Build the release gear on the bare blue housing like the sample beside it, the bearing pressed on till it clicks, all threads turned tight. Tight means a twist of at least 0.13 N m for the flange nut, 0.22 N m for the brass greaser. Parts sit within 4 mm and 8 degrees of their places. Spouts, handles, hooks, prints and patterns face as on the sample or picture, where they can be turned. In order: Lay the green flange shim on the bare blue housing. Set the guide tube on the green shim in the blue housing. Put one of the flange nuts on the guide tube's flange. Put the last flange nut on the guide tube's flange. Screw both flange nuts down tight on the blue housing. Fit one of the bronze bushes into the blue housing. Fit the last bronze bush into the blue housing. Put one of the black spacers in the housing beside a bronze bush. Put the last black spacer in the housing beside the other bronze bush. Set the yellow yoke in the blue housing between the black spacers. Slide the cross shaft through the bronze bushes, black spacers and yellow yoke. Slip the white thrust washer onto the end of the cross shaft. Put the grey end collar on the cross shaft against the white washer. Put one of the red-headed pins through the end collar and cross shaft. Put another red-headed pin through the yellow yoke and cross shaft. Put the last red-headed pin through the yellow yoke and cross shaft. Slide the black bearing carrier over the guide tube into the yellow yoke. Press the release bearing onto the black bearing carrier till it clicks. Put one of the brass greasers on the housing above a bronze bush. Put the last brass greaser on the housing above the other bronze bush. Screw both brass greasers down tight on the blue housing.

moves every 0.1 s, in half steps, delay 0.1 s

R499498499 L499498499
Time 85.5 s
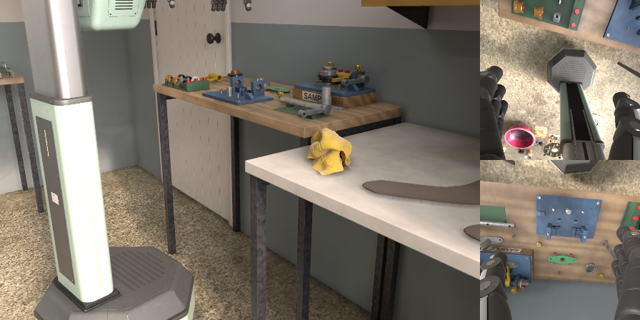C518 R493500667499600500430500571126t500425645i523574647m500574647r477574647e502409593 L424495708501600500570500429126t500576645i523426647m500426647r477426647e353408732

B504498497
B513494490
B526489482
B537484474
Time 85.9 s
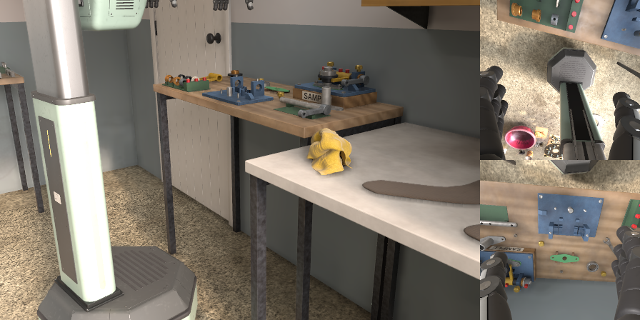C518 R499499666500600500432500573126t500425645i523574647m500574647r477574647e507409593 L431494709501600500568499427126t500576645i523426647m500426647r477426647e362408735

B544480468
B546478466
B544480468
B538483472
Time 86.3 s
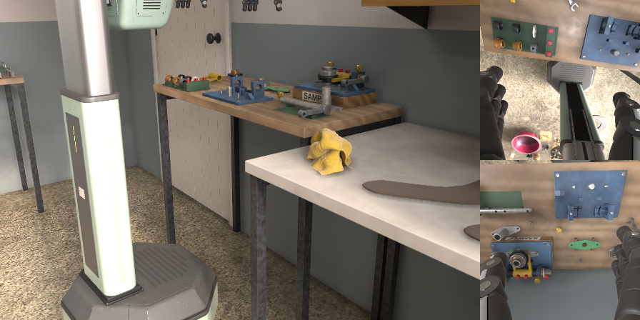C518 R527500662499600500440499580126t500425645i523574647m500574647r477574647e524409587 L463495712500600499561500420126t500576645i523426647m500426647r477426647e394408744

B527487479
B515493488
hold
hold
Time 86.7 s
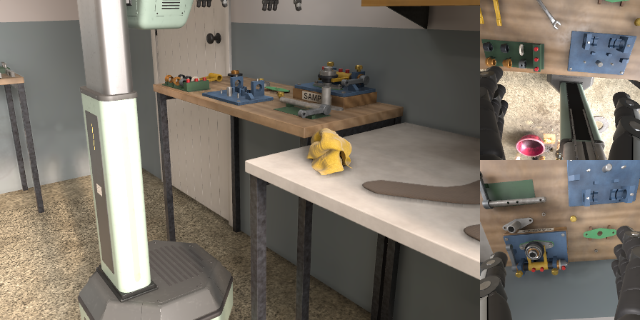C518 R536500658499600500443499582126t500425645i523574647m500574647r477574647e531409584 L475495710500600500557500418126t500576645i523426647m500426647r477426647e407408746

hold
hold
hold
hold
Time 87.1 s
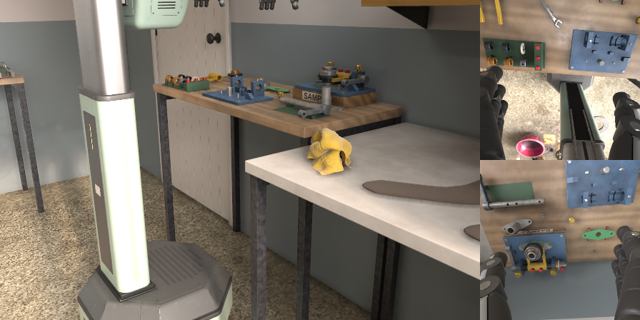C518 R534500659500600500443500582126t500425645i523574647m500574647r477574647e531409585 L473495711501600500557499418126t500576645i523426647m500426647r477426647e407408746

R500500497
hold
hold
hold
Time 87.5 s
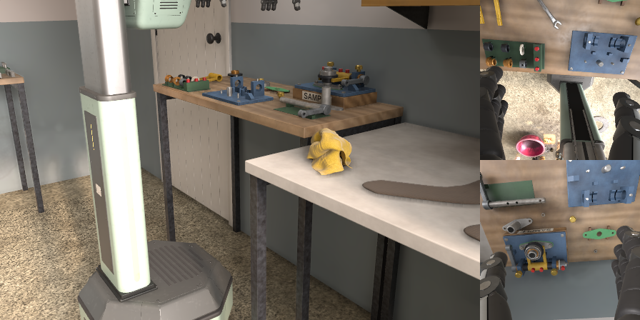C518 R535500658499600500443500582126t500425645i523574647m500574647r477574647e531409584 L474495711500600500557500418126t500576645i523426647m500426647r477426647e407408746

R499496499 L499496499
R500484500e501484504 L500484500e504484499
R499466499e501466504 L499466499e504466502
R497454497e501456504 L497454497e504456502
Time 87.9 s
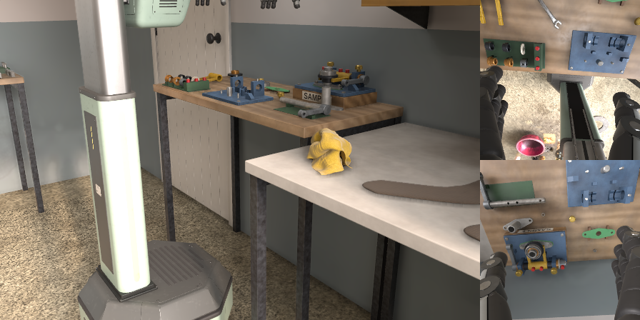C518 R535496659499600500443500582126t500425645i523574647m500574647r477574647e531405585 L474491711500600500557500418126t500576645i523426647m500426647r477426647e407404746

R497456497e503458503 L497456497e506458500
R499466499e501466504 L499466499e506466500
R499484499e501484504 L499484499e506482500
hold
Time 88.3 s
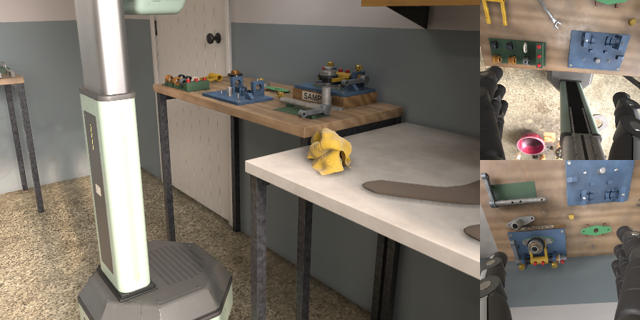C518 R535489658500600500443500582126t500425645i523574647m500574647r477574647e531398585 L474484711501600500557499418126t500576645i523426647m500426647r477426647e407397746

hold
hold
hold
R505510490500498500500t500501500i500499500m500499500r500499500 L510512496500490500500t500499500i500501500m500501500r500501500
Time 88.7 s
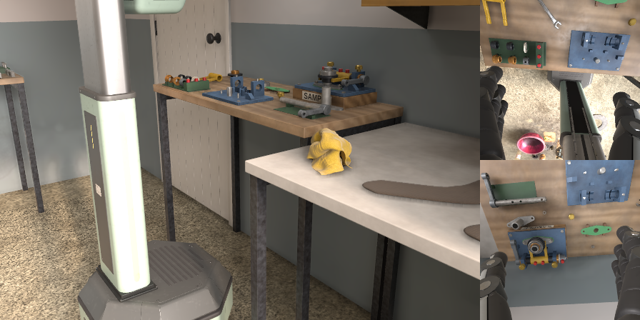C518 R535489659499600500443500582126t500425645i523574647m500574647r477574647e531398585 L474484711500600500557500418126t500576645i523426647m500426647r477426647e407397746

R515528484t500504500i500496500m500496500r500496500 L526532496500478500500t500495500i500505500m500505500r500505500
R531550475500496500500t500508500i500492500m500492500r500492500 L547552495500466500500t500492500i500508500m500508500r500508500
R540566467500494500500t500510500i500490500m500490500r500490500 L563568495500456500500t500490500i500510500m500510500r500510500
R544574460500494500500t500510500i500490500m500490500r500490500 L568576492501450501500t500490500i500510500m500510500r500510500
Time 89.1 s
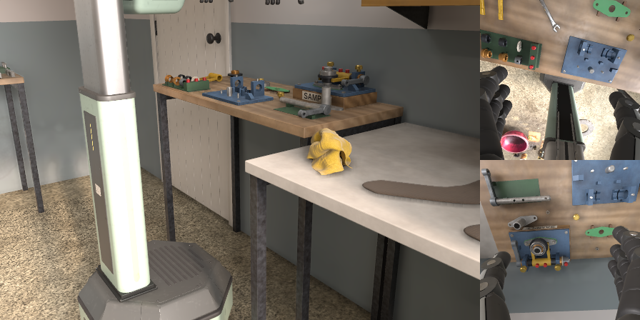C518 R541499654499600500440500580116t500432646i523566647m500566647r477566647e535404582 L483495710500600499575499434116t500568645i523434647m500434647r477434647e420401747

R544576460500492500500t500508499i500490499m500490499r500490499 L568578492501448501500t500491500i500510500m500510500r500510500
R542574460501492499500t500507499i500490499m500490499r500490499e535558473 L566578492501448499500t500493500i500510500m500510500r500510500e584544491
R542574460501492499500t500506500i500489500m500489500r500489500e537572469 L564580493500448497500t500494500i500511500m500511500r500511500e581548488
R543574461501494499500t500507500i500489500m500489500r500489500e534570472 L565578495501448499500t500494500i500511500m500511500r500511500
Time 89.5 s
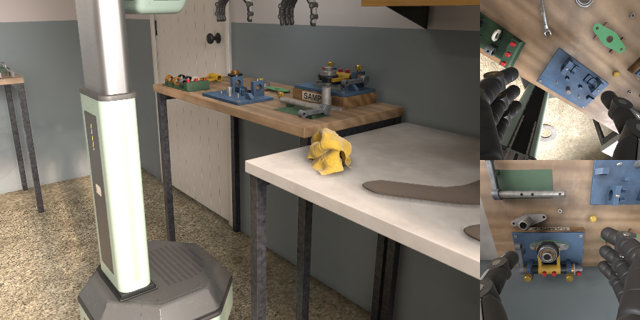C518 R552518644499600500435499576092t500441645i523551647m500551647r477551647e543416575 L500515708499600499596501473092t500558646i523449647m500449647r477449647e439411745

R543574461501494499500t500507500i500489500m500489500r500489500e525560477 L568576495500448500500t500493500i500511500m500511500r500511500
R544576463500494500500t500509500i500488500m500488500r500488500e522564477 L568578495500450500500t500492499i500511500m500511500r500511500
R544576463500492500500t500509500i500488500m500488500r500488500e519566480 L565580495501448499500t500491499i500505500m500505500r500505500
R542576462501492499500t500510500i500488500m500488500r500488500e517568477 L565578495501448499500t500491500i500504500m500504500r500504500
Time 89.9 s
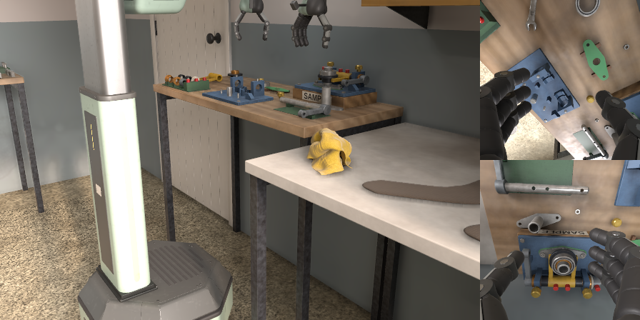C518 R561533636499600500432499573073t500449645i523539647m500539647r477539647e547430570 L514530707498600499600502507074t500551645i523459647m500459647r477459647e455424740

R540574464501494499500t500510500i500494500m500494500r500494500e514562482 L565576495501448499500t500490500
R533576470500496500500t500510500i500495500m500495500r500495500e512562486 L567578496501448499500t500498500i500503500m500503500r500503500
R521574481501496499500t500509500i500496500m500496500r500496500e510556499 L564580496501450499500t500485499i500511499m500511499r500511499
R509558492t500510500 L554580497501458499500t500501500i500501500m500501500r500501500
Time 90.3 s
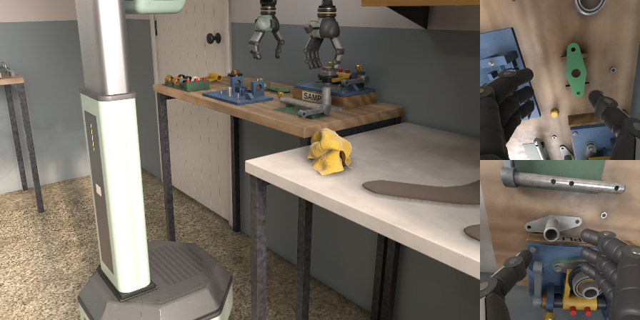C518 R568550629499600501429499571055t500459645i523532647m500532647r477532647e550443566 L529548705498600499590502544063t500543645i523463647m500463647r477463647e468440732

R501538499t500501500i500499500m500499500r500499500 L540578496500470497500t500498500
R496518501t500511498i500493499m500493499r500493499 L520564498500482497500t500500499i500496500m500496500r500496500
Rt500502499i500499500m500499500r500499500 L504544502t500499500
Rt500505500 L499522501i500499500m500499500r500499500
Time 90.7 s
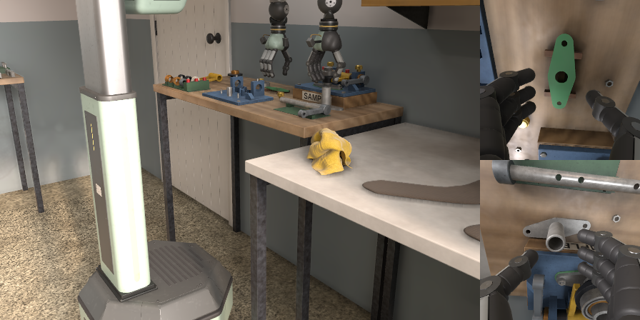C518 R569556629500600501429499571042t500467645i523527646m500527646r477527646e550446567 L535562705499600498582502558061t500541645i523462647m500462647r477462647e473453727

hold
hold
Rt500501500
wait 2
R496496501 L494496500
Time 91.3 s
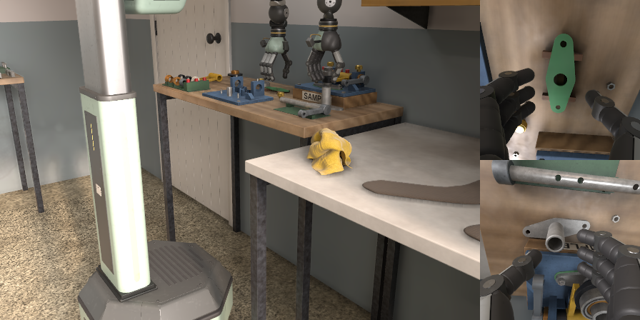C518 R569556629500600501429499571042t500469645i523529647m500529647r477529647e550446567 L535563705499600499582502557061t500541645i523462647m500462647r477462647e473453727

R493496501
L494496500
R497496500
hold
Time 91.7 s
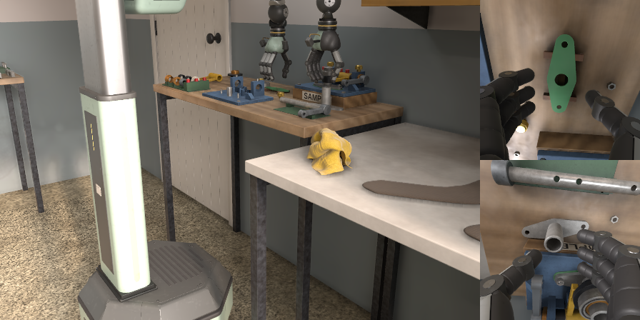C518 R568555629500600501429499571042t500469645i523529647m500529647r477529647e550446567 L535563705499600499582502557061t500541645i523462647m500462647r477462647e473453727

hold
L499510501500506500500
L500520500500512500500
L499526499500510500500
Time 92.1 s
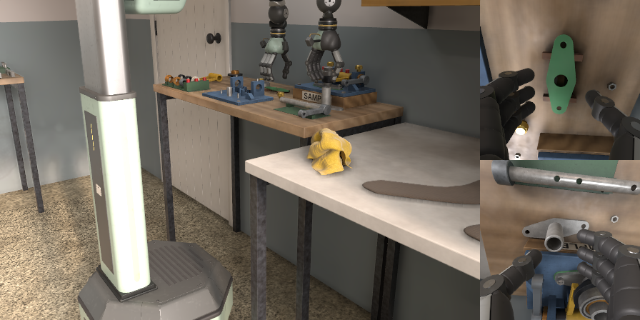C518 R568555629500600501429499571042t500469645i523529647m500529647r477529647e550446567 L535565705499600499585502553061t500541645i523462647m500462647r477462647e474454726

L497528500
L494530500
L497528500t500498500i500502500m500502500r500502500
L497526500t500495500i500505500m500505500r500505500
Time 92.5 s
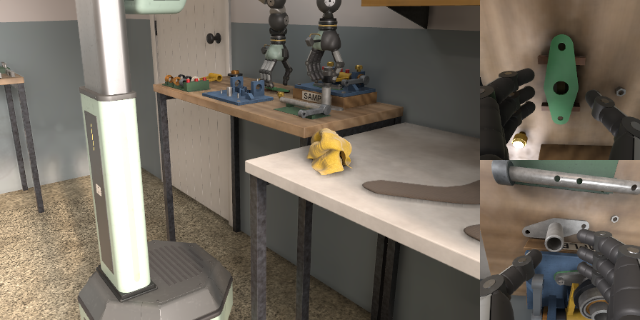C518 R568555629500600501429499571042t500469645i523529647m500529647r477529647e550446567 L535572704499600499585502552060t500540645i523462647m500462647r477462647e475459725

L497520500t500491500i500509500m500509500r500509500
L496510501t500489500i500511500m500511500r500511500
Lt500498500i500501500m500501500r500501500
Lt500495499i500503499m500503499r500503499
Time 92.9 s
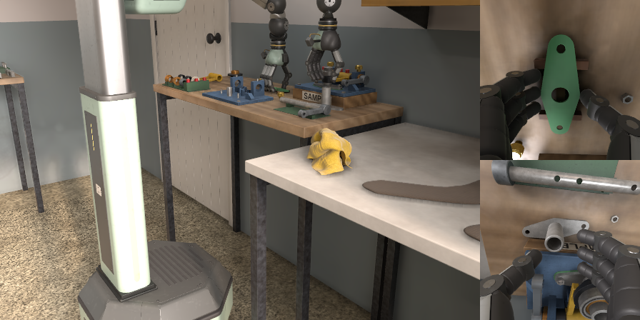C518 R568555629500600501429499571042t500469645i523529647m500529647r477529647e550446567 L535574704499600499585502552045t500533645i523471647m500470647r477471647e475461724

Lt500493498i500502499m500504499r500502499
L497496500i500504499r500504499
L497478500
L494454500m500506499r500502500
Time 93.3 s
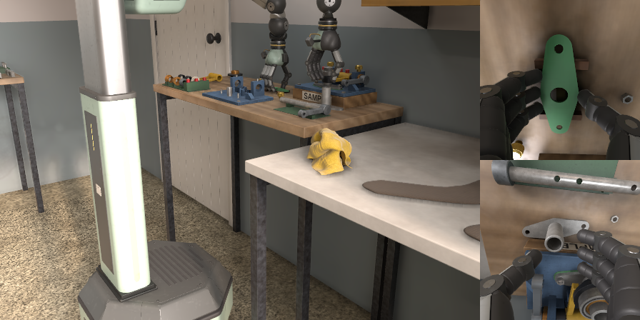C518 R568555629500600501429499571042t500469645i523529647m500529647r477529647e550446567 L535573704499600499585502552043t500530644i523471646m500469647r477473646e475460724

L487430495i500503500
L477414486
L455418471r500501500e480436523
L434436454e476448527
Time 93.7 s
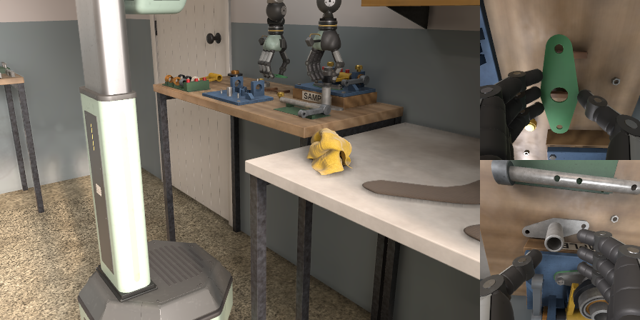C518 R568555629500600501429499571042t500469645i523529647m500529647r477529647e550446567 L530557701499600499585501552043t500530644i523472646m500469647r477473646e471447730

L419462444499502501500e477472526
L414486441e483490520
L410496439
L410498436
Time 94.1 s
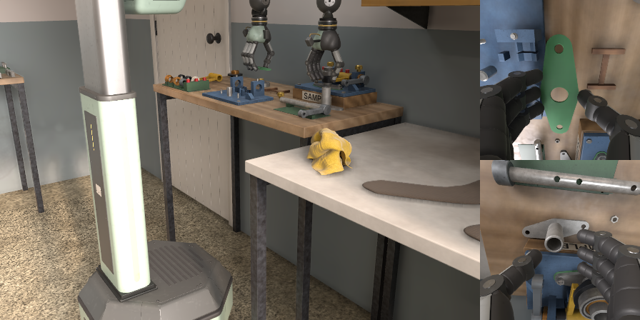C518 R568555629500600501429499571042t500469645i523529647m500529647r477529647e550446567 L510552687499600499586501552043t500531644i523472646m500469647r477474646e466443735

L408500437
L411504438
L422522447500502500500e512518489
L437540457
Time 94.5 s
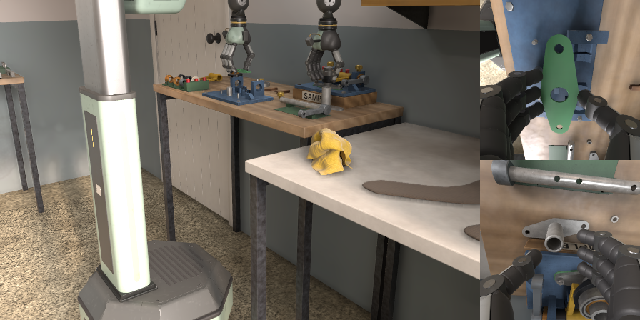C518 R568555629500600501429499571042t500469645i523529647m500529647r477529647e550446567 L494554676499600499586501551043t500531644i523472646m500470647r477474646e467445735

L463546474
L485540492
L496522501
hold
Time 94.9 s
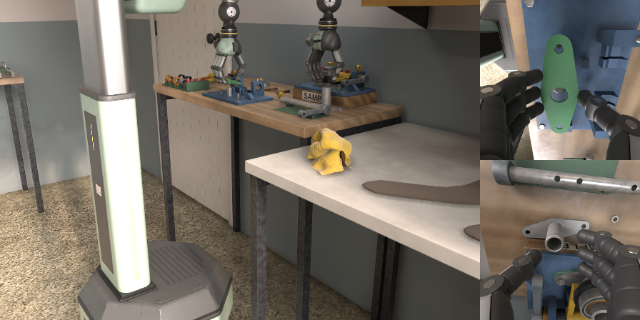C518 R568556629500600501429499571042t500469645i523529647m500529647r477529647e550446567 L489562673499600499586502551043t500531644i523472646m500470647r477474646e469452733

hold
hold
L499504499499500501500
L499510499
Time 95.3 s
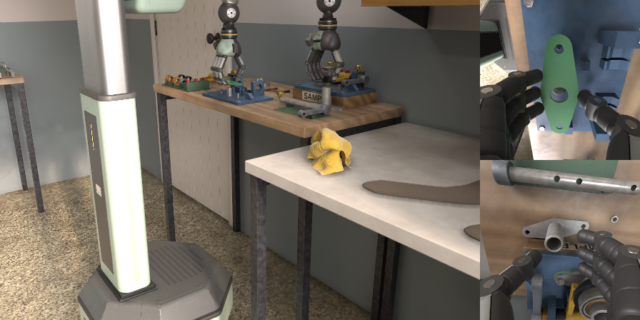C518 R568555629500600501429499571042t500469645i523529647m500529647r477529647e550446567 L489563673498600498586503551043t500531644i523472646m500470647r477474646e469452733

L497514497497500500500
L497512497497500500500
hold
hold
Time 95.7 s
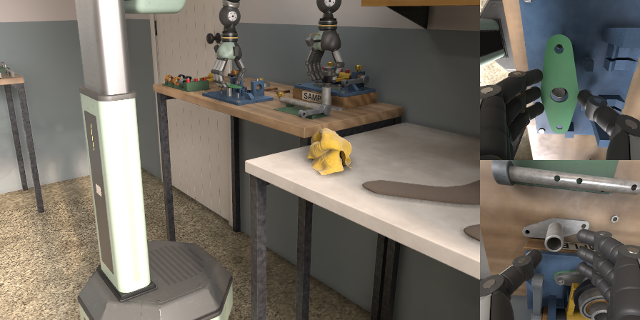C518 R568555629500600501429499571042t500469645i523529647m500529647r477529647e550446567 L489565672498600497586503551043t500531644i523472646m500470647r477474646e469454734

hold
L497502500
L497506500
L497508500
L497508500
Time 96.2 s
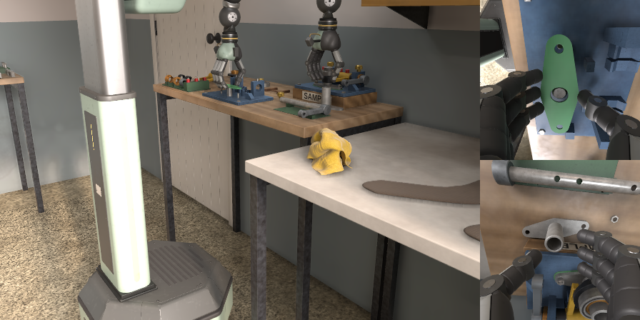C518 R568555629500600501429499571042t500469645i523529647m500529647r477529647e550446567 L489566672498600497586503551043t500531644i523472646m500470647r477474646e469455733

L497508500
L497508500
L497508500
L497510500
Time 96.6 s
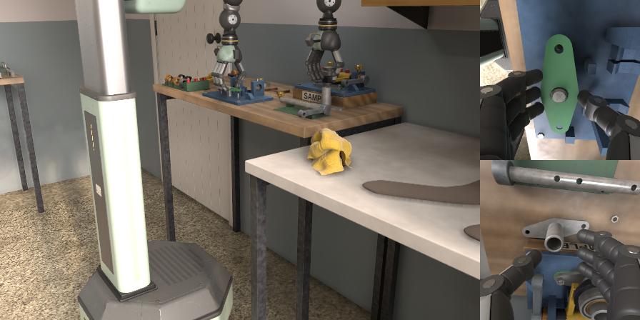C518 R568555629500600501429499571042t500469645i523529647m500529647r477529647e550446567 L489568672498600497586503551043t500531644i523472646m500470647r477474646e469457733

L497510500
L497508500
L497508500
L496510501
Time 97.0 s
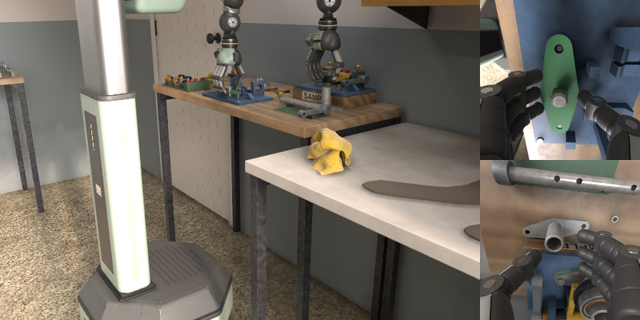C518 R568555629500600501429499571042t500469645i523529647m500529647r477529647e550446567 L489570672498600497586503551043t500531644i523472646m500470647r477474646e469458733

L496508501
hold
hold
L497498500
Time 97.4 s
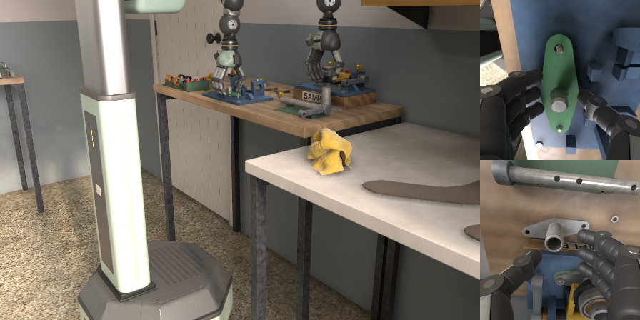C518 R568555629500600501429499571042t500469645i523529647m500529647r477529647e550446567 L489572672498600497586503551043t500531644i523472646m500470647r477474646e469459733

hold
R499502499 Lt500498500i500502500m500503500
R503510492497500500500e503516506 Lt500499500i500501500m500501500
R505516490e503524503 L497500500t500501500i500499500m500499500r500499500
R502522496e503526500
R499526499t500504500i500497500m500497500r500497500e504520507 Lt500501500i500498500m500499500r500498500
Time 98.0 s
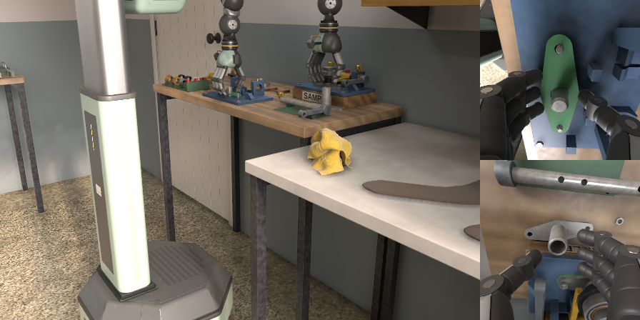C518 R569558628499600500429500571042t500469645i523529647m500529647r477529647e551450567 L489572672498600497586503551045t500532645i523471647m500469647r477473646e469460733

R497526500t500505500i500495500m500495500r500495500 Lt500501500i500498500m500498500r500498500
R497524503t500505500 L497500500t500505500i500495500m500495500r500494500
R496524501t500505500i500495500m500495500r500495500 Lt500507500i500493500m500494500r500491500
R496514501t500505500i500495500m500495500r500495500 Lm500496500
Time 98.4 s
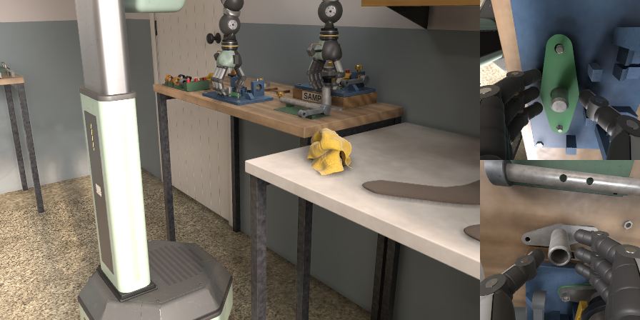C518 R569564628500600500429500571034t500473645i523524647m500524647r477524647e551453568 L489572672498600497586503551051t500534645i523468647m500466647r477469646e470459732

R497506500t500505500i500495500m500495500r500495500
Rt500505500i500495500m500495500r500495500
Rt500501500i500495500m500499500r500495500
Ri500495500m500501500r500495500
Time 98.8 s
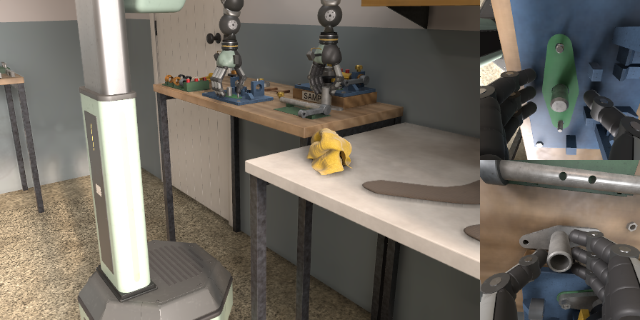C518 R569566628500600500429500571026t500477645i523518647m500521647r477518647e551453568 L489572672498600497586503551058t500539645i523463647m500463647r477463646e470459732

Rt500499500i500495500r500495500 Lr500499501
Ri500495500r500495500
Ri500495500m500499500r500495500
Rt500502500i500499500r500499500
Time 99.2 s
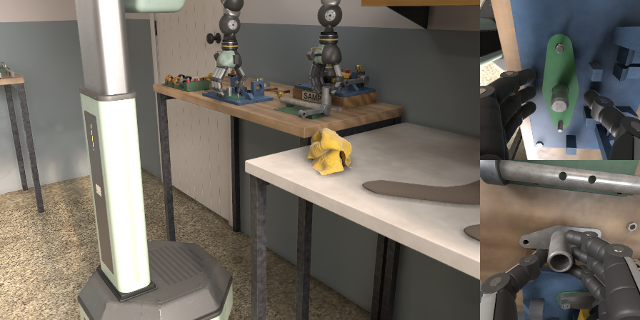C518 R569566628500600500429500571028t500476645i523513647m500522647r477513647e551453568 L489572672498600497586503551058t500539645i523463647m500463647r477462647e470459732

Rt500510497i500497498m500494498r500497498
Rt500517494i500494497m500491497r500494497
Rt500520492i500492496m500488496r500492496
Rt500517493i500494498m500487496r500494498
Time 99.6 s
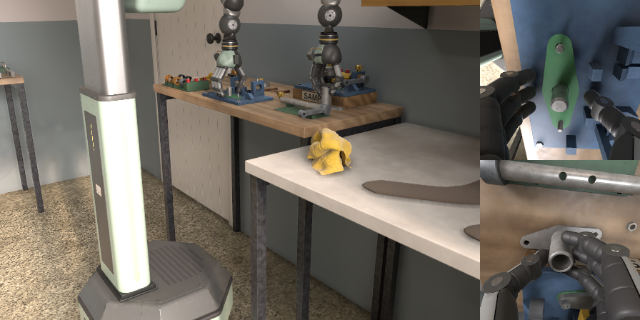C518 R569566628500600500429500571023t500482644i523507644m500523647r477507644e551453568 L489572672498600497586503551058t500539645i523463647m500463647r477462647e470459732

Rt500514494i500496499m500483495r500496499
R497486500t500513495m500481495 L497490500
R497466500 L497472500
R493440501i500499500r500499500 L497452500
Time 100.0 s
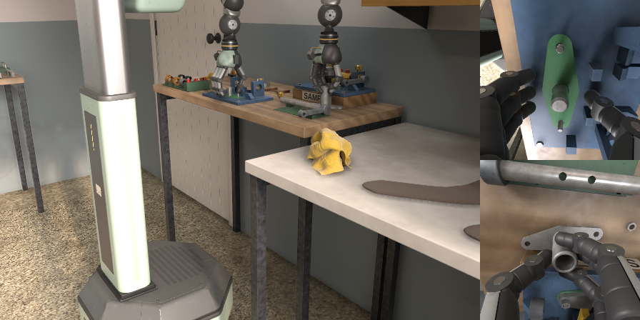C518 R569564628500600500429500571023t500484643i523503643m500525647r477503643e551452567 L489570672498600497586503551058t500539645i523463647m500463647r477462647e469458733

R483418505i500499500m500479494r500499500 L497436500
R464410517500504500500 L498426513500496500500e485442516
R439422531e498464513 L500422533500486500500
R420446543497506500500e503468530 L503436560500474500500
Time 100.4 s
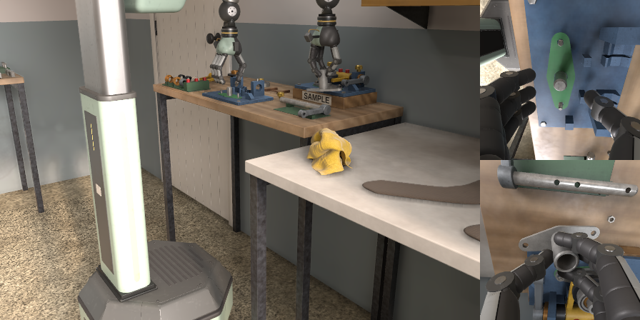C518 R564548630500600501430499572023t500485643i523502643m500525648r477502643e550445565 L490557674498600497585503553058t500539645i523463647m500463647r477462647e466446737

R410472549497506500500e508484544 L505464589500464500500
R404490552499506501500i500499500m500478493r500499500e509496551 L505486604501458501500
R403496553501508501500e507494561 L507492607503456500500
R401500549501508501500 L508494604503456500500
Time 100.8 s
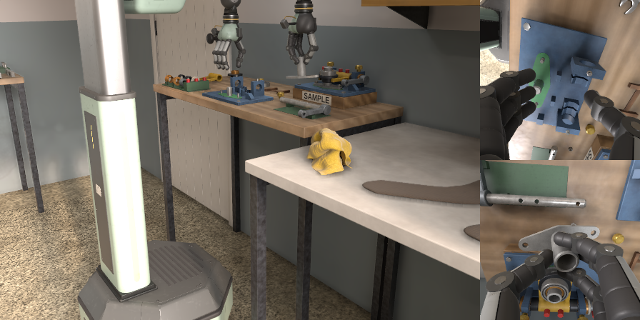C518 R545543641500600500434500575023t500485643i523502643m500525648r477502643e551442576 L491549693499600497567503574058t500539645i523463647m500463647r477462647e453442749

R401498549501506501500 L509492602503454500500
R401498549501506501500 L508492604503454500500
R404498552501508501500e493488593 L506492605501456499500
R403498553499508501500e485476605 L506492605501456499500
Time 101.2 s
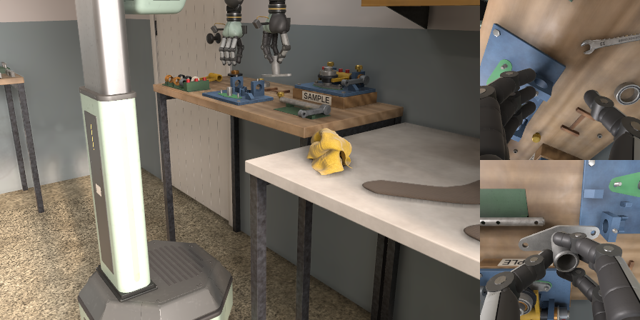C518 R524543653499600501438499578023t500485643i523502643m500525648r477502643e552441594 L494548716499600498538502592058t500539645i523463647m500463647r477462647e440442758

R404498552500508500500e481482601 L506492605501456499500
R401498549501506501500 L508492604503456500500
R403498548501506501500t500511496m500477492 L508492601503456500500
R413510544501508501500 L508492598503456500500
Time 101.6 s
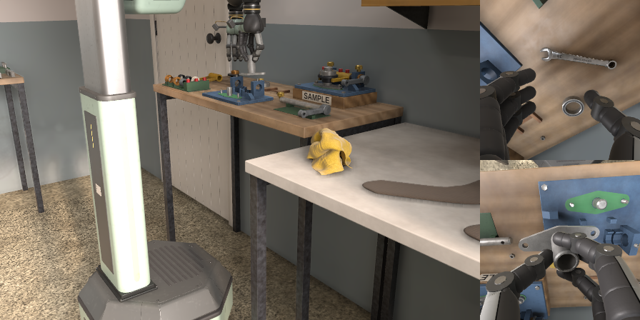C518 R503542665498600501442498581023t500485643i523501643m500525648r477502643e546439616 L496546739500600498505502600058t500539645i523463647m500463647r477462647e432443762

R424530539501506501500 L508492595501458499500
R446542527501504501500 L507494580501466499500e494500503
R474544513 L504494558501474499500
R494530500 L504494531503486500500
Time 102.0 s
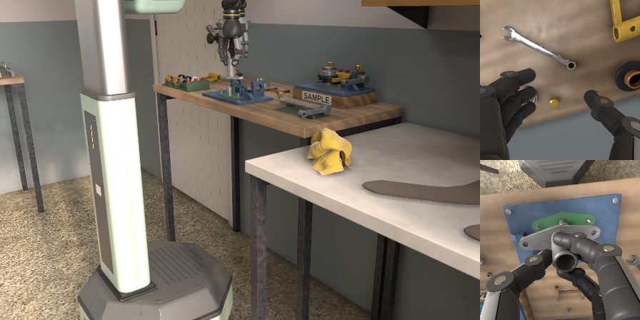C518 R489549673498600501445498584023t500484644i523502643m500524648r477502643e541446630 L498545759501600499477501597058t500539645i523463647m500463647r477462647e429443763

R500514494 L502496509503494500500
hold
hold
hold
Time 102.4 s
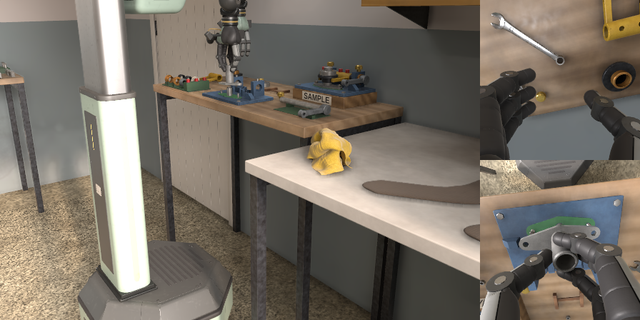C518 R489552672498600501446498584023t500484644i523502643m500524648r477502643e541448630 L499545762501600500472500596058t500539645i523463647m500463647r477462647e429444763

hold
R500498497
R503498494 L503498494
hold
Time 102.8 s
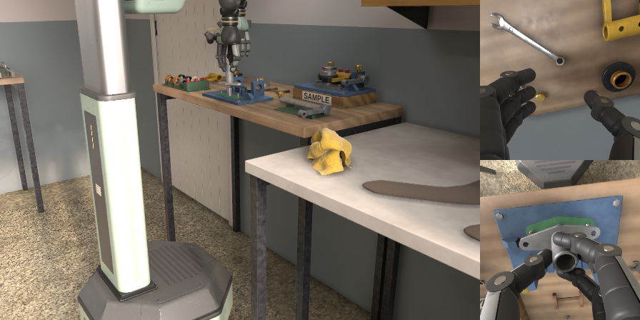C518 R489552673498600501446498584023t500484644i523502643m500524648r477502643e541448630 L499545762501600500472500596058t500539645i523463647m500463647r477462647e429444763

L500498494
hold
hold
hold
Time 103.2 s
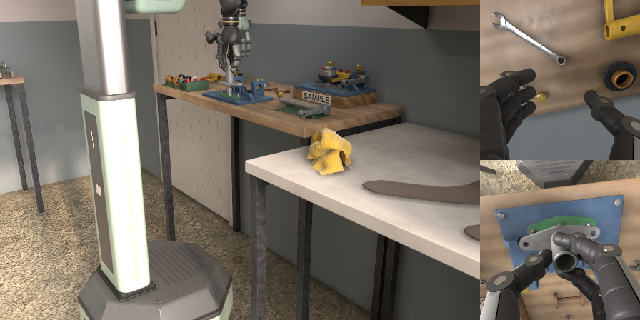C518 R489552672498600501446498584023t500484644i523501643m500524648r477502643e541448630 L499545761501600500472500596058t500539645i523463647m500463647r477462647e430444763

Lt500505502i500491501m500495501r500492501
Lt500516504i500477501m500484503r500473501
Lt500528502i500453494m500472501r500457495
Lt500531499i500449486m500470499r500452487
Rt500512496m500477491 Li500463485m500478497r500462483
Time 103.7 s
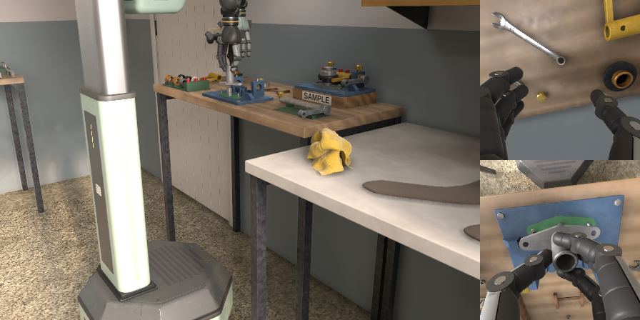C518 R489552672498600501446498584023t500484644i523501643m500524648r477502643e541448630 L499545761501600500472500596107t500562648i523420644m500437649r477422644e430444763

Lt500513497
Lt500506498i500489492r500489491
Lr500494495
Lt500500499i500495496m500501500
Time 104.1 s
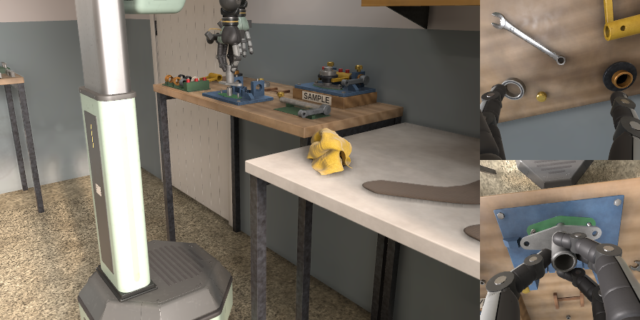C518 R489552672498600501445498584023t500483645i523501643m500523647r477502643e541448630 L499545761501600500472500596126t500574645i523399630m500426647r477400631e430444763

R497502497503502500500 Lt500496500m500505500
R496504496506504500500 Lt500493500m500508500
R497506494506504500500 L500500497t500490500m500510500
R497506494506504500500 Lt500490499m500510499
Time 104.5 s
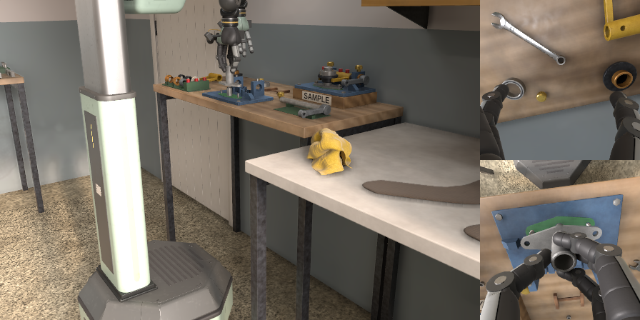C518 R489553672498600504447495585023t500483645i523501643m500523647r477502643e542449629 L499545762501600500472500596115t500568646i523397629m500435647r477397629e430444763

Lt500491499m500510499
Lt500493500m500510500
Lt500494500m500510500
Lt500494500m500511500
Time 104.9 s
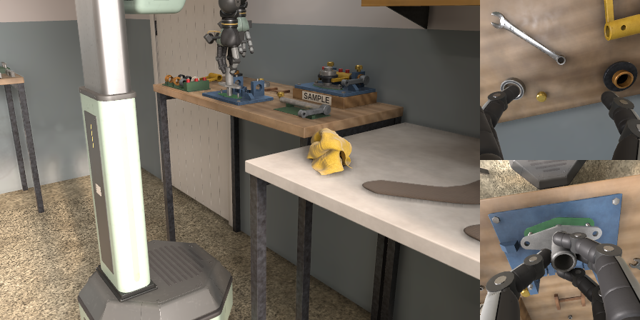C518 R489554672498600506448494585023t500483645i523501643m500523647r477502643e543450628 L499546762501600500472500596094t500559645i523398629m500447647r477397629e430444763

Lt500493499m500512496
Lt500492500m500512492
Lt500492500m500511488
R500500497 Lt500491498m500510487
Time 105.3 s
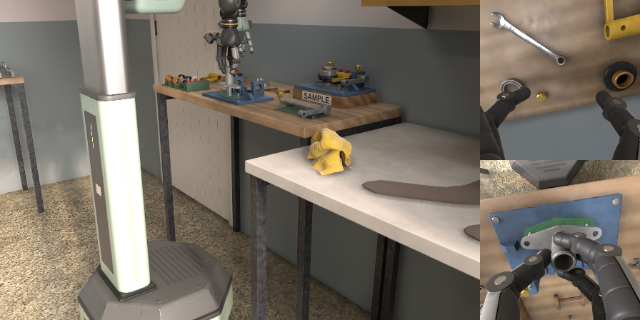C518 R489554672498600506448494585023t500483645i523501643m500523647r477502643e543450628 L499545762501600500472500596073t500552645i523398629m500461641r477397629e430444763

R499502499499500499500 Lt500491495m500510492
R499506499e494500508 Lt500491492m500510496
R499508499e494498508 Lt500491489m500510499
R500508497e499506501 Lt500490488m500506500
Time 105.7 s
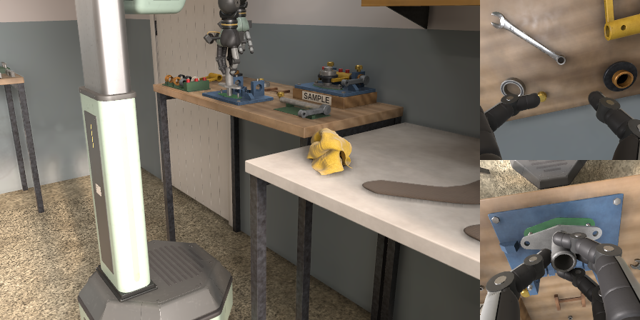C518 R489555672498600505448495585023t500483645i523501643m500523647r477502643e542450629 L499546762501600500472500596049t500541640i523398629m500473631r477397629e430444763

R500508497500500500500e500510500 Lt500490491m500505500
R499510496e501512499 Lt500492495m500504500
R499508499e498504504 Lt500493498
R499508499e500504503 Lt500494500
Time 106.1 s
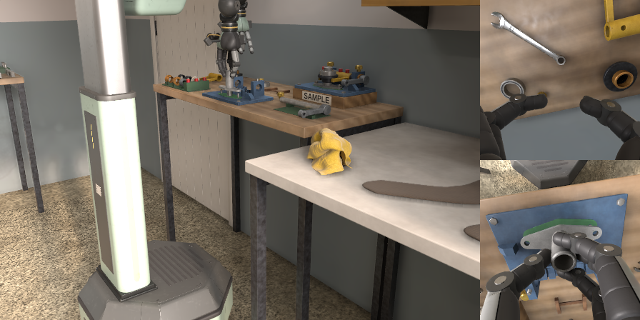C518 R489558672498600504448495585023t500483645i523501643m500523647r477502643e542451630 L499545762501600500472500596030t500528628i523398629m500480631r477397629e430444763

R499510496e500512500 Lt500493501
R499510496e500510500 L497500497
R500506497e500506500 Lt500496500
R499508499 Lt500500499m500503499
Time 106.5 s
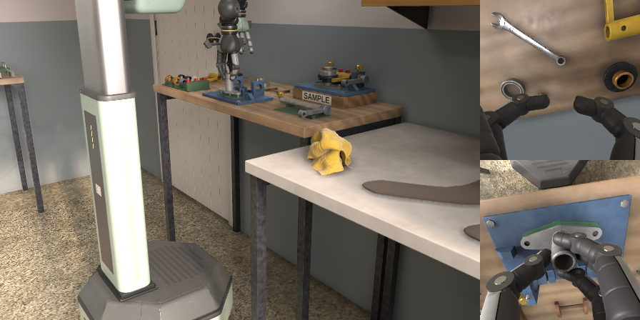C518 R489559672498600504448495585023t500483645i523501643m500523647r477502643e541453630 L499545762501600500472500596024t500523629i523398629m500481631r477397629e430443763

R497512497 Lt500497498i500502502m500508496r500504504
R500508497 Lt500498500i500500499m500499500r500500501
R500508497 Lm500497501
R500506497 Li500498498m500496502
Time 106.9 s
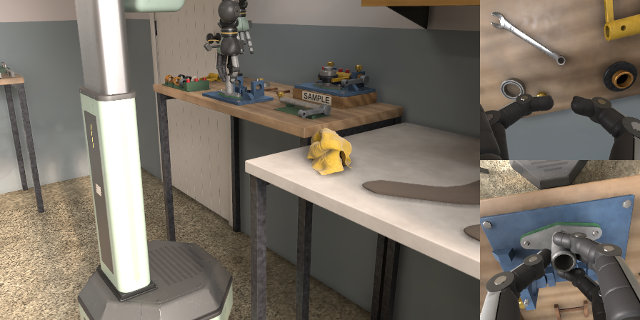C518 R489562672498600504448495585023t500483645i523501643m500523647r477502643e541455631 L499545762501600500472500596018t500521628i523399631m500484629r477398630e430443763

Li500498498r500499499
R500498497
Lr500498498
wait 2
Li500497498
hold
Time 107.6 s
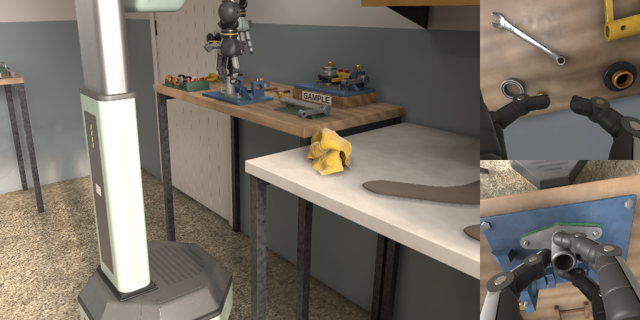C518 R489563672498600504448495585023t500483645i523501643m500523647r477502643e541455630 L499545762501600500472500596021t500520629i523401633m500482631r477399631e430443763

Rt500511496i500499500m500481493r500499500 Li500496496
Rt500505499m500492498 L512504486
Rt500499500i500501500m500500501r500501500 L528510474500500497500i500498498
Rm500501500 L549518459502500496500
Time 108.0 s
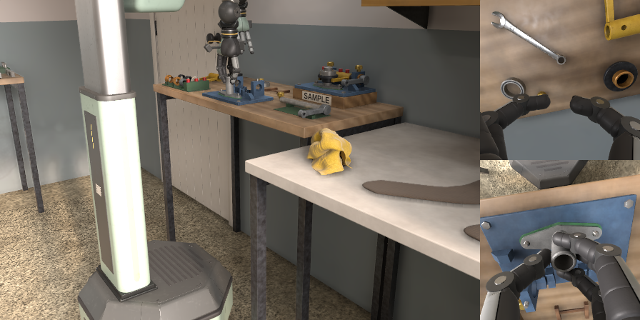C518 R489562672498600504448495585024t500482645i523501643m500524647r477501643e541455630 L501546760501600500472501596021t500520629i523398629m500482631r477399631e433444762

Rt500499500i500502500r500502500 L565526444503500494500
Ri500502500m500500499r500502500 L575530434503500494500
Rt500498499i500503500m500502499r500503500 L578530432502500493500
Rt500493499i500509501m500505499r500509501 L578530432502500493500e575526451
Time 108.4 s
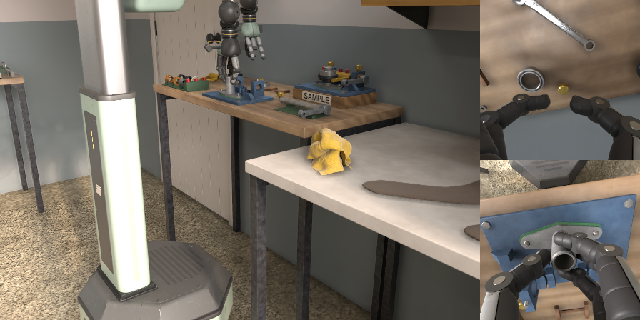C518 R489562672498600504448495585027t500481645i523503643m500526647r477503643e541455630 L515552748505600501472500596021t500520629i523397629m500482631r477399631e446450755

Rt500490500i500518503m500509500r500518503 L577530433502500493500e572528448
Rt500490500i500521503m500508500r500521503 L578530434503500492500e569530443
Rt500494500i500516502m500504500r500516502 L578530434503500492500
R499484499i500510501m500500499r500510501 L578530434503500492500
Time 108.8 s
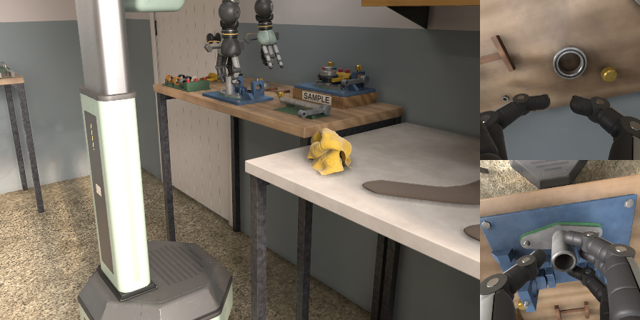C518 R489562672498600505448495585044t500472645i523521646m500533647r477521646e541455631 L533559734510599502472501596021t500520629i523397629m500482631r477399631e461456743

R499468499m500498500 L578532432502500493500
R505456493500492500500m500498500 L575528434502500493500
R513450488500480500500m500497500 L571528438502500493500
R532464479500454497500m500497500 L549530456503500494500
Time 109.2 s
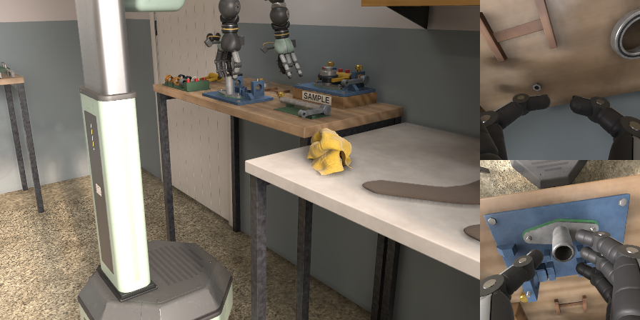C518 R491554671498600505442495582044t500470645i523527646m500532647r477527646e543449627 L551567718515599503472501596021t500520629i523397629m500482631r477399631e473464726

R550482471499428496500m500497500 L525532477
R558492466499414496500m500497500e523470442 L507522493
R561494466500412497500e520470439
R560492465500412497500e519474434
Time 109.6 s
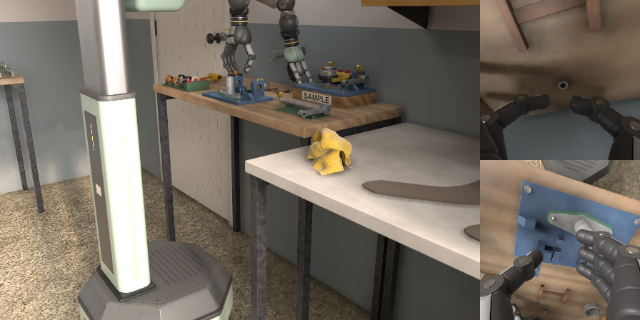C518 R501552665498600504410497543041t500470645i523527646m500529647r477527646e547442615 L555572714516599504472500596021t500520629i523397629m500482631r477399631e476469719

R560492465500410497500e514478438
R560494465499410496500e511478444
R563492465500412497500e509478441
R561494463500412497500e506484444 L496500498
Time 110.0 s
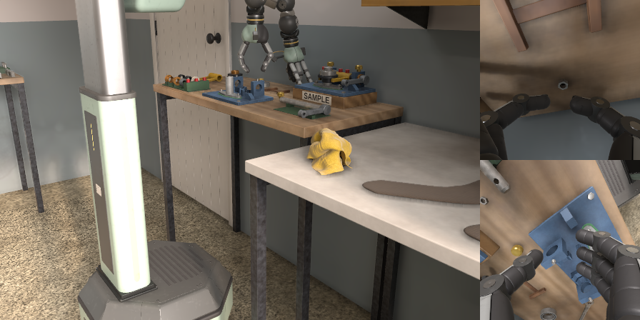C518 R515551657498600503402499478040t500470645i523527646m500528647r477527646e550437602 L555572715516599504472500596021t500520629i523397629m500482631r477399631e476469719

R561492466500410497500e509500438
R561492466500410497500e507510439
R558494466500412497500e507516437
R560492465500410497500e503514444
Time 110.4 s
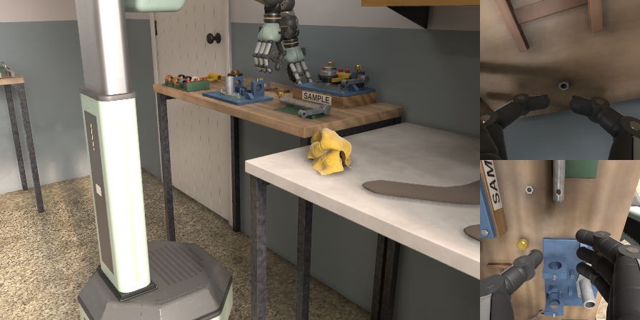C518 R529549649498600503436501423040t500470645i523527646m500528647r477527646e551437587 L555572714516599504472500596021t500520629i523397629m500482631r477399631e476469719

R560492465500410497500
R561492466500410497500e498508453 L496498501
R560492468500412497500e498508456
R557492467500414497500e496506463
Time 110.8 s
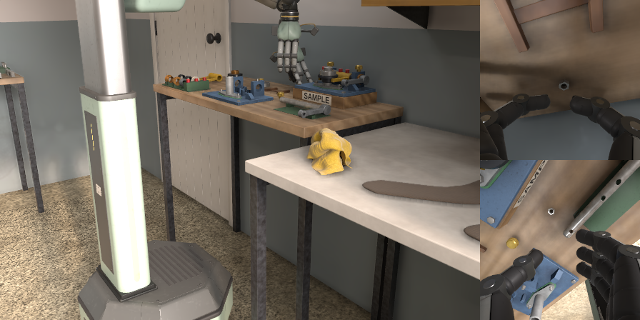C518 R543548641498600502498502400040t500470645i523527646m500528647r477527646e551439576 L555572714516599504472500596021t500520629i523397629m500482631r477399631e476469719

R555492469500418497500e496508469
R544494474499434499500e498512474
R529496482499452499500e499504487
R513496491499474499500
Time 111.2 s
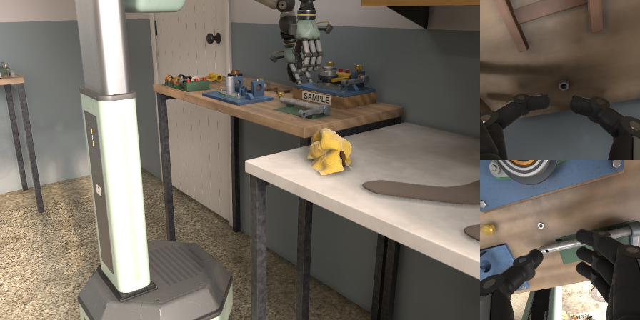C518 R554547635499600501549501413040t500470645i523527646m500528647r477527646e550440569 L555572714516599504472500596021t500520629i523397629m500482631r477399631e476469719

hold
R497498503500498500500
hold
R497498500
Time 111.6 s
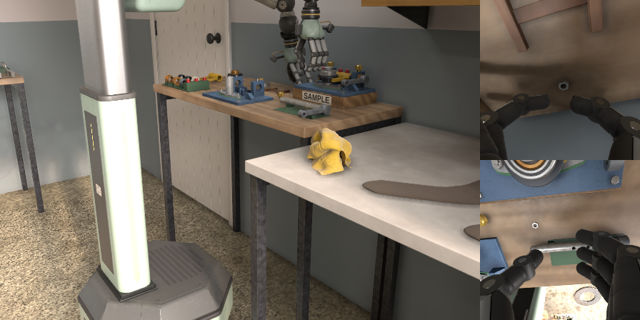C518 R555547634499600501556501417040t500470645i523527646m500528647r477527646e550440569 L555572715516599504472500596021t500520629i523397629m500482631r477399631e476469719

hold
hold
R496498501
R494496503 L491498502
hold
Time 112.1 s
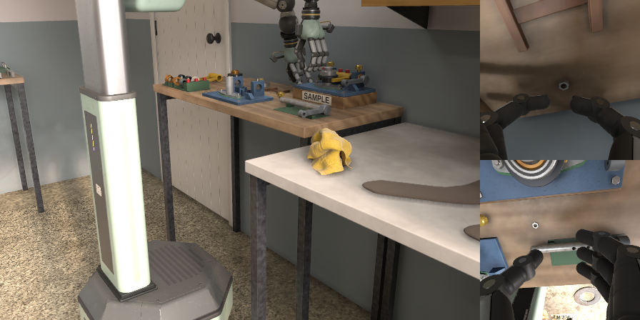C518 R555547634499600501556501417040t500470645i523527646m500528647r477527646e550440569 L555572715516599504472500596021t500520629i523397629m500482631r477399631e476469720

hold
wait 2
Rt500497502i500506502m500503501r500506502
Rt500485504i500523504m500515503r500523504
Rt500472504i500552496m500531503r500552496
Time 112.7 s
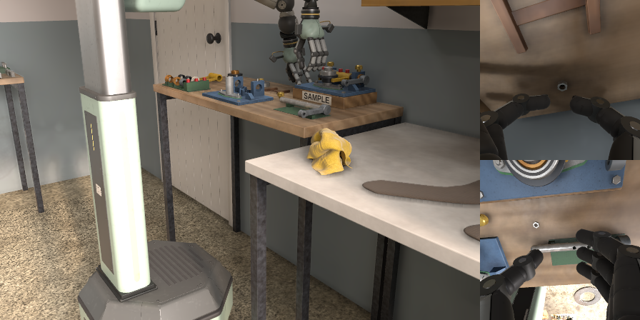C518 R555547634499600501556501417043t500469645i523530647m500529647r477531647e550439569 L555572715516599504472500596021t500520629i523397629m500482631r477399631e476468720

Rt500462500i500561486m500539499r500561486
Rt500466497i500550481m500532497r500550481
hold
Ri500513490r500513490
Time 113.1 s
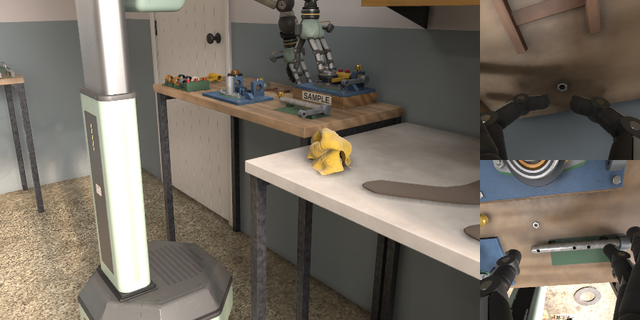C518 R555547634499600501556501417120t500432647i523594636m500570648r477594636e550439569 L555572715516599504472500596021t500520629i523397629m500482631r477399631e476468720

hold
hold
L496506501
L496518501r500498498
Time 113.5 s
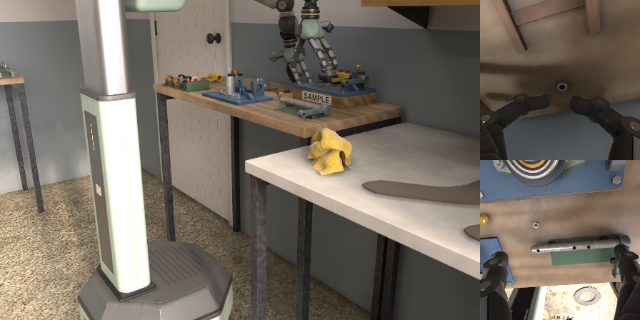C518 R555547634499600501556501417126t500425645i523602629m500574647r477602629e550439569 L555573715516599504472500596021t500520629i523397629m500482631r477399631e476469720

L494526500t500496500m500504500
L497526500t500495500m500505500
L497518500m500505500
Lt500496500m500505500
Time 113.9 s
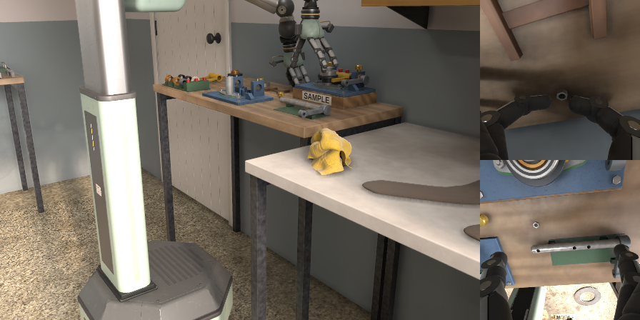C518 R555547634499600501556501417126t500424645i523602629m500574647r477602629e550439569 L555579715516599504472500596013t500516629i523397629m500486631r477400631e476473717

Lt500497500m500505500
Lt500497500m500505500
Lt500496500m500505500
Lt500500499i500501501m500502499r500498498
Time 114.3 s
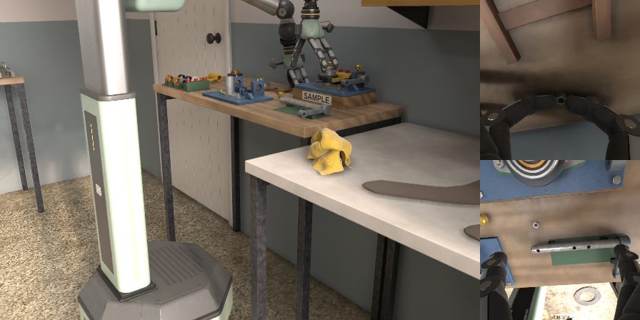C518 R555547634499600501556501417126t500424645i523602629m500574647r477602629e550439569 L555579715516599504472500596007t500514629i523397629m500490631r477400631e476473717

L494500500t500498498i500505504m500505497r500501500
Li500506505r500504503
Lt500496498i500506505m500506497r500505504
Li500506505r500503503
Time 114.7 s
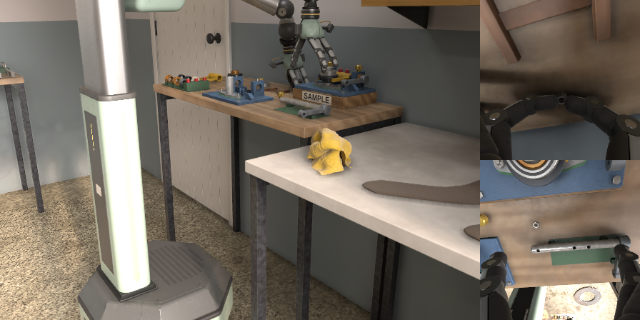C518 R555547634499600501556501417126t500424645i523602629m500574647r477602629e550439569 L555579715516599504472501596006t500514629i523400631m500490631r477405636e476473717

Li500506505r500501501
Li500506505r500501500
hold
Li500506505r500502501
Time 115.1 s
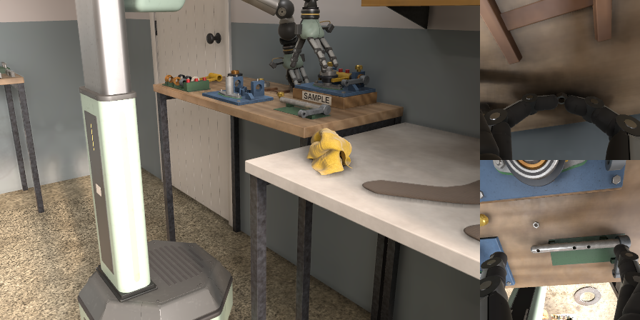C518 R555547634499600501556501417126t500424645i523602629m500574647r477602629e550439569 L555578715516599504472501596006t500514629i523401632m500490631r477409638e476473717

Rt500504500m500497500 L496488501r500505503
Rt500507500m500493500 L496468501r500506504
R494498500t500510500m500490500 L492442497500500500500i500506504e498456521
Rt500510499m500490499 L485420495500502500500
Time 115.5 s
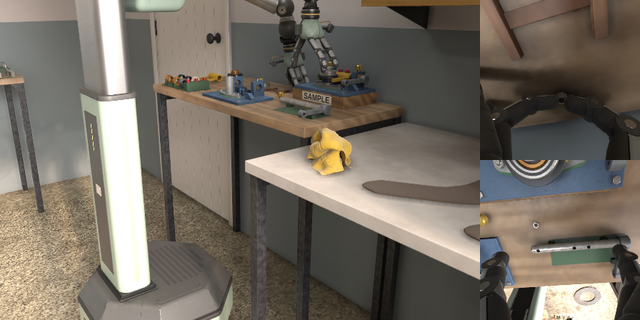C518 R555547634499600501556501417121t500430646i523602629m500568647r477602629e550440569 L554574715516599504472501596006t500514629i523406637m500490631r477413641e475468721

Rt500509499m500490499 L467414487500506500500
Rt500508499m500490499 L444420477500510500500i500504503
R497498500t500506500m500490500 L426442469499514501500i500506503
Rt500506500m500489500 L413466463499518501500i500504502
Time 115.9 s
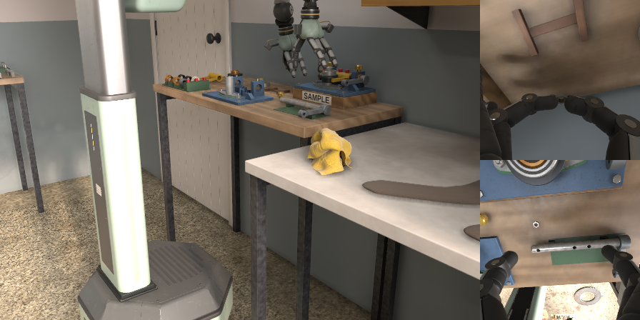C518 R554547634499600501556501417098t500440645i523602629m500555646r477602629e550440569 L546557711517599503477501597006t500514629i523410639m500490631r477415642e469455734

Rt500507500m500489498 L406484459499520501500e461478546
Rt500508500m500488494 L404494457499520501500i500503501e464482541
Rt500509500m500489490 L403500456500520500500
Rt500509499m500489486 L403500456500520500500
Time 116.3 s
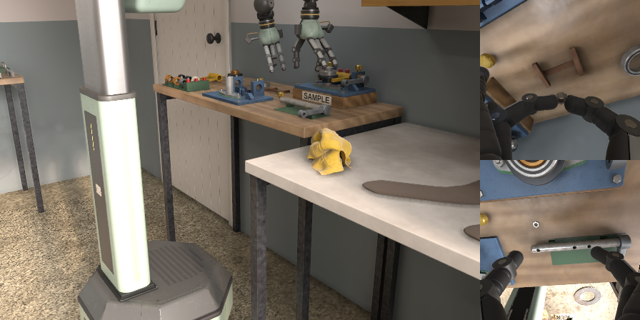C518 R555547634499600501556501417076t500447645i523602629m500541643r477602629e550439569 L527554703517599501492501600006t500514629i523416642m500490631r477415642e460451744

Rt500509496m500490489 L402502457499520501500
Rt500509493m500490494 L404498460499520501500
Rt500509490m500490498 L403500458500520500500e482494513
Rt500509488m500490500 L404500457500520500500
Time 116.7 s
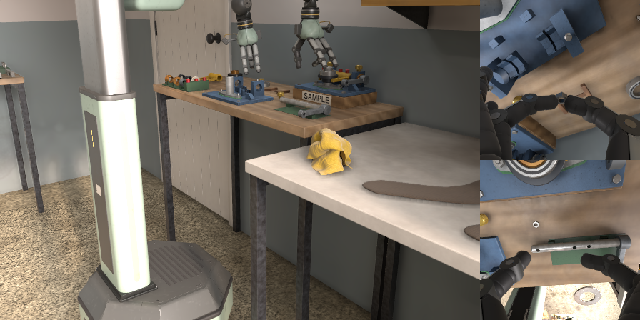C518 R554547634499600501556501417052t500458641i523602629m500528631r477602629e550440569 L506554694517599498507501600006t500514629i523417642m500490631r477415642e454451749

Rt500509490m500495500 L404504457500520500500
Rt500509493m500496500 L406510459500520500500
Rt500508497 L421534466499516501500
Rt500507500 L447558478500510503500
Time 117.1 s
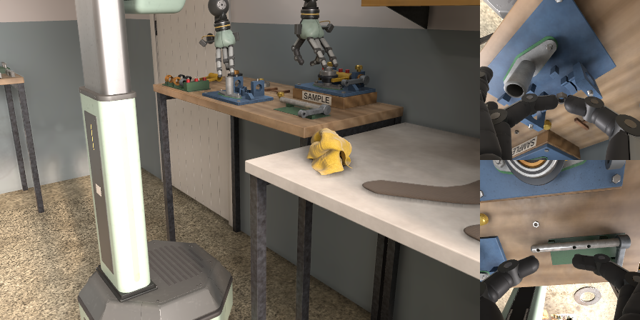C518 R554547634499600501556501417033t500470629i523602629m500520631r477602629e550440569 L486556685517598496522500598006t500514629i523417642m500490631r477415642e453454751

Rt500506501 L469564487501506501500
Rt500506501 L486552496e501538499
L494530500e497522500
Rt500500499m500499500 L497512500e499506501
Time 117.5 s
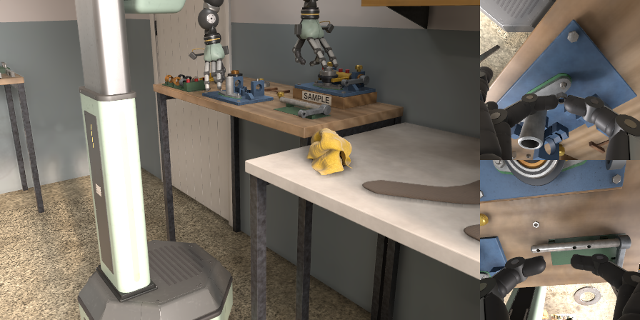C518 R555547634499600501556501417025t500476629i523602629m500519630r477602629e550440569 L481569683516599496525500597006t500514629i523417642m500490631r477415642e454463749

Rt500502498i500499501m500493497r500499502 L497502500499500499500
Rt500501500i500501500m500499500r500501500
Rt500502499i500500501m500498499r500500501
Rt500502501i500501500m500503502 L499500501
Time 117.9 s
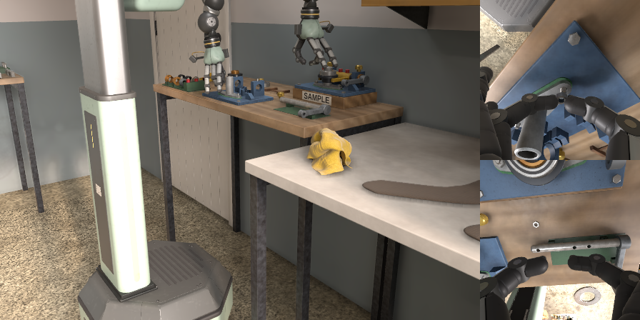C518 R554547634499600501556501417020t500478629i523603629m500516629r477603629e550439569 L481569682517598496525500597006t500514629i523417642m500490631r477415642e453463750

L503504503500500503500
hold
Rm500501500r500501499 L499502501
hold
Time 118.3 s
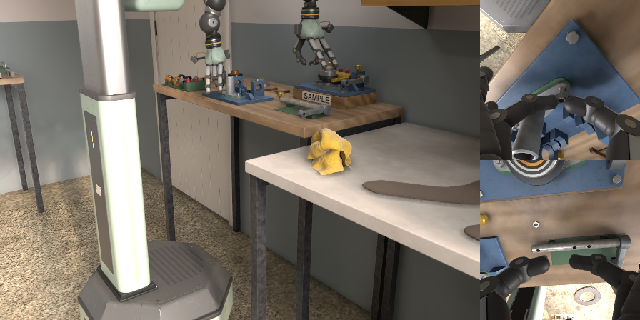C518 R555547634499600501556501417021t500480629i523603629m500518631r477602630e550439569 L481570683515599495525501597006t500514629i523417642m500490631r477415642e453463750

hold
hold
hold
L500502500
L500506500
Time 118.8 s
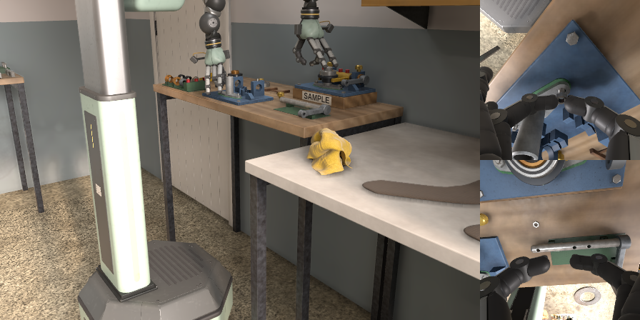C518 R554547634499600501556501417021t500480629i523603629m500518631r477603629e550439569 L481571683515599495525500597006t500514629i523417642m500490631r477415642e453464750

L497506500
L497506500
L497506500
hold
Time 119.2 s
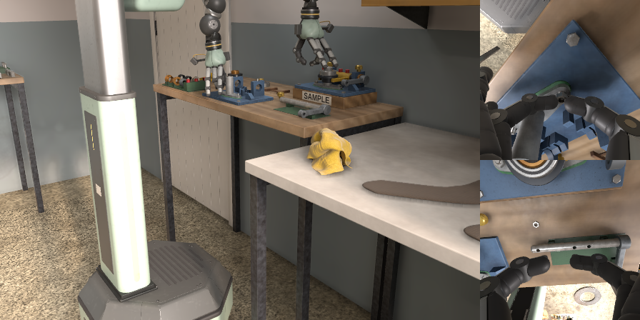C518 R554547634499600501556501417021t500480629i523603629m500518631r477603629e550439569 L481572683515599495525500597006t500514629i523417642m500490631r477415642e453465749

L497498500
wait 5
R490514509501500499500 Lt500498498m500504498
R482534522503500494500 Lt500499500m500501500
R473558535503500492500e511540539 Lt500501500m500499500
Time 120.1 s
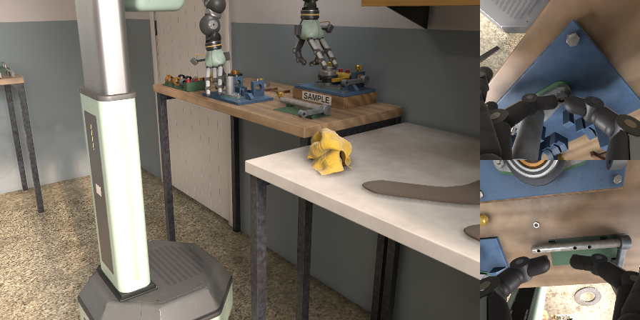C518 R553549635499600501556501417021t500480629i523603629m500518631r477603629e551441571 L481572683515599496525500597006t500515629i523417642m500490631r477415642e453465749

R468572545505500490500e512564546
R470582541506500492500e511568544 Lt500502500m500498500
R477582531507500493500 Lt500502500i500498499m500497500r500498499
R484570518 Lt500503500i500490494m500495500r500490494
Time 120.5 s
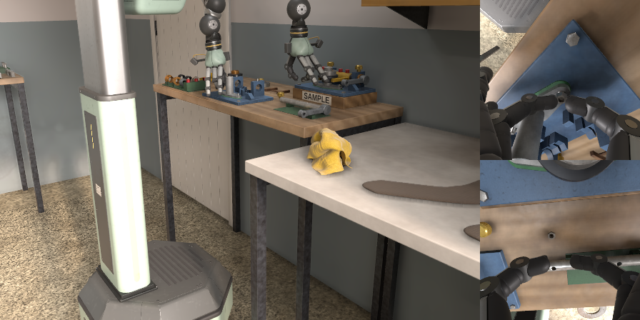C518 R548565644505600504556501417021t500480629i523603629m500518631r477603629e553454581 L481572683516599495525501597008t500516629i523417642m500489631r477415642e453465750

R491548505 L496498498t500501500i500488492m500496500r500489492
R499522501 L497484500i500488492r500491493
L496474504499500499500i500491494r500491493
L487472515493500495500i500494496r500493494
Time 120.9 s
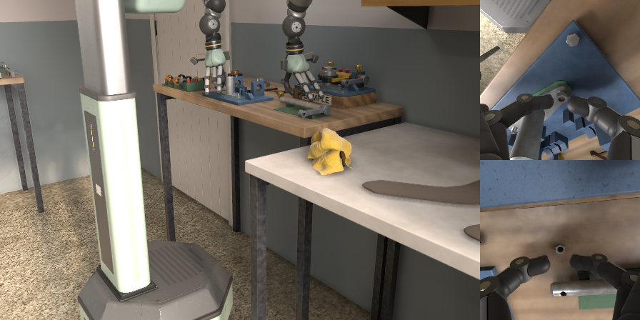C518 R547575646506600506556501417021t500480629i523603629m500518631r477603629e553458583 L481569683516599495525501597014t500517629i523403634m500485631r477403634e453463750

L476472527489500491500i500495496r500495496
L471472534485500489500i500496497r500498498
L473476533485500489500r500496497
L477480526489500491500r500497497
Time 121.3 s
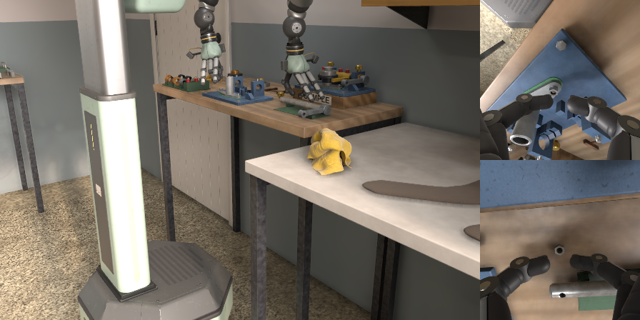C518 R547575646507600506556501417021t500480629i523603629m500518631r477603629e553458583 L477564689522597487525507596014t500517629i523398630m500485631r477400631e434461762

L484484518492500494500r500498498
L493492507494500497500
hold
hold
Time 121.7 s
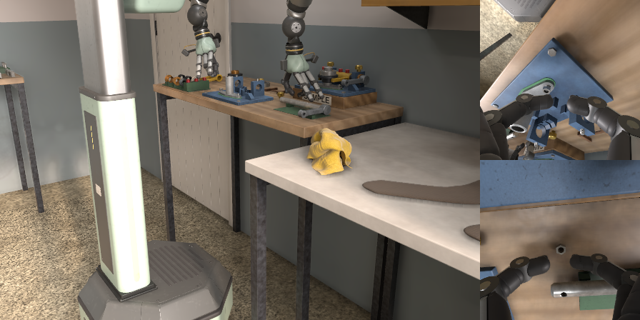C518 R547575646507600506556501417021t500480629i523603629m500518631r477603629e553458583 L475562692525595482526511596014t500517629i523397629m500485631r477397629e424461766

hold
hold
hold
hold
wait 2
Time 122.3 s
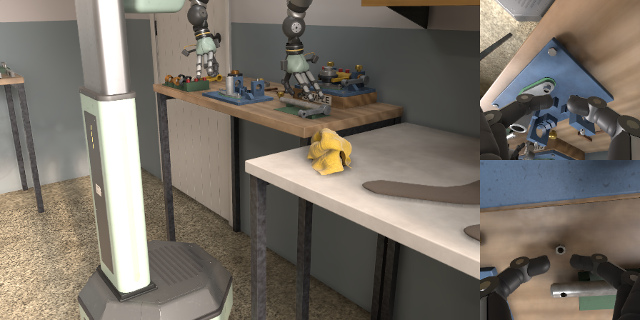C518 R547575646507600506556501417021t500480629i523603629m500518631r477603629e553458583 L475562692525595482526511596014t500517629i523397629m500485631r477397629e424461766

R499510499
R500522497t500502500m500498500
R500528497t500505500m500495500
R499524499499498499500
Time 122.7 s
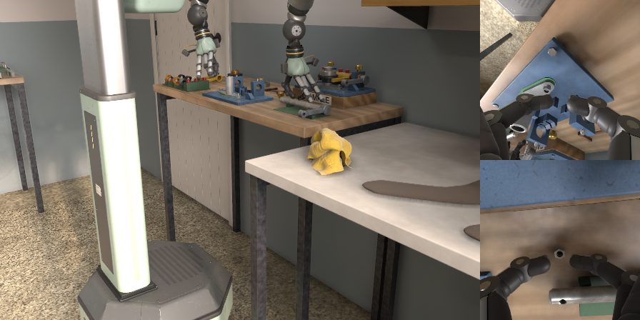C518 R547579645507600506556501417018t500481629i523603629m500517631r477603629e553461583 L475562692525595482526511596014t500517629i523397629m500485631r477397629e425461766

R499512499t500504500m500495500
R496502498t500504500m500495500
Rm500495500
Rt500504499m500495500
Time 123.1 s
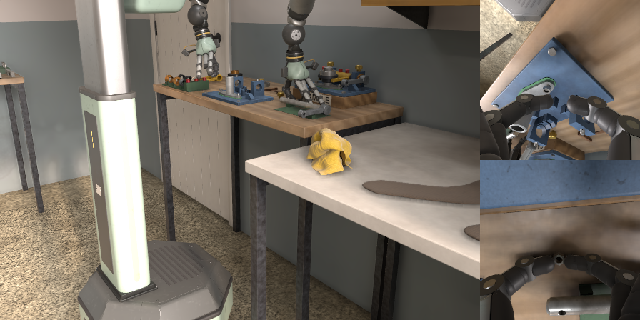C518 R547580645507600505556500417008t500486630i523603629m500511631r477603629e553462584 L475562692525595482526511596014t500517629i523397629m500485631r477397629e425461766

Rt500500499m500499499
Rt500502498i500497503m500496497r500497503
R499490499t500502498i500494505m500495497r500494505
R497470500t500503498i500494505r500494505
R490446501500502500500i500494505m500495498r500494505
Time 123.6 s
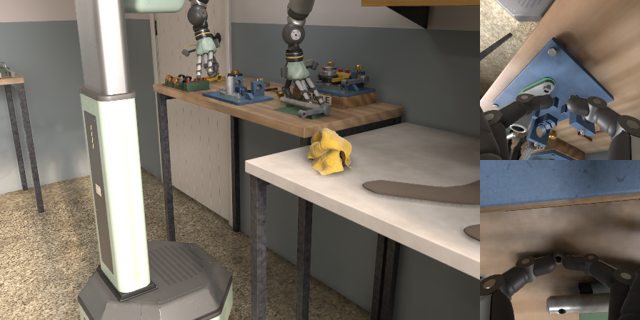C518 R547579645507600505556500417007t500486629i523599632m500510630r477599632e553460583 L475562692525595482526511596014t500517629i523397629m500485631r477397629e425461766

R481426503499506499500i500494505r500494505 L499498499
R460424509499516499500i500494505r500494505
R434440517500526500500
R414464524500532500500e499486558
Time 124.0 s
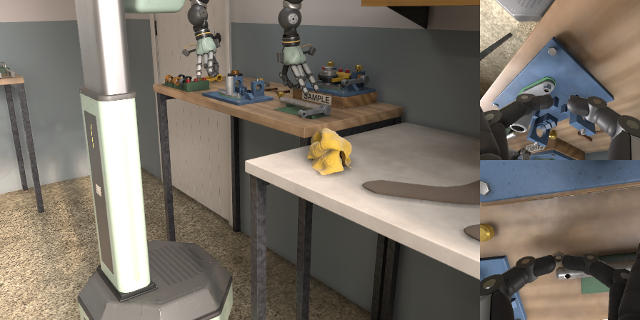C518 R541564647508600505549500413007t500486629i523593637m500510631r477593637e553454585 L475562692525595482526511596014t500517629i523397629m500485631r477397629e425461766

R405484529500536500500
R402496529499538501500
R401498530499538501500
R399498529500538500500e479514602
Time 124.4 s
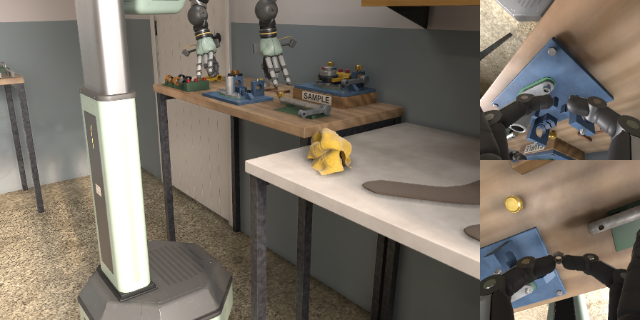C518 R521561654508600502524500403007t500486629i523591639m500510631r477591639e552455603 L475562692525595482526511596014t500517629i523397629m500485631r477397629e425461766

R401498528500540500500e468494610
R410512525500536500500e464500606
R425534522500530500500
R448544514501520501500
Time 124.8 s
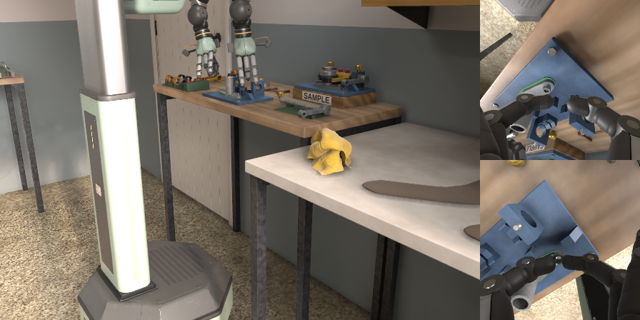C518 R499564661509600500495500400007t500486629i523591639m500510631r477591639e544457625 L475562693525595482526511596014t500517629i523397629m500485631r477397629e425461766

R479542503
R496530498501502499500
hold
hold
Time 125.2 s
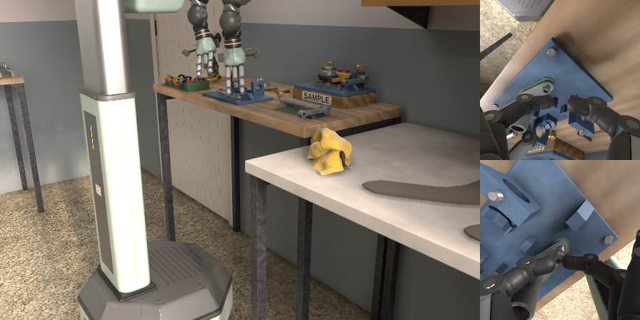C518 R496571662509600500491500400007t500486629i523591639m500510631r477591639e542463628 L475562692525595482526511596014t500517629i523397629m500485631r477397629e425461766

R499498499
hold
hold
hold
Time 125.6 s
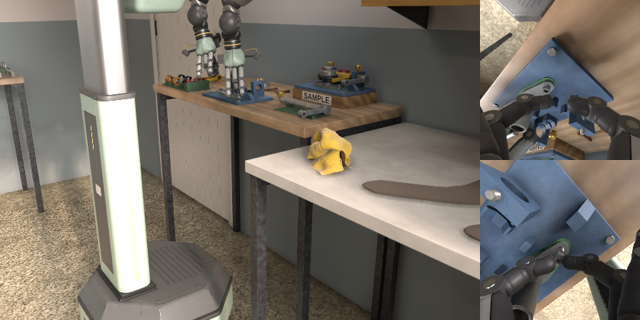C518 R496571662509600500491501400007t500486629i523591639m500510631r477591639e542463628 L475562693525595482526511596014t500517629i523397629m500485631r477397629e425461766

R502500496
hold
hold
R500498497
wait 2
R497500497500500506500
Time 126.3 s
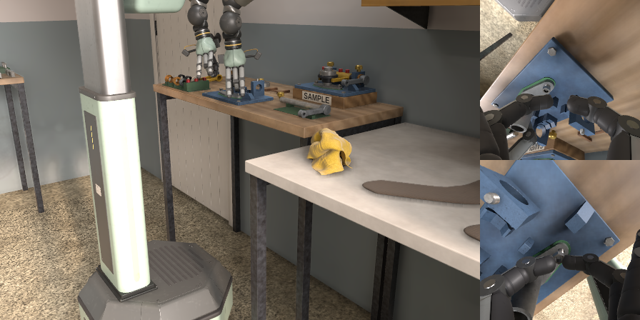C518 R496571661509600500491501400007t500486629i523591639m500510631r477591639e543463627 L475562693525595482526511596014t500517629i523397629m500485631r477397629e425461766

R499502496499500511500
R499504496499500511500
R499502496500500508500
R499500496500500506500
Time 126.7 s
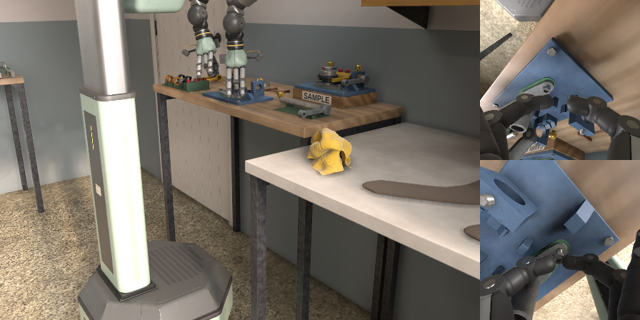C518 R496572661502600499491499400007t500486629i523591639m500510631r477591639e545464623 L475562692525595482526511596014t500517629i523397629m500485631r477397629e425461766

hold
R499500499
Rt500503499m500494497
hold
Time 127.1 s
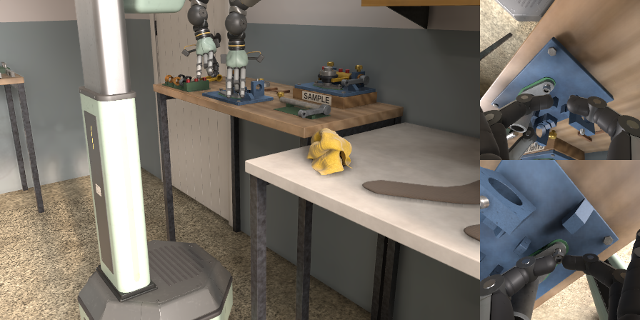C518 R496572661501600499491499400007t500486629i523591639m500510631r477591639e545464622 L475562692525595482526511596014t500517629i523397629m500485631r477397629e425461766

hold
R499500499
R499502499
R499504499
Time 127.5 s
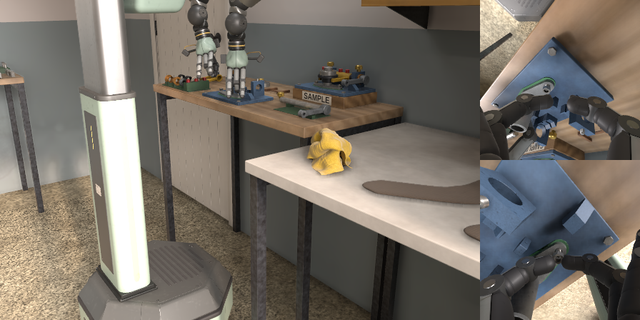C518 R496572661501600499491499400006t500486630i523591639m500509630r477591639e545464622 L475562692525595482526511596014t500517629i523397629m500485631r477397629e425461766

R499506499501500501500
R499506499
R500506497t500504497
R499498499t500504498
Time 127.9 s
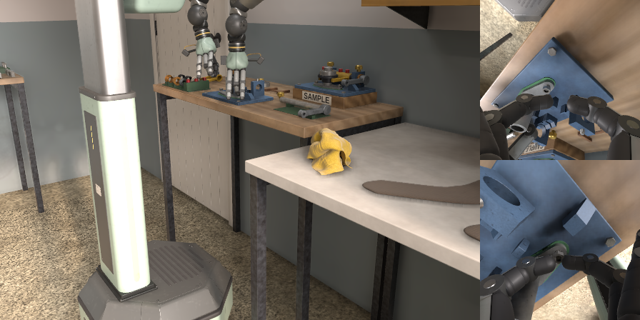C518 R496574661500600500491500400006t500486629i523591639m500510631r477591639e546465621 L475562692525595482526511596014t500517629i523397629m500485631r477397629e425461766

hold
hold
hold
hold
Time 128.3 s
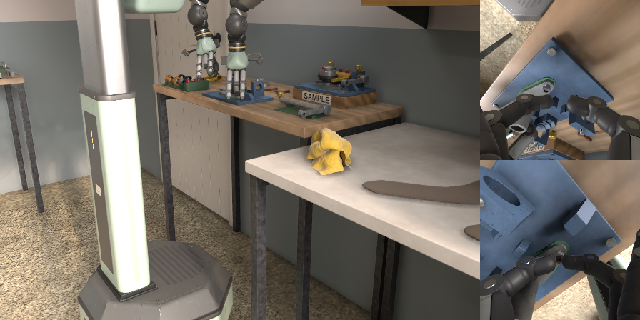C518 R496573661500600500491500400007t500486629i523591639m500511631r477591639e546465621 L475562692525595482526511596014t500517629i523397629m500485631r477397629e425461766

hold
Rt500503499m500496498
Rt500501499m500499499
Rt500499500m500501500
hold
Rt500498500m500501500
Rt500497500i500505496m500504500r500505496
Rt500498500i500506495r500506495
Ri500507495r500509493
Ri500508494r500508494
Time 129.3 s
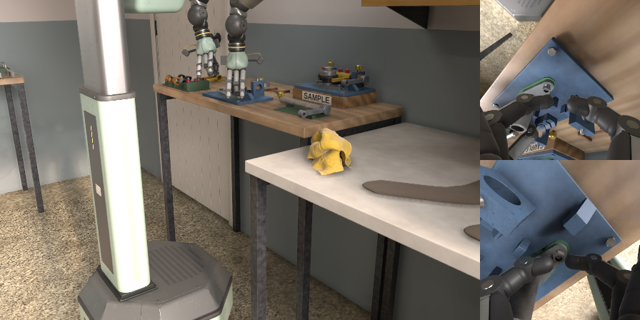C518 R496573661500600500491500400013t500484629i523596635m500514631r477596634e545465621 L475562692525595482526511596014t500517629i523397629m500485631r477397629e425461766

Ri500506495r500506495
hold
R500498497503494503500i500502498r500502498
R500500497505486509500i500503497 L502500496500498500500
R503500497508482512500 L509502486504492502500
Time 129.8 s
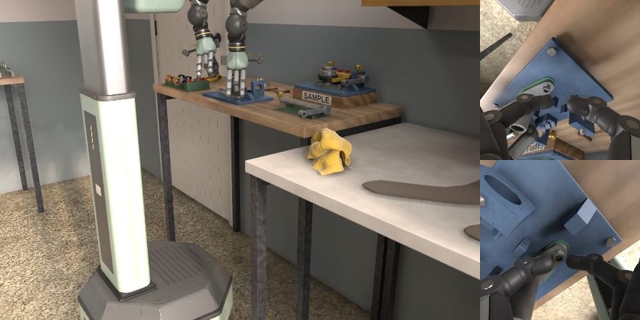C518 R496573661498600501494501400013t500483629i523600631m500514631r477601630e547465619 L475562693525595482526512596014t500517629i523397629m500485631r477397629e425461766

R502500496509478513500r500502498 L518506473511484503500
R502500496511476515500r500503497 L529510460517474504500
R502502496511478515500 L532514455520470504500
R503500497509482510500 L524522464513478502500
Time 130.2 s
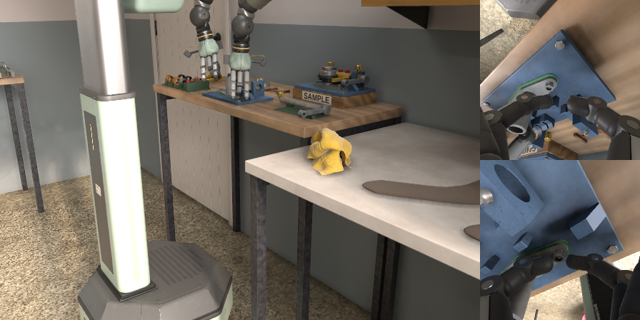C518 R496574661488599506510508401014t500483629i523600631m500514631r477601631e550466609 L479564687525597493511504599014t500517629i523397629m500485631r477397629e448463754

R500500497507488507500 L511526482506488500500
L499518496503494500500
R496498501500498500500
hold
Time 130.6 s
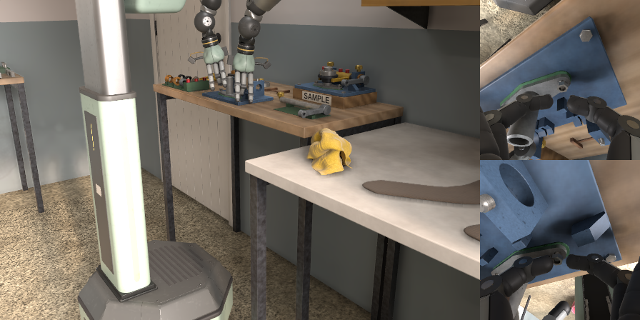C518 R496574661483598509517512402014t500483629i523600631m500514631r477601631e551466605 L482568683524597500503499600014t500517629i523397629m500485631r477397629e454466749

hold
hold
hold
hold
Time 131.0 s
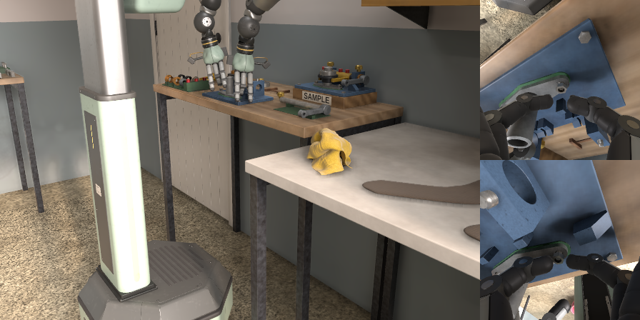C518 R496574661483598509517512402014t500483629i523600631m500514631r477601631e551466606 L482568683524597500503499600014t500517629i523397629m500485631r477397629e454466749

L500498500
hold
hold
L497500497t500499500m500501500
L496506498
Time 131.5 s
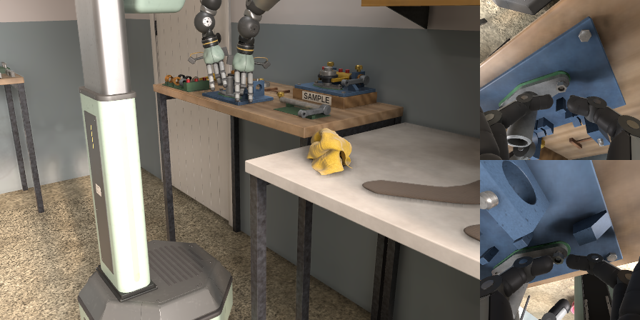C518 R496574661483598509517512402014t500483629i523600631m500514631r477601631e551466606 L482568683524597500503499600014t500517629i523397629m500485631r477397629e454466749

R497500500 L496514498
L497516500e499508499
Rt500502500i500502498m500498500r500502498 L497514500t500498500m500502500
Rt500506500m500495500 L499508499t500495500m500505500
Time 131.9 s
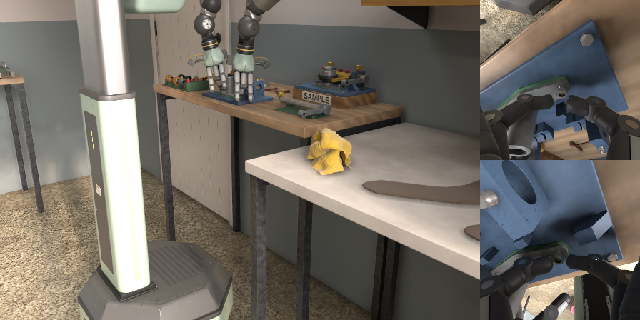C518 R496574661483598509517512402013t500483629i523600631m500514631r477600631e551466606 L482571683524597500503499600012t500516629i523397629m500486631r477397629e454468749

Rm500495500 L497506500m500505500
Rt500500499m500495500 Lt500500499m500505500
R497500497501502499500t500501499m500498499 L497500497500504500500t500500499m500502499
R497500497500518492500t500502497i500502498m500495496r500501499 L497500497506518503500t500498498i500501501m500505497r500502502
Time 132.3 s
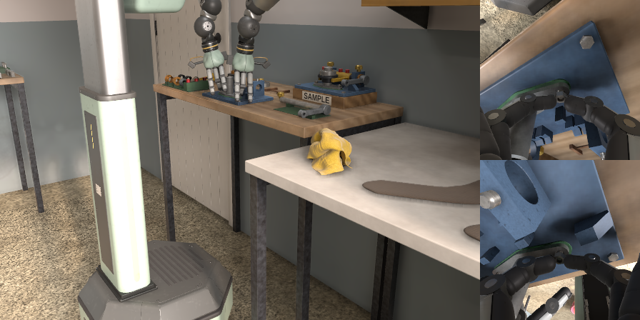C518 R496574661483598509517512402008t500485630i523599632m500511632r477600632e551466606 L482572683525597500503499600007t500514630i523397629m500489631r477397629e454468749

R496500498498540483500t500504497i500499501m500495496r500499501 L499500499511538506500t500495497i500504504m500507496r500506505
R496500498502562482500i500498502m500495497r500498502 L497500500517560506500t500494497i500508506m500508496
R496500498509576481500t500505498i500497502m500495498r500497503 L497500500520574504500i500507506m500507496r500506505e523476484
R496500498512588484500t500505498i500496503m500494497r500495503 L497500500522584504500i500506505m500508496r500506505
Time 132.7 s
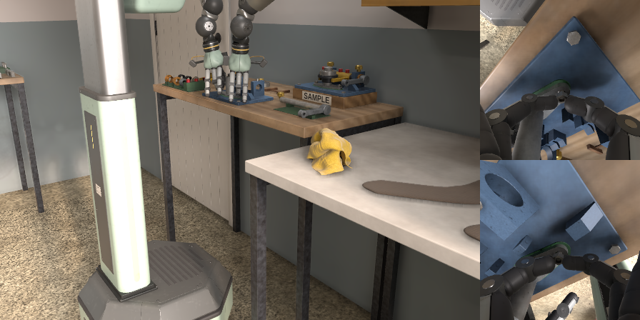C518 R496574661501599515477515404007t500486629i523597634m500510630r477597634e549469611 L482572683521598502544489589006t500514629i523404635m500490630r477403634e458465746

R494500500511600498500i500495503m500493497r500495504 L499500501522598504500i500507505r500506505
R496500501512610511500t500506497i500493505r500496503 L499500501522610504500r500507505e515470489
R499500501513612518500 L500500503521612505500
R499500501512610519500i500493504r500498501 L500498503515610508500i500505503
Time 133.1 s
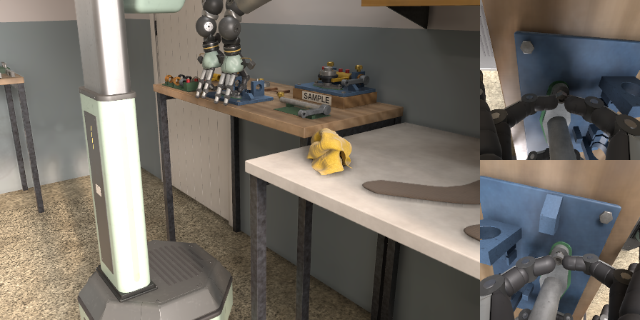C518 R496574661511598518422519441007t500486629i523591638m500510630r477591639e547475613 L481572683521598502590480540006t500514629i523410639m500490630r477409639e462459742

R499500501505602517500e494496517 L501498504502602514500i500505503r500503502e488466516
R499500501501586513500t500504498i500498501m500495498e494474535 L501500504494588517500t500496498i500503502m500505498r500502501
R499500501501558507500t500501499i500503499m500499499r500502499 L503500503488560514500t500499499i500498499m500501499r500499500e470500527
R497500500501526504500t500499500i500504498m500500499 L501498501491526505500t500501500m500500499e467522530
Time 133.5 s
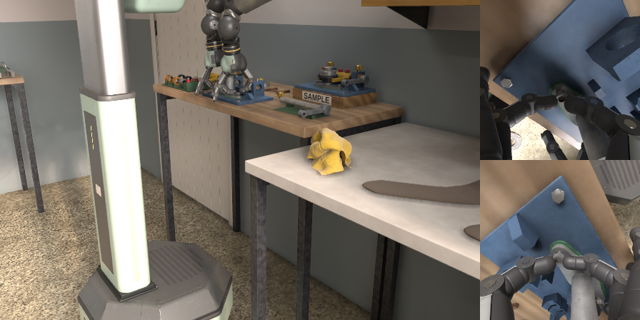C518 R496574661512598514401510509007t500486629i523587641m500510631r477590639e546474618 L481572683508599491594489468006t500514629i523414641m500490631r477413641e458454746

R499500499500490500500r500501500 L500500500503488494500i500497498m500499500
R499500499497458494500t500498500i500501499m500501500 L499500496511454488500t500502500
R499500496496424487500t500498500i500504497m500502500e503484500 L497498494509420486500t500502500m500498500e509542489
R499500496495398483500t500497500i500504497m500503500 L496498493501396486500t500503500m500498500e487580504
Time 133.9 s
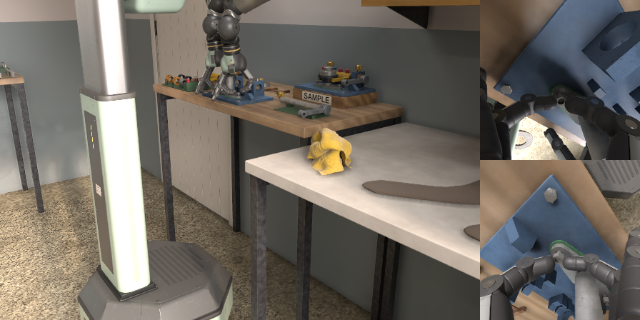C518 R496574661511598516403514481009t500484629i523586642m500511630r477590639e546472618 L481572683516599498599484498009t500515629i523411640m500488631r477411640e458461746

R499500499492388483500t500498500 L499500496491388487500t500502500m500498500e480576507
R499498499490388482500t500499500i500505497m500502500r500503498 L499500499483388491500t500501500i500496497m500498500r500496497
R499498499487388485500i500510493m500501501r500508494e503468506 L500498500478386496500i500492494r500492494e490518501
R500498497486390494500t500504500i500516487m500498501r500512490e503456500 L500500497476390497500t500496500i500487490m500503500r500487490
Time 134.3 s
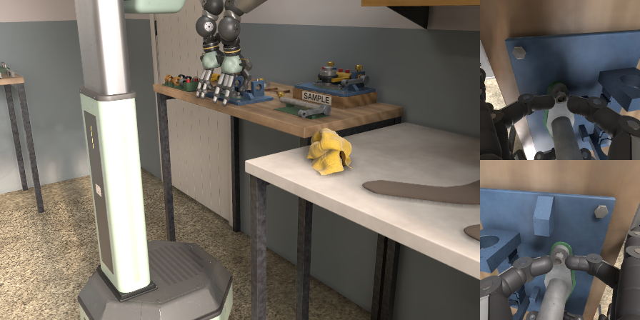C518 R496574661510598518442520421013t500483629i523588641m500514630r477592638e547467618 L481572683521598503574482565013t500517629i523409638m500486630r477409638e454472747

R501498499488402511500t500506500m500496501 L500500497478404496500t500494500m500505500
R503498500489414526500m500495500e519468453 L497498497478418493500e474518516
R501498499492436526500t500499500m500495500 L497498497483440494500t500500499m500501500
R500500497499460517500t500501499i500505496m500497498r500503497 L497500497490464495500t500498498m500503498r500501500
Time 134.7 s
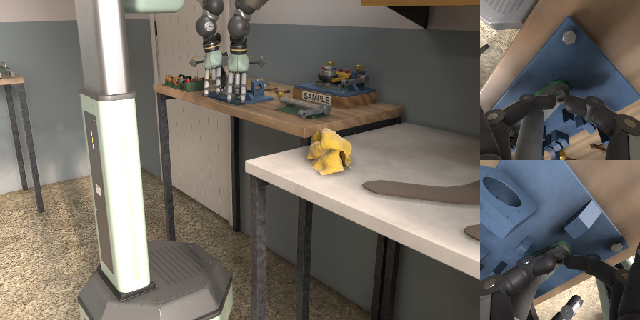C518 R496574661490599510505511401009t500486630i523597634m500512632r477599632e549459612 L482572683523597501515496599008t500514630i523398630m500489631r477398630e450475750

R499500499503494503500t500503498i500502498m500495496r500501499 L497500497499496499500t500497497i500503502m500505497r500503503
R496500498501526489500i500499500r500499501 L497500497506526503500i500505504r500506505
R494500500501554480500t500505498i500497502m500495497r500498502e495534515 L497500497514552506500t500496498i500506505m500506497r500506505
R496500498508574479500i500498502m500494497r500497502e492570500 L497500500519570507500t500495497i500506505r500506505
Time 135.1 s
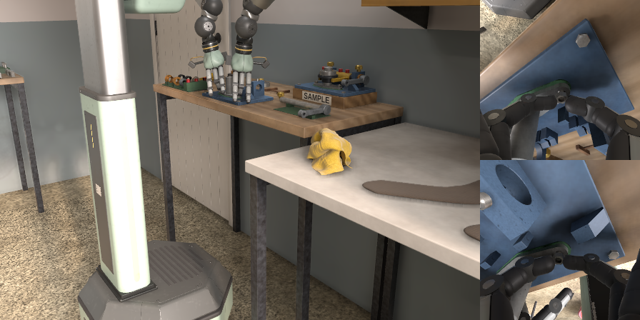C518 R496574661491599511502511401008t500485629i523596635m500511630r477598634e549462613 L482572683522597500519495598008t500515629i523401632m500489630r477402633e451474749

R494502497512586481500t500505497i500499501m500492496r500496503 L497500500522582504500t500494497i500506505m500507497r500504503
R496502498513598494500i500499501r500495503 L497500500524596503500i500507505r500502502e522474488
R497502500512608508500t500506496i500497502r500493505 L499500501522606504500i500507504m500507497r500503502
R497500500512614516500 L499500501521612505500
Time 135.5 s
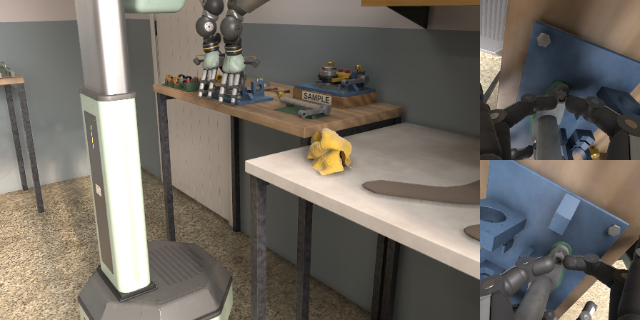C518 R496574661510598518433520428008t500485630i523592638m500511630r477592638e547473614 L481573683521598503581481555008t500515630i523410639m500489630r477409639e456469746

R499500501512612519500i500497502r500493504 L500500503518612508500i500506503r500502501
R499500501506604516500i500497502e497506508 L500498503506604513500i500507504e494468514
R499500501502592514500t500505497m500494497r500498501e493488525 L501498504494594517500t500495497i500505503m500506497r500499499
R499500501501566510500t500502499i500499500m500497499r500502499 L501500501488568514500t500498499i500499500m500503499
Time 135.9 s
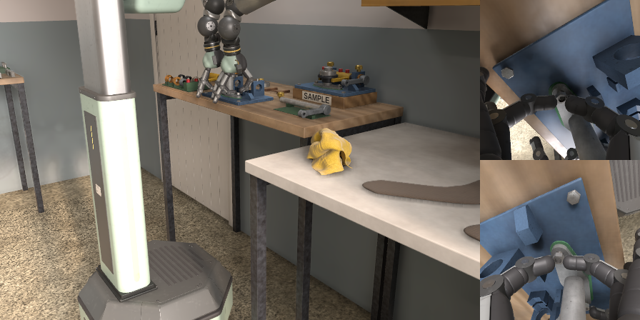C518 R496574661511598516401512489008t500485629i523589640m500511630r477585642e546474616 L481572683514599497598486489008t500515629i523416642m500489631r477415642e454463749

R497500500503538503500t500499501i500502499m500500499r500504498 L501500501488540508500t500501500i500496497m500500499r500497498
R499500499503516500500 L500498500491518505500
R499500499501504501500t500498500m500501500 Lt500502500m500499499
Rt500498500m500502500 L500500497500500500500t500503500i500498499m500498500
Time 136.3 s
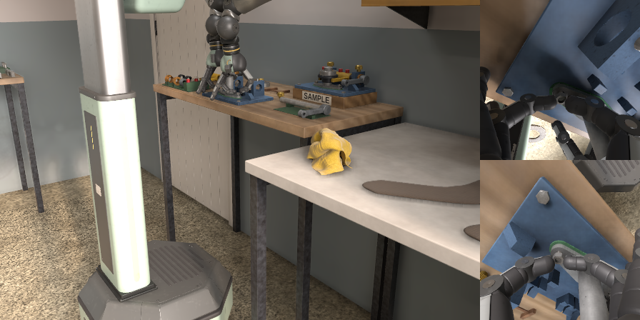C518 R496574661512598514402510515009t500485629i523591639m500511630r477589640e546475617 L481572683506599487592489463008t500515629i523414641m500489630r477416643e452462751

R499500499500500500500t500498500
hold
Ri500505496m500502500r500505496 L497498500m500499500
Rt500501500i500508494r500509493
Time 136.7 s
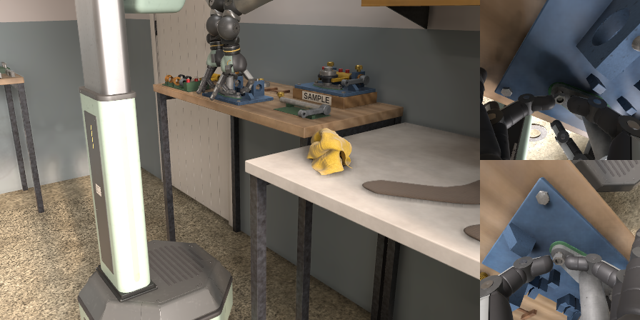C518 R496574661511598514402509515013t500483629i523591639m500513630r477589640e546475617 L482573683506599487592489463013t500517629i523412640m500487630r477416643e452462751

R497498500r500511492 Lt500499500i500495497r500493496
Rr500509493 Li500491494r500492495
R497498500i500504496 Li500489493m500499501r500487491
Ri500504496 Li500491493r500492494
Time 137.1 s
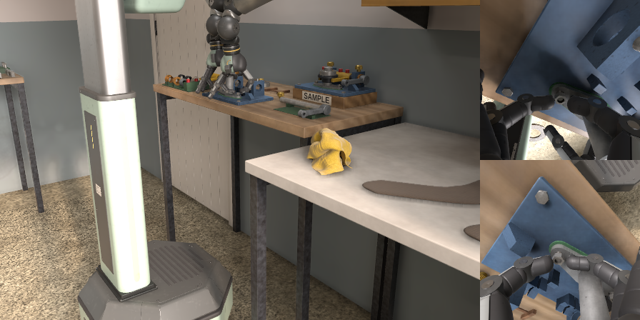C518 R496574661511598514402509515013t500484629i523598634m500515630r477601631e545475617 L481572683506599487593489464013t500517629i523406636m500486630r477410639e452462751

Rr500502498 Li500494495
Rr500503497 Li500496496r500496497
R497498497499492499500t500500499i500504497 L499498499504492496500
R497498497497474497500 L497498497513472491500r500496497
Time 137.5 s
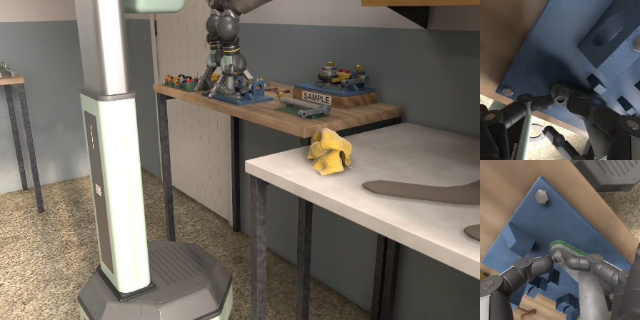C518 R496574661511598514401509514013t500484629i523597634m500515630r477600632e545475617 L482572684507599488593489464013t500517629i523399630m500486631r477404635e452462751

R497500497496450493500r500502498 L496498496515446487500r500496496
R499500496498422489500i500504496e506482495 L496500496508420485500i500499500r500496496
R499498496497404484500 L497500497498402486500
R500498497494394481500i500503497 L499498496489392488500r500498498
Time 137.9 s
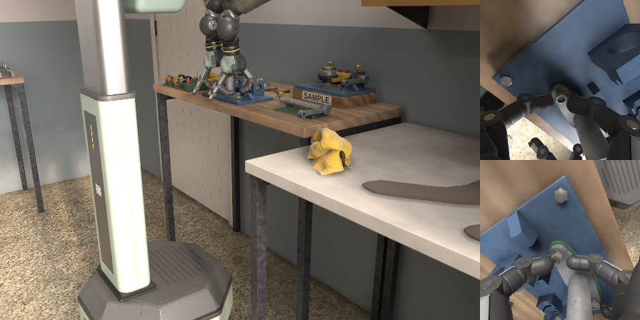C518 R496574661511598517406516469013t500484629i523599632m500515630r477599633e546472617 L481573683518598500598482509013t500517629i523397629m500486631r477402634e456467747

R499500499490390482500i500502498e504474502 L500498497483388494500
R500498500487386485500 L499500499479386498500
R500498500486392494500i500504496m500498500r500504496e506460497 L499500499476392497500t500497500m500503500r500494495
R501498499487402512500m500496500 L499500499476404495500t500495500m500505500
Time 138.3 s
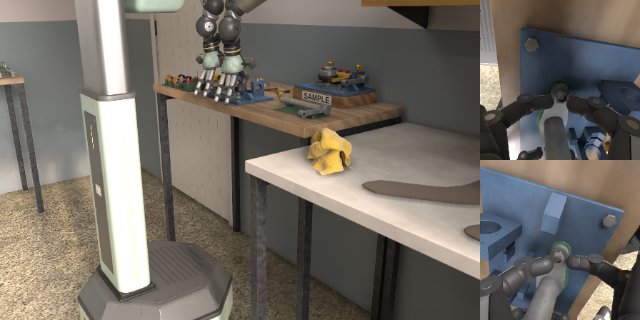C518 R496574661508598517461519410013t500483629i523598633m500515630r477598633e547465618 L481573683520598503558486580013t500517629i523397629m500486631r477404635e453473748

R503496500487414528500e519468453 L499498499478418493500t500495500m500505500
R503496500494436527500m500496500 L497498497483440494500t500501500m500505500r500497497
R500498500502462517500m500496500 L499500496490464495500t500499498m500503498
R499498499501494501500t500501500i500504496m500499499 L497500497499496499500t500497497i500502502m500505496r500501501
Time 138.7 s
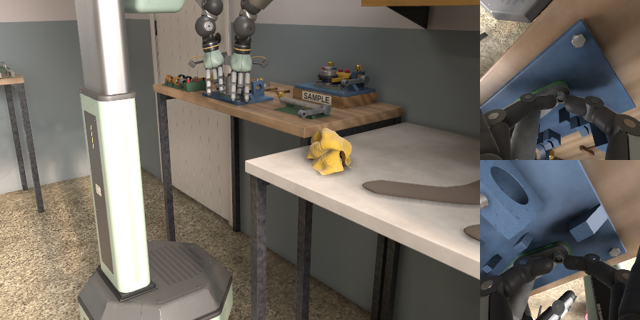C518 R496574661485598509512511401010t500484628i523598633m500511630r477598633e550461609 L482572683523597500508498600008t500515630i523397629m500489632r477399630e449477750

R496498498499526487500t500503499i500502498m500496498r500502498 L499500499507526505500i500505504r500503502
R494500500501554480500t500504499i500499501m500495497r500499501e492532518 L499500499514552506500t500495497i500506505r500503503
R494500500508572479500t500504498i500497503m500495497r500497503 L499500499518572505500i500506505m500505497r500505504
R496500498512584481500t500505498i500496503m500492496r500496503 L497500500522582504500t500494497i500506505m500506497r500506505
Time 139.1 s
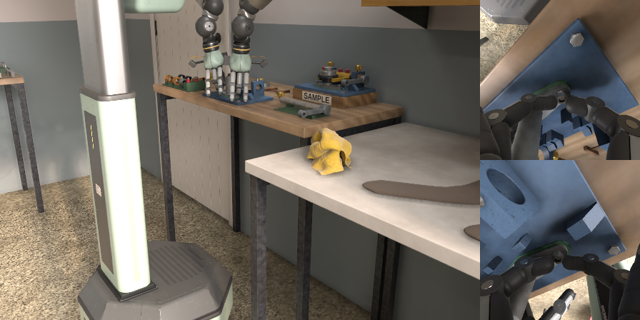C518 R496574661496599513489512401008t500485628i523596635m500510630r477596635e549466613 L481573683521598501532492594007t500515629i523402633m500490630r477402634e452475749

R496500498513598494500i500495504r500495504 L497498500524594503500i500506505m500507497r500506505e523474490
R496500501514610506500i500495503r500495503 L497498500522606504500i500506504r500506504
R497500500513612515500t500505497i500495503r500495503 L499498501521612505500t500494497i500504503
R499500501512610519500i500496503r500496503 L499498501518612508500i500503502r500503502e506470500
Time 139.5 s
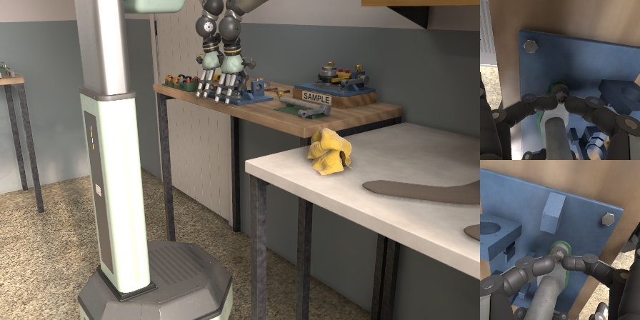C518 R496574661510598518425520437007t500485629i523590639m500509629r477590639e547472615 L481573683520598503587481546006t500514629i523409639m500490630r477410639e455470747

R499500501506602519500i500494503r500494503 L499500501506604513500i500504502r500504503
R500498500502592514500i500495503m500494497r500495503e494504514 L501500501495594515500t500495497i500502501m500506497
R499500499501568510500t500502499i500499500m500497499r500499500 L501500501488568514500t500498499i500499499m500503499r500501500
R499500499501538504500t500499500i500504497m500500499r500504497e498498507 L500500500490538509500t500501500m500501500r500498498
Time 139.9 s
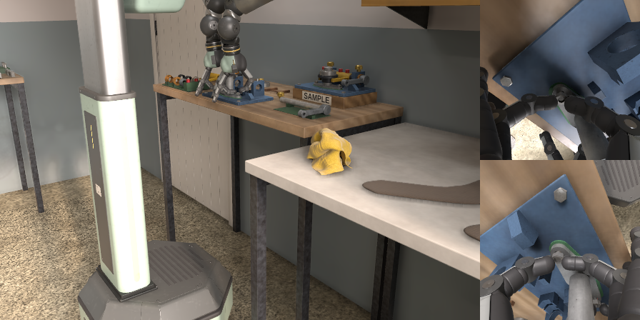C518 R496574661511598515401511503007t500485629i523584642m500510630r477584642e546475617 L481573683511599493596488475006t500514629i523413641m500490630r477413641e452464750

R497500497500502500500m500501500 L499500499500504500500i500498499m500499500r500496497
R497500497497470497500t500498500 L497500497510470491500t500502500r500494496
R497498497498438491500m500502500 L496500496512436486500t500502500i500499500m500498500
R499498496498414486500t500498500i500501500m500502500r500501500e506482495 L497498494505410485500t500503500m500498500r500494496
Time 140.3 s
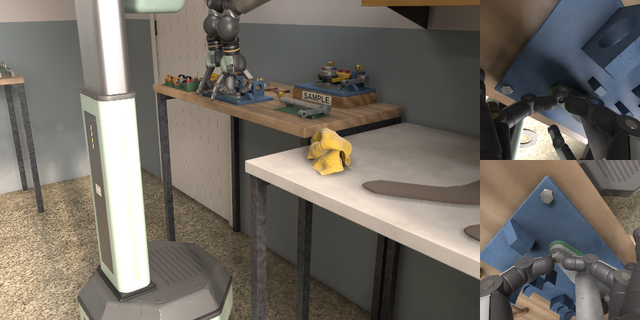C518 R495574661511598515401513489009t500484629i523588639m500510630r477588640e546474617 L481573683515599497598485489009t500515629i523410639m500489630r477413641e454466749

R500498497495400483500t500499500i500505497m500503500r500505497 L499498496495396486500t500502500m500498500r500496497
R499498499491390481500i500508495r500508495 L499498496486390491500t500501500i500495496m500498500r500493495
R499498499488388484500t500501500i500509493m500502501r500509493e501470504 L499500499481388493500i500492494
R499500499485388487500i500510492r500510492 L500500500476386497500t500498500i500487490m500500501r500488491
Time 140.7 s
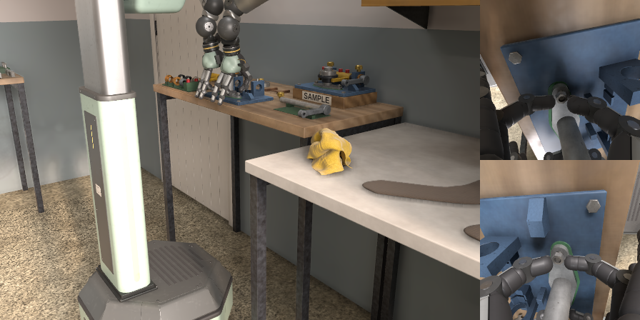C518 R496574661510598518433520429012t500483629i523595636m500513630r477595636e547468618 L481573683521598503581481555012t500517629i523409639m500487630r477411640e454473747

R501500499487394501500t500505500m500497501e509456486 L499500499476396497500t500495500m500504500r500488490
R501498499488408519500t500506500m500495500 L499498499478412496500t500494500m500505500
R503496500490422528500t500501500m500495500 L500498497481426493500t500499500m500505500
R501498499496446522500m500499500 L497500497486448494500m500502499
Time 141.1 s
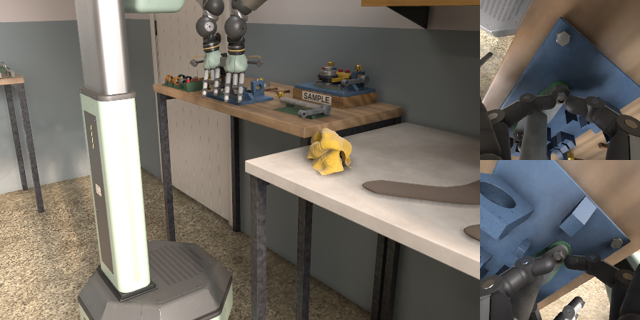C518 R496574661490599510504511401008t500485630i523602629m500511631r477602629e549461612 L482572683522598500516496599008t500515630i523400631m500489631r477401633e449478750

R501500499502474511500t500502498i500499500m500496497r500499501 L497500497493476495500t500497498i500499499m500504497r500498498
R499500499502508496500t500504497i500496503m500494496r500496503 L497500497501508501500i500502502m500504497r500501500
R496500498499538484500t500505497i500494505m500492495r500493506e491490535 L499500499510536505500i500504503r500501501
R493500498504562480500i500494505r500494505 L499500499517562506500t500495497i500504503r500502501
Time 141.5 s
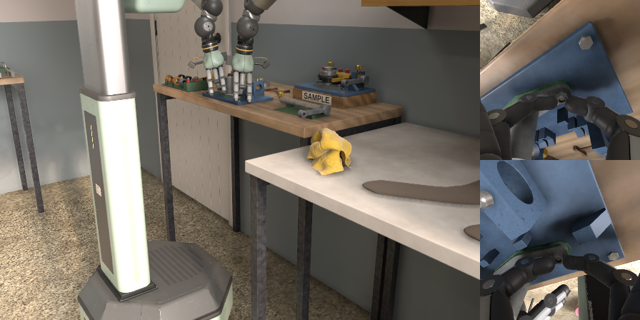C518 R496574661488599511507511401008t500485629i523600631m500511630r477600632e549460613 L482573683522597500513497599008t500515629i523401632m500490630r477404635e448478750

R493500498511578479500i500494505m500493496r500494505 L497500500521578505500t500494497i500505504m500506497r500502501
R494500500512590486500i500494505r500494505 L499500499524588503500i500507505m500507497r500503502e526480487
R494500500513602499500i500493505r500493505e487528525 L497500500524600503500t500494496r500507504
R497498500512612511500 L497500500522610504500i500505504r500507504
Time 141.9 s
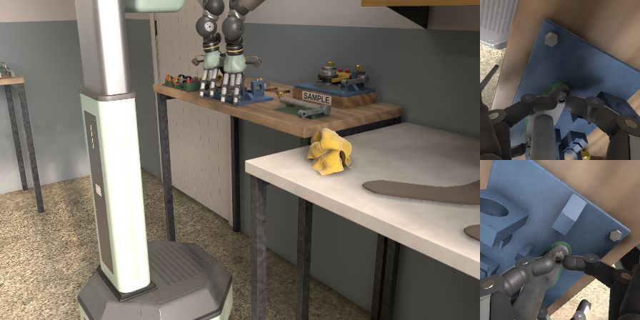C518 R496574661508598517451519415008t500485629i523593637m500510630r477593637e546465620 L481573683521598503567483573007t500515630i523408637m500490630r477407637e454474748

R497498500513612518500 L499500501519612507500i500506503r500507504e509470498
R497498500510606518500t500506496i500496503m500494497r500497502 L500498500514608509500i500505503r500507504
R497498500506598516500i500495503 L500498500502600514500r500507504
R497498500501582513500t500504498i500497501m500496498r500499501 L501500501492584515500t500496498m500505498r500503502
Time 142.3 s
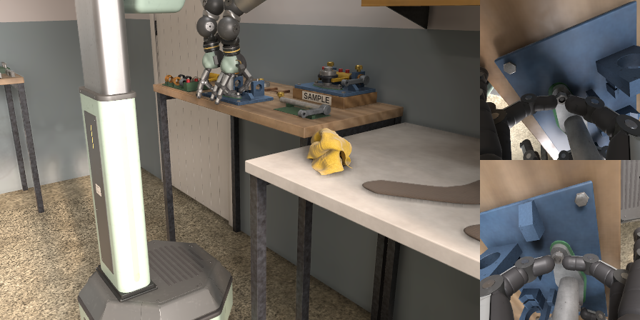C518 R496574661511598517403515479007t500485629i523588641m500510630r477588640e546470618 L481573683517599500599483500007t500515629i523414641m500489630r477416642e454468749

R497500500502556509500t500501500i500501499m500499500r500501499 L501500501488558514500t500499500i500499499m500501499r500498499
R497500500503530503500t500499500i500504497m500501500e498500504 L500498500488532508500t500501501i500498499m500500499r500495497
R497500500501512501500t500498500r500501499 L499498499494514503500m500499500
Ri500502499m500502500r500504497 L499500499t500502500m500499500
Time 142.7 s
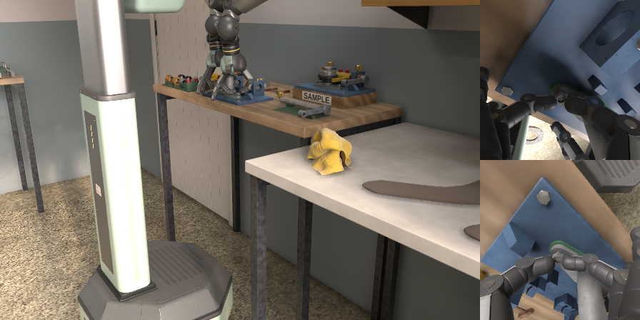C518 R495574661512598514401509514008t500485629i523587641m500510630r477586642e545471619 L481573683506599488593490464008t500515629i523413641m500489630r477415641e450466752

Rt500498500m500502500r500503498 L499500499t500503500m500498500
Rt500498500m500502500 Lt500502500i500495496r500494496
R500498497500494497500 L499498499501494499500i500493495m500498500r500492495
R500498497497478497500r500504497 L497498500510476493500i500490493r500490494
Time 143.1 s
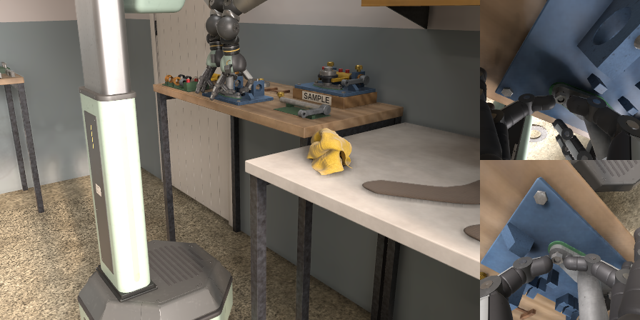C518 R495574661511598514401510511012t500482629i523589640m500512630r477585642e545471619 L481573684508599489594489467012t500517629i523407637m500487630r477407637e450466752

R499500499496456493500t500500501 L496500498515454487500t500500499i500491493r500492494
R500500497498428489500t500501500i500502498m500501500r500509494 L496500496511426485500i500493494r500493495
R499498496498406486500i500508494m500502500r500508495e505480493 L497498494501404486500i500496496r500496496
R499498496494394481500i500511492r500513491 L499498496492392488500i500496496r500496496
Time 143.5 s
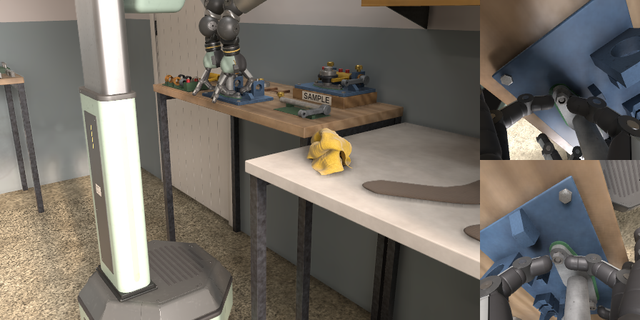C518 R496574661511598518408517465013t500483629i523591638m500513630r477590639e546469619 L481573683519598501597482514013t500517629i523403634m500486630r477402633e454471748

R499498499490390482500t500501500i500510492m500501501r500507495 L500498497483386491500i500493494
R499498501487390485500i500507495e501470504 L499498499479386495500r500496496
R500498500486390491500t500502500i500504496m500499501r500507493e501460501 L499500499476388497500t500498500i500496496m500501500
R501498499488400508500t500505500m500495500e511454476 L499500499476404497500t500495500m500504500
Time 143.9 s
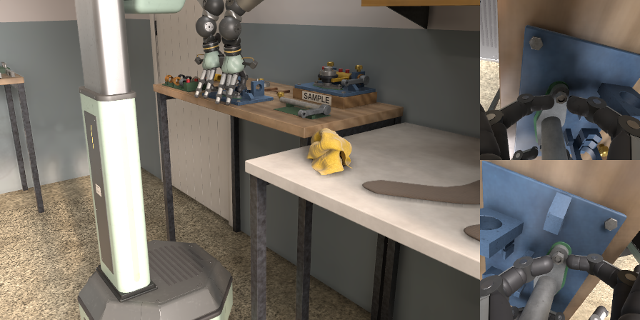C518 R496574661507598517466518408013t500484629i523601630m500514631r477597634e546462620 L481573683520598503553487584012t500516629i523397629m500486630r477402634e452477748

R501498499487412525500t500505500m500495500 L499500499478416493500
R501498499493432528500t500500499m500495500 L500498497482434492500t500498500m500504500
R500498497499454520500t500500499m500498499r500502499e513504461 L497498497487458495500t500500499m500501500
R500498497501486504500t500502498i500499502m500495497r500500501 L497500497496488498500t500498498i500502502m500504498r500496497
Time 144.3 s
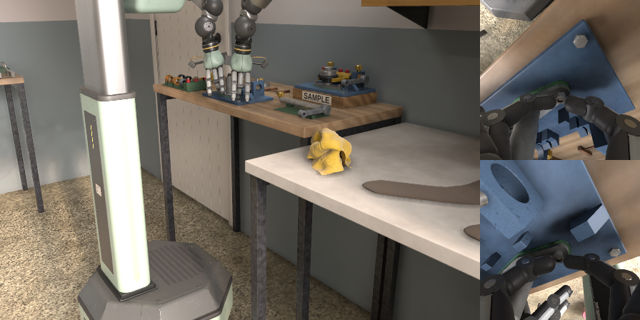C518 R496574661484598509514512402008t500485629i523602629m500511631r477602629e550458612 L482572683523597500506499600008t500515629i523398629m500489631r477402634e446480751

R497500500499520490500t500505497i500496503m500494496r500497503 L497500497506520503500t500495497i500504504m500506496r500499500
R494500500502548482500i500494505m500494496r500494505e492524518 L499500499514548506500i500506505m500507496r500504503
R496500498508570479500t500507497i500494505m500492496r500494505 L499500499518568505500i500506505r500507506
R496500498512582481500i500494505r500494505 L499498499522580504500i500506505r500507505
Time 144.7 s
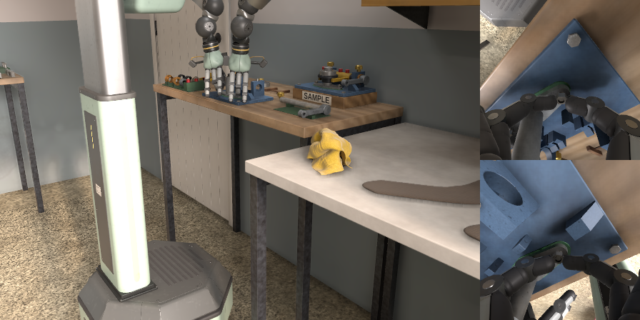C518 R496574661498599514485514402008t500485629i523597633m500510630r477598633e548462614 L481573683521598501536491593008t500515629i523403634m500489630r477406636e449478749

R496500498513596491500i500493505r500494505 L499500499524594503500i500507505r500504503
R497500500513608505500i500493505r500493505 L497500500522606504500i500507505r500503502e516474494
R497500500512612513500i500493504m500493497r500493505 L499500501521610505500t500494496i500506504r500504502
R497500500512612519500i500493504r500494504 L500498500519612507500i500507504r500502501
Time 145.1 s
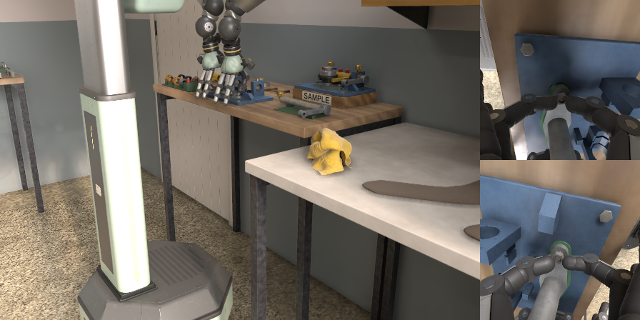C518 R496574661511598518422520441007t500485630i523590639m500510630r477591639e546469618 L481573683520598503589480541008t500515630i523410639m500489629r477411640e453474748

R497500500509606519500t500506496i500493504r500494503e499522493 L500498500509606510500r500503502
R499500499503594516500i500494503r500497502 L501500501498596515500m500506497r500504502
R497500500501572510500t500503498i500499501m500497498r500501500 L500500503489574515500t500498499i500499500m500503499r500502501
R497500500503544506500t500499501i500504498m500501500r500503498 L500498503488546511500t500501501i500497498m500501500r500499499e484482515
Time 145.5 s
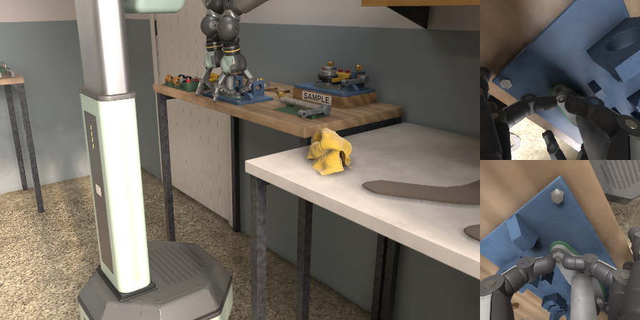C518 R496574661511598515401511506007t500486629i523583643m500510630r477587641e546473618 L481573683510599492596488473007t500514629i523415642m500490630r477415642e450469751

R497500500501510501500 L499498499497510503500t500502501m500499500
R499500499497478497500t500498501m500502500 L499498496509476492500t500502501
R499500499496444493500i500501499 L497500494512444486500t500503500m500498500
R497498497496416487500t500497500m500502500e506484495 L497500497508416485500t500502500i500499500m500498500
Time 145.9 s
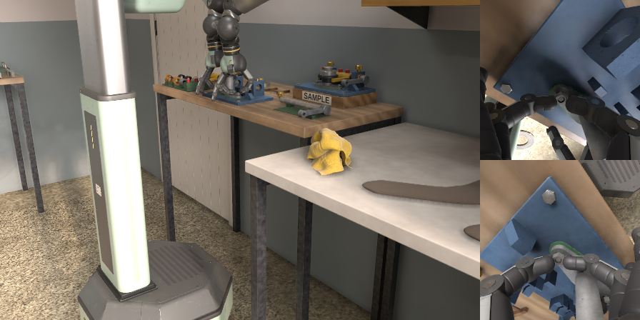C518 R496574661511598516402514484010t500484630i523587640m500512630r477588640e546472618 L481573683516599498599484494010t500516629i523412640m500488630r477413641e452469750

R499498496495400483500t500497500m500502500e506476497 L497498497498398486500i500499500m500498500r500499499e505540487
R499498499492392483500 L499498496488390489500i500493495r500493495
R499500499490388482500t500500499i500508495m500502500r500507495e503472503 L497500497481386493500t500499500i500490493m500498501r500489492
R499500499487388485500t500501499i500510493r500510493 L499500499478386496500i500490492r500489492e493512504
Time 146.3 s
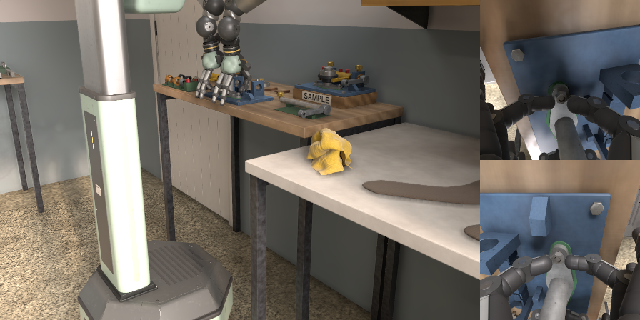C518 R496574661510598518438520424014t500482630i523589639m500513630r477590639e546467619 L481573683521598503577482561012t500517629i523407637m500487630r477407637e452477748

R501498499486394496500t500505499i500514490m500497500r500513490e507458493 L499498499476394497500t500496500i500491492m500502501r500490492
R501498499488406516500t500506499m500495500e517454465 L501498499476410495500t500494499m500505500
R503498500489420529500 L499498499481424493500t500495500m500505500
R501498499495440524500t500499500m500495500 L497500497486444494500t500500499m500505500
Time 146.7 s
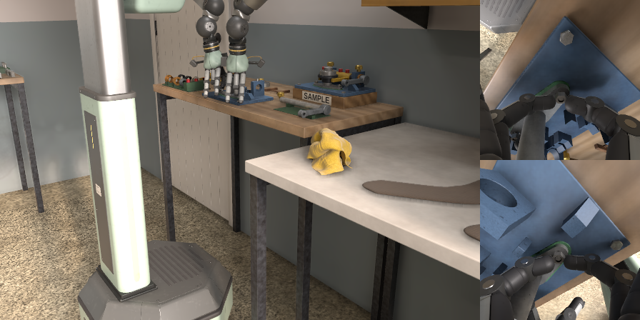C518 R496574661488599510507511401008t500486629i523603629m500511631r477602630e549459614 L482572683522597501513496599008t500514630i523402633m500489631r477398629e448480750

R500498497502466514500t500501499m500497498r500500501 L496500496490468495500t500499498i500496496m500503498r500500501
R499498499501500499500t500503497i500497502m500494496r500496504 L497500497500502500500t500496497i500498498m500505496r500503503
R497498500499532487500t500506496i500493506m500493495r500494505 L497500500508532506500t500494496i500502501m500507495r500506505
R494500500504558480500r500492506e495546507 L497500500514556506500i500504503m500506496r500508507e522480488
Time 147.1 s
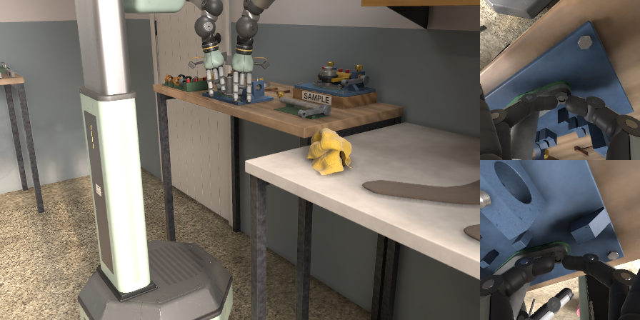C518 R496574661489599510505511401008t500485629i523600632m500510630r477599632e549459613 L482573683522598500516496599008t500515629i523404635m500490630r477401633e447480750

R494500500510576478500i500494505m500492496r500494505e494574500 L497500500520574504500t500493497i500504503m500507497r500507506
R496500498512588484500t500506497i500494505r500493505 L497500500524586503500i500503502m500507497r500505504
R496500498513600496500i500493505r500493504 L497500500524598503500r500504503
R497498500514610509500m500493497r500494504 L497500500522608504500
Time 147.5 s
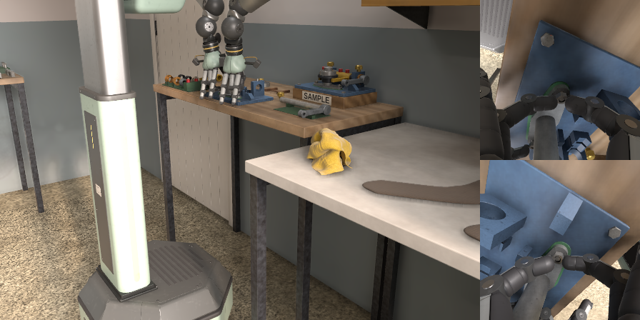C518 R496574661509598518438520424008t500485630i523591639m500510630r477589639e547471615 L481573683521598503577481560007t500515630i523413641m500490630r477409639e452476748

R499498501512614516500r500493504 L499500501521612508500e513470496
R499500501510610518500r500493504 L499500501517610509500t500494496i500498499r500501501
R497500500506600516500 L500500500504602513500
R499500499502586514500t500505497i500502499m500494497r500498501e496488520 L500500500492590515500t500495497m500505498
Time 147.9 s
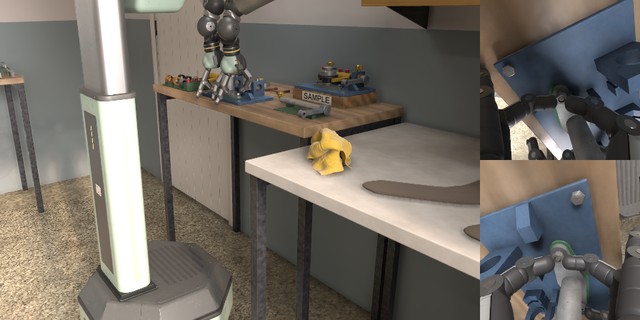C518 R496574661511598516401513492007t500485629i523586642m500510630r477583643e546476615 L481573683513599496598486486007t500514629i523412641m500490630r477411640e453470749

R497500500502560509500t500502499i500501499m500498499r500502499 L500500503488562514500t500499499i500501500m500502499
R497498500503534503500t500499500m500501500r500503498 L499500501488536508500t500501501m500499500r500499499
R497498500501516501500r500502499 L500500500493516504500i500501501
Rt500498500m500502500 Lt500502501i500503502m500498500
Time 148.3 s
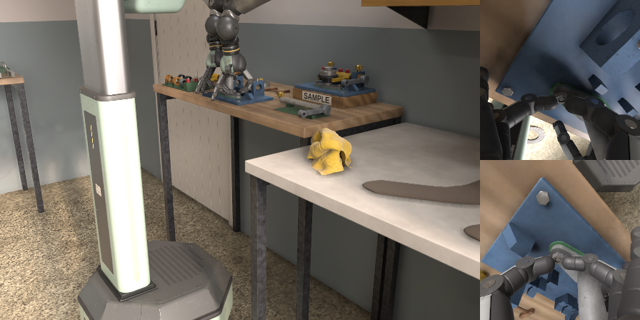C518 R496574661512598514402510515008t500485629i523587641m500510630r477585641e545475618 L481573683506599488593490464007t500515629i523413641m500489630r477411640e449468752

Rt500498500m500502500 Lt500502500i500503502m500498500r500499500
Rt500497500i500501500m500503500r500501500 Lt500503500i500499500m500497500
Rt500498500 Lt500502500i500492495r500495497
Rt500499500 Lt500500499i500490493r500492494
R499500499500490500500i500504498m500502500r500504497 L499498499506490497500i500488491r500492494
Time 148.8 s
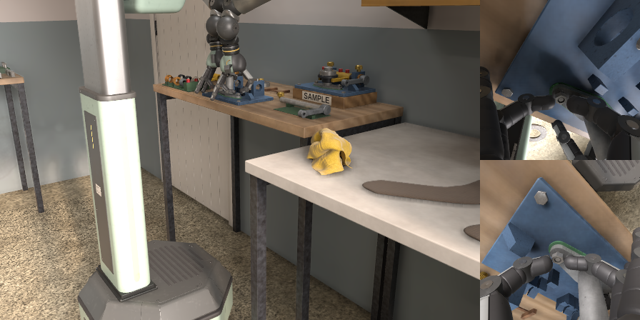C518 R495574661512598514402510515013t500482629i523588641m500513630r477587641e545475618 L481573683506599487593490464013t500517630i523411640m500486630r477408638e449468752

R499500499497472497500t500501500i500508494m500501500r500507495e504488499 L497498497513470491500i500491493r500493494
R499498496496446493500i500510492r500508494 L496498496513444485500i500495496r500494495
R499498496496420487500i500508494r500510492 L496500496508418485500i500496496
R500498497497402484500r500509493 L497500497499400487500i500496496
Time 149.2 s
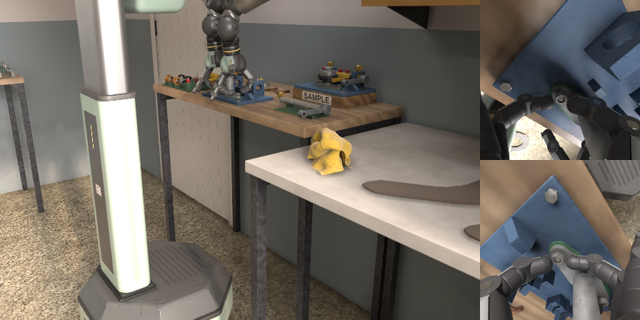C518 R495574661511598516402513486014t500483629i523593637m500514630r477594636e546472617 L481573683515599498598485492013t500517629i523402633m500486630r477401632e452471749

R500500497492392483500t500501500e503474500 L499498496489390488500
R499500499490388482500i500504496r500504497 L500498497482386492500i500497497r500499499
R499498499487388485500i500504496 L499498499478388496500e489520502
R500498500486392494500t500503500i500504496m500497500e507460496 L500498500476392497500t500497500m500502500e485514508
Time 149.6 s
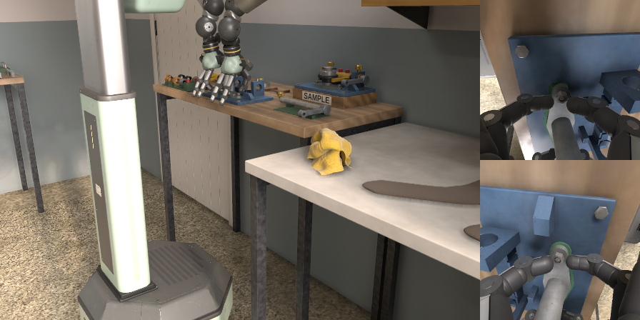C518 R496574661509598518453520414013t500484629i523598634m500514630r477602630e547466618 L481573683520598503564484575013t500516629i523398629m500486630r477398630e452477748

R501498499488404514500t500505500m500495500e516454470 L499498499478406496500t500495500m500504500
R501498499489418529500 L499498499478422493500m500504500
R501498499494438527500t500500499m500495500 L497500497483442494500t500501500m500504500
R500498497501462516500t500501498m500498498 L499500496490466495500t500500499m500501500
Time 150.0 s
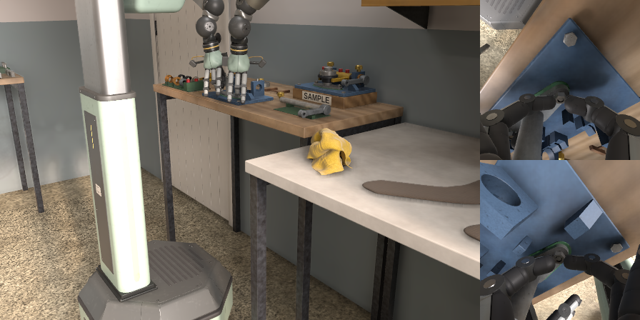C518 R496574661488599510506511401008t500486630i523598634m500512631r477602630e550459612 L482573683522598500514497599008t500514630i523398629m500488631r477399631e446481751

R499500499501498499500t500503497i500503497m500495496r500499501 L497500497500498500500t500498498i500501501m500503498r500500499
R497500500499530487500t500506496i500499501m500493495r500495504 L499500499507528505500t500495497i500503503m500505497r500503503e514486495
R494500497502556482500t500506497i500496503r500492507e494540508 L499498499515554505500t500494496i500506505m500506496r500506505
R494500497508574479500i500495504e493572498 L499498499520572504500t500494497i500506505m500506497r500507505
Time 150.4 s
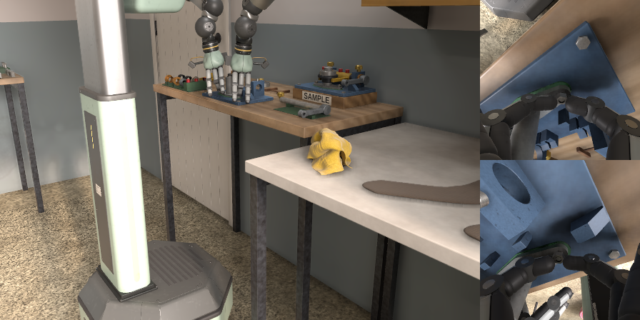C518 R496574661491599511501511401008t500485629i523596635m500511630r477599632e549463612 L481573683521598500520495598008t500515629i523399630m500489630r477402633e449479750

R494500497514586482500i500495504r500494505 L499498499522586504500i500506505m500507497r500507505
R496500498513598494500i500495503r500493505 L499498499522596504500t500493497i500506505r500506504
R497500500512610508500m500493497 L497500500522606504500i500507505r500507504
R497498500513614518500i500497502 L497500500521612505500i500507504r500507504e513470496
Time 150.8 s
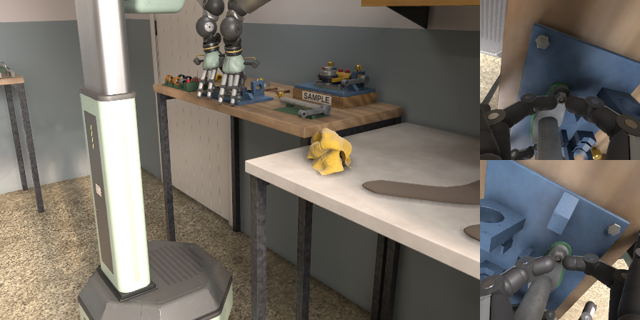C518 R496574661510598518440520423008t500485630i523590639m500510630r477590639e547473614 L481573683520598503576482563007t500515630i523406636m500489630r477410639e453475748

R499498499512612519500i500495503 L500500500518612508500i500507504r500506504
R499500499506600516500e495512507 L500500500505604512500i500507504r500506503
R497500500502588514500t500505497i500498501m500495497e493488525 L500500500494592517500t500495497m500506498r500504502
R496498501501564510500t500501499i500502499m500498499r500501499 L499500501489566515500t500498499i500500499m500502499r500500499
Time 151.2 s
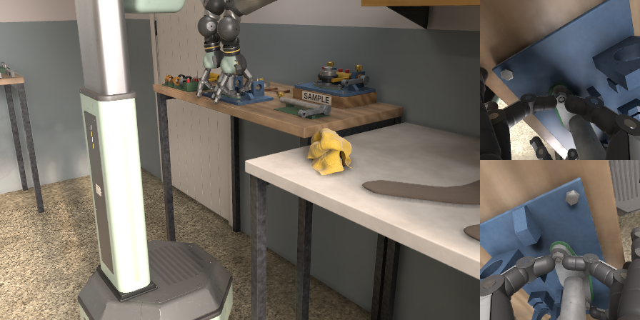C518 R496574661511598516401513490007t500486629i523585642m500510630r477586642e546475616 L481573683514599497598486488007t500514630i523415641m500489630r477418643e452468750

R497498500501534504500t500499500i500504498m500501500 L500500500490536509500t500501500i500496498m500500499r500496498
R497498500500500500500r500501499 L499500499501500499500
R499500499499470496500t500498500m500502500 L497500497512466489500t500502501m500499500
R500500497496436490500t500498500m500502500r500502499e503484500 L496498496511434485500t500502500m500498500
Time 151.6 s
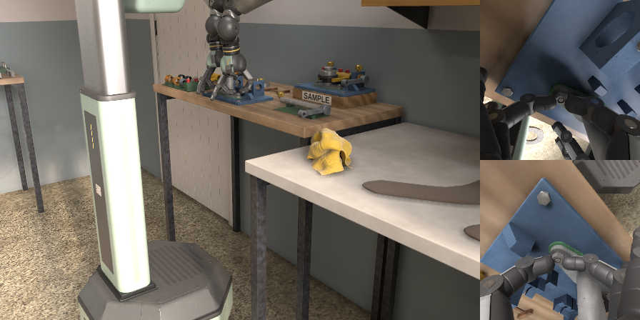C518 R495574661511598514401510506008t500485629i523589640m500510630r477584643e546475616 L481573683510599493595489472008t500515630i523412640m500489630r477415642e452468750

R499500496497410484500i500503498m500503500r500507496 L497498497504408483500t500503500
R499498499495396483500i500504497r500510494 L499500496495394486500t500502500i500496497m500498500r500495497e502544487
R499498499491392481500i500504497m500502501r500512492e506476503 L500500497486388491500t500501500i500491494r500489493
R499498499488388484500t500501500i500510492r500507495 L499498499479386495500t500499500i500490492m500499501r500489492
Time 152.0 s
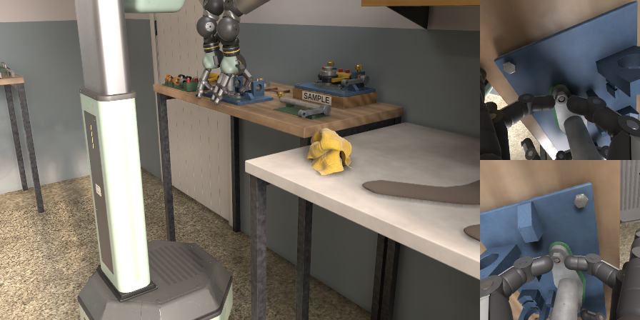C518 R496574661511598518427520435013t500483629i523591639m500513630r477591639e546470617 L481573683520598503585481549013t500517630i523408637m500487630r477410639e453476748

R499500499486388488500t500502500i500512490m500500501r500511491e504466502 L499498499476388497500t500498499i500490492m500500501r500488490e490508507
R501500499486398502500t500505500m500496500r500509492e512456486 L499500499476400497500t500494499m500504500
R501498499488410522500t500506500m500495500 L500498497479414495500m500505500
R503498500491424529500t500500499m500495500e518472454 L499498499481428493500t500495500m500505500
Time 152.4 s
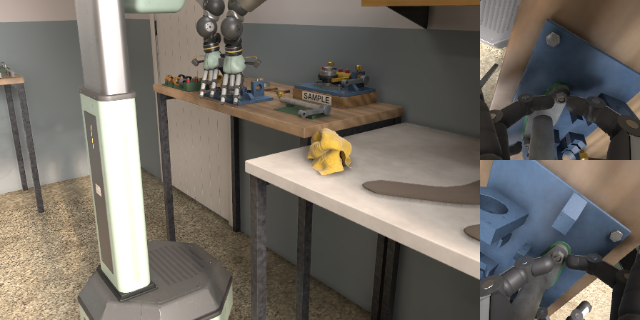C518 R496574661496599513492512401008t500485630i523599632m500512631r477599633e549462614 L482573683521598501528493596008t500514629i523401632m500489631r477403634e449479749

R500498497498448521500t500500499m500499499 L497500497486450494500t500500499m500501499
R500498497501476510500t500502498i500502498m500495497r500503497 Lt500498498i500498498m500504497r500496496
R497500500500510494500t500505497i500499501m500493495r500499500 L497500497501512501500t500496497i500501501m500507496r500499499
R496500498499540484500t500506497i500495504m500492496r500496503e490500531 L497500497510538505500t500495497i500504503m500508496r500503502
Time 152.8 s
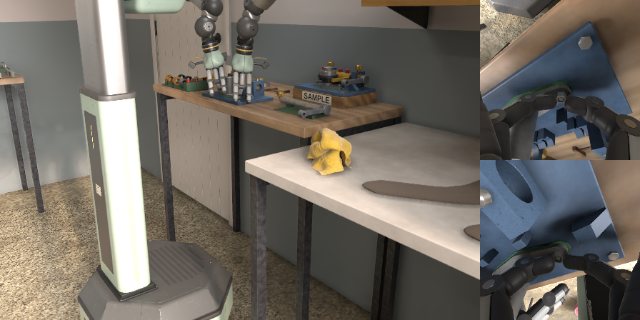C518 R496574661484598510513512402008t500485629i523599632m500511631r477598633e550460611 L482573683523597500507498600008t500515629i523401633m500489630r477403634e446481751

R494500497505564479500i500494505r500495504 L497500497518562505500i500506505r500505504
R494500497511578479500i500494505r500496503e484518542 L499500499521578505500i500506505m500507496r500504503e529476484
R494500497513590488500i500495504 L499500499522588504500i500507505r500502502
R494500500514604501500t500506496i500496503m500493496r500498501 L497500500524600503500i500504503r500502501
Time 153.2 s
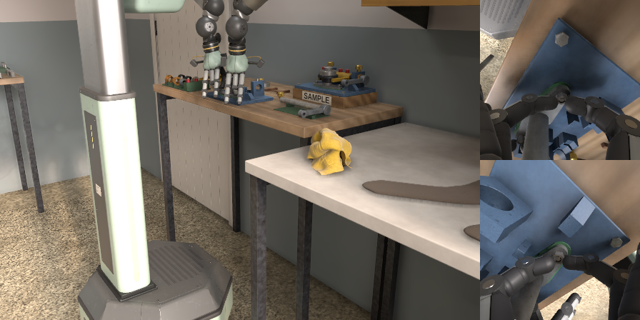C518 R496574661507598517459519411008t500485630i523592638m500510630r477591639e547463619 L481573683520598503561485578006t500515629i523409639m500490630r477409639e452476748

R497500500514612512500 L497500500522610504500
R497500500512612519500i500498501r500498501e501526489 L500498500519612507500e510470499
R497500500509606519500r500496502 L500498500512608511500
R499500499503596516500r500495503 L500498500501598516500
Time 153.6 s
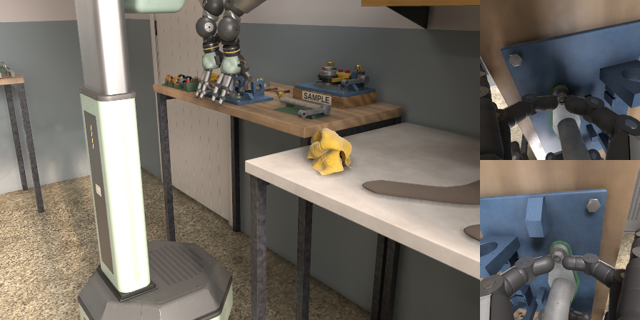C518 R496574661511598519409517463008t500485630i523589640m500510630r477588640e546470618 L481573683519598502597481517006t500514629i523411640m500490630r477415642e454471748

R499500499501580513500t500504498m500496498r500498501 L500498500492582515500t500497498m500504498r500498499
R497500497501552507500t500501500m500499500r500502499 L500500500488554511500t500499500m500501500r500499499
R497500497503530503500t500499501m500500499 L500500500490530507500t500501500m500499500r500499500
Rt500499500m500501500 L499498499496512504500
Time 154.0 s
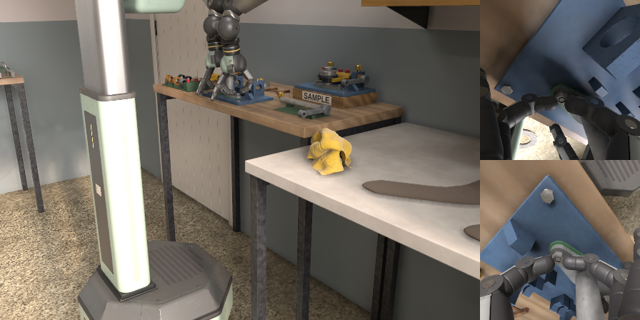C518 R496574661511598514401510512008t500485630i523589640m500510630r477587641e545472619 L481573683508599489594489467006t500514629i523410640m500490630r477415642e450468752

Rt500498500r500501499 Lt500502500m500499500r500502501
Rt500498500m500502500 L500500500500500500500t500503500i500497498m500497500r500497498
Rt500497500m500502500 L500500500t500501500i500494495m500497500r500489493
Rt500499500i500503498m500503500r500504498 Li500495496r500488492
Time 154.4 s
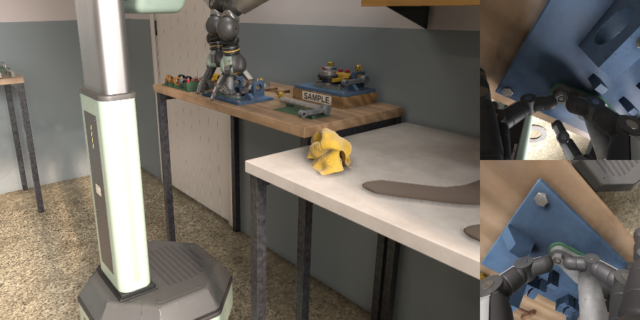C518 R496574661511598515402509515011t500483630i523589640m500512630r477588640e545473619 L481573683506599488593490464010t500516629i523409639m500488630r477414642e449468752

Rt500501499i500508494r500509494 Li500496497m500498501r500489492
Ri500511492r500510492 Li500489491r500492494
Ri500510492r500508493 L496500498
Rr500508494 Li500492494r500496496
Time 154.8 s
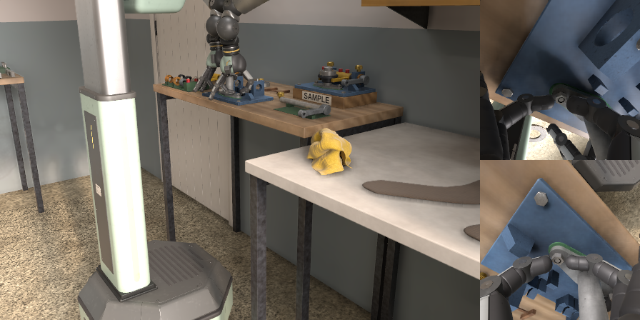C518 R495574661512598515402509515014t500483629i523597634m500514630r477595635e545473619 L481573683506599488593490464012t500516629i523404635m500486631r477402633e449468752

Ri500503497r500508493
Ri500504496r500504497 Li500498498r500496496
Ri500504496r500502498 Li500498498r500496496
Lr500496496
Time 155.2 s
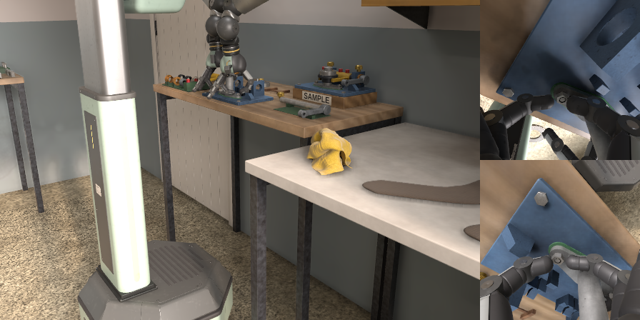C518 R495574661512598515402509515013t500483629i523599632m500514630r477602630e545473619 L481573683506599488593490464013t500516629i523398630m500486631r477402633e449468752

R499498499499486499500r500501499 L499498499506484495500
R499498499496464496500r500504497 L499498499516462488500e523504484
R497500497496438490500e504484502 L497500497513436485500
R497500497498414486500r500502498 L497500494505412485500r500496496
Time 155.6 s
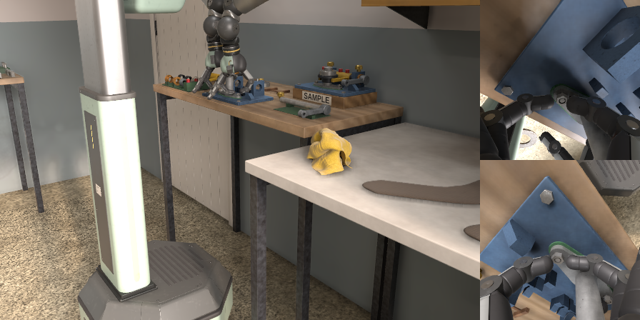C518 R496574661511598515401512496013t500483629i523598633m500514630r477602630e546471619 L481573684513599496597486482013t500516629i523398629m500486631r477402633e452470750

R500498497495398483500 L497498494495396486500e503540489
R500498497491392481500e503474503 L499498496486390491500
R499498499488388484500 L499500499479388495500r500493494
R499498499485386487500e501466504 L500498500476386497500m500501500r500495496e488514505
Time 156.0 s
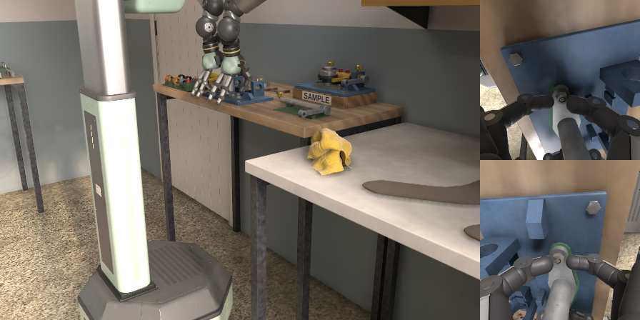C518 R496574661510598518441520422013t500483629i523598633m500514630r477603629e546466619 L481573683520598503575482564013t500516629i523397629m500486631r477401633e452477748

R501498499487394501500m500496500e506452489 L499498499476394497500t500496500m500504500
R501498499486408521500m500495500 L500498497478410496500t500495500m500505500
R503496500489422529500 L497498497481426493500t500495500m500505500e472516514
R503496500497446524500m500495500e514500455 L497500497486448494500t500500499m500501499
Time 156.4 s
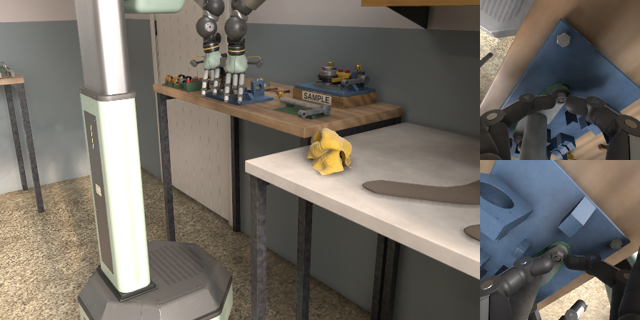C518 R496574661493599511499511401010t500483629i523598633m500511630r477603629e549458615 L481573683521598501521495598008t500514630i523397629m500488631r477398629e448480750

R500498500504476510500m500499500 L497500497493478495500t500498498i500501501m500504498r500501501
R497500500500510494500t500503499i500503497m500496498r500498502 L499500499501510501500t500496497i500506505m500506496r500504503
R494500500499540484500t500504498i500500499m500494496r500494505 L499500499511540506500m500505497r500506505
R494500500505564479500t500504498i500497502e495530518 L499500499518564505500t500495497i500506505m500505497r500506505
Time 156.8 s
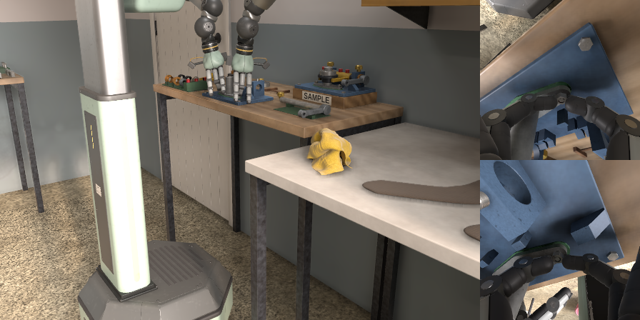C518 R496574661488599510507511401008t500484629i523598633m500510631r477602630e549459613 L481573683522598500514497599007t500515630i523400632m500490630r477400632e448480750

R496500498512578478500t500505497i500496503m500492495r500494505 L499500499521578502500t500494497i500506505m500507497r500506505e529478487
R496500498512592486500i500497502m500492496r500494505 L497500500522588504500t500493496i500506505r500506505
R496498501511604501500t500506497i500498501r500494505 L497500500522602504500i500507505r500507505
R497498500512612511500i500499500r500493505 L497500500522610504500i500506504r500505503
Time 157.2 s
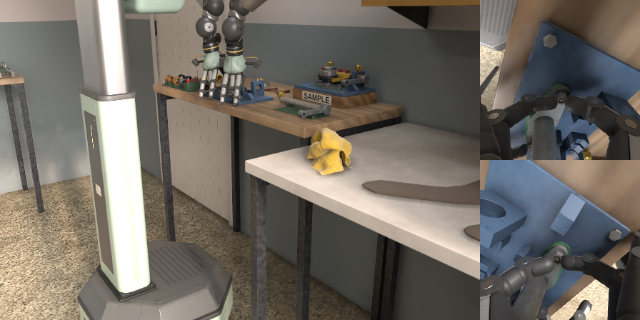C518 R496574661508598517449519416007t500484629i523590640m500509630r477595636e547467618 L481573683520598503568484572007t500515630i523407637m500490630r477407637e453475748

R499498501513612518500e498526489 L499500501519612507500e509472498
R499500499510606518500 L499500501512606511500i500504502r500504502
R499500499505596514500i500504498r500497502 L500500500501598513500i500504503r500506503
R499500499501580513500t500503498i500503498m500495498r500498501 L500500500492582515500t500496497i500502501m500505498r500503502
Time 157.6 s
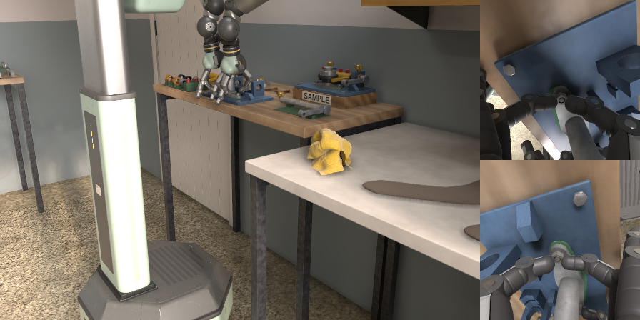C518 R495574661511598517402513488007t500485629i523585642m500509630r477589640e546472617 L481573683515599497598485490007t500514629i523413641m500490630r477414641e452469749

R499500499501554507500t500501500i500501500m500499500r500501500 L499500501488556514500t500499500i500498499m500501500r500498499
Rt500499500m500501500 Lt500501501i500497498m500499500r500496498
R497500497499486499500i500498501 L499500499506486495500t500502501i500499499
R497500497497454494500t500498500m500502500e503486500 L497500497512452486500i500498499m500498500
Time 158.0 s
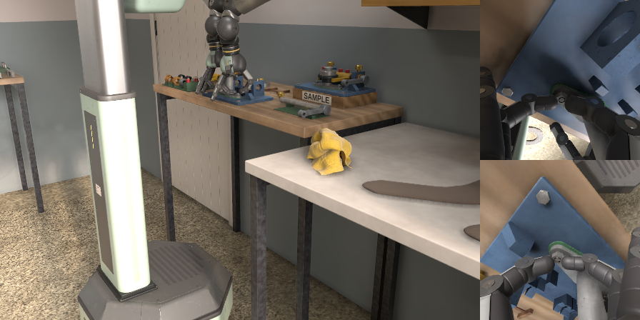C518 R495574661512598514401510510007t500485629i523586642m500509630r477589640e545474618 L481573684508599490594489468007t500515629i523414642m500490630r477412640e451468751

R499498496498426489500t500498500 L496500496508422485500t500502500m500498500
R499498499497404484500t500497500i500505497m500503500r500501499 L497498497501402486500t500503500i500499499m500498500
R499498499492394483500t500499500m500504500r500507495e506478497 L499498496492392488500i500502501
R500498497490390482500t500501500i500511493m500503500r500508494 L499500496483388491500t500501500i500497498m500499500
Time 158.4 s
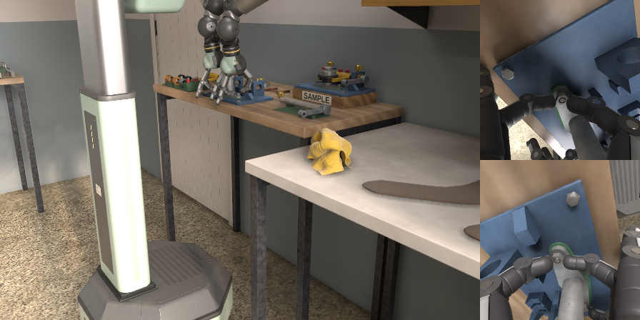C518 R496574661511598518419519445013t500482629i523585643m500513631r477591638e546469618 L481573683520598503591481537012t500518630i523415643m500487630r477411640e453474748

R499498499487388485500i500514490r500509493e503468506 L500500497479386495500i500495497
R500500500486390491500t500504500i500515488m500498500r500508493e504458502 L500500500476390497500t500496499i500480485m500502500r500486489e485516508
R501500499487400509500t500506500i500511491m500495500e515456475 L500498500476404495500t500493499m500505500
R501498499487414528500 L499498499478418493500
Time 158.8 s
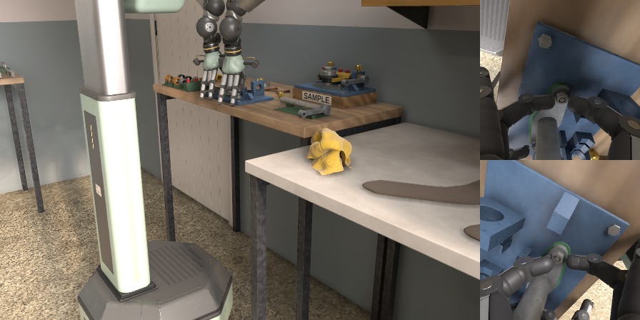C518 R496575661501599514484514402010t500485629i523598633m500512631r477600632e548461617 L481573683520598502536491593009t500515629i523404635m500488631r477402633e450478749

R501496499493434528500t500500499m500495500r500503497 L497498497483438494500t500495500m500500501
R500498497501458518500t500501498m500498498 L499500496489460494500t500499499i500497497m500503498r500499499
R499500499503490503500t500503497i500499501m500495496r500500499e503494494 L499500496496490498500t500497497i500501500m500507495r500504503
R497500500501522489500t500505497i500495505m500493495r500497503 L497502497505522506500t500496496i500504503m500509494r500506505
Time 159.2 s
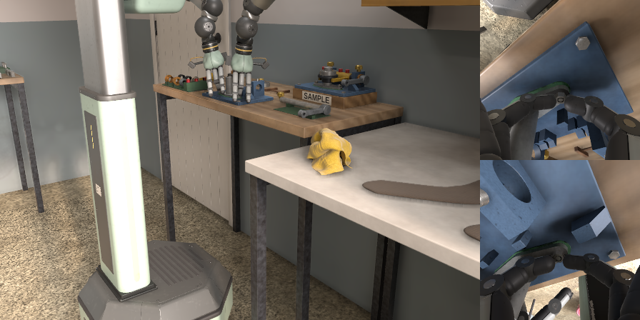C518 R496574661483598510515512402008t500485629i523602629m500511631r477600632e550459611 L482573683524597500505499600008t500514630i523400632m500489631r477398630e446481751

R496500498501552480500i500492507r500495504e494530514 L497502497514550506500i500506504m500508495r500506505e525482488
R496500498507574481500t500506497m500492496r500494504e496566496 L497500500520572504500i500505503m500508496r500506505
R496500498512584481500i500494505r500494504e490568509 L497500500522584504500i500503502r500507505
R496500498512596492500i500494504r500493504 L497500500522594504500m500507497r500507505
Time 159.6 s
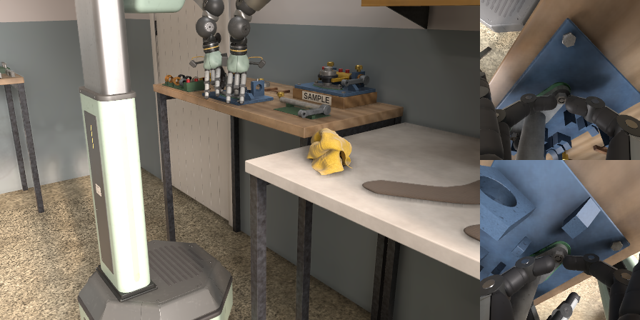C518 R496575661504599516468517407007t500485630i523595636m500510630r477592638e548469614 L481573683520598503552487584008t500515629i523412641m500490630r477406636e451477749

R497498500513606505500i500495504r500493504 L497500500522604504500i500498499r500507504
R497498500513614515500m500494497r500493504 L499500501521612505500t500494496i500498499r500507504e514470495
R497498500512612519500r500493504 L499500501519612507500r500507504
R499498499508602517500r500493504 L500498500509604510500r500507504
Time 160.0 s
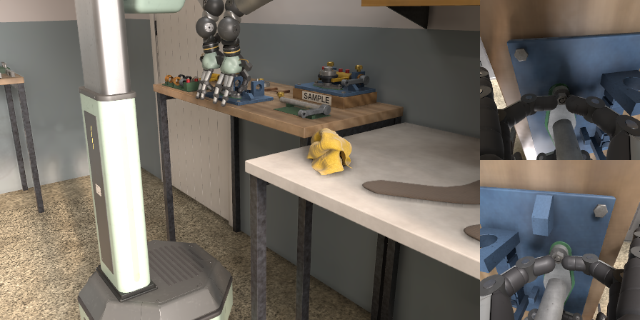C518 R496574661511598519414518452006t500485630i523589640m500510630r477585642e547476614 L481573683519598502594481529008t500515629i523411640m500490630r477414641e454471748

R497500500502592514500r500495502e495494521 L500498500496596517500t500494497m500506498r500506503
R497500500501568510500t500502499m500497499r500500499e494480527 L500500500489570515500t500498499m500503499r500501500
R496500498503542506500t500499500m500499500r500504498 L499500501487544509500t500501500m500500499r500496498
R497500497503522503500m500501500 L499500501491522505500
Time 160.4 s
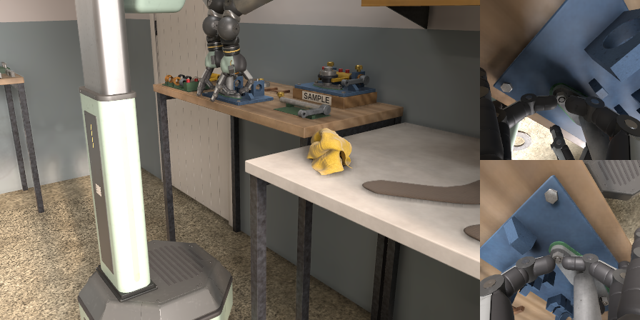C518 R496574661511598515401510509007t500485630i523589640m500509630r477584642e546474617 L481573683508599491595489469007t500515629i523411640m500490630r477419644e451467751

Rt500499500m500502500r500499501 Lt500502501m500498500
Rt500499500r500499500 Lt500502500
Rt500497500m500503500 L499498499t500502500
Lt500501500i500495497m500498501r500494496
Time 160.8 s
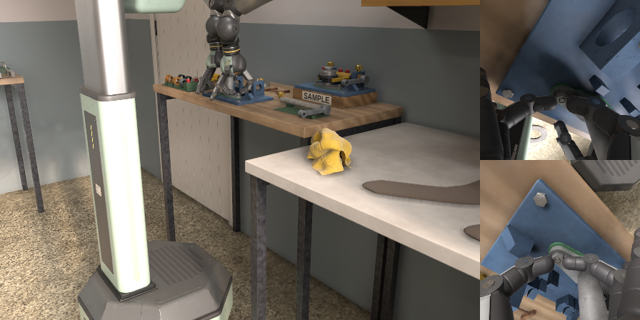C518 R495575661511598515402509515010t500484630i523589640m500511630r477585641e546475617 L481573683506599488593490464011t500517629i523411640m500488630r477415642e450467752

R500498500499486496500t500498500r500499501 L499498499506486495500i500491493m500498501r500489492
R500498500496468496500t500499500r500498502 L497500497513466488500t500499500r500487491
R499500499495442491500t500501500e504486502 L496500496512438486500i500494495m500498500r500490493
R499500496498414486500i500503498m500501500r500505498 L499498496505412485500m500499500r500493495
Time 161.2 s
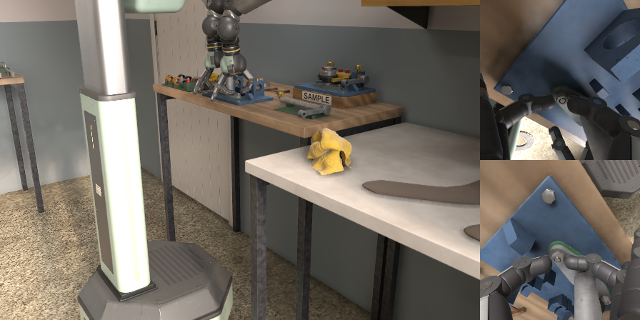C518 R496575661511598515401512491013t500482629i523589640m500513630r477584642e546473617 L481573684514599497598485488012t500517629i523406637m500486630r477402633e452469750

R497498497498398483500i500508494r500512492e507478496 L499498496498398486500i500496497r500496497e505538485
R499498499491392481500i500507495m500501500r500514490 L499498496488390489500r500497498
R499498499487390482500 L497500497481388493500
R499500499485388487500i500504497m500501500r500509493e504470502 L499500501477386499500i500496496e488520505
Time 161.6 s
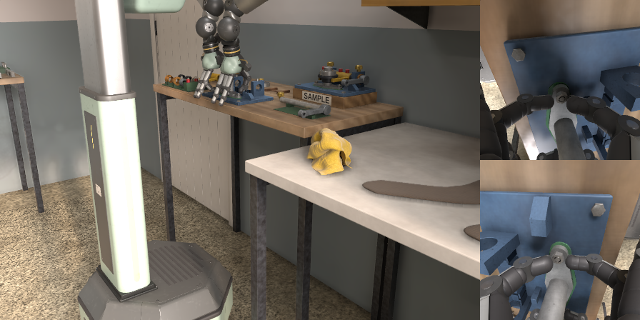C518 R495575661509598518448520417013t500483630i523596635m500514630r477595636e546468618 L481573683520598503569483571013t500516629i523403634m500486630r477399630e452477748

R501500499487394498500t500504499i500507494m500497500r500509493e509456489 L500498500475394499500t500496500i500494495m500503500e487506506
R501498499489408518500t500506499m500495500 L500498497476412495500t500495500m500505500
R503496500489420529500e521466454 L499498496481424493500t500495500
R501498499495442524500t500500499m500495500 L497498497486446494500t500500499m500502500
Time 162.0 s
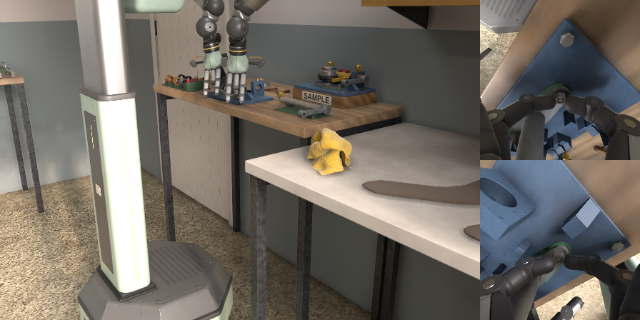C518 R496575661490599511503511401008t500485630i523602630m500511631r477602630e549460613 L481573683521598501517496598008t500514630i523399631m500489631r477399631e448480750

R499498499501468513500t500501498m500498498 L497500497493472495500t500498498i500499499m500502498
R497498497501504499500t500503497i500498502m500495496r500496503 L497500497500504500500t500497497i500502502m500504497r500501501
R496500498501534486500t500505497i500494505m500493495r500494505 L499500499508534506500i500504503r500503502
R494500500504560480500i500492507r500494505e494550505 L499500499517560506500t500496498i500505504r500505504e525482488
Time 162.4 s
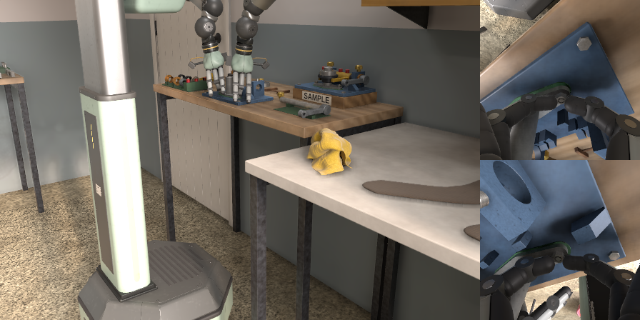C518 R496574661489599511504511401008t500485629i523600631m500511630r477599632e549460612 L481573683521598500517496599007t500514629i523400632m500489630r477401632e447480750

R496500498510578478500t500506497i500493506r500494505e493572501 L499498499520576504500t500495498i500505504m500505498r500505504
R496500498513590485500i500494505r500494505 L499500499522586504500t500495497i500506505m500506497r500506505
R496500498513602496500i500494504m500493497r500493505 L497500500524598503500t500494496i500507505m500507497r500507505e523476490
R496498501512610511500i500495503r500493504 L497500500522608504500i500506505
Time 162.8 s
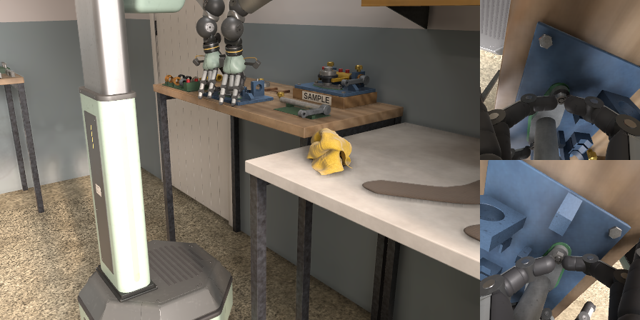C518 R496575661509598518445520419007t500485629i523592638m500509629r477593638e547472614 L481573683520598503572483567006t500514629i523407637m500490629r477407637e453475748

R497498500513614518500i500497502m500494498 L497498500521612505500
R497498500512610519500i500495503r500495503 L497498500514610509500i500503502r500504503
R497500500506598516500t500507496i500495503m500493497r500493504e494506511 L499500501502602514500i500501501r500505503e486470518
R497500500501584513500t500505498i500497501m500495498r500495502e493486528 L499500501494588517500t500496498m500505498r500503502
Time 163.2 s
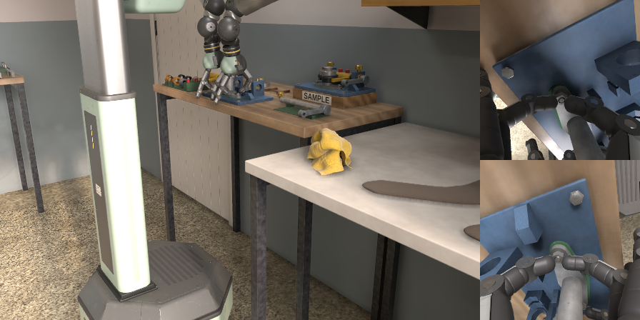C518 R496574661511598517402514485007t500486629i523586641m500510630r477585642e546477614 L481573683515599498599485493006t500514629i523413641m500490630r477412641e453469749

R497500500500558508500t500501499i500502499m500498499r500501499 L499500501489560512500t500499499m500501499r500499499
R496500498501528504500t500499500i500504498m500500499r500505497 L499500499491530505500t500501500i500498499m500500499r500496497
R497500497500494500500t500499500m500501500r500502499 L497500497503492497500m500499500r500497498
R497500497497462494500t500499500i500501499m500502500r500501500 L497498497512460489500t500502500
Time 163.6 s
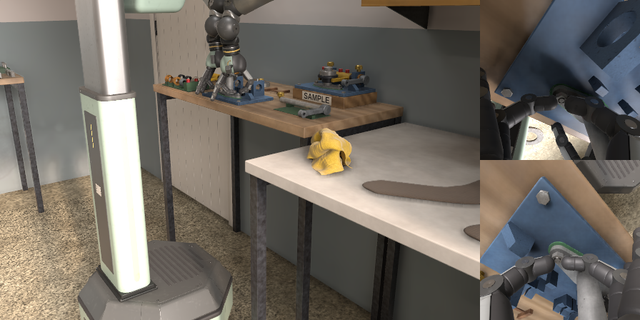C518 R495575661511598514401510508007t500485629i523589640m500510630r477587640e546475616 L481573684509599491595489470007t500515629i523411640m500490629r477411640e451467751

R499500499498430489500t500498500m500502500e503484500 L496498496511428485500m500498500
R499498499498408483500t500497500m500503500 L497500497502406485500t500502500i500498499m500497500r500499499e508538482
R500498497494396481500t500498500m500502500 L499500496494392487500t500501500i500493495r500494495
R500498497490390482500t500500499i500506496m500502501r500506496 L500498497483388491500m500498501
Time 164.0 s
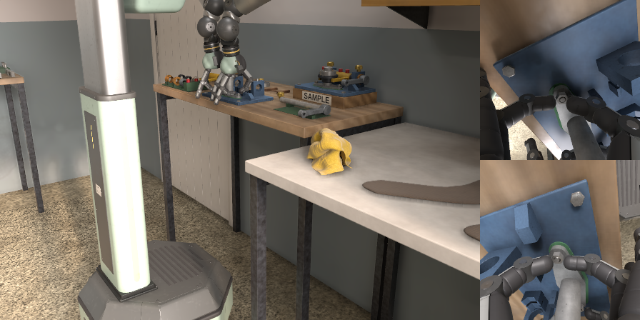C518 R496575661511598519423520439013t500482629i523589639m500512630r477587641e546472617 L481573683520598503588480543012t500516629i523408638m500487630r477408637e453474748

R500500497487388485500t500501500i500510493m500502501r500511492e504470502 L501498499479388495500i500493495r500493495
R499498499485390489500t500503500i500513490m500499501r500514489 L500500500477388499500t500498500i500491492m500500501r500490493e491512505
R500498500487398506500t500506500m500495500e512456481 L499500499476400497500t500494500m500504500
R503498500489412524500r500506495 L499498499478416493500m500505500
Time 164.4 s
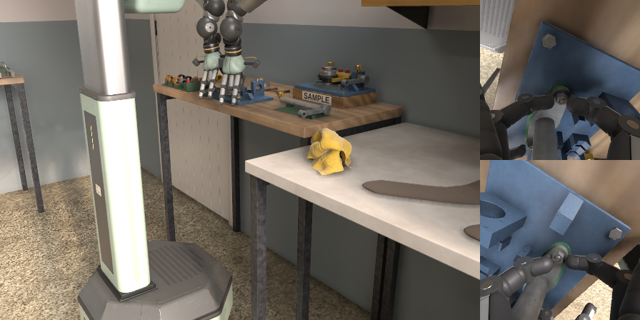C518 R495575661502599515481515403010t500484629i523601631m500512631r477600631e548464616 L481573683520598502539490592010t500515629i523402633m500487631r477399631e450478749

R504498499493430528500t500500499m500495500 L497498497482434492500t500501500m500505500e472514517
R501498499499454520500t500501498m500497498 L496500496489456494500t500499499m500501499
R499500499501484507500t500503497i500498502m500494496r500497503 L497500497496484498500t500497497i500497497m500504497r500502502
R497500500500516492500t500506497i500494505m500492495r500494505e493496519 L499500499503516503500t500494496i500501500m500506496r500506505
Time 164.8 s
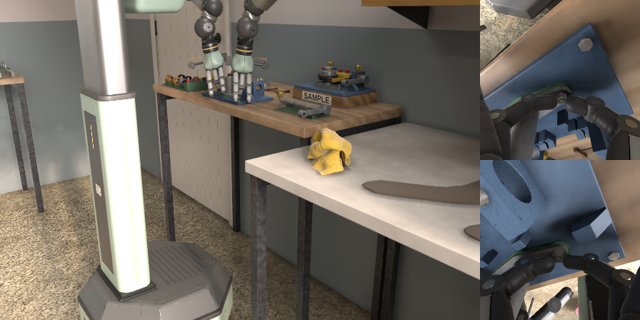C518 R496575661484598510514512402008t500485629i523602629m500511631r477602629e550461609 L481573683523597500506498600008t500515629i523402633m500490630r477398629e447480751

R496500498499546482500i500492506m500492495r500494505e488492540 L499500499511544506500i500504503
R496500498505568479500i500493506m500491495r500494505 L499498499518566505500i500505504r500506505
R496500498512580481500i500494505r500494505 L499498499522580504500i500503502r500506505
R496500498513594491500i500493505r500493505 L499500499524594503500i500502501r500506505
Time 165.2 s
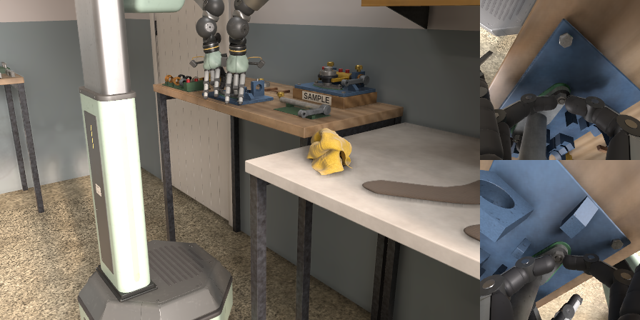C518 R496575661506598517464518409008t500485630i523594637m500510630r477594636e547463617 L481573683520598503556486582007t500515629i523409639m500490629r477406636e451477748

R497500500514606504500e492530515 L499498499524604503500t500494496i500502501r500507505e519474494
R497500500512612513500i500497502m500492496r500495503 L500498500521610505500i500504502r500504503
R499498499512614519500r500494503 L500498500519612507500i500505503
R499498499509606519500i500503498r500494504 L500498500509606510500i500506503r500501501e495470510
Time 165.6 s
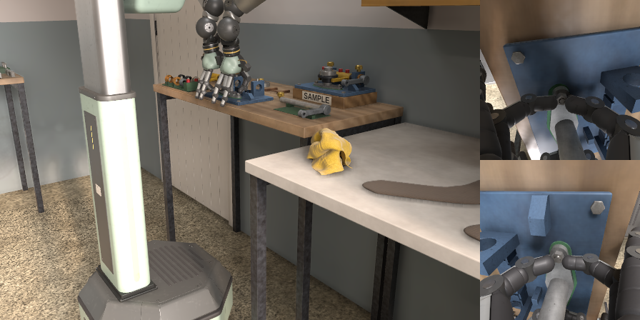C518 R495575661511598518407517467007t500485630i523586642m500510630r477587641e546469618 L481573683519598502597481513007t500515629i523412640m500490630r477410640e454472748

R499500499503594516500r500494503 L500500500498598515500
R497500500502574511500t500503498i500501499m500496498r500499501 L499500501491578514500t500497499i500501501m500503499
R497500500503548506500t500499500i500499500m500501500r500503498 L499498501488550511500t500501501i500496498m500501500r500499499
R497500500503524503500i500501500 L500498500491526508500m500499500
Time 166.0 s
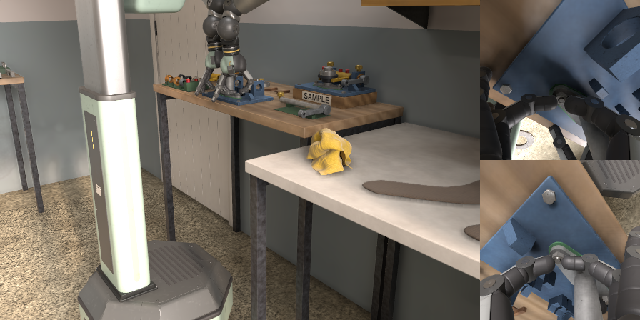C518 R495575661511598515401510511007t500485630i523584643m500509630r477586641e545473618 L481573683508599490594489467007t500514629i523414642m500490630r477411640e451467751

Rt500498500m500502500 Lt500502500
Rm500502500 L499500499t500502500m500498500
Rt500498500i500503498m500503500r500501500 Lt500502500m500498500r500500501
R499498499t500498500i500501500m500503500 Li500495497m500498500r500496498
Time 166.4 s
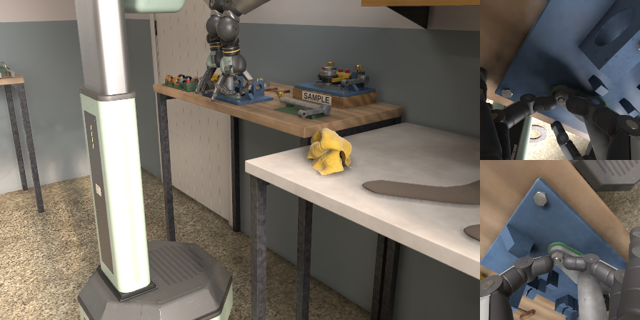C518 R495575661511598515401509514011t500483630i523586642m500511630r477589640e545473618 L481573683506599488593490464010t500516629i523412640m500488630r477410639e450467752

R499498499499490499500e501488504 L497498500504490496500i500490493r500492494
R499500499496472496500t500499500i500504498m500502500r500503497 L497498497512470489500i500490493m500498501r500493495
R497500497495446491500t500501500i500509493r500504497 L497498497513444485500i500493494r500493494
R499498496496420487500i500508494r500506496 L496500496508418485500i500494495r500494495
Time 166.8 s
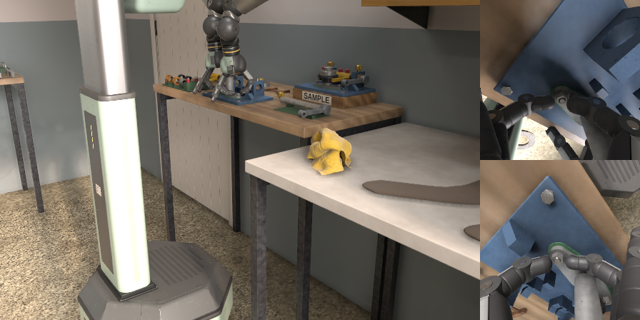C518 R495575661511598515401513493014t500482629i523589640m500514630r477589640e545471619 L481573684514599496598486485013t500517629i523402633m500486630r477403634e452469750

R500498497497404484500i500509493r500513490 L497500494498400486500t500499500
R500500497492394483500i500509493r500511491e506474500 L499498496489392488500
R499500499490390482500r500508493 L499498499482388492500i500497497r500497497
R499498499487388485500i500505496 L500498500478386496500
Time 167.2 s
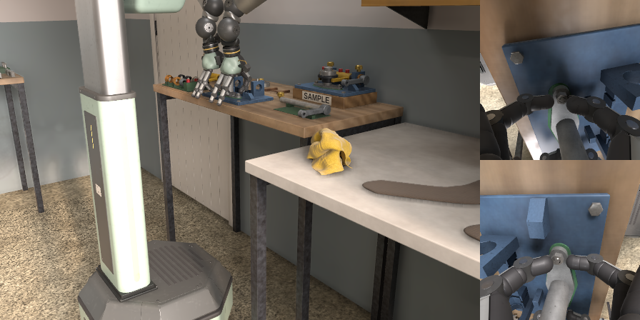C518 R496575661510598518436521426014t500483629i523601631m500514630r477600631e546466620 L481573683521598503578481559012t500516629i523399631m500486631r477399630e453476748

R499498499486392496500t500503499m500497500e504456496 L500500500475392499500t500497500m500503500
R501498499487404515500t500505499m500495500 L499500499476406497500t500495500m500505500
R503496500489416529500t500500499 L499498499479420495500i500497497m500505500
R501498499494438527500t500499500m500495500 L499498496485442492500t500500499m500501500
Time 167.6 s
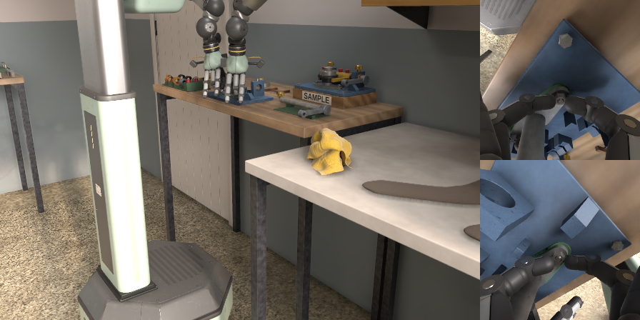C518 R496575661491599511501511401009t500485629i523602630m500511631r477602629e549459615 L481573683521598501519495598008t500514630i523401632m500488631r477401632e447481750

R501498499502464514500t500501499m500499499 L499500496492468494500t500499498i500497497m500504497r500497498
R499498499503500497500t500503498i500499501m500496497r500497503 L497500497500502500500t500497497i500500499m500505496r500500499
R497498500501532486500t500505497i500495504m500494495r500494505e497514511 L499500499508532506500i500502501m500505497r500502502
R494500500502558482500t500506497i500492506m500493496r500494505e492534515 L499498499515556505500t500495497i500503502m500505498r500506505
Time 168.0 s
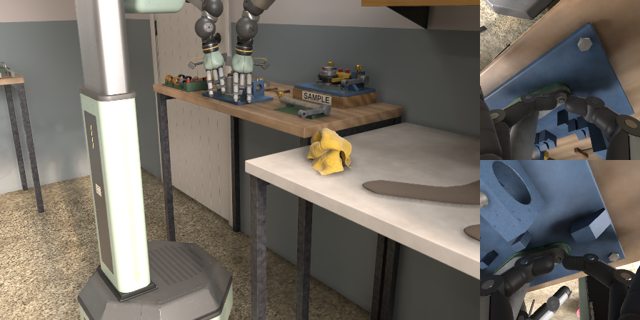C518 R496575661492599512500512401008t500485629i523599632m500511630r477599632e549459613 L481573683521598501521495598008t500515629i523405636m500489630r477401632e447481750

R493500498508576479500i500493505r500494505 L499498499520574504500t500494497i500503502m500506498r500506505
R493500498512588484500i500494505r500494505 L497500500522586504500i500502501m500507497r500507505e525476488
R494500500513600496500i500493504r500493505 L497500500522596504500i500501501r500505504
R497500500514610509500i500493504r500494504 L497500500522606504500
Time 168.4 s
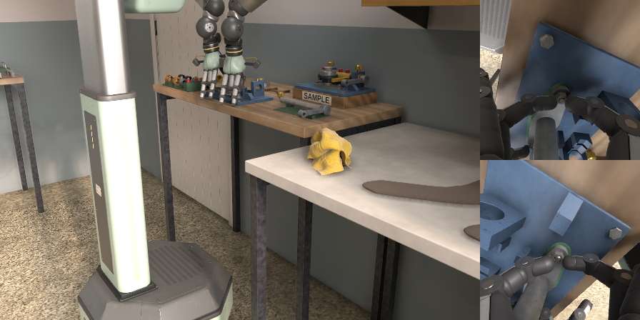C518 R496575661508598518447520418008t500485629i523592637m500510630r477593637e547467618 L481573683520598503570483569007t500515630i523412641m500489630r477410640e452477748

R497500500512614516500i500493504m500493497r500496503e499528493 L497500500521614505500
R497500500510610518500i500493504r500495503 L499500501515610508500t500493496i500499500r500501500e507462505
R497500500506602516500i500493504 L499500501504604513500
R499500499502588514500t500505497i500496502m500495498r500499501 L499500501494590517500t500496497m500505498e485466519
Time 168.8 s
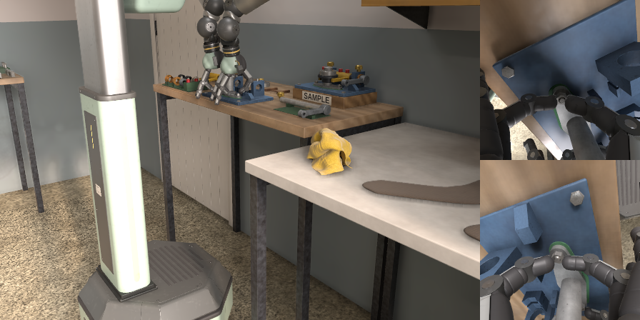C518 R495575661511598517402514484008t500485629i523583642m500510630r477586642e546472618 L481573683516599498599484494007t500515630i523411640m500489630r477412640e453470749

R499500499502560509500t500501499i500502499m500499499r500503498 L499500501488562514500t500499499i500499499m500502499r500499500
R497500497503528503500t500499500i500505497m500500499 L499500499491530508500t500501500i500499500m500500499r500501501
R497498497499494499500m500501500r500502499 L499500499503494497500i500499499m500499500r500500501
R497498497496462496500t500498500 L497500497513460488500t500502500i500499500r500499500
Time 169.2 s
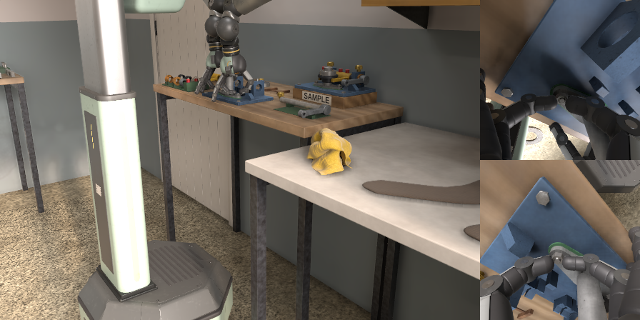C518 R495575661512598514401510509009t500484629i523586641m500510630r477589640e545474618 L481573684509599491595489470008t500515629i523410639m500489630r477411640e451467751

R499498499496430490500m500502500e504482499 L496498496511428485500m500498500
R499500499499408484500i500506497m500503500r500504497 L499498496502406485500t500502500m500498500e509536483
R499500499495396483500t500501500i500509494r500505496 L499498496494394487500t500501500i500496497m500498500r500495497
R500498497490390482500t500501500i500511493m500502501 L499498496483388491500r500492494
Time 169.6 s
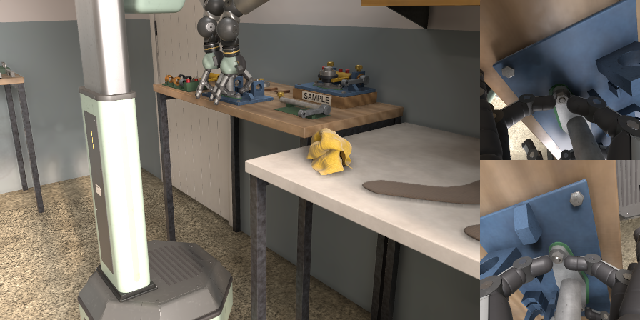C518 R495575661511598519417519448012t500483629i523592638m500513630r477592638e546470618 L481573683520598503592480533012t500517629i523409638m500487630r477409639e453474748

R499498499488388484500i500509493r500510492e501466507 L500500497479388495500i500492494r500492494
R499500499486390488500t500502500i500508494m500499501r500511491 L500500500477388499500t500497500i500490492m500501501r500491492
R501498499486400505500t500506500m500496500e512460481 L500498500476400497500t500494500m500504501r500492493
R503498497487412525500m500495500e519458456 L499498499478416493500
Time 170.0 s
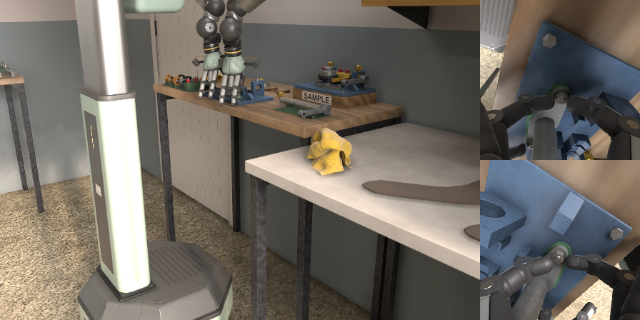C518 R496575661502599515481515403010t500485629i523602630m500512631r477600632e547463617 L481573683520598502539490592010t500515629i523399631m500488631r477402633e450480749

R503498500491428529500t500500499m500495500 L497498497482434492500t500495500m500505500
R500498497498452521500t500500499m500499499 L497500497489456494500t500500499m500502499
R499500499501484507500t500502498i500499501m500495497r500501499 L497500497494484497500t500498497i500501501m500505496r500499499
R499500499500516492500t500505497i500496503m500493495r500498502 L497502497503516503500t500497497i500504504m500507495r500502501
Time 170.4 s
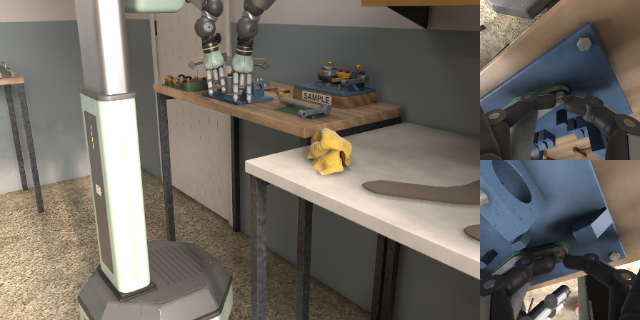C518 R496575661485598510512512401008t500485629i523602630m500511631r477600631e550459612 L482573683523597500507498600007t500515629i523398630m500489631r477401632e445482751

R496498498502546482500t500506497i500494505m500492496r500494505e494528511 L497500497511544506500t500495497i500506505r500504503
R496500498507568481500i500494505r500492506e495564494 L499500499518568505500i500507506m500507496r500504503
R496500498511580479500t500506497i500494505m500492496r500492506e491568508 L499500499522580504500t500494497i500506505m500508496r500503502
R497500497512594489500i500494505r500494504 L499500499524592503500i500506505r500502501e527472489
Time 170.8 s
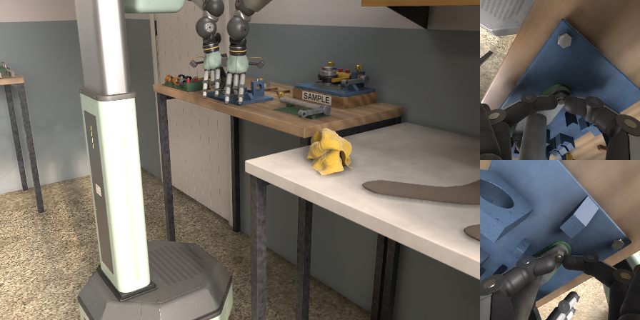C518 R496575661503599516471516406006t500486630i523596635m500510630r477593637e548469613 L481573683520598503549488586006t500514629i523404635m500490630r477409639e450479749

R497500500513606502500i500493505r500494504 L499500499522604504500
R497500500512612513500r500494504 L499500499521610505500i500504503r500499500
R499500499512614519500 L499500499519612507500
R499500499509606519500i500497502r500496502 L500500500509608510500e501460507
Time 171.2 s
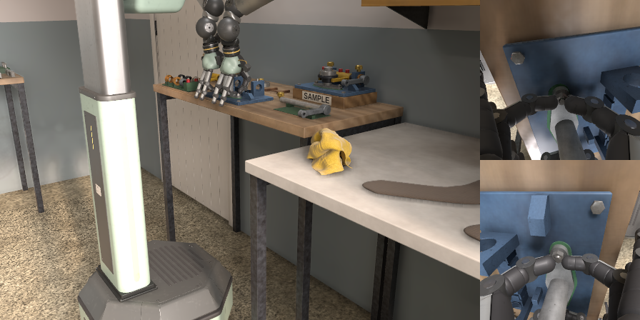C518 R495575661511598518411518458006t500486630i523589640m500510630r477587641e546476614 L481574683520598502596480522006t500514629i523409638m500490630r477412641e453474748

R499500499503596516500i500497502r500499501e495500515 L500500500498600515500i500501500m500507497r500499500
R497500497502576511500t500503498i500499501m500497498e494482527 L500498500492578515500t500497499i500501500m500503499
R497500497503546506500t500499500i500501499m500499500r500502499 L500498500488548511500t500500501i500499499m500501500r500501501
R496500496503522503500m500501500r500501499 L499500499491522505500t500501500m500500499
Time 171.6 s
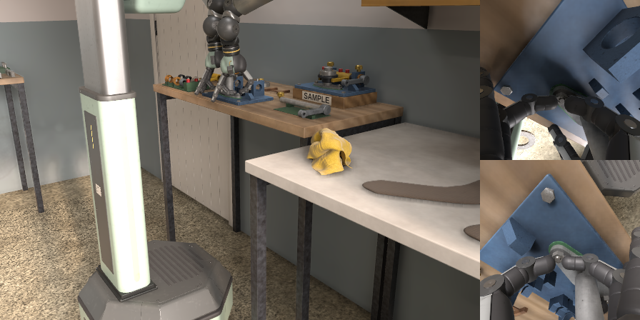C518 R496575661512598515401510513007t500485630i523587641m500509630r477588640e545475617 L481573684507599489593489465006t500514630i523414642m500490630r477412641e451467751

Rt500499500i500501499r500501500 L499500499497508503500t500502500i500495497m500499500
Rt500499500i500505497m500502500r500499501 Lt500502500m500498500
Rt500498500i500505497m500503500 Lt500503500m500497500
Rt500497500m500503500r500499500 Lt500502500i500497498r500499499
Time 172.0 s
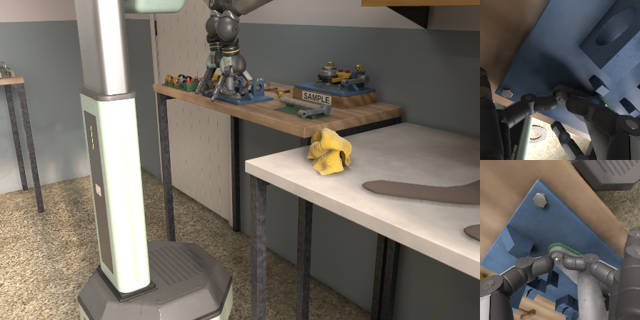C518 R495575661511598515402509515010t500484630i523588641m500511630r477589640e545475617 L481573683506599488593490464010t500516629i523410639m500488630r477412641e450467752

Rt500497500 Lt500501500i500494495m500498500r500494495
R500498500499496499500t500499500r500498501 L499498499501496499500i500491493m500498500r500490492
R500498500497480497500r500497502 L497498497509478492500t500499500r500490492
R499500499495458494500 L497500497515456487500i500494495r500491493
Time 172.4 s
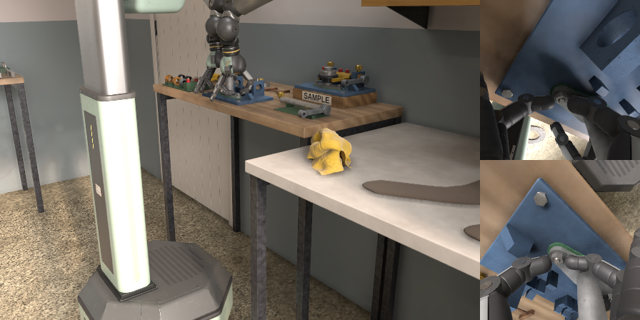C518 R495575661511598515401511504014t500482630i523590640m500513630r477587641e545475617 L481574684511599493596488474013t500517629i523403634m500486630r477403633e451468751

R499500496495430488500t500501500i500501499m500501500r500501500 L496500496511428485500i500496497r500494495
R499498496499408484500i500507495r500509494e506480492 L497498497502406485500i500496497
R499498499495396483500t500502499i500508494r500512491 L499498496492394488500r500498498
R499498499490390482500r500510492 L499498496483388491500i500496496
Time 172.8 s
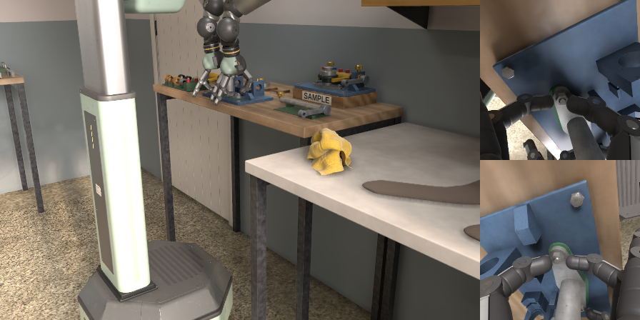C518 R496575661511598519417519448014t500483629i523593637m500514631r477593637e546471617 L481573683520598503593480532013t500516629i523400632m500486630r477398630e453473748

R499498499487388485500r500508493e503470503 L499500499479386495500i500497497
R500498497485390489500t500502500i500507494m500499500r500506495e504460504 L499500499477388499500t500498500m500501501
R501498499488400505500t500505500m500495500e512454481 L500498500476402497500t500495500m500504501
R503498500489412524500r500502498 L499498499478416493500m500505500
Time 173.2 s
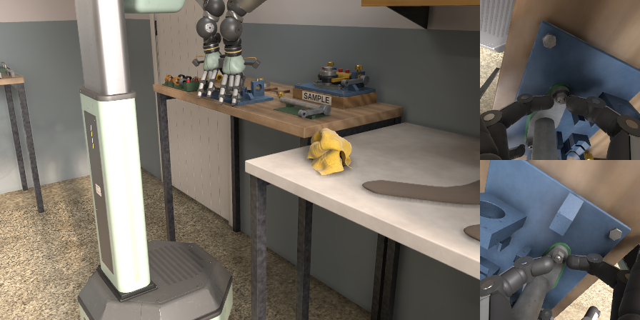C518 R496575661502599515480515403011t500484629i523600632m500513631r477602630e548463617 L481573683520598502540490591010t500515629i523398629m500487631r477398629e450479749

R503498500491428529500t500500499i500503497m500495500 L497498497482432492500t500501500m500505500
R501498499498452521500t500501499m500499499 L499500496487456495500t500499499m500502499
R499500499503482506500t500502498i500501499m500496497r500499501 L497500497496484498500t500497497i500502502m500504497r500502502
R497500500500516492500t500505497i500498501m500494496r500495504 L499500499504516502500t500495497i500505505r500504504
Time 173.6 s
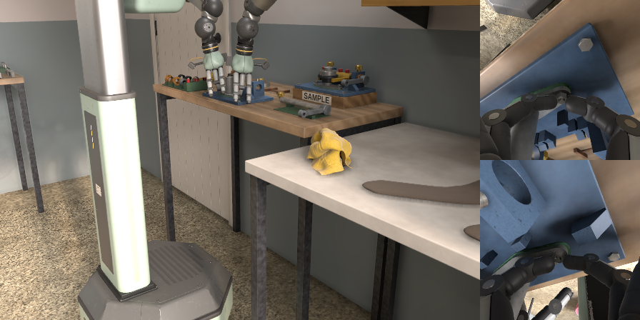C518 R496575661484598510515512402008t500485629i523600632m500511630r477602629e550460610 L481573683523597500506498600007t500515630i523398629m500489630r477398629e446482751

R494500500501546483500t500506497i500495504m500492496r500494505e495522515 L499500499511546506500i500506505m500504498r500505504
R493500498507568481500i500493505r500494505e492562500 L499498499518568505500t500494497i500506505m500505498r500506505
R494500497511582479500i500495504r500494505 L499500499522580504500i500506505m500506498r500506505
R496500498513596488500i500497502r500493505 L499500499524592503500t500494496i500506505m500507497r500506505
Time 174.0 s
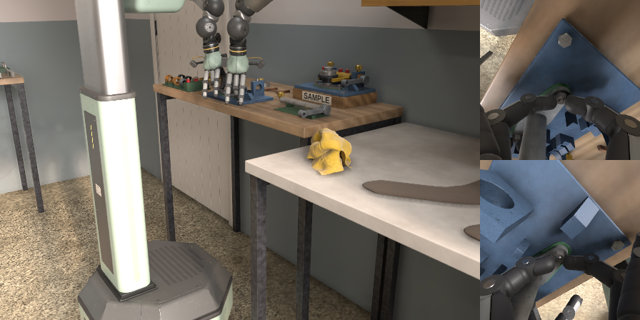C518 R496575661503599516472516405006t500485630i523590639m500509630r477595635e548469613 L481573683520598503549488586007t500515630i523404635m500489630r477404635e450479749

R496498501513606502500m500494497r500493504 L497500500522604504500t500493496i500507505r500507505
R497500500513612515500t500506496i500498501r500493504 L497498500521610505500i500504503r500506504e514470498
R497500500513614518500i500497502r500493504 L497498500519612507500
R497498500509608516500i500496502r500493504 L499500501509608510500i500502501r500505503e500460508
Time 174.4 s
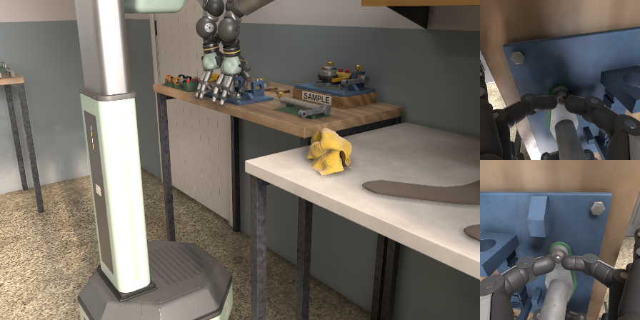C518 R495575661511598518411518458006t500485630i523589640m500509630r477587640e546476614 L481574683519598502596481522007t500514630i523409639m500490630r477411640e453473748

R497498500503598516500r500494503e494498517 L499500501498600515500t500494496i500501500r500505503
R497500500502574511500t500503498i500499500m500497498r500499500e498488518 L500500503491576514500t500497499m500503499r500501501
R497500497503544506500t500499500i500503498m500500499r500504498 L499500501488546511500t500501500i500498499m500499500r500497498
R497498497501510501500m500501500 L499500501497510503500i500498499
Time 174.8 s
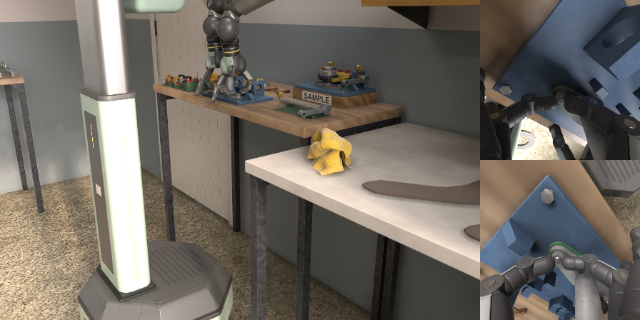C518 R495575661512598514401510511007t500485630i523587641m500509630r477586640e545476617 L481573683508599490594489467006t500514629i523410639m500490630r477413641e451467751

R499500499497478497500t500499500 L499500499509476492500t500502500
R499500499496446490500t500499500m500502500 L496500496512444486500m500498500
R499498499498418486500t500498500m500503500e504484496 L496498496506416486500t500503500m500497500
R497498497497400484500t500498500i500502499m500504500r500502499 L499498496498398486500i500497498r500499499e506538486
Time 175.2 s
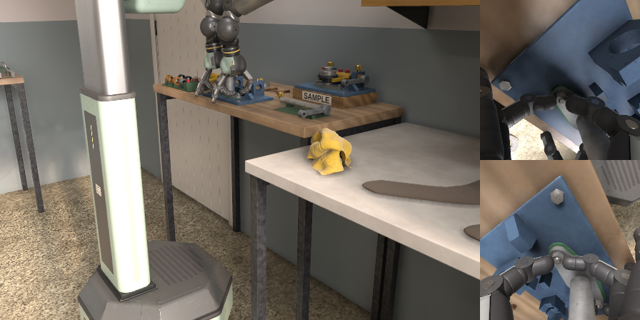C518 R495575661512598517404516475010t500484630i523588640m500511630r477587640e546474617 L481574683517599500599483503010t500516629i523412640m500488630r477411639e453471749

R500498497492394483500i500504498r500504498 L500498497489390488500i500498499
R500500497488390484500t500500499i500508494r500509494e503468506 L499500496481388493500i500498499r500499500
R499500499487388485500i500509493m500501501r500510492 L499500499476388497500t500499500i500494496r500495497
R500498500486392496500t500505500i500509492m500497501r500511491e510458493 L500500500476392497500t500495500i500488490m500503501r500488490
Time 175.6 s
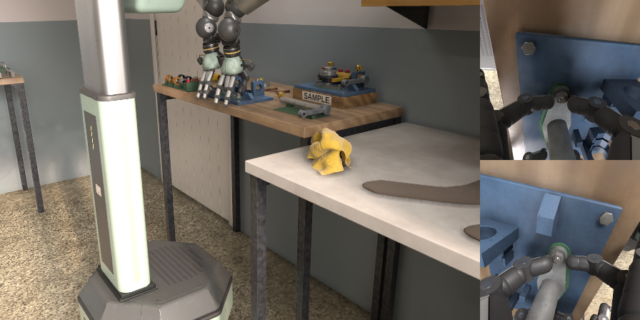C518 R496575661509598518455520413013t500483629i523595636m500514630r477594636e547468618 L481574683520598503563485576013t500517629i523408638m500486630r477408638e451478748

R501498499487404515500t500506500i500508493m500496501 L499500499478406496500t500494500m500505501
R504498499489418529500m500495500r500505496e519468453 L499498499479422492500m500505500
R501498499496440525500t500499500m500495500 L499498496485444492500t500500499m500503500
R500498497502466514500t500501498m500497498 L497500497492468494500t500499498i500499500m500504497r500495496
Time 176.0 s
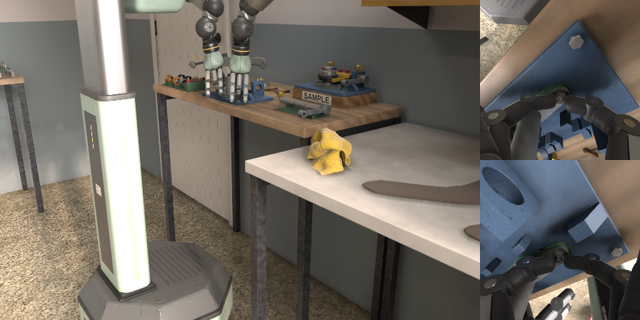C518 R496575661486598510511511401008t500486630i523599632m500511632r477602629e550461611 L481573683523597500509497600008t500514630i523398630m500489632r477402633e446482751

R499500499501500499500t500503497i500501499m500494496r500497503 L497500497500502500500t500497497i500505504m500506496r500498498
R497500500499532487500t500506496i500497502m500493495r500494505 L499500499508532506500t500496497i500506505r500502501e517486495
R494500500504560480500i500494505r500494505e492538512 L499500499517558506500t500494497i500507506m500506497r500505504
R494500500510576478500i500494504m500492496r500494505 L499498499521574505500i500504503m500507497r500504503
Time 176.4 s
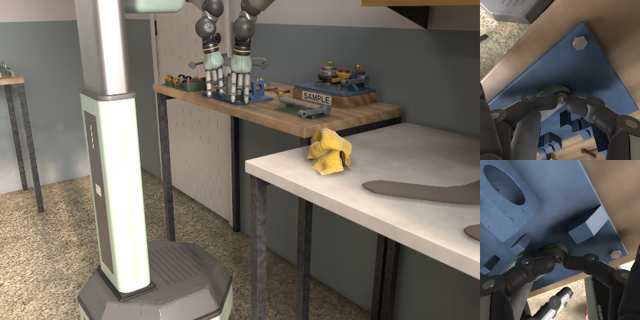C518 R496575661494599513493512401008t500485629i523594636m500511630r477598633e549464612 L481574683521598501528493596007t500515629i523406636m500490630r477406636e448481750

R496500498512588484500t500506497i500496503r500494505 L499498499522586504500i500503502r500503502
R496498498513600496500i500497502r500493505 L497500500521596502500t500493496i500504502r500502502
R497498500514610509500i500495503r500493505 L499500501522608504500i500504503e514474498
R497500500513612518500i500496502r500493504 L500500500521612505500i500506504
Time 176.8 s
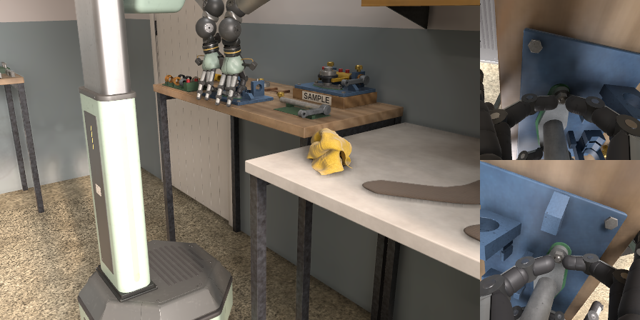C518 R495575661511598519423520440008t500485630i523588640m500510630r477590639e547472616 L481574683520598503589480542007t500515630i523410639m500490630r477411640e452476748

R497500500512608519500i500497502r500493504 L500500500515610508500i500506504r500501500e508460503
R497500500505602517500i500496502r500494503 L500500500504604513500i500502501r500502501
R497500500502588514500t500505497m500495498r500497502e494502517 L500500503494590517500t500496497i500501501m500504498
R497498500502560509500t500501499i500499500m500499499r500502499 L500500503488562514500t500499499i500497498m500502499r500499500
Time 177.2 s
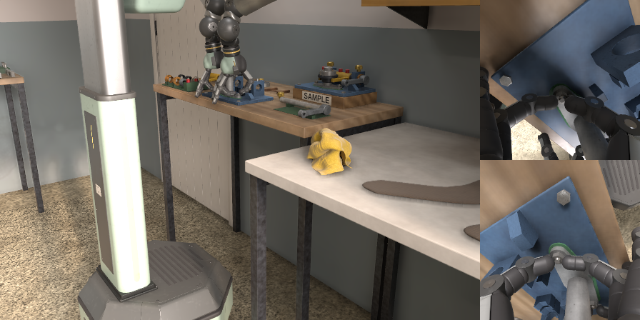C518 R496575661511598515401511500007t500485630i523585642m500510630r477584642e546476616 L481574683511599495597488478006t500514629i523413641m500490630r477412640e452469750

R497498500503534503500t500499500i500503498m500501500r500504498 L499500501488534508500t500501501m500500499r500498499
Rm500502500 L500498500494514503500t500502501m500499500
R497500500500504500500t500498500
Rm500503500 L499500499500500500500t500502500m500498500
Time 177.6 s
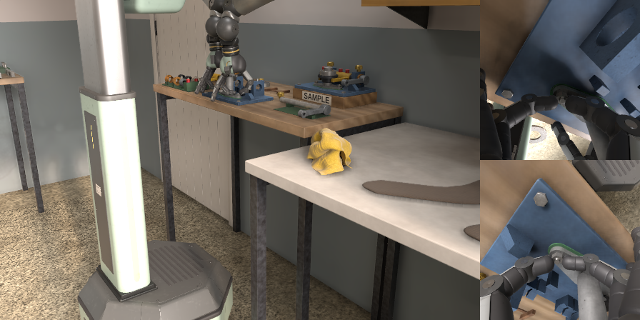C518 R495575661512598515402510515009t500484630i523587641m500511630r477589640e545476617 L481573683507599488592490463008t500516630i523410639m500490630r477410640e450468752

Rt500497500m500503500 Lt500503500m500497500e501494501
Rr500498501 Lt500501499i500494496m500497500r500494496
Rt500499500 Li500491493r500492494
R499500499499496499500 L499498499501494499500r500492494
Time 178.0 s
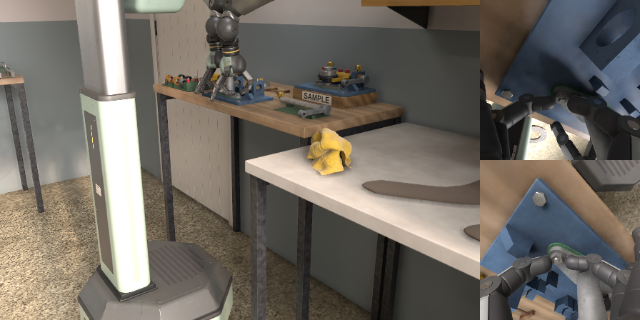C518 R495575661512598515402509515014t500482630i523587640m500513630r477589640e545476617 L481574683506599488593490464012t500517629i523405636m500487630r477406637e450467752

R501498499497480497500r500498501 L499498499507478493500t500499500r500493494
R501498499496458493500 L497500497513456488500i500496496r500494495
R500500497498430489500i500503498m500501500r500502499e501484499 L496500496511428485500m500499500
R499500496498408486500t500501500i500509494r500509494 L499498496504406486500i500496497r500496496e511538482
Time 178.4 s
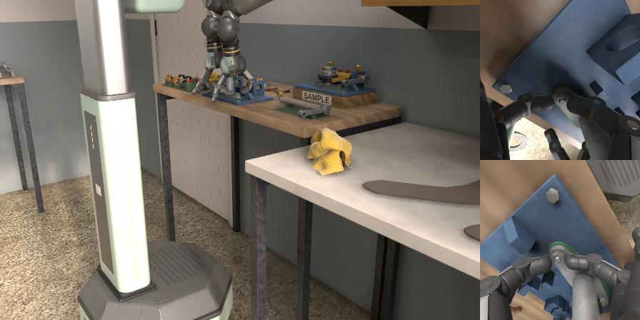C518 R496575661511598517405516475015t500482630i523589640m500514630r477588640e546474617 L481574683517598500598483503012t500516629i523405635m500486630r477399631e453470749

R499498496494396484500i500511492r500512492 L499498496494394487500r500498498
R499498499490392482500t500502499i500511492r500511492 L499498496483390491500
R499500499488388484500i500507494r500507494e501468507 L499498499479388495500i500496496r500497497
R500500500486388488500i500504496r500504496 L500500500477388499500t500498500i500496496m500501501r500498498
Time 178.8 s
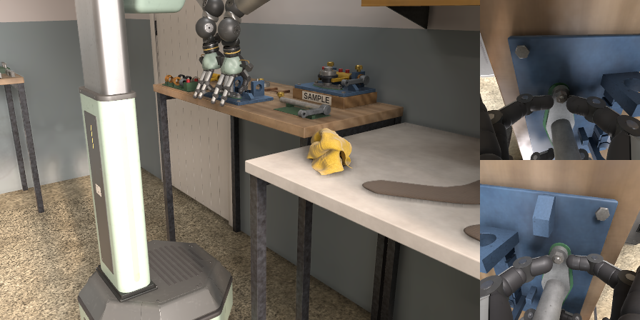C518 R496575661509598518446520418014t500483629i523600631m500514630r477600632e547468617 L481573683521598503570483569013t500516629i523401633m500486630r477400631e451478748

R501498499487400506500i500502498e509458481 L499500499476400497500t500495500m500504501
R501498499487414525500r500504496 L499498499478416493500m500505500
R503496500491428529500r500504496 L500498497482432492500t500500499m500505500r500497497
R501498499499452520500i500501500 L499500496487456495500t500500499m500501499e484508509
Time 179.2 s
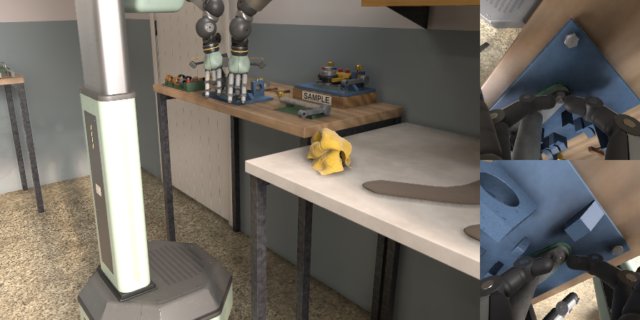C518 R496575661488599510507511401013t500484629i523602629m500514630r477598633e549461611 L482573683522597501514496599008t500514630i523402633m500489631r477401632e446482750

R499498499503484506500 L497500497496484498500t500497498i500497497m500504498r500498498
R497498497500516492500 L496500498504516502500t500494497i500500499m500506496r500501501
R496498498501546483500r500504496e494518517 L496498498511546506500i500503502r500504503
R494500500505568479500e491560505 L496500498518568505500i500504503r500505504
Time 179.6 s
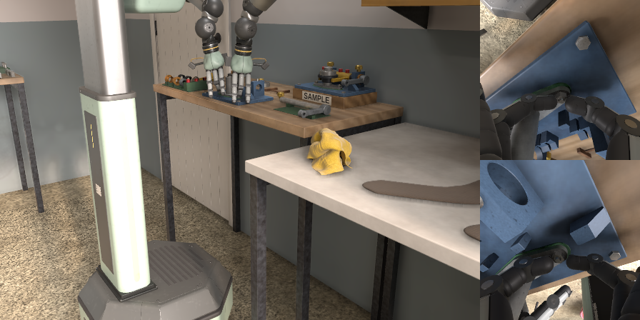C518 R496575661491599512499512401013t500484629i523603629m500514630r477598633e549463611 L482574683521598501521495598007t500515630i523405636m500489630r477403634e447481750

R494500500511580479500e488566511 L496500498522578504500t500494496i500503502m500507496r500506504
R496500498513594488500r500507494 L497500500522592504500t500493496i500502501r500506504
R497498500513606502500 L497500500522604504500i500501500r500506504
R496498501512612513500r500504496 L497498500522610504500m500507497r500507504e516472497
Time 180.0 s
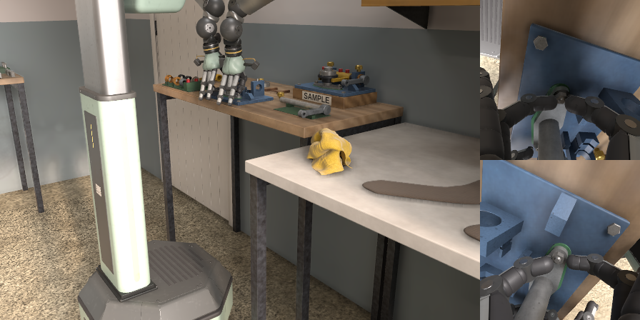C518 R496575661509598518438520424013t500484629i523603629m500515630r477602630e547474614 L481574683520598503577482561007t500515630i523414642m500489630r477410639e452477748

R497498500512614519500r500501499 L499498501519614507500
R499500499508606517500e496516501 L499500501509608510500i500497498r500505503e502458509
R499500501503598516500r500503497e493492525 L500500503498600515500i500499500r500505502
R497498503501574510500r500503497 L500500503491578514500t500497498i500498499m500503499r500501501
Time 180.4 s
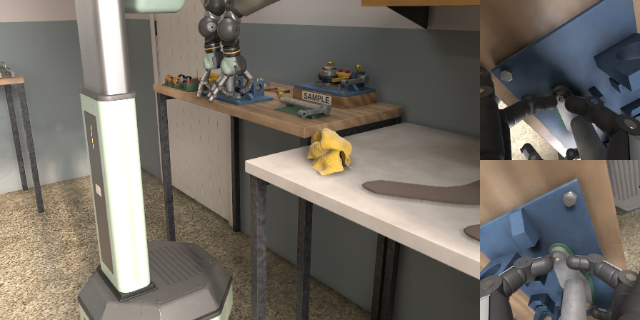C518 R496575661511598515401511500013t500484629i523603629m500514630r477601631e546477615 L481574683511599495597488479006t500514629i523412641m500490630r477418643e453469749

R499498501501546504500 L500500503487548509500t500501501m500500501r500498499
R497498500503522503500 L499500501491524505500t500502501m500499500
R499498499503508500500 Lt500502501
Lt500502501m500498500r500499499
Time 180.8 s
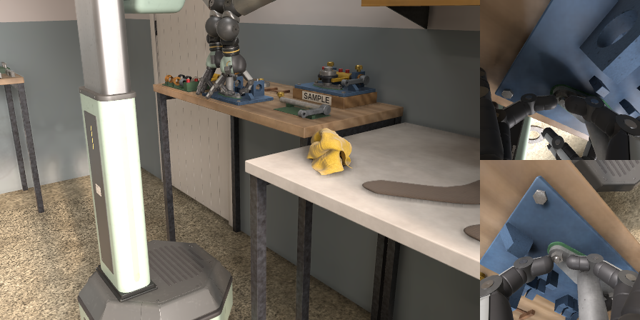C518 R496575661512598515402510515013t500484629i523603629m500515630r477601631e545477616 L481574684506599488593490464008t500515630i523411640m500489630r477415642e450467752

Lt500503500m500497500
Lt500503500
R497500497496484498500 L499488499t500502500i500497498r500496498
R497500497493460495500 L499474499t500500499i500492494m500499500r500490494
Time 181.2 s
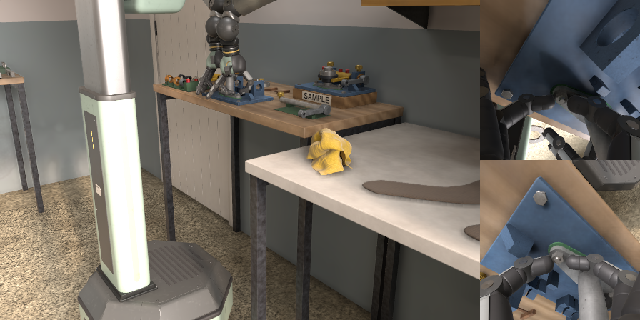C518 R495575661512598514401510510013t500484629i523603629m500515630r477601631e545477617 L481573683507599488593490464013t500518630i523410640m500486630r477414641e450467752

R500498497495436491500e504482499 L490466509501494501500t500499499i500490493r500487491
R500498497499416487500 L476464524500486503500i500492493
R499498499497404484500 L458472543501478504500r500493494
R497500497492402483500e504480502 L440484562503468506500i500495495r500495496
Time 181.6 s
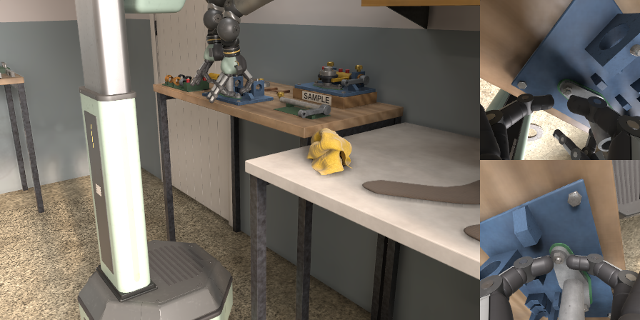C518 R496575661511598518413518454013t500484629i523603629m500515630r477601631e546473616 L476566689506599489596492473013t500517629i523402633m500486630r477401633e444462757

R497498500484414485500 L431492573503462506500t500499500r500496497
R499496501475434487500r500502498 L430494574503460506500i500497498e406484545
R499496501476460492500m500496500 L430494574503462506500e403480536
Rm500495500 L433492575503462506500e394486532
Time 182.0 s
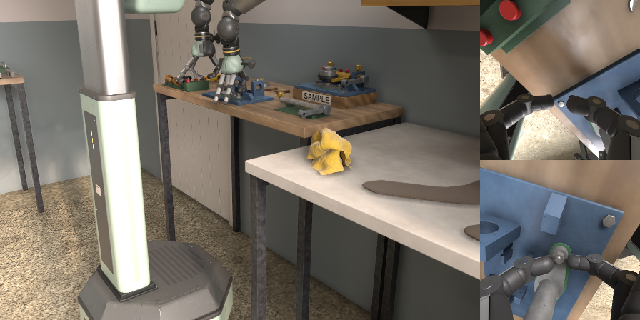C518 R495575661512599508449513415012t500484629i523603629m500513630r477600631e544469624 L460565708504600493600496505013t500516629i523397629m500486630r477398630e423459766

L433492572503462506500r500499499e388490523
Rm500495500 L433492569505462506500
Rm500495500 L434494570505462506500e386502506
Rm500499500 L434494573504462504500r500498498e376508497
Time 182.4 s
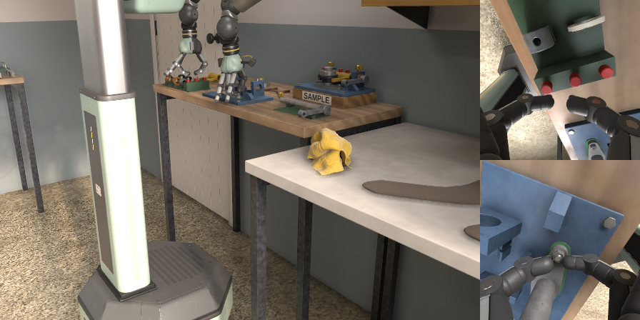C518 R495575661512599508449513415008t500484629i523603629m500509631r477600632e544468624 L448564722502600496595499530012t500516629i523398629m500486630r477399631e398458770

Rt500507497i500497502m500491494r500501499 L434494573504462504500e381502491
Rt500514491i500495505m500479483r500498501 L437494568504464504500
Rt500521485i500494505m500470472r500496503 L449494554504470504500
Rt500522483i500494505m500469469r500494504 L466496537504480502500
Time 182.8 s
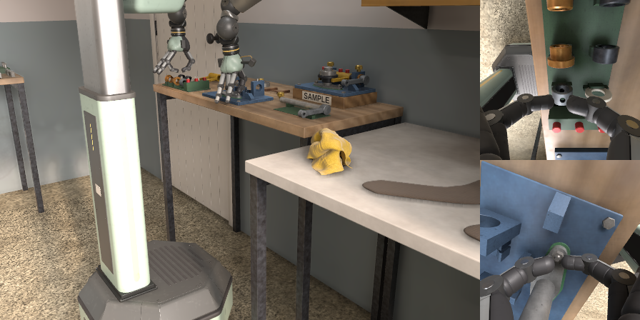C518 R495575661512599508449513415006t500485629i523599633m500509631r477595635e544469624 L434563738500600498584501554012t500516629i523398629m500486630r477399631e375458767

Rt500523483i500494505m500467469r500496503 L482498519503488500500
Ri500493505m500466468r500498502 L493498507
Ri500493505 L499498499
Rt500523482r500500499
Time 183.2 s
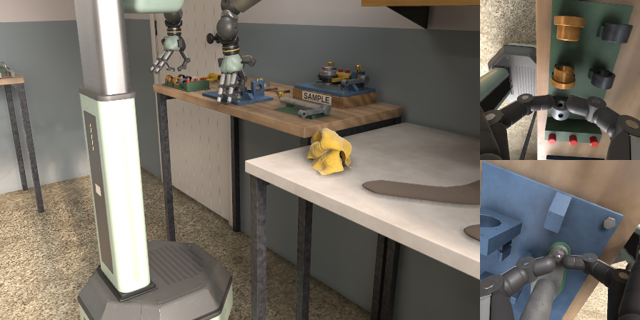C518 R496575661512599508449513415006t500486629i523591639m500509631r477589640e544468624 L432562741500600499581500558012t500516629i523398629m500486630r477399631e370458765

Ri500495503m500466467r500499500
Rr500497502
Ri500497502r500493504
Ri500496502r500494503 L502498496
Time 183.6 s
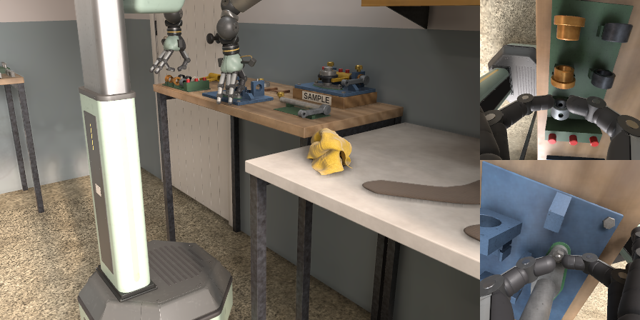C518 R496575661512599508449513415006t500486629i523586641m500509631r477587641e544468624 L432563741500600499581500558012t500516629i523398629m500486630r477399631e370458765

Rr500497501
Ri500498501r500497501
Ri500498501r500496502
hold
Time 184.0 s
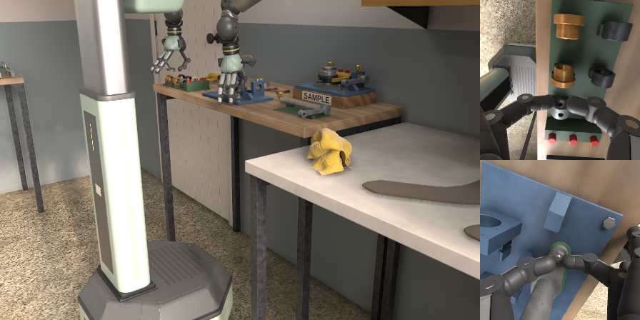C518 R496575661512599508449513415006t500486629i523583643m500509631r477581644e544468624 L432562740500600499581500558012t500516629i523398629m500486630r477399631e371458766

Lm500499501
Lt500508508m500492508
Lt500527517m500473517
Lt500546517m500456516
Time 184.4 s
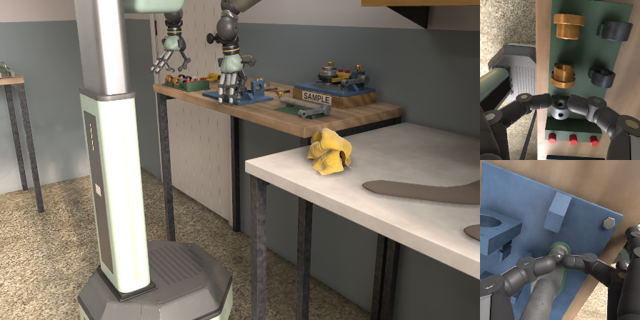C518 R496575661512599508449513415006t500486629i523582644m500509631r477579645e544468624 L432562740500600499581500558029t500524637i523398629m500477639r477399631e371458766

Lt500550508m500451507
Lt500537501m500464500
Lt500521496
hold
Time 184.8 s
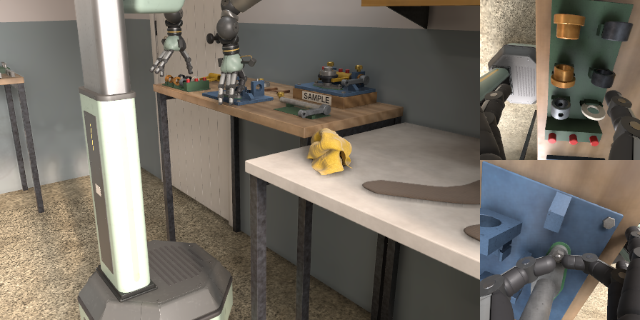C518 R496575661512599508449513415006t500486629i523582644m500509631r477578645e544468624 L432562741500600499581500558126t500573646i523398629m500426647r477399631e371458766

Lt500504499
R500502497500504500500
R500502497503518503500 Lt500501500
R500502497504532504500
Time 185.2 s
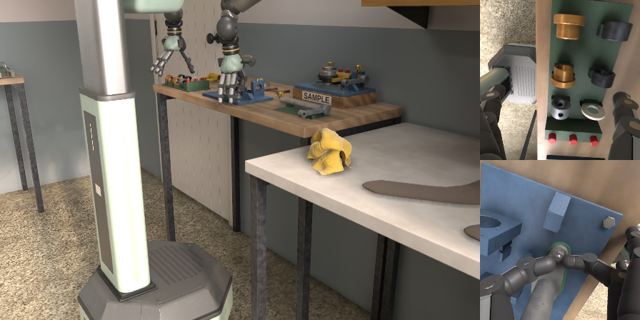C518 R495575661512599508444514418006t500486629i523582644m500509631r477578645e544469624 L432562741500600499581500558126t500576645i523398629m500425647r477399631e371458766

R500502497507538505500
R500502497507540505500
R500500497508540503500
R500502497510542505500e505506487
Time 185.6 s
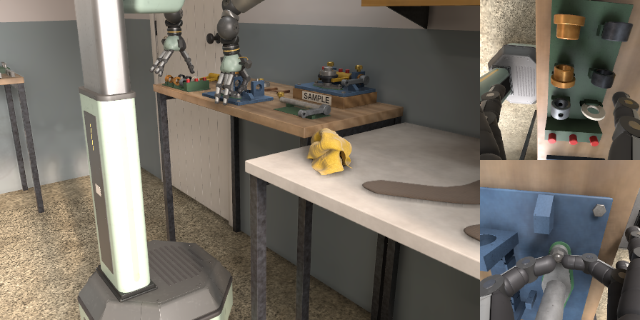C518 R495575661512599510421515441004t500487629i523582644m500509631r477578645e544471622 L432563741500600499581500558126t500575645i523398629m500425647r477399631e371458766

R500500497512542508500t500523482i500499500m500466467r500499500
R500500497512538508500
R500502497508530506500i500498500
R500502497504520504500i500497501
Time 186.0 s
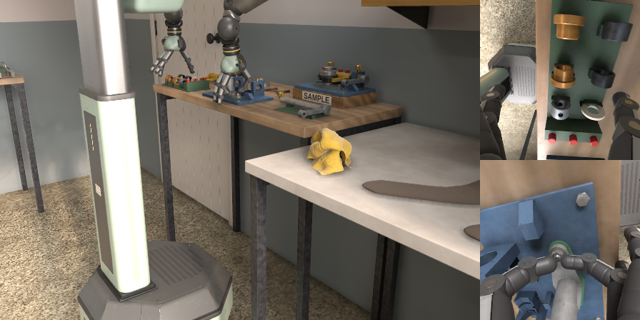C518 R495575661510598514409515462003t500488629i523580644m500509631r477577645e546472617 L432562740500600499581500558126t500575645i523398629m500425647r477399631e371458766

R500502497503510503500
hold
hold
R500502497501508504500
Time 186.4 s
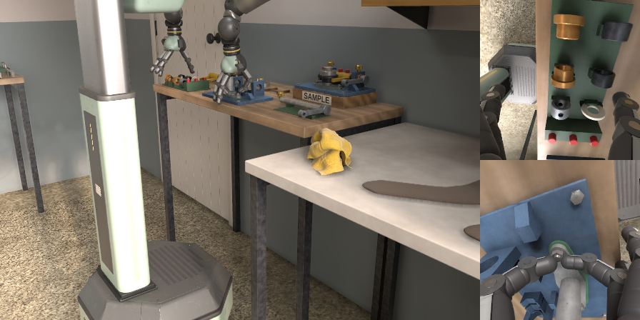C518 R495574661510598515407514465003t500488629i523578645m500509632r477577645e546473616 L432562741500600499581500558126t500575645i523398629m500425647r477399631e371458766

R500502497504518507500
R500502497504522507500
R500502497501520504500
R499502496500516503500
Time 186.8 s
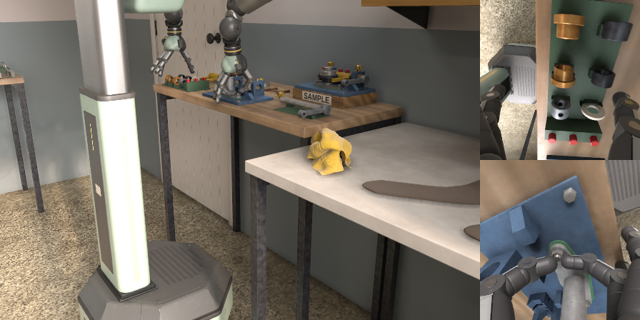C518 R495574661508599515403511478004t500488629i523578645m500509632r477577645e547474614 L432562740500600499581500558126t500575645i523398629m500425647r477399631e371458766

R500502494500512503500
hold
hold
R499502496500510500500
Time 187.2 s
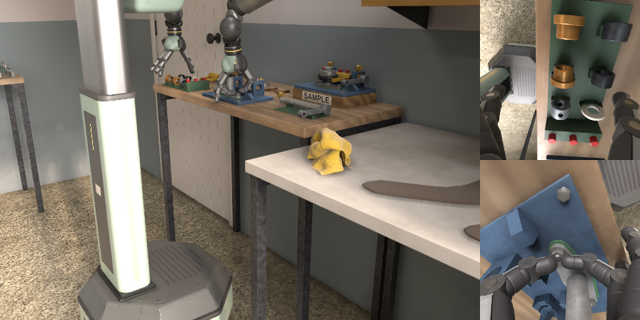C518 R495574661507599515402510484003t500488629i523578645m500509632r477577645e547474614 L432563741500600499581500558126t500575645i523398629m500425647r477399630e371458766

R499502496500518503500
R499502496503520503500
R499502496506520503500
R499502496504518502500
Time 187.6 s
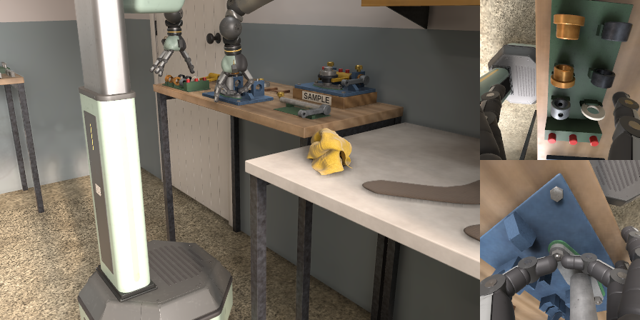C518 R495574662508599515400508496004t500488629i523578645m500509632r477578645e547475613 L432562741500600499581500558126t500575645i523398629m500425647r477399630e371458766

R499502496503512503500m500465465
R499504496501506501500
hold
hold
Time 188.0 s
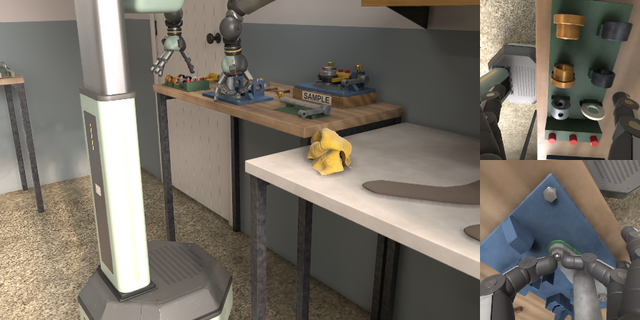C518 R495574662508598516400508501004t500488629i523578645m500509632r477579645e547475612 L432562741500600499581500558126t500575645i523398629m500426647r477399630e371458766

R497502497t500512492m500478485 L500498497t500497500m500504500r500499499
R497500497500500500500t500501500m500499500r500499500 Lt500493500m500508500
R499500499t500499500m500501500r500499500 L502498496t500491500m500510500
R499500499r500501500 Lt500490499m500510499r500498498
Rt500499500m500502500r500501500 Lt500491499m500510499
Rt500498500m500502500 Lt500492499m500510499
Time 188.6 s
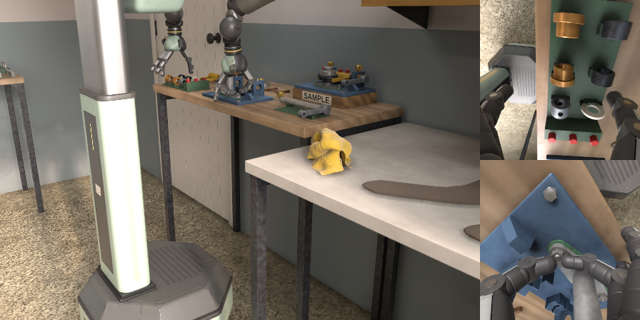C518 R495574662508598516400508501005t500487629i523578645m500509632r477579644e547475613 L433562740500600499581500558108t500565645i523398629m500438647r477400631e371458766

Rt500494500i500502499m500505500r500501500 Lt500493500m500510500
Rt500493500i500512494m500506499r500511494 Lt500494500m500511500
Rt500496500i500514492m500504499r500514492 Lt500493500m500512500
Rt500499500i500514492r500513492 Lt500492500m500512500
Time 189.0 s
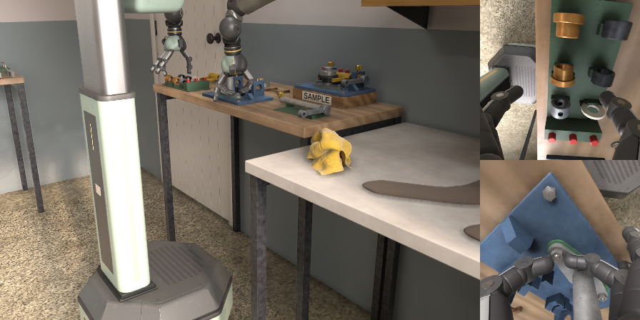C518 R495574662508598516400508501015t500482629i523584642m500514632r477585642e547475613 L433562740500600499581500558088t500557645i523398629m500451646r477400631e371458766

Rt500502500i500513491m500500499r500513491 Lt500491500m500512500
Ri500510492r500510492 Lt500491500m500512500
Ri500508494 Lt500491500m500505500
R499498496 Lt500491500m500505500
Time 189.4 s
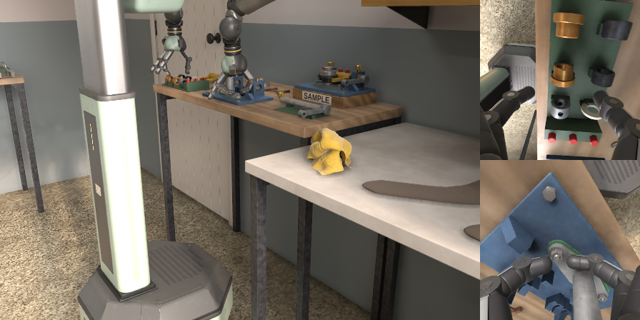C518 R495574662508598516400508501014t500483629i523599632m500515631r477600632e547475613 L433562740500600499581500558065t500548645i523398629m500465646r477400631e371458766

Ri500503498 Lt500491500m500503500
Rr500503498 Lt500491500m500503500
Lt500490500
Rr500504496 Lt500491498i500501501m500516496r500499499
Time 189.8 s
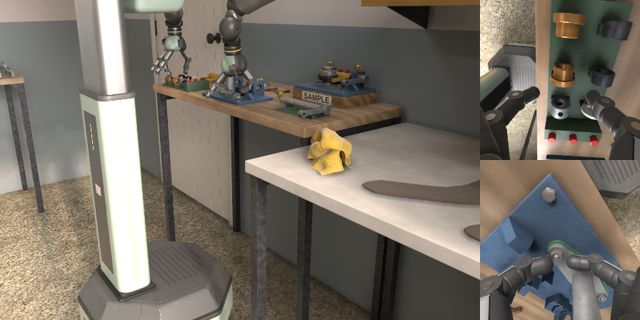C518 R495574661508598516400508501014t500483629i523603629m500515631r477600632e547475613 L433562740500600499581500558053t500539645i523398629m500468647r477400631e371458766

Lt500499500i500500499m500501500r500498498
R500500497500498500500 Lt500499500
R502502496500482494500 Lt500499501r500496496
R502504493499458487500e496490514
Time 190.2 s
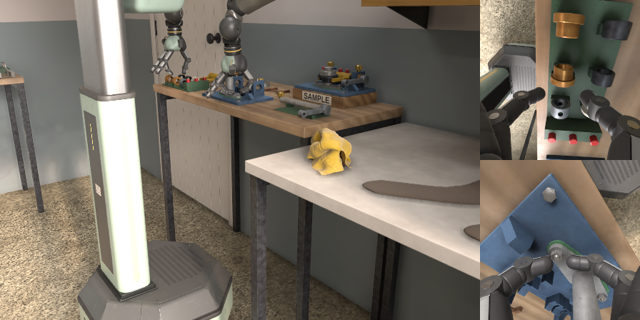C518 R495574661508598516400508499014t500483629i523602629m500515631r477602629e547475613 L433562740500600499581500558045t500534645i523401632m500471646r477400632e371458766

R500502494498434483500 Lt500499500i500498498
R500500497495416483500 Lr500497498
R500500497492408483500 Li500498498
R500500497490408482500e499476517 Li500495496
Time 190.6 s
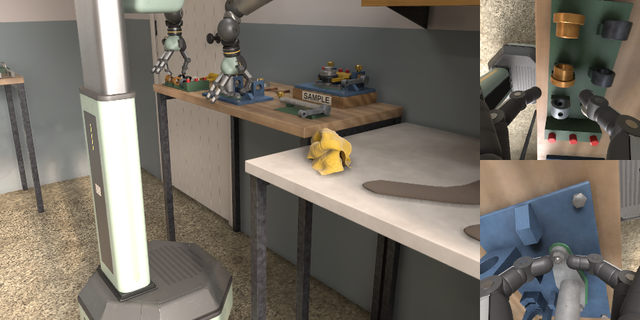C518 R496575661511598518416519449014t500483629i523602629m500515631r477603629e547472615 L432563740500600499581500558045t500533645i523402633m500470646r477399631e371458766

R500498497481422485500
R499496499472444487500t500501500m500499500
R499498499478468493500t500504500m500496500
Rt500505500m500495500
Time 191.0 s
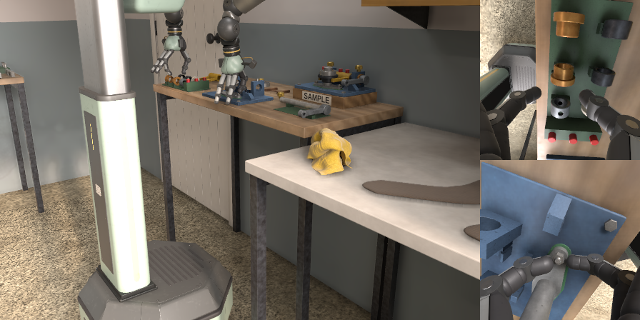C518 R496575661512599508456513411012t500484629i523602629m500514631r477603629e543467625 L432563740500600499581500558045t500533645i523399630m500470646r477398629e371458766

Rm500495500
Rt500504500m500495500
Rt500501498m500497498
Rt500511492i500498502m500483489r500497503
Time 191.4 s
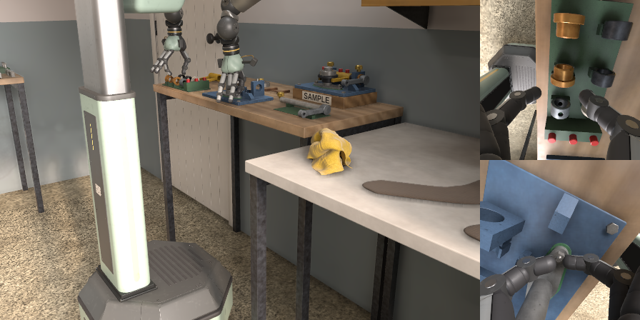C518 R496575661512599508457512411006t500486630i523602629m500510631r477603629e543467625 L433562740500600499581500558045t500533645i523398630m500470646r477398629e371458766

Rt500519485i500495504m500473477r500494505
R499498499503510500500t500523481i500492507m500468470r500494505
R500498497506524503500r500494505
R500498497507530505500t500524481i500494505m500467470r500494505
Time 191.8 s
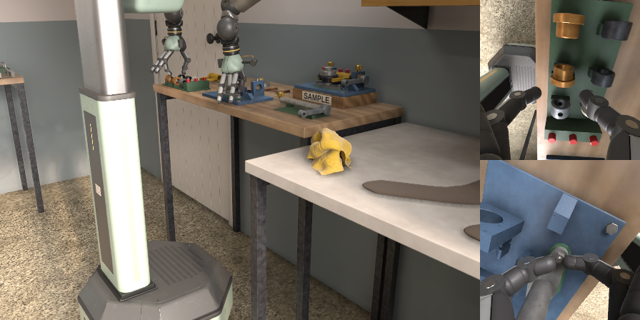C518 R496575661512599508452513413006t500486630i523597634m500510631r477597633e544468624 L433563740500600499581500558045t500533645i523398630m500470646r477398629e371458766

R500498497504532504500t500524480i500493505r500493505
R499500499504532504500r500493505
R499500499504532504500m500467469r500493504
R500500497503524503500r500493504
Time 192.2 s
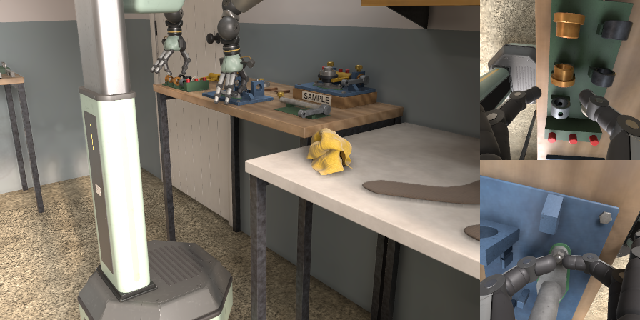C518 R496575661511599509433514427006t500487630i523588641m500510631r477590639e544470622 L433562740500600499581500558045t500533645i523398630m500470646r477398629e371458766

R500500497503512500500r500493504
R500500497501506499500r500493504
R500500497501506501500
R500500497501506501500
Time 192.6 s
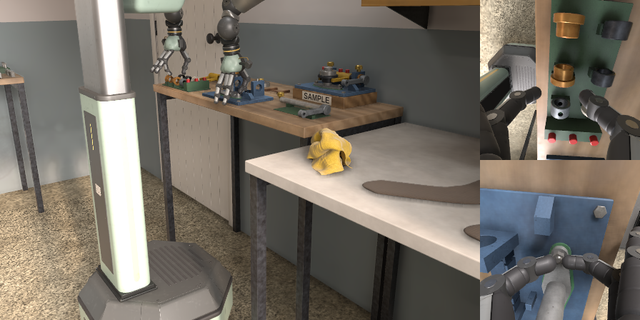C518 R496575661512599509428515433006t500487630i523586642m500510631r477582644e544470622 L432563740500600499581500558045t500533645i523398630m500470646r477398629e371458766

R500500497501506501500
hold
hold
R500500497503512500500
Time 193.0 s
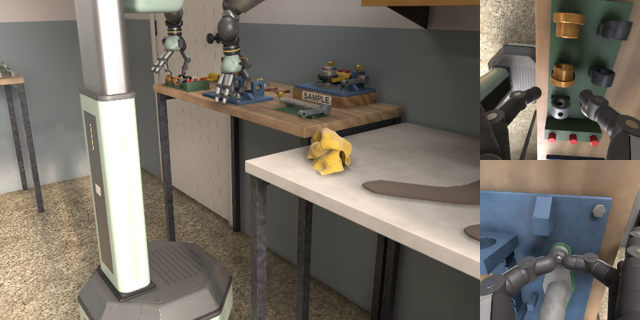C518 R496575661511599509426514434006t500487630i523586642m500510631r477580645e545470622 L433562740500600499581500558045t500533645i523398630m500470646r477398629e371458766

R500500497504518502500
R500500497504514502500
hold
hold
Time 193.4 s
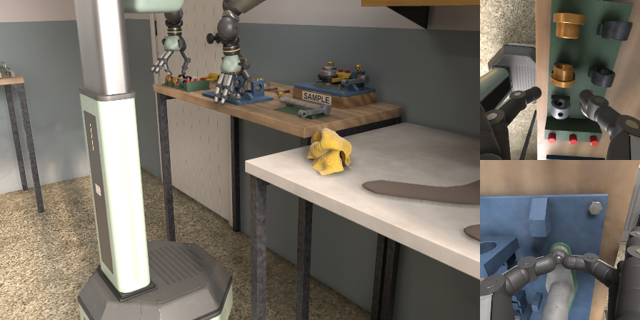C518 R496575661511599510421515441006t500486630i523586642m500510631r477580645e545471621 L433562740500600499581500558045t500533645i523398630m500470646r477398629e371458766

Rt500519485i500502499m500472478
Rt500507495i500501500m500489494
R499500499t500499500m500499500
Ri500499500m500501500
Rt500499500
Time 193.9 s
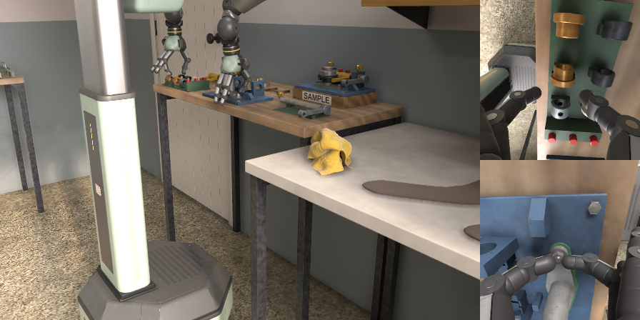C518 R496575661511599510421515441007t500486631i523586642m500510631r477580645e545471621 L433562740500600499581500558045t500533645i523398630m500470646r477398629e371458766

Rt500499500m500502500
R500498497t500497500i500504497m500504500r500501499
Rt500495499i500506496m500506500r500508495
R499492496504498499500t500497499i500512492m500504500r500514492
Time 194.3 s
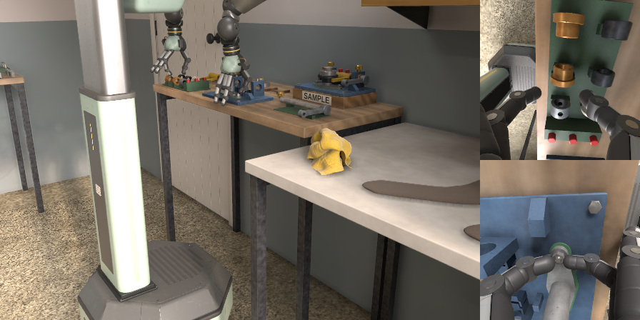C518 R496575661511599510420515441011t500484630i523582645m500513631r477580644e545471621 L433563740500600499581500558045t500533645i523398630m500470646r477398629e371458766

R497488497508498500500t500499499i500518488r500516490e506490489
R500486497510500502500i500515489r500513491
R500482497508500500500r500509493
R500472497506500500500i500505496r500506495
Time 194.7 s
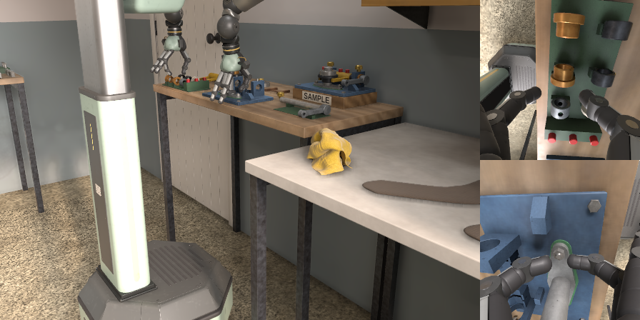C518 R496572661511598516421518442016t500482629i523594637m500516631r477597634e546469618 L433562740500600499581500558045t500533645i523398630m500470646r477398629e371458766

R500458497503498500500r500504497
R496434501501496499500e504444510
R489420512497490497500i500504497e489408545
R468444542488470489500i500504497e451414601
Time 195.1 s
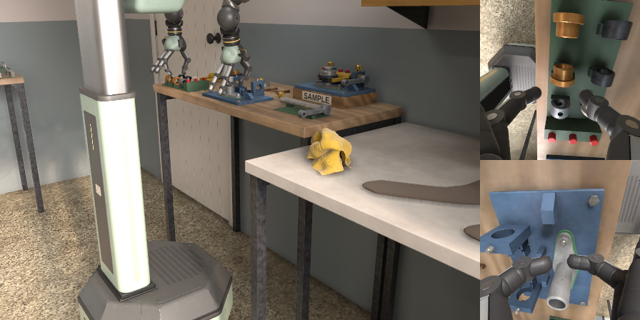C518 R495561662511598518422520440016t500482629i523595636m500516631r477602630e546457621 L433562740500600499581500558045t500533645i523398630m500470646r477398629e371458766

R444476572477448483500i500504497e409430644
R433496590471438483500i500504496e397470639
R436506585471442486500i500504496e398502611 L497500500
R456538553481460491500
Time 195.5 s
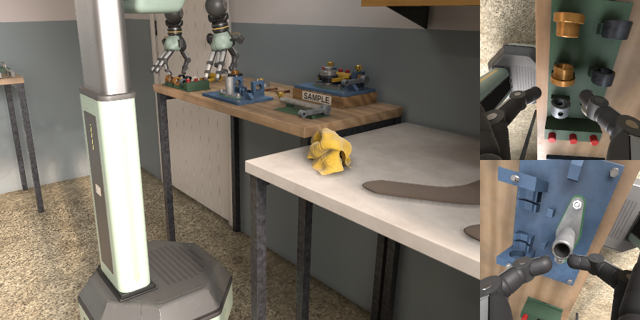C518 R483557680518598505457512410016t500482629i523598633m500516631r477602629e526449649 L432563741500600499581500558045t500533645i523398630m500470646r477398629e371458766

R479568522490480495500i500502498
R496568504
R500548497501498501500
R500526497i500503498
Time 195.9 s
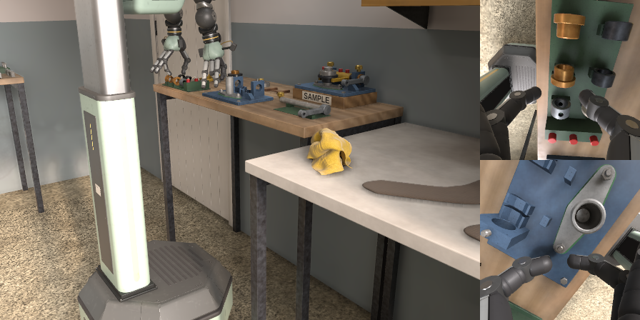C518 R480570683519598502466508406016t500482629i523596635m500516631r477602629e520458655 L433562740500600499581500558045t500533645i523398630m500470646r477398629e371459766

hold
Ri500504497
Ri500505496
R500500497t500501500m500499500
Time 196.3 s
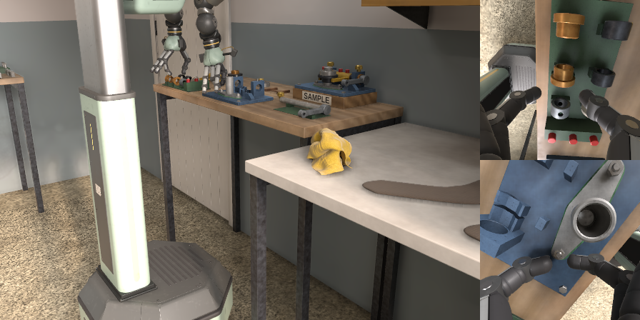C518 R480571683519598502466509406016t500482629i523600632m500516631r477602629e520459655 L432563740500600499581500558045t500533645i523398630m500470646r477398629e371459766

R499508499
R497516500
R497518500
R499514499
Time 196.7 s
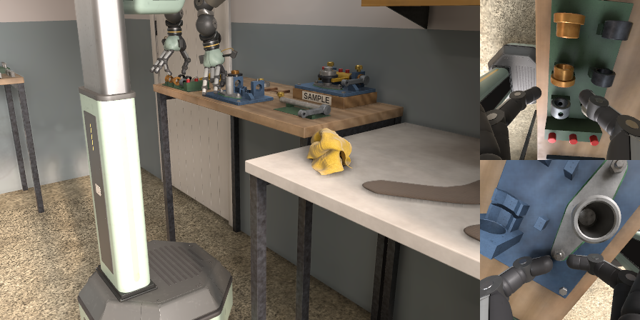C518 R480574684519598502466509406014t500483629i523603629m500515631r477602629e519461656 L432562740500600499581500558045t500533645i523398630m500470646r477398629e371459766

R499508496
hold
hold
hold
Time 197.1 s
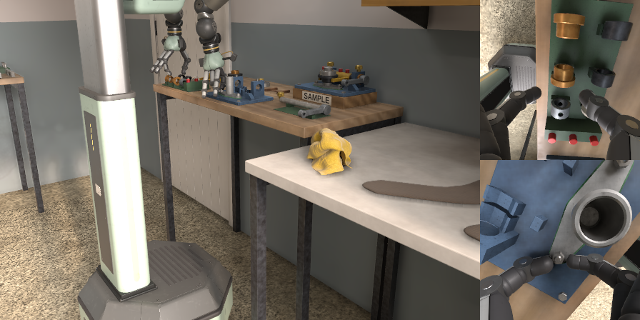C518 R480575684519598502466509406014t500483629i523603629m500515631r477602629e519462656 L432562740500600499581500558045t500533645i523398630m500470646r477398629e371459766

R500498500508526500500t500501500
R500498500516552499500
R500498497515556505500
R502496496514548509500t500501500m500498500
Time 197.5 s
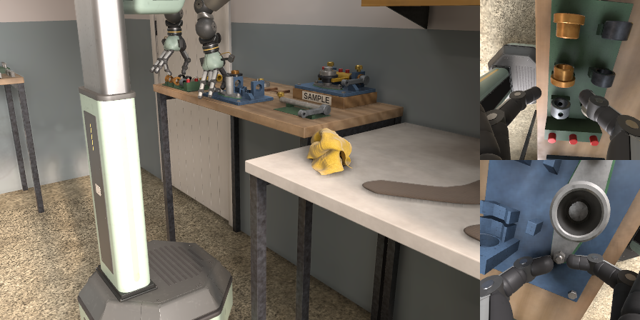C518 R480575684519598505440515421013t500484629i523603629m500515631r477602629e521464654 L432563740500600499581500558045t500533645i523398630m500470646r477398629e371459766

R502496496508530509500t500505500m500494500
hold
Rt500505500m500494500
Rt500500499m500499499
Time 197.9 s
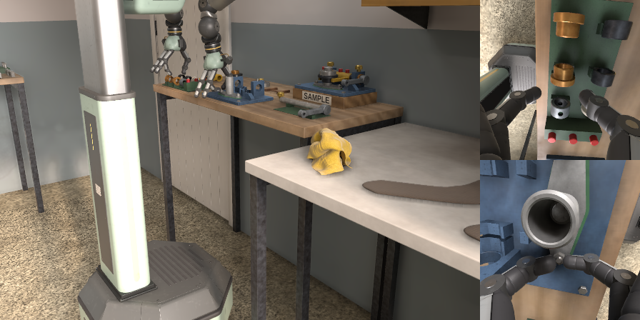C518 R480575684516599506430515430007t500486630i523603629m500511632r477602629e524465651 L433562740500600499581500558045t500533645i523398630m500470646r477398629e371459766

Rt500508494i500498502m500486491r500498502
Rt500517487i500495504m500474479r500495504
R499500499501504499500t500523481i500494505m500467469r500494505
R499500499506516503500i500494505r500494505
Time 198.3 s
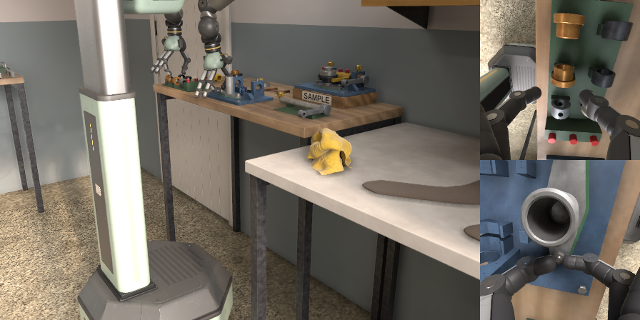C518 R480575684516599506429516431006t500486630i523598633m500510631r477598633e524465651 L432562740500600499581500558045t500533645i523398630m500470646r477398629e371459766

R499500499510530508500t500524481i500494505m500466469r500494505
R499500499509538510500i500494505r500494505
R499500499508540509500i500493505r500493505
R499500499507540507500
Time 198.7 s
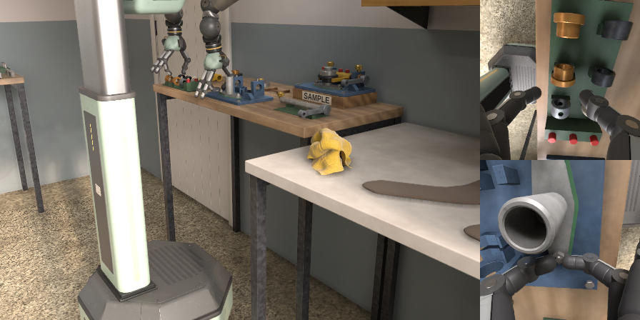C518 R480575684512599508414515452006t500487630i523592638m500510631r477591638e527468648 L433562740500600499581500558045t500533645i523398630m500470646r477398629e371459766

R499500499505540506500
R499500499507542505500t500524479i500498501r500498501
R499500499507540505500i500497501r500498501e505506493
R499500499506530503500
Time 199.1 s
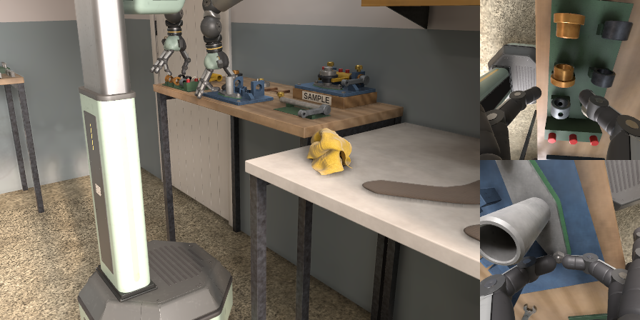C518 R480575684511599509403513480006t500487630i523587641m500510631r477588641e528470646 L432562740500600499581500558045t500533645i523398630m500470646r477398629e371458766

R499500499506520503500i500496502r500497502
R499500499503512503500i500494503r500496502
hold
Ri500495502r500499501
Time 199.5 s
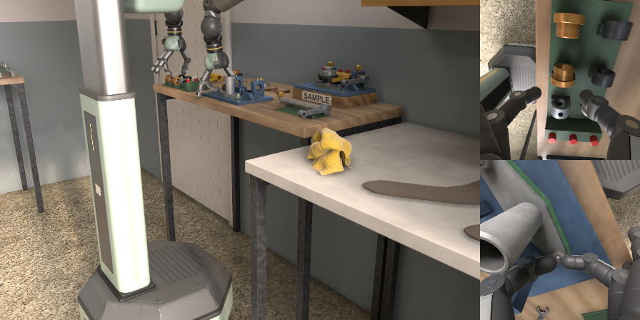C518 R480575684511599510401512489006t500487630i523582643m500510631r477584643e529471645 L432563740500600499581500558045t500533645i523398630m500470646r477398629e371458766

Ri500496502r500498501
Rr500499500
R499500499501510501500r500502499
R499500499504518504500r500499500
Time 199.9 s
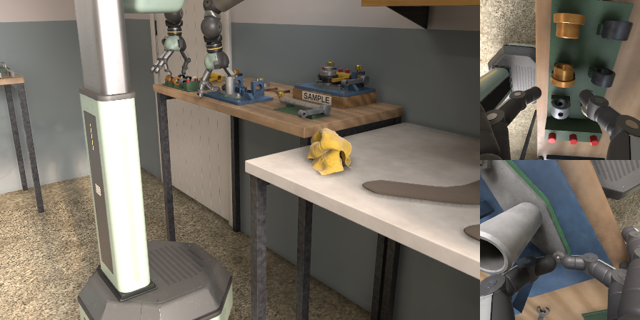C518 R480575684511599510401512492006t500487630i523578645m500510631r477583643e529471645 L432562740500600499581500558045t500533645i523398630m500470646r477398629e371458766

R499500499504522504500
R499500499504520504500r500500499
R499500499504516504500r500499500
R499500499503512503500r500496502
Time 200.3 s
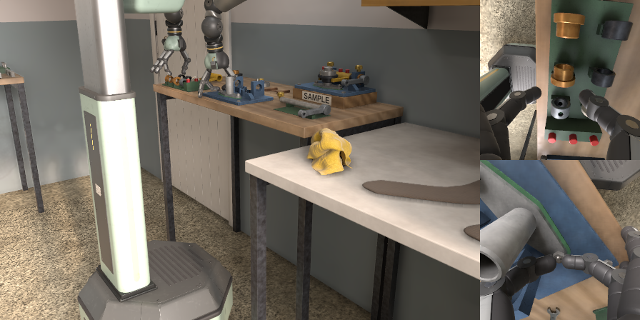C518 R480575684510599511401509505006t500487630i523578645m500510632r477583643e530472643 L432562740500600499581500558045t500533645i523398630m500470646r477398629e371458766

hold
hold
R499500499501510501500e497490506
R499500499500518503500e497476511
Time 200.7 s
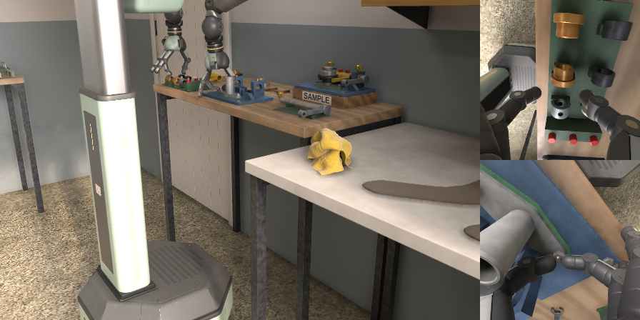C518 R480575684509599511401508510006t500487630i523578645m500510632r477580644e530472644 L433562740500600499581500558045t500533645i523398630m500470646r477398629e371458766

R499500499500522503500
R499500499500522503500
R499500499500516503500
R499500499500512503500
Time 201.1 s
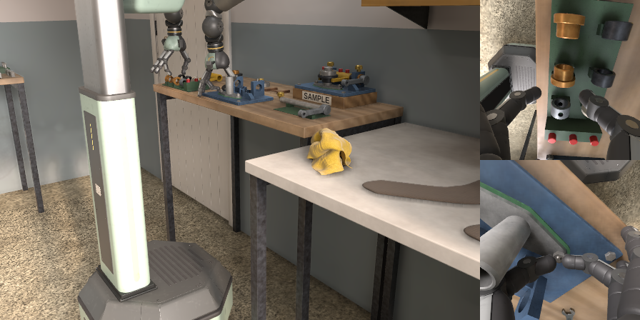C518 R480575684509599509403507523006t500487630i523578645m500510632r477579645e529470645 L432562740500600499581500558045t500533645i523398630m500470646r477398629e371458766

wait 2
Rt500519485m500472477r500499500
R500500497500500500500t500507496m500489494
Rt500499500m500499500r500501500
Rm500501500r500501500
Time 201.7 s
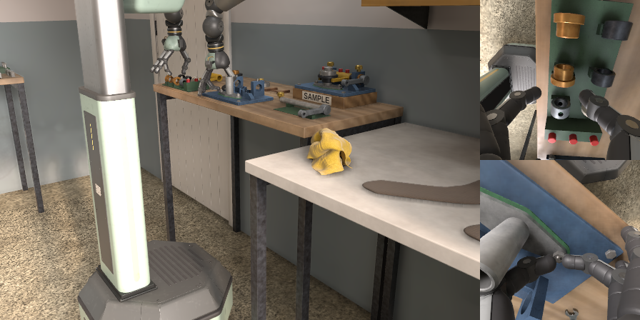C518 R480575684509599508404506526006t500486630i523578645m500510632r477578645e530470645 L432562740500600499581500558045t500533645i523398630m500470646r477398629e371458766

Rt500499500
Rt500499500m500502500
Rt500496500m500504500
Ri500508496m500506500r500508496
Rt500498499i500514492m500504499r500513492
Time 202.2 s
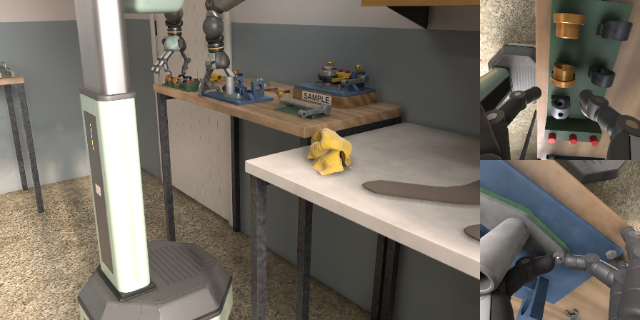C518 R480575684509599508404506526013t500483630i523579645m500513632r477581644e530471644 L432562740500600499581500558045t500533645i523398630m500470646r477398629e371458766

Ri500516491m500502499r500517489
R499498496497496497500t500501499i500515490m500500499r500515489
R497500497489478488500i500512491r500511492e464476541
R496502498484456479500i500505495r500507495e442454564
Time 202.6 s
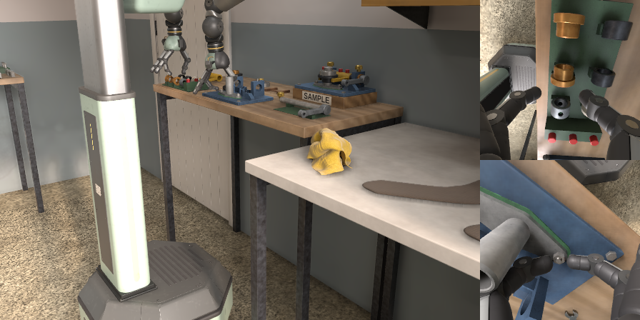C518 R480575684512599505402511519014t500483629i523597634m500515631r477599632e527469648 L433562740500600499581500558045t500533645i523398630m500470646r477398629e371458766

R496500498485432481500i500504497
R499498496485416487500i500504496r500501499e473480524
R502500496486408491500i500503498r500502498
R503500494485410495500i500504496
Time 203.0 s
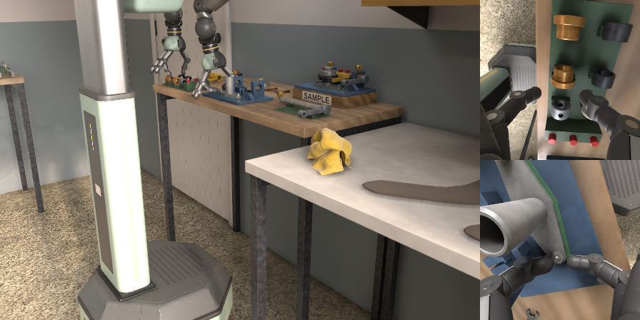C518 R480575684521598505414520452014t500483629i523599632m500515631r477601631e519462655 L432562740500600499581500558045t500533645i523398630m500470646r477398629e371458766

R500498494486426499500
R500496497488446505500t500502500i500503497m500498500r500502498e515494489
R500498500494472505500t500505500m500495500
hold
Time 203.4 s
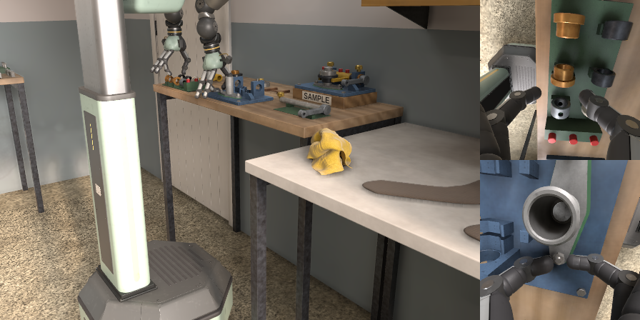C518 R480575684517598504434515426011t500485629i523602629m500513631r477601631e521460655 L432563740500600499581500558045t500533645i523398630m500470646r477398629e371459766

Rt500504500m500495500
R499498496t500499500m500495500
Rt500503497i500500501m500493496r500502498
Rt500513491i500496504m500481486r500499500
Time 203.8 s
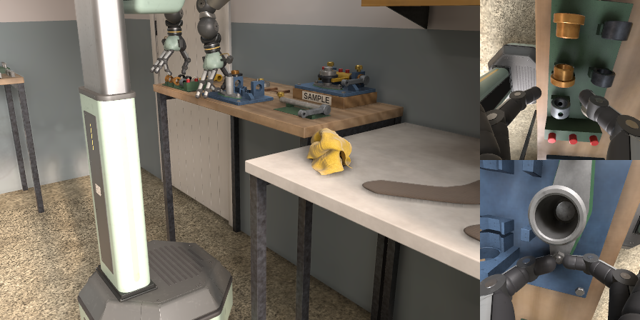C518 R480575684517599505434515426007t500485630i523603629m500510631r477600631e521460654 L432562740500600499581500558045t500533645i523398630m500470646r477398629e371458766

R500500497501502501500t500521483i500494505m500472474r500496503
R500498497506512503500t500523481i500492506m500469470r500494504
R500498497510524505500t500525480i500493505m500467469r500495504
R500498497508530506500i500493505r500497502
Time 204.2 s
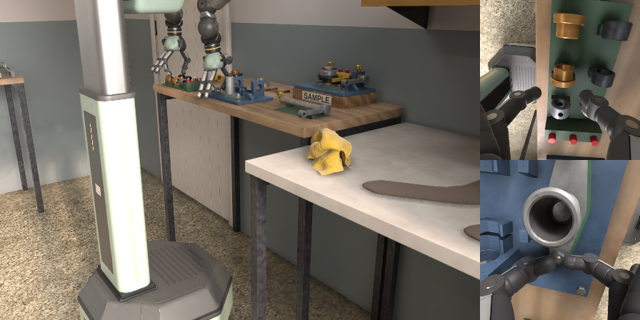C518 R480575684515599507428516432006t500486630i523595636m500510631r477591639e523461653 L432563740500600499581500558045t500533645i523398630m500470646r477398629e371458766

R500500497508530506500i500493504
R500500497505524506500i500493504r500499501
R500500497504516504500i500493504r500497502
R500500497503512503500i500493504m500466468
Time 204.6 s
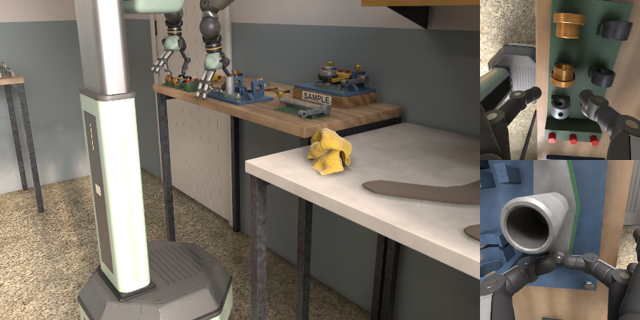C518 R480575684513599509417515447006t500487630i523586641m500510631r477588640e525463650 L432562740500600499581500558045t500533645i523398630m500470646r477398629e371458766

R500500497501512501500i500493504r500498501
R500500497501512501500i500493503
R500500497503512503500
R500500497503510503500r500498501
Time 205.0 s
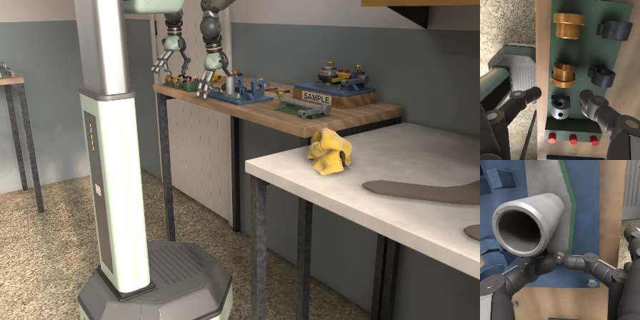C518 R480575684512599509413515453006t500487630i523578645m500510631r477587641e526463649 L432563740500600499581500558045t500533645i523398630m500470646r477398629e371458766

R500500497501508501500
R500500497501508501500r500497502
hold
R500500497501506501500
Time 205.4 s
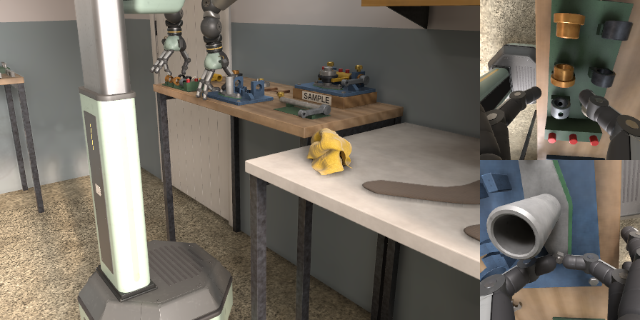C518 R480575684511599509412514456006t500487630i523577645m500510631r477584643e527464649 L432563740500600499581500558045t500533645i523398630m500470646r477398629e371458766

R500500497500506503500
Rr500501499
R500500497500504500500
hold
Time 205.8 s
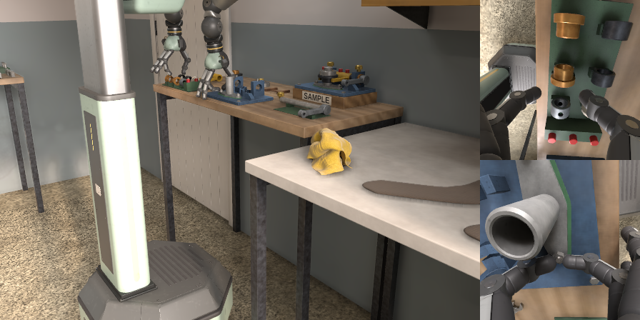C518 R480575684511599509411513457006t500486630i523577645m500511631r477584643e527464649 L432562740500600499581500558045t500533645i523398630m500470646r477398629e371458766

Rr500498501
Rt500519485m500472477
Rt500507496m500489494r500499500 L500500497503500497500
R500500497500500500500t500499500m500499500r500501499 L499500499507500493500
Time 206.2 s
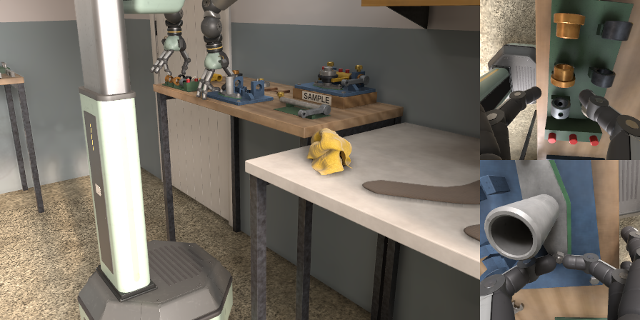C518 R480575684511599509410514458006t500486631i523577645m500510632r477583643e527464649 L433563740501600500581499558045t500533645i523398630m500470646r477398629e371459766

Rm500501500r500502499 L497502500509500492500
Rt500499500 L497504500509500489500
Rt500498500m500502500 L497508500509502489500
Rt500496500i500502499m500504500r500501500 L496514498508502490500
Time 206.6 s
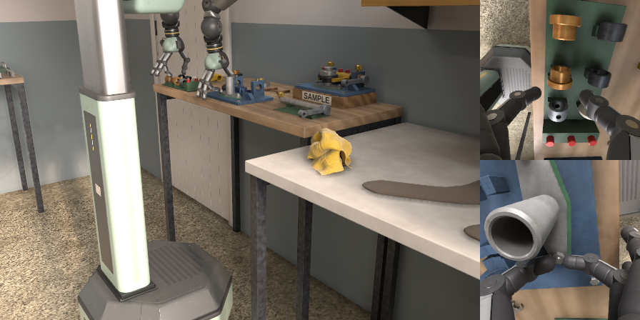C518 R480575684511599508411514457008t500485630i523577645m500511632r477585642e527464649 L432564741508599506581489557045t500533645i523398630m500470646r477398629e366460764

Rt500495499i500509496m500506500r500506496 L497522497504500496500
Rt500497499i500516491m500504500r500511493 L499528499t500498500m500502500
Rt500499499i500514492m500502499r500510493 L500528500t500495500m500505500
Rt500501499i500513492r500510493 L500522497
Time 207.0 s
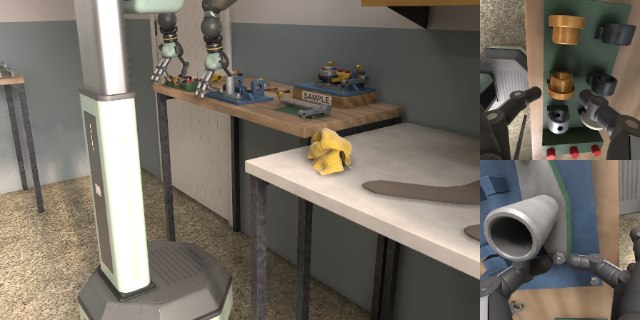C518 R480575684511599508410514458017t500481630i523590638m500516631r477595636e527464649 L432570741510599508581487557042t500531645i523398630m500471646r477398629e366461764

Ri500509493 L499512496t500495500m500505500
Ri500508494r500506494 Lt500495500m500505500
Ri500504496 Lt500499500m500505500
Lm500505500
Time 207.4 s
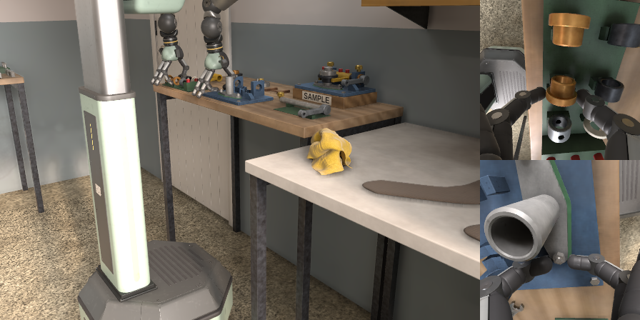C518 R480575684511599508410514458016t500482629i523599632m500516631r477600631e527464649 L432572741510599508581487557033t500528645i523398630m500477647r477398629e367462764

Ri500504497r500502498 Lt500490497m500512496r500501501
Ri500502498 Lt500474490i500502502m500533484r500505504
Ri500504496 Lt500461480i500505504m500548467r500506505
Ri500502498 Lt500460478i500508506m500551462r500506505
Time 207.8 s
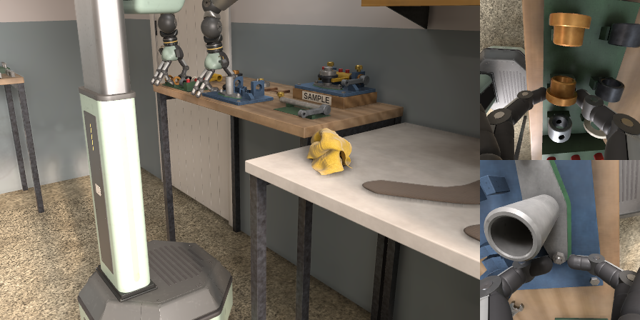C518 R480575684511599508410514457016t500482629i523601630m500516631r477602629e527464649 L432572741510599508581487557028t500525644i523400632m500479646r477401632e367462764

Li500507506m500552462r500506505
Li500507505r500506505
Lt500463480i500507504r500507505
Li500507504r500507504
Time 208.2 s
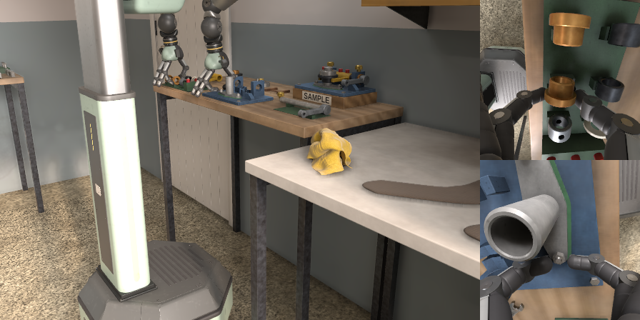C518 R480575684511599508410514458016t500482629i523603629m500516631r477602629e527464649 L432572741510599508581487557027t500524644i523410639m500478646r477408638e367462764

Li500507504r500504503
L500494497i500507504r500505503
R500494497499502496500 L500478497i500507504r500505503
R500490497499502493500 L502456496r500502501
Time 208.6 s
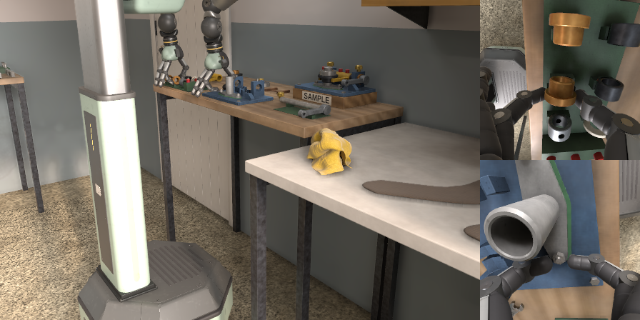C518 R480575684512599508410514458016t500482629i523603629m500516631r477602629e526464649 L432570741510599508581487557027t500524644i523418643m500478646r477415642e366461764

R499488499498500491500 L508432490i500503501r500501501
R497486497498500491500 L519414483499500501500r500501501
R499484496496500493500 L540418467494500508500i500502500r500501500
R500480497496500493500 L559434452491500514500r500497498
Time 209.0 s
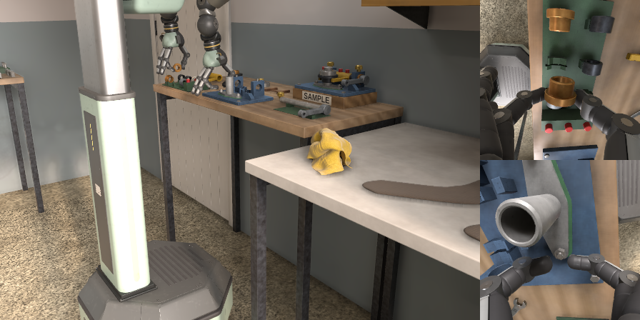C518 R480572684518598506411519458016t500482629i523603629m500516631r477602629e523462653 L436554737509599506581490558027t500524644i523421645m500478646r477416643e370458765

R501464499e485466513 L574460439495498513500r500497498e658466535
R504444496e491436508 L581482432503498506500r500501500e675462520
R518432478e515426487 L580494427507498499500r500502501e676458500
R535432458499498501500e533426465 L579496426507498496500e667468481
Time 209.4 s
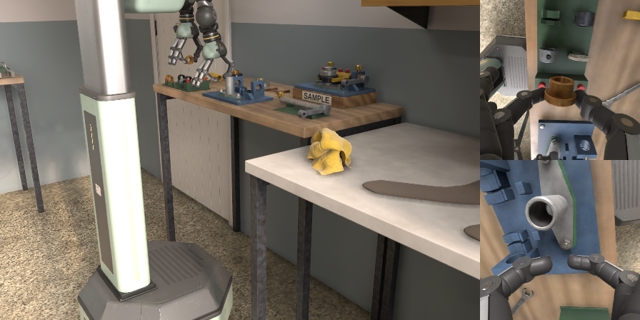C518 R482561683520598505412520457016t500482629i523603629m500516631r477602629e522451653 L453549723504600506581494559027t500524644i523422645m500478646r477416642e407449769

R554452440498496504500e554442440 L579496426r500503501e653476467
R569476430497496506500e568466423 L582498426501500501500e643470452
R575490424497496506500e574480406 L584498429500500503500e630474444
R576492423498496507500e570484399 L583498430500498503500r500504502e609488439
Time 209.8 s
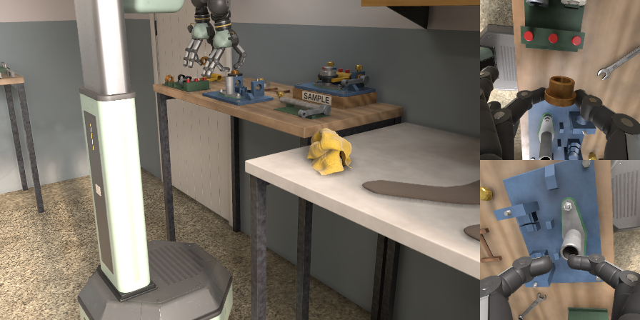C518 R495555668516599504412516454016t500482629i523603629m500516631r477602629e536441637 L470549708503600508581493559027t500524644i523422645m500478646r477419644e439443759

R574490427500496506500 L580496430500498503500
R572490427498496504500 L579498429500500503500
R572490424497496506500 L580498427500500503500e584490426
R573490426497496506500 L581498429500498503500e579478418
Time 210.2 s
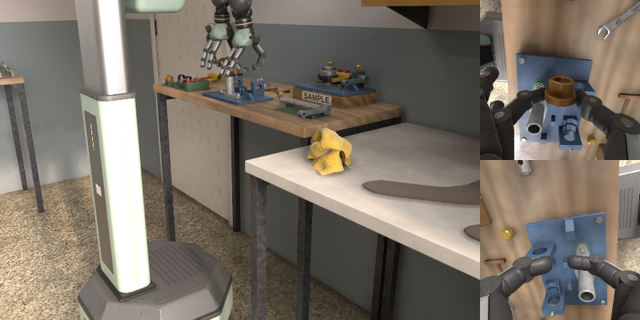C518 R511553652512599503413512452016t500482629i523603629m500516631r477602629e548438611 L488549692500600508580496560027t500524644i523422645m500478646r477422645e459443744

R573490426498496504500e531512356 L581498432500498503500e569490418
R573490426498496504500e519520351 L580498430500500503500e562504422
R573492426497496506500e506520354 L580498430500500503500e555512421
R571490430498496504500 L578502432500500503500e551516416
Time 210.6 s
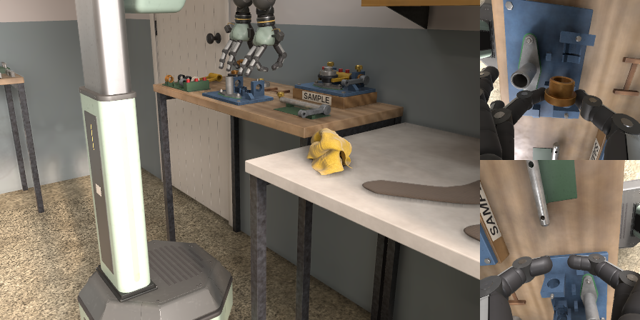C518 R530551634507600502415507448016t500482629i523603629m500516631r477602629e552441579 L508549674496600508580499560027t500524644i523422645m500478646r477422645e473442725

R570490428498496504500e481522372 L572520437500498503500e548524413
R570488428498494504500e473530378 L565540444
R572490427497494506500e470522395 L547562460500500500500
R571488430498496504500e467512416 L525576477e518568457
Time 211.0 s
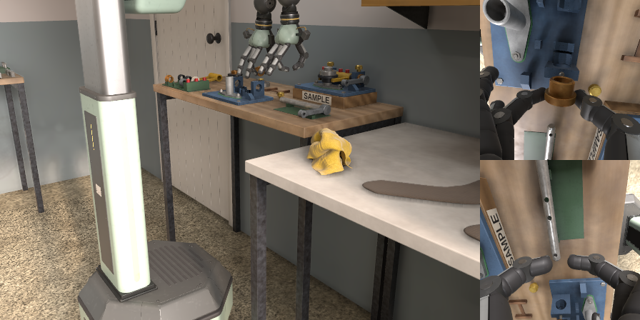C518 R546549617503600502416503445016t500482629i523603629m500516631r477602629e546446553 L520559663494600508579500561027t500524644i523422645m500478646r477422645e481450707

R568488433498496504500e468508429 L509568495
R562490441498496504500 L499548501
R546492453498498504500 L496524501
R530494467
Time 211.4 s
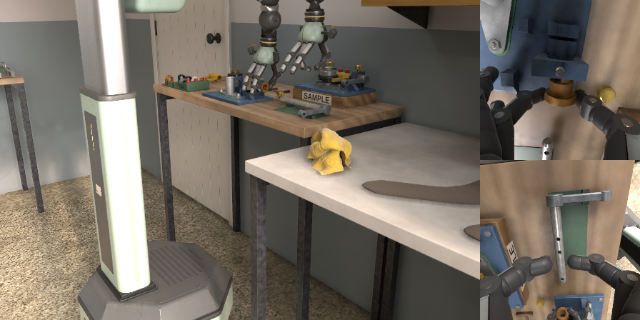C518 R557548606499600501418500443016t500482629i523603629m500516631r477602629e539448540 L521568662494600507579500561027t500524644i523422645m500478646r477422645e482459704

R515496484
hold
hold
Lt500463481m500553461
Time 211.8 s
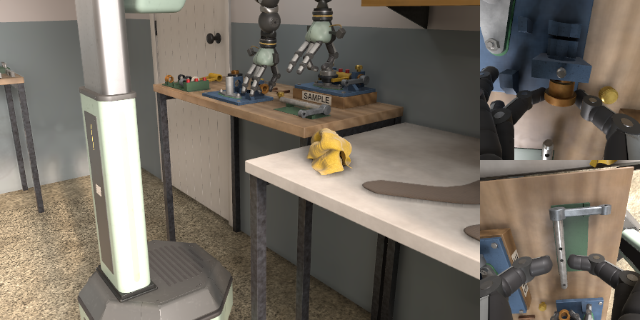C518 R559547604499600501418500443016t500482629i523603629m500516631r477602629e539448539 L521569662494600507579500561027t500524644i523422645m500478646r477422645e482459704

hold
R497498500500498500500
L496498501
L496498504
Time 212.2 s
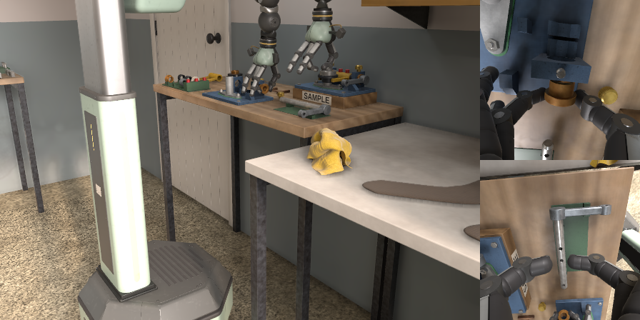C518 R559548604499600501418500443016t500482629i523603629m500516631r477602629e539448539 L521569662494600507579500561027t500524644i523422645m500479646r477422645e482459705

L496496504
hold
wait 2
Rt500498502i500498501m500502502r500499501
Rt500486512i500492506m500514511r500493506
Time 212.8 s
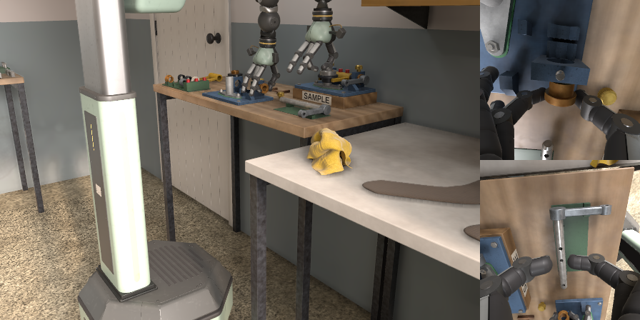C518 R559548604499600501418500443016t500482629i523602629m500516631r477602629e539448539 L521568663494600507579500561027t500524644i523422645m500479646r477422645e482459705

Rt500468518i500482513m500535518r500483513
Rt500453515i500476515m500547514r500476515
Rt500457507i500479512m500543505r500478512
Rt500471500
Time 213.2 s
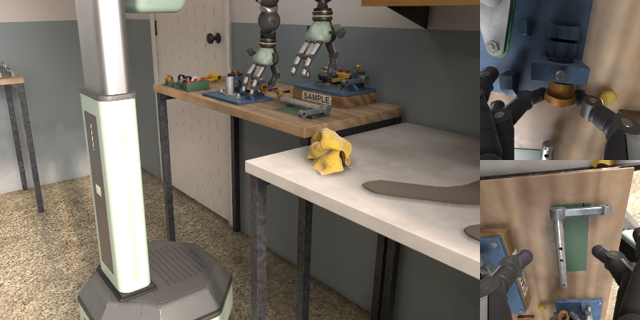C518 R559548604499600501418500443103t500442648i523580644m500562649r477580644e539448539 L521568663494600507579500561027t500524644i523422645m500479646r477422645e482459705

Rt500483497m500512498
Rr500498501
Rm500502499
Rt500501499i500496500m500497499r500496500 L494498500501500501500
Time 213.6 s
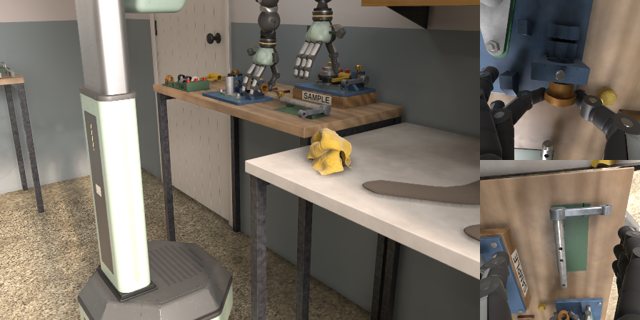C518 R559548604499600501418500443126t500426646i523575646m500574647r477574646e539448539 L521568663494600507579500561027t500524644i523422645m500479646r477422645e482459705

Rt500506499i500492500m500493499r500492500 L492500500504498504500
Rt500509499i500490500m500491500r500490500 L490500498506498503500
Rt500510499i500490500m500490500r500490500 L493498498
Rt500509500i500490500m500490500r500490500
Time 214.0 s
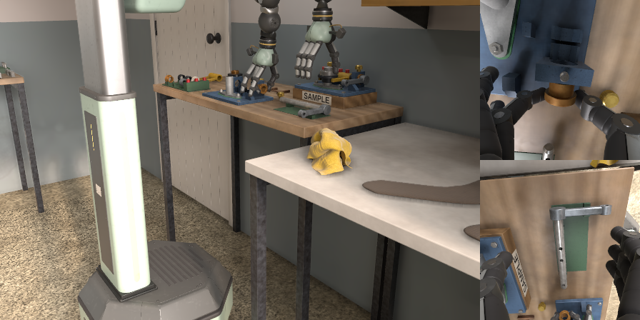C518 R559548604499600501418500443112t500434645i523564647m500564647r477563647e539448539 L520569662492599510579500562027t500524644i523422645m500479646r477422645e483459703

Rt500508500i500489500m500489500r500489500
Rt500506500i500489500m500489500r500489500
Rt500506500i500489500m500489500r500489500
Rt500507500i500489500m500489500r500489500
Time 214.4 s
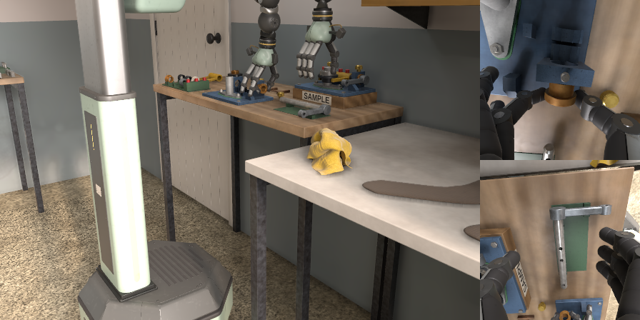C518 R559547604499600501418500443091t500442645i523551647m500551647r477550647e539448539 L520568662492599510579500562027t500524644i523422645m500479646r477422645e483459703

R496498501t500508500i500488500m500488500r500488500
R494496503t500509500i500488500m500488500r500488500
Rt500509500i500488500m500488500r500488500
Rt500510500i500488500m500488500r500489500
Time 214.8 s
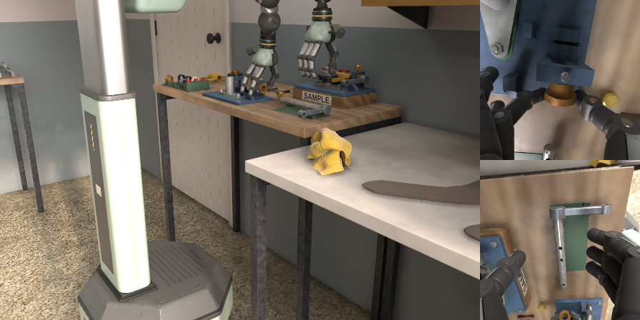C518 R559547604499600501418500443069t500451646i523537647m500537647r477536647e539448539 L520568662492599510579500562027t500524644i523422645m500479646r477422645e483459703

Rt500510500i500488500m500488500r500488500
Rt500510500i500489500m500489500r500490500
Rt500510500i500495500m500495500r500494500
Rt500510500i500496500m500496500r500496500 L496498504
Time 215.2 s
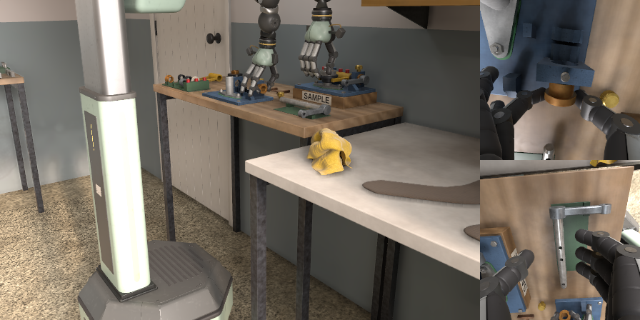C518 R559547604499600501418500443045t500461646i523525647m500524647r477525647e539448539 L520568662492599510579500562027t500524644i523422645m500479646r477422645e483459703

R497498500t500511499 L493498507
Ri500499500m500499500r500499500 L490498509
Rt500509498i500495499m500495499r500495499 L490498509
Rt500501500i500499500m500499500r500499500 L491498511m500553460
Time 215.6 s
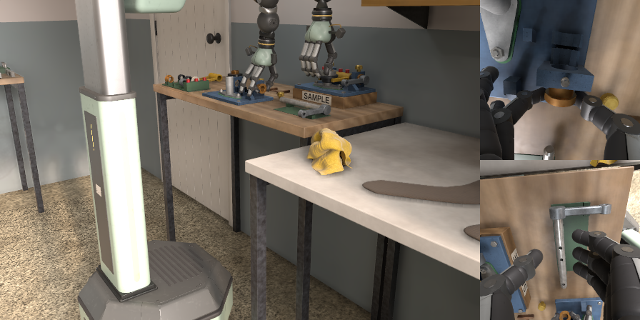C518 R559547604499600501418500443033t500472645i523523647m500522647r477522647e539448539 L519569663493599510579500562027t500524644i523422645m500479646r477422645e482459705

Rt500503500m500501500r500501500 L489498512
Rt500506499i500498499m500498499r500498499 L487496515
Rt500518494i500492497m500492497r500492497 L486496518501500501500
Rt500501500i500502500m500501500r500501500 L486496518
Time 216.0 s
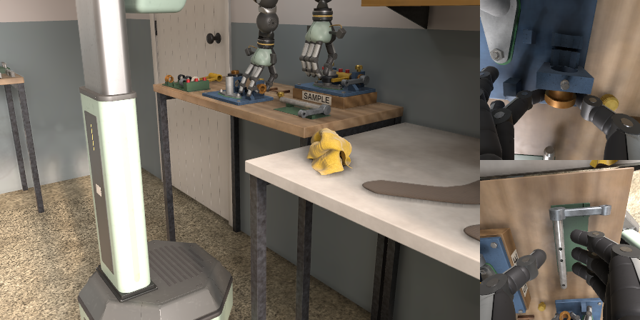C518 R559548604499600501418500443023t500478643i523519645m500519645r477519646e539448539 L519569664493599509579500561027t500524644i523422645m500479646r477422645e482459706

Ri500504501
Rt500493503
hold
Lt500468485m500548468
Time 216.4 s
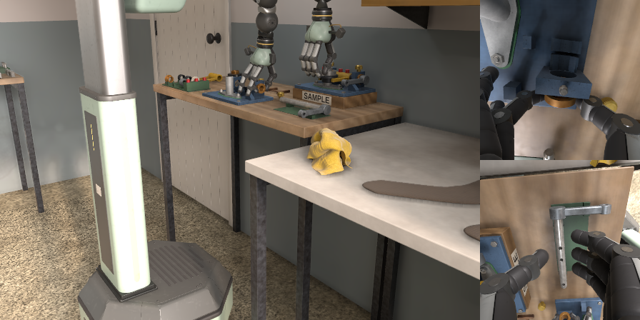C518 R559547604499600501418500443028t500476645i523522646m500522646r477522646e539448539 L518569665492599509579500561027t500524644i523422645m500479646r477422645e482458707

L494498505t500486496m500524491
L496498501t500501500m500501500
L497498500m500499500
L499498501
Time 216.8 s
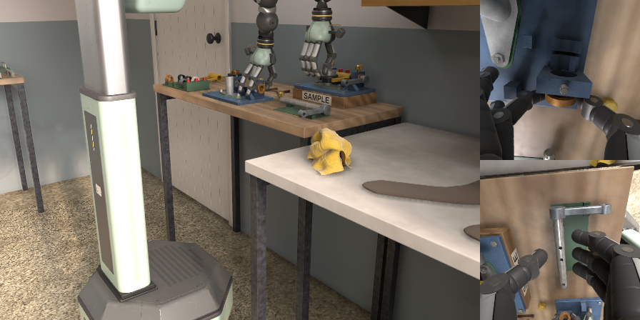C518 R559547604499600501418500443029t500476645i523523646m500522646r477522646e539448539 L518568665492599510579500562032t500527644i523422645m500477646r477422645e482458706

Lt500500499
Lt500502500i500497499m500499500r500497499
Lt500506500i500492496m500494500r500492496
L497498500t500507501i500487493m500492500r500486492
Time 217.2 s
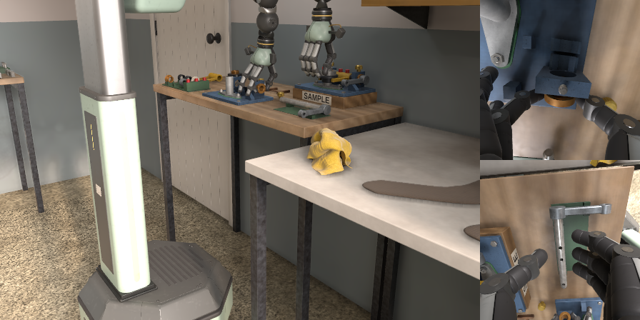C518 R559547604499600501418500443029t500476645i523523646m500522646r477522646e539448539 L518568665492599510579500562036t500528644i523420644m500474646r477419644e482459705

Lt500505501i500486492m500494500r500487492
Lt500502501i500488492m500498500r500487491
L499496499497500497500i500490493r500489491
L497496497494502497500i500492494r500491493
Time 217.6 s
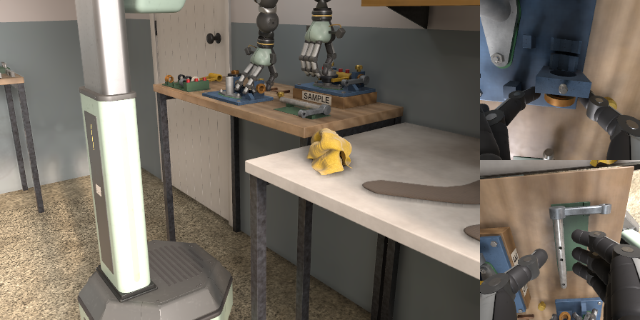C518 R559547604499600501418500443029t500476645i523523646m500522646r477522646e539448539 L518568664493599509579500561046t500533645i523403633m500469647r477402633e482458706

L499496499493502495500
L500496497492502494500i500496497
L499496496492504494500r500499499
L499498496493504495500
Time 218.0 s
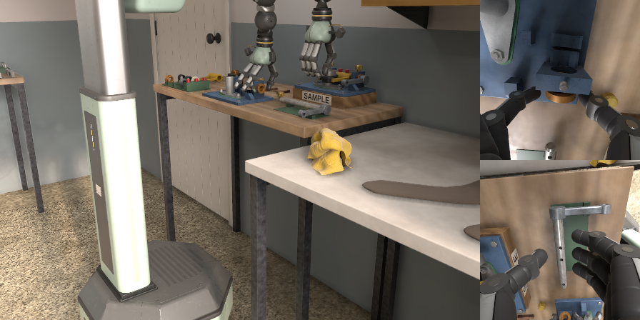C518 R559547604499600501418500443029t500476645i523523646m500522646r477522646e539448539 L519568664496600504580500560046t500532645i523398630m500469647r477398629e481458710

L499498496493502495500
L499496496493502495500t500499500m500501500r500499499
L500496497496502496500t500495500m500504500
L500498497497502497500t500492500m500508500
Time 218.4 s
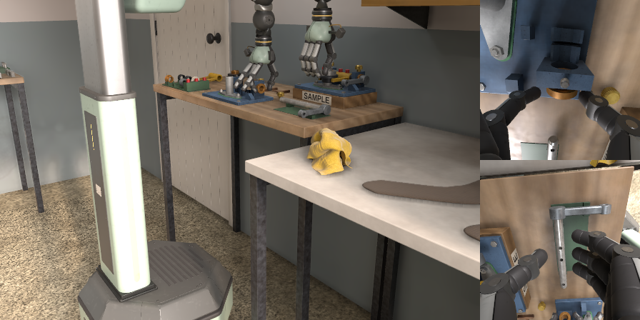C518 R559547604499600501418500443029t500476645i523523646m500522646r477522646e539448539 L519567663500600500581500558044t500531645i523398629m500470647r477399631e480458713

Lt500489500m500510500
L499498499t500488500m500512500
L499498499t500497499m500504499
L500498497t500485495i500502502m500521492r500501500
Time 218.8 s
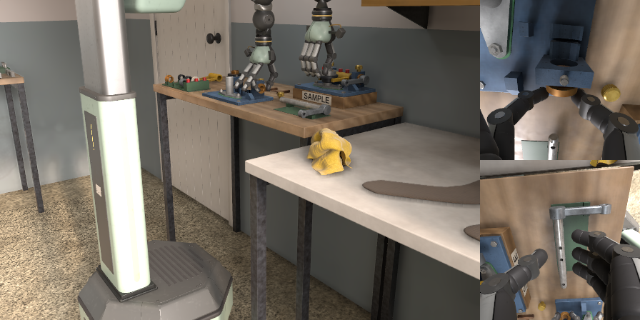C518 R559547604499600501418500443029t500476645i523523646m500522646r477522646e539448539 L520567662500600499582500558022t500521645i523398629m500481646r477399631e480458713

Lt500498500i500500499m500502500r500499498
L499498499t500497501m500501502
Lt500494498i500501500m500508498r500497497
Lt500502501i500497498m500498501r500495496
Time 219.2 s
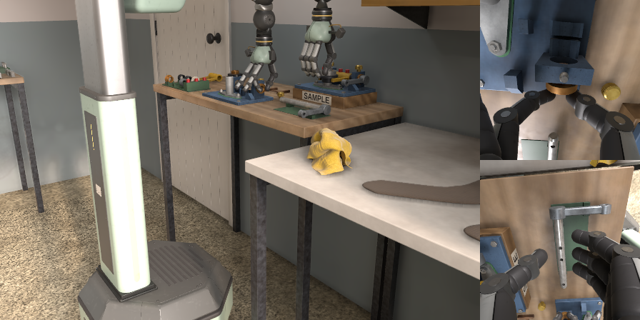C518 R559547604499600501418500443029t500476645i523523646m500522646r477522646e539448539 L520567662500600499582500558005t500514643i523402633m500491644r477402633e480458713

L497500500t500498499m500504499
Lt500502502m500494503r500496496
Lr500497497
L494498503t500501501r500497497
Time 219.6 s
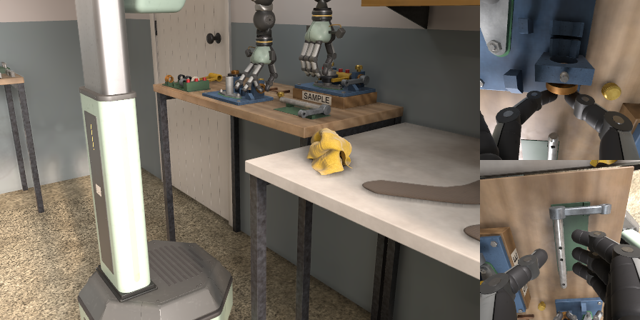C518 R559547604499600501418500443029t500476645i523523646m500522646r477522646e539448539 L520568662500600499581500558010t500515645i523398629m500487646r477400632e480458713

L493498507
L491498511
L491498511
L490498509
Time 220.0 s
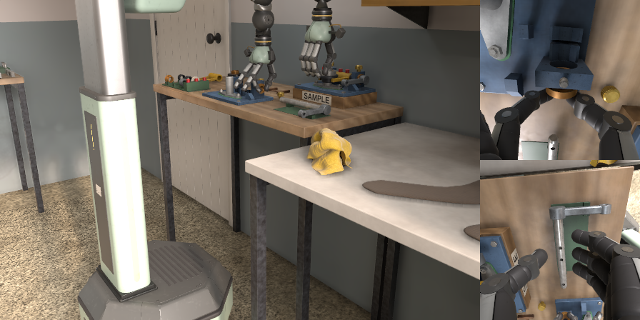C518 R559547604499600501418500443029t500476645i523523646m500522646r477522646e539448539 L519567663500600499582500558012t500516645i523397629m500486647r477400631e479458714

L488498514
L485500516
L484500518
L482498519
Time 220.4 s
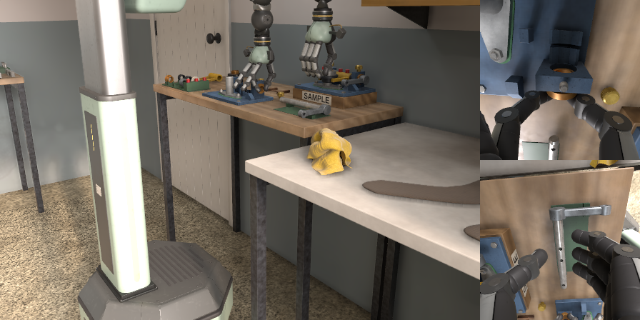C518 R559547604499600501418500443029t500476645i523523646m500522646r477522646e539448539 L519568664501600499582500558012t500517645i523397629m500486647r477400631e479458716

L483498520m500499500
L483500520
L483502523
L480502526
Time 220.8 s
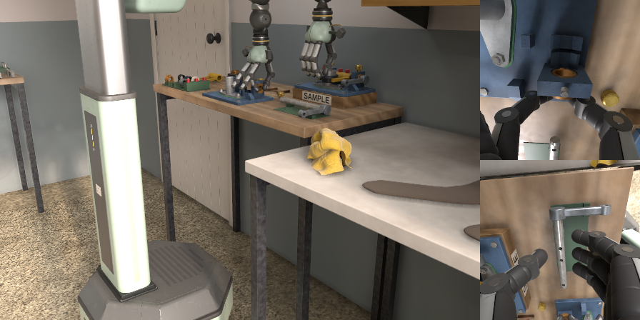C518 R559548604499600501418500443029t500476645i523523646m500522646r477522646e539448539 L518567664501600498582500557013t500517645i523397629m500486647r477400631e478458718

L477500531
L474502534t500498500
L473502538t500498499
L493498504500500500500t500497499m500498500 B500500500
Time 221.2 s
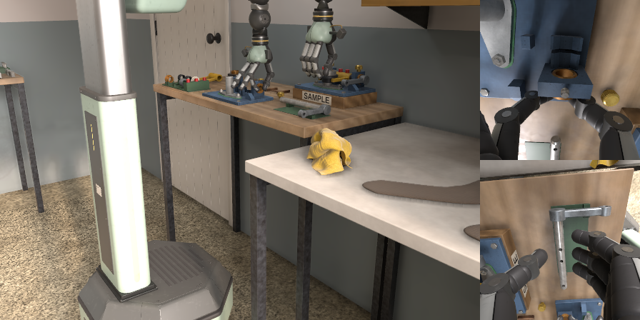C518 R560548603499600501418500443029t500476645i523523646m500522646r477522646e539448539 L518567664502600497583500556013t500517646i523397629m500486647r477400631e477458720

hold
hold
hold
Lt500497499
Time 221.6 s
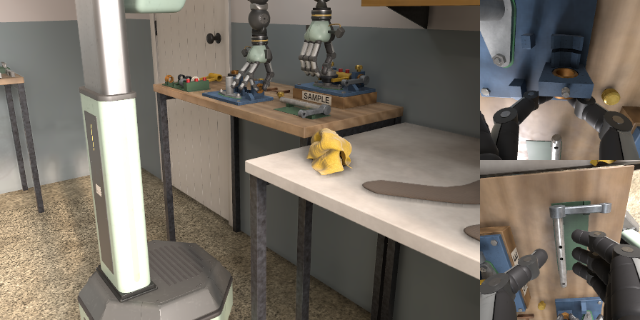C518 R559547605499600501418500443029t500476645i523523646m500522646r477522646e539448539 L518567664502600496583500556014t500517645i523397629m500485647r477400631e477458719

Lm500500499
Lt500497499m500501500
L499494501503498500500
L510486491504496502500
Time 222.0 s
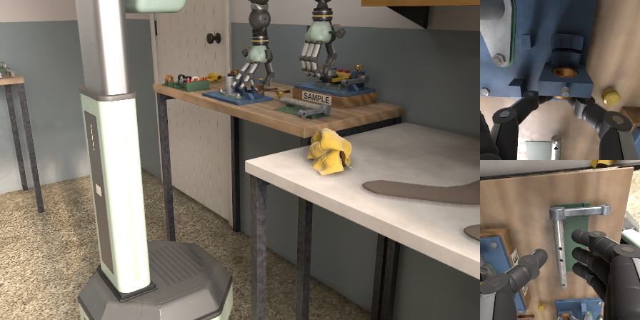C518 R559547604499600501418500443029t500476645i523523646m500522646r477522646e539448539 L518567664501600498582500557012t500515645i523397629m500485647r477399631e478458718

L513462488504494502500
L508432490t500500499
L487420509501500501500t500505500m500496500
L462424532t500509501m500493500
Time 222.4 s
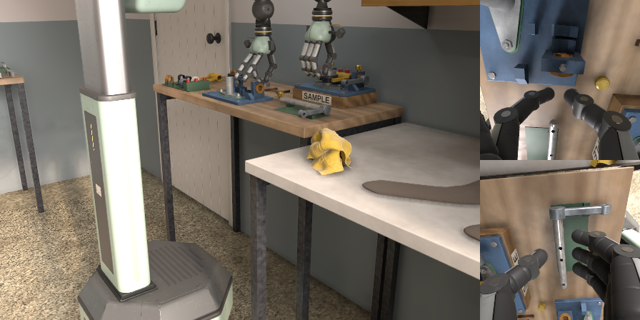C518 R559547604499600501418500443029t500476645i523523646m500522646r477522646e539448539 L519555663501600500581500558012t500515644i523397629m500485647r477399631e478451717

L441446551t500512501m500490500e464458562
L428476563t500513500m500489500e455474573
L420496570t500512500m500489500e450490575
L420500570e444494575
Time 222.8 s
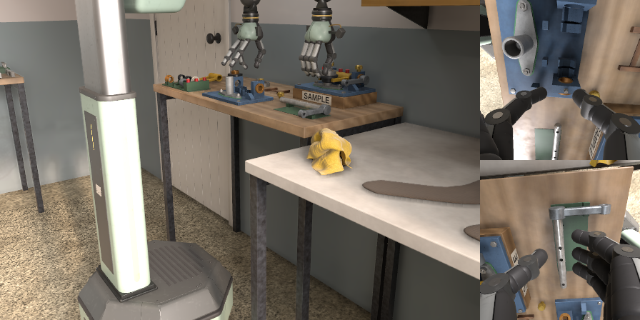C518 R559547604499600501418500443029t500476645i523523646m500522646r477522646e539448539 L505548676501600500581500558037t500528645i523397629m500473647r477399631e469444733

L420500570e440494571
L419500568e433494572
L419500568e427496569
L420500570e422496566
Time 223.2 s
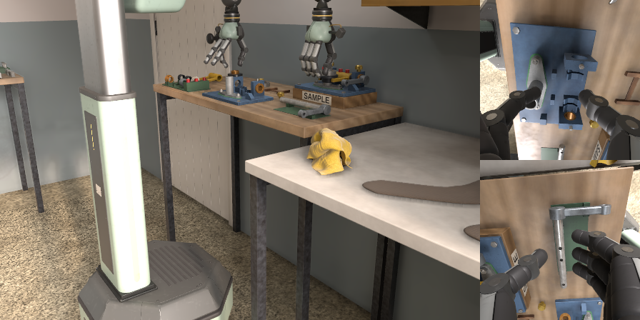C518 R559547604499600501418500443029t500476645i523523646m500522646r477522646e539448539 L489548692501600500581499558046t500532645i523397629m500469647r477399631e454443749

L420500570e418496558
L420500570499500501500e408496554
L420500567
L420498567
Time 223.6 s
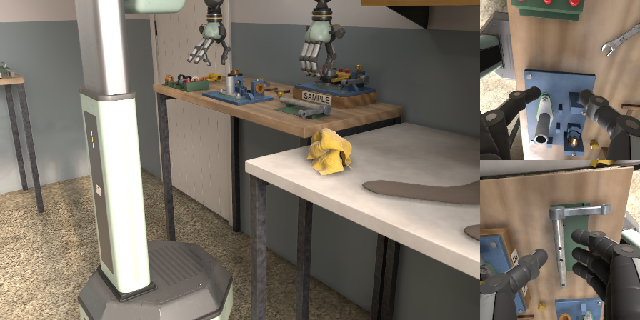C518 R559547604499600501418500443029t500476645i523523646m500522646r477522646e539448539 L472549707501600499581500558046t500533645i523397629m500469647r477399631e433443761

L419500568
L420500570
L422500568e377502522
L422500568
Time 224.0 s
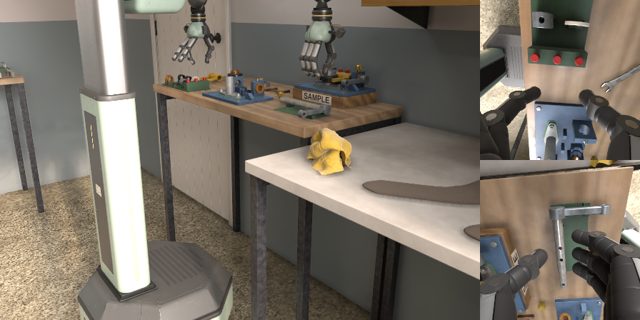C518 R559547604499600501418500443029t500476645i523523646m500522646r477522646e539448539 L455549723501600499581500558046t500533645i523397629m500469647r477399631e407444769

L423500567
L422502568
L423500570
L423500567500500500500
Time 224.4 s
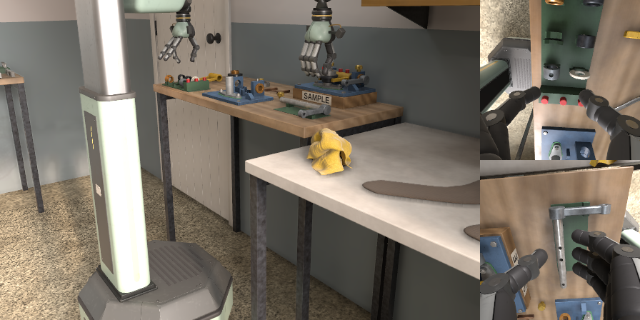C518 R559547604499600501418500443029t500476645i523523646m500522646r477522646e539448539 L439549739501600499581500558046t500533645i523397629m500469647r477399631e376449767

L423506567
L425512566
L435532556
L454558539
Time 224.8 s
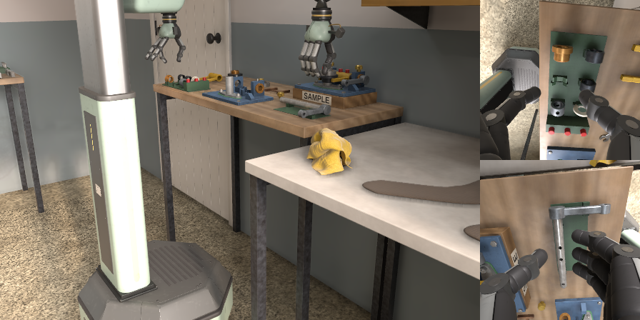C518 R559547604499600501418500443029t500476645i523523646m500522646r477522646e539448539 L423553753501600499581500558046t500533645i523397629m500469647r477399631e353458758

L475564520
L491552508
L499530501
L497510497
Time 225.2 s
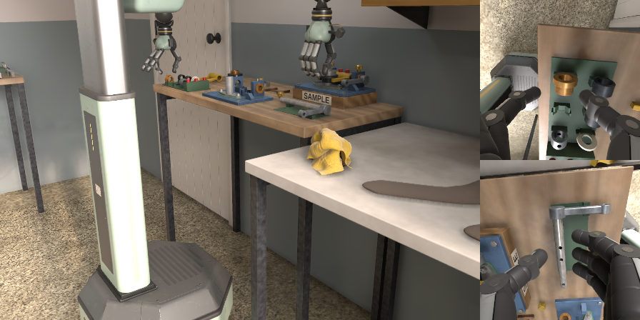C518 R559547604499600501418500443029t500476645i523523646m500522646r477522646e539448539 L420564756500600499581500558046t500533645i523397629m500469647r477399631e354459758

hold
hold
hold
hold
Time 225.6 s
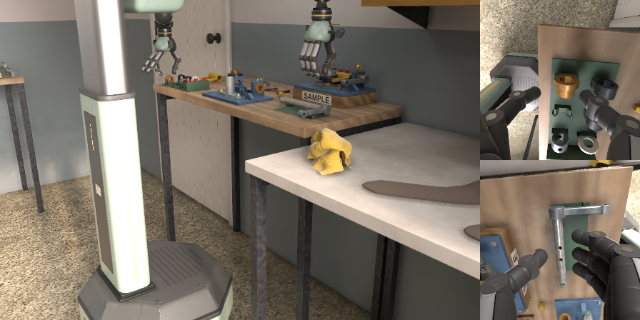C518 R559547604499600501418500443029t500476645i523523646m500522646r477522646e539448539 L420564756501600500581500558046t500533645i523397629m500469647r477399631e354459758

L501500499
L503500497
hold
L500498497
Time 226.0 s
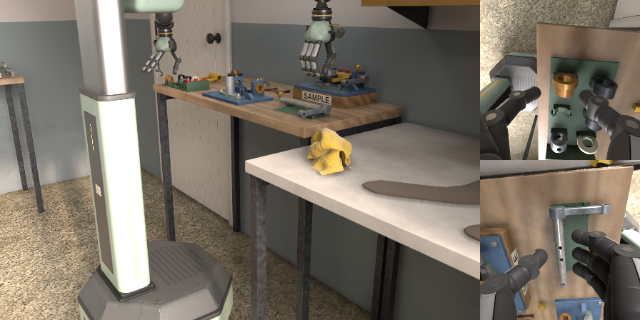C518 R559547604499600501418500443029t500476645i523523646m500522646r477522646e539448539 L421564756500600500581500558046t500533645i523397629m500469647r477399631e354459758

hold
hold
L497500500503500497500
L499500501506500492500
L497500500508500490500
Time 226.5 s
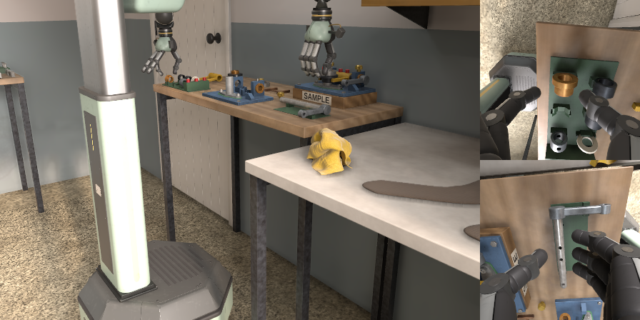C518 R559547604499600501418500443029t500476645i523523646m500522646r477522646e539448539 L421564756502600501581498558046t500533645i523397629m500469647r477399631e352460757

L497500500509500489500
L499502501509500486500
L499502501509500486500e467502476
L496500501511500488500
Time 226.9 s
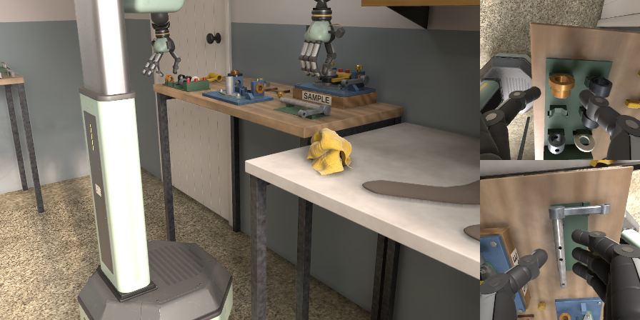C518 R559547604499600501418500443029t500476645i523523646m500522646r477522646e539448539 L421565757512599508581486557046t500533645i523397629m500469647r477399631e345461751

L496500501511500488500
L499502501509500486500e473498473
L496504501509500489500
L496512501507500493500e492490494
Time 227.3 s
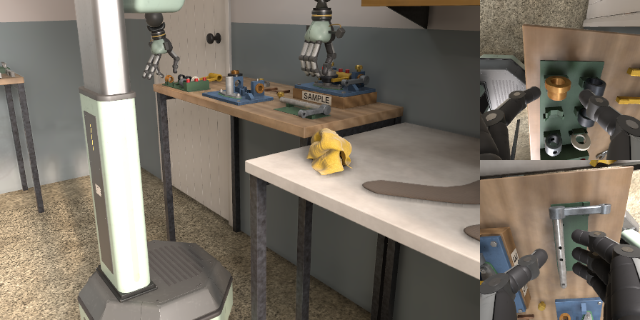C518 R559547604499600501418500443029t500476645i523523646m500522646r477522646e539448539 L420565757520597514579476556046t500533645i523397629m500469647r477399631e338461746

L497524500t500498500m500502500r500498498e511490509
L499528499t500495500m500505500e518494516
L500522500e515498513
L499512499t500495500m500505500e507500507
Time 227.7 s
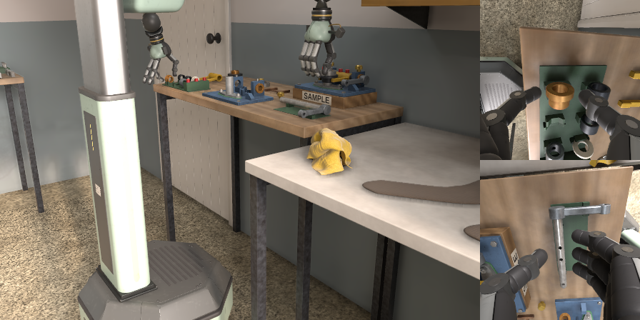C518 R559547604499600501418500443029t500476645i523523646m500522646r477522646e539448539 L420571758521596516579473556041t500530645i523397629m500472647r477400631e341459748

Lt500495500m500505500e500500503
Lt500495500m500505500
Lt500499500m500501500
Lt500490497i500502502m500515495r500499499
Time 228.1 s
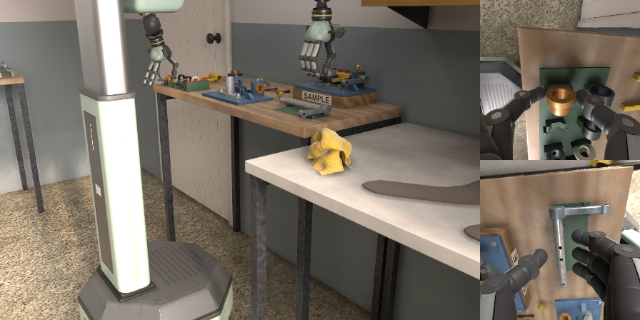C518 R559547604499600501418500443029t500476645i523523646m500522646r477522646e539448539 L420571758522596516579473556033t500527645i523397629m500475647r477400632e341459748

Lt500475490i500506505m500536482r500501501
L499488499t500463480m500551465r500504503
L501468499t500462479i500506505m500551463r500506505
L520446493t500470482i500506505m500547465r500507505
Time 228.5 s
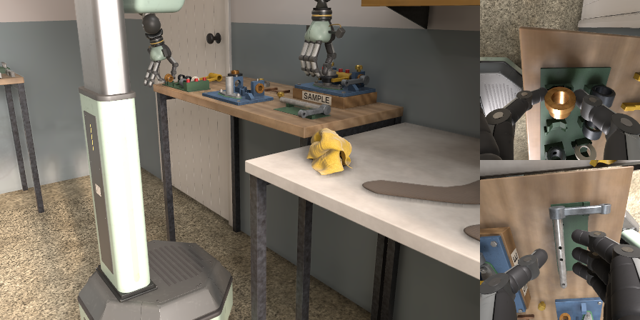C518 R559547604499600501418500443029t500476645i523523646m500522646r477522646e539448539 L420570757521596516579473556000t500510639i523402633m500498637r477403634e339459747

L537440472496500501500t500475486i500506505m500531478r500507505
L557450459493502504500t500512507i500502502m500484510r500501501
L544476468t500508506i500491492m500487509r500489491
Lt500504505m500492508
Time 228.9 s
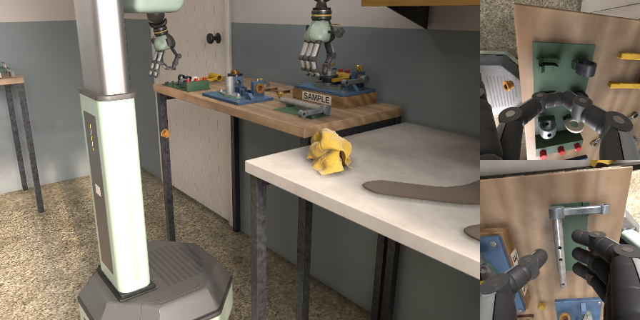C518 R559547604499600501418500443029t500476645i523523646m500522646r477522646e539448539 L429559751521597513579476556000t500512641i523407637m500495641r477408638e347459753

Lt500498502m500498503
Lt500495501i500494495m500503501
Lt500494500m500505500
Lt500494500m500505500
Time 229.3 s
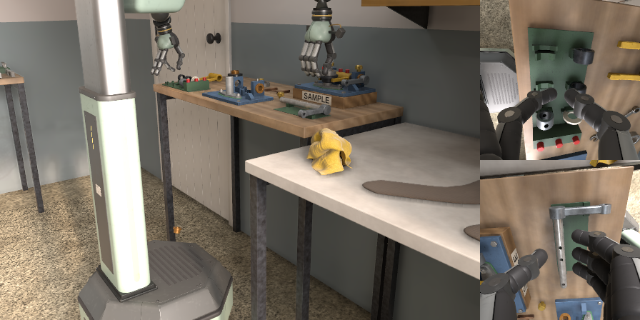C518 R559547604499600501418500443029t500476645i523523646m500522646r477522646e539448539 L429559750520597513579476556004t500512645i523399631m500491647r477400632e347459753

Lt500494500m500505500
Lt500496499m500503499r500497497
Lt500501500m500498500
Lt500512500m500488500
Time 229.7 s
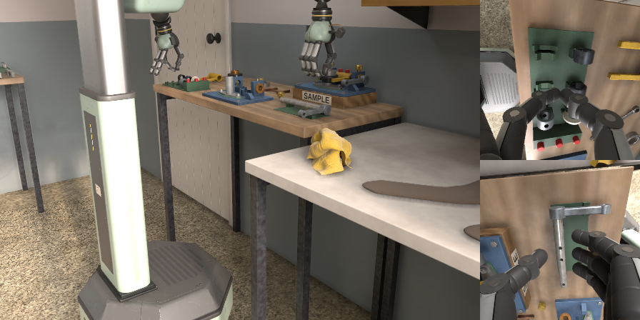C518 R559547604499600501418500443029t500476645i523523646m500522646r477522646e539448539 L430559751520597513579476556000t500508645i523398629m500493647r477400631e347459753

Lt500521500m500480500r500496497
Lt500520500m500480500
Lr500498498
hold
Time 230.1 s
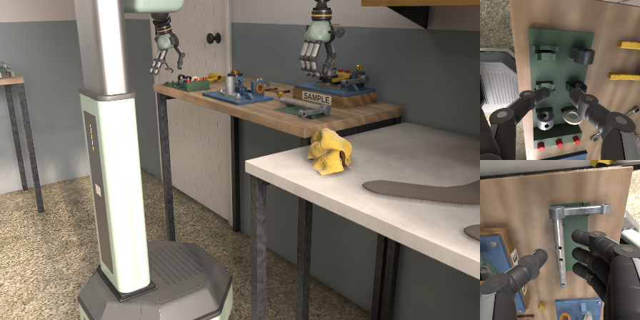C518 R559547604499600501418500443029t500476645i523523646m500522646r477522646e539448539 L429559751520597513579476556037t500527645i523397629m500473647r477397629e347459753

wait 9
L499498499
hold
hold
hold
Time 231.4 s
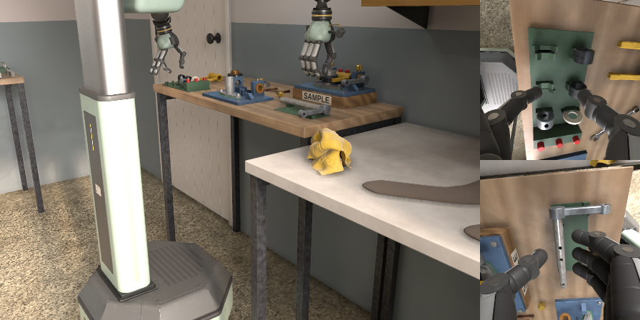C518 R559547604499600501418500443029t500476645i523523646m500522646r477522646e539448539 L429559751520597513579476556042t500531645i523397629m500471647r477398629e347459753

hold
hold
L496498498
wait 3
B498500500
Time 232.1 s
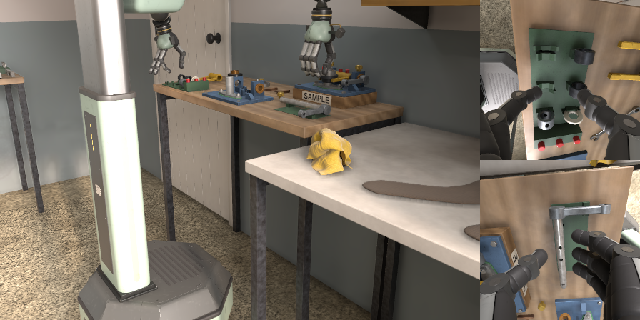C518 R559547604499600501418500443029t500476645i523523646m500522646r477522646e539448539 L429559751520597513579476556042t500531645i523397629m500471647r477398629e347459753

B492502500
B481505500
B469509500
B459512500
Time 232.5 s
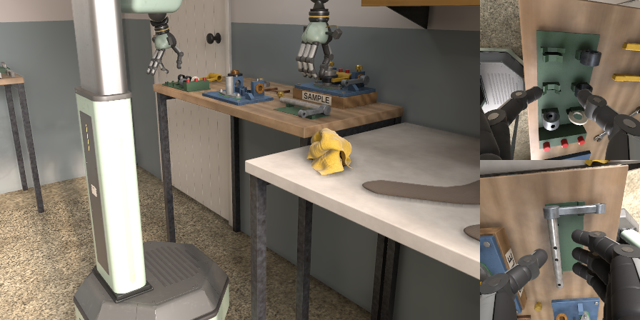C518 R553548602499600501418499443029t500476645i523523646m500522646r477522646e531448536 L423559748520597513580477556042t500531645i523397629m500471647r477398629e339459750

B451514500
B444515500
B439516500
B437517501
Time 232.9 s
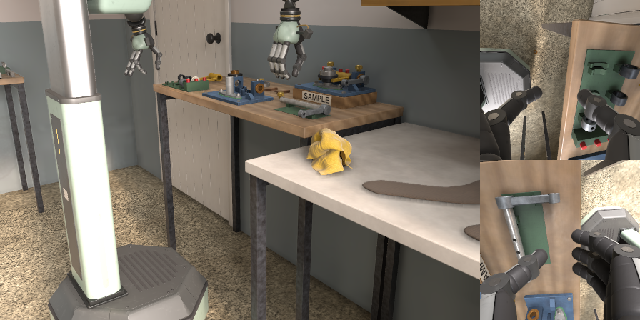C518 R529547593499600501418500443029t500476645i523523646m500522646r477522646e508448528 L399559740520597513579476556042t500531645i523397629m500471647r477398629e316459742

B437517501
B439517500
B443516500
B450514500
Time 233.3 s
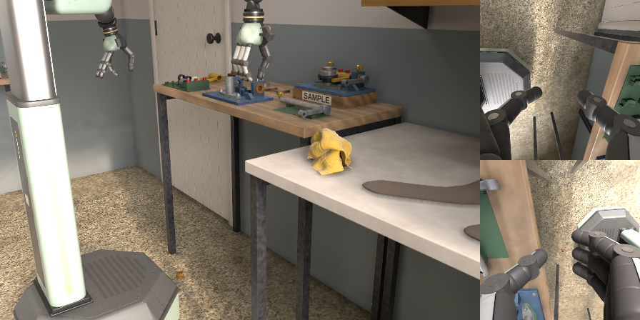C518 R502547584499600501418500443029t500476645i523523646m500522646r477522646e483448519 L372559730520597513579476556042t500531645i523397629m500471647r477398629e290459733

B458511500
B467508500
B477506500
B488503500
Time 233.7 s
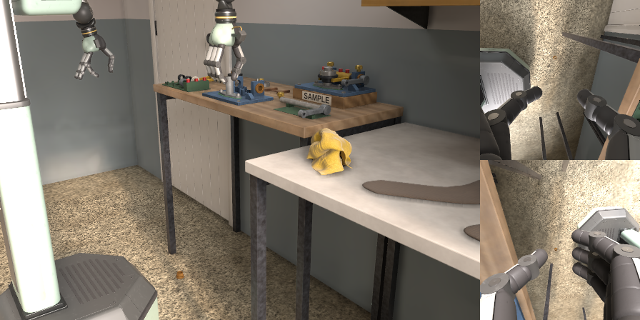C518 R488547578500600501418500443029t500476645i523523646m500522646r477522646e468448514 L357559725520597513579476556042t500531645i523397629m500471647r477398629e276459727

hold
hold
hold
hold
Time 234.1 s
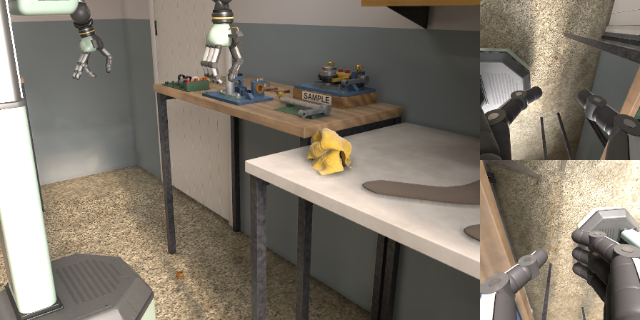C518 R488548578499600501418500443029t500476645i523523646m500522646r477522646e468448513 L358559725520597513579476556042t500531645i523397629m500471647r477398629e275459727

hold
hold
hold
L500500500
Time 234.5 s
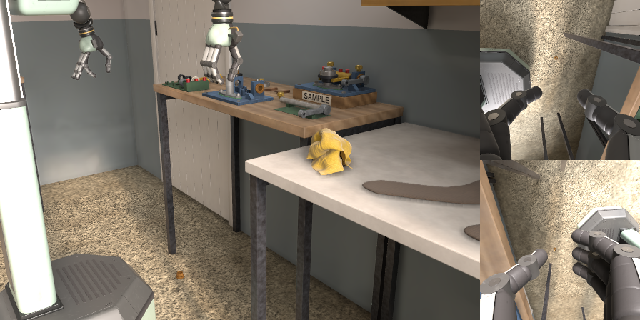C518 R487547578499600501418500443029t500476645i523523646m500522646r477522646e467448513 L357559724520597513579476556042t500531645i523397629m500471647r477398629e275459727

hold
hold
R497500497 L499500499
R497504497e501506501 L497504497e501506501
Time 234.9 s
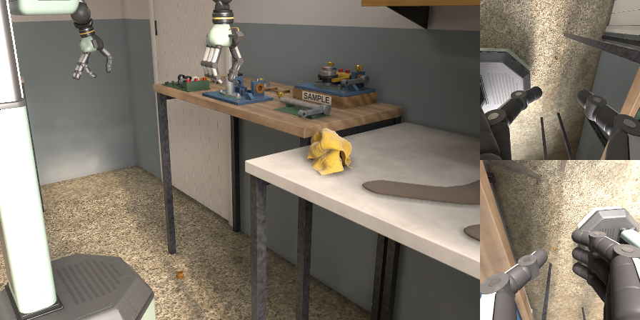C518 R487547578499600501418500443029t500476645i523523646m500522646r477522646e467448513 L357559724520597513579476556042t500531645i523397629m500471647r477398629e275459727

R499512499e501514501 L497512497e501514501
R500518500e501520501 L497518500e501522501
R500524500e501526501 L499526501e501528501
R497530500e501532501 L499532499e501534501
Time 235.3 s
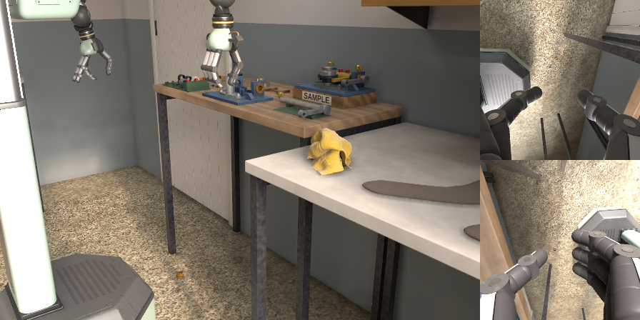C518 R488552578499600501418500443029t500476645i523523646m500522646r477522646e467452513 L357564724520597513579476556042t500531645i523397629m500471647r477398629e275463727

R496536498e501538501 L499536499e501538501
R497542497e501544501 L497542497e501542501
R499548499e503544503 L499548499e506542503
R500548500e504540504 L500546500e507538505
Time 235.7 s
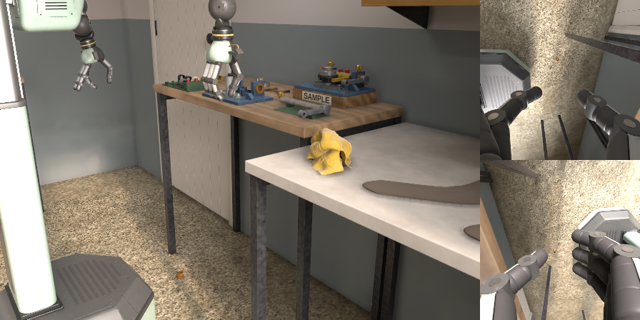C518 R487562578499600501418500443029t500476645i523523646m500522646r477522646e467461513 L357575724520597513579476556042t500531645i523397629m500471647r477398629e275472727

R500540500e503536503 L499538499e503536503
R499534499e500534500 L499534499e501536501
R499534499e500536500 L497536500e501538501
R499540499e501542501 L497540500e501542501
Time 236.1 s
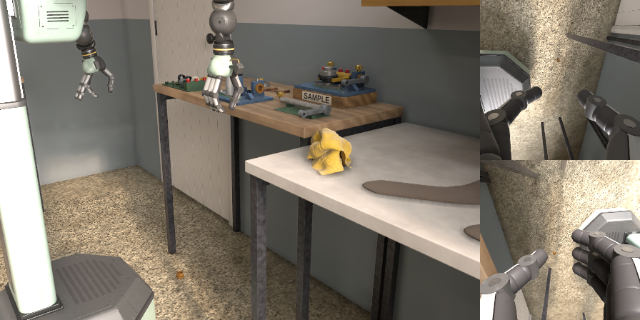C518 R487571578499600501418500443029t500476645i523523646m500522646r477522646e467469513 L357583724520597513579476556042t500531645i523397629m500471647r477398629e276480727

R499542499e501544501 L499542499e501544501
R499542499e501542501 L499542499e501544501
R497542500e501542501 L500542500e501542501
R497540500e501540501 L499540499e501540501
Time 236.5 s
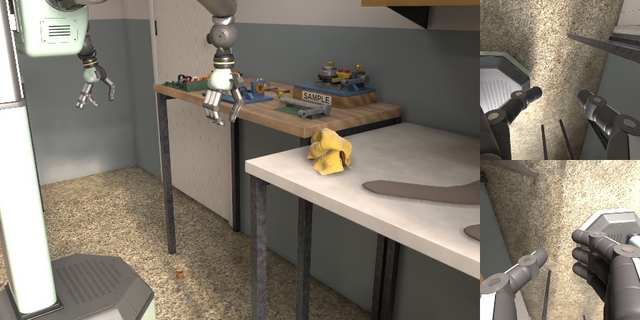C518 R487579578499600501418500443029t500476645i523523646m500522646r477522646e468479513 L357591724520597513579476556042t500531645i523397629m500471647r477398629e275489727

R499534499e501536501 L499534499e501536501
R499532499e501534501 L497534500e501534501
R499532499e501534501 L499532499e501534501
R499530499e501532501 L499530499e501532501
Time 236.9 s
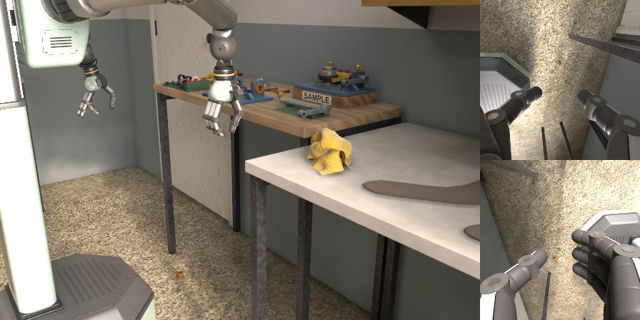C518 R487587578499600501418500443029t500476645i523523646m500522646r477522646e468486513 L357599724520597513579476556042t500531645i523397629m500471647r477398629e275497727

R499526499e501528501 L499526499e501530501
R499526499e501528501 L499526499e501530501
R499528499e501530501 L499530499e503532503
R499534499e501534501 L500534500e503534503
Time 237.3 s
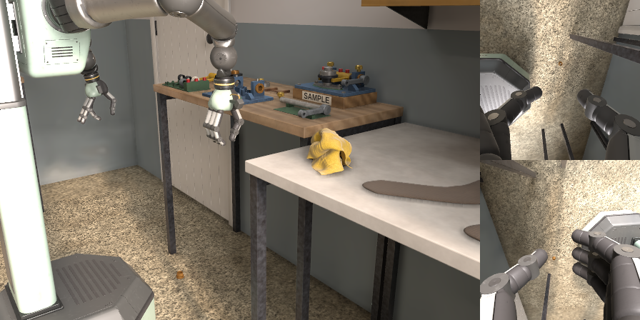C518 R487593578499600501418500443029t500476645i523523646m500522646r477522646e468493513 L357605724520597513579476556042t500531645i523397629m500471647r477398629e275504727

R499534501e501536501 L499534499e501534501
R500532500e501534501 L500530500e501532501
R499530499e501532501 L499530499e501532501
R499530499e501530501 L499530499e501532501
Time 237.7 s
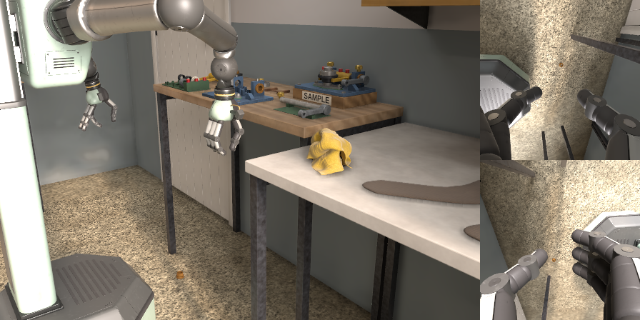C518 R487601578499600501418500443029t500476645i523523646m500522646r477522646e468500513 L357613724520597513579476556042t500531645i523397629m500471647r477398629e275511727

R499530499e501530501 L497532500e501530501
R499526499e501528501 L497528500e501528501
R499526499e501528501 L499526499e503530503
R499532499e501534501 L499532499e501534501
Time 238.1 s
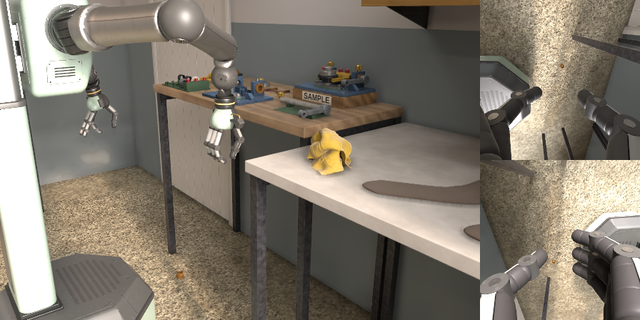C518 R487608578499600501418500443029t500476645i523523646m500522646r477522646e468507513 L357620724520597513579476556042t500531645i523397629m500471647r477398629e275517727

R499536499e501536501 L499536499e501536501
R499534499e501534501 L500532500e501534501
R500530500e501532501 L500530500e501532501
R497528500e501530501 L499528499e501530501
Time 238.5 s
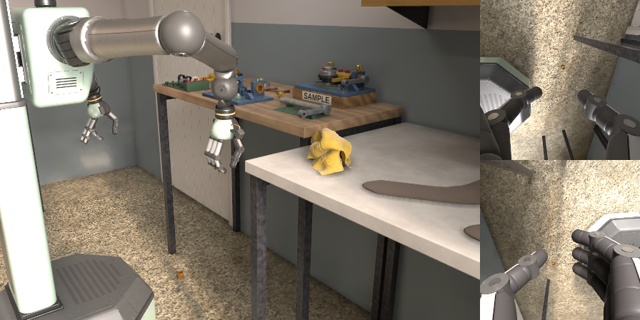C518 R487615578499600501418500443029t500476645i523523646m500522646r477522646e468514513 L357627724520597513579476556042t500531645i523397629m500471647r477398629e275525727

R499528499e501528501 L499528499e501530501
R499530499e501530501 L499530499e503530503
R500530500e501532501 L500530500e501532501
R500532500e501532501 L499532499e501532501
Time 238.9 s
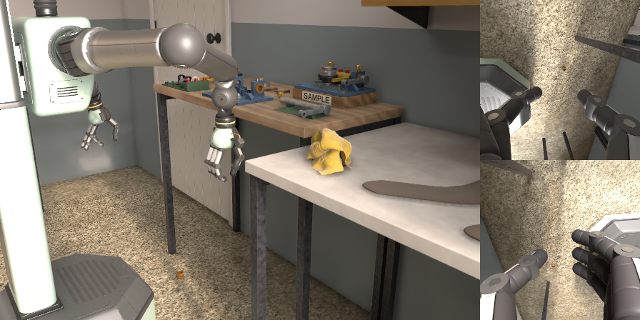C518 R487621578499600501418500443029t500476645i523523646m500522646r477522646e468521513 L357633724520597513579476556042t500531645i523397629m500471647r477398629e276532727

R499528499e501530501 L499528499e501530501
R499528499e501530501 L499528499e501530501
R499528499e501530501 L499530499e503532503
R499532499e501534501 L499532501e501534501
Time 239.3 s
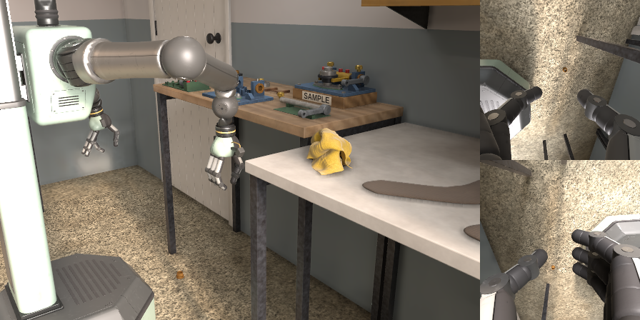C518 R487628578499600501418500443029t500476645i523523646m500522646r477522646e468528513 L357640724520597513579476556042t500531645i523397629m500471647r477398629e276538727

R499534501e501536501 L499534499e501536501
R497536500e501536501 L499534499e501536501
R499536499e501538501 L499538499e501538501
R499536499e501538501 L500538500e501538501
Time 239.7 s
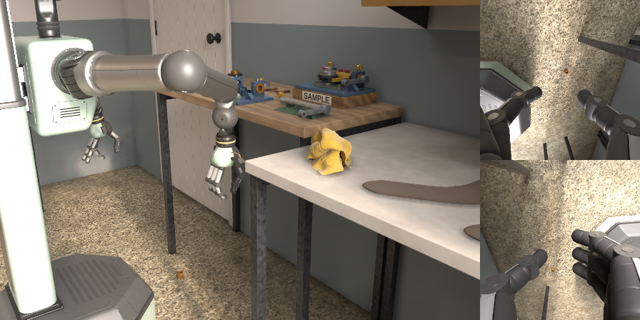C518 R487637578499600501418500443029t500476645i523523646m500522646r477522646e468536513 L357649724520597513579476556042t500531645i523397629m500471647r477398629e275546727

R499534499e501534501 L500532500e501534501
R500530500e501530501 L500528500e501530501
R500528500e501528501 L499528499e501530501
R499526499e500530500 L499528499e500532503
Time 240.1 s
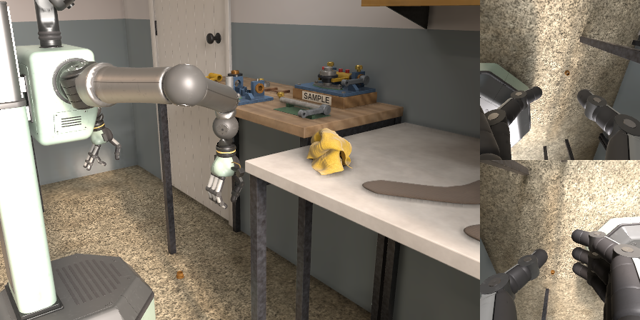C518 R487643578499600501418500443029t500476645i523523646m500522646r477522646e468543513 L357655724520597513579476556042t500531645i523397629m500471647r477398629e276553727

R499522499e499532499 L499522499e497534497
R499516499e499526499 L497516500e497528497
R499508499e500514500 L500508500e499516501
R499504499 L499504499e503504503
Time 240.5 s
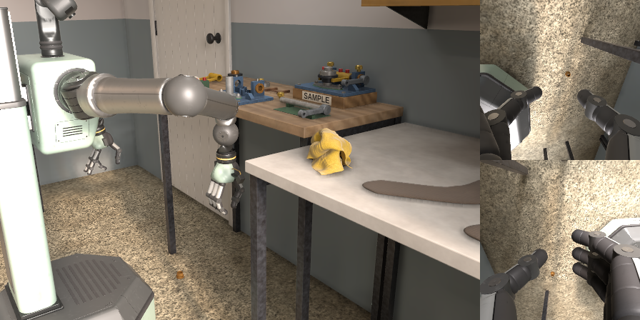C518 R487647578499600501418500443029t500476645i523523646m500522646r477522646e467548513 L357659724520597513579476556042t500531645i523397629m500471647r477398629e275559727

L500500500
hold
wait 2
R500502500 L500502500
R500508500e501508501 L500508500e501510501
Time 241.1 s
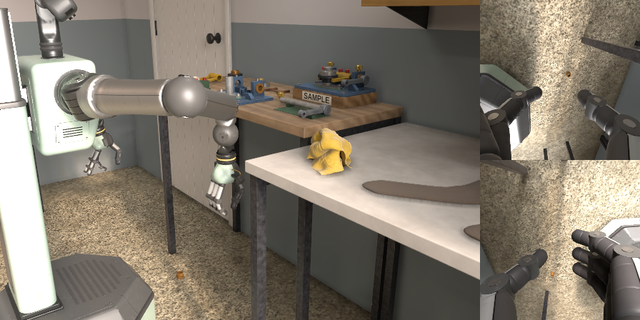C518 R487647578499600501418500443029t500476645i523523646m500522646r477522646e467548513 L357659724520597513579476556042t500531645i523397629m500471647r477398629e275559727

R499518499e501518501 L499518499e501520501
R499526499e500528500 L499526499e500530500
R499534499e500536500 L499534499e501536501
R499542499e501542501 L499544499e501542501
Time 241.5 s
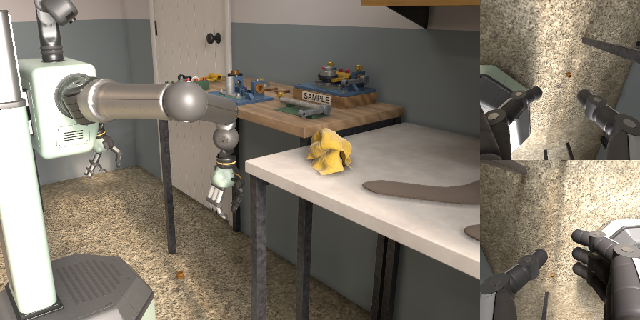C518 R487652578499600501418500443029t500476645i523523646m500522646r477522646e467554513 L357664724520597513579476556042t500531645i523397629m500471647r477398629e275565727

R500550500e503544503 L499550499e506542503
R500548500e503542503 L500548500e506540503
R500542500e501540501 L499542501e501538501
R497534500e500536500 L499534501e500536500
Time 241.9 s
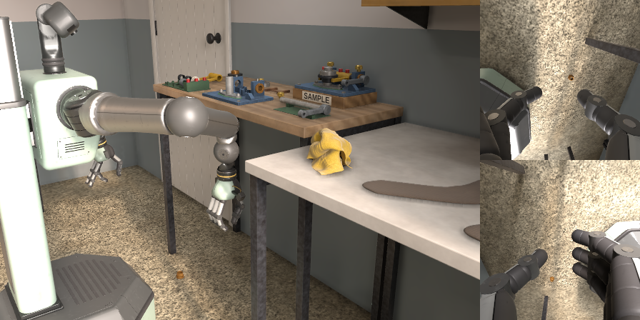C518 R487662578499600501418500443029t500476645i523523646m500522646r477522646e468563513 L357675724520597513579476556042t500531645i523397629m500471647r477398629e276574727

R499536499e500538500 L499536499e500538500
R500536500e501538501 L499536499e501540501
R500538500e501540501 L500538500e501540501
R499540499e501540501 L499542499e501540501
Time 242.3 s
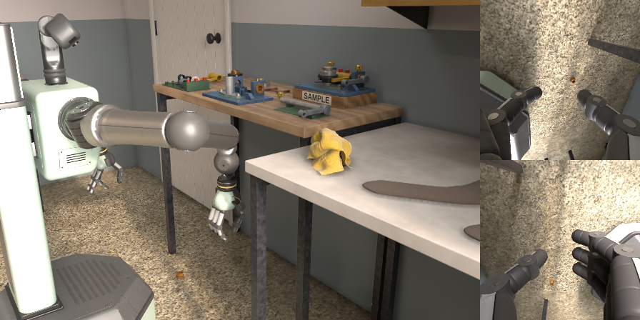C518 R487671578499600501418500443029t500476645i523523646m500522646r477522646e468571513 L357683724520597513579476556042t500531645i523397629m500471647r477398629e275582727

R499538499e500538500 L500536500e501538501
R500538500e501538501 L500536500e501538501
R499538501e501540501 L499540499e501540501
R499538499e500540500 L500538500e501540501
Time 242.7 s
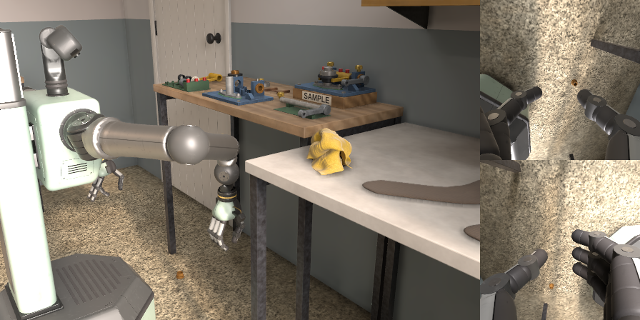C518 R487681578499600501418500443029t500476645i523523646m500522646r477522646e468580513 L357693724520597513579476556042t500531645i523397629m500471647r477398629e276591727

R499536499e500538500 L500534500e500540500
R499538499e501540501 L499540499e501542501
R500538500e501540501 L500538500e500540500
R500536500e501538501 L500536500e501536501
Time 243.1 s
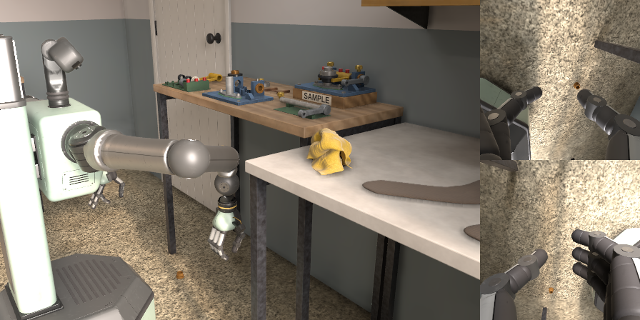C518 R487688578499600501418500443029t500476645i523523646m500522646r477522646e468589513 L357700724520597513579476556042t500531645i523397629m500471647r477398629e276600727

R500534500e501534501 L500534500e501534501
R499534499e501532501 L497534500e501534501
R499532499e500534500 L499532499e500534500
R500530500e500534500 L499532499e500534500
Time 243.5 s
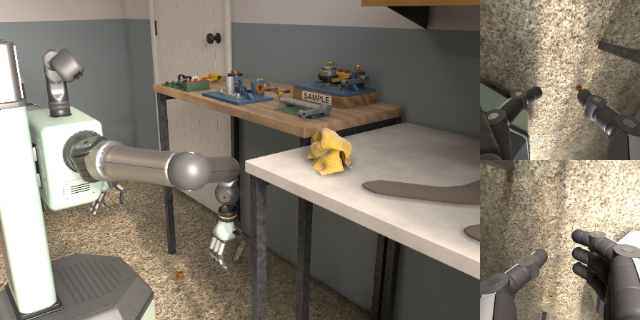C518 R487696578499600501418500443029t500476645i523523646m500522646r477522646e468596513 L357708724520597513579476556042t500531645i523397629m500471647r477398629e276607727

R500532500e501532501 L500530500e501532501
R500532500e501534501 L499532499e501532501
R499530499e500534500 L499532499e501534501
R499534499e500536500 L500534500e501536501
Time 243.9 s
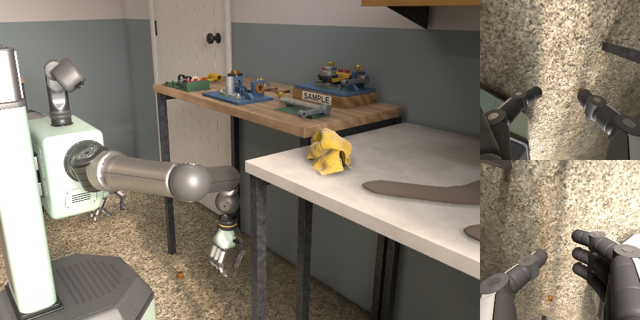C518 R487704578499600501418500443029t500476645i523523646m500522646r477522646e468603513 L357716724520597513579476556042t500531645i523397629m500471647r477398629e276614727

R499538501e501538501 L500538500e501538501
R500536500e501538501 L500534500e500538500
R500526500e499532499 L500526500e499536499
R499516499e499526499 L499516499e497530497
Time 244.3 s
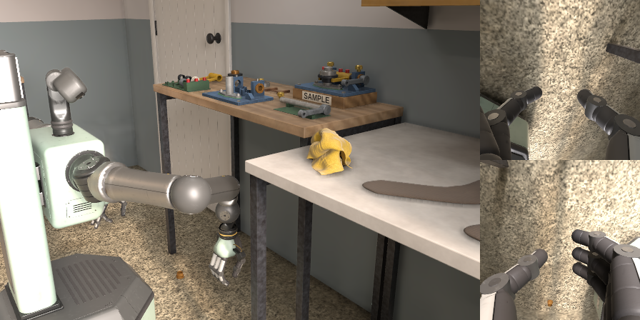C518 R487711578499600501418500443029t500476645i523523646m500522646r477522646e467611513 L357722724520597513579476556042t500531645i523397629m500471647r477398629e275622727

L500508500
R500500500
L500500500
hold
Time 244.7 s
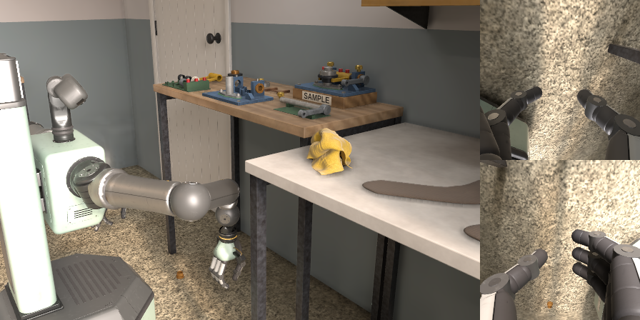C518 R487712578499600501418500443029t500476645i523523646m500522646r477522646e467613513 L357724724520597513579476556042t500531645i523397629m500471647r477398629e275624727

hold
L514510498496496496500
L534520496492492491500
L556532493485490487500
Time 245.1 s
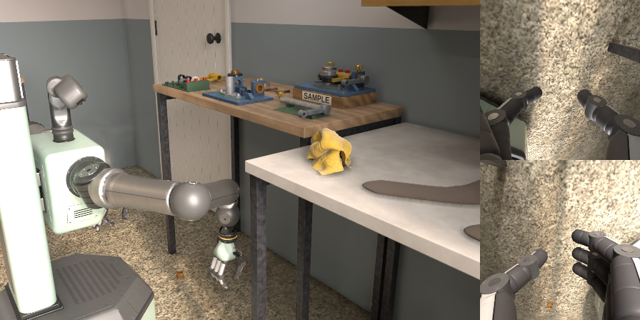C518 R487712578499600501418500443029t500476645i523523646m500522646r477522646e467613513 L362727724524597510576475560042t500531645i523397629m500471647r477398629e277624729

L574542490480486483500
L583548490477484480500
L585552490476482479500
L585552490476482479500
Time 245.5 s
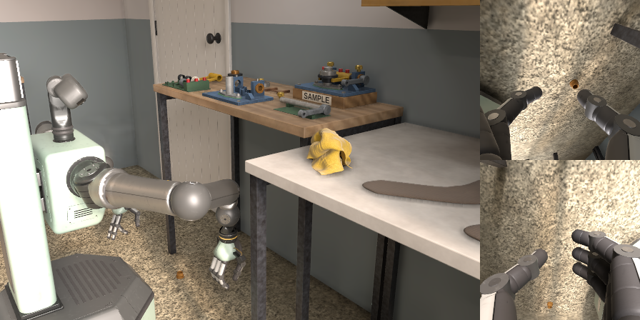C518 R487712578499600501418500443029t500476645i523523646m500522646r477522646e467613513 L378736721535594498566477571042t500531645i523397629m500471647r477398629e291627736

L587550492474484480500
L587550492473484482500
L587550492473484482500
L588552490473484482500
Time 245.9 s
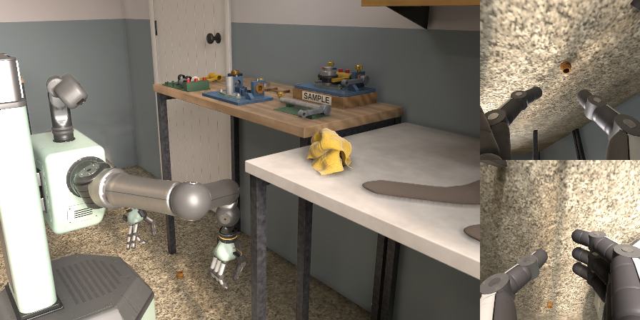C518 R487712578499600501418500443029t500476645i523523646m500522646r477522646e467613513 L398748719548586484554485583042t500531645i523397629m500471647r477398629e308634741

L588552490474484483500
L585554490472486484500
L581556491472488484500
L561564493479490489500
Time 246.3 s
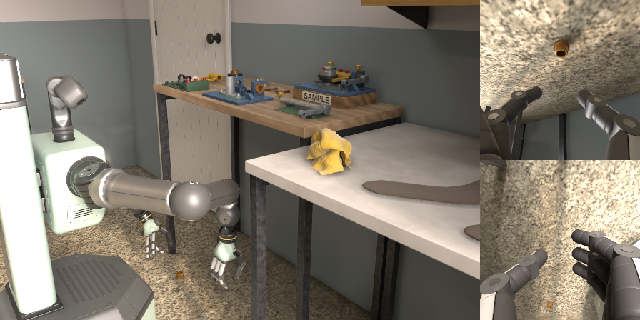C518 R487712578499600501418500443029t500476645i523523646m500522646r477522646e467613513 L417759716559576472544498590042t500531645i523397629m500471647r477398629e323647739

L543570496486492494500
L523562498493496495500
L506544500
L500520500
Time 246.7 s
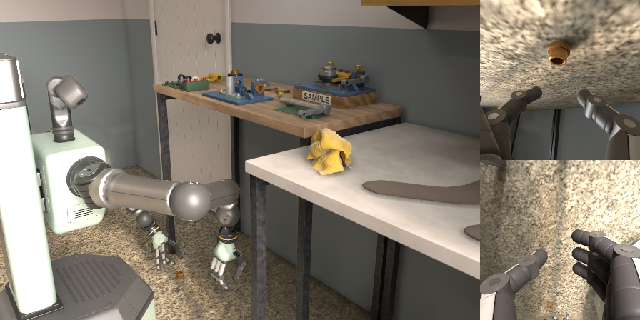C518 R487712578499600501418500443029t500476645i523523646m500522646r477522646e467613513 L423773715563572469541503591042t500531645i523397629m500471647r477398629e332658735

L500506500
hold
hold
L505510493t500499500m500501500
L512524486
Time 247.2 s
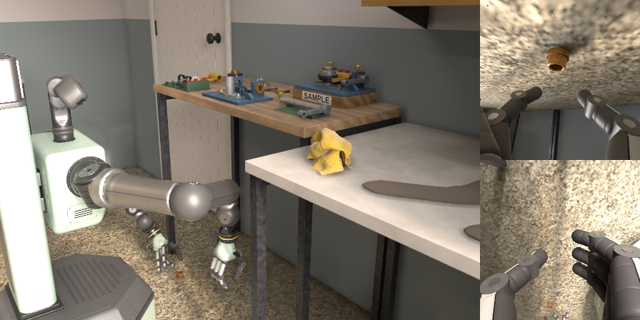C518 R487712578499600501418500443029t500476645i523523646m500522646r477522646e467613513 L423774714563572470541502591042t500531645i523397629m500471647r477398629e333660734

L515534484
L513536485
L509532489
L506528495
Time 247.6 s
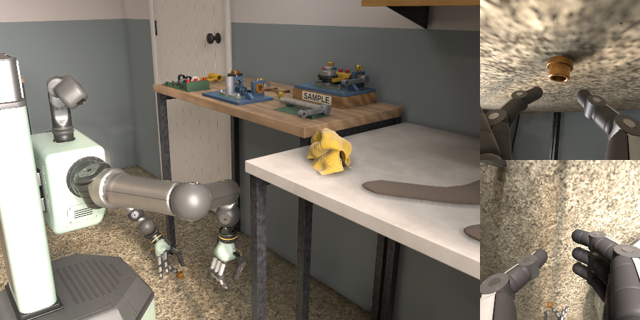C518 R487712578499600501418500443029t500476645i523523646m500522646r477522646e467613513 L426781711563572470541502591041t500530645i523397629m500471647r477398629e337666730

L501524499e519516488
L500520500
L501510501
L497504500
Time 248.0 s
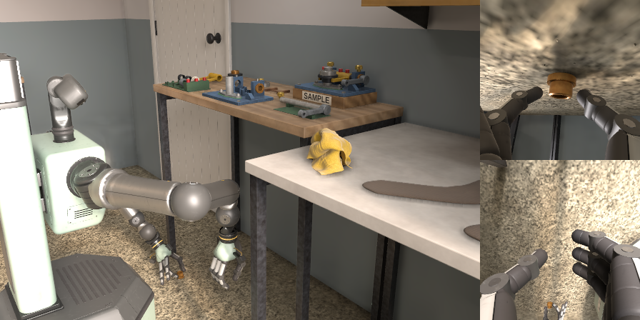C518 R487712578499600501418500443029t500476645i523523646m500522646r477522646e467613513 L427786711563572470541502591041t500530645i523397629m500471647r477398629e340669728

hold
hold
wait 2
L501498501
hold
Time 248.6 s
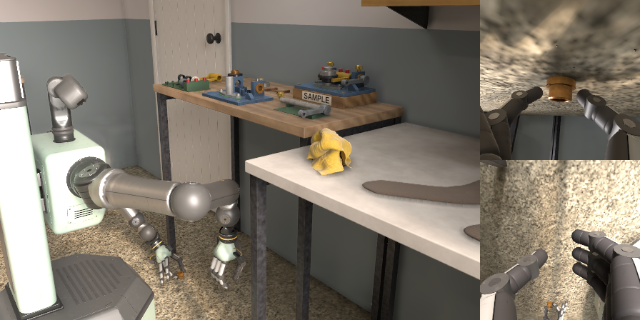C518 R487712578499600501418500443029t500476645i523523646m500522646r477522646e467613513 L426786711563572470541502591041t500530645i523397629m500471647r477398629e340669728

L501498501
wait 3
Lt500496500m500504500
L499500499t500494500m500506500
Lm500506500
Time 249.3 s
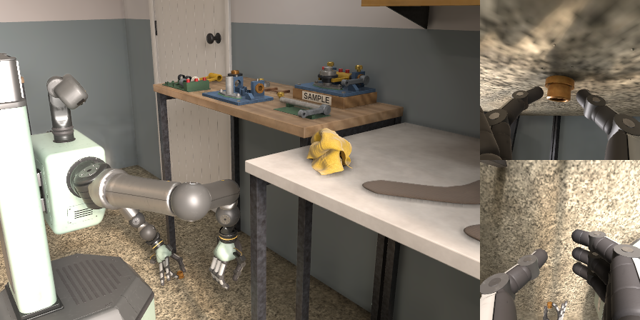C518 R487712578499600501418500443029t500476645i523523646m500522646r477522646e467613513 L427786711563572470541502591035t500527645i523397629m500474647r477398629e340669728

L499500499t500494500m500506500
L499498499t500494500m500506500
Lt500494500m500506500
Lt500498499m500502499
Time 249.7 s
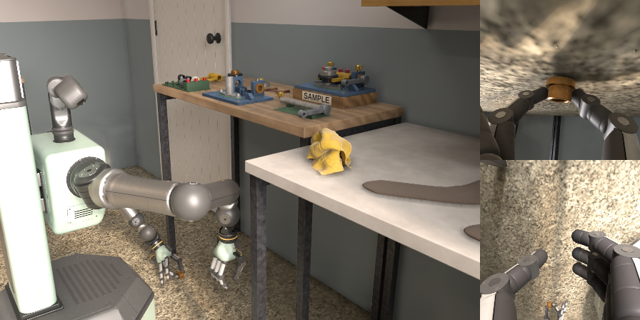C518 R487712578499600501418500443029t500476645i523523646m500522646r477522646e467613513 L426786711563572470541502591025t500522646i523397629m500479648r477398629e340669728

Lt500496498i500501501m500507497r500502501
Lt500493497i500505504m500512495r500506505
Li500508507m500511496r500506505
Lt500491497m500513496r500506505
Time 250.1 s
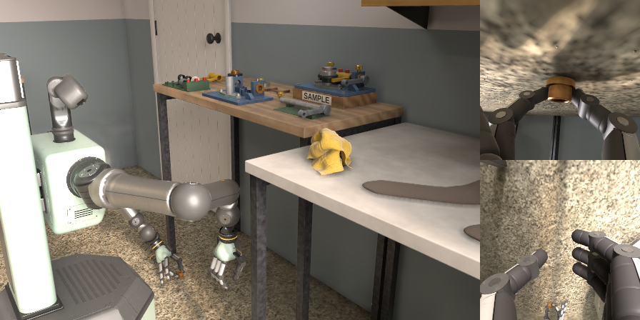C518 R487712578499600501418500443029t500476645i523523646m500522646r477522646e467613513 L426786711563572470541502591023t500521645i523402633m500480646r477402633e340669728

L500488500t500486495i500506505m500521492r500506505
L500476500t500483493i500505504m500526489r500507505
L500462500i500505503r500507504
L496452498i500504503r500507504
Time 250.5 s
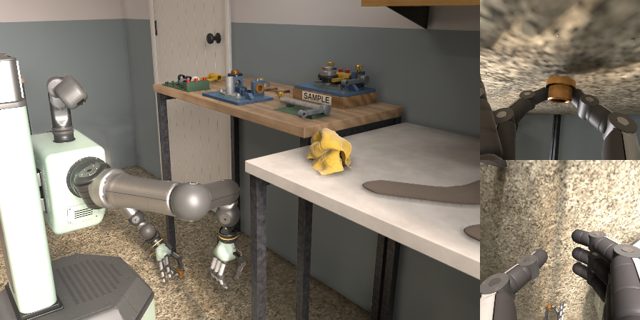C518 R487712578499600501418500443029t500476645i523523646m500522646r477522646e467613513 L426782711563572470541502591021t500520644i523408638m500481646r477410639e338666730

L487436501504502504500r500507504
L476426503511504509500t500484494i500504502r500507504
L459430505518506514500i500501501r500507504
L443446506522508521500
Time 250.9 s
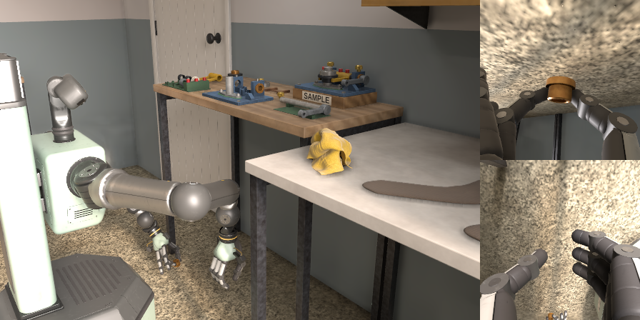C518 R487712578499600501418500443029t500476645i523523646m500522646r477522646e467613513 L421768712558578474543498590021t500520644i523413641m500481646r477418643e331653737

L436452507524510524500i500503501r500504502
L434452508527510524500i500502501
L434454508526512525500e484444515
L436454507524512527500i500504502
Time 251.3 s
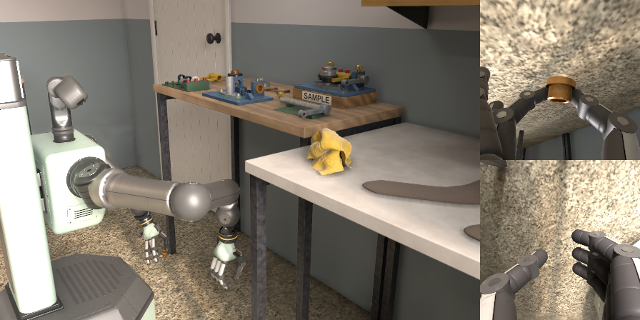C518 R487712578499600501418500443029t500476645i523523646m500522646r477522646e467613513 L405757714539591489552488584021t500520644i523414641m500481646r477421645e324640741

L436454507524512527500
L434456508524512527500
L437456508524510527500i500503501r500501500
L437456508523510528500
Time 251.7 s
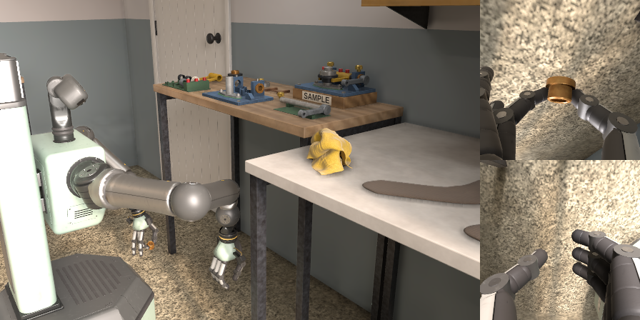C518 R487712578499600501418500443029t500476645i523523646m500522646r477522646e467613513 L392749716523597502561484578021t500520644i523418644m500481646r477422645e322632743

L436454507521512529500i500503501
L436456507521512529500
L436456510523512531500
L436456510521512532500
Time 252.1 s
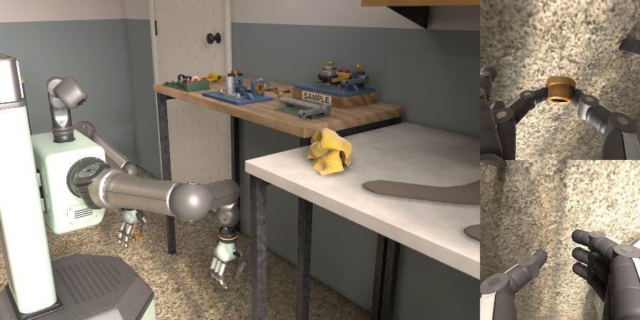C518 R487712578499600501418500443029t500476645i523523646m500522646r477522646e467613513 L378739718503599517571486569021t500520644i523421644m500481646r477423645e326627743

L436456510520512531500
L437458508518510532500e561476499
L439460510518510532500e577464495
L443460509517508531500e584456489
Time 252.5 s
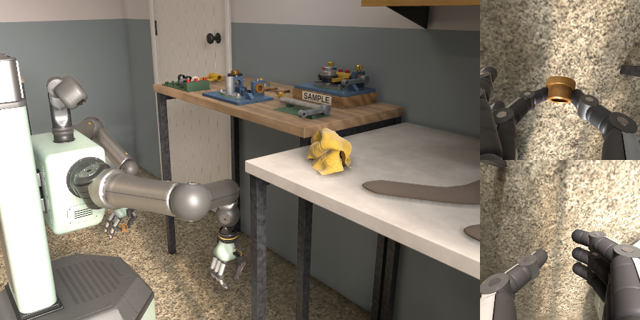C518 R487712578499600501418500443029t500476645i523523646m500522646r477522646e467613513 L364730720484594531579493561021t500520644i523421644m500481646r477423645e337621743

L454468506513506523500e576458485
L469480504509504516500e556470487
L484488503505502509500e534484490
hold
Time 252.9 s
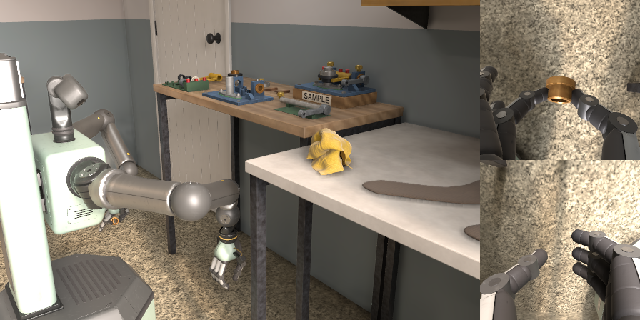C518 R487712578499600501418500443029t500476645i523523646m500522646r477522646e467613513 L356725721474589538581499558021t500520644i523421644m500481646r477423645e348614741

hold
hold
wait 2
L497500500
hold
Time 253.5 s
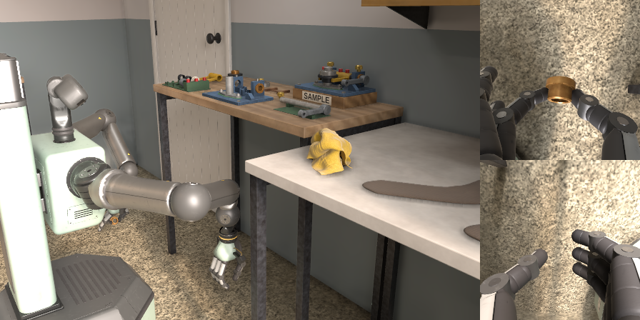C518 R487712578499600501418500443029t500476645i523523646m500522646r477522646e467613513 L356725721473588538581499558021t500520644i523421644m500481646r477423645e349614741

L499500499
hold
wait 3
R499492499e501492501 L500494500e501496499
R499484499e501484501 L500486500e501488499
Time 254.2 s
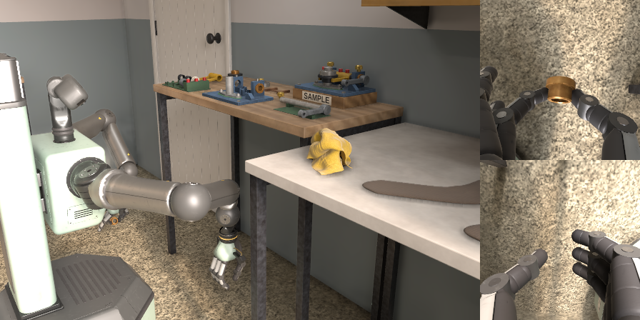C518 R487711578499600501418500443029t500476645i523523646m500522646r477522646e467613513 L356725721473588538581499558021t500520644i523421644m500481646r477423645e349614741

R500478500e501478501 L500478500e503480500
R500474500e503474503 L499474499e501476499
R500468500e503468503 L499468499e503470500
R497460500e501462501 L499462501e501462499
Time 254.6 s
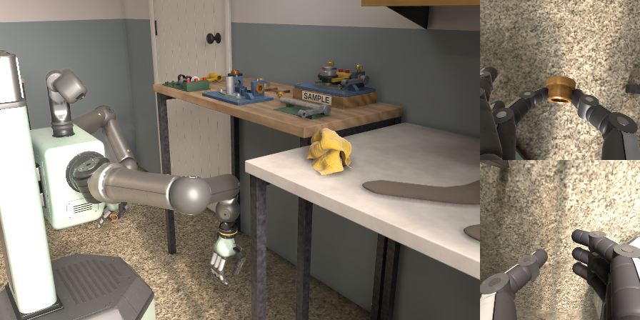C518 R487706578499600501418500443029t500476645i523523646m500522646r477522646e467607513 L356720721473588538581499558021t500520644i523421644m500481646r477423645e349609741

R497454500e501454501 L500454500e501456499
R500450500e501452501 L500450500e500454500
R500444500e501452501 L500444500e499450499
R500442500e500452500 L500442500e497448500
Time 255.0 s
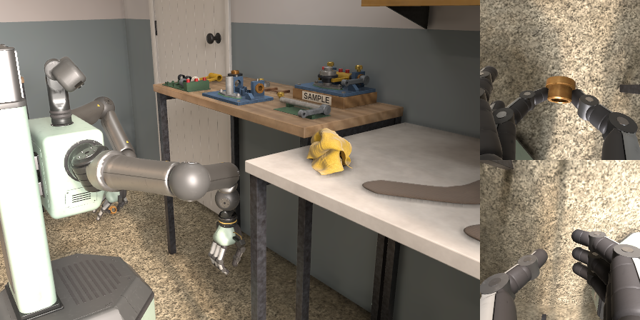C518 R487694578499600501418500443029t500476645i523523646m500522646r477522646e467597513 L356707721474588539581499558021t500520644i523421644m500481646r477423645e348598741

R499448501e501454501 L499448499e500452500
R497452500e501454501 L497454500e501454499
R499456499e501454501 L499456501e503456500
R500456500e501454501 L500456500e503458500
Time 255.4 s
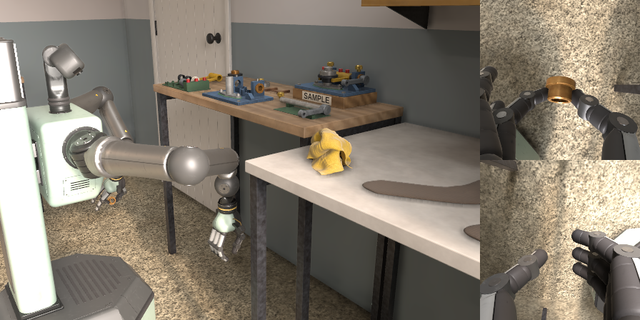C518 R487685578499600501418500443029t500476645i523523646m500522646r477522646e467587513 L356698721474588538581499558021t500520644i523421644m500481646r477423645e348587741

R500452500e501454501 L499452499e501456499
R499454499e501456501 L499456499e501458499
R499456499e501458501 L500456500e501458499
R499458501e503458503 L500458500e501460499
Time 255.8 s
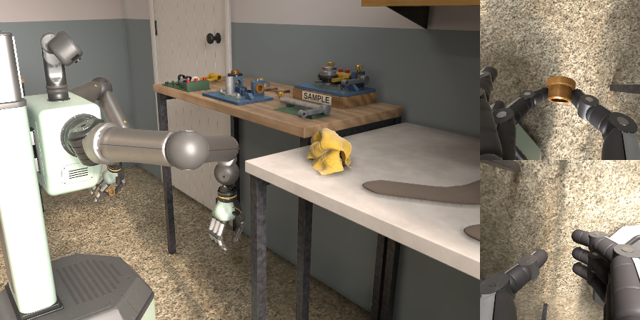C518 R487675578499600501418500443029t500476645i523523646m500522646r477522646e467577512 L356688721473588538581499558021t500520644i523421644m500481646r477423645e348578741

R499458501e503458503 L500458500e501462499
R500456500e501458501 L497458500e501460499
R499456499e501458501 L497456500e500458500
R499458499e501458501 L499458499e503460500
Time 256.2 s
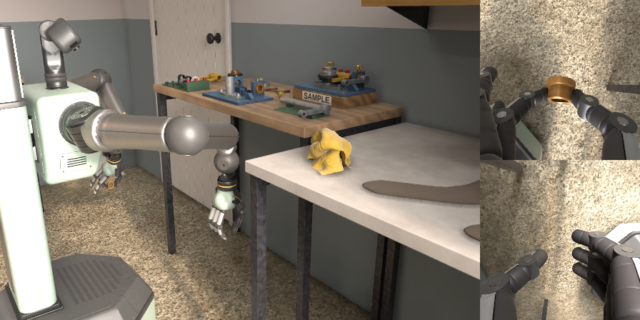C518 R487666578499600501418500443029t500476645i523523646m500522646r477522646e467568512 L356679721473588538581499558021t500520644i523421644m500481646r477423645e348569741

R499456501e503456503 L500456500e503458500
R499452501e503454503 L500454500e501454499
R499454499e501456501 L500456500e501458499
R499454499e501456501 L497454500e500458500
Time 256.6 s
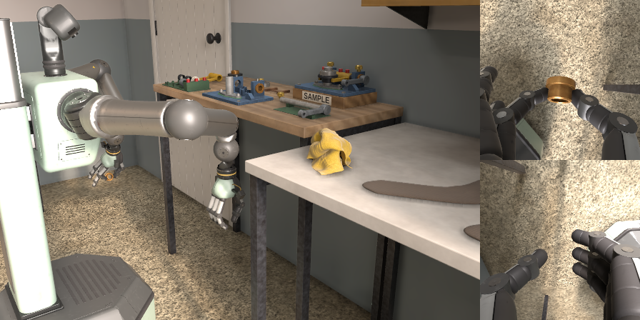C518 R487655578499600501418500443029t500476645i523523646m500522646r477522646e467559513 L356669721473588538581499558021t500520644i523421644m500481646r477423645e348559741

R499454499e501454501 L497452500e500456500
R497452500e501454501 L500452500e501454499
R497456500e503456503 L500456500e503458500
R500458500e503456503 L499458499e503460500
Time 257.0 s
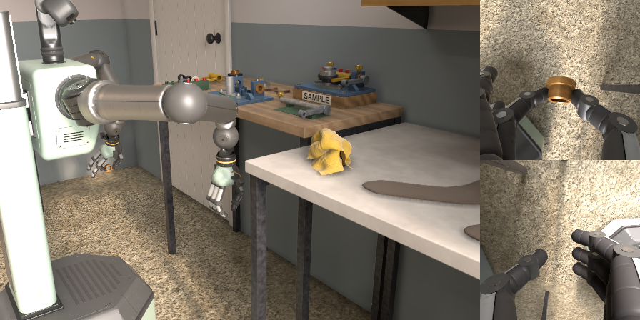C518 R487647578499600501418500443029t500476645i523523646m500522646r477522646e467549512 L356660721473588538581499558021t500520644i523421644m500481646r477423645e348550741

R500452500e503454503 L499454499e501456499
R499450499e501454501 L500452500e501454499
R497452500e501454501 L499452501e501454499
R497456500e503454503 L497456500e503456500
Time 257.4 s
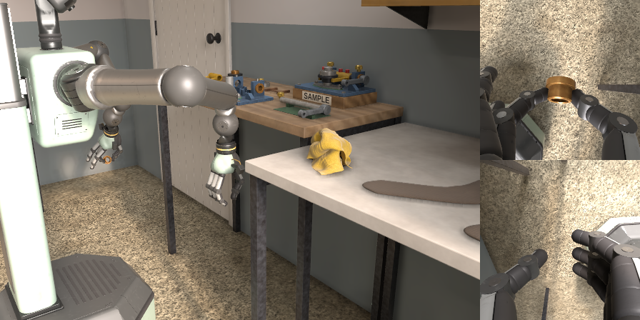C518 R487637578499600501418500443029t500476645i523523646m500522646r477522646e467539512 L356650721473588538581499558021t500520644i523421644m500481646r477423645e348540741

R500454500e503454503 L497454500e501456499
R500452500e503452503 L499452499e501454499
R497452500e503452503 L500452500e501454499
R497452500e501454501 L500452500e501456499
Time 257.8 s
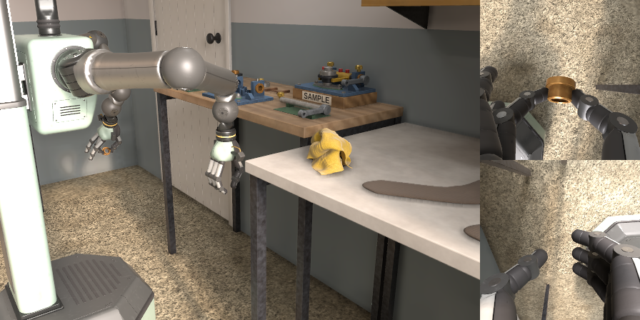C518 R487627578499600501418500443029t500476645i523523646m500522646r477522646e467529513 L356640721474588538581499558021t500520644i523421644m500481646r477423645e348530741

R500452500e501456501 L497454500e500456500
R499454499e503456503 L497456500e501458499
R499460499e503454503 L499460499e504460499
R497464500e503456506 L500464500e507462499
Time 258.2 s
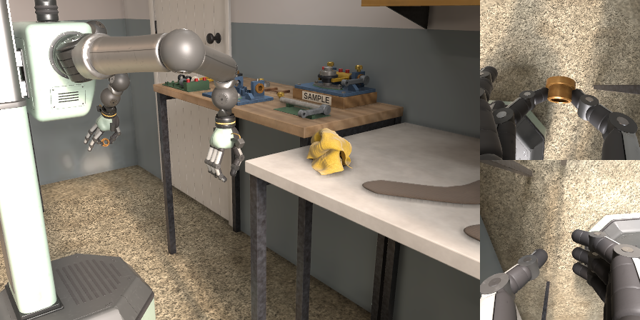C518 R487617578499600501418500443029t500476645i523523646m500522646r477522646e467519513 L356630721473588538581499558021t500520644i523421644m500481646r477423645e348520741

R499470501e503464506 L499470501e507468499
R499476501e503474503 L497476500e503476500
R499482499e501484501 L499482499
R499488499e501490504 L500488500500500500500
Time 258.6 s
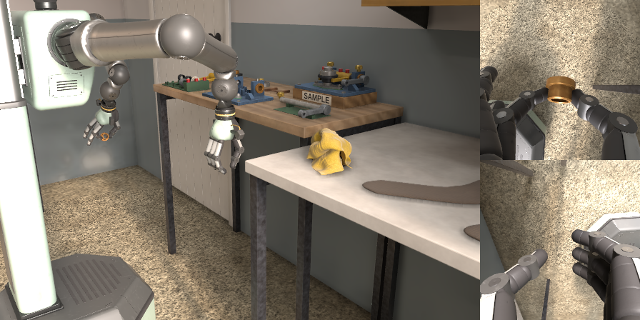C518 R487613578499600501418500443029t500476645i523523646m500522646r477522646e467513513 L356626721473588538581499558021t500520644i523421644m500481646r477423645e349515741

hold
hold
hold
hold
R499490499e501492501 L497492500e501494499
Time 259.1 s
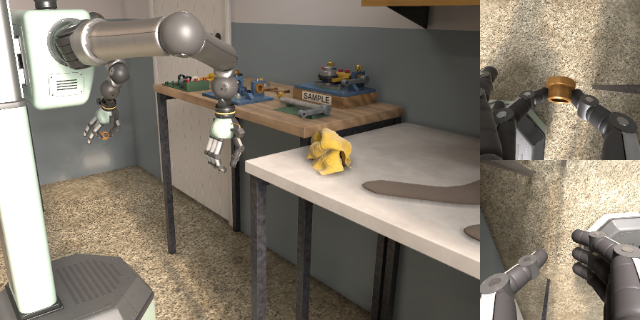C518 R487612578499600501418500443029t500476645i523523646m500522646r477522646e467513513 L356626721473588538581499558021t500520644i523421644m500481646r477423645e349515741

R499480499e501484501 L497482500e501484499
R497472500e503474503 L499472499e501474499
R497466500e503466503 L499466499e501468499
R499458501e503462503 L499460499e500462500
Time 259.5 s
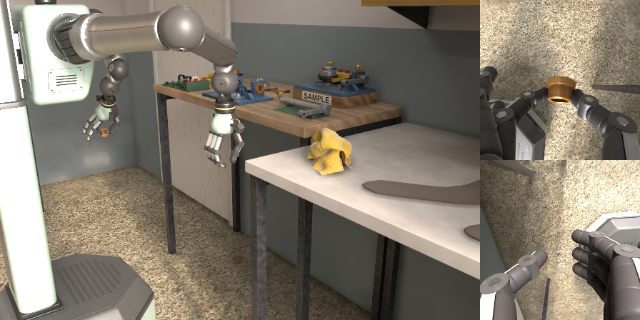C518 R487607578499600501418500443029t500476645i523523646m500522646r477522646e467508513 L356620721473588538581499558021t500520644i523421644m500481646r477423645e349509741

R499452501e501456501 L497452500e500454500
R499446499e500454500 L497444500e497450500
R499446499e501454501 L500446500e497450500
R497450500e503454503 L499452499e500454500
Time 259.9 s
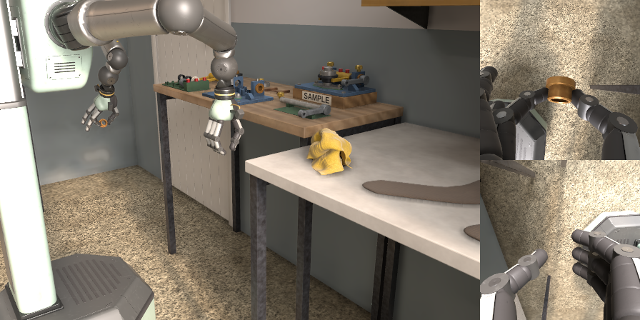C518 R487596578499600501418500443029t500476645i523523646m500522646r477522646e467498512 L356609721473588538581499558021t500520644i523421644m500481646r477423645e348499741

R497456500e501454504 L499456499e503458500
R499458499e503458503 L497460500e503460500
R499456499e503458503 L497458500e500458500
R499452501e503454503 L499452499e500454500
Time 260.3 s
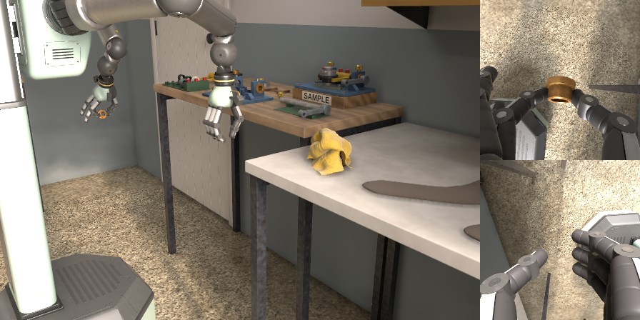C518 R487587578499600501418500443029t500476645i523523646m500522646r477522646e467489512 L356600721473588538581499558021t500520644i523421644m500481646r477423645e348489741

R497452500e503454503 L499452499e501456499
R497454500e503454503 L499454501e501456499
R499454499e503454503 L499454501e501454499
R499454499e503454503 L499454499e501454499
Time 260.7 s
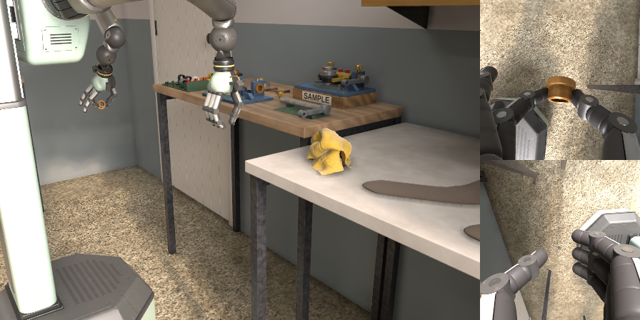C518 R487576578499600501418500443029t500476645i523523646m500522646r477522646e467479512 L356589721473588538581499558021t500520644i523421644m500481646r477423645e348479741

R497456500e503456503 L499456499e503458500
R497454500e503456503 L499456499e501458499
R497454500e503456503 L497456500e500458500
R497454500e503456503 L497454500e500456500
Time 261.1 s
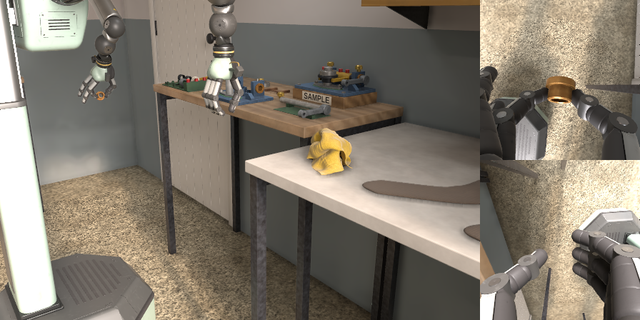C518 R487567578499600501418500443029t500476645i523523646m500522646r477522646e467469512 L356580721473588538581499558021t500520644i523421644m500481646r477423645e348470741

R499456499e503454503 L497456500e501456499
R499458499e501456504 L499458499e503458500
R499460501e504460504 L500462500e503462500
R499456501e503460503 L497458500e500460500
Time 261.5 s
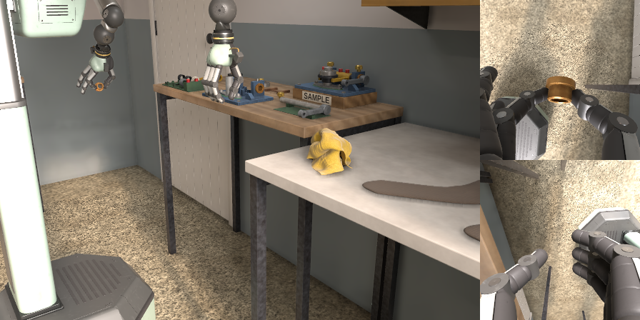C518 R487558578499600501418500443029t500476645i523523646m500522646r477522646e467460512 L356572721473588538581499558021t500520644i523421644m500481646r477423645e348461741

R497454500e503456503 L497454500e500456500
R496454498e503454503 L497452500e500454500
R497454497e503454503 L499454499e501456499
R499454499e501454504 L499456499e503456500
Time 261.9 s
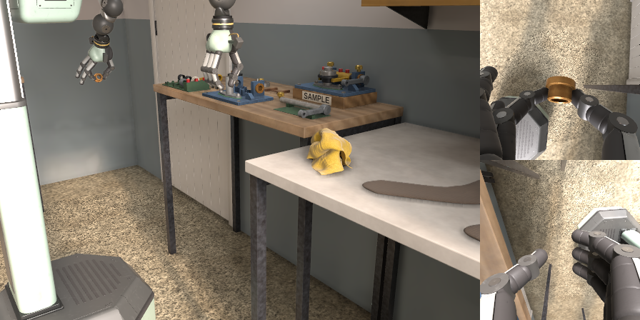C518 R487547578499600501418500443029t500476645i523523646m500522646r477522646e467451512 L356561721473588538581499558021t500520644i523421644m500481646r477423645e348451741

R497462500e503458506 L497464500e504462499
R499470501e504464507 L497470500e504468499
R499478501e505472506 L497478500e504478499
R497488500 L497488500
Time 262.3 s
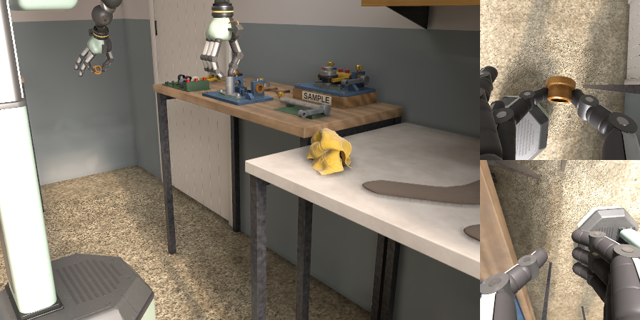C518 R487542578499600501418500443029t500476645i523523646m500522646r477522646e467443513 L356555721473588538581499558021t500520644i523421644m500481646r477423645e349444741

hold
hold
hold
R499496499
hold
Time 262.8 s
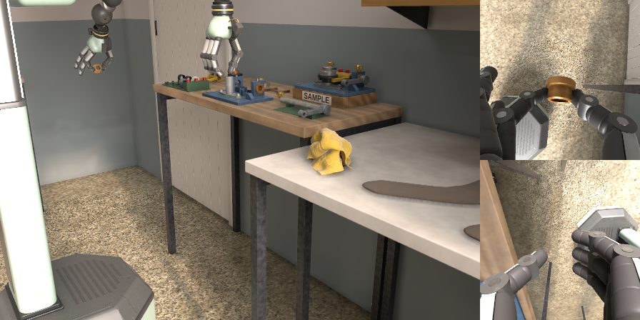C518 R487542578499600501418500443029t500476645i523523646m500522646r477522646e467443513 L356555721473588538581499558021t500520644i523421644m500481646r477423645e349444741

B502500500
B508498500
L500498500 B517495500
B526493500
B534491499
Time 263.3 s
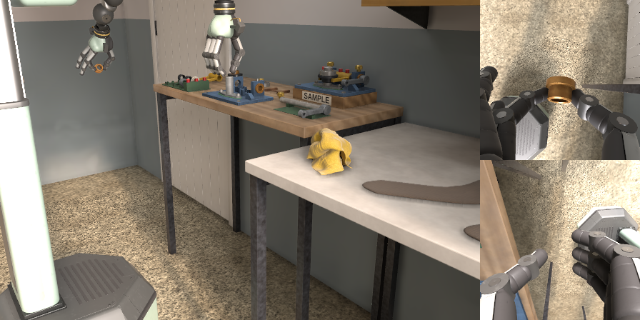C518 R491541580500600501418500443029t500476645i523523646m500522646r477522646e474443516 L360555723474588538581499558021t500520644i523421644m500481646r477423645e355444743

B541490499
B547488499
B550487500
B554486499
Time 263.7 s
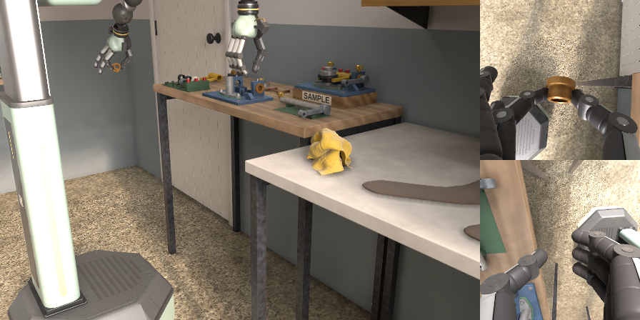C518 R510542586499600501418500443029t500476645i523523646m500522646r477522646e492443522 L379555730473588538582499558021t500520644i523421644m500481646r477423645e375444750

B555485499
B556485499
B554486500
B552487499
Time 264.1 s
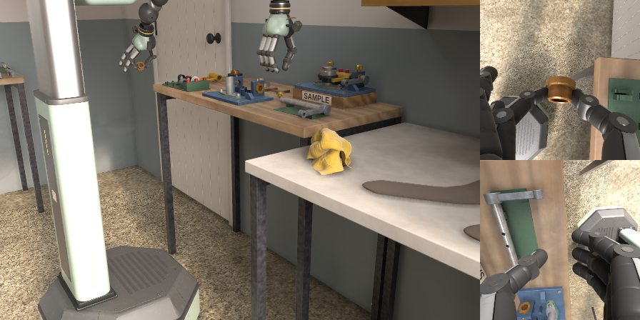C518 R533542595499600501418500443029t500476645i523523646m500522646r477522646e515443531 L403555738473588539582499558021t500520644i523421644m500481646r477423645e398444759

B547488499
B542489500
B535491500
B528492500
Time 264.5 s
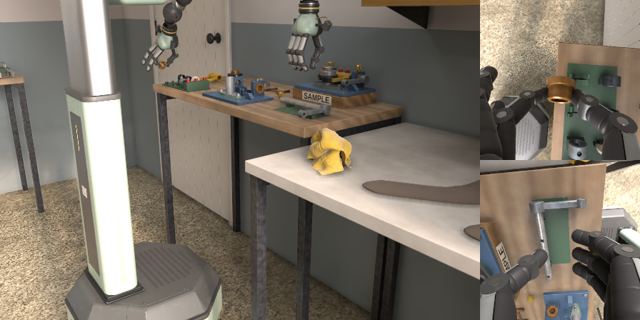C518 R553542602499600501418500443029t500476645i523523646m500522646r477522646e533443537 L422555745473588538582500558021t500520644i523421644m500481646r477423645e416444766

B519495499
B511497500
hold
hold
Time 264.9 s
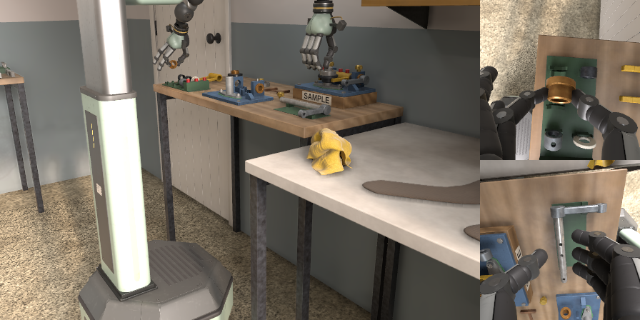C518 R560542604499600501418500443029t500476645i523523646m500522646r477522646e539443538 L430555748473588539582500558021t500520644i523421644m500481646r477423645e422444768

hold
hold
hold
L497510506506498503500e530500492
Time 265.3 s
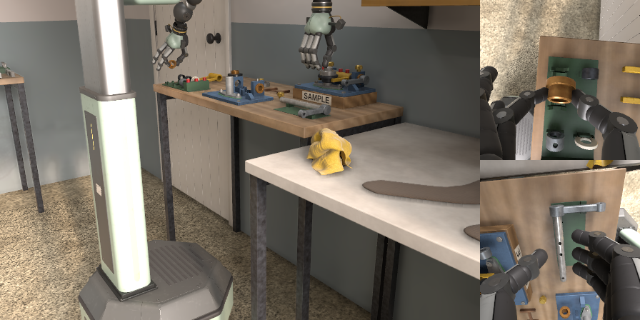C518 R559542604499600501418500443029t500476645i523523646m500522646r477522646e539443539 L429555748474588539582499558021t500520644i523421644m500481646r477423645e422444767

L489518512510498508500e555502483
L485524516514498509500e555518483
L484526518514496509500e548532484
L484530518514496509500
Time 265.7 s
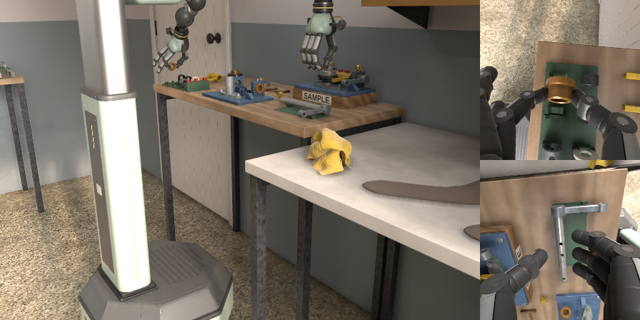C518 R560542604499600501418500443029t500476645i523523646m500522646r477522646e539442539 L427559751468584545581499559021t500520644i523421644m500481646r477423645e433448764

L484530518514498509500
L487528515514498509500
L492524510512498508500
L497524503510500505500
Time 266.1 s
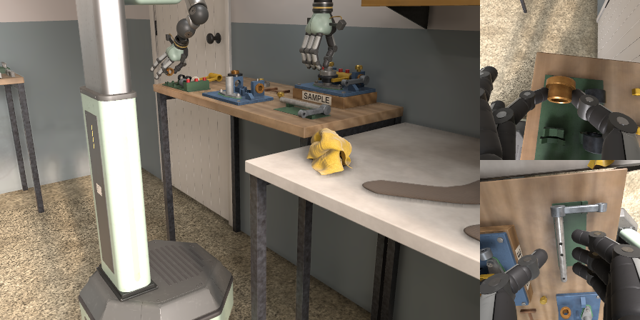C518 R559542604499600501418500443029t500476645i523523646m500522646r477522646e539443539 L424566754461576552579499561021t500520644i523421644m500481646r477423645e441456760

L497520500507500505500
L497512500
hold
L499500499
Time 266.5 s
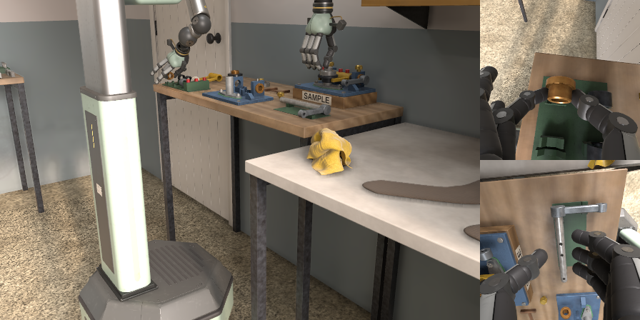C518 R560542604499600501418500443029t500476645i523523646m500522646r477522646e539443539 L424570755459573555579498561021t500520644i523421644m500481646r477423645e443460758

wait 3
L497498500
L494498500
hold
L497498500
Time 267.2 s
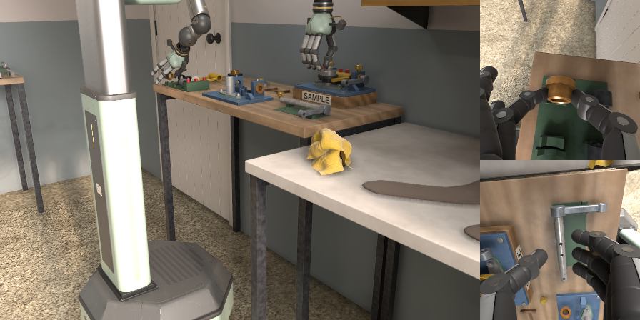C518 R559542604499600501418500443029t500476645i523523646m500522646r477522646e539443539 L424570754459573555579498561021t500520644i523421644m500481646r477423645e443460758

hold
hold
L497502500
L499504499501500501500
L499506499
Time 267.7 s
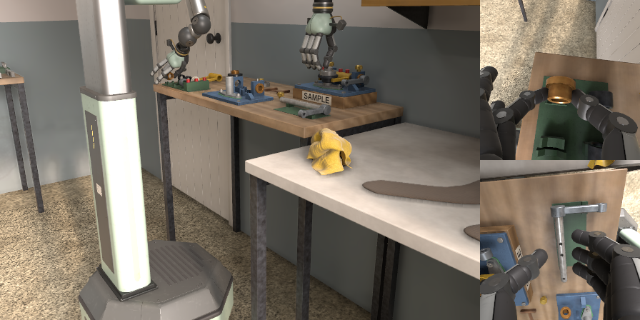C518 R559542604499600501418500443029t500476645i523523646m500522646r477522646e539443539 L424570754459573555579499561021t500520644i523421644m500481646r477423645e444461757

L500506500501500501500
L499508501
L497508500
L497508500
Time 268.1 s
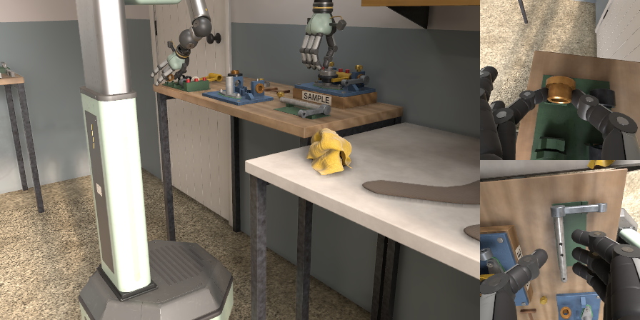C518 R559542604499600501418500443029t500476645i523523646m500522646r477522646e539443539 L424572754458572555579499561021t500520644i523421644m500481646r477423645e445463757

L497508500
L497506500503502500500
L497498500500500500500
hold
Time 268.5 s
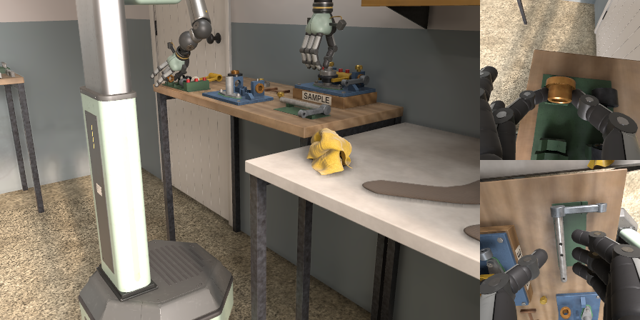C518 R560542604499600501418500443029t500476645i523523646m500522646r477522646e539443539 L424572754458572556580499561021t500520644i523421644m500481646r477423645e445464756

hold
hold
hold
hold
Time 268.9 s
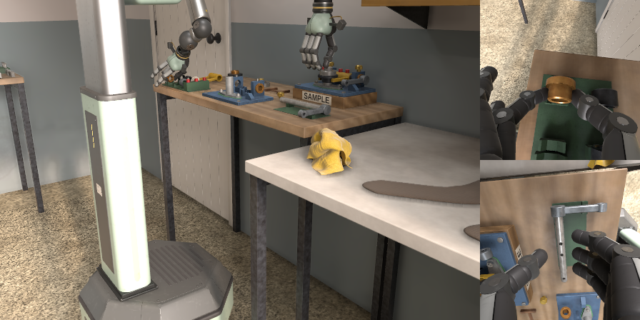C518 R559542604499600501418500443029t500476645i523523646m500522646r477522646e539443539 L424572754458572556579499561021t500520644i523421644m500481646r477423645e445463756

Lt500490497m500516494
Lt500498499m500503499
Lt500501500m500499500
hold
Lt500501500
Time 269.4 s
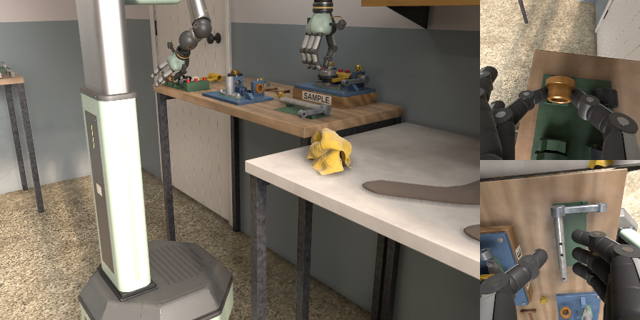C518 R559542604499600501418500443029t500476645i523523646m500522646r477522646e539443539 L424572754458572556579499561025t500522645i523421644m500479647r477423645e445463756

Lt500501500m500500499
Lt500504500m500497500
Lt500508500i500489494m500493500r500489494
Lt500506500i500484491m500493500r500483491
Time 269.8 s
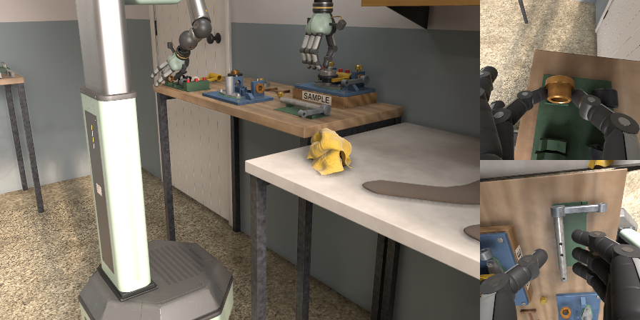C518 R559542604499600501418500443029t500476645i523523646m500522646r477522646e539443539 L424572754458572556579499561029t500524645i523421644m500477646r477422645e445463756

Li500484490m500496500
Li500487491m500499500r500487491
Lt500502500i500491493r500491492
Li500494495r500493494
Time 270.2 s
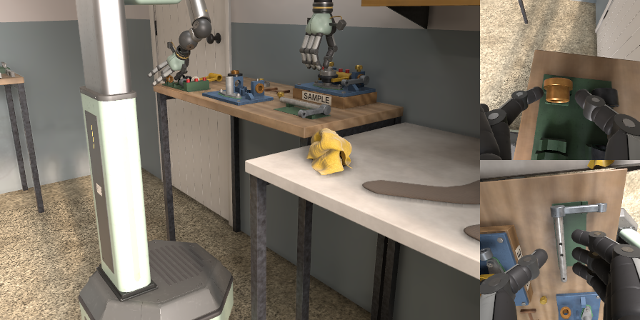C518 R559542604499600501418500443029t500476645i523523646m500522646r477522646e539442539 L424572754458572556579499561038t500528645i523402633m500472646r477404635e445463756

Lt500503500r500495496
Lt500503501i500498498
L497502500r500499499
Lt500503501
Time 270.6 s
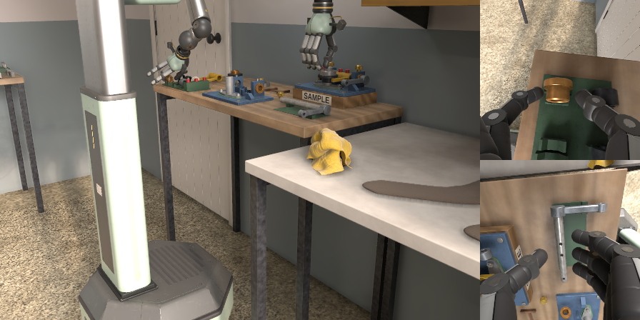C518 R559542604499600501418500443029t500476645i523523646m500522646r477522646e539442539 L424572754458572556579499561038t500528645i523398629m500472646r477398629e445463756

hold
hold
Lt500503501
L497494500t500504501m500499500
L497482500499500499500t500505501
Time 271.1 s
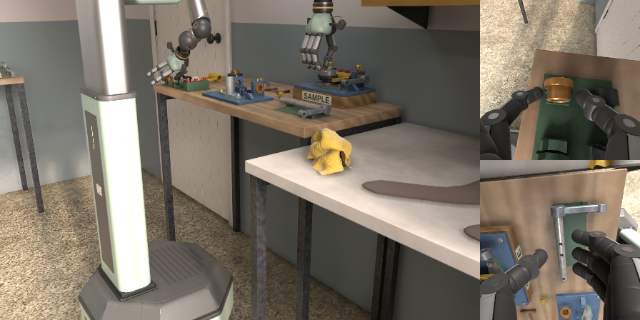C518 R559542604499600501418500443029t500476645i523523646m500522646r477522646e539443539 L424572754458572556579499561039t500529645i523398629m500472646r477398629e445463756

L496474501493500495500t500506500m500497500
L494480503488500489500t500503499
L491488502484500485500t500500499
L489492502478502482500
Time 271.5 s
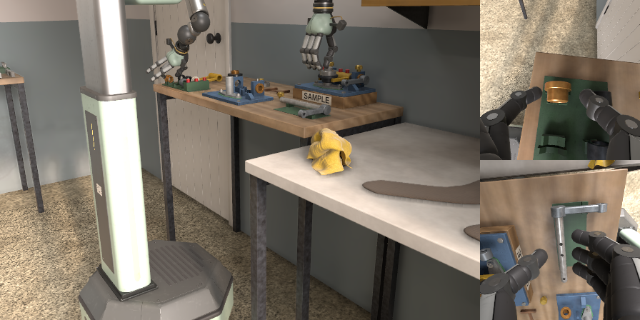C518 R560542604499600501418500443029t500476645i523523646m500522646r477522646e539443539 L424568754463577551580498561046t500534645i523398629m500470646r477398629e436456762

L490492504474502477500
L491492502473502476500e346464542
L491492502473502476500e322480527
L491492502474504477500e314498506
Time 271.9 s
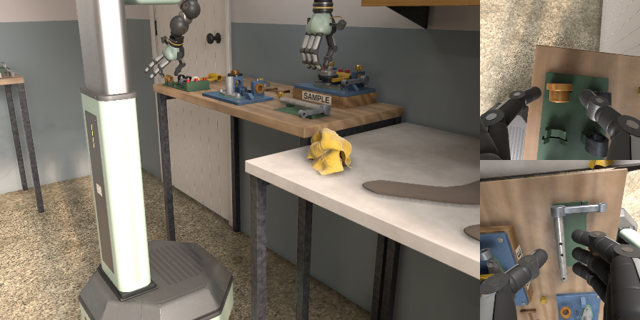C518 R559542604499600501418500443029t500476645i523523646m500522646r477522646e539442539 L423567755476590536580497560046t500533645i523398629m500469646r477398629e404448771

L493492504474504477500e314512485
L493492501474504477500e328520465
L494492503476502476500e347526450
L493494504477502478500
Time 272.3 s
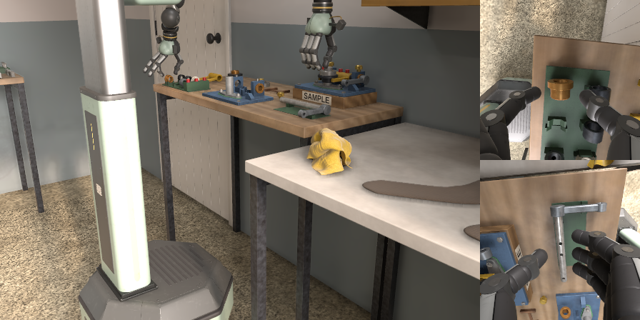C518 R559542604499600501418500443029t500476645i523523646m500522646r477522646e539442539 L422565756493598518581495558046t500533645i523398629m500469646r477398629e367452765

L493494504480502481500
L497494503487502485500
L497496503492502491500
L497498500496502496500
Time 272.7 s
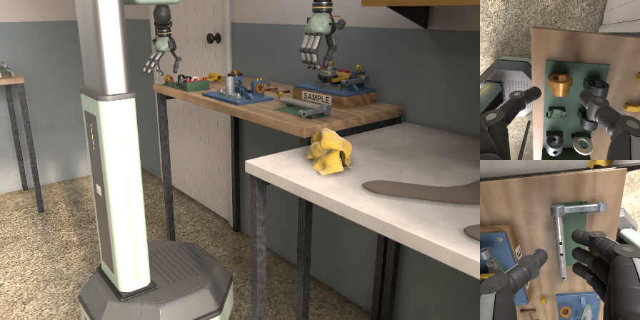C518 R559542604499600501418500443029t500476645i523523646m500522646r477522646e539442539 L421564757505600506581492558046t500533645i523398629m500469646r477398629e352454757

L499498499
hold
hold
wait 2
L500500497
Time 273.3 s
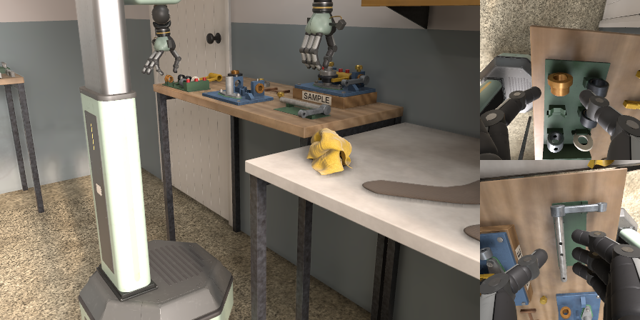C518 R559542604499600501418500443029t500476645i523523646m500522646r477522646e539442539 L421564757507600504581492558046t500533645i523398629m500469646r477398629e351455756

hold
hold
hold
L496500501497496503500
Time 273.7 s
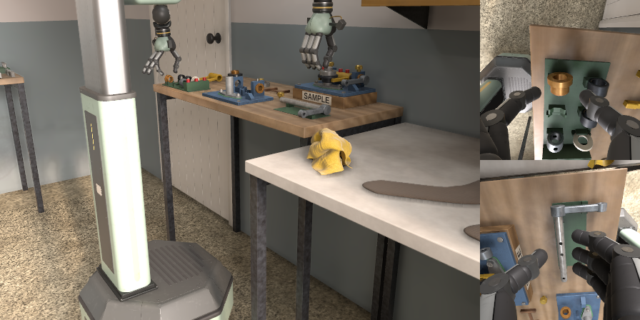C518 R559542604499600501418500443029t500476645i523523646m500522646r477522646e539442539 L421564757507600504581492558046t500533645i523398629m500469646r477398629e352455757

L496504504495492507500
L495508507495492507500
L494512505495492507500
L494520503
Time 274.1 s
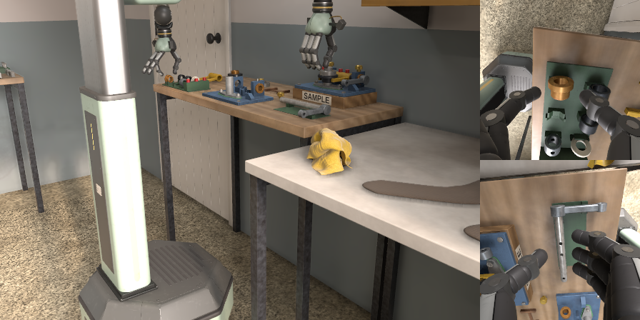C518 R559542604499600501418500443029t500476645i523523646m500522646r477522646e539442539 L420566759501600501578499563046t500533645i523398629m500469646r477398629e356454759

L496526501t500499500m500501500e522504510
Re503502500 L497524500t500495500m500505500e515510508
Re503500500 L499518499500500500500e511510506
L499510499t500495500m500505500
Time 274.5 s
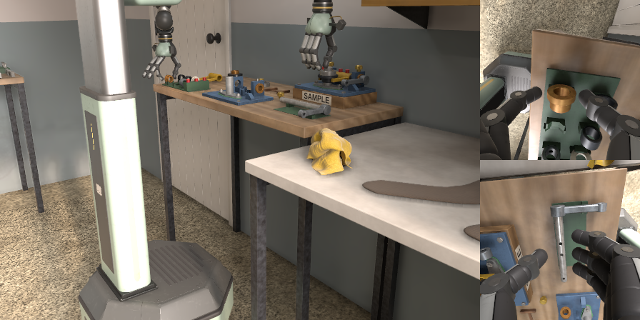C518 R559542604499600501418500443029t500476645i523523646m500522646r477522646e539443539 L420571759501600501577499563040t500530645i523398629m500473646r477398629e359455761

Lt500495500m500505500
Lt500501500m500505500
Lt500501500m500505500
Lt500492498i500501501m500512497r500501501
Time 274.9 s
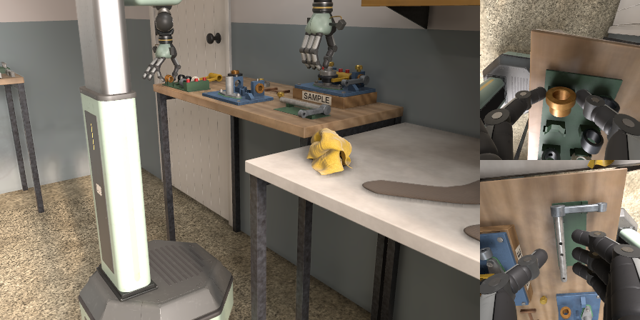C518 R559542604499600501418500443029t500476645i523523646m500522646r477522646e539443539 L420572759501600501578499563034t500529645i523398629m500478647r477398629e359455761

Lt500475491i500504504m500532485r500504504
L499498499t500462481i500506505m500547468r500506505
Lt500460479i500506505m500550463r500506505
Lt500461479i500506505m500551463r500506505
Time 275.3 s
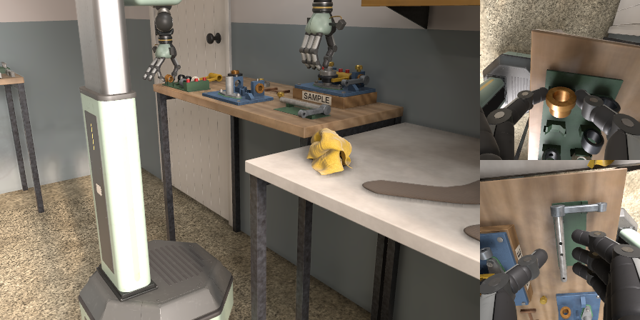C518 R559542604499600501418500443029t500476645i523523646m500522646r477522646e539443539 L420572759501600501578499563028t500525644i523403634m500479646r477403634e359455761

Lt500462480i500506505r500506505
Li500507505r500507505
hold
hold
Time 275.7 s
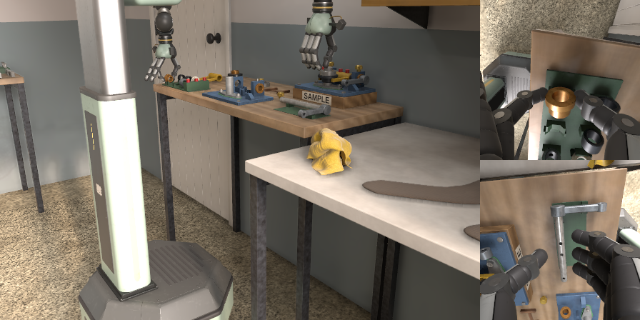C518 R559542604499600501418500443029t500476645i523523646m500522646r477522646e539443539 L420571759501600501578499563028t500525644i523411640m500479646r477411640e359455761

Li500504502m500552462r500504502
Li500505503r500505503
L500498500
Li500505503r500505503
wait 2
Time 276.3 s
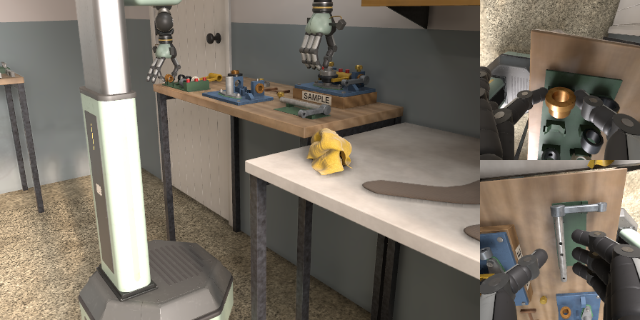C518 R559542604499600501418500443029t500476645i523523646m500522646r477522646e539443539 L420571759501600501577499563028t500525644i523416643m500479646r477417643e359455761

L500476497
L503454494
L524440481
L544438465499502499500
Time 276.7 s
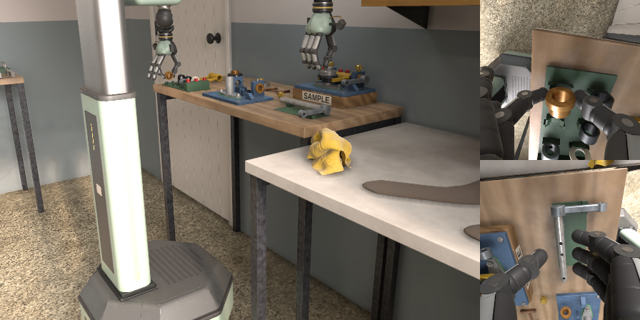C518 R559542604499600501418500443029t500476645i523523646m500522646r477522646e539443539 L421565758501600501577499563028t500525644i523418644m500479646r477418644e357454760

L568458450
L582484442497502500500
L588496436497504500500
L587498435496504498500
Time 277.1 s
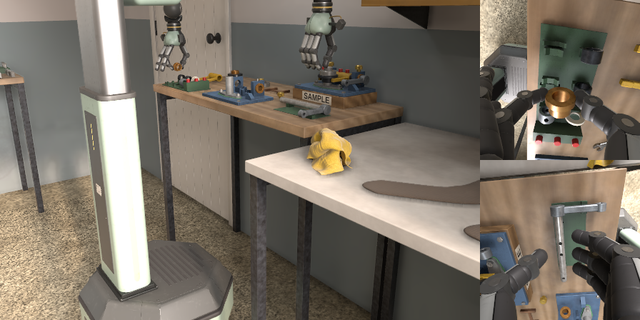C518 R559542604499600501418500443029t500476645i523523646m500522646r477522646e539443539 L436558747502600499579499562028t500525644i523418644m500479646r477418644e376453768

L585498433
L585498436497502497500
L585498436497504497500
L585498436497504497500
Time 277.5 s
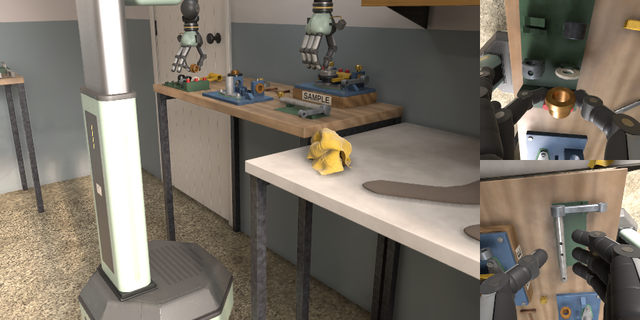C518 R559542604499600501418500443029t500476645i523523646m500522646r477522646e539443539 L456558732503600497580500560028t500525644i523418644m500479646r477418644e401454771

L587500438497504497500
L587500438497502497500e611506480
L585498436497502497500e609506471
L585500439499504496500e602506467
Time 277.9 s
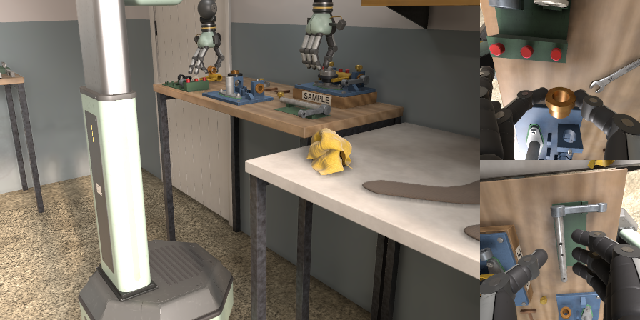C518 R559542604499600501418500443029t500476645i523523646m500522646r477522646e539443539 L475558718504600495581500558028t500525644i523418644m500479646r477418644e426455766

L573520447497504497500
L560536456
L534542475
L509540492
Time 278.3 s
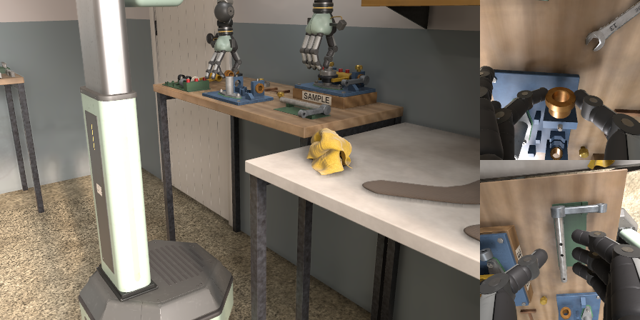C518 R560542604499600501418500443029t500476645i523523646m500522646r477522646e538443539 L490564706505600493582500557028t500525644i523418644m500479646r477418644e441461759

L499524501
L496506501
hold
hold
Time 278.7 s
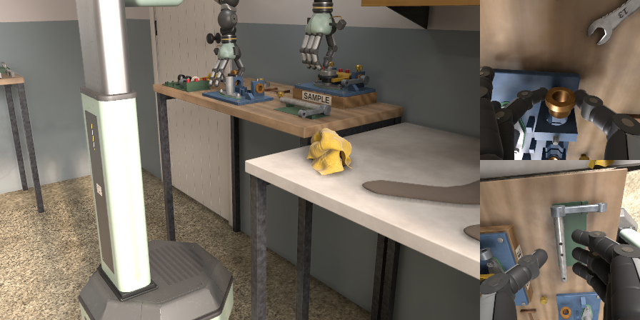C518 R559542604499600501418500443029t500476645i523523646m500522646r477522646e538443539 L491568706505600493582500557028t500525644i523418644m500479646r477418644e441463759

hold
hold
L497498503
hold
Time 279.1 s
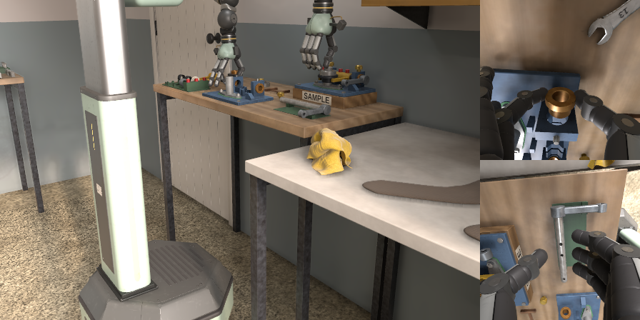C518 R560542604499600501418500443029t500476645i523523646m500522646r477522646e538443539 L491568706505600493582500557028t500525644i523418644m500479646r477418644e441463759

hold
hold
L500500492499500499500
L502500485
L501498489
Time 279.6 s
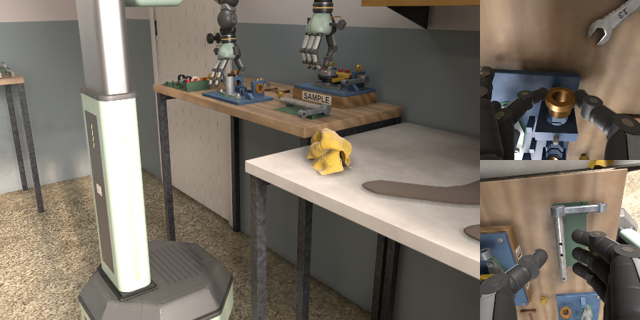C518 R559542604499600501418500443029t500476645i523523646m500522646r477522646e538443539 L491568705506600493582499557028t500525644i523418644m500479646r477418644e442463758

L499498496
hold
hold
L500498497499500499500
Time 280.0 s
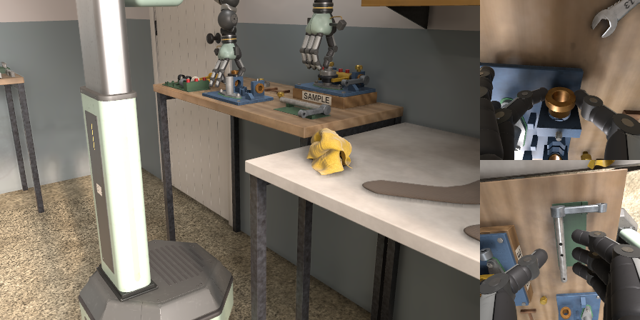C518 R560542604499600501418500443029t500476645i523523646m500522646r477522646e538443539 L491568704506600493582499557028t500525644i523418644m500479646r477418644e442463758

L503498494
L503498494
L503498492
L505498490
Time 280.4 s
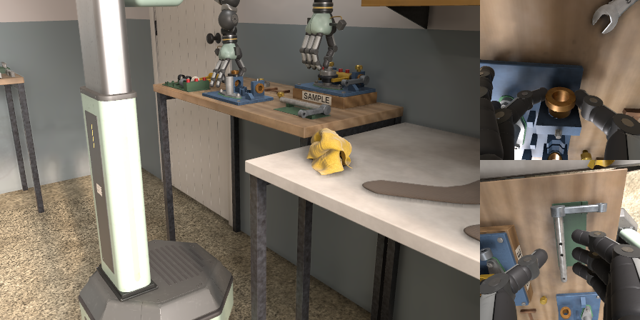C518 R559542604499600501418500443029t500476645i523523646m500522646r477522646e538443539 L492568703506600492582499557028t500525644i523418644m500479646r477418644e443464758

L506498489
L508496488
L509496486
hold
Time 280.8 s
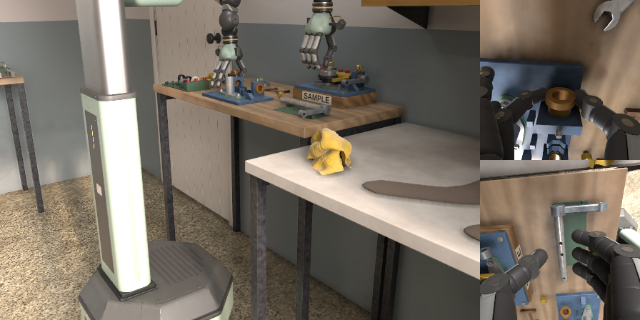C518 R559542604499600501418500443029t500476645i523523646m500522646r477522646e538443539 L493569702506600492582500557028t500524644i523418644m500479646r477418644e444464757

L506494489
hold
hold
L502496496t500471487m500543474
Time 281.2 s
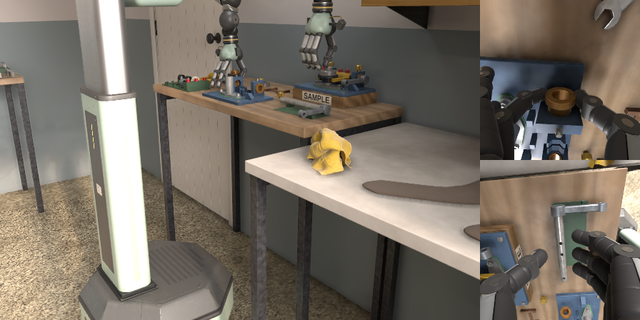C518 R559542604499600501418500443029t500476645i523523646m500522646r477522646e538443539 L493569702506600493582500557028t500525644i523418644m500479646r477418644e445464757

L497496503t500490497m500517494
L497496503t500501500m500500501
L497496503
L496496501t500501500m500501500
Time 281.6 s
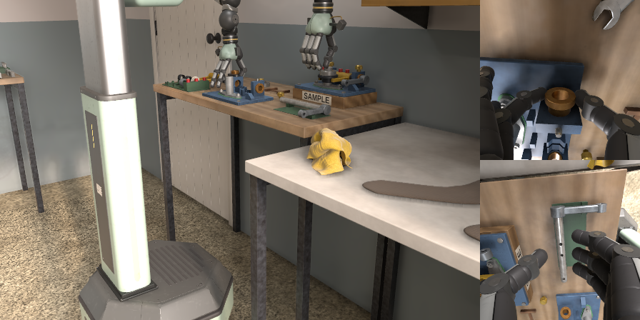C518 R560542604499600501418500443029t500476645i523523646m500522646r477522646e538443538 L493568702506599492582499557032t500527644i523418644m500476647r477418644e443464757

Lm500501499
Lt500502500m500499499
Lt500506500i500493496m500493499r500493496
Lt500508500i500488493m500492499r500489493
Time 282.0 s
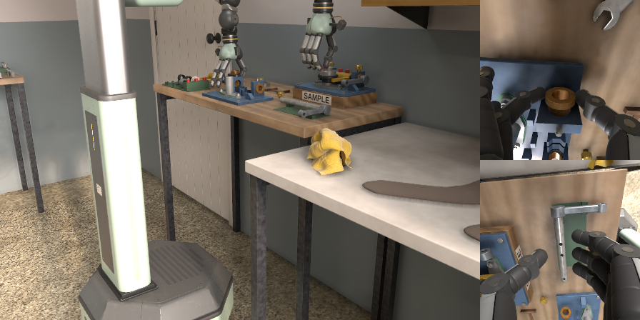C518 R560542604499600501418500443029t500476645i523523646m500522646r477522646e538443539 L492568702506599492582499557037t500529644i523417643m500474646r477417643e443464758

Lt500506501i500485490m500494500r500485490
L497498503501500501500t500502501i500487491r500486490
L496496504506498503500t500499501i500491492m500500501
L494496505507498505500i500496496r500494495
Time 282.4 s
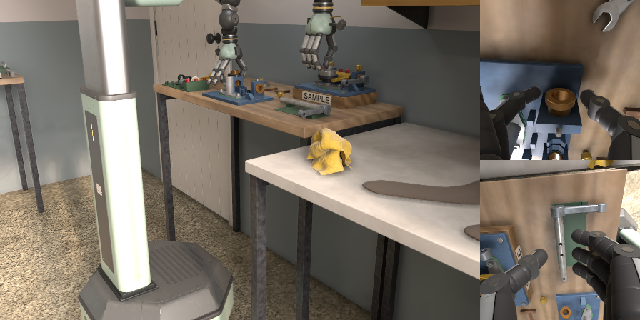C518 R559542604499600501418500443029t500476645i523523646m500522646r477522646e538443539 L492568703505600494582499557047t500534645i523402633m500468646r477401632e444464757

L494496505507500505500i500496496
L494496505507498505500i500498498
L494496505507498505500t500498500i500494495m500502500
L494498505t500495500m500506500r500499499
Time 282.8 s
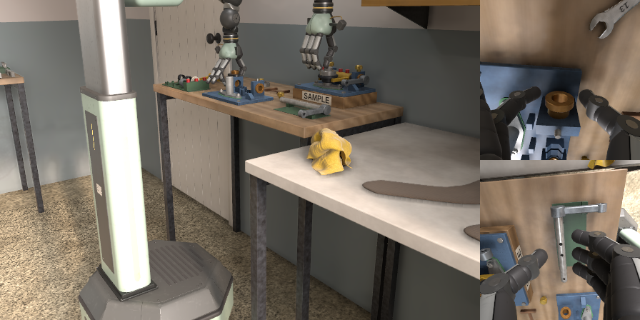C518 R560542604499600501418500443029t500476645i523523646m500522646r477522646e538443539 L491567704502600499581499558045t500532645i523403634m500469647r477398630e447463755

L494498505t500492500m500509500
Lt500489500m500511500
L494498503t500488500m500511500
L494500503t500495499m500508498r500499499
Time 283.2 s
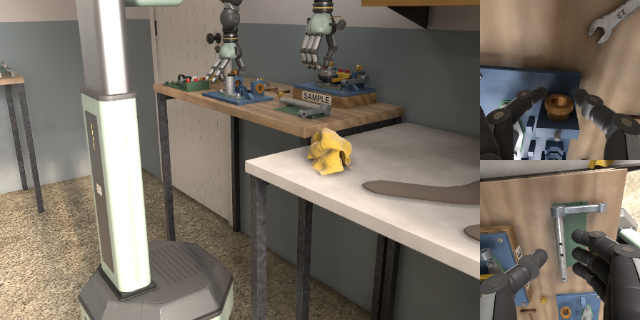C518 R559542604499600501418500443029t500476645i523523646m500522646r477522646e538443539 L491567705501600499581499558024t500522645i523397629m500480647r477399630e447462756

Lt500482493i500503502m500526488r500501501
L497498503t500498500i500501500m500502500r500499499
L496498504t500498500i500499499m500501501
Lt500487495i500502502m500515493r500501500
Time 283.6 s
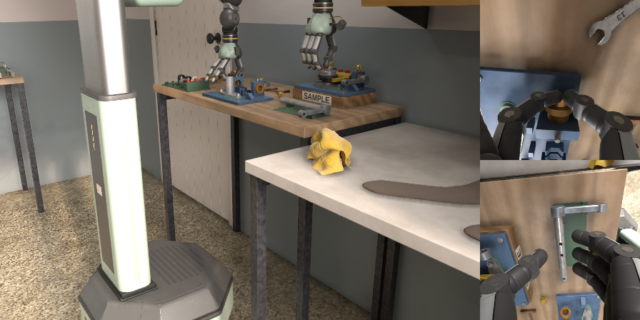C518 R560542604499600501418500443029t500476645i523523646m500522646r477522646e538443539 L490567705501600499581499558006t500515643i523399630m500491644r477399631e446462756

Lt500502501i500499499m500495502r500498498
Lt500503502r500496497
Li500498498r500497498
Lr500497497
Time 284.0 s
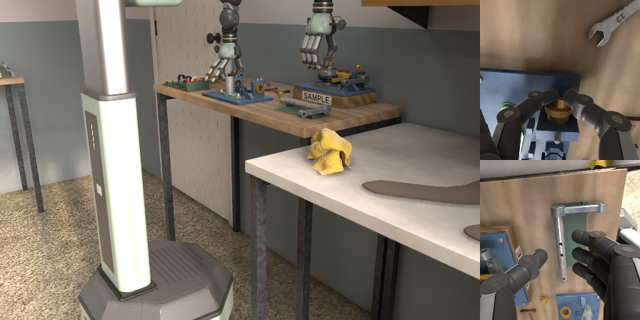C518 R559542604499600501418500443029t500476645i523523646m500522646r477522646e538443539 L490567705501600499581499558009t500515644i523398630m500488646r477398630e446462756

L500498497
L502498493r500498498
L503498492
L503500492
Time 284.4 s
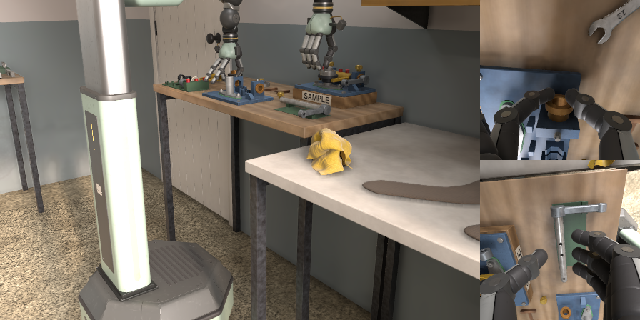C518 R559542604499600501418500443029t500476645i523523646m500522646r477522646e538443539 L491567704501600499581499558012t500516645i523398629m500486646r477400631e447463755

L505500490
L508498488e515496489
L509498486
L511498482
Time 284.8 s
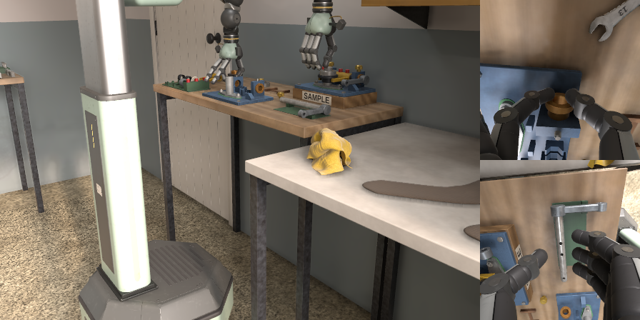C518 R559542604499600501418500443029t500476645i523523646m500522646r477522646e539443539 L492567704501600500581500558012t500516645i523398629m500486646r477399631e449462754

L511498482m500500501
L512498481
L512500481
L512500481
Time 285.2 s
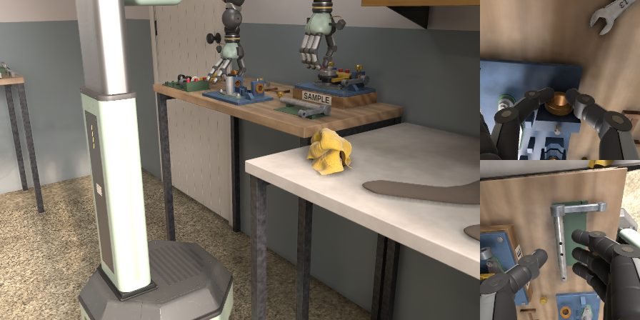C518 R559542604499600501418500443029t500476645i523523646m500522646r477522646e539443539 L493568702501600500581500558012t500516645i523398629m500486647r477399631e451462753

L514498479t500501501
L515498475
L518498473
L521498470
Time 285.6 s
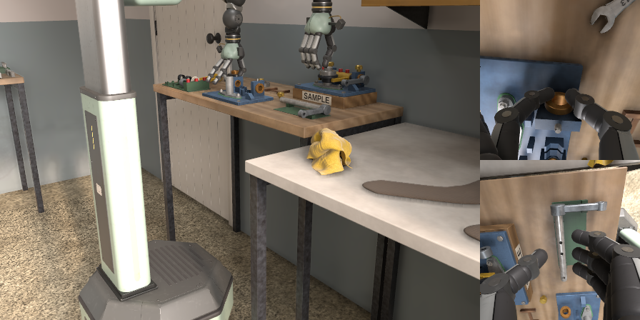C518 R559541605499600501418500443029t500476645i523523646m500522646r477522646e539443539 L493568702500600500581500559012t500515645i523398629m500486647r477399631e452463752

L523498466
L525498462497502497500
L503498494500500500500t500502501
L502498496499502499500m500500499
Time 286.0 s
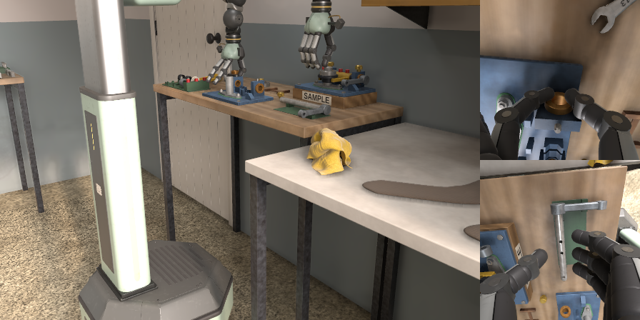C518 R559541605500600501418500443029t500476645i523523646m500522646r477522646e539443539 L493567702500600501580500560012t500515645i523398629m500485647r477399631e452463752

hold
Lt500502500
hold
hold
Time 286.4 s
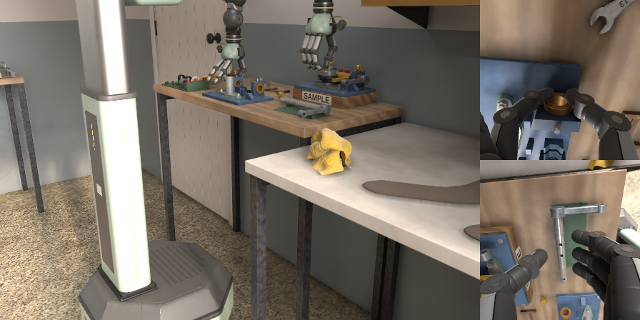C518 R559542604499600501418500443029t500476645i523523646m500522646r477522646e539443539 L493568702500600501581499559012t500516645i523398629m500486646r477399631e452463752

L494488503493504495500
L484474515
L475454523497502497500
L467442530499502499500t500502500m500498500
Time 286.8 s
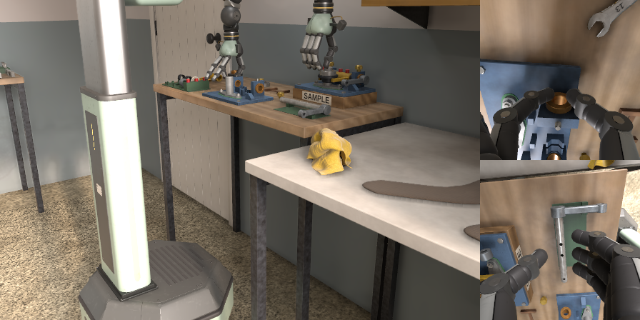C518 R560542604499600501418500443029t500476645i523523646m500522646r477522646e538443539 L490561705502600498582499557014t500517645i523398629m500486646r477399631e445459757

L448460547t500505500m500494501
L430486566t500508500m500491501
L424498574t500511500m500489500
L423500575t500509500m500491500e401486533
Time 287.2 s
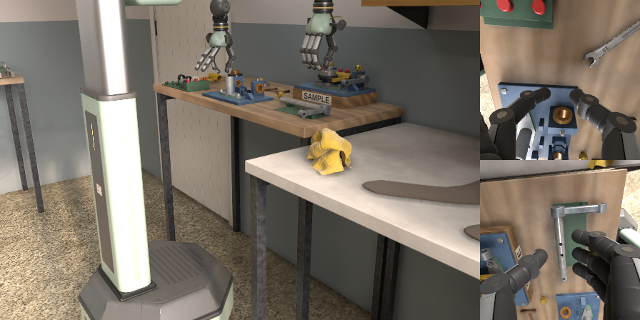C518 R559542604499600501418500443029t500476645i523523646m500522646r477522646e539443539 L476557720503600498582499557031t500525645i523398629m500476647r477399631e428455766

L423500573m500494500
L424500571
L424500571
L426500573
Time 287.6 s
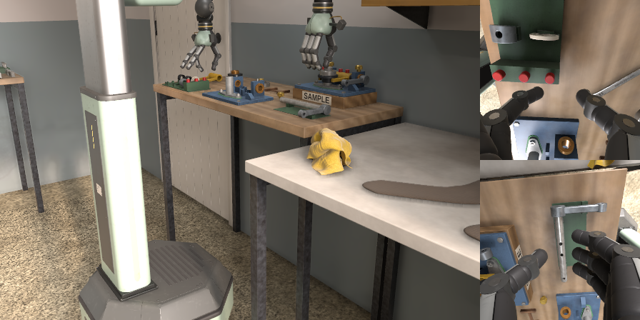C518 R559542604499600501418500443029t500476645i523523646m500522646r477522646e538443539 L462557734502600498582499557039t500529645i523398629m500472647r477399631e404453771

L426500573
L426500573
L427500571500500500500
L427502571
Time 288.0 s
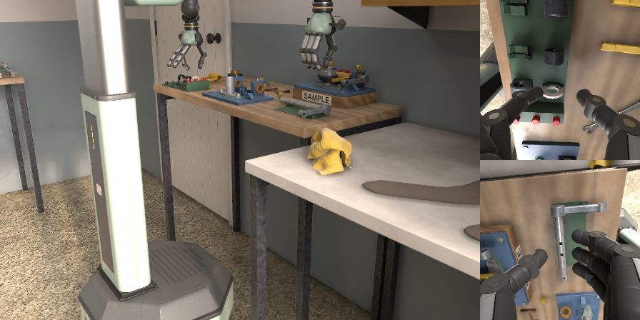C518 R559542604499600501418500443029t500476645i523523646m500522646r477522646e539443539 L444558753503600498582499557040t500530645i523398629m500472647r477399631e380453769

L433508566
L441516557500500500500
L461526535
L484530515e506498503
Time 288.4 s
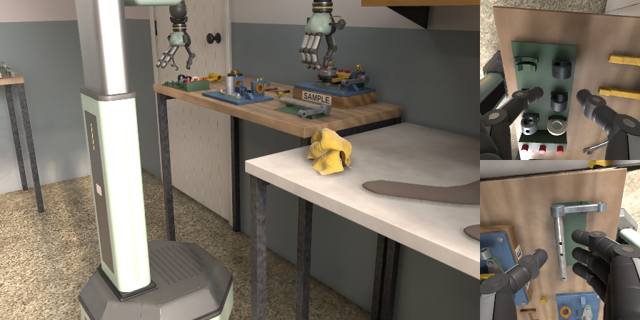C518 R559542604499600501418500443029t500476645i523523646m500522646r477522646e539443539 L434561763503600498582499557040t500530645i523398629m500472647r477399631e367454765

L497520503e515498505
hold
hold
hold
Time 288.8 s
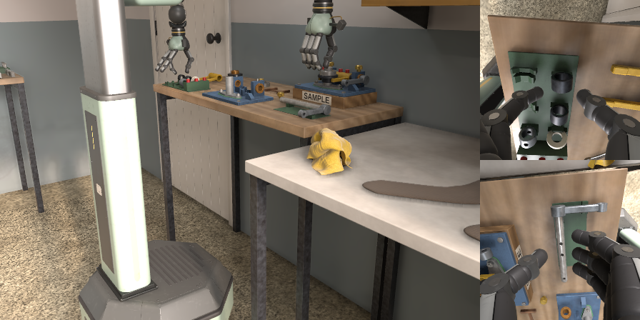C518 R559542604499600501418500443029t500476645i523523646m500522646r477522646e539443539 L434564764502600498582499557040t500530645i523398629m500472647r477399631e368454765

hold
hold
hold
hold
L497500497
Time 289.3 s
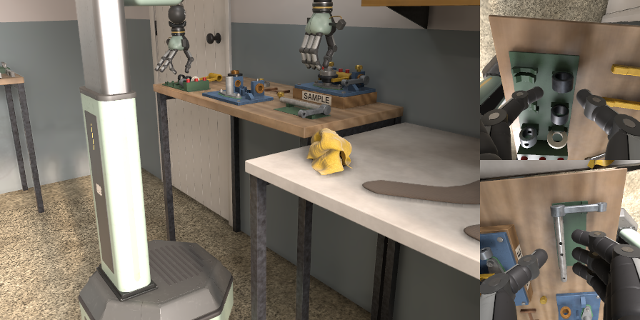C518 R559542604499600501418500443029t500476645i523523646m500522646r477522646e539443539 L434564764502600498582499557040t500530645i523398629m500472647r477399631e368454765

hold
L497498497
hold
L500500500501496501500
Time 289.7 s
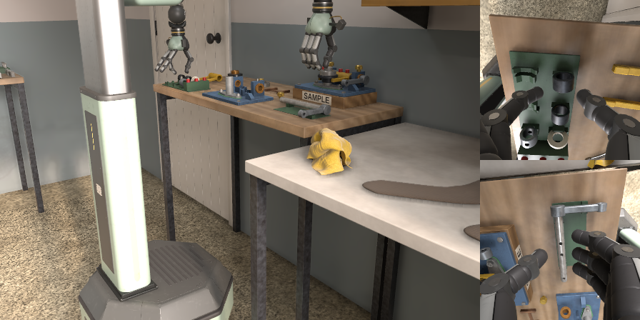C518 R559542604499600501418500443029t500476645i523523646m500522646r477522646e539443539 L434564763502600498582499557040t500530645i523398629m500472647r477399631e368454765

L500506506503490503500
L501514507503490503500
L500524503503494503500
L500526500t500496500m500504500r500498498
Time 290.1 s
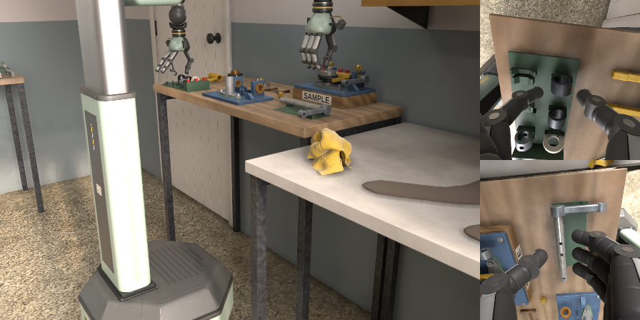C518 R559542604499600501418500443029t500476645i523523646m500522646r477522646e539443539 L434566765501600500579500561040t500530645i523398629m500472647r477399631e371455766

L499524499t500492500m500507500
L499516499t500489500m500510500
L496508498t500488500m500512500r500498498
Lt500497499i500501501m500504499r500499499
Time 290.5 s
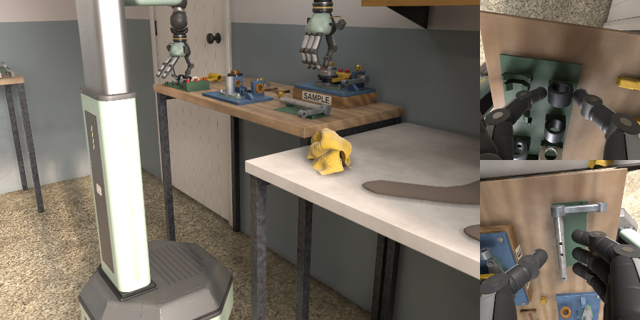C518 R559542604499600501418500443029t500476645i523523646m500522646r477522646e539443539 L434571765500600500579500562026t500522646i523398629m500478648r477399631e373456767

Lt500495497i500504503m500509496r500501501
Lt500494497i500506505m500510495r500505504
L499488499t500491497i500506505m500512496r500507505
L499468499i500506505m500511497r500507506
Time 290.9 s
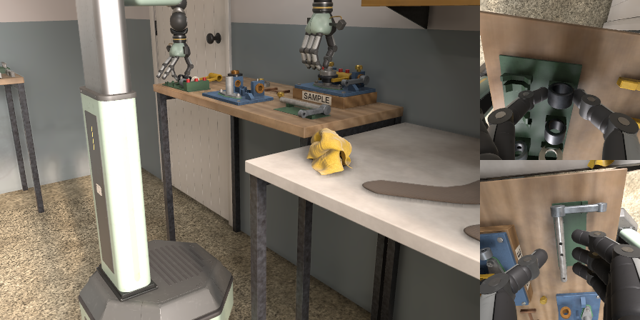C518 R559542604499600501418500443029t500476645i523523646m500522646r477522646e539443539 L434571765500600500579500562026t500523645i523402632m500480646r477403634e373455767

L503444497i500506505r500507505
L506422492i500507504r500507504
L515414481i500507504r500506504
L531414466499500501500i500507504r500505503
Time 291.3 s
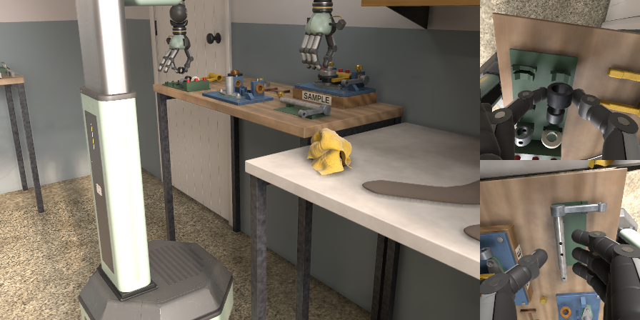C518 R559542604499600501418500443029t500476645i523523646m500522646r477522646e539443539 L435558764500600500579500562025t500522645i523410638m500479647r477412640e369452765

L545432451497502503500i500507504r500506503
Re501500501 L558454439i500506504r500504502e574476522
L566474430498502504500i500506503r500503501
L569488427i500506503r500503501
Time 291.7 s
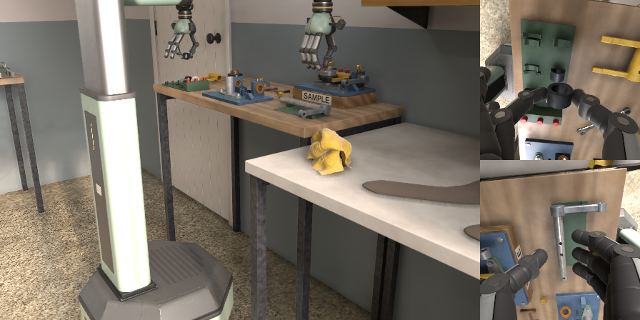C518 R559542604499600501418500443029t500476645i523523646m500522646r477522646e539443539 L445545752499600499579501561025t500522645i523417643m500479647r477418643e382448769

L567498425
L569498424499502501500r500504501e612492507
Re503498503 L567498425497502503500e621474496
L567496428e618474487
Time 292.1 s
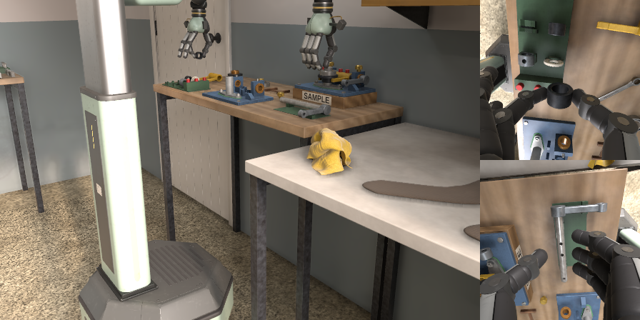C518 R559542604499600501418500443029t500476645i523523646m500522646r477522646e539443539 L461545735497600498580504560025t500522645i523422645m500479647r477422645e407445770

L569496427499500501500
L566500427497502503500
L567498428e604500465
L566498427496502501500e604482454
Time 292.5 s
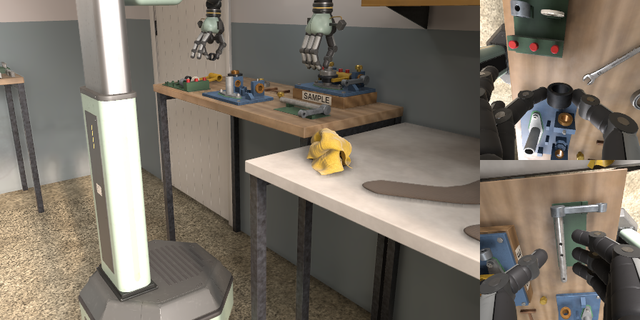C518 R560542604499600501418500443029t500476645i523523646m500522646r477522646e539443539 L476544719495600496580506559025t500522645i523422645m500479647r477423645e431444764

L566498427e597480452
L569498430499502501500
L564514431
L558536436499500501500
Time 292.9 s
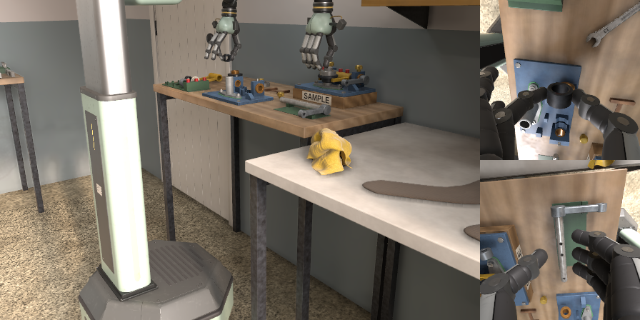C518 R559542604499600501418500443029t500476645i523523646m500522646r477522646e539443539 L492546701493600495581509558025t500522645i523422645m500479647r477423645e451443753

L545556451497500500500
L525572472
L511572488
L500554497
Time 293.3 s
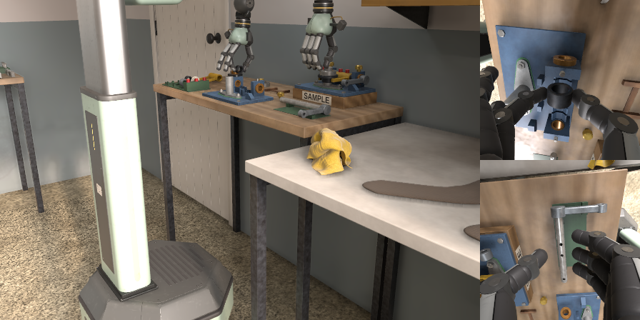C518 R560542604499600501418500443029t500476645i523523646m500522646r477522646e539443539 L499558693492599494581510558025t500522645i523422645m500479647r477423645e460453745

L497532500
hold
hold
hold
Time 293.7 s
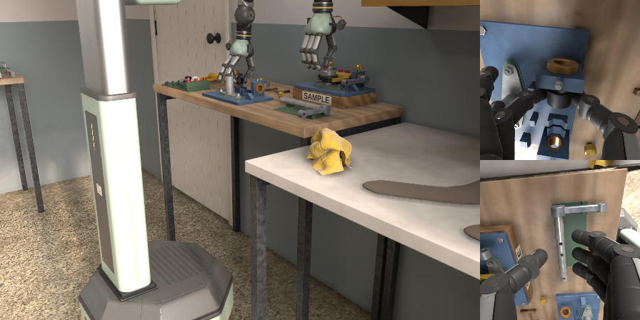C518 R559542604499600501418500443029t500476645i523523646m500522646r477522646e539442539 L500564693492599494581510558025t500522645i523422645m500479647r477423645e461456745

hold
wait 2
L497498503
hold
hold
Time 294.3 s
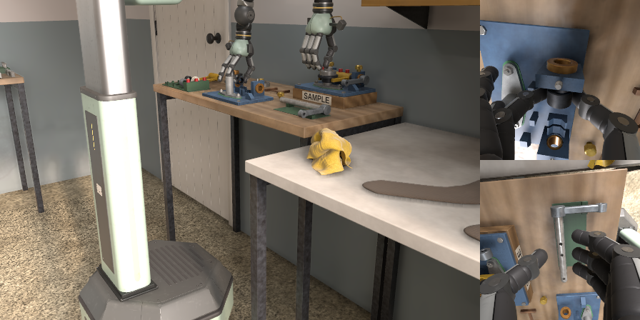C518 R559542604499600501418500443029t500476645i523523646m500522646r477522646e539443539 L500564693493600494581510558025t500522645i523422645m500479647r477423645e461456745

hold
L496502501501500501500
L496506501504500504500
L496508501504502504500
L496508501506502503500
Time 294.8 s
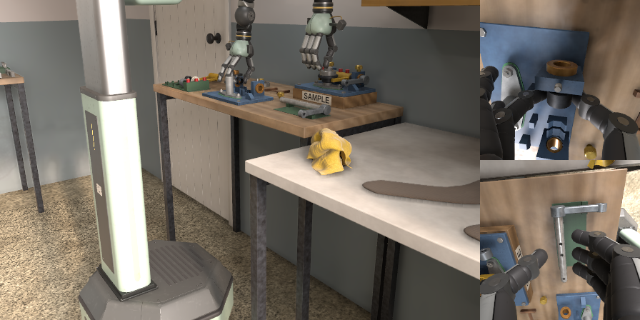C518 R559542604499600501418500443029t500476645i523523646m500522646r477522646e539443539 L499565693491599495581510558025t500522645i523422645m500479647r477423645e462457743

L494508503504500502500
L494508503
hold
hold
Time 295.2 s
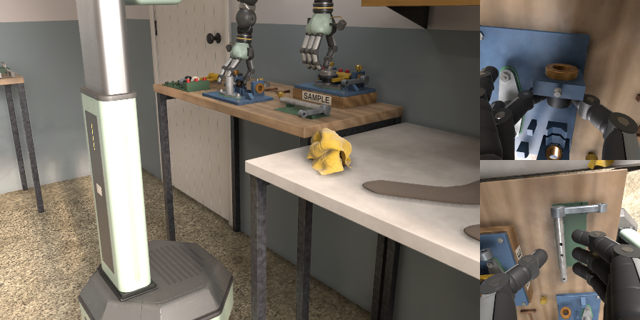C518 R560542604499600501418500443029t500476645i523523646m500522646r477522646e539443539 L499567693489599497581510558025t500522645i523422645m500479647r477423645e463458742

hold
Lt500496499m500506498
Lt500499500m500501500
Lt500501500m500499500
Lt500501500
L497498500t500501500m500499500
Lt500502500i500498499r500498499
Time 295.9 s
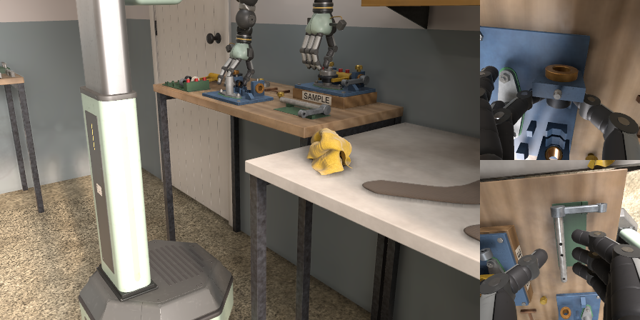C518 R559542604499600501418500443029t500476645i523523646m500522646r477522646e539442539 L499567694489599497581510558029t500523645i523422645m500477647r477423645e463458742

Lt500506500i500494497m500495500r500494497
L497494500t500507499i500487493m500496499r500485492
L497480500t500504499i500486492r500486492
L497460503i500487491r500484490
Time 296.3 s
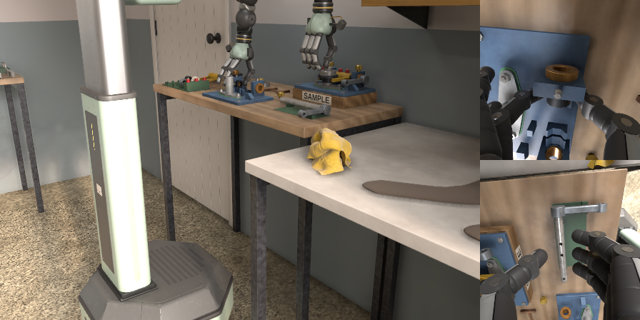C518 R560542604499600501418500443029t500476645i523523646m500522646r477522646e539443539 L499566694489599497581510558037t500528645i523414641m500473647r477414640e463457742

L488440511i500488491r500491494
L473432521t500501500i500491493m500499500r500494496
L450454543500500497500r500495496
L430482563i500497497r500495496
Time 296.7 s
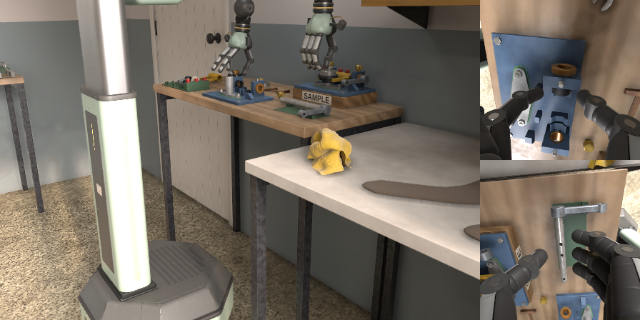C518 R560542604499600501418500443029t500476645i523523646m500522646r477522646e539442539 L496554697490599498581509558039t500529644i523400631m500472646r477402633e456449750

L421498574500500497500
L423500575502500496500
L421500571502500496500
L421500571500500497500
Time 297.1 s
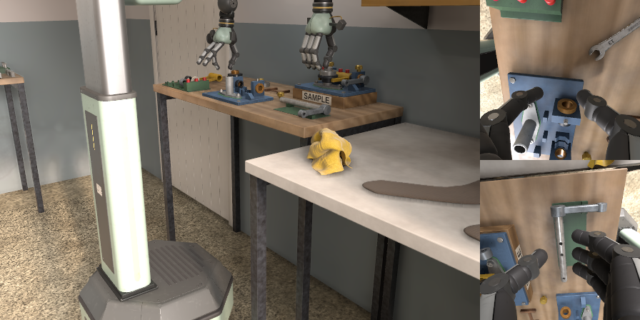C518 R559542604499600501418500443029t500476645i523523646m500522646r477522646e539443539 L478554715494600498581506558040t500530644i523398629m500472646r477398629e436448762

L421500571500500497500i500500501e390494540
L421500571502500496500e387490533
L423500570502500496500i500500501e384494524
L424500571500500497500e382498515
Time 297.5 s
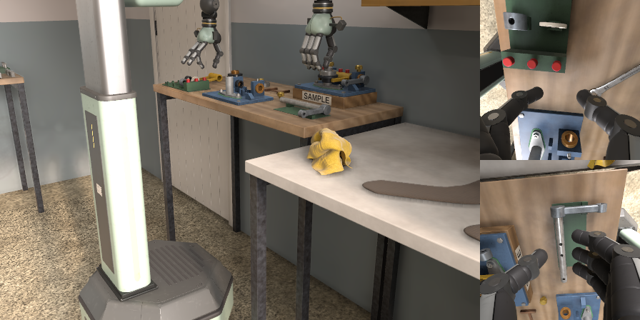C518 R560542604499600501418500443029t500476645i523523646m500522646r477522646e538443539 L463554729497600499581503558040t500530644i523397629m500472646r477398629e411446770

L423502573500500497500e378506505
L427502569502500496500i500499499e378508497
L435522559502500496500i500498498e398526492
L448540547
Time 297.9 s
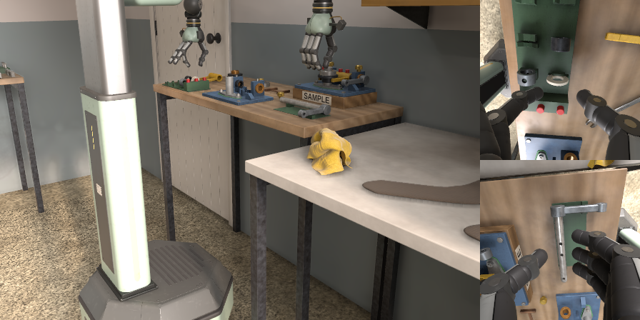C518 R559542604499600501418500443029t500476645i523523646m500522646r477522646e539443539 L448555745500600499582501558040t500530644i523399631m500472646r477398629e385449770

L469546528
L490538509
L499522501
hold
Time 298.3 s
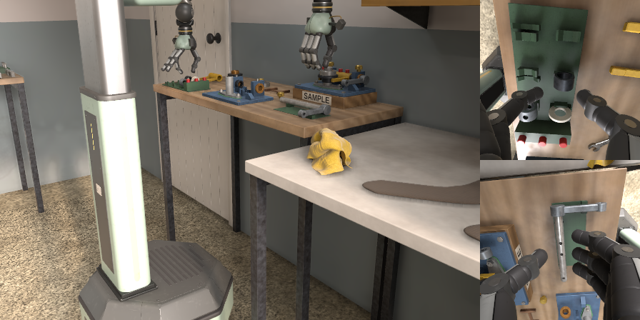C518 R559542604499600501418500443029t500476645i523523646m500522646r477522646e539443539 L442564751500600499582500558040t500530644i523399631m500472646r477398629e382453769

hold
L497498497
hold
hold
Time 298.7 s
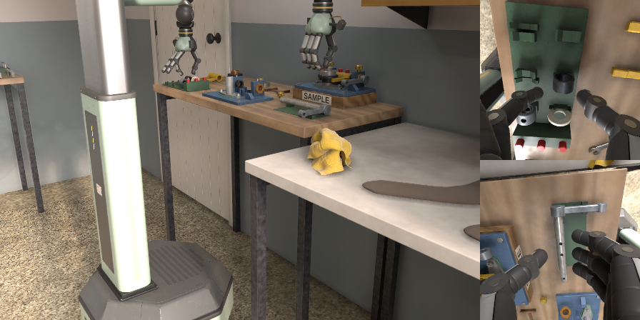C518 R559542604499600501418500443029t500476645i523523646m500522646r477522646e539443539 L442564751500600500582500558040t500530644i523399631m500472646r477398629e382453769

L501500499
hold
hold
hold
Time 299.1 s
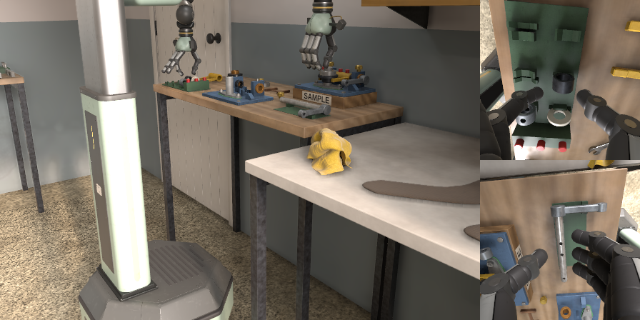C518 R559542604499600501418500443029t500476645i523523646m500522646r477522646e539443539 L443564751500600500582500558040t500530644i523399631m500472646r477398629e382453769

L500508503
L501516507501500499500
L500522506
L497524503t500499500i500498498m500501500
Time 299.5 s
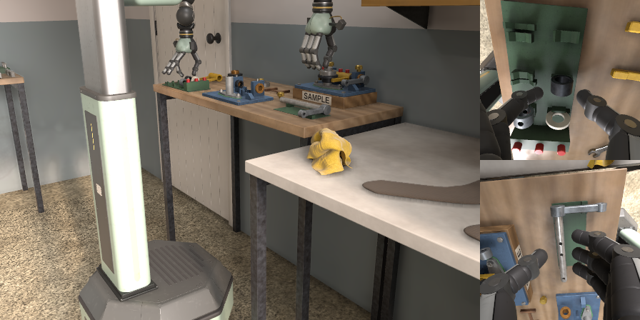C518 R559542604499600501418500443029t500476645i523523646m500522646r477522646e539443539 L443567752500600500582500558040t500530644i523399631m500472646r477398629e384454769

L497522500t500496500m500505500
L499518499t500492500m500508500
L499510499t500490500m500510500
Lt500489500m500511500
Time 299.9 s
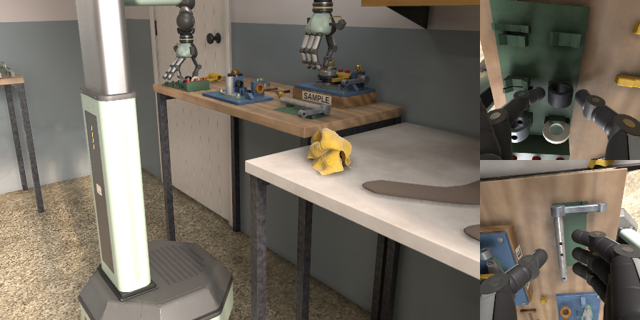C518 R559542604499600501418500443029t500476645i523523646m500522646r477522646e539443539 L443571752500600500582500558030t500525644i523400631m500477646r477398629e385456769

Lt500499500i500498498m500502499
Lt500498499i500500499m500508497r500504503
L499496499t500497498i500504503m500510496r500506505
L499480499t500493498i500506505m500511497r500506505
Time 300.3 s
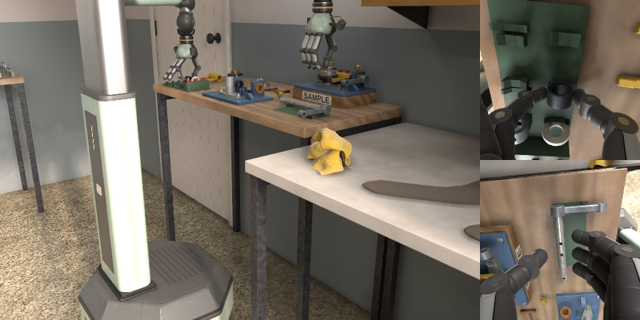C518 R559542604499600501418500443029t500476645i523523646m500522646r477522646e539443539 L443571752501600500582499558026t500524645i523402633m500479646r477400631e385456769

L500460497i500505504r500506505
L505436493i500504503r500506505
L512418484r500507505
L530422465499500501500i500503502r500507504
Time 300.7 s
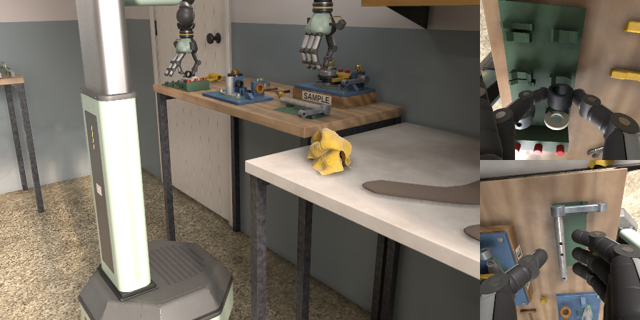C518 R559542604499600501418500443029t500476645i523523646m500522646r477522646e539443539 L445559750501600500582499558025t500523645i523409639m500480647r477408637e382452769

L548442446r500507504
L561466434498500504500r500507504
L567484428r500507504
L567494425i500501501r500507504
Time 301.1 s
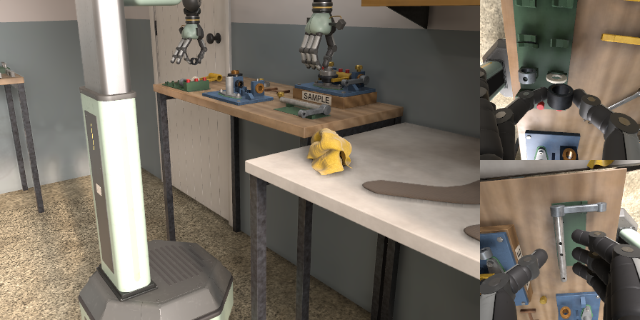C518 R559542604499600501418500443029t500476645i523523646m500522646r477522646e539443539 L455550739499600499581501558025t500523645i523411640m500480647r477415642e400449771

L566498424497500503500e617494492
L566498427497500503500
L567498425
L567498425499500501500
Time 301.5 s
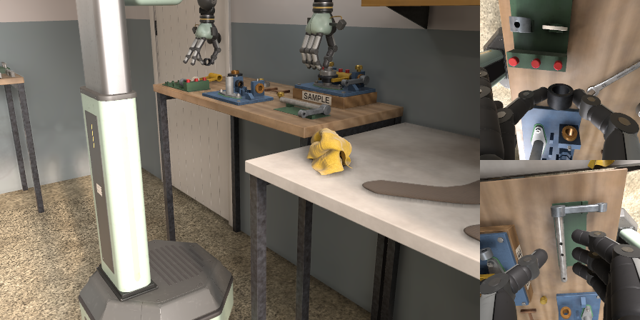C518 R559542604499600501418500443029t500476645i523523646m500522646r477522646e539443539 L470550722497600498581504558025t500523645i523413641m500480647r477421645e424449767

L567498425497500503500
L567498425e598500457
L567498425499500501500e600482444
L567496428499500501500e594482437
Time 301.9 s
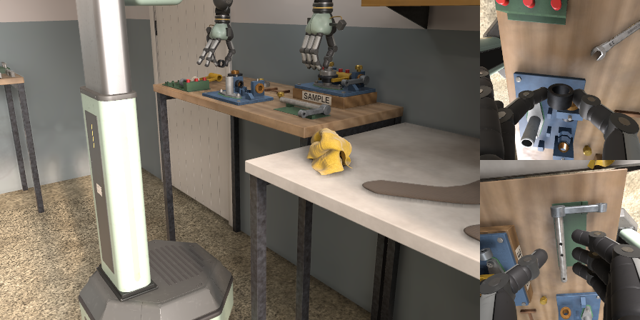C518 R560542604499600501418500443029t500476645i523523646m500522646r477522646e539443539 L485550705495600496581506558025t500523645i523413642m500480647r477421645e447448756

L566496427499500501500e582496439
L566498427e574506439
L566500427499500501500e571510430
L567506428499500501500e567516428
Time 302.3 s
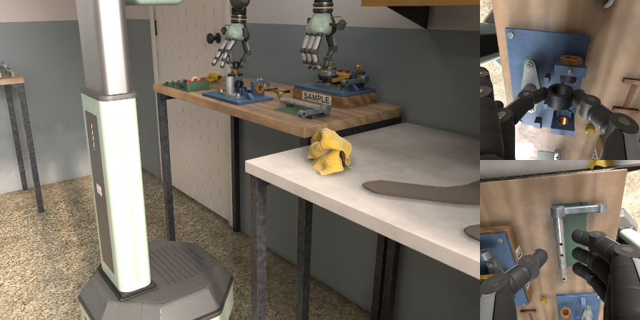C518 R559542604499600501418500443029t500476645i523523646m500522646r477522646e539443539 L501550686493600495581508558025t500523645i523413642m500480647r477421645e464448742

L561518431497500500500e559522431
L547542447497500500500e547532439
L527564467
L512560486
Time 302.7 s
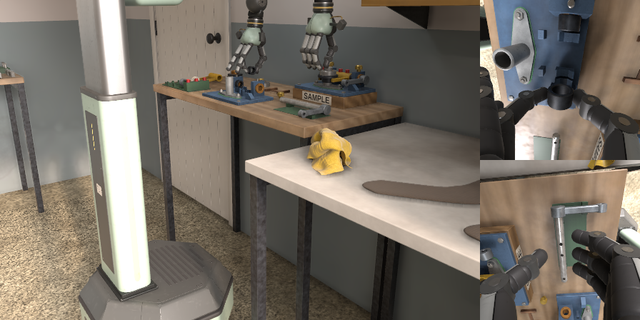C518 R560542604499600501418500443029t500476645i523523646m500522646r477522646e539443539 L512557675492599494581510558025t500523645i523413642m500480647r477421645e473455729

L501542499
L496520501
hold
L497498500
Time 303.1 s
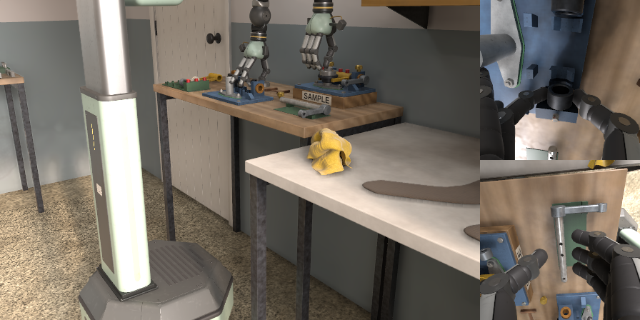C518 R559542604499600501418500443029t500476645i523523646m500522646r477522646e539443539 L513565674492599494581510558025t500523645i523413642m500480647r477421645e474459727

hold
hold
hold
L497498503
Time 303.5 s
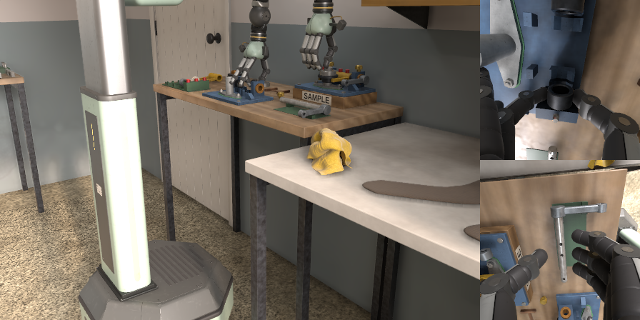C518 R560542604499600501418500443029t500476645i523523646m500522646r477522646e539443539 L513565674492600494581510558025t500523645i523413642m500480647r477421645e474459727

L496498504
hold
hold
hold
L497506497
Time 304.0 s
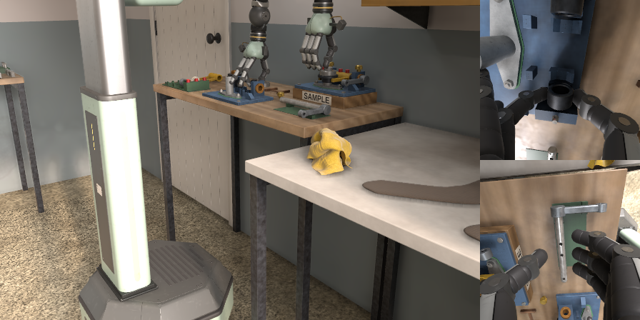C518 R559542604499600501418500443029t500476645i523523646m500522646r477522646e539443539 L513565674492600494581510558025t500523645i523413642m500480647r477421645e474459728

L497514494
L497514494
L497510497
hold
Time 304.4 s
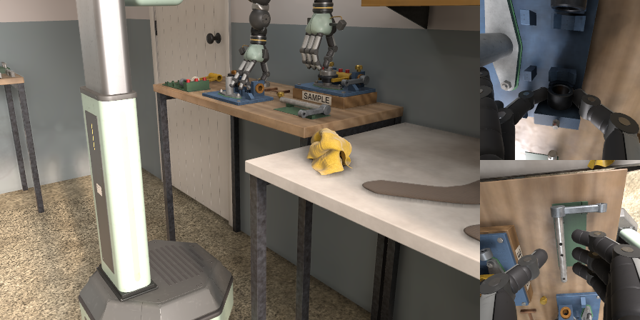C518 R560542604499600501418500443029t500476645i523523646m500522646r477522646e539443539 L513568673492600494581510558025t500523645i523413642m500480647r477421645e474461726

L497500500
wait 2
Lt500497499m500505499
Lt500499500i500499500m500501500
L496498501t500501500m500499500
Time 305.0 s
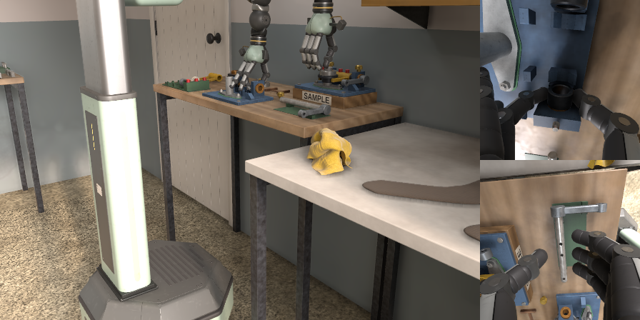C518 R560542604499600501418500443029t500476645i523523646m500522646r477522646e539443539 L513568673492600494581510558026t500523645i523413642m500479647r477421645e474461726

Lt500501500
Lt500501500m500499500
Lt500502500i500501501
Lt500505500i500501501m500495500r500498499
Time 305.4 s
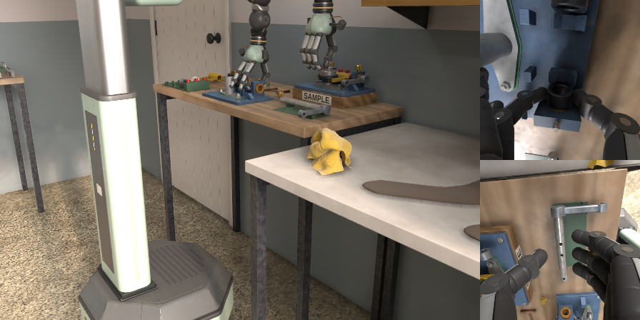C518 R560542604499600501418500443029t500476645i523523646m500522646r477522646e539443539 L513568673492600494581510558029t500524645i523413641m500477647r477421645e474461726

L497496500t500505500i500492495r500488493
L497480500t500503500i500489492r500486492
L497458503i500492494r500486492
L496434504r500487491
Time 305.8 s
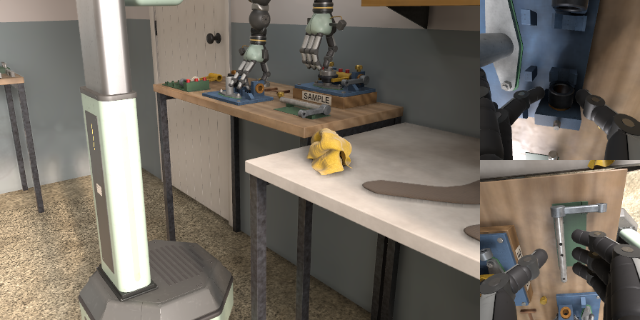C518 R560542604499600501418500443029t500476645i523523646m500522646r477522646e539443539 L513564673492600494581510558038t500529645i523405636m500473647r477408637e474458727

L492420512t500501500i500495496
L479434543499500501500t500503500i500493494m500497500r500496497
L465460575r500496496
L459484594
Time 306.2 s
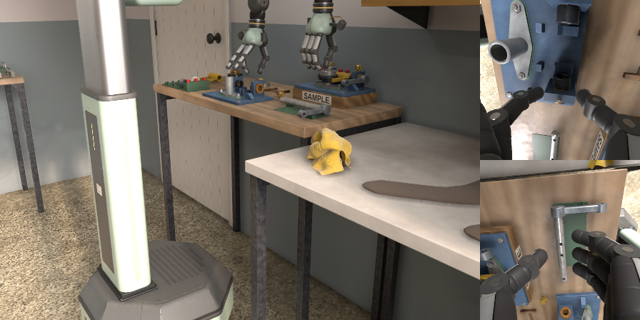C518 R560542604499600501418500443029t500476645i523523646m500522646r477522646e539443539 L509551682492599493581510558042t500530645i523400631m500471647r477401632e468450737

L457496598500502503500i500497497r500497497e448480558
L456500597498502504500t500501500
L459498594
L457500596499500501500
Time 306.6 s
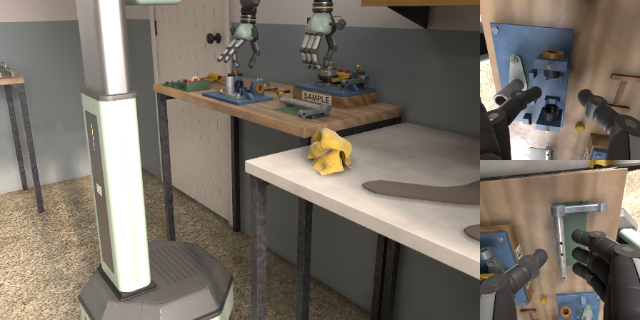C518 R559542604499600501418500443029t500476645i523523646m500522646r477522646e539443539 L501550704491599492581512557044t500532645i523400631m500470647r477398629e455447750

L458500597499500501500
L457500596
L457500598500500503500
L457500598
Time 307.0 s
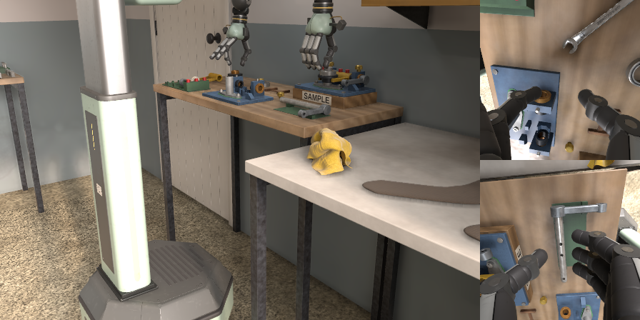C518 R559542604499600501418500443029t500476645i523523646m500522646r477522646e539443539 L493550722490599492581513557044t500532645i523400631m500470647r477398629e440445760

L459500594499502501500e446490524
L458500597e448488520
L458498597499500501500
L460498596
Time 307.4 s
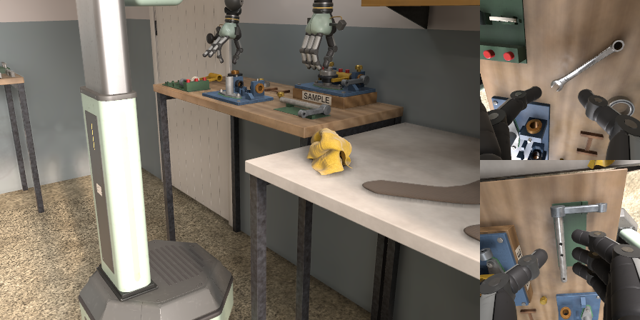C518 R559542604499600501418500443029t500476645i523523646m500522646r477522646e538444538 L484551746489599491582515556044t500532645i523400631m500470647r477398629e428444765

L457500596500500503500
L457502596
L458502597
L460508596499502501500e486500505
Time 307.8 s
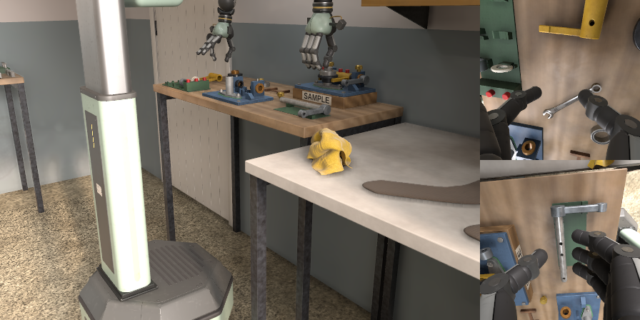C518 R559542604499600501418500443029t500476645i523523646m500522646r477522646e538444538 L477551765487599490581516556044t500532645i523400631m500470647r477398629e420444768

L462520589e503504500
L471546567e508532500
L481568542501500501500e516558497
L489564518
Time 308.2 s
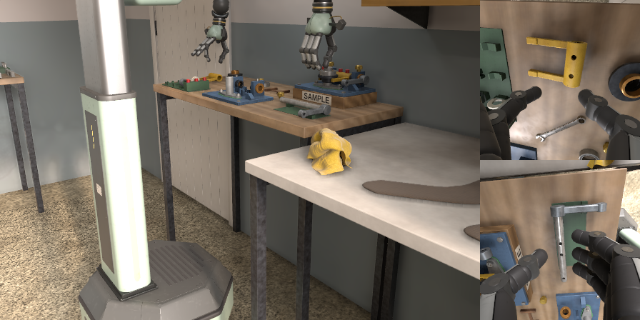C518 R559542604499600501418500443029t500476645i523523646m500522646r477522646e539443539 L470558782486598489582517555044t500532645i523400631m500470647r477398629e420450768

L496544504
L499522499
hold
hold
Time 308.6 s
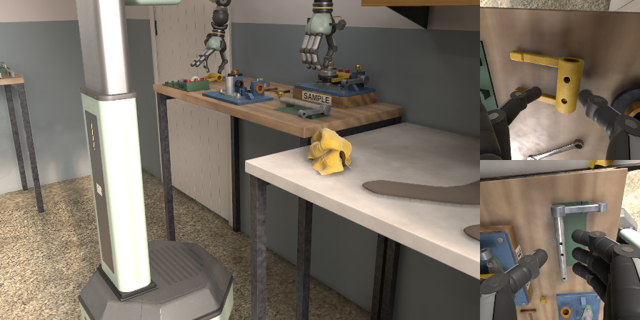C518 R559542604499600501418500443029t500476645i523523646m500522646r477522646e539443539 L469567784486598489582518555044t500532645i523400631m500470647r477398629e422454768

hold
hold
hold
L497498497
hold
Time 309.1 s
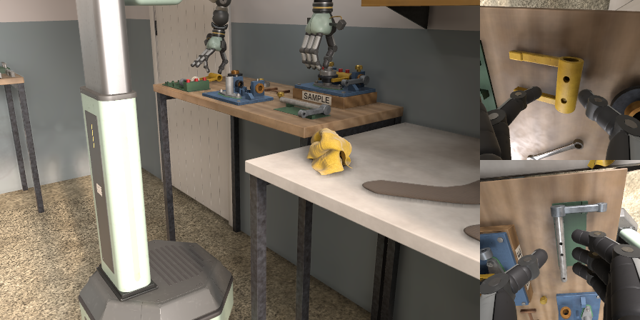C518 R559542604499600501418500443029t500476645i523523646m500522646r477522646e539443539 L469567784486598490582517555044t500532645i523400631m500470647r477398629e422454768

L497498497
hold
hold
L503506503
L507514507
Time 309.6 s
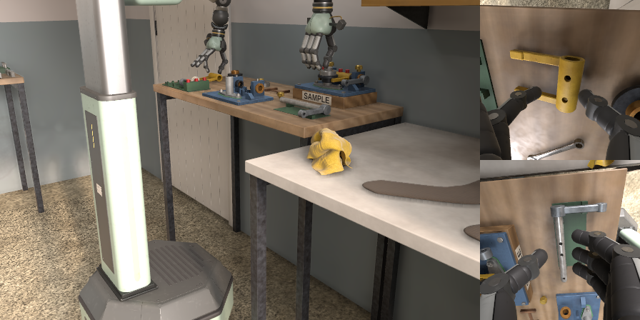C518 R559542604499600501418500443029t500476645i523523646m500522646r477522646e539443539 L469567783486598490582517555044t500532645i523400631m500470647r477398629e422454767

L504522504500502500500
L501524501t500498500i500498498m500503500
L499522501t500494500m500506500
L496520498
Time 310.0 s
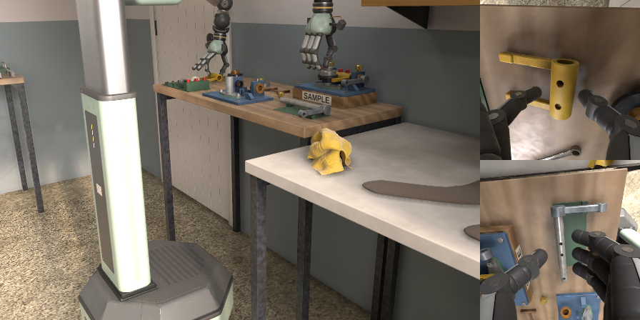C518 R559542604499600501418500443029t500476645i523523646m500522646r477522646e539443539 L471572785486598490582518554042t500531645i523400632m500471647r477398629e425457766

Lt500494500m500506500
L499502499t500494500i500497497m500506500
Lt500495500m500506500
Lt500500499m500503500
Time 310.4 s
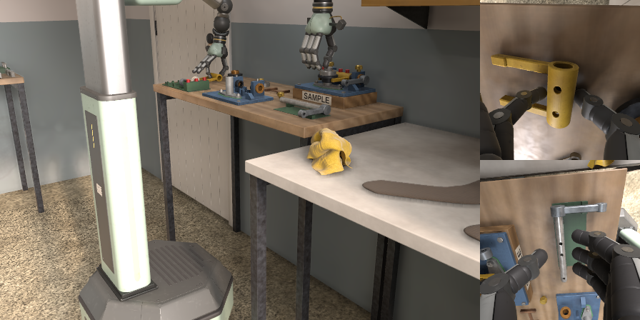C518 R559542604499600501418500443029t500476645i523523646m500522646r477522646e539443539 L471574785486598490582517554029t500525645i523401632m500478647r477398629e426458766

Lt500487496i500498498m500520492r500502502
Lt500475489i500501501m500538479r500505504
Lt500465482i500504503m500548467r500506505
Li500506504m500547468r500506505
Li500506504r500506505
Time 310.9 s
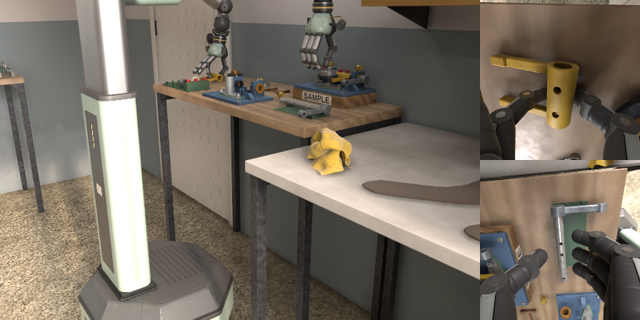C518 R559542604499600501418500443029t500476645i523523646m500522646r477522646e539443539 L471574784486598490582517554024t500522644i523405636m500480646r477403634e426458766

Li500507504r500507505
Li500507504r500507505
L499494499i500507504r500507504
L499480499i500507504m500548468r500507504
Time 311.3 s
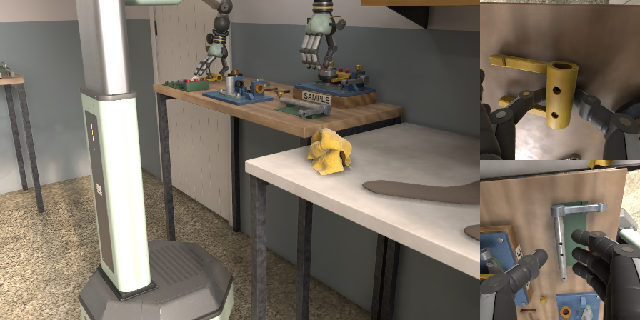C518 R559542604499600501418500443029t500476645i523523646m500522646r477522646e539443539 L471574784486598490582517554024t500522644i523413640m500480646r477410639e426458766

L499458499i500507504r500507504
L500430492i500507503r500507504
L504408480
L513408461499500501500
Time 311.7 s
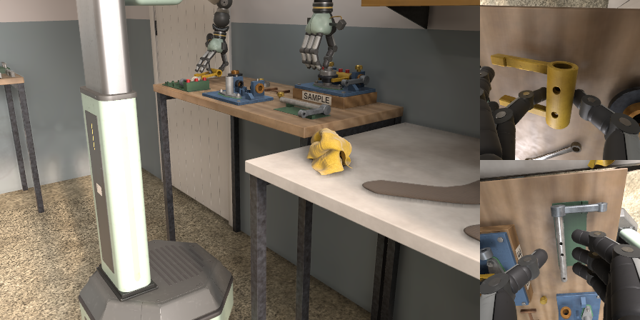C518 R559542604499600501418500443029t500476645i523523646m500522646r477522646e538443539 L471564783486599490582517554024t500522644i523421644m500480646r477418644e421451768

L519422440
L528448421498498504500
L533470408
L535486401496500504500
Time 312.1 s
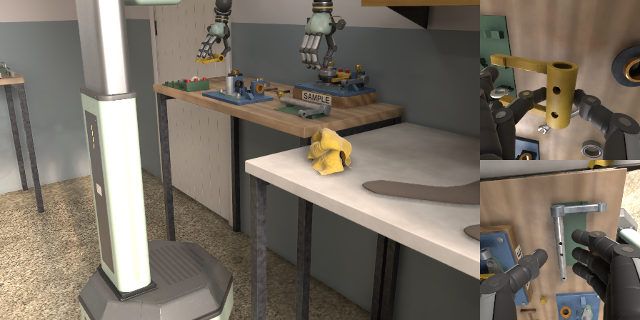C518 R559542604499600501418500443029t500476645i523523646m500522646r477522646e539443539 L476550770485598489581518555024t500522644i523422645m500480646r477420645e422445768

L533494403496500504500e550490484
L533496403e555492480
L535494401497498503500e555496480
L532496401
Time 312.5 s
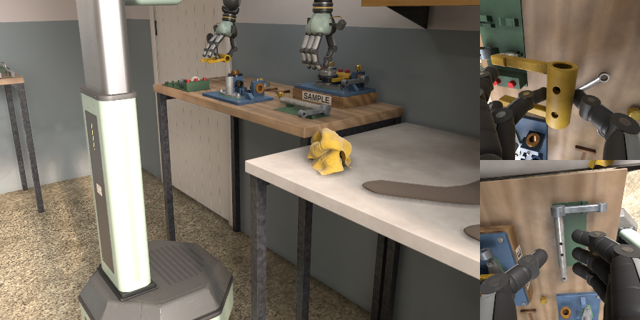C518 R559542604499600501418500443029t500476645i523523646m500522646r477522646e539443539 L483549748483598488581521555024t500522644i523422645m500480646r477420645e431444764

L533496403497500503500
L532498404497500503500
L533496403497498503500e566496462
L533496403497498503500e569488457
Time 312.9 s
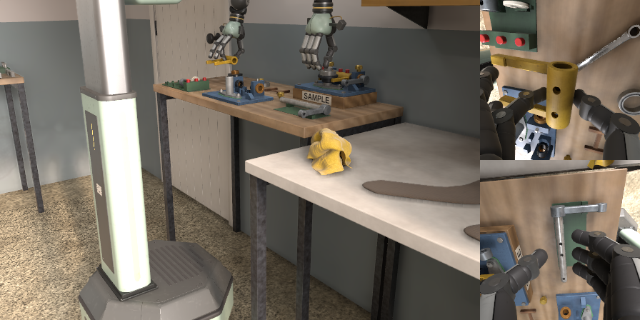C518 R559542604499600501418500443029t500476645i523523646m500522646r477522646e539443539 L490549726481597486580524555024t500522644i523422645m500480646r477420645e444445758

L533494405497500503500
L533494405497500503500
L534496404497498503500
L533496405497498503500
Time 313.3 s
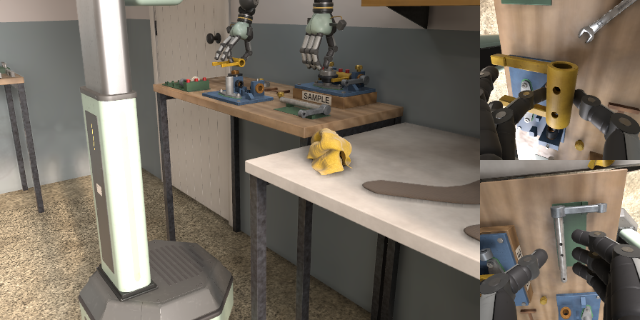C518 R560542604499600501418500443029t500476645i523523646m500522646r477522646e538443539 L499549702478596484579527555024t500522644i523422645m500480646r477420645e457447748

L532498407
L527518419499500501500
L520538436499500501500
L509542465
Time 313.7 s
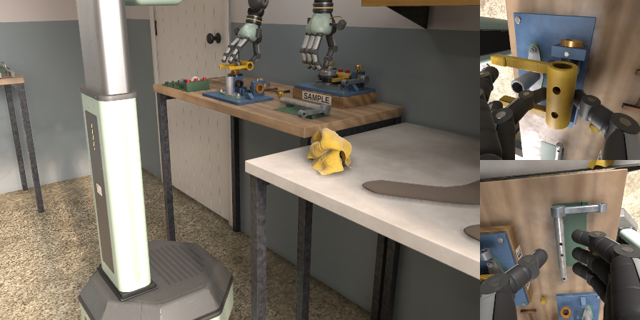C518 R560542604499600501418500443029t500476645i523523646m500522646r477522646e539443539 L505552686477596483578529555024t500522644i523422645m500480646r477420645e468452737

L502536490e518520481
L499520501
hold
hold
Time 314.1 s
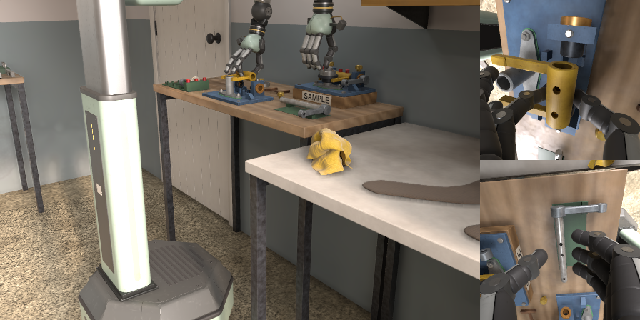C518 R560542604499600501418500443029t500476645i523523646m500522646r477522646e539443539 L506559683477596483578529555024t500522644i523422645m500480646r477420645e469455735

hold
L499502501500500503500
L499512501498500504500
L499518501498500504500
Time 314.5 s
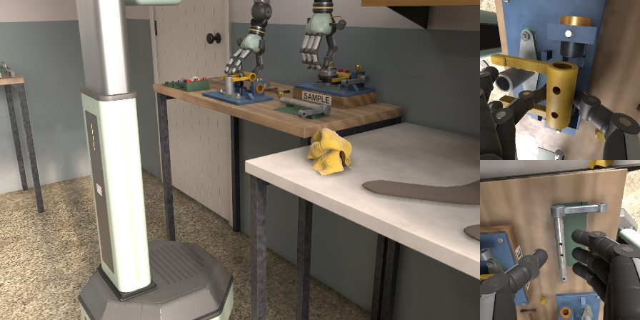C518 R559542604499600501418500443029t500476645i523523646m500522646r477522646e539443539 L506560683476595483578530555024t500522644i523422645m500480646r477420645e470456734

L499522501
L496522501
L496522501
L497516500
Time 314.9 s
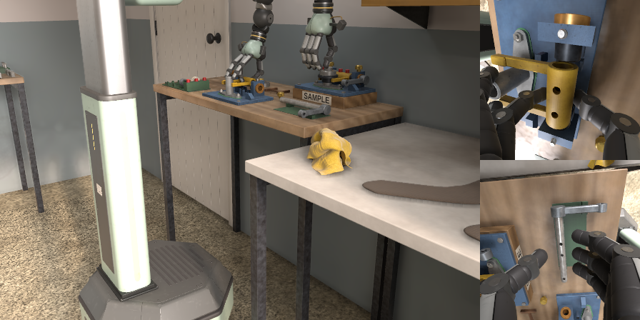C518 R560542604499600501418500443029t500476645i523523646m500522646r477522646e539443539 L506565683475595482577531555024t500522644i523422645m500480646r477420645e471460732

L497510500
hold
L497498500
hold
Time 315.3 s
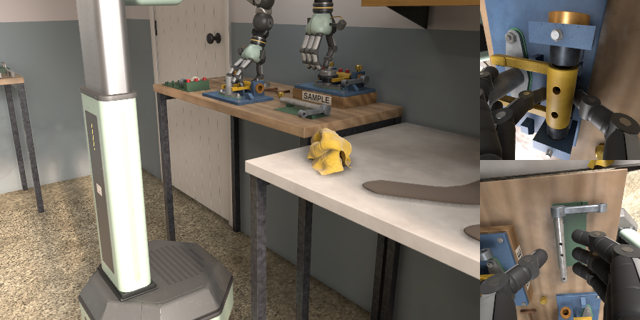C518 R560542604499600501418500443029t500476645i523523646m500522646r477522646e539443539 L506568683475595482577531555024t500522644i523422645m500480646r477420645e471461732

hold
R491514511499500501500 L497498500t500483494m500528488
R483532523496500504500 Lt500501500m500501500
R476552536493500507500 L497498500m500499500
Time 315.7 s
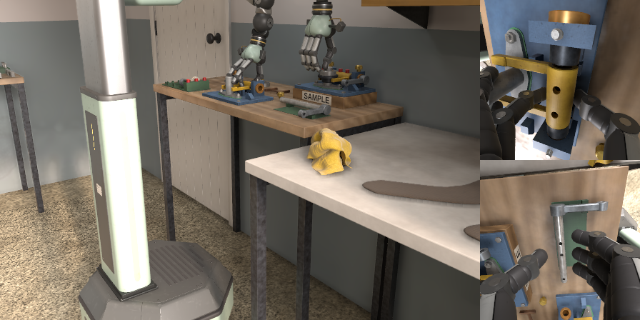C518 R558545606498600500418498443029t500476645i523523646m500522646r477522646e541443543 L506568683475595482578531555026t500523644i523422645m500479647r477420645e471461732

R470566544492500510500
R471576540494498508500e535532574 Lt500500499
R477578531494498505500e528544564 Li500498499m500499500r500499499
R485564516497500503500e515540543 Lt500504500i500497499m500495500r500497499
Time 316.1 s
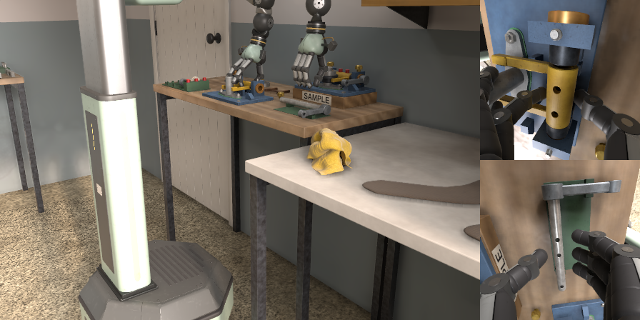C518 R553562614492599494419490443029t500476645i523523646m500522646r477522646e549449558 L506568683475595482577531555030t500525644i523422644m500477647r477420645e471461732

R493542507e507524523 Lt500507500i500489495m500492499r500488493
R496518501 Lt500508501i500487493m500494500r500486492
Lt500504501i500480487m500497500r500485490
Lt500501501i500483488
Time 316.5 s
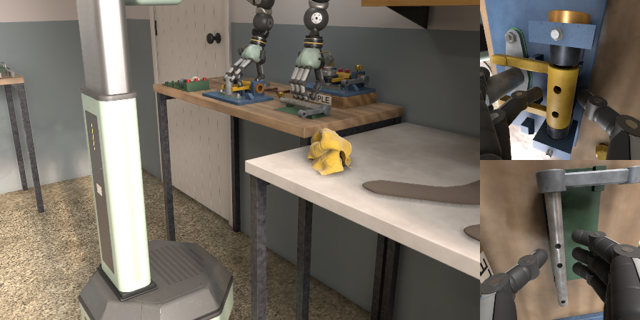C518 R552568615491599494419489443029t500476645i523523646m500522646r477522646e549452561 L506568683475595482578531555043t500532644i523409638m500471647r477406636e471461732

R499498501 L497494500i500487489r500494495
L497480500t500499500i500492492r500496497
L496460501i500498498r500496496
L494434505i500499499
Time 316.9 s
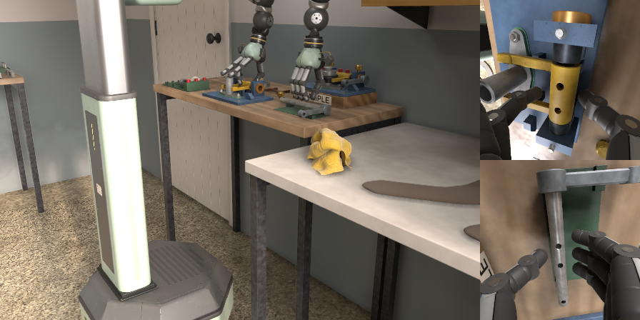C518 R552568615491599494418489443029t500476645i523523646m500522646r477522646e549452561 L506564683475595482577531555043t500531645i523399630m500471647r477400632e470458733

L487418512t500502500m500498500r500497497
L463432534501500499500t500503500i500498498m500496500
L438462556501500499500i500497497
L423484570500500497500m500498500e433476569
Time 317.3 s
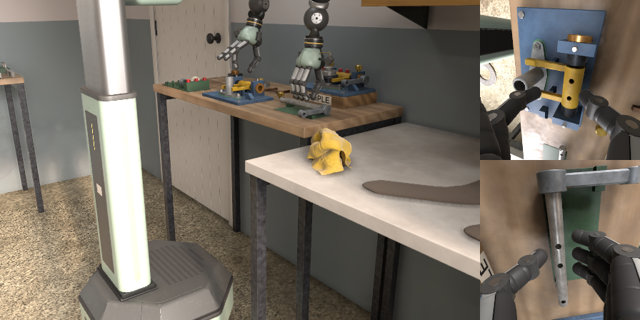C518 R552568615491599494418489443029t500476645i523523646m500522646r477522646e549452561 L499551690476596483578530555047t500533645i523400631m500468647r477398629e463450743

L423494573502500496500e429480564
L421498574t500501500
L421500571501500499500
R499496499 L421498571502500496500
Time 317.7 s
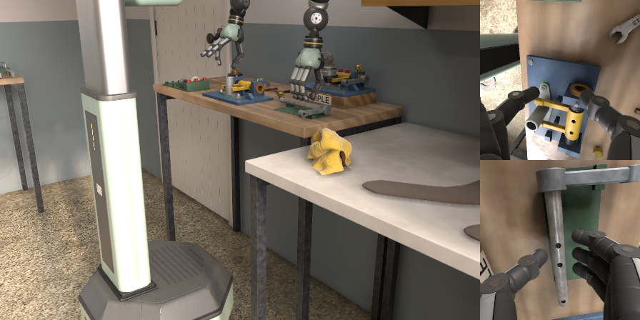C518 R552568615491599494418489443029t500476645i523523646m500522646r477522646e549452560 L481550708479596484579526556049t500534645i523399631m500467647r477398629e446447757

L421500571502502496500
L423500573503502497500
L421500574503500497500
L423500573503500497500e407488528
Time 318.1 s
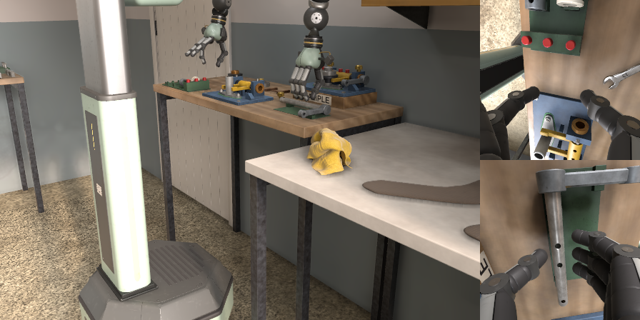C518 R552568615491599494418489443029t500476645i523523646m500522646r477522646e549452560 L467550723481597486580523556049t500534645i523399631m500467647r477398629e424446767

L423502570503500497500
L435520559
L447540548501500499500
L470546527
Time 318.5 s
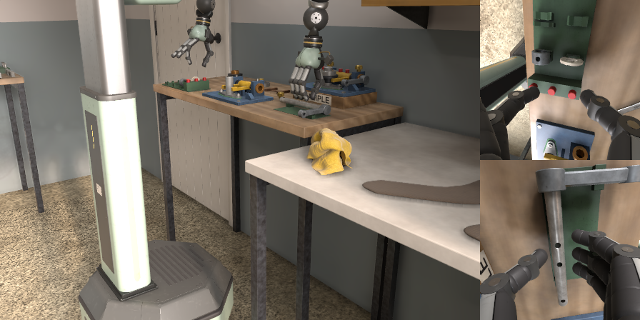C518 R552568615491599494418489443029t500476645i523523646m500522646r477522646e549452561 L453555736483598487580521556049t500534645i523399631m500467647r477398629e407446770

L490538509
L499522501
hold
hold
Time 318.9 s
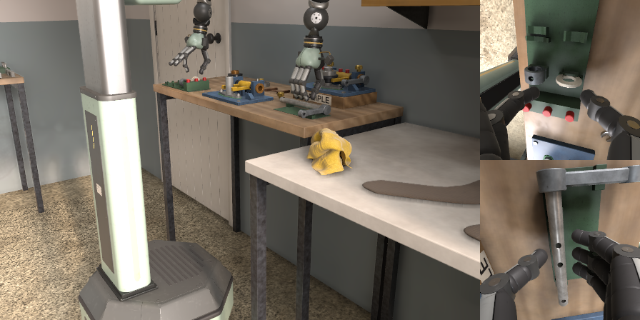C518 R552568615491599494418489443029t500476645i523523646m500522646r477522646e549452561 L452561738483598488580521556049t500534645i523399631m500467647r477398629e407449770

hold
R497508497
R499518496
R500524497
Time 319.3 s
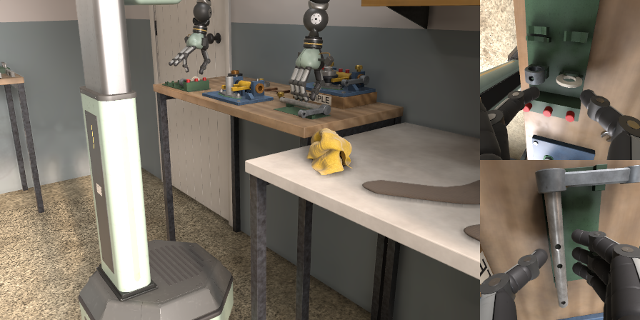C518 R552570615491599494418489443029t500476645i523523646m500522646r477522646e549453561 L452560738483598488580521556049t500534645i523399631m500467647r477398629e407449770

R499524499t500502500i500499500m500499500r500499500
R497522500t500505500i500496500m500496500r500496500
R497518500t500505500
R499510499t500505500i500495500m500496500r500496500
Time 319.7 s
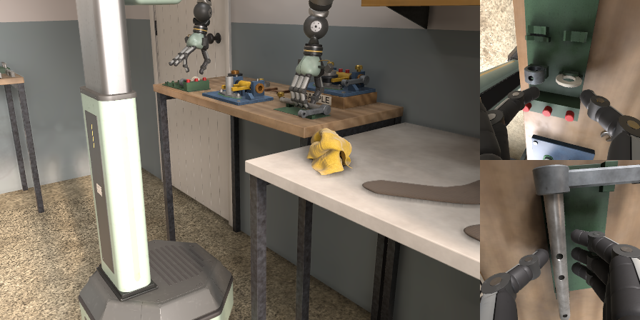C518 R552575615491599494418489443023t500479645i523520646m500520646r477520646e550456563 L452560738483598488580521556049t500534645i523399631m500467647r477398629e407449770

Rt500505500i500495500m500496500r500496500
Rt500505500m500496500r500496500
Rt500505500i500495500m500496500r500496500
Rt500499500i500495500m500496500r500495500
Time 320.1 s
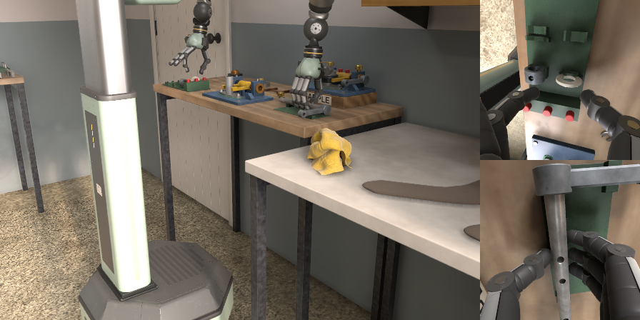C518 R552575614491599494418489443016t500482646i523515647m500515647r477515647e550456563 L452560738483598488580521556049t500534645i523399631m500467647r477398629e407449770

Rt500508497i500497499m500497499r500497499
Rt500523489i500490496m500490496r500490496
Rt500536478i500483492m500483492r500483492
Rt500538475i500480491m500480491r500480491
Ri500479490r500479490
Rm500480491
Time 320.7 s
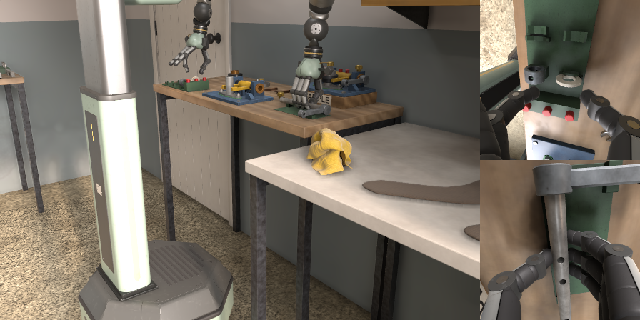C518 R552575614491599494418489443011t500485644i523514646m500514646r477514646e550456563 L452560738483598488580521556049t500534645i523399631m500467647r477398629e407449770

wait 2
R496492498503500494500
R496486498508500490500e491504473
R496482498509500489500e489502464
R497480497511500488500e486502461 L497498497
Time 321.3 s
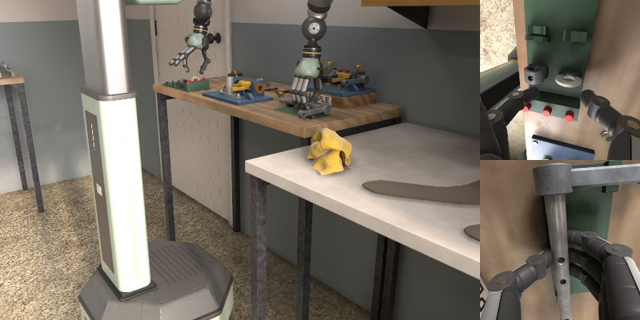C518 R552574614497600498418496443011t500485644i523514646m500514646r477514646e548456558 L452560738483598488580521556049t500534645i523399631m500467647r477398629e407450770

R499478499511500485500e486498464
R494474503509500486500e487498468
R485478522508500490500e497500497 Le506496500
R470486541505500493500e510502526
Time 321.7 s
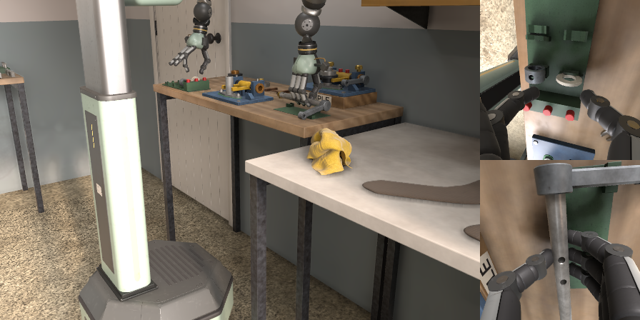C518 R551570616506600505418508443011t500486644i523515647m500515646r477514646e546456551 L452560737483598488580521556049t500534645i523399631m500467647r477398629e407449770

R460492558e522502551
R457494563500500497500t500535477i500477489m500479490
R454494566500500497500
R454494563
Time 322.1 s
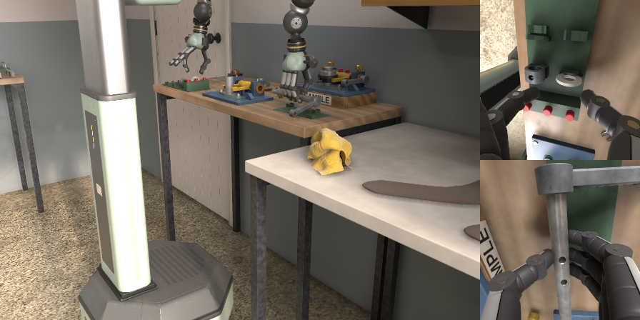C518 R543570630509599506418511443011t500486644i523515647m500515646r477514646e550458564 L452560738483598488580521556049t500534645i523399631m500467647r477398629e407449770

R462496551501500499500
R473496535
R485494516
R494494505
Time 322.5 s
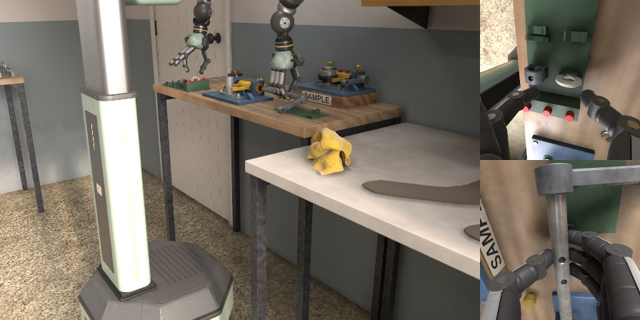C518 R537570638509599507418512443011t500486644i523515647m500515646r477515646e552460573 L452560738483598488580521556049t500534645i523399631m500467647r477398629e407449770

hold
hold
hold
Rt500534478m500478490
R496494501499500499500
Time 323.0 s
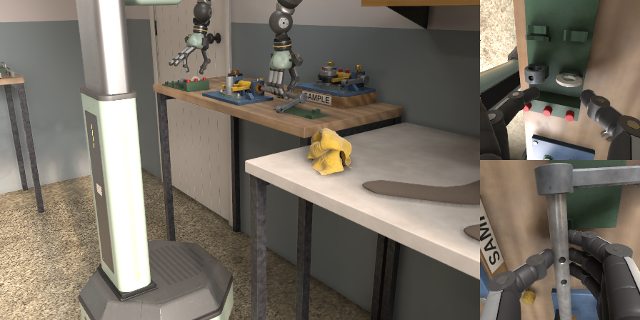C518 R537570638509599507418512443011t500486644i523515647m500515646r477515646e552460573 L452560738483598488580521556049t500534645i523399631m500467647r477398629e407449770

R491492505496500496500
R491492508494500497500
R496492504
hold
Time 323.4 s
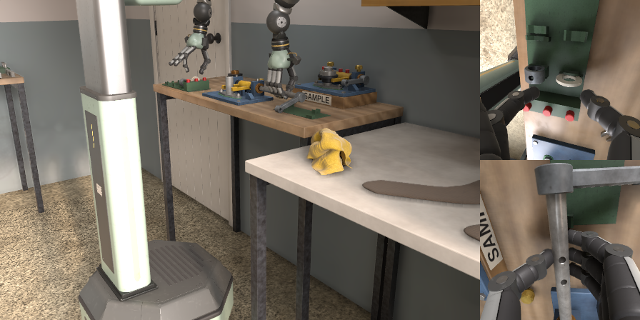C518 R536570640511599505419512443011t500486644i523515647m500515646r477514646e552460577 L452561738483598488580521556049t500534645i523399631m500467647r477398629e407449770

hold
hold
R497494497499500499500
R497496500496500498500
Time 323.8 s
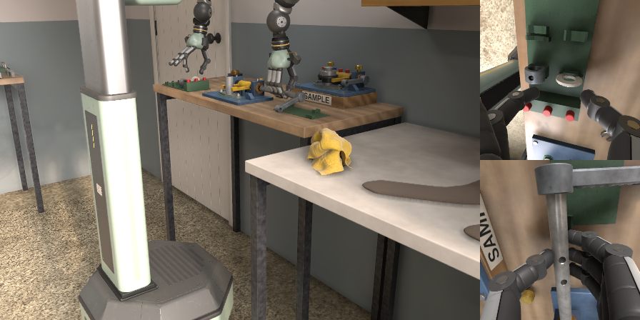C518 R536570639511599505419512443011t500486644i523515647m500515646r477514646e552460577 L452560738483598488580521556049t500534645i523399631m500467647r477398629e407449770

hold
R497494500
hold
hold
hold
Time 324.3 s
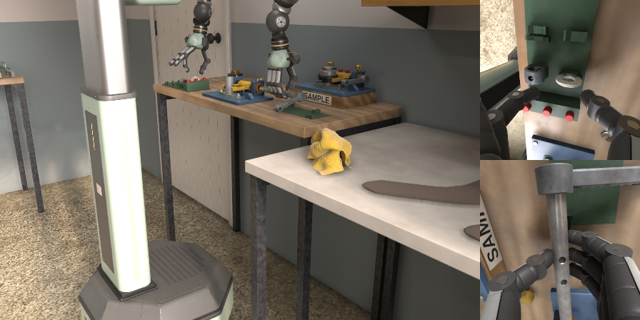C518 R536570639511599503419511443011t500486644i523515647m500515646r477514646e552460578 L452560738483598488580521556049t500534645i523399631m500467647r477398629e407449770

R496494501t500534479i500476488
R493494507
R491494508
R491494508
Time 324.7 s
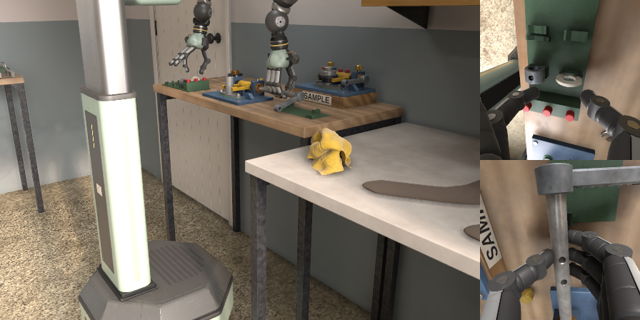C518 R535570641511599503419511443011t500486644i523515647m500515646r477514646e553460580 L452560738483598488580521556049t500534645i523399631m500467647r477398629e407449770

R491494508e502498517
R493494507e502498514
R494494503e501498510
Re501498504
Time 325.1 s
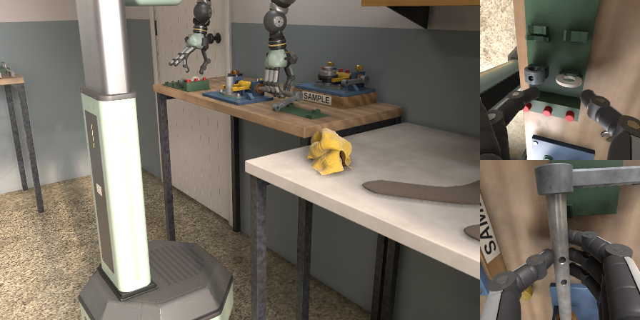C518 R534570642511599504419511443011t500486644i523515647m500515646r477514646e553461582 L452560738483598488580521556049t500534645i523399631m500467647r477398629e407449770

hold
hold
R493494507
R487494515500500500500
R483494520
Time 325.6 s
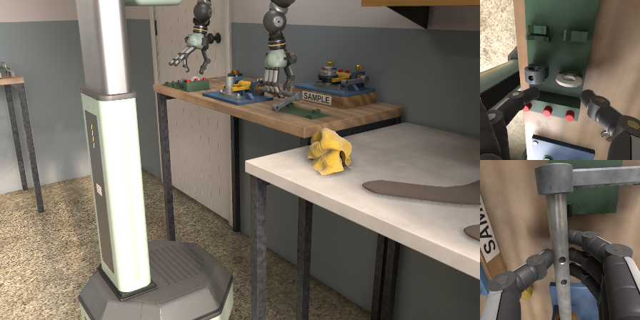C518 R533570643511599504419511443011t500486644i523515647m500515646r477514646e553461584 L452560738483598488580521556049t500534645i523399631m500467647r477398629e407449770

R483494520e500498533
R483494520t500533480m500478489e498498537
R482494522e500500533
R481494520e497504532
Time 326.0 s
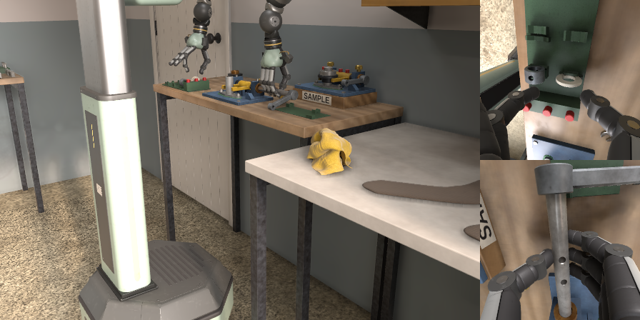C518 R529570649511599504419512443011t500486644i523515647m500515646r477514646e553462590 L452561738483598488580521556049t500534645i523399631m500467647r477398629e407449770

R480494523e497502535
R477496526e495502542
R476496530e495504542
R477494529e494506538
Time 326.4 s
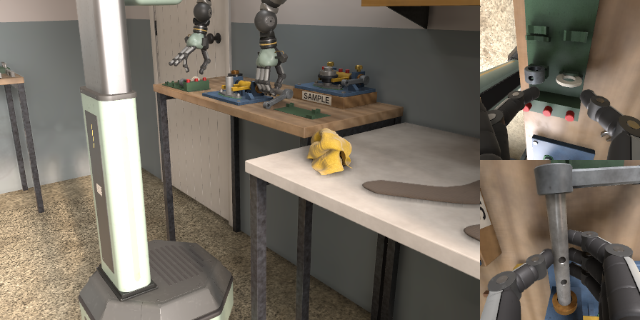C518 R526570654511599504419511443011t500486644i523515647m500515646r477514646e552463598 L452561738483598488580521556049t500534645i523399631m500467647r477398629e407449770

R477492526499500501500e494502535
R480494523e493500536
R483494520e493502531
R488494511e496502517
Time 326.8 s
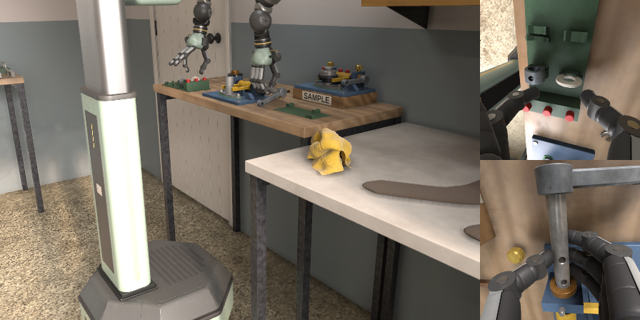C518 R521570661511599503419511443011t500486644i523515647m500515646r477515646e551464605 L452561738483598488580521556049t500534645i523399631m500467647r477398629e407449770

Re498500507
Rt500533481i500475487
hold
R499498499t500526487i500481491m500483492r500483493
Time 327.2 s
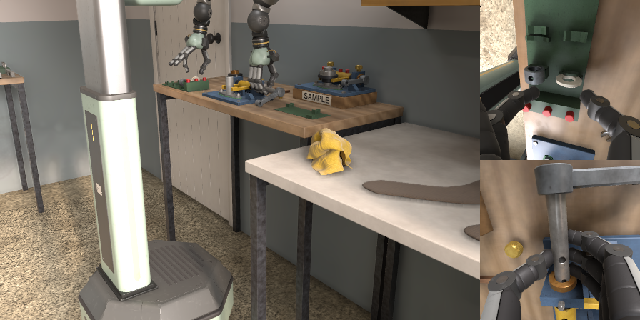C518 R521570661511599504419511443011t500486644i523515647m500515646r477514646e550464606 L452560738483598488580521556049t500534645i523399631m500467647r477398629e407449770

Rt500509496i500493497m500494498r500494498
Rt500500499i500501500m500501500r500501500
Rt500500499
Rt500500499r500501500
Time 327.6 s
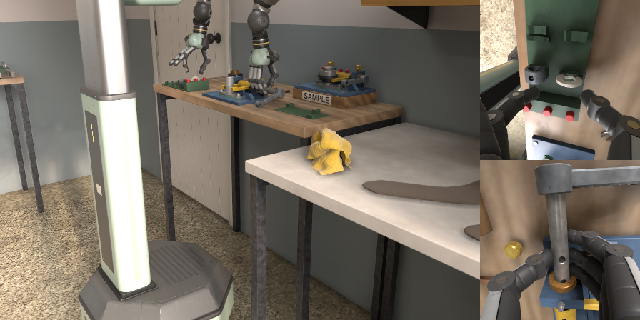C518 R521570661511599504419511443015t500484644i523517647m500516647r477516646e550464605 L452560738483598488580521556049t500534645i523399631m500467647r477398629e407449770

Rt500500499i500500499m500500499
Rt500498500i500502500m500502500r500502500
Rt500495501i500505500m500505500r500505500
Rt500493501i500505500m500505500r500506500
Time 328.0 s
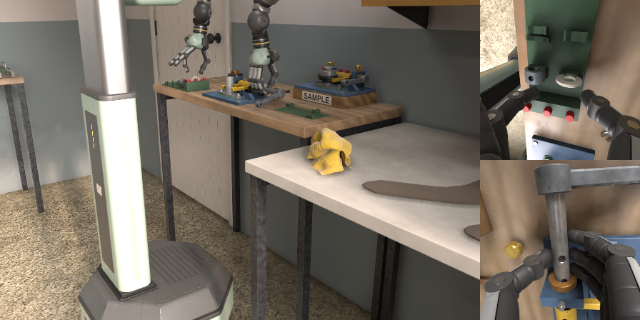C518 R521570661511599503419511443018t500482644i523518647m500518646r477518647e550464606 L452560738483598488580521556049t500534645i523399631m500467647r477398629e407449770

Rt500495501i500503500m500503500r500505500
Rr500504500
hold
Rr500501500
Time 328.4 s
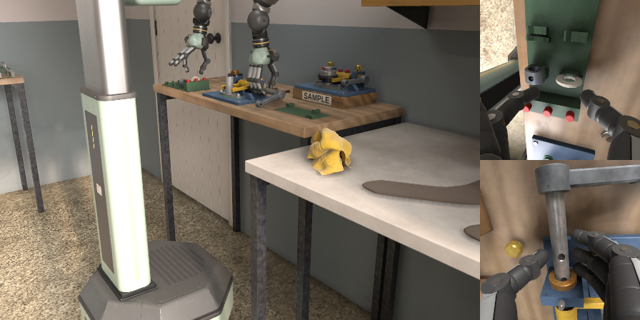C518 R521570661511599503419511443027t500477645i523522647m500522647r477524647e550464606 L452561738483598488580521556049t500534645i523399631m500467647r477398629e407449770

Rr500498500
R500494497
R500480497
R499462496
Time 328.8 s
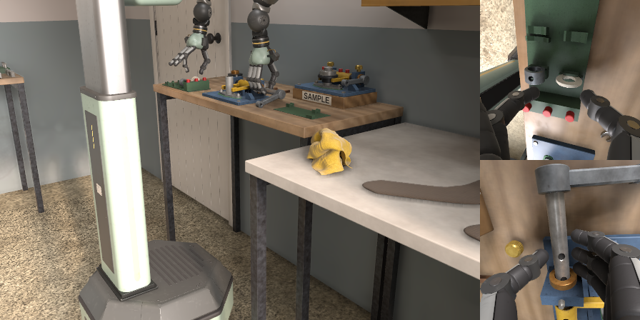C518 R521568661511599503419511443027t500477645i523522647m500522647r477523647e551463606 L452561738483598488580521556049t500534645i523399631m500467647r477398629e407449770

R497440494501492499500e506450497
R499430487500480497500t500501500i500498500m500498500r500498500e507422499
R501450472497454494500t500503499i500497499e506436489 Le503506500
R501480459495430491500t500512496i500493498m500494498r500494498 Le504496502
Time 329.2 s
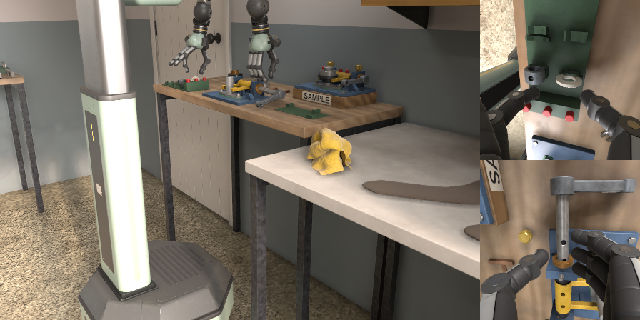C518 R521556659512599505430512430025t500478645i523520647m500521647r477521647e552450604 L452561738483598488580521556049t500534645i523399631m500467647r477398629e407450770

R504496453493418490500t500501500i500499500m500499500r500499500
R505500452494416487500t500508498i500495499m500495499r500495499
R502500455494418487500t500496502i500502501m500502501r500501501
R501500453492418485500
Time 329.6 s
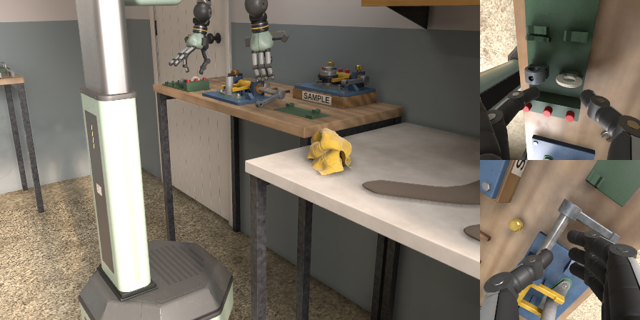C518 R522556648517598510493511401017t500483644i523517646m500518646r477518646e553448596 L452560738483598488580521556049t500534645i523399631m500467647r477398629e407449770

R501498453491418484500e502488460
R501502456489418485500e503498459
R502522460489426485500e504534448
R502542466492442488500e501552448
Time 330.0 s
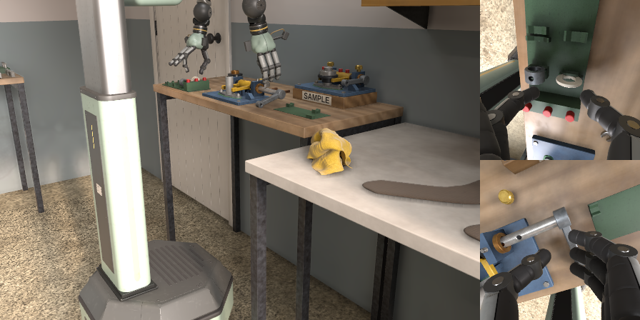C518 R522558640521597513543503410022t500480645i523519647m500520646r477519647e553450586 L452560738483598488580521556049t500534645i523399631m500467647r477398629e407449770

R500546479496466493500
R499540490499486496500
R499522499
R497506500500500500500
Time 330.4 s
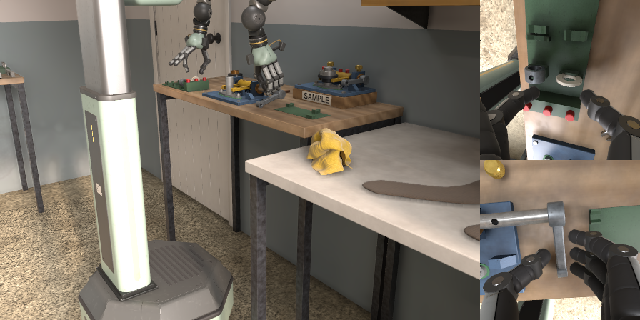C518 R522566637522596515557499418023t500479645i523519647m500520647r477519647e553457582 L452560738483598488580521556049t500534645i523399631m500467647r477398629e407449770

hold
hold
R501510499503498500500
R504520499506498500500e498522464
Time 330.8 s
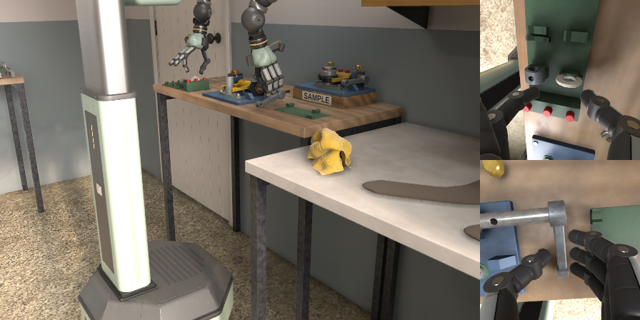C518 R522567638522596516557500418023t500479645i523519647m500520646r477519647e553458581 L452560738483598488580521556049t500534645i523399631m500467647r477398629e407449770

R504522496e495530464
R502522496t500502500i500498500m500498500r500498500e493532477
R500522500t500505500i500495500m500495500r500495500e496524490
R499518501i500495500r500495500e500514494
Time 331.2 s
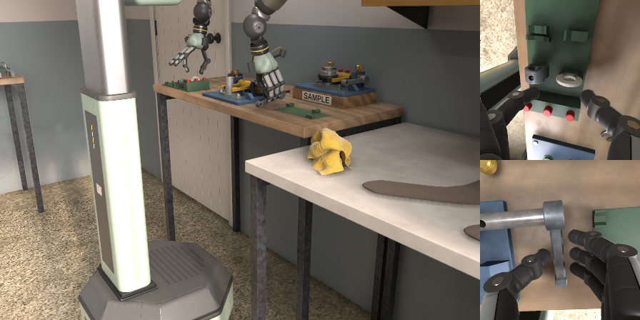C518 R523572637522596517558501418020t500481645i523517647m500518647r477517647e552464576 L452560738483598488580521556049t500534645i523399631m500467647r477398629e407449770

R497510500t500505500i500495500m500495500r500495500e501506499
Rt500499500i500495500m500495500r500495500
Rt500499500i500495500m500495500r500495500
R500498497i500499500m500495500r500499500
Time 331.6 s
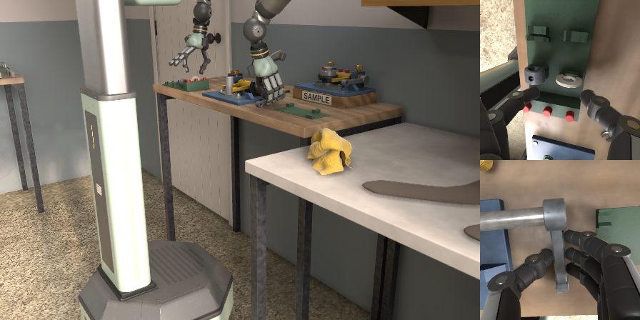C518 R523573637522596517558501418013t500482645i523512647m500513647r477512647e552465576 L452560738483598488580521556049t500534645i523399631m500467647r477398629e407449770

Rt500504499i500498499m500499499r500498499
Rt500510496i500496498m500498498r500496498
R499500501t500515494i500493497m500495497r500493497
Rt500516493i500492497m500494497r500493497
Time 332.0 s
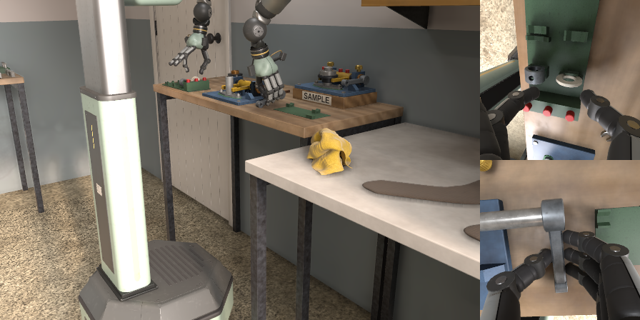C518 R523574637522596517558501418010t500484644i523511646m500512646r477512647e552465576 L452560738483598488580521556049t500534645i523399631m500467647r477398629e407449770

R500498500t500515494
Rt500514494
Rr500492497
Rm500493498
R497496503500500503500
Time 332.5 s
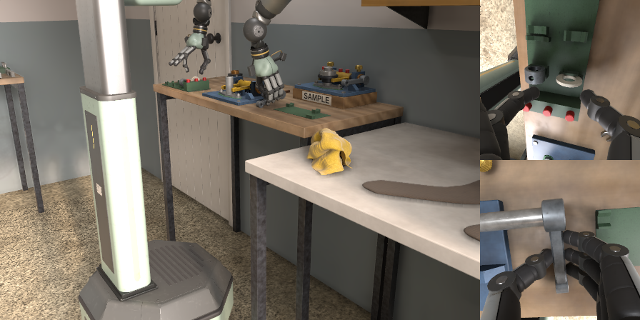C518 R523574637522596517558501418010t500484644i523511646m500512646r477512647e552465576 L452560738483598488580521556049t500534645i523399631m500467647r477398629e407449770

R494494508494500508500
R489490512489502512500
R488486516487502515500
R486482521487502515500
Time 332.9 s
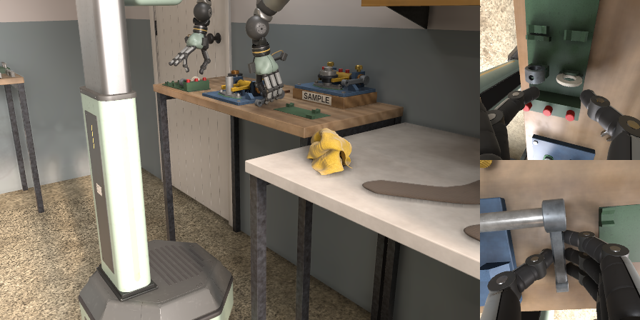C518 R522572638514598510557500418010t500485644i523512647m500513647r477513647e552463582 L452560738483598488580521556049t500534645i523399631m500467647r477398629e407449770

R483480526487502515500
R483484520484502515500
R485484519485502516500
R485488519488500514500
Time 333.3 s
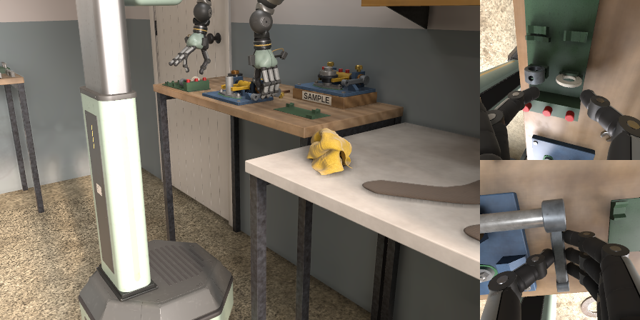C518 R518569644502600498556498417009t500485644i523512647m500513647r477513647e553461591 L452561738483598488580521556049t500534645i523399631m500467647r477398629e407449770

R485492519494500508500
R482494522
R480496523
R479498527500500500500
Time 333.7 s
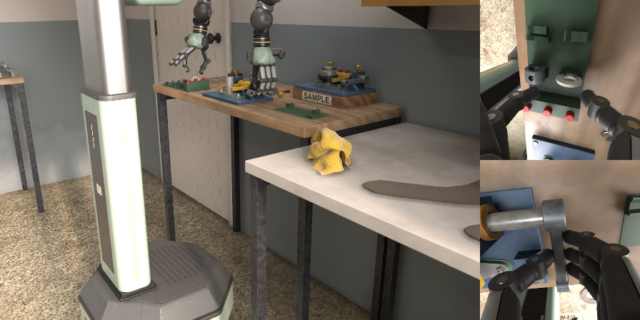C518 R515569648499600497556498417009t500485644i523512647m500512647r477513647e552461598 L452560738483598488580521556049t500534645i523399631m500467647r477398629e407449770

R477498529
R477496529t500512495i500491496m500492497r500490496
R477496529
R485498522
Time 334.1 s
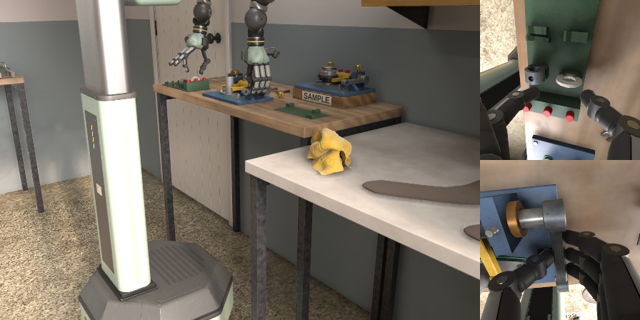C518 R511569655499600496556497417010t500485644i523512647m500512647r477512647e551462606 L452560738483598488580521556049t500534645i523399631m500467647r477398629e407449770

R492498510500500500500
R499496499
hold
hold
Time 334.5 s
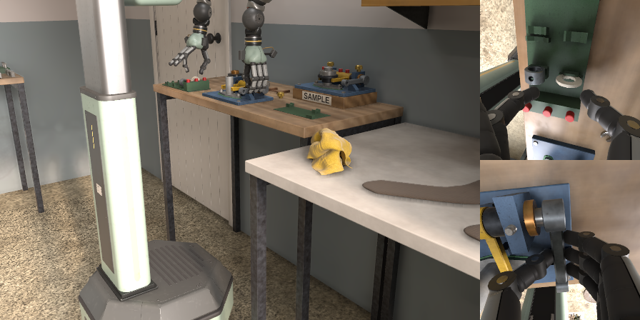C518 R510568656499600496556497417010t500485644i523512646m500512646r477512647e550463608 L452560738483598488580521556049t500534645i523399631m500467647r477398629e407449770

hold
hold
R502498496
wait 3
R499498499
R497498503501500499500
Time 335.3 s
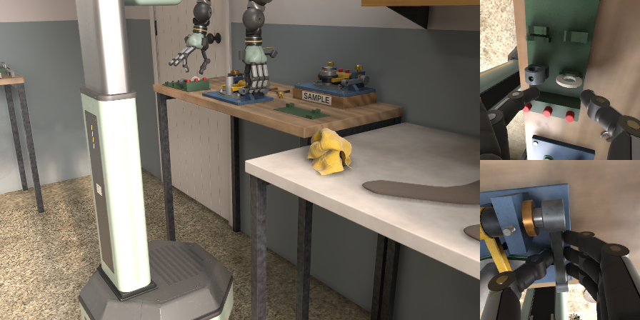C518 R510569656499600496556497417010t500485644i523511646m500512646r477512647e550463608 L452560738483598488580521556049t500534645i523399631m500467647r477398629e407449770

R494498505
R493498507503502497500
R493498507
R493498507503500497500
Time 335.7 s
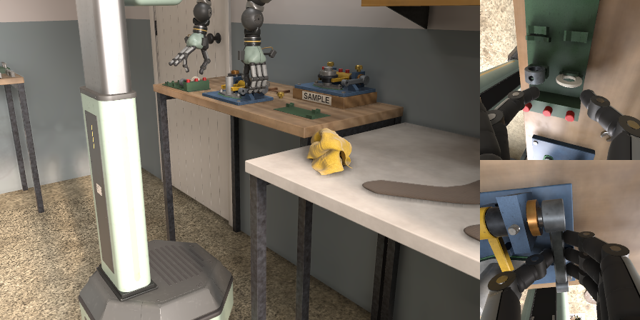C518 R509569657500600497555497417010t500485644i523511646m500512646r477512647e550463609 L452560738483598488580521556049t500534645i523399631m500467647r477398629e407449770

R494498505
hold
hold
hold
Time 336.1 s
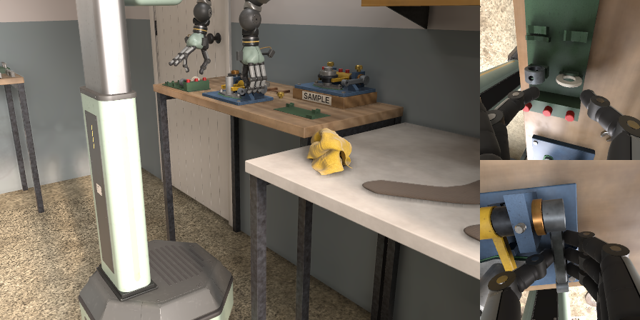C518 R508569658501600498556497417010t500485644i523512646m500512646r477512647e549463610 L452560738483598488580521556049t500534645i523399631m500467647r477398629e407449770

L499500501503500494500
L500504503506500492500
L500514503506500492500e490516501
L500524503506500495500e492528500
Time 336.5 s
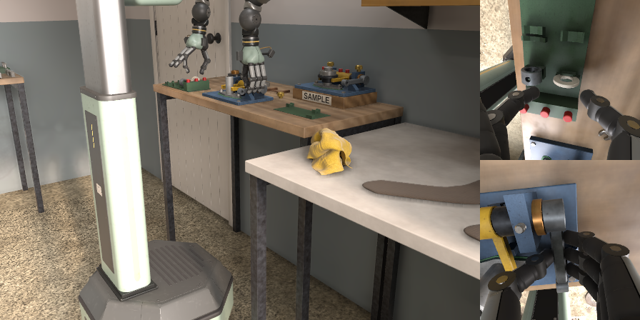C518 R508569658501600498556497417010t500485644i523512646m500512646r477512647e549463610 L452562738488599491581515557049t500534645i523399631m500467647r477398629e405450771

L500530503e497530500
L499532501t500499500i500498498m500502500e507524499
L499532499t500495500m500505500e513514499
L499526499t500492500m500509500
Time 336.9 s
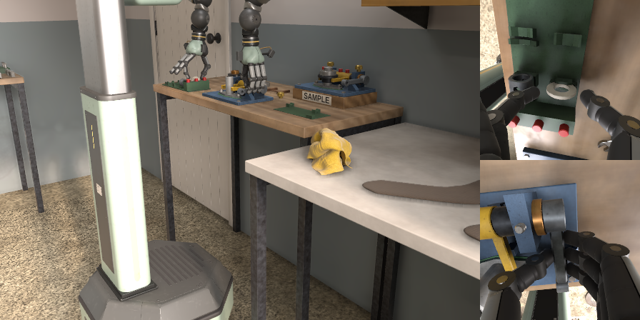C518 R508569658501600498556497417010t500485644i523512646m500512646r477512647e549463610 L452569739488599492581514557046t500533645i523400632m500469647r477398629e406455770

L499514499t500489500m500511500
Lt500499500m500502500
Lt500497499i500499499m500506498r500503503
Lt500497499i500503502m500509497r500506505
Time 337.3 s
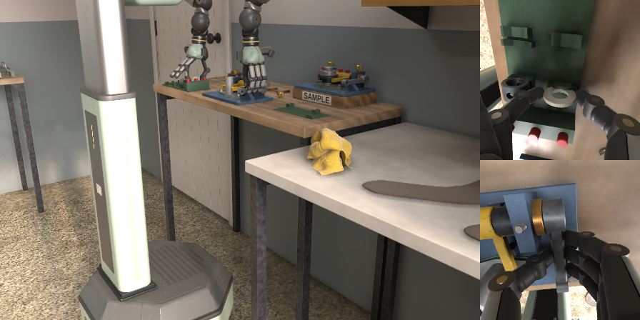C518 R508569658501600498556497417010t500485644i523512646m500512646r477512647e549463610 L452571739489599492581514557037t500529645i523400632m500474647r477398629e406456770

L499496499t500494498i500505504m500510497
L499482499t500494499i500505504m500508498r500506505
L500462497r500506505
L506440492i500501501r500507505
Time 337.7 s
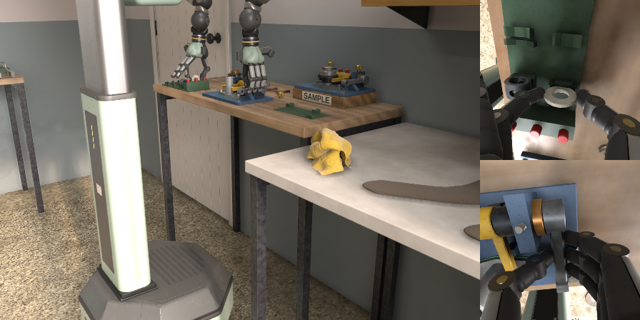C518 R508569658501600498556497417010t500485644i523512646m500512646r477512647e549463610 L452567739489599492581514557035t500528645i523408638m500475646r477405635e405454770

L516428482501500499500
L536434468502500496500
L555450453503500494500r500504502
L567474442506500495500r500505503e581488491
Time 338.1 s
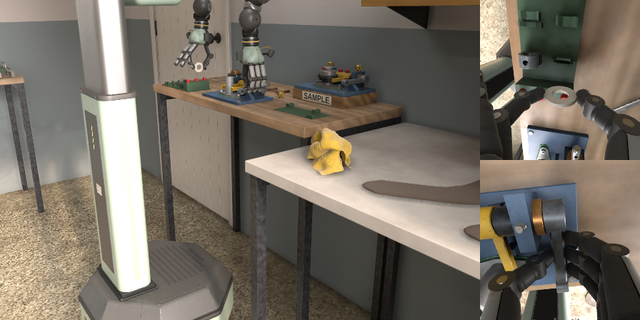C518 R508569658502600498556497417010t500485644i523512646m500512646r477512647e549463610 L460554732492599494581510557035t500528645i523408638m500475646r477411640e409449770

Re500494503 L572490437505500493500e594494482
L572496437505500493500r500504502
L572500437506500492500
L570512440506500492500
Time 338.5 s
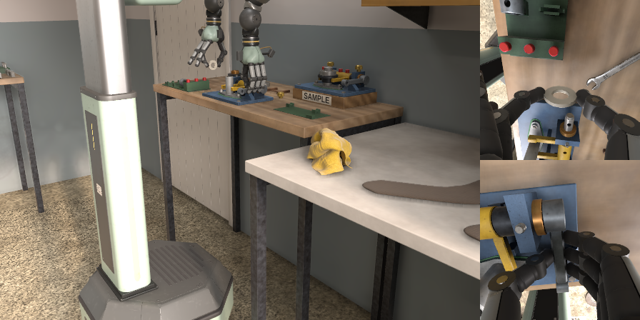C518 R508569658501600498556497417010t500485644i523512646m500512646r477512647e549463611 L478553717497600498582503558035t500528645i523408638m500475646r477417643e430449765

L565524444505500493500
L546546458503500494500
L527562476e541538477
Rt500512495i500492497m500492496 L510556491500500497500
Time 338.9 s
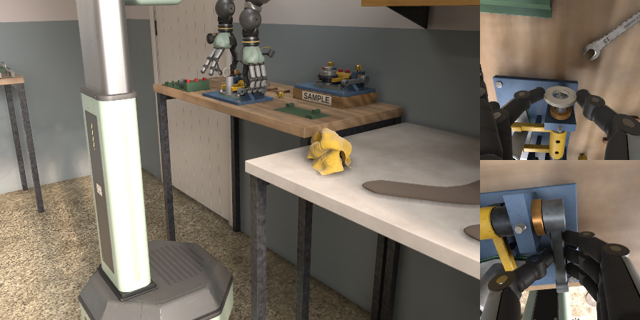C518 R508569658501600498556498417010t500485644i523512646m500512646r477512647e549463611 L487562709500600500582500558035t500528645i523408638m500475646r477417643e444456758

L500538497
L497518500
L497506500
L497500500
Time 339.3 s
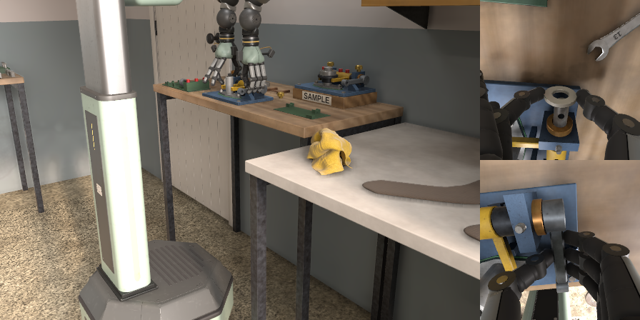C518 R508569658501600498556498417010t500485644i523512646m500512646r477512647e549463610 L487568709501600500582500558035t500528645i523408638m500475646r477417643e445459757

hold
hold
L503498497
L506500495
L504500496
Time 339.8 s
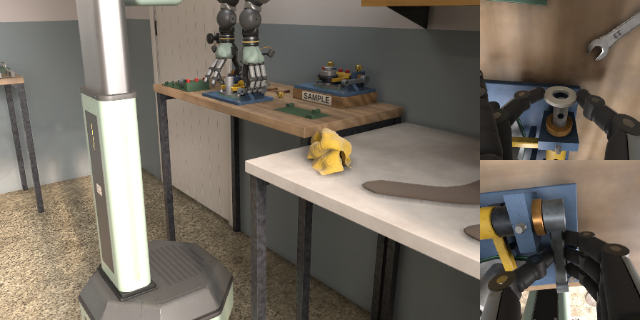C518 R508569658501600498556498417010t500485644i523512646m500512646r477512647e549463610 L488568708501600500582499558035t500528645i523408638m500475646r477417643e445459757

hold
hold
hold
L500498497
L502498493
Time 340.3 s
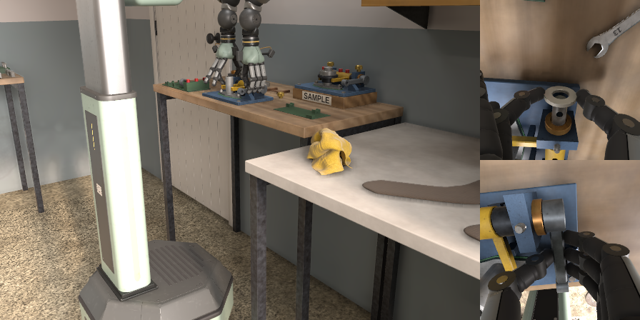C518 R508569658501600498556498417010t500485644i523512646m500512646r477512647e549463610 L488568708501600500582499558035t500528645i523408638m500475646r477417643e446459757

L503498492
Rr500489496 L505500490
L505500490
L505498490
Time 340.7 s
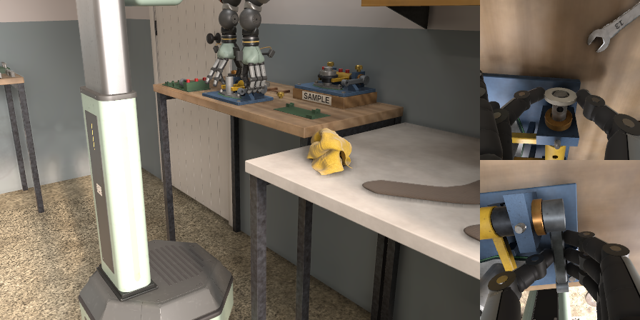C518 R508569658501600498556498417010t500485644i523512646m500512646r477512647e549463610 L490568706501600500582499558035t500528645i523408638m500475646r477417643e447460755

L505498490
L505500490
L505500490
L505498490
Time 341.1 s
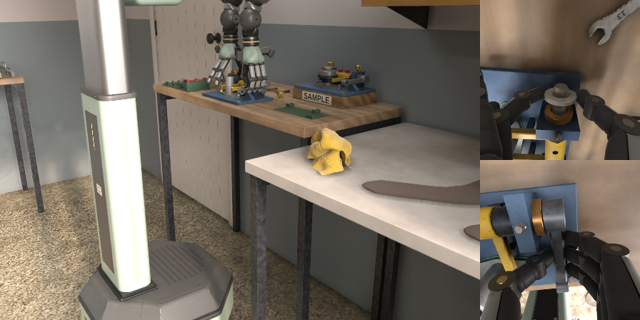C518 R508569658501600498556498417010t500485644i523512646m500512646r477512647e549463610 L491568704501600500582500558035t500528645i523408638m500475646r477417643e449460754

L505498490
L503500492
L503500492
L505498490
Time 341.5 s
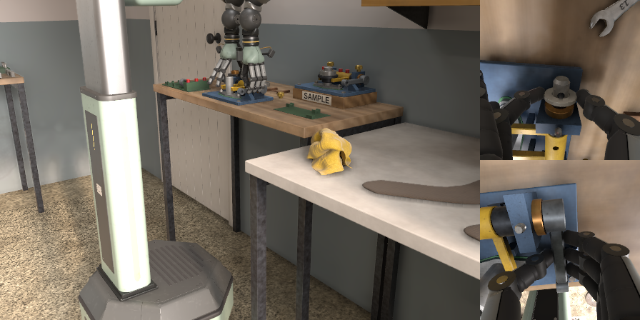C518 R508569658501600498556498417010t500485644i523512646m500512646r477512647e549463610 L492568702501600500582500558035t500528645i523408638m500475646r477417643e451460753

L503498492
hold
hold
hold
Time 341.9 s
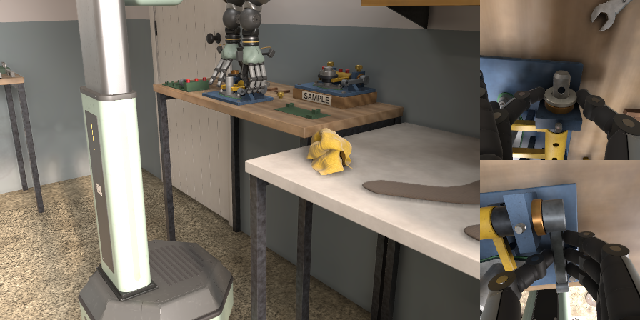C518 R508569658501600498556498417010t500485644i523512646m500512646r477512647e549463610 L493568701501600500582500558035t500528645i523408638m500475646r477417643e452461752

Lt500497499m500504499
Lt500499500m500501500
Lt500501500m500499500
Lt500501500
Lt500501500m500499500
Lt500502500m500499500
Lt500505500m500496500
L497496500t500504500m500497500
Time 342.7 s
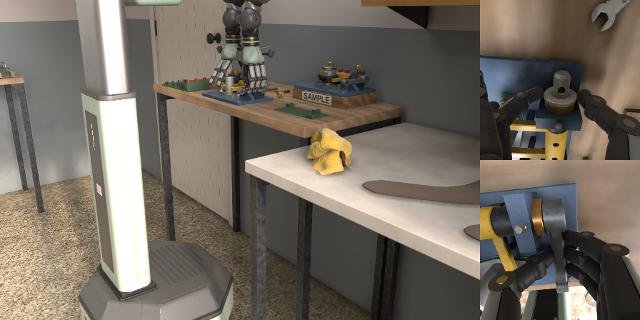C518 R508569658501600498556498417010t500485644i523512646m500512646r477512647e549463610 L493568701501600500582500558043t500532645i523408638m500471647r477417643e452461752

L497478500t500502500i500496497m500497500r500492495
L491462502t500499500i500494495m500501500r500487492
L464464517m500501500r500487491
L432478535i500493494r500489492e443482538
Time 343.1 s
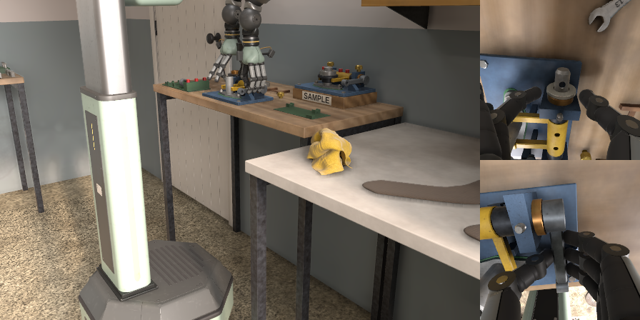C518 R508569658501600498556498417010t500485644i523512646m500512646r477512647e549463611 L490562703501600500582499558044t500532645i523404635m500471647r477406636e449457755

L410490547i500494495r500492494e421482550
L401498549499500499500i500495496
L397500550r500497498
L401498549r500499499
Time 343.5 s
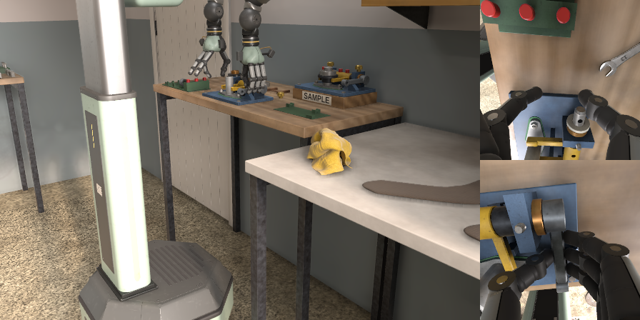C518 R508569658501600498556497417010t500485644i523512646m500512646r477512647e549463610 L470561714502600500582499558043t500532645i523398629m500471647r477398630e429455765

Rt500511496m500492497r500489495 L400500547
L400500547
L406500545r500498498e376494512
L413502541499500501500r500497497e375502502
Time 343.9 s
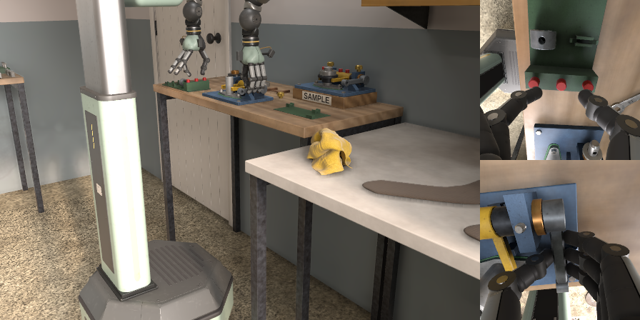C518 R508569658501600498556497417010t500485645i523512647m500512646r477512647e549463610 L447561726501600500582499558043t500532645i523397629m500471647r477400631e402454771

L436512528e405514497
L465522515500500500500
L487514506
Lr500496497
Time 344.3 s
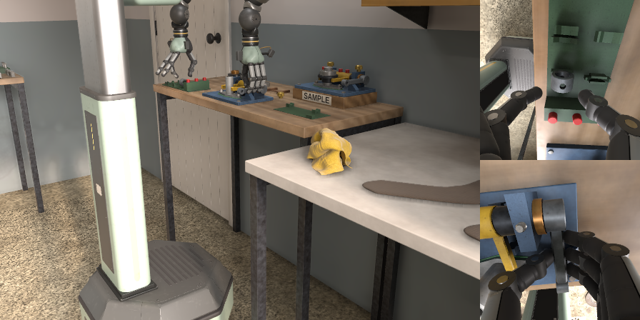C518 R508569658502600498556497417010t500485644i523512647m500512646r477512647e549463610 L440564730501600499582499558043t500532645i523397629m500471647r477400631e387457770

hold
Lr500498498
hold
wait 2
L501498499
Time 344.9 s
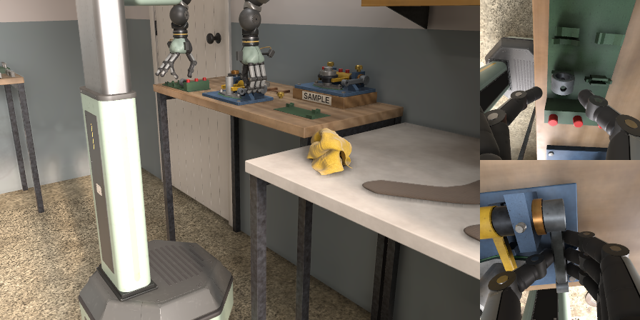C518 R508569658501600498556497417010t500485645i523512647m500512646r477512647e549463610 L440564730501600500582499558043t500532645i523397629m500471647r477397629e388457770

hold
hold
hold
L497508503
L498516507
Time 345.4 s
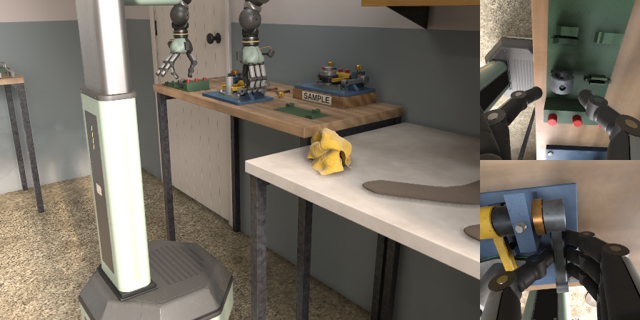C518 R508569658501600498556497417010t500485645i523512647m500512646r477512647e549463610 L441564730501600500582499558043t500532645i523397629m500471647r477397629e388457770

L498520504
L499522501t500498500m500502500
L499522499t500494500m500505500
L499518499t500491500m500508500
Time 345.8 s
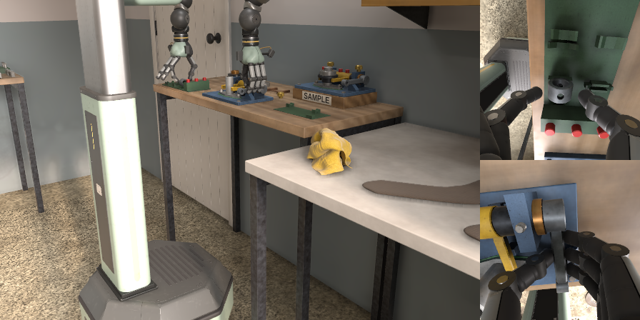C518 R508569658501600498556497417010t500485645i523512647m500512646r477512647e549463610 L441569731501600500582499558041t500531645i523397629m500472647r477397629e389459770

Lt500489500m500510500
Lt500488500m500511500
Lt500498499m500503499r500501501
Lt500496498i500503502m500509496r500505504
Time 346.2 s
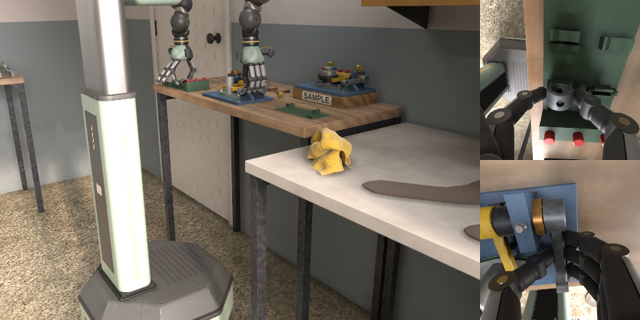C518 R508569658501600498556497417010t500485645i523512647m500512646r477512647e549463610 L440571731501600500582499558028t500523646i523397629m500477648r477397629e389460770

L499496499t500494496i500506505m500514494r500506505
L500480497t500493497i500506505m500513495r500506505
L504458496t500490497i500506505m500513496r500506505
L525444488i500506505r500506505
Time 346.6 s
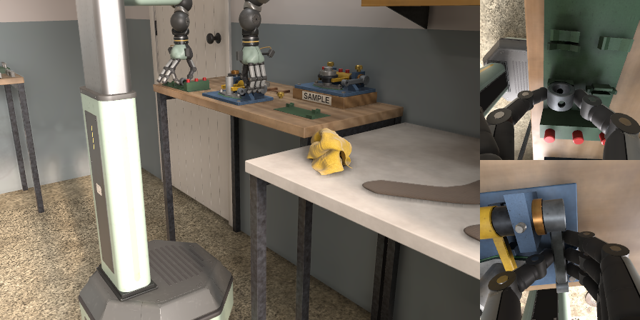C518 R508569658501600498556497417010t500485645i523512647m500512646r477512647e549463610 L441567731501600500582499558027t500524645i523404635m500479646r477404635e388458770

L551438478i500507505r500507505
L575458470i500507505r500507504e602480505
L591482463e626490496
L598496460503502500500i500503502r500505503e632500488
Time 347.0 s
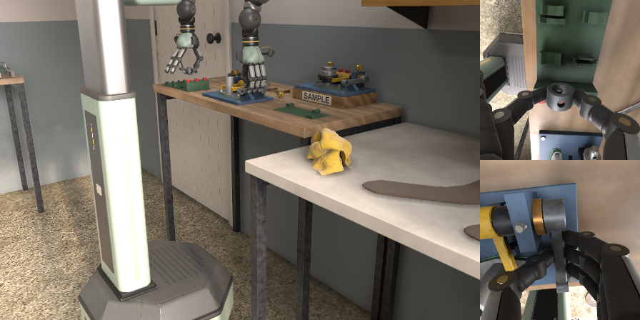C518 R508569658502600498556497417010t500485645i523512647m500512646r477512647e549463610 L453558726502600499582499558027t500524645i523410640m500479646r477412640e407454770

L600498458i500501500r500507504e623502481
L597498458e610506473
L594500461500500497500i500501501e599504467
L581520464i500505502r500503501
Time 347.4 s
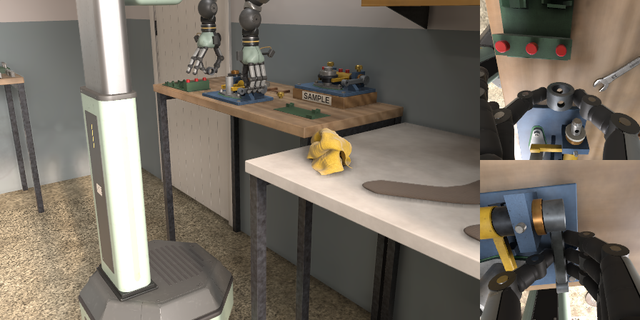C518 R508569658501600498556498417010t500485645i523512646m500512646r477512647e549463611 L477558715502600500582498557027t500524645i523412641m500479646r477419644e431455764

L567538472501500499500
L536544483i500499499r500502501
L512538495
L497522500
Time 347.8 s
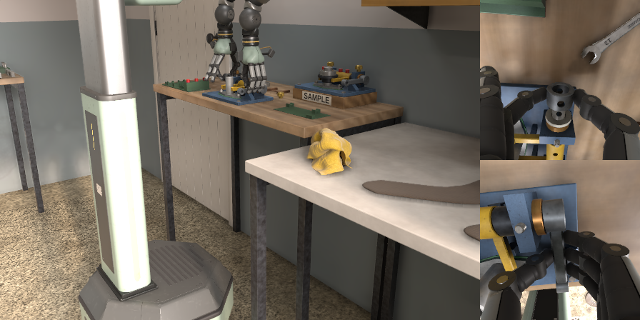C518 R508569658501600498556498417010t500485645i523512646m500512646r477512647e549463611 L487566711502600501582498557027t500524645i523419645m500479646r477421645e441461759

hold
hold
hold
hold
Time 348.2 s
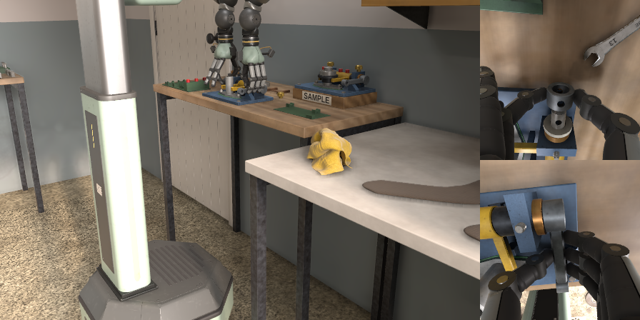C518 R508569658501600498556498417010t500485645i523512646m500512646r477512647e549463610 L487568711502600501582498557027t500524645i523416643m500479646r477421645e441462759

L500498497500500497500
L500498494
L500498494500500497500
L500498494500500497500
L500500494502500496500
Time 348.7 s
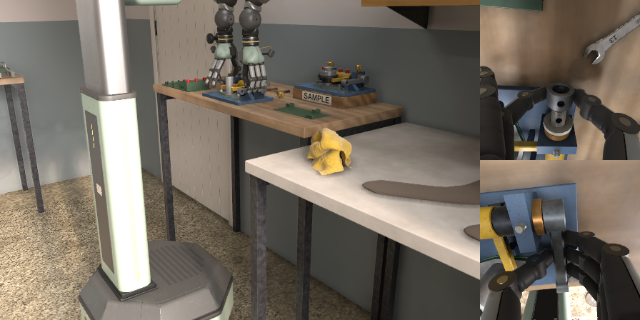C518 R508569658501600498556498417010t500485645i523512646m500512646r477512647e549463610 L487568710504600501582496557027t500524645i523416643m500479646r477421645e441462759

L502500493
L502498493500500497500
L505498493
L503498492
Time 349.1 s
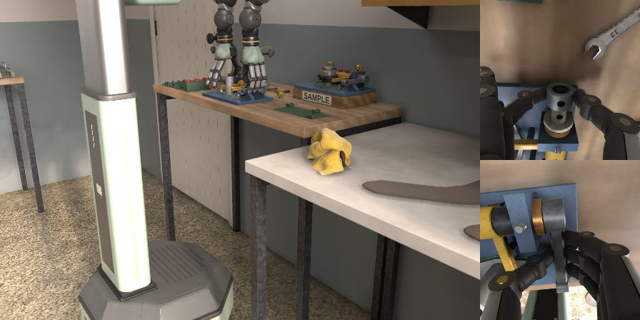C518 R508569658501600498556498417010t500485645i523512646m500512646r477512647e549463610 L488568709506600501582494557027t500524645i523416643m500479646r477421645e442463758

L505498490
L505498490
L505498490
L503498492
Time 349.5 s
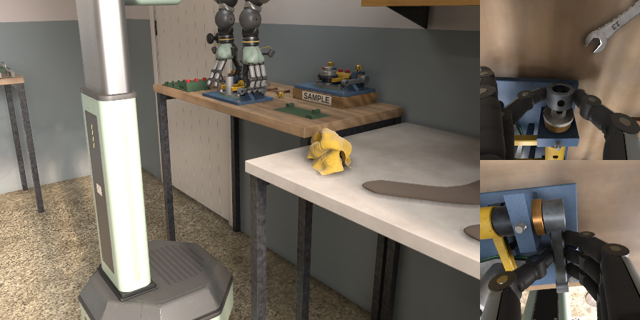C518 R508569658501600498556498417010t500485645i523512646m500512646r477512647e549463610 L489568707506600501582494557027t500524645i523416643m500479646r477421645e444463757

L503500492
L505500490
L505498490
R499498499 L499498499
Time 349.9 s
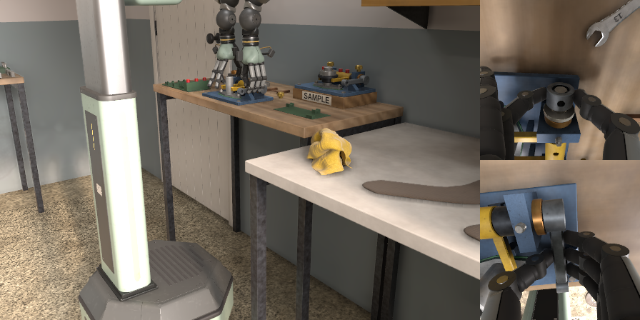C518 R508569658501600498556498417010t500485645i523512646m500512646r477512647e549463610 L490568705506600502582494557027t500524645i523416643m500479646r477421645e445463756

hold
hold
L497498500
hold
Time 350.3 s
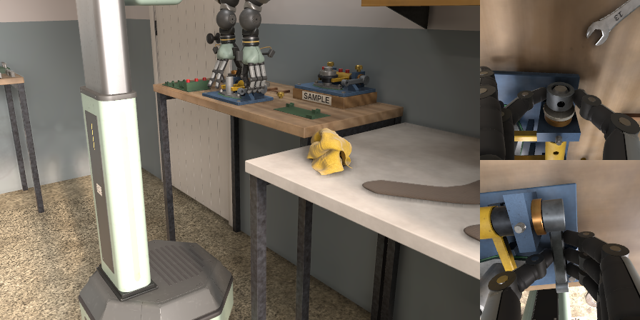C518 R508569658501600498556498417010t500485645i523511646m500512646r477512646e549463610 L490568706506600501582494557027t500524645i523416643m500479646r477421645e445463756

hold
L497498500
L494498505
L491498511497500500500
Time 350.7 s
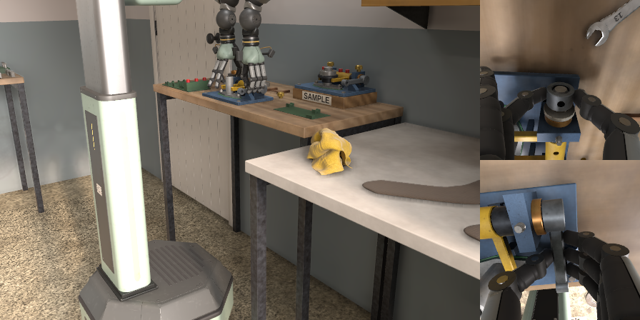C518 R508569658501600498556498417010t500485645i523511646m500512646r477512646e549463610 L490568706506600501582494557027t500524645i523416643m500479646r477421645e444463757

L488498514
L485498516499500499500
L485498513
L489498512499500499500
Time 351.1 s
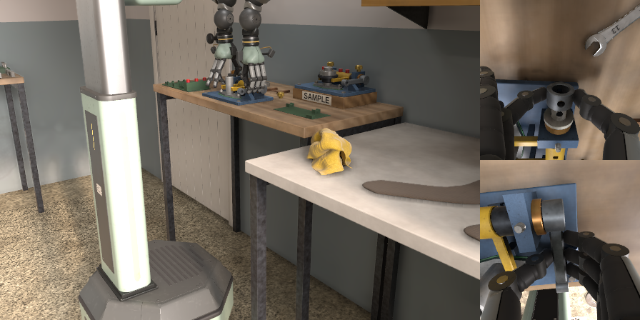C518 R508569658501600498556498417010t500485645i523511646m500512646r477512646e549463610 L487568710507600500582494557027t500523645i523416643m500479646r477421645e440463760

L494498505
hold
hold
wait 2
L499498499501498501500
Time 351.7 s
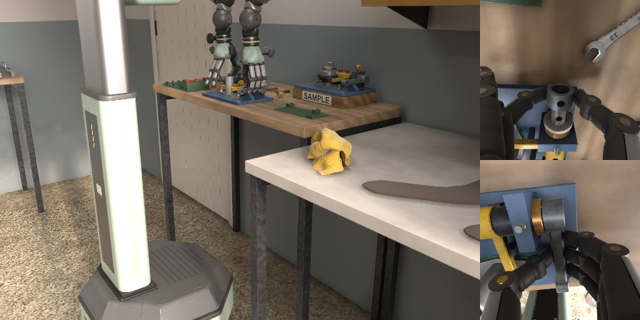C518 R508569658501600498556498417010t500485645i523511646m500512646r477512646e549463610 L487568710507600499582494557027t500523645i523416643m500479646r477421645e438463760

L500498497503498503500
L502498496504500502500
L502498496
L502498493
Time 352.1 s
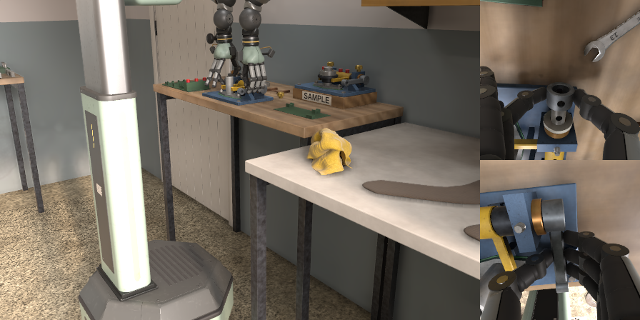C518 R508569658501600498556498417010t500485645i523511646m500512646r477512646e549463610 L487568710506600501582494558027t500523645i523416643m500479646r477421645e441463759

L505498490
L505498490
L505498490
L505498490
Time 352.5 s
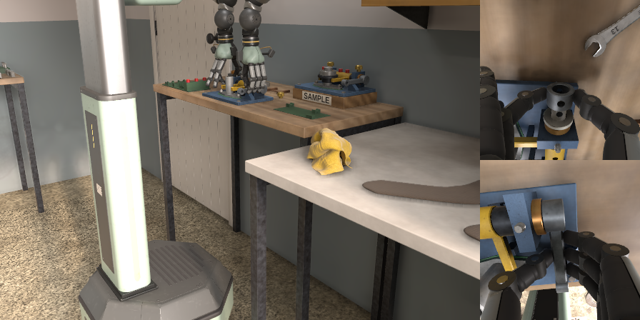C518 R508569658501600498556498417010t500485645i523511646m500512646r477512646e549463610 L489568708506600501582494558027t500523645i523416643m500479646r477421645e442463758

L506498489
L506498489
L505498490
L505498490
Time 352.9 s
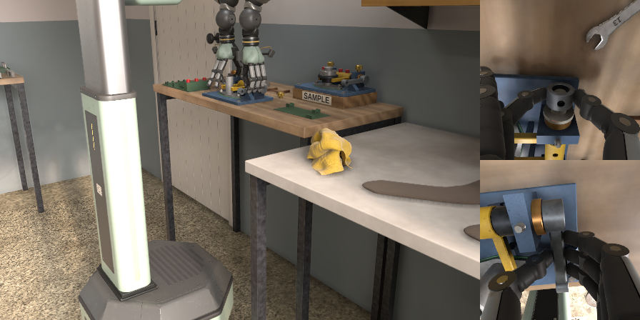C518 R508569658501600498556498417010t500485645i523511646m500512646r477512646e549463610 L490568706506600501582494558027t500523645i523416643m500479646r477421645e445464757

L505498490
L506500489
L503500492
hold
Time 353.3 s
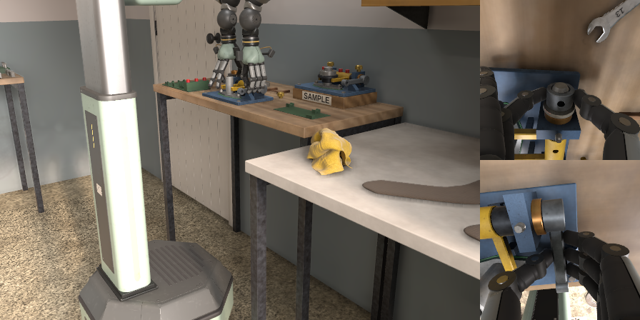C518 R508569658501600498556498417010t500485645i523511646m500512646r477512646e549463610 L491568704506600501582494558027t500523645i523416643m500479646r477421645e446464755

L499500499
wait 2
Rt500512495m500493498r500489495 Lt500495499i500498499m500507498
Lt500499500i500499500m500501500
Lt500501500m500499500
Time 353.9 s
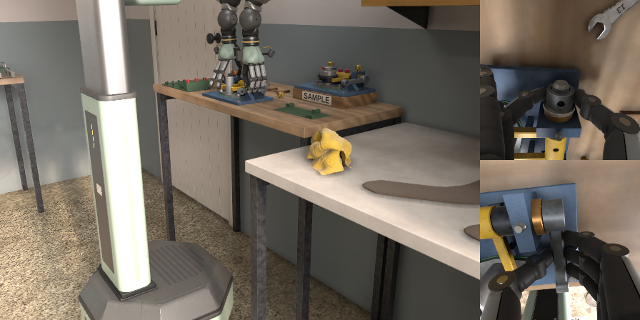C518 R508569658501600498556498417010t500485645i523511646m500512646r477512646e549463610 L491568704506600501582494558028t500524645i523415643m500478646r477421645e446464755

hold
Lt500501500i500501500m500499500
Lt500502500i500499500m500499500r500498499
Lt500505500i500498499m500496500r500496498
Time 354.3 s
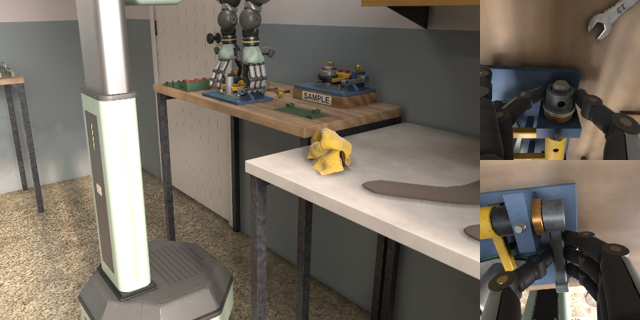C518 R508569658501600498556498417010t500485645i523511646m500512646r477512646e549463610 L491568704506600501582494558031t500525645i523416643m500476647r477421645e446464755

L499496499i500499500r500496498
L499484499t500503500i500492495r500490494
L497470500i500492494r500486492
L497456500i500487490m500499500r500487491
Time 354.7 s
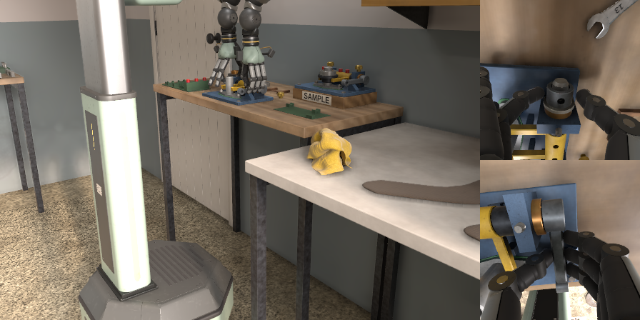C518 R508569658501600498556498417010t500485645i523511646m500512646r477512646e549463610 L492565704506600501582494558038t500529645i523410639m500473647r477411640e446462756

L499448499i500490492r500488491
L500454500i500491493r500491493
L497466500
L497482500
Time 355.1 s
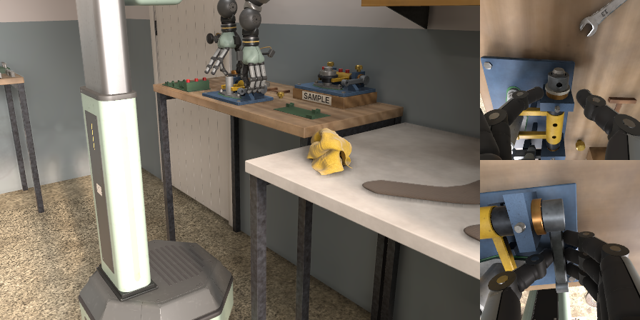C518 R508569658501600498556498417010t500485645i523511646m500512646r477512646e549463610 L491556704506600501582494557039t500529645i523398630m500472647r477398630e445457757

Li500499499r500499499
hold
hold
Lt500503501m500497501
Lt500514504m500486503r500498498
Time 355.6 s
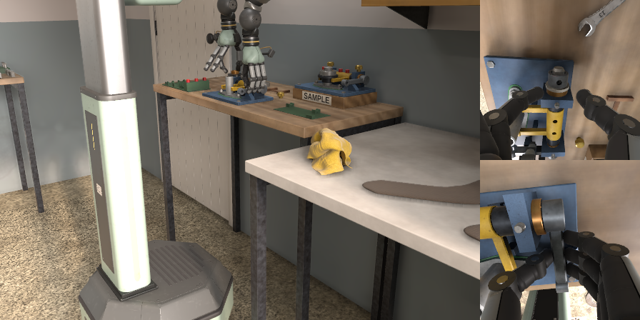C518 R508569658501600498556498417010t500485645i523511646m500512646r477512646e549463610 L491555704506600501582494558040t500530645i523398629m500472647r477399631e445456757

Lt500526504m500470503
Lt500537501m500461500
L499498499t500533497m500467497
hold
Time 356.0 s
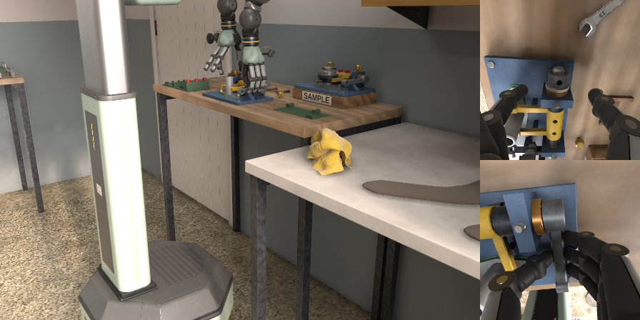C518 R508569658501600498556498417010t500485645i523511646m500512646r477512646e549463610 L491555704506600501582494558100t500557650i523397629m500439650r477399631e445457757

Lt500514496
hold
hold
L486498502500502500500t500500499m500502499r500498498
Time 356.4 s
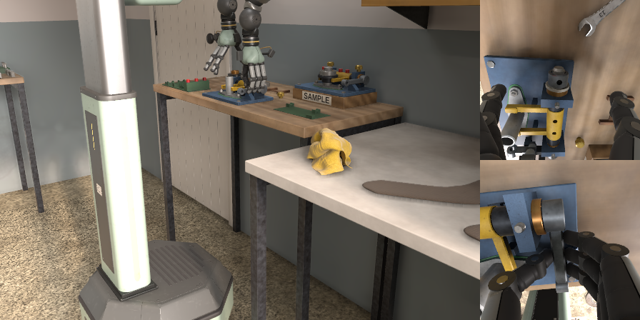C518 R508569658501600498556498417010t500485645i523511646m500512646r477512646e549463610 L491555704506600501582494558126t500574646i523397629m500426647r477399631e446456757

L474500504500504500500t500495500m500505500
L469500507500506503500t500492500m500508500e484496509
L469498507500506503500t500490500m500509500e485494508
L470498506500506500500t500490499m500510499e480492513
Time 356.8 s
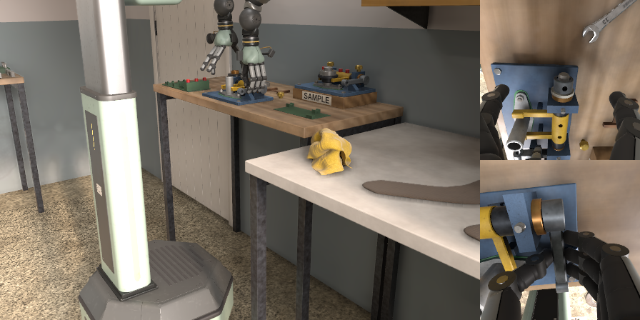C518 R508569658501600498556498417010t500485645i523511646m500512646r477512646e549462610 L487555705505600501584495555117t500568646i523397629m500433647r477400631e442456759

L470500506500506500500t500492499m500511499e480500510
L470498506500506500500t500493500m500511500e478498512
L469498507499506501500t500494500m500511500e475500512
L469498507500508503500t500494500m500511500
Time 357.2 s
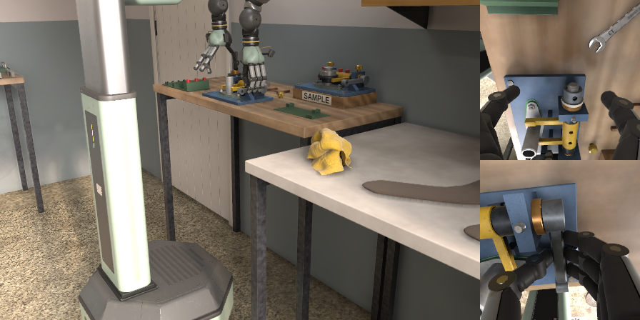C518 R508569658501600498556498417010t500485645i523511646m500512646r477512646e549463610 L480555707505600501586495551095t500559645i523397629m500447647r477400631e437455762

L469500507501508501500t500493500m500511496
L470500506500506500500t500492500m500511491
L470498506499506501500t500491500m500511487
L470498506500506503500t500491497m500510488
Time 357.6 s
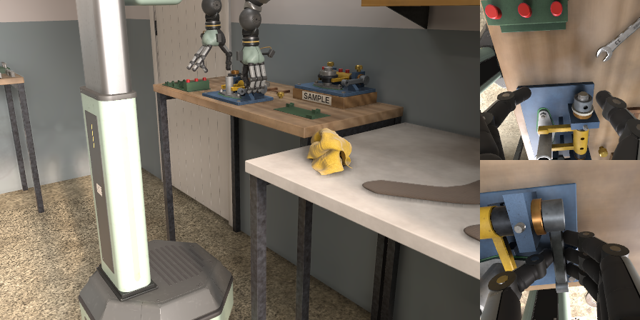C518 R508569658501600498556498417010t500485645i523511646m500512646r477512646e549463610 L473555709504600500589497546069t500551645i523397629m500463638r477400631e432455764

L469498507501506501500t500491494m500510492
L470500506500506500500t500491491m500510496
L470500506500506500500t500491489m500510499
L469498507499506501500t500491488m500505500
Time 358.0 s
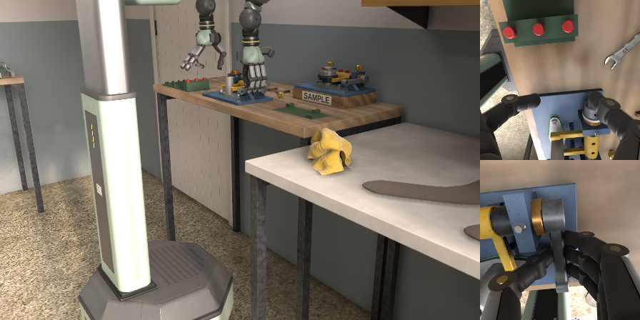C518 R508569658501600498556498417010t500485645i523511646m500512646r477512646e549463610 L468556711503600500591497542048t500540639i523397629m500474631r477400631e426455766

L469498507499506501500t500490492m500505500
L470498506501508501500t500492496m500504500
L470500506501506501500t500493499
L470500506500506500500t500494500
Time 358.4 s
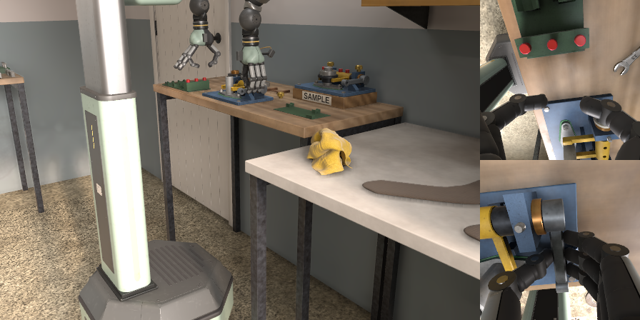C518 R508569658501600498556498417010t500485645i523511646m500512646r477512646e549463610 L461555713502600500593498537031t500529628i523397629m500480631r477400631e420455768

Ri500493498m500492497 L470498506500506500500t500493500
L470498506499506501500t500495500
L470498506499506501500t500496500
L470500506501506501500t500500499m500502499r500498498
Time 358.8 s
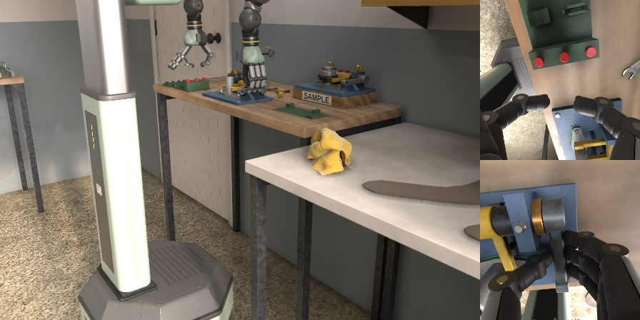C518 R508569658501600498556498417010t500485645i523511647m500512646r477512646e549463610 L455556714502600499594498533024t500523629i523397629m500481630r477400631e413455769

L470502506501506501500t500499499i500503503m500505498r500500499
L471506504500506500500t500498500i500500499m500499500r500498498
L474510504500506500500m500498501r500496496
L479518503i500499499r500496496
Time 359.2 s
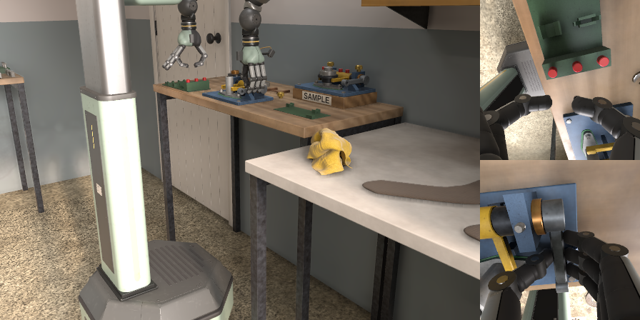C518 R508569658501600498556498417010t500485645i523511647m500512646r477512646e549463610 L449557716501600500596499529020t500521628i523399631m500483630r477402633e407456770

L486522502499504501500i500496496e492506500
L493524501i500496496r500496496
L497524500r500496496
L497514497i500498498r500496496
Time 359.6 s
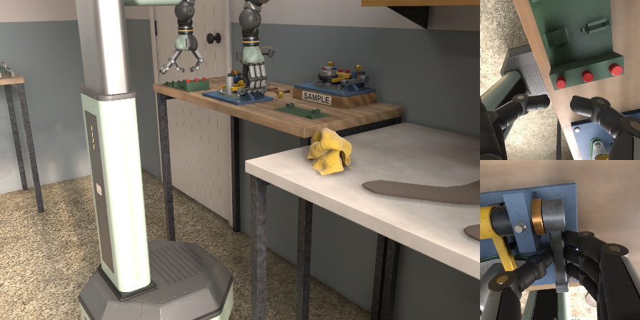C518 R508569658501600498556498417010t500485645i523511647m500512646r477512646e549463610 L447562717501600499596499527021t500520629i523400631m500481631r477402633e406459770

hold
L499500499
hold
Lr500496496
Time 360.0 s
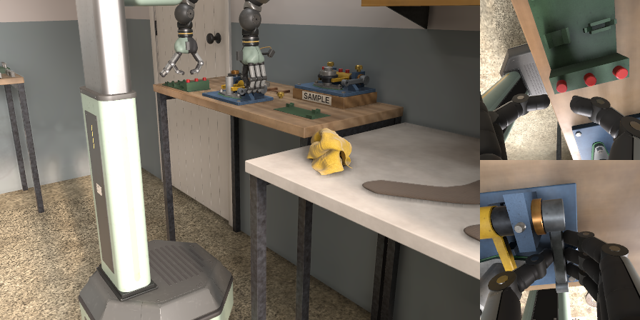C518 R508569658501600498556498417010t500485645i523511647m500512646r477512646e549463610 L446563717501600499596499527021t500520629i523401632m500481631r477402633e406459770

L500502500500510500500
L499506501500520500500
Ri500493497r500490496 L499514501501522499500r500493494
L499520499501520499500t500498500m500502500r500495496
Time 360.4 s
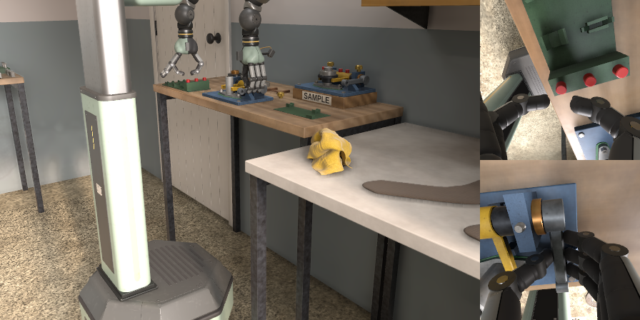C518 R508569658501600498556498417010t500485645i523511647m500512646r477512646e549463610 L447564717501600499598499517021t500520629i523401632m500481631r477402633e405460770

L499522499500514500500t500495500m500505500
L499520499
L499512499t500496500m500505500
Lt500497500m500505500
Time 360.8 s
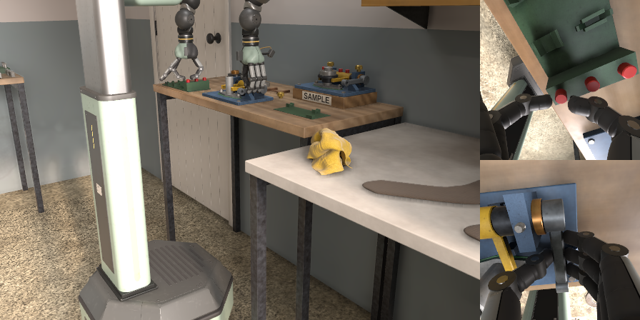C518 R508569658501600498556498417010t500485645i523511647m500512646r477512646e549463610 L447569717501600499600499509012t500516629i523401632m500486631r477398629e406462770

Lt500497500m500505500
L499498499t500501500m500501500
L499496499t500499498i500498498m500504497r500501501
L499480499t500496496i500501501m500508494r500504504
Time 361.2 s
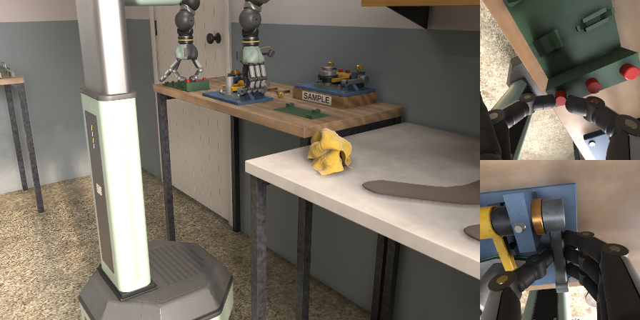C518 R508569658501600498556498417010t500485645i523511647m500512646r477512646e549463610 L446569717501600499600499510010t500516629i523401632m500488631r477398629e406462770

L501460499t500496497i500504503m500508495r500507506
L513438496500498500500t500495498i500504503m500507497r500507506
L529426490499494501500i500504503m500508497r500506505e531452502
L556438484500490503500t500494497i500506504m500509496r500505504
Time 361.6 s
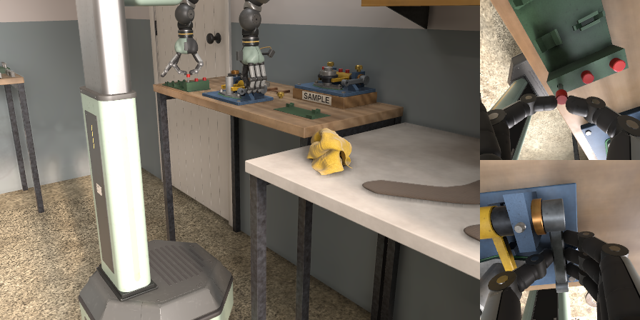C518 R508569658502600498556498417010t500485645i523511647m500512646r477512646e549463610 L450557716501600499599499512008t500515629i523405636m500490630r477405635e408455770

L580462478498488504500t500493496i500507504m500510495r500504503
L595482474496484504500t500492496i500506504m500511494r500504503
L598492474497484503500i500507504
L596498475497484503500i500507504
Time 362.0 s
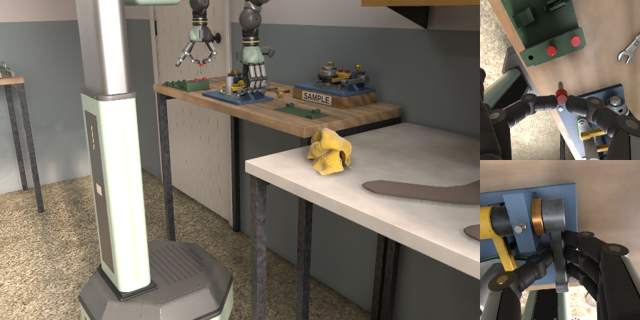C518 R508569658501600498556498417010t500485645i523511647m500512646r477512646e549463610 L466552712499600497598502521008t500515629i523412640m500490630r477409639e427452766

L595498474497484503500
L590498475497486503500i500505502r500501501
L583500476499488501500
L556510484499490501500i500504501e550506471
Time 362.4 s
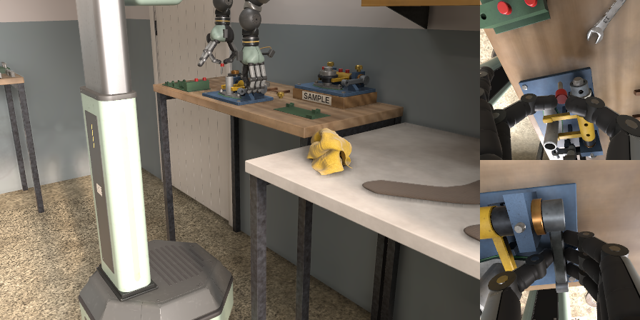C518 R508569658501600498556498417010t500485645i523511647m500512646r477512646e549463610 L486552706496600494595506532008t500515629i523419644m500490630r477411640e444453758

L527518491e529510482
L509514498e512510492
Le501506499
hold
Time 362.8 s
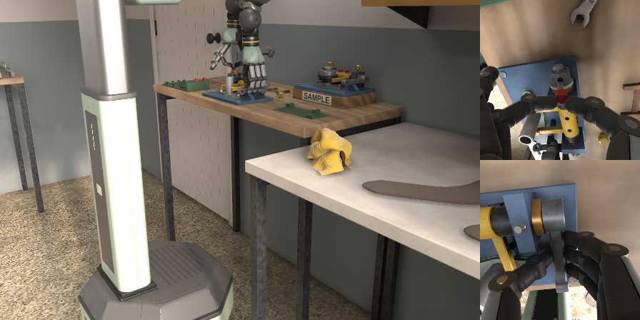C518 R508569658501600498556498417010t500485645i523511647m500512646r477512646e549462610 L493555704496600494594506535008t500515629i523423645m500490630r477411640e447454756

hold
hold
L497498500501498499500
hold
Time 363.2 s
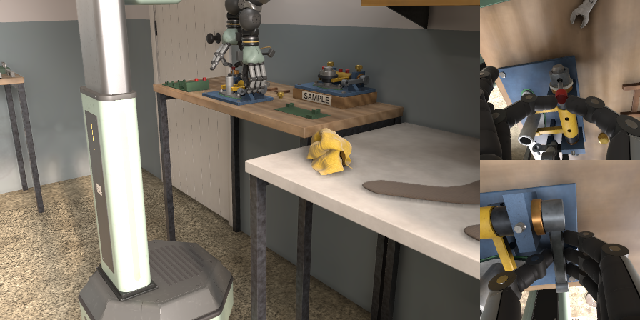C518 R508569658501600498556498417010t500484645i523511647m500512646r477512646e549462610 L493555704496600494593506535008t500515629i523423645m500490630r477411640e447454756

L497500500502500496500
hold
L496502498500500497500
L496504498500500497500
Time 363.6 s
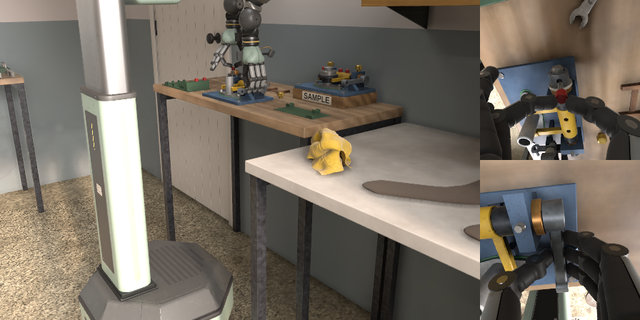C518 R508569658501600498556498417010t500484645i523511647m500512646r477512646e549462610 L492555704498600494594504535008t500515629i523423645m500490630r477411640e446455757

L496506498
L497508497
L497510497
L496510498
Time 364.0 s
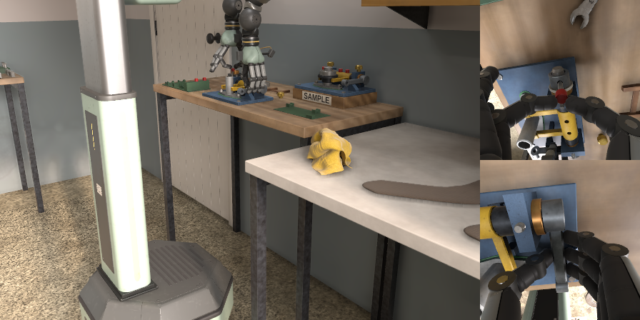C518 R508569658501600498556498417010t500484645i523511647m500512646r477512646e549462610 L492557704499600494594503535008t500515629i523423645m500489630r477411640e446456757

hold
hold
hold
Lt500489493i500499500m500516490
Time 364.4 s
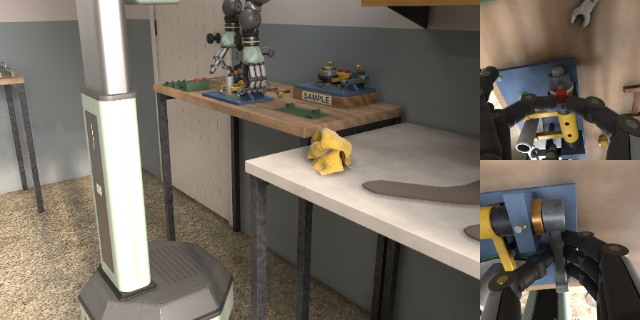C518 R508569658501600498556498417010t500484645i523511647m500512646r477512646e549462610 L492557704499600494594503535008t500515629i523423645m500489630r477411640e446456757

L496506498t500487492m500519488
L496508498
L496508498501500499500m500520487
L496508498i500501501
L496506498501500499500
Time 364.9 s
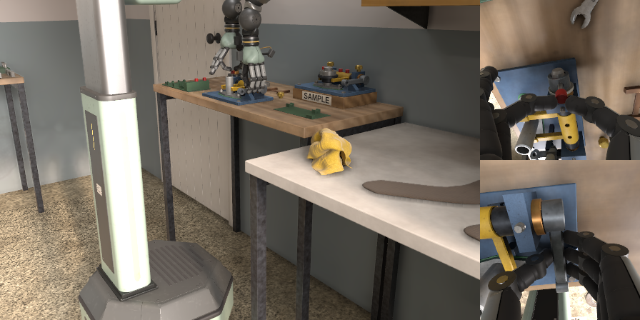C518 R508569658501600498556498417010t500484645i523511647m500512646r477512646e549462610 L492559704500600495594502535007t500515629i523421645m500490630r477411640e446457757

L496506498503500497500
hold
L494504497503500497500
hold
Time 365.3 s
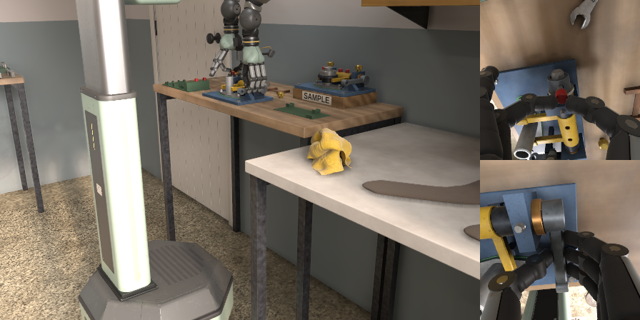C518 R508569658501600498556498417010t500484645i523511647m500512646r477512646e549462610 L492559704502600496594500535007t500515629i523422645m500490630r477411640e446458757

Rm500491496r500491496 L494504497502500496500
L496504498
L496504498503500497500
L496504498503500497500
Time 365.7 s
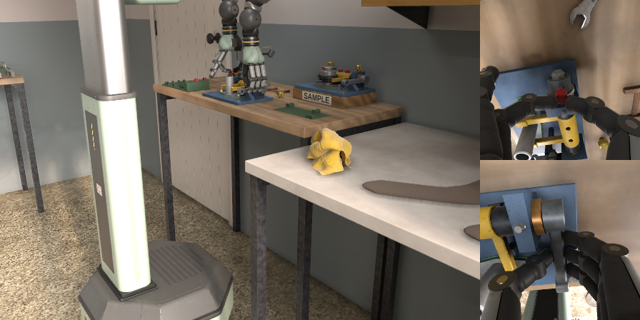C518 R508569658501600498556498417009t500484645i523511647m500511646r477512646e549462610 L491560704504600498594497535007t500515629i523422645m500490630r477411640e445458757

L494504497
L494504497501500499500
L496506498503500497500
L496510498
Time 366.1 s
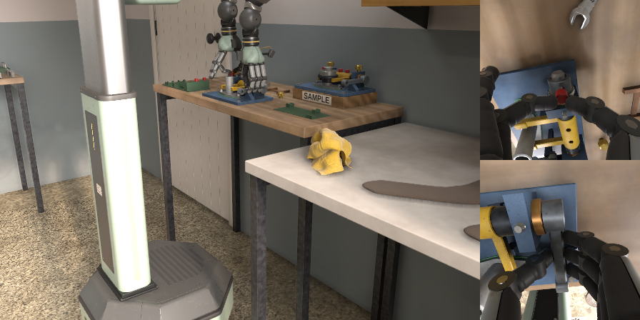C518 R508569658501600498556498417009t500484645i523511647m500511646r477512646e549462610 L491561704506600500593495535007t500515629i523422645m500490630r477411640e446459757

L496512498
L496512498
L496512498
L496512498
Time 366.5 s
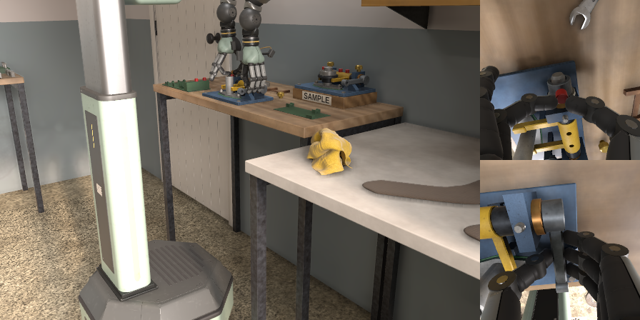C518 R508569658501600498556498417009t500484645i523511647m500511646r477512646e549462610 L491563704507600500593494535007t500515629i523422645m500490630r477411640e446460756

L496514498
L496514498t500486491m500519489
hold
L494510500499500501500
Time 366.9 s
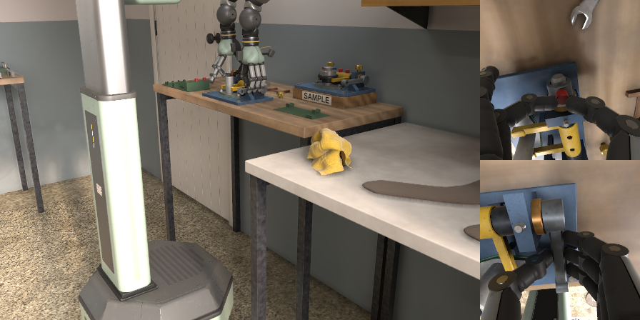C518 R508569658501600498556498417009t500484645i523511647m500511646r477512646e549462610 L491564704507600500593493535008t500515629i523422645m500490630r477411640e446461756

hold
L494508500
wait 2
R500498497t500506498i500497499m500496499r500496499 L497504500t500493496m500511494
R500498494t500501500i500499500m500499500r500499500 L499500499t500501500m500501500
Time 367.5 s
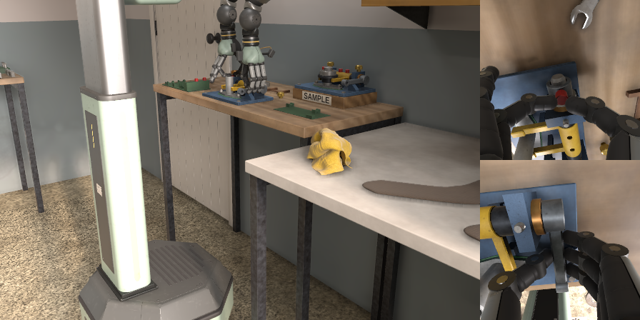C518 R508569658501600498556498417009t500484645i523511646m500511646r477512646e549463610 L491564704507600500593494535008t500515629i523422645m500489631r477411640e445461756

Rt500499500i500501500m500501500r500501500 Lm500499500
L500500500t500501500
R500500497i500502500m500502500r500502500 Lt500502500
Rt500500499i500502500m500502500r500502500 Lm500498500
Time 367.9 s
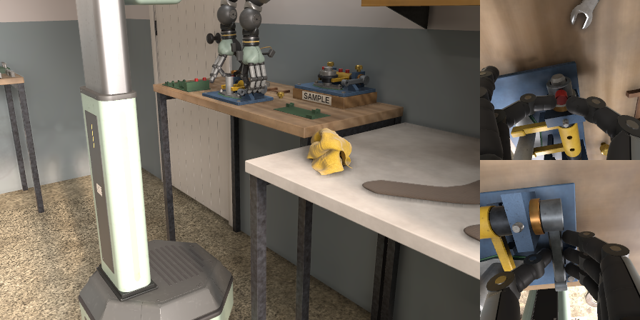C518 R509569657501600498556498417013t500482645i523512647m500512646r477513647e550462609 L491564704506600499593494535010t500516629i523422645m500488631r477411640e446461756

Rt500497499i500505500m500505500r500505500 Lt500505500i500498499m500494500r500499499
Rt500496499 L499498499t500503500i500487493m500493500r500493495
Li500484491m500495500r500490492
L499494499i500485491m500498500
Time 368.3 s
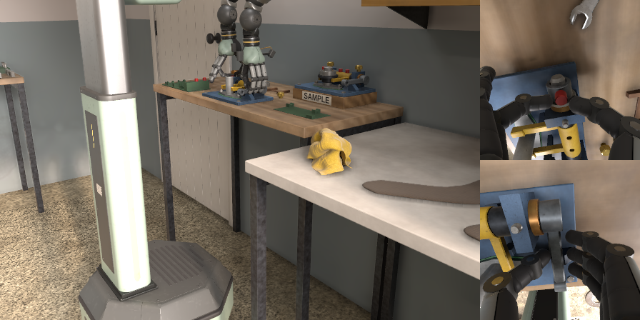C518 R509569657501600498556498417021t500478645i523517647m500517646r477517647e550462609 L491564704506600500593494535019t500520629i523412640m500482631r477405636e446461756

R497498500t500501500i500502500m500502500r500501500 L497480500i500488491r500493494
Ri500502500r500501500 L494464500i500490492e500474503
Rr500501500 L487444504t500499500e489458512
R499496499 L474436510500504500500t500501500m500499500
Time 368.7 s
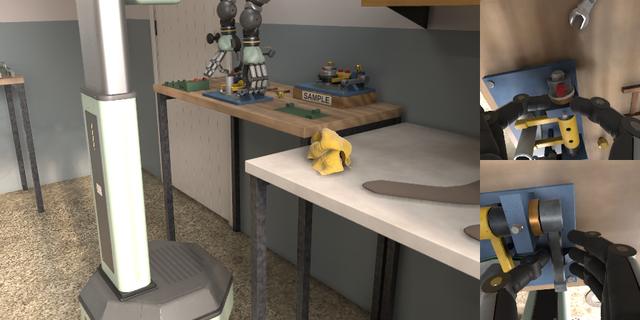C518 R509569657501600498556498417022t500479644i523518647m500519646r477518647e550463609 L490557704507600500593494535020t500520629i523399631m500482631r477401632e445455758

R499482499 L445454523501512501500r500496496
R500464500 L419482536501516504500i500499499
R503446497e506454495 L406498542500518506500
R515436492e506430492 L407500544501518504500r500497498
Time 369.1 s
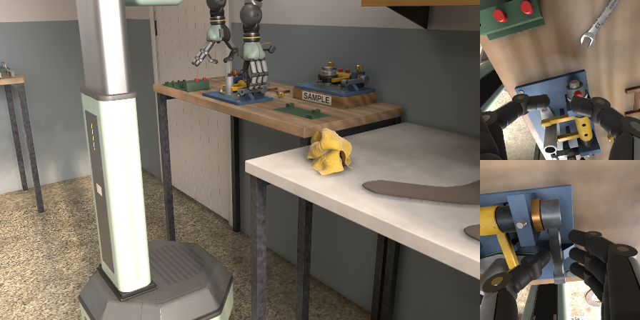C518 R509562657501600499555498417022t500479644i523519647m500519647r477519647e550457609 L475551712504600500597496525021t500521629i523398630m500481631r477400632e430451765

R543448479500504500500e512438462 L410502541501518504500
R572466467500506500500 L413508538500518506500r500497497
R588478460501508501500 L429528529500516503500
R593482459501508501500 L448550520500512503500r500499499
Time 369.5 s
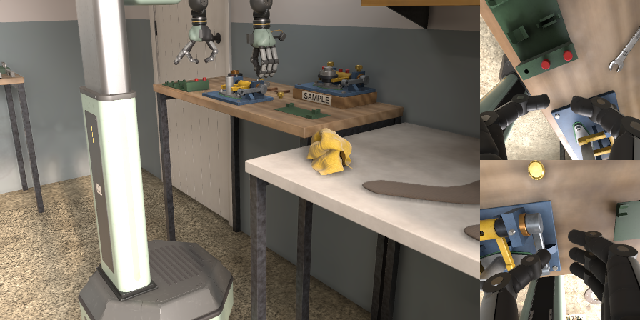C518 R523554652501600499552498415022t500479644i523519647m500519646r477519647e553447595 L457554721502600500599498512022t500521629i523398629m500481631r477398629e411452770

R590484462501508501500 L474550510
R591482463500508500500 L490540504
R590482462500508500500 L497522500
R588482463501508501500
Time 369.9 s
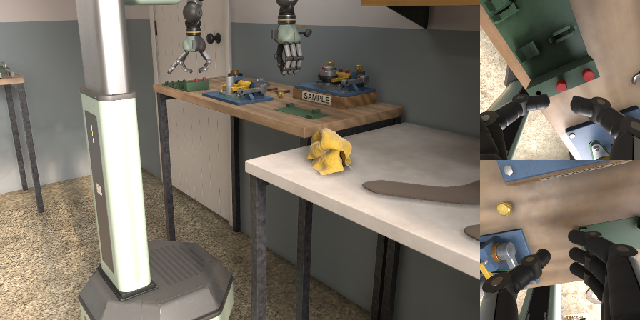C518 R543550643500600499547499412022t500479644i523519647m500519646r477519647e553445579 L454563722501600499600499510022t500521629i523398629m500481631r477397629e408457770

R581482464501506501500e493486460
R575484467500506500500
R558486475501506499500
R536490483
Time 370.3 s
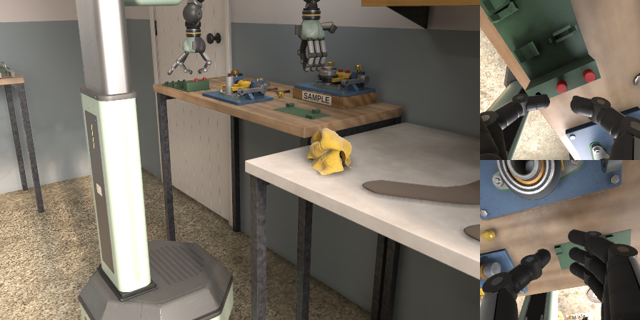C518 R559547636499600500543500410022t500479644i523519647m500519646r477519647e552442571 L454563722501600500600499510022t500521629i523398629m500481631r477397629e408458770

R517496492
hold
hold
hold
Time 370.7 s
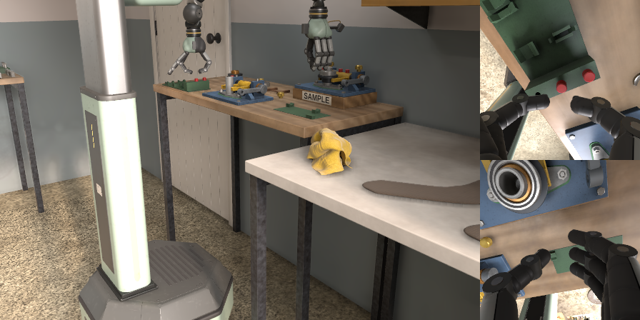C518 R562547635500600500542500409022t500479644i523519647m500519646r477519647e551442570 L454563722501600500600499510022t500521629i523398629m500481631r477397629e408458770

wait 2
Rt500497502i500505501m500503501r500505501
Rt500484505i500518504m500516504r500518504
Rt500468505i500547502m500536504r500548502
Rt500454500i500566490m500547500r500566490
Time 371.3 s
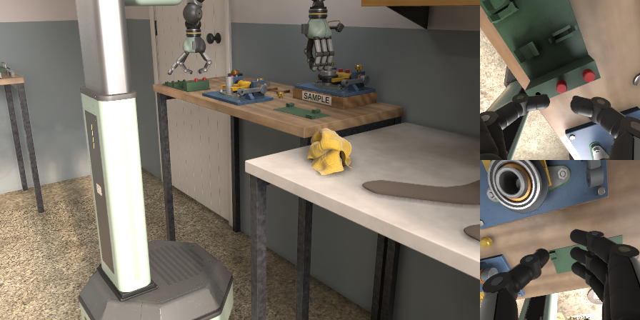C518 R561547635500600500543500409038t500472648i523529650m500528649r477529650e551442570 L454563722501600500600499510022t500521629i523398629m500481631r477397629e408458770

Rt500458496i500558484m500540496r500558484
Rr500534485
Rt500485496r500515491
Ri500510492r500509493
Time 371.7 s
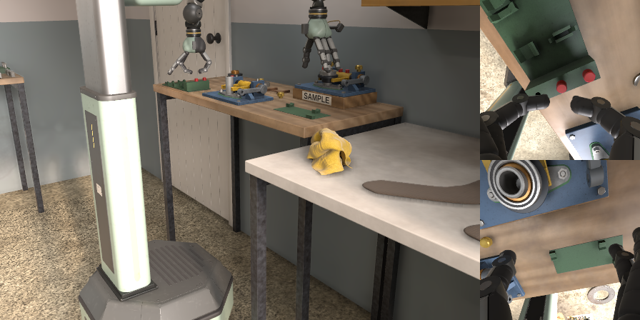C518 R561547635500600500543500409126t500428646i523594636m500573647r477594636e551442570 L454563722501600500600499510022t500521629i523398629m500481631r477397629e408458770

Ri500508493r500508494
L499506499
Rr500504497 L500518500
L499526501t500497500m500504500
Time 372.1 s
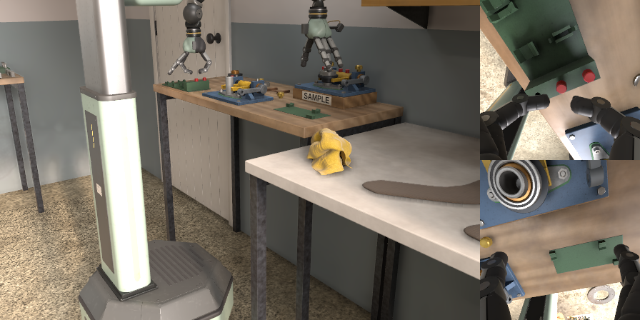C518 R561547635500600500543500409126t500425645i523602630m500574647r477602630e551442570 L454565722501600500600499510022t500521629i523398629m500481631r477397629e408459770

L499526501t500495500m500505500e510510496
L497520500m500505500
L499508499t500496500m500505500
Lt500497500m500505500
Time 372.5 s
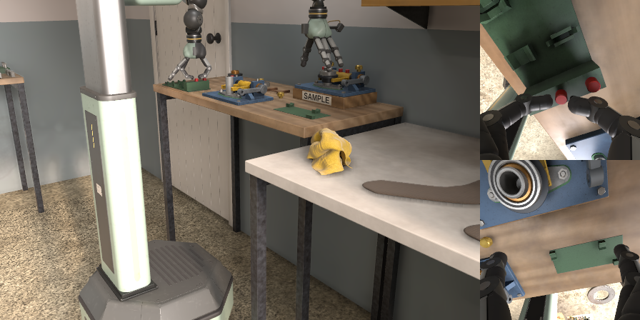C518 R561547635500600500542500409126t500424645i523602629m500574647r477601630e551442570 L454569723501600500600499510012t500516629i523398629m500486631r477397629e409460770

Rr500502498 Lt500497500m500505500
Lt500501500m500502499
Lt500498498i500503503m500505496r500504503
Lt500495497i500506505m500509494r500506505
Lt500496497i500506505m500507496r500506505
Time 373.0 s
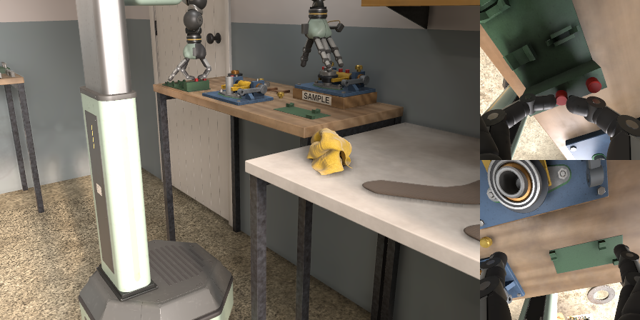C518 R561547635500600500543500409126t500424645i523602629m500574647r477601631e551442570 L454569723501600500600499510009t500516629i523399630m500489630r477399631e409460770

Lt500498499i500506505m500503499r500506505
Li500506505m500504498r500506505
Lt500495498i500506504m500506498r500507505
Li500502502r500506504
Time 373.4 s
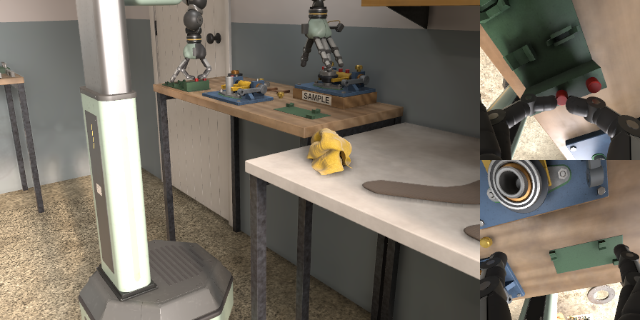C518 R561547635500600500543500409126t500424645i523602629m500574647r477601631e551442570 L454569723501600500600499510008t500516628i523406636m500489630r477406636e409460770

Rt500504500m500497500r500502498 L499488499
Rt500507500m500493500 L497468500i500503502m500508497r500504502
Rt500510500m500491500 L504442496t500494497i500503502m500509495r500504503
R497498497t500510500m500490500r500502498 L513420488500502500500i500503502m500510495r500505503
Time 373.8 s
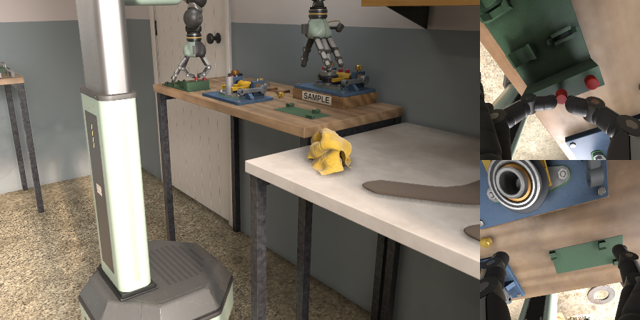C518 R561547635500600500543500409121t500430645i523602629m500568647r477601631e551442570 L454565723501600500600499510008t500515629i523409638m500489631r477412640e408457770

Rt500509500m500490500 L535418473500504500500t500493496i500503502m500511494r500505503
Rt500508499m500489499 L559434458501506501500i500504502m500512494r500502501e590460486
Rt500506499m500490499 L576458444501508501500t500492496r500503501e615468475
Rt500506500m500489500 L587482438500508500500i500503502e622480462
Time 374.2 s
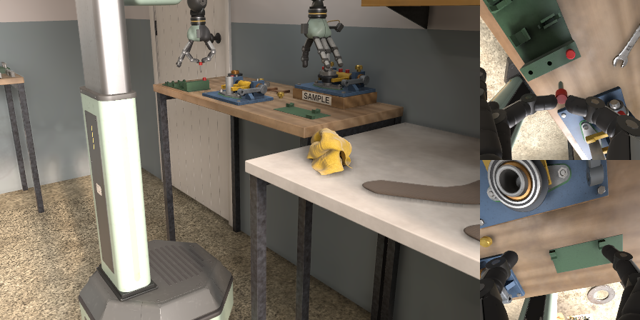C518 R561547635500600500542500409098t500440645i523602629m500555647r477600631e551442570 L464549716501600500600499506008t500515629i523413641m500490631r477416643e424449767

Rt500507500m500490500 L588496436500510500500i500505502r500503501e620478451
Rt500508500m500489500 L585498436500510500500m500512493r500504502e613482443
Rt500509500m500488500 L582496439501510499500e599494440
Rt500509500m500488500 L588496436500508497500i500504502e591500437
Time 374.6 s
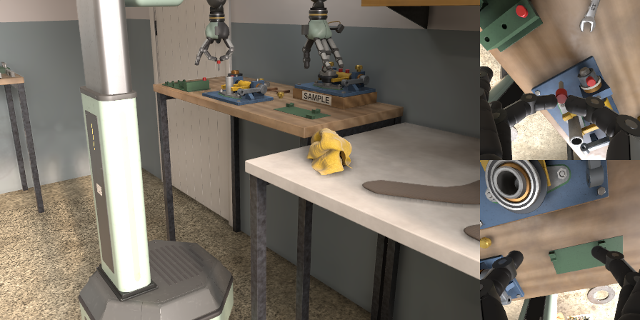C518 R562547635500600500543500410075t500448645i523602629m500541646r477600631e551442570 L486547700501600500600499498007t500515629i523419643m500489631r477421645e448445755

Rt500509500m500488500 L582504439500508500500
Rt500508500m500488500 L579508444500508500500
Rt500508500m500495500 L562518458499508499500
Rt500508500m500495500 L529530479
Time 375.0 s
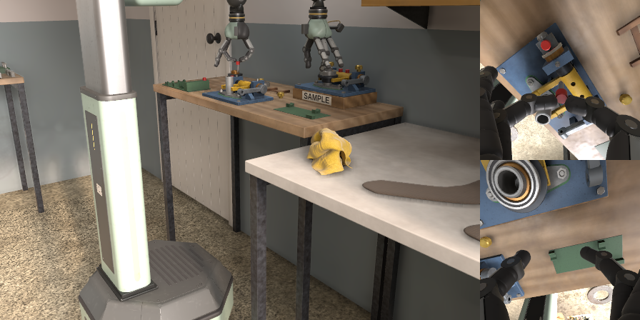C518 R562547635500600500543500410055t500456645i523602629m500529647r477600631e551442570 L501549688500600500600500493007t500515629i523422645m500489631r477422645e463447742

Rt500510500 L506528495
Rt500511500 L496514501
Rt500501500m500498500
Rt500504499i500498502m500492498r500501499 L497498500501500499500
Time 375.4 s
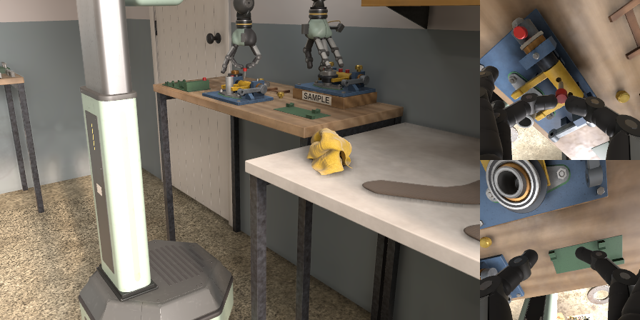C518 R561547635500600500543500410042t500466645i523602629m500526647r477600631e551442570 L503554687501600500600499492007t500515629i523422645m500489631r477422645e464450741

Ri500501500m500499500r500502498
Rt500506500m500501501
Rt500505500m500504501r500503497 L496500501
Rt500501500m500501500 L494500503497500500500
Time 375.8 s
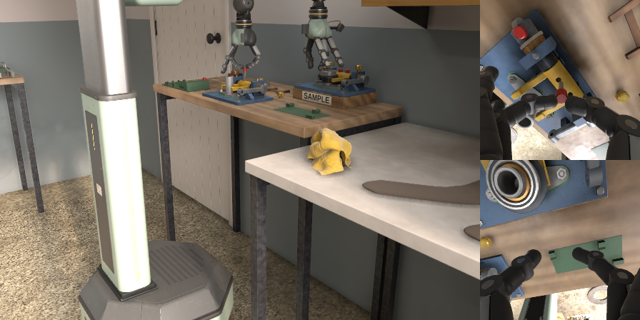C518 R562547635500600500542500409037t500469645i523602630m500524647r477599632e551442569 L503554686501600500600499492007t500515629i523422645m500489631r477422645e465450741

Rt500502500m500501500r500504496 L494500503496500498500
Rt500502500r500503498 L496500501496500498500
L496502498
Rr500504497 L496504498499500499500
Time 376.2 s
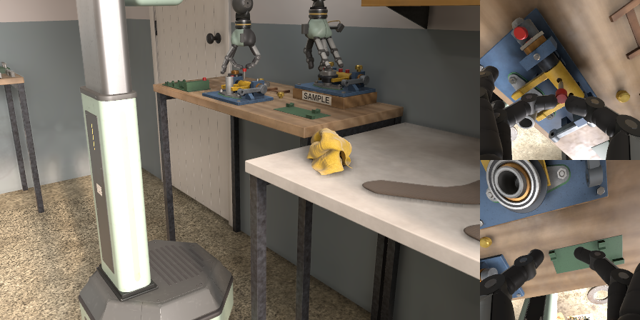C518 R561547635500600500543500410035t500472645i523601630m500525647r477601631e551442570 L503554687502600498600498492007t500515629i523422645m500489631r477422645e463451742

Rr500502498 L496506501499500499500
L496506501
L496508501
Rr500502498 L497510500
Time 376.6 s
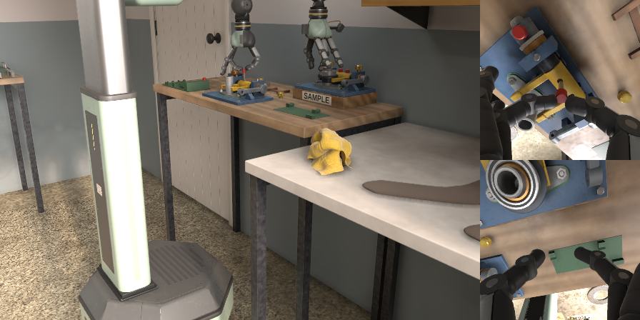C518 R562547635500600500542500409035t500473645i523601630m500525647r477600631e551442570 L503556687502600497600498492007t500515629i523422645m500489631r477422645e463452743

Rr500503497 L497508500
hold
hold
hold
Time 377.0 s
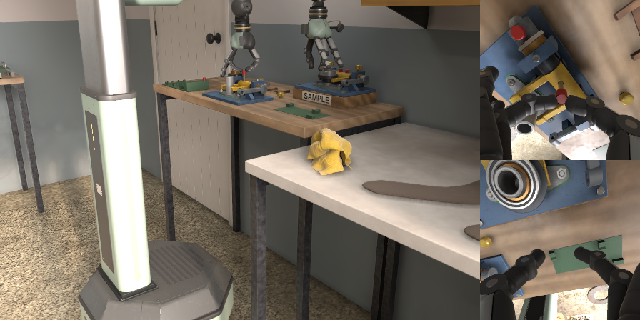C518 R562547635500600500543500409035t500473645i523601630m500525647r477600631e551442570 L503557687502600497600498492007t500515629i523422645m500489631r477422645e463453743

L497502500t500489493i500499499m500517489r500499499
L497506500t500487492m500519487
L497510500i500500499m500520486
L497510500i500501500r500501500
L497512500t500486491
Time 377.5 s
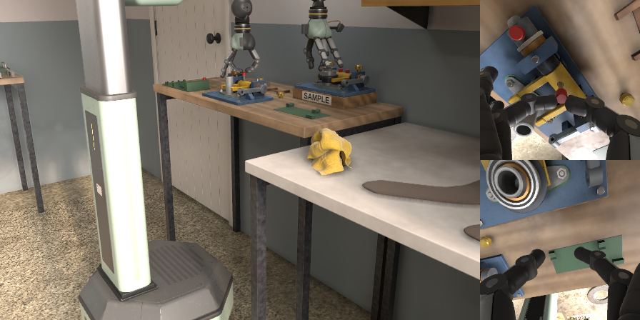C518 R561547635500600500543500409035t500473645i523601630m500525647r477600631e551442570 L503558687502600497600498492007t500515629i523422644m500490631r477422645e463454742

L497512500
L496512498
L497512500
L497512500
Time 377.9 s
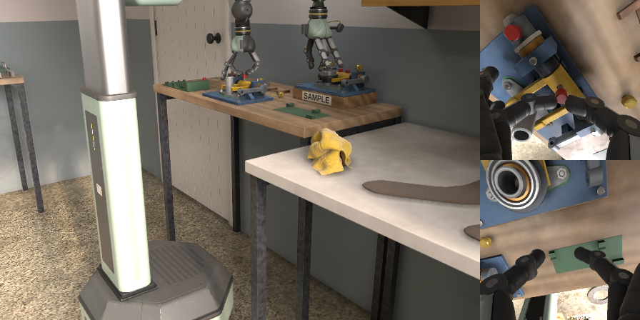C518 R561547635500600500543500409035t500473645i523601630m500525647r477600631e551442570 L503560686502600497600498492007t500515629i523422645m500489631r477423645e463455742

L497512500
L497512500
L496514501
L494514500
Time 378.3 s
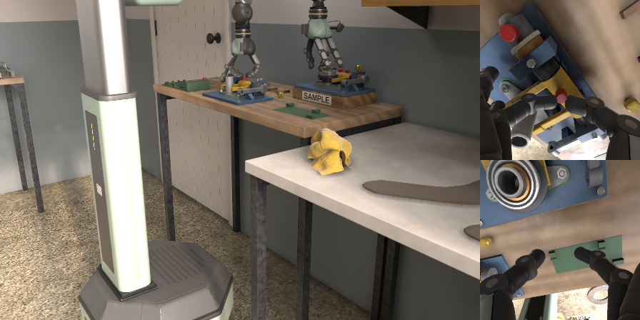C518 R561547635500600500543500409035t500473645i523601630m500525647r477600631e551442570 L503563686502600497600498492007t500515629i523422645m500489631r477423645e463457742

L494512500
L496512501
L496510501
hold
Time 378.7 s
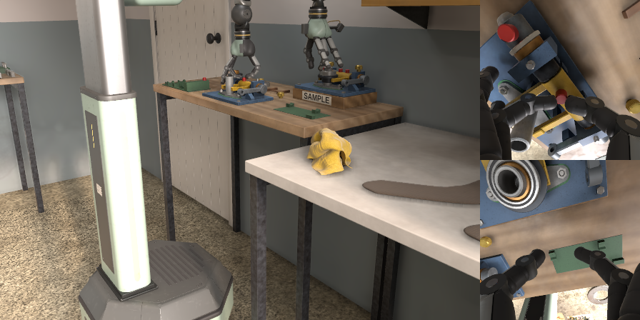C518 R561547635500600500542500409035t500473645i523601630m500525647r477600631e551442570 L503563686502600497600497492008t500515629i523422645m500489630r477423645e463457742

hold
L497504500t500493496m500511495
L497500500t500500501m500501500
L497498500t500501500m500499500
hold
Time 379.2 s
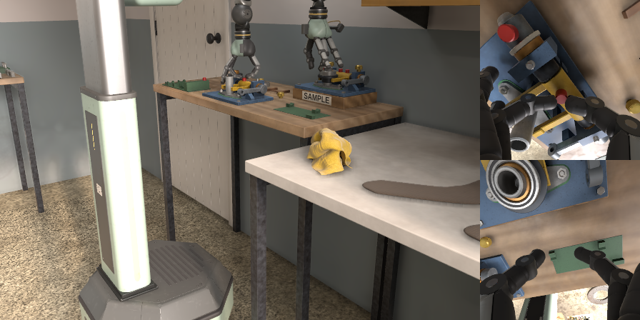C518 R562547635500600500543500409035t500473645i523601630m500525647r477600631e551442570 L503563686502600497600498492008t500515629i523422645m500489630r477423645e463457742

Lt500502500
Lt500502500i500498499m500498500r500498499
Lt500505500i500494497m500495500r500494497
Lt500503500i500488494m500495500r500488494
Li500483490r500482490
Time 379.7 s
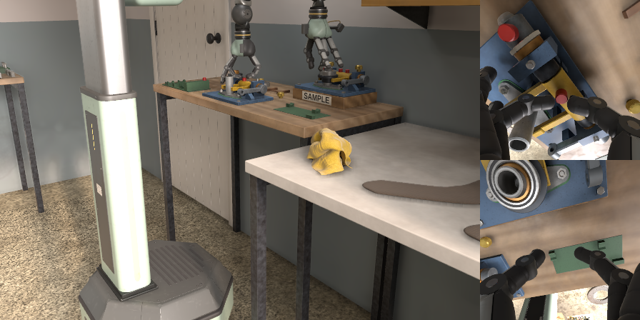C518 R561547635500600500543500409035t500473645i523601630m500525647r477600631e551442570 L503563686502600497600498492016t500519629i523417642m500485630r477418642e463457742

L499496501
L497480500i500490493r500489492
L494464503t500501500i500493495m500499500r500492494
L481458517t500502500i500495496m500498500r500494495e486466518
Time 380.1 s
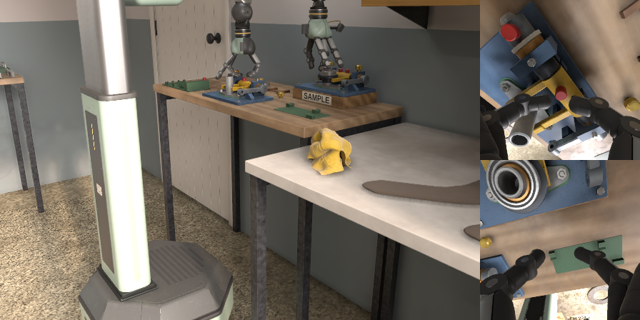C518 R562547635500600500543500409035t500473645i523601630m500525647r477600631e551442570 L503560686502600497600498492018t500519629i523402633m500483630r477401632e463455743

L461460535i500495497
L442474552t500501500r500499499
L429490564501500501500r500497498
L424500568
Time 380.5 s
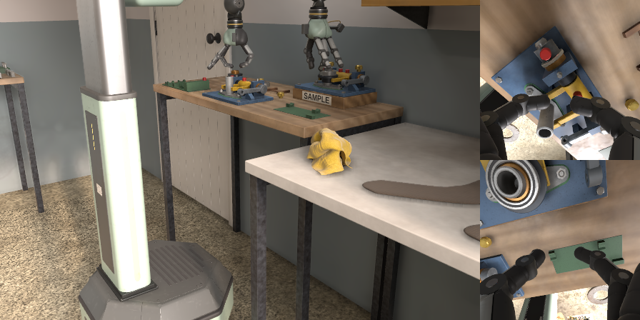C518 R561547635500600500543500409035t500473645i523601630m500525647r477600631e551443569 L492554697502600498600498492021t500520629i523398629m500481630r477399631e452449752

L424500568r500498498
L426500570
L426500567501500501500e416488541
L426500567
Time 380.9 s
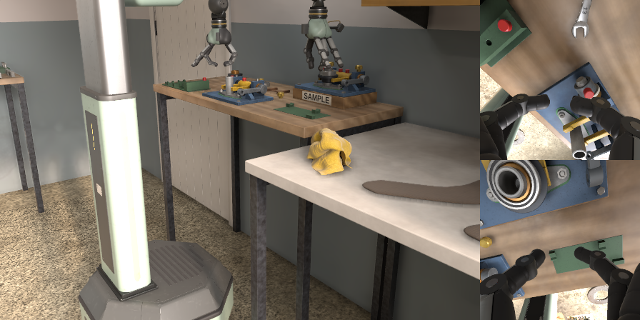C518 R561546635500600500542500409035t500473645i523601630m500525647r477600631e551442569 L475554714502600499600498492021t500521629i523398629m500481630r477397629e433448764

L427502569
L433518560
L447530548501500501500
L469538528
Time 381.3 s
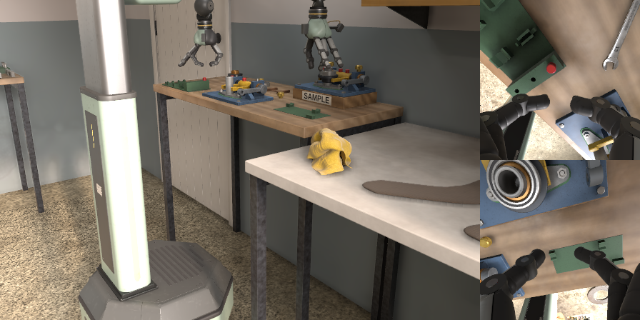C518 R561547635500600500542500409035t500473645i523601630m500525647r477600631e551442570 L463558726501600499600499492021t500521629i523398629m500481630r477397629e414449769

L488534511
L497520500
hold
hold
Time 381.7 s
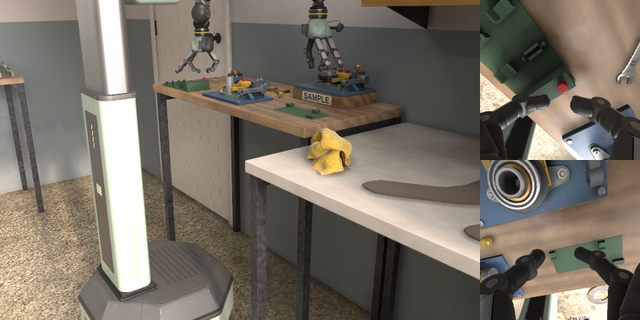C518 R562547635500600500543500409035t500473645i523601630m500525647r477600631e551442570 L462563728501600500600499492021t500521629i523398629m500481630r477397629e414452769

hold
L499512501
L501524504t500498500m500501500
L501528501t500495500m500505500
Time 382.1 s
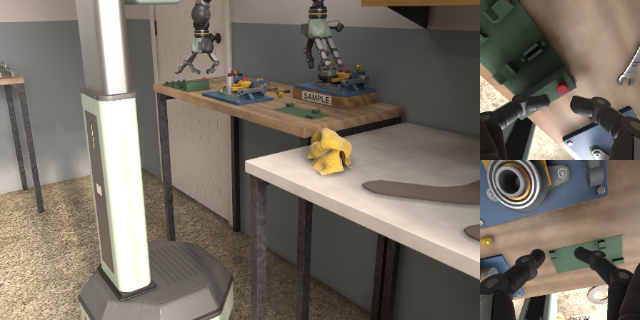C518 R561547635500600500543500409035t500473645i523601630m500525647r477600631e551442570 L462566728501600500600499492021t500520629i523398629m500481630r477397629e414453769

L500524500501500499500
L497514500t500496500m500505500
Lt500497500m500505500
Lt500497500m500505500
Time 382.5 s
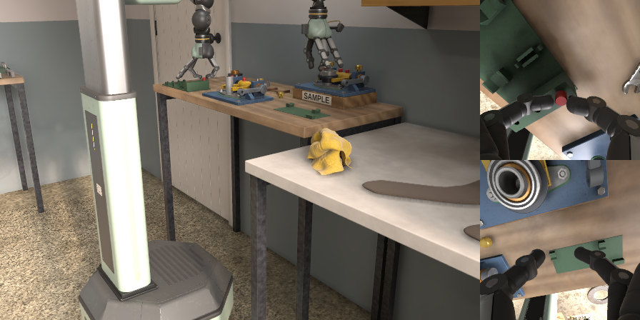C518 R561547635500600500543500409035t500473645i523601630m500525647r477600631e551442570 L462569728501600500600499492011t500516629i523398629m500487630r477397629e415455769

Lt500502500m500505500
Lt500500499m500502499r500501501
L499500499t500498498i500503503m500504497r500504504
Li500506505r500506505
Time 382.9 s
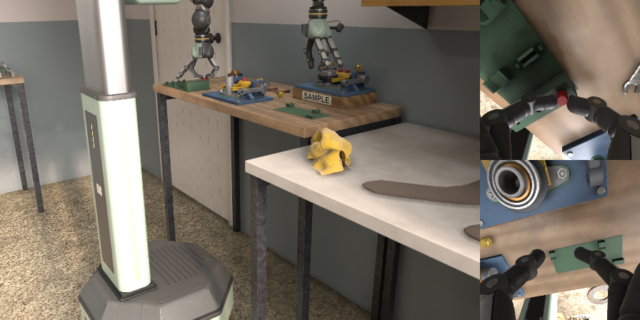C518 R561547635500600500542500409035t500473645i523601630m500525647r477600631e551442570 L462569728501600500600499492009t500517629i523398630m500489630r477398630e415455769

Lt500495498i500506505m500504498
Lt500496499
Li500504503r500504503
Li500504503r500505503
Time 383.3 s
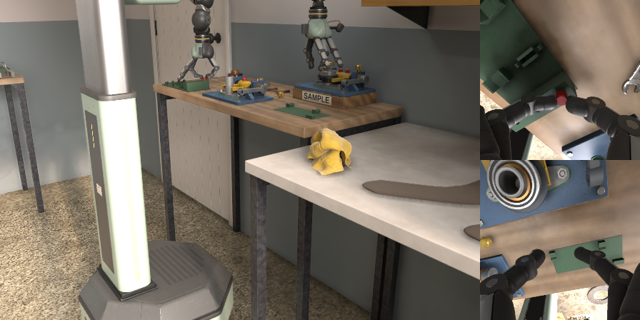C518 R561547635500600500543500409035t500473645i523601630m500525647r477600631e551442570 L462569728501600500600499492008t500515628i523406636m500489630r477407636e415455769

Li500504503m500505498
hold
L497496500
L497480500
L500460497500498500500e500472503
L506434492500494500500t500495498i500502501m500506497r500502502
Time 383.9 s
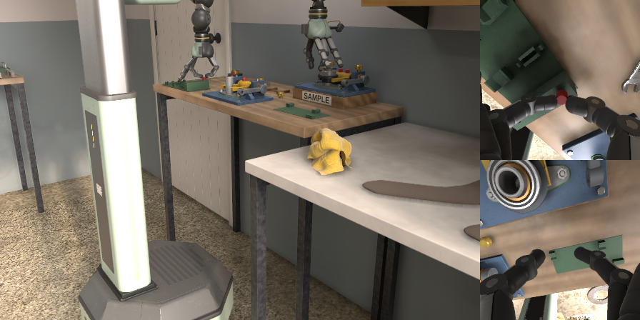C518 R561547635500600500543500409035t500473645i523601630m500525647r477600631e551442570 L462566728501600500600499492008t500515629i523408637m500490630r477408637e414452769

L514420482500486500500m500507496r500503502
L533424465500470500500t500494497i500504502m500508496r500504503
L551440446501456501500i500505503m500509495r500505503
L564466434501446501500t500493496i500506503m500510494r500506503
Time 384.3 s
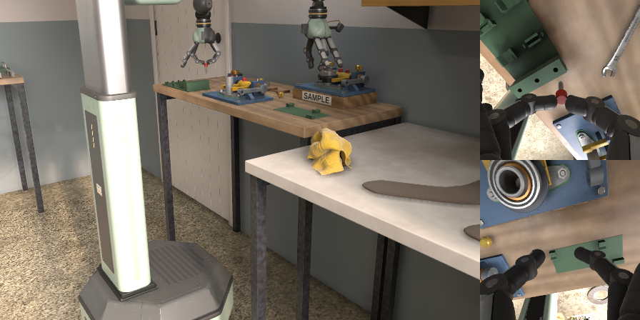C518 R561547635500600500543500409035t500473645i523601630m500525647r477600631e551442570 L467551723502600500600498509008t500515629i523411639m500489631r477411639e422445768

L570486428500440500500i500506503m500511494r500506503e605494464
L569496427500438500500t500492496i500506503m500512494r500506503
L570498426500436500500
L567500425500436500500i500504502m500512493r500504502e593514442
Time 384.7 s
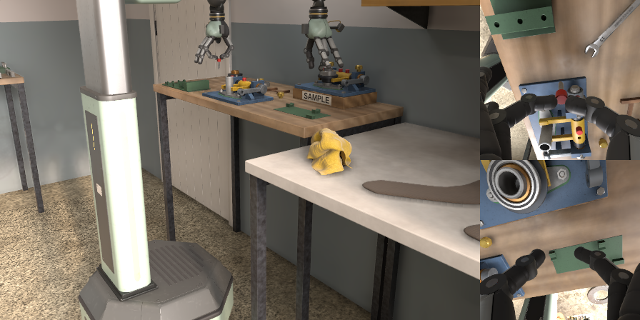C518 R562547635500600500542500409035t500473645i523601630m500525647r477600631e552442570 L482548707500600501586499551007t500515629i523418643m500490631r477418643e444446758

L569498427500436500500e590494435
L570496428501438499500e583492433
L570498431500438497500i500502501r500502501e571502436
L561508434499442499500e560522438
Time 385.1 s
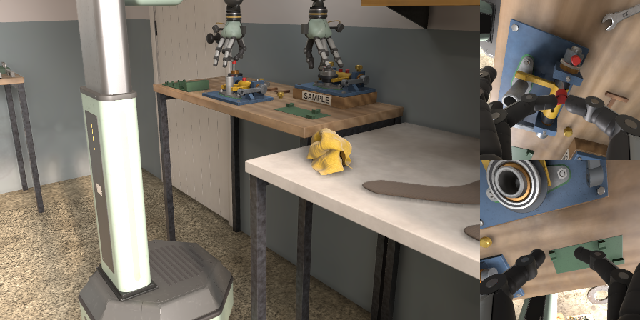C518 R562547635500600500543500410035t500473645i523601630m500525647r477600631e551442570 L498547690500600501554499584007t500515630i523421644m500490631r477421644e462445744

L555516442499450499500
L533526465501468499500
L512528486501486499500
L499520499
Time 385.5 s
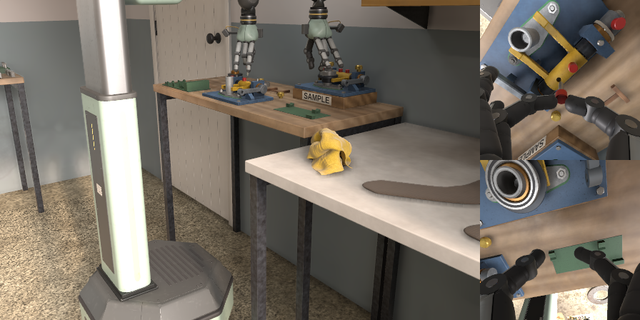C518 R562547635500600500543500409035t500473645i523601630m500525647r477600631e551442570 L508553680499600501525499597007t500515630i523422645m500490631r477422645e470451734

hold
hold
hold
hold
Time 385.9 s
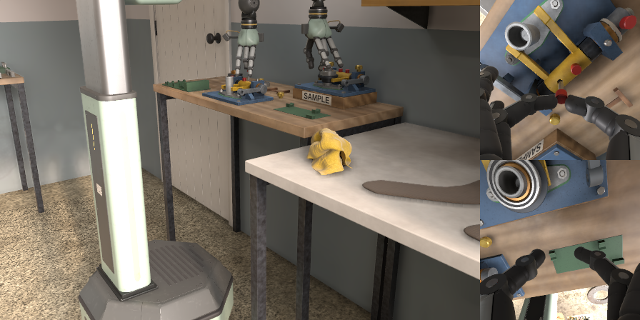C518 R561547635500600500543500410035t500473645i523601630m500525647r477600631e551442570 L507554680500600501525499597007t500515630i523422645m500490631r477422645e470452735

hold
L500500500500500497500
L500500500499500496500
L497500500499500496500
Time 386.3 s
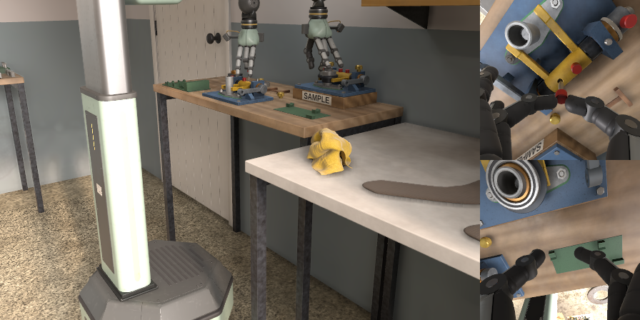C518 R562547635500600500542500409035t500473645i523601630m500525647r477600631e551442570 L508554680501600501525499597007t500515630i523422645m500490631r477422645e469452735

hold
L496500498500500497500
L496502498500500494500
hold
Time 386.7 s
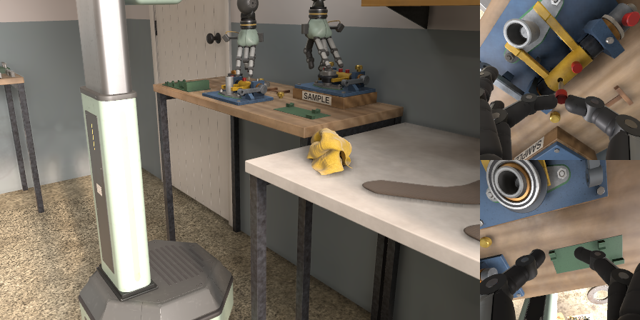C518 R562547635500600500543500409035t500473645i523601630m500525647r477600631e551442570 L508554679503600500525499597007t500515630i523422645m500490631r477422645e469452736

L497502500499500496500
L497502500
L496506501
L497508500
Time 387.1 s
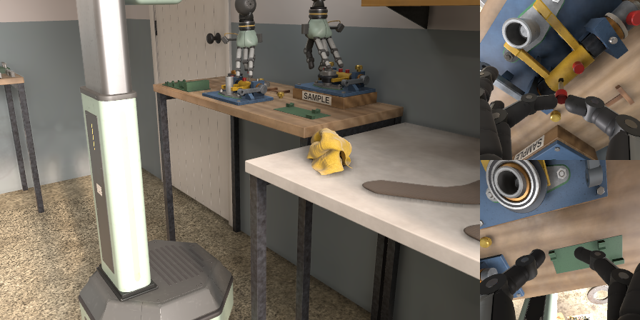C518 R561547635500600500543500409035t500473645i523601630m500525647r477600631e551442570 L508555679506600500525499597007t500515630i523422645m500490631r477422645e468453736

L497510500
L497510500
hold
L496504501
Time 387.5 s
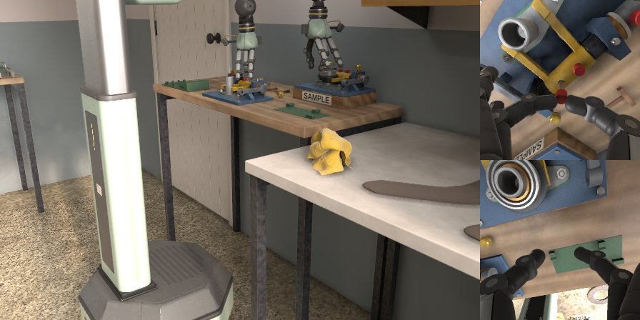C518 R561547635500600500543500409035t500473645i523601630m500525647r477600631e551442570 L508557679506600500525499597007t500515630i523422645m500489631r477422645e468454736

hold
hold
Lt500491494m500514491
L497502500t500487491m500519487r500499500
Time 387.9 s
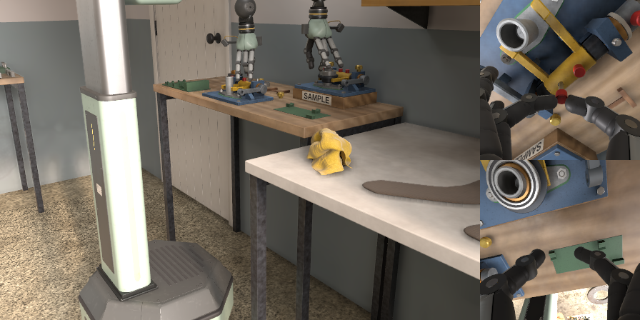C518 R562547635500600500543500409035t500473645i523601630m500525647r477600631e551442570 L508557680506600500525499597007t500515630i523422645m500490631r477422645e468455736

L497506500r500500501
L497510500t500486491m500520486
L497512500r500501500
L497512500
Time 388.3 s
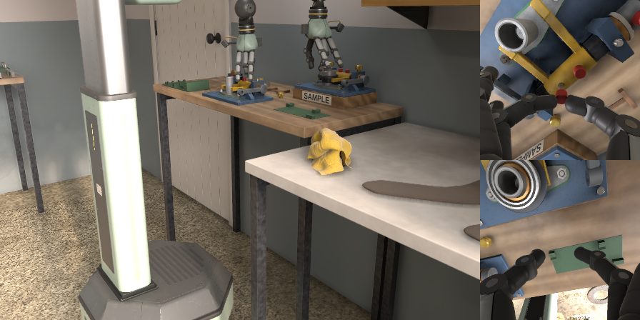C518 R561547635500600500543500409035t500473645i523601630m500525647r477600631e551442570 L508559679506600500525499597007t500515630i523422645m500489631r477421645e468456736

L497512500
L496512501
L496512501
L497512500
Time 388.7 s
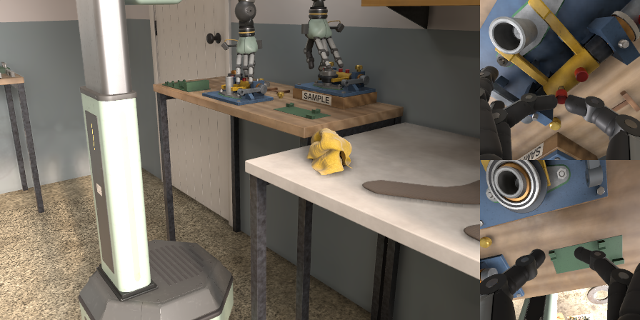C518 R562547635500600500543500409035t500473645i523601630m500525647r477600631e551442570 L508561679506600500525499597007t500515630i523422645m500490631r477422645e468457736

L497512500
L496512501
L494512500
L494512500
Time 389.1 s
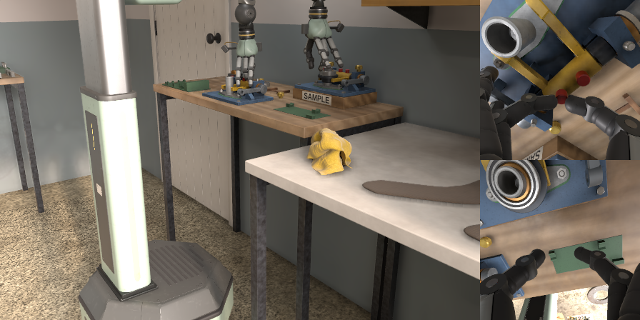C518 R561547635500600500543500409035t500473645i523601630m500525647r477600631e551442570 L508563679506600500525499597007t500515630i523422645m500489631r477422645e468459735

L494514500
L496512501500500500500
hold
L496510501
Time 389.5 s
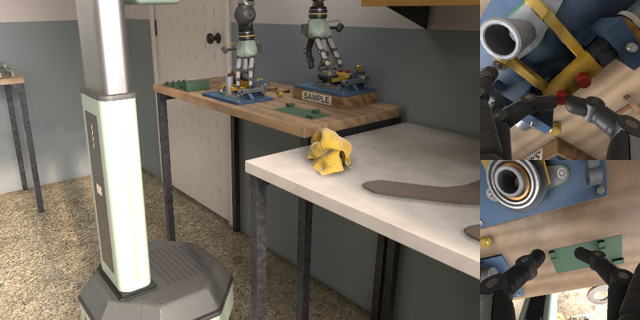C518 R561547635500600500542500409035t500473645i523601630m500525647r477600631e551442570 L508564679506600500525498597008t500515629i523422645m500489630r477422645e468459735

R499498501
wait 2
L497504500t500493497m500511495
L499500501t500500499m500501500
L500500500t500501500m500499500
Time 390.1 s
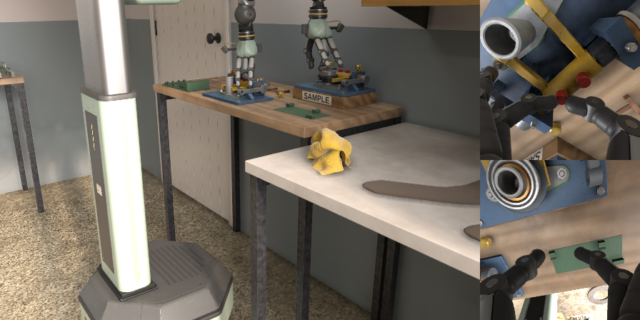C518 R562547635500600500543500409035t500473645i523601630m500525647r477600631e551442570 L508563679506600500525498597008t500515629i523422645m500490630r477422645e468459735

hold
Lt500502500m500498500
L497498500m500498500
Lt500505500m500496500
Lt500505500
Lt500503500i500493497m500496500r500493497
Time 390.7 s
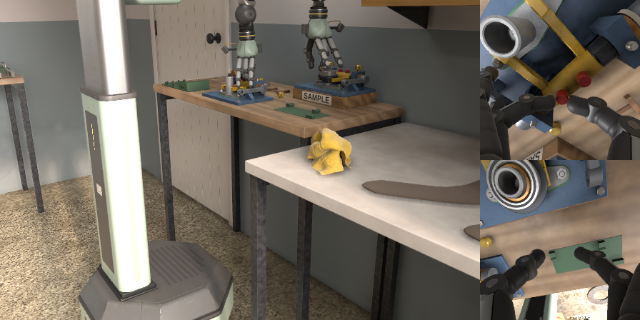C518 R562547635500600500543500409035t500473645i523601630m500525647r477600631e551442570 L508563679506600500525498597016t500519629i523422645m500486630r477422645e469459735

L496496501t500501500i500485492r500485491
L496480501t500499500i500484490m500498501r500484490
L497462500i500487491r500485490
L499456501i500489492r500489492e503470500
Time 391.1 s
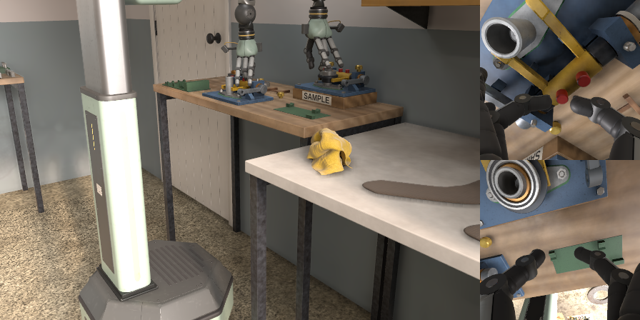C518 R562547635500600500543500409035t500473645i523601630m500525647r477600631e551442570 L508561679506600500525498597019t500520629i523408637m500483630r477408637e468456736

L497462500r500492494e501468501
L497476500i500495496e501486499
L497490500e500498500
hold
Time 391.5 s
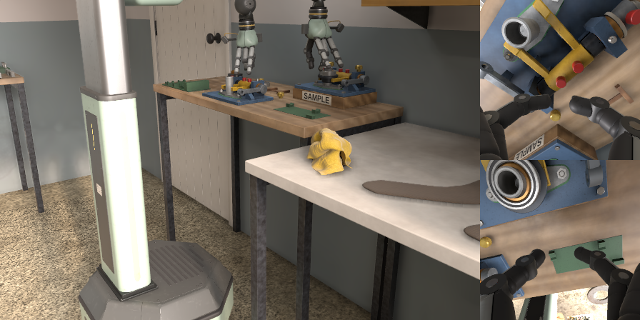C518 R562547635500600500542500409035t500473645i523601630m500525647r477600631e551442570 L508554679506600500525498597019t500520629i523399630m500483631r477399630e468452736

Li500499499r500499499
Lm500499500
Lt500506507i500503503m500493506r500503503
Lt500523516i500512509m500476515r500512509
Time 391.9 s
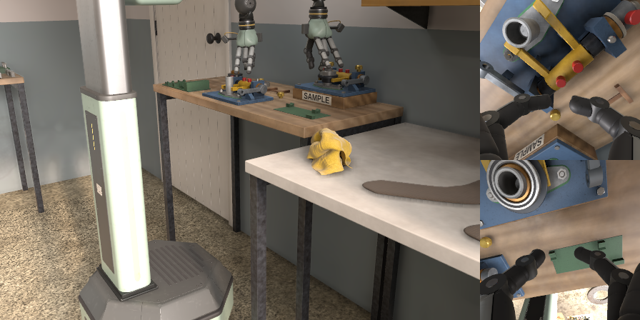C518 R562547635500600500543500409035t500473645i523601630m500525647r477600631e551442570 L508554679506600500525498597021t500521630i523398630m500481632r477398629e468452736

Lt500541518i500522515m500457517r500522515
Lt500546510i500523513m500452509r500524514
Li500518509r500518509
Lt500522497m500483497
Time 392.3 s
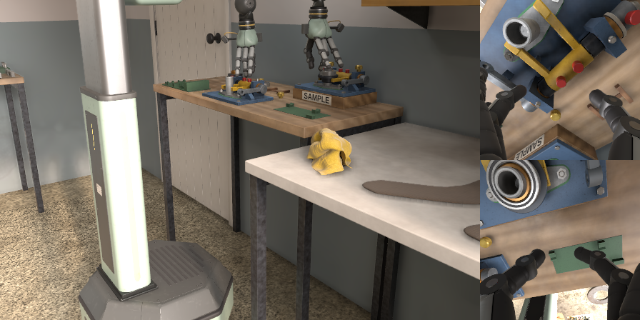C518 R562547635500600500543500409035t500473645i523601630m500525647r477600631e551442570 L508554679506600500525498597106t500560648i523420644m500436649r477420644e468452736

hold
hold
L495486513t500500499i500502500m500501500r500503500
L494478529t500494500i500505500m500506500r500506500
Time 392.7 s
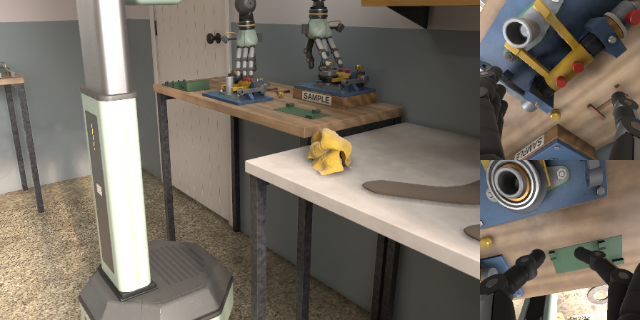C518 R562547635500600500543500409035t500473645i523601630m500525647r477600631e551442570 L508554680506600500525498597126t500575645i523426647m500426646r477426646e468452737

L490484560t500491500i500508500m500509500r500508500
L483494588500500503500t500490500i500510500m500510500r500509500
L481498604t500490500i500511500m500510500r500510500
L481500607t500492500i500511500m500510500r500511500
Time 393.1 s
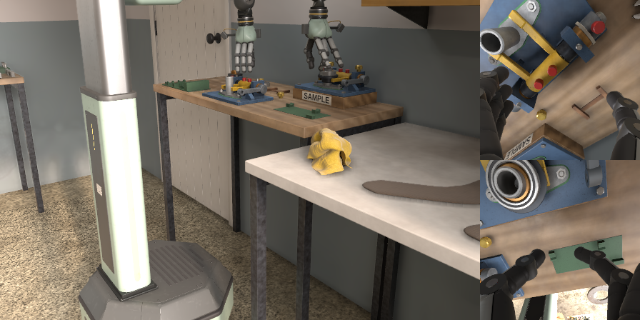C518 R562547635500600500543500409035t500473645i523601630m500525647r477600631e551442570 L506551697505600500525499597107t500563645i523438647m500438647r477438647e458449748

L481500607t500494500i500511500m500511500r500511500e438486551
L481498604499500501500t500495499i500510500m500510500r500510500
L482498605t500494499i500504500m500504500r500505500
L481502607501500501500t500493499i500503500m500503500r500503500
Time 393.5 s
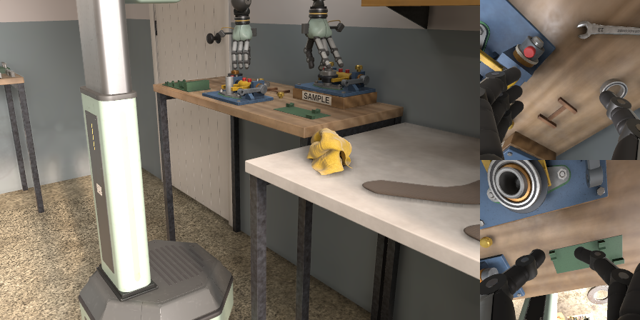C518 R561547635500600500542500409035t500473645i523601630m500525647r477600631e552441570 L503551718504600499525500597091t500557645i523449647m500449647r477449647e444447758

L482500605501500501500t500501500m500502500r500502500
L482498605t500494501i500507500m500507500r500507500
L481498607t500499500i500501500m500501500r500501500
L482500605500500503500t500496500e473492511
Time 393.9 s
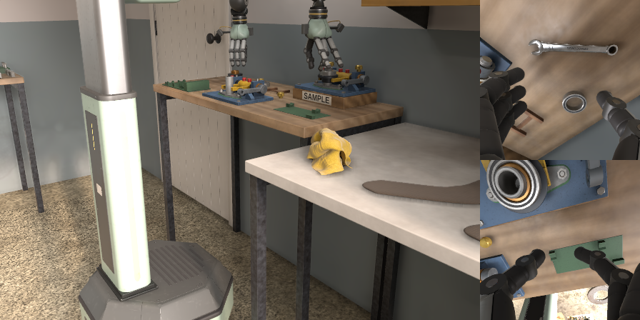C518 R562547635500600500543500409035t500473645i523601630m500525647r477600631e551441570 L499552744503600500525499597081t500553645i523453647m500453647r477454647e433446764

L484500604
L484498604
L482498605
L482500605
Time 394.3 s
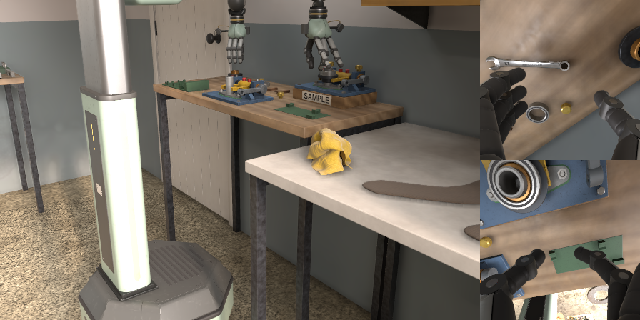C518 R562547635500600500543500410035t500473645i523601630m500525647r477600631e551442570 L497552765502600499525500597082t500551645i523451647m500452647r477452647e428445766

L482500605501500501500
L482504602
L486528583
L490550563501500501500
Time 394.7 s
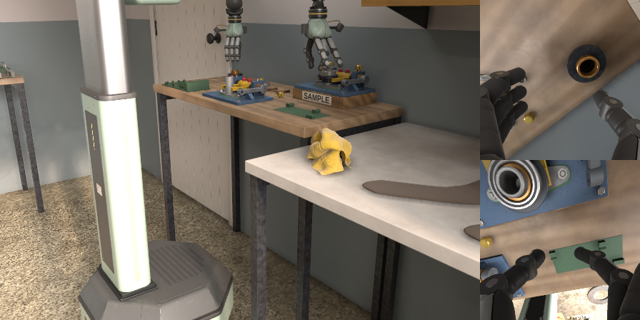C518 R561547635500600500543500409035t500473645i523601630m500525647r477600631e551442570 L493555789501600499525500597082t500551645i523451647m500451647r477452647e430448765

L493554534
L498542510
L497524500
hold
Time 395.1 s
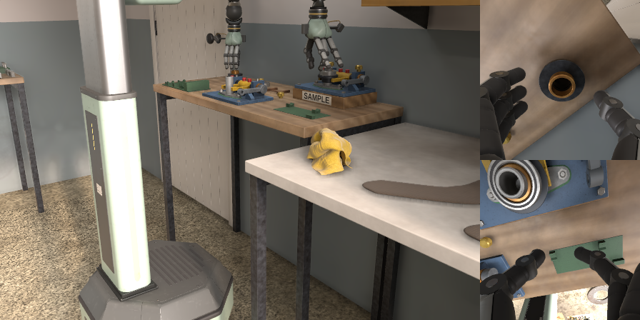C518 R562547635500600500543500410035t500473645i523601630m500525647r477600631e551442570 L493564794501600499525500597082t500551645i523451647m500451647r477452647e434455763

L497498497
hold
hold
hold
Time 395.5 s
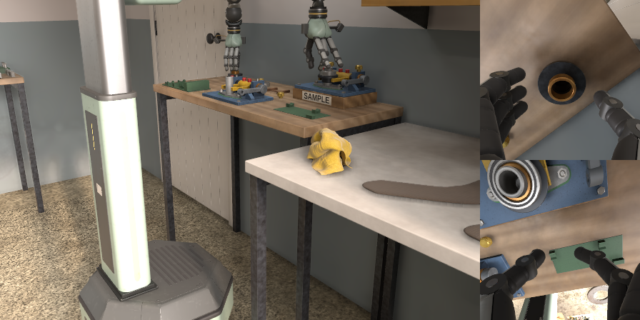C518 R561547635500600500542500409035t500473645i523601630m500525647r477600631e551442570 L493564794501600500525500597082t500551645i523451647m500451647r477452647e433455763

L500508500
L501520501
L501526501
L500526500t500499500i500501500m500501500r500502500
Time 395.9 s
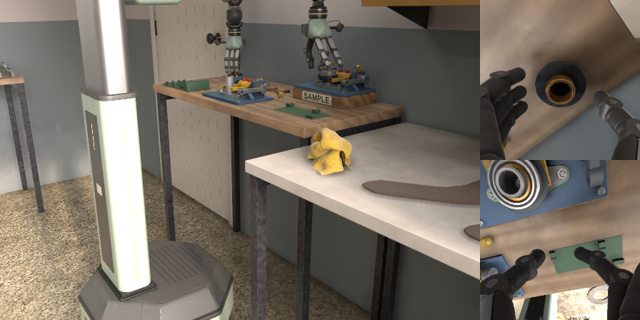C518 R561547635500600500543500409035t500473645i523601630m500525647r477600631e551442570 L493569795501600500525500597082t500551645i523451647m500451647r477452647e436458762

L499524499t500495500i500505500m500505500r500505500
L497520497t500492500i500508500m500508500r500509500
L497510497t500489500i500511500m500511500r500511500
Lt500491500i500511500m500512500r500511500
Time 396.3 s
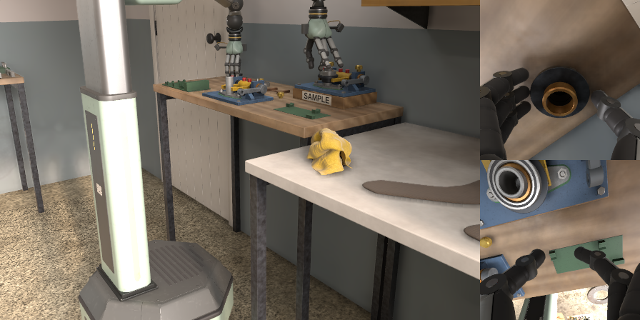C518 R561547635500600500543500409035t500473645i523601630m500525647r477600631e551442570 L493573794501600500525500597069t500545645i523458647m500458647r477459647e437461761

Lt500493500i500512500m500499500r500512500
Lt500500499i500501500m500502500r500501500
Lt500489499i500503499m500508499r500503499
Lt500479496i500508498m500515498r500507498
Lt500476496i500511498m500516498r500510498
Lt500473494i500515497m500520497r500514497
Lm500521497r500514498
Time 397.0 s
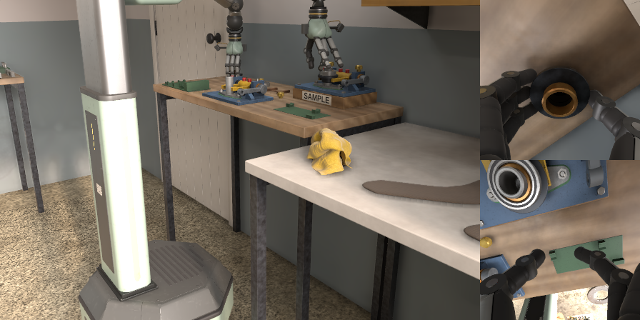C518 R561547635500600500543500409035t500473645i523601630m500525647r477600631e551442570 L493573794501600500525500597064t500542645i523466646m500460647r477468646e437461761

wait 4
L497496497
hold
hold
L499478499
L497456497
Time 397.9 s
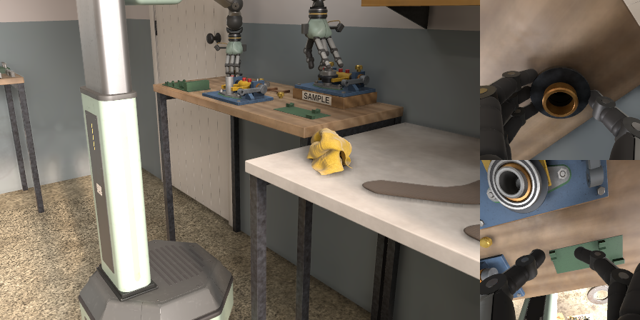C518 R561547635500600500543500409035t500473645i523601630m500525647r477600631e551442570 L493572794501600500525500597064t500542645i523466646m500460647r477468646e436460762

L498428491
L497410481500502500500
L498408459500504500500
L496420436500506500500
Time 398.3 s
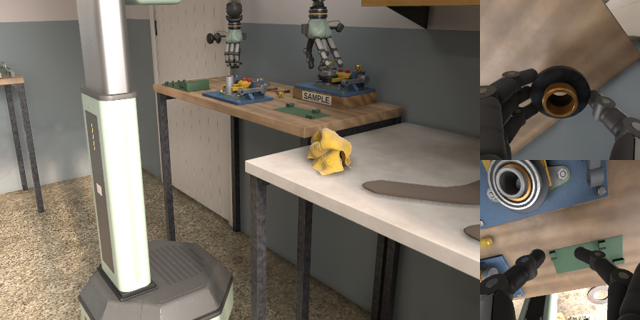C518 R561547635500600500543500409035t500473645i523601630m500525647r477600631e551442570 L493555790501600500527500596064t500542645i523466646m500460647r477468646e429449765

L496446415499508501500
L498470402499510501500
L497486395499510501500
L498492394499510499500
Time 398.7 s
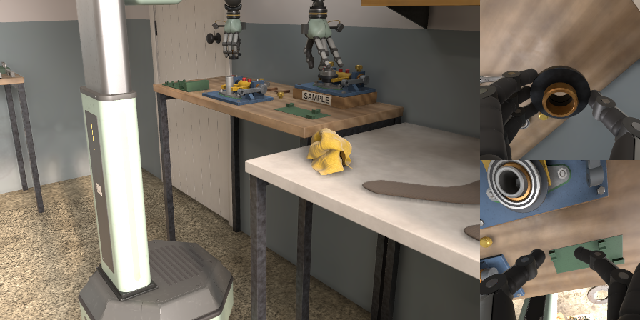C518 R561547635500600500542500409035t500473645i523601630m500525647r477600631e551442570 L493547770501600500533500594064t500542645i523466646m500460647r477468646e424444767

L497496395499510499500
L495498394499512501500
L497498395499512501500e527498491
L497496395500510500500e533498489
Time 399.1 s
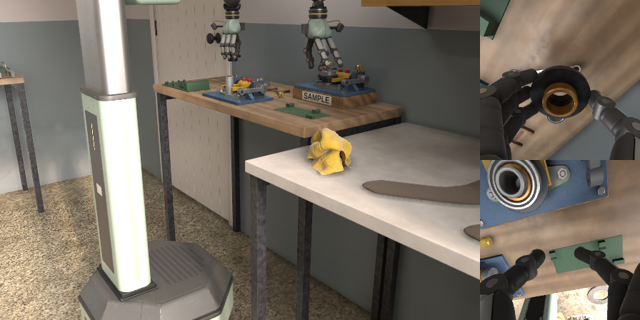C518 R561547635500600500543500409035t500473645i523601630m500525647r477600631e551442570 L492547748501600500541500591064t500542645i523466646m500460647r477468646e426444766

L497494395500510500500e533500489
L497496395499510499500e543500482
L495498396497510500500
L498494397497510500500
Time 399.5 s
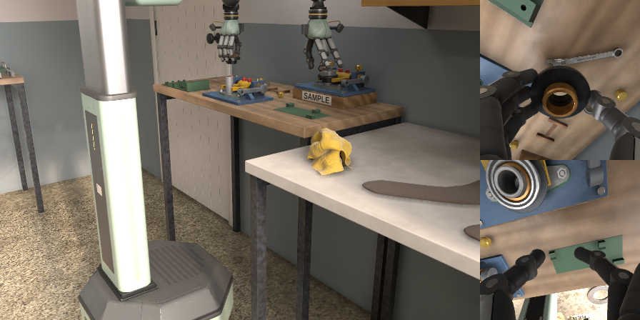C518 R562547635500600500543500409035t500473645i523601630m500525647r477600631e551442570 L491547725501600499548500588064t500542645i523466646m500460647r477468646e435444763

L495498396500512500500
L497496395500512500500
L497496395500510500500
L497496398500510500500
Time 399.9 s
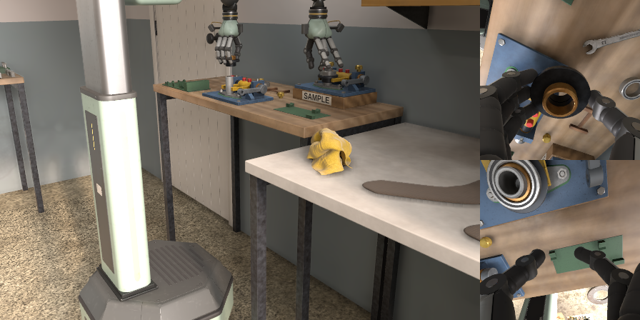C518 R562547635500600500543500409035t500473645i523601630m500525647r477600631e551442570 L491547702501600499555500584064t500542645i523466646m500460647r477468646e448446756

L495496396500510500500e569506448
L497496398499510499500e573488434
L496496401499510499500e568478433
L497498413500510500500e558490436
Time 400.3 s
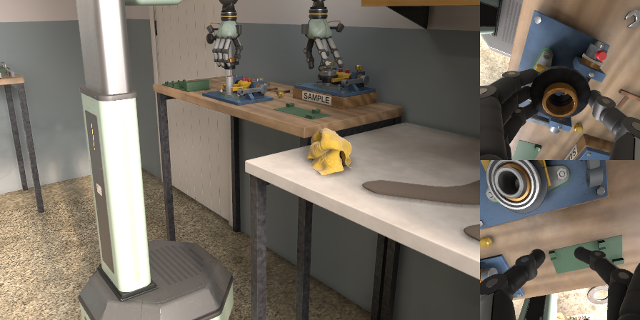C518 R562547635500600500543500409035t500473645i523601630m500525647r477600631e551442570 L490547680501600499561500579064t500542645i523466646m500460647r477468646e463444742

L494508440499506501500e538508455
L496516469499504501500
L498512491499502499500
L497504500
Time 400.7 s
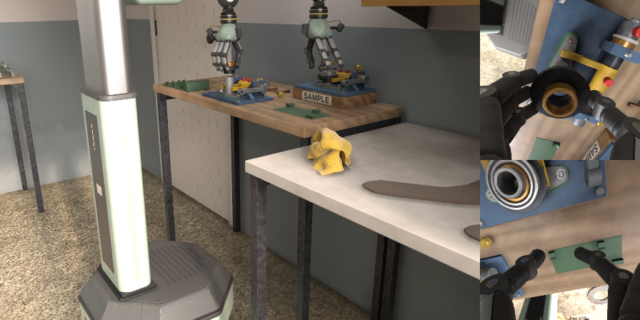C518 R562547635500600500543500409035t500473645i523601630m500525647r477600631e551442570 L490550671501600499564500577064t500542645i523466646m500460647r477468646e469446735

hold
hold
hold
L497500500
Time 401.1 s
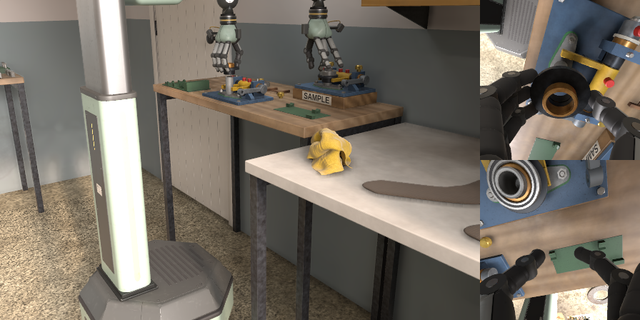C518 R562547635500600500543500409035t500473645i523601630m500525647r477600631e551442570 L490550671501600499564500577064t500542645i523466646m500460647r477468646e469446735

L496504501
L496508501
L496508501
L496508501
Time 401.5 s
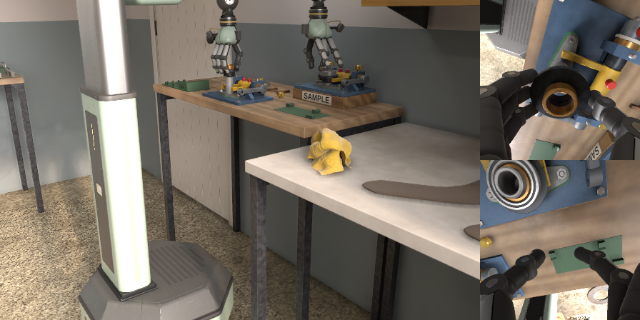C518 R562547635500600500543500409035t500473645i523601630m500525647r477600631e551442570 L489552671501600499564501577064t500542645i523466646m500460647r477468646e469448735

L497508500
L497508500
L497496500
hold
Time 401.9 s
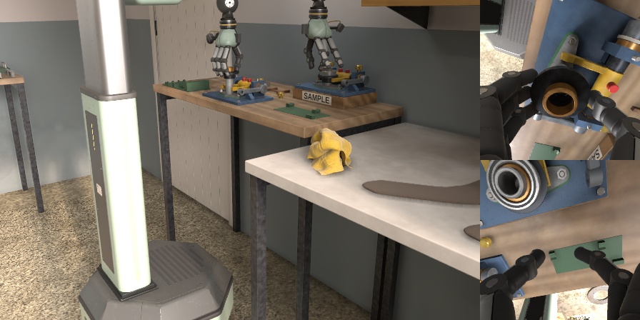C518 R562547635500600500543500409035t500473645i523601630m500525647r477600631e551442570 L490553671501600499564500577064t500542645i523466646m500460647r477468646e469449735

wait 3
L497498500
hold
L497494500
L496488501499500499500
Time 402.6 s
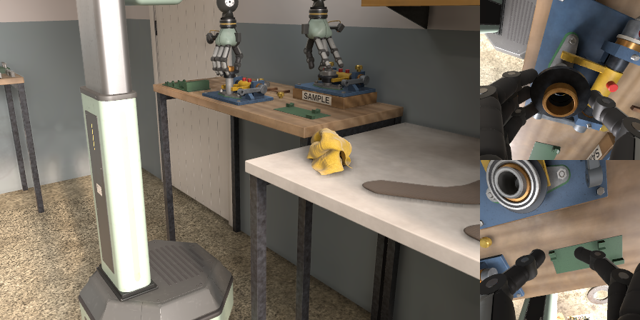C518 R562547635500600500543500409035t500473645i523601630m500525647r477600631e551442570 L490553671501600499564500577064t500542645i523466646m500460647r477468646e469449735

L496488501
hold
hold
hold
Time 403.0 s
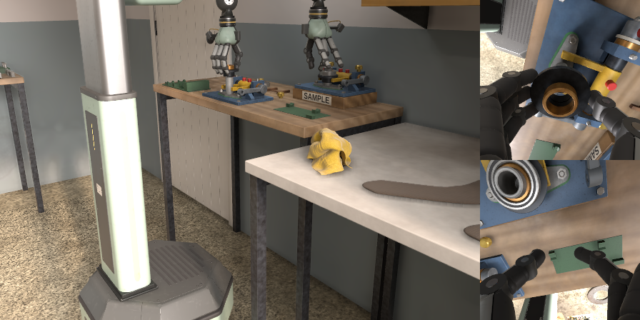C518 R562547635500600500543500409035t500473645i523601630m500525647r477600631e551442570 L489552671502600498564500577064t500542645i523466646m500460647r477468646e469448736

hold
hold
L497496503
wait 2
L496498501
L497500500
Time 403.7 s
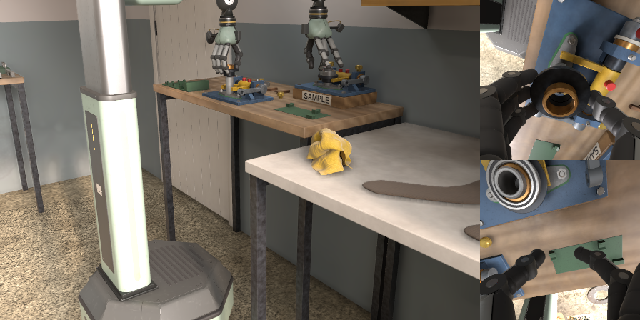C518 R562547635500600500543500409035t500473645i523601630m500525647r477600631e551442570 L489551672502600498564500577064t500542645i523466646m500460647r477468646e468448736

L497504500
L496508498
L497508500
L497508500
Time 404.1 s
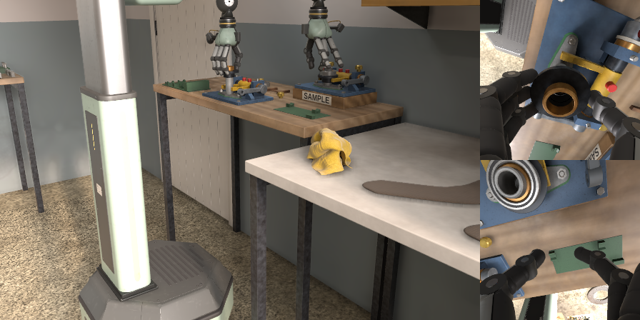C518 R562547635500600500543500409035t500473645i523601630m500525647r477600631e551442570 L489553671502600498564500577064t500542645i523466646m500460647r477468646e469449736

L496508501
L496508501
L496508501
L497508500
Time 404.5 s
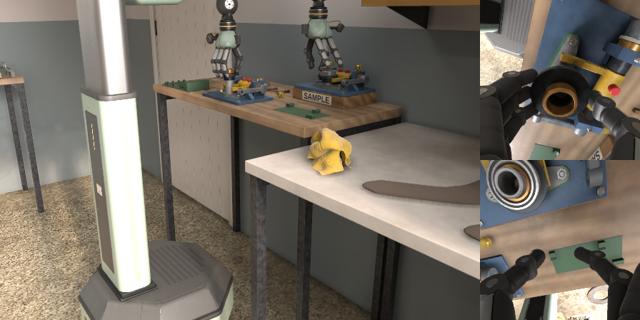C518 R562547635500600500543500409035t500473645i523601630m500525647r477600631e551442570 L489556672502600498564500577064t500542645i523466646m500460647r477468646e469451736

L497506500499502501500
L496506501
L496508501500500500500
L494508500
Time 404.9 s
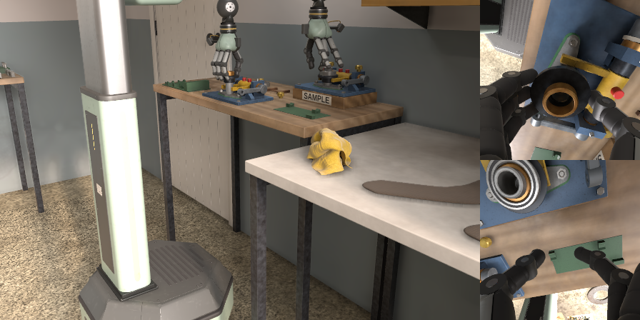C518 R562547635500600500543500409035t500473645i523601630m500525647r477600631e551442570 L490558672501600497564501577064t500542645i523466646m500460647r477468646e469453736

L494508500
L496508501
L496508501i500513498
L494508500
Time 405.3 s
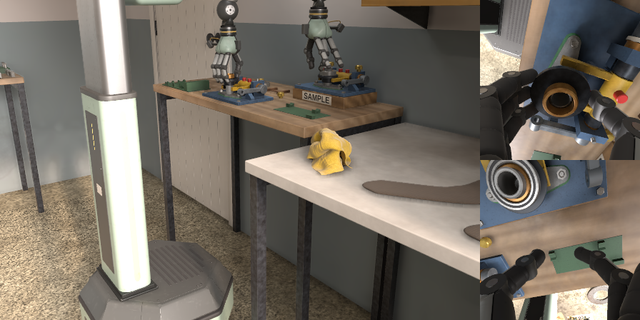C518 R562547635500600500543500409035t500473645i523601630m500525647r477600631e551442570 L490560672501600498564501577064t500542645i523466646m500460647r477468646e469454735

L494508500
L496508501
L496508501
L494508500
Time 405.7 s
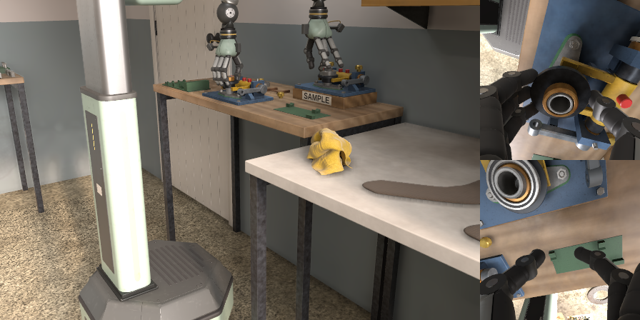C518 R562547635500600500543500409035t500473645i523601630m500525647r477600631e551442570 L490562672501600498564501577064t500542645i523466646m500460647r477468646e469456735

L494508500
L496508501
L497494500
hold
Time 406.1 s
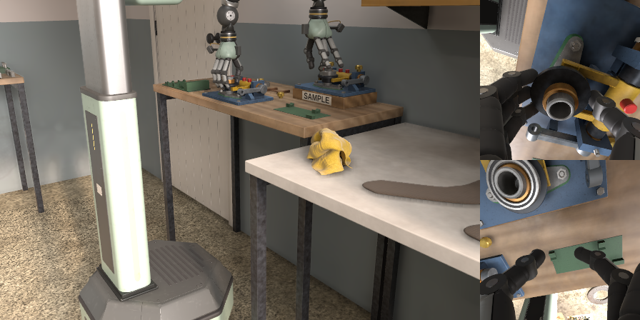C518 R562547635500600500543500409035t500473645i523601630m500525647r477600631e551442570 L490565672501600498564501577064t500542645i523466646m500460647r477468646e469457735

hold
L496496501
hold
hold
L496490498
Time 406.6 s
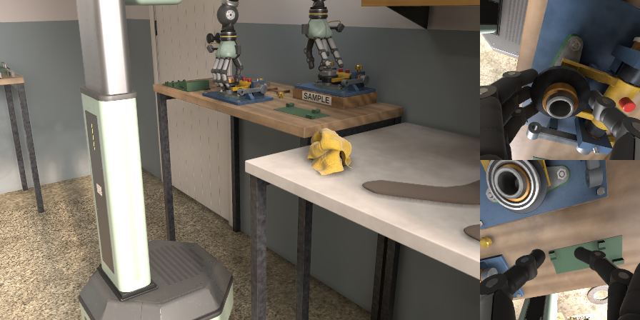C518 R562547635500600500543500409035t500473645i523601630m500525647r477600631e551442570 L490564671501600498564501577064t500542645i523466646m500460647r477468646e469457735

L496486498501498499500
L497488500
hold
hold
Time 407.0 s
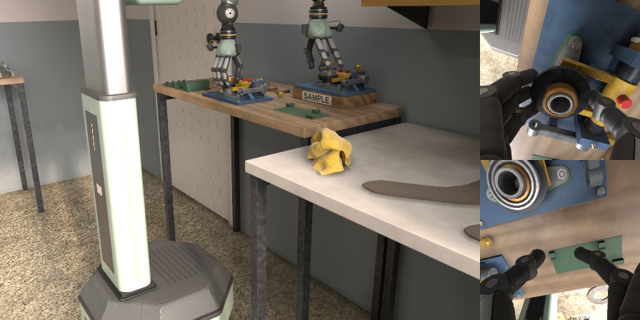C518 R562547635500600500543500409035t500473645i523601630m500525647r477600631e551442570 L490562671501600498563500577064t500542645i523466646m500460647r477468646e469456735

hold
L497494500
L497490500
L497486500
L497484500
L497486500
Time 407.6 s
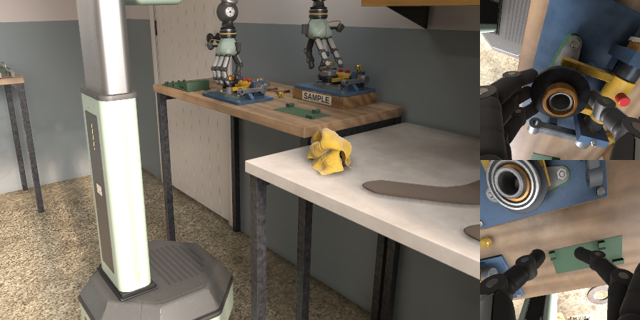C518 R562547635500600500543500409035t500473645i523601630m500525647r477600631e551442570 L490560671501600498563500577064t500542645i523466646m500460647r477468646e469454735

L497486500
L497484500
L497484500
L497486500
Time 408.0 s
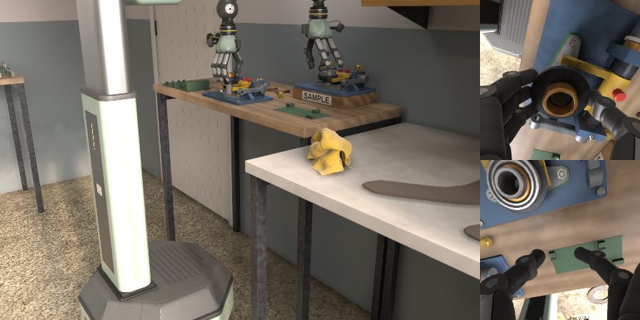C518 R562547635500600500543500409035t500473645i523601630m500525647r477600631e551442570 L490558671501600498564500577064t500542645i523466646m500460647r477468646e469453735

L497486500
L497486500
L497484500500502500500
L496484501
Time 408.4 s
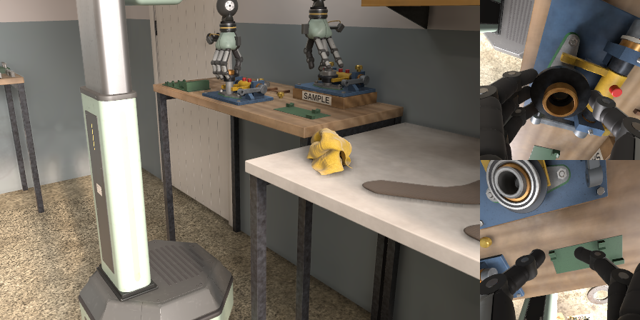C518 R562547635500600500543500409035t500473645i523601630m500525647r477600631e551442570 L490555671501600498564500577064t500542645i523466646m500460647r477468646e469451736

L497486500
L497486500
L497486500
L497490500
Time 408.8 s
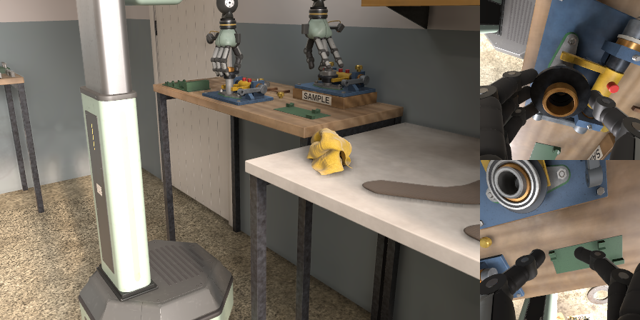C518 R562547635500600500543500409035t500473645i523601630m500525647r477600631e551442570 L489553671501600498564500577064t500542645i523466646m500460647r477468646e469450736

L497498500
L496504501
L496508501
L497510500
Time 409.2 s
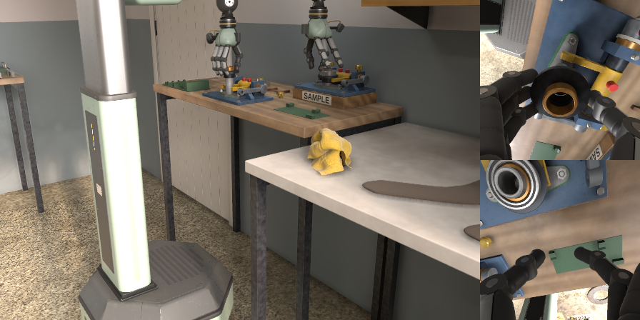C518 R562547635500600500543500409035t500473645i523601630m500525647r477600631e551442570 L489553671501600498564500577064t500542645i523466646m500460647r477468646e469450736

L497508500
L497508500
L497508500
L497508500
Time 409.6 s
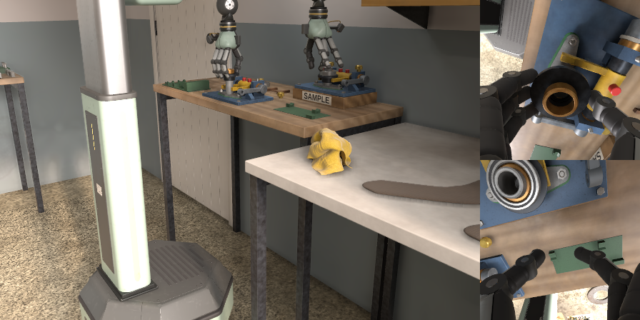C518 R562547635500600500543500409035t500473645i523601630m500525647r477600631e551442570 L490556671501600498564500577064t500542645i523466646m500460647r477468646e469452735

L496508501
L496508501
L497508500
L497508500
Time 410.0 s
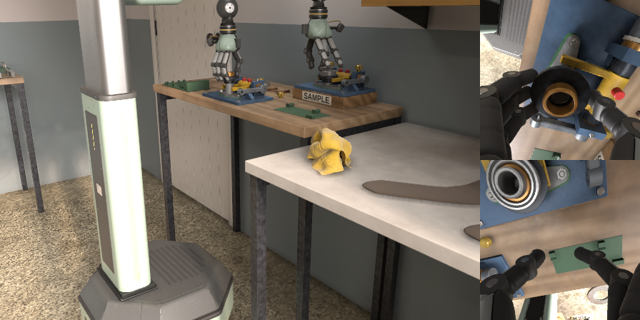C518 R562547635500600500543500409035t500473645i523601630m500525647r477600631e551442570 L490558671501600498564500577064t500542645i523466646m500460647r477468646e469454735

L497508500
L497508500
L496508501
L496508501
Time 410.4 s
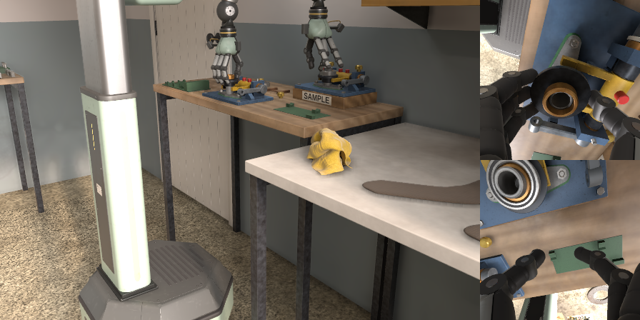C518 R562547635500600500543500409035t500473645i523601630m500525647r477600631e551442570 L490561671501600498564500577064t500542645i523466646m500460647r477468646e469456735

L497508500
L496510498
L497508500
L497508500
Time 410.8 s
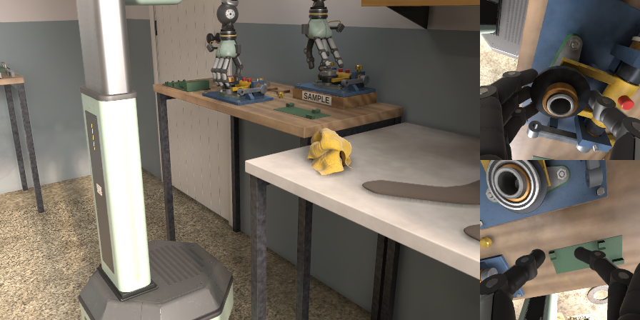C518 R562547635500600500543500409035t500473645i523601630m500525647r477600631e551442570 L490564671501600498564500577064t500542645i523466646m500460647r477468646e469458735

L496508501
L496506501
hold
L497496500
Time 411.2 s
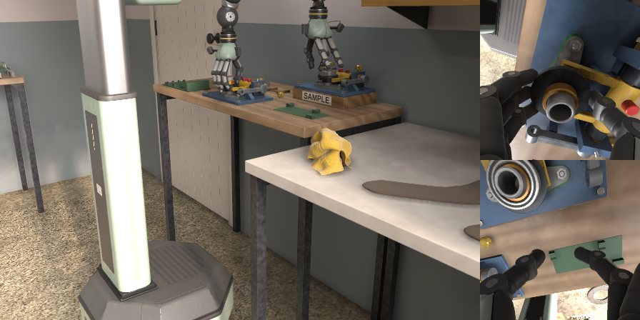C518 R562547635500600500543500409035t500473645i523601630m500525647r477600631e551442570 L490565671501600498564500577064t500542645i523466646m500460647r477468646e469459735

hold
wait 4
L497500500t500486498i500506499m500510499r500506499
Lt500499500i500501500m500500501r500501500
L497500500t500501500i500499500m500499500r500499500
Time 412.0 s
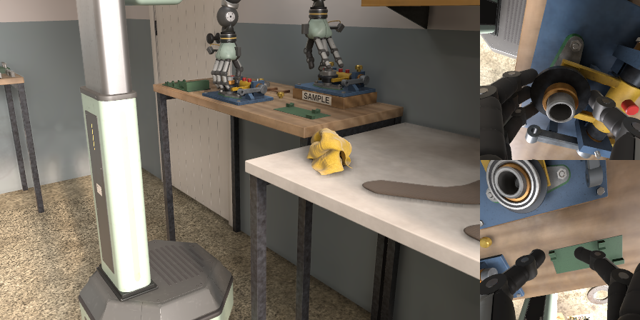C518 R562547635500600500543500409035t500473645i523601630m500525647r477600631e551442570 L490565671501600498564500577065t500542645i523466646m500460647r477468647e469459735

hold
Lt500500501i500499500m500499500r500499500
Lt500501500i500499500m500499500r500499500
Lt500504500i500494500m500495500r500494500
Lt500508500i500487500m500492500r500487500
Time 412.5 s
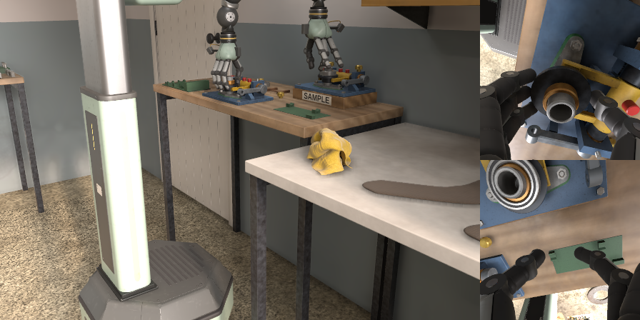C518 R562547635500600500542500409035t500473645i523601630m500525647r477600631e551442570 L490565671501600498564500577071t500546645i523463647m500457647r477465647e469459735

Lt500507500m500494500r500487500
Lt500503500i500493500m500497500
Lt500499500i500498500m500501500r500496500
L497494500r500499500
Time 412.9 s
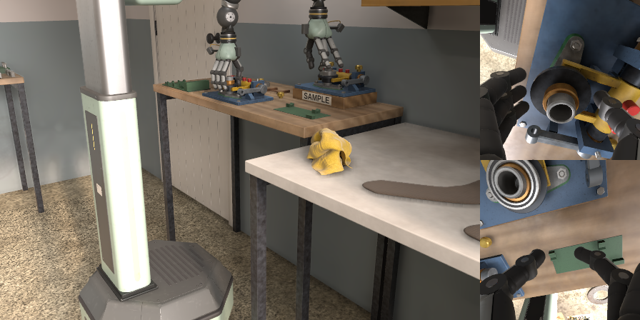C518 R562547635500600500543500409035t500473645i523601630m500525647r477600631e551442570 L490565671501600498564500577081t500551645i523452647m500451647r477453647e469459735

L497480500
L497462500
L499446501
L501440510t500499500i500502500r500501500
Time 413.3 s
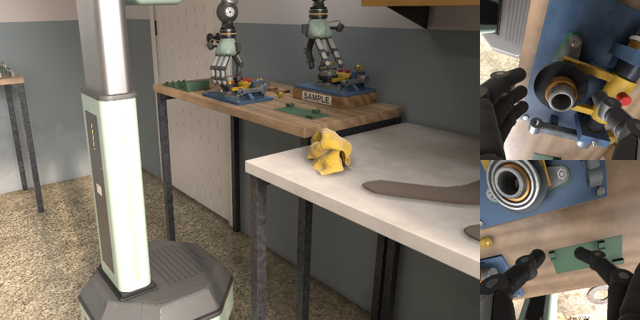C518 R562547635500600500543500409035t500473645i523601630m500525647r477600631e551442570 L490556672502600498564500577079t500550645i523452647m500452647r477453647e469454736

L515454540t500495500i500505500m500504500r500505500
L532474574501502501500
L542490594501504501500i500505500r500505500
L545498600m500504500e463480539
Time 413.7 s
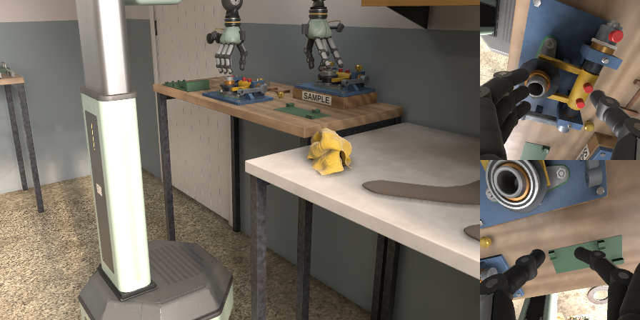C518 R562547635500600500543500409035t500473645i523601630m500525647r477600631e551442570 L496552685501600499565500576072t500546645i523457647m500456647r477457647e462448743

L546500601500504500500t500498500
L546498599t500499500i500502500m500501500r500502500
L545498597500504500500t500491499i500506499m500505499r500506499
L543498598t500499500i500501500m500501500r500501500
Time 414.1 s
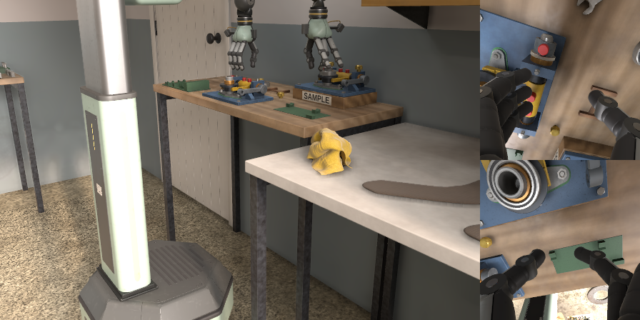C518 R562547635500600500543500409035t500473645i523601630m500525647r477600631e551442570 L507552707500600499567501574067t500543645i523460646m500459647r477460647e456445749

L543500598501504499500i500499500r500498500
L545500600m500498500
L543506596501504499500i500498500r500498500e509500492
L542520591
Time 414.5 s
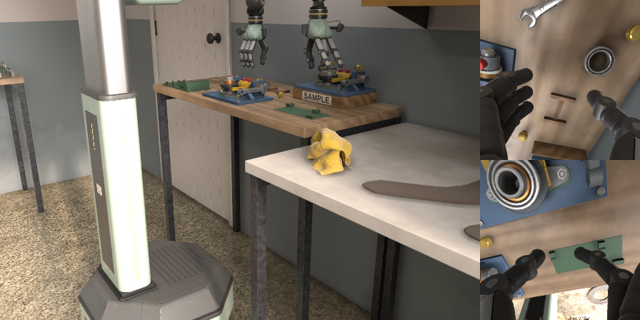C518 R561547635500600500543500409035t500473645i523601630m500525647r477600631e551442570 L519553731501600499570500572067t500543645i523459646m500458647r477459647e455445750

L533546570503502500500
L520568546
L507566523501502499500
L500550506
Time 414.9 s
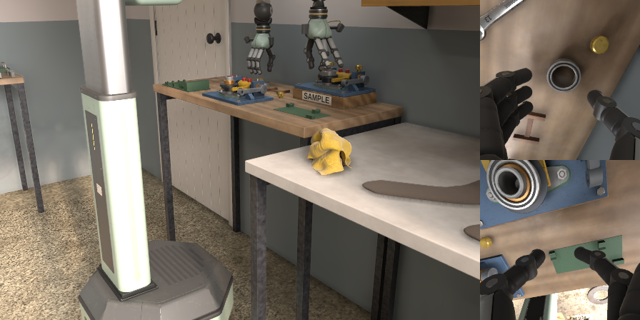C518 R562547635500600500543500409035t500473645i523601630m500525647r477600631e551442570 L523565739500600500570500571067t500543645i523459646m500458647r477459647e459453747

L496524498
L496506498
hold
hold
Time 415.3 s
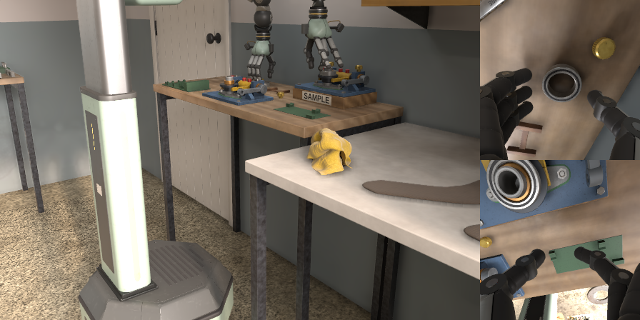C518 R561547635500600500543500409035t500473645i523601630m500525647r477600631e551442569 L523568739501600500570500571067t500543645i523459646m500458647r477459647e459455746

L499508501
L499518501
L499522501
L497522500t500498500i500502500m500502500r500502500
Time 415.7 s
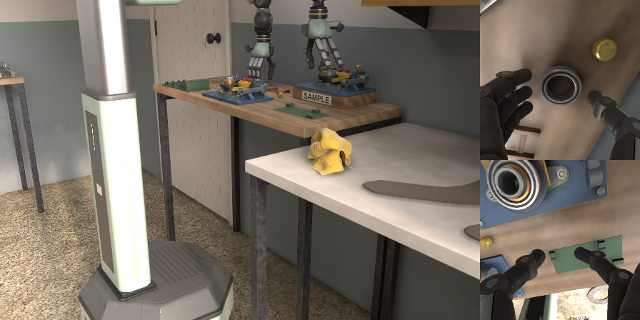C518 R562547635500600500542500409035t500473645i523601630m500525647r477600631e551442570 L524571739501600500570500571067t500543645i523459646m500458647r477459647e460458745

L497520500t500495500i500505500m500505500r500505500
L497516500t500491500i500509500m500509500r500509500
Lt500489500i500511500m500511500r500511500
Lt500488500i500512500m500512500r500512500
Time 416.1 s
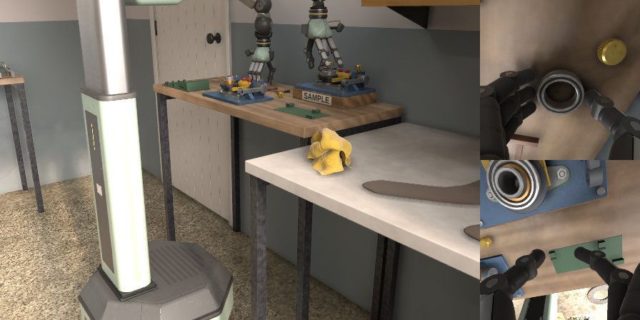C518 R562547635500600500543500409035t500473645i523601630m500525647r477600631e551442570 L524575739501600500570500571053t500536645i523468647m500465647r477468647e461460744

Lt500501500i500512500m500500499r500512500
L497500500t500495499i500501500m500504500r500501500
Lt500485496i500502499m500509498r500502499
Lt500474492i500506497m500514497r500505497
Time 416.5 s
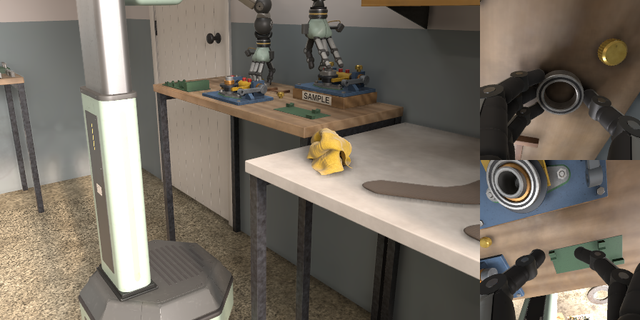C518 R562547635500600500543500409035t500473645i523601630m500525647r477600631e551442570 L524575739501600500570500571052t500535645i523472647m500465647r477473647e461460744

L497490500t500473492i500509497m500516497r500509497
L497470500t500473492i500512497m500520496r500511497
L496444498t500475492i500513497
L492422491m500521496
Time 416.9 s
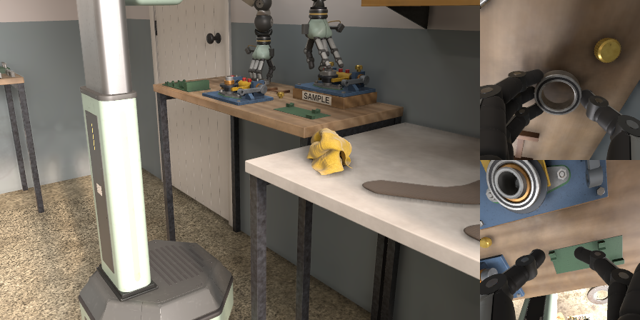C518 R562547635500600500543500409035t500473645i523601630m500525647r477600631e551442570 L524569739501600500570499571050t500532644i523472646m500464647r477474646e459456746

L486414475e488440514
L477416456
L465434437499500501500
L459456421
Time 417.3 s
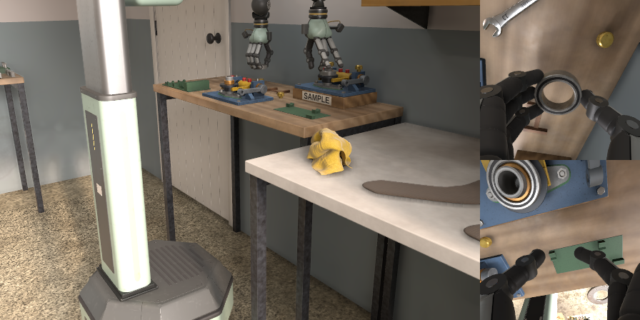C518 R561547635500600500543500409035t500473645i523601630m500525647r477600631e551442569 L519552730501600500570499571050t500532644i523472646m500464647r477474646e455444750

L455478414
L452490408
L454498407
L454500407
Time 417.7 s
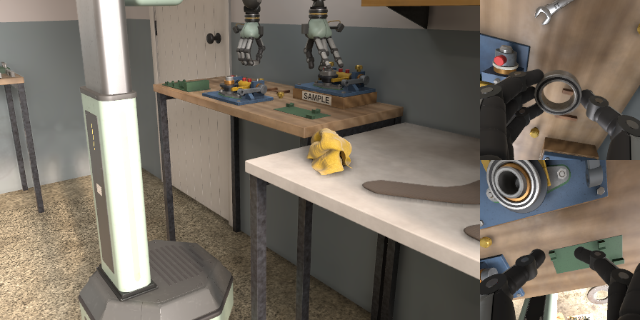C518 R562547635500600500543500409035t500473645i523601630m500525647r477600631e551442569 L509550711501600500570500571050t500532644i523472646m500464647r477474646e455444750

L454498407e522502483
L452498408
L452498408
L452500408
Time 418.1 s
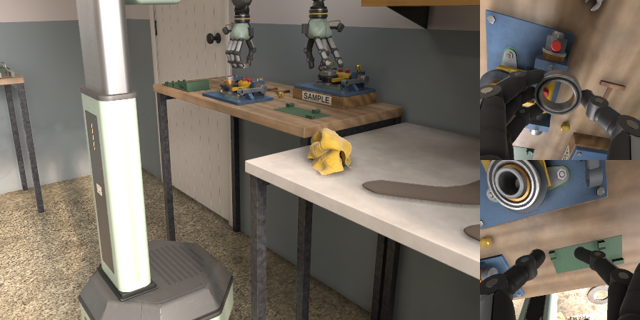C518 R562547635500600500542500409035t500473645i523601630m500525647r477600631e551442570 L499550691501600500570500571050t500532644i523472646m500464647r477474646e460445745

L455498411
L457498417
L464504433
L478516461e521512473
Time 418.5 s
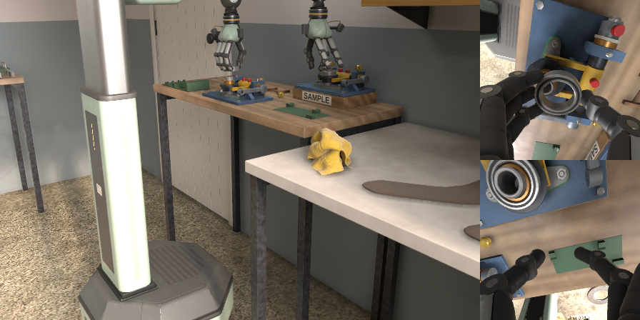C518 R562547635500600500543500409035t500473645i523601630m500525647r477600631e551442570 L490550673500600500570500571050t500532644i523472646m500464647r477474646e468448737

L490518482
hold
L496500501
hold
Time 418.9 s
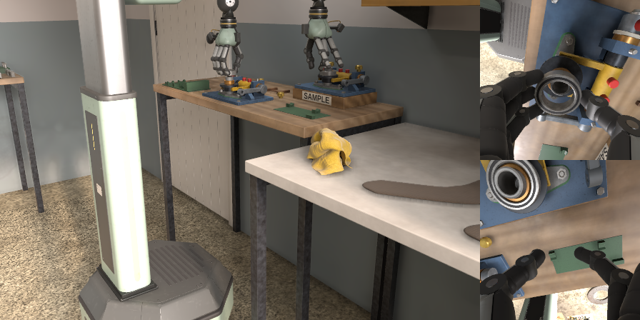C518 R562547635500600500543500409035t500473645i523601630m500525647r477600631e551442570 L489553672500600500570500571050t500532644i523472646m500464647r477474646e469449735

hold
L500504500499500501500
L500510503500500503500
L498508504
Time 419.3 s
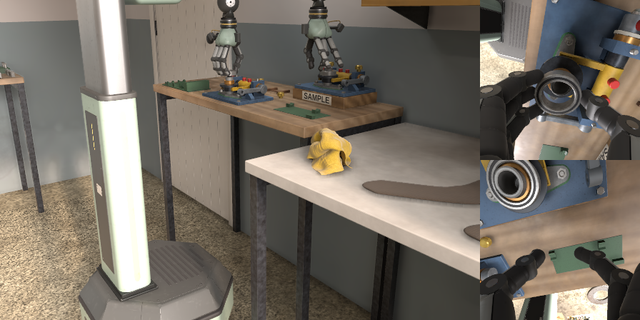C518 R562547635500600500543500409035t500473645i523601630m500525647r477600631e551442570 L489554672499600499570501571050t500532644i523472646m500464647r477474646e469450735

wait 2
L497498500
hold
L499502501
L499508501
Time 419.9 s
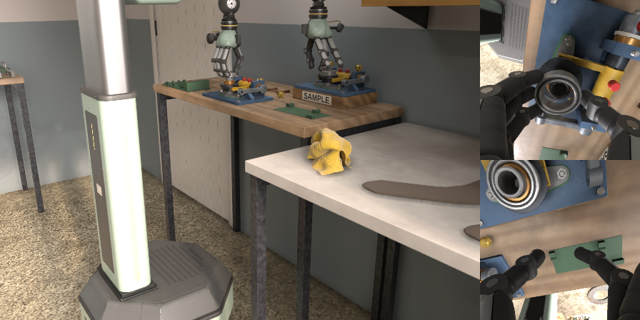C518 R562547635500600500543500409035t500473645i523601630m500525647r477600631e551442570 L490554672499600499570501571050t500532644i523472646m500464647r477474646e469451735

L497510500
L497510500
L497510500
L494510500
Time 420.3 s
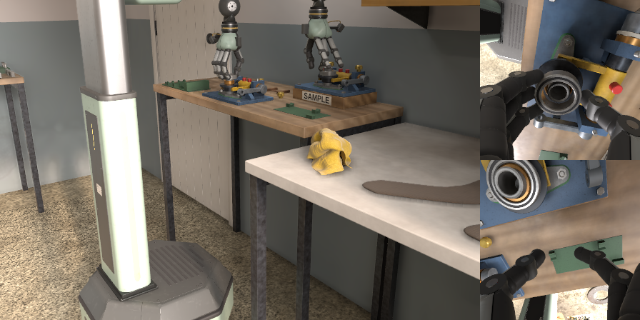C518 R562547635500600500543500409035t500473645i523601630m500525647r477600631e551442570 L490557672499600500570501571050t500532644i523472646m500464647r477474646e470452734

L496510498
L497510500
L497510500
L497510500
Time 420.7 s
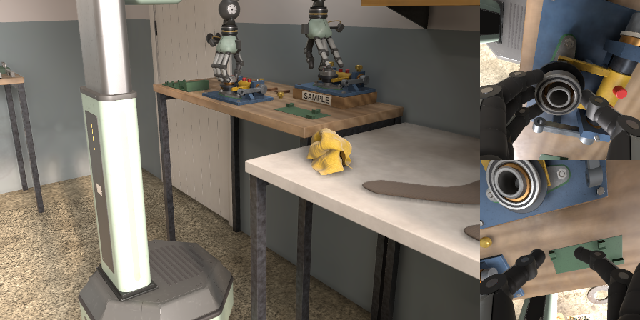C518 R562547635500600500543500409035t500473645i523601630m500525647r477600631e551442570 L490560672499600499570501571050t500532644i523472646m500464647r477474646e470454734

L497510500
L496508501
L496504501
L497498500
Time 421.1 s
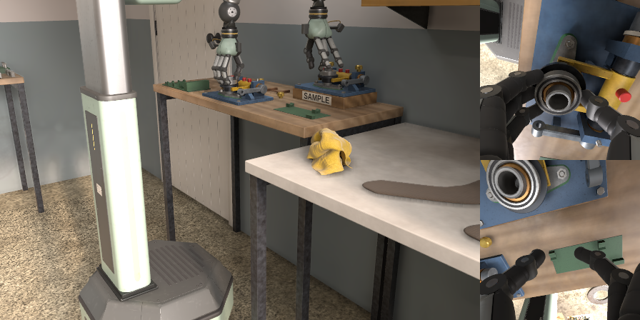C518 R562547635500600500543500409035t500473645i523601630m500525647r477600631e551442570 L490561672499600499570501571050t500532644i523472646m500464647r477474646e470455734

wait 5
Lt500468489i500516496m500525494r500514497
Lt500461483i500521494m500529492r500518495
L496500501t500460482i500521493m500530491
L496504501
L496508501
L496512501r500518495
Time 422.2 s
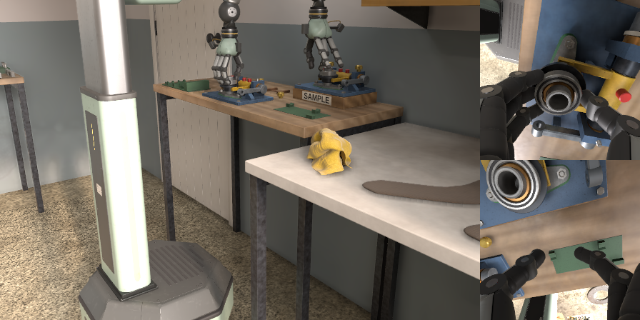C518 R562547635500600500543500409035t500473645i523601630m500525647r477600631e551442570 L490561672499600499570501571049t500532644i523473646m500465646r477475646e470455734

L496516501
L496518501
L496522501t500460481i500520494m500527493r500518494
L496524501
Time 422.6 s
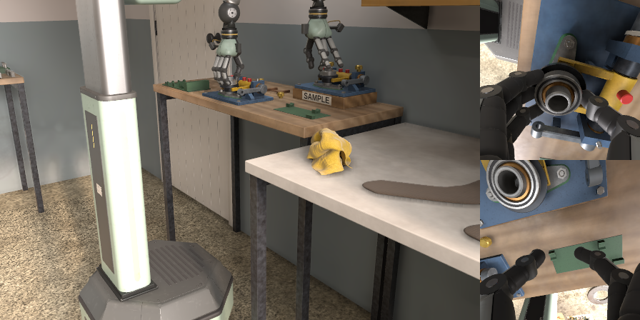C518 R561547635500600500542500409035t500473645i523601630m500525647r477600631e551442570 L490562672499600499570501571049t500532644i523473646m500465646r477475646e470456734

L496528501
L494532500
L499498501500500500500
L497498500
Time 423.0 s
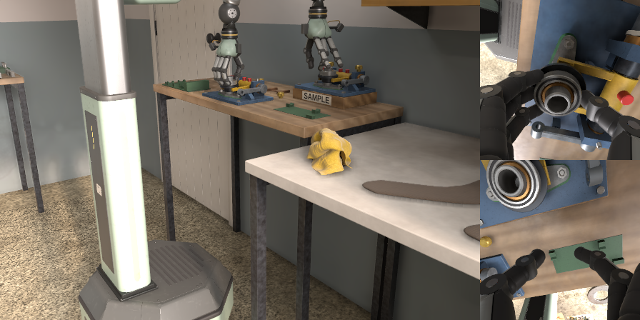C518 R561547635500600500543500409035t500473645i523601630m500525647r477600631e551442570 L490562672499600499570501571049t500531643i523473646m500465646r477474645e469456735

hold
hold
hold
hold
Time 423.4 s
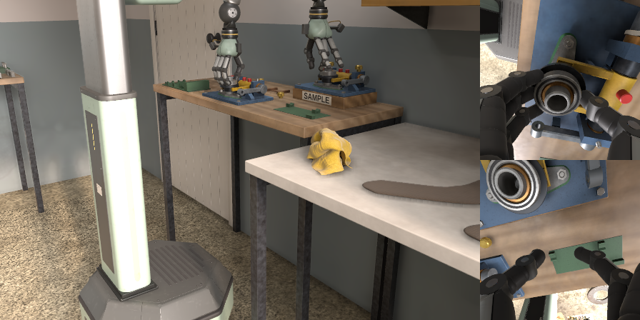C518 R561547635500600500543500410035t500473645i523601630m500525647r477600631e551442570 L490562672499600499570501571049t500531643i523473646m500464646r477474645e469456734

L494496500501498501500
L494492500
L496494498500500500500
L496494498
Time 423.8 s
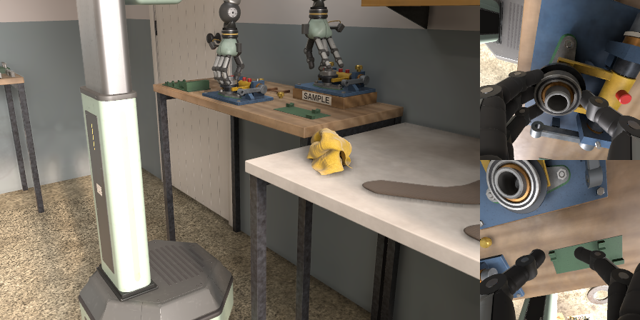C518 R562547635500600500543500409035t500473645i523601630m500525647r477600631e551442570 L490561672498600500570501572049t500531643i523473646m500464646r477474645e470456734

hold
hold
R487504515 L497498500t500469489i500516496m500521496r500514496
R473512533 L500500500t500489498i500506499m500507499r500505499
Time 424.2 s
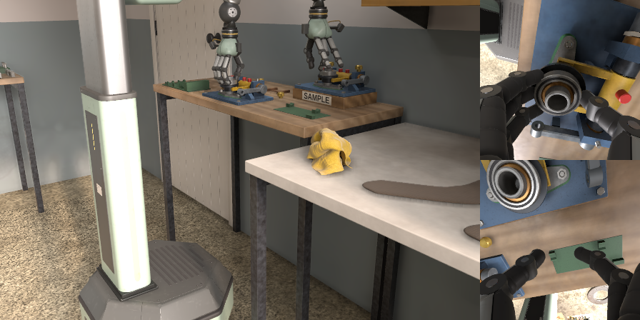C518 R561547635500600500542500409035t500473645i523601630m500525647r477600631e552442571 L490561672499600499570501571049t500531643i523473646m500464646r477474645e470456734

R458518555 L499500501t500501500i500499500m500499500r500499500
R448524571
R442528579 Li500499500m500499500r500499500
R438528583 Lt500500499r500499500
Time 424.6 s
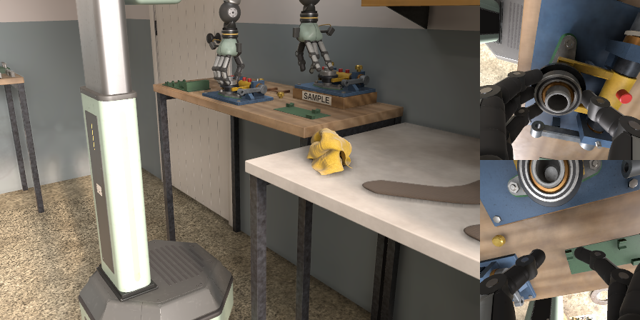C518 R553552648500600500543500409035t500473645i523601630m500525647r477600631e553446586 L490562672499600499570502571054t500534644i523471646m500462646r477472646e469456734

R438528583 Lt500502500i500497500m500498500r500497500
R438530580500502500500e490524596 Lt500507500i500491500m500494500r500491500
R446540571e484530587 Lt500509501i500488500m500492500r500487500
R455550557500500500500e482536573 Lt500506501i500492500m500495500r500490501
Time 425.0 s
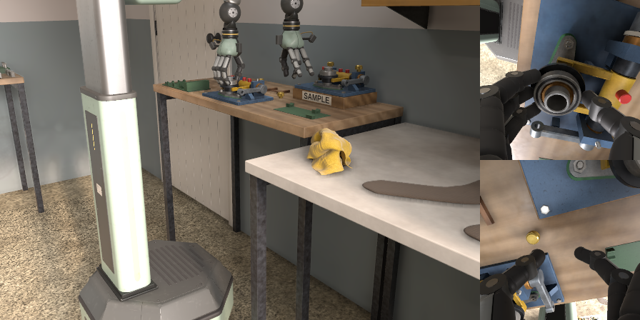C518 R540559666500600500542500409035t500473645i523601630m500525647r477600631e552451605 L490562672499600499570501571060t500537643i523465646m500459646r477467646e470456734

R473550533 Lt500503501m500499500r500495501
R490540509 L499496499m500502500
R497522500 L499480499m500503500
L497466497m500504500
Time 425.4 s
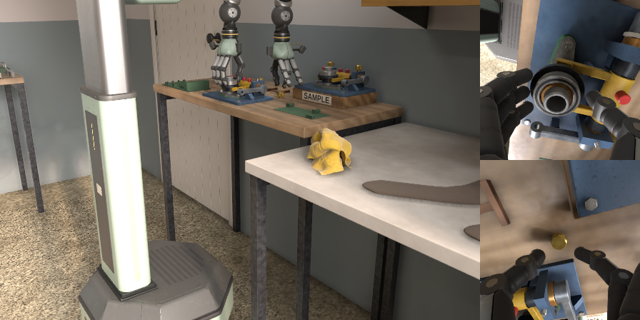C518 R536569672499600499542500409035t500473645i523601630m500525647r477600631e550457612 L490561672499600499570501571067t500542644i523460646m500456646r477459647e470455734

R499498499 L497454497
L497448503
L500442521500496500500
L504444540500492500500e475442528
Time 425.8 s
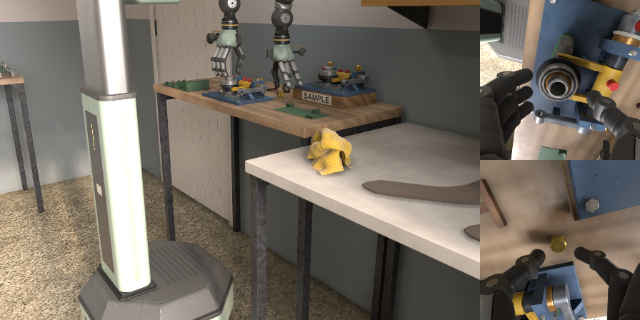C518 R536569672500600500542500409035t500473645i523601630m500525647r477600631e550457611 L490551673499600499570501572064t500542645i523460646m500459646r477459647e468448737

L507464567500488500500e464438535
L510486588500484500500e452464546
L511498598500482500500
L511500601500482500500
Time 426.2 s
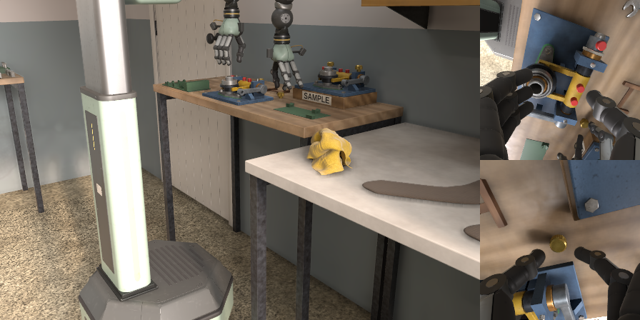C518 R536569672500600500542500409035t500473645i523601630m500525647r477600631e550457611 L493545688499600499562501578064t500542645i523460646m500459646r477459647e458439747

L511500598501482499500
L514498598501482499500
L512498594501482499500
L512500594501482499500
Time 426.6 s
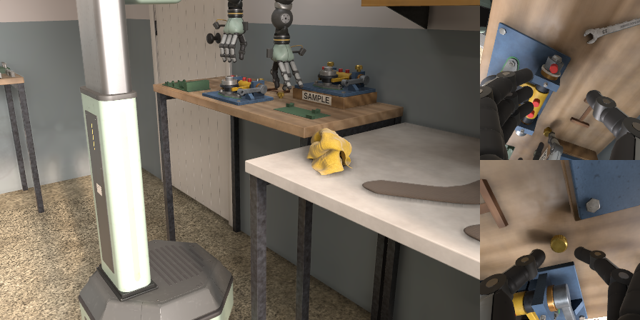C518 R536569672500600500542500409035t500473645i523601630m500525647r477600631e550457611 L496545710500600499551501586064t500542645i523460646m500459646r477460647e446439756

L512500597501482499500
L512498597500482500500
L512498597500482500500
L514498596501482499500
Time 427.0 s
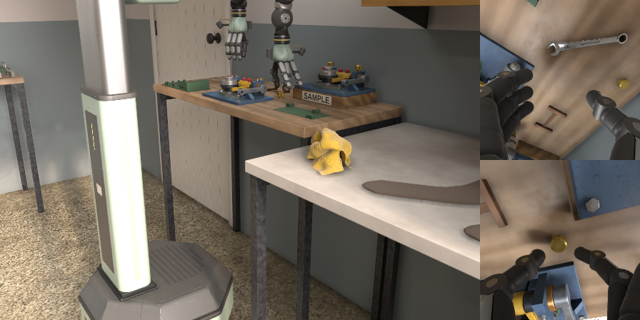C518 R536569672500600500542500409035t500473645i523601630m500525647r477600631e550457611 L499545732500600499539501592064t500542645i523460646m500459646r477460647e439439761

L512498591501484499500
L510498583501486499500
L508500566501488499500
L505500541501492499500
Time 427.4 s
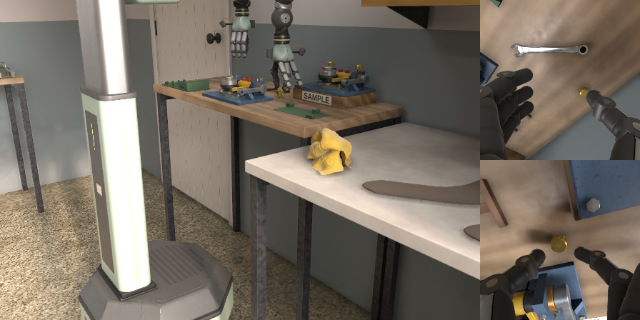C518 R536569672500600500542500409035t500473645i523601630m500525647r477600631e550457611 L503545752501600499528500596064t500542645i523460646m500459646r477460647e435440762

L502498517
hold
L499498499
hold
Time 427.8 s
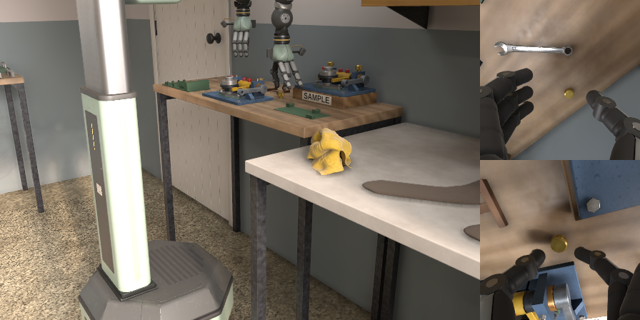C518 R536569672500600500542500409035t500473645i523601630m500525647r477600631e550457611 L503545756501600500526500597064t500542645i523460646m500459646r477460647e435440762

hold
Lt500505502i500490502m500496501r500491501
Lt500516504i500471500m500485503r500474500
Lt500526502i500456494m500474501r500458495
Lt500528499i500453484m500472499r500455487
Li500469486r500466485
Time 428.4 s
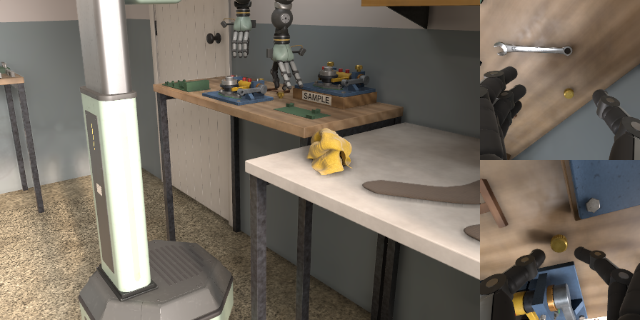C518 R536569672500600500542500409035t500473645i523601630m500525647r477600631e550457611 L503545756501600500526500597101t500559648i523425645m500440649r477427646e435440762

Lt500512497i500481488m500490498r500482489
Li500490492r500489492
Lr500493494
R499502499
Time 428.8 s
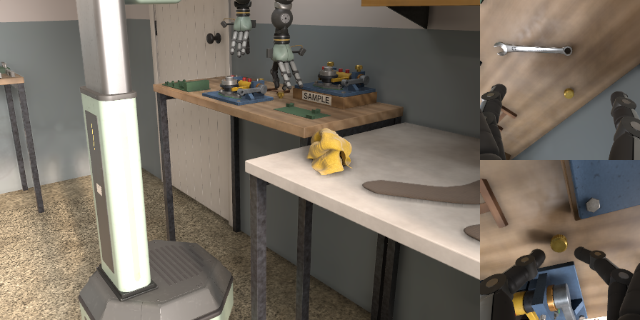C518 R536569672500600500542500409035t500473645i523601630m500525647r477600631e550457611 L503545756501600500526500597126t500575645i523399630m500426647r477400631e435440762

R499512499
R500524500t500502500m500498500r500502498
R501528499t500505500m500495500
R501526499t500508500m500491500
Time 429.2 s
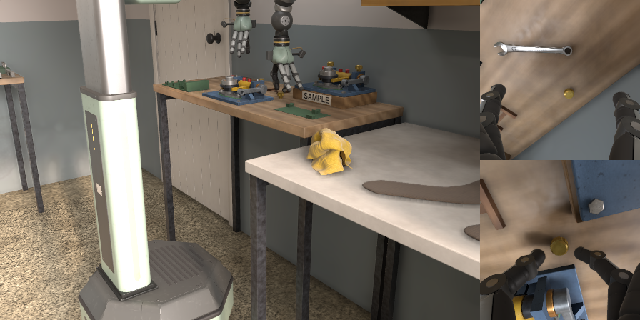C518 R536573672500600500542500409033t500473645i523601630m500524647r477600632e549460612 L503545756501600500526500597126t500576645i523398629m500426647r477398629e435440762

R499516499t500511500m500489500r500503497
Rt500512500m500489500
Rt500501499i500501499m500497498r500503497
Rt500503497i500498501m500491495r500501499
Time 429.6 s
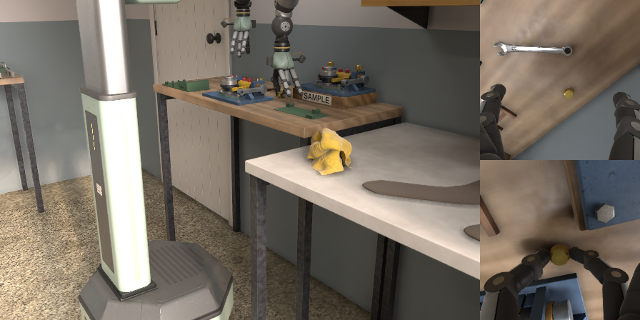C518 R536575673500600500542500409021t500481646i523601630m500519648r477599632e549461613 L503545756501600500526500597126t500576645i523398629m500426647r477397629e435440762

R500496497t500504497i500494505m500488494r500497503 Lt500498500m500502500
R499478499t500506497i500493506m500489496r500494504 Lt500494500m500505500
R499454499t500509498i500494504m500489497r500494505 Lt500491500m500508500
R496428498i500496503r500494504 Lt500490500m500510500
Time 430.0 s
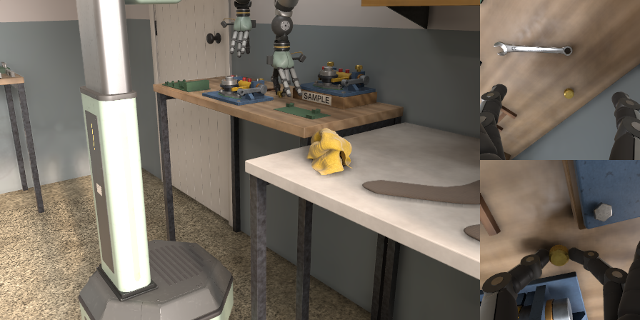C518 R536573673500600500542500409020t500479645i523594637m500517646r477594636e549458612 L503545756501600500526500597124t500572645i523398629m500430647r477397629e435440762

R492408497t500508498i500496502r500493504 Lt500489500m500510500
R466412493i500495503m500488496r500494504 Lt500491500m500510500
R437430490497500500500r500494504 Lt500493500m500510500
R416460487i500494503r500494503 L499498499t500494500m500510500
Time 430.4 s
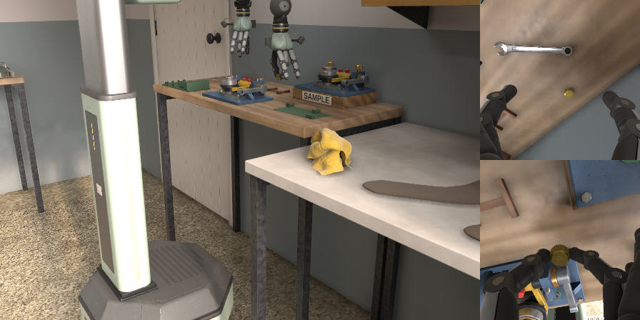C518 R531555672500600500542500409020t500480645i523588640m500518647r477587641e550449610 L503545756501600500526500597100t500560645i523398629m500442647r477397629e435440762

R411486489r500497501 Lt500494500m500511500
R434510492499500501500i500495502r500499500 Lt500493500m500511500
R465520494i500495502r500497501e493512522 Lt500492499m500511499
R485516495499500501500i500495502r500496502 Lt500492500m500511500
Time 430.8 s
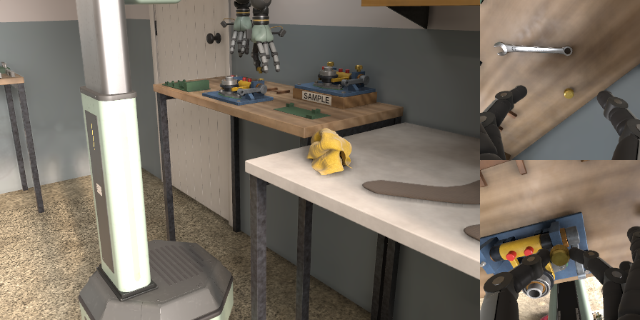C518 R515553671499600499542499409020t500480645i523582643m500518647r477583643e549450615 L503545756501600500526500597081t500554645i523398629m500455647r477397629e435440762

Lt500492500m500511500
Lt500491500m500511500
Lt500491500m500511500
Lt500491500m500505500
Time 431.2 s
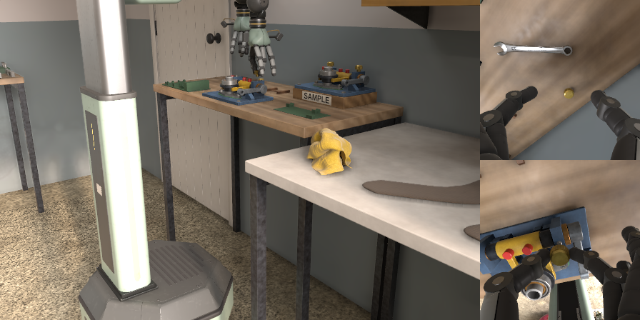C518 R514555670499600498542499409020t500480645i523578645m500518647r477579645e549451616 L503545756501600500526500597059t500545645i523398629m500468647r477397629e435440762

Lt500491500m500505500
Lt500490500
L500498497t500489500
Lt500495499i500500501m500508498r500501501
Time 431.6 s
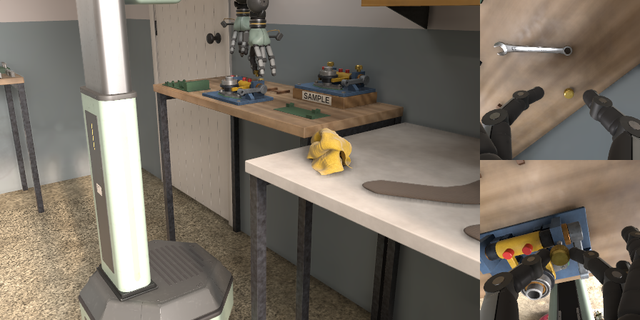C518 R514555670499600498542499409020t500480645i523578645m500518647r477579645e549451615 L503545756501600500526500597043t500535645i523398629m500474647r477397629e435440762

L499498496t500483495i500502502m500526490r500503503
Lt500498500i500500501m500499500r500500501
Lt500499500
R499500499 Lt500503502r500499499
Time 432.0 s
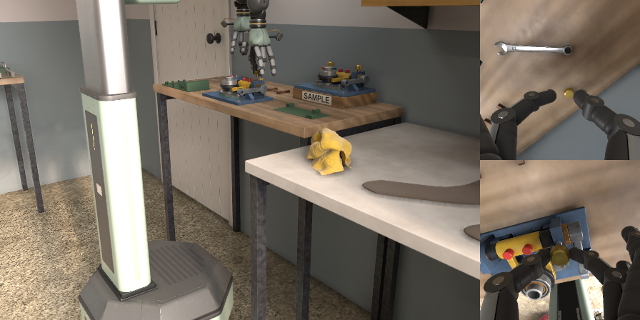C518 R514555670499600498542499409020t500480645i523578645m500518647r477579645e549451615 L503545755501600500526500597022t500525644i523398630m500485644r477398630e435440762

R499506499
R499510499 Lr500498498
R501508499
R501508499 Lr500497497
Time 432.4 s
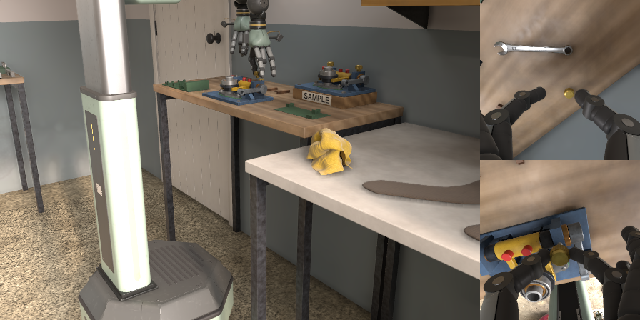C518 R514556671499600498542499409020t500480645i523578645m500518647r477579645e549452616 L503545755501600500526500597034t500527645i523397629m500475646r477400631e435440762

R499508499
R497508497
R497506497
R499498499
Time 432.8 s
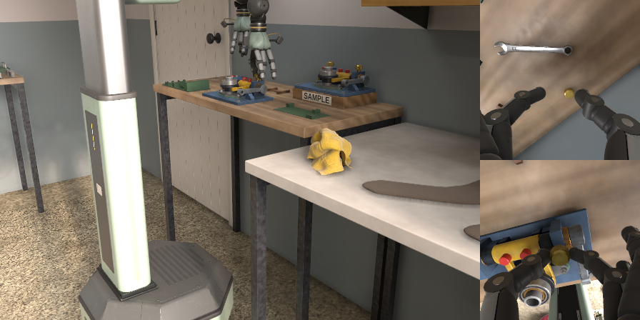C518 R515558671499600498542499409020t500480645i523578645m500518647r477579645e548453616 L503545755501600500526500597035t500527645i523397629m500475646r477400631e435440762

hold
hold
hold
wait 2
Rt500505498m500490496r500499500 L516510499
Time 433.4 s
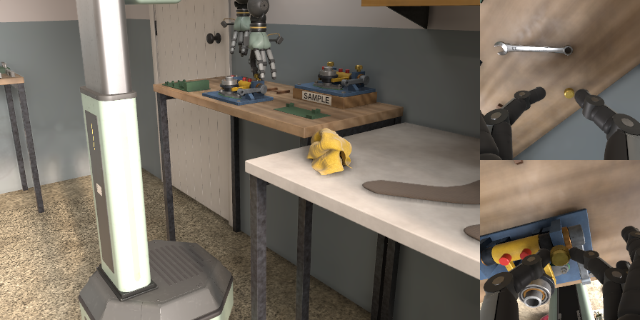C518 R515558671499600498542499409020t500480645i523578645m500518647r477579645e548453616 L503545755501600500526500597035t500527645i523397629m500475646r477400631e436440762

Rt500502499m500496499 L534524502
Rt500499500m500500501r500501500 L554540503
Rm500501500r500501500 L566550505
Rt500499500 L563564505
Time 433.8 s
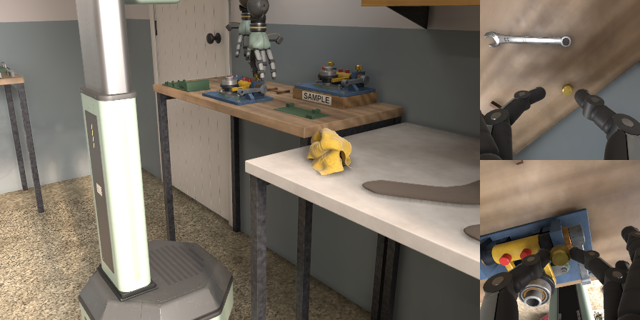C518 R514558671499600498542499409022t500479645i523578645m500519647r477579645e548453616 L512552756501600499526500597035t500527645i523397629m500475646r477400631e447447756

Rt500499500m500500499 L551570503
Rt500497500m500502499 L528558501
R497496497t500495500m500504500 L508540500
R497484497t500496500i500502499r500501499 L497520500
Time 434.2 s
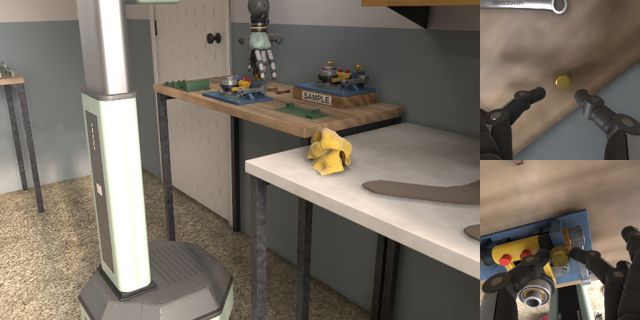C518 R515558671499600498542499409025t500478645i523578645m500521647r477579645e548453616 L522565757500600499526501597035t500527645i523397629m500475646r477400631e456457749

R500472494503500500500t500498500i500512494r500512493
R509470483508500503500i500517491m500501500r500514492
R518472470512500508500i500514492r500516490
R526474463515500511500i500512491r500513491
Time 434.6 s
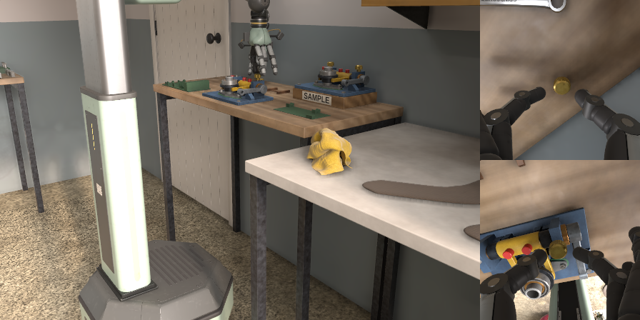C518 R516553669497600502542503409031t500475645i523591638m500523647r477590639e551450607 L521567757501600500526500597035t500527645i523397629m500475646r477400631e456457749

R524474464515500511500i500509493r500510492
R518480470511500509500i500507494
R511484479508500506500
R505490490i500501499r500504497
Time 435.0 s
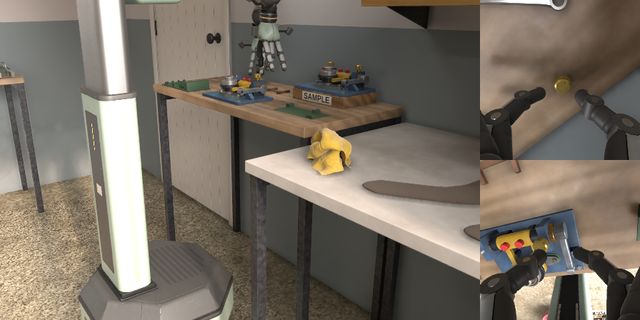C518 R521548661490599513541515410031t500475645i523600631m500523647r477599632e553449590 L522567757501600500526500597035t500527645i523397629m500475646r477400631e456457749

R500496497501500501500i500504497
Ri500504496r500503497
Ri500502498
L499500499
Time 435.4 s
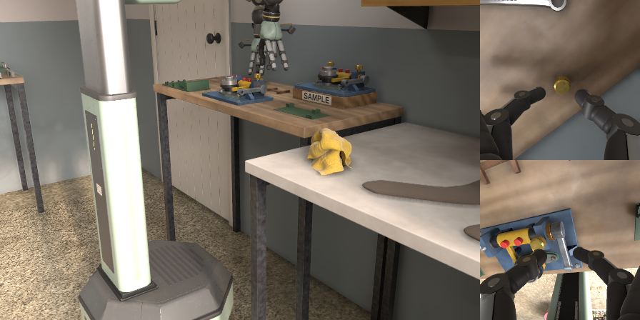C518 R521548661489599513541516410031t500475645i523602629m500523647r477602629e553449588 L522567757501600500526500597035t500527645i523397629m500475646r477400631e456457749

L500508500
L500516500
L500522500
L500522500t500498500m500501500r500498498
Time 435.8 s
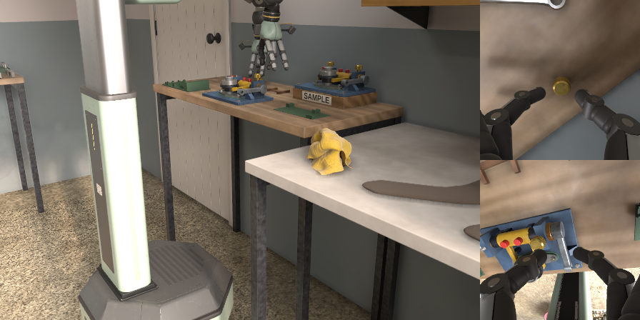C518 R521548661489599513541516410031t500475645i523602629m500523647r477603629e553449588 L522570757501600500526500597035t500527645i523397629m500475646r477400631e457460748

L497520500t500494500m500505500
L497516500t500491500m500508500
R497498500 L497508500t500489500m500511500r500497497
Lt500489500m500511500
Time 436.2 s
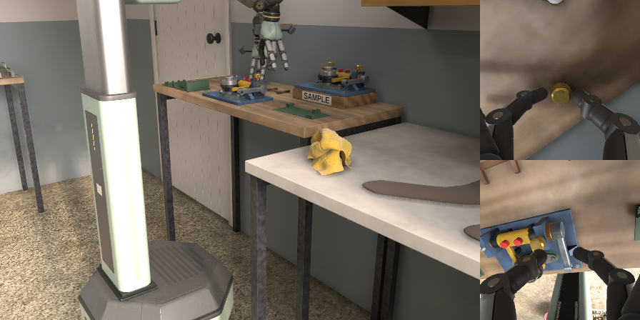C518 R521548661489599513541516410031t500475645i523602629m500523647r477603629e553449588 L522574757501600500526500597024t500522645i523397629m500480646r477401632e458462746

Lt500497499i500501501m500504499r500497498
Lt500496497i500505504m500509496r500500499
L497498497t500494496i500506505m500512494r500504503
L499480499t500491497i500506505m500514495r500506505
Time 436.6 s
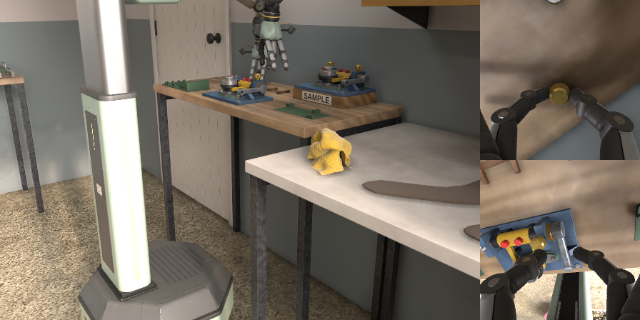C518 R521548661490599513541516410031t500475645i523602629m500523647r477603629e553449588 L522574757501600500526500597020t500520645i523400631m500482647r477401632e458462747

L497456497t500490497i500506505r500506505
L495432491i500506505m500512496r500506505
L490418482i500507505m500513496r500507505e488446519
L481416461e482438522
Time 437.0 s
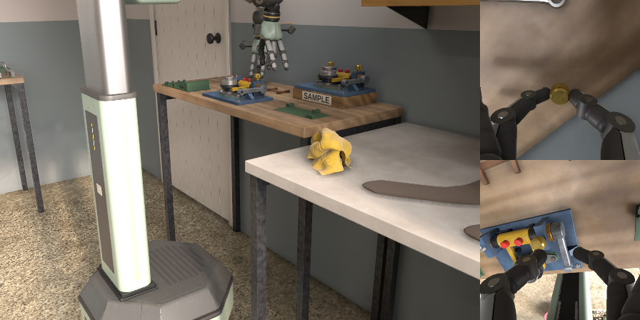C518 R521548661489599513541516410031t500475645i523602629m500523647r477603629e553449588 L522564756501600500526500597019t500519645i523407637m500482647r477407637e454453751

L472430439
L464454422i500504502r500502501
L460476412
L459490407i500504502r500502501
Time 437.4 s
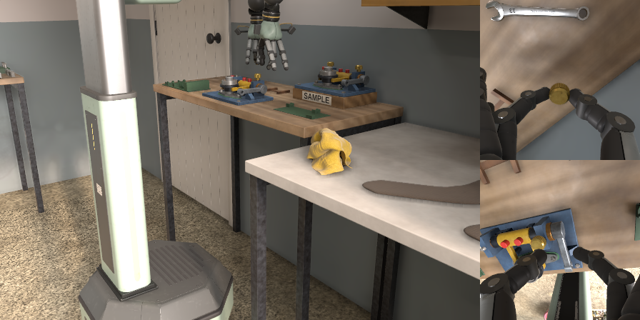C518 R521547661489599513541516410031t500475645i523602629m500523647r477603629e553449588 L516551742501600500526499597019t500519645i523413641m500482647r477412641e449445755

L459496405497498500500i500505503r500503502
L459500405
L458500406
L458498406e518502487
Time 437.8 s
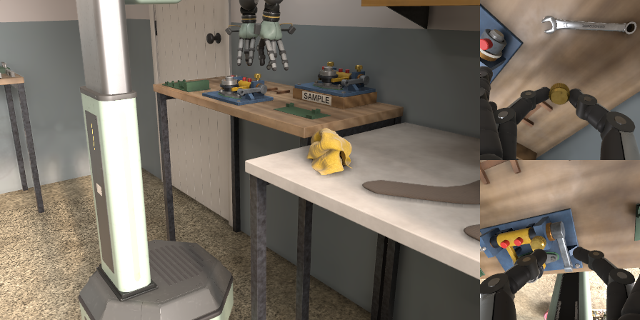C518 R521548661489599513541516410031t500475645i523602629m500523647r477603629e553449588 L507551722502600499525500597019t500519645i523418644m500482647r477415642e448447756

L459498405
L462498410
L464502419
L474510445
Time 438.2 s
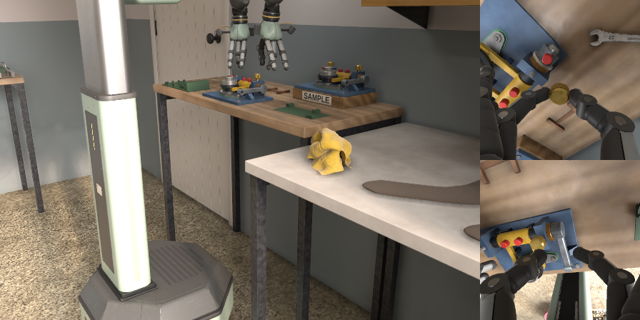C518 R521548661489599513541516410031t500475645i523602629m500523647r477603629e553449588 L498551701502600499525500597019t500519645i523419644m500482647r477415643e453448752

L486518470499500501500
L493514490
hold
L497500500
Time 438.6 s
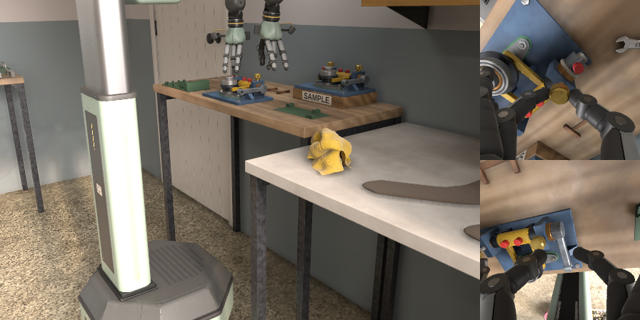C518 R521548661489599513541516410031t500475645i523602629m500523647r477603629e553449588 L496554697501600499525501597019t500519645i523419644m500482647r477415643e455451751

hold
hold
hold
L501502501496500501500
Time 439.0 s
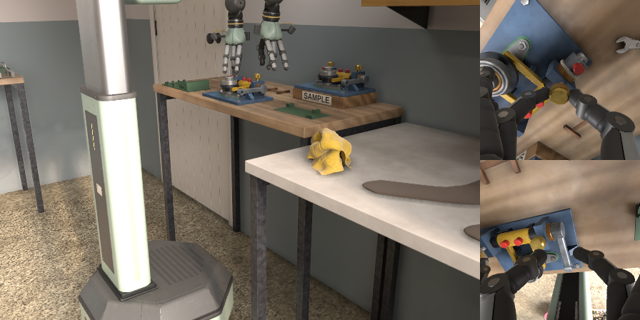C518 R521548661489599513541516410031t500475645i523602629m500523647r477603629e553449588 L496554697501600498525501597019t500519645i523419644m500482647r477415643e455451751

L503504503494502503500
hold
L499500501
hold
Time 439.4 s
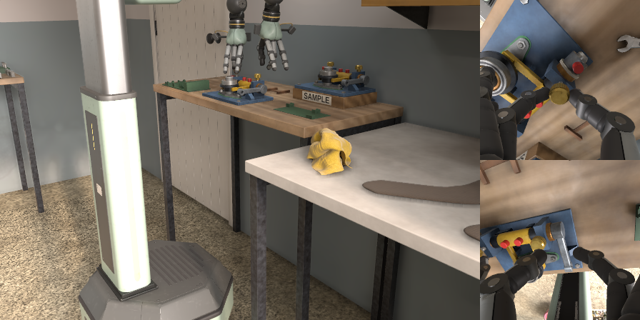C518 R521548661489599513541516410031t500475645i523602629m500523647r477603629e553449588 L497555697500600496526504597019t500519645i523419644m500482647r477415643e454451751

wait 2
L497502500
L497506500
L497508500t500492498m500514495r500499499
L497508500
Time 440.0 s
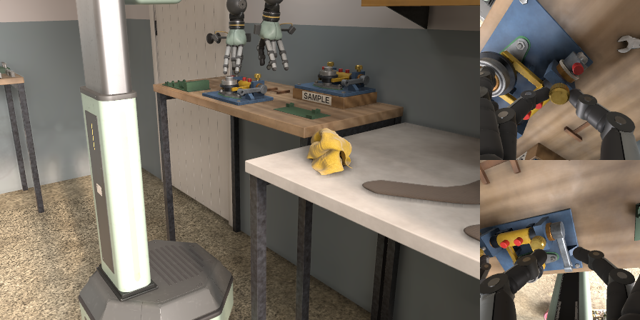C518 R521548661489599513541516410031t500475645i523602629m500523647r477603629e553449588 L496556697500600496526504597019t500519645i523419644m500482647r477415643e454452751

L497508500
L499506499m500515494r500502501
L497498500
hold
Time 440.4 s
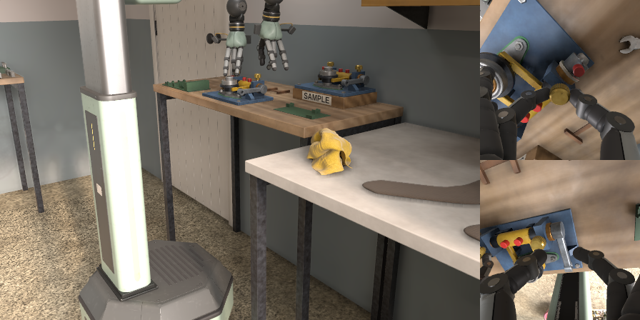C518 R521547661490599513541516410031t500475645i523602629m500523647r477603629e553449588 L497557697500600496526504597019t500519645i523419644m500482647r477416642e454453751

Lm500514495r500503501
hold
hold
Lr500503501
R496498501499502499500 Lt500494498m500511496
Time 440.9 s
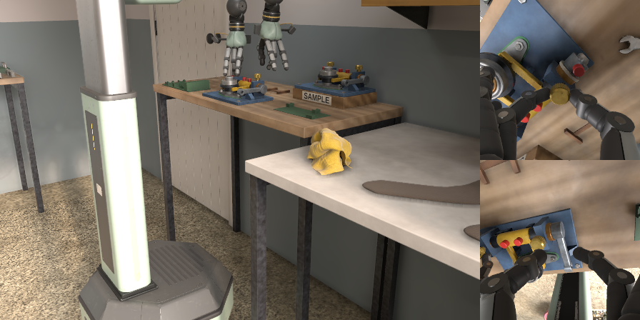C518 R521548661489599513541516410031t500475645i523602629m500523647r477603629e553449588 L497557697500600496526504597019t500519645i523419644m500482647r477420644e454453751

R493498507494508497500 Lt500498499m500504499r500501500
R487498515489518497500 Lt500501500m500499500r500498499
R479498527481530493500 L497498500
R471500534474538492500e480484615 L497498500497498500500t500501500m500499500
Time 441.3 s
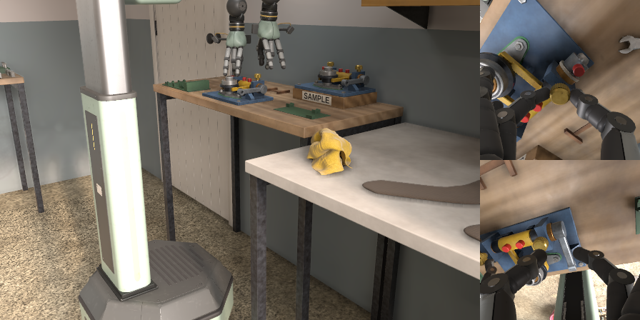C518 R518548665494600504526505403031t500475645i523602629m500523647r477603629e553448599 L497557697499600496525504597022t500521646i523419644m500481647r477420644e454453751

R468508537474540489500e467472627 L497498500497490500500t500501500
R471516534475536487500e460472620 L494498500494480500500t500503500m500497500
R483526520483524491500e469490582 L494498500494470500500t500504500m500496500
R493532507e485510538 L496500498493466501500
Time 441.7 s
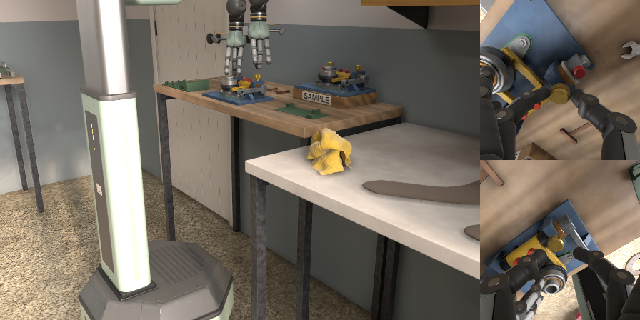C518 R514551671500599489505489401031t500475645i523602629m500523647r477603629e546444623 L496556698500600492512507599027t500523646i523419644m500478647r477419644e452454753

R497522497 L499500496493472501500i500490494m500499500r500490495
R500508494 L499498496494480500500t500500499i500485490r500487492
R500500497501500499500 L497498497497488500500i500485490r500487491
Li500489492r500487491
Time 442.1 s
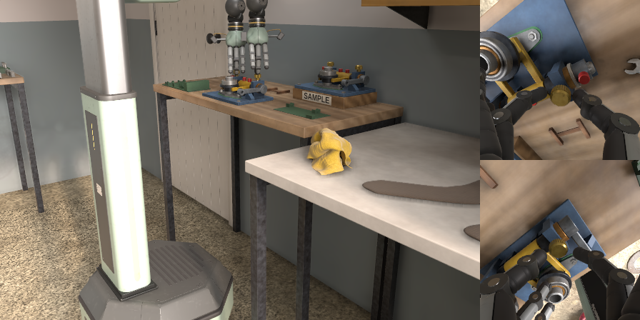C518 R514554671501599489504489401031t500475645i523602629m500523647r477603629e545445624 L496556697501599488495512599029t500524645i523404635m500477647r477407636e449455755

Li500492494r500492494
Li500495496r500494495
R499500499m500499500 Lr500498498
R499506499t500501500 L500500497501500499500
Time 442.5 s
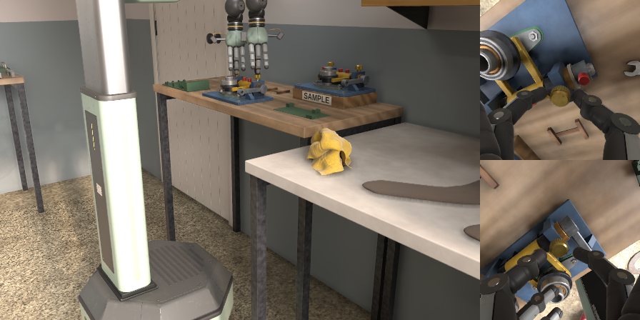C518 R514554671501599489504489401031t500475645i523602629m500523647r477603629e545445624 L496556697501599488496512599029t500524645i523399630m500477647r477402633e449455755

R499514499
R499516499
R499512499t500501500m500498500 Lt500499500m500503499
R499508499t500505500m500495500 Lt500496500m500506499
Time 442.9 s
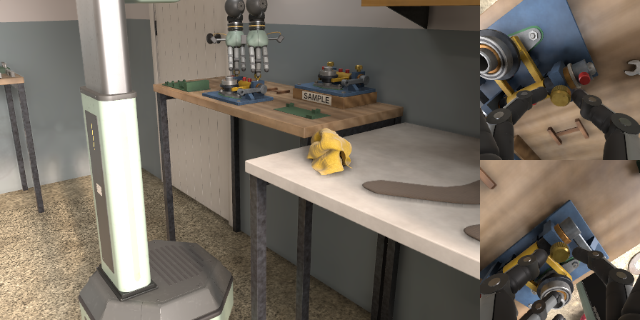C518 R514557671501599489504489401029t500476645i523602629m500522647r477603629e545447625 L496557697502599489496511599029t500524645i523398630m500477647r477401632e449455755

Rm500495500 L499498499501502501500r500497497
Rt500505500m500495500 Lt500496500m500505500
R500500497501504501500t500505500m500499500 L499498499500504500500t500501500m500501500
R500500497501522501500t500501500m500496499 L499498499500518500500t500497499m500504499
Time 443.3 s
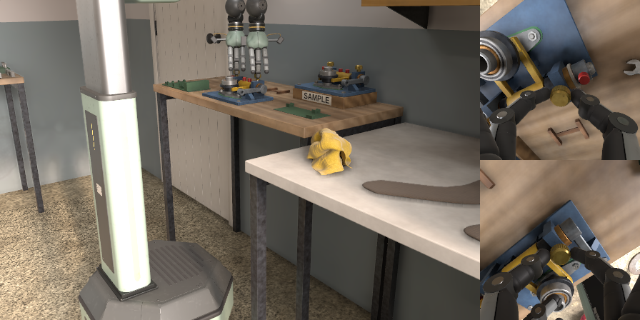C518 R514558671500599489503489401022t500480645i523602629m500519647r477603629e545448624 L496557697501599489497511599022t500522645i523398630m500482647r477401632e449455754

R499500499500544500500t500504499i500497502m500491497r500497503 L499498499500542500500t500494498i500503503m500509497r500500499
R500500497499576499500t500507497i500494505m500486495r500494505 L501498499500576500500t500492498i500506505m500511496r500504503
R500500497500602500500i500494505m500488495 L501498499500604500500t500492498i500506505m500511496r500506504e529474479
R500498497500616500500t500508497i500494505m500487496r500494505 L500498497500616500500i500506505r500505503
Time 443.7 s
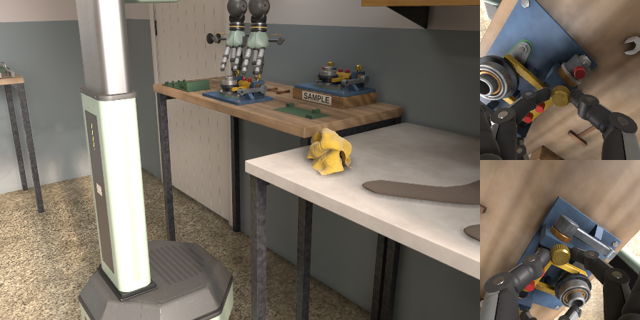C518 R514558671495599491452489413020t500480645i523598633m500518647r477598633e547452620 L496557697496599490548511587020t500520645i523402634m500483646r477408638e453452752

R500498497500618500500i500494505r500494505 L502498496500618500500i500506505m500511496r500502502e540468469
R500498497500620500500i500493505m500488496r500493505 L502498496500620500500i500507505
R500498497500618500500i500493504r500493505e510524461 L502496496500618500500r500499499
R500498497500612500500i500493504 L499496496500610500500
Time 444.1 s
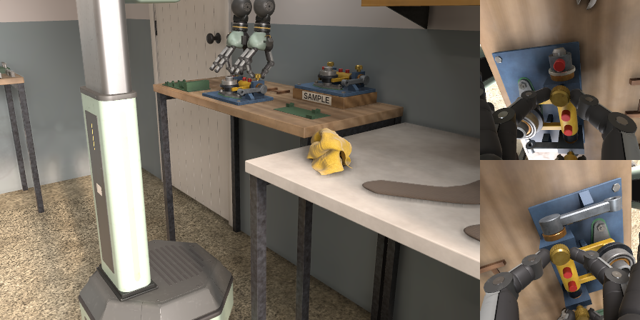C518 R514558671489599498402489483020t500481645i523590639m500518647r477591639e550458611 L496557697490599498598510518020t500520645i523410639m500483646r477411640e461445745

R497498497500600500500t500506498m500491497r500497502 L499498496500600500500t500495498i500502501m500509497e527468470
R499498499500568500500t500502499i500502499m500497499r500501500 L499498496500570500500t500498499i500499500m500503499
R499498499500538500500t500499500i500504498m500501500r500502498 L499498499500540500500t500501500i500498499m500499500
R497498500500516500500 L499498499499516499500
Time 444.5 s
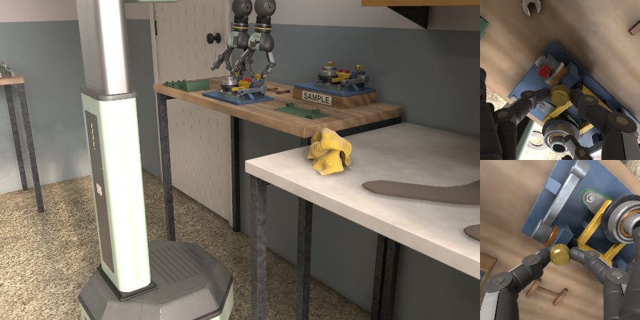C518 R515558670489599504407489535022t500480645i523589640m500519647r477590639e550462606 L496557697490599503593510465022t500520645i523410639m500481647r477411640e465440740

Rt500499500r500503498 Lt500501500
Rt500499500m500501500 L497498500500500500500t500502500m500500499
Rt500497500m500503500r500504497 Lt500503500m500498500
Rt500496500 Lm500498500
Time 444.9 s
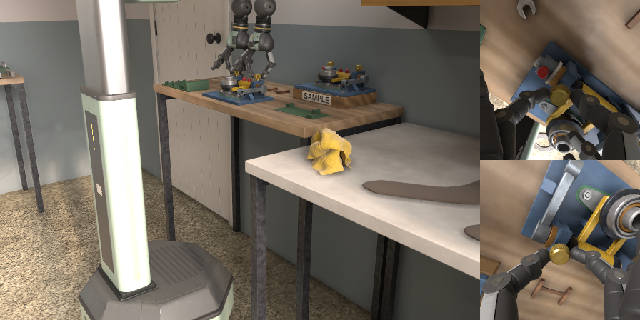C518 R515558670489599504408489537026t500478645i523591638m500521647r477591639e550462606 L496557697491600503592510463026t500523645i523409639m500479646r477411640e465440740

Rt500497500i500501499 Lt500501500
R497500497500494500500t500499500i500506495r500506495 L497498500500492500500i500495496r500494496
R497500497500474500500i500509493r500508493 L497498500500474500500i500492494m500499500r500490493
R497498497500448497500i500509493r500509493 L496500501500448500500r500490492
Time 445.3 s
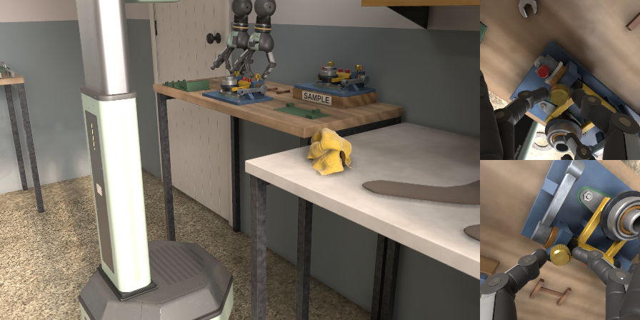C518 R515559670489599503405489529029t500476645i523595635m500523647r477595635e550462606 L496557697490600502595510471027t500524645i523407637m500478647r477406637e464441741

R497498500501414499500i500506495r500507495 L496500501500416500500t500501500i500493494r500493494
R497498503500390500500i500504497r500504497e492474539 L497500500501392499500
R498498504500384500500 L497500500501382499500i500496496r500497498
R498498504500382500500 L497498500500380500500e469532531
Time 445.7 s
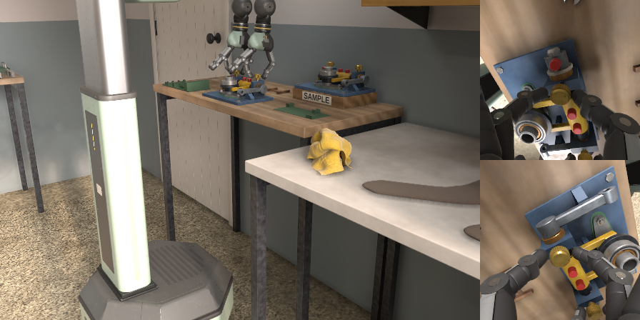C518 R515558670490599496410489458029t500476645i523602629m500523647r477601631e549457613 L496557697491600495590510543029t500524645i523403634m500478647r477403634e459447747

R496498501500380500500r500502498e485468549 L497498500500380500500i500496497r500496497
R494498500501382499500t500503500m500496499r500502498 L497498500500384500500t500497500i500495495m500503500r500496496
R497498500501390499500t500505500m500494499 L496498498500390500500t500495500m500505500
R496498498500408500500 L496500498500408500500m500505500
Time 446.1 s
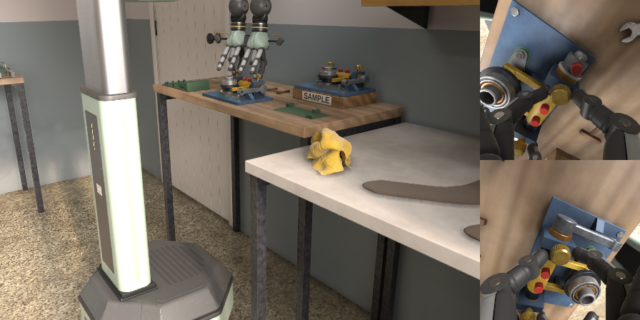C518 R514559671497599490474490404025t500478645i523602629m500520647r477600631e546450622 L496557697498599489525511596025t500523645i523399631m500480647r477400632e451454753

R497498500500440500500t500505500m500498500 L499500499500440500500t500495500m500505500
Rt500501500 Lt500499500m500502500
R500498497500514500500t500503499m500493498r500501499 L500498497501514499500t500496499i500501501m500507498r500497498
R500498497500550500500t500505498i500496503m500488496r500498501 L500498497501550499500t500493497i500503503m500512495r500501501e516482491
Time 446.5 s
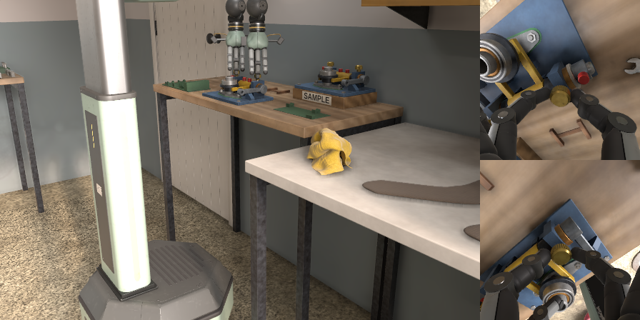C518 R514558671499599490495490401022t500480645i523602629m500520647r477600632e545449623 L496557697500599489504511599022t500521645i523398629m500482647r477401633e450456754

R502498496500586500500t500506497i500492506m500487495r500495504e509518481 L500498497500586500500i500506505r500505504
R503498497500610500500t500507498i500494505m500487496r500494505 L500498497499608501500t500491497i500506505m500512495r500507506
R502498496500618500500i500494505r500495504 L500498497500618500500i500506505m500512496r500507505
R502498496500620500500t500507498i500493505r500497502 L500498497500620500500i500506505r500506504
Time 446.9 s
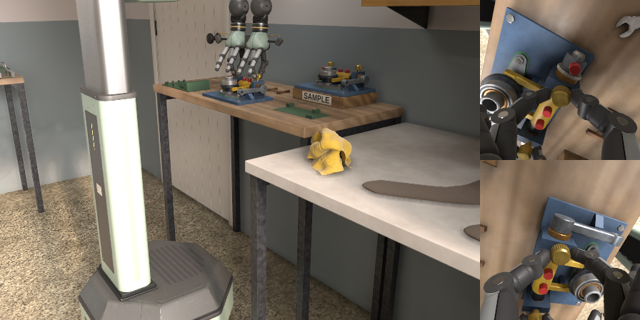C518 R514558671492599493429489430020t500481645i523596635m500518647r477592638e548454617 L496557697493599492570510570020t500520645i523404634m500483646r477407637e456450750

R500498494500620500500r500497502 L500498497500620500500i500507504e539462465
R500498494500618500500i500494504e509526462 L499498496500618500500i500507504
R499498493500608500500i500493504r500497502 L499496496500608500500i500507504r500498498
R497498494500590500500t500504499i500497502m500493498r500499501 L497498497500590500500t500495499i500502502m500507498r500498499
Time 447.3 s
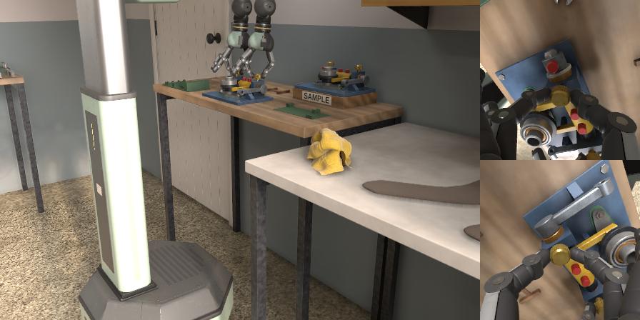C518 R515558670489599501401489509020t500481645i523588641m500518647r477589640e550460608 L496557697490600500599510492020t500520645i523412640m500483647r477415643e463442742

R496500496500560500500t500501500i500502499m500499500r500501500 L497498497500560500500t500499500i500497499m500501500r500498499
Rt500499500i500504497m500501500 Lt500501500i500496498m500499500r500498499
R497498497499486499500i500503498 L496498498500486500500i500497498
R499498499499450499500t500499500 L497498500500450500500t500501499m500500499
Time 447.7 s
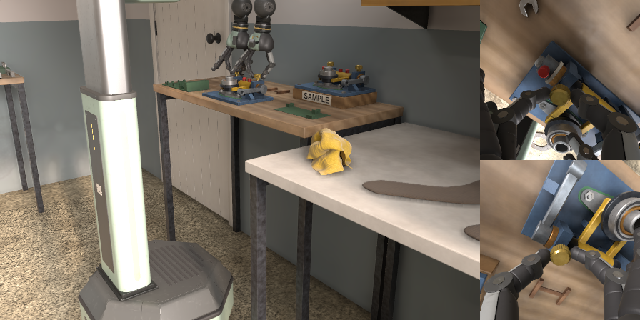C518 R515558670490599503405489530023t500480645i523589640m500520647r477589640e550462606 L496557697490600503595510471023t500522645i523410639m500481647r477414642e464441741

R497498503500414500500t500498500m500500499e496478531 L499500501500414500500t500501499m500499499
R497498503500390500500t500497500m500503500 L499500501500390500500t500503500i500498499m500496500r500498499
R498498504500382500500m500503500 L499500501501382499500
R497498503500382500500i500501499r500502499e488470546 L497498503501382499500t500502500i500496497r500494496e467530530
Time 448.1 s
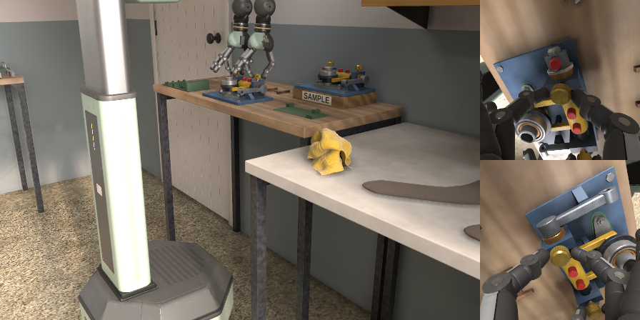C518 R515558670490599496410489458027t500477645i523590639m500522647r477590639e549457613 L496557697491599495590510543027t500524645i523407637m500478647r477413642e459448747

R496498501500380500500t500499500i500507495r500507495 L496498498500382500500i500494495m500499500r500494496
R496498501500384500500t500503500i500513490m500496500r500512490 L496498498500384500500t500497500i500491492m500503500r500485488
R496500501500392500500t500505500m500494500 L496500498500390500500t500496500m500505500
R497500500500408500500t500505500m500494500 L497500500500406500500t500496500i500495496m500505500e475520517
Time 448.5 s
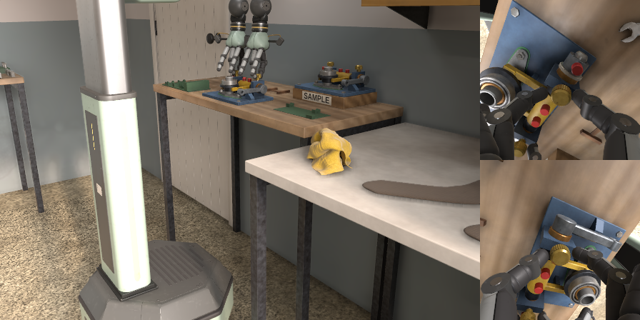C518 R514558671497599490474489404024t500479645i523601631m500520647r477598634e546451622 L496557697498599490525511596025t500523645i523400631m500480647r477403634e451454753

R497498497500440500500t500505500i500502498m500499500 L499500499500440500500t500498500m500505500
R499498499t500502499m500496498 L500498497t500501500m500502500
R500500497500514500500t500505498i500499501m500490496r500503497e500500500 L500498497500514500500t500497499i500502501m500505498r500497497
R500500497500550500500t500507497i500494505m500485495r500499501 L500498497500550500500t500494498i500504503m500510496r500501500
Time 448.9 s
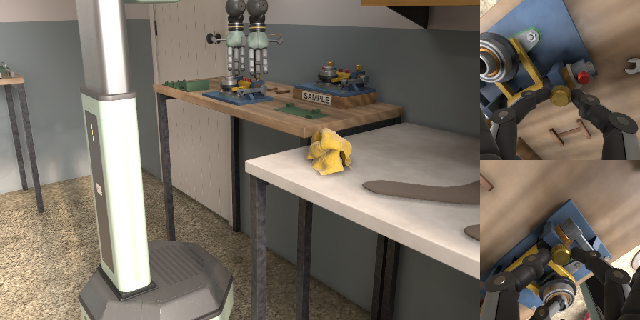C518 R514559671499599489495489401021t500480645i523602629m500519647r477598633e545449624 L496557697500599489504511599022t500522645i523398630m500482647r477401632e450455754

R500498497501586499500r500496503 L500498497500586500500t500492498i500506505m500511496r500504503
R502498496501610499500i500494505m500487496r500495504 L500498497500610500500t500492498i500506505m500511496r500506504
R502498496500616500500i500494505r500494504 L500498497500618500500i500506505r500504503e538468471
R502498496500618500500i500494505m500488496r500494504 L500496497500618500500i500506505r500502502
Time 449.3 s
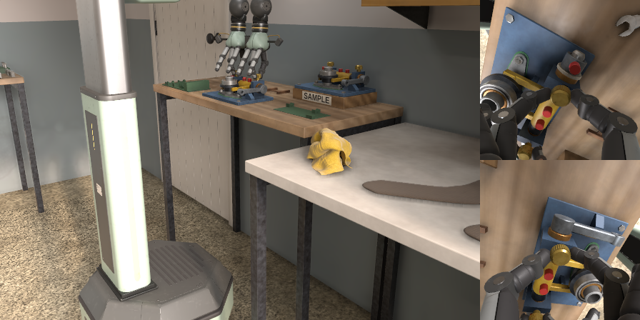C518 R514559671492599493430490430020t500481645i523596635m500518647r477593637e548455617 L496557697493599492570511571020t500520645i523404635m500483646r477410639e456450750

R499498496500620500500i500493505 L499498499500620500500i500507505
R499498496500616500500r500495503e510524461 L499498499500616500500e536466468
R499498496500612500500 L499496499500612500500i500505503r500501500
R499498496500592500500t500505499i500499500m500493498r500498501 L497496497500592500500t500496499i500501501m500507498
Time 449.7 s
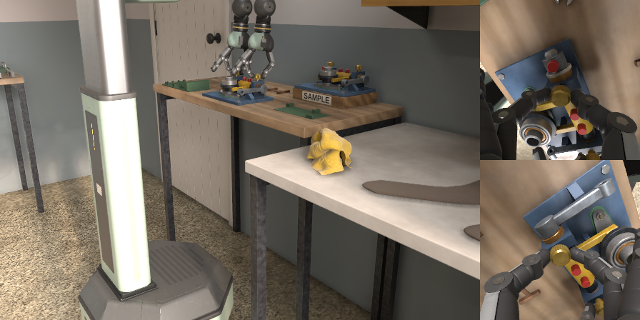C518 R514559670490599501401489508020t500481645i523589640m500518647r477587641e550460608 L496557697490599500599510492020t500520645i523411640m500483646r477411640e463443743

R497498497500560500500t500501500i500501499m500499500r500502499 L497498497500560500500t500499500i500497499m500501500r500499500
R497498497500530500500t500499500i500502499m500501500r500503498 L497498500500530500500t500501500m500499500r500499500
R497498497500512500500 L497498500500512500500
Rt500498500 Lt500501500i500499499
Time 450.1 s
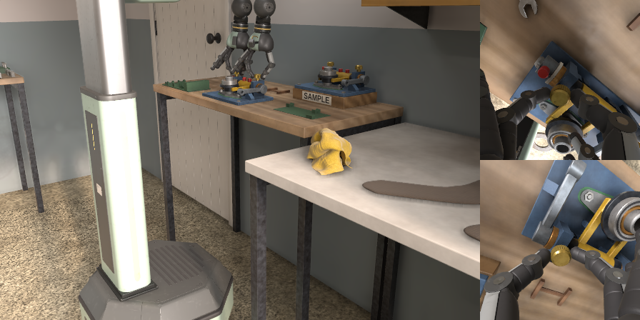C518 R514559670490599504408489537023t500480645i523591639m500520647r477588640e550463605 L496557697491600503593510463023t500522645i523410639m500481647r477410639e465441740

Rt500498500m500500499 Lt500501500m500499500
Rt500496500m500503500 Lt500503500i500498498m500498500
Rt500497500m500503500 Li500496497m500498499
Lm500497500r500498498
R496498501i500505496r500507495 Lt500500499i500489492m500498500r500495496
Ri500508493m500500499r500510493 Lt500499500i500491494
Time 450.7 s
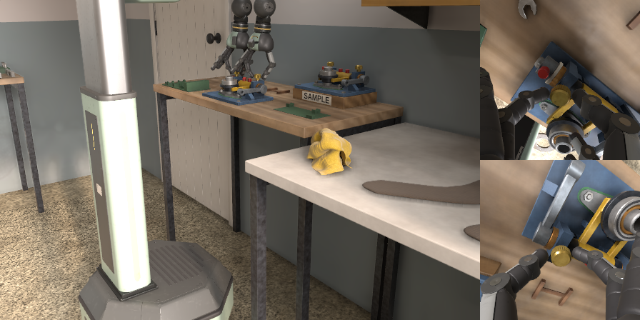C518 R514559670490599504408489537029t500476645i523591639m500523647r477589639e550463605 L496557697491599504593510463028t500525645i523411640m500479647r477411640e465441740

Rr500511492 Lr500488491
Rr500507494 Li500495496r500488490
Ri500505496r500504496 L497498500i500494494r500490492
Lt500501500r500493494
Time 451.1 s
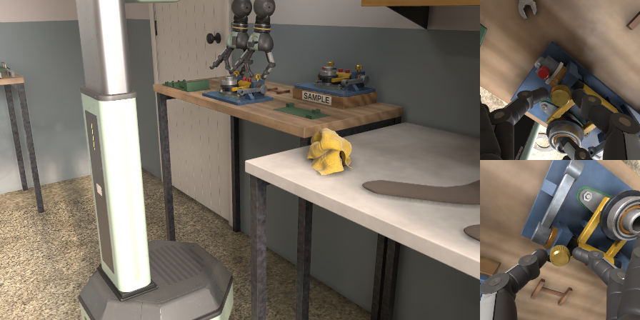C518 R514558670490599504408489537029t500476645i523594636m500523646r477599632e550463605 L496557697491599503593510464028t500524645i523401632m500478647r477403634e465441740

R499500499500484500500r500504496 L497500500500484500500i500497497r500494494
R499500501500462500500i500504497r500504496 L497500500500462500500r500496496
R500498503500430500500i500504497e497480524 L497500500501430499500
R497498503500400500500i500504497 L500498500501400499500e479526524
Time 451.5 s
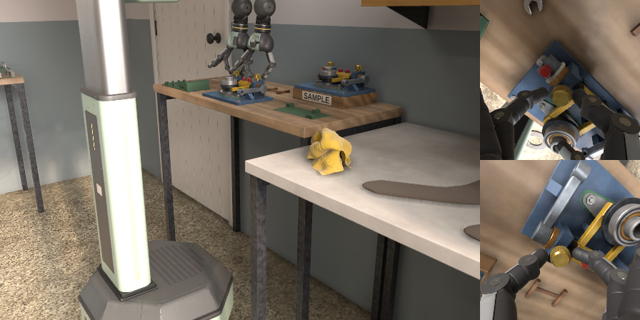C518 R514559670489599501401489509029t500476645i523597634m500523646r477598633e550461608 L496557697490599501599510491029t500524645i523401632m500478647r477401632e463443743

R497498503501386499500i500504496 L499498501499386499500r500498498
R497498503501382499500i500504496r500504496 L497498500499382499500
R496498501500380500500e486468547 L497500500500380500500e469530528
R496498501500382500500t500502500r500505496 L497500500500382500500t500499500m500501500r500496496
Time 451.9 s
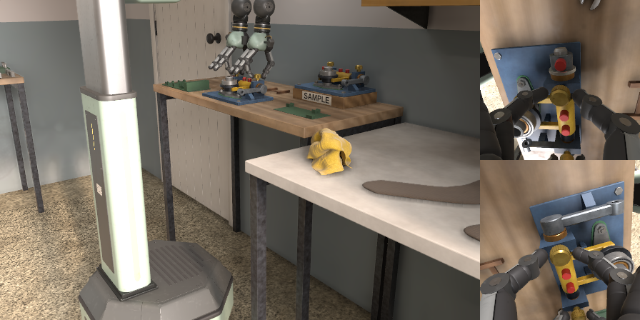C518 R514559671491599494422490439029t500476645i523601631m500523646r477598633e548454617 L496557697493599493578510562029t500525645i523401632m500478647r477402633e456450750

R497498500500388500500t500505500m500496501 L496498498500388500500t500495500m500505500
R497498500500396500500t500506500 L496498498500396500500
R497498500500422500500t500506500m500495500 L499498499500424500500t500495500m500505500
R497498500501458499500t500506500m500497500 L499498499500458500500t500499500m500501500
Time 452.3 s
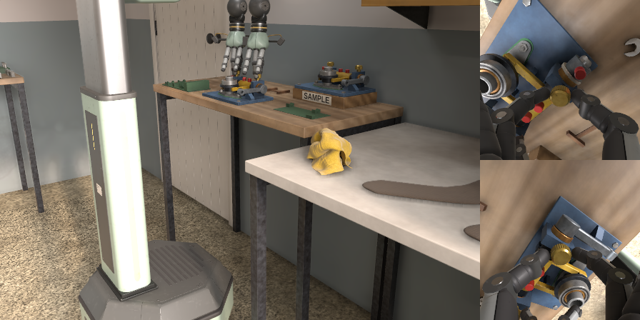C518 R514559671498599489490489401023t500480645i523602629m500521647r477601630e545449624 L496557697499599489509511599022t500521645i523401632m500481647r477402633e449456754

R500498497501498499500t500501499m500497499 L500500497500496500500t500497499i500497497m500506498r500496497
R500498497500530500500t500504498i500499501m500492497r500500499 L500500497501530499500t500494498i500501500m500511496r500499499e510490493
R502500496500568500500t500506497i500495504m500486495r500497503 L501498499501568499500t500493497i500504503m500512495r500504503
R502500496500600500500t500508497i500494505r500493505 L501498499500600500500t500492497i500505504m500512495r500507505
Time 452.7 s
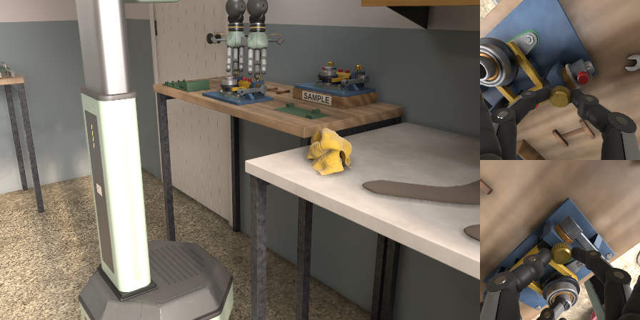C518 R514559671497599490475490404020t500481645i523601630m500520647r477599632e546451622 L496557697498599490524510596020t500520645i523405636m500482646r477402633e451454753

R502498496500616500500i500494505r500493506e513526464 L500498497500616500500i500504503m500512496r500506505e539468475
R502498496500618500500i500494505r500494505 L502498496500618500500i500503502r500507505
R500498494500620500500i500493505r500493504 L500496497501620501500r500507504
R499498493500618500500i500493504 L499496496500620500500e537464464
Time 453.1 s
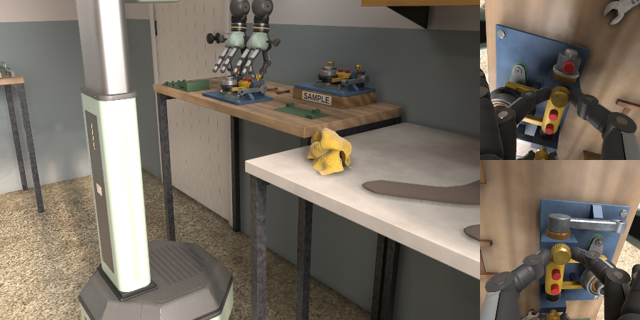C518 R514559671490599496410490457020t500481645i523594636m500519647r477592638e549457613 L496557697491599495589510544020t500520645i523412641m500482646r477411639e459448747

R497498494500614500500i500493504r500497502 L499498496500614500500i500499499r500505503
R496498496500604500500t500507498i500495503m500490497r500503498e506520468 L497496497500604500500t500494498i500498499m500510497r500505503
R496498496500576500500t500503499i500501500m500496499r500503498 L497496497500576500500t500497499i500499499m500504499r500501501
R496498496500544500500t500499500i500504498m500501500 L496498498500544500500t500501500m500500499r500498499
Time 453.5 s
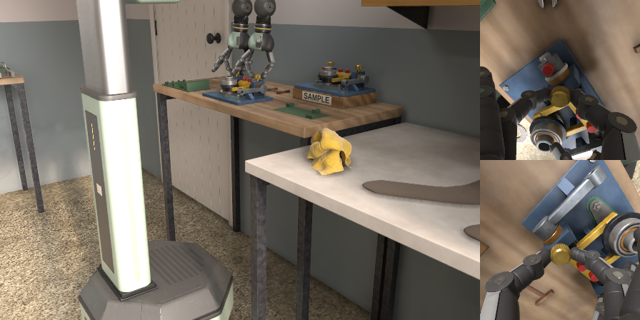C518 R515559670490599503404490525020t500481645i523587640m500519647r477586642e550462606 L496557697491600502597510476020t500520645i523414642m500482647r477416642e464441741

R496498498500504500500 L496498498500504500500i500499499m500499500r500497498
R496498498500468500500t500499500 L496498498500468500500t500501500
R496500501500430500500t500499500m500501500 L497498500500430500500m500499500
R497500503500400500500t500498500m500502500e494476535 L497500500500400500500t500502500m500498500
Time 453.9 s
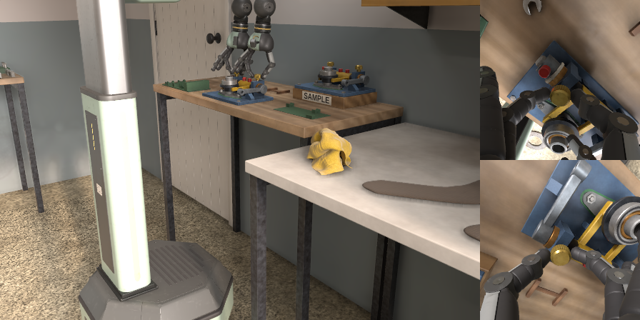C518 R514559670490599502402489519023t500480645i523591638m500520647r477585642e550461607 L496557697490600501598510482023t500522645i523418644m500481647r477413641e463443742

R498498504500384500500t500497500m500503500 L497500503500384500500t500503500i500495497
R497498506500382500500t500497500m500502500 L497500503501382499500
R494498503500382500500i500503498r500506496 L497498500501382499500t500501500i500493495m500498500r500496498e469532528
R496498501500382500500t500502500i500511491m500498500r500515489 L497498500500382500500t500499500i500485489m500501500r500485489
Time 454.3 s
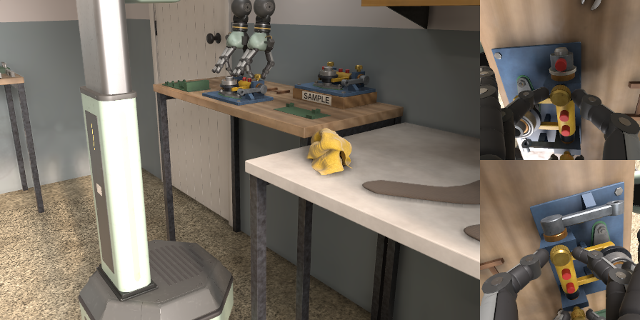C518 R514559671491599494422489439029t500477645i523591638m500523647r477585642e548455616 L496557697493600493578510562027t500524645i523416643m500479647r477413640e456450749

R497498500500386500500t500506500m500494500r500517487e484466545 L497498500500388500500t500495500i500482486m500505500
R497498500501394499500 L496500498500396500500
R497498500501424499500t500506500m500494500 L497500497500424500500t500495500m500505500
R497500497500458500500t500501499m500497499 L499500499500456500500t500499500m500502499
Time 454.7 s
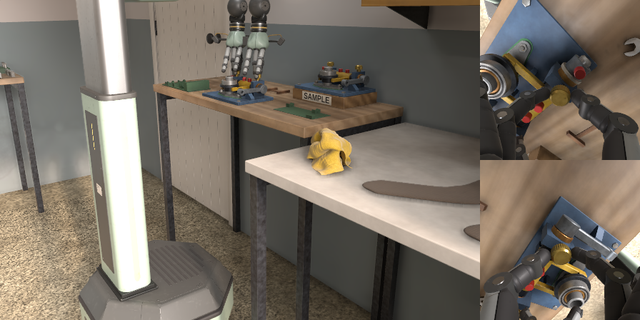C518 R514559671499599490490490401022t500481645i523601630m500520647r477601631e545449624 L496557697499599489509511599022t500521645i523403634m500481647r477399630e450456754

R500498497500496500500t500504498i500499501m500492497r500500499 L500498497501496499500t500496499i500496496m500507498r500501500
R501498499500530500500t500507497i500497503m500487495r500497503 L501498499501530499500t500495498i500500499m500509497r500506505e513486494
R501498499500570500500t500508497i500494505m500487495r500493506 L501498499500570500500t500497499i500502501m500506498r500506505
R503498497500602500500i500494505r500493506e511522474 L501498499500600500500t500497499i500501501m500506498
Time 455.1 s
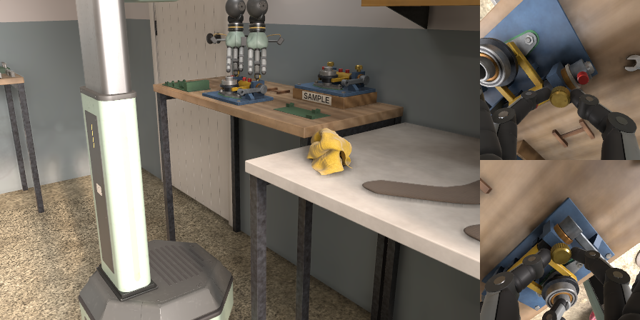C518 R514559671497599490476489404020t500481645i523599632m500519647r477598633e546451622 L496557697498599490524510597020t500521645i523405636m500482647r477402633e451454753

R503498497500616500500i500494505r500493506 L500498497500616500500t500496498m500507497r500506505
R502498496500618500500i500493505r500494504 L500498497500620500500t500495498i500499499m500509497r500507505
R500498494500618500500i500493505r500496503 L499498496500618500500i500502501m500510496
R499498493500620500500i500493504r500498501 L497498497500618500500t500494498i500504502m500511496r500506504
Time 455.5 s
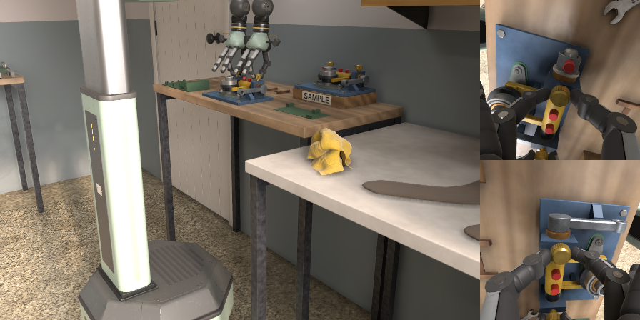C518 R514559671491599495415489448020t500481645i523593637m500519647r477590640e549457613 L496557697492600494584510553020t500520645i523406636m500482647r477408638e459448747

R497498494499612499500i500493504 L497498497500612500500t500493498i500506504r500507504e533468465
R497498494500604500500t500507498m500490497e506520471 L499496499501606501500t500494498i500505503m500509497
R495498494500578500500t500503499i500501500m500496499r500501500 L497496500501578501500t500498499i500501501m500504499r500501500
R496498496500546500500t500499500i500504498m500501500 L496498498500544500500t500501500i500497498m500499500r500495497
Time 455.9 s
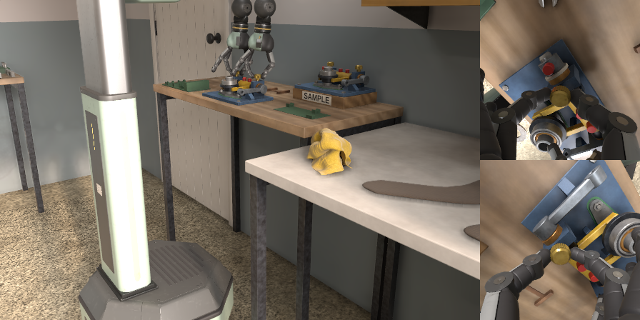C518 R515559671490599503404489524020t500481645i523586641m500519647r477589640e550462606 L496557697490600502597510476020t500520645i523412640m500483646r477415642e464441741

R496498498500520500500r500499501 L496498498500520500500
Rt500499500r500499501 Lt500501500i500497498
R496500498t500499500m500501500 Lt500501500m500499500
Rt500498500m500502500 Lt500502500m500498500
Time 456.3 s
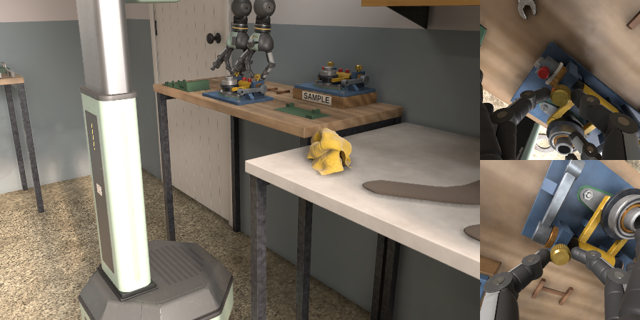C518 R515559670490599504408489538023t500480645i523589639m500520647r477589640e550462605 L496557697491599504592510463023t500522645i523408638m500481647r477410639e465441740

Rt500496500m500503500 Lt500502500
R497498500m500502500 Lt500502500
R497498500500492500500i500505496r500505496 L497498500499492499500t500501500i500496497m500498500r500495497
R499498501500474500500t500499500i500509494r500509493 L499500501499474499500i500493495m500498500r500491494
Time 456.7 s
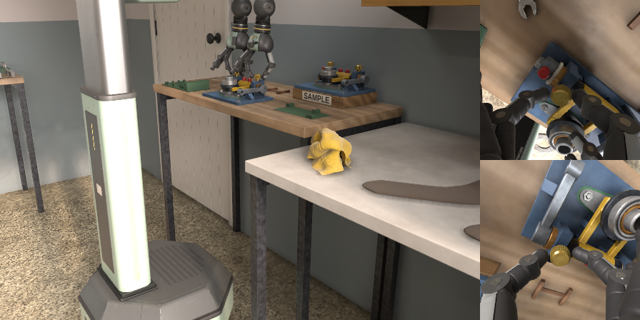C518 R514559670490599504407489535029t500476645i523590638m500523647r477589640e550462605 L496557697491600503593510465027t500524645i523407637m500479647r477409638e464441741

R499500501500448500500i500510493r500507494 L500500500500448500500i500492494r500491493
R497500503500416500500i500508494r500507495 L499500499500416500500i500494495
R497498503500392500500i500504496r500512490e492472542 L497498500500392500500r500496497e475528528
R498496504500382500500r500511491 L497498500500382500500i500498498
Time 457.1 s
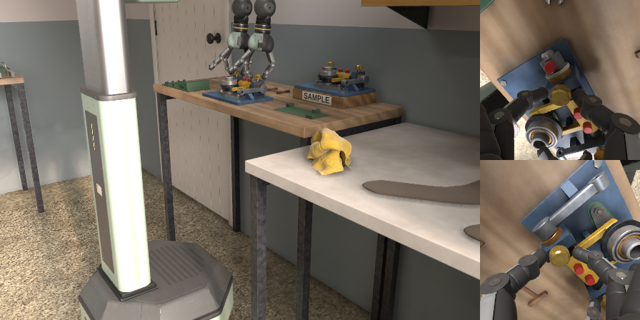C518 R514559670489599498403489479029t500476645i523601631m500523647r477595635e549459611 L496557697490599497597510522029t500524645i523400632m500478647r477402633e460446745

R497496503501382499500i500502498r500507494 L497498500501382499500i500497497r500496496
R497498500501382499500i500502498 L497500500501382499500r500497497
R497498500500384500500t500503500i500504496m500496500e484468545 L497498500500384500500t500497500i500497497m500503500e469528525
R496498501500390500500t500506500m500494500 L497498500500392500500t500495500m500505500
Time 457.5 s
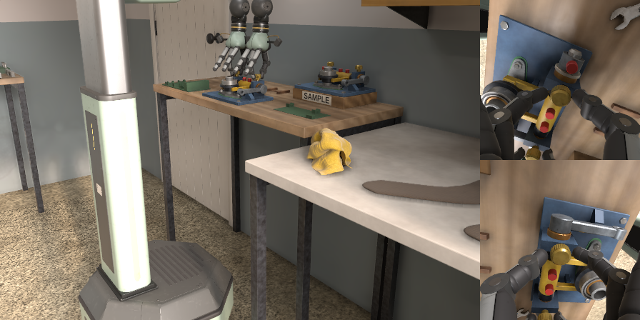C518 R514559671495599491455489411029t500476645i523599633m500522647r477602630e547452620 L496557697496599491544510589028t500524645i523400632m500478647r477398630e453453752

R497498500500408500500m500494500 L499498499500408500500m500505500
R496498498500438500500t500506500m500499499 L497500497500438500500t500495500m500505500
Rt500506500 Lt500499500i500497497m500503499
R500500497501514499500t500502499i500504496m500493498 L499498499500514500500t500496498i500498498m500507497r500502502
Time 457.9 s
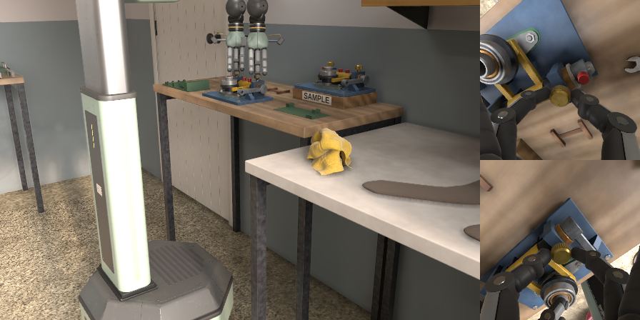C518 R514559671499599489501489401022t500482645i523598633m500521647r477602629e545449624 L496557697500599489499511599021t500521645i523401632m500482647r477398629e450456754

R500500497500550500500t500504498i500502498m500487496r500498502 L500498497500550500500t500493497i500502502m500512495r500506505
R502498496500586500500t500506497i500498502m500483495r500494505 L500498497500586500500i500505504e523478484
R502498496500610500500t500507497i500495504m500485495r500492507 L500498497500610500500t500492498i500506505r500506505
R502500496500618500500i500495504m500487496r500493506 L500498497500618500500i500506505r500506505e538464471
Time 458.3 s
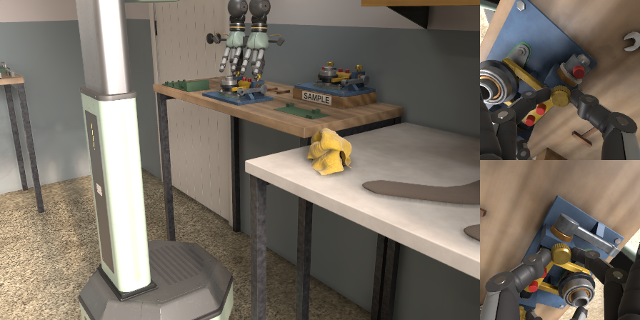C518 R514559671494599491447489416020t500481645i523595635m500519647r477598634e547453619 L496557697495599491553510584020t500520645i523405636m500483646r477403634e454452751

R500498497500620500500i500495504r500494505e513526461 L500498497500620500500i500505504r500507505
R499498496500620500500i500496503r500494504 L499496499500620500500r500507505
R499498496500618500500 L497498497500618500500r500507504
R497498494500612500500i500498501r500497502 L497498497500610500500i500501501r500507504
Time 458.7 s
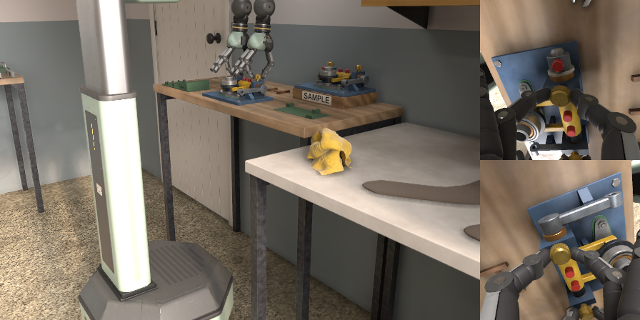C518 R515559671489599500401489499020t500481645i523590639m500518647r477590639e550459610 L496557697490600500600510502020t500520645i523410640m500483646r477412640e461445744

R496498496500592500500t500505499m500492498 L497496497500592500500t500496499m500507498r500502502
R496498496499560501500t500501500i500501499m500499500r500501499 L496498498500560500500t500499500i500499500m500501500r500497498e517478480
Rt500499500m500501500 Lt500501500m500499500r500496497
R496500498500486500500i500501500r500502499 L497498500500486500500i500499499r500497498
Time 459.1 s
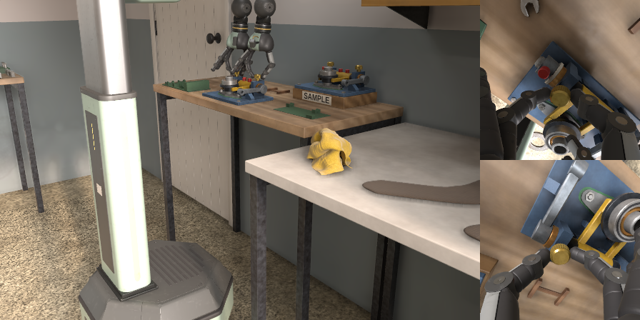C518 R514559670489599504406489533023t500480645i523590639m500520647r477590639e550463605 L496557697491600503594510468023t500522645i523411640m500481647r477411640e465441740

R497500500500450500500t500499499m500501499 L497498500500450500500t500501500m500499500
R497498503500414500500i500501500e496474534 L497498500500414500500t500501500
R497498503500390500500t500496500m500504500 L499500501500392500500t500503500m500498500
R497498506501382499500m500503500 L499500501500384500500t500503499
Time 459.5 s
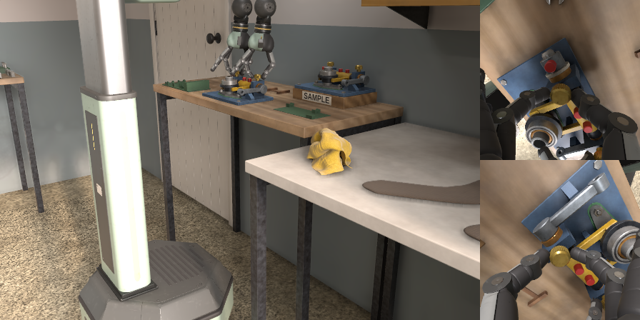C518 R514559670489599498403489478025t500478645i523591639m500521647r477592638e550458611 L496557697490599497597510522025t500523645i523410639m500480647r477409639e461446745

R497498503501382499500t500497500 L497500503500382500500t500502500i500497498m500498500r500497498
R497498503500382500500t500499500i500505496r500505496 L497498500501380499500i500492494m500498500r500493495e465528529
R496498501500384500500t500503500i500513489m500496500r500511491 L496498498501384499500t500496500i500488490m500503500r500488491
R496498498501390499500t500505500m500495500 L497498497500390500500t500495500m500505500
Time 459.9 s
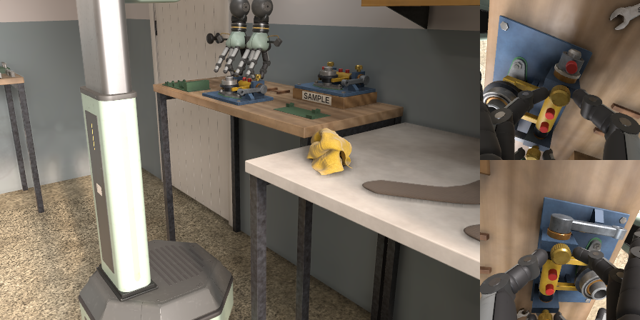C518 R514559671494599491455489411029t500476645i523592638m500523647r477594636e547452620 L496557697496599491544510589028t500524645i523404634m500479647r477403634e453452752

R497500497501406499500t500505500i500511491m500495500 L497500500500408500500t500494500
R497498500500440500500t500505500m500494500e492480524 L499500499500440500500t500497500m500506500
Rt500505500m500499500 Lt500498499m500504498
R501498499500514500500t500501500m500497499 L500498497500514500500t500495498i500501502m500509497r500500499
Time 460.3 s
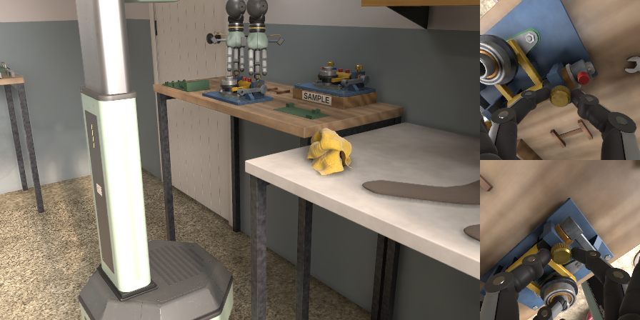C518 R514559671499599490500490401022t500481645i523601631m500520648r477601631e545449624 L496557697500599489499511599021t500521646i523398629m500482647r477399631e449457754

R501500499500550500500t500503499i500501499m500492497 L501498499501550499500t500493497i500504504m500510496r500504503e518480490
R502500496500586500500t500506498i500497502m500486495r500498502 L501498499500586500500t500495499i500506505m500506498r500506505
R502498496500608500500t500507497i500494505m500485495r500494505 L500498497500608500500t500497499i500506505
R502498496500618500500t500508497i500493506r500492507 L500498497500618500500t500496499i500506505m500507498
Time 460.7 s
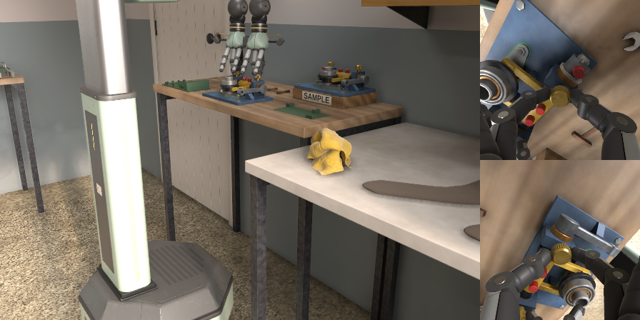C518 R514559671494599491446489416020t500481645i523596634m500519647r477599632e547453619 L496557697495599491553510584021t500521645i523403634m500482647r477406637e454452751

R500498494500620500500i500494504r500492506 L499498499500620500500t500495498i500507505m500509497r500501500e537466469
R499498496500620500500i500496503r500493505 L497498497500620500500t500494498i500507505m500510496r500501501
R499498496500616500500i500497502 L497498497500616500500t500493498m500511496r500502501
R497498494500610500500i500495503e506522468 L499498499500610500500i500506504m500512496r500501501
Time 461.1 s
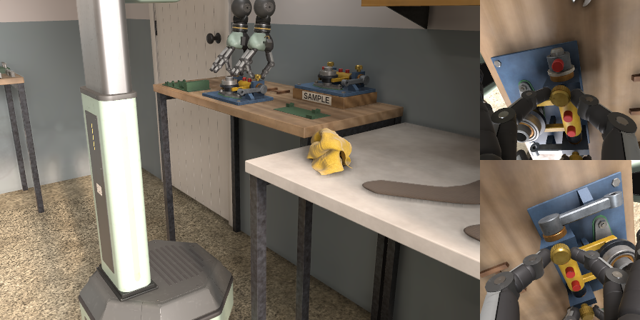C518 R515559671489599500401489499020t500481645i523590639m500519647r477587641e550460610 L496558697490600499600510502020t500521645i523411639m500483647r477410640e461445744

R496498496500592500500t500505498i500498501m500492497 L499496499500592500500t500496499i500503502m500507498
R494498497500560500500t500501500i500502499m500499500 L496496498500560500500t500499500i500499499m500501500r500498499
R496498498499532501500t500499500m500501500 L497498500500532500500t500501500i500496497m500499500
Rr500503498 L497498500
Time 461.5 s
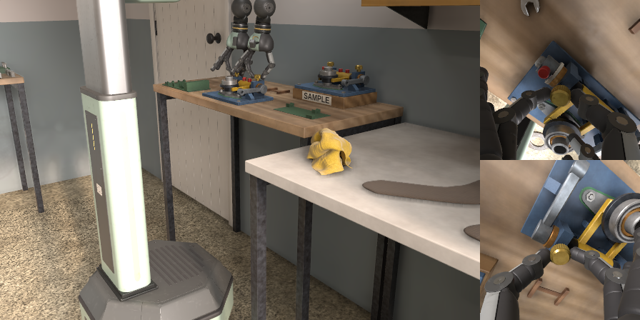C518 R515559670490599504408489537023t500480645i523591639m500520647r477587642e550463605 L496557697491600503593510463022t500522645i523411639m500481647r477410639e464442741

R496500498500502500500t500499500m500501500 Lt500501500i500498499m500499500r500499499
Rm500501500 Lt500502500
R497498500t500496500m500504500 L497498500500500500500t500503500m500497500
Rm500503500
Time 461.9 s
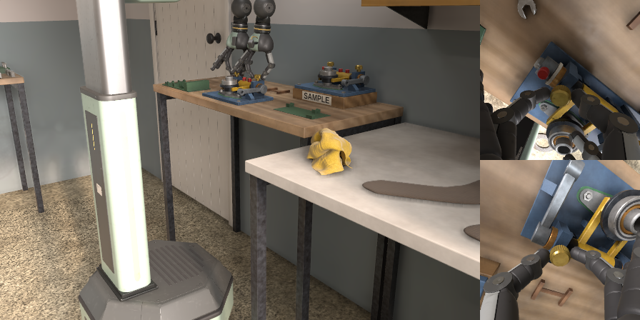C518 R514559670490599504408489537025t500478645i523591639m500521647r477587641e550463605 L496557697491600503593510463025t500523645i523409638m500480647r477410639e464442741

R499498501500490500500t500497499 L499498499500490500500i500496497r500496498
R499500501500470500500i500505496r500507495 L499500499500470500500t500500499i500492494r500492494e499506501
R499500501500440500500i500508494r500512491 L499500499500440500500i500491493r500491493
R499498501501408499500i500509493m500500499r500509493 L497500500501408499500i500493494r500496496
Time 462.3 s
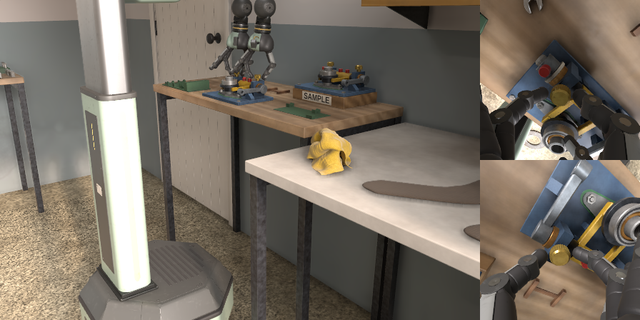C518 R514559670489599502402489515030t500476645i523595636m500523647r477591639e550462607 L496557697490600501598510486028t500524645i523403634m500478647r477404635e463443742

R499498501501388499500i500507494e492468542 L497500503501388499500i500495496r500496497
R497498503500384500500r500504497 L497498500500384500500r500496496
R497496503500382500500i500503497r500505496 L497498500500382500500i500498498
R496498501500380500500i500504496 L497498500500380500500e465532529
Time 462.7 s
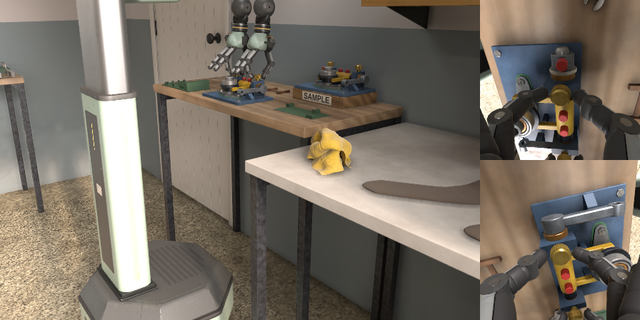C518 R514559671492599493432489428030t500475645i523599632m500523646r477596635e548455616 L496557697493599492568510573028t500524644i523398630m500478647r477399630e457450749

R494498500501384499500t500503500i500503497m500497500r500507494 L497498500500384500500t500498501m500505500r500498498
R497498500501390499500t500504500i500503497m500496500 L499498499501392499500t500496501m500506500r500499499
R497498500500414500500m500496500 L497500497501414499500m500506499e477520516
R497498500500448500500t500504500m500501500r500503497 L499498499500446500500t500495500m500506499
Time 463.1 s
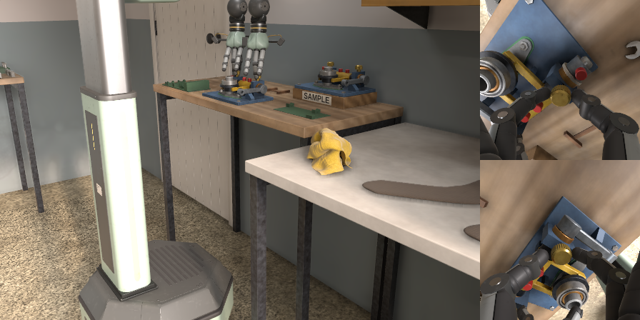C518 R514559671498599490492490401025t500478645i523599632m500521647r477601631e546450623 L496557697500599490508510599022t500522645i523398629m500482647r477398629e450456754

R499498499500484500500t500504500 L499498499500484500500t500498499m500505498
R500498497500520500500t500504501 L499498499500520500500t500495498i500504503m500510497r500503503
R500500497500558500500t500504500e506512489 L500498497500558500500t500492497i500506505m500513495r500506505
R502500496500592500500t500499500 L500498497500592500500i500506505r500506505e531474480
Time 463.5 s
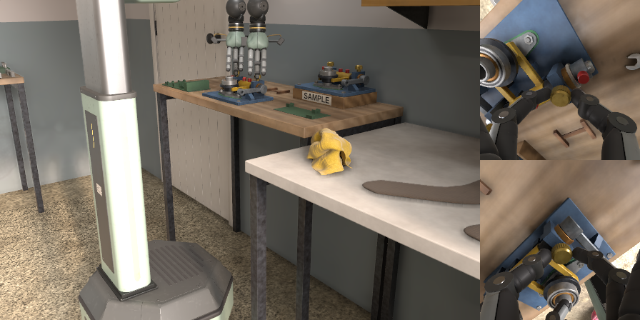C518 R514559671497599490481489402023t500482645i523599633m500522647r477599632e546451623 L496557697498599490519511598020t500521645i523401632m500483647r477400631e451455753

R502498496500612500500t500503499i500503497m500494499r500503498 L500498497500612500500i500506505m500513495r500506505
R500498494500618500500t500506498i500500499m500489497r500499500 L500498497500618500500i500506505r500506505
R500500494499620499500t500507497i500496503m500488496r500495504 L500498497500620500500i500507505r500507505e538468471
R499500493500618500500t500509497i500495504r500494505 L499498499500620500500i500507504r500507504
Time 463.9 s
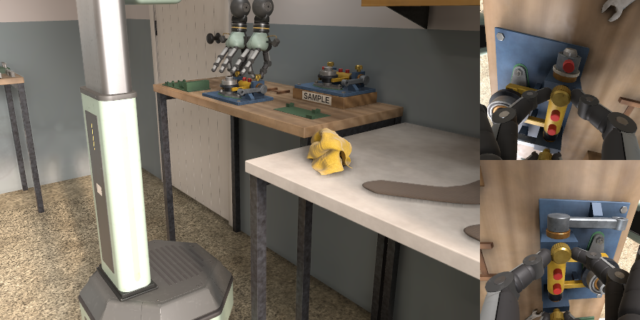C518 R514559671491599495413489452020t500481645i523595635m500519646r477598633e549457614 L496557697491599495587510549020t500521645i523408637m500483647r477407637e458448747

R497500494500614500500i500496503m500490497r500494505 L499498499500614500500i500507504r500507504
R497498494500610500500t500508497i500497502r500493505 L499496499500608500500i500507504r500507504
R496498496500588500500t500504499i500499500m500495499r500498501 L497498497500586500500t500496499i500501501m500506498r500502501e523472474
R496500496500554500500t500499500i500503498m500500499r500504497 L497498497500554500500t500500501i500497498m500501500r500497498
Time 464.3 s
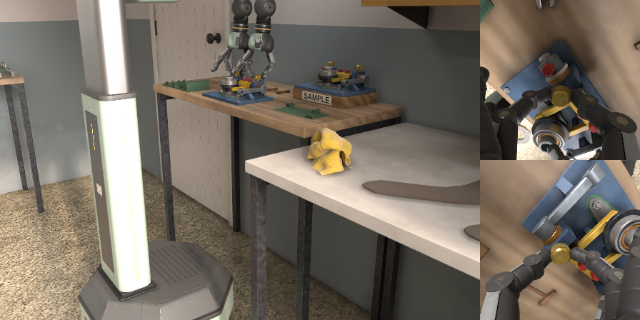C518 R515559671490599503404489527020t500482645i523588641m500519646r477591638e550462606 L496558697491600502596510475020t500521645i523415642m500483647r477415641e464442741

R494500497500514500500m500501500 L499496499500516500500t500501500m500499500
R496498498500478500500t500499500 L497498500500480500500
R496498501500442500500t500499500m500501500e498484521 L497500500500442500500t500501499m500500499r500498499
R497498503500408500500t500499500m500501500 L497500500500408500500t500502500m500499500
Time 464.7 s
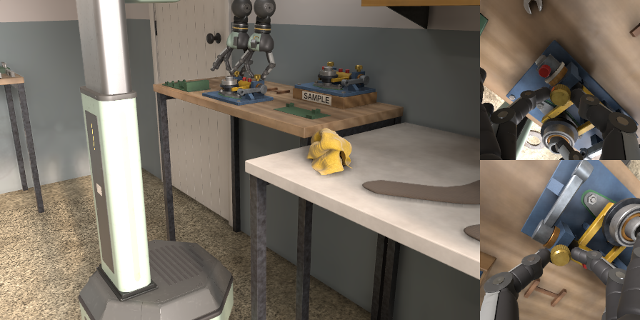C518 R514559670490599502402489515024t500480645i523592638m500521646r477597634e550462607 L496557697490600501598510486023t500522645i523411639m500481647r477411639e463443742

R498498504500388500500t500498500m500502500 L499498501500388500500t500504500m500497500
R497498506500382500500m500501500e489468548 L499498501501382499500
R496498504500382500500i500501499m500499500 L497500500501382499500t500501500
R496498501500380500500t500498500i500505496m500499500r500503498 L496500498500380500500i500493496m500498500r500494496e466528528
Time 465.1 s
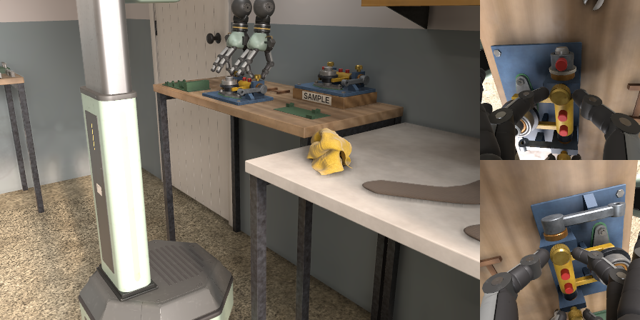C518 R514559671492599493432489427026t500478645i523592638m500522646r477597634e548455616 L496557697493599492567510573029t500525645i523411639m500478647r477410638e457450749

R496498498500386500500t500504500i500510492m500498501r500506495 L496500498500386500500t500496500i500486490m500505500r500487490
R497498500501392499500t500506500m500496501 L497498500501392499500t500494500m500506500
R497500500501414499500 L497498500500414500500r500493494
R497498500500446500500t500506500m500499500 L499498499499446499500t500497500m500506500
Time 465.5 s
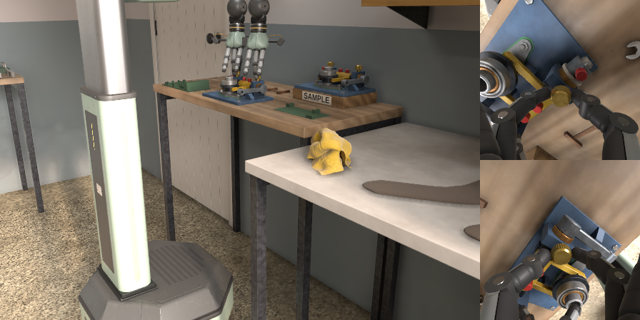C518 R514559671499599490492490401022t500481645i523601631m500521648r477602630e546450623 L496557697499599489508511599022t500522645i523398630m500482648r477398630e450456754

R499498499500484500500t500503499m500493498 L500500497500484500500t500497499m500507498
R500500497500520500500t500505497i500499501m500488495r500498502 L500500497500520500500t500494497i500503502m500511495r500504503
R502500496500558500500t500506497i500494505m500485494r500493506 L500498497500558500500t500492497i500507506m500513494r500506505
R502498496500592500500t500505498i500492507m500488496r500492507e510518475 L501498499500592500500r500506505e528472483
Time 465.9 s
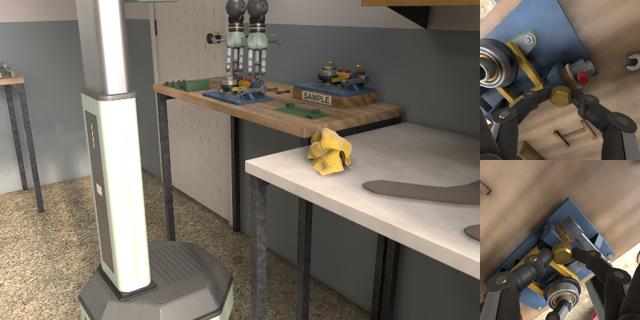C518 R514559671498599490481489402020t500482645i523600632m500520647r477600631e546451622 L496558697498599489519511598020t500521645i523401632m500483647r477401632e451456753

R502498496500612500500t500506498i500492506r500492506 L501498499500612500500t500491497i500506505m500513495r500506505
R502498496500618500500t500507497i500493505m500488496r500493505 L500498497500618500500i500506505r500507505
R500498494500620500500i500496503r500495504 L500498497500620500500i500506505r500507504
R499498496500618500500r500494504 L500496497500618500500r500507504e537464466
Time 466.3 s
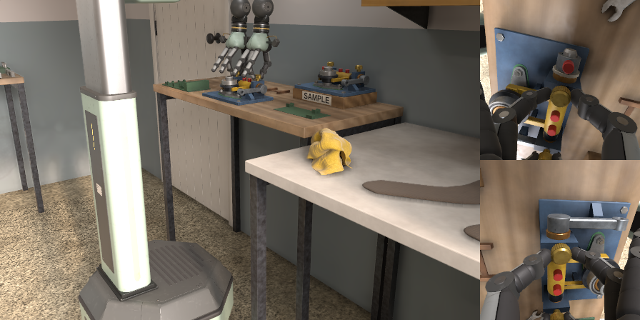C518 R514559671491599495414489451020t500482645i523588641m500519647r477591638e549457614 L496558697491599494586510550020t500521645i523407638m500483647r477409638e458449748

R497498494500616500500i500501499 L499496496500616500500i500504502r500507504
R497498494500610500500e506520468 L499496496500610500500
R496498496500586500500t500504499m500494498r500501500 L497496497500588500500t500496499m500507498r500501501
R496498496500552500500t500501500i500500501m500501500r500503498 L497498497500552500500t500500499i500499500m500501500r500497498
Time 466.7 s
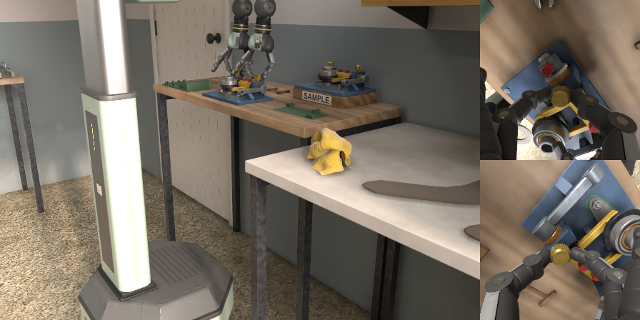C518 R515559670490599504405489530021t500481645i523589640m500519647r477588640e550462607 L496558697490600503595510470020t500521645i523412640m500483647r477414641e464442741

R496498498500526500500t500499500i500498501 L497498497500526500500t500501500i500498499m500499500
R496498498i500499501
Rt500499500m500501500r500503498 L497498500t500501500m500500499
R496498498500500500500t500499500 Lt500502500m500499499
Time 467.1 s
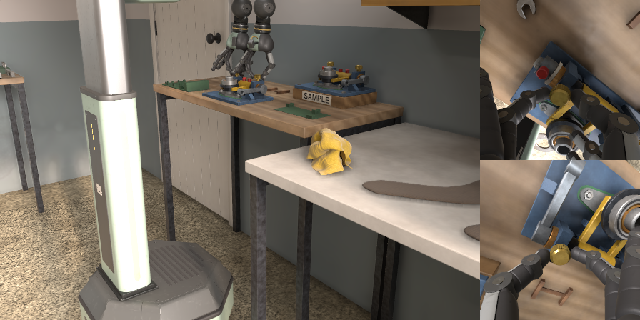C518 R514559670490599504408489537025t500479645i523587641m500521647r477588641e550463605 L496558697491599504592510463024t500522645i523414642m500481647r477411639e465442740

Rt500498500m500503500 Lt500504500m500497499
Rt500497500i500501499m500502500 L497498500t500503500
R499500501500488500500t500498499m500501500r500502499 L497498500500490500500t500501500i500492495m500497500r500497498
R499500501500470500500i500503498r500504497 L497500500500470500500i500493495r500493496
R499498501500442500500t500499500i500505496r500504497 L497500500500440497500t500499500i500488491r500492495
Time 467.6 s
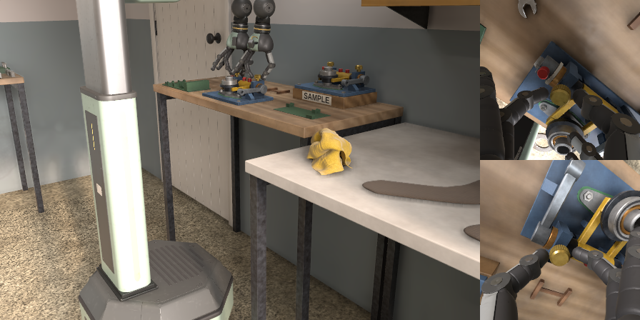C518 R514559670490599504406489531028t500477645i523585642m500523647r477589640e550462606 L496558697490599503594510469029t500525645i523412641m500478646r477410638e464443741

R499498501500408500500i500510493r500506495 L500500500500410497500i500491493r500493495e479524524
R497498503500388500500r500508493 L497500500500390500500r500493494
R497498503500382500500i500514489r500510492e489468548 L497498500500382500500r500494495
R497498503501380499500i500510492 L497498500500380500500i500497497r500496497
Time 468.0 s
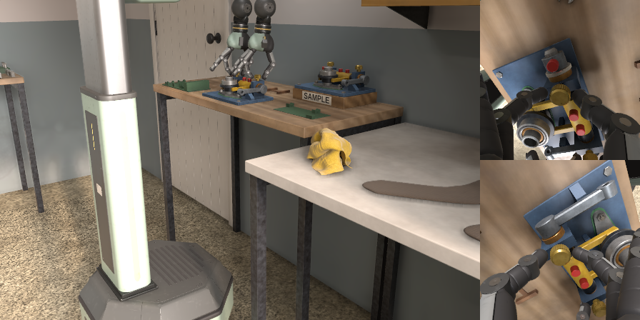C518 R514559671490599495412489454029t500476645i523594636m500523647r477598633e549457614 L496558697491600495588510547029t500524645i523406636m500477646r477400631e458449747

R497498503501380499500 L497498500500380500500i500496497
R497498500500384500500t500504500i500505496m500496500 L497498500500384500500t500497500i500491493m500503500e466530525
R497498500500392500500t500505500m500494500 L497498500500392500500t500495500m500505500
R496498498500414500500t500505500 L499498499500412500500
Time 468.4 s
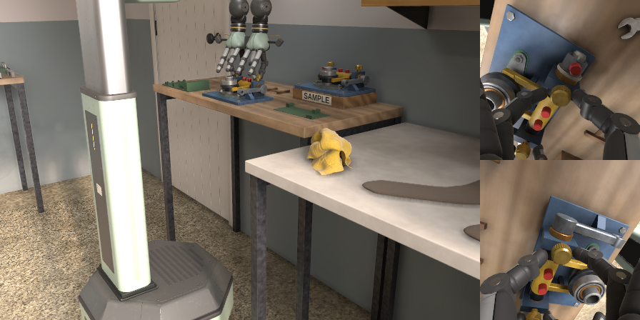C518 R514559671496599490468489406027t500477645i523601631m500521647r477602629e546451622 L496557697497599490531511594027t500523645i523402633m500479646r477398629e451455753

R496498498500446500500t500505500m500500499 L497500497500446500500t500498500m500505500
R499498499500484500500t500505500m500500499 L497498497501486499500t500501500m500505500
R501500499500520500500t500503500 L499498499501520499500t500497499i500498498m500504499e507490496
R501500499500558500500t500502499i500499501m500491498 L500500497500558500500t500493498i500501501m500508497r500505504
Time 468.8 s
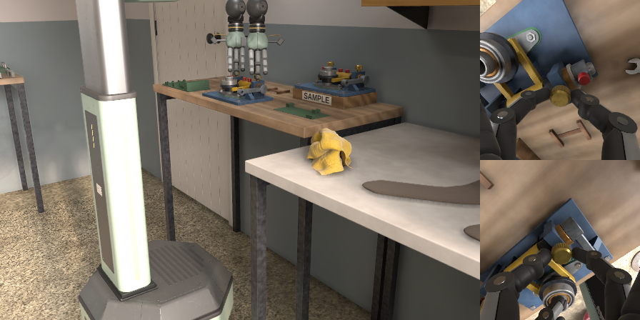C518 R514559671499599489498489401022t500482645i523603629m500522647r477602629e545450624 L496557697501599490502510599022t500522645i523399631m500482647r477398629e450456754

R502498496500592500500t500504498i500496504m500487497r500496503e511522474 L500500497500592500500t500491497i500505504m500510496r500506505
R502498496500612500500i500494505r500494505 L500498497500612500500i500507506r500506505e537470475
R502498496500618500500t500506497i500493506m500488496r500494505 L500498497501618501500t500491497i500507506m500510496r500506505
R499498496500620500500t500507497i500494505m500488496r500494505 L500498497501620501500i500507505r500507505
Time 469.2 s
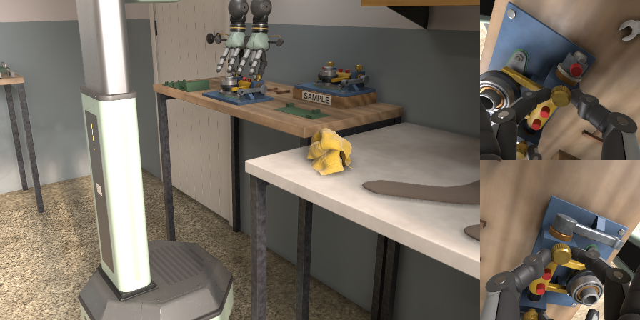C518 R514559671491599493426489434020t500481645i523597634m500519647r477597634e548456616 L496558697493600493574510567020t500520645i523406636m500483646r477404635e456450749

R499498496500618500500i500494505r500494505 L497498497500618500500t500492498r500507505e534468469
R499498496499614499500t500508497i500494504r500493505 L497498497500614500500r500507504
R496498496499610499500i500495503r500494504e506522468 L497496497500608500500m500511496r500507504
R496498496500588500500t500504499i500499500m500494498r500499501 L497496497500588500500t500496499i500498499m500506498r500502501
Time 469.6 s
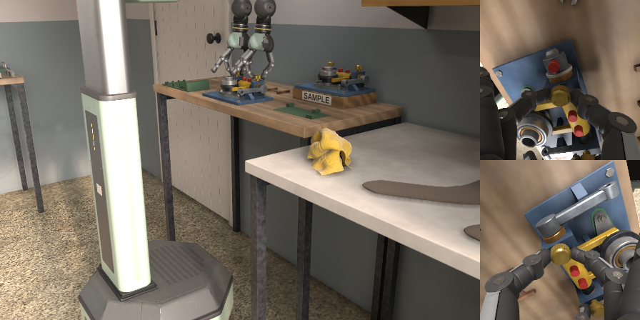C518 R515559671489599500401489502020t500481645i523591639m500519647r477591639e550462608 L496558697491600500600509499019t500520645i523414642m500483646r477412640e463444743

R497498497500554500500t500500501i500503498m500500501r500504497 L496498498500554500500t500500499m500501500r500496498
R496498498500516500500t500499500i500502499m500501500 L497498500500516500500t500501500m500499500
R496498498500478500500 L497498500500480500500
R497500500500442500500t500499499i500502499m500501499 L497498500500442500500t500501500m500499500
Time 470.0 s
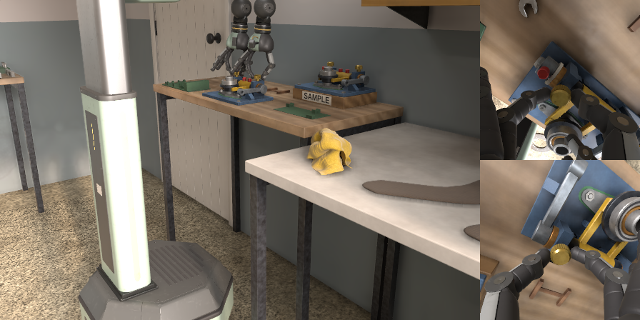C518 R514559670490599503405489528023t500479645i523592638m500520647r477593637e550463606 L496558697491600503596510472023t500522645i523412640m500481647r477409638e464443741

R497500503500408500500e496476534 L497498500500408500500m500499500e482522525
R498498504500388500500t500497500m500504500 L499500501500388500500t500502500m500498500
R497496506500382500500t500497500m500503500 L499500501500382500500t500502500
R497498503500380500500m500502500r500501499 L497500500499380499500i500498499m500498500r500499499
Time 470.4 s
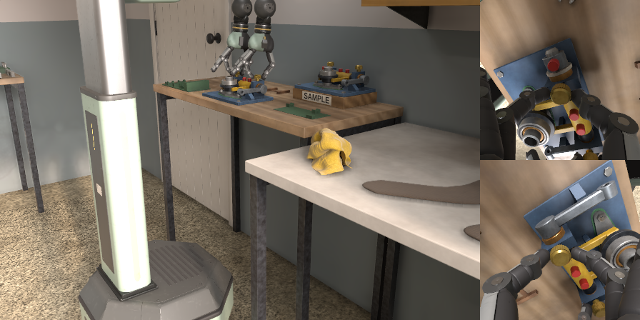C518 R515559671490599496408489464027t500478645i523594636m500522647r477594636e549457614 L496558697491599496592510537025t500523645i523411640m500480647r477409638e459449747

R496498501501382499500i500504497r500505496e486468545 L497498500501380499500i500492494m500498500r500494495e466530528
R496498501501386499500t500504500i500508493m500496500r500509493 L497498500500386500500t500496500i500486489m500504500r500489491
R496498498500392500500t500505500i500508493m500495500 L497498497500392500500t500495500m500505500r500490492
R499498499500414500500t500505500m500495500 L496500498500414500500t500495500m500505500
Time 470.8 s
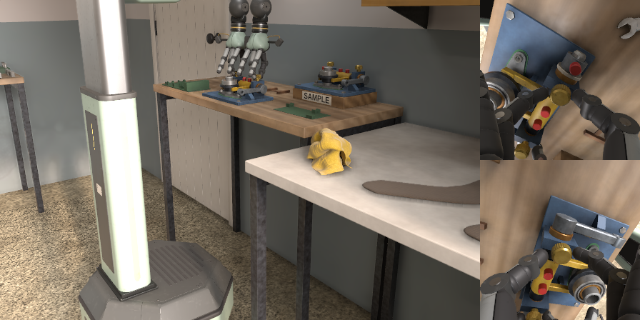C518 R514559671496599490468490406027t500478645i523598633m500522647r477600632e546451622 L496557697497599490531511594025t500523645i523403634m500480647r477402633e451455753

R499500499500446500500t500505500m500499500 L499500499500446500500t500499500m500506500
R499500499500484500500t500505500 L499500499500484500500t500497499i500499499m500504499e500498500
R499498499500520500500t500501500m500497499 L499498499500520500500t500494498i500502502m500509497r500503503
R500498497500558500500t500503498i500502498m500491497r500499500 L500498497500558500500t500491497i500506505m500512495r500506505
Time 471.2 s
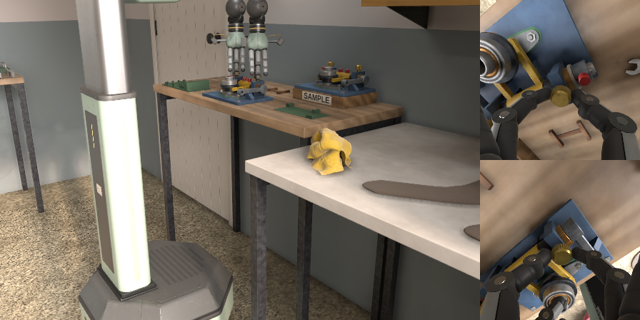C518 R514559671499599489498489401022t500482645i523600632m500522647r477602630e545450624 L496558697500599489502511599021t500522645i523398630m500482647r477398630e450456754

R502500496500594500500t500506497i500499501m500486495r500496503 L500498497500594500500t500492497i500507506
R502500496500614500500t500507497i500495504m500486495r500494505e513528467 L500498497500614500500t500491497i500507505m500513495r500506505
R502498496500618500500i500493505m500488496r500494505 L500498497500618500500i500506505r500506505
R500498494500618500500i500493505r500494505 L500498497500618500500i500507505r500507505e540466469
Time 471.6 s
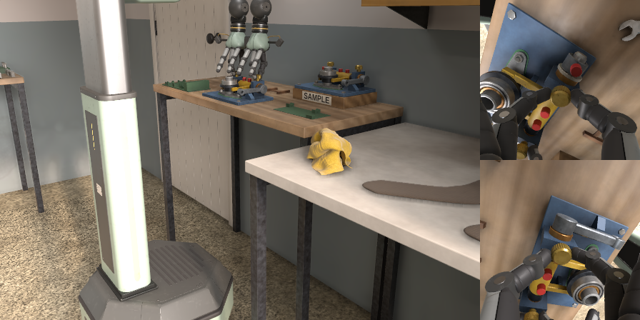C518 R514559671492599492434489426020t500482645i523597635m500519646r477598633e548456616 L496558697493599492566510575019t500521645i523405636m500483647r477404635e456451749

R499498496500618500500i500493505r500494505 L499498499500618500500i500507504
R497498494500614500500i500493504r500493505e507526464 L497496497500614500500
R497498494500610500500i500493504r500493504 L497496497500610500500i500505503r500504503
R496498496500586500500t500504499i500499501m500494499r500499501 L497498497500588500500t500496499i500500501m500506498r500502501
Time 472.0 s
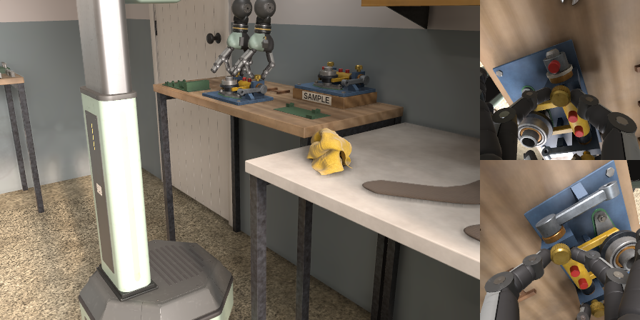C518 R515559671489599501401489503020t500481645i523587641m500519646r477591639e550462607 L496558697490600500599510498019t500521645i523413641m500483647r477411640e463444743

R494498497500552500500t500501500i500505497m500500501r500505497 L497496497500554500500t500499500i500497499m500501500r500499499
R496498498500526500500t500499500m500501500 L496496498500526500500t500501500m500499500
L497498500
Rt500499499m500501499 Lt500501499i500499499m500499499r500493495
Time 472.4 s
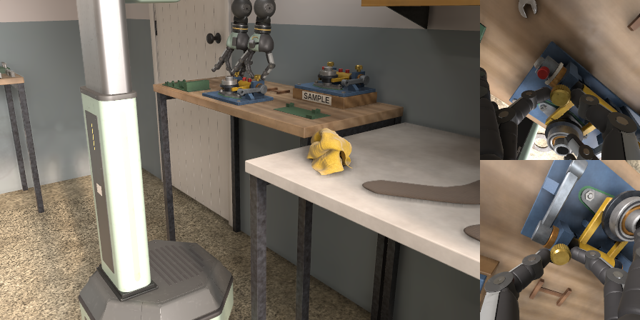C518 R515559670490599504408489537023t500480645i523590639m500520647r477593637e550463605 L496558697491600504592510463023t500522645i523410640m500482647r477415642e465442741

Rt500499500 Lt500501500i500499499
R497500500t500498500m500503500 Lt500504500i500498498m500497500
Rt500498500m500502500 Lr500495497
R497498500500498500500m500501500 L499498499500496500500t500502500i500494496m500497500r500493495
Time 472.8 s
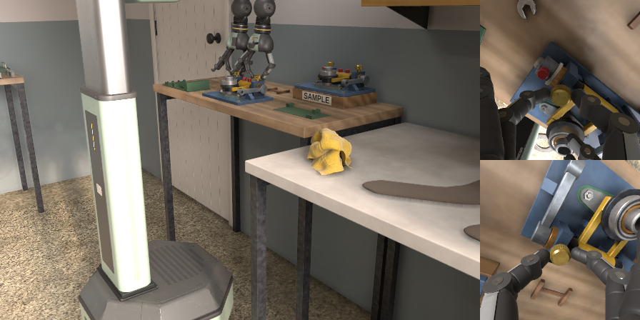C518 R514559670490599504408489537026t500478645i523591638m500522646r477593637e550464605 L496558697491600504592510463026t500524645i523413641m500480647r477413641e465442741

R497498500500480500500t500498500i500502499r500502498 L499498499499480499500r500495496e497502503
R497498500500456500500i500507495r500504497 L497500500500458497500t500499500i500487490r500490492
R499498501500424500500i500508494r500508494e497476527 L497500500501424499500i500491493
R499498501499396499500 L497500500500396500500i500495496r500491493
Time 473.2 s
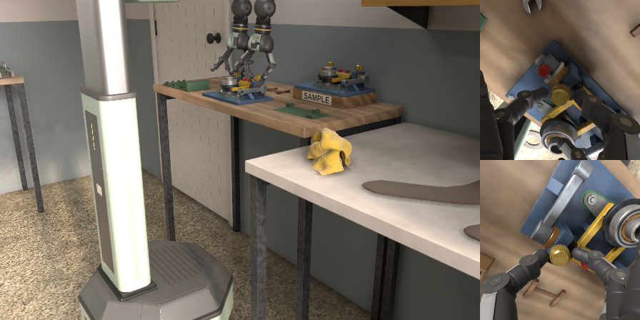C518 R514559670489599501401489505028t500476645i523597634m500522646r477595635e550461608 L496558697491600501599509495029t500525645i523404635m500478647r477407637e463444743

R498498504501384499500i500504496r500507494 L499498501500384500500i500496497
R496498504500380500500i500504496r500504496 L497498503500380500500i500496497r500496497
R496498501500382500500r500504497 L497498500500382500500r500496497e465526529
R497498500500384500500t500502500m500499500 L496500498500384500500t500498500i500496496m500502500r500493494
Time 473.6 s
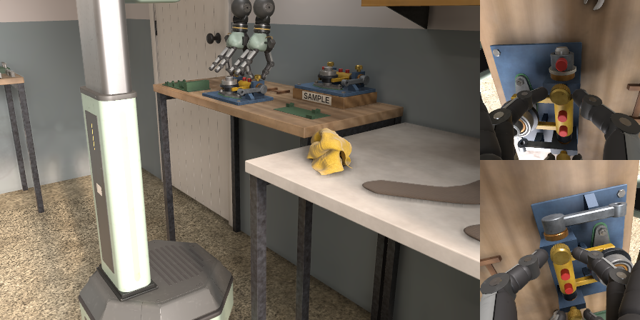C518 R514559671492599493425489435029t500476645i523598633m500522646r477600632e548455617 L496558697493599493575510565029t500525645i523401632m500478647r477404635e456451750

R496498498500388500500t500505500m500495500e485470540 L497498497501388499500t500495500i500497497m500505500
R497498500501400499500t500505500 L497498497500400500500t500495500m500505500
R497498500501428499500t500505500m500495500 L499498499500428500500t500495500m500505500
R497498500500466500500t500505500m500500499 L499500499500464500500t500500499m500505500
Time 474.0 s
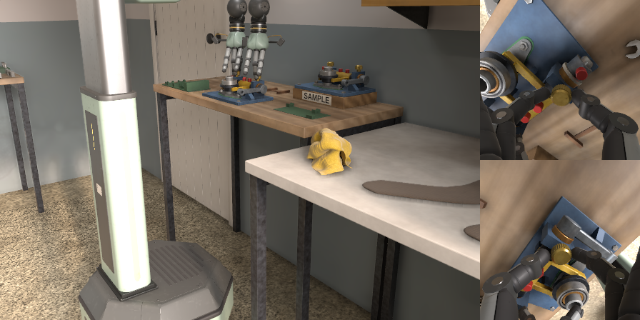C518 R514559671499599490492490401023t500480645i523598633m500521647r477602629e545450624 L496558697500599490507510599022t500522645i523401632m500481647r477398630e450457754

R500500500500504500500t500505500 L499500499500504500500t500497499m500504499
R501500499500538500500t500502499m500494498 L500498497500538500500t500494498i500499499m500508497r500502502
R502498496500576500500t500504498i500502498m500488497r500496503 L500498497500576500500t500491497i500503502m500511495r500506505e520478487
R500498494500604500500t500506497i500498502m500484495r500494505 L499498499500604500500i500506504r500508507
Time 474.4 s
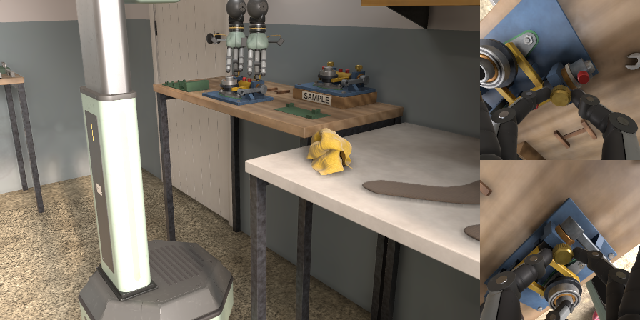C518 R514559671498599490481490402021t500482645i523598633m500521647r477602629e546452622 L496558697498599490518510598020t500521645i523402633m500483647r477398630e452455753

R502500496500618500500i500495504m500486496r500494505 L500498497500618500500t500491497i500506504m500511496r500507506
R500498494500620500500t500507497i500495504r500494505e513526461 L500498497500620500500i500503502r500506505e537466466
R499498496500620500500i500495504m500488496r500494505 L497496497500620500500t500492498r500506504
R499498496500616500500i500496503r500493505 L497496497500616500500i500499499m500512496r500505503
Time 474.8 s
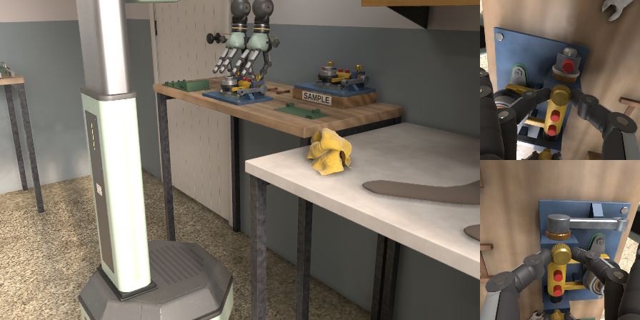C518 R514559671491599495413489452020t500481645i523593637m500519646r477595635e549458613 L496558697492600495587510549020t500520645i523413641m500483647r477407637e459448747

R497498494500610500500i500497502r500493504 L497498497500612500500
R496498496500600500500t500506498m500491497r500496503 L499498499500600500500t500494498m500509497r500503502e525472472
R494498497500572500500t500502499i500501500m500497499r500502499 L497496500500570500500t500498499i500497498m500503499r500499500
R496498498500536500500t500499500i500502498m500501500r500505497 L496496498500536500500t500501500i500497498m500500499r500498499
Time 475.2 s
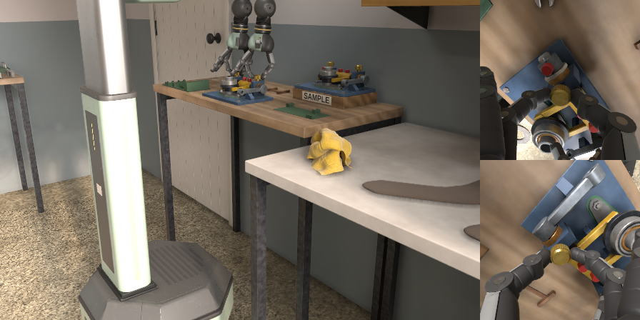C518 R515559670490599503404489527020t500481645i523590640m500519646r477590640e550463606 L496558697491600503596510474020t500520645i523416643m500483647r477411640e464442741

R496498498500496500500 L497498500500496500500t500501500m500499500
R497498500500462500500m500501500 L497498500500462500500t500501500
R497498503500424500500t500499500i500503498m500501500e496478531 L497498500500424500500t500501500m500499500r500498499
R497500503500396500500t500497500m500503500 L497500500500396500500t500503500i500496497m500497500r500496497
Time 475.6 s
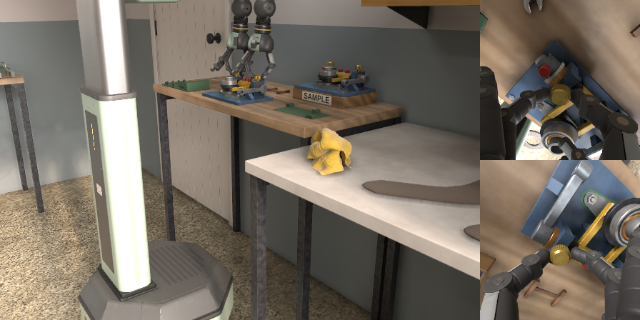C518 R514559670489599502402489516023t500480645i523587641m500520647r477593637e550461608 L496557697490600501598510485023t500522645i523416643m500481647r477411640e463444743

R498498504500382500500 L499500501500384500500t500504500r500497498e473532530
R497498503500382500500t500497500i500505496m500501500r500502498 L499500501501382499500t500502500r500499499
R497498503500380500500i500506496r500503497 L497498500501380499500i500494496r500495496
R496500501501382499500t500502500i500512490m500498500r500509492e485468549 L496500498500382500500t500499500i500489493m500499500r500494495e462530529
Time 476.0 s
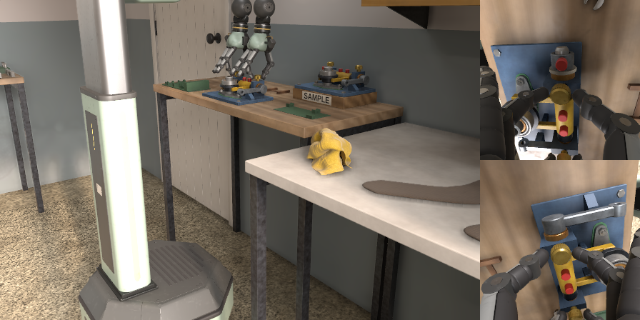C518 R514559671491599493425489435028t500477645i523590639m500523647r477593637e548456617 L496558697493600493575510566029t500525645i523417644m500478647r477408638e456452750

R494498500501390499500t500505500i500512490m500495500 L497500500500390500500i500483488r500492493
R496498498500400500500m500495500 L496498498501402499500i500487491r500493494
R499498499500428500500t500505500m500500499 L497498497501428499500i500494495
R499498499500466500500t500505500m500501500 L499498499500464500500i500495496
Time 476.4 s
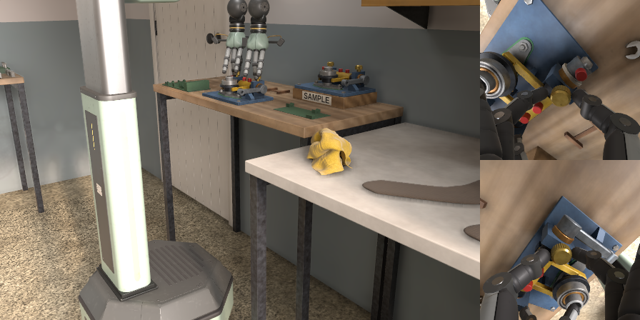C518 R514559671498599490493490401023t500480645i523598633m500521647r477597634e545450624 L496558697500599490507510599029t500524645i523403634m500478647r477400631e450457754

R501498499500504500500t500505500 L501500499500504500500i500495495
R501498499500538500500t500502499m500494499 L501500499500538500500i500495496r500499499
R500500497500576500500t500504498i500501499m500488497r500502498 L500498497500576500500e520478487
R500500494500604500500t500506497i500497502m500485495r500498501 L499498496500604500500
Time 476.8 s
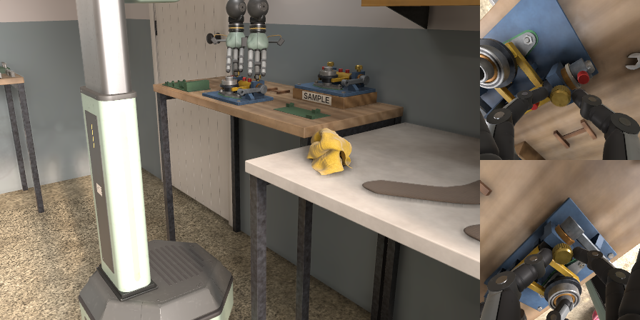C518 R514559671497599490481489402022t500482645i523599633m500522647r477598633e546452622 L496558697499599490518510598029t500524645i523398630m500478647r477398629e452455753

R500498494500618500500i500495504r500496503 L500498497500618500500e540468472
R500498494500620500500t500508497i500495504r500496503 L500498497500620500500
R499498496500620500500i500497502m500488496r500497502 L499498499500620500500
R499498496500616500500i500498502e509522462 L496498498500616500500e533468465
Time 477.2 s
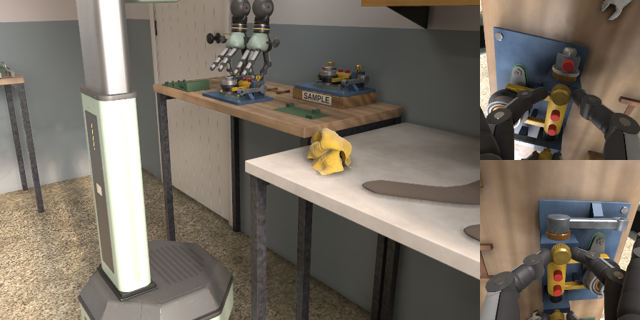C518 R515559671490599495413489452020t500482645i523592638m500519646r477590639e549459612 L496558697492600495587510549028t500524645i523397629m500478647r477398629e459448747

R496498496500610500500t500507498i500498501m500490497 L496498498500610500500
R497498494500600500500t500506498m500492498r500501499 L499496499500600500500
R496500496499570501500t500502499i500500499m500498499r500502499 L497498497500570500500
R496500496499540501500t500500499m500501500 L497498497500538500500
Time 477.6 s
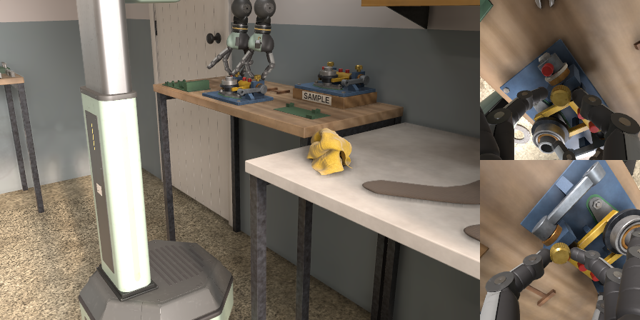C518 R515559671490599503404489526020t500481645i523586642m500519647r477586642e550463606 L496558697491600502596509474028t500524645i523398629m500478647r477398629e464443741

R494500497500518500500t500499500 L496498501500516500500
Rm500501500
Rt500499500i500505497m500501500
Rt500497500m500503500
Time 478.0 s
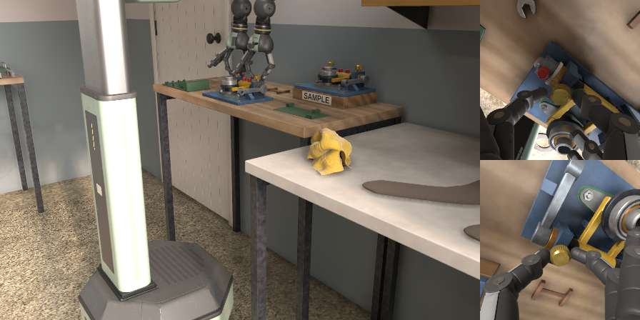C518 R514559670490599504408489538023t500479645i523585642m500520647r477588641e550464605 L496558697491600503592509463028t500524645i523398629m500478647r477398629e464442741

Rm500502500
R499498501500486500500t500497500m500501500 L499500499500488500500
R499498501500464500500i500505497r500505497 L499500499501464499500
R499498501499440499500i500508494r500506495 L500498500501440499500
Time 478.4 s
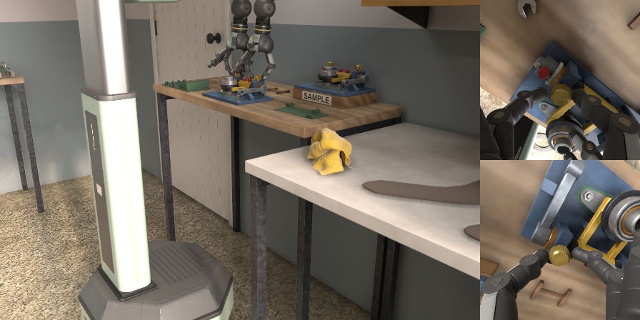C518 R514559670489599504405489531028t500477645i523590639m500522647r477588641e550463606 L496558697491600503595509470028t500524645i523398629m500478647r477398629e464443742

R499498501499420499500i500508494r500506496e496476531 L499498501500420500500e485518516
R499498501500408500500i500507494r500508494 L497500500500408500500
R497498503500404500500i500507494r500509492 L497500500500404500500
R496498501500404500500i500504497r500507494 L497500500500404500500
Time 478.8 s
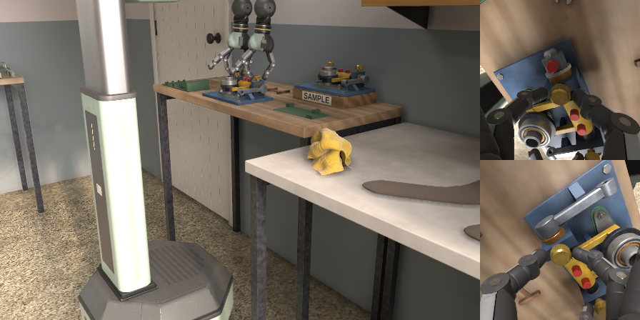C518 R515559671490599497405489471029t500476645i523597634m500522647r477596635e549458613 L496558697491600497595510530028t500524645i523398629m500478647r477398629e459448746

R496498501501404499500 L497498500500404500500
R497498500501406499500i500503497e488474535 L497498500500406500500e476522521
R497498500500406500500r500504496 L499498499500406500500
R497498500500414500500i500502498 L499498499501416499500
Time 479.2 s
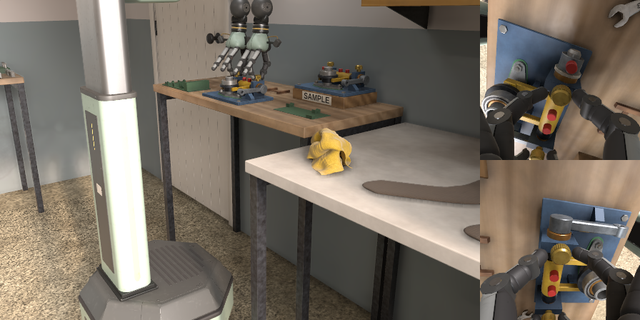C518 R514559671495599492448490415029t500476645i523601631m500522647r477599632e547453620 L496558697495599491552510585028t500524645i523398629m500478647r477398629e453453751

R497500500500434500500r500504496 L496500498500434500500
R499498499500458500500r500502498 L497500497500458500500
L499498499500482500500
hold
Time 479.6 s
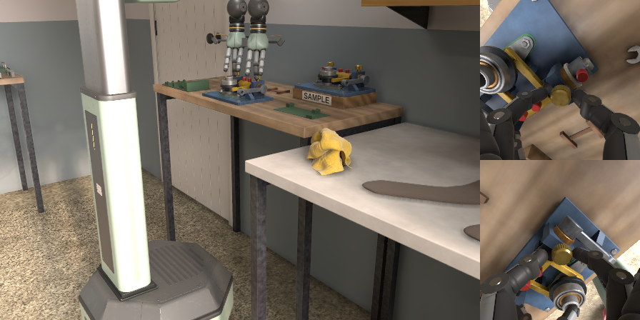C518 R514559671498599490488490401029t500476645i523602629m500522647r477599632e546451623 L496558697499599490512511599028t500524645i523398629m500478647r477398629e450456753

R499500499500500500500
Rr500503498
hold
R497498497t500505500m500496500r500504496 Lt500496500m500504500
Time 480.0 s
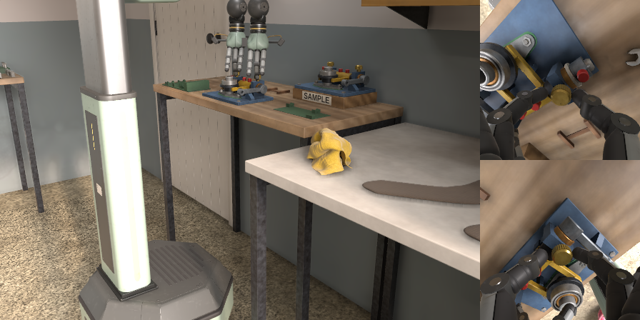C518 R514559671498599490488490401029t500476645i523602629m500522647r477600632e546451623 L496558697499599489512511599028t500524645i523398629m500478647r477398629e450456753

R497498494500502500500t500506500m500495500 Lt500495500m500506500
R497498494500504500500t500506500m500495500 L499498499501502499500t500495500
Rt500506500m500500499 Lt500500499m500506500
R499498499500502500500t500507498m500490497 L497500497500502500500t500494498m500510497r500501501
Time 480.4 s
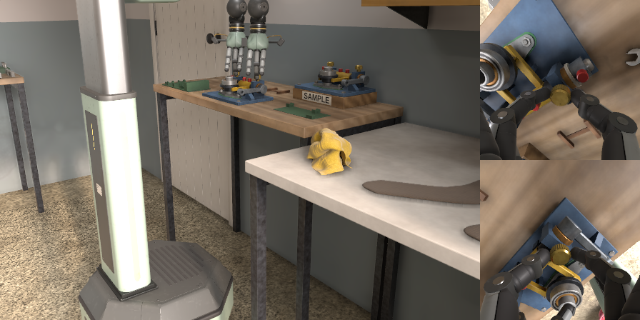C518 R514559671498599490487490401022t500480646i523602629m500520647r477602629e546451623 L496558697499599490513510599022t500521645i523398629m500481647r477398629e450456753

R499498499500502500500t500518492i500495504m500473488r500496503 Lt500482493i500503502m500527487r500504504
R497498497500502500500t500528484i500494505m500458475r500494505 L499498499500502500500t500471486i500506505m500540475r500506505
Rt500531482i500494505m500456471r500494505 L499498499t500468483i500506505m500543471r500506505
Rt500531483i500494505m500456471r500494505 Lt500468483i500506505m500543471r500506505
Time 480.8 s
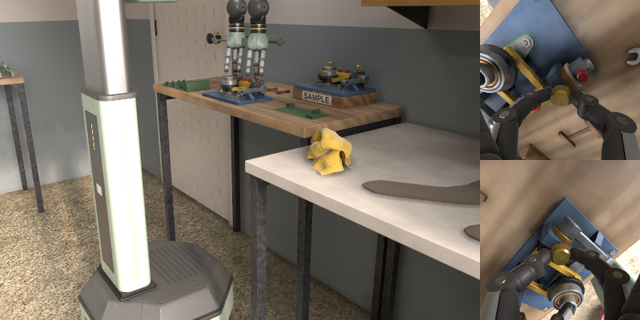C518 R514559671498599490485490402018t500482645i523598633m500518646r477598632e546451623 L496558697499599490514510598018t500520644i523401633m500484646r477402633e451456753

Ri500494505r500494505 Lt500469484i500506505r500506505
Ri500493505r500493504 Li500507505r500507505
Ri500493504r500493504 Li500507505
Ri500495503r500493504
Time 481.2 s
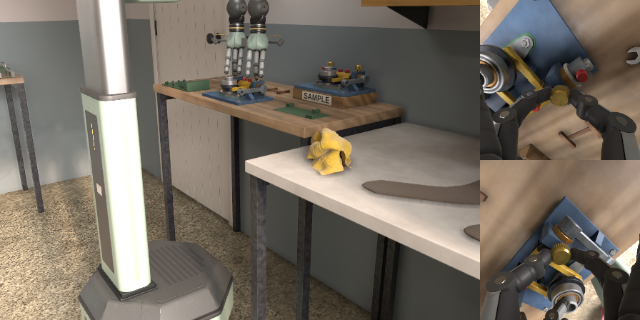C518 R514559671498599490485490402018t500483644i523591639m500518646r477590638e546451623 L496558697499599490514510598017t500519644i523409638m500484646r477409639e451456753

Ri500494503r500493504 L499496496i500503502r500504503
Ri500493504 Lr500505503
Rr500494503 L500496494r500504502
Ri500495503r500494503 Lr500500499
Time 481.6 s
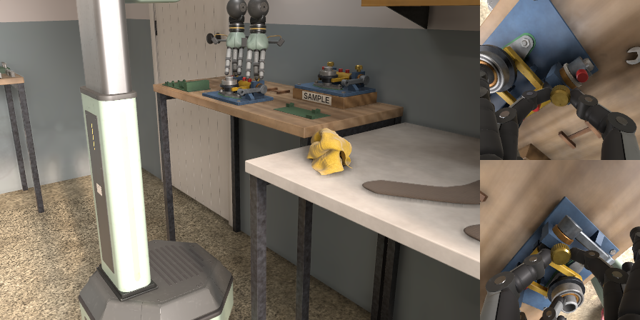C518 R514559671498599490485489402018t500483644i523583643m500518646r477583642e546451623 L496558697499599490514510598017t500519644i523413641m500484646r477414642e451456753

Rt500528485m500458474r500495503 Lr500501500
Rt500522490i500496502m500465482r500494503 L499496496499502499500r500504502
Rt500516493m500473488r500493503 L499496496499508499500r500506503
Rt500514494m500477490r500496501 L500496494500516500500
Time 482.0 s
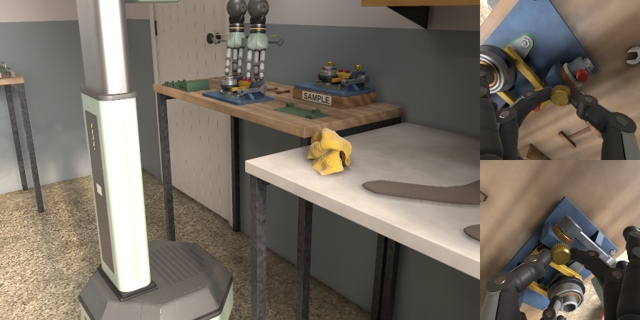C518 R514559671498599490485489402018t500482645i523578646m500518646r477575646e546451623 L496558697499599489517511598017t500519644i523413641m500484646r477418643e450456754

Rr500499500 L500496494500524500500
Ri500500499r500503499 L500496494500528500500r500503501
L500496494500528500500e510486493
L500496494500528500500
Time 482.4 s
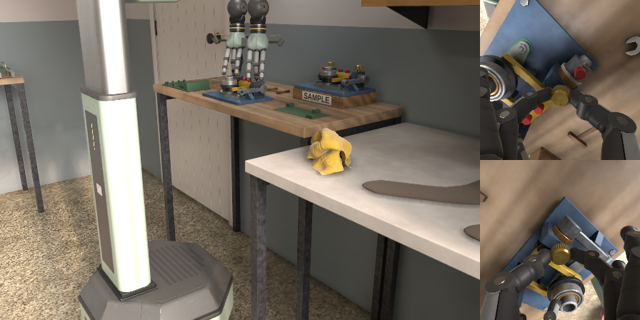C518 R514559671498599490485489402019t500482645i523577646m500518646r477575646e546451622 L496558697497599490532510594017t500519644i523413641m500484646r477421645e452455752

L500496494500530500500
L500496494500528500500
L500496494500522500500
L499496496499514499500
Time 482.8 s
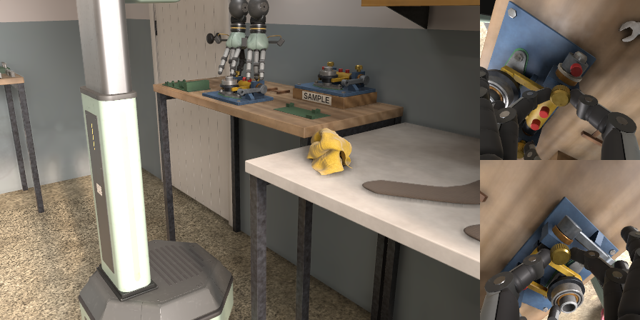C518 R514559671498599490485489402019t500482645i523578645m500518646r477577646e546451622 L496558697495599491549510586017t500519644i523413641m500484646r477423645e454453751

L499496496499512499500
L499496496500512500500
L499496496500512500500
L499496496500510500500
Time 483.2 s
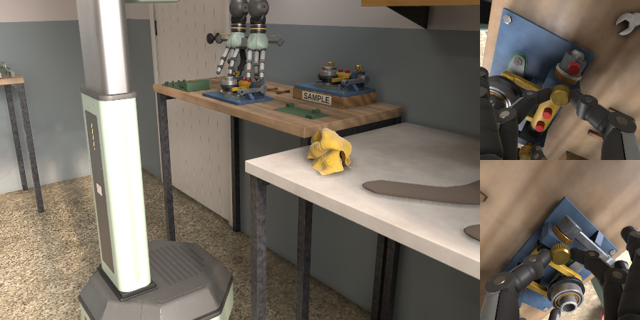C518 R514559671498599490485489402019t500482645i523578645m500518646r477577646e546451622 L496558697494599491557510581017t500519644i523413641m500484646r477423645e454453751

L499496496500510500500
L499496496500512500500
L499496496500512500500
L499496496500512500500
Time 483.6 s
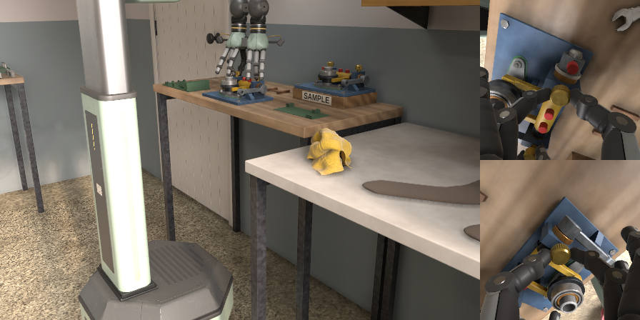C518 R514559671498599490485489402019t500482645i523578645m500518646r477577646e546451622 L496558697494599492562510578017t500519644i523413641m500484646r477423645e455452750

L499496496500510500500
L499498499500500500500
hold
hold
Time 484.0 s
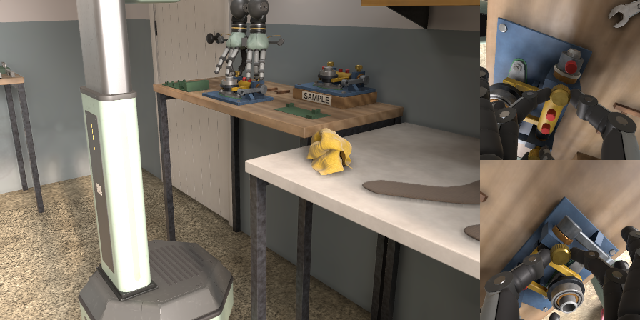C518 R514559671498599490485490402019t500481645i523578645m500518646r477577646e546451622 L496558697493599492563510577017t500519644i523413641m500484646r477423645e455452750

hold
hold
L497498497500504500500
L497496497500516500500t500470485m500544470
L497494497499526499500
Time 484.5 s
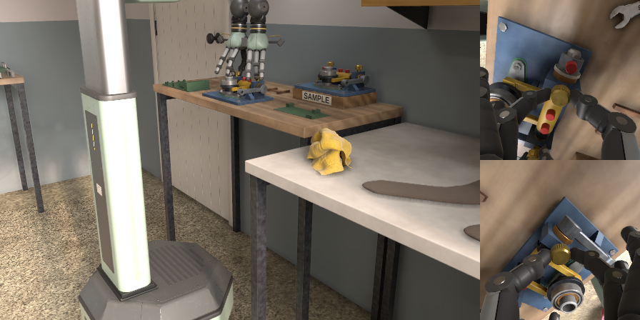C518 R514559671498599490485489402019t500482645i523578645m500518646r477577646e546451623 L496558697493599492567510574017t500519644i523413641m500484646r477423645e456452750

L497496497499520499500
hold
hold
hold
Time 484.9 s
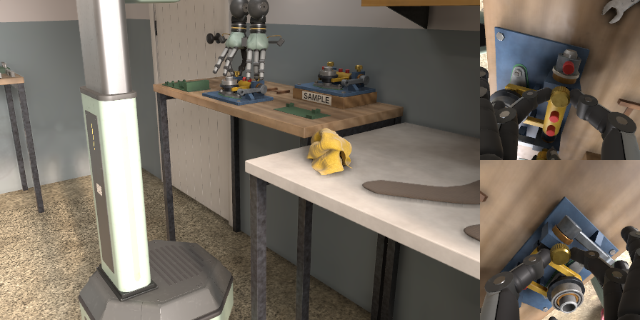C518 R514559671498599490485489402019t500482645i523578645m500518646r477577646e546451622 L496558698493599492572510568017t500519644i523413641m500484646r477423645e456451750

hold
hold
hold
hold
hold
R499498496
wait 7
Rt500518492m500473487r500501499
Rt500521491m500468484
Rt500524489m500465481
Rt500526488m500463479
R500496497500502500500
R500496497500508500500t500523490m500467483r500500501
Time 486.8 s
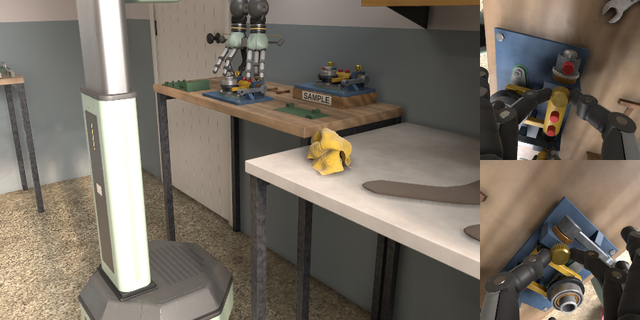C518 R514559671498599490485489402018t500482645i523578645m500517646r477578645e546451622 L496558698493599492573510568017t500519644i523413641m500484646r477423645e456451750

R502496496500516500500t500526487m500463479
R502496496500524500500t500528485m500460475
R500496494500528500500t500531483m500457471r500499500
R500496494500528500500
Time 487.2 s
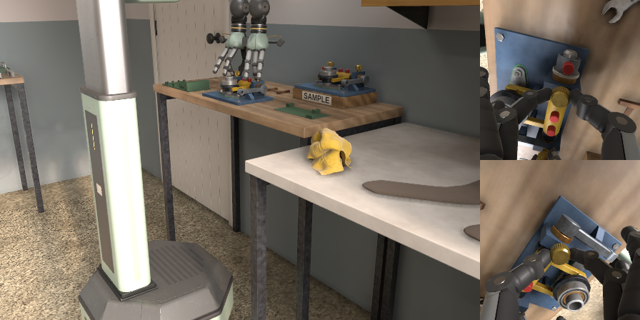C518 R514559671496599490467489406017t500482645i523578645m500517646r477577646e547453621 L496558698493599492573510568017t500519644i523413641m500484646r477423645e456451750

R502496496499526499500m500457472
R503496494499522499500
R502496493500516500500
R500496494500512500500
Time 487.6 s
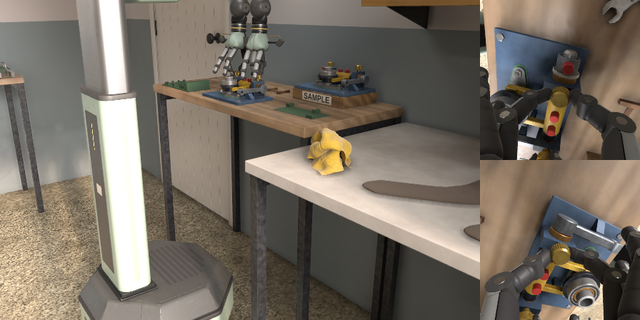C518 R514559671495599491456489411018t500482644i523578645m500517646r477577645e547454619 L496558698493599492573510568017t500519644i523413641m500484646r477423645e456451750

R500496494500510500500
R500496494500510500500
R500496494500510500500
R499496496500510500500
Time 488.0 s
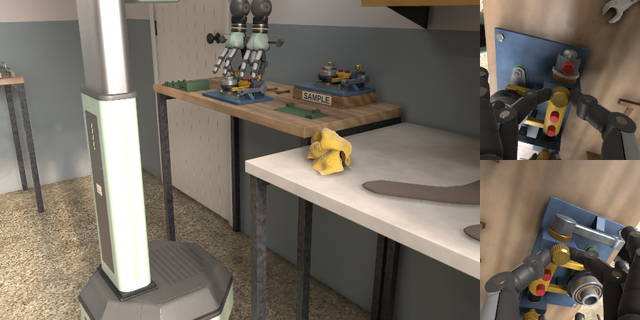C518 R514559671494599491449489415017t500482644i523578645m500517646r477577645e547454618 L496558698493599492573510568017t500519644i523413641m500484646r477423645e456451750

R499496496500510500500
R499496496499510499500
R499496496499510499500
R499496496500512500500
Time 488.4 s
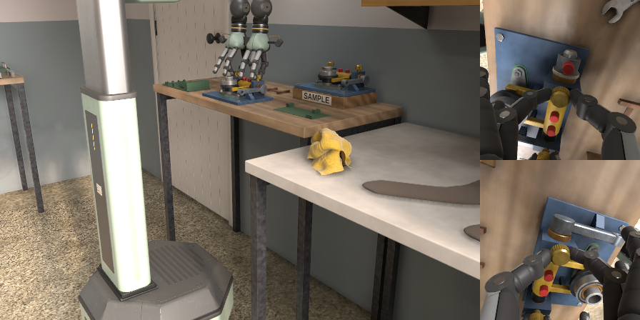C518 R514559671494599491444489418017t500482644i523578645m500517646r477577645e547455618 L496558698493599492573510568017t500519644i523413641m500484646r477423645e456451750

R499498496500498500500 L497498497
hold
hold
hold
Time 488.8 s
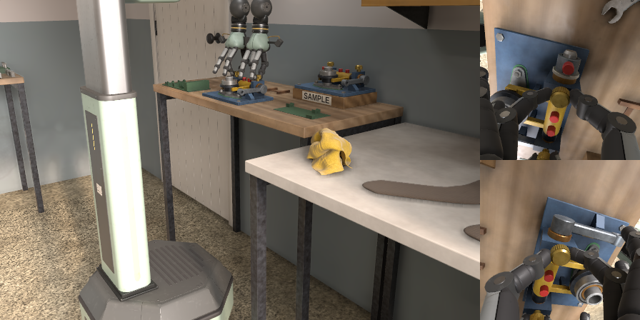C518 R514559671494599491445489417017t500482644i523578645m500517646r477577645e547455618 L496558698493599492573510568017t500519644i523413641m500484646r477423645e455451750

hold
R499498499500516500500
R499496499500530500500e502498496
R499496499500522500500
hold
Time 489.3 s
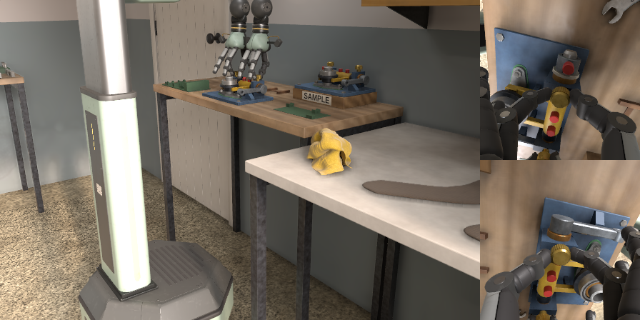C518 R514559671493599492435489425017t500482644i523578645m500517646r477577645e548455618 L496558698493599492573510568017t500519644i523413641m500484646r477423645e455451750

hold
R499496499500502500500
hold
R499496499500508500500
R499496496501520499500
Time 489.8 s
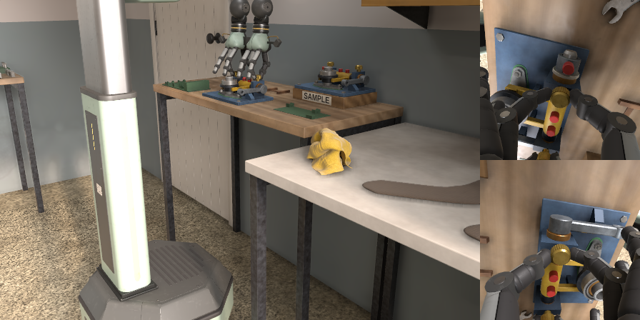C518 R514559671493599492434489425017t500482644i523578645m500517646r477577645e548455618 L496558698493599492573510568017t500519644i523413641m500484646r477423645e455451750

R499496496501522499500
R497496497500512500500
hold
hold
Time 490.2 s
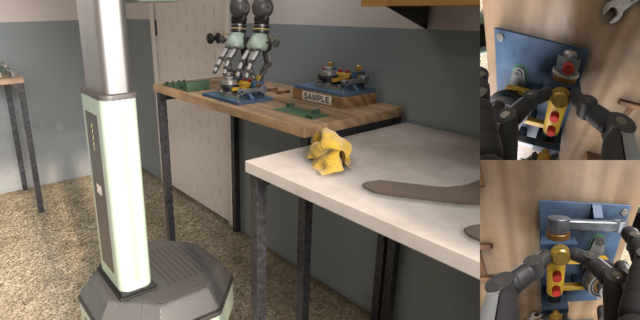C518 R514559671492599493427490433017t500482644i523578645m500517646r477577645e548455616 L496558698493599492573510568017t500519644i523413641m500484646r477423645e455451750

hold
Lt500477490m500535479
Lt500492497m500513495
Lt500501500m500500501
Lm500499500
hold
Lt500500499m500500499
Lt500502499m500498499
Lt500503500m500497500
L499498499m500497500
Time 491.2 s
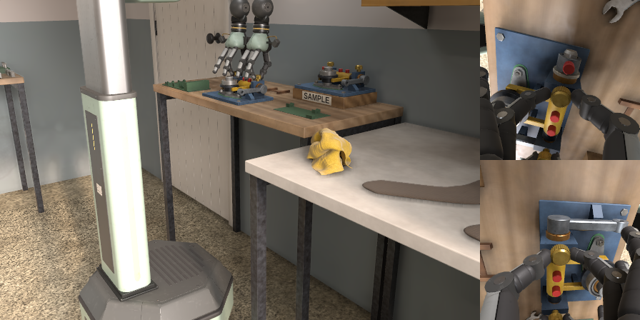C518 R514559671492599493427490432017t500482644i523578645m500517646r477577645e548455616 L496558697493599492573510568025t500523644i523413641m500481646r477423645e455451750

Lm500499500
Li500494496m500498500r500491495
Lt500500501i500492494r500483491
L499498499500498500500i500489492r500483491
Li500490492r500487492
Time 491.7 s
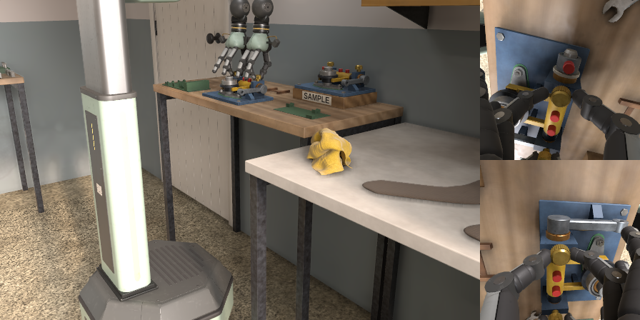C518 R514559671492599493427490432017t500482644i523578645m500517646r477577645e548455616 L496558697493599492573510568028t500524645i523407637m500478647r477411639e455451750

Li500492494r500491493
L497498500500498500500r500495496
L497498500501494499500r500496496
L499498499501480499500i500498498r500497497
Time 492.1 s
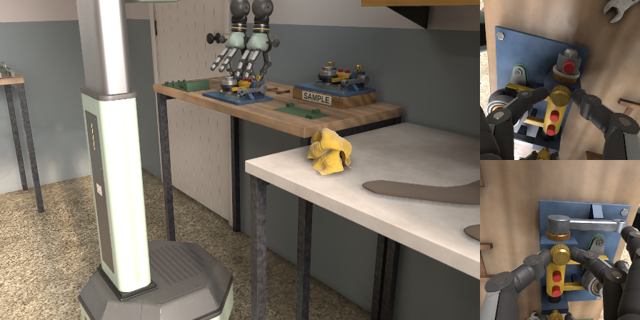C518 R514559671492599493427490432017t500482644i523578645m500517646r477577645e548455616 L496558697493599492571510569028t500524645i523399630m500478647r477400632e455451750

L497498497500462500500r500497497
L496500498500442500500r500497498
L496500498500428500500
L497498500500434500500r500497497
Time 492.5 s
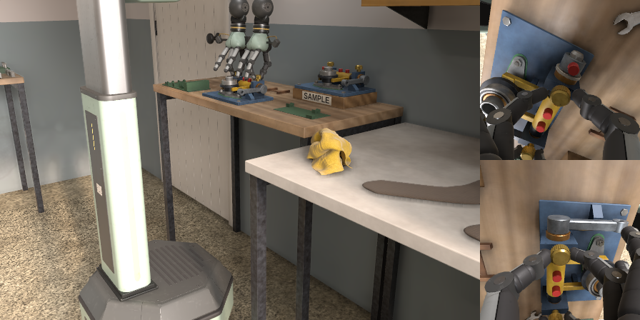C518 R514559671492599493427490432017t500482644i523578645m500517646r477577645e548455616 L496558697496599491544510589028t500524645i523397629m500478647r477400631e452455753

L497498500500452500500
L497498497500474500500
L497498497
hold
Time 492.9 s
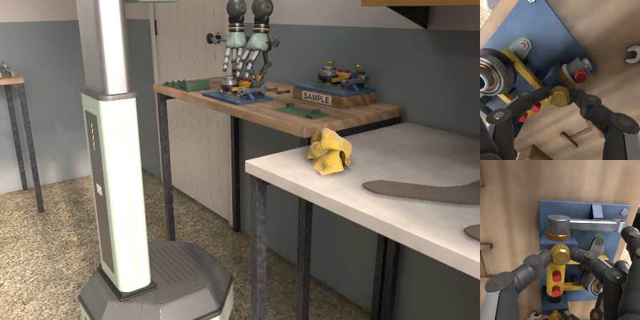C518 R514559671492599493427490432017t500482644i523578645m500517646r477577645e548455616 L496558697499599489516511598028t500524645i523397629m500478647r477398629e450457754

hold
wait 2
L497500500
hold
hold
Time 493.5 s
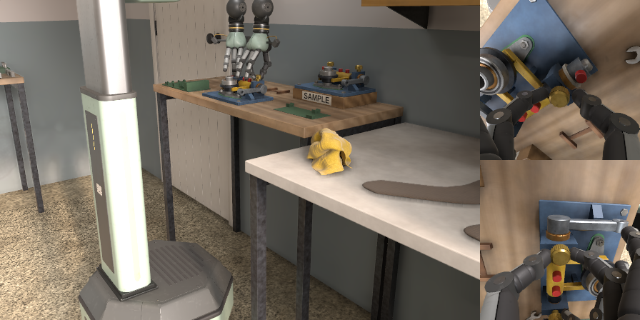C518 R514559671492599493427490432017t500482644i523578645m500517646r477577645e548455616 L496558698499599489516511598028t500524645i523397629m500478647r477397629e449457754

L499498499
hold
Lt500497500m500502500
L499496496t500494500m500505500
hold
L499496496500502500500t500494500m500505500
Lt500494498i500501501m500508498r500501501
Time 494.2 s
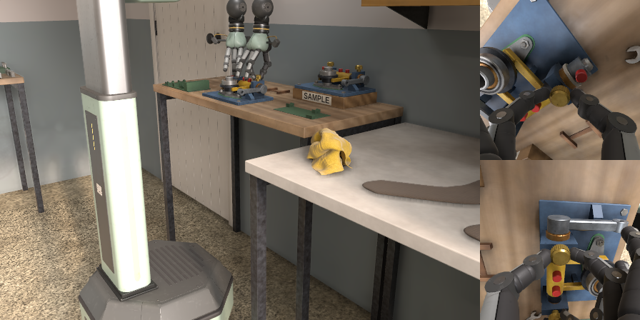C518 R514559671492599493427490432017t500482644i523578645m500517646r477577645e548455616 L496558697499599489517511598022t500521646i523397629m500481647r477397629e450457754

L499498496500502500500t500482492i500505504m500525488r500505504
Rt500530484m500456471 Lt500471485i500506505m500539476r500506505
L497498497500502500500t500468482i500506505m500543471r500506505
Li500506505m500543472r500506505
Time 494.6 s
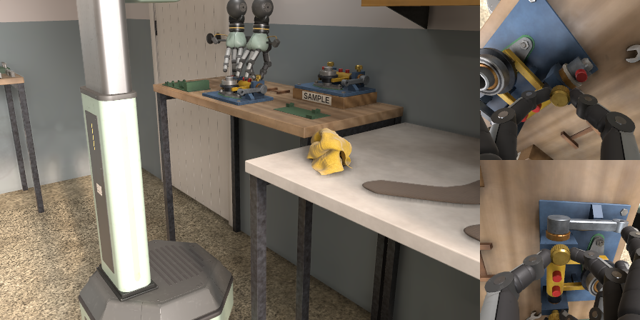C518 R514559671492599493427490432017t500482644i523578645m500517646r477577645e548455616 L496558697498599489517511598018t500519645i523402633m500483646r477402633e450457754

L499496496i500506505r500506505
Li500507505r500507505
L499496496499502499500i500507504r500507504
L499496496499508499500i500506504r500506504
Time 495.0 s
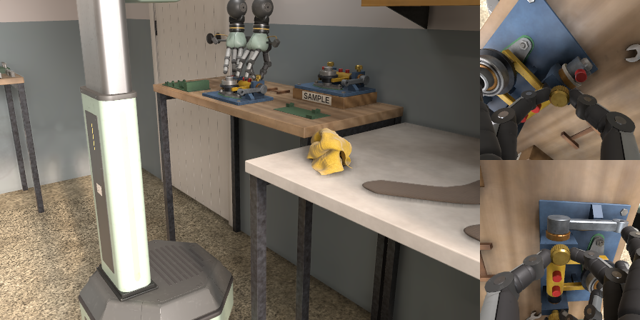C518 R514559671492599493427490432017t500482644i523578645m500517646r477577645e548455616 L496558698498599489519511598017t500518644i523410639m500483646r477410639e450457754

L499496496500516500500i500506504r500507504
L499496496500524500500i500507504r500507504e510488493
L499496496500528500500i500503502r500504502
L499496496501528499500r500503501
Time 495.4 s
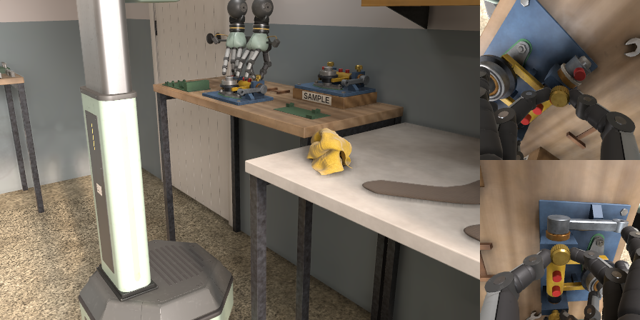C518 R514559671492599493427490432017t500482644i523578645m500517646r477577645e548455616 L496558698497599490531511594017t500518644i523417643m500483646r477417643e451455753

L499496496500528500500i500501500r500503501
R497498497500500500500 L500498497500494500500t500470484i500500499r500503501
L502498496500482500500r500503501
Li500503501
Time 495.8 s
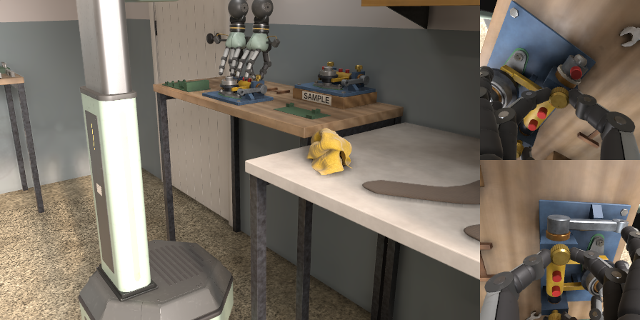C518 R514559671492599493428490432017t500482644i523578645m500517646r477577645e548455616 L495558698496599490536510593017t500518644i523418643m500483646r477421644e452455752

Li500505502
hold
Rt500520491m500469484 L500498497t500480491i500501501m500531484
Rt500505498m500492497 L499498499t500495498i500498499m500508497
R499498499500500500500t500499500m500500501 L497498500t500501500i500497499m500500501
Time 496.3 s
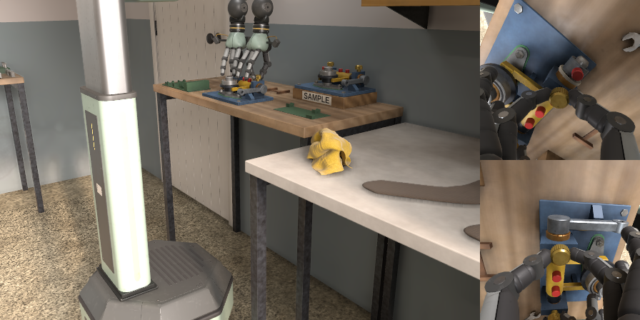C518 R514559671492599493428490432018t500482644i523578645m500517646r477577645e548455616 L495558698496599490535511593017t500518644i523421644m500483646r477422645e451455753

Rm500501500 Lm500499500
Rt500499500 Lt500501500
Rm500500499 Lm500500499
Rt500497500i500502499m500503500r500502499 Lt500503500m500497500
R499498499500502500500t500495500i500511495m500505500r500511494 L499498499t500505500i500491495m500495500r500490495
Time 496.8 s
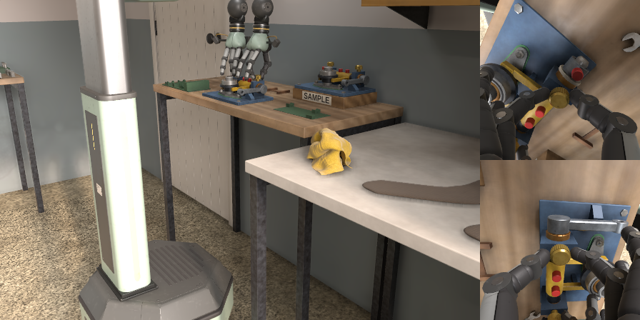C518 R514559671492599493428490432024t500479645i523578645m500520647r477577645e548455616 L495558698496599490535511593023t500521645i523418643m500480646r477422645e451455753

Rt500494500i500514492r500517491 Lt500505500i500487492r500483491
Rt500497500i500516490m500502500r500516490 Li500487491r500485492
R499494499i500513491r500514490 L499492499i500489492m500499500r500487491
R499480499r500510492 L497478500i500491493r500491493
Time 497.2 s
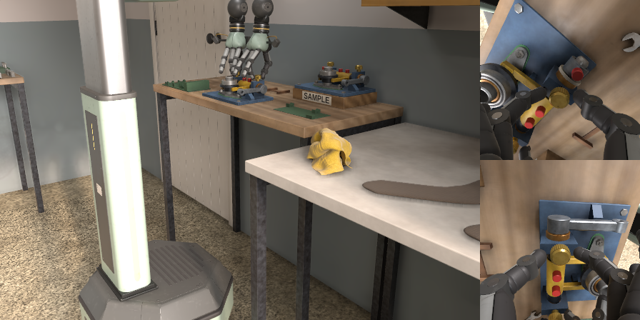C518 R514559671492599493427490432032t500474645i523596634m500524647r477597634e548455616 L495557698496599490535510593032t500526645i523403634m500476647r477404635e451455753

R497462497i500507495e501460504 L497462500r500493494
R499442496i500505496r500504497e503438500 L497444500i500496497r500495496
R508438485501500499500e502426490 L490440509
R529458458503500497500e511440458 L470456538503500497500
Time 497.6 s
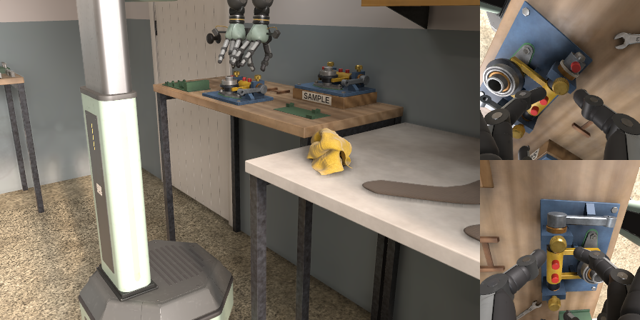C518 R516547668493600494427491432032t500474645i523601631m500524647r477603629e549443615 L494546700497599490535510593032t500526645i523397629m500476647r477398629e449449755

R551478435504500496500i500502498 L456474564506500497500
R558492424504500496500 L448490577506500497500
R561496421503498494500 L447496578506500497500
R560500424503498494500 L447500578506500497500
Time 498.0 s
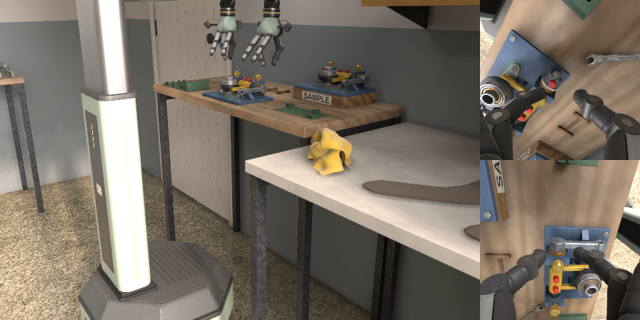C518 R527546654496600497427495432032t500474645i523601631m500524647r477603629e553438596 L485544715499600494535506593032t500526645i523397629m500476647r477397629e433445764

R558500424504500496500 L447500578506500497500e425486525
R556498428504500496500e499508404 L448500574506500497500e427486520
R546502437503500494500 L456502562506500497500e436498515
R529514460 L471512537
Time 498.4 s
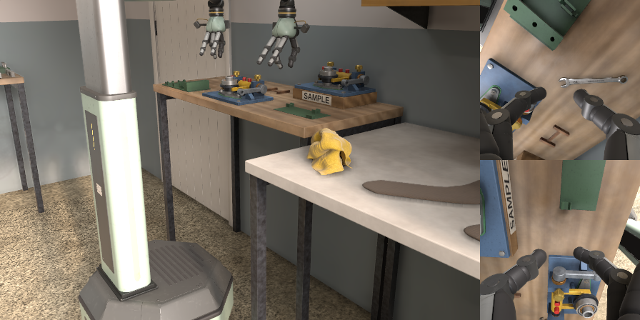C518 R539546639499600500427499431032t500474645i523601631m500524647r477603629e552439576 L474544731501600498535501594032t500526645i523397629m500476647r477397629e417444769

R515518481501500499500 L485518519
R506512495 L495514507
hold
hold
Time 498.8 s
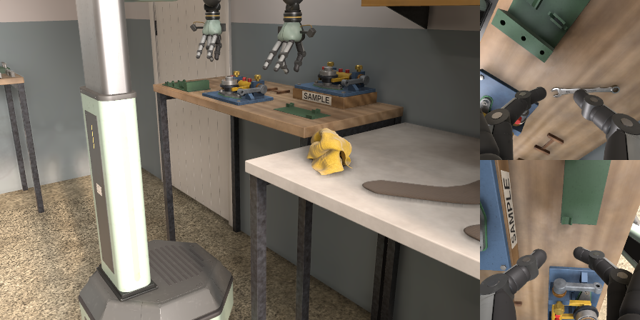C518 R541549637500600501427500431032t500474645i523601631m500524647r477603629e552441573 L473547734501600499535501594032t500526645i523397629m500476647r477398629e414445769

hold
hold
hold
R497500500
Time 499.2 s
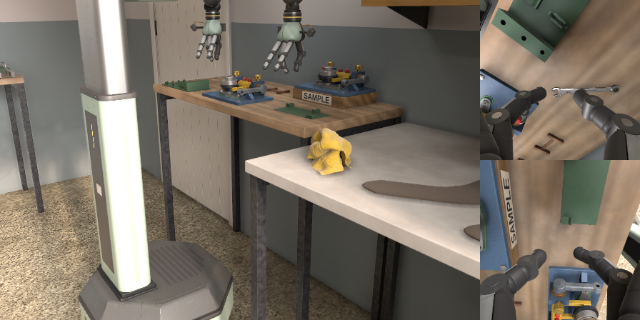C518 R541549637500600501427500431032t500474645i523601631m500524647r477603629e552441573 L473547734501600499535501594032t500526645i523397629m500476647r477398629e414445769

hold
R497500500
hold
hold
Re499508501 L505486490
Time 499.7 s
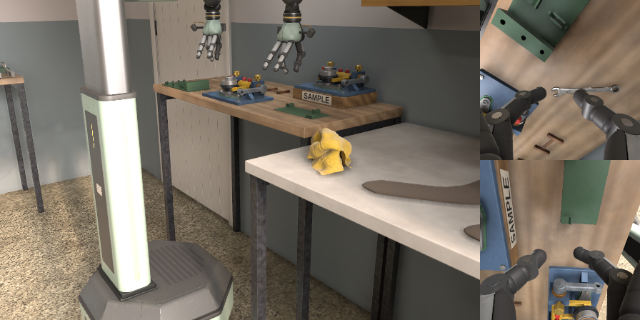C518 R541549637500600501427500431032t500474645i523601631m500524647r477603629e552441573 L473547734501600499535501594032t500526645i523397629m500476647r477398629e414445769

L512478478m500501500
L529482455497500503500
R500496500 L546490431494500503500
L554498419494498503500
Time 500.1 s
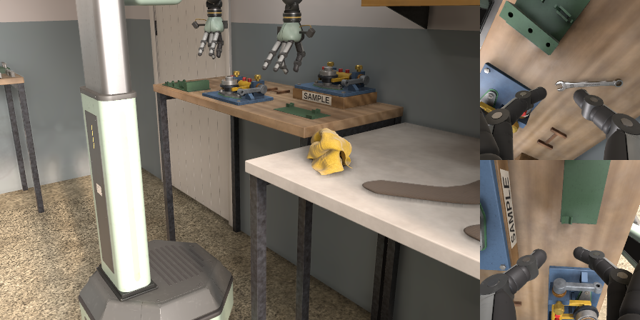C518 R541549637500600501427500432032t500474645i523601631m500524647r477603629e552442573 L478544727500600497535502594031t500526645i523397629m500476646r477398629e424445767

L555500415494498503500e594502464
L555500415494500503500
L554502416494500503500e589498455
L546518429e579500456
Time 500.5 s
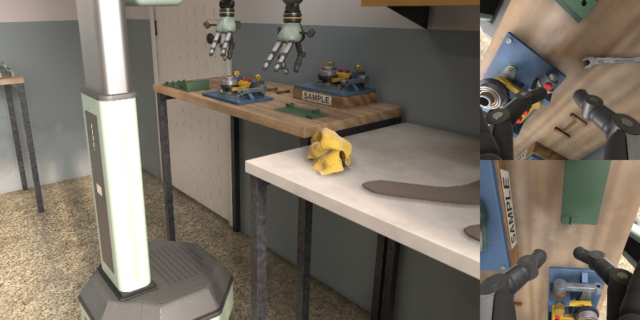C518 R541549637500600501427500431032t500474645i523601631m500524647r477603629e552442573 L490544708498600493534507594031t500526645i523397629m500477646r477398629e443446759

L535538444496500501500e563514459
L518546470e536524478
L505536490
L497520500
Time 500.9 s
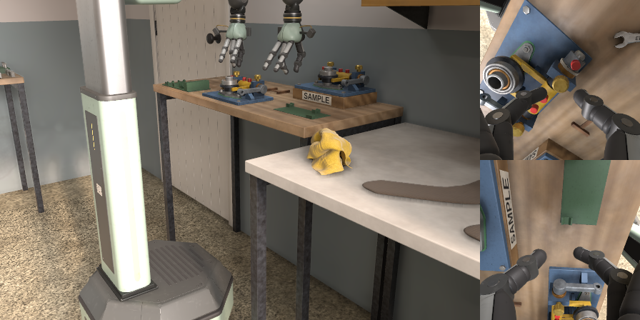C518 R541549637500600501427500431032t500474645i523601631m500524647r477603629e552441573 L497552698496599491534510593031t500526645i523397629m500477646r477398629e452449752

hold
hold
hold
hold
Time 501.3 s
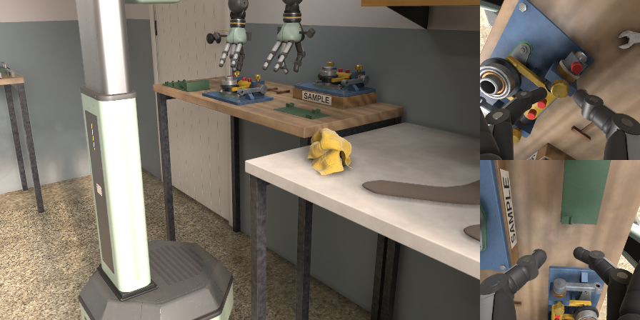C518 R541549637500600501427500431032t500474645i523601631m500524647r477603629e552441573 L496554698497599490534510593031t500526645i523397629m500477646r477398629e452450752

hold
hold
L497500503
hold
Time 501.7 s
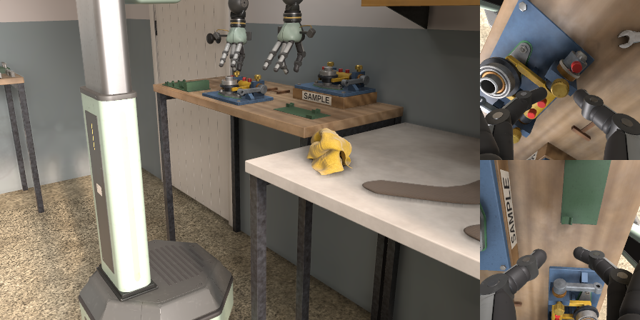C518 R541549637500600501427500431032t500474645i523601631m500524647r477603629e552441573 L496554698497599490534510593031t500526645i523397629m500477646r477398629e452450753

hold
hold
L497506497500498500500m500501500
L496514496t500494499i500501501m500509498r500501501
L496516498t500499500i500500499m500501500r500500499
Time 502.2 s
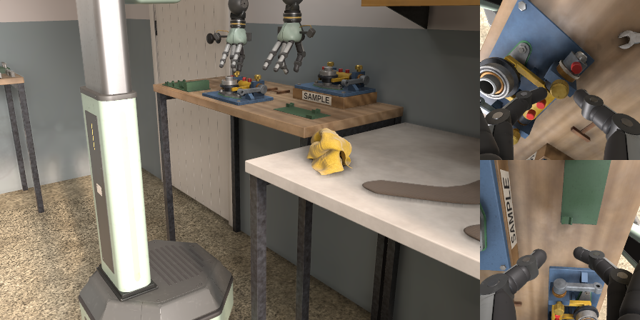C518 R541549637500600501427500431032t500474645i523601631m500524647r477603629e552441573 L496555698497599490533510594029t500525645i523398629m500479646r477398629e452451752

L496514498t500495499i500501500m500507498r500501500
L497508500t500487496i500502502m500519493r500502502
Lt500476490i500503503m500535482r500503503
L499500501500502500500t500472486i500505504m500541475r500505504
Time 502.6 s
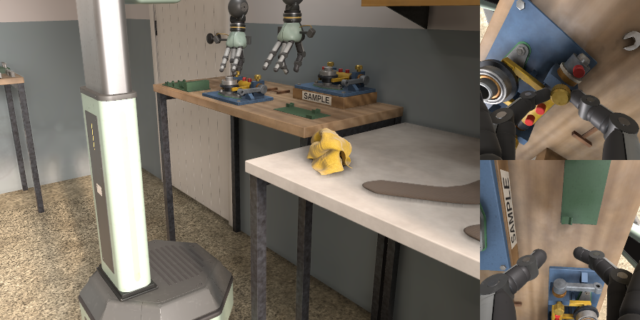C518 R541549637500600501427500431032t500474645i523601631m500524647r477603629e552441573 L496557697497599490534510594019t500520644i523402633m500483645r477402633e453452752

Li500507505m500540475r500506505
L499498501499502499500t500473486i500506505m500541474r500506505
L499498501499504499500i500506504r500505504
Lt500473487i500506504
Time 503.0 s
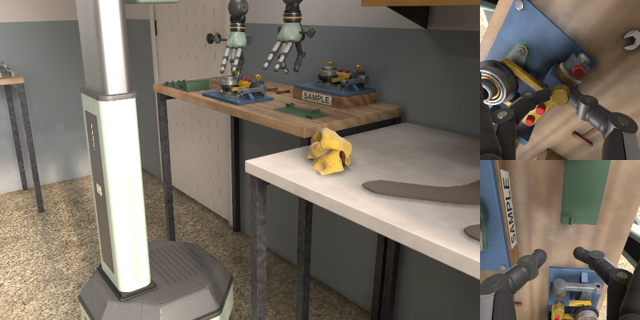C518 R541549637500600501427500431032t500474645i523601631m500524647r477603629e552441573 L496558697497599490535511593017t500519643i523409638m500483645r477408638e452452752

hold
Li500504503r500501501
hold
L497498500500502500500
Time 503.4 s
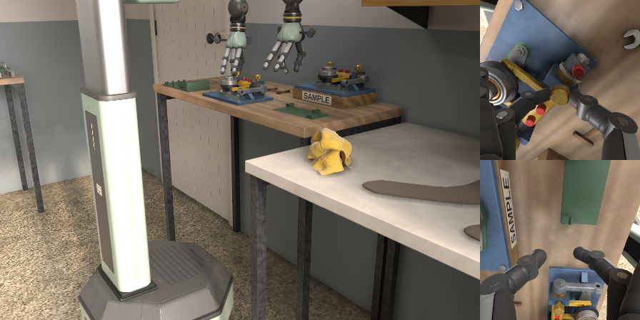C518 R541549637500600501427500431032t500474645i523601631m500524647r477603629e552441573 L496558697497599490536511593017t500518643i523413642m500483645r477411640e452452752

L497498500500512500500i500498498
L497498500500522500500
L497498500500516500500
hold
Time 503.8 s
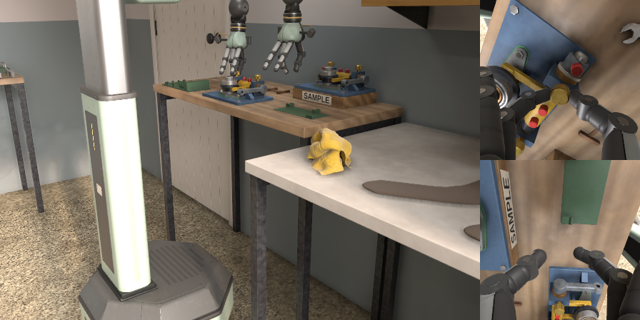C518 R541549637500600501427500431032t500474645i523601631m500524647r477603629e552441573 L496557697496599490544511589017t500519643i523416643m500483645r477411640e454452751

L496498501500502500500
hold
L496498501500504500500
L494498500500514500500
L494498500500522500500
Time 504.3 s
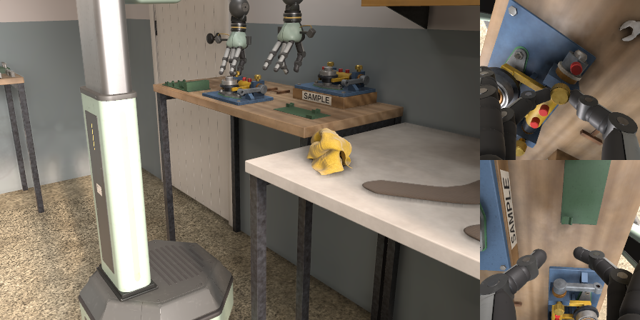C518 R541549637500600501427500431032t500474645i523601631m500524647r477603629e552441573 L496557697496599491547510588017t500518643i523416643m500483645r477411640e454451751

L496500501500518500500
hold
hold
hold
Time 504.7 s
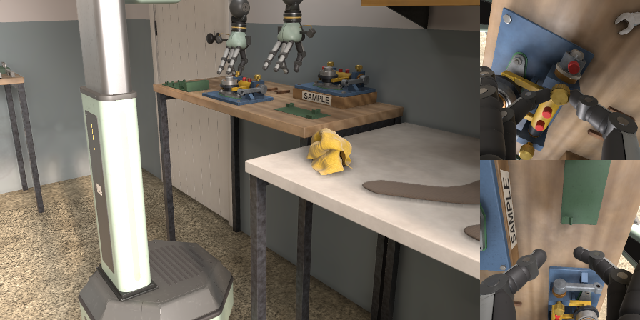C518 R541549637500600501427500431032t500474645i523601631m500524647r477603629e552441573 L496558697495599491555510583017t500518643i523416643m500483645r477411640e455451751

hold
hold
L497498500500512500500
L496498498500520500500
L497498500500516500500
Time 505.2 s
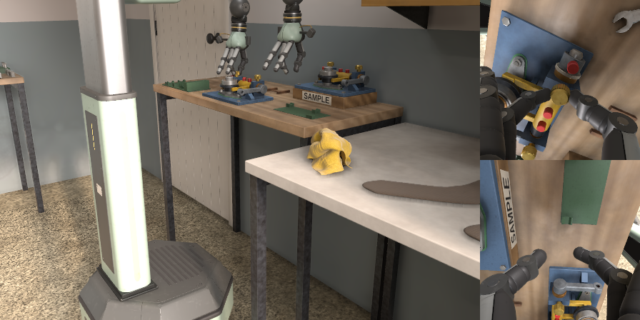C518 R541549637500600501427500431032t500474645i523601631m500524647r477603629e552441573 L496558697494599492561510579017t500519643i523416643m500483645r477411640e455451750

hold
hold
L499500499499506499500
L497500497497510500500
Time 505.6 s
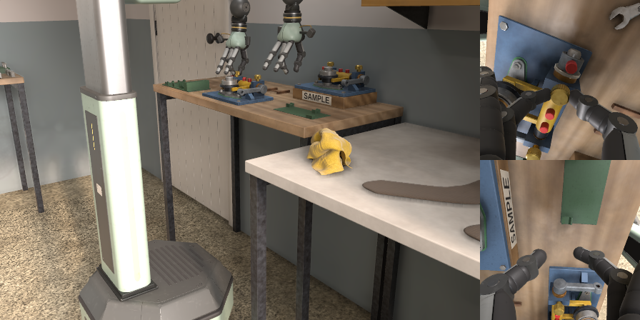C518 R541549637500600501427500431032t500474645i523601631m500524647r477603629e552441573 L496558697494599492564510577017t500518643i523416643m500483645r477411640e455450750

L497498497499508501500
hold
hold
hold
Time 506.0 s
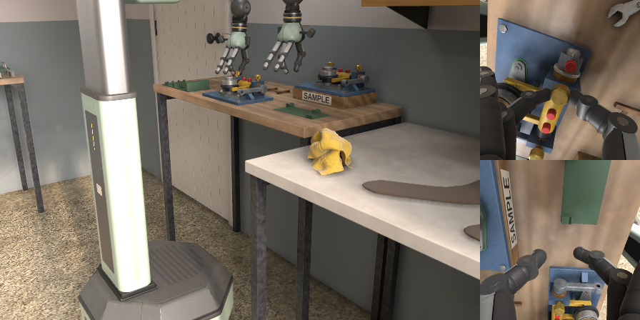C518 R541549637500600501427500431032t500474645i523601631m500524647r477603629e552441573 L496558697493599492566511575017t500519643i523416643m500483645r477411640e456450750

Lt500486495i500497499m500523490
L497498500t500499500i500499500m500501500
Lt500501500m500499500
Li500502501
Lt500500499i500501500m500500499
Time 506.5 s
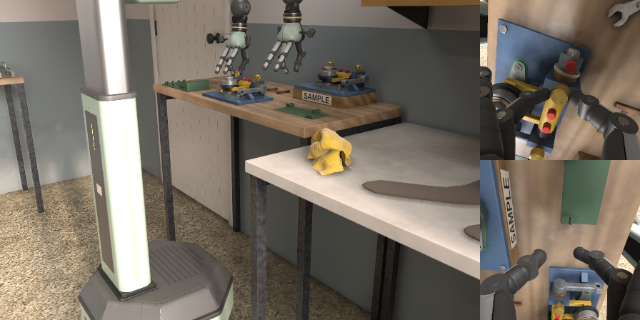C518 R541549637500600501427500431032t500474645i523601631m500524647r477603629e552441573 L496557697493599492566511574022t500521644i523417643m500481645r477411640e456450750

Lt500501500i500501500m500499500r500499499
Lt500502500i500496498m500497500r500498498
Lt500502500
Lt500502500m500499500
L497496500t500501500i500498499
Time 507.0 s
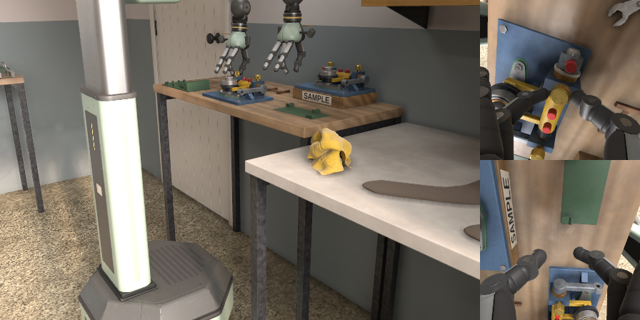C518 R541549637500600501427500431032t500474645i523601631m500524647r477603629e552441573 L496557697493599492566511574026t500523644i523413641m500479645r477410638e456450750

L497482500t500501501i500492494m500499501r500494496
L497464500t500501501i500490493m500498501r500491494
L496444504t500502501i500493495r500491493e490460509
L487434512501498499500i500489491r500494495e481452512
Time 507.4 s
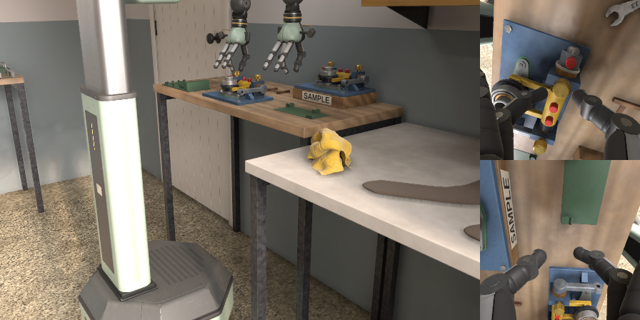C518 R541549637500600501427500431032t500474645i523601631m500524647r477603629e552442573 L496550697493599492566511574029t500524644i523406637m500477646r477401633e454445751

L466448537503500497500i500493494m500499500r500496497
L443474562504500496500i500493494
L431492576506500495500i500496496
L430498577506500495500
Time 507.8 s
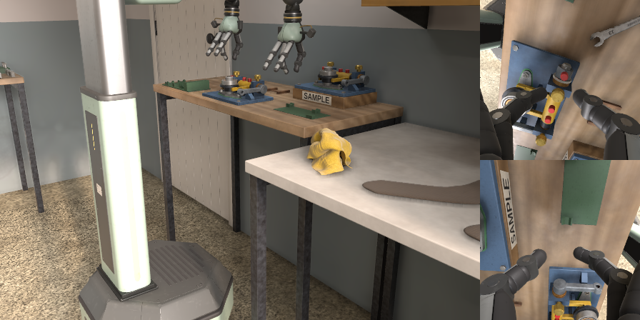C518 R541549637500600501427500431032t500474645i523601631m500524647r477603629e552442573 L486543709497600495566506575031t500525645i523401632m500477646r477398630e441440759

L434500570504500496500i500496496
L440498565504500496500i500498498e419494530
L455498549504500496500e437492520
L470500533
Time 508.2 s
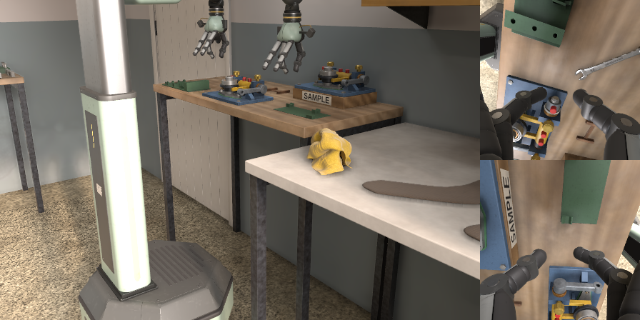C518 R541549637500600501427500431032t500474645i523601631m500524647r477603629e552442573 L474544724500600498566501575031t500525645i523403634m500476646r477398629e423438767

L484500515503500500500i500498498
L494498505
hold
hold
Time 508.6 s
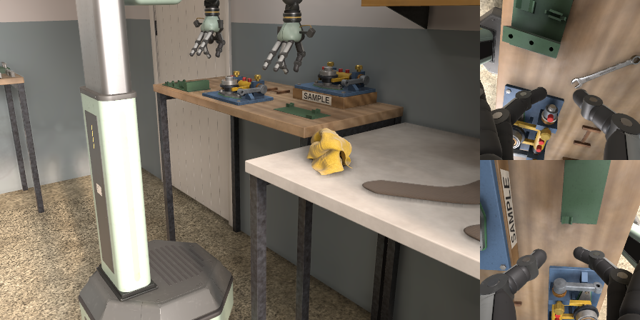C518 R541549637500600501427500431032t500474645i523601631m500524647r477603629e552442573 L473544726500600499566500575031t500525645i523404635m500476646r477398629e421438767

hold
hold
L497498497
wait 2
L499500499
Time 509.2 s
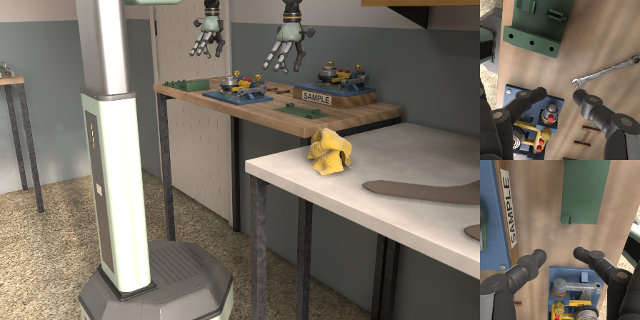C518 R541549637500600501427500431032t500474645i523601631m500524647r477603629e552442573 L473543726500600499566500575031t500525645i523404635m500476646r477398629e421438767

hold
hold
hold
hold
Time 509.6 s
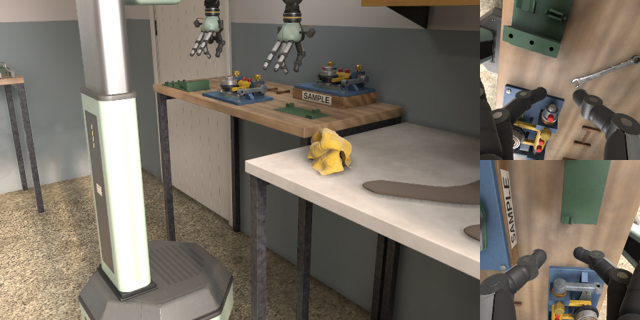C518 R541549637500600501427500431032t500474645i523601631m500524647r477603629e552442573 L473544726500600499566500575031t500525645i523404635m500476646r477398629e421439767

hold
hold
hold
hold
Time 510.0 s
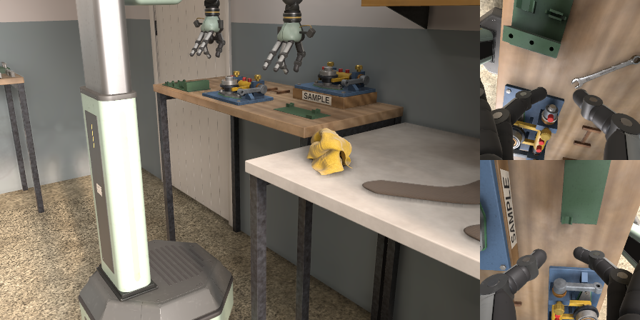C518 R541549637500600501427500431032t500474645i523601631m500524647r477603629e552442573 L473544726500600499566500575031t500525645i523404635m500476646r477398629e421439767

done
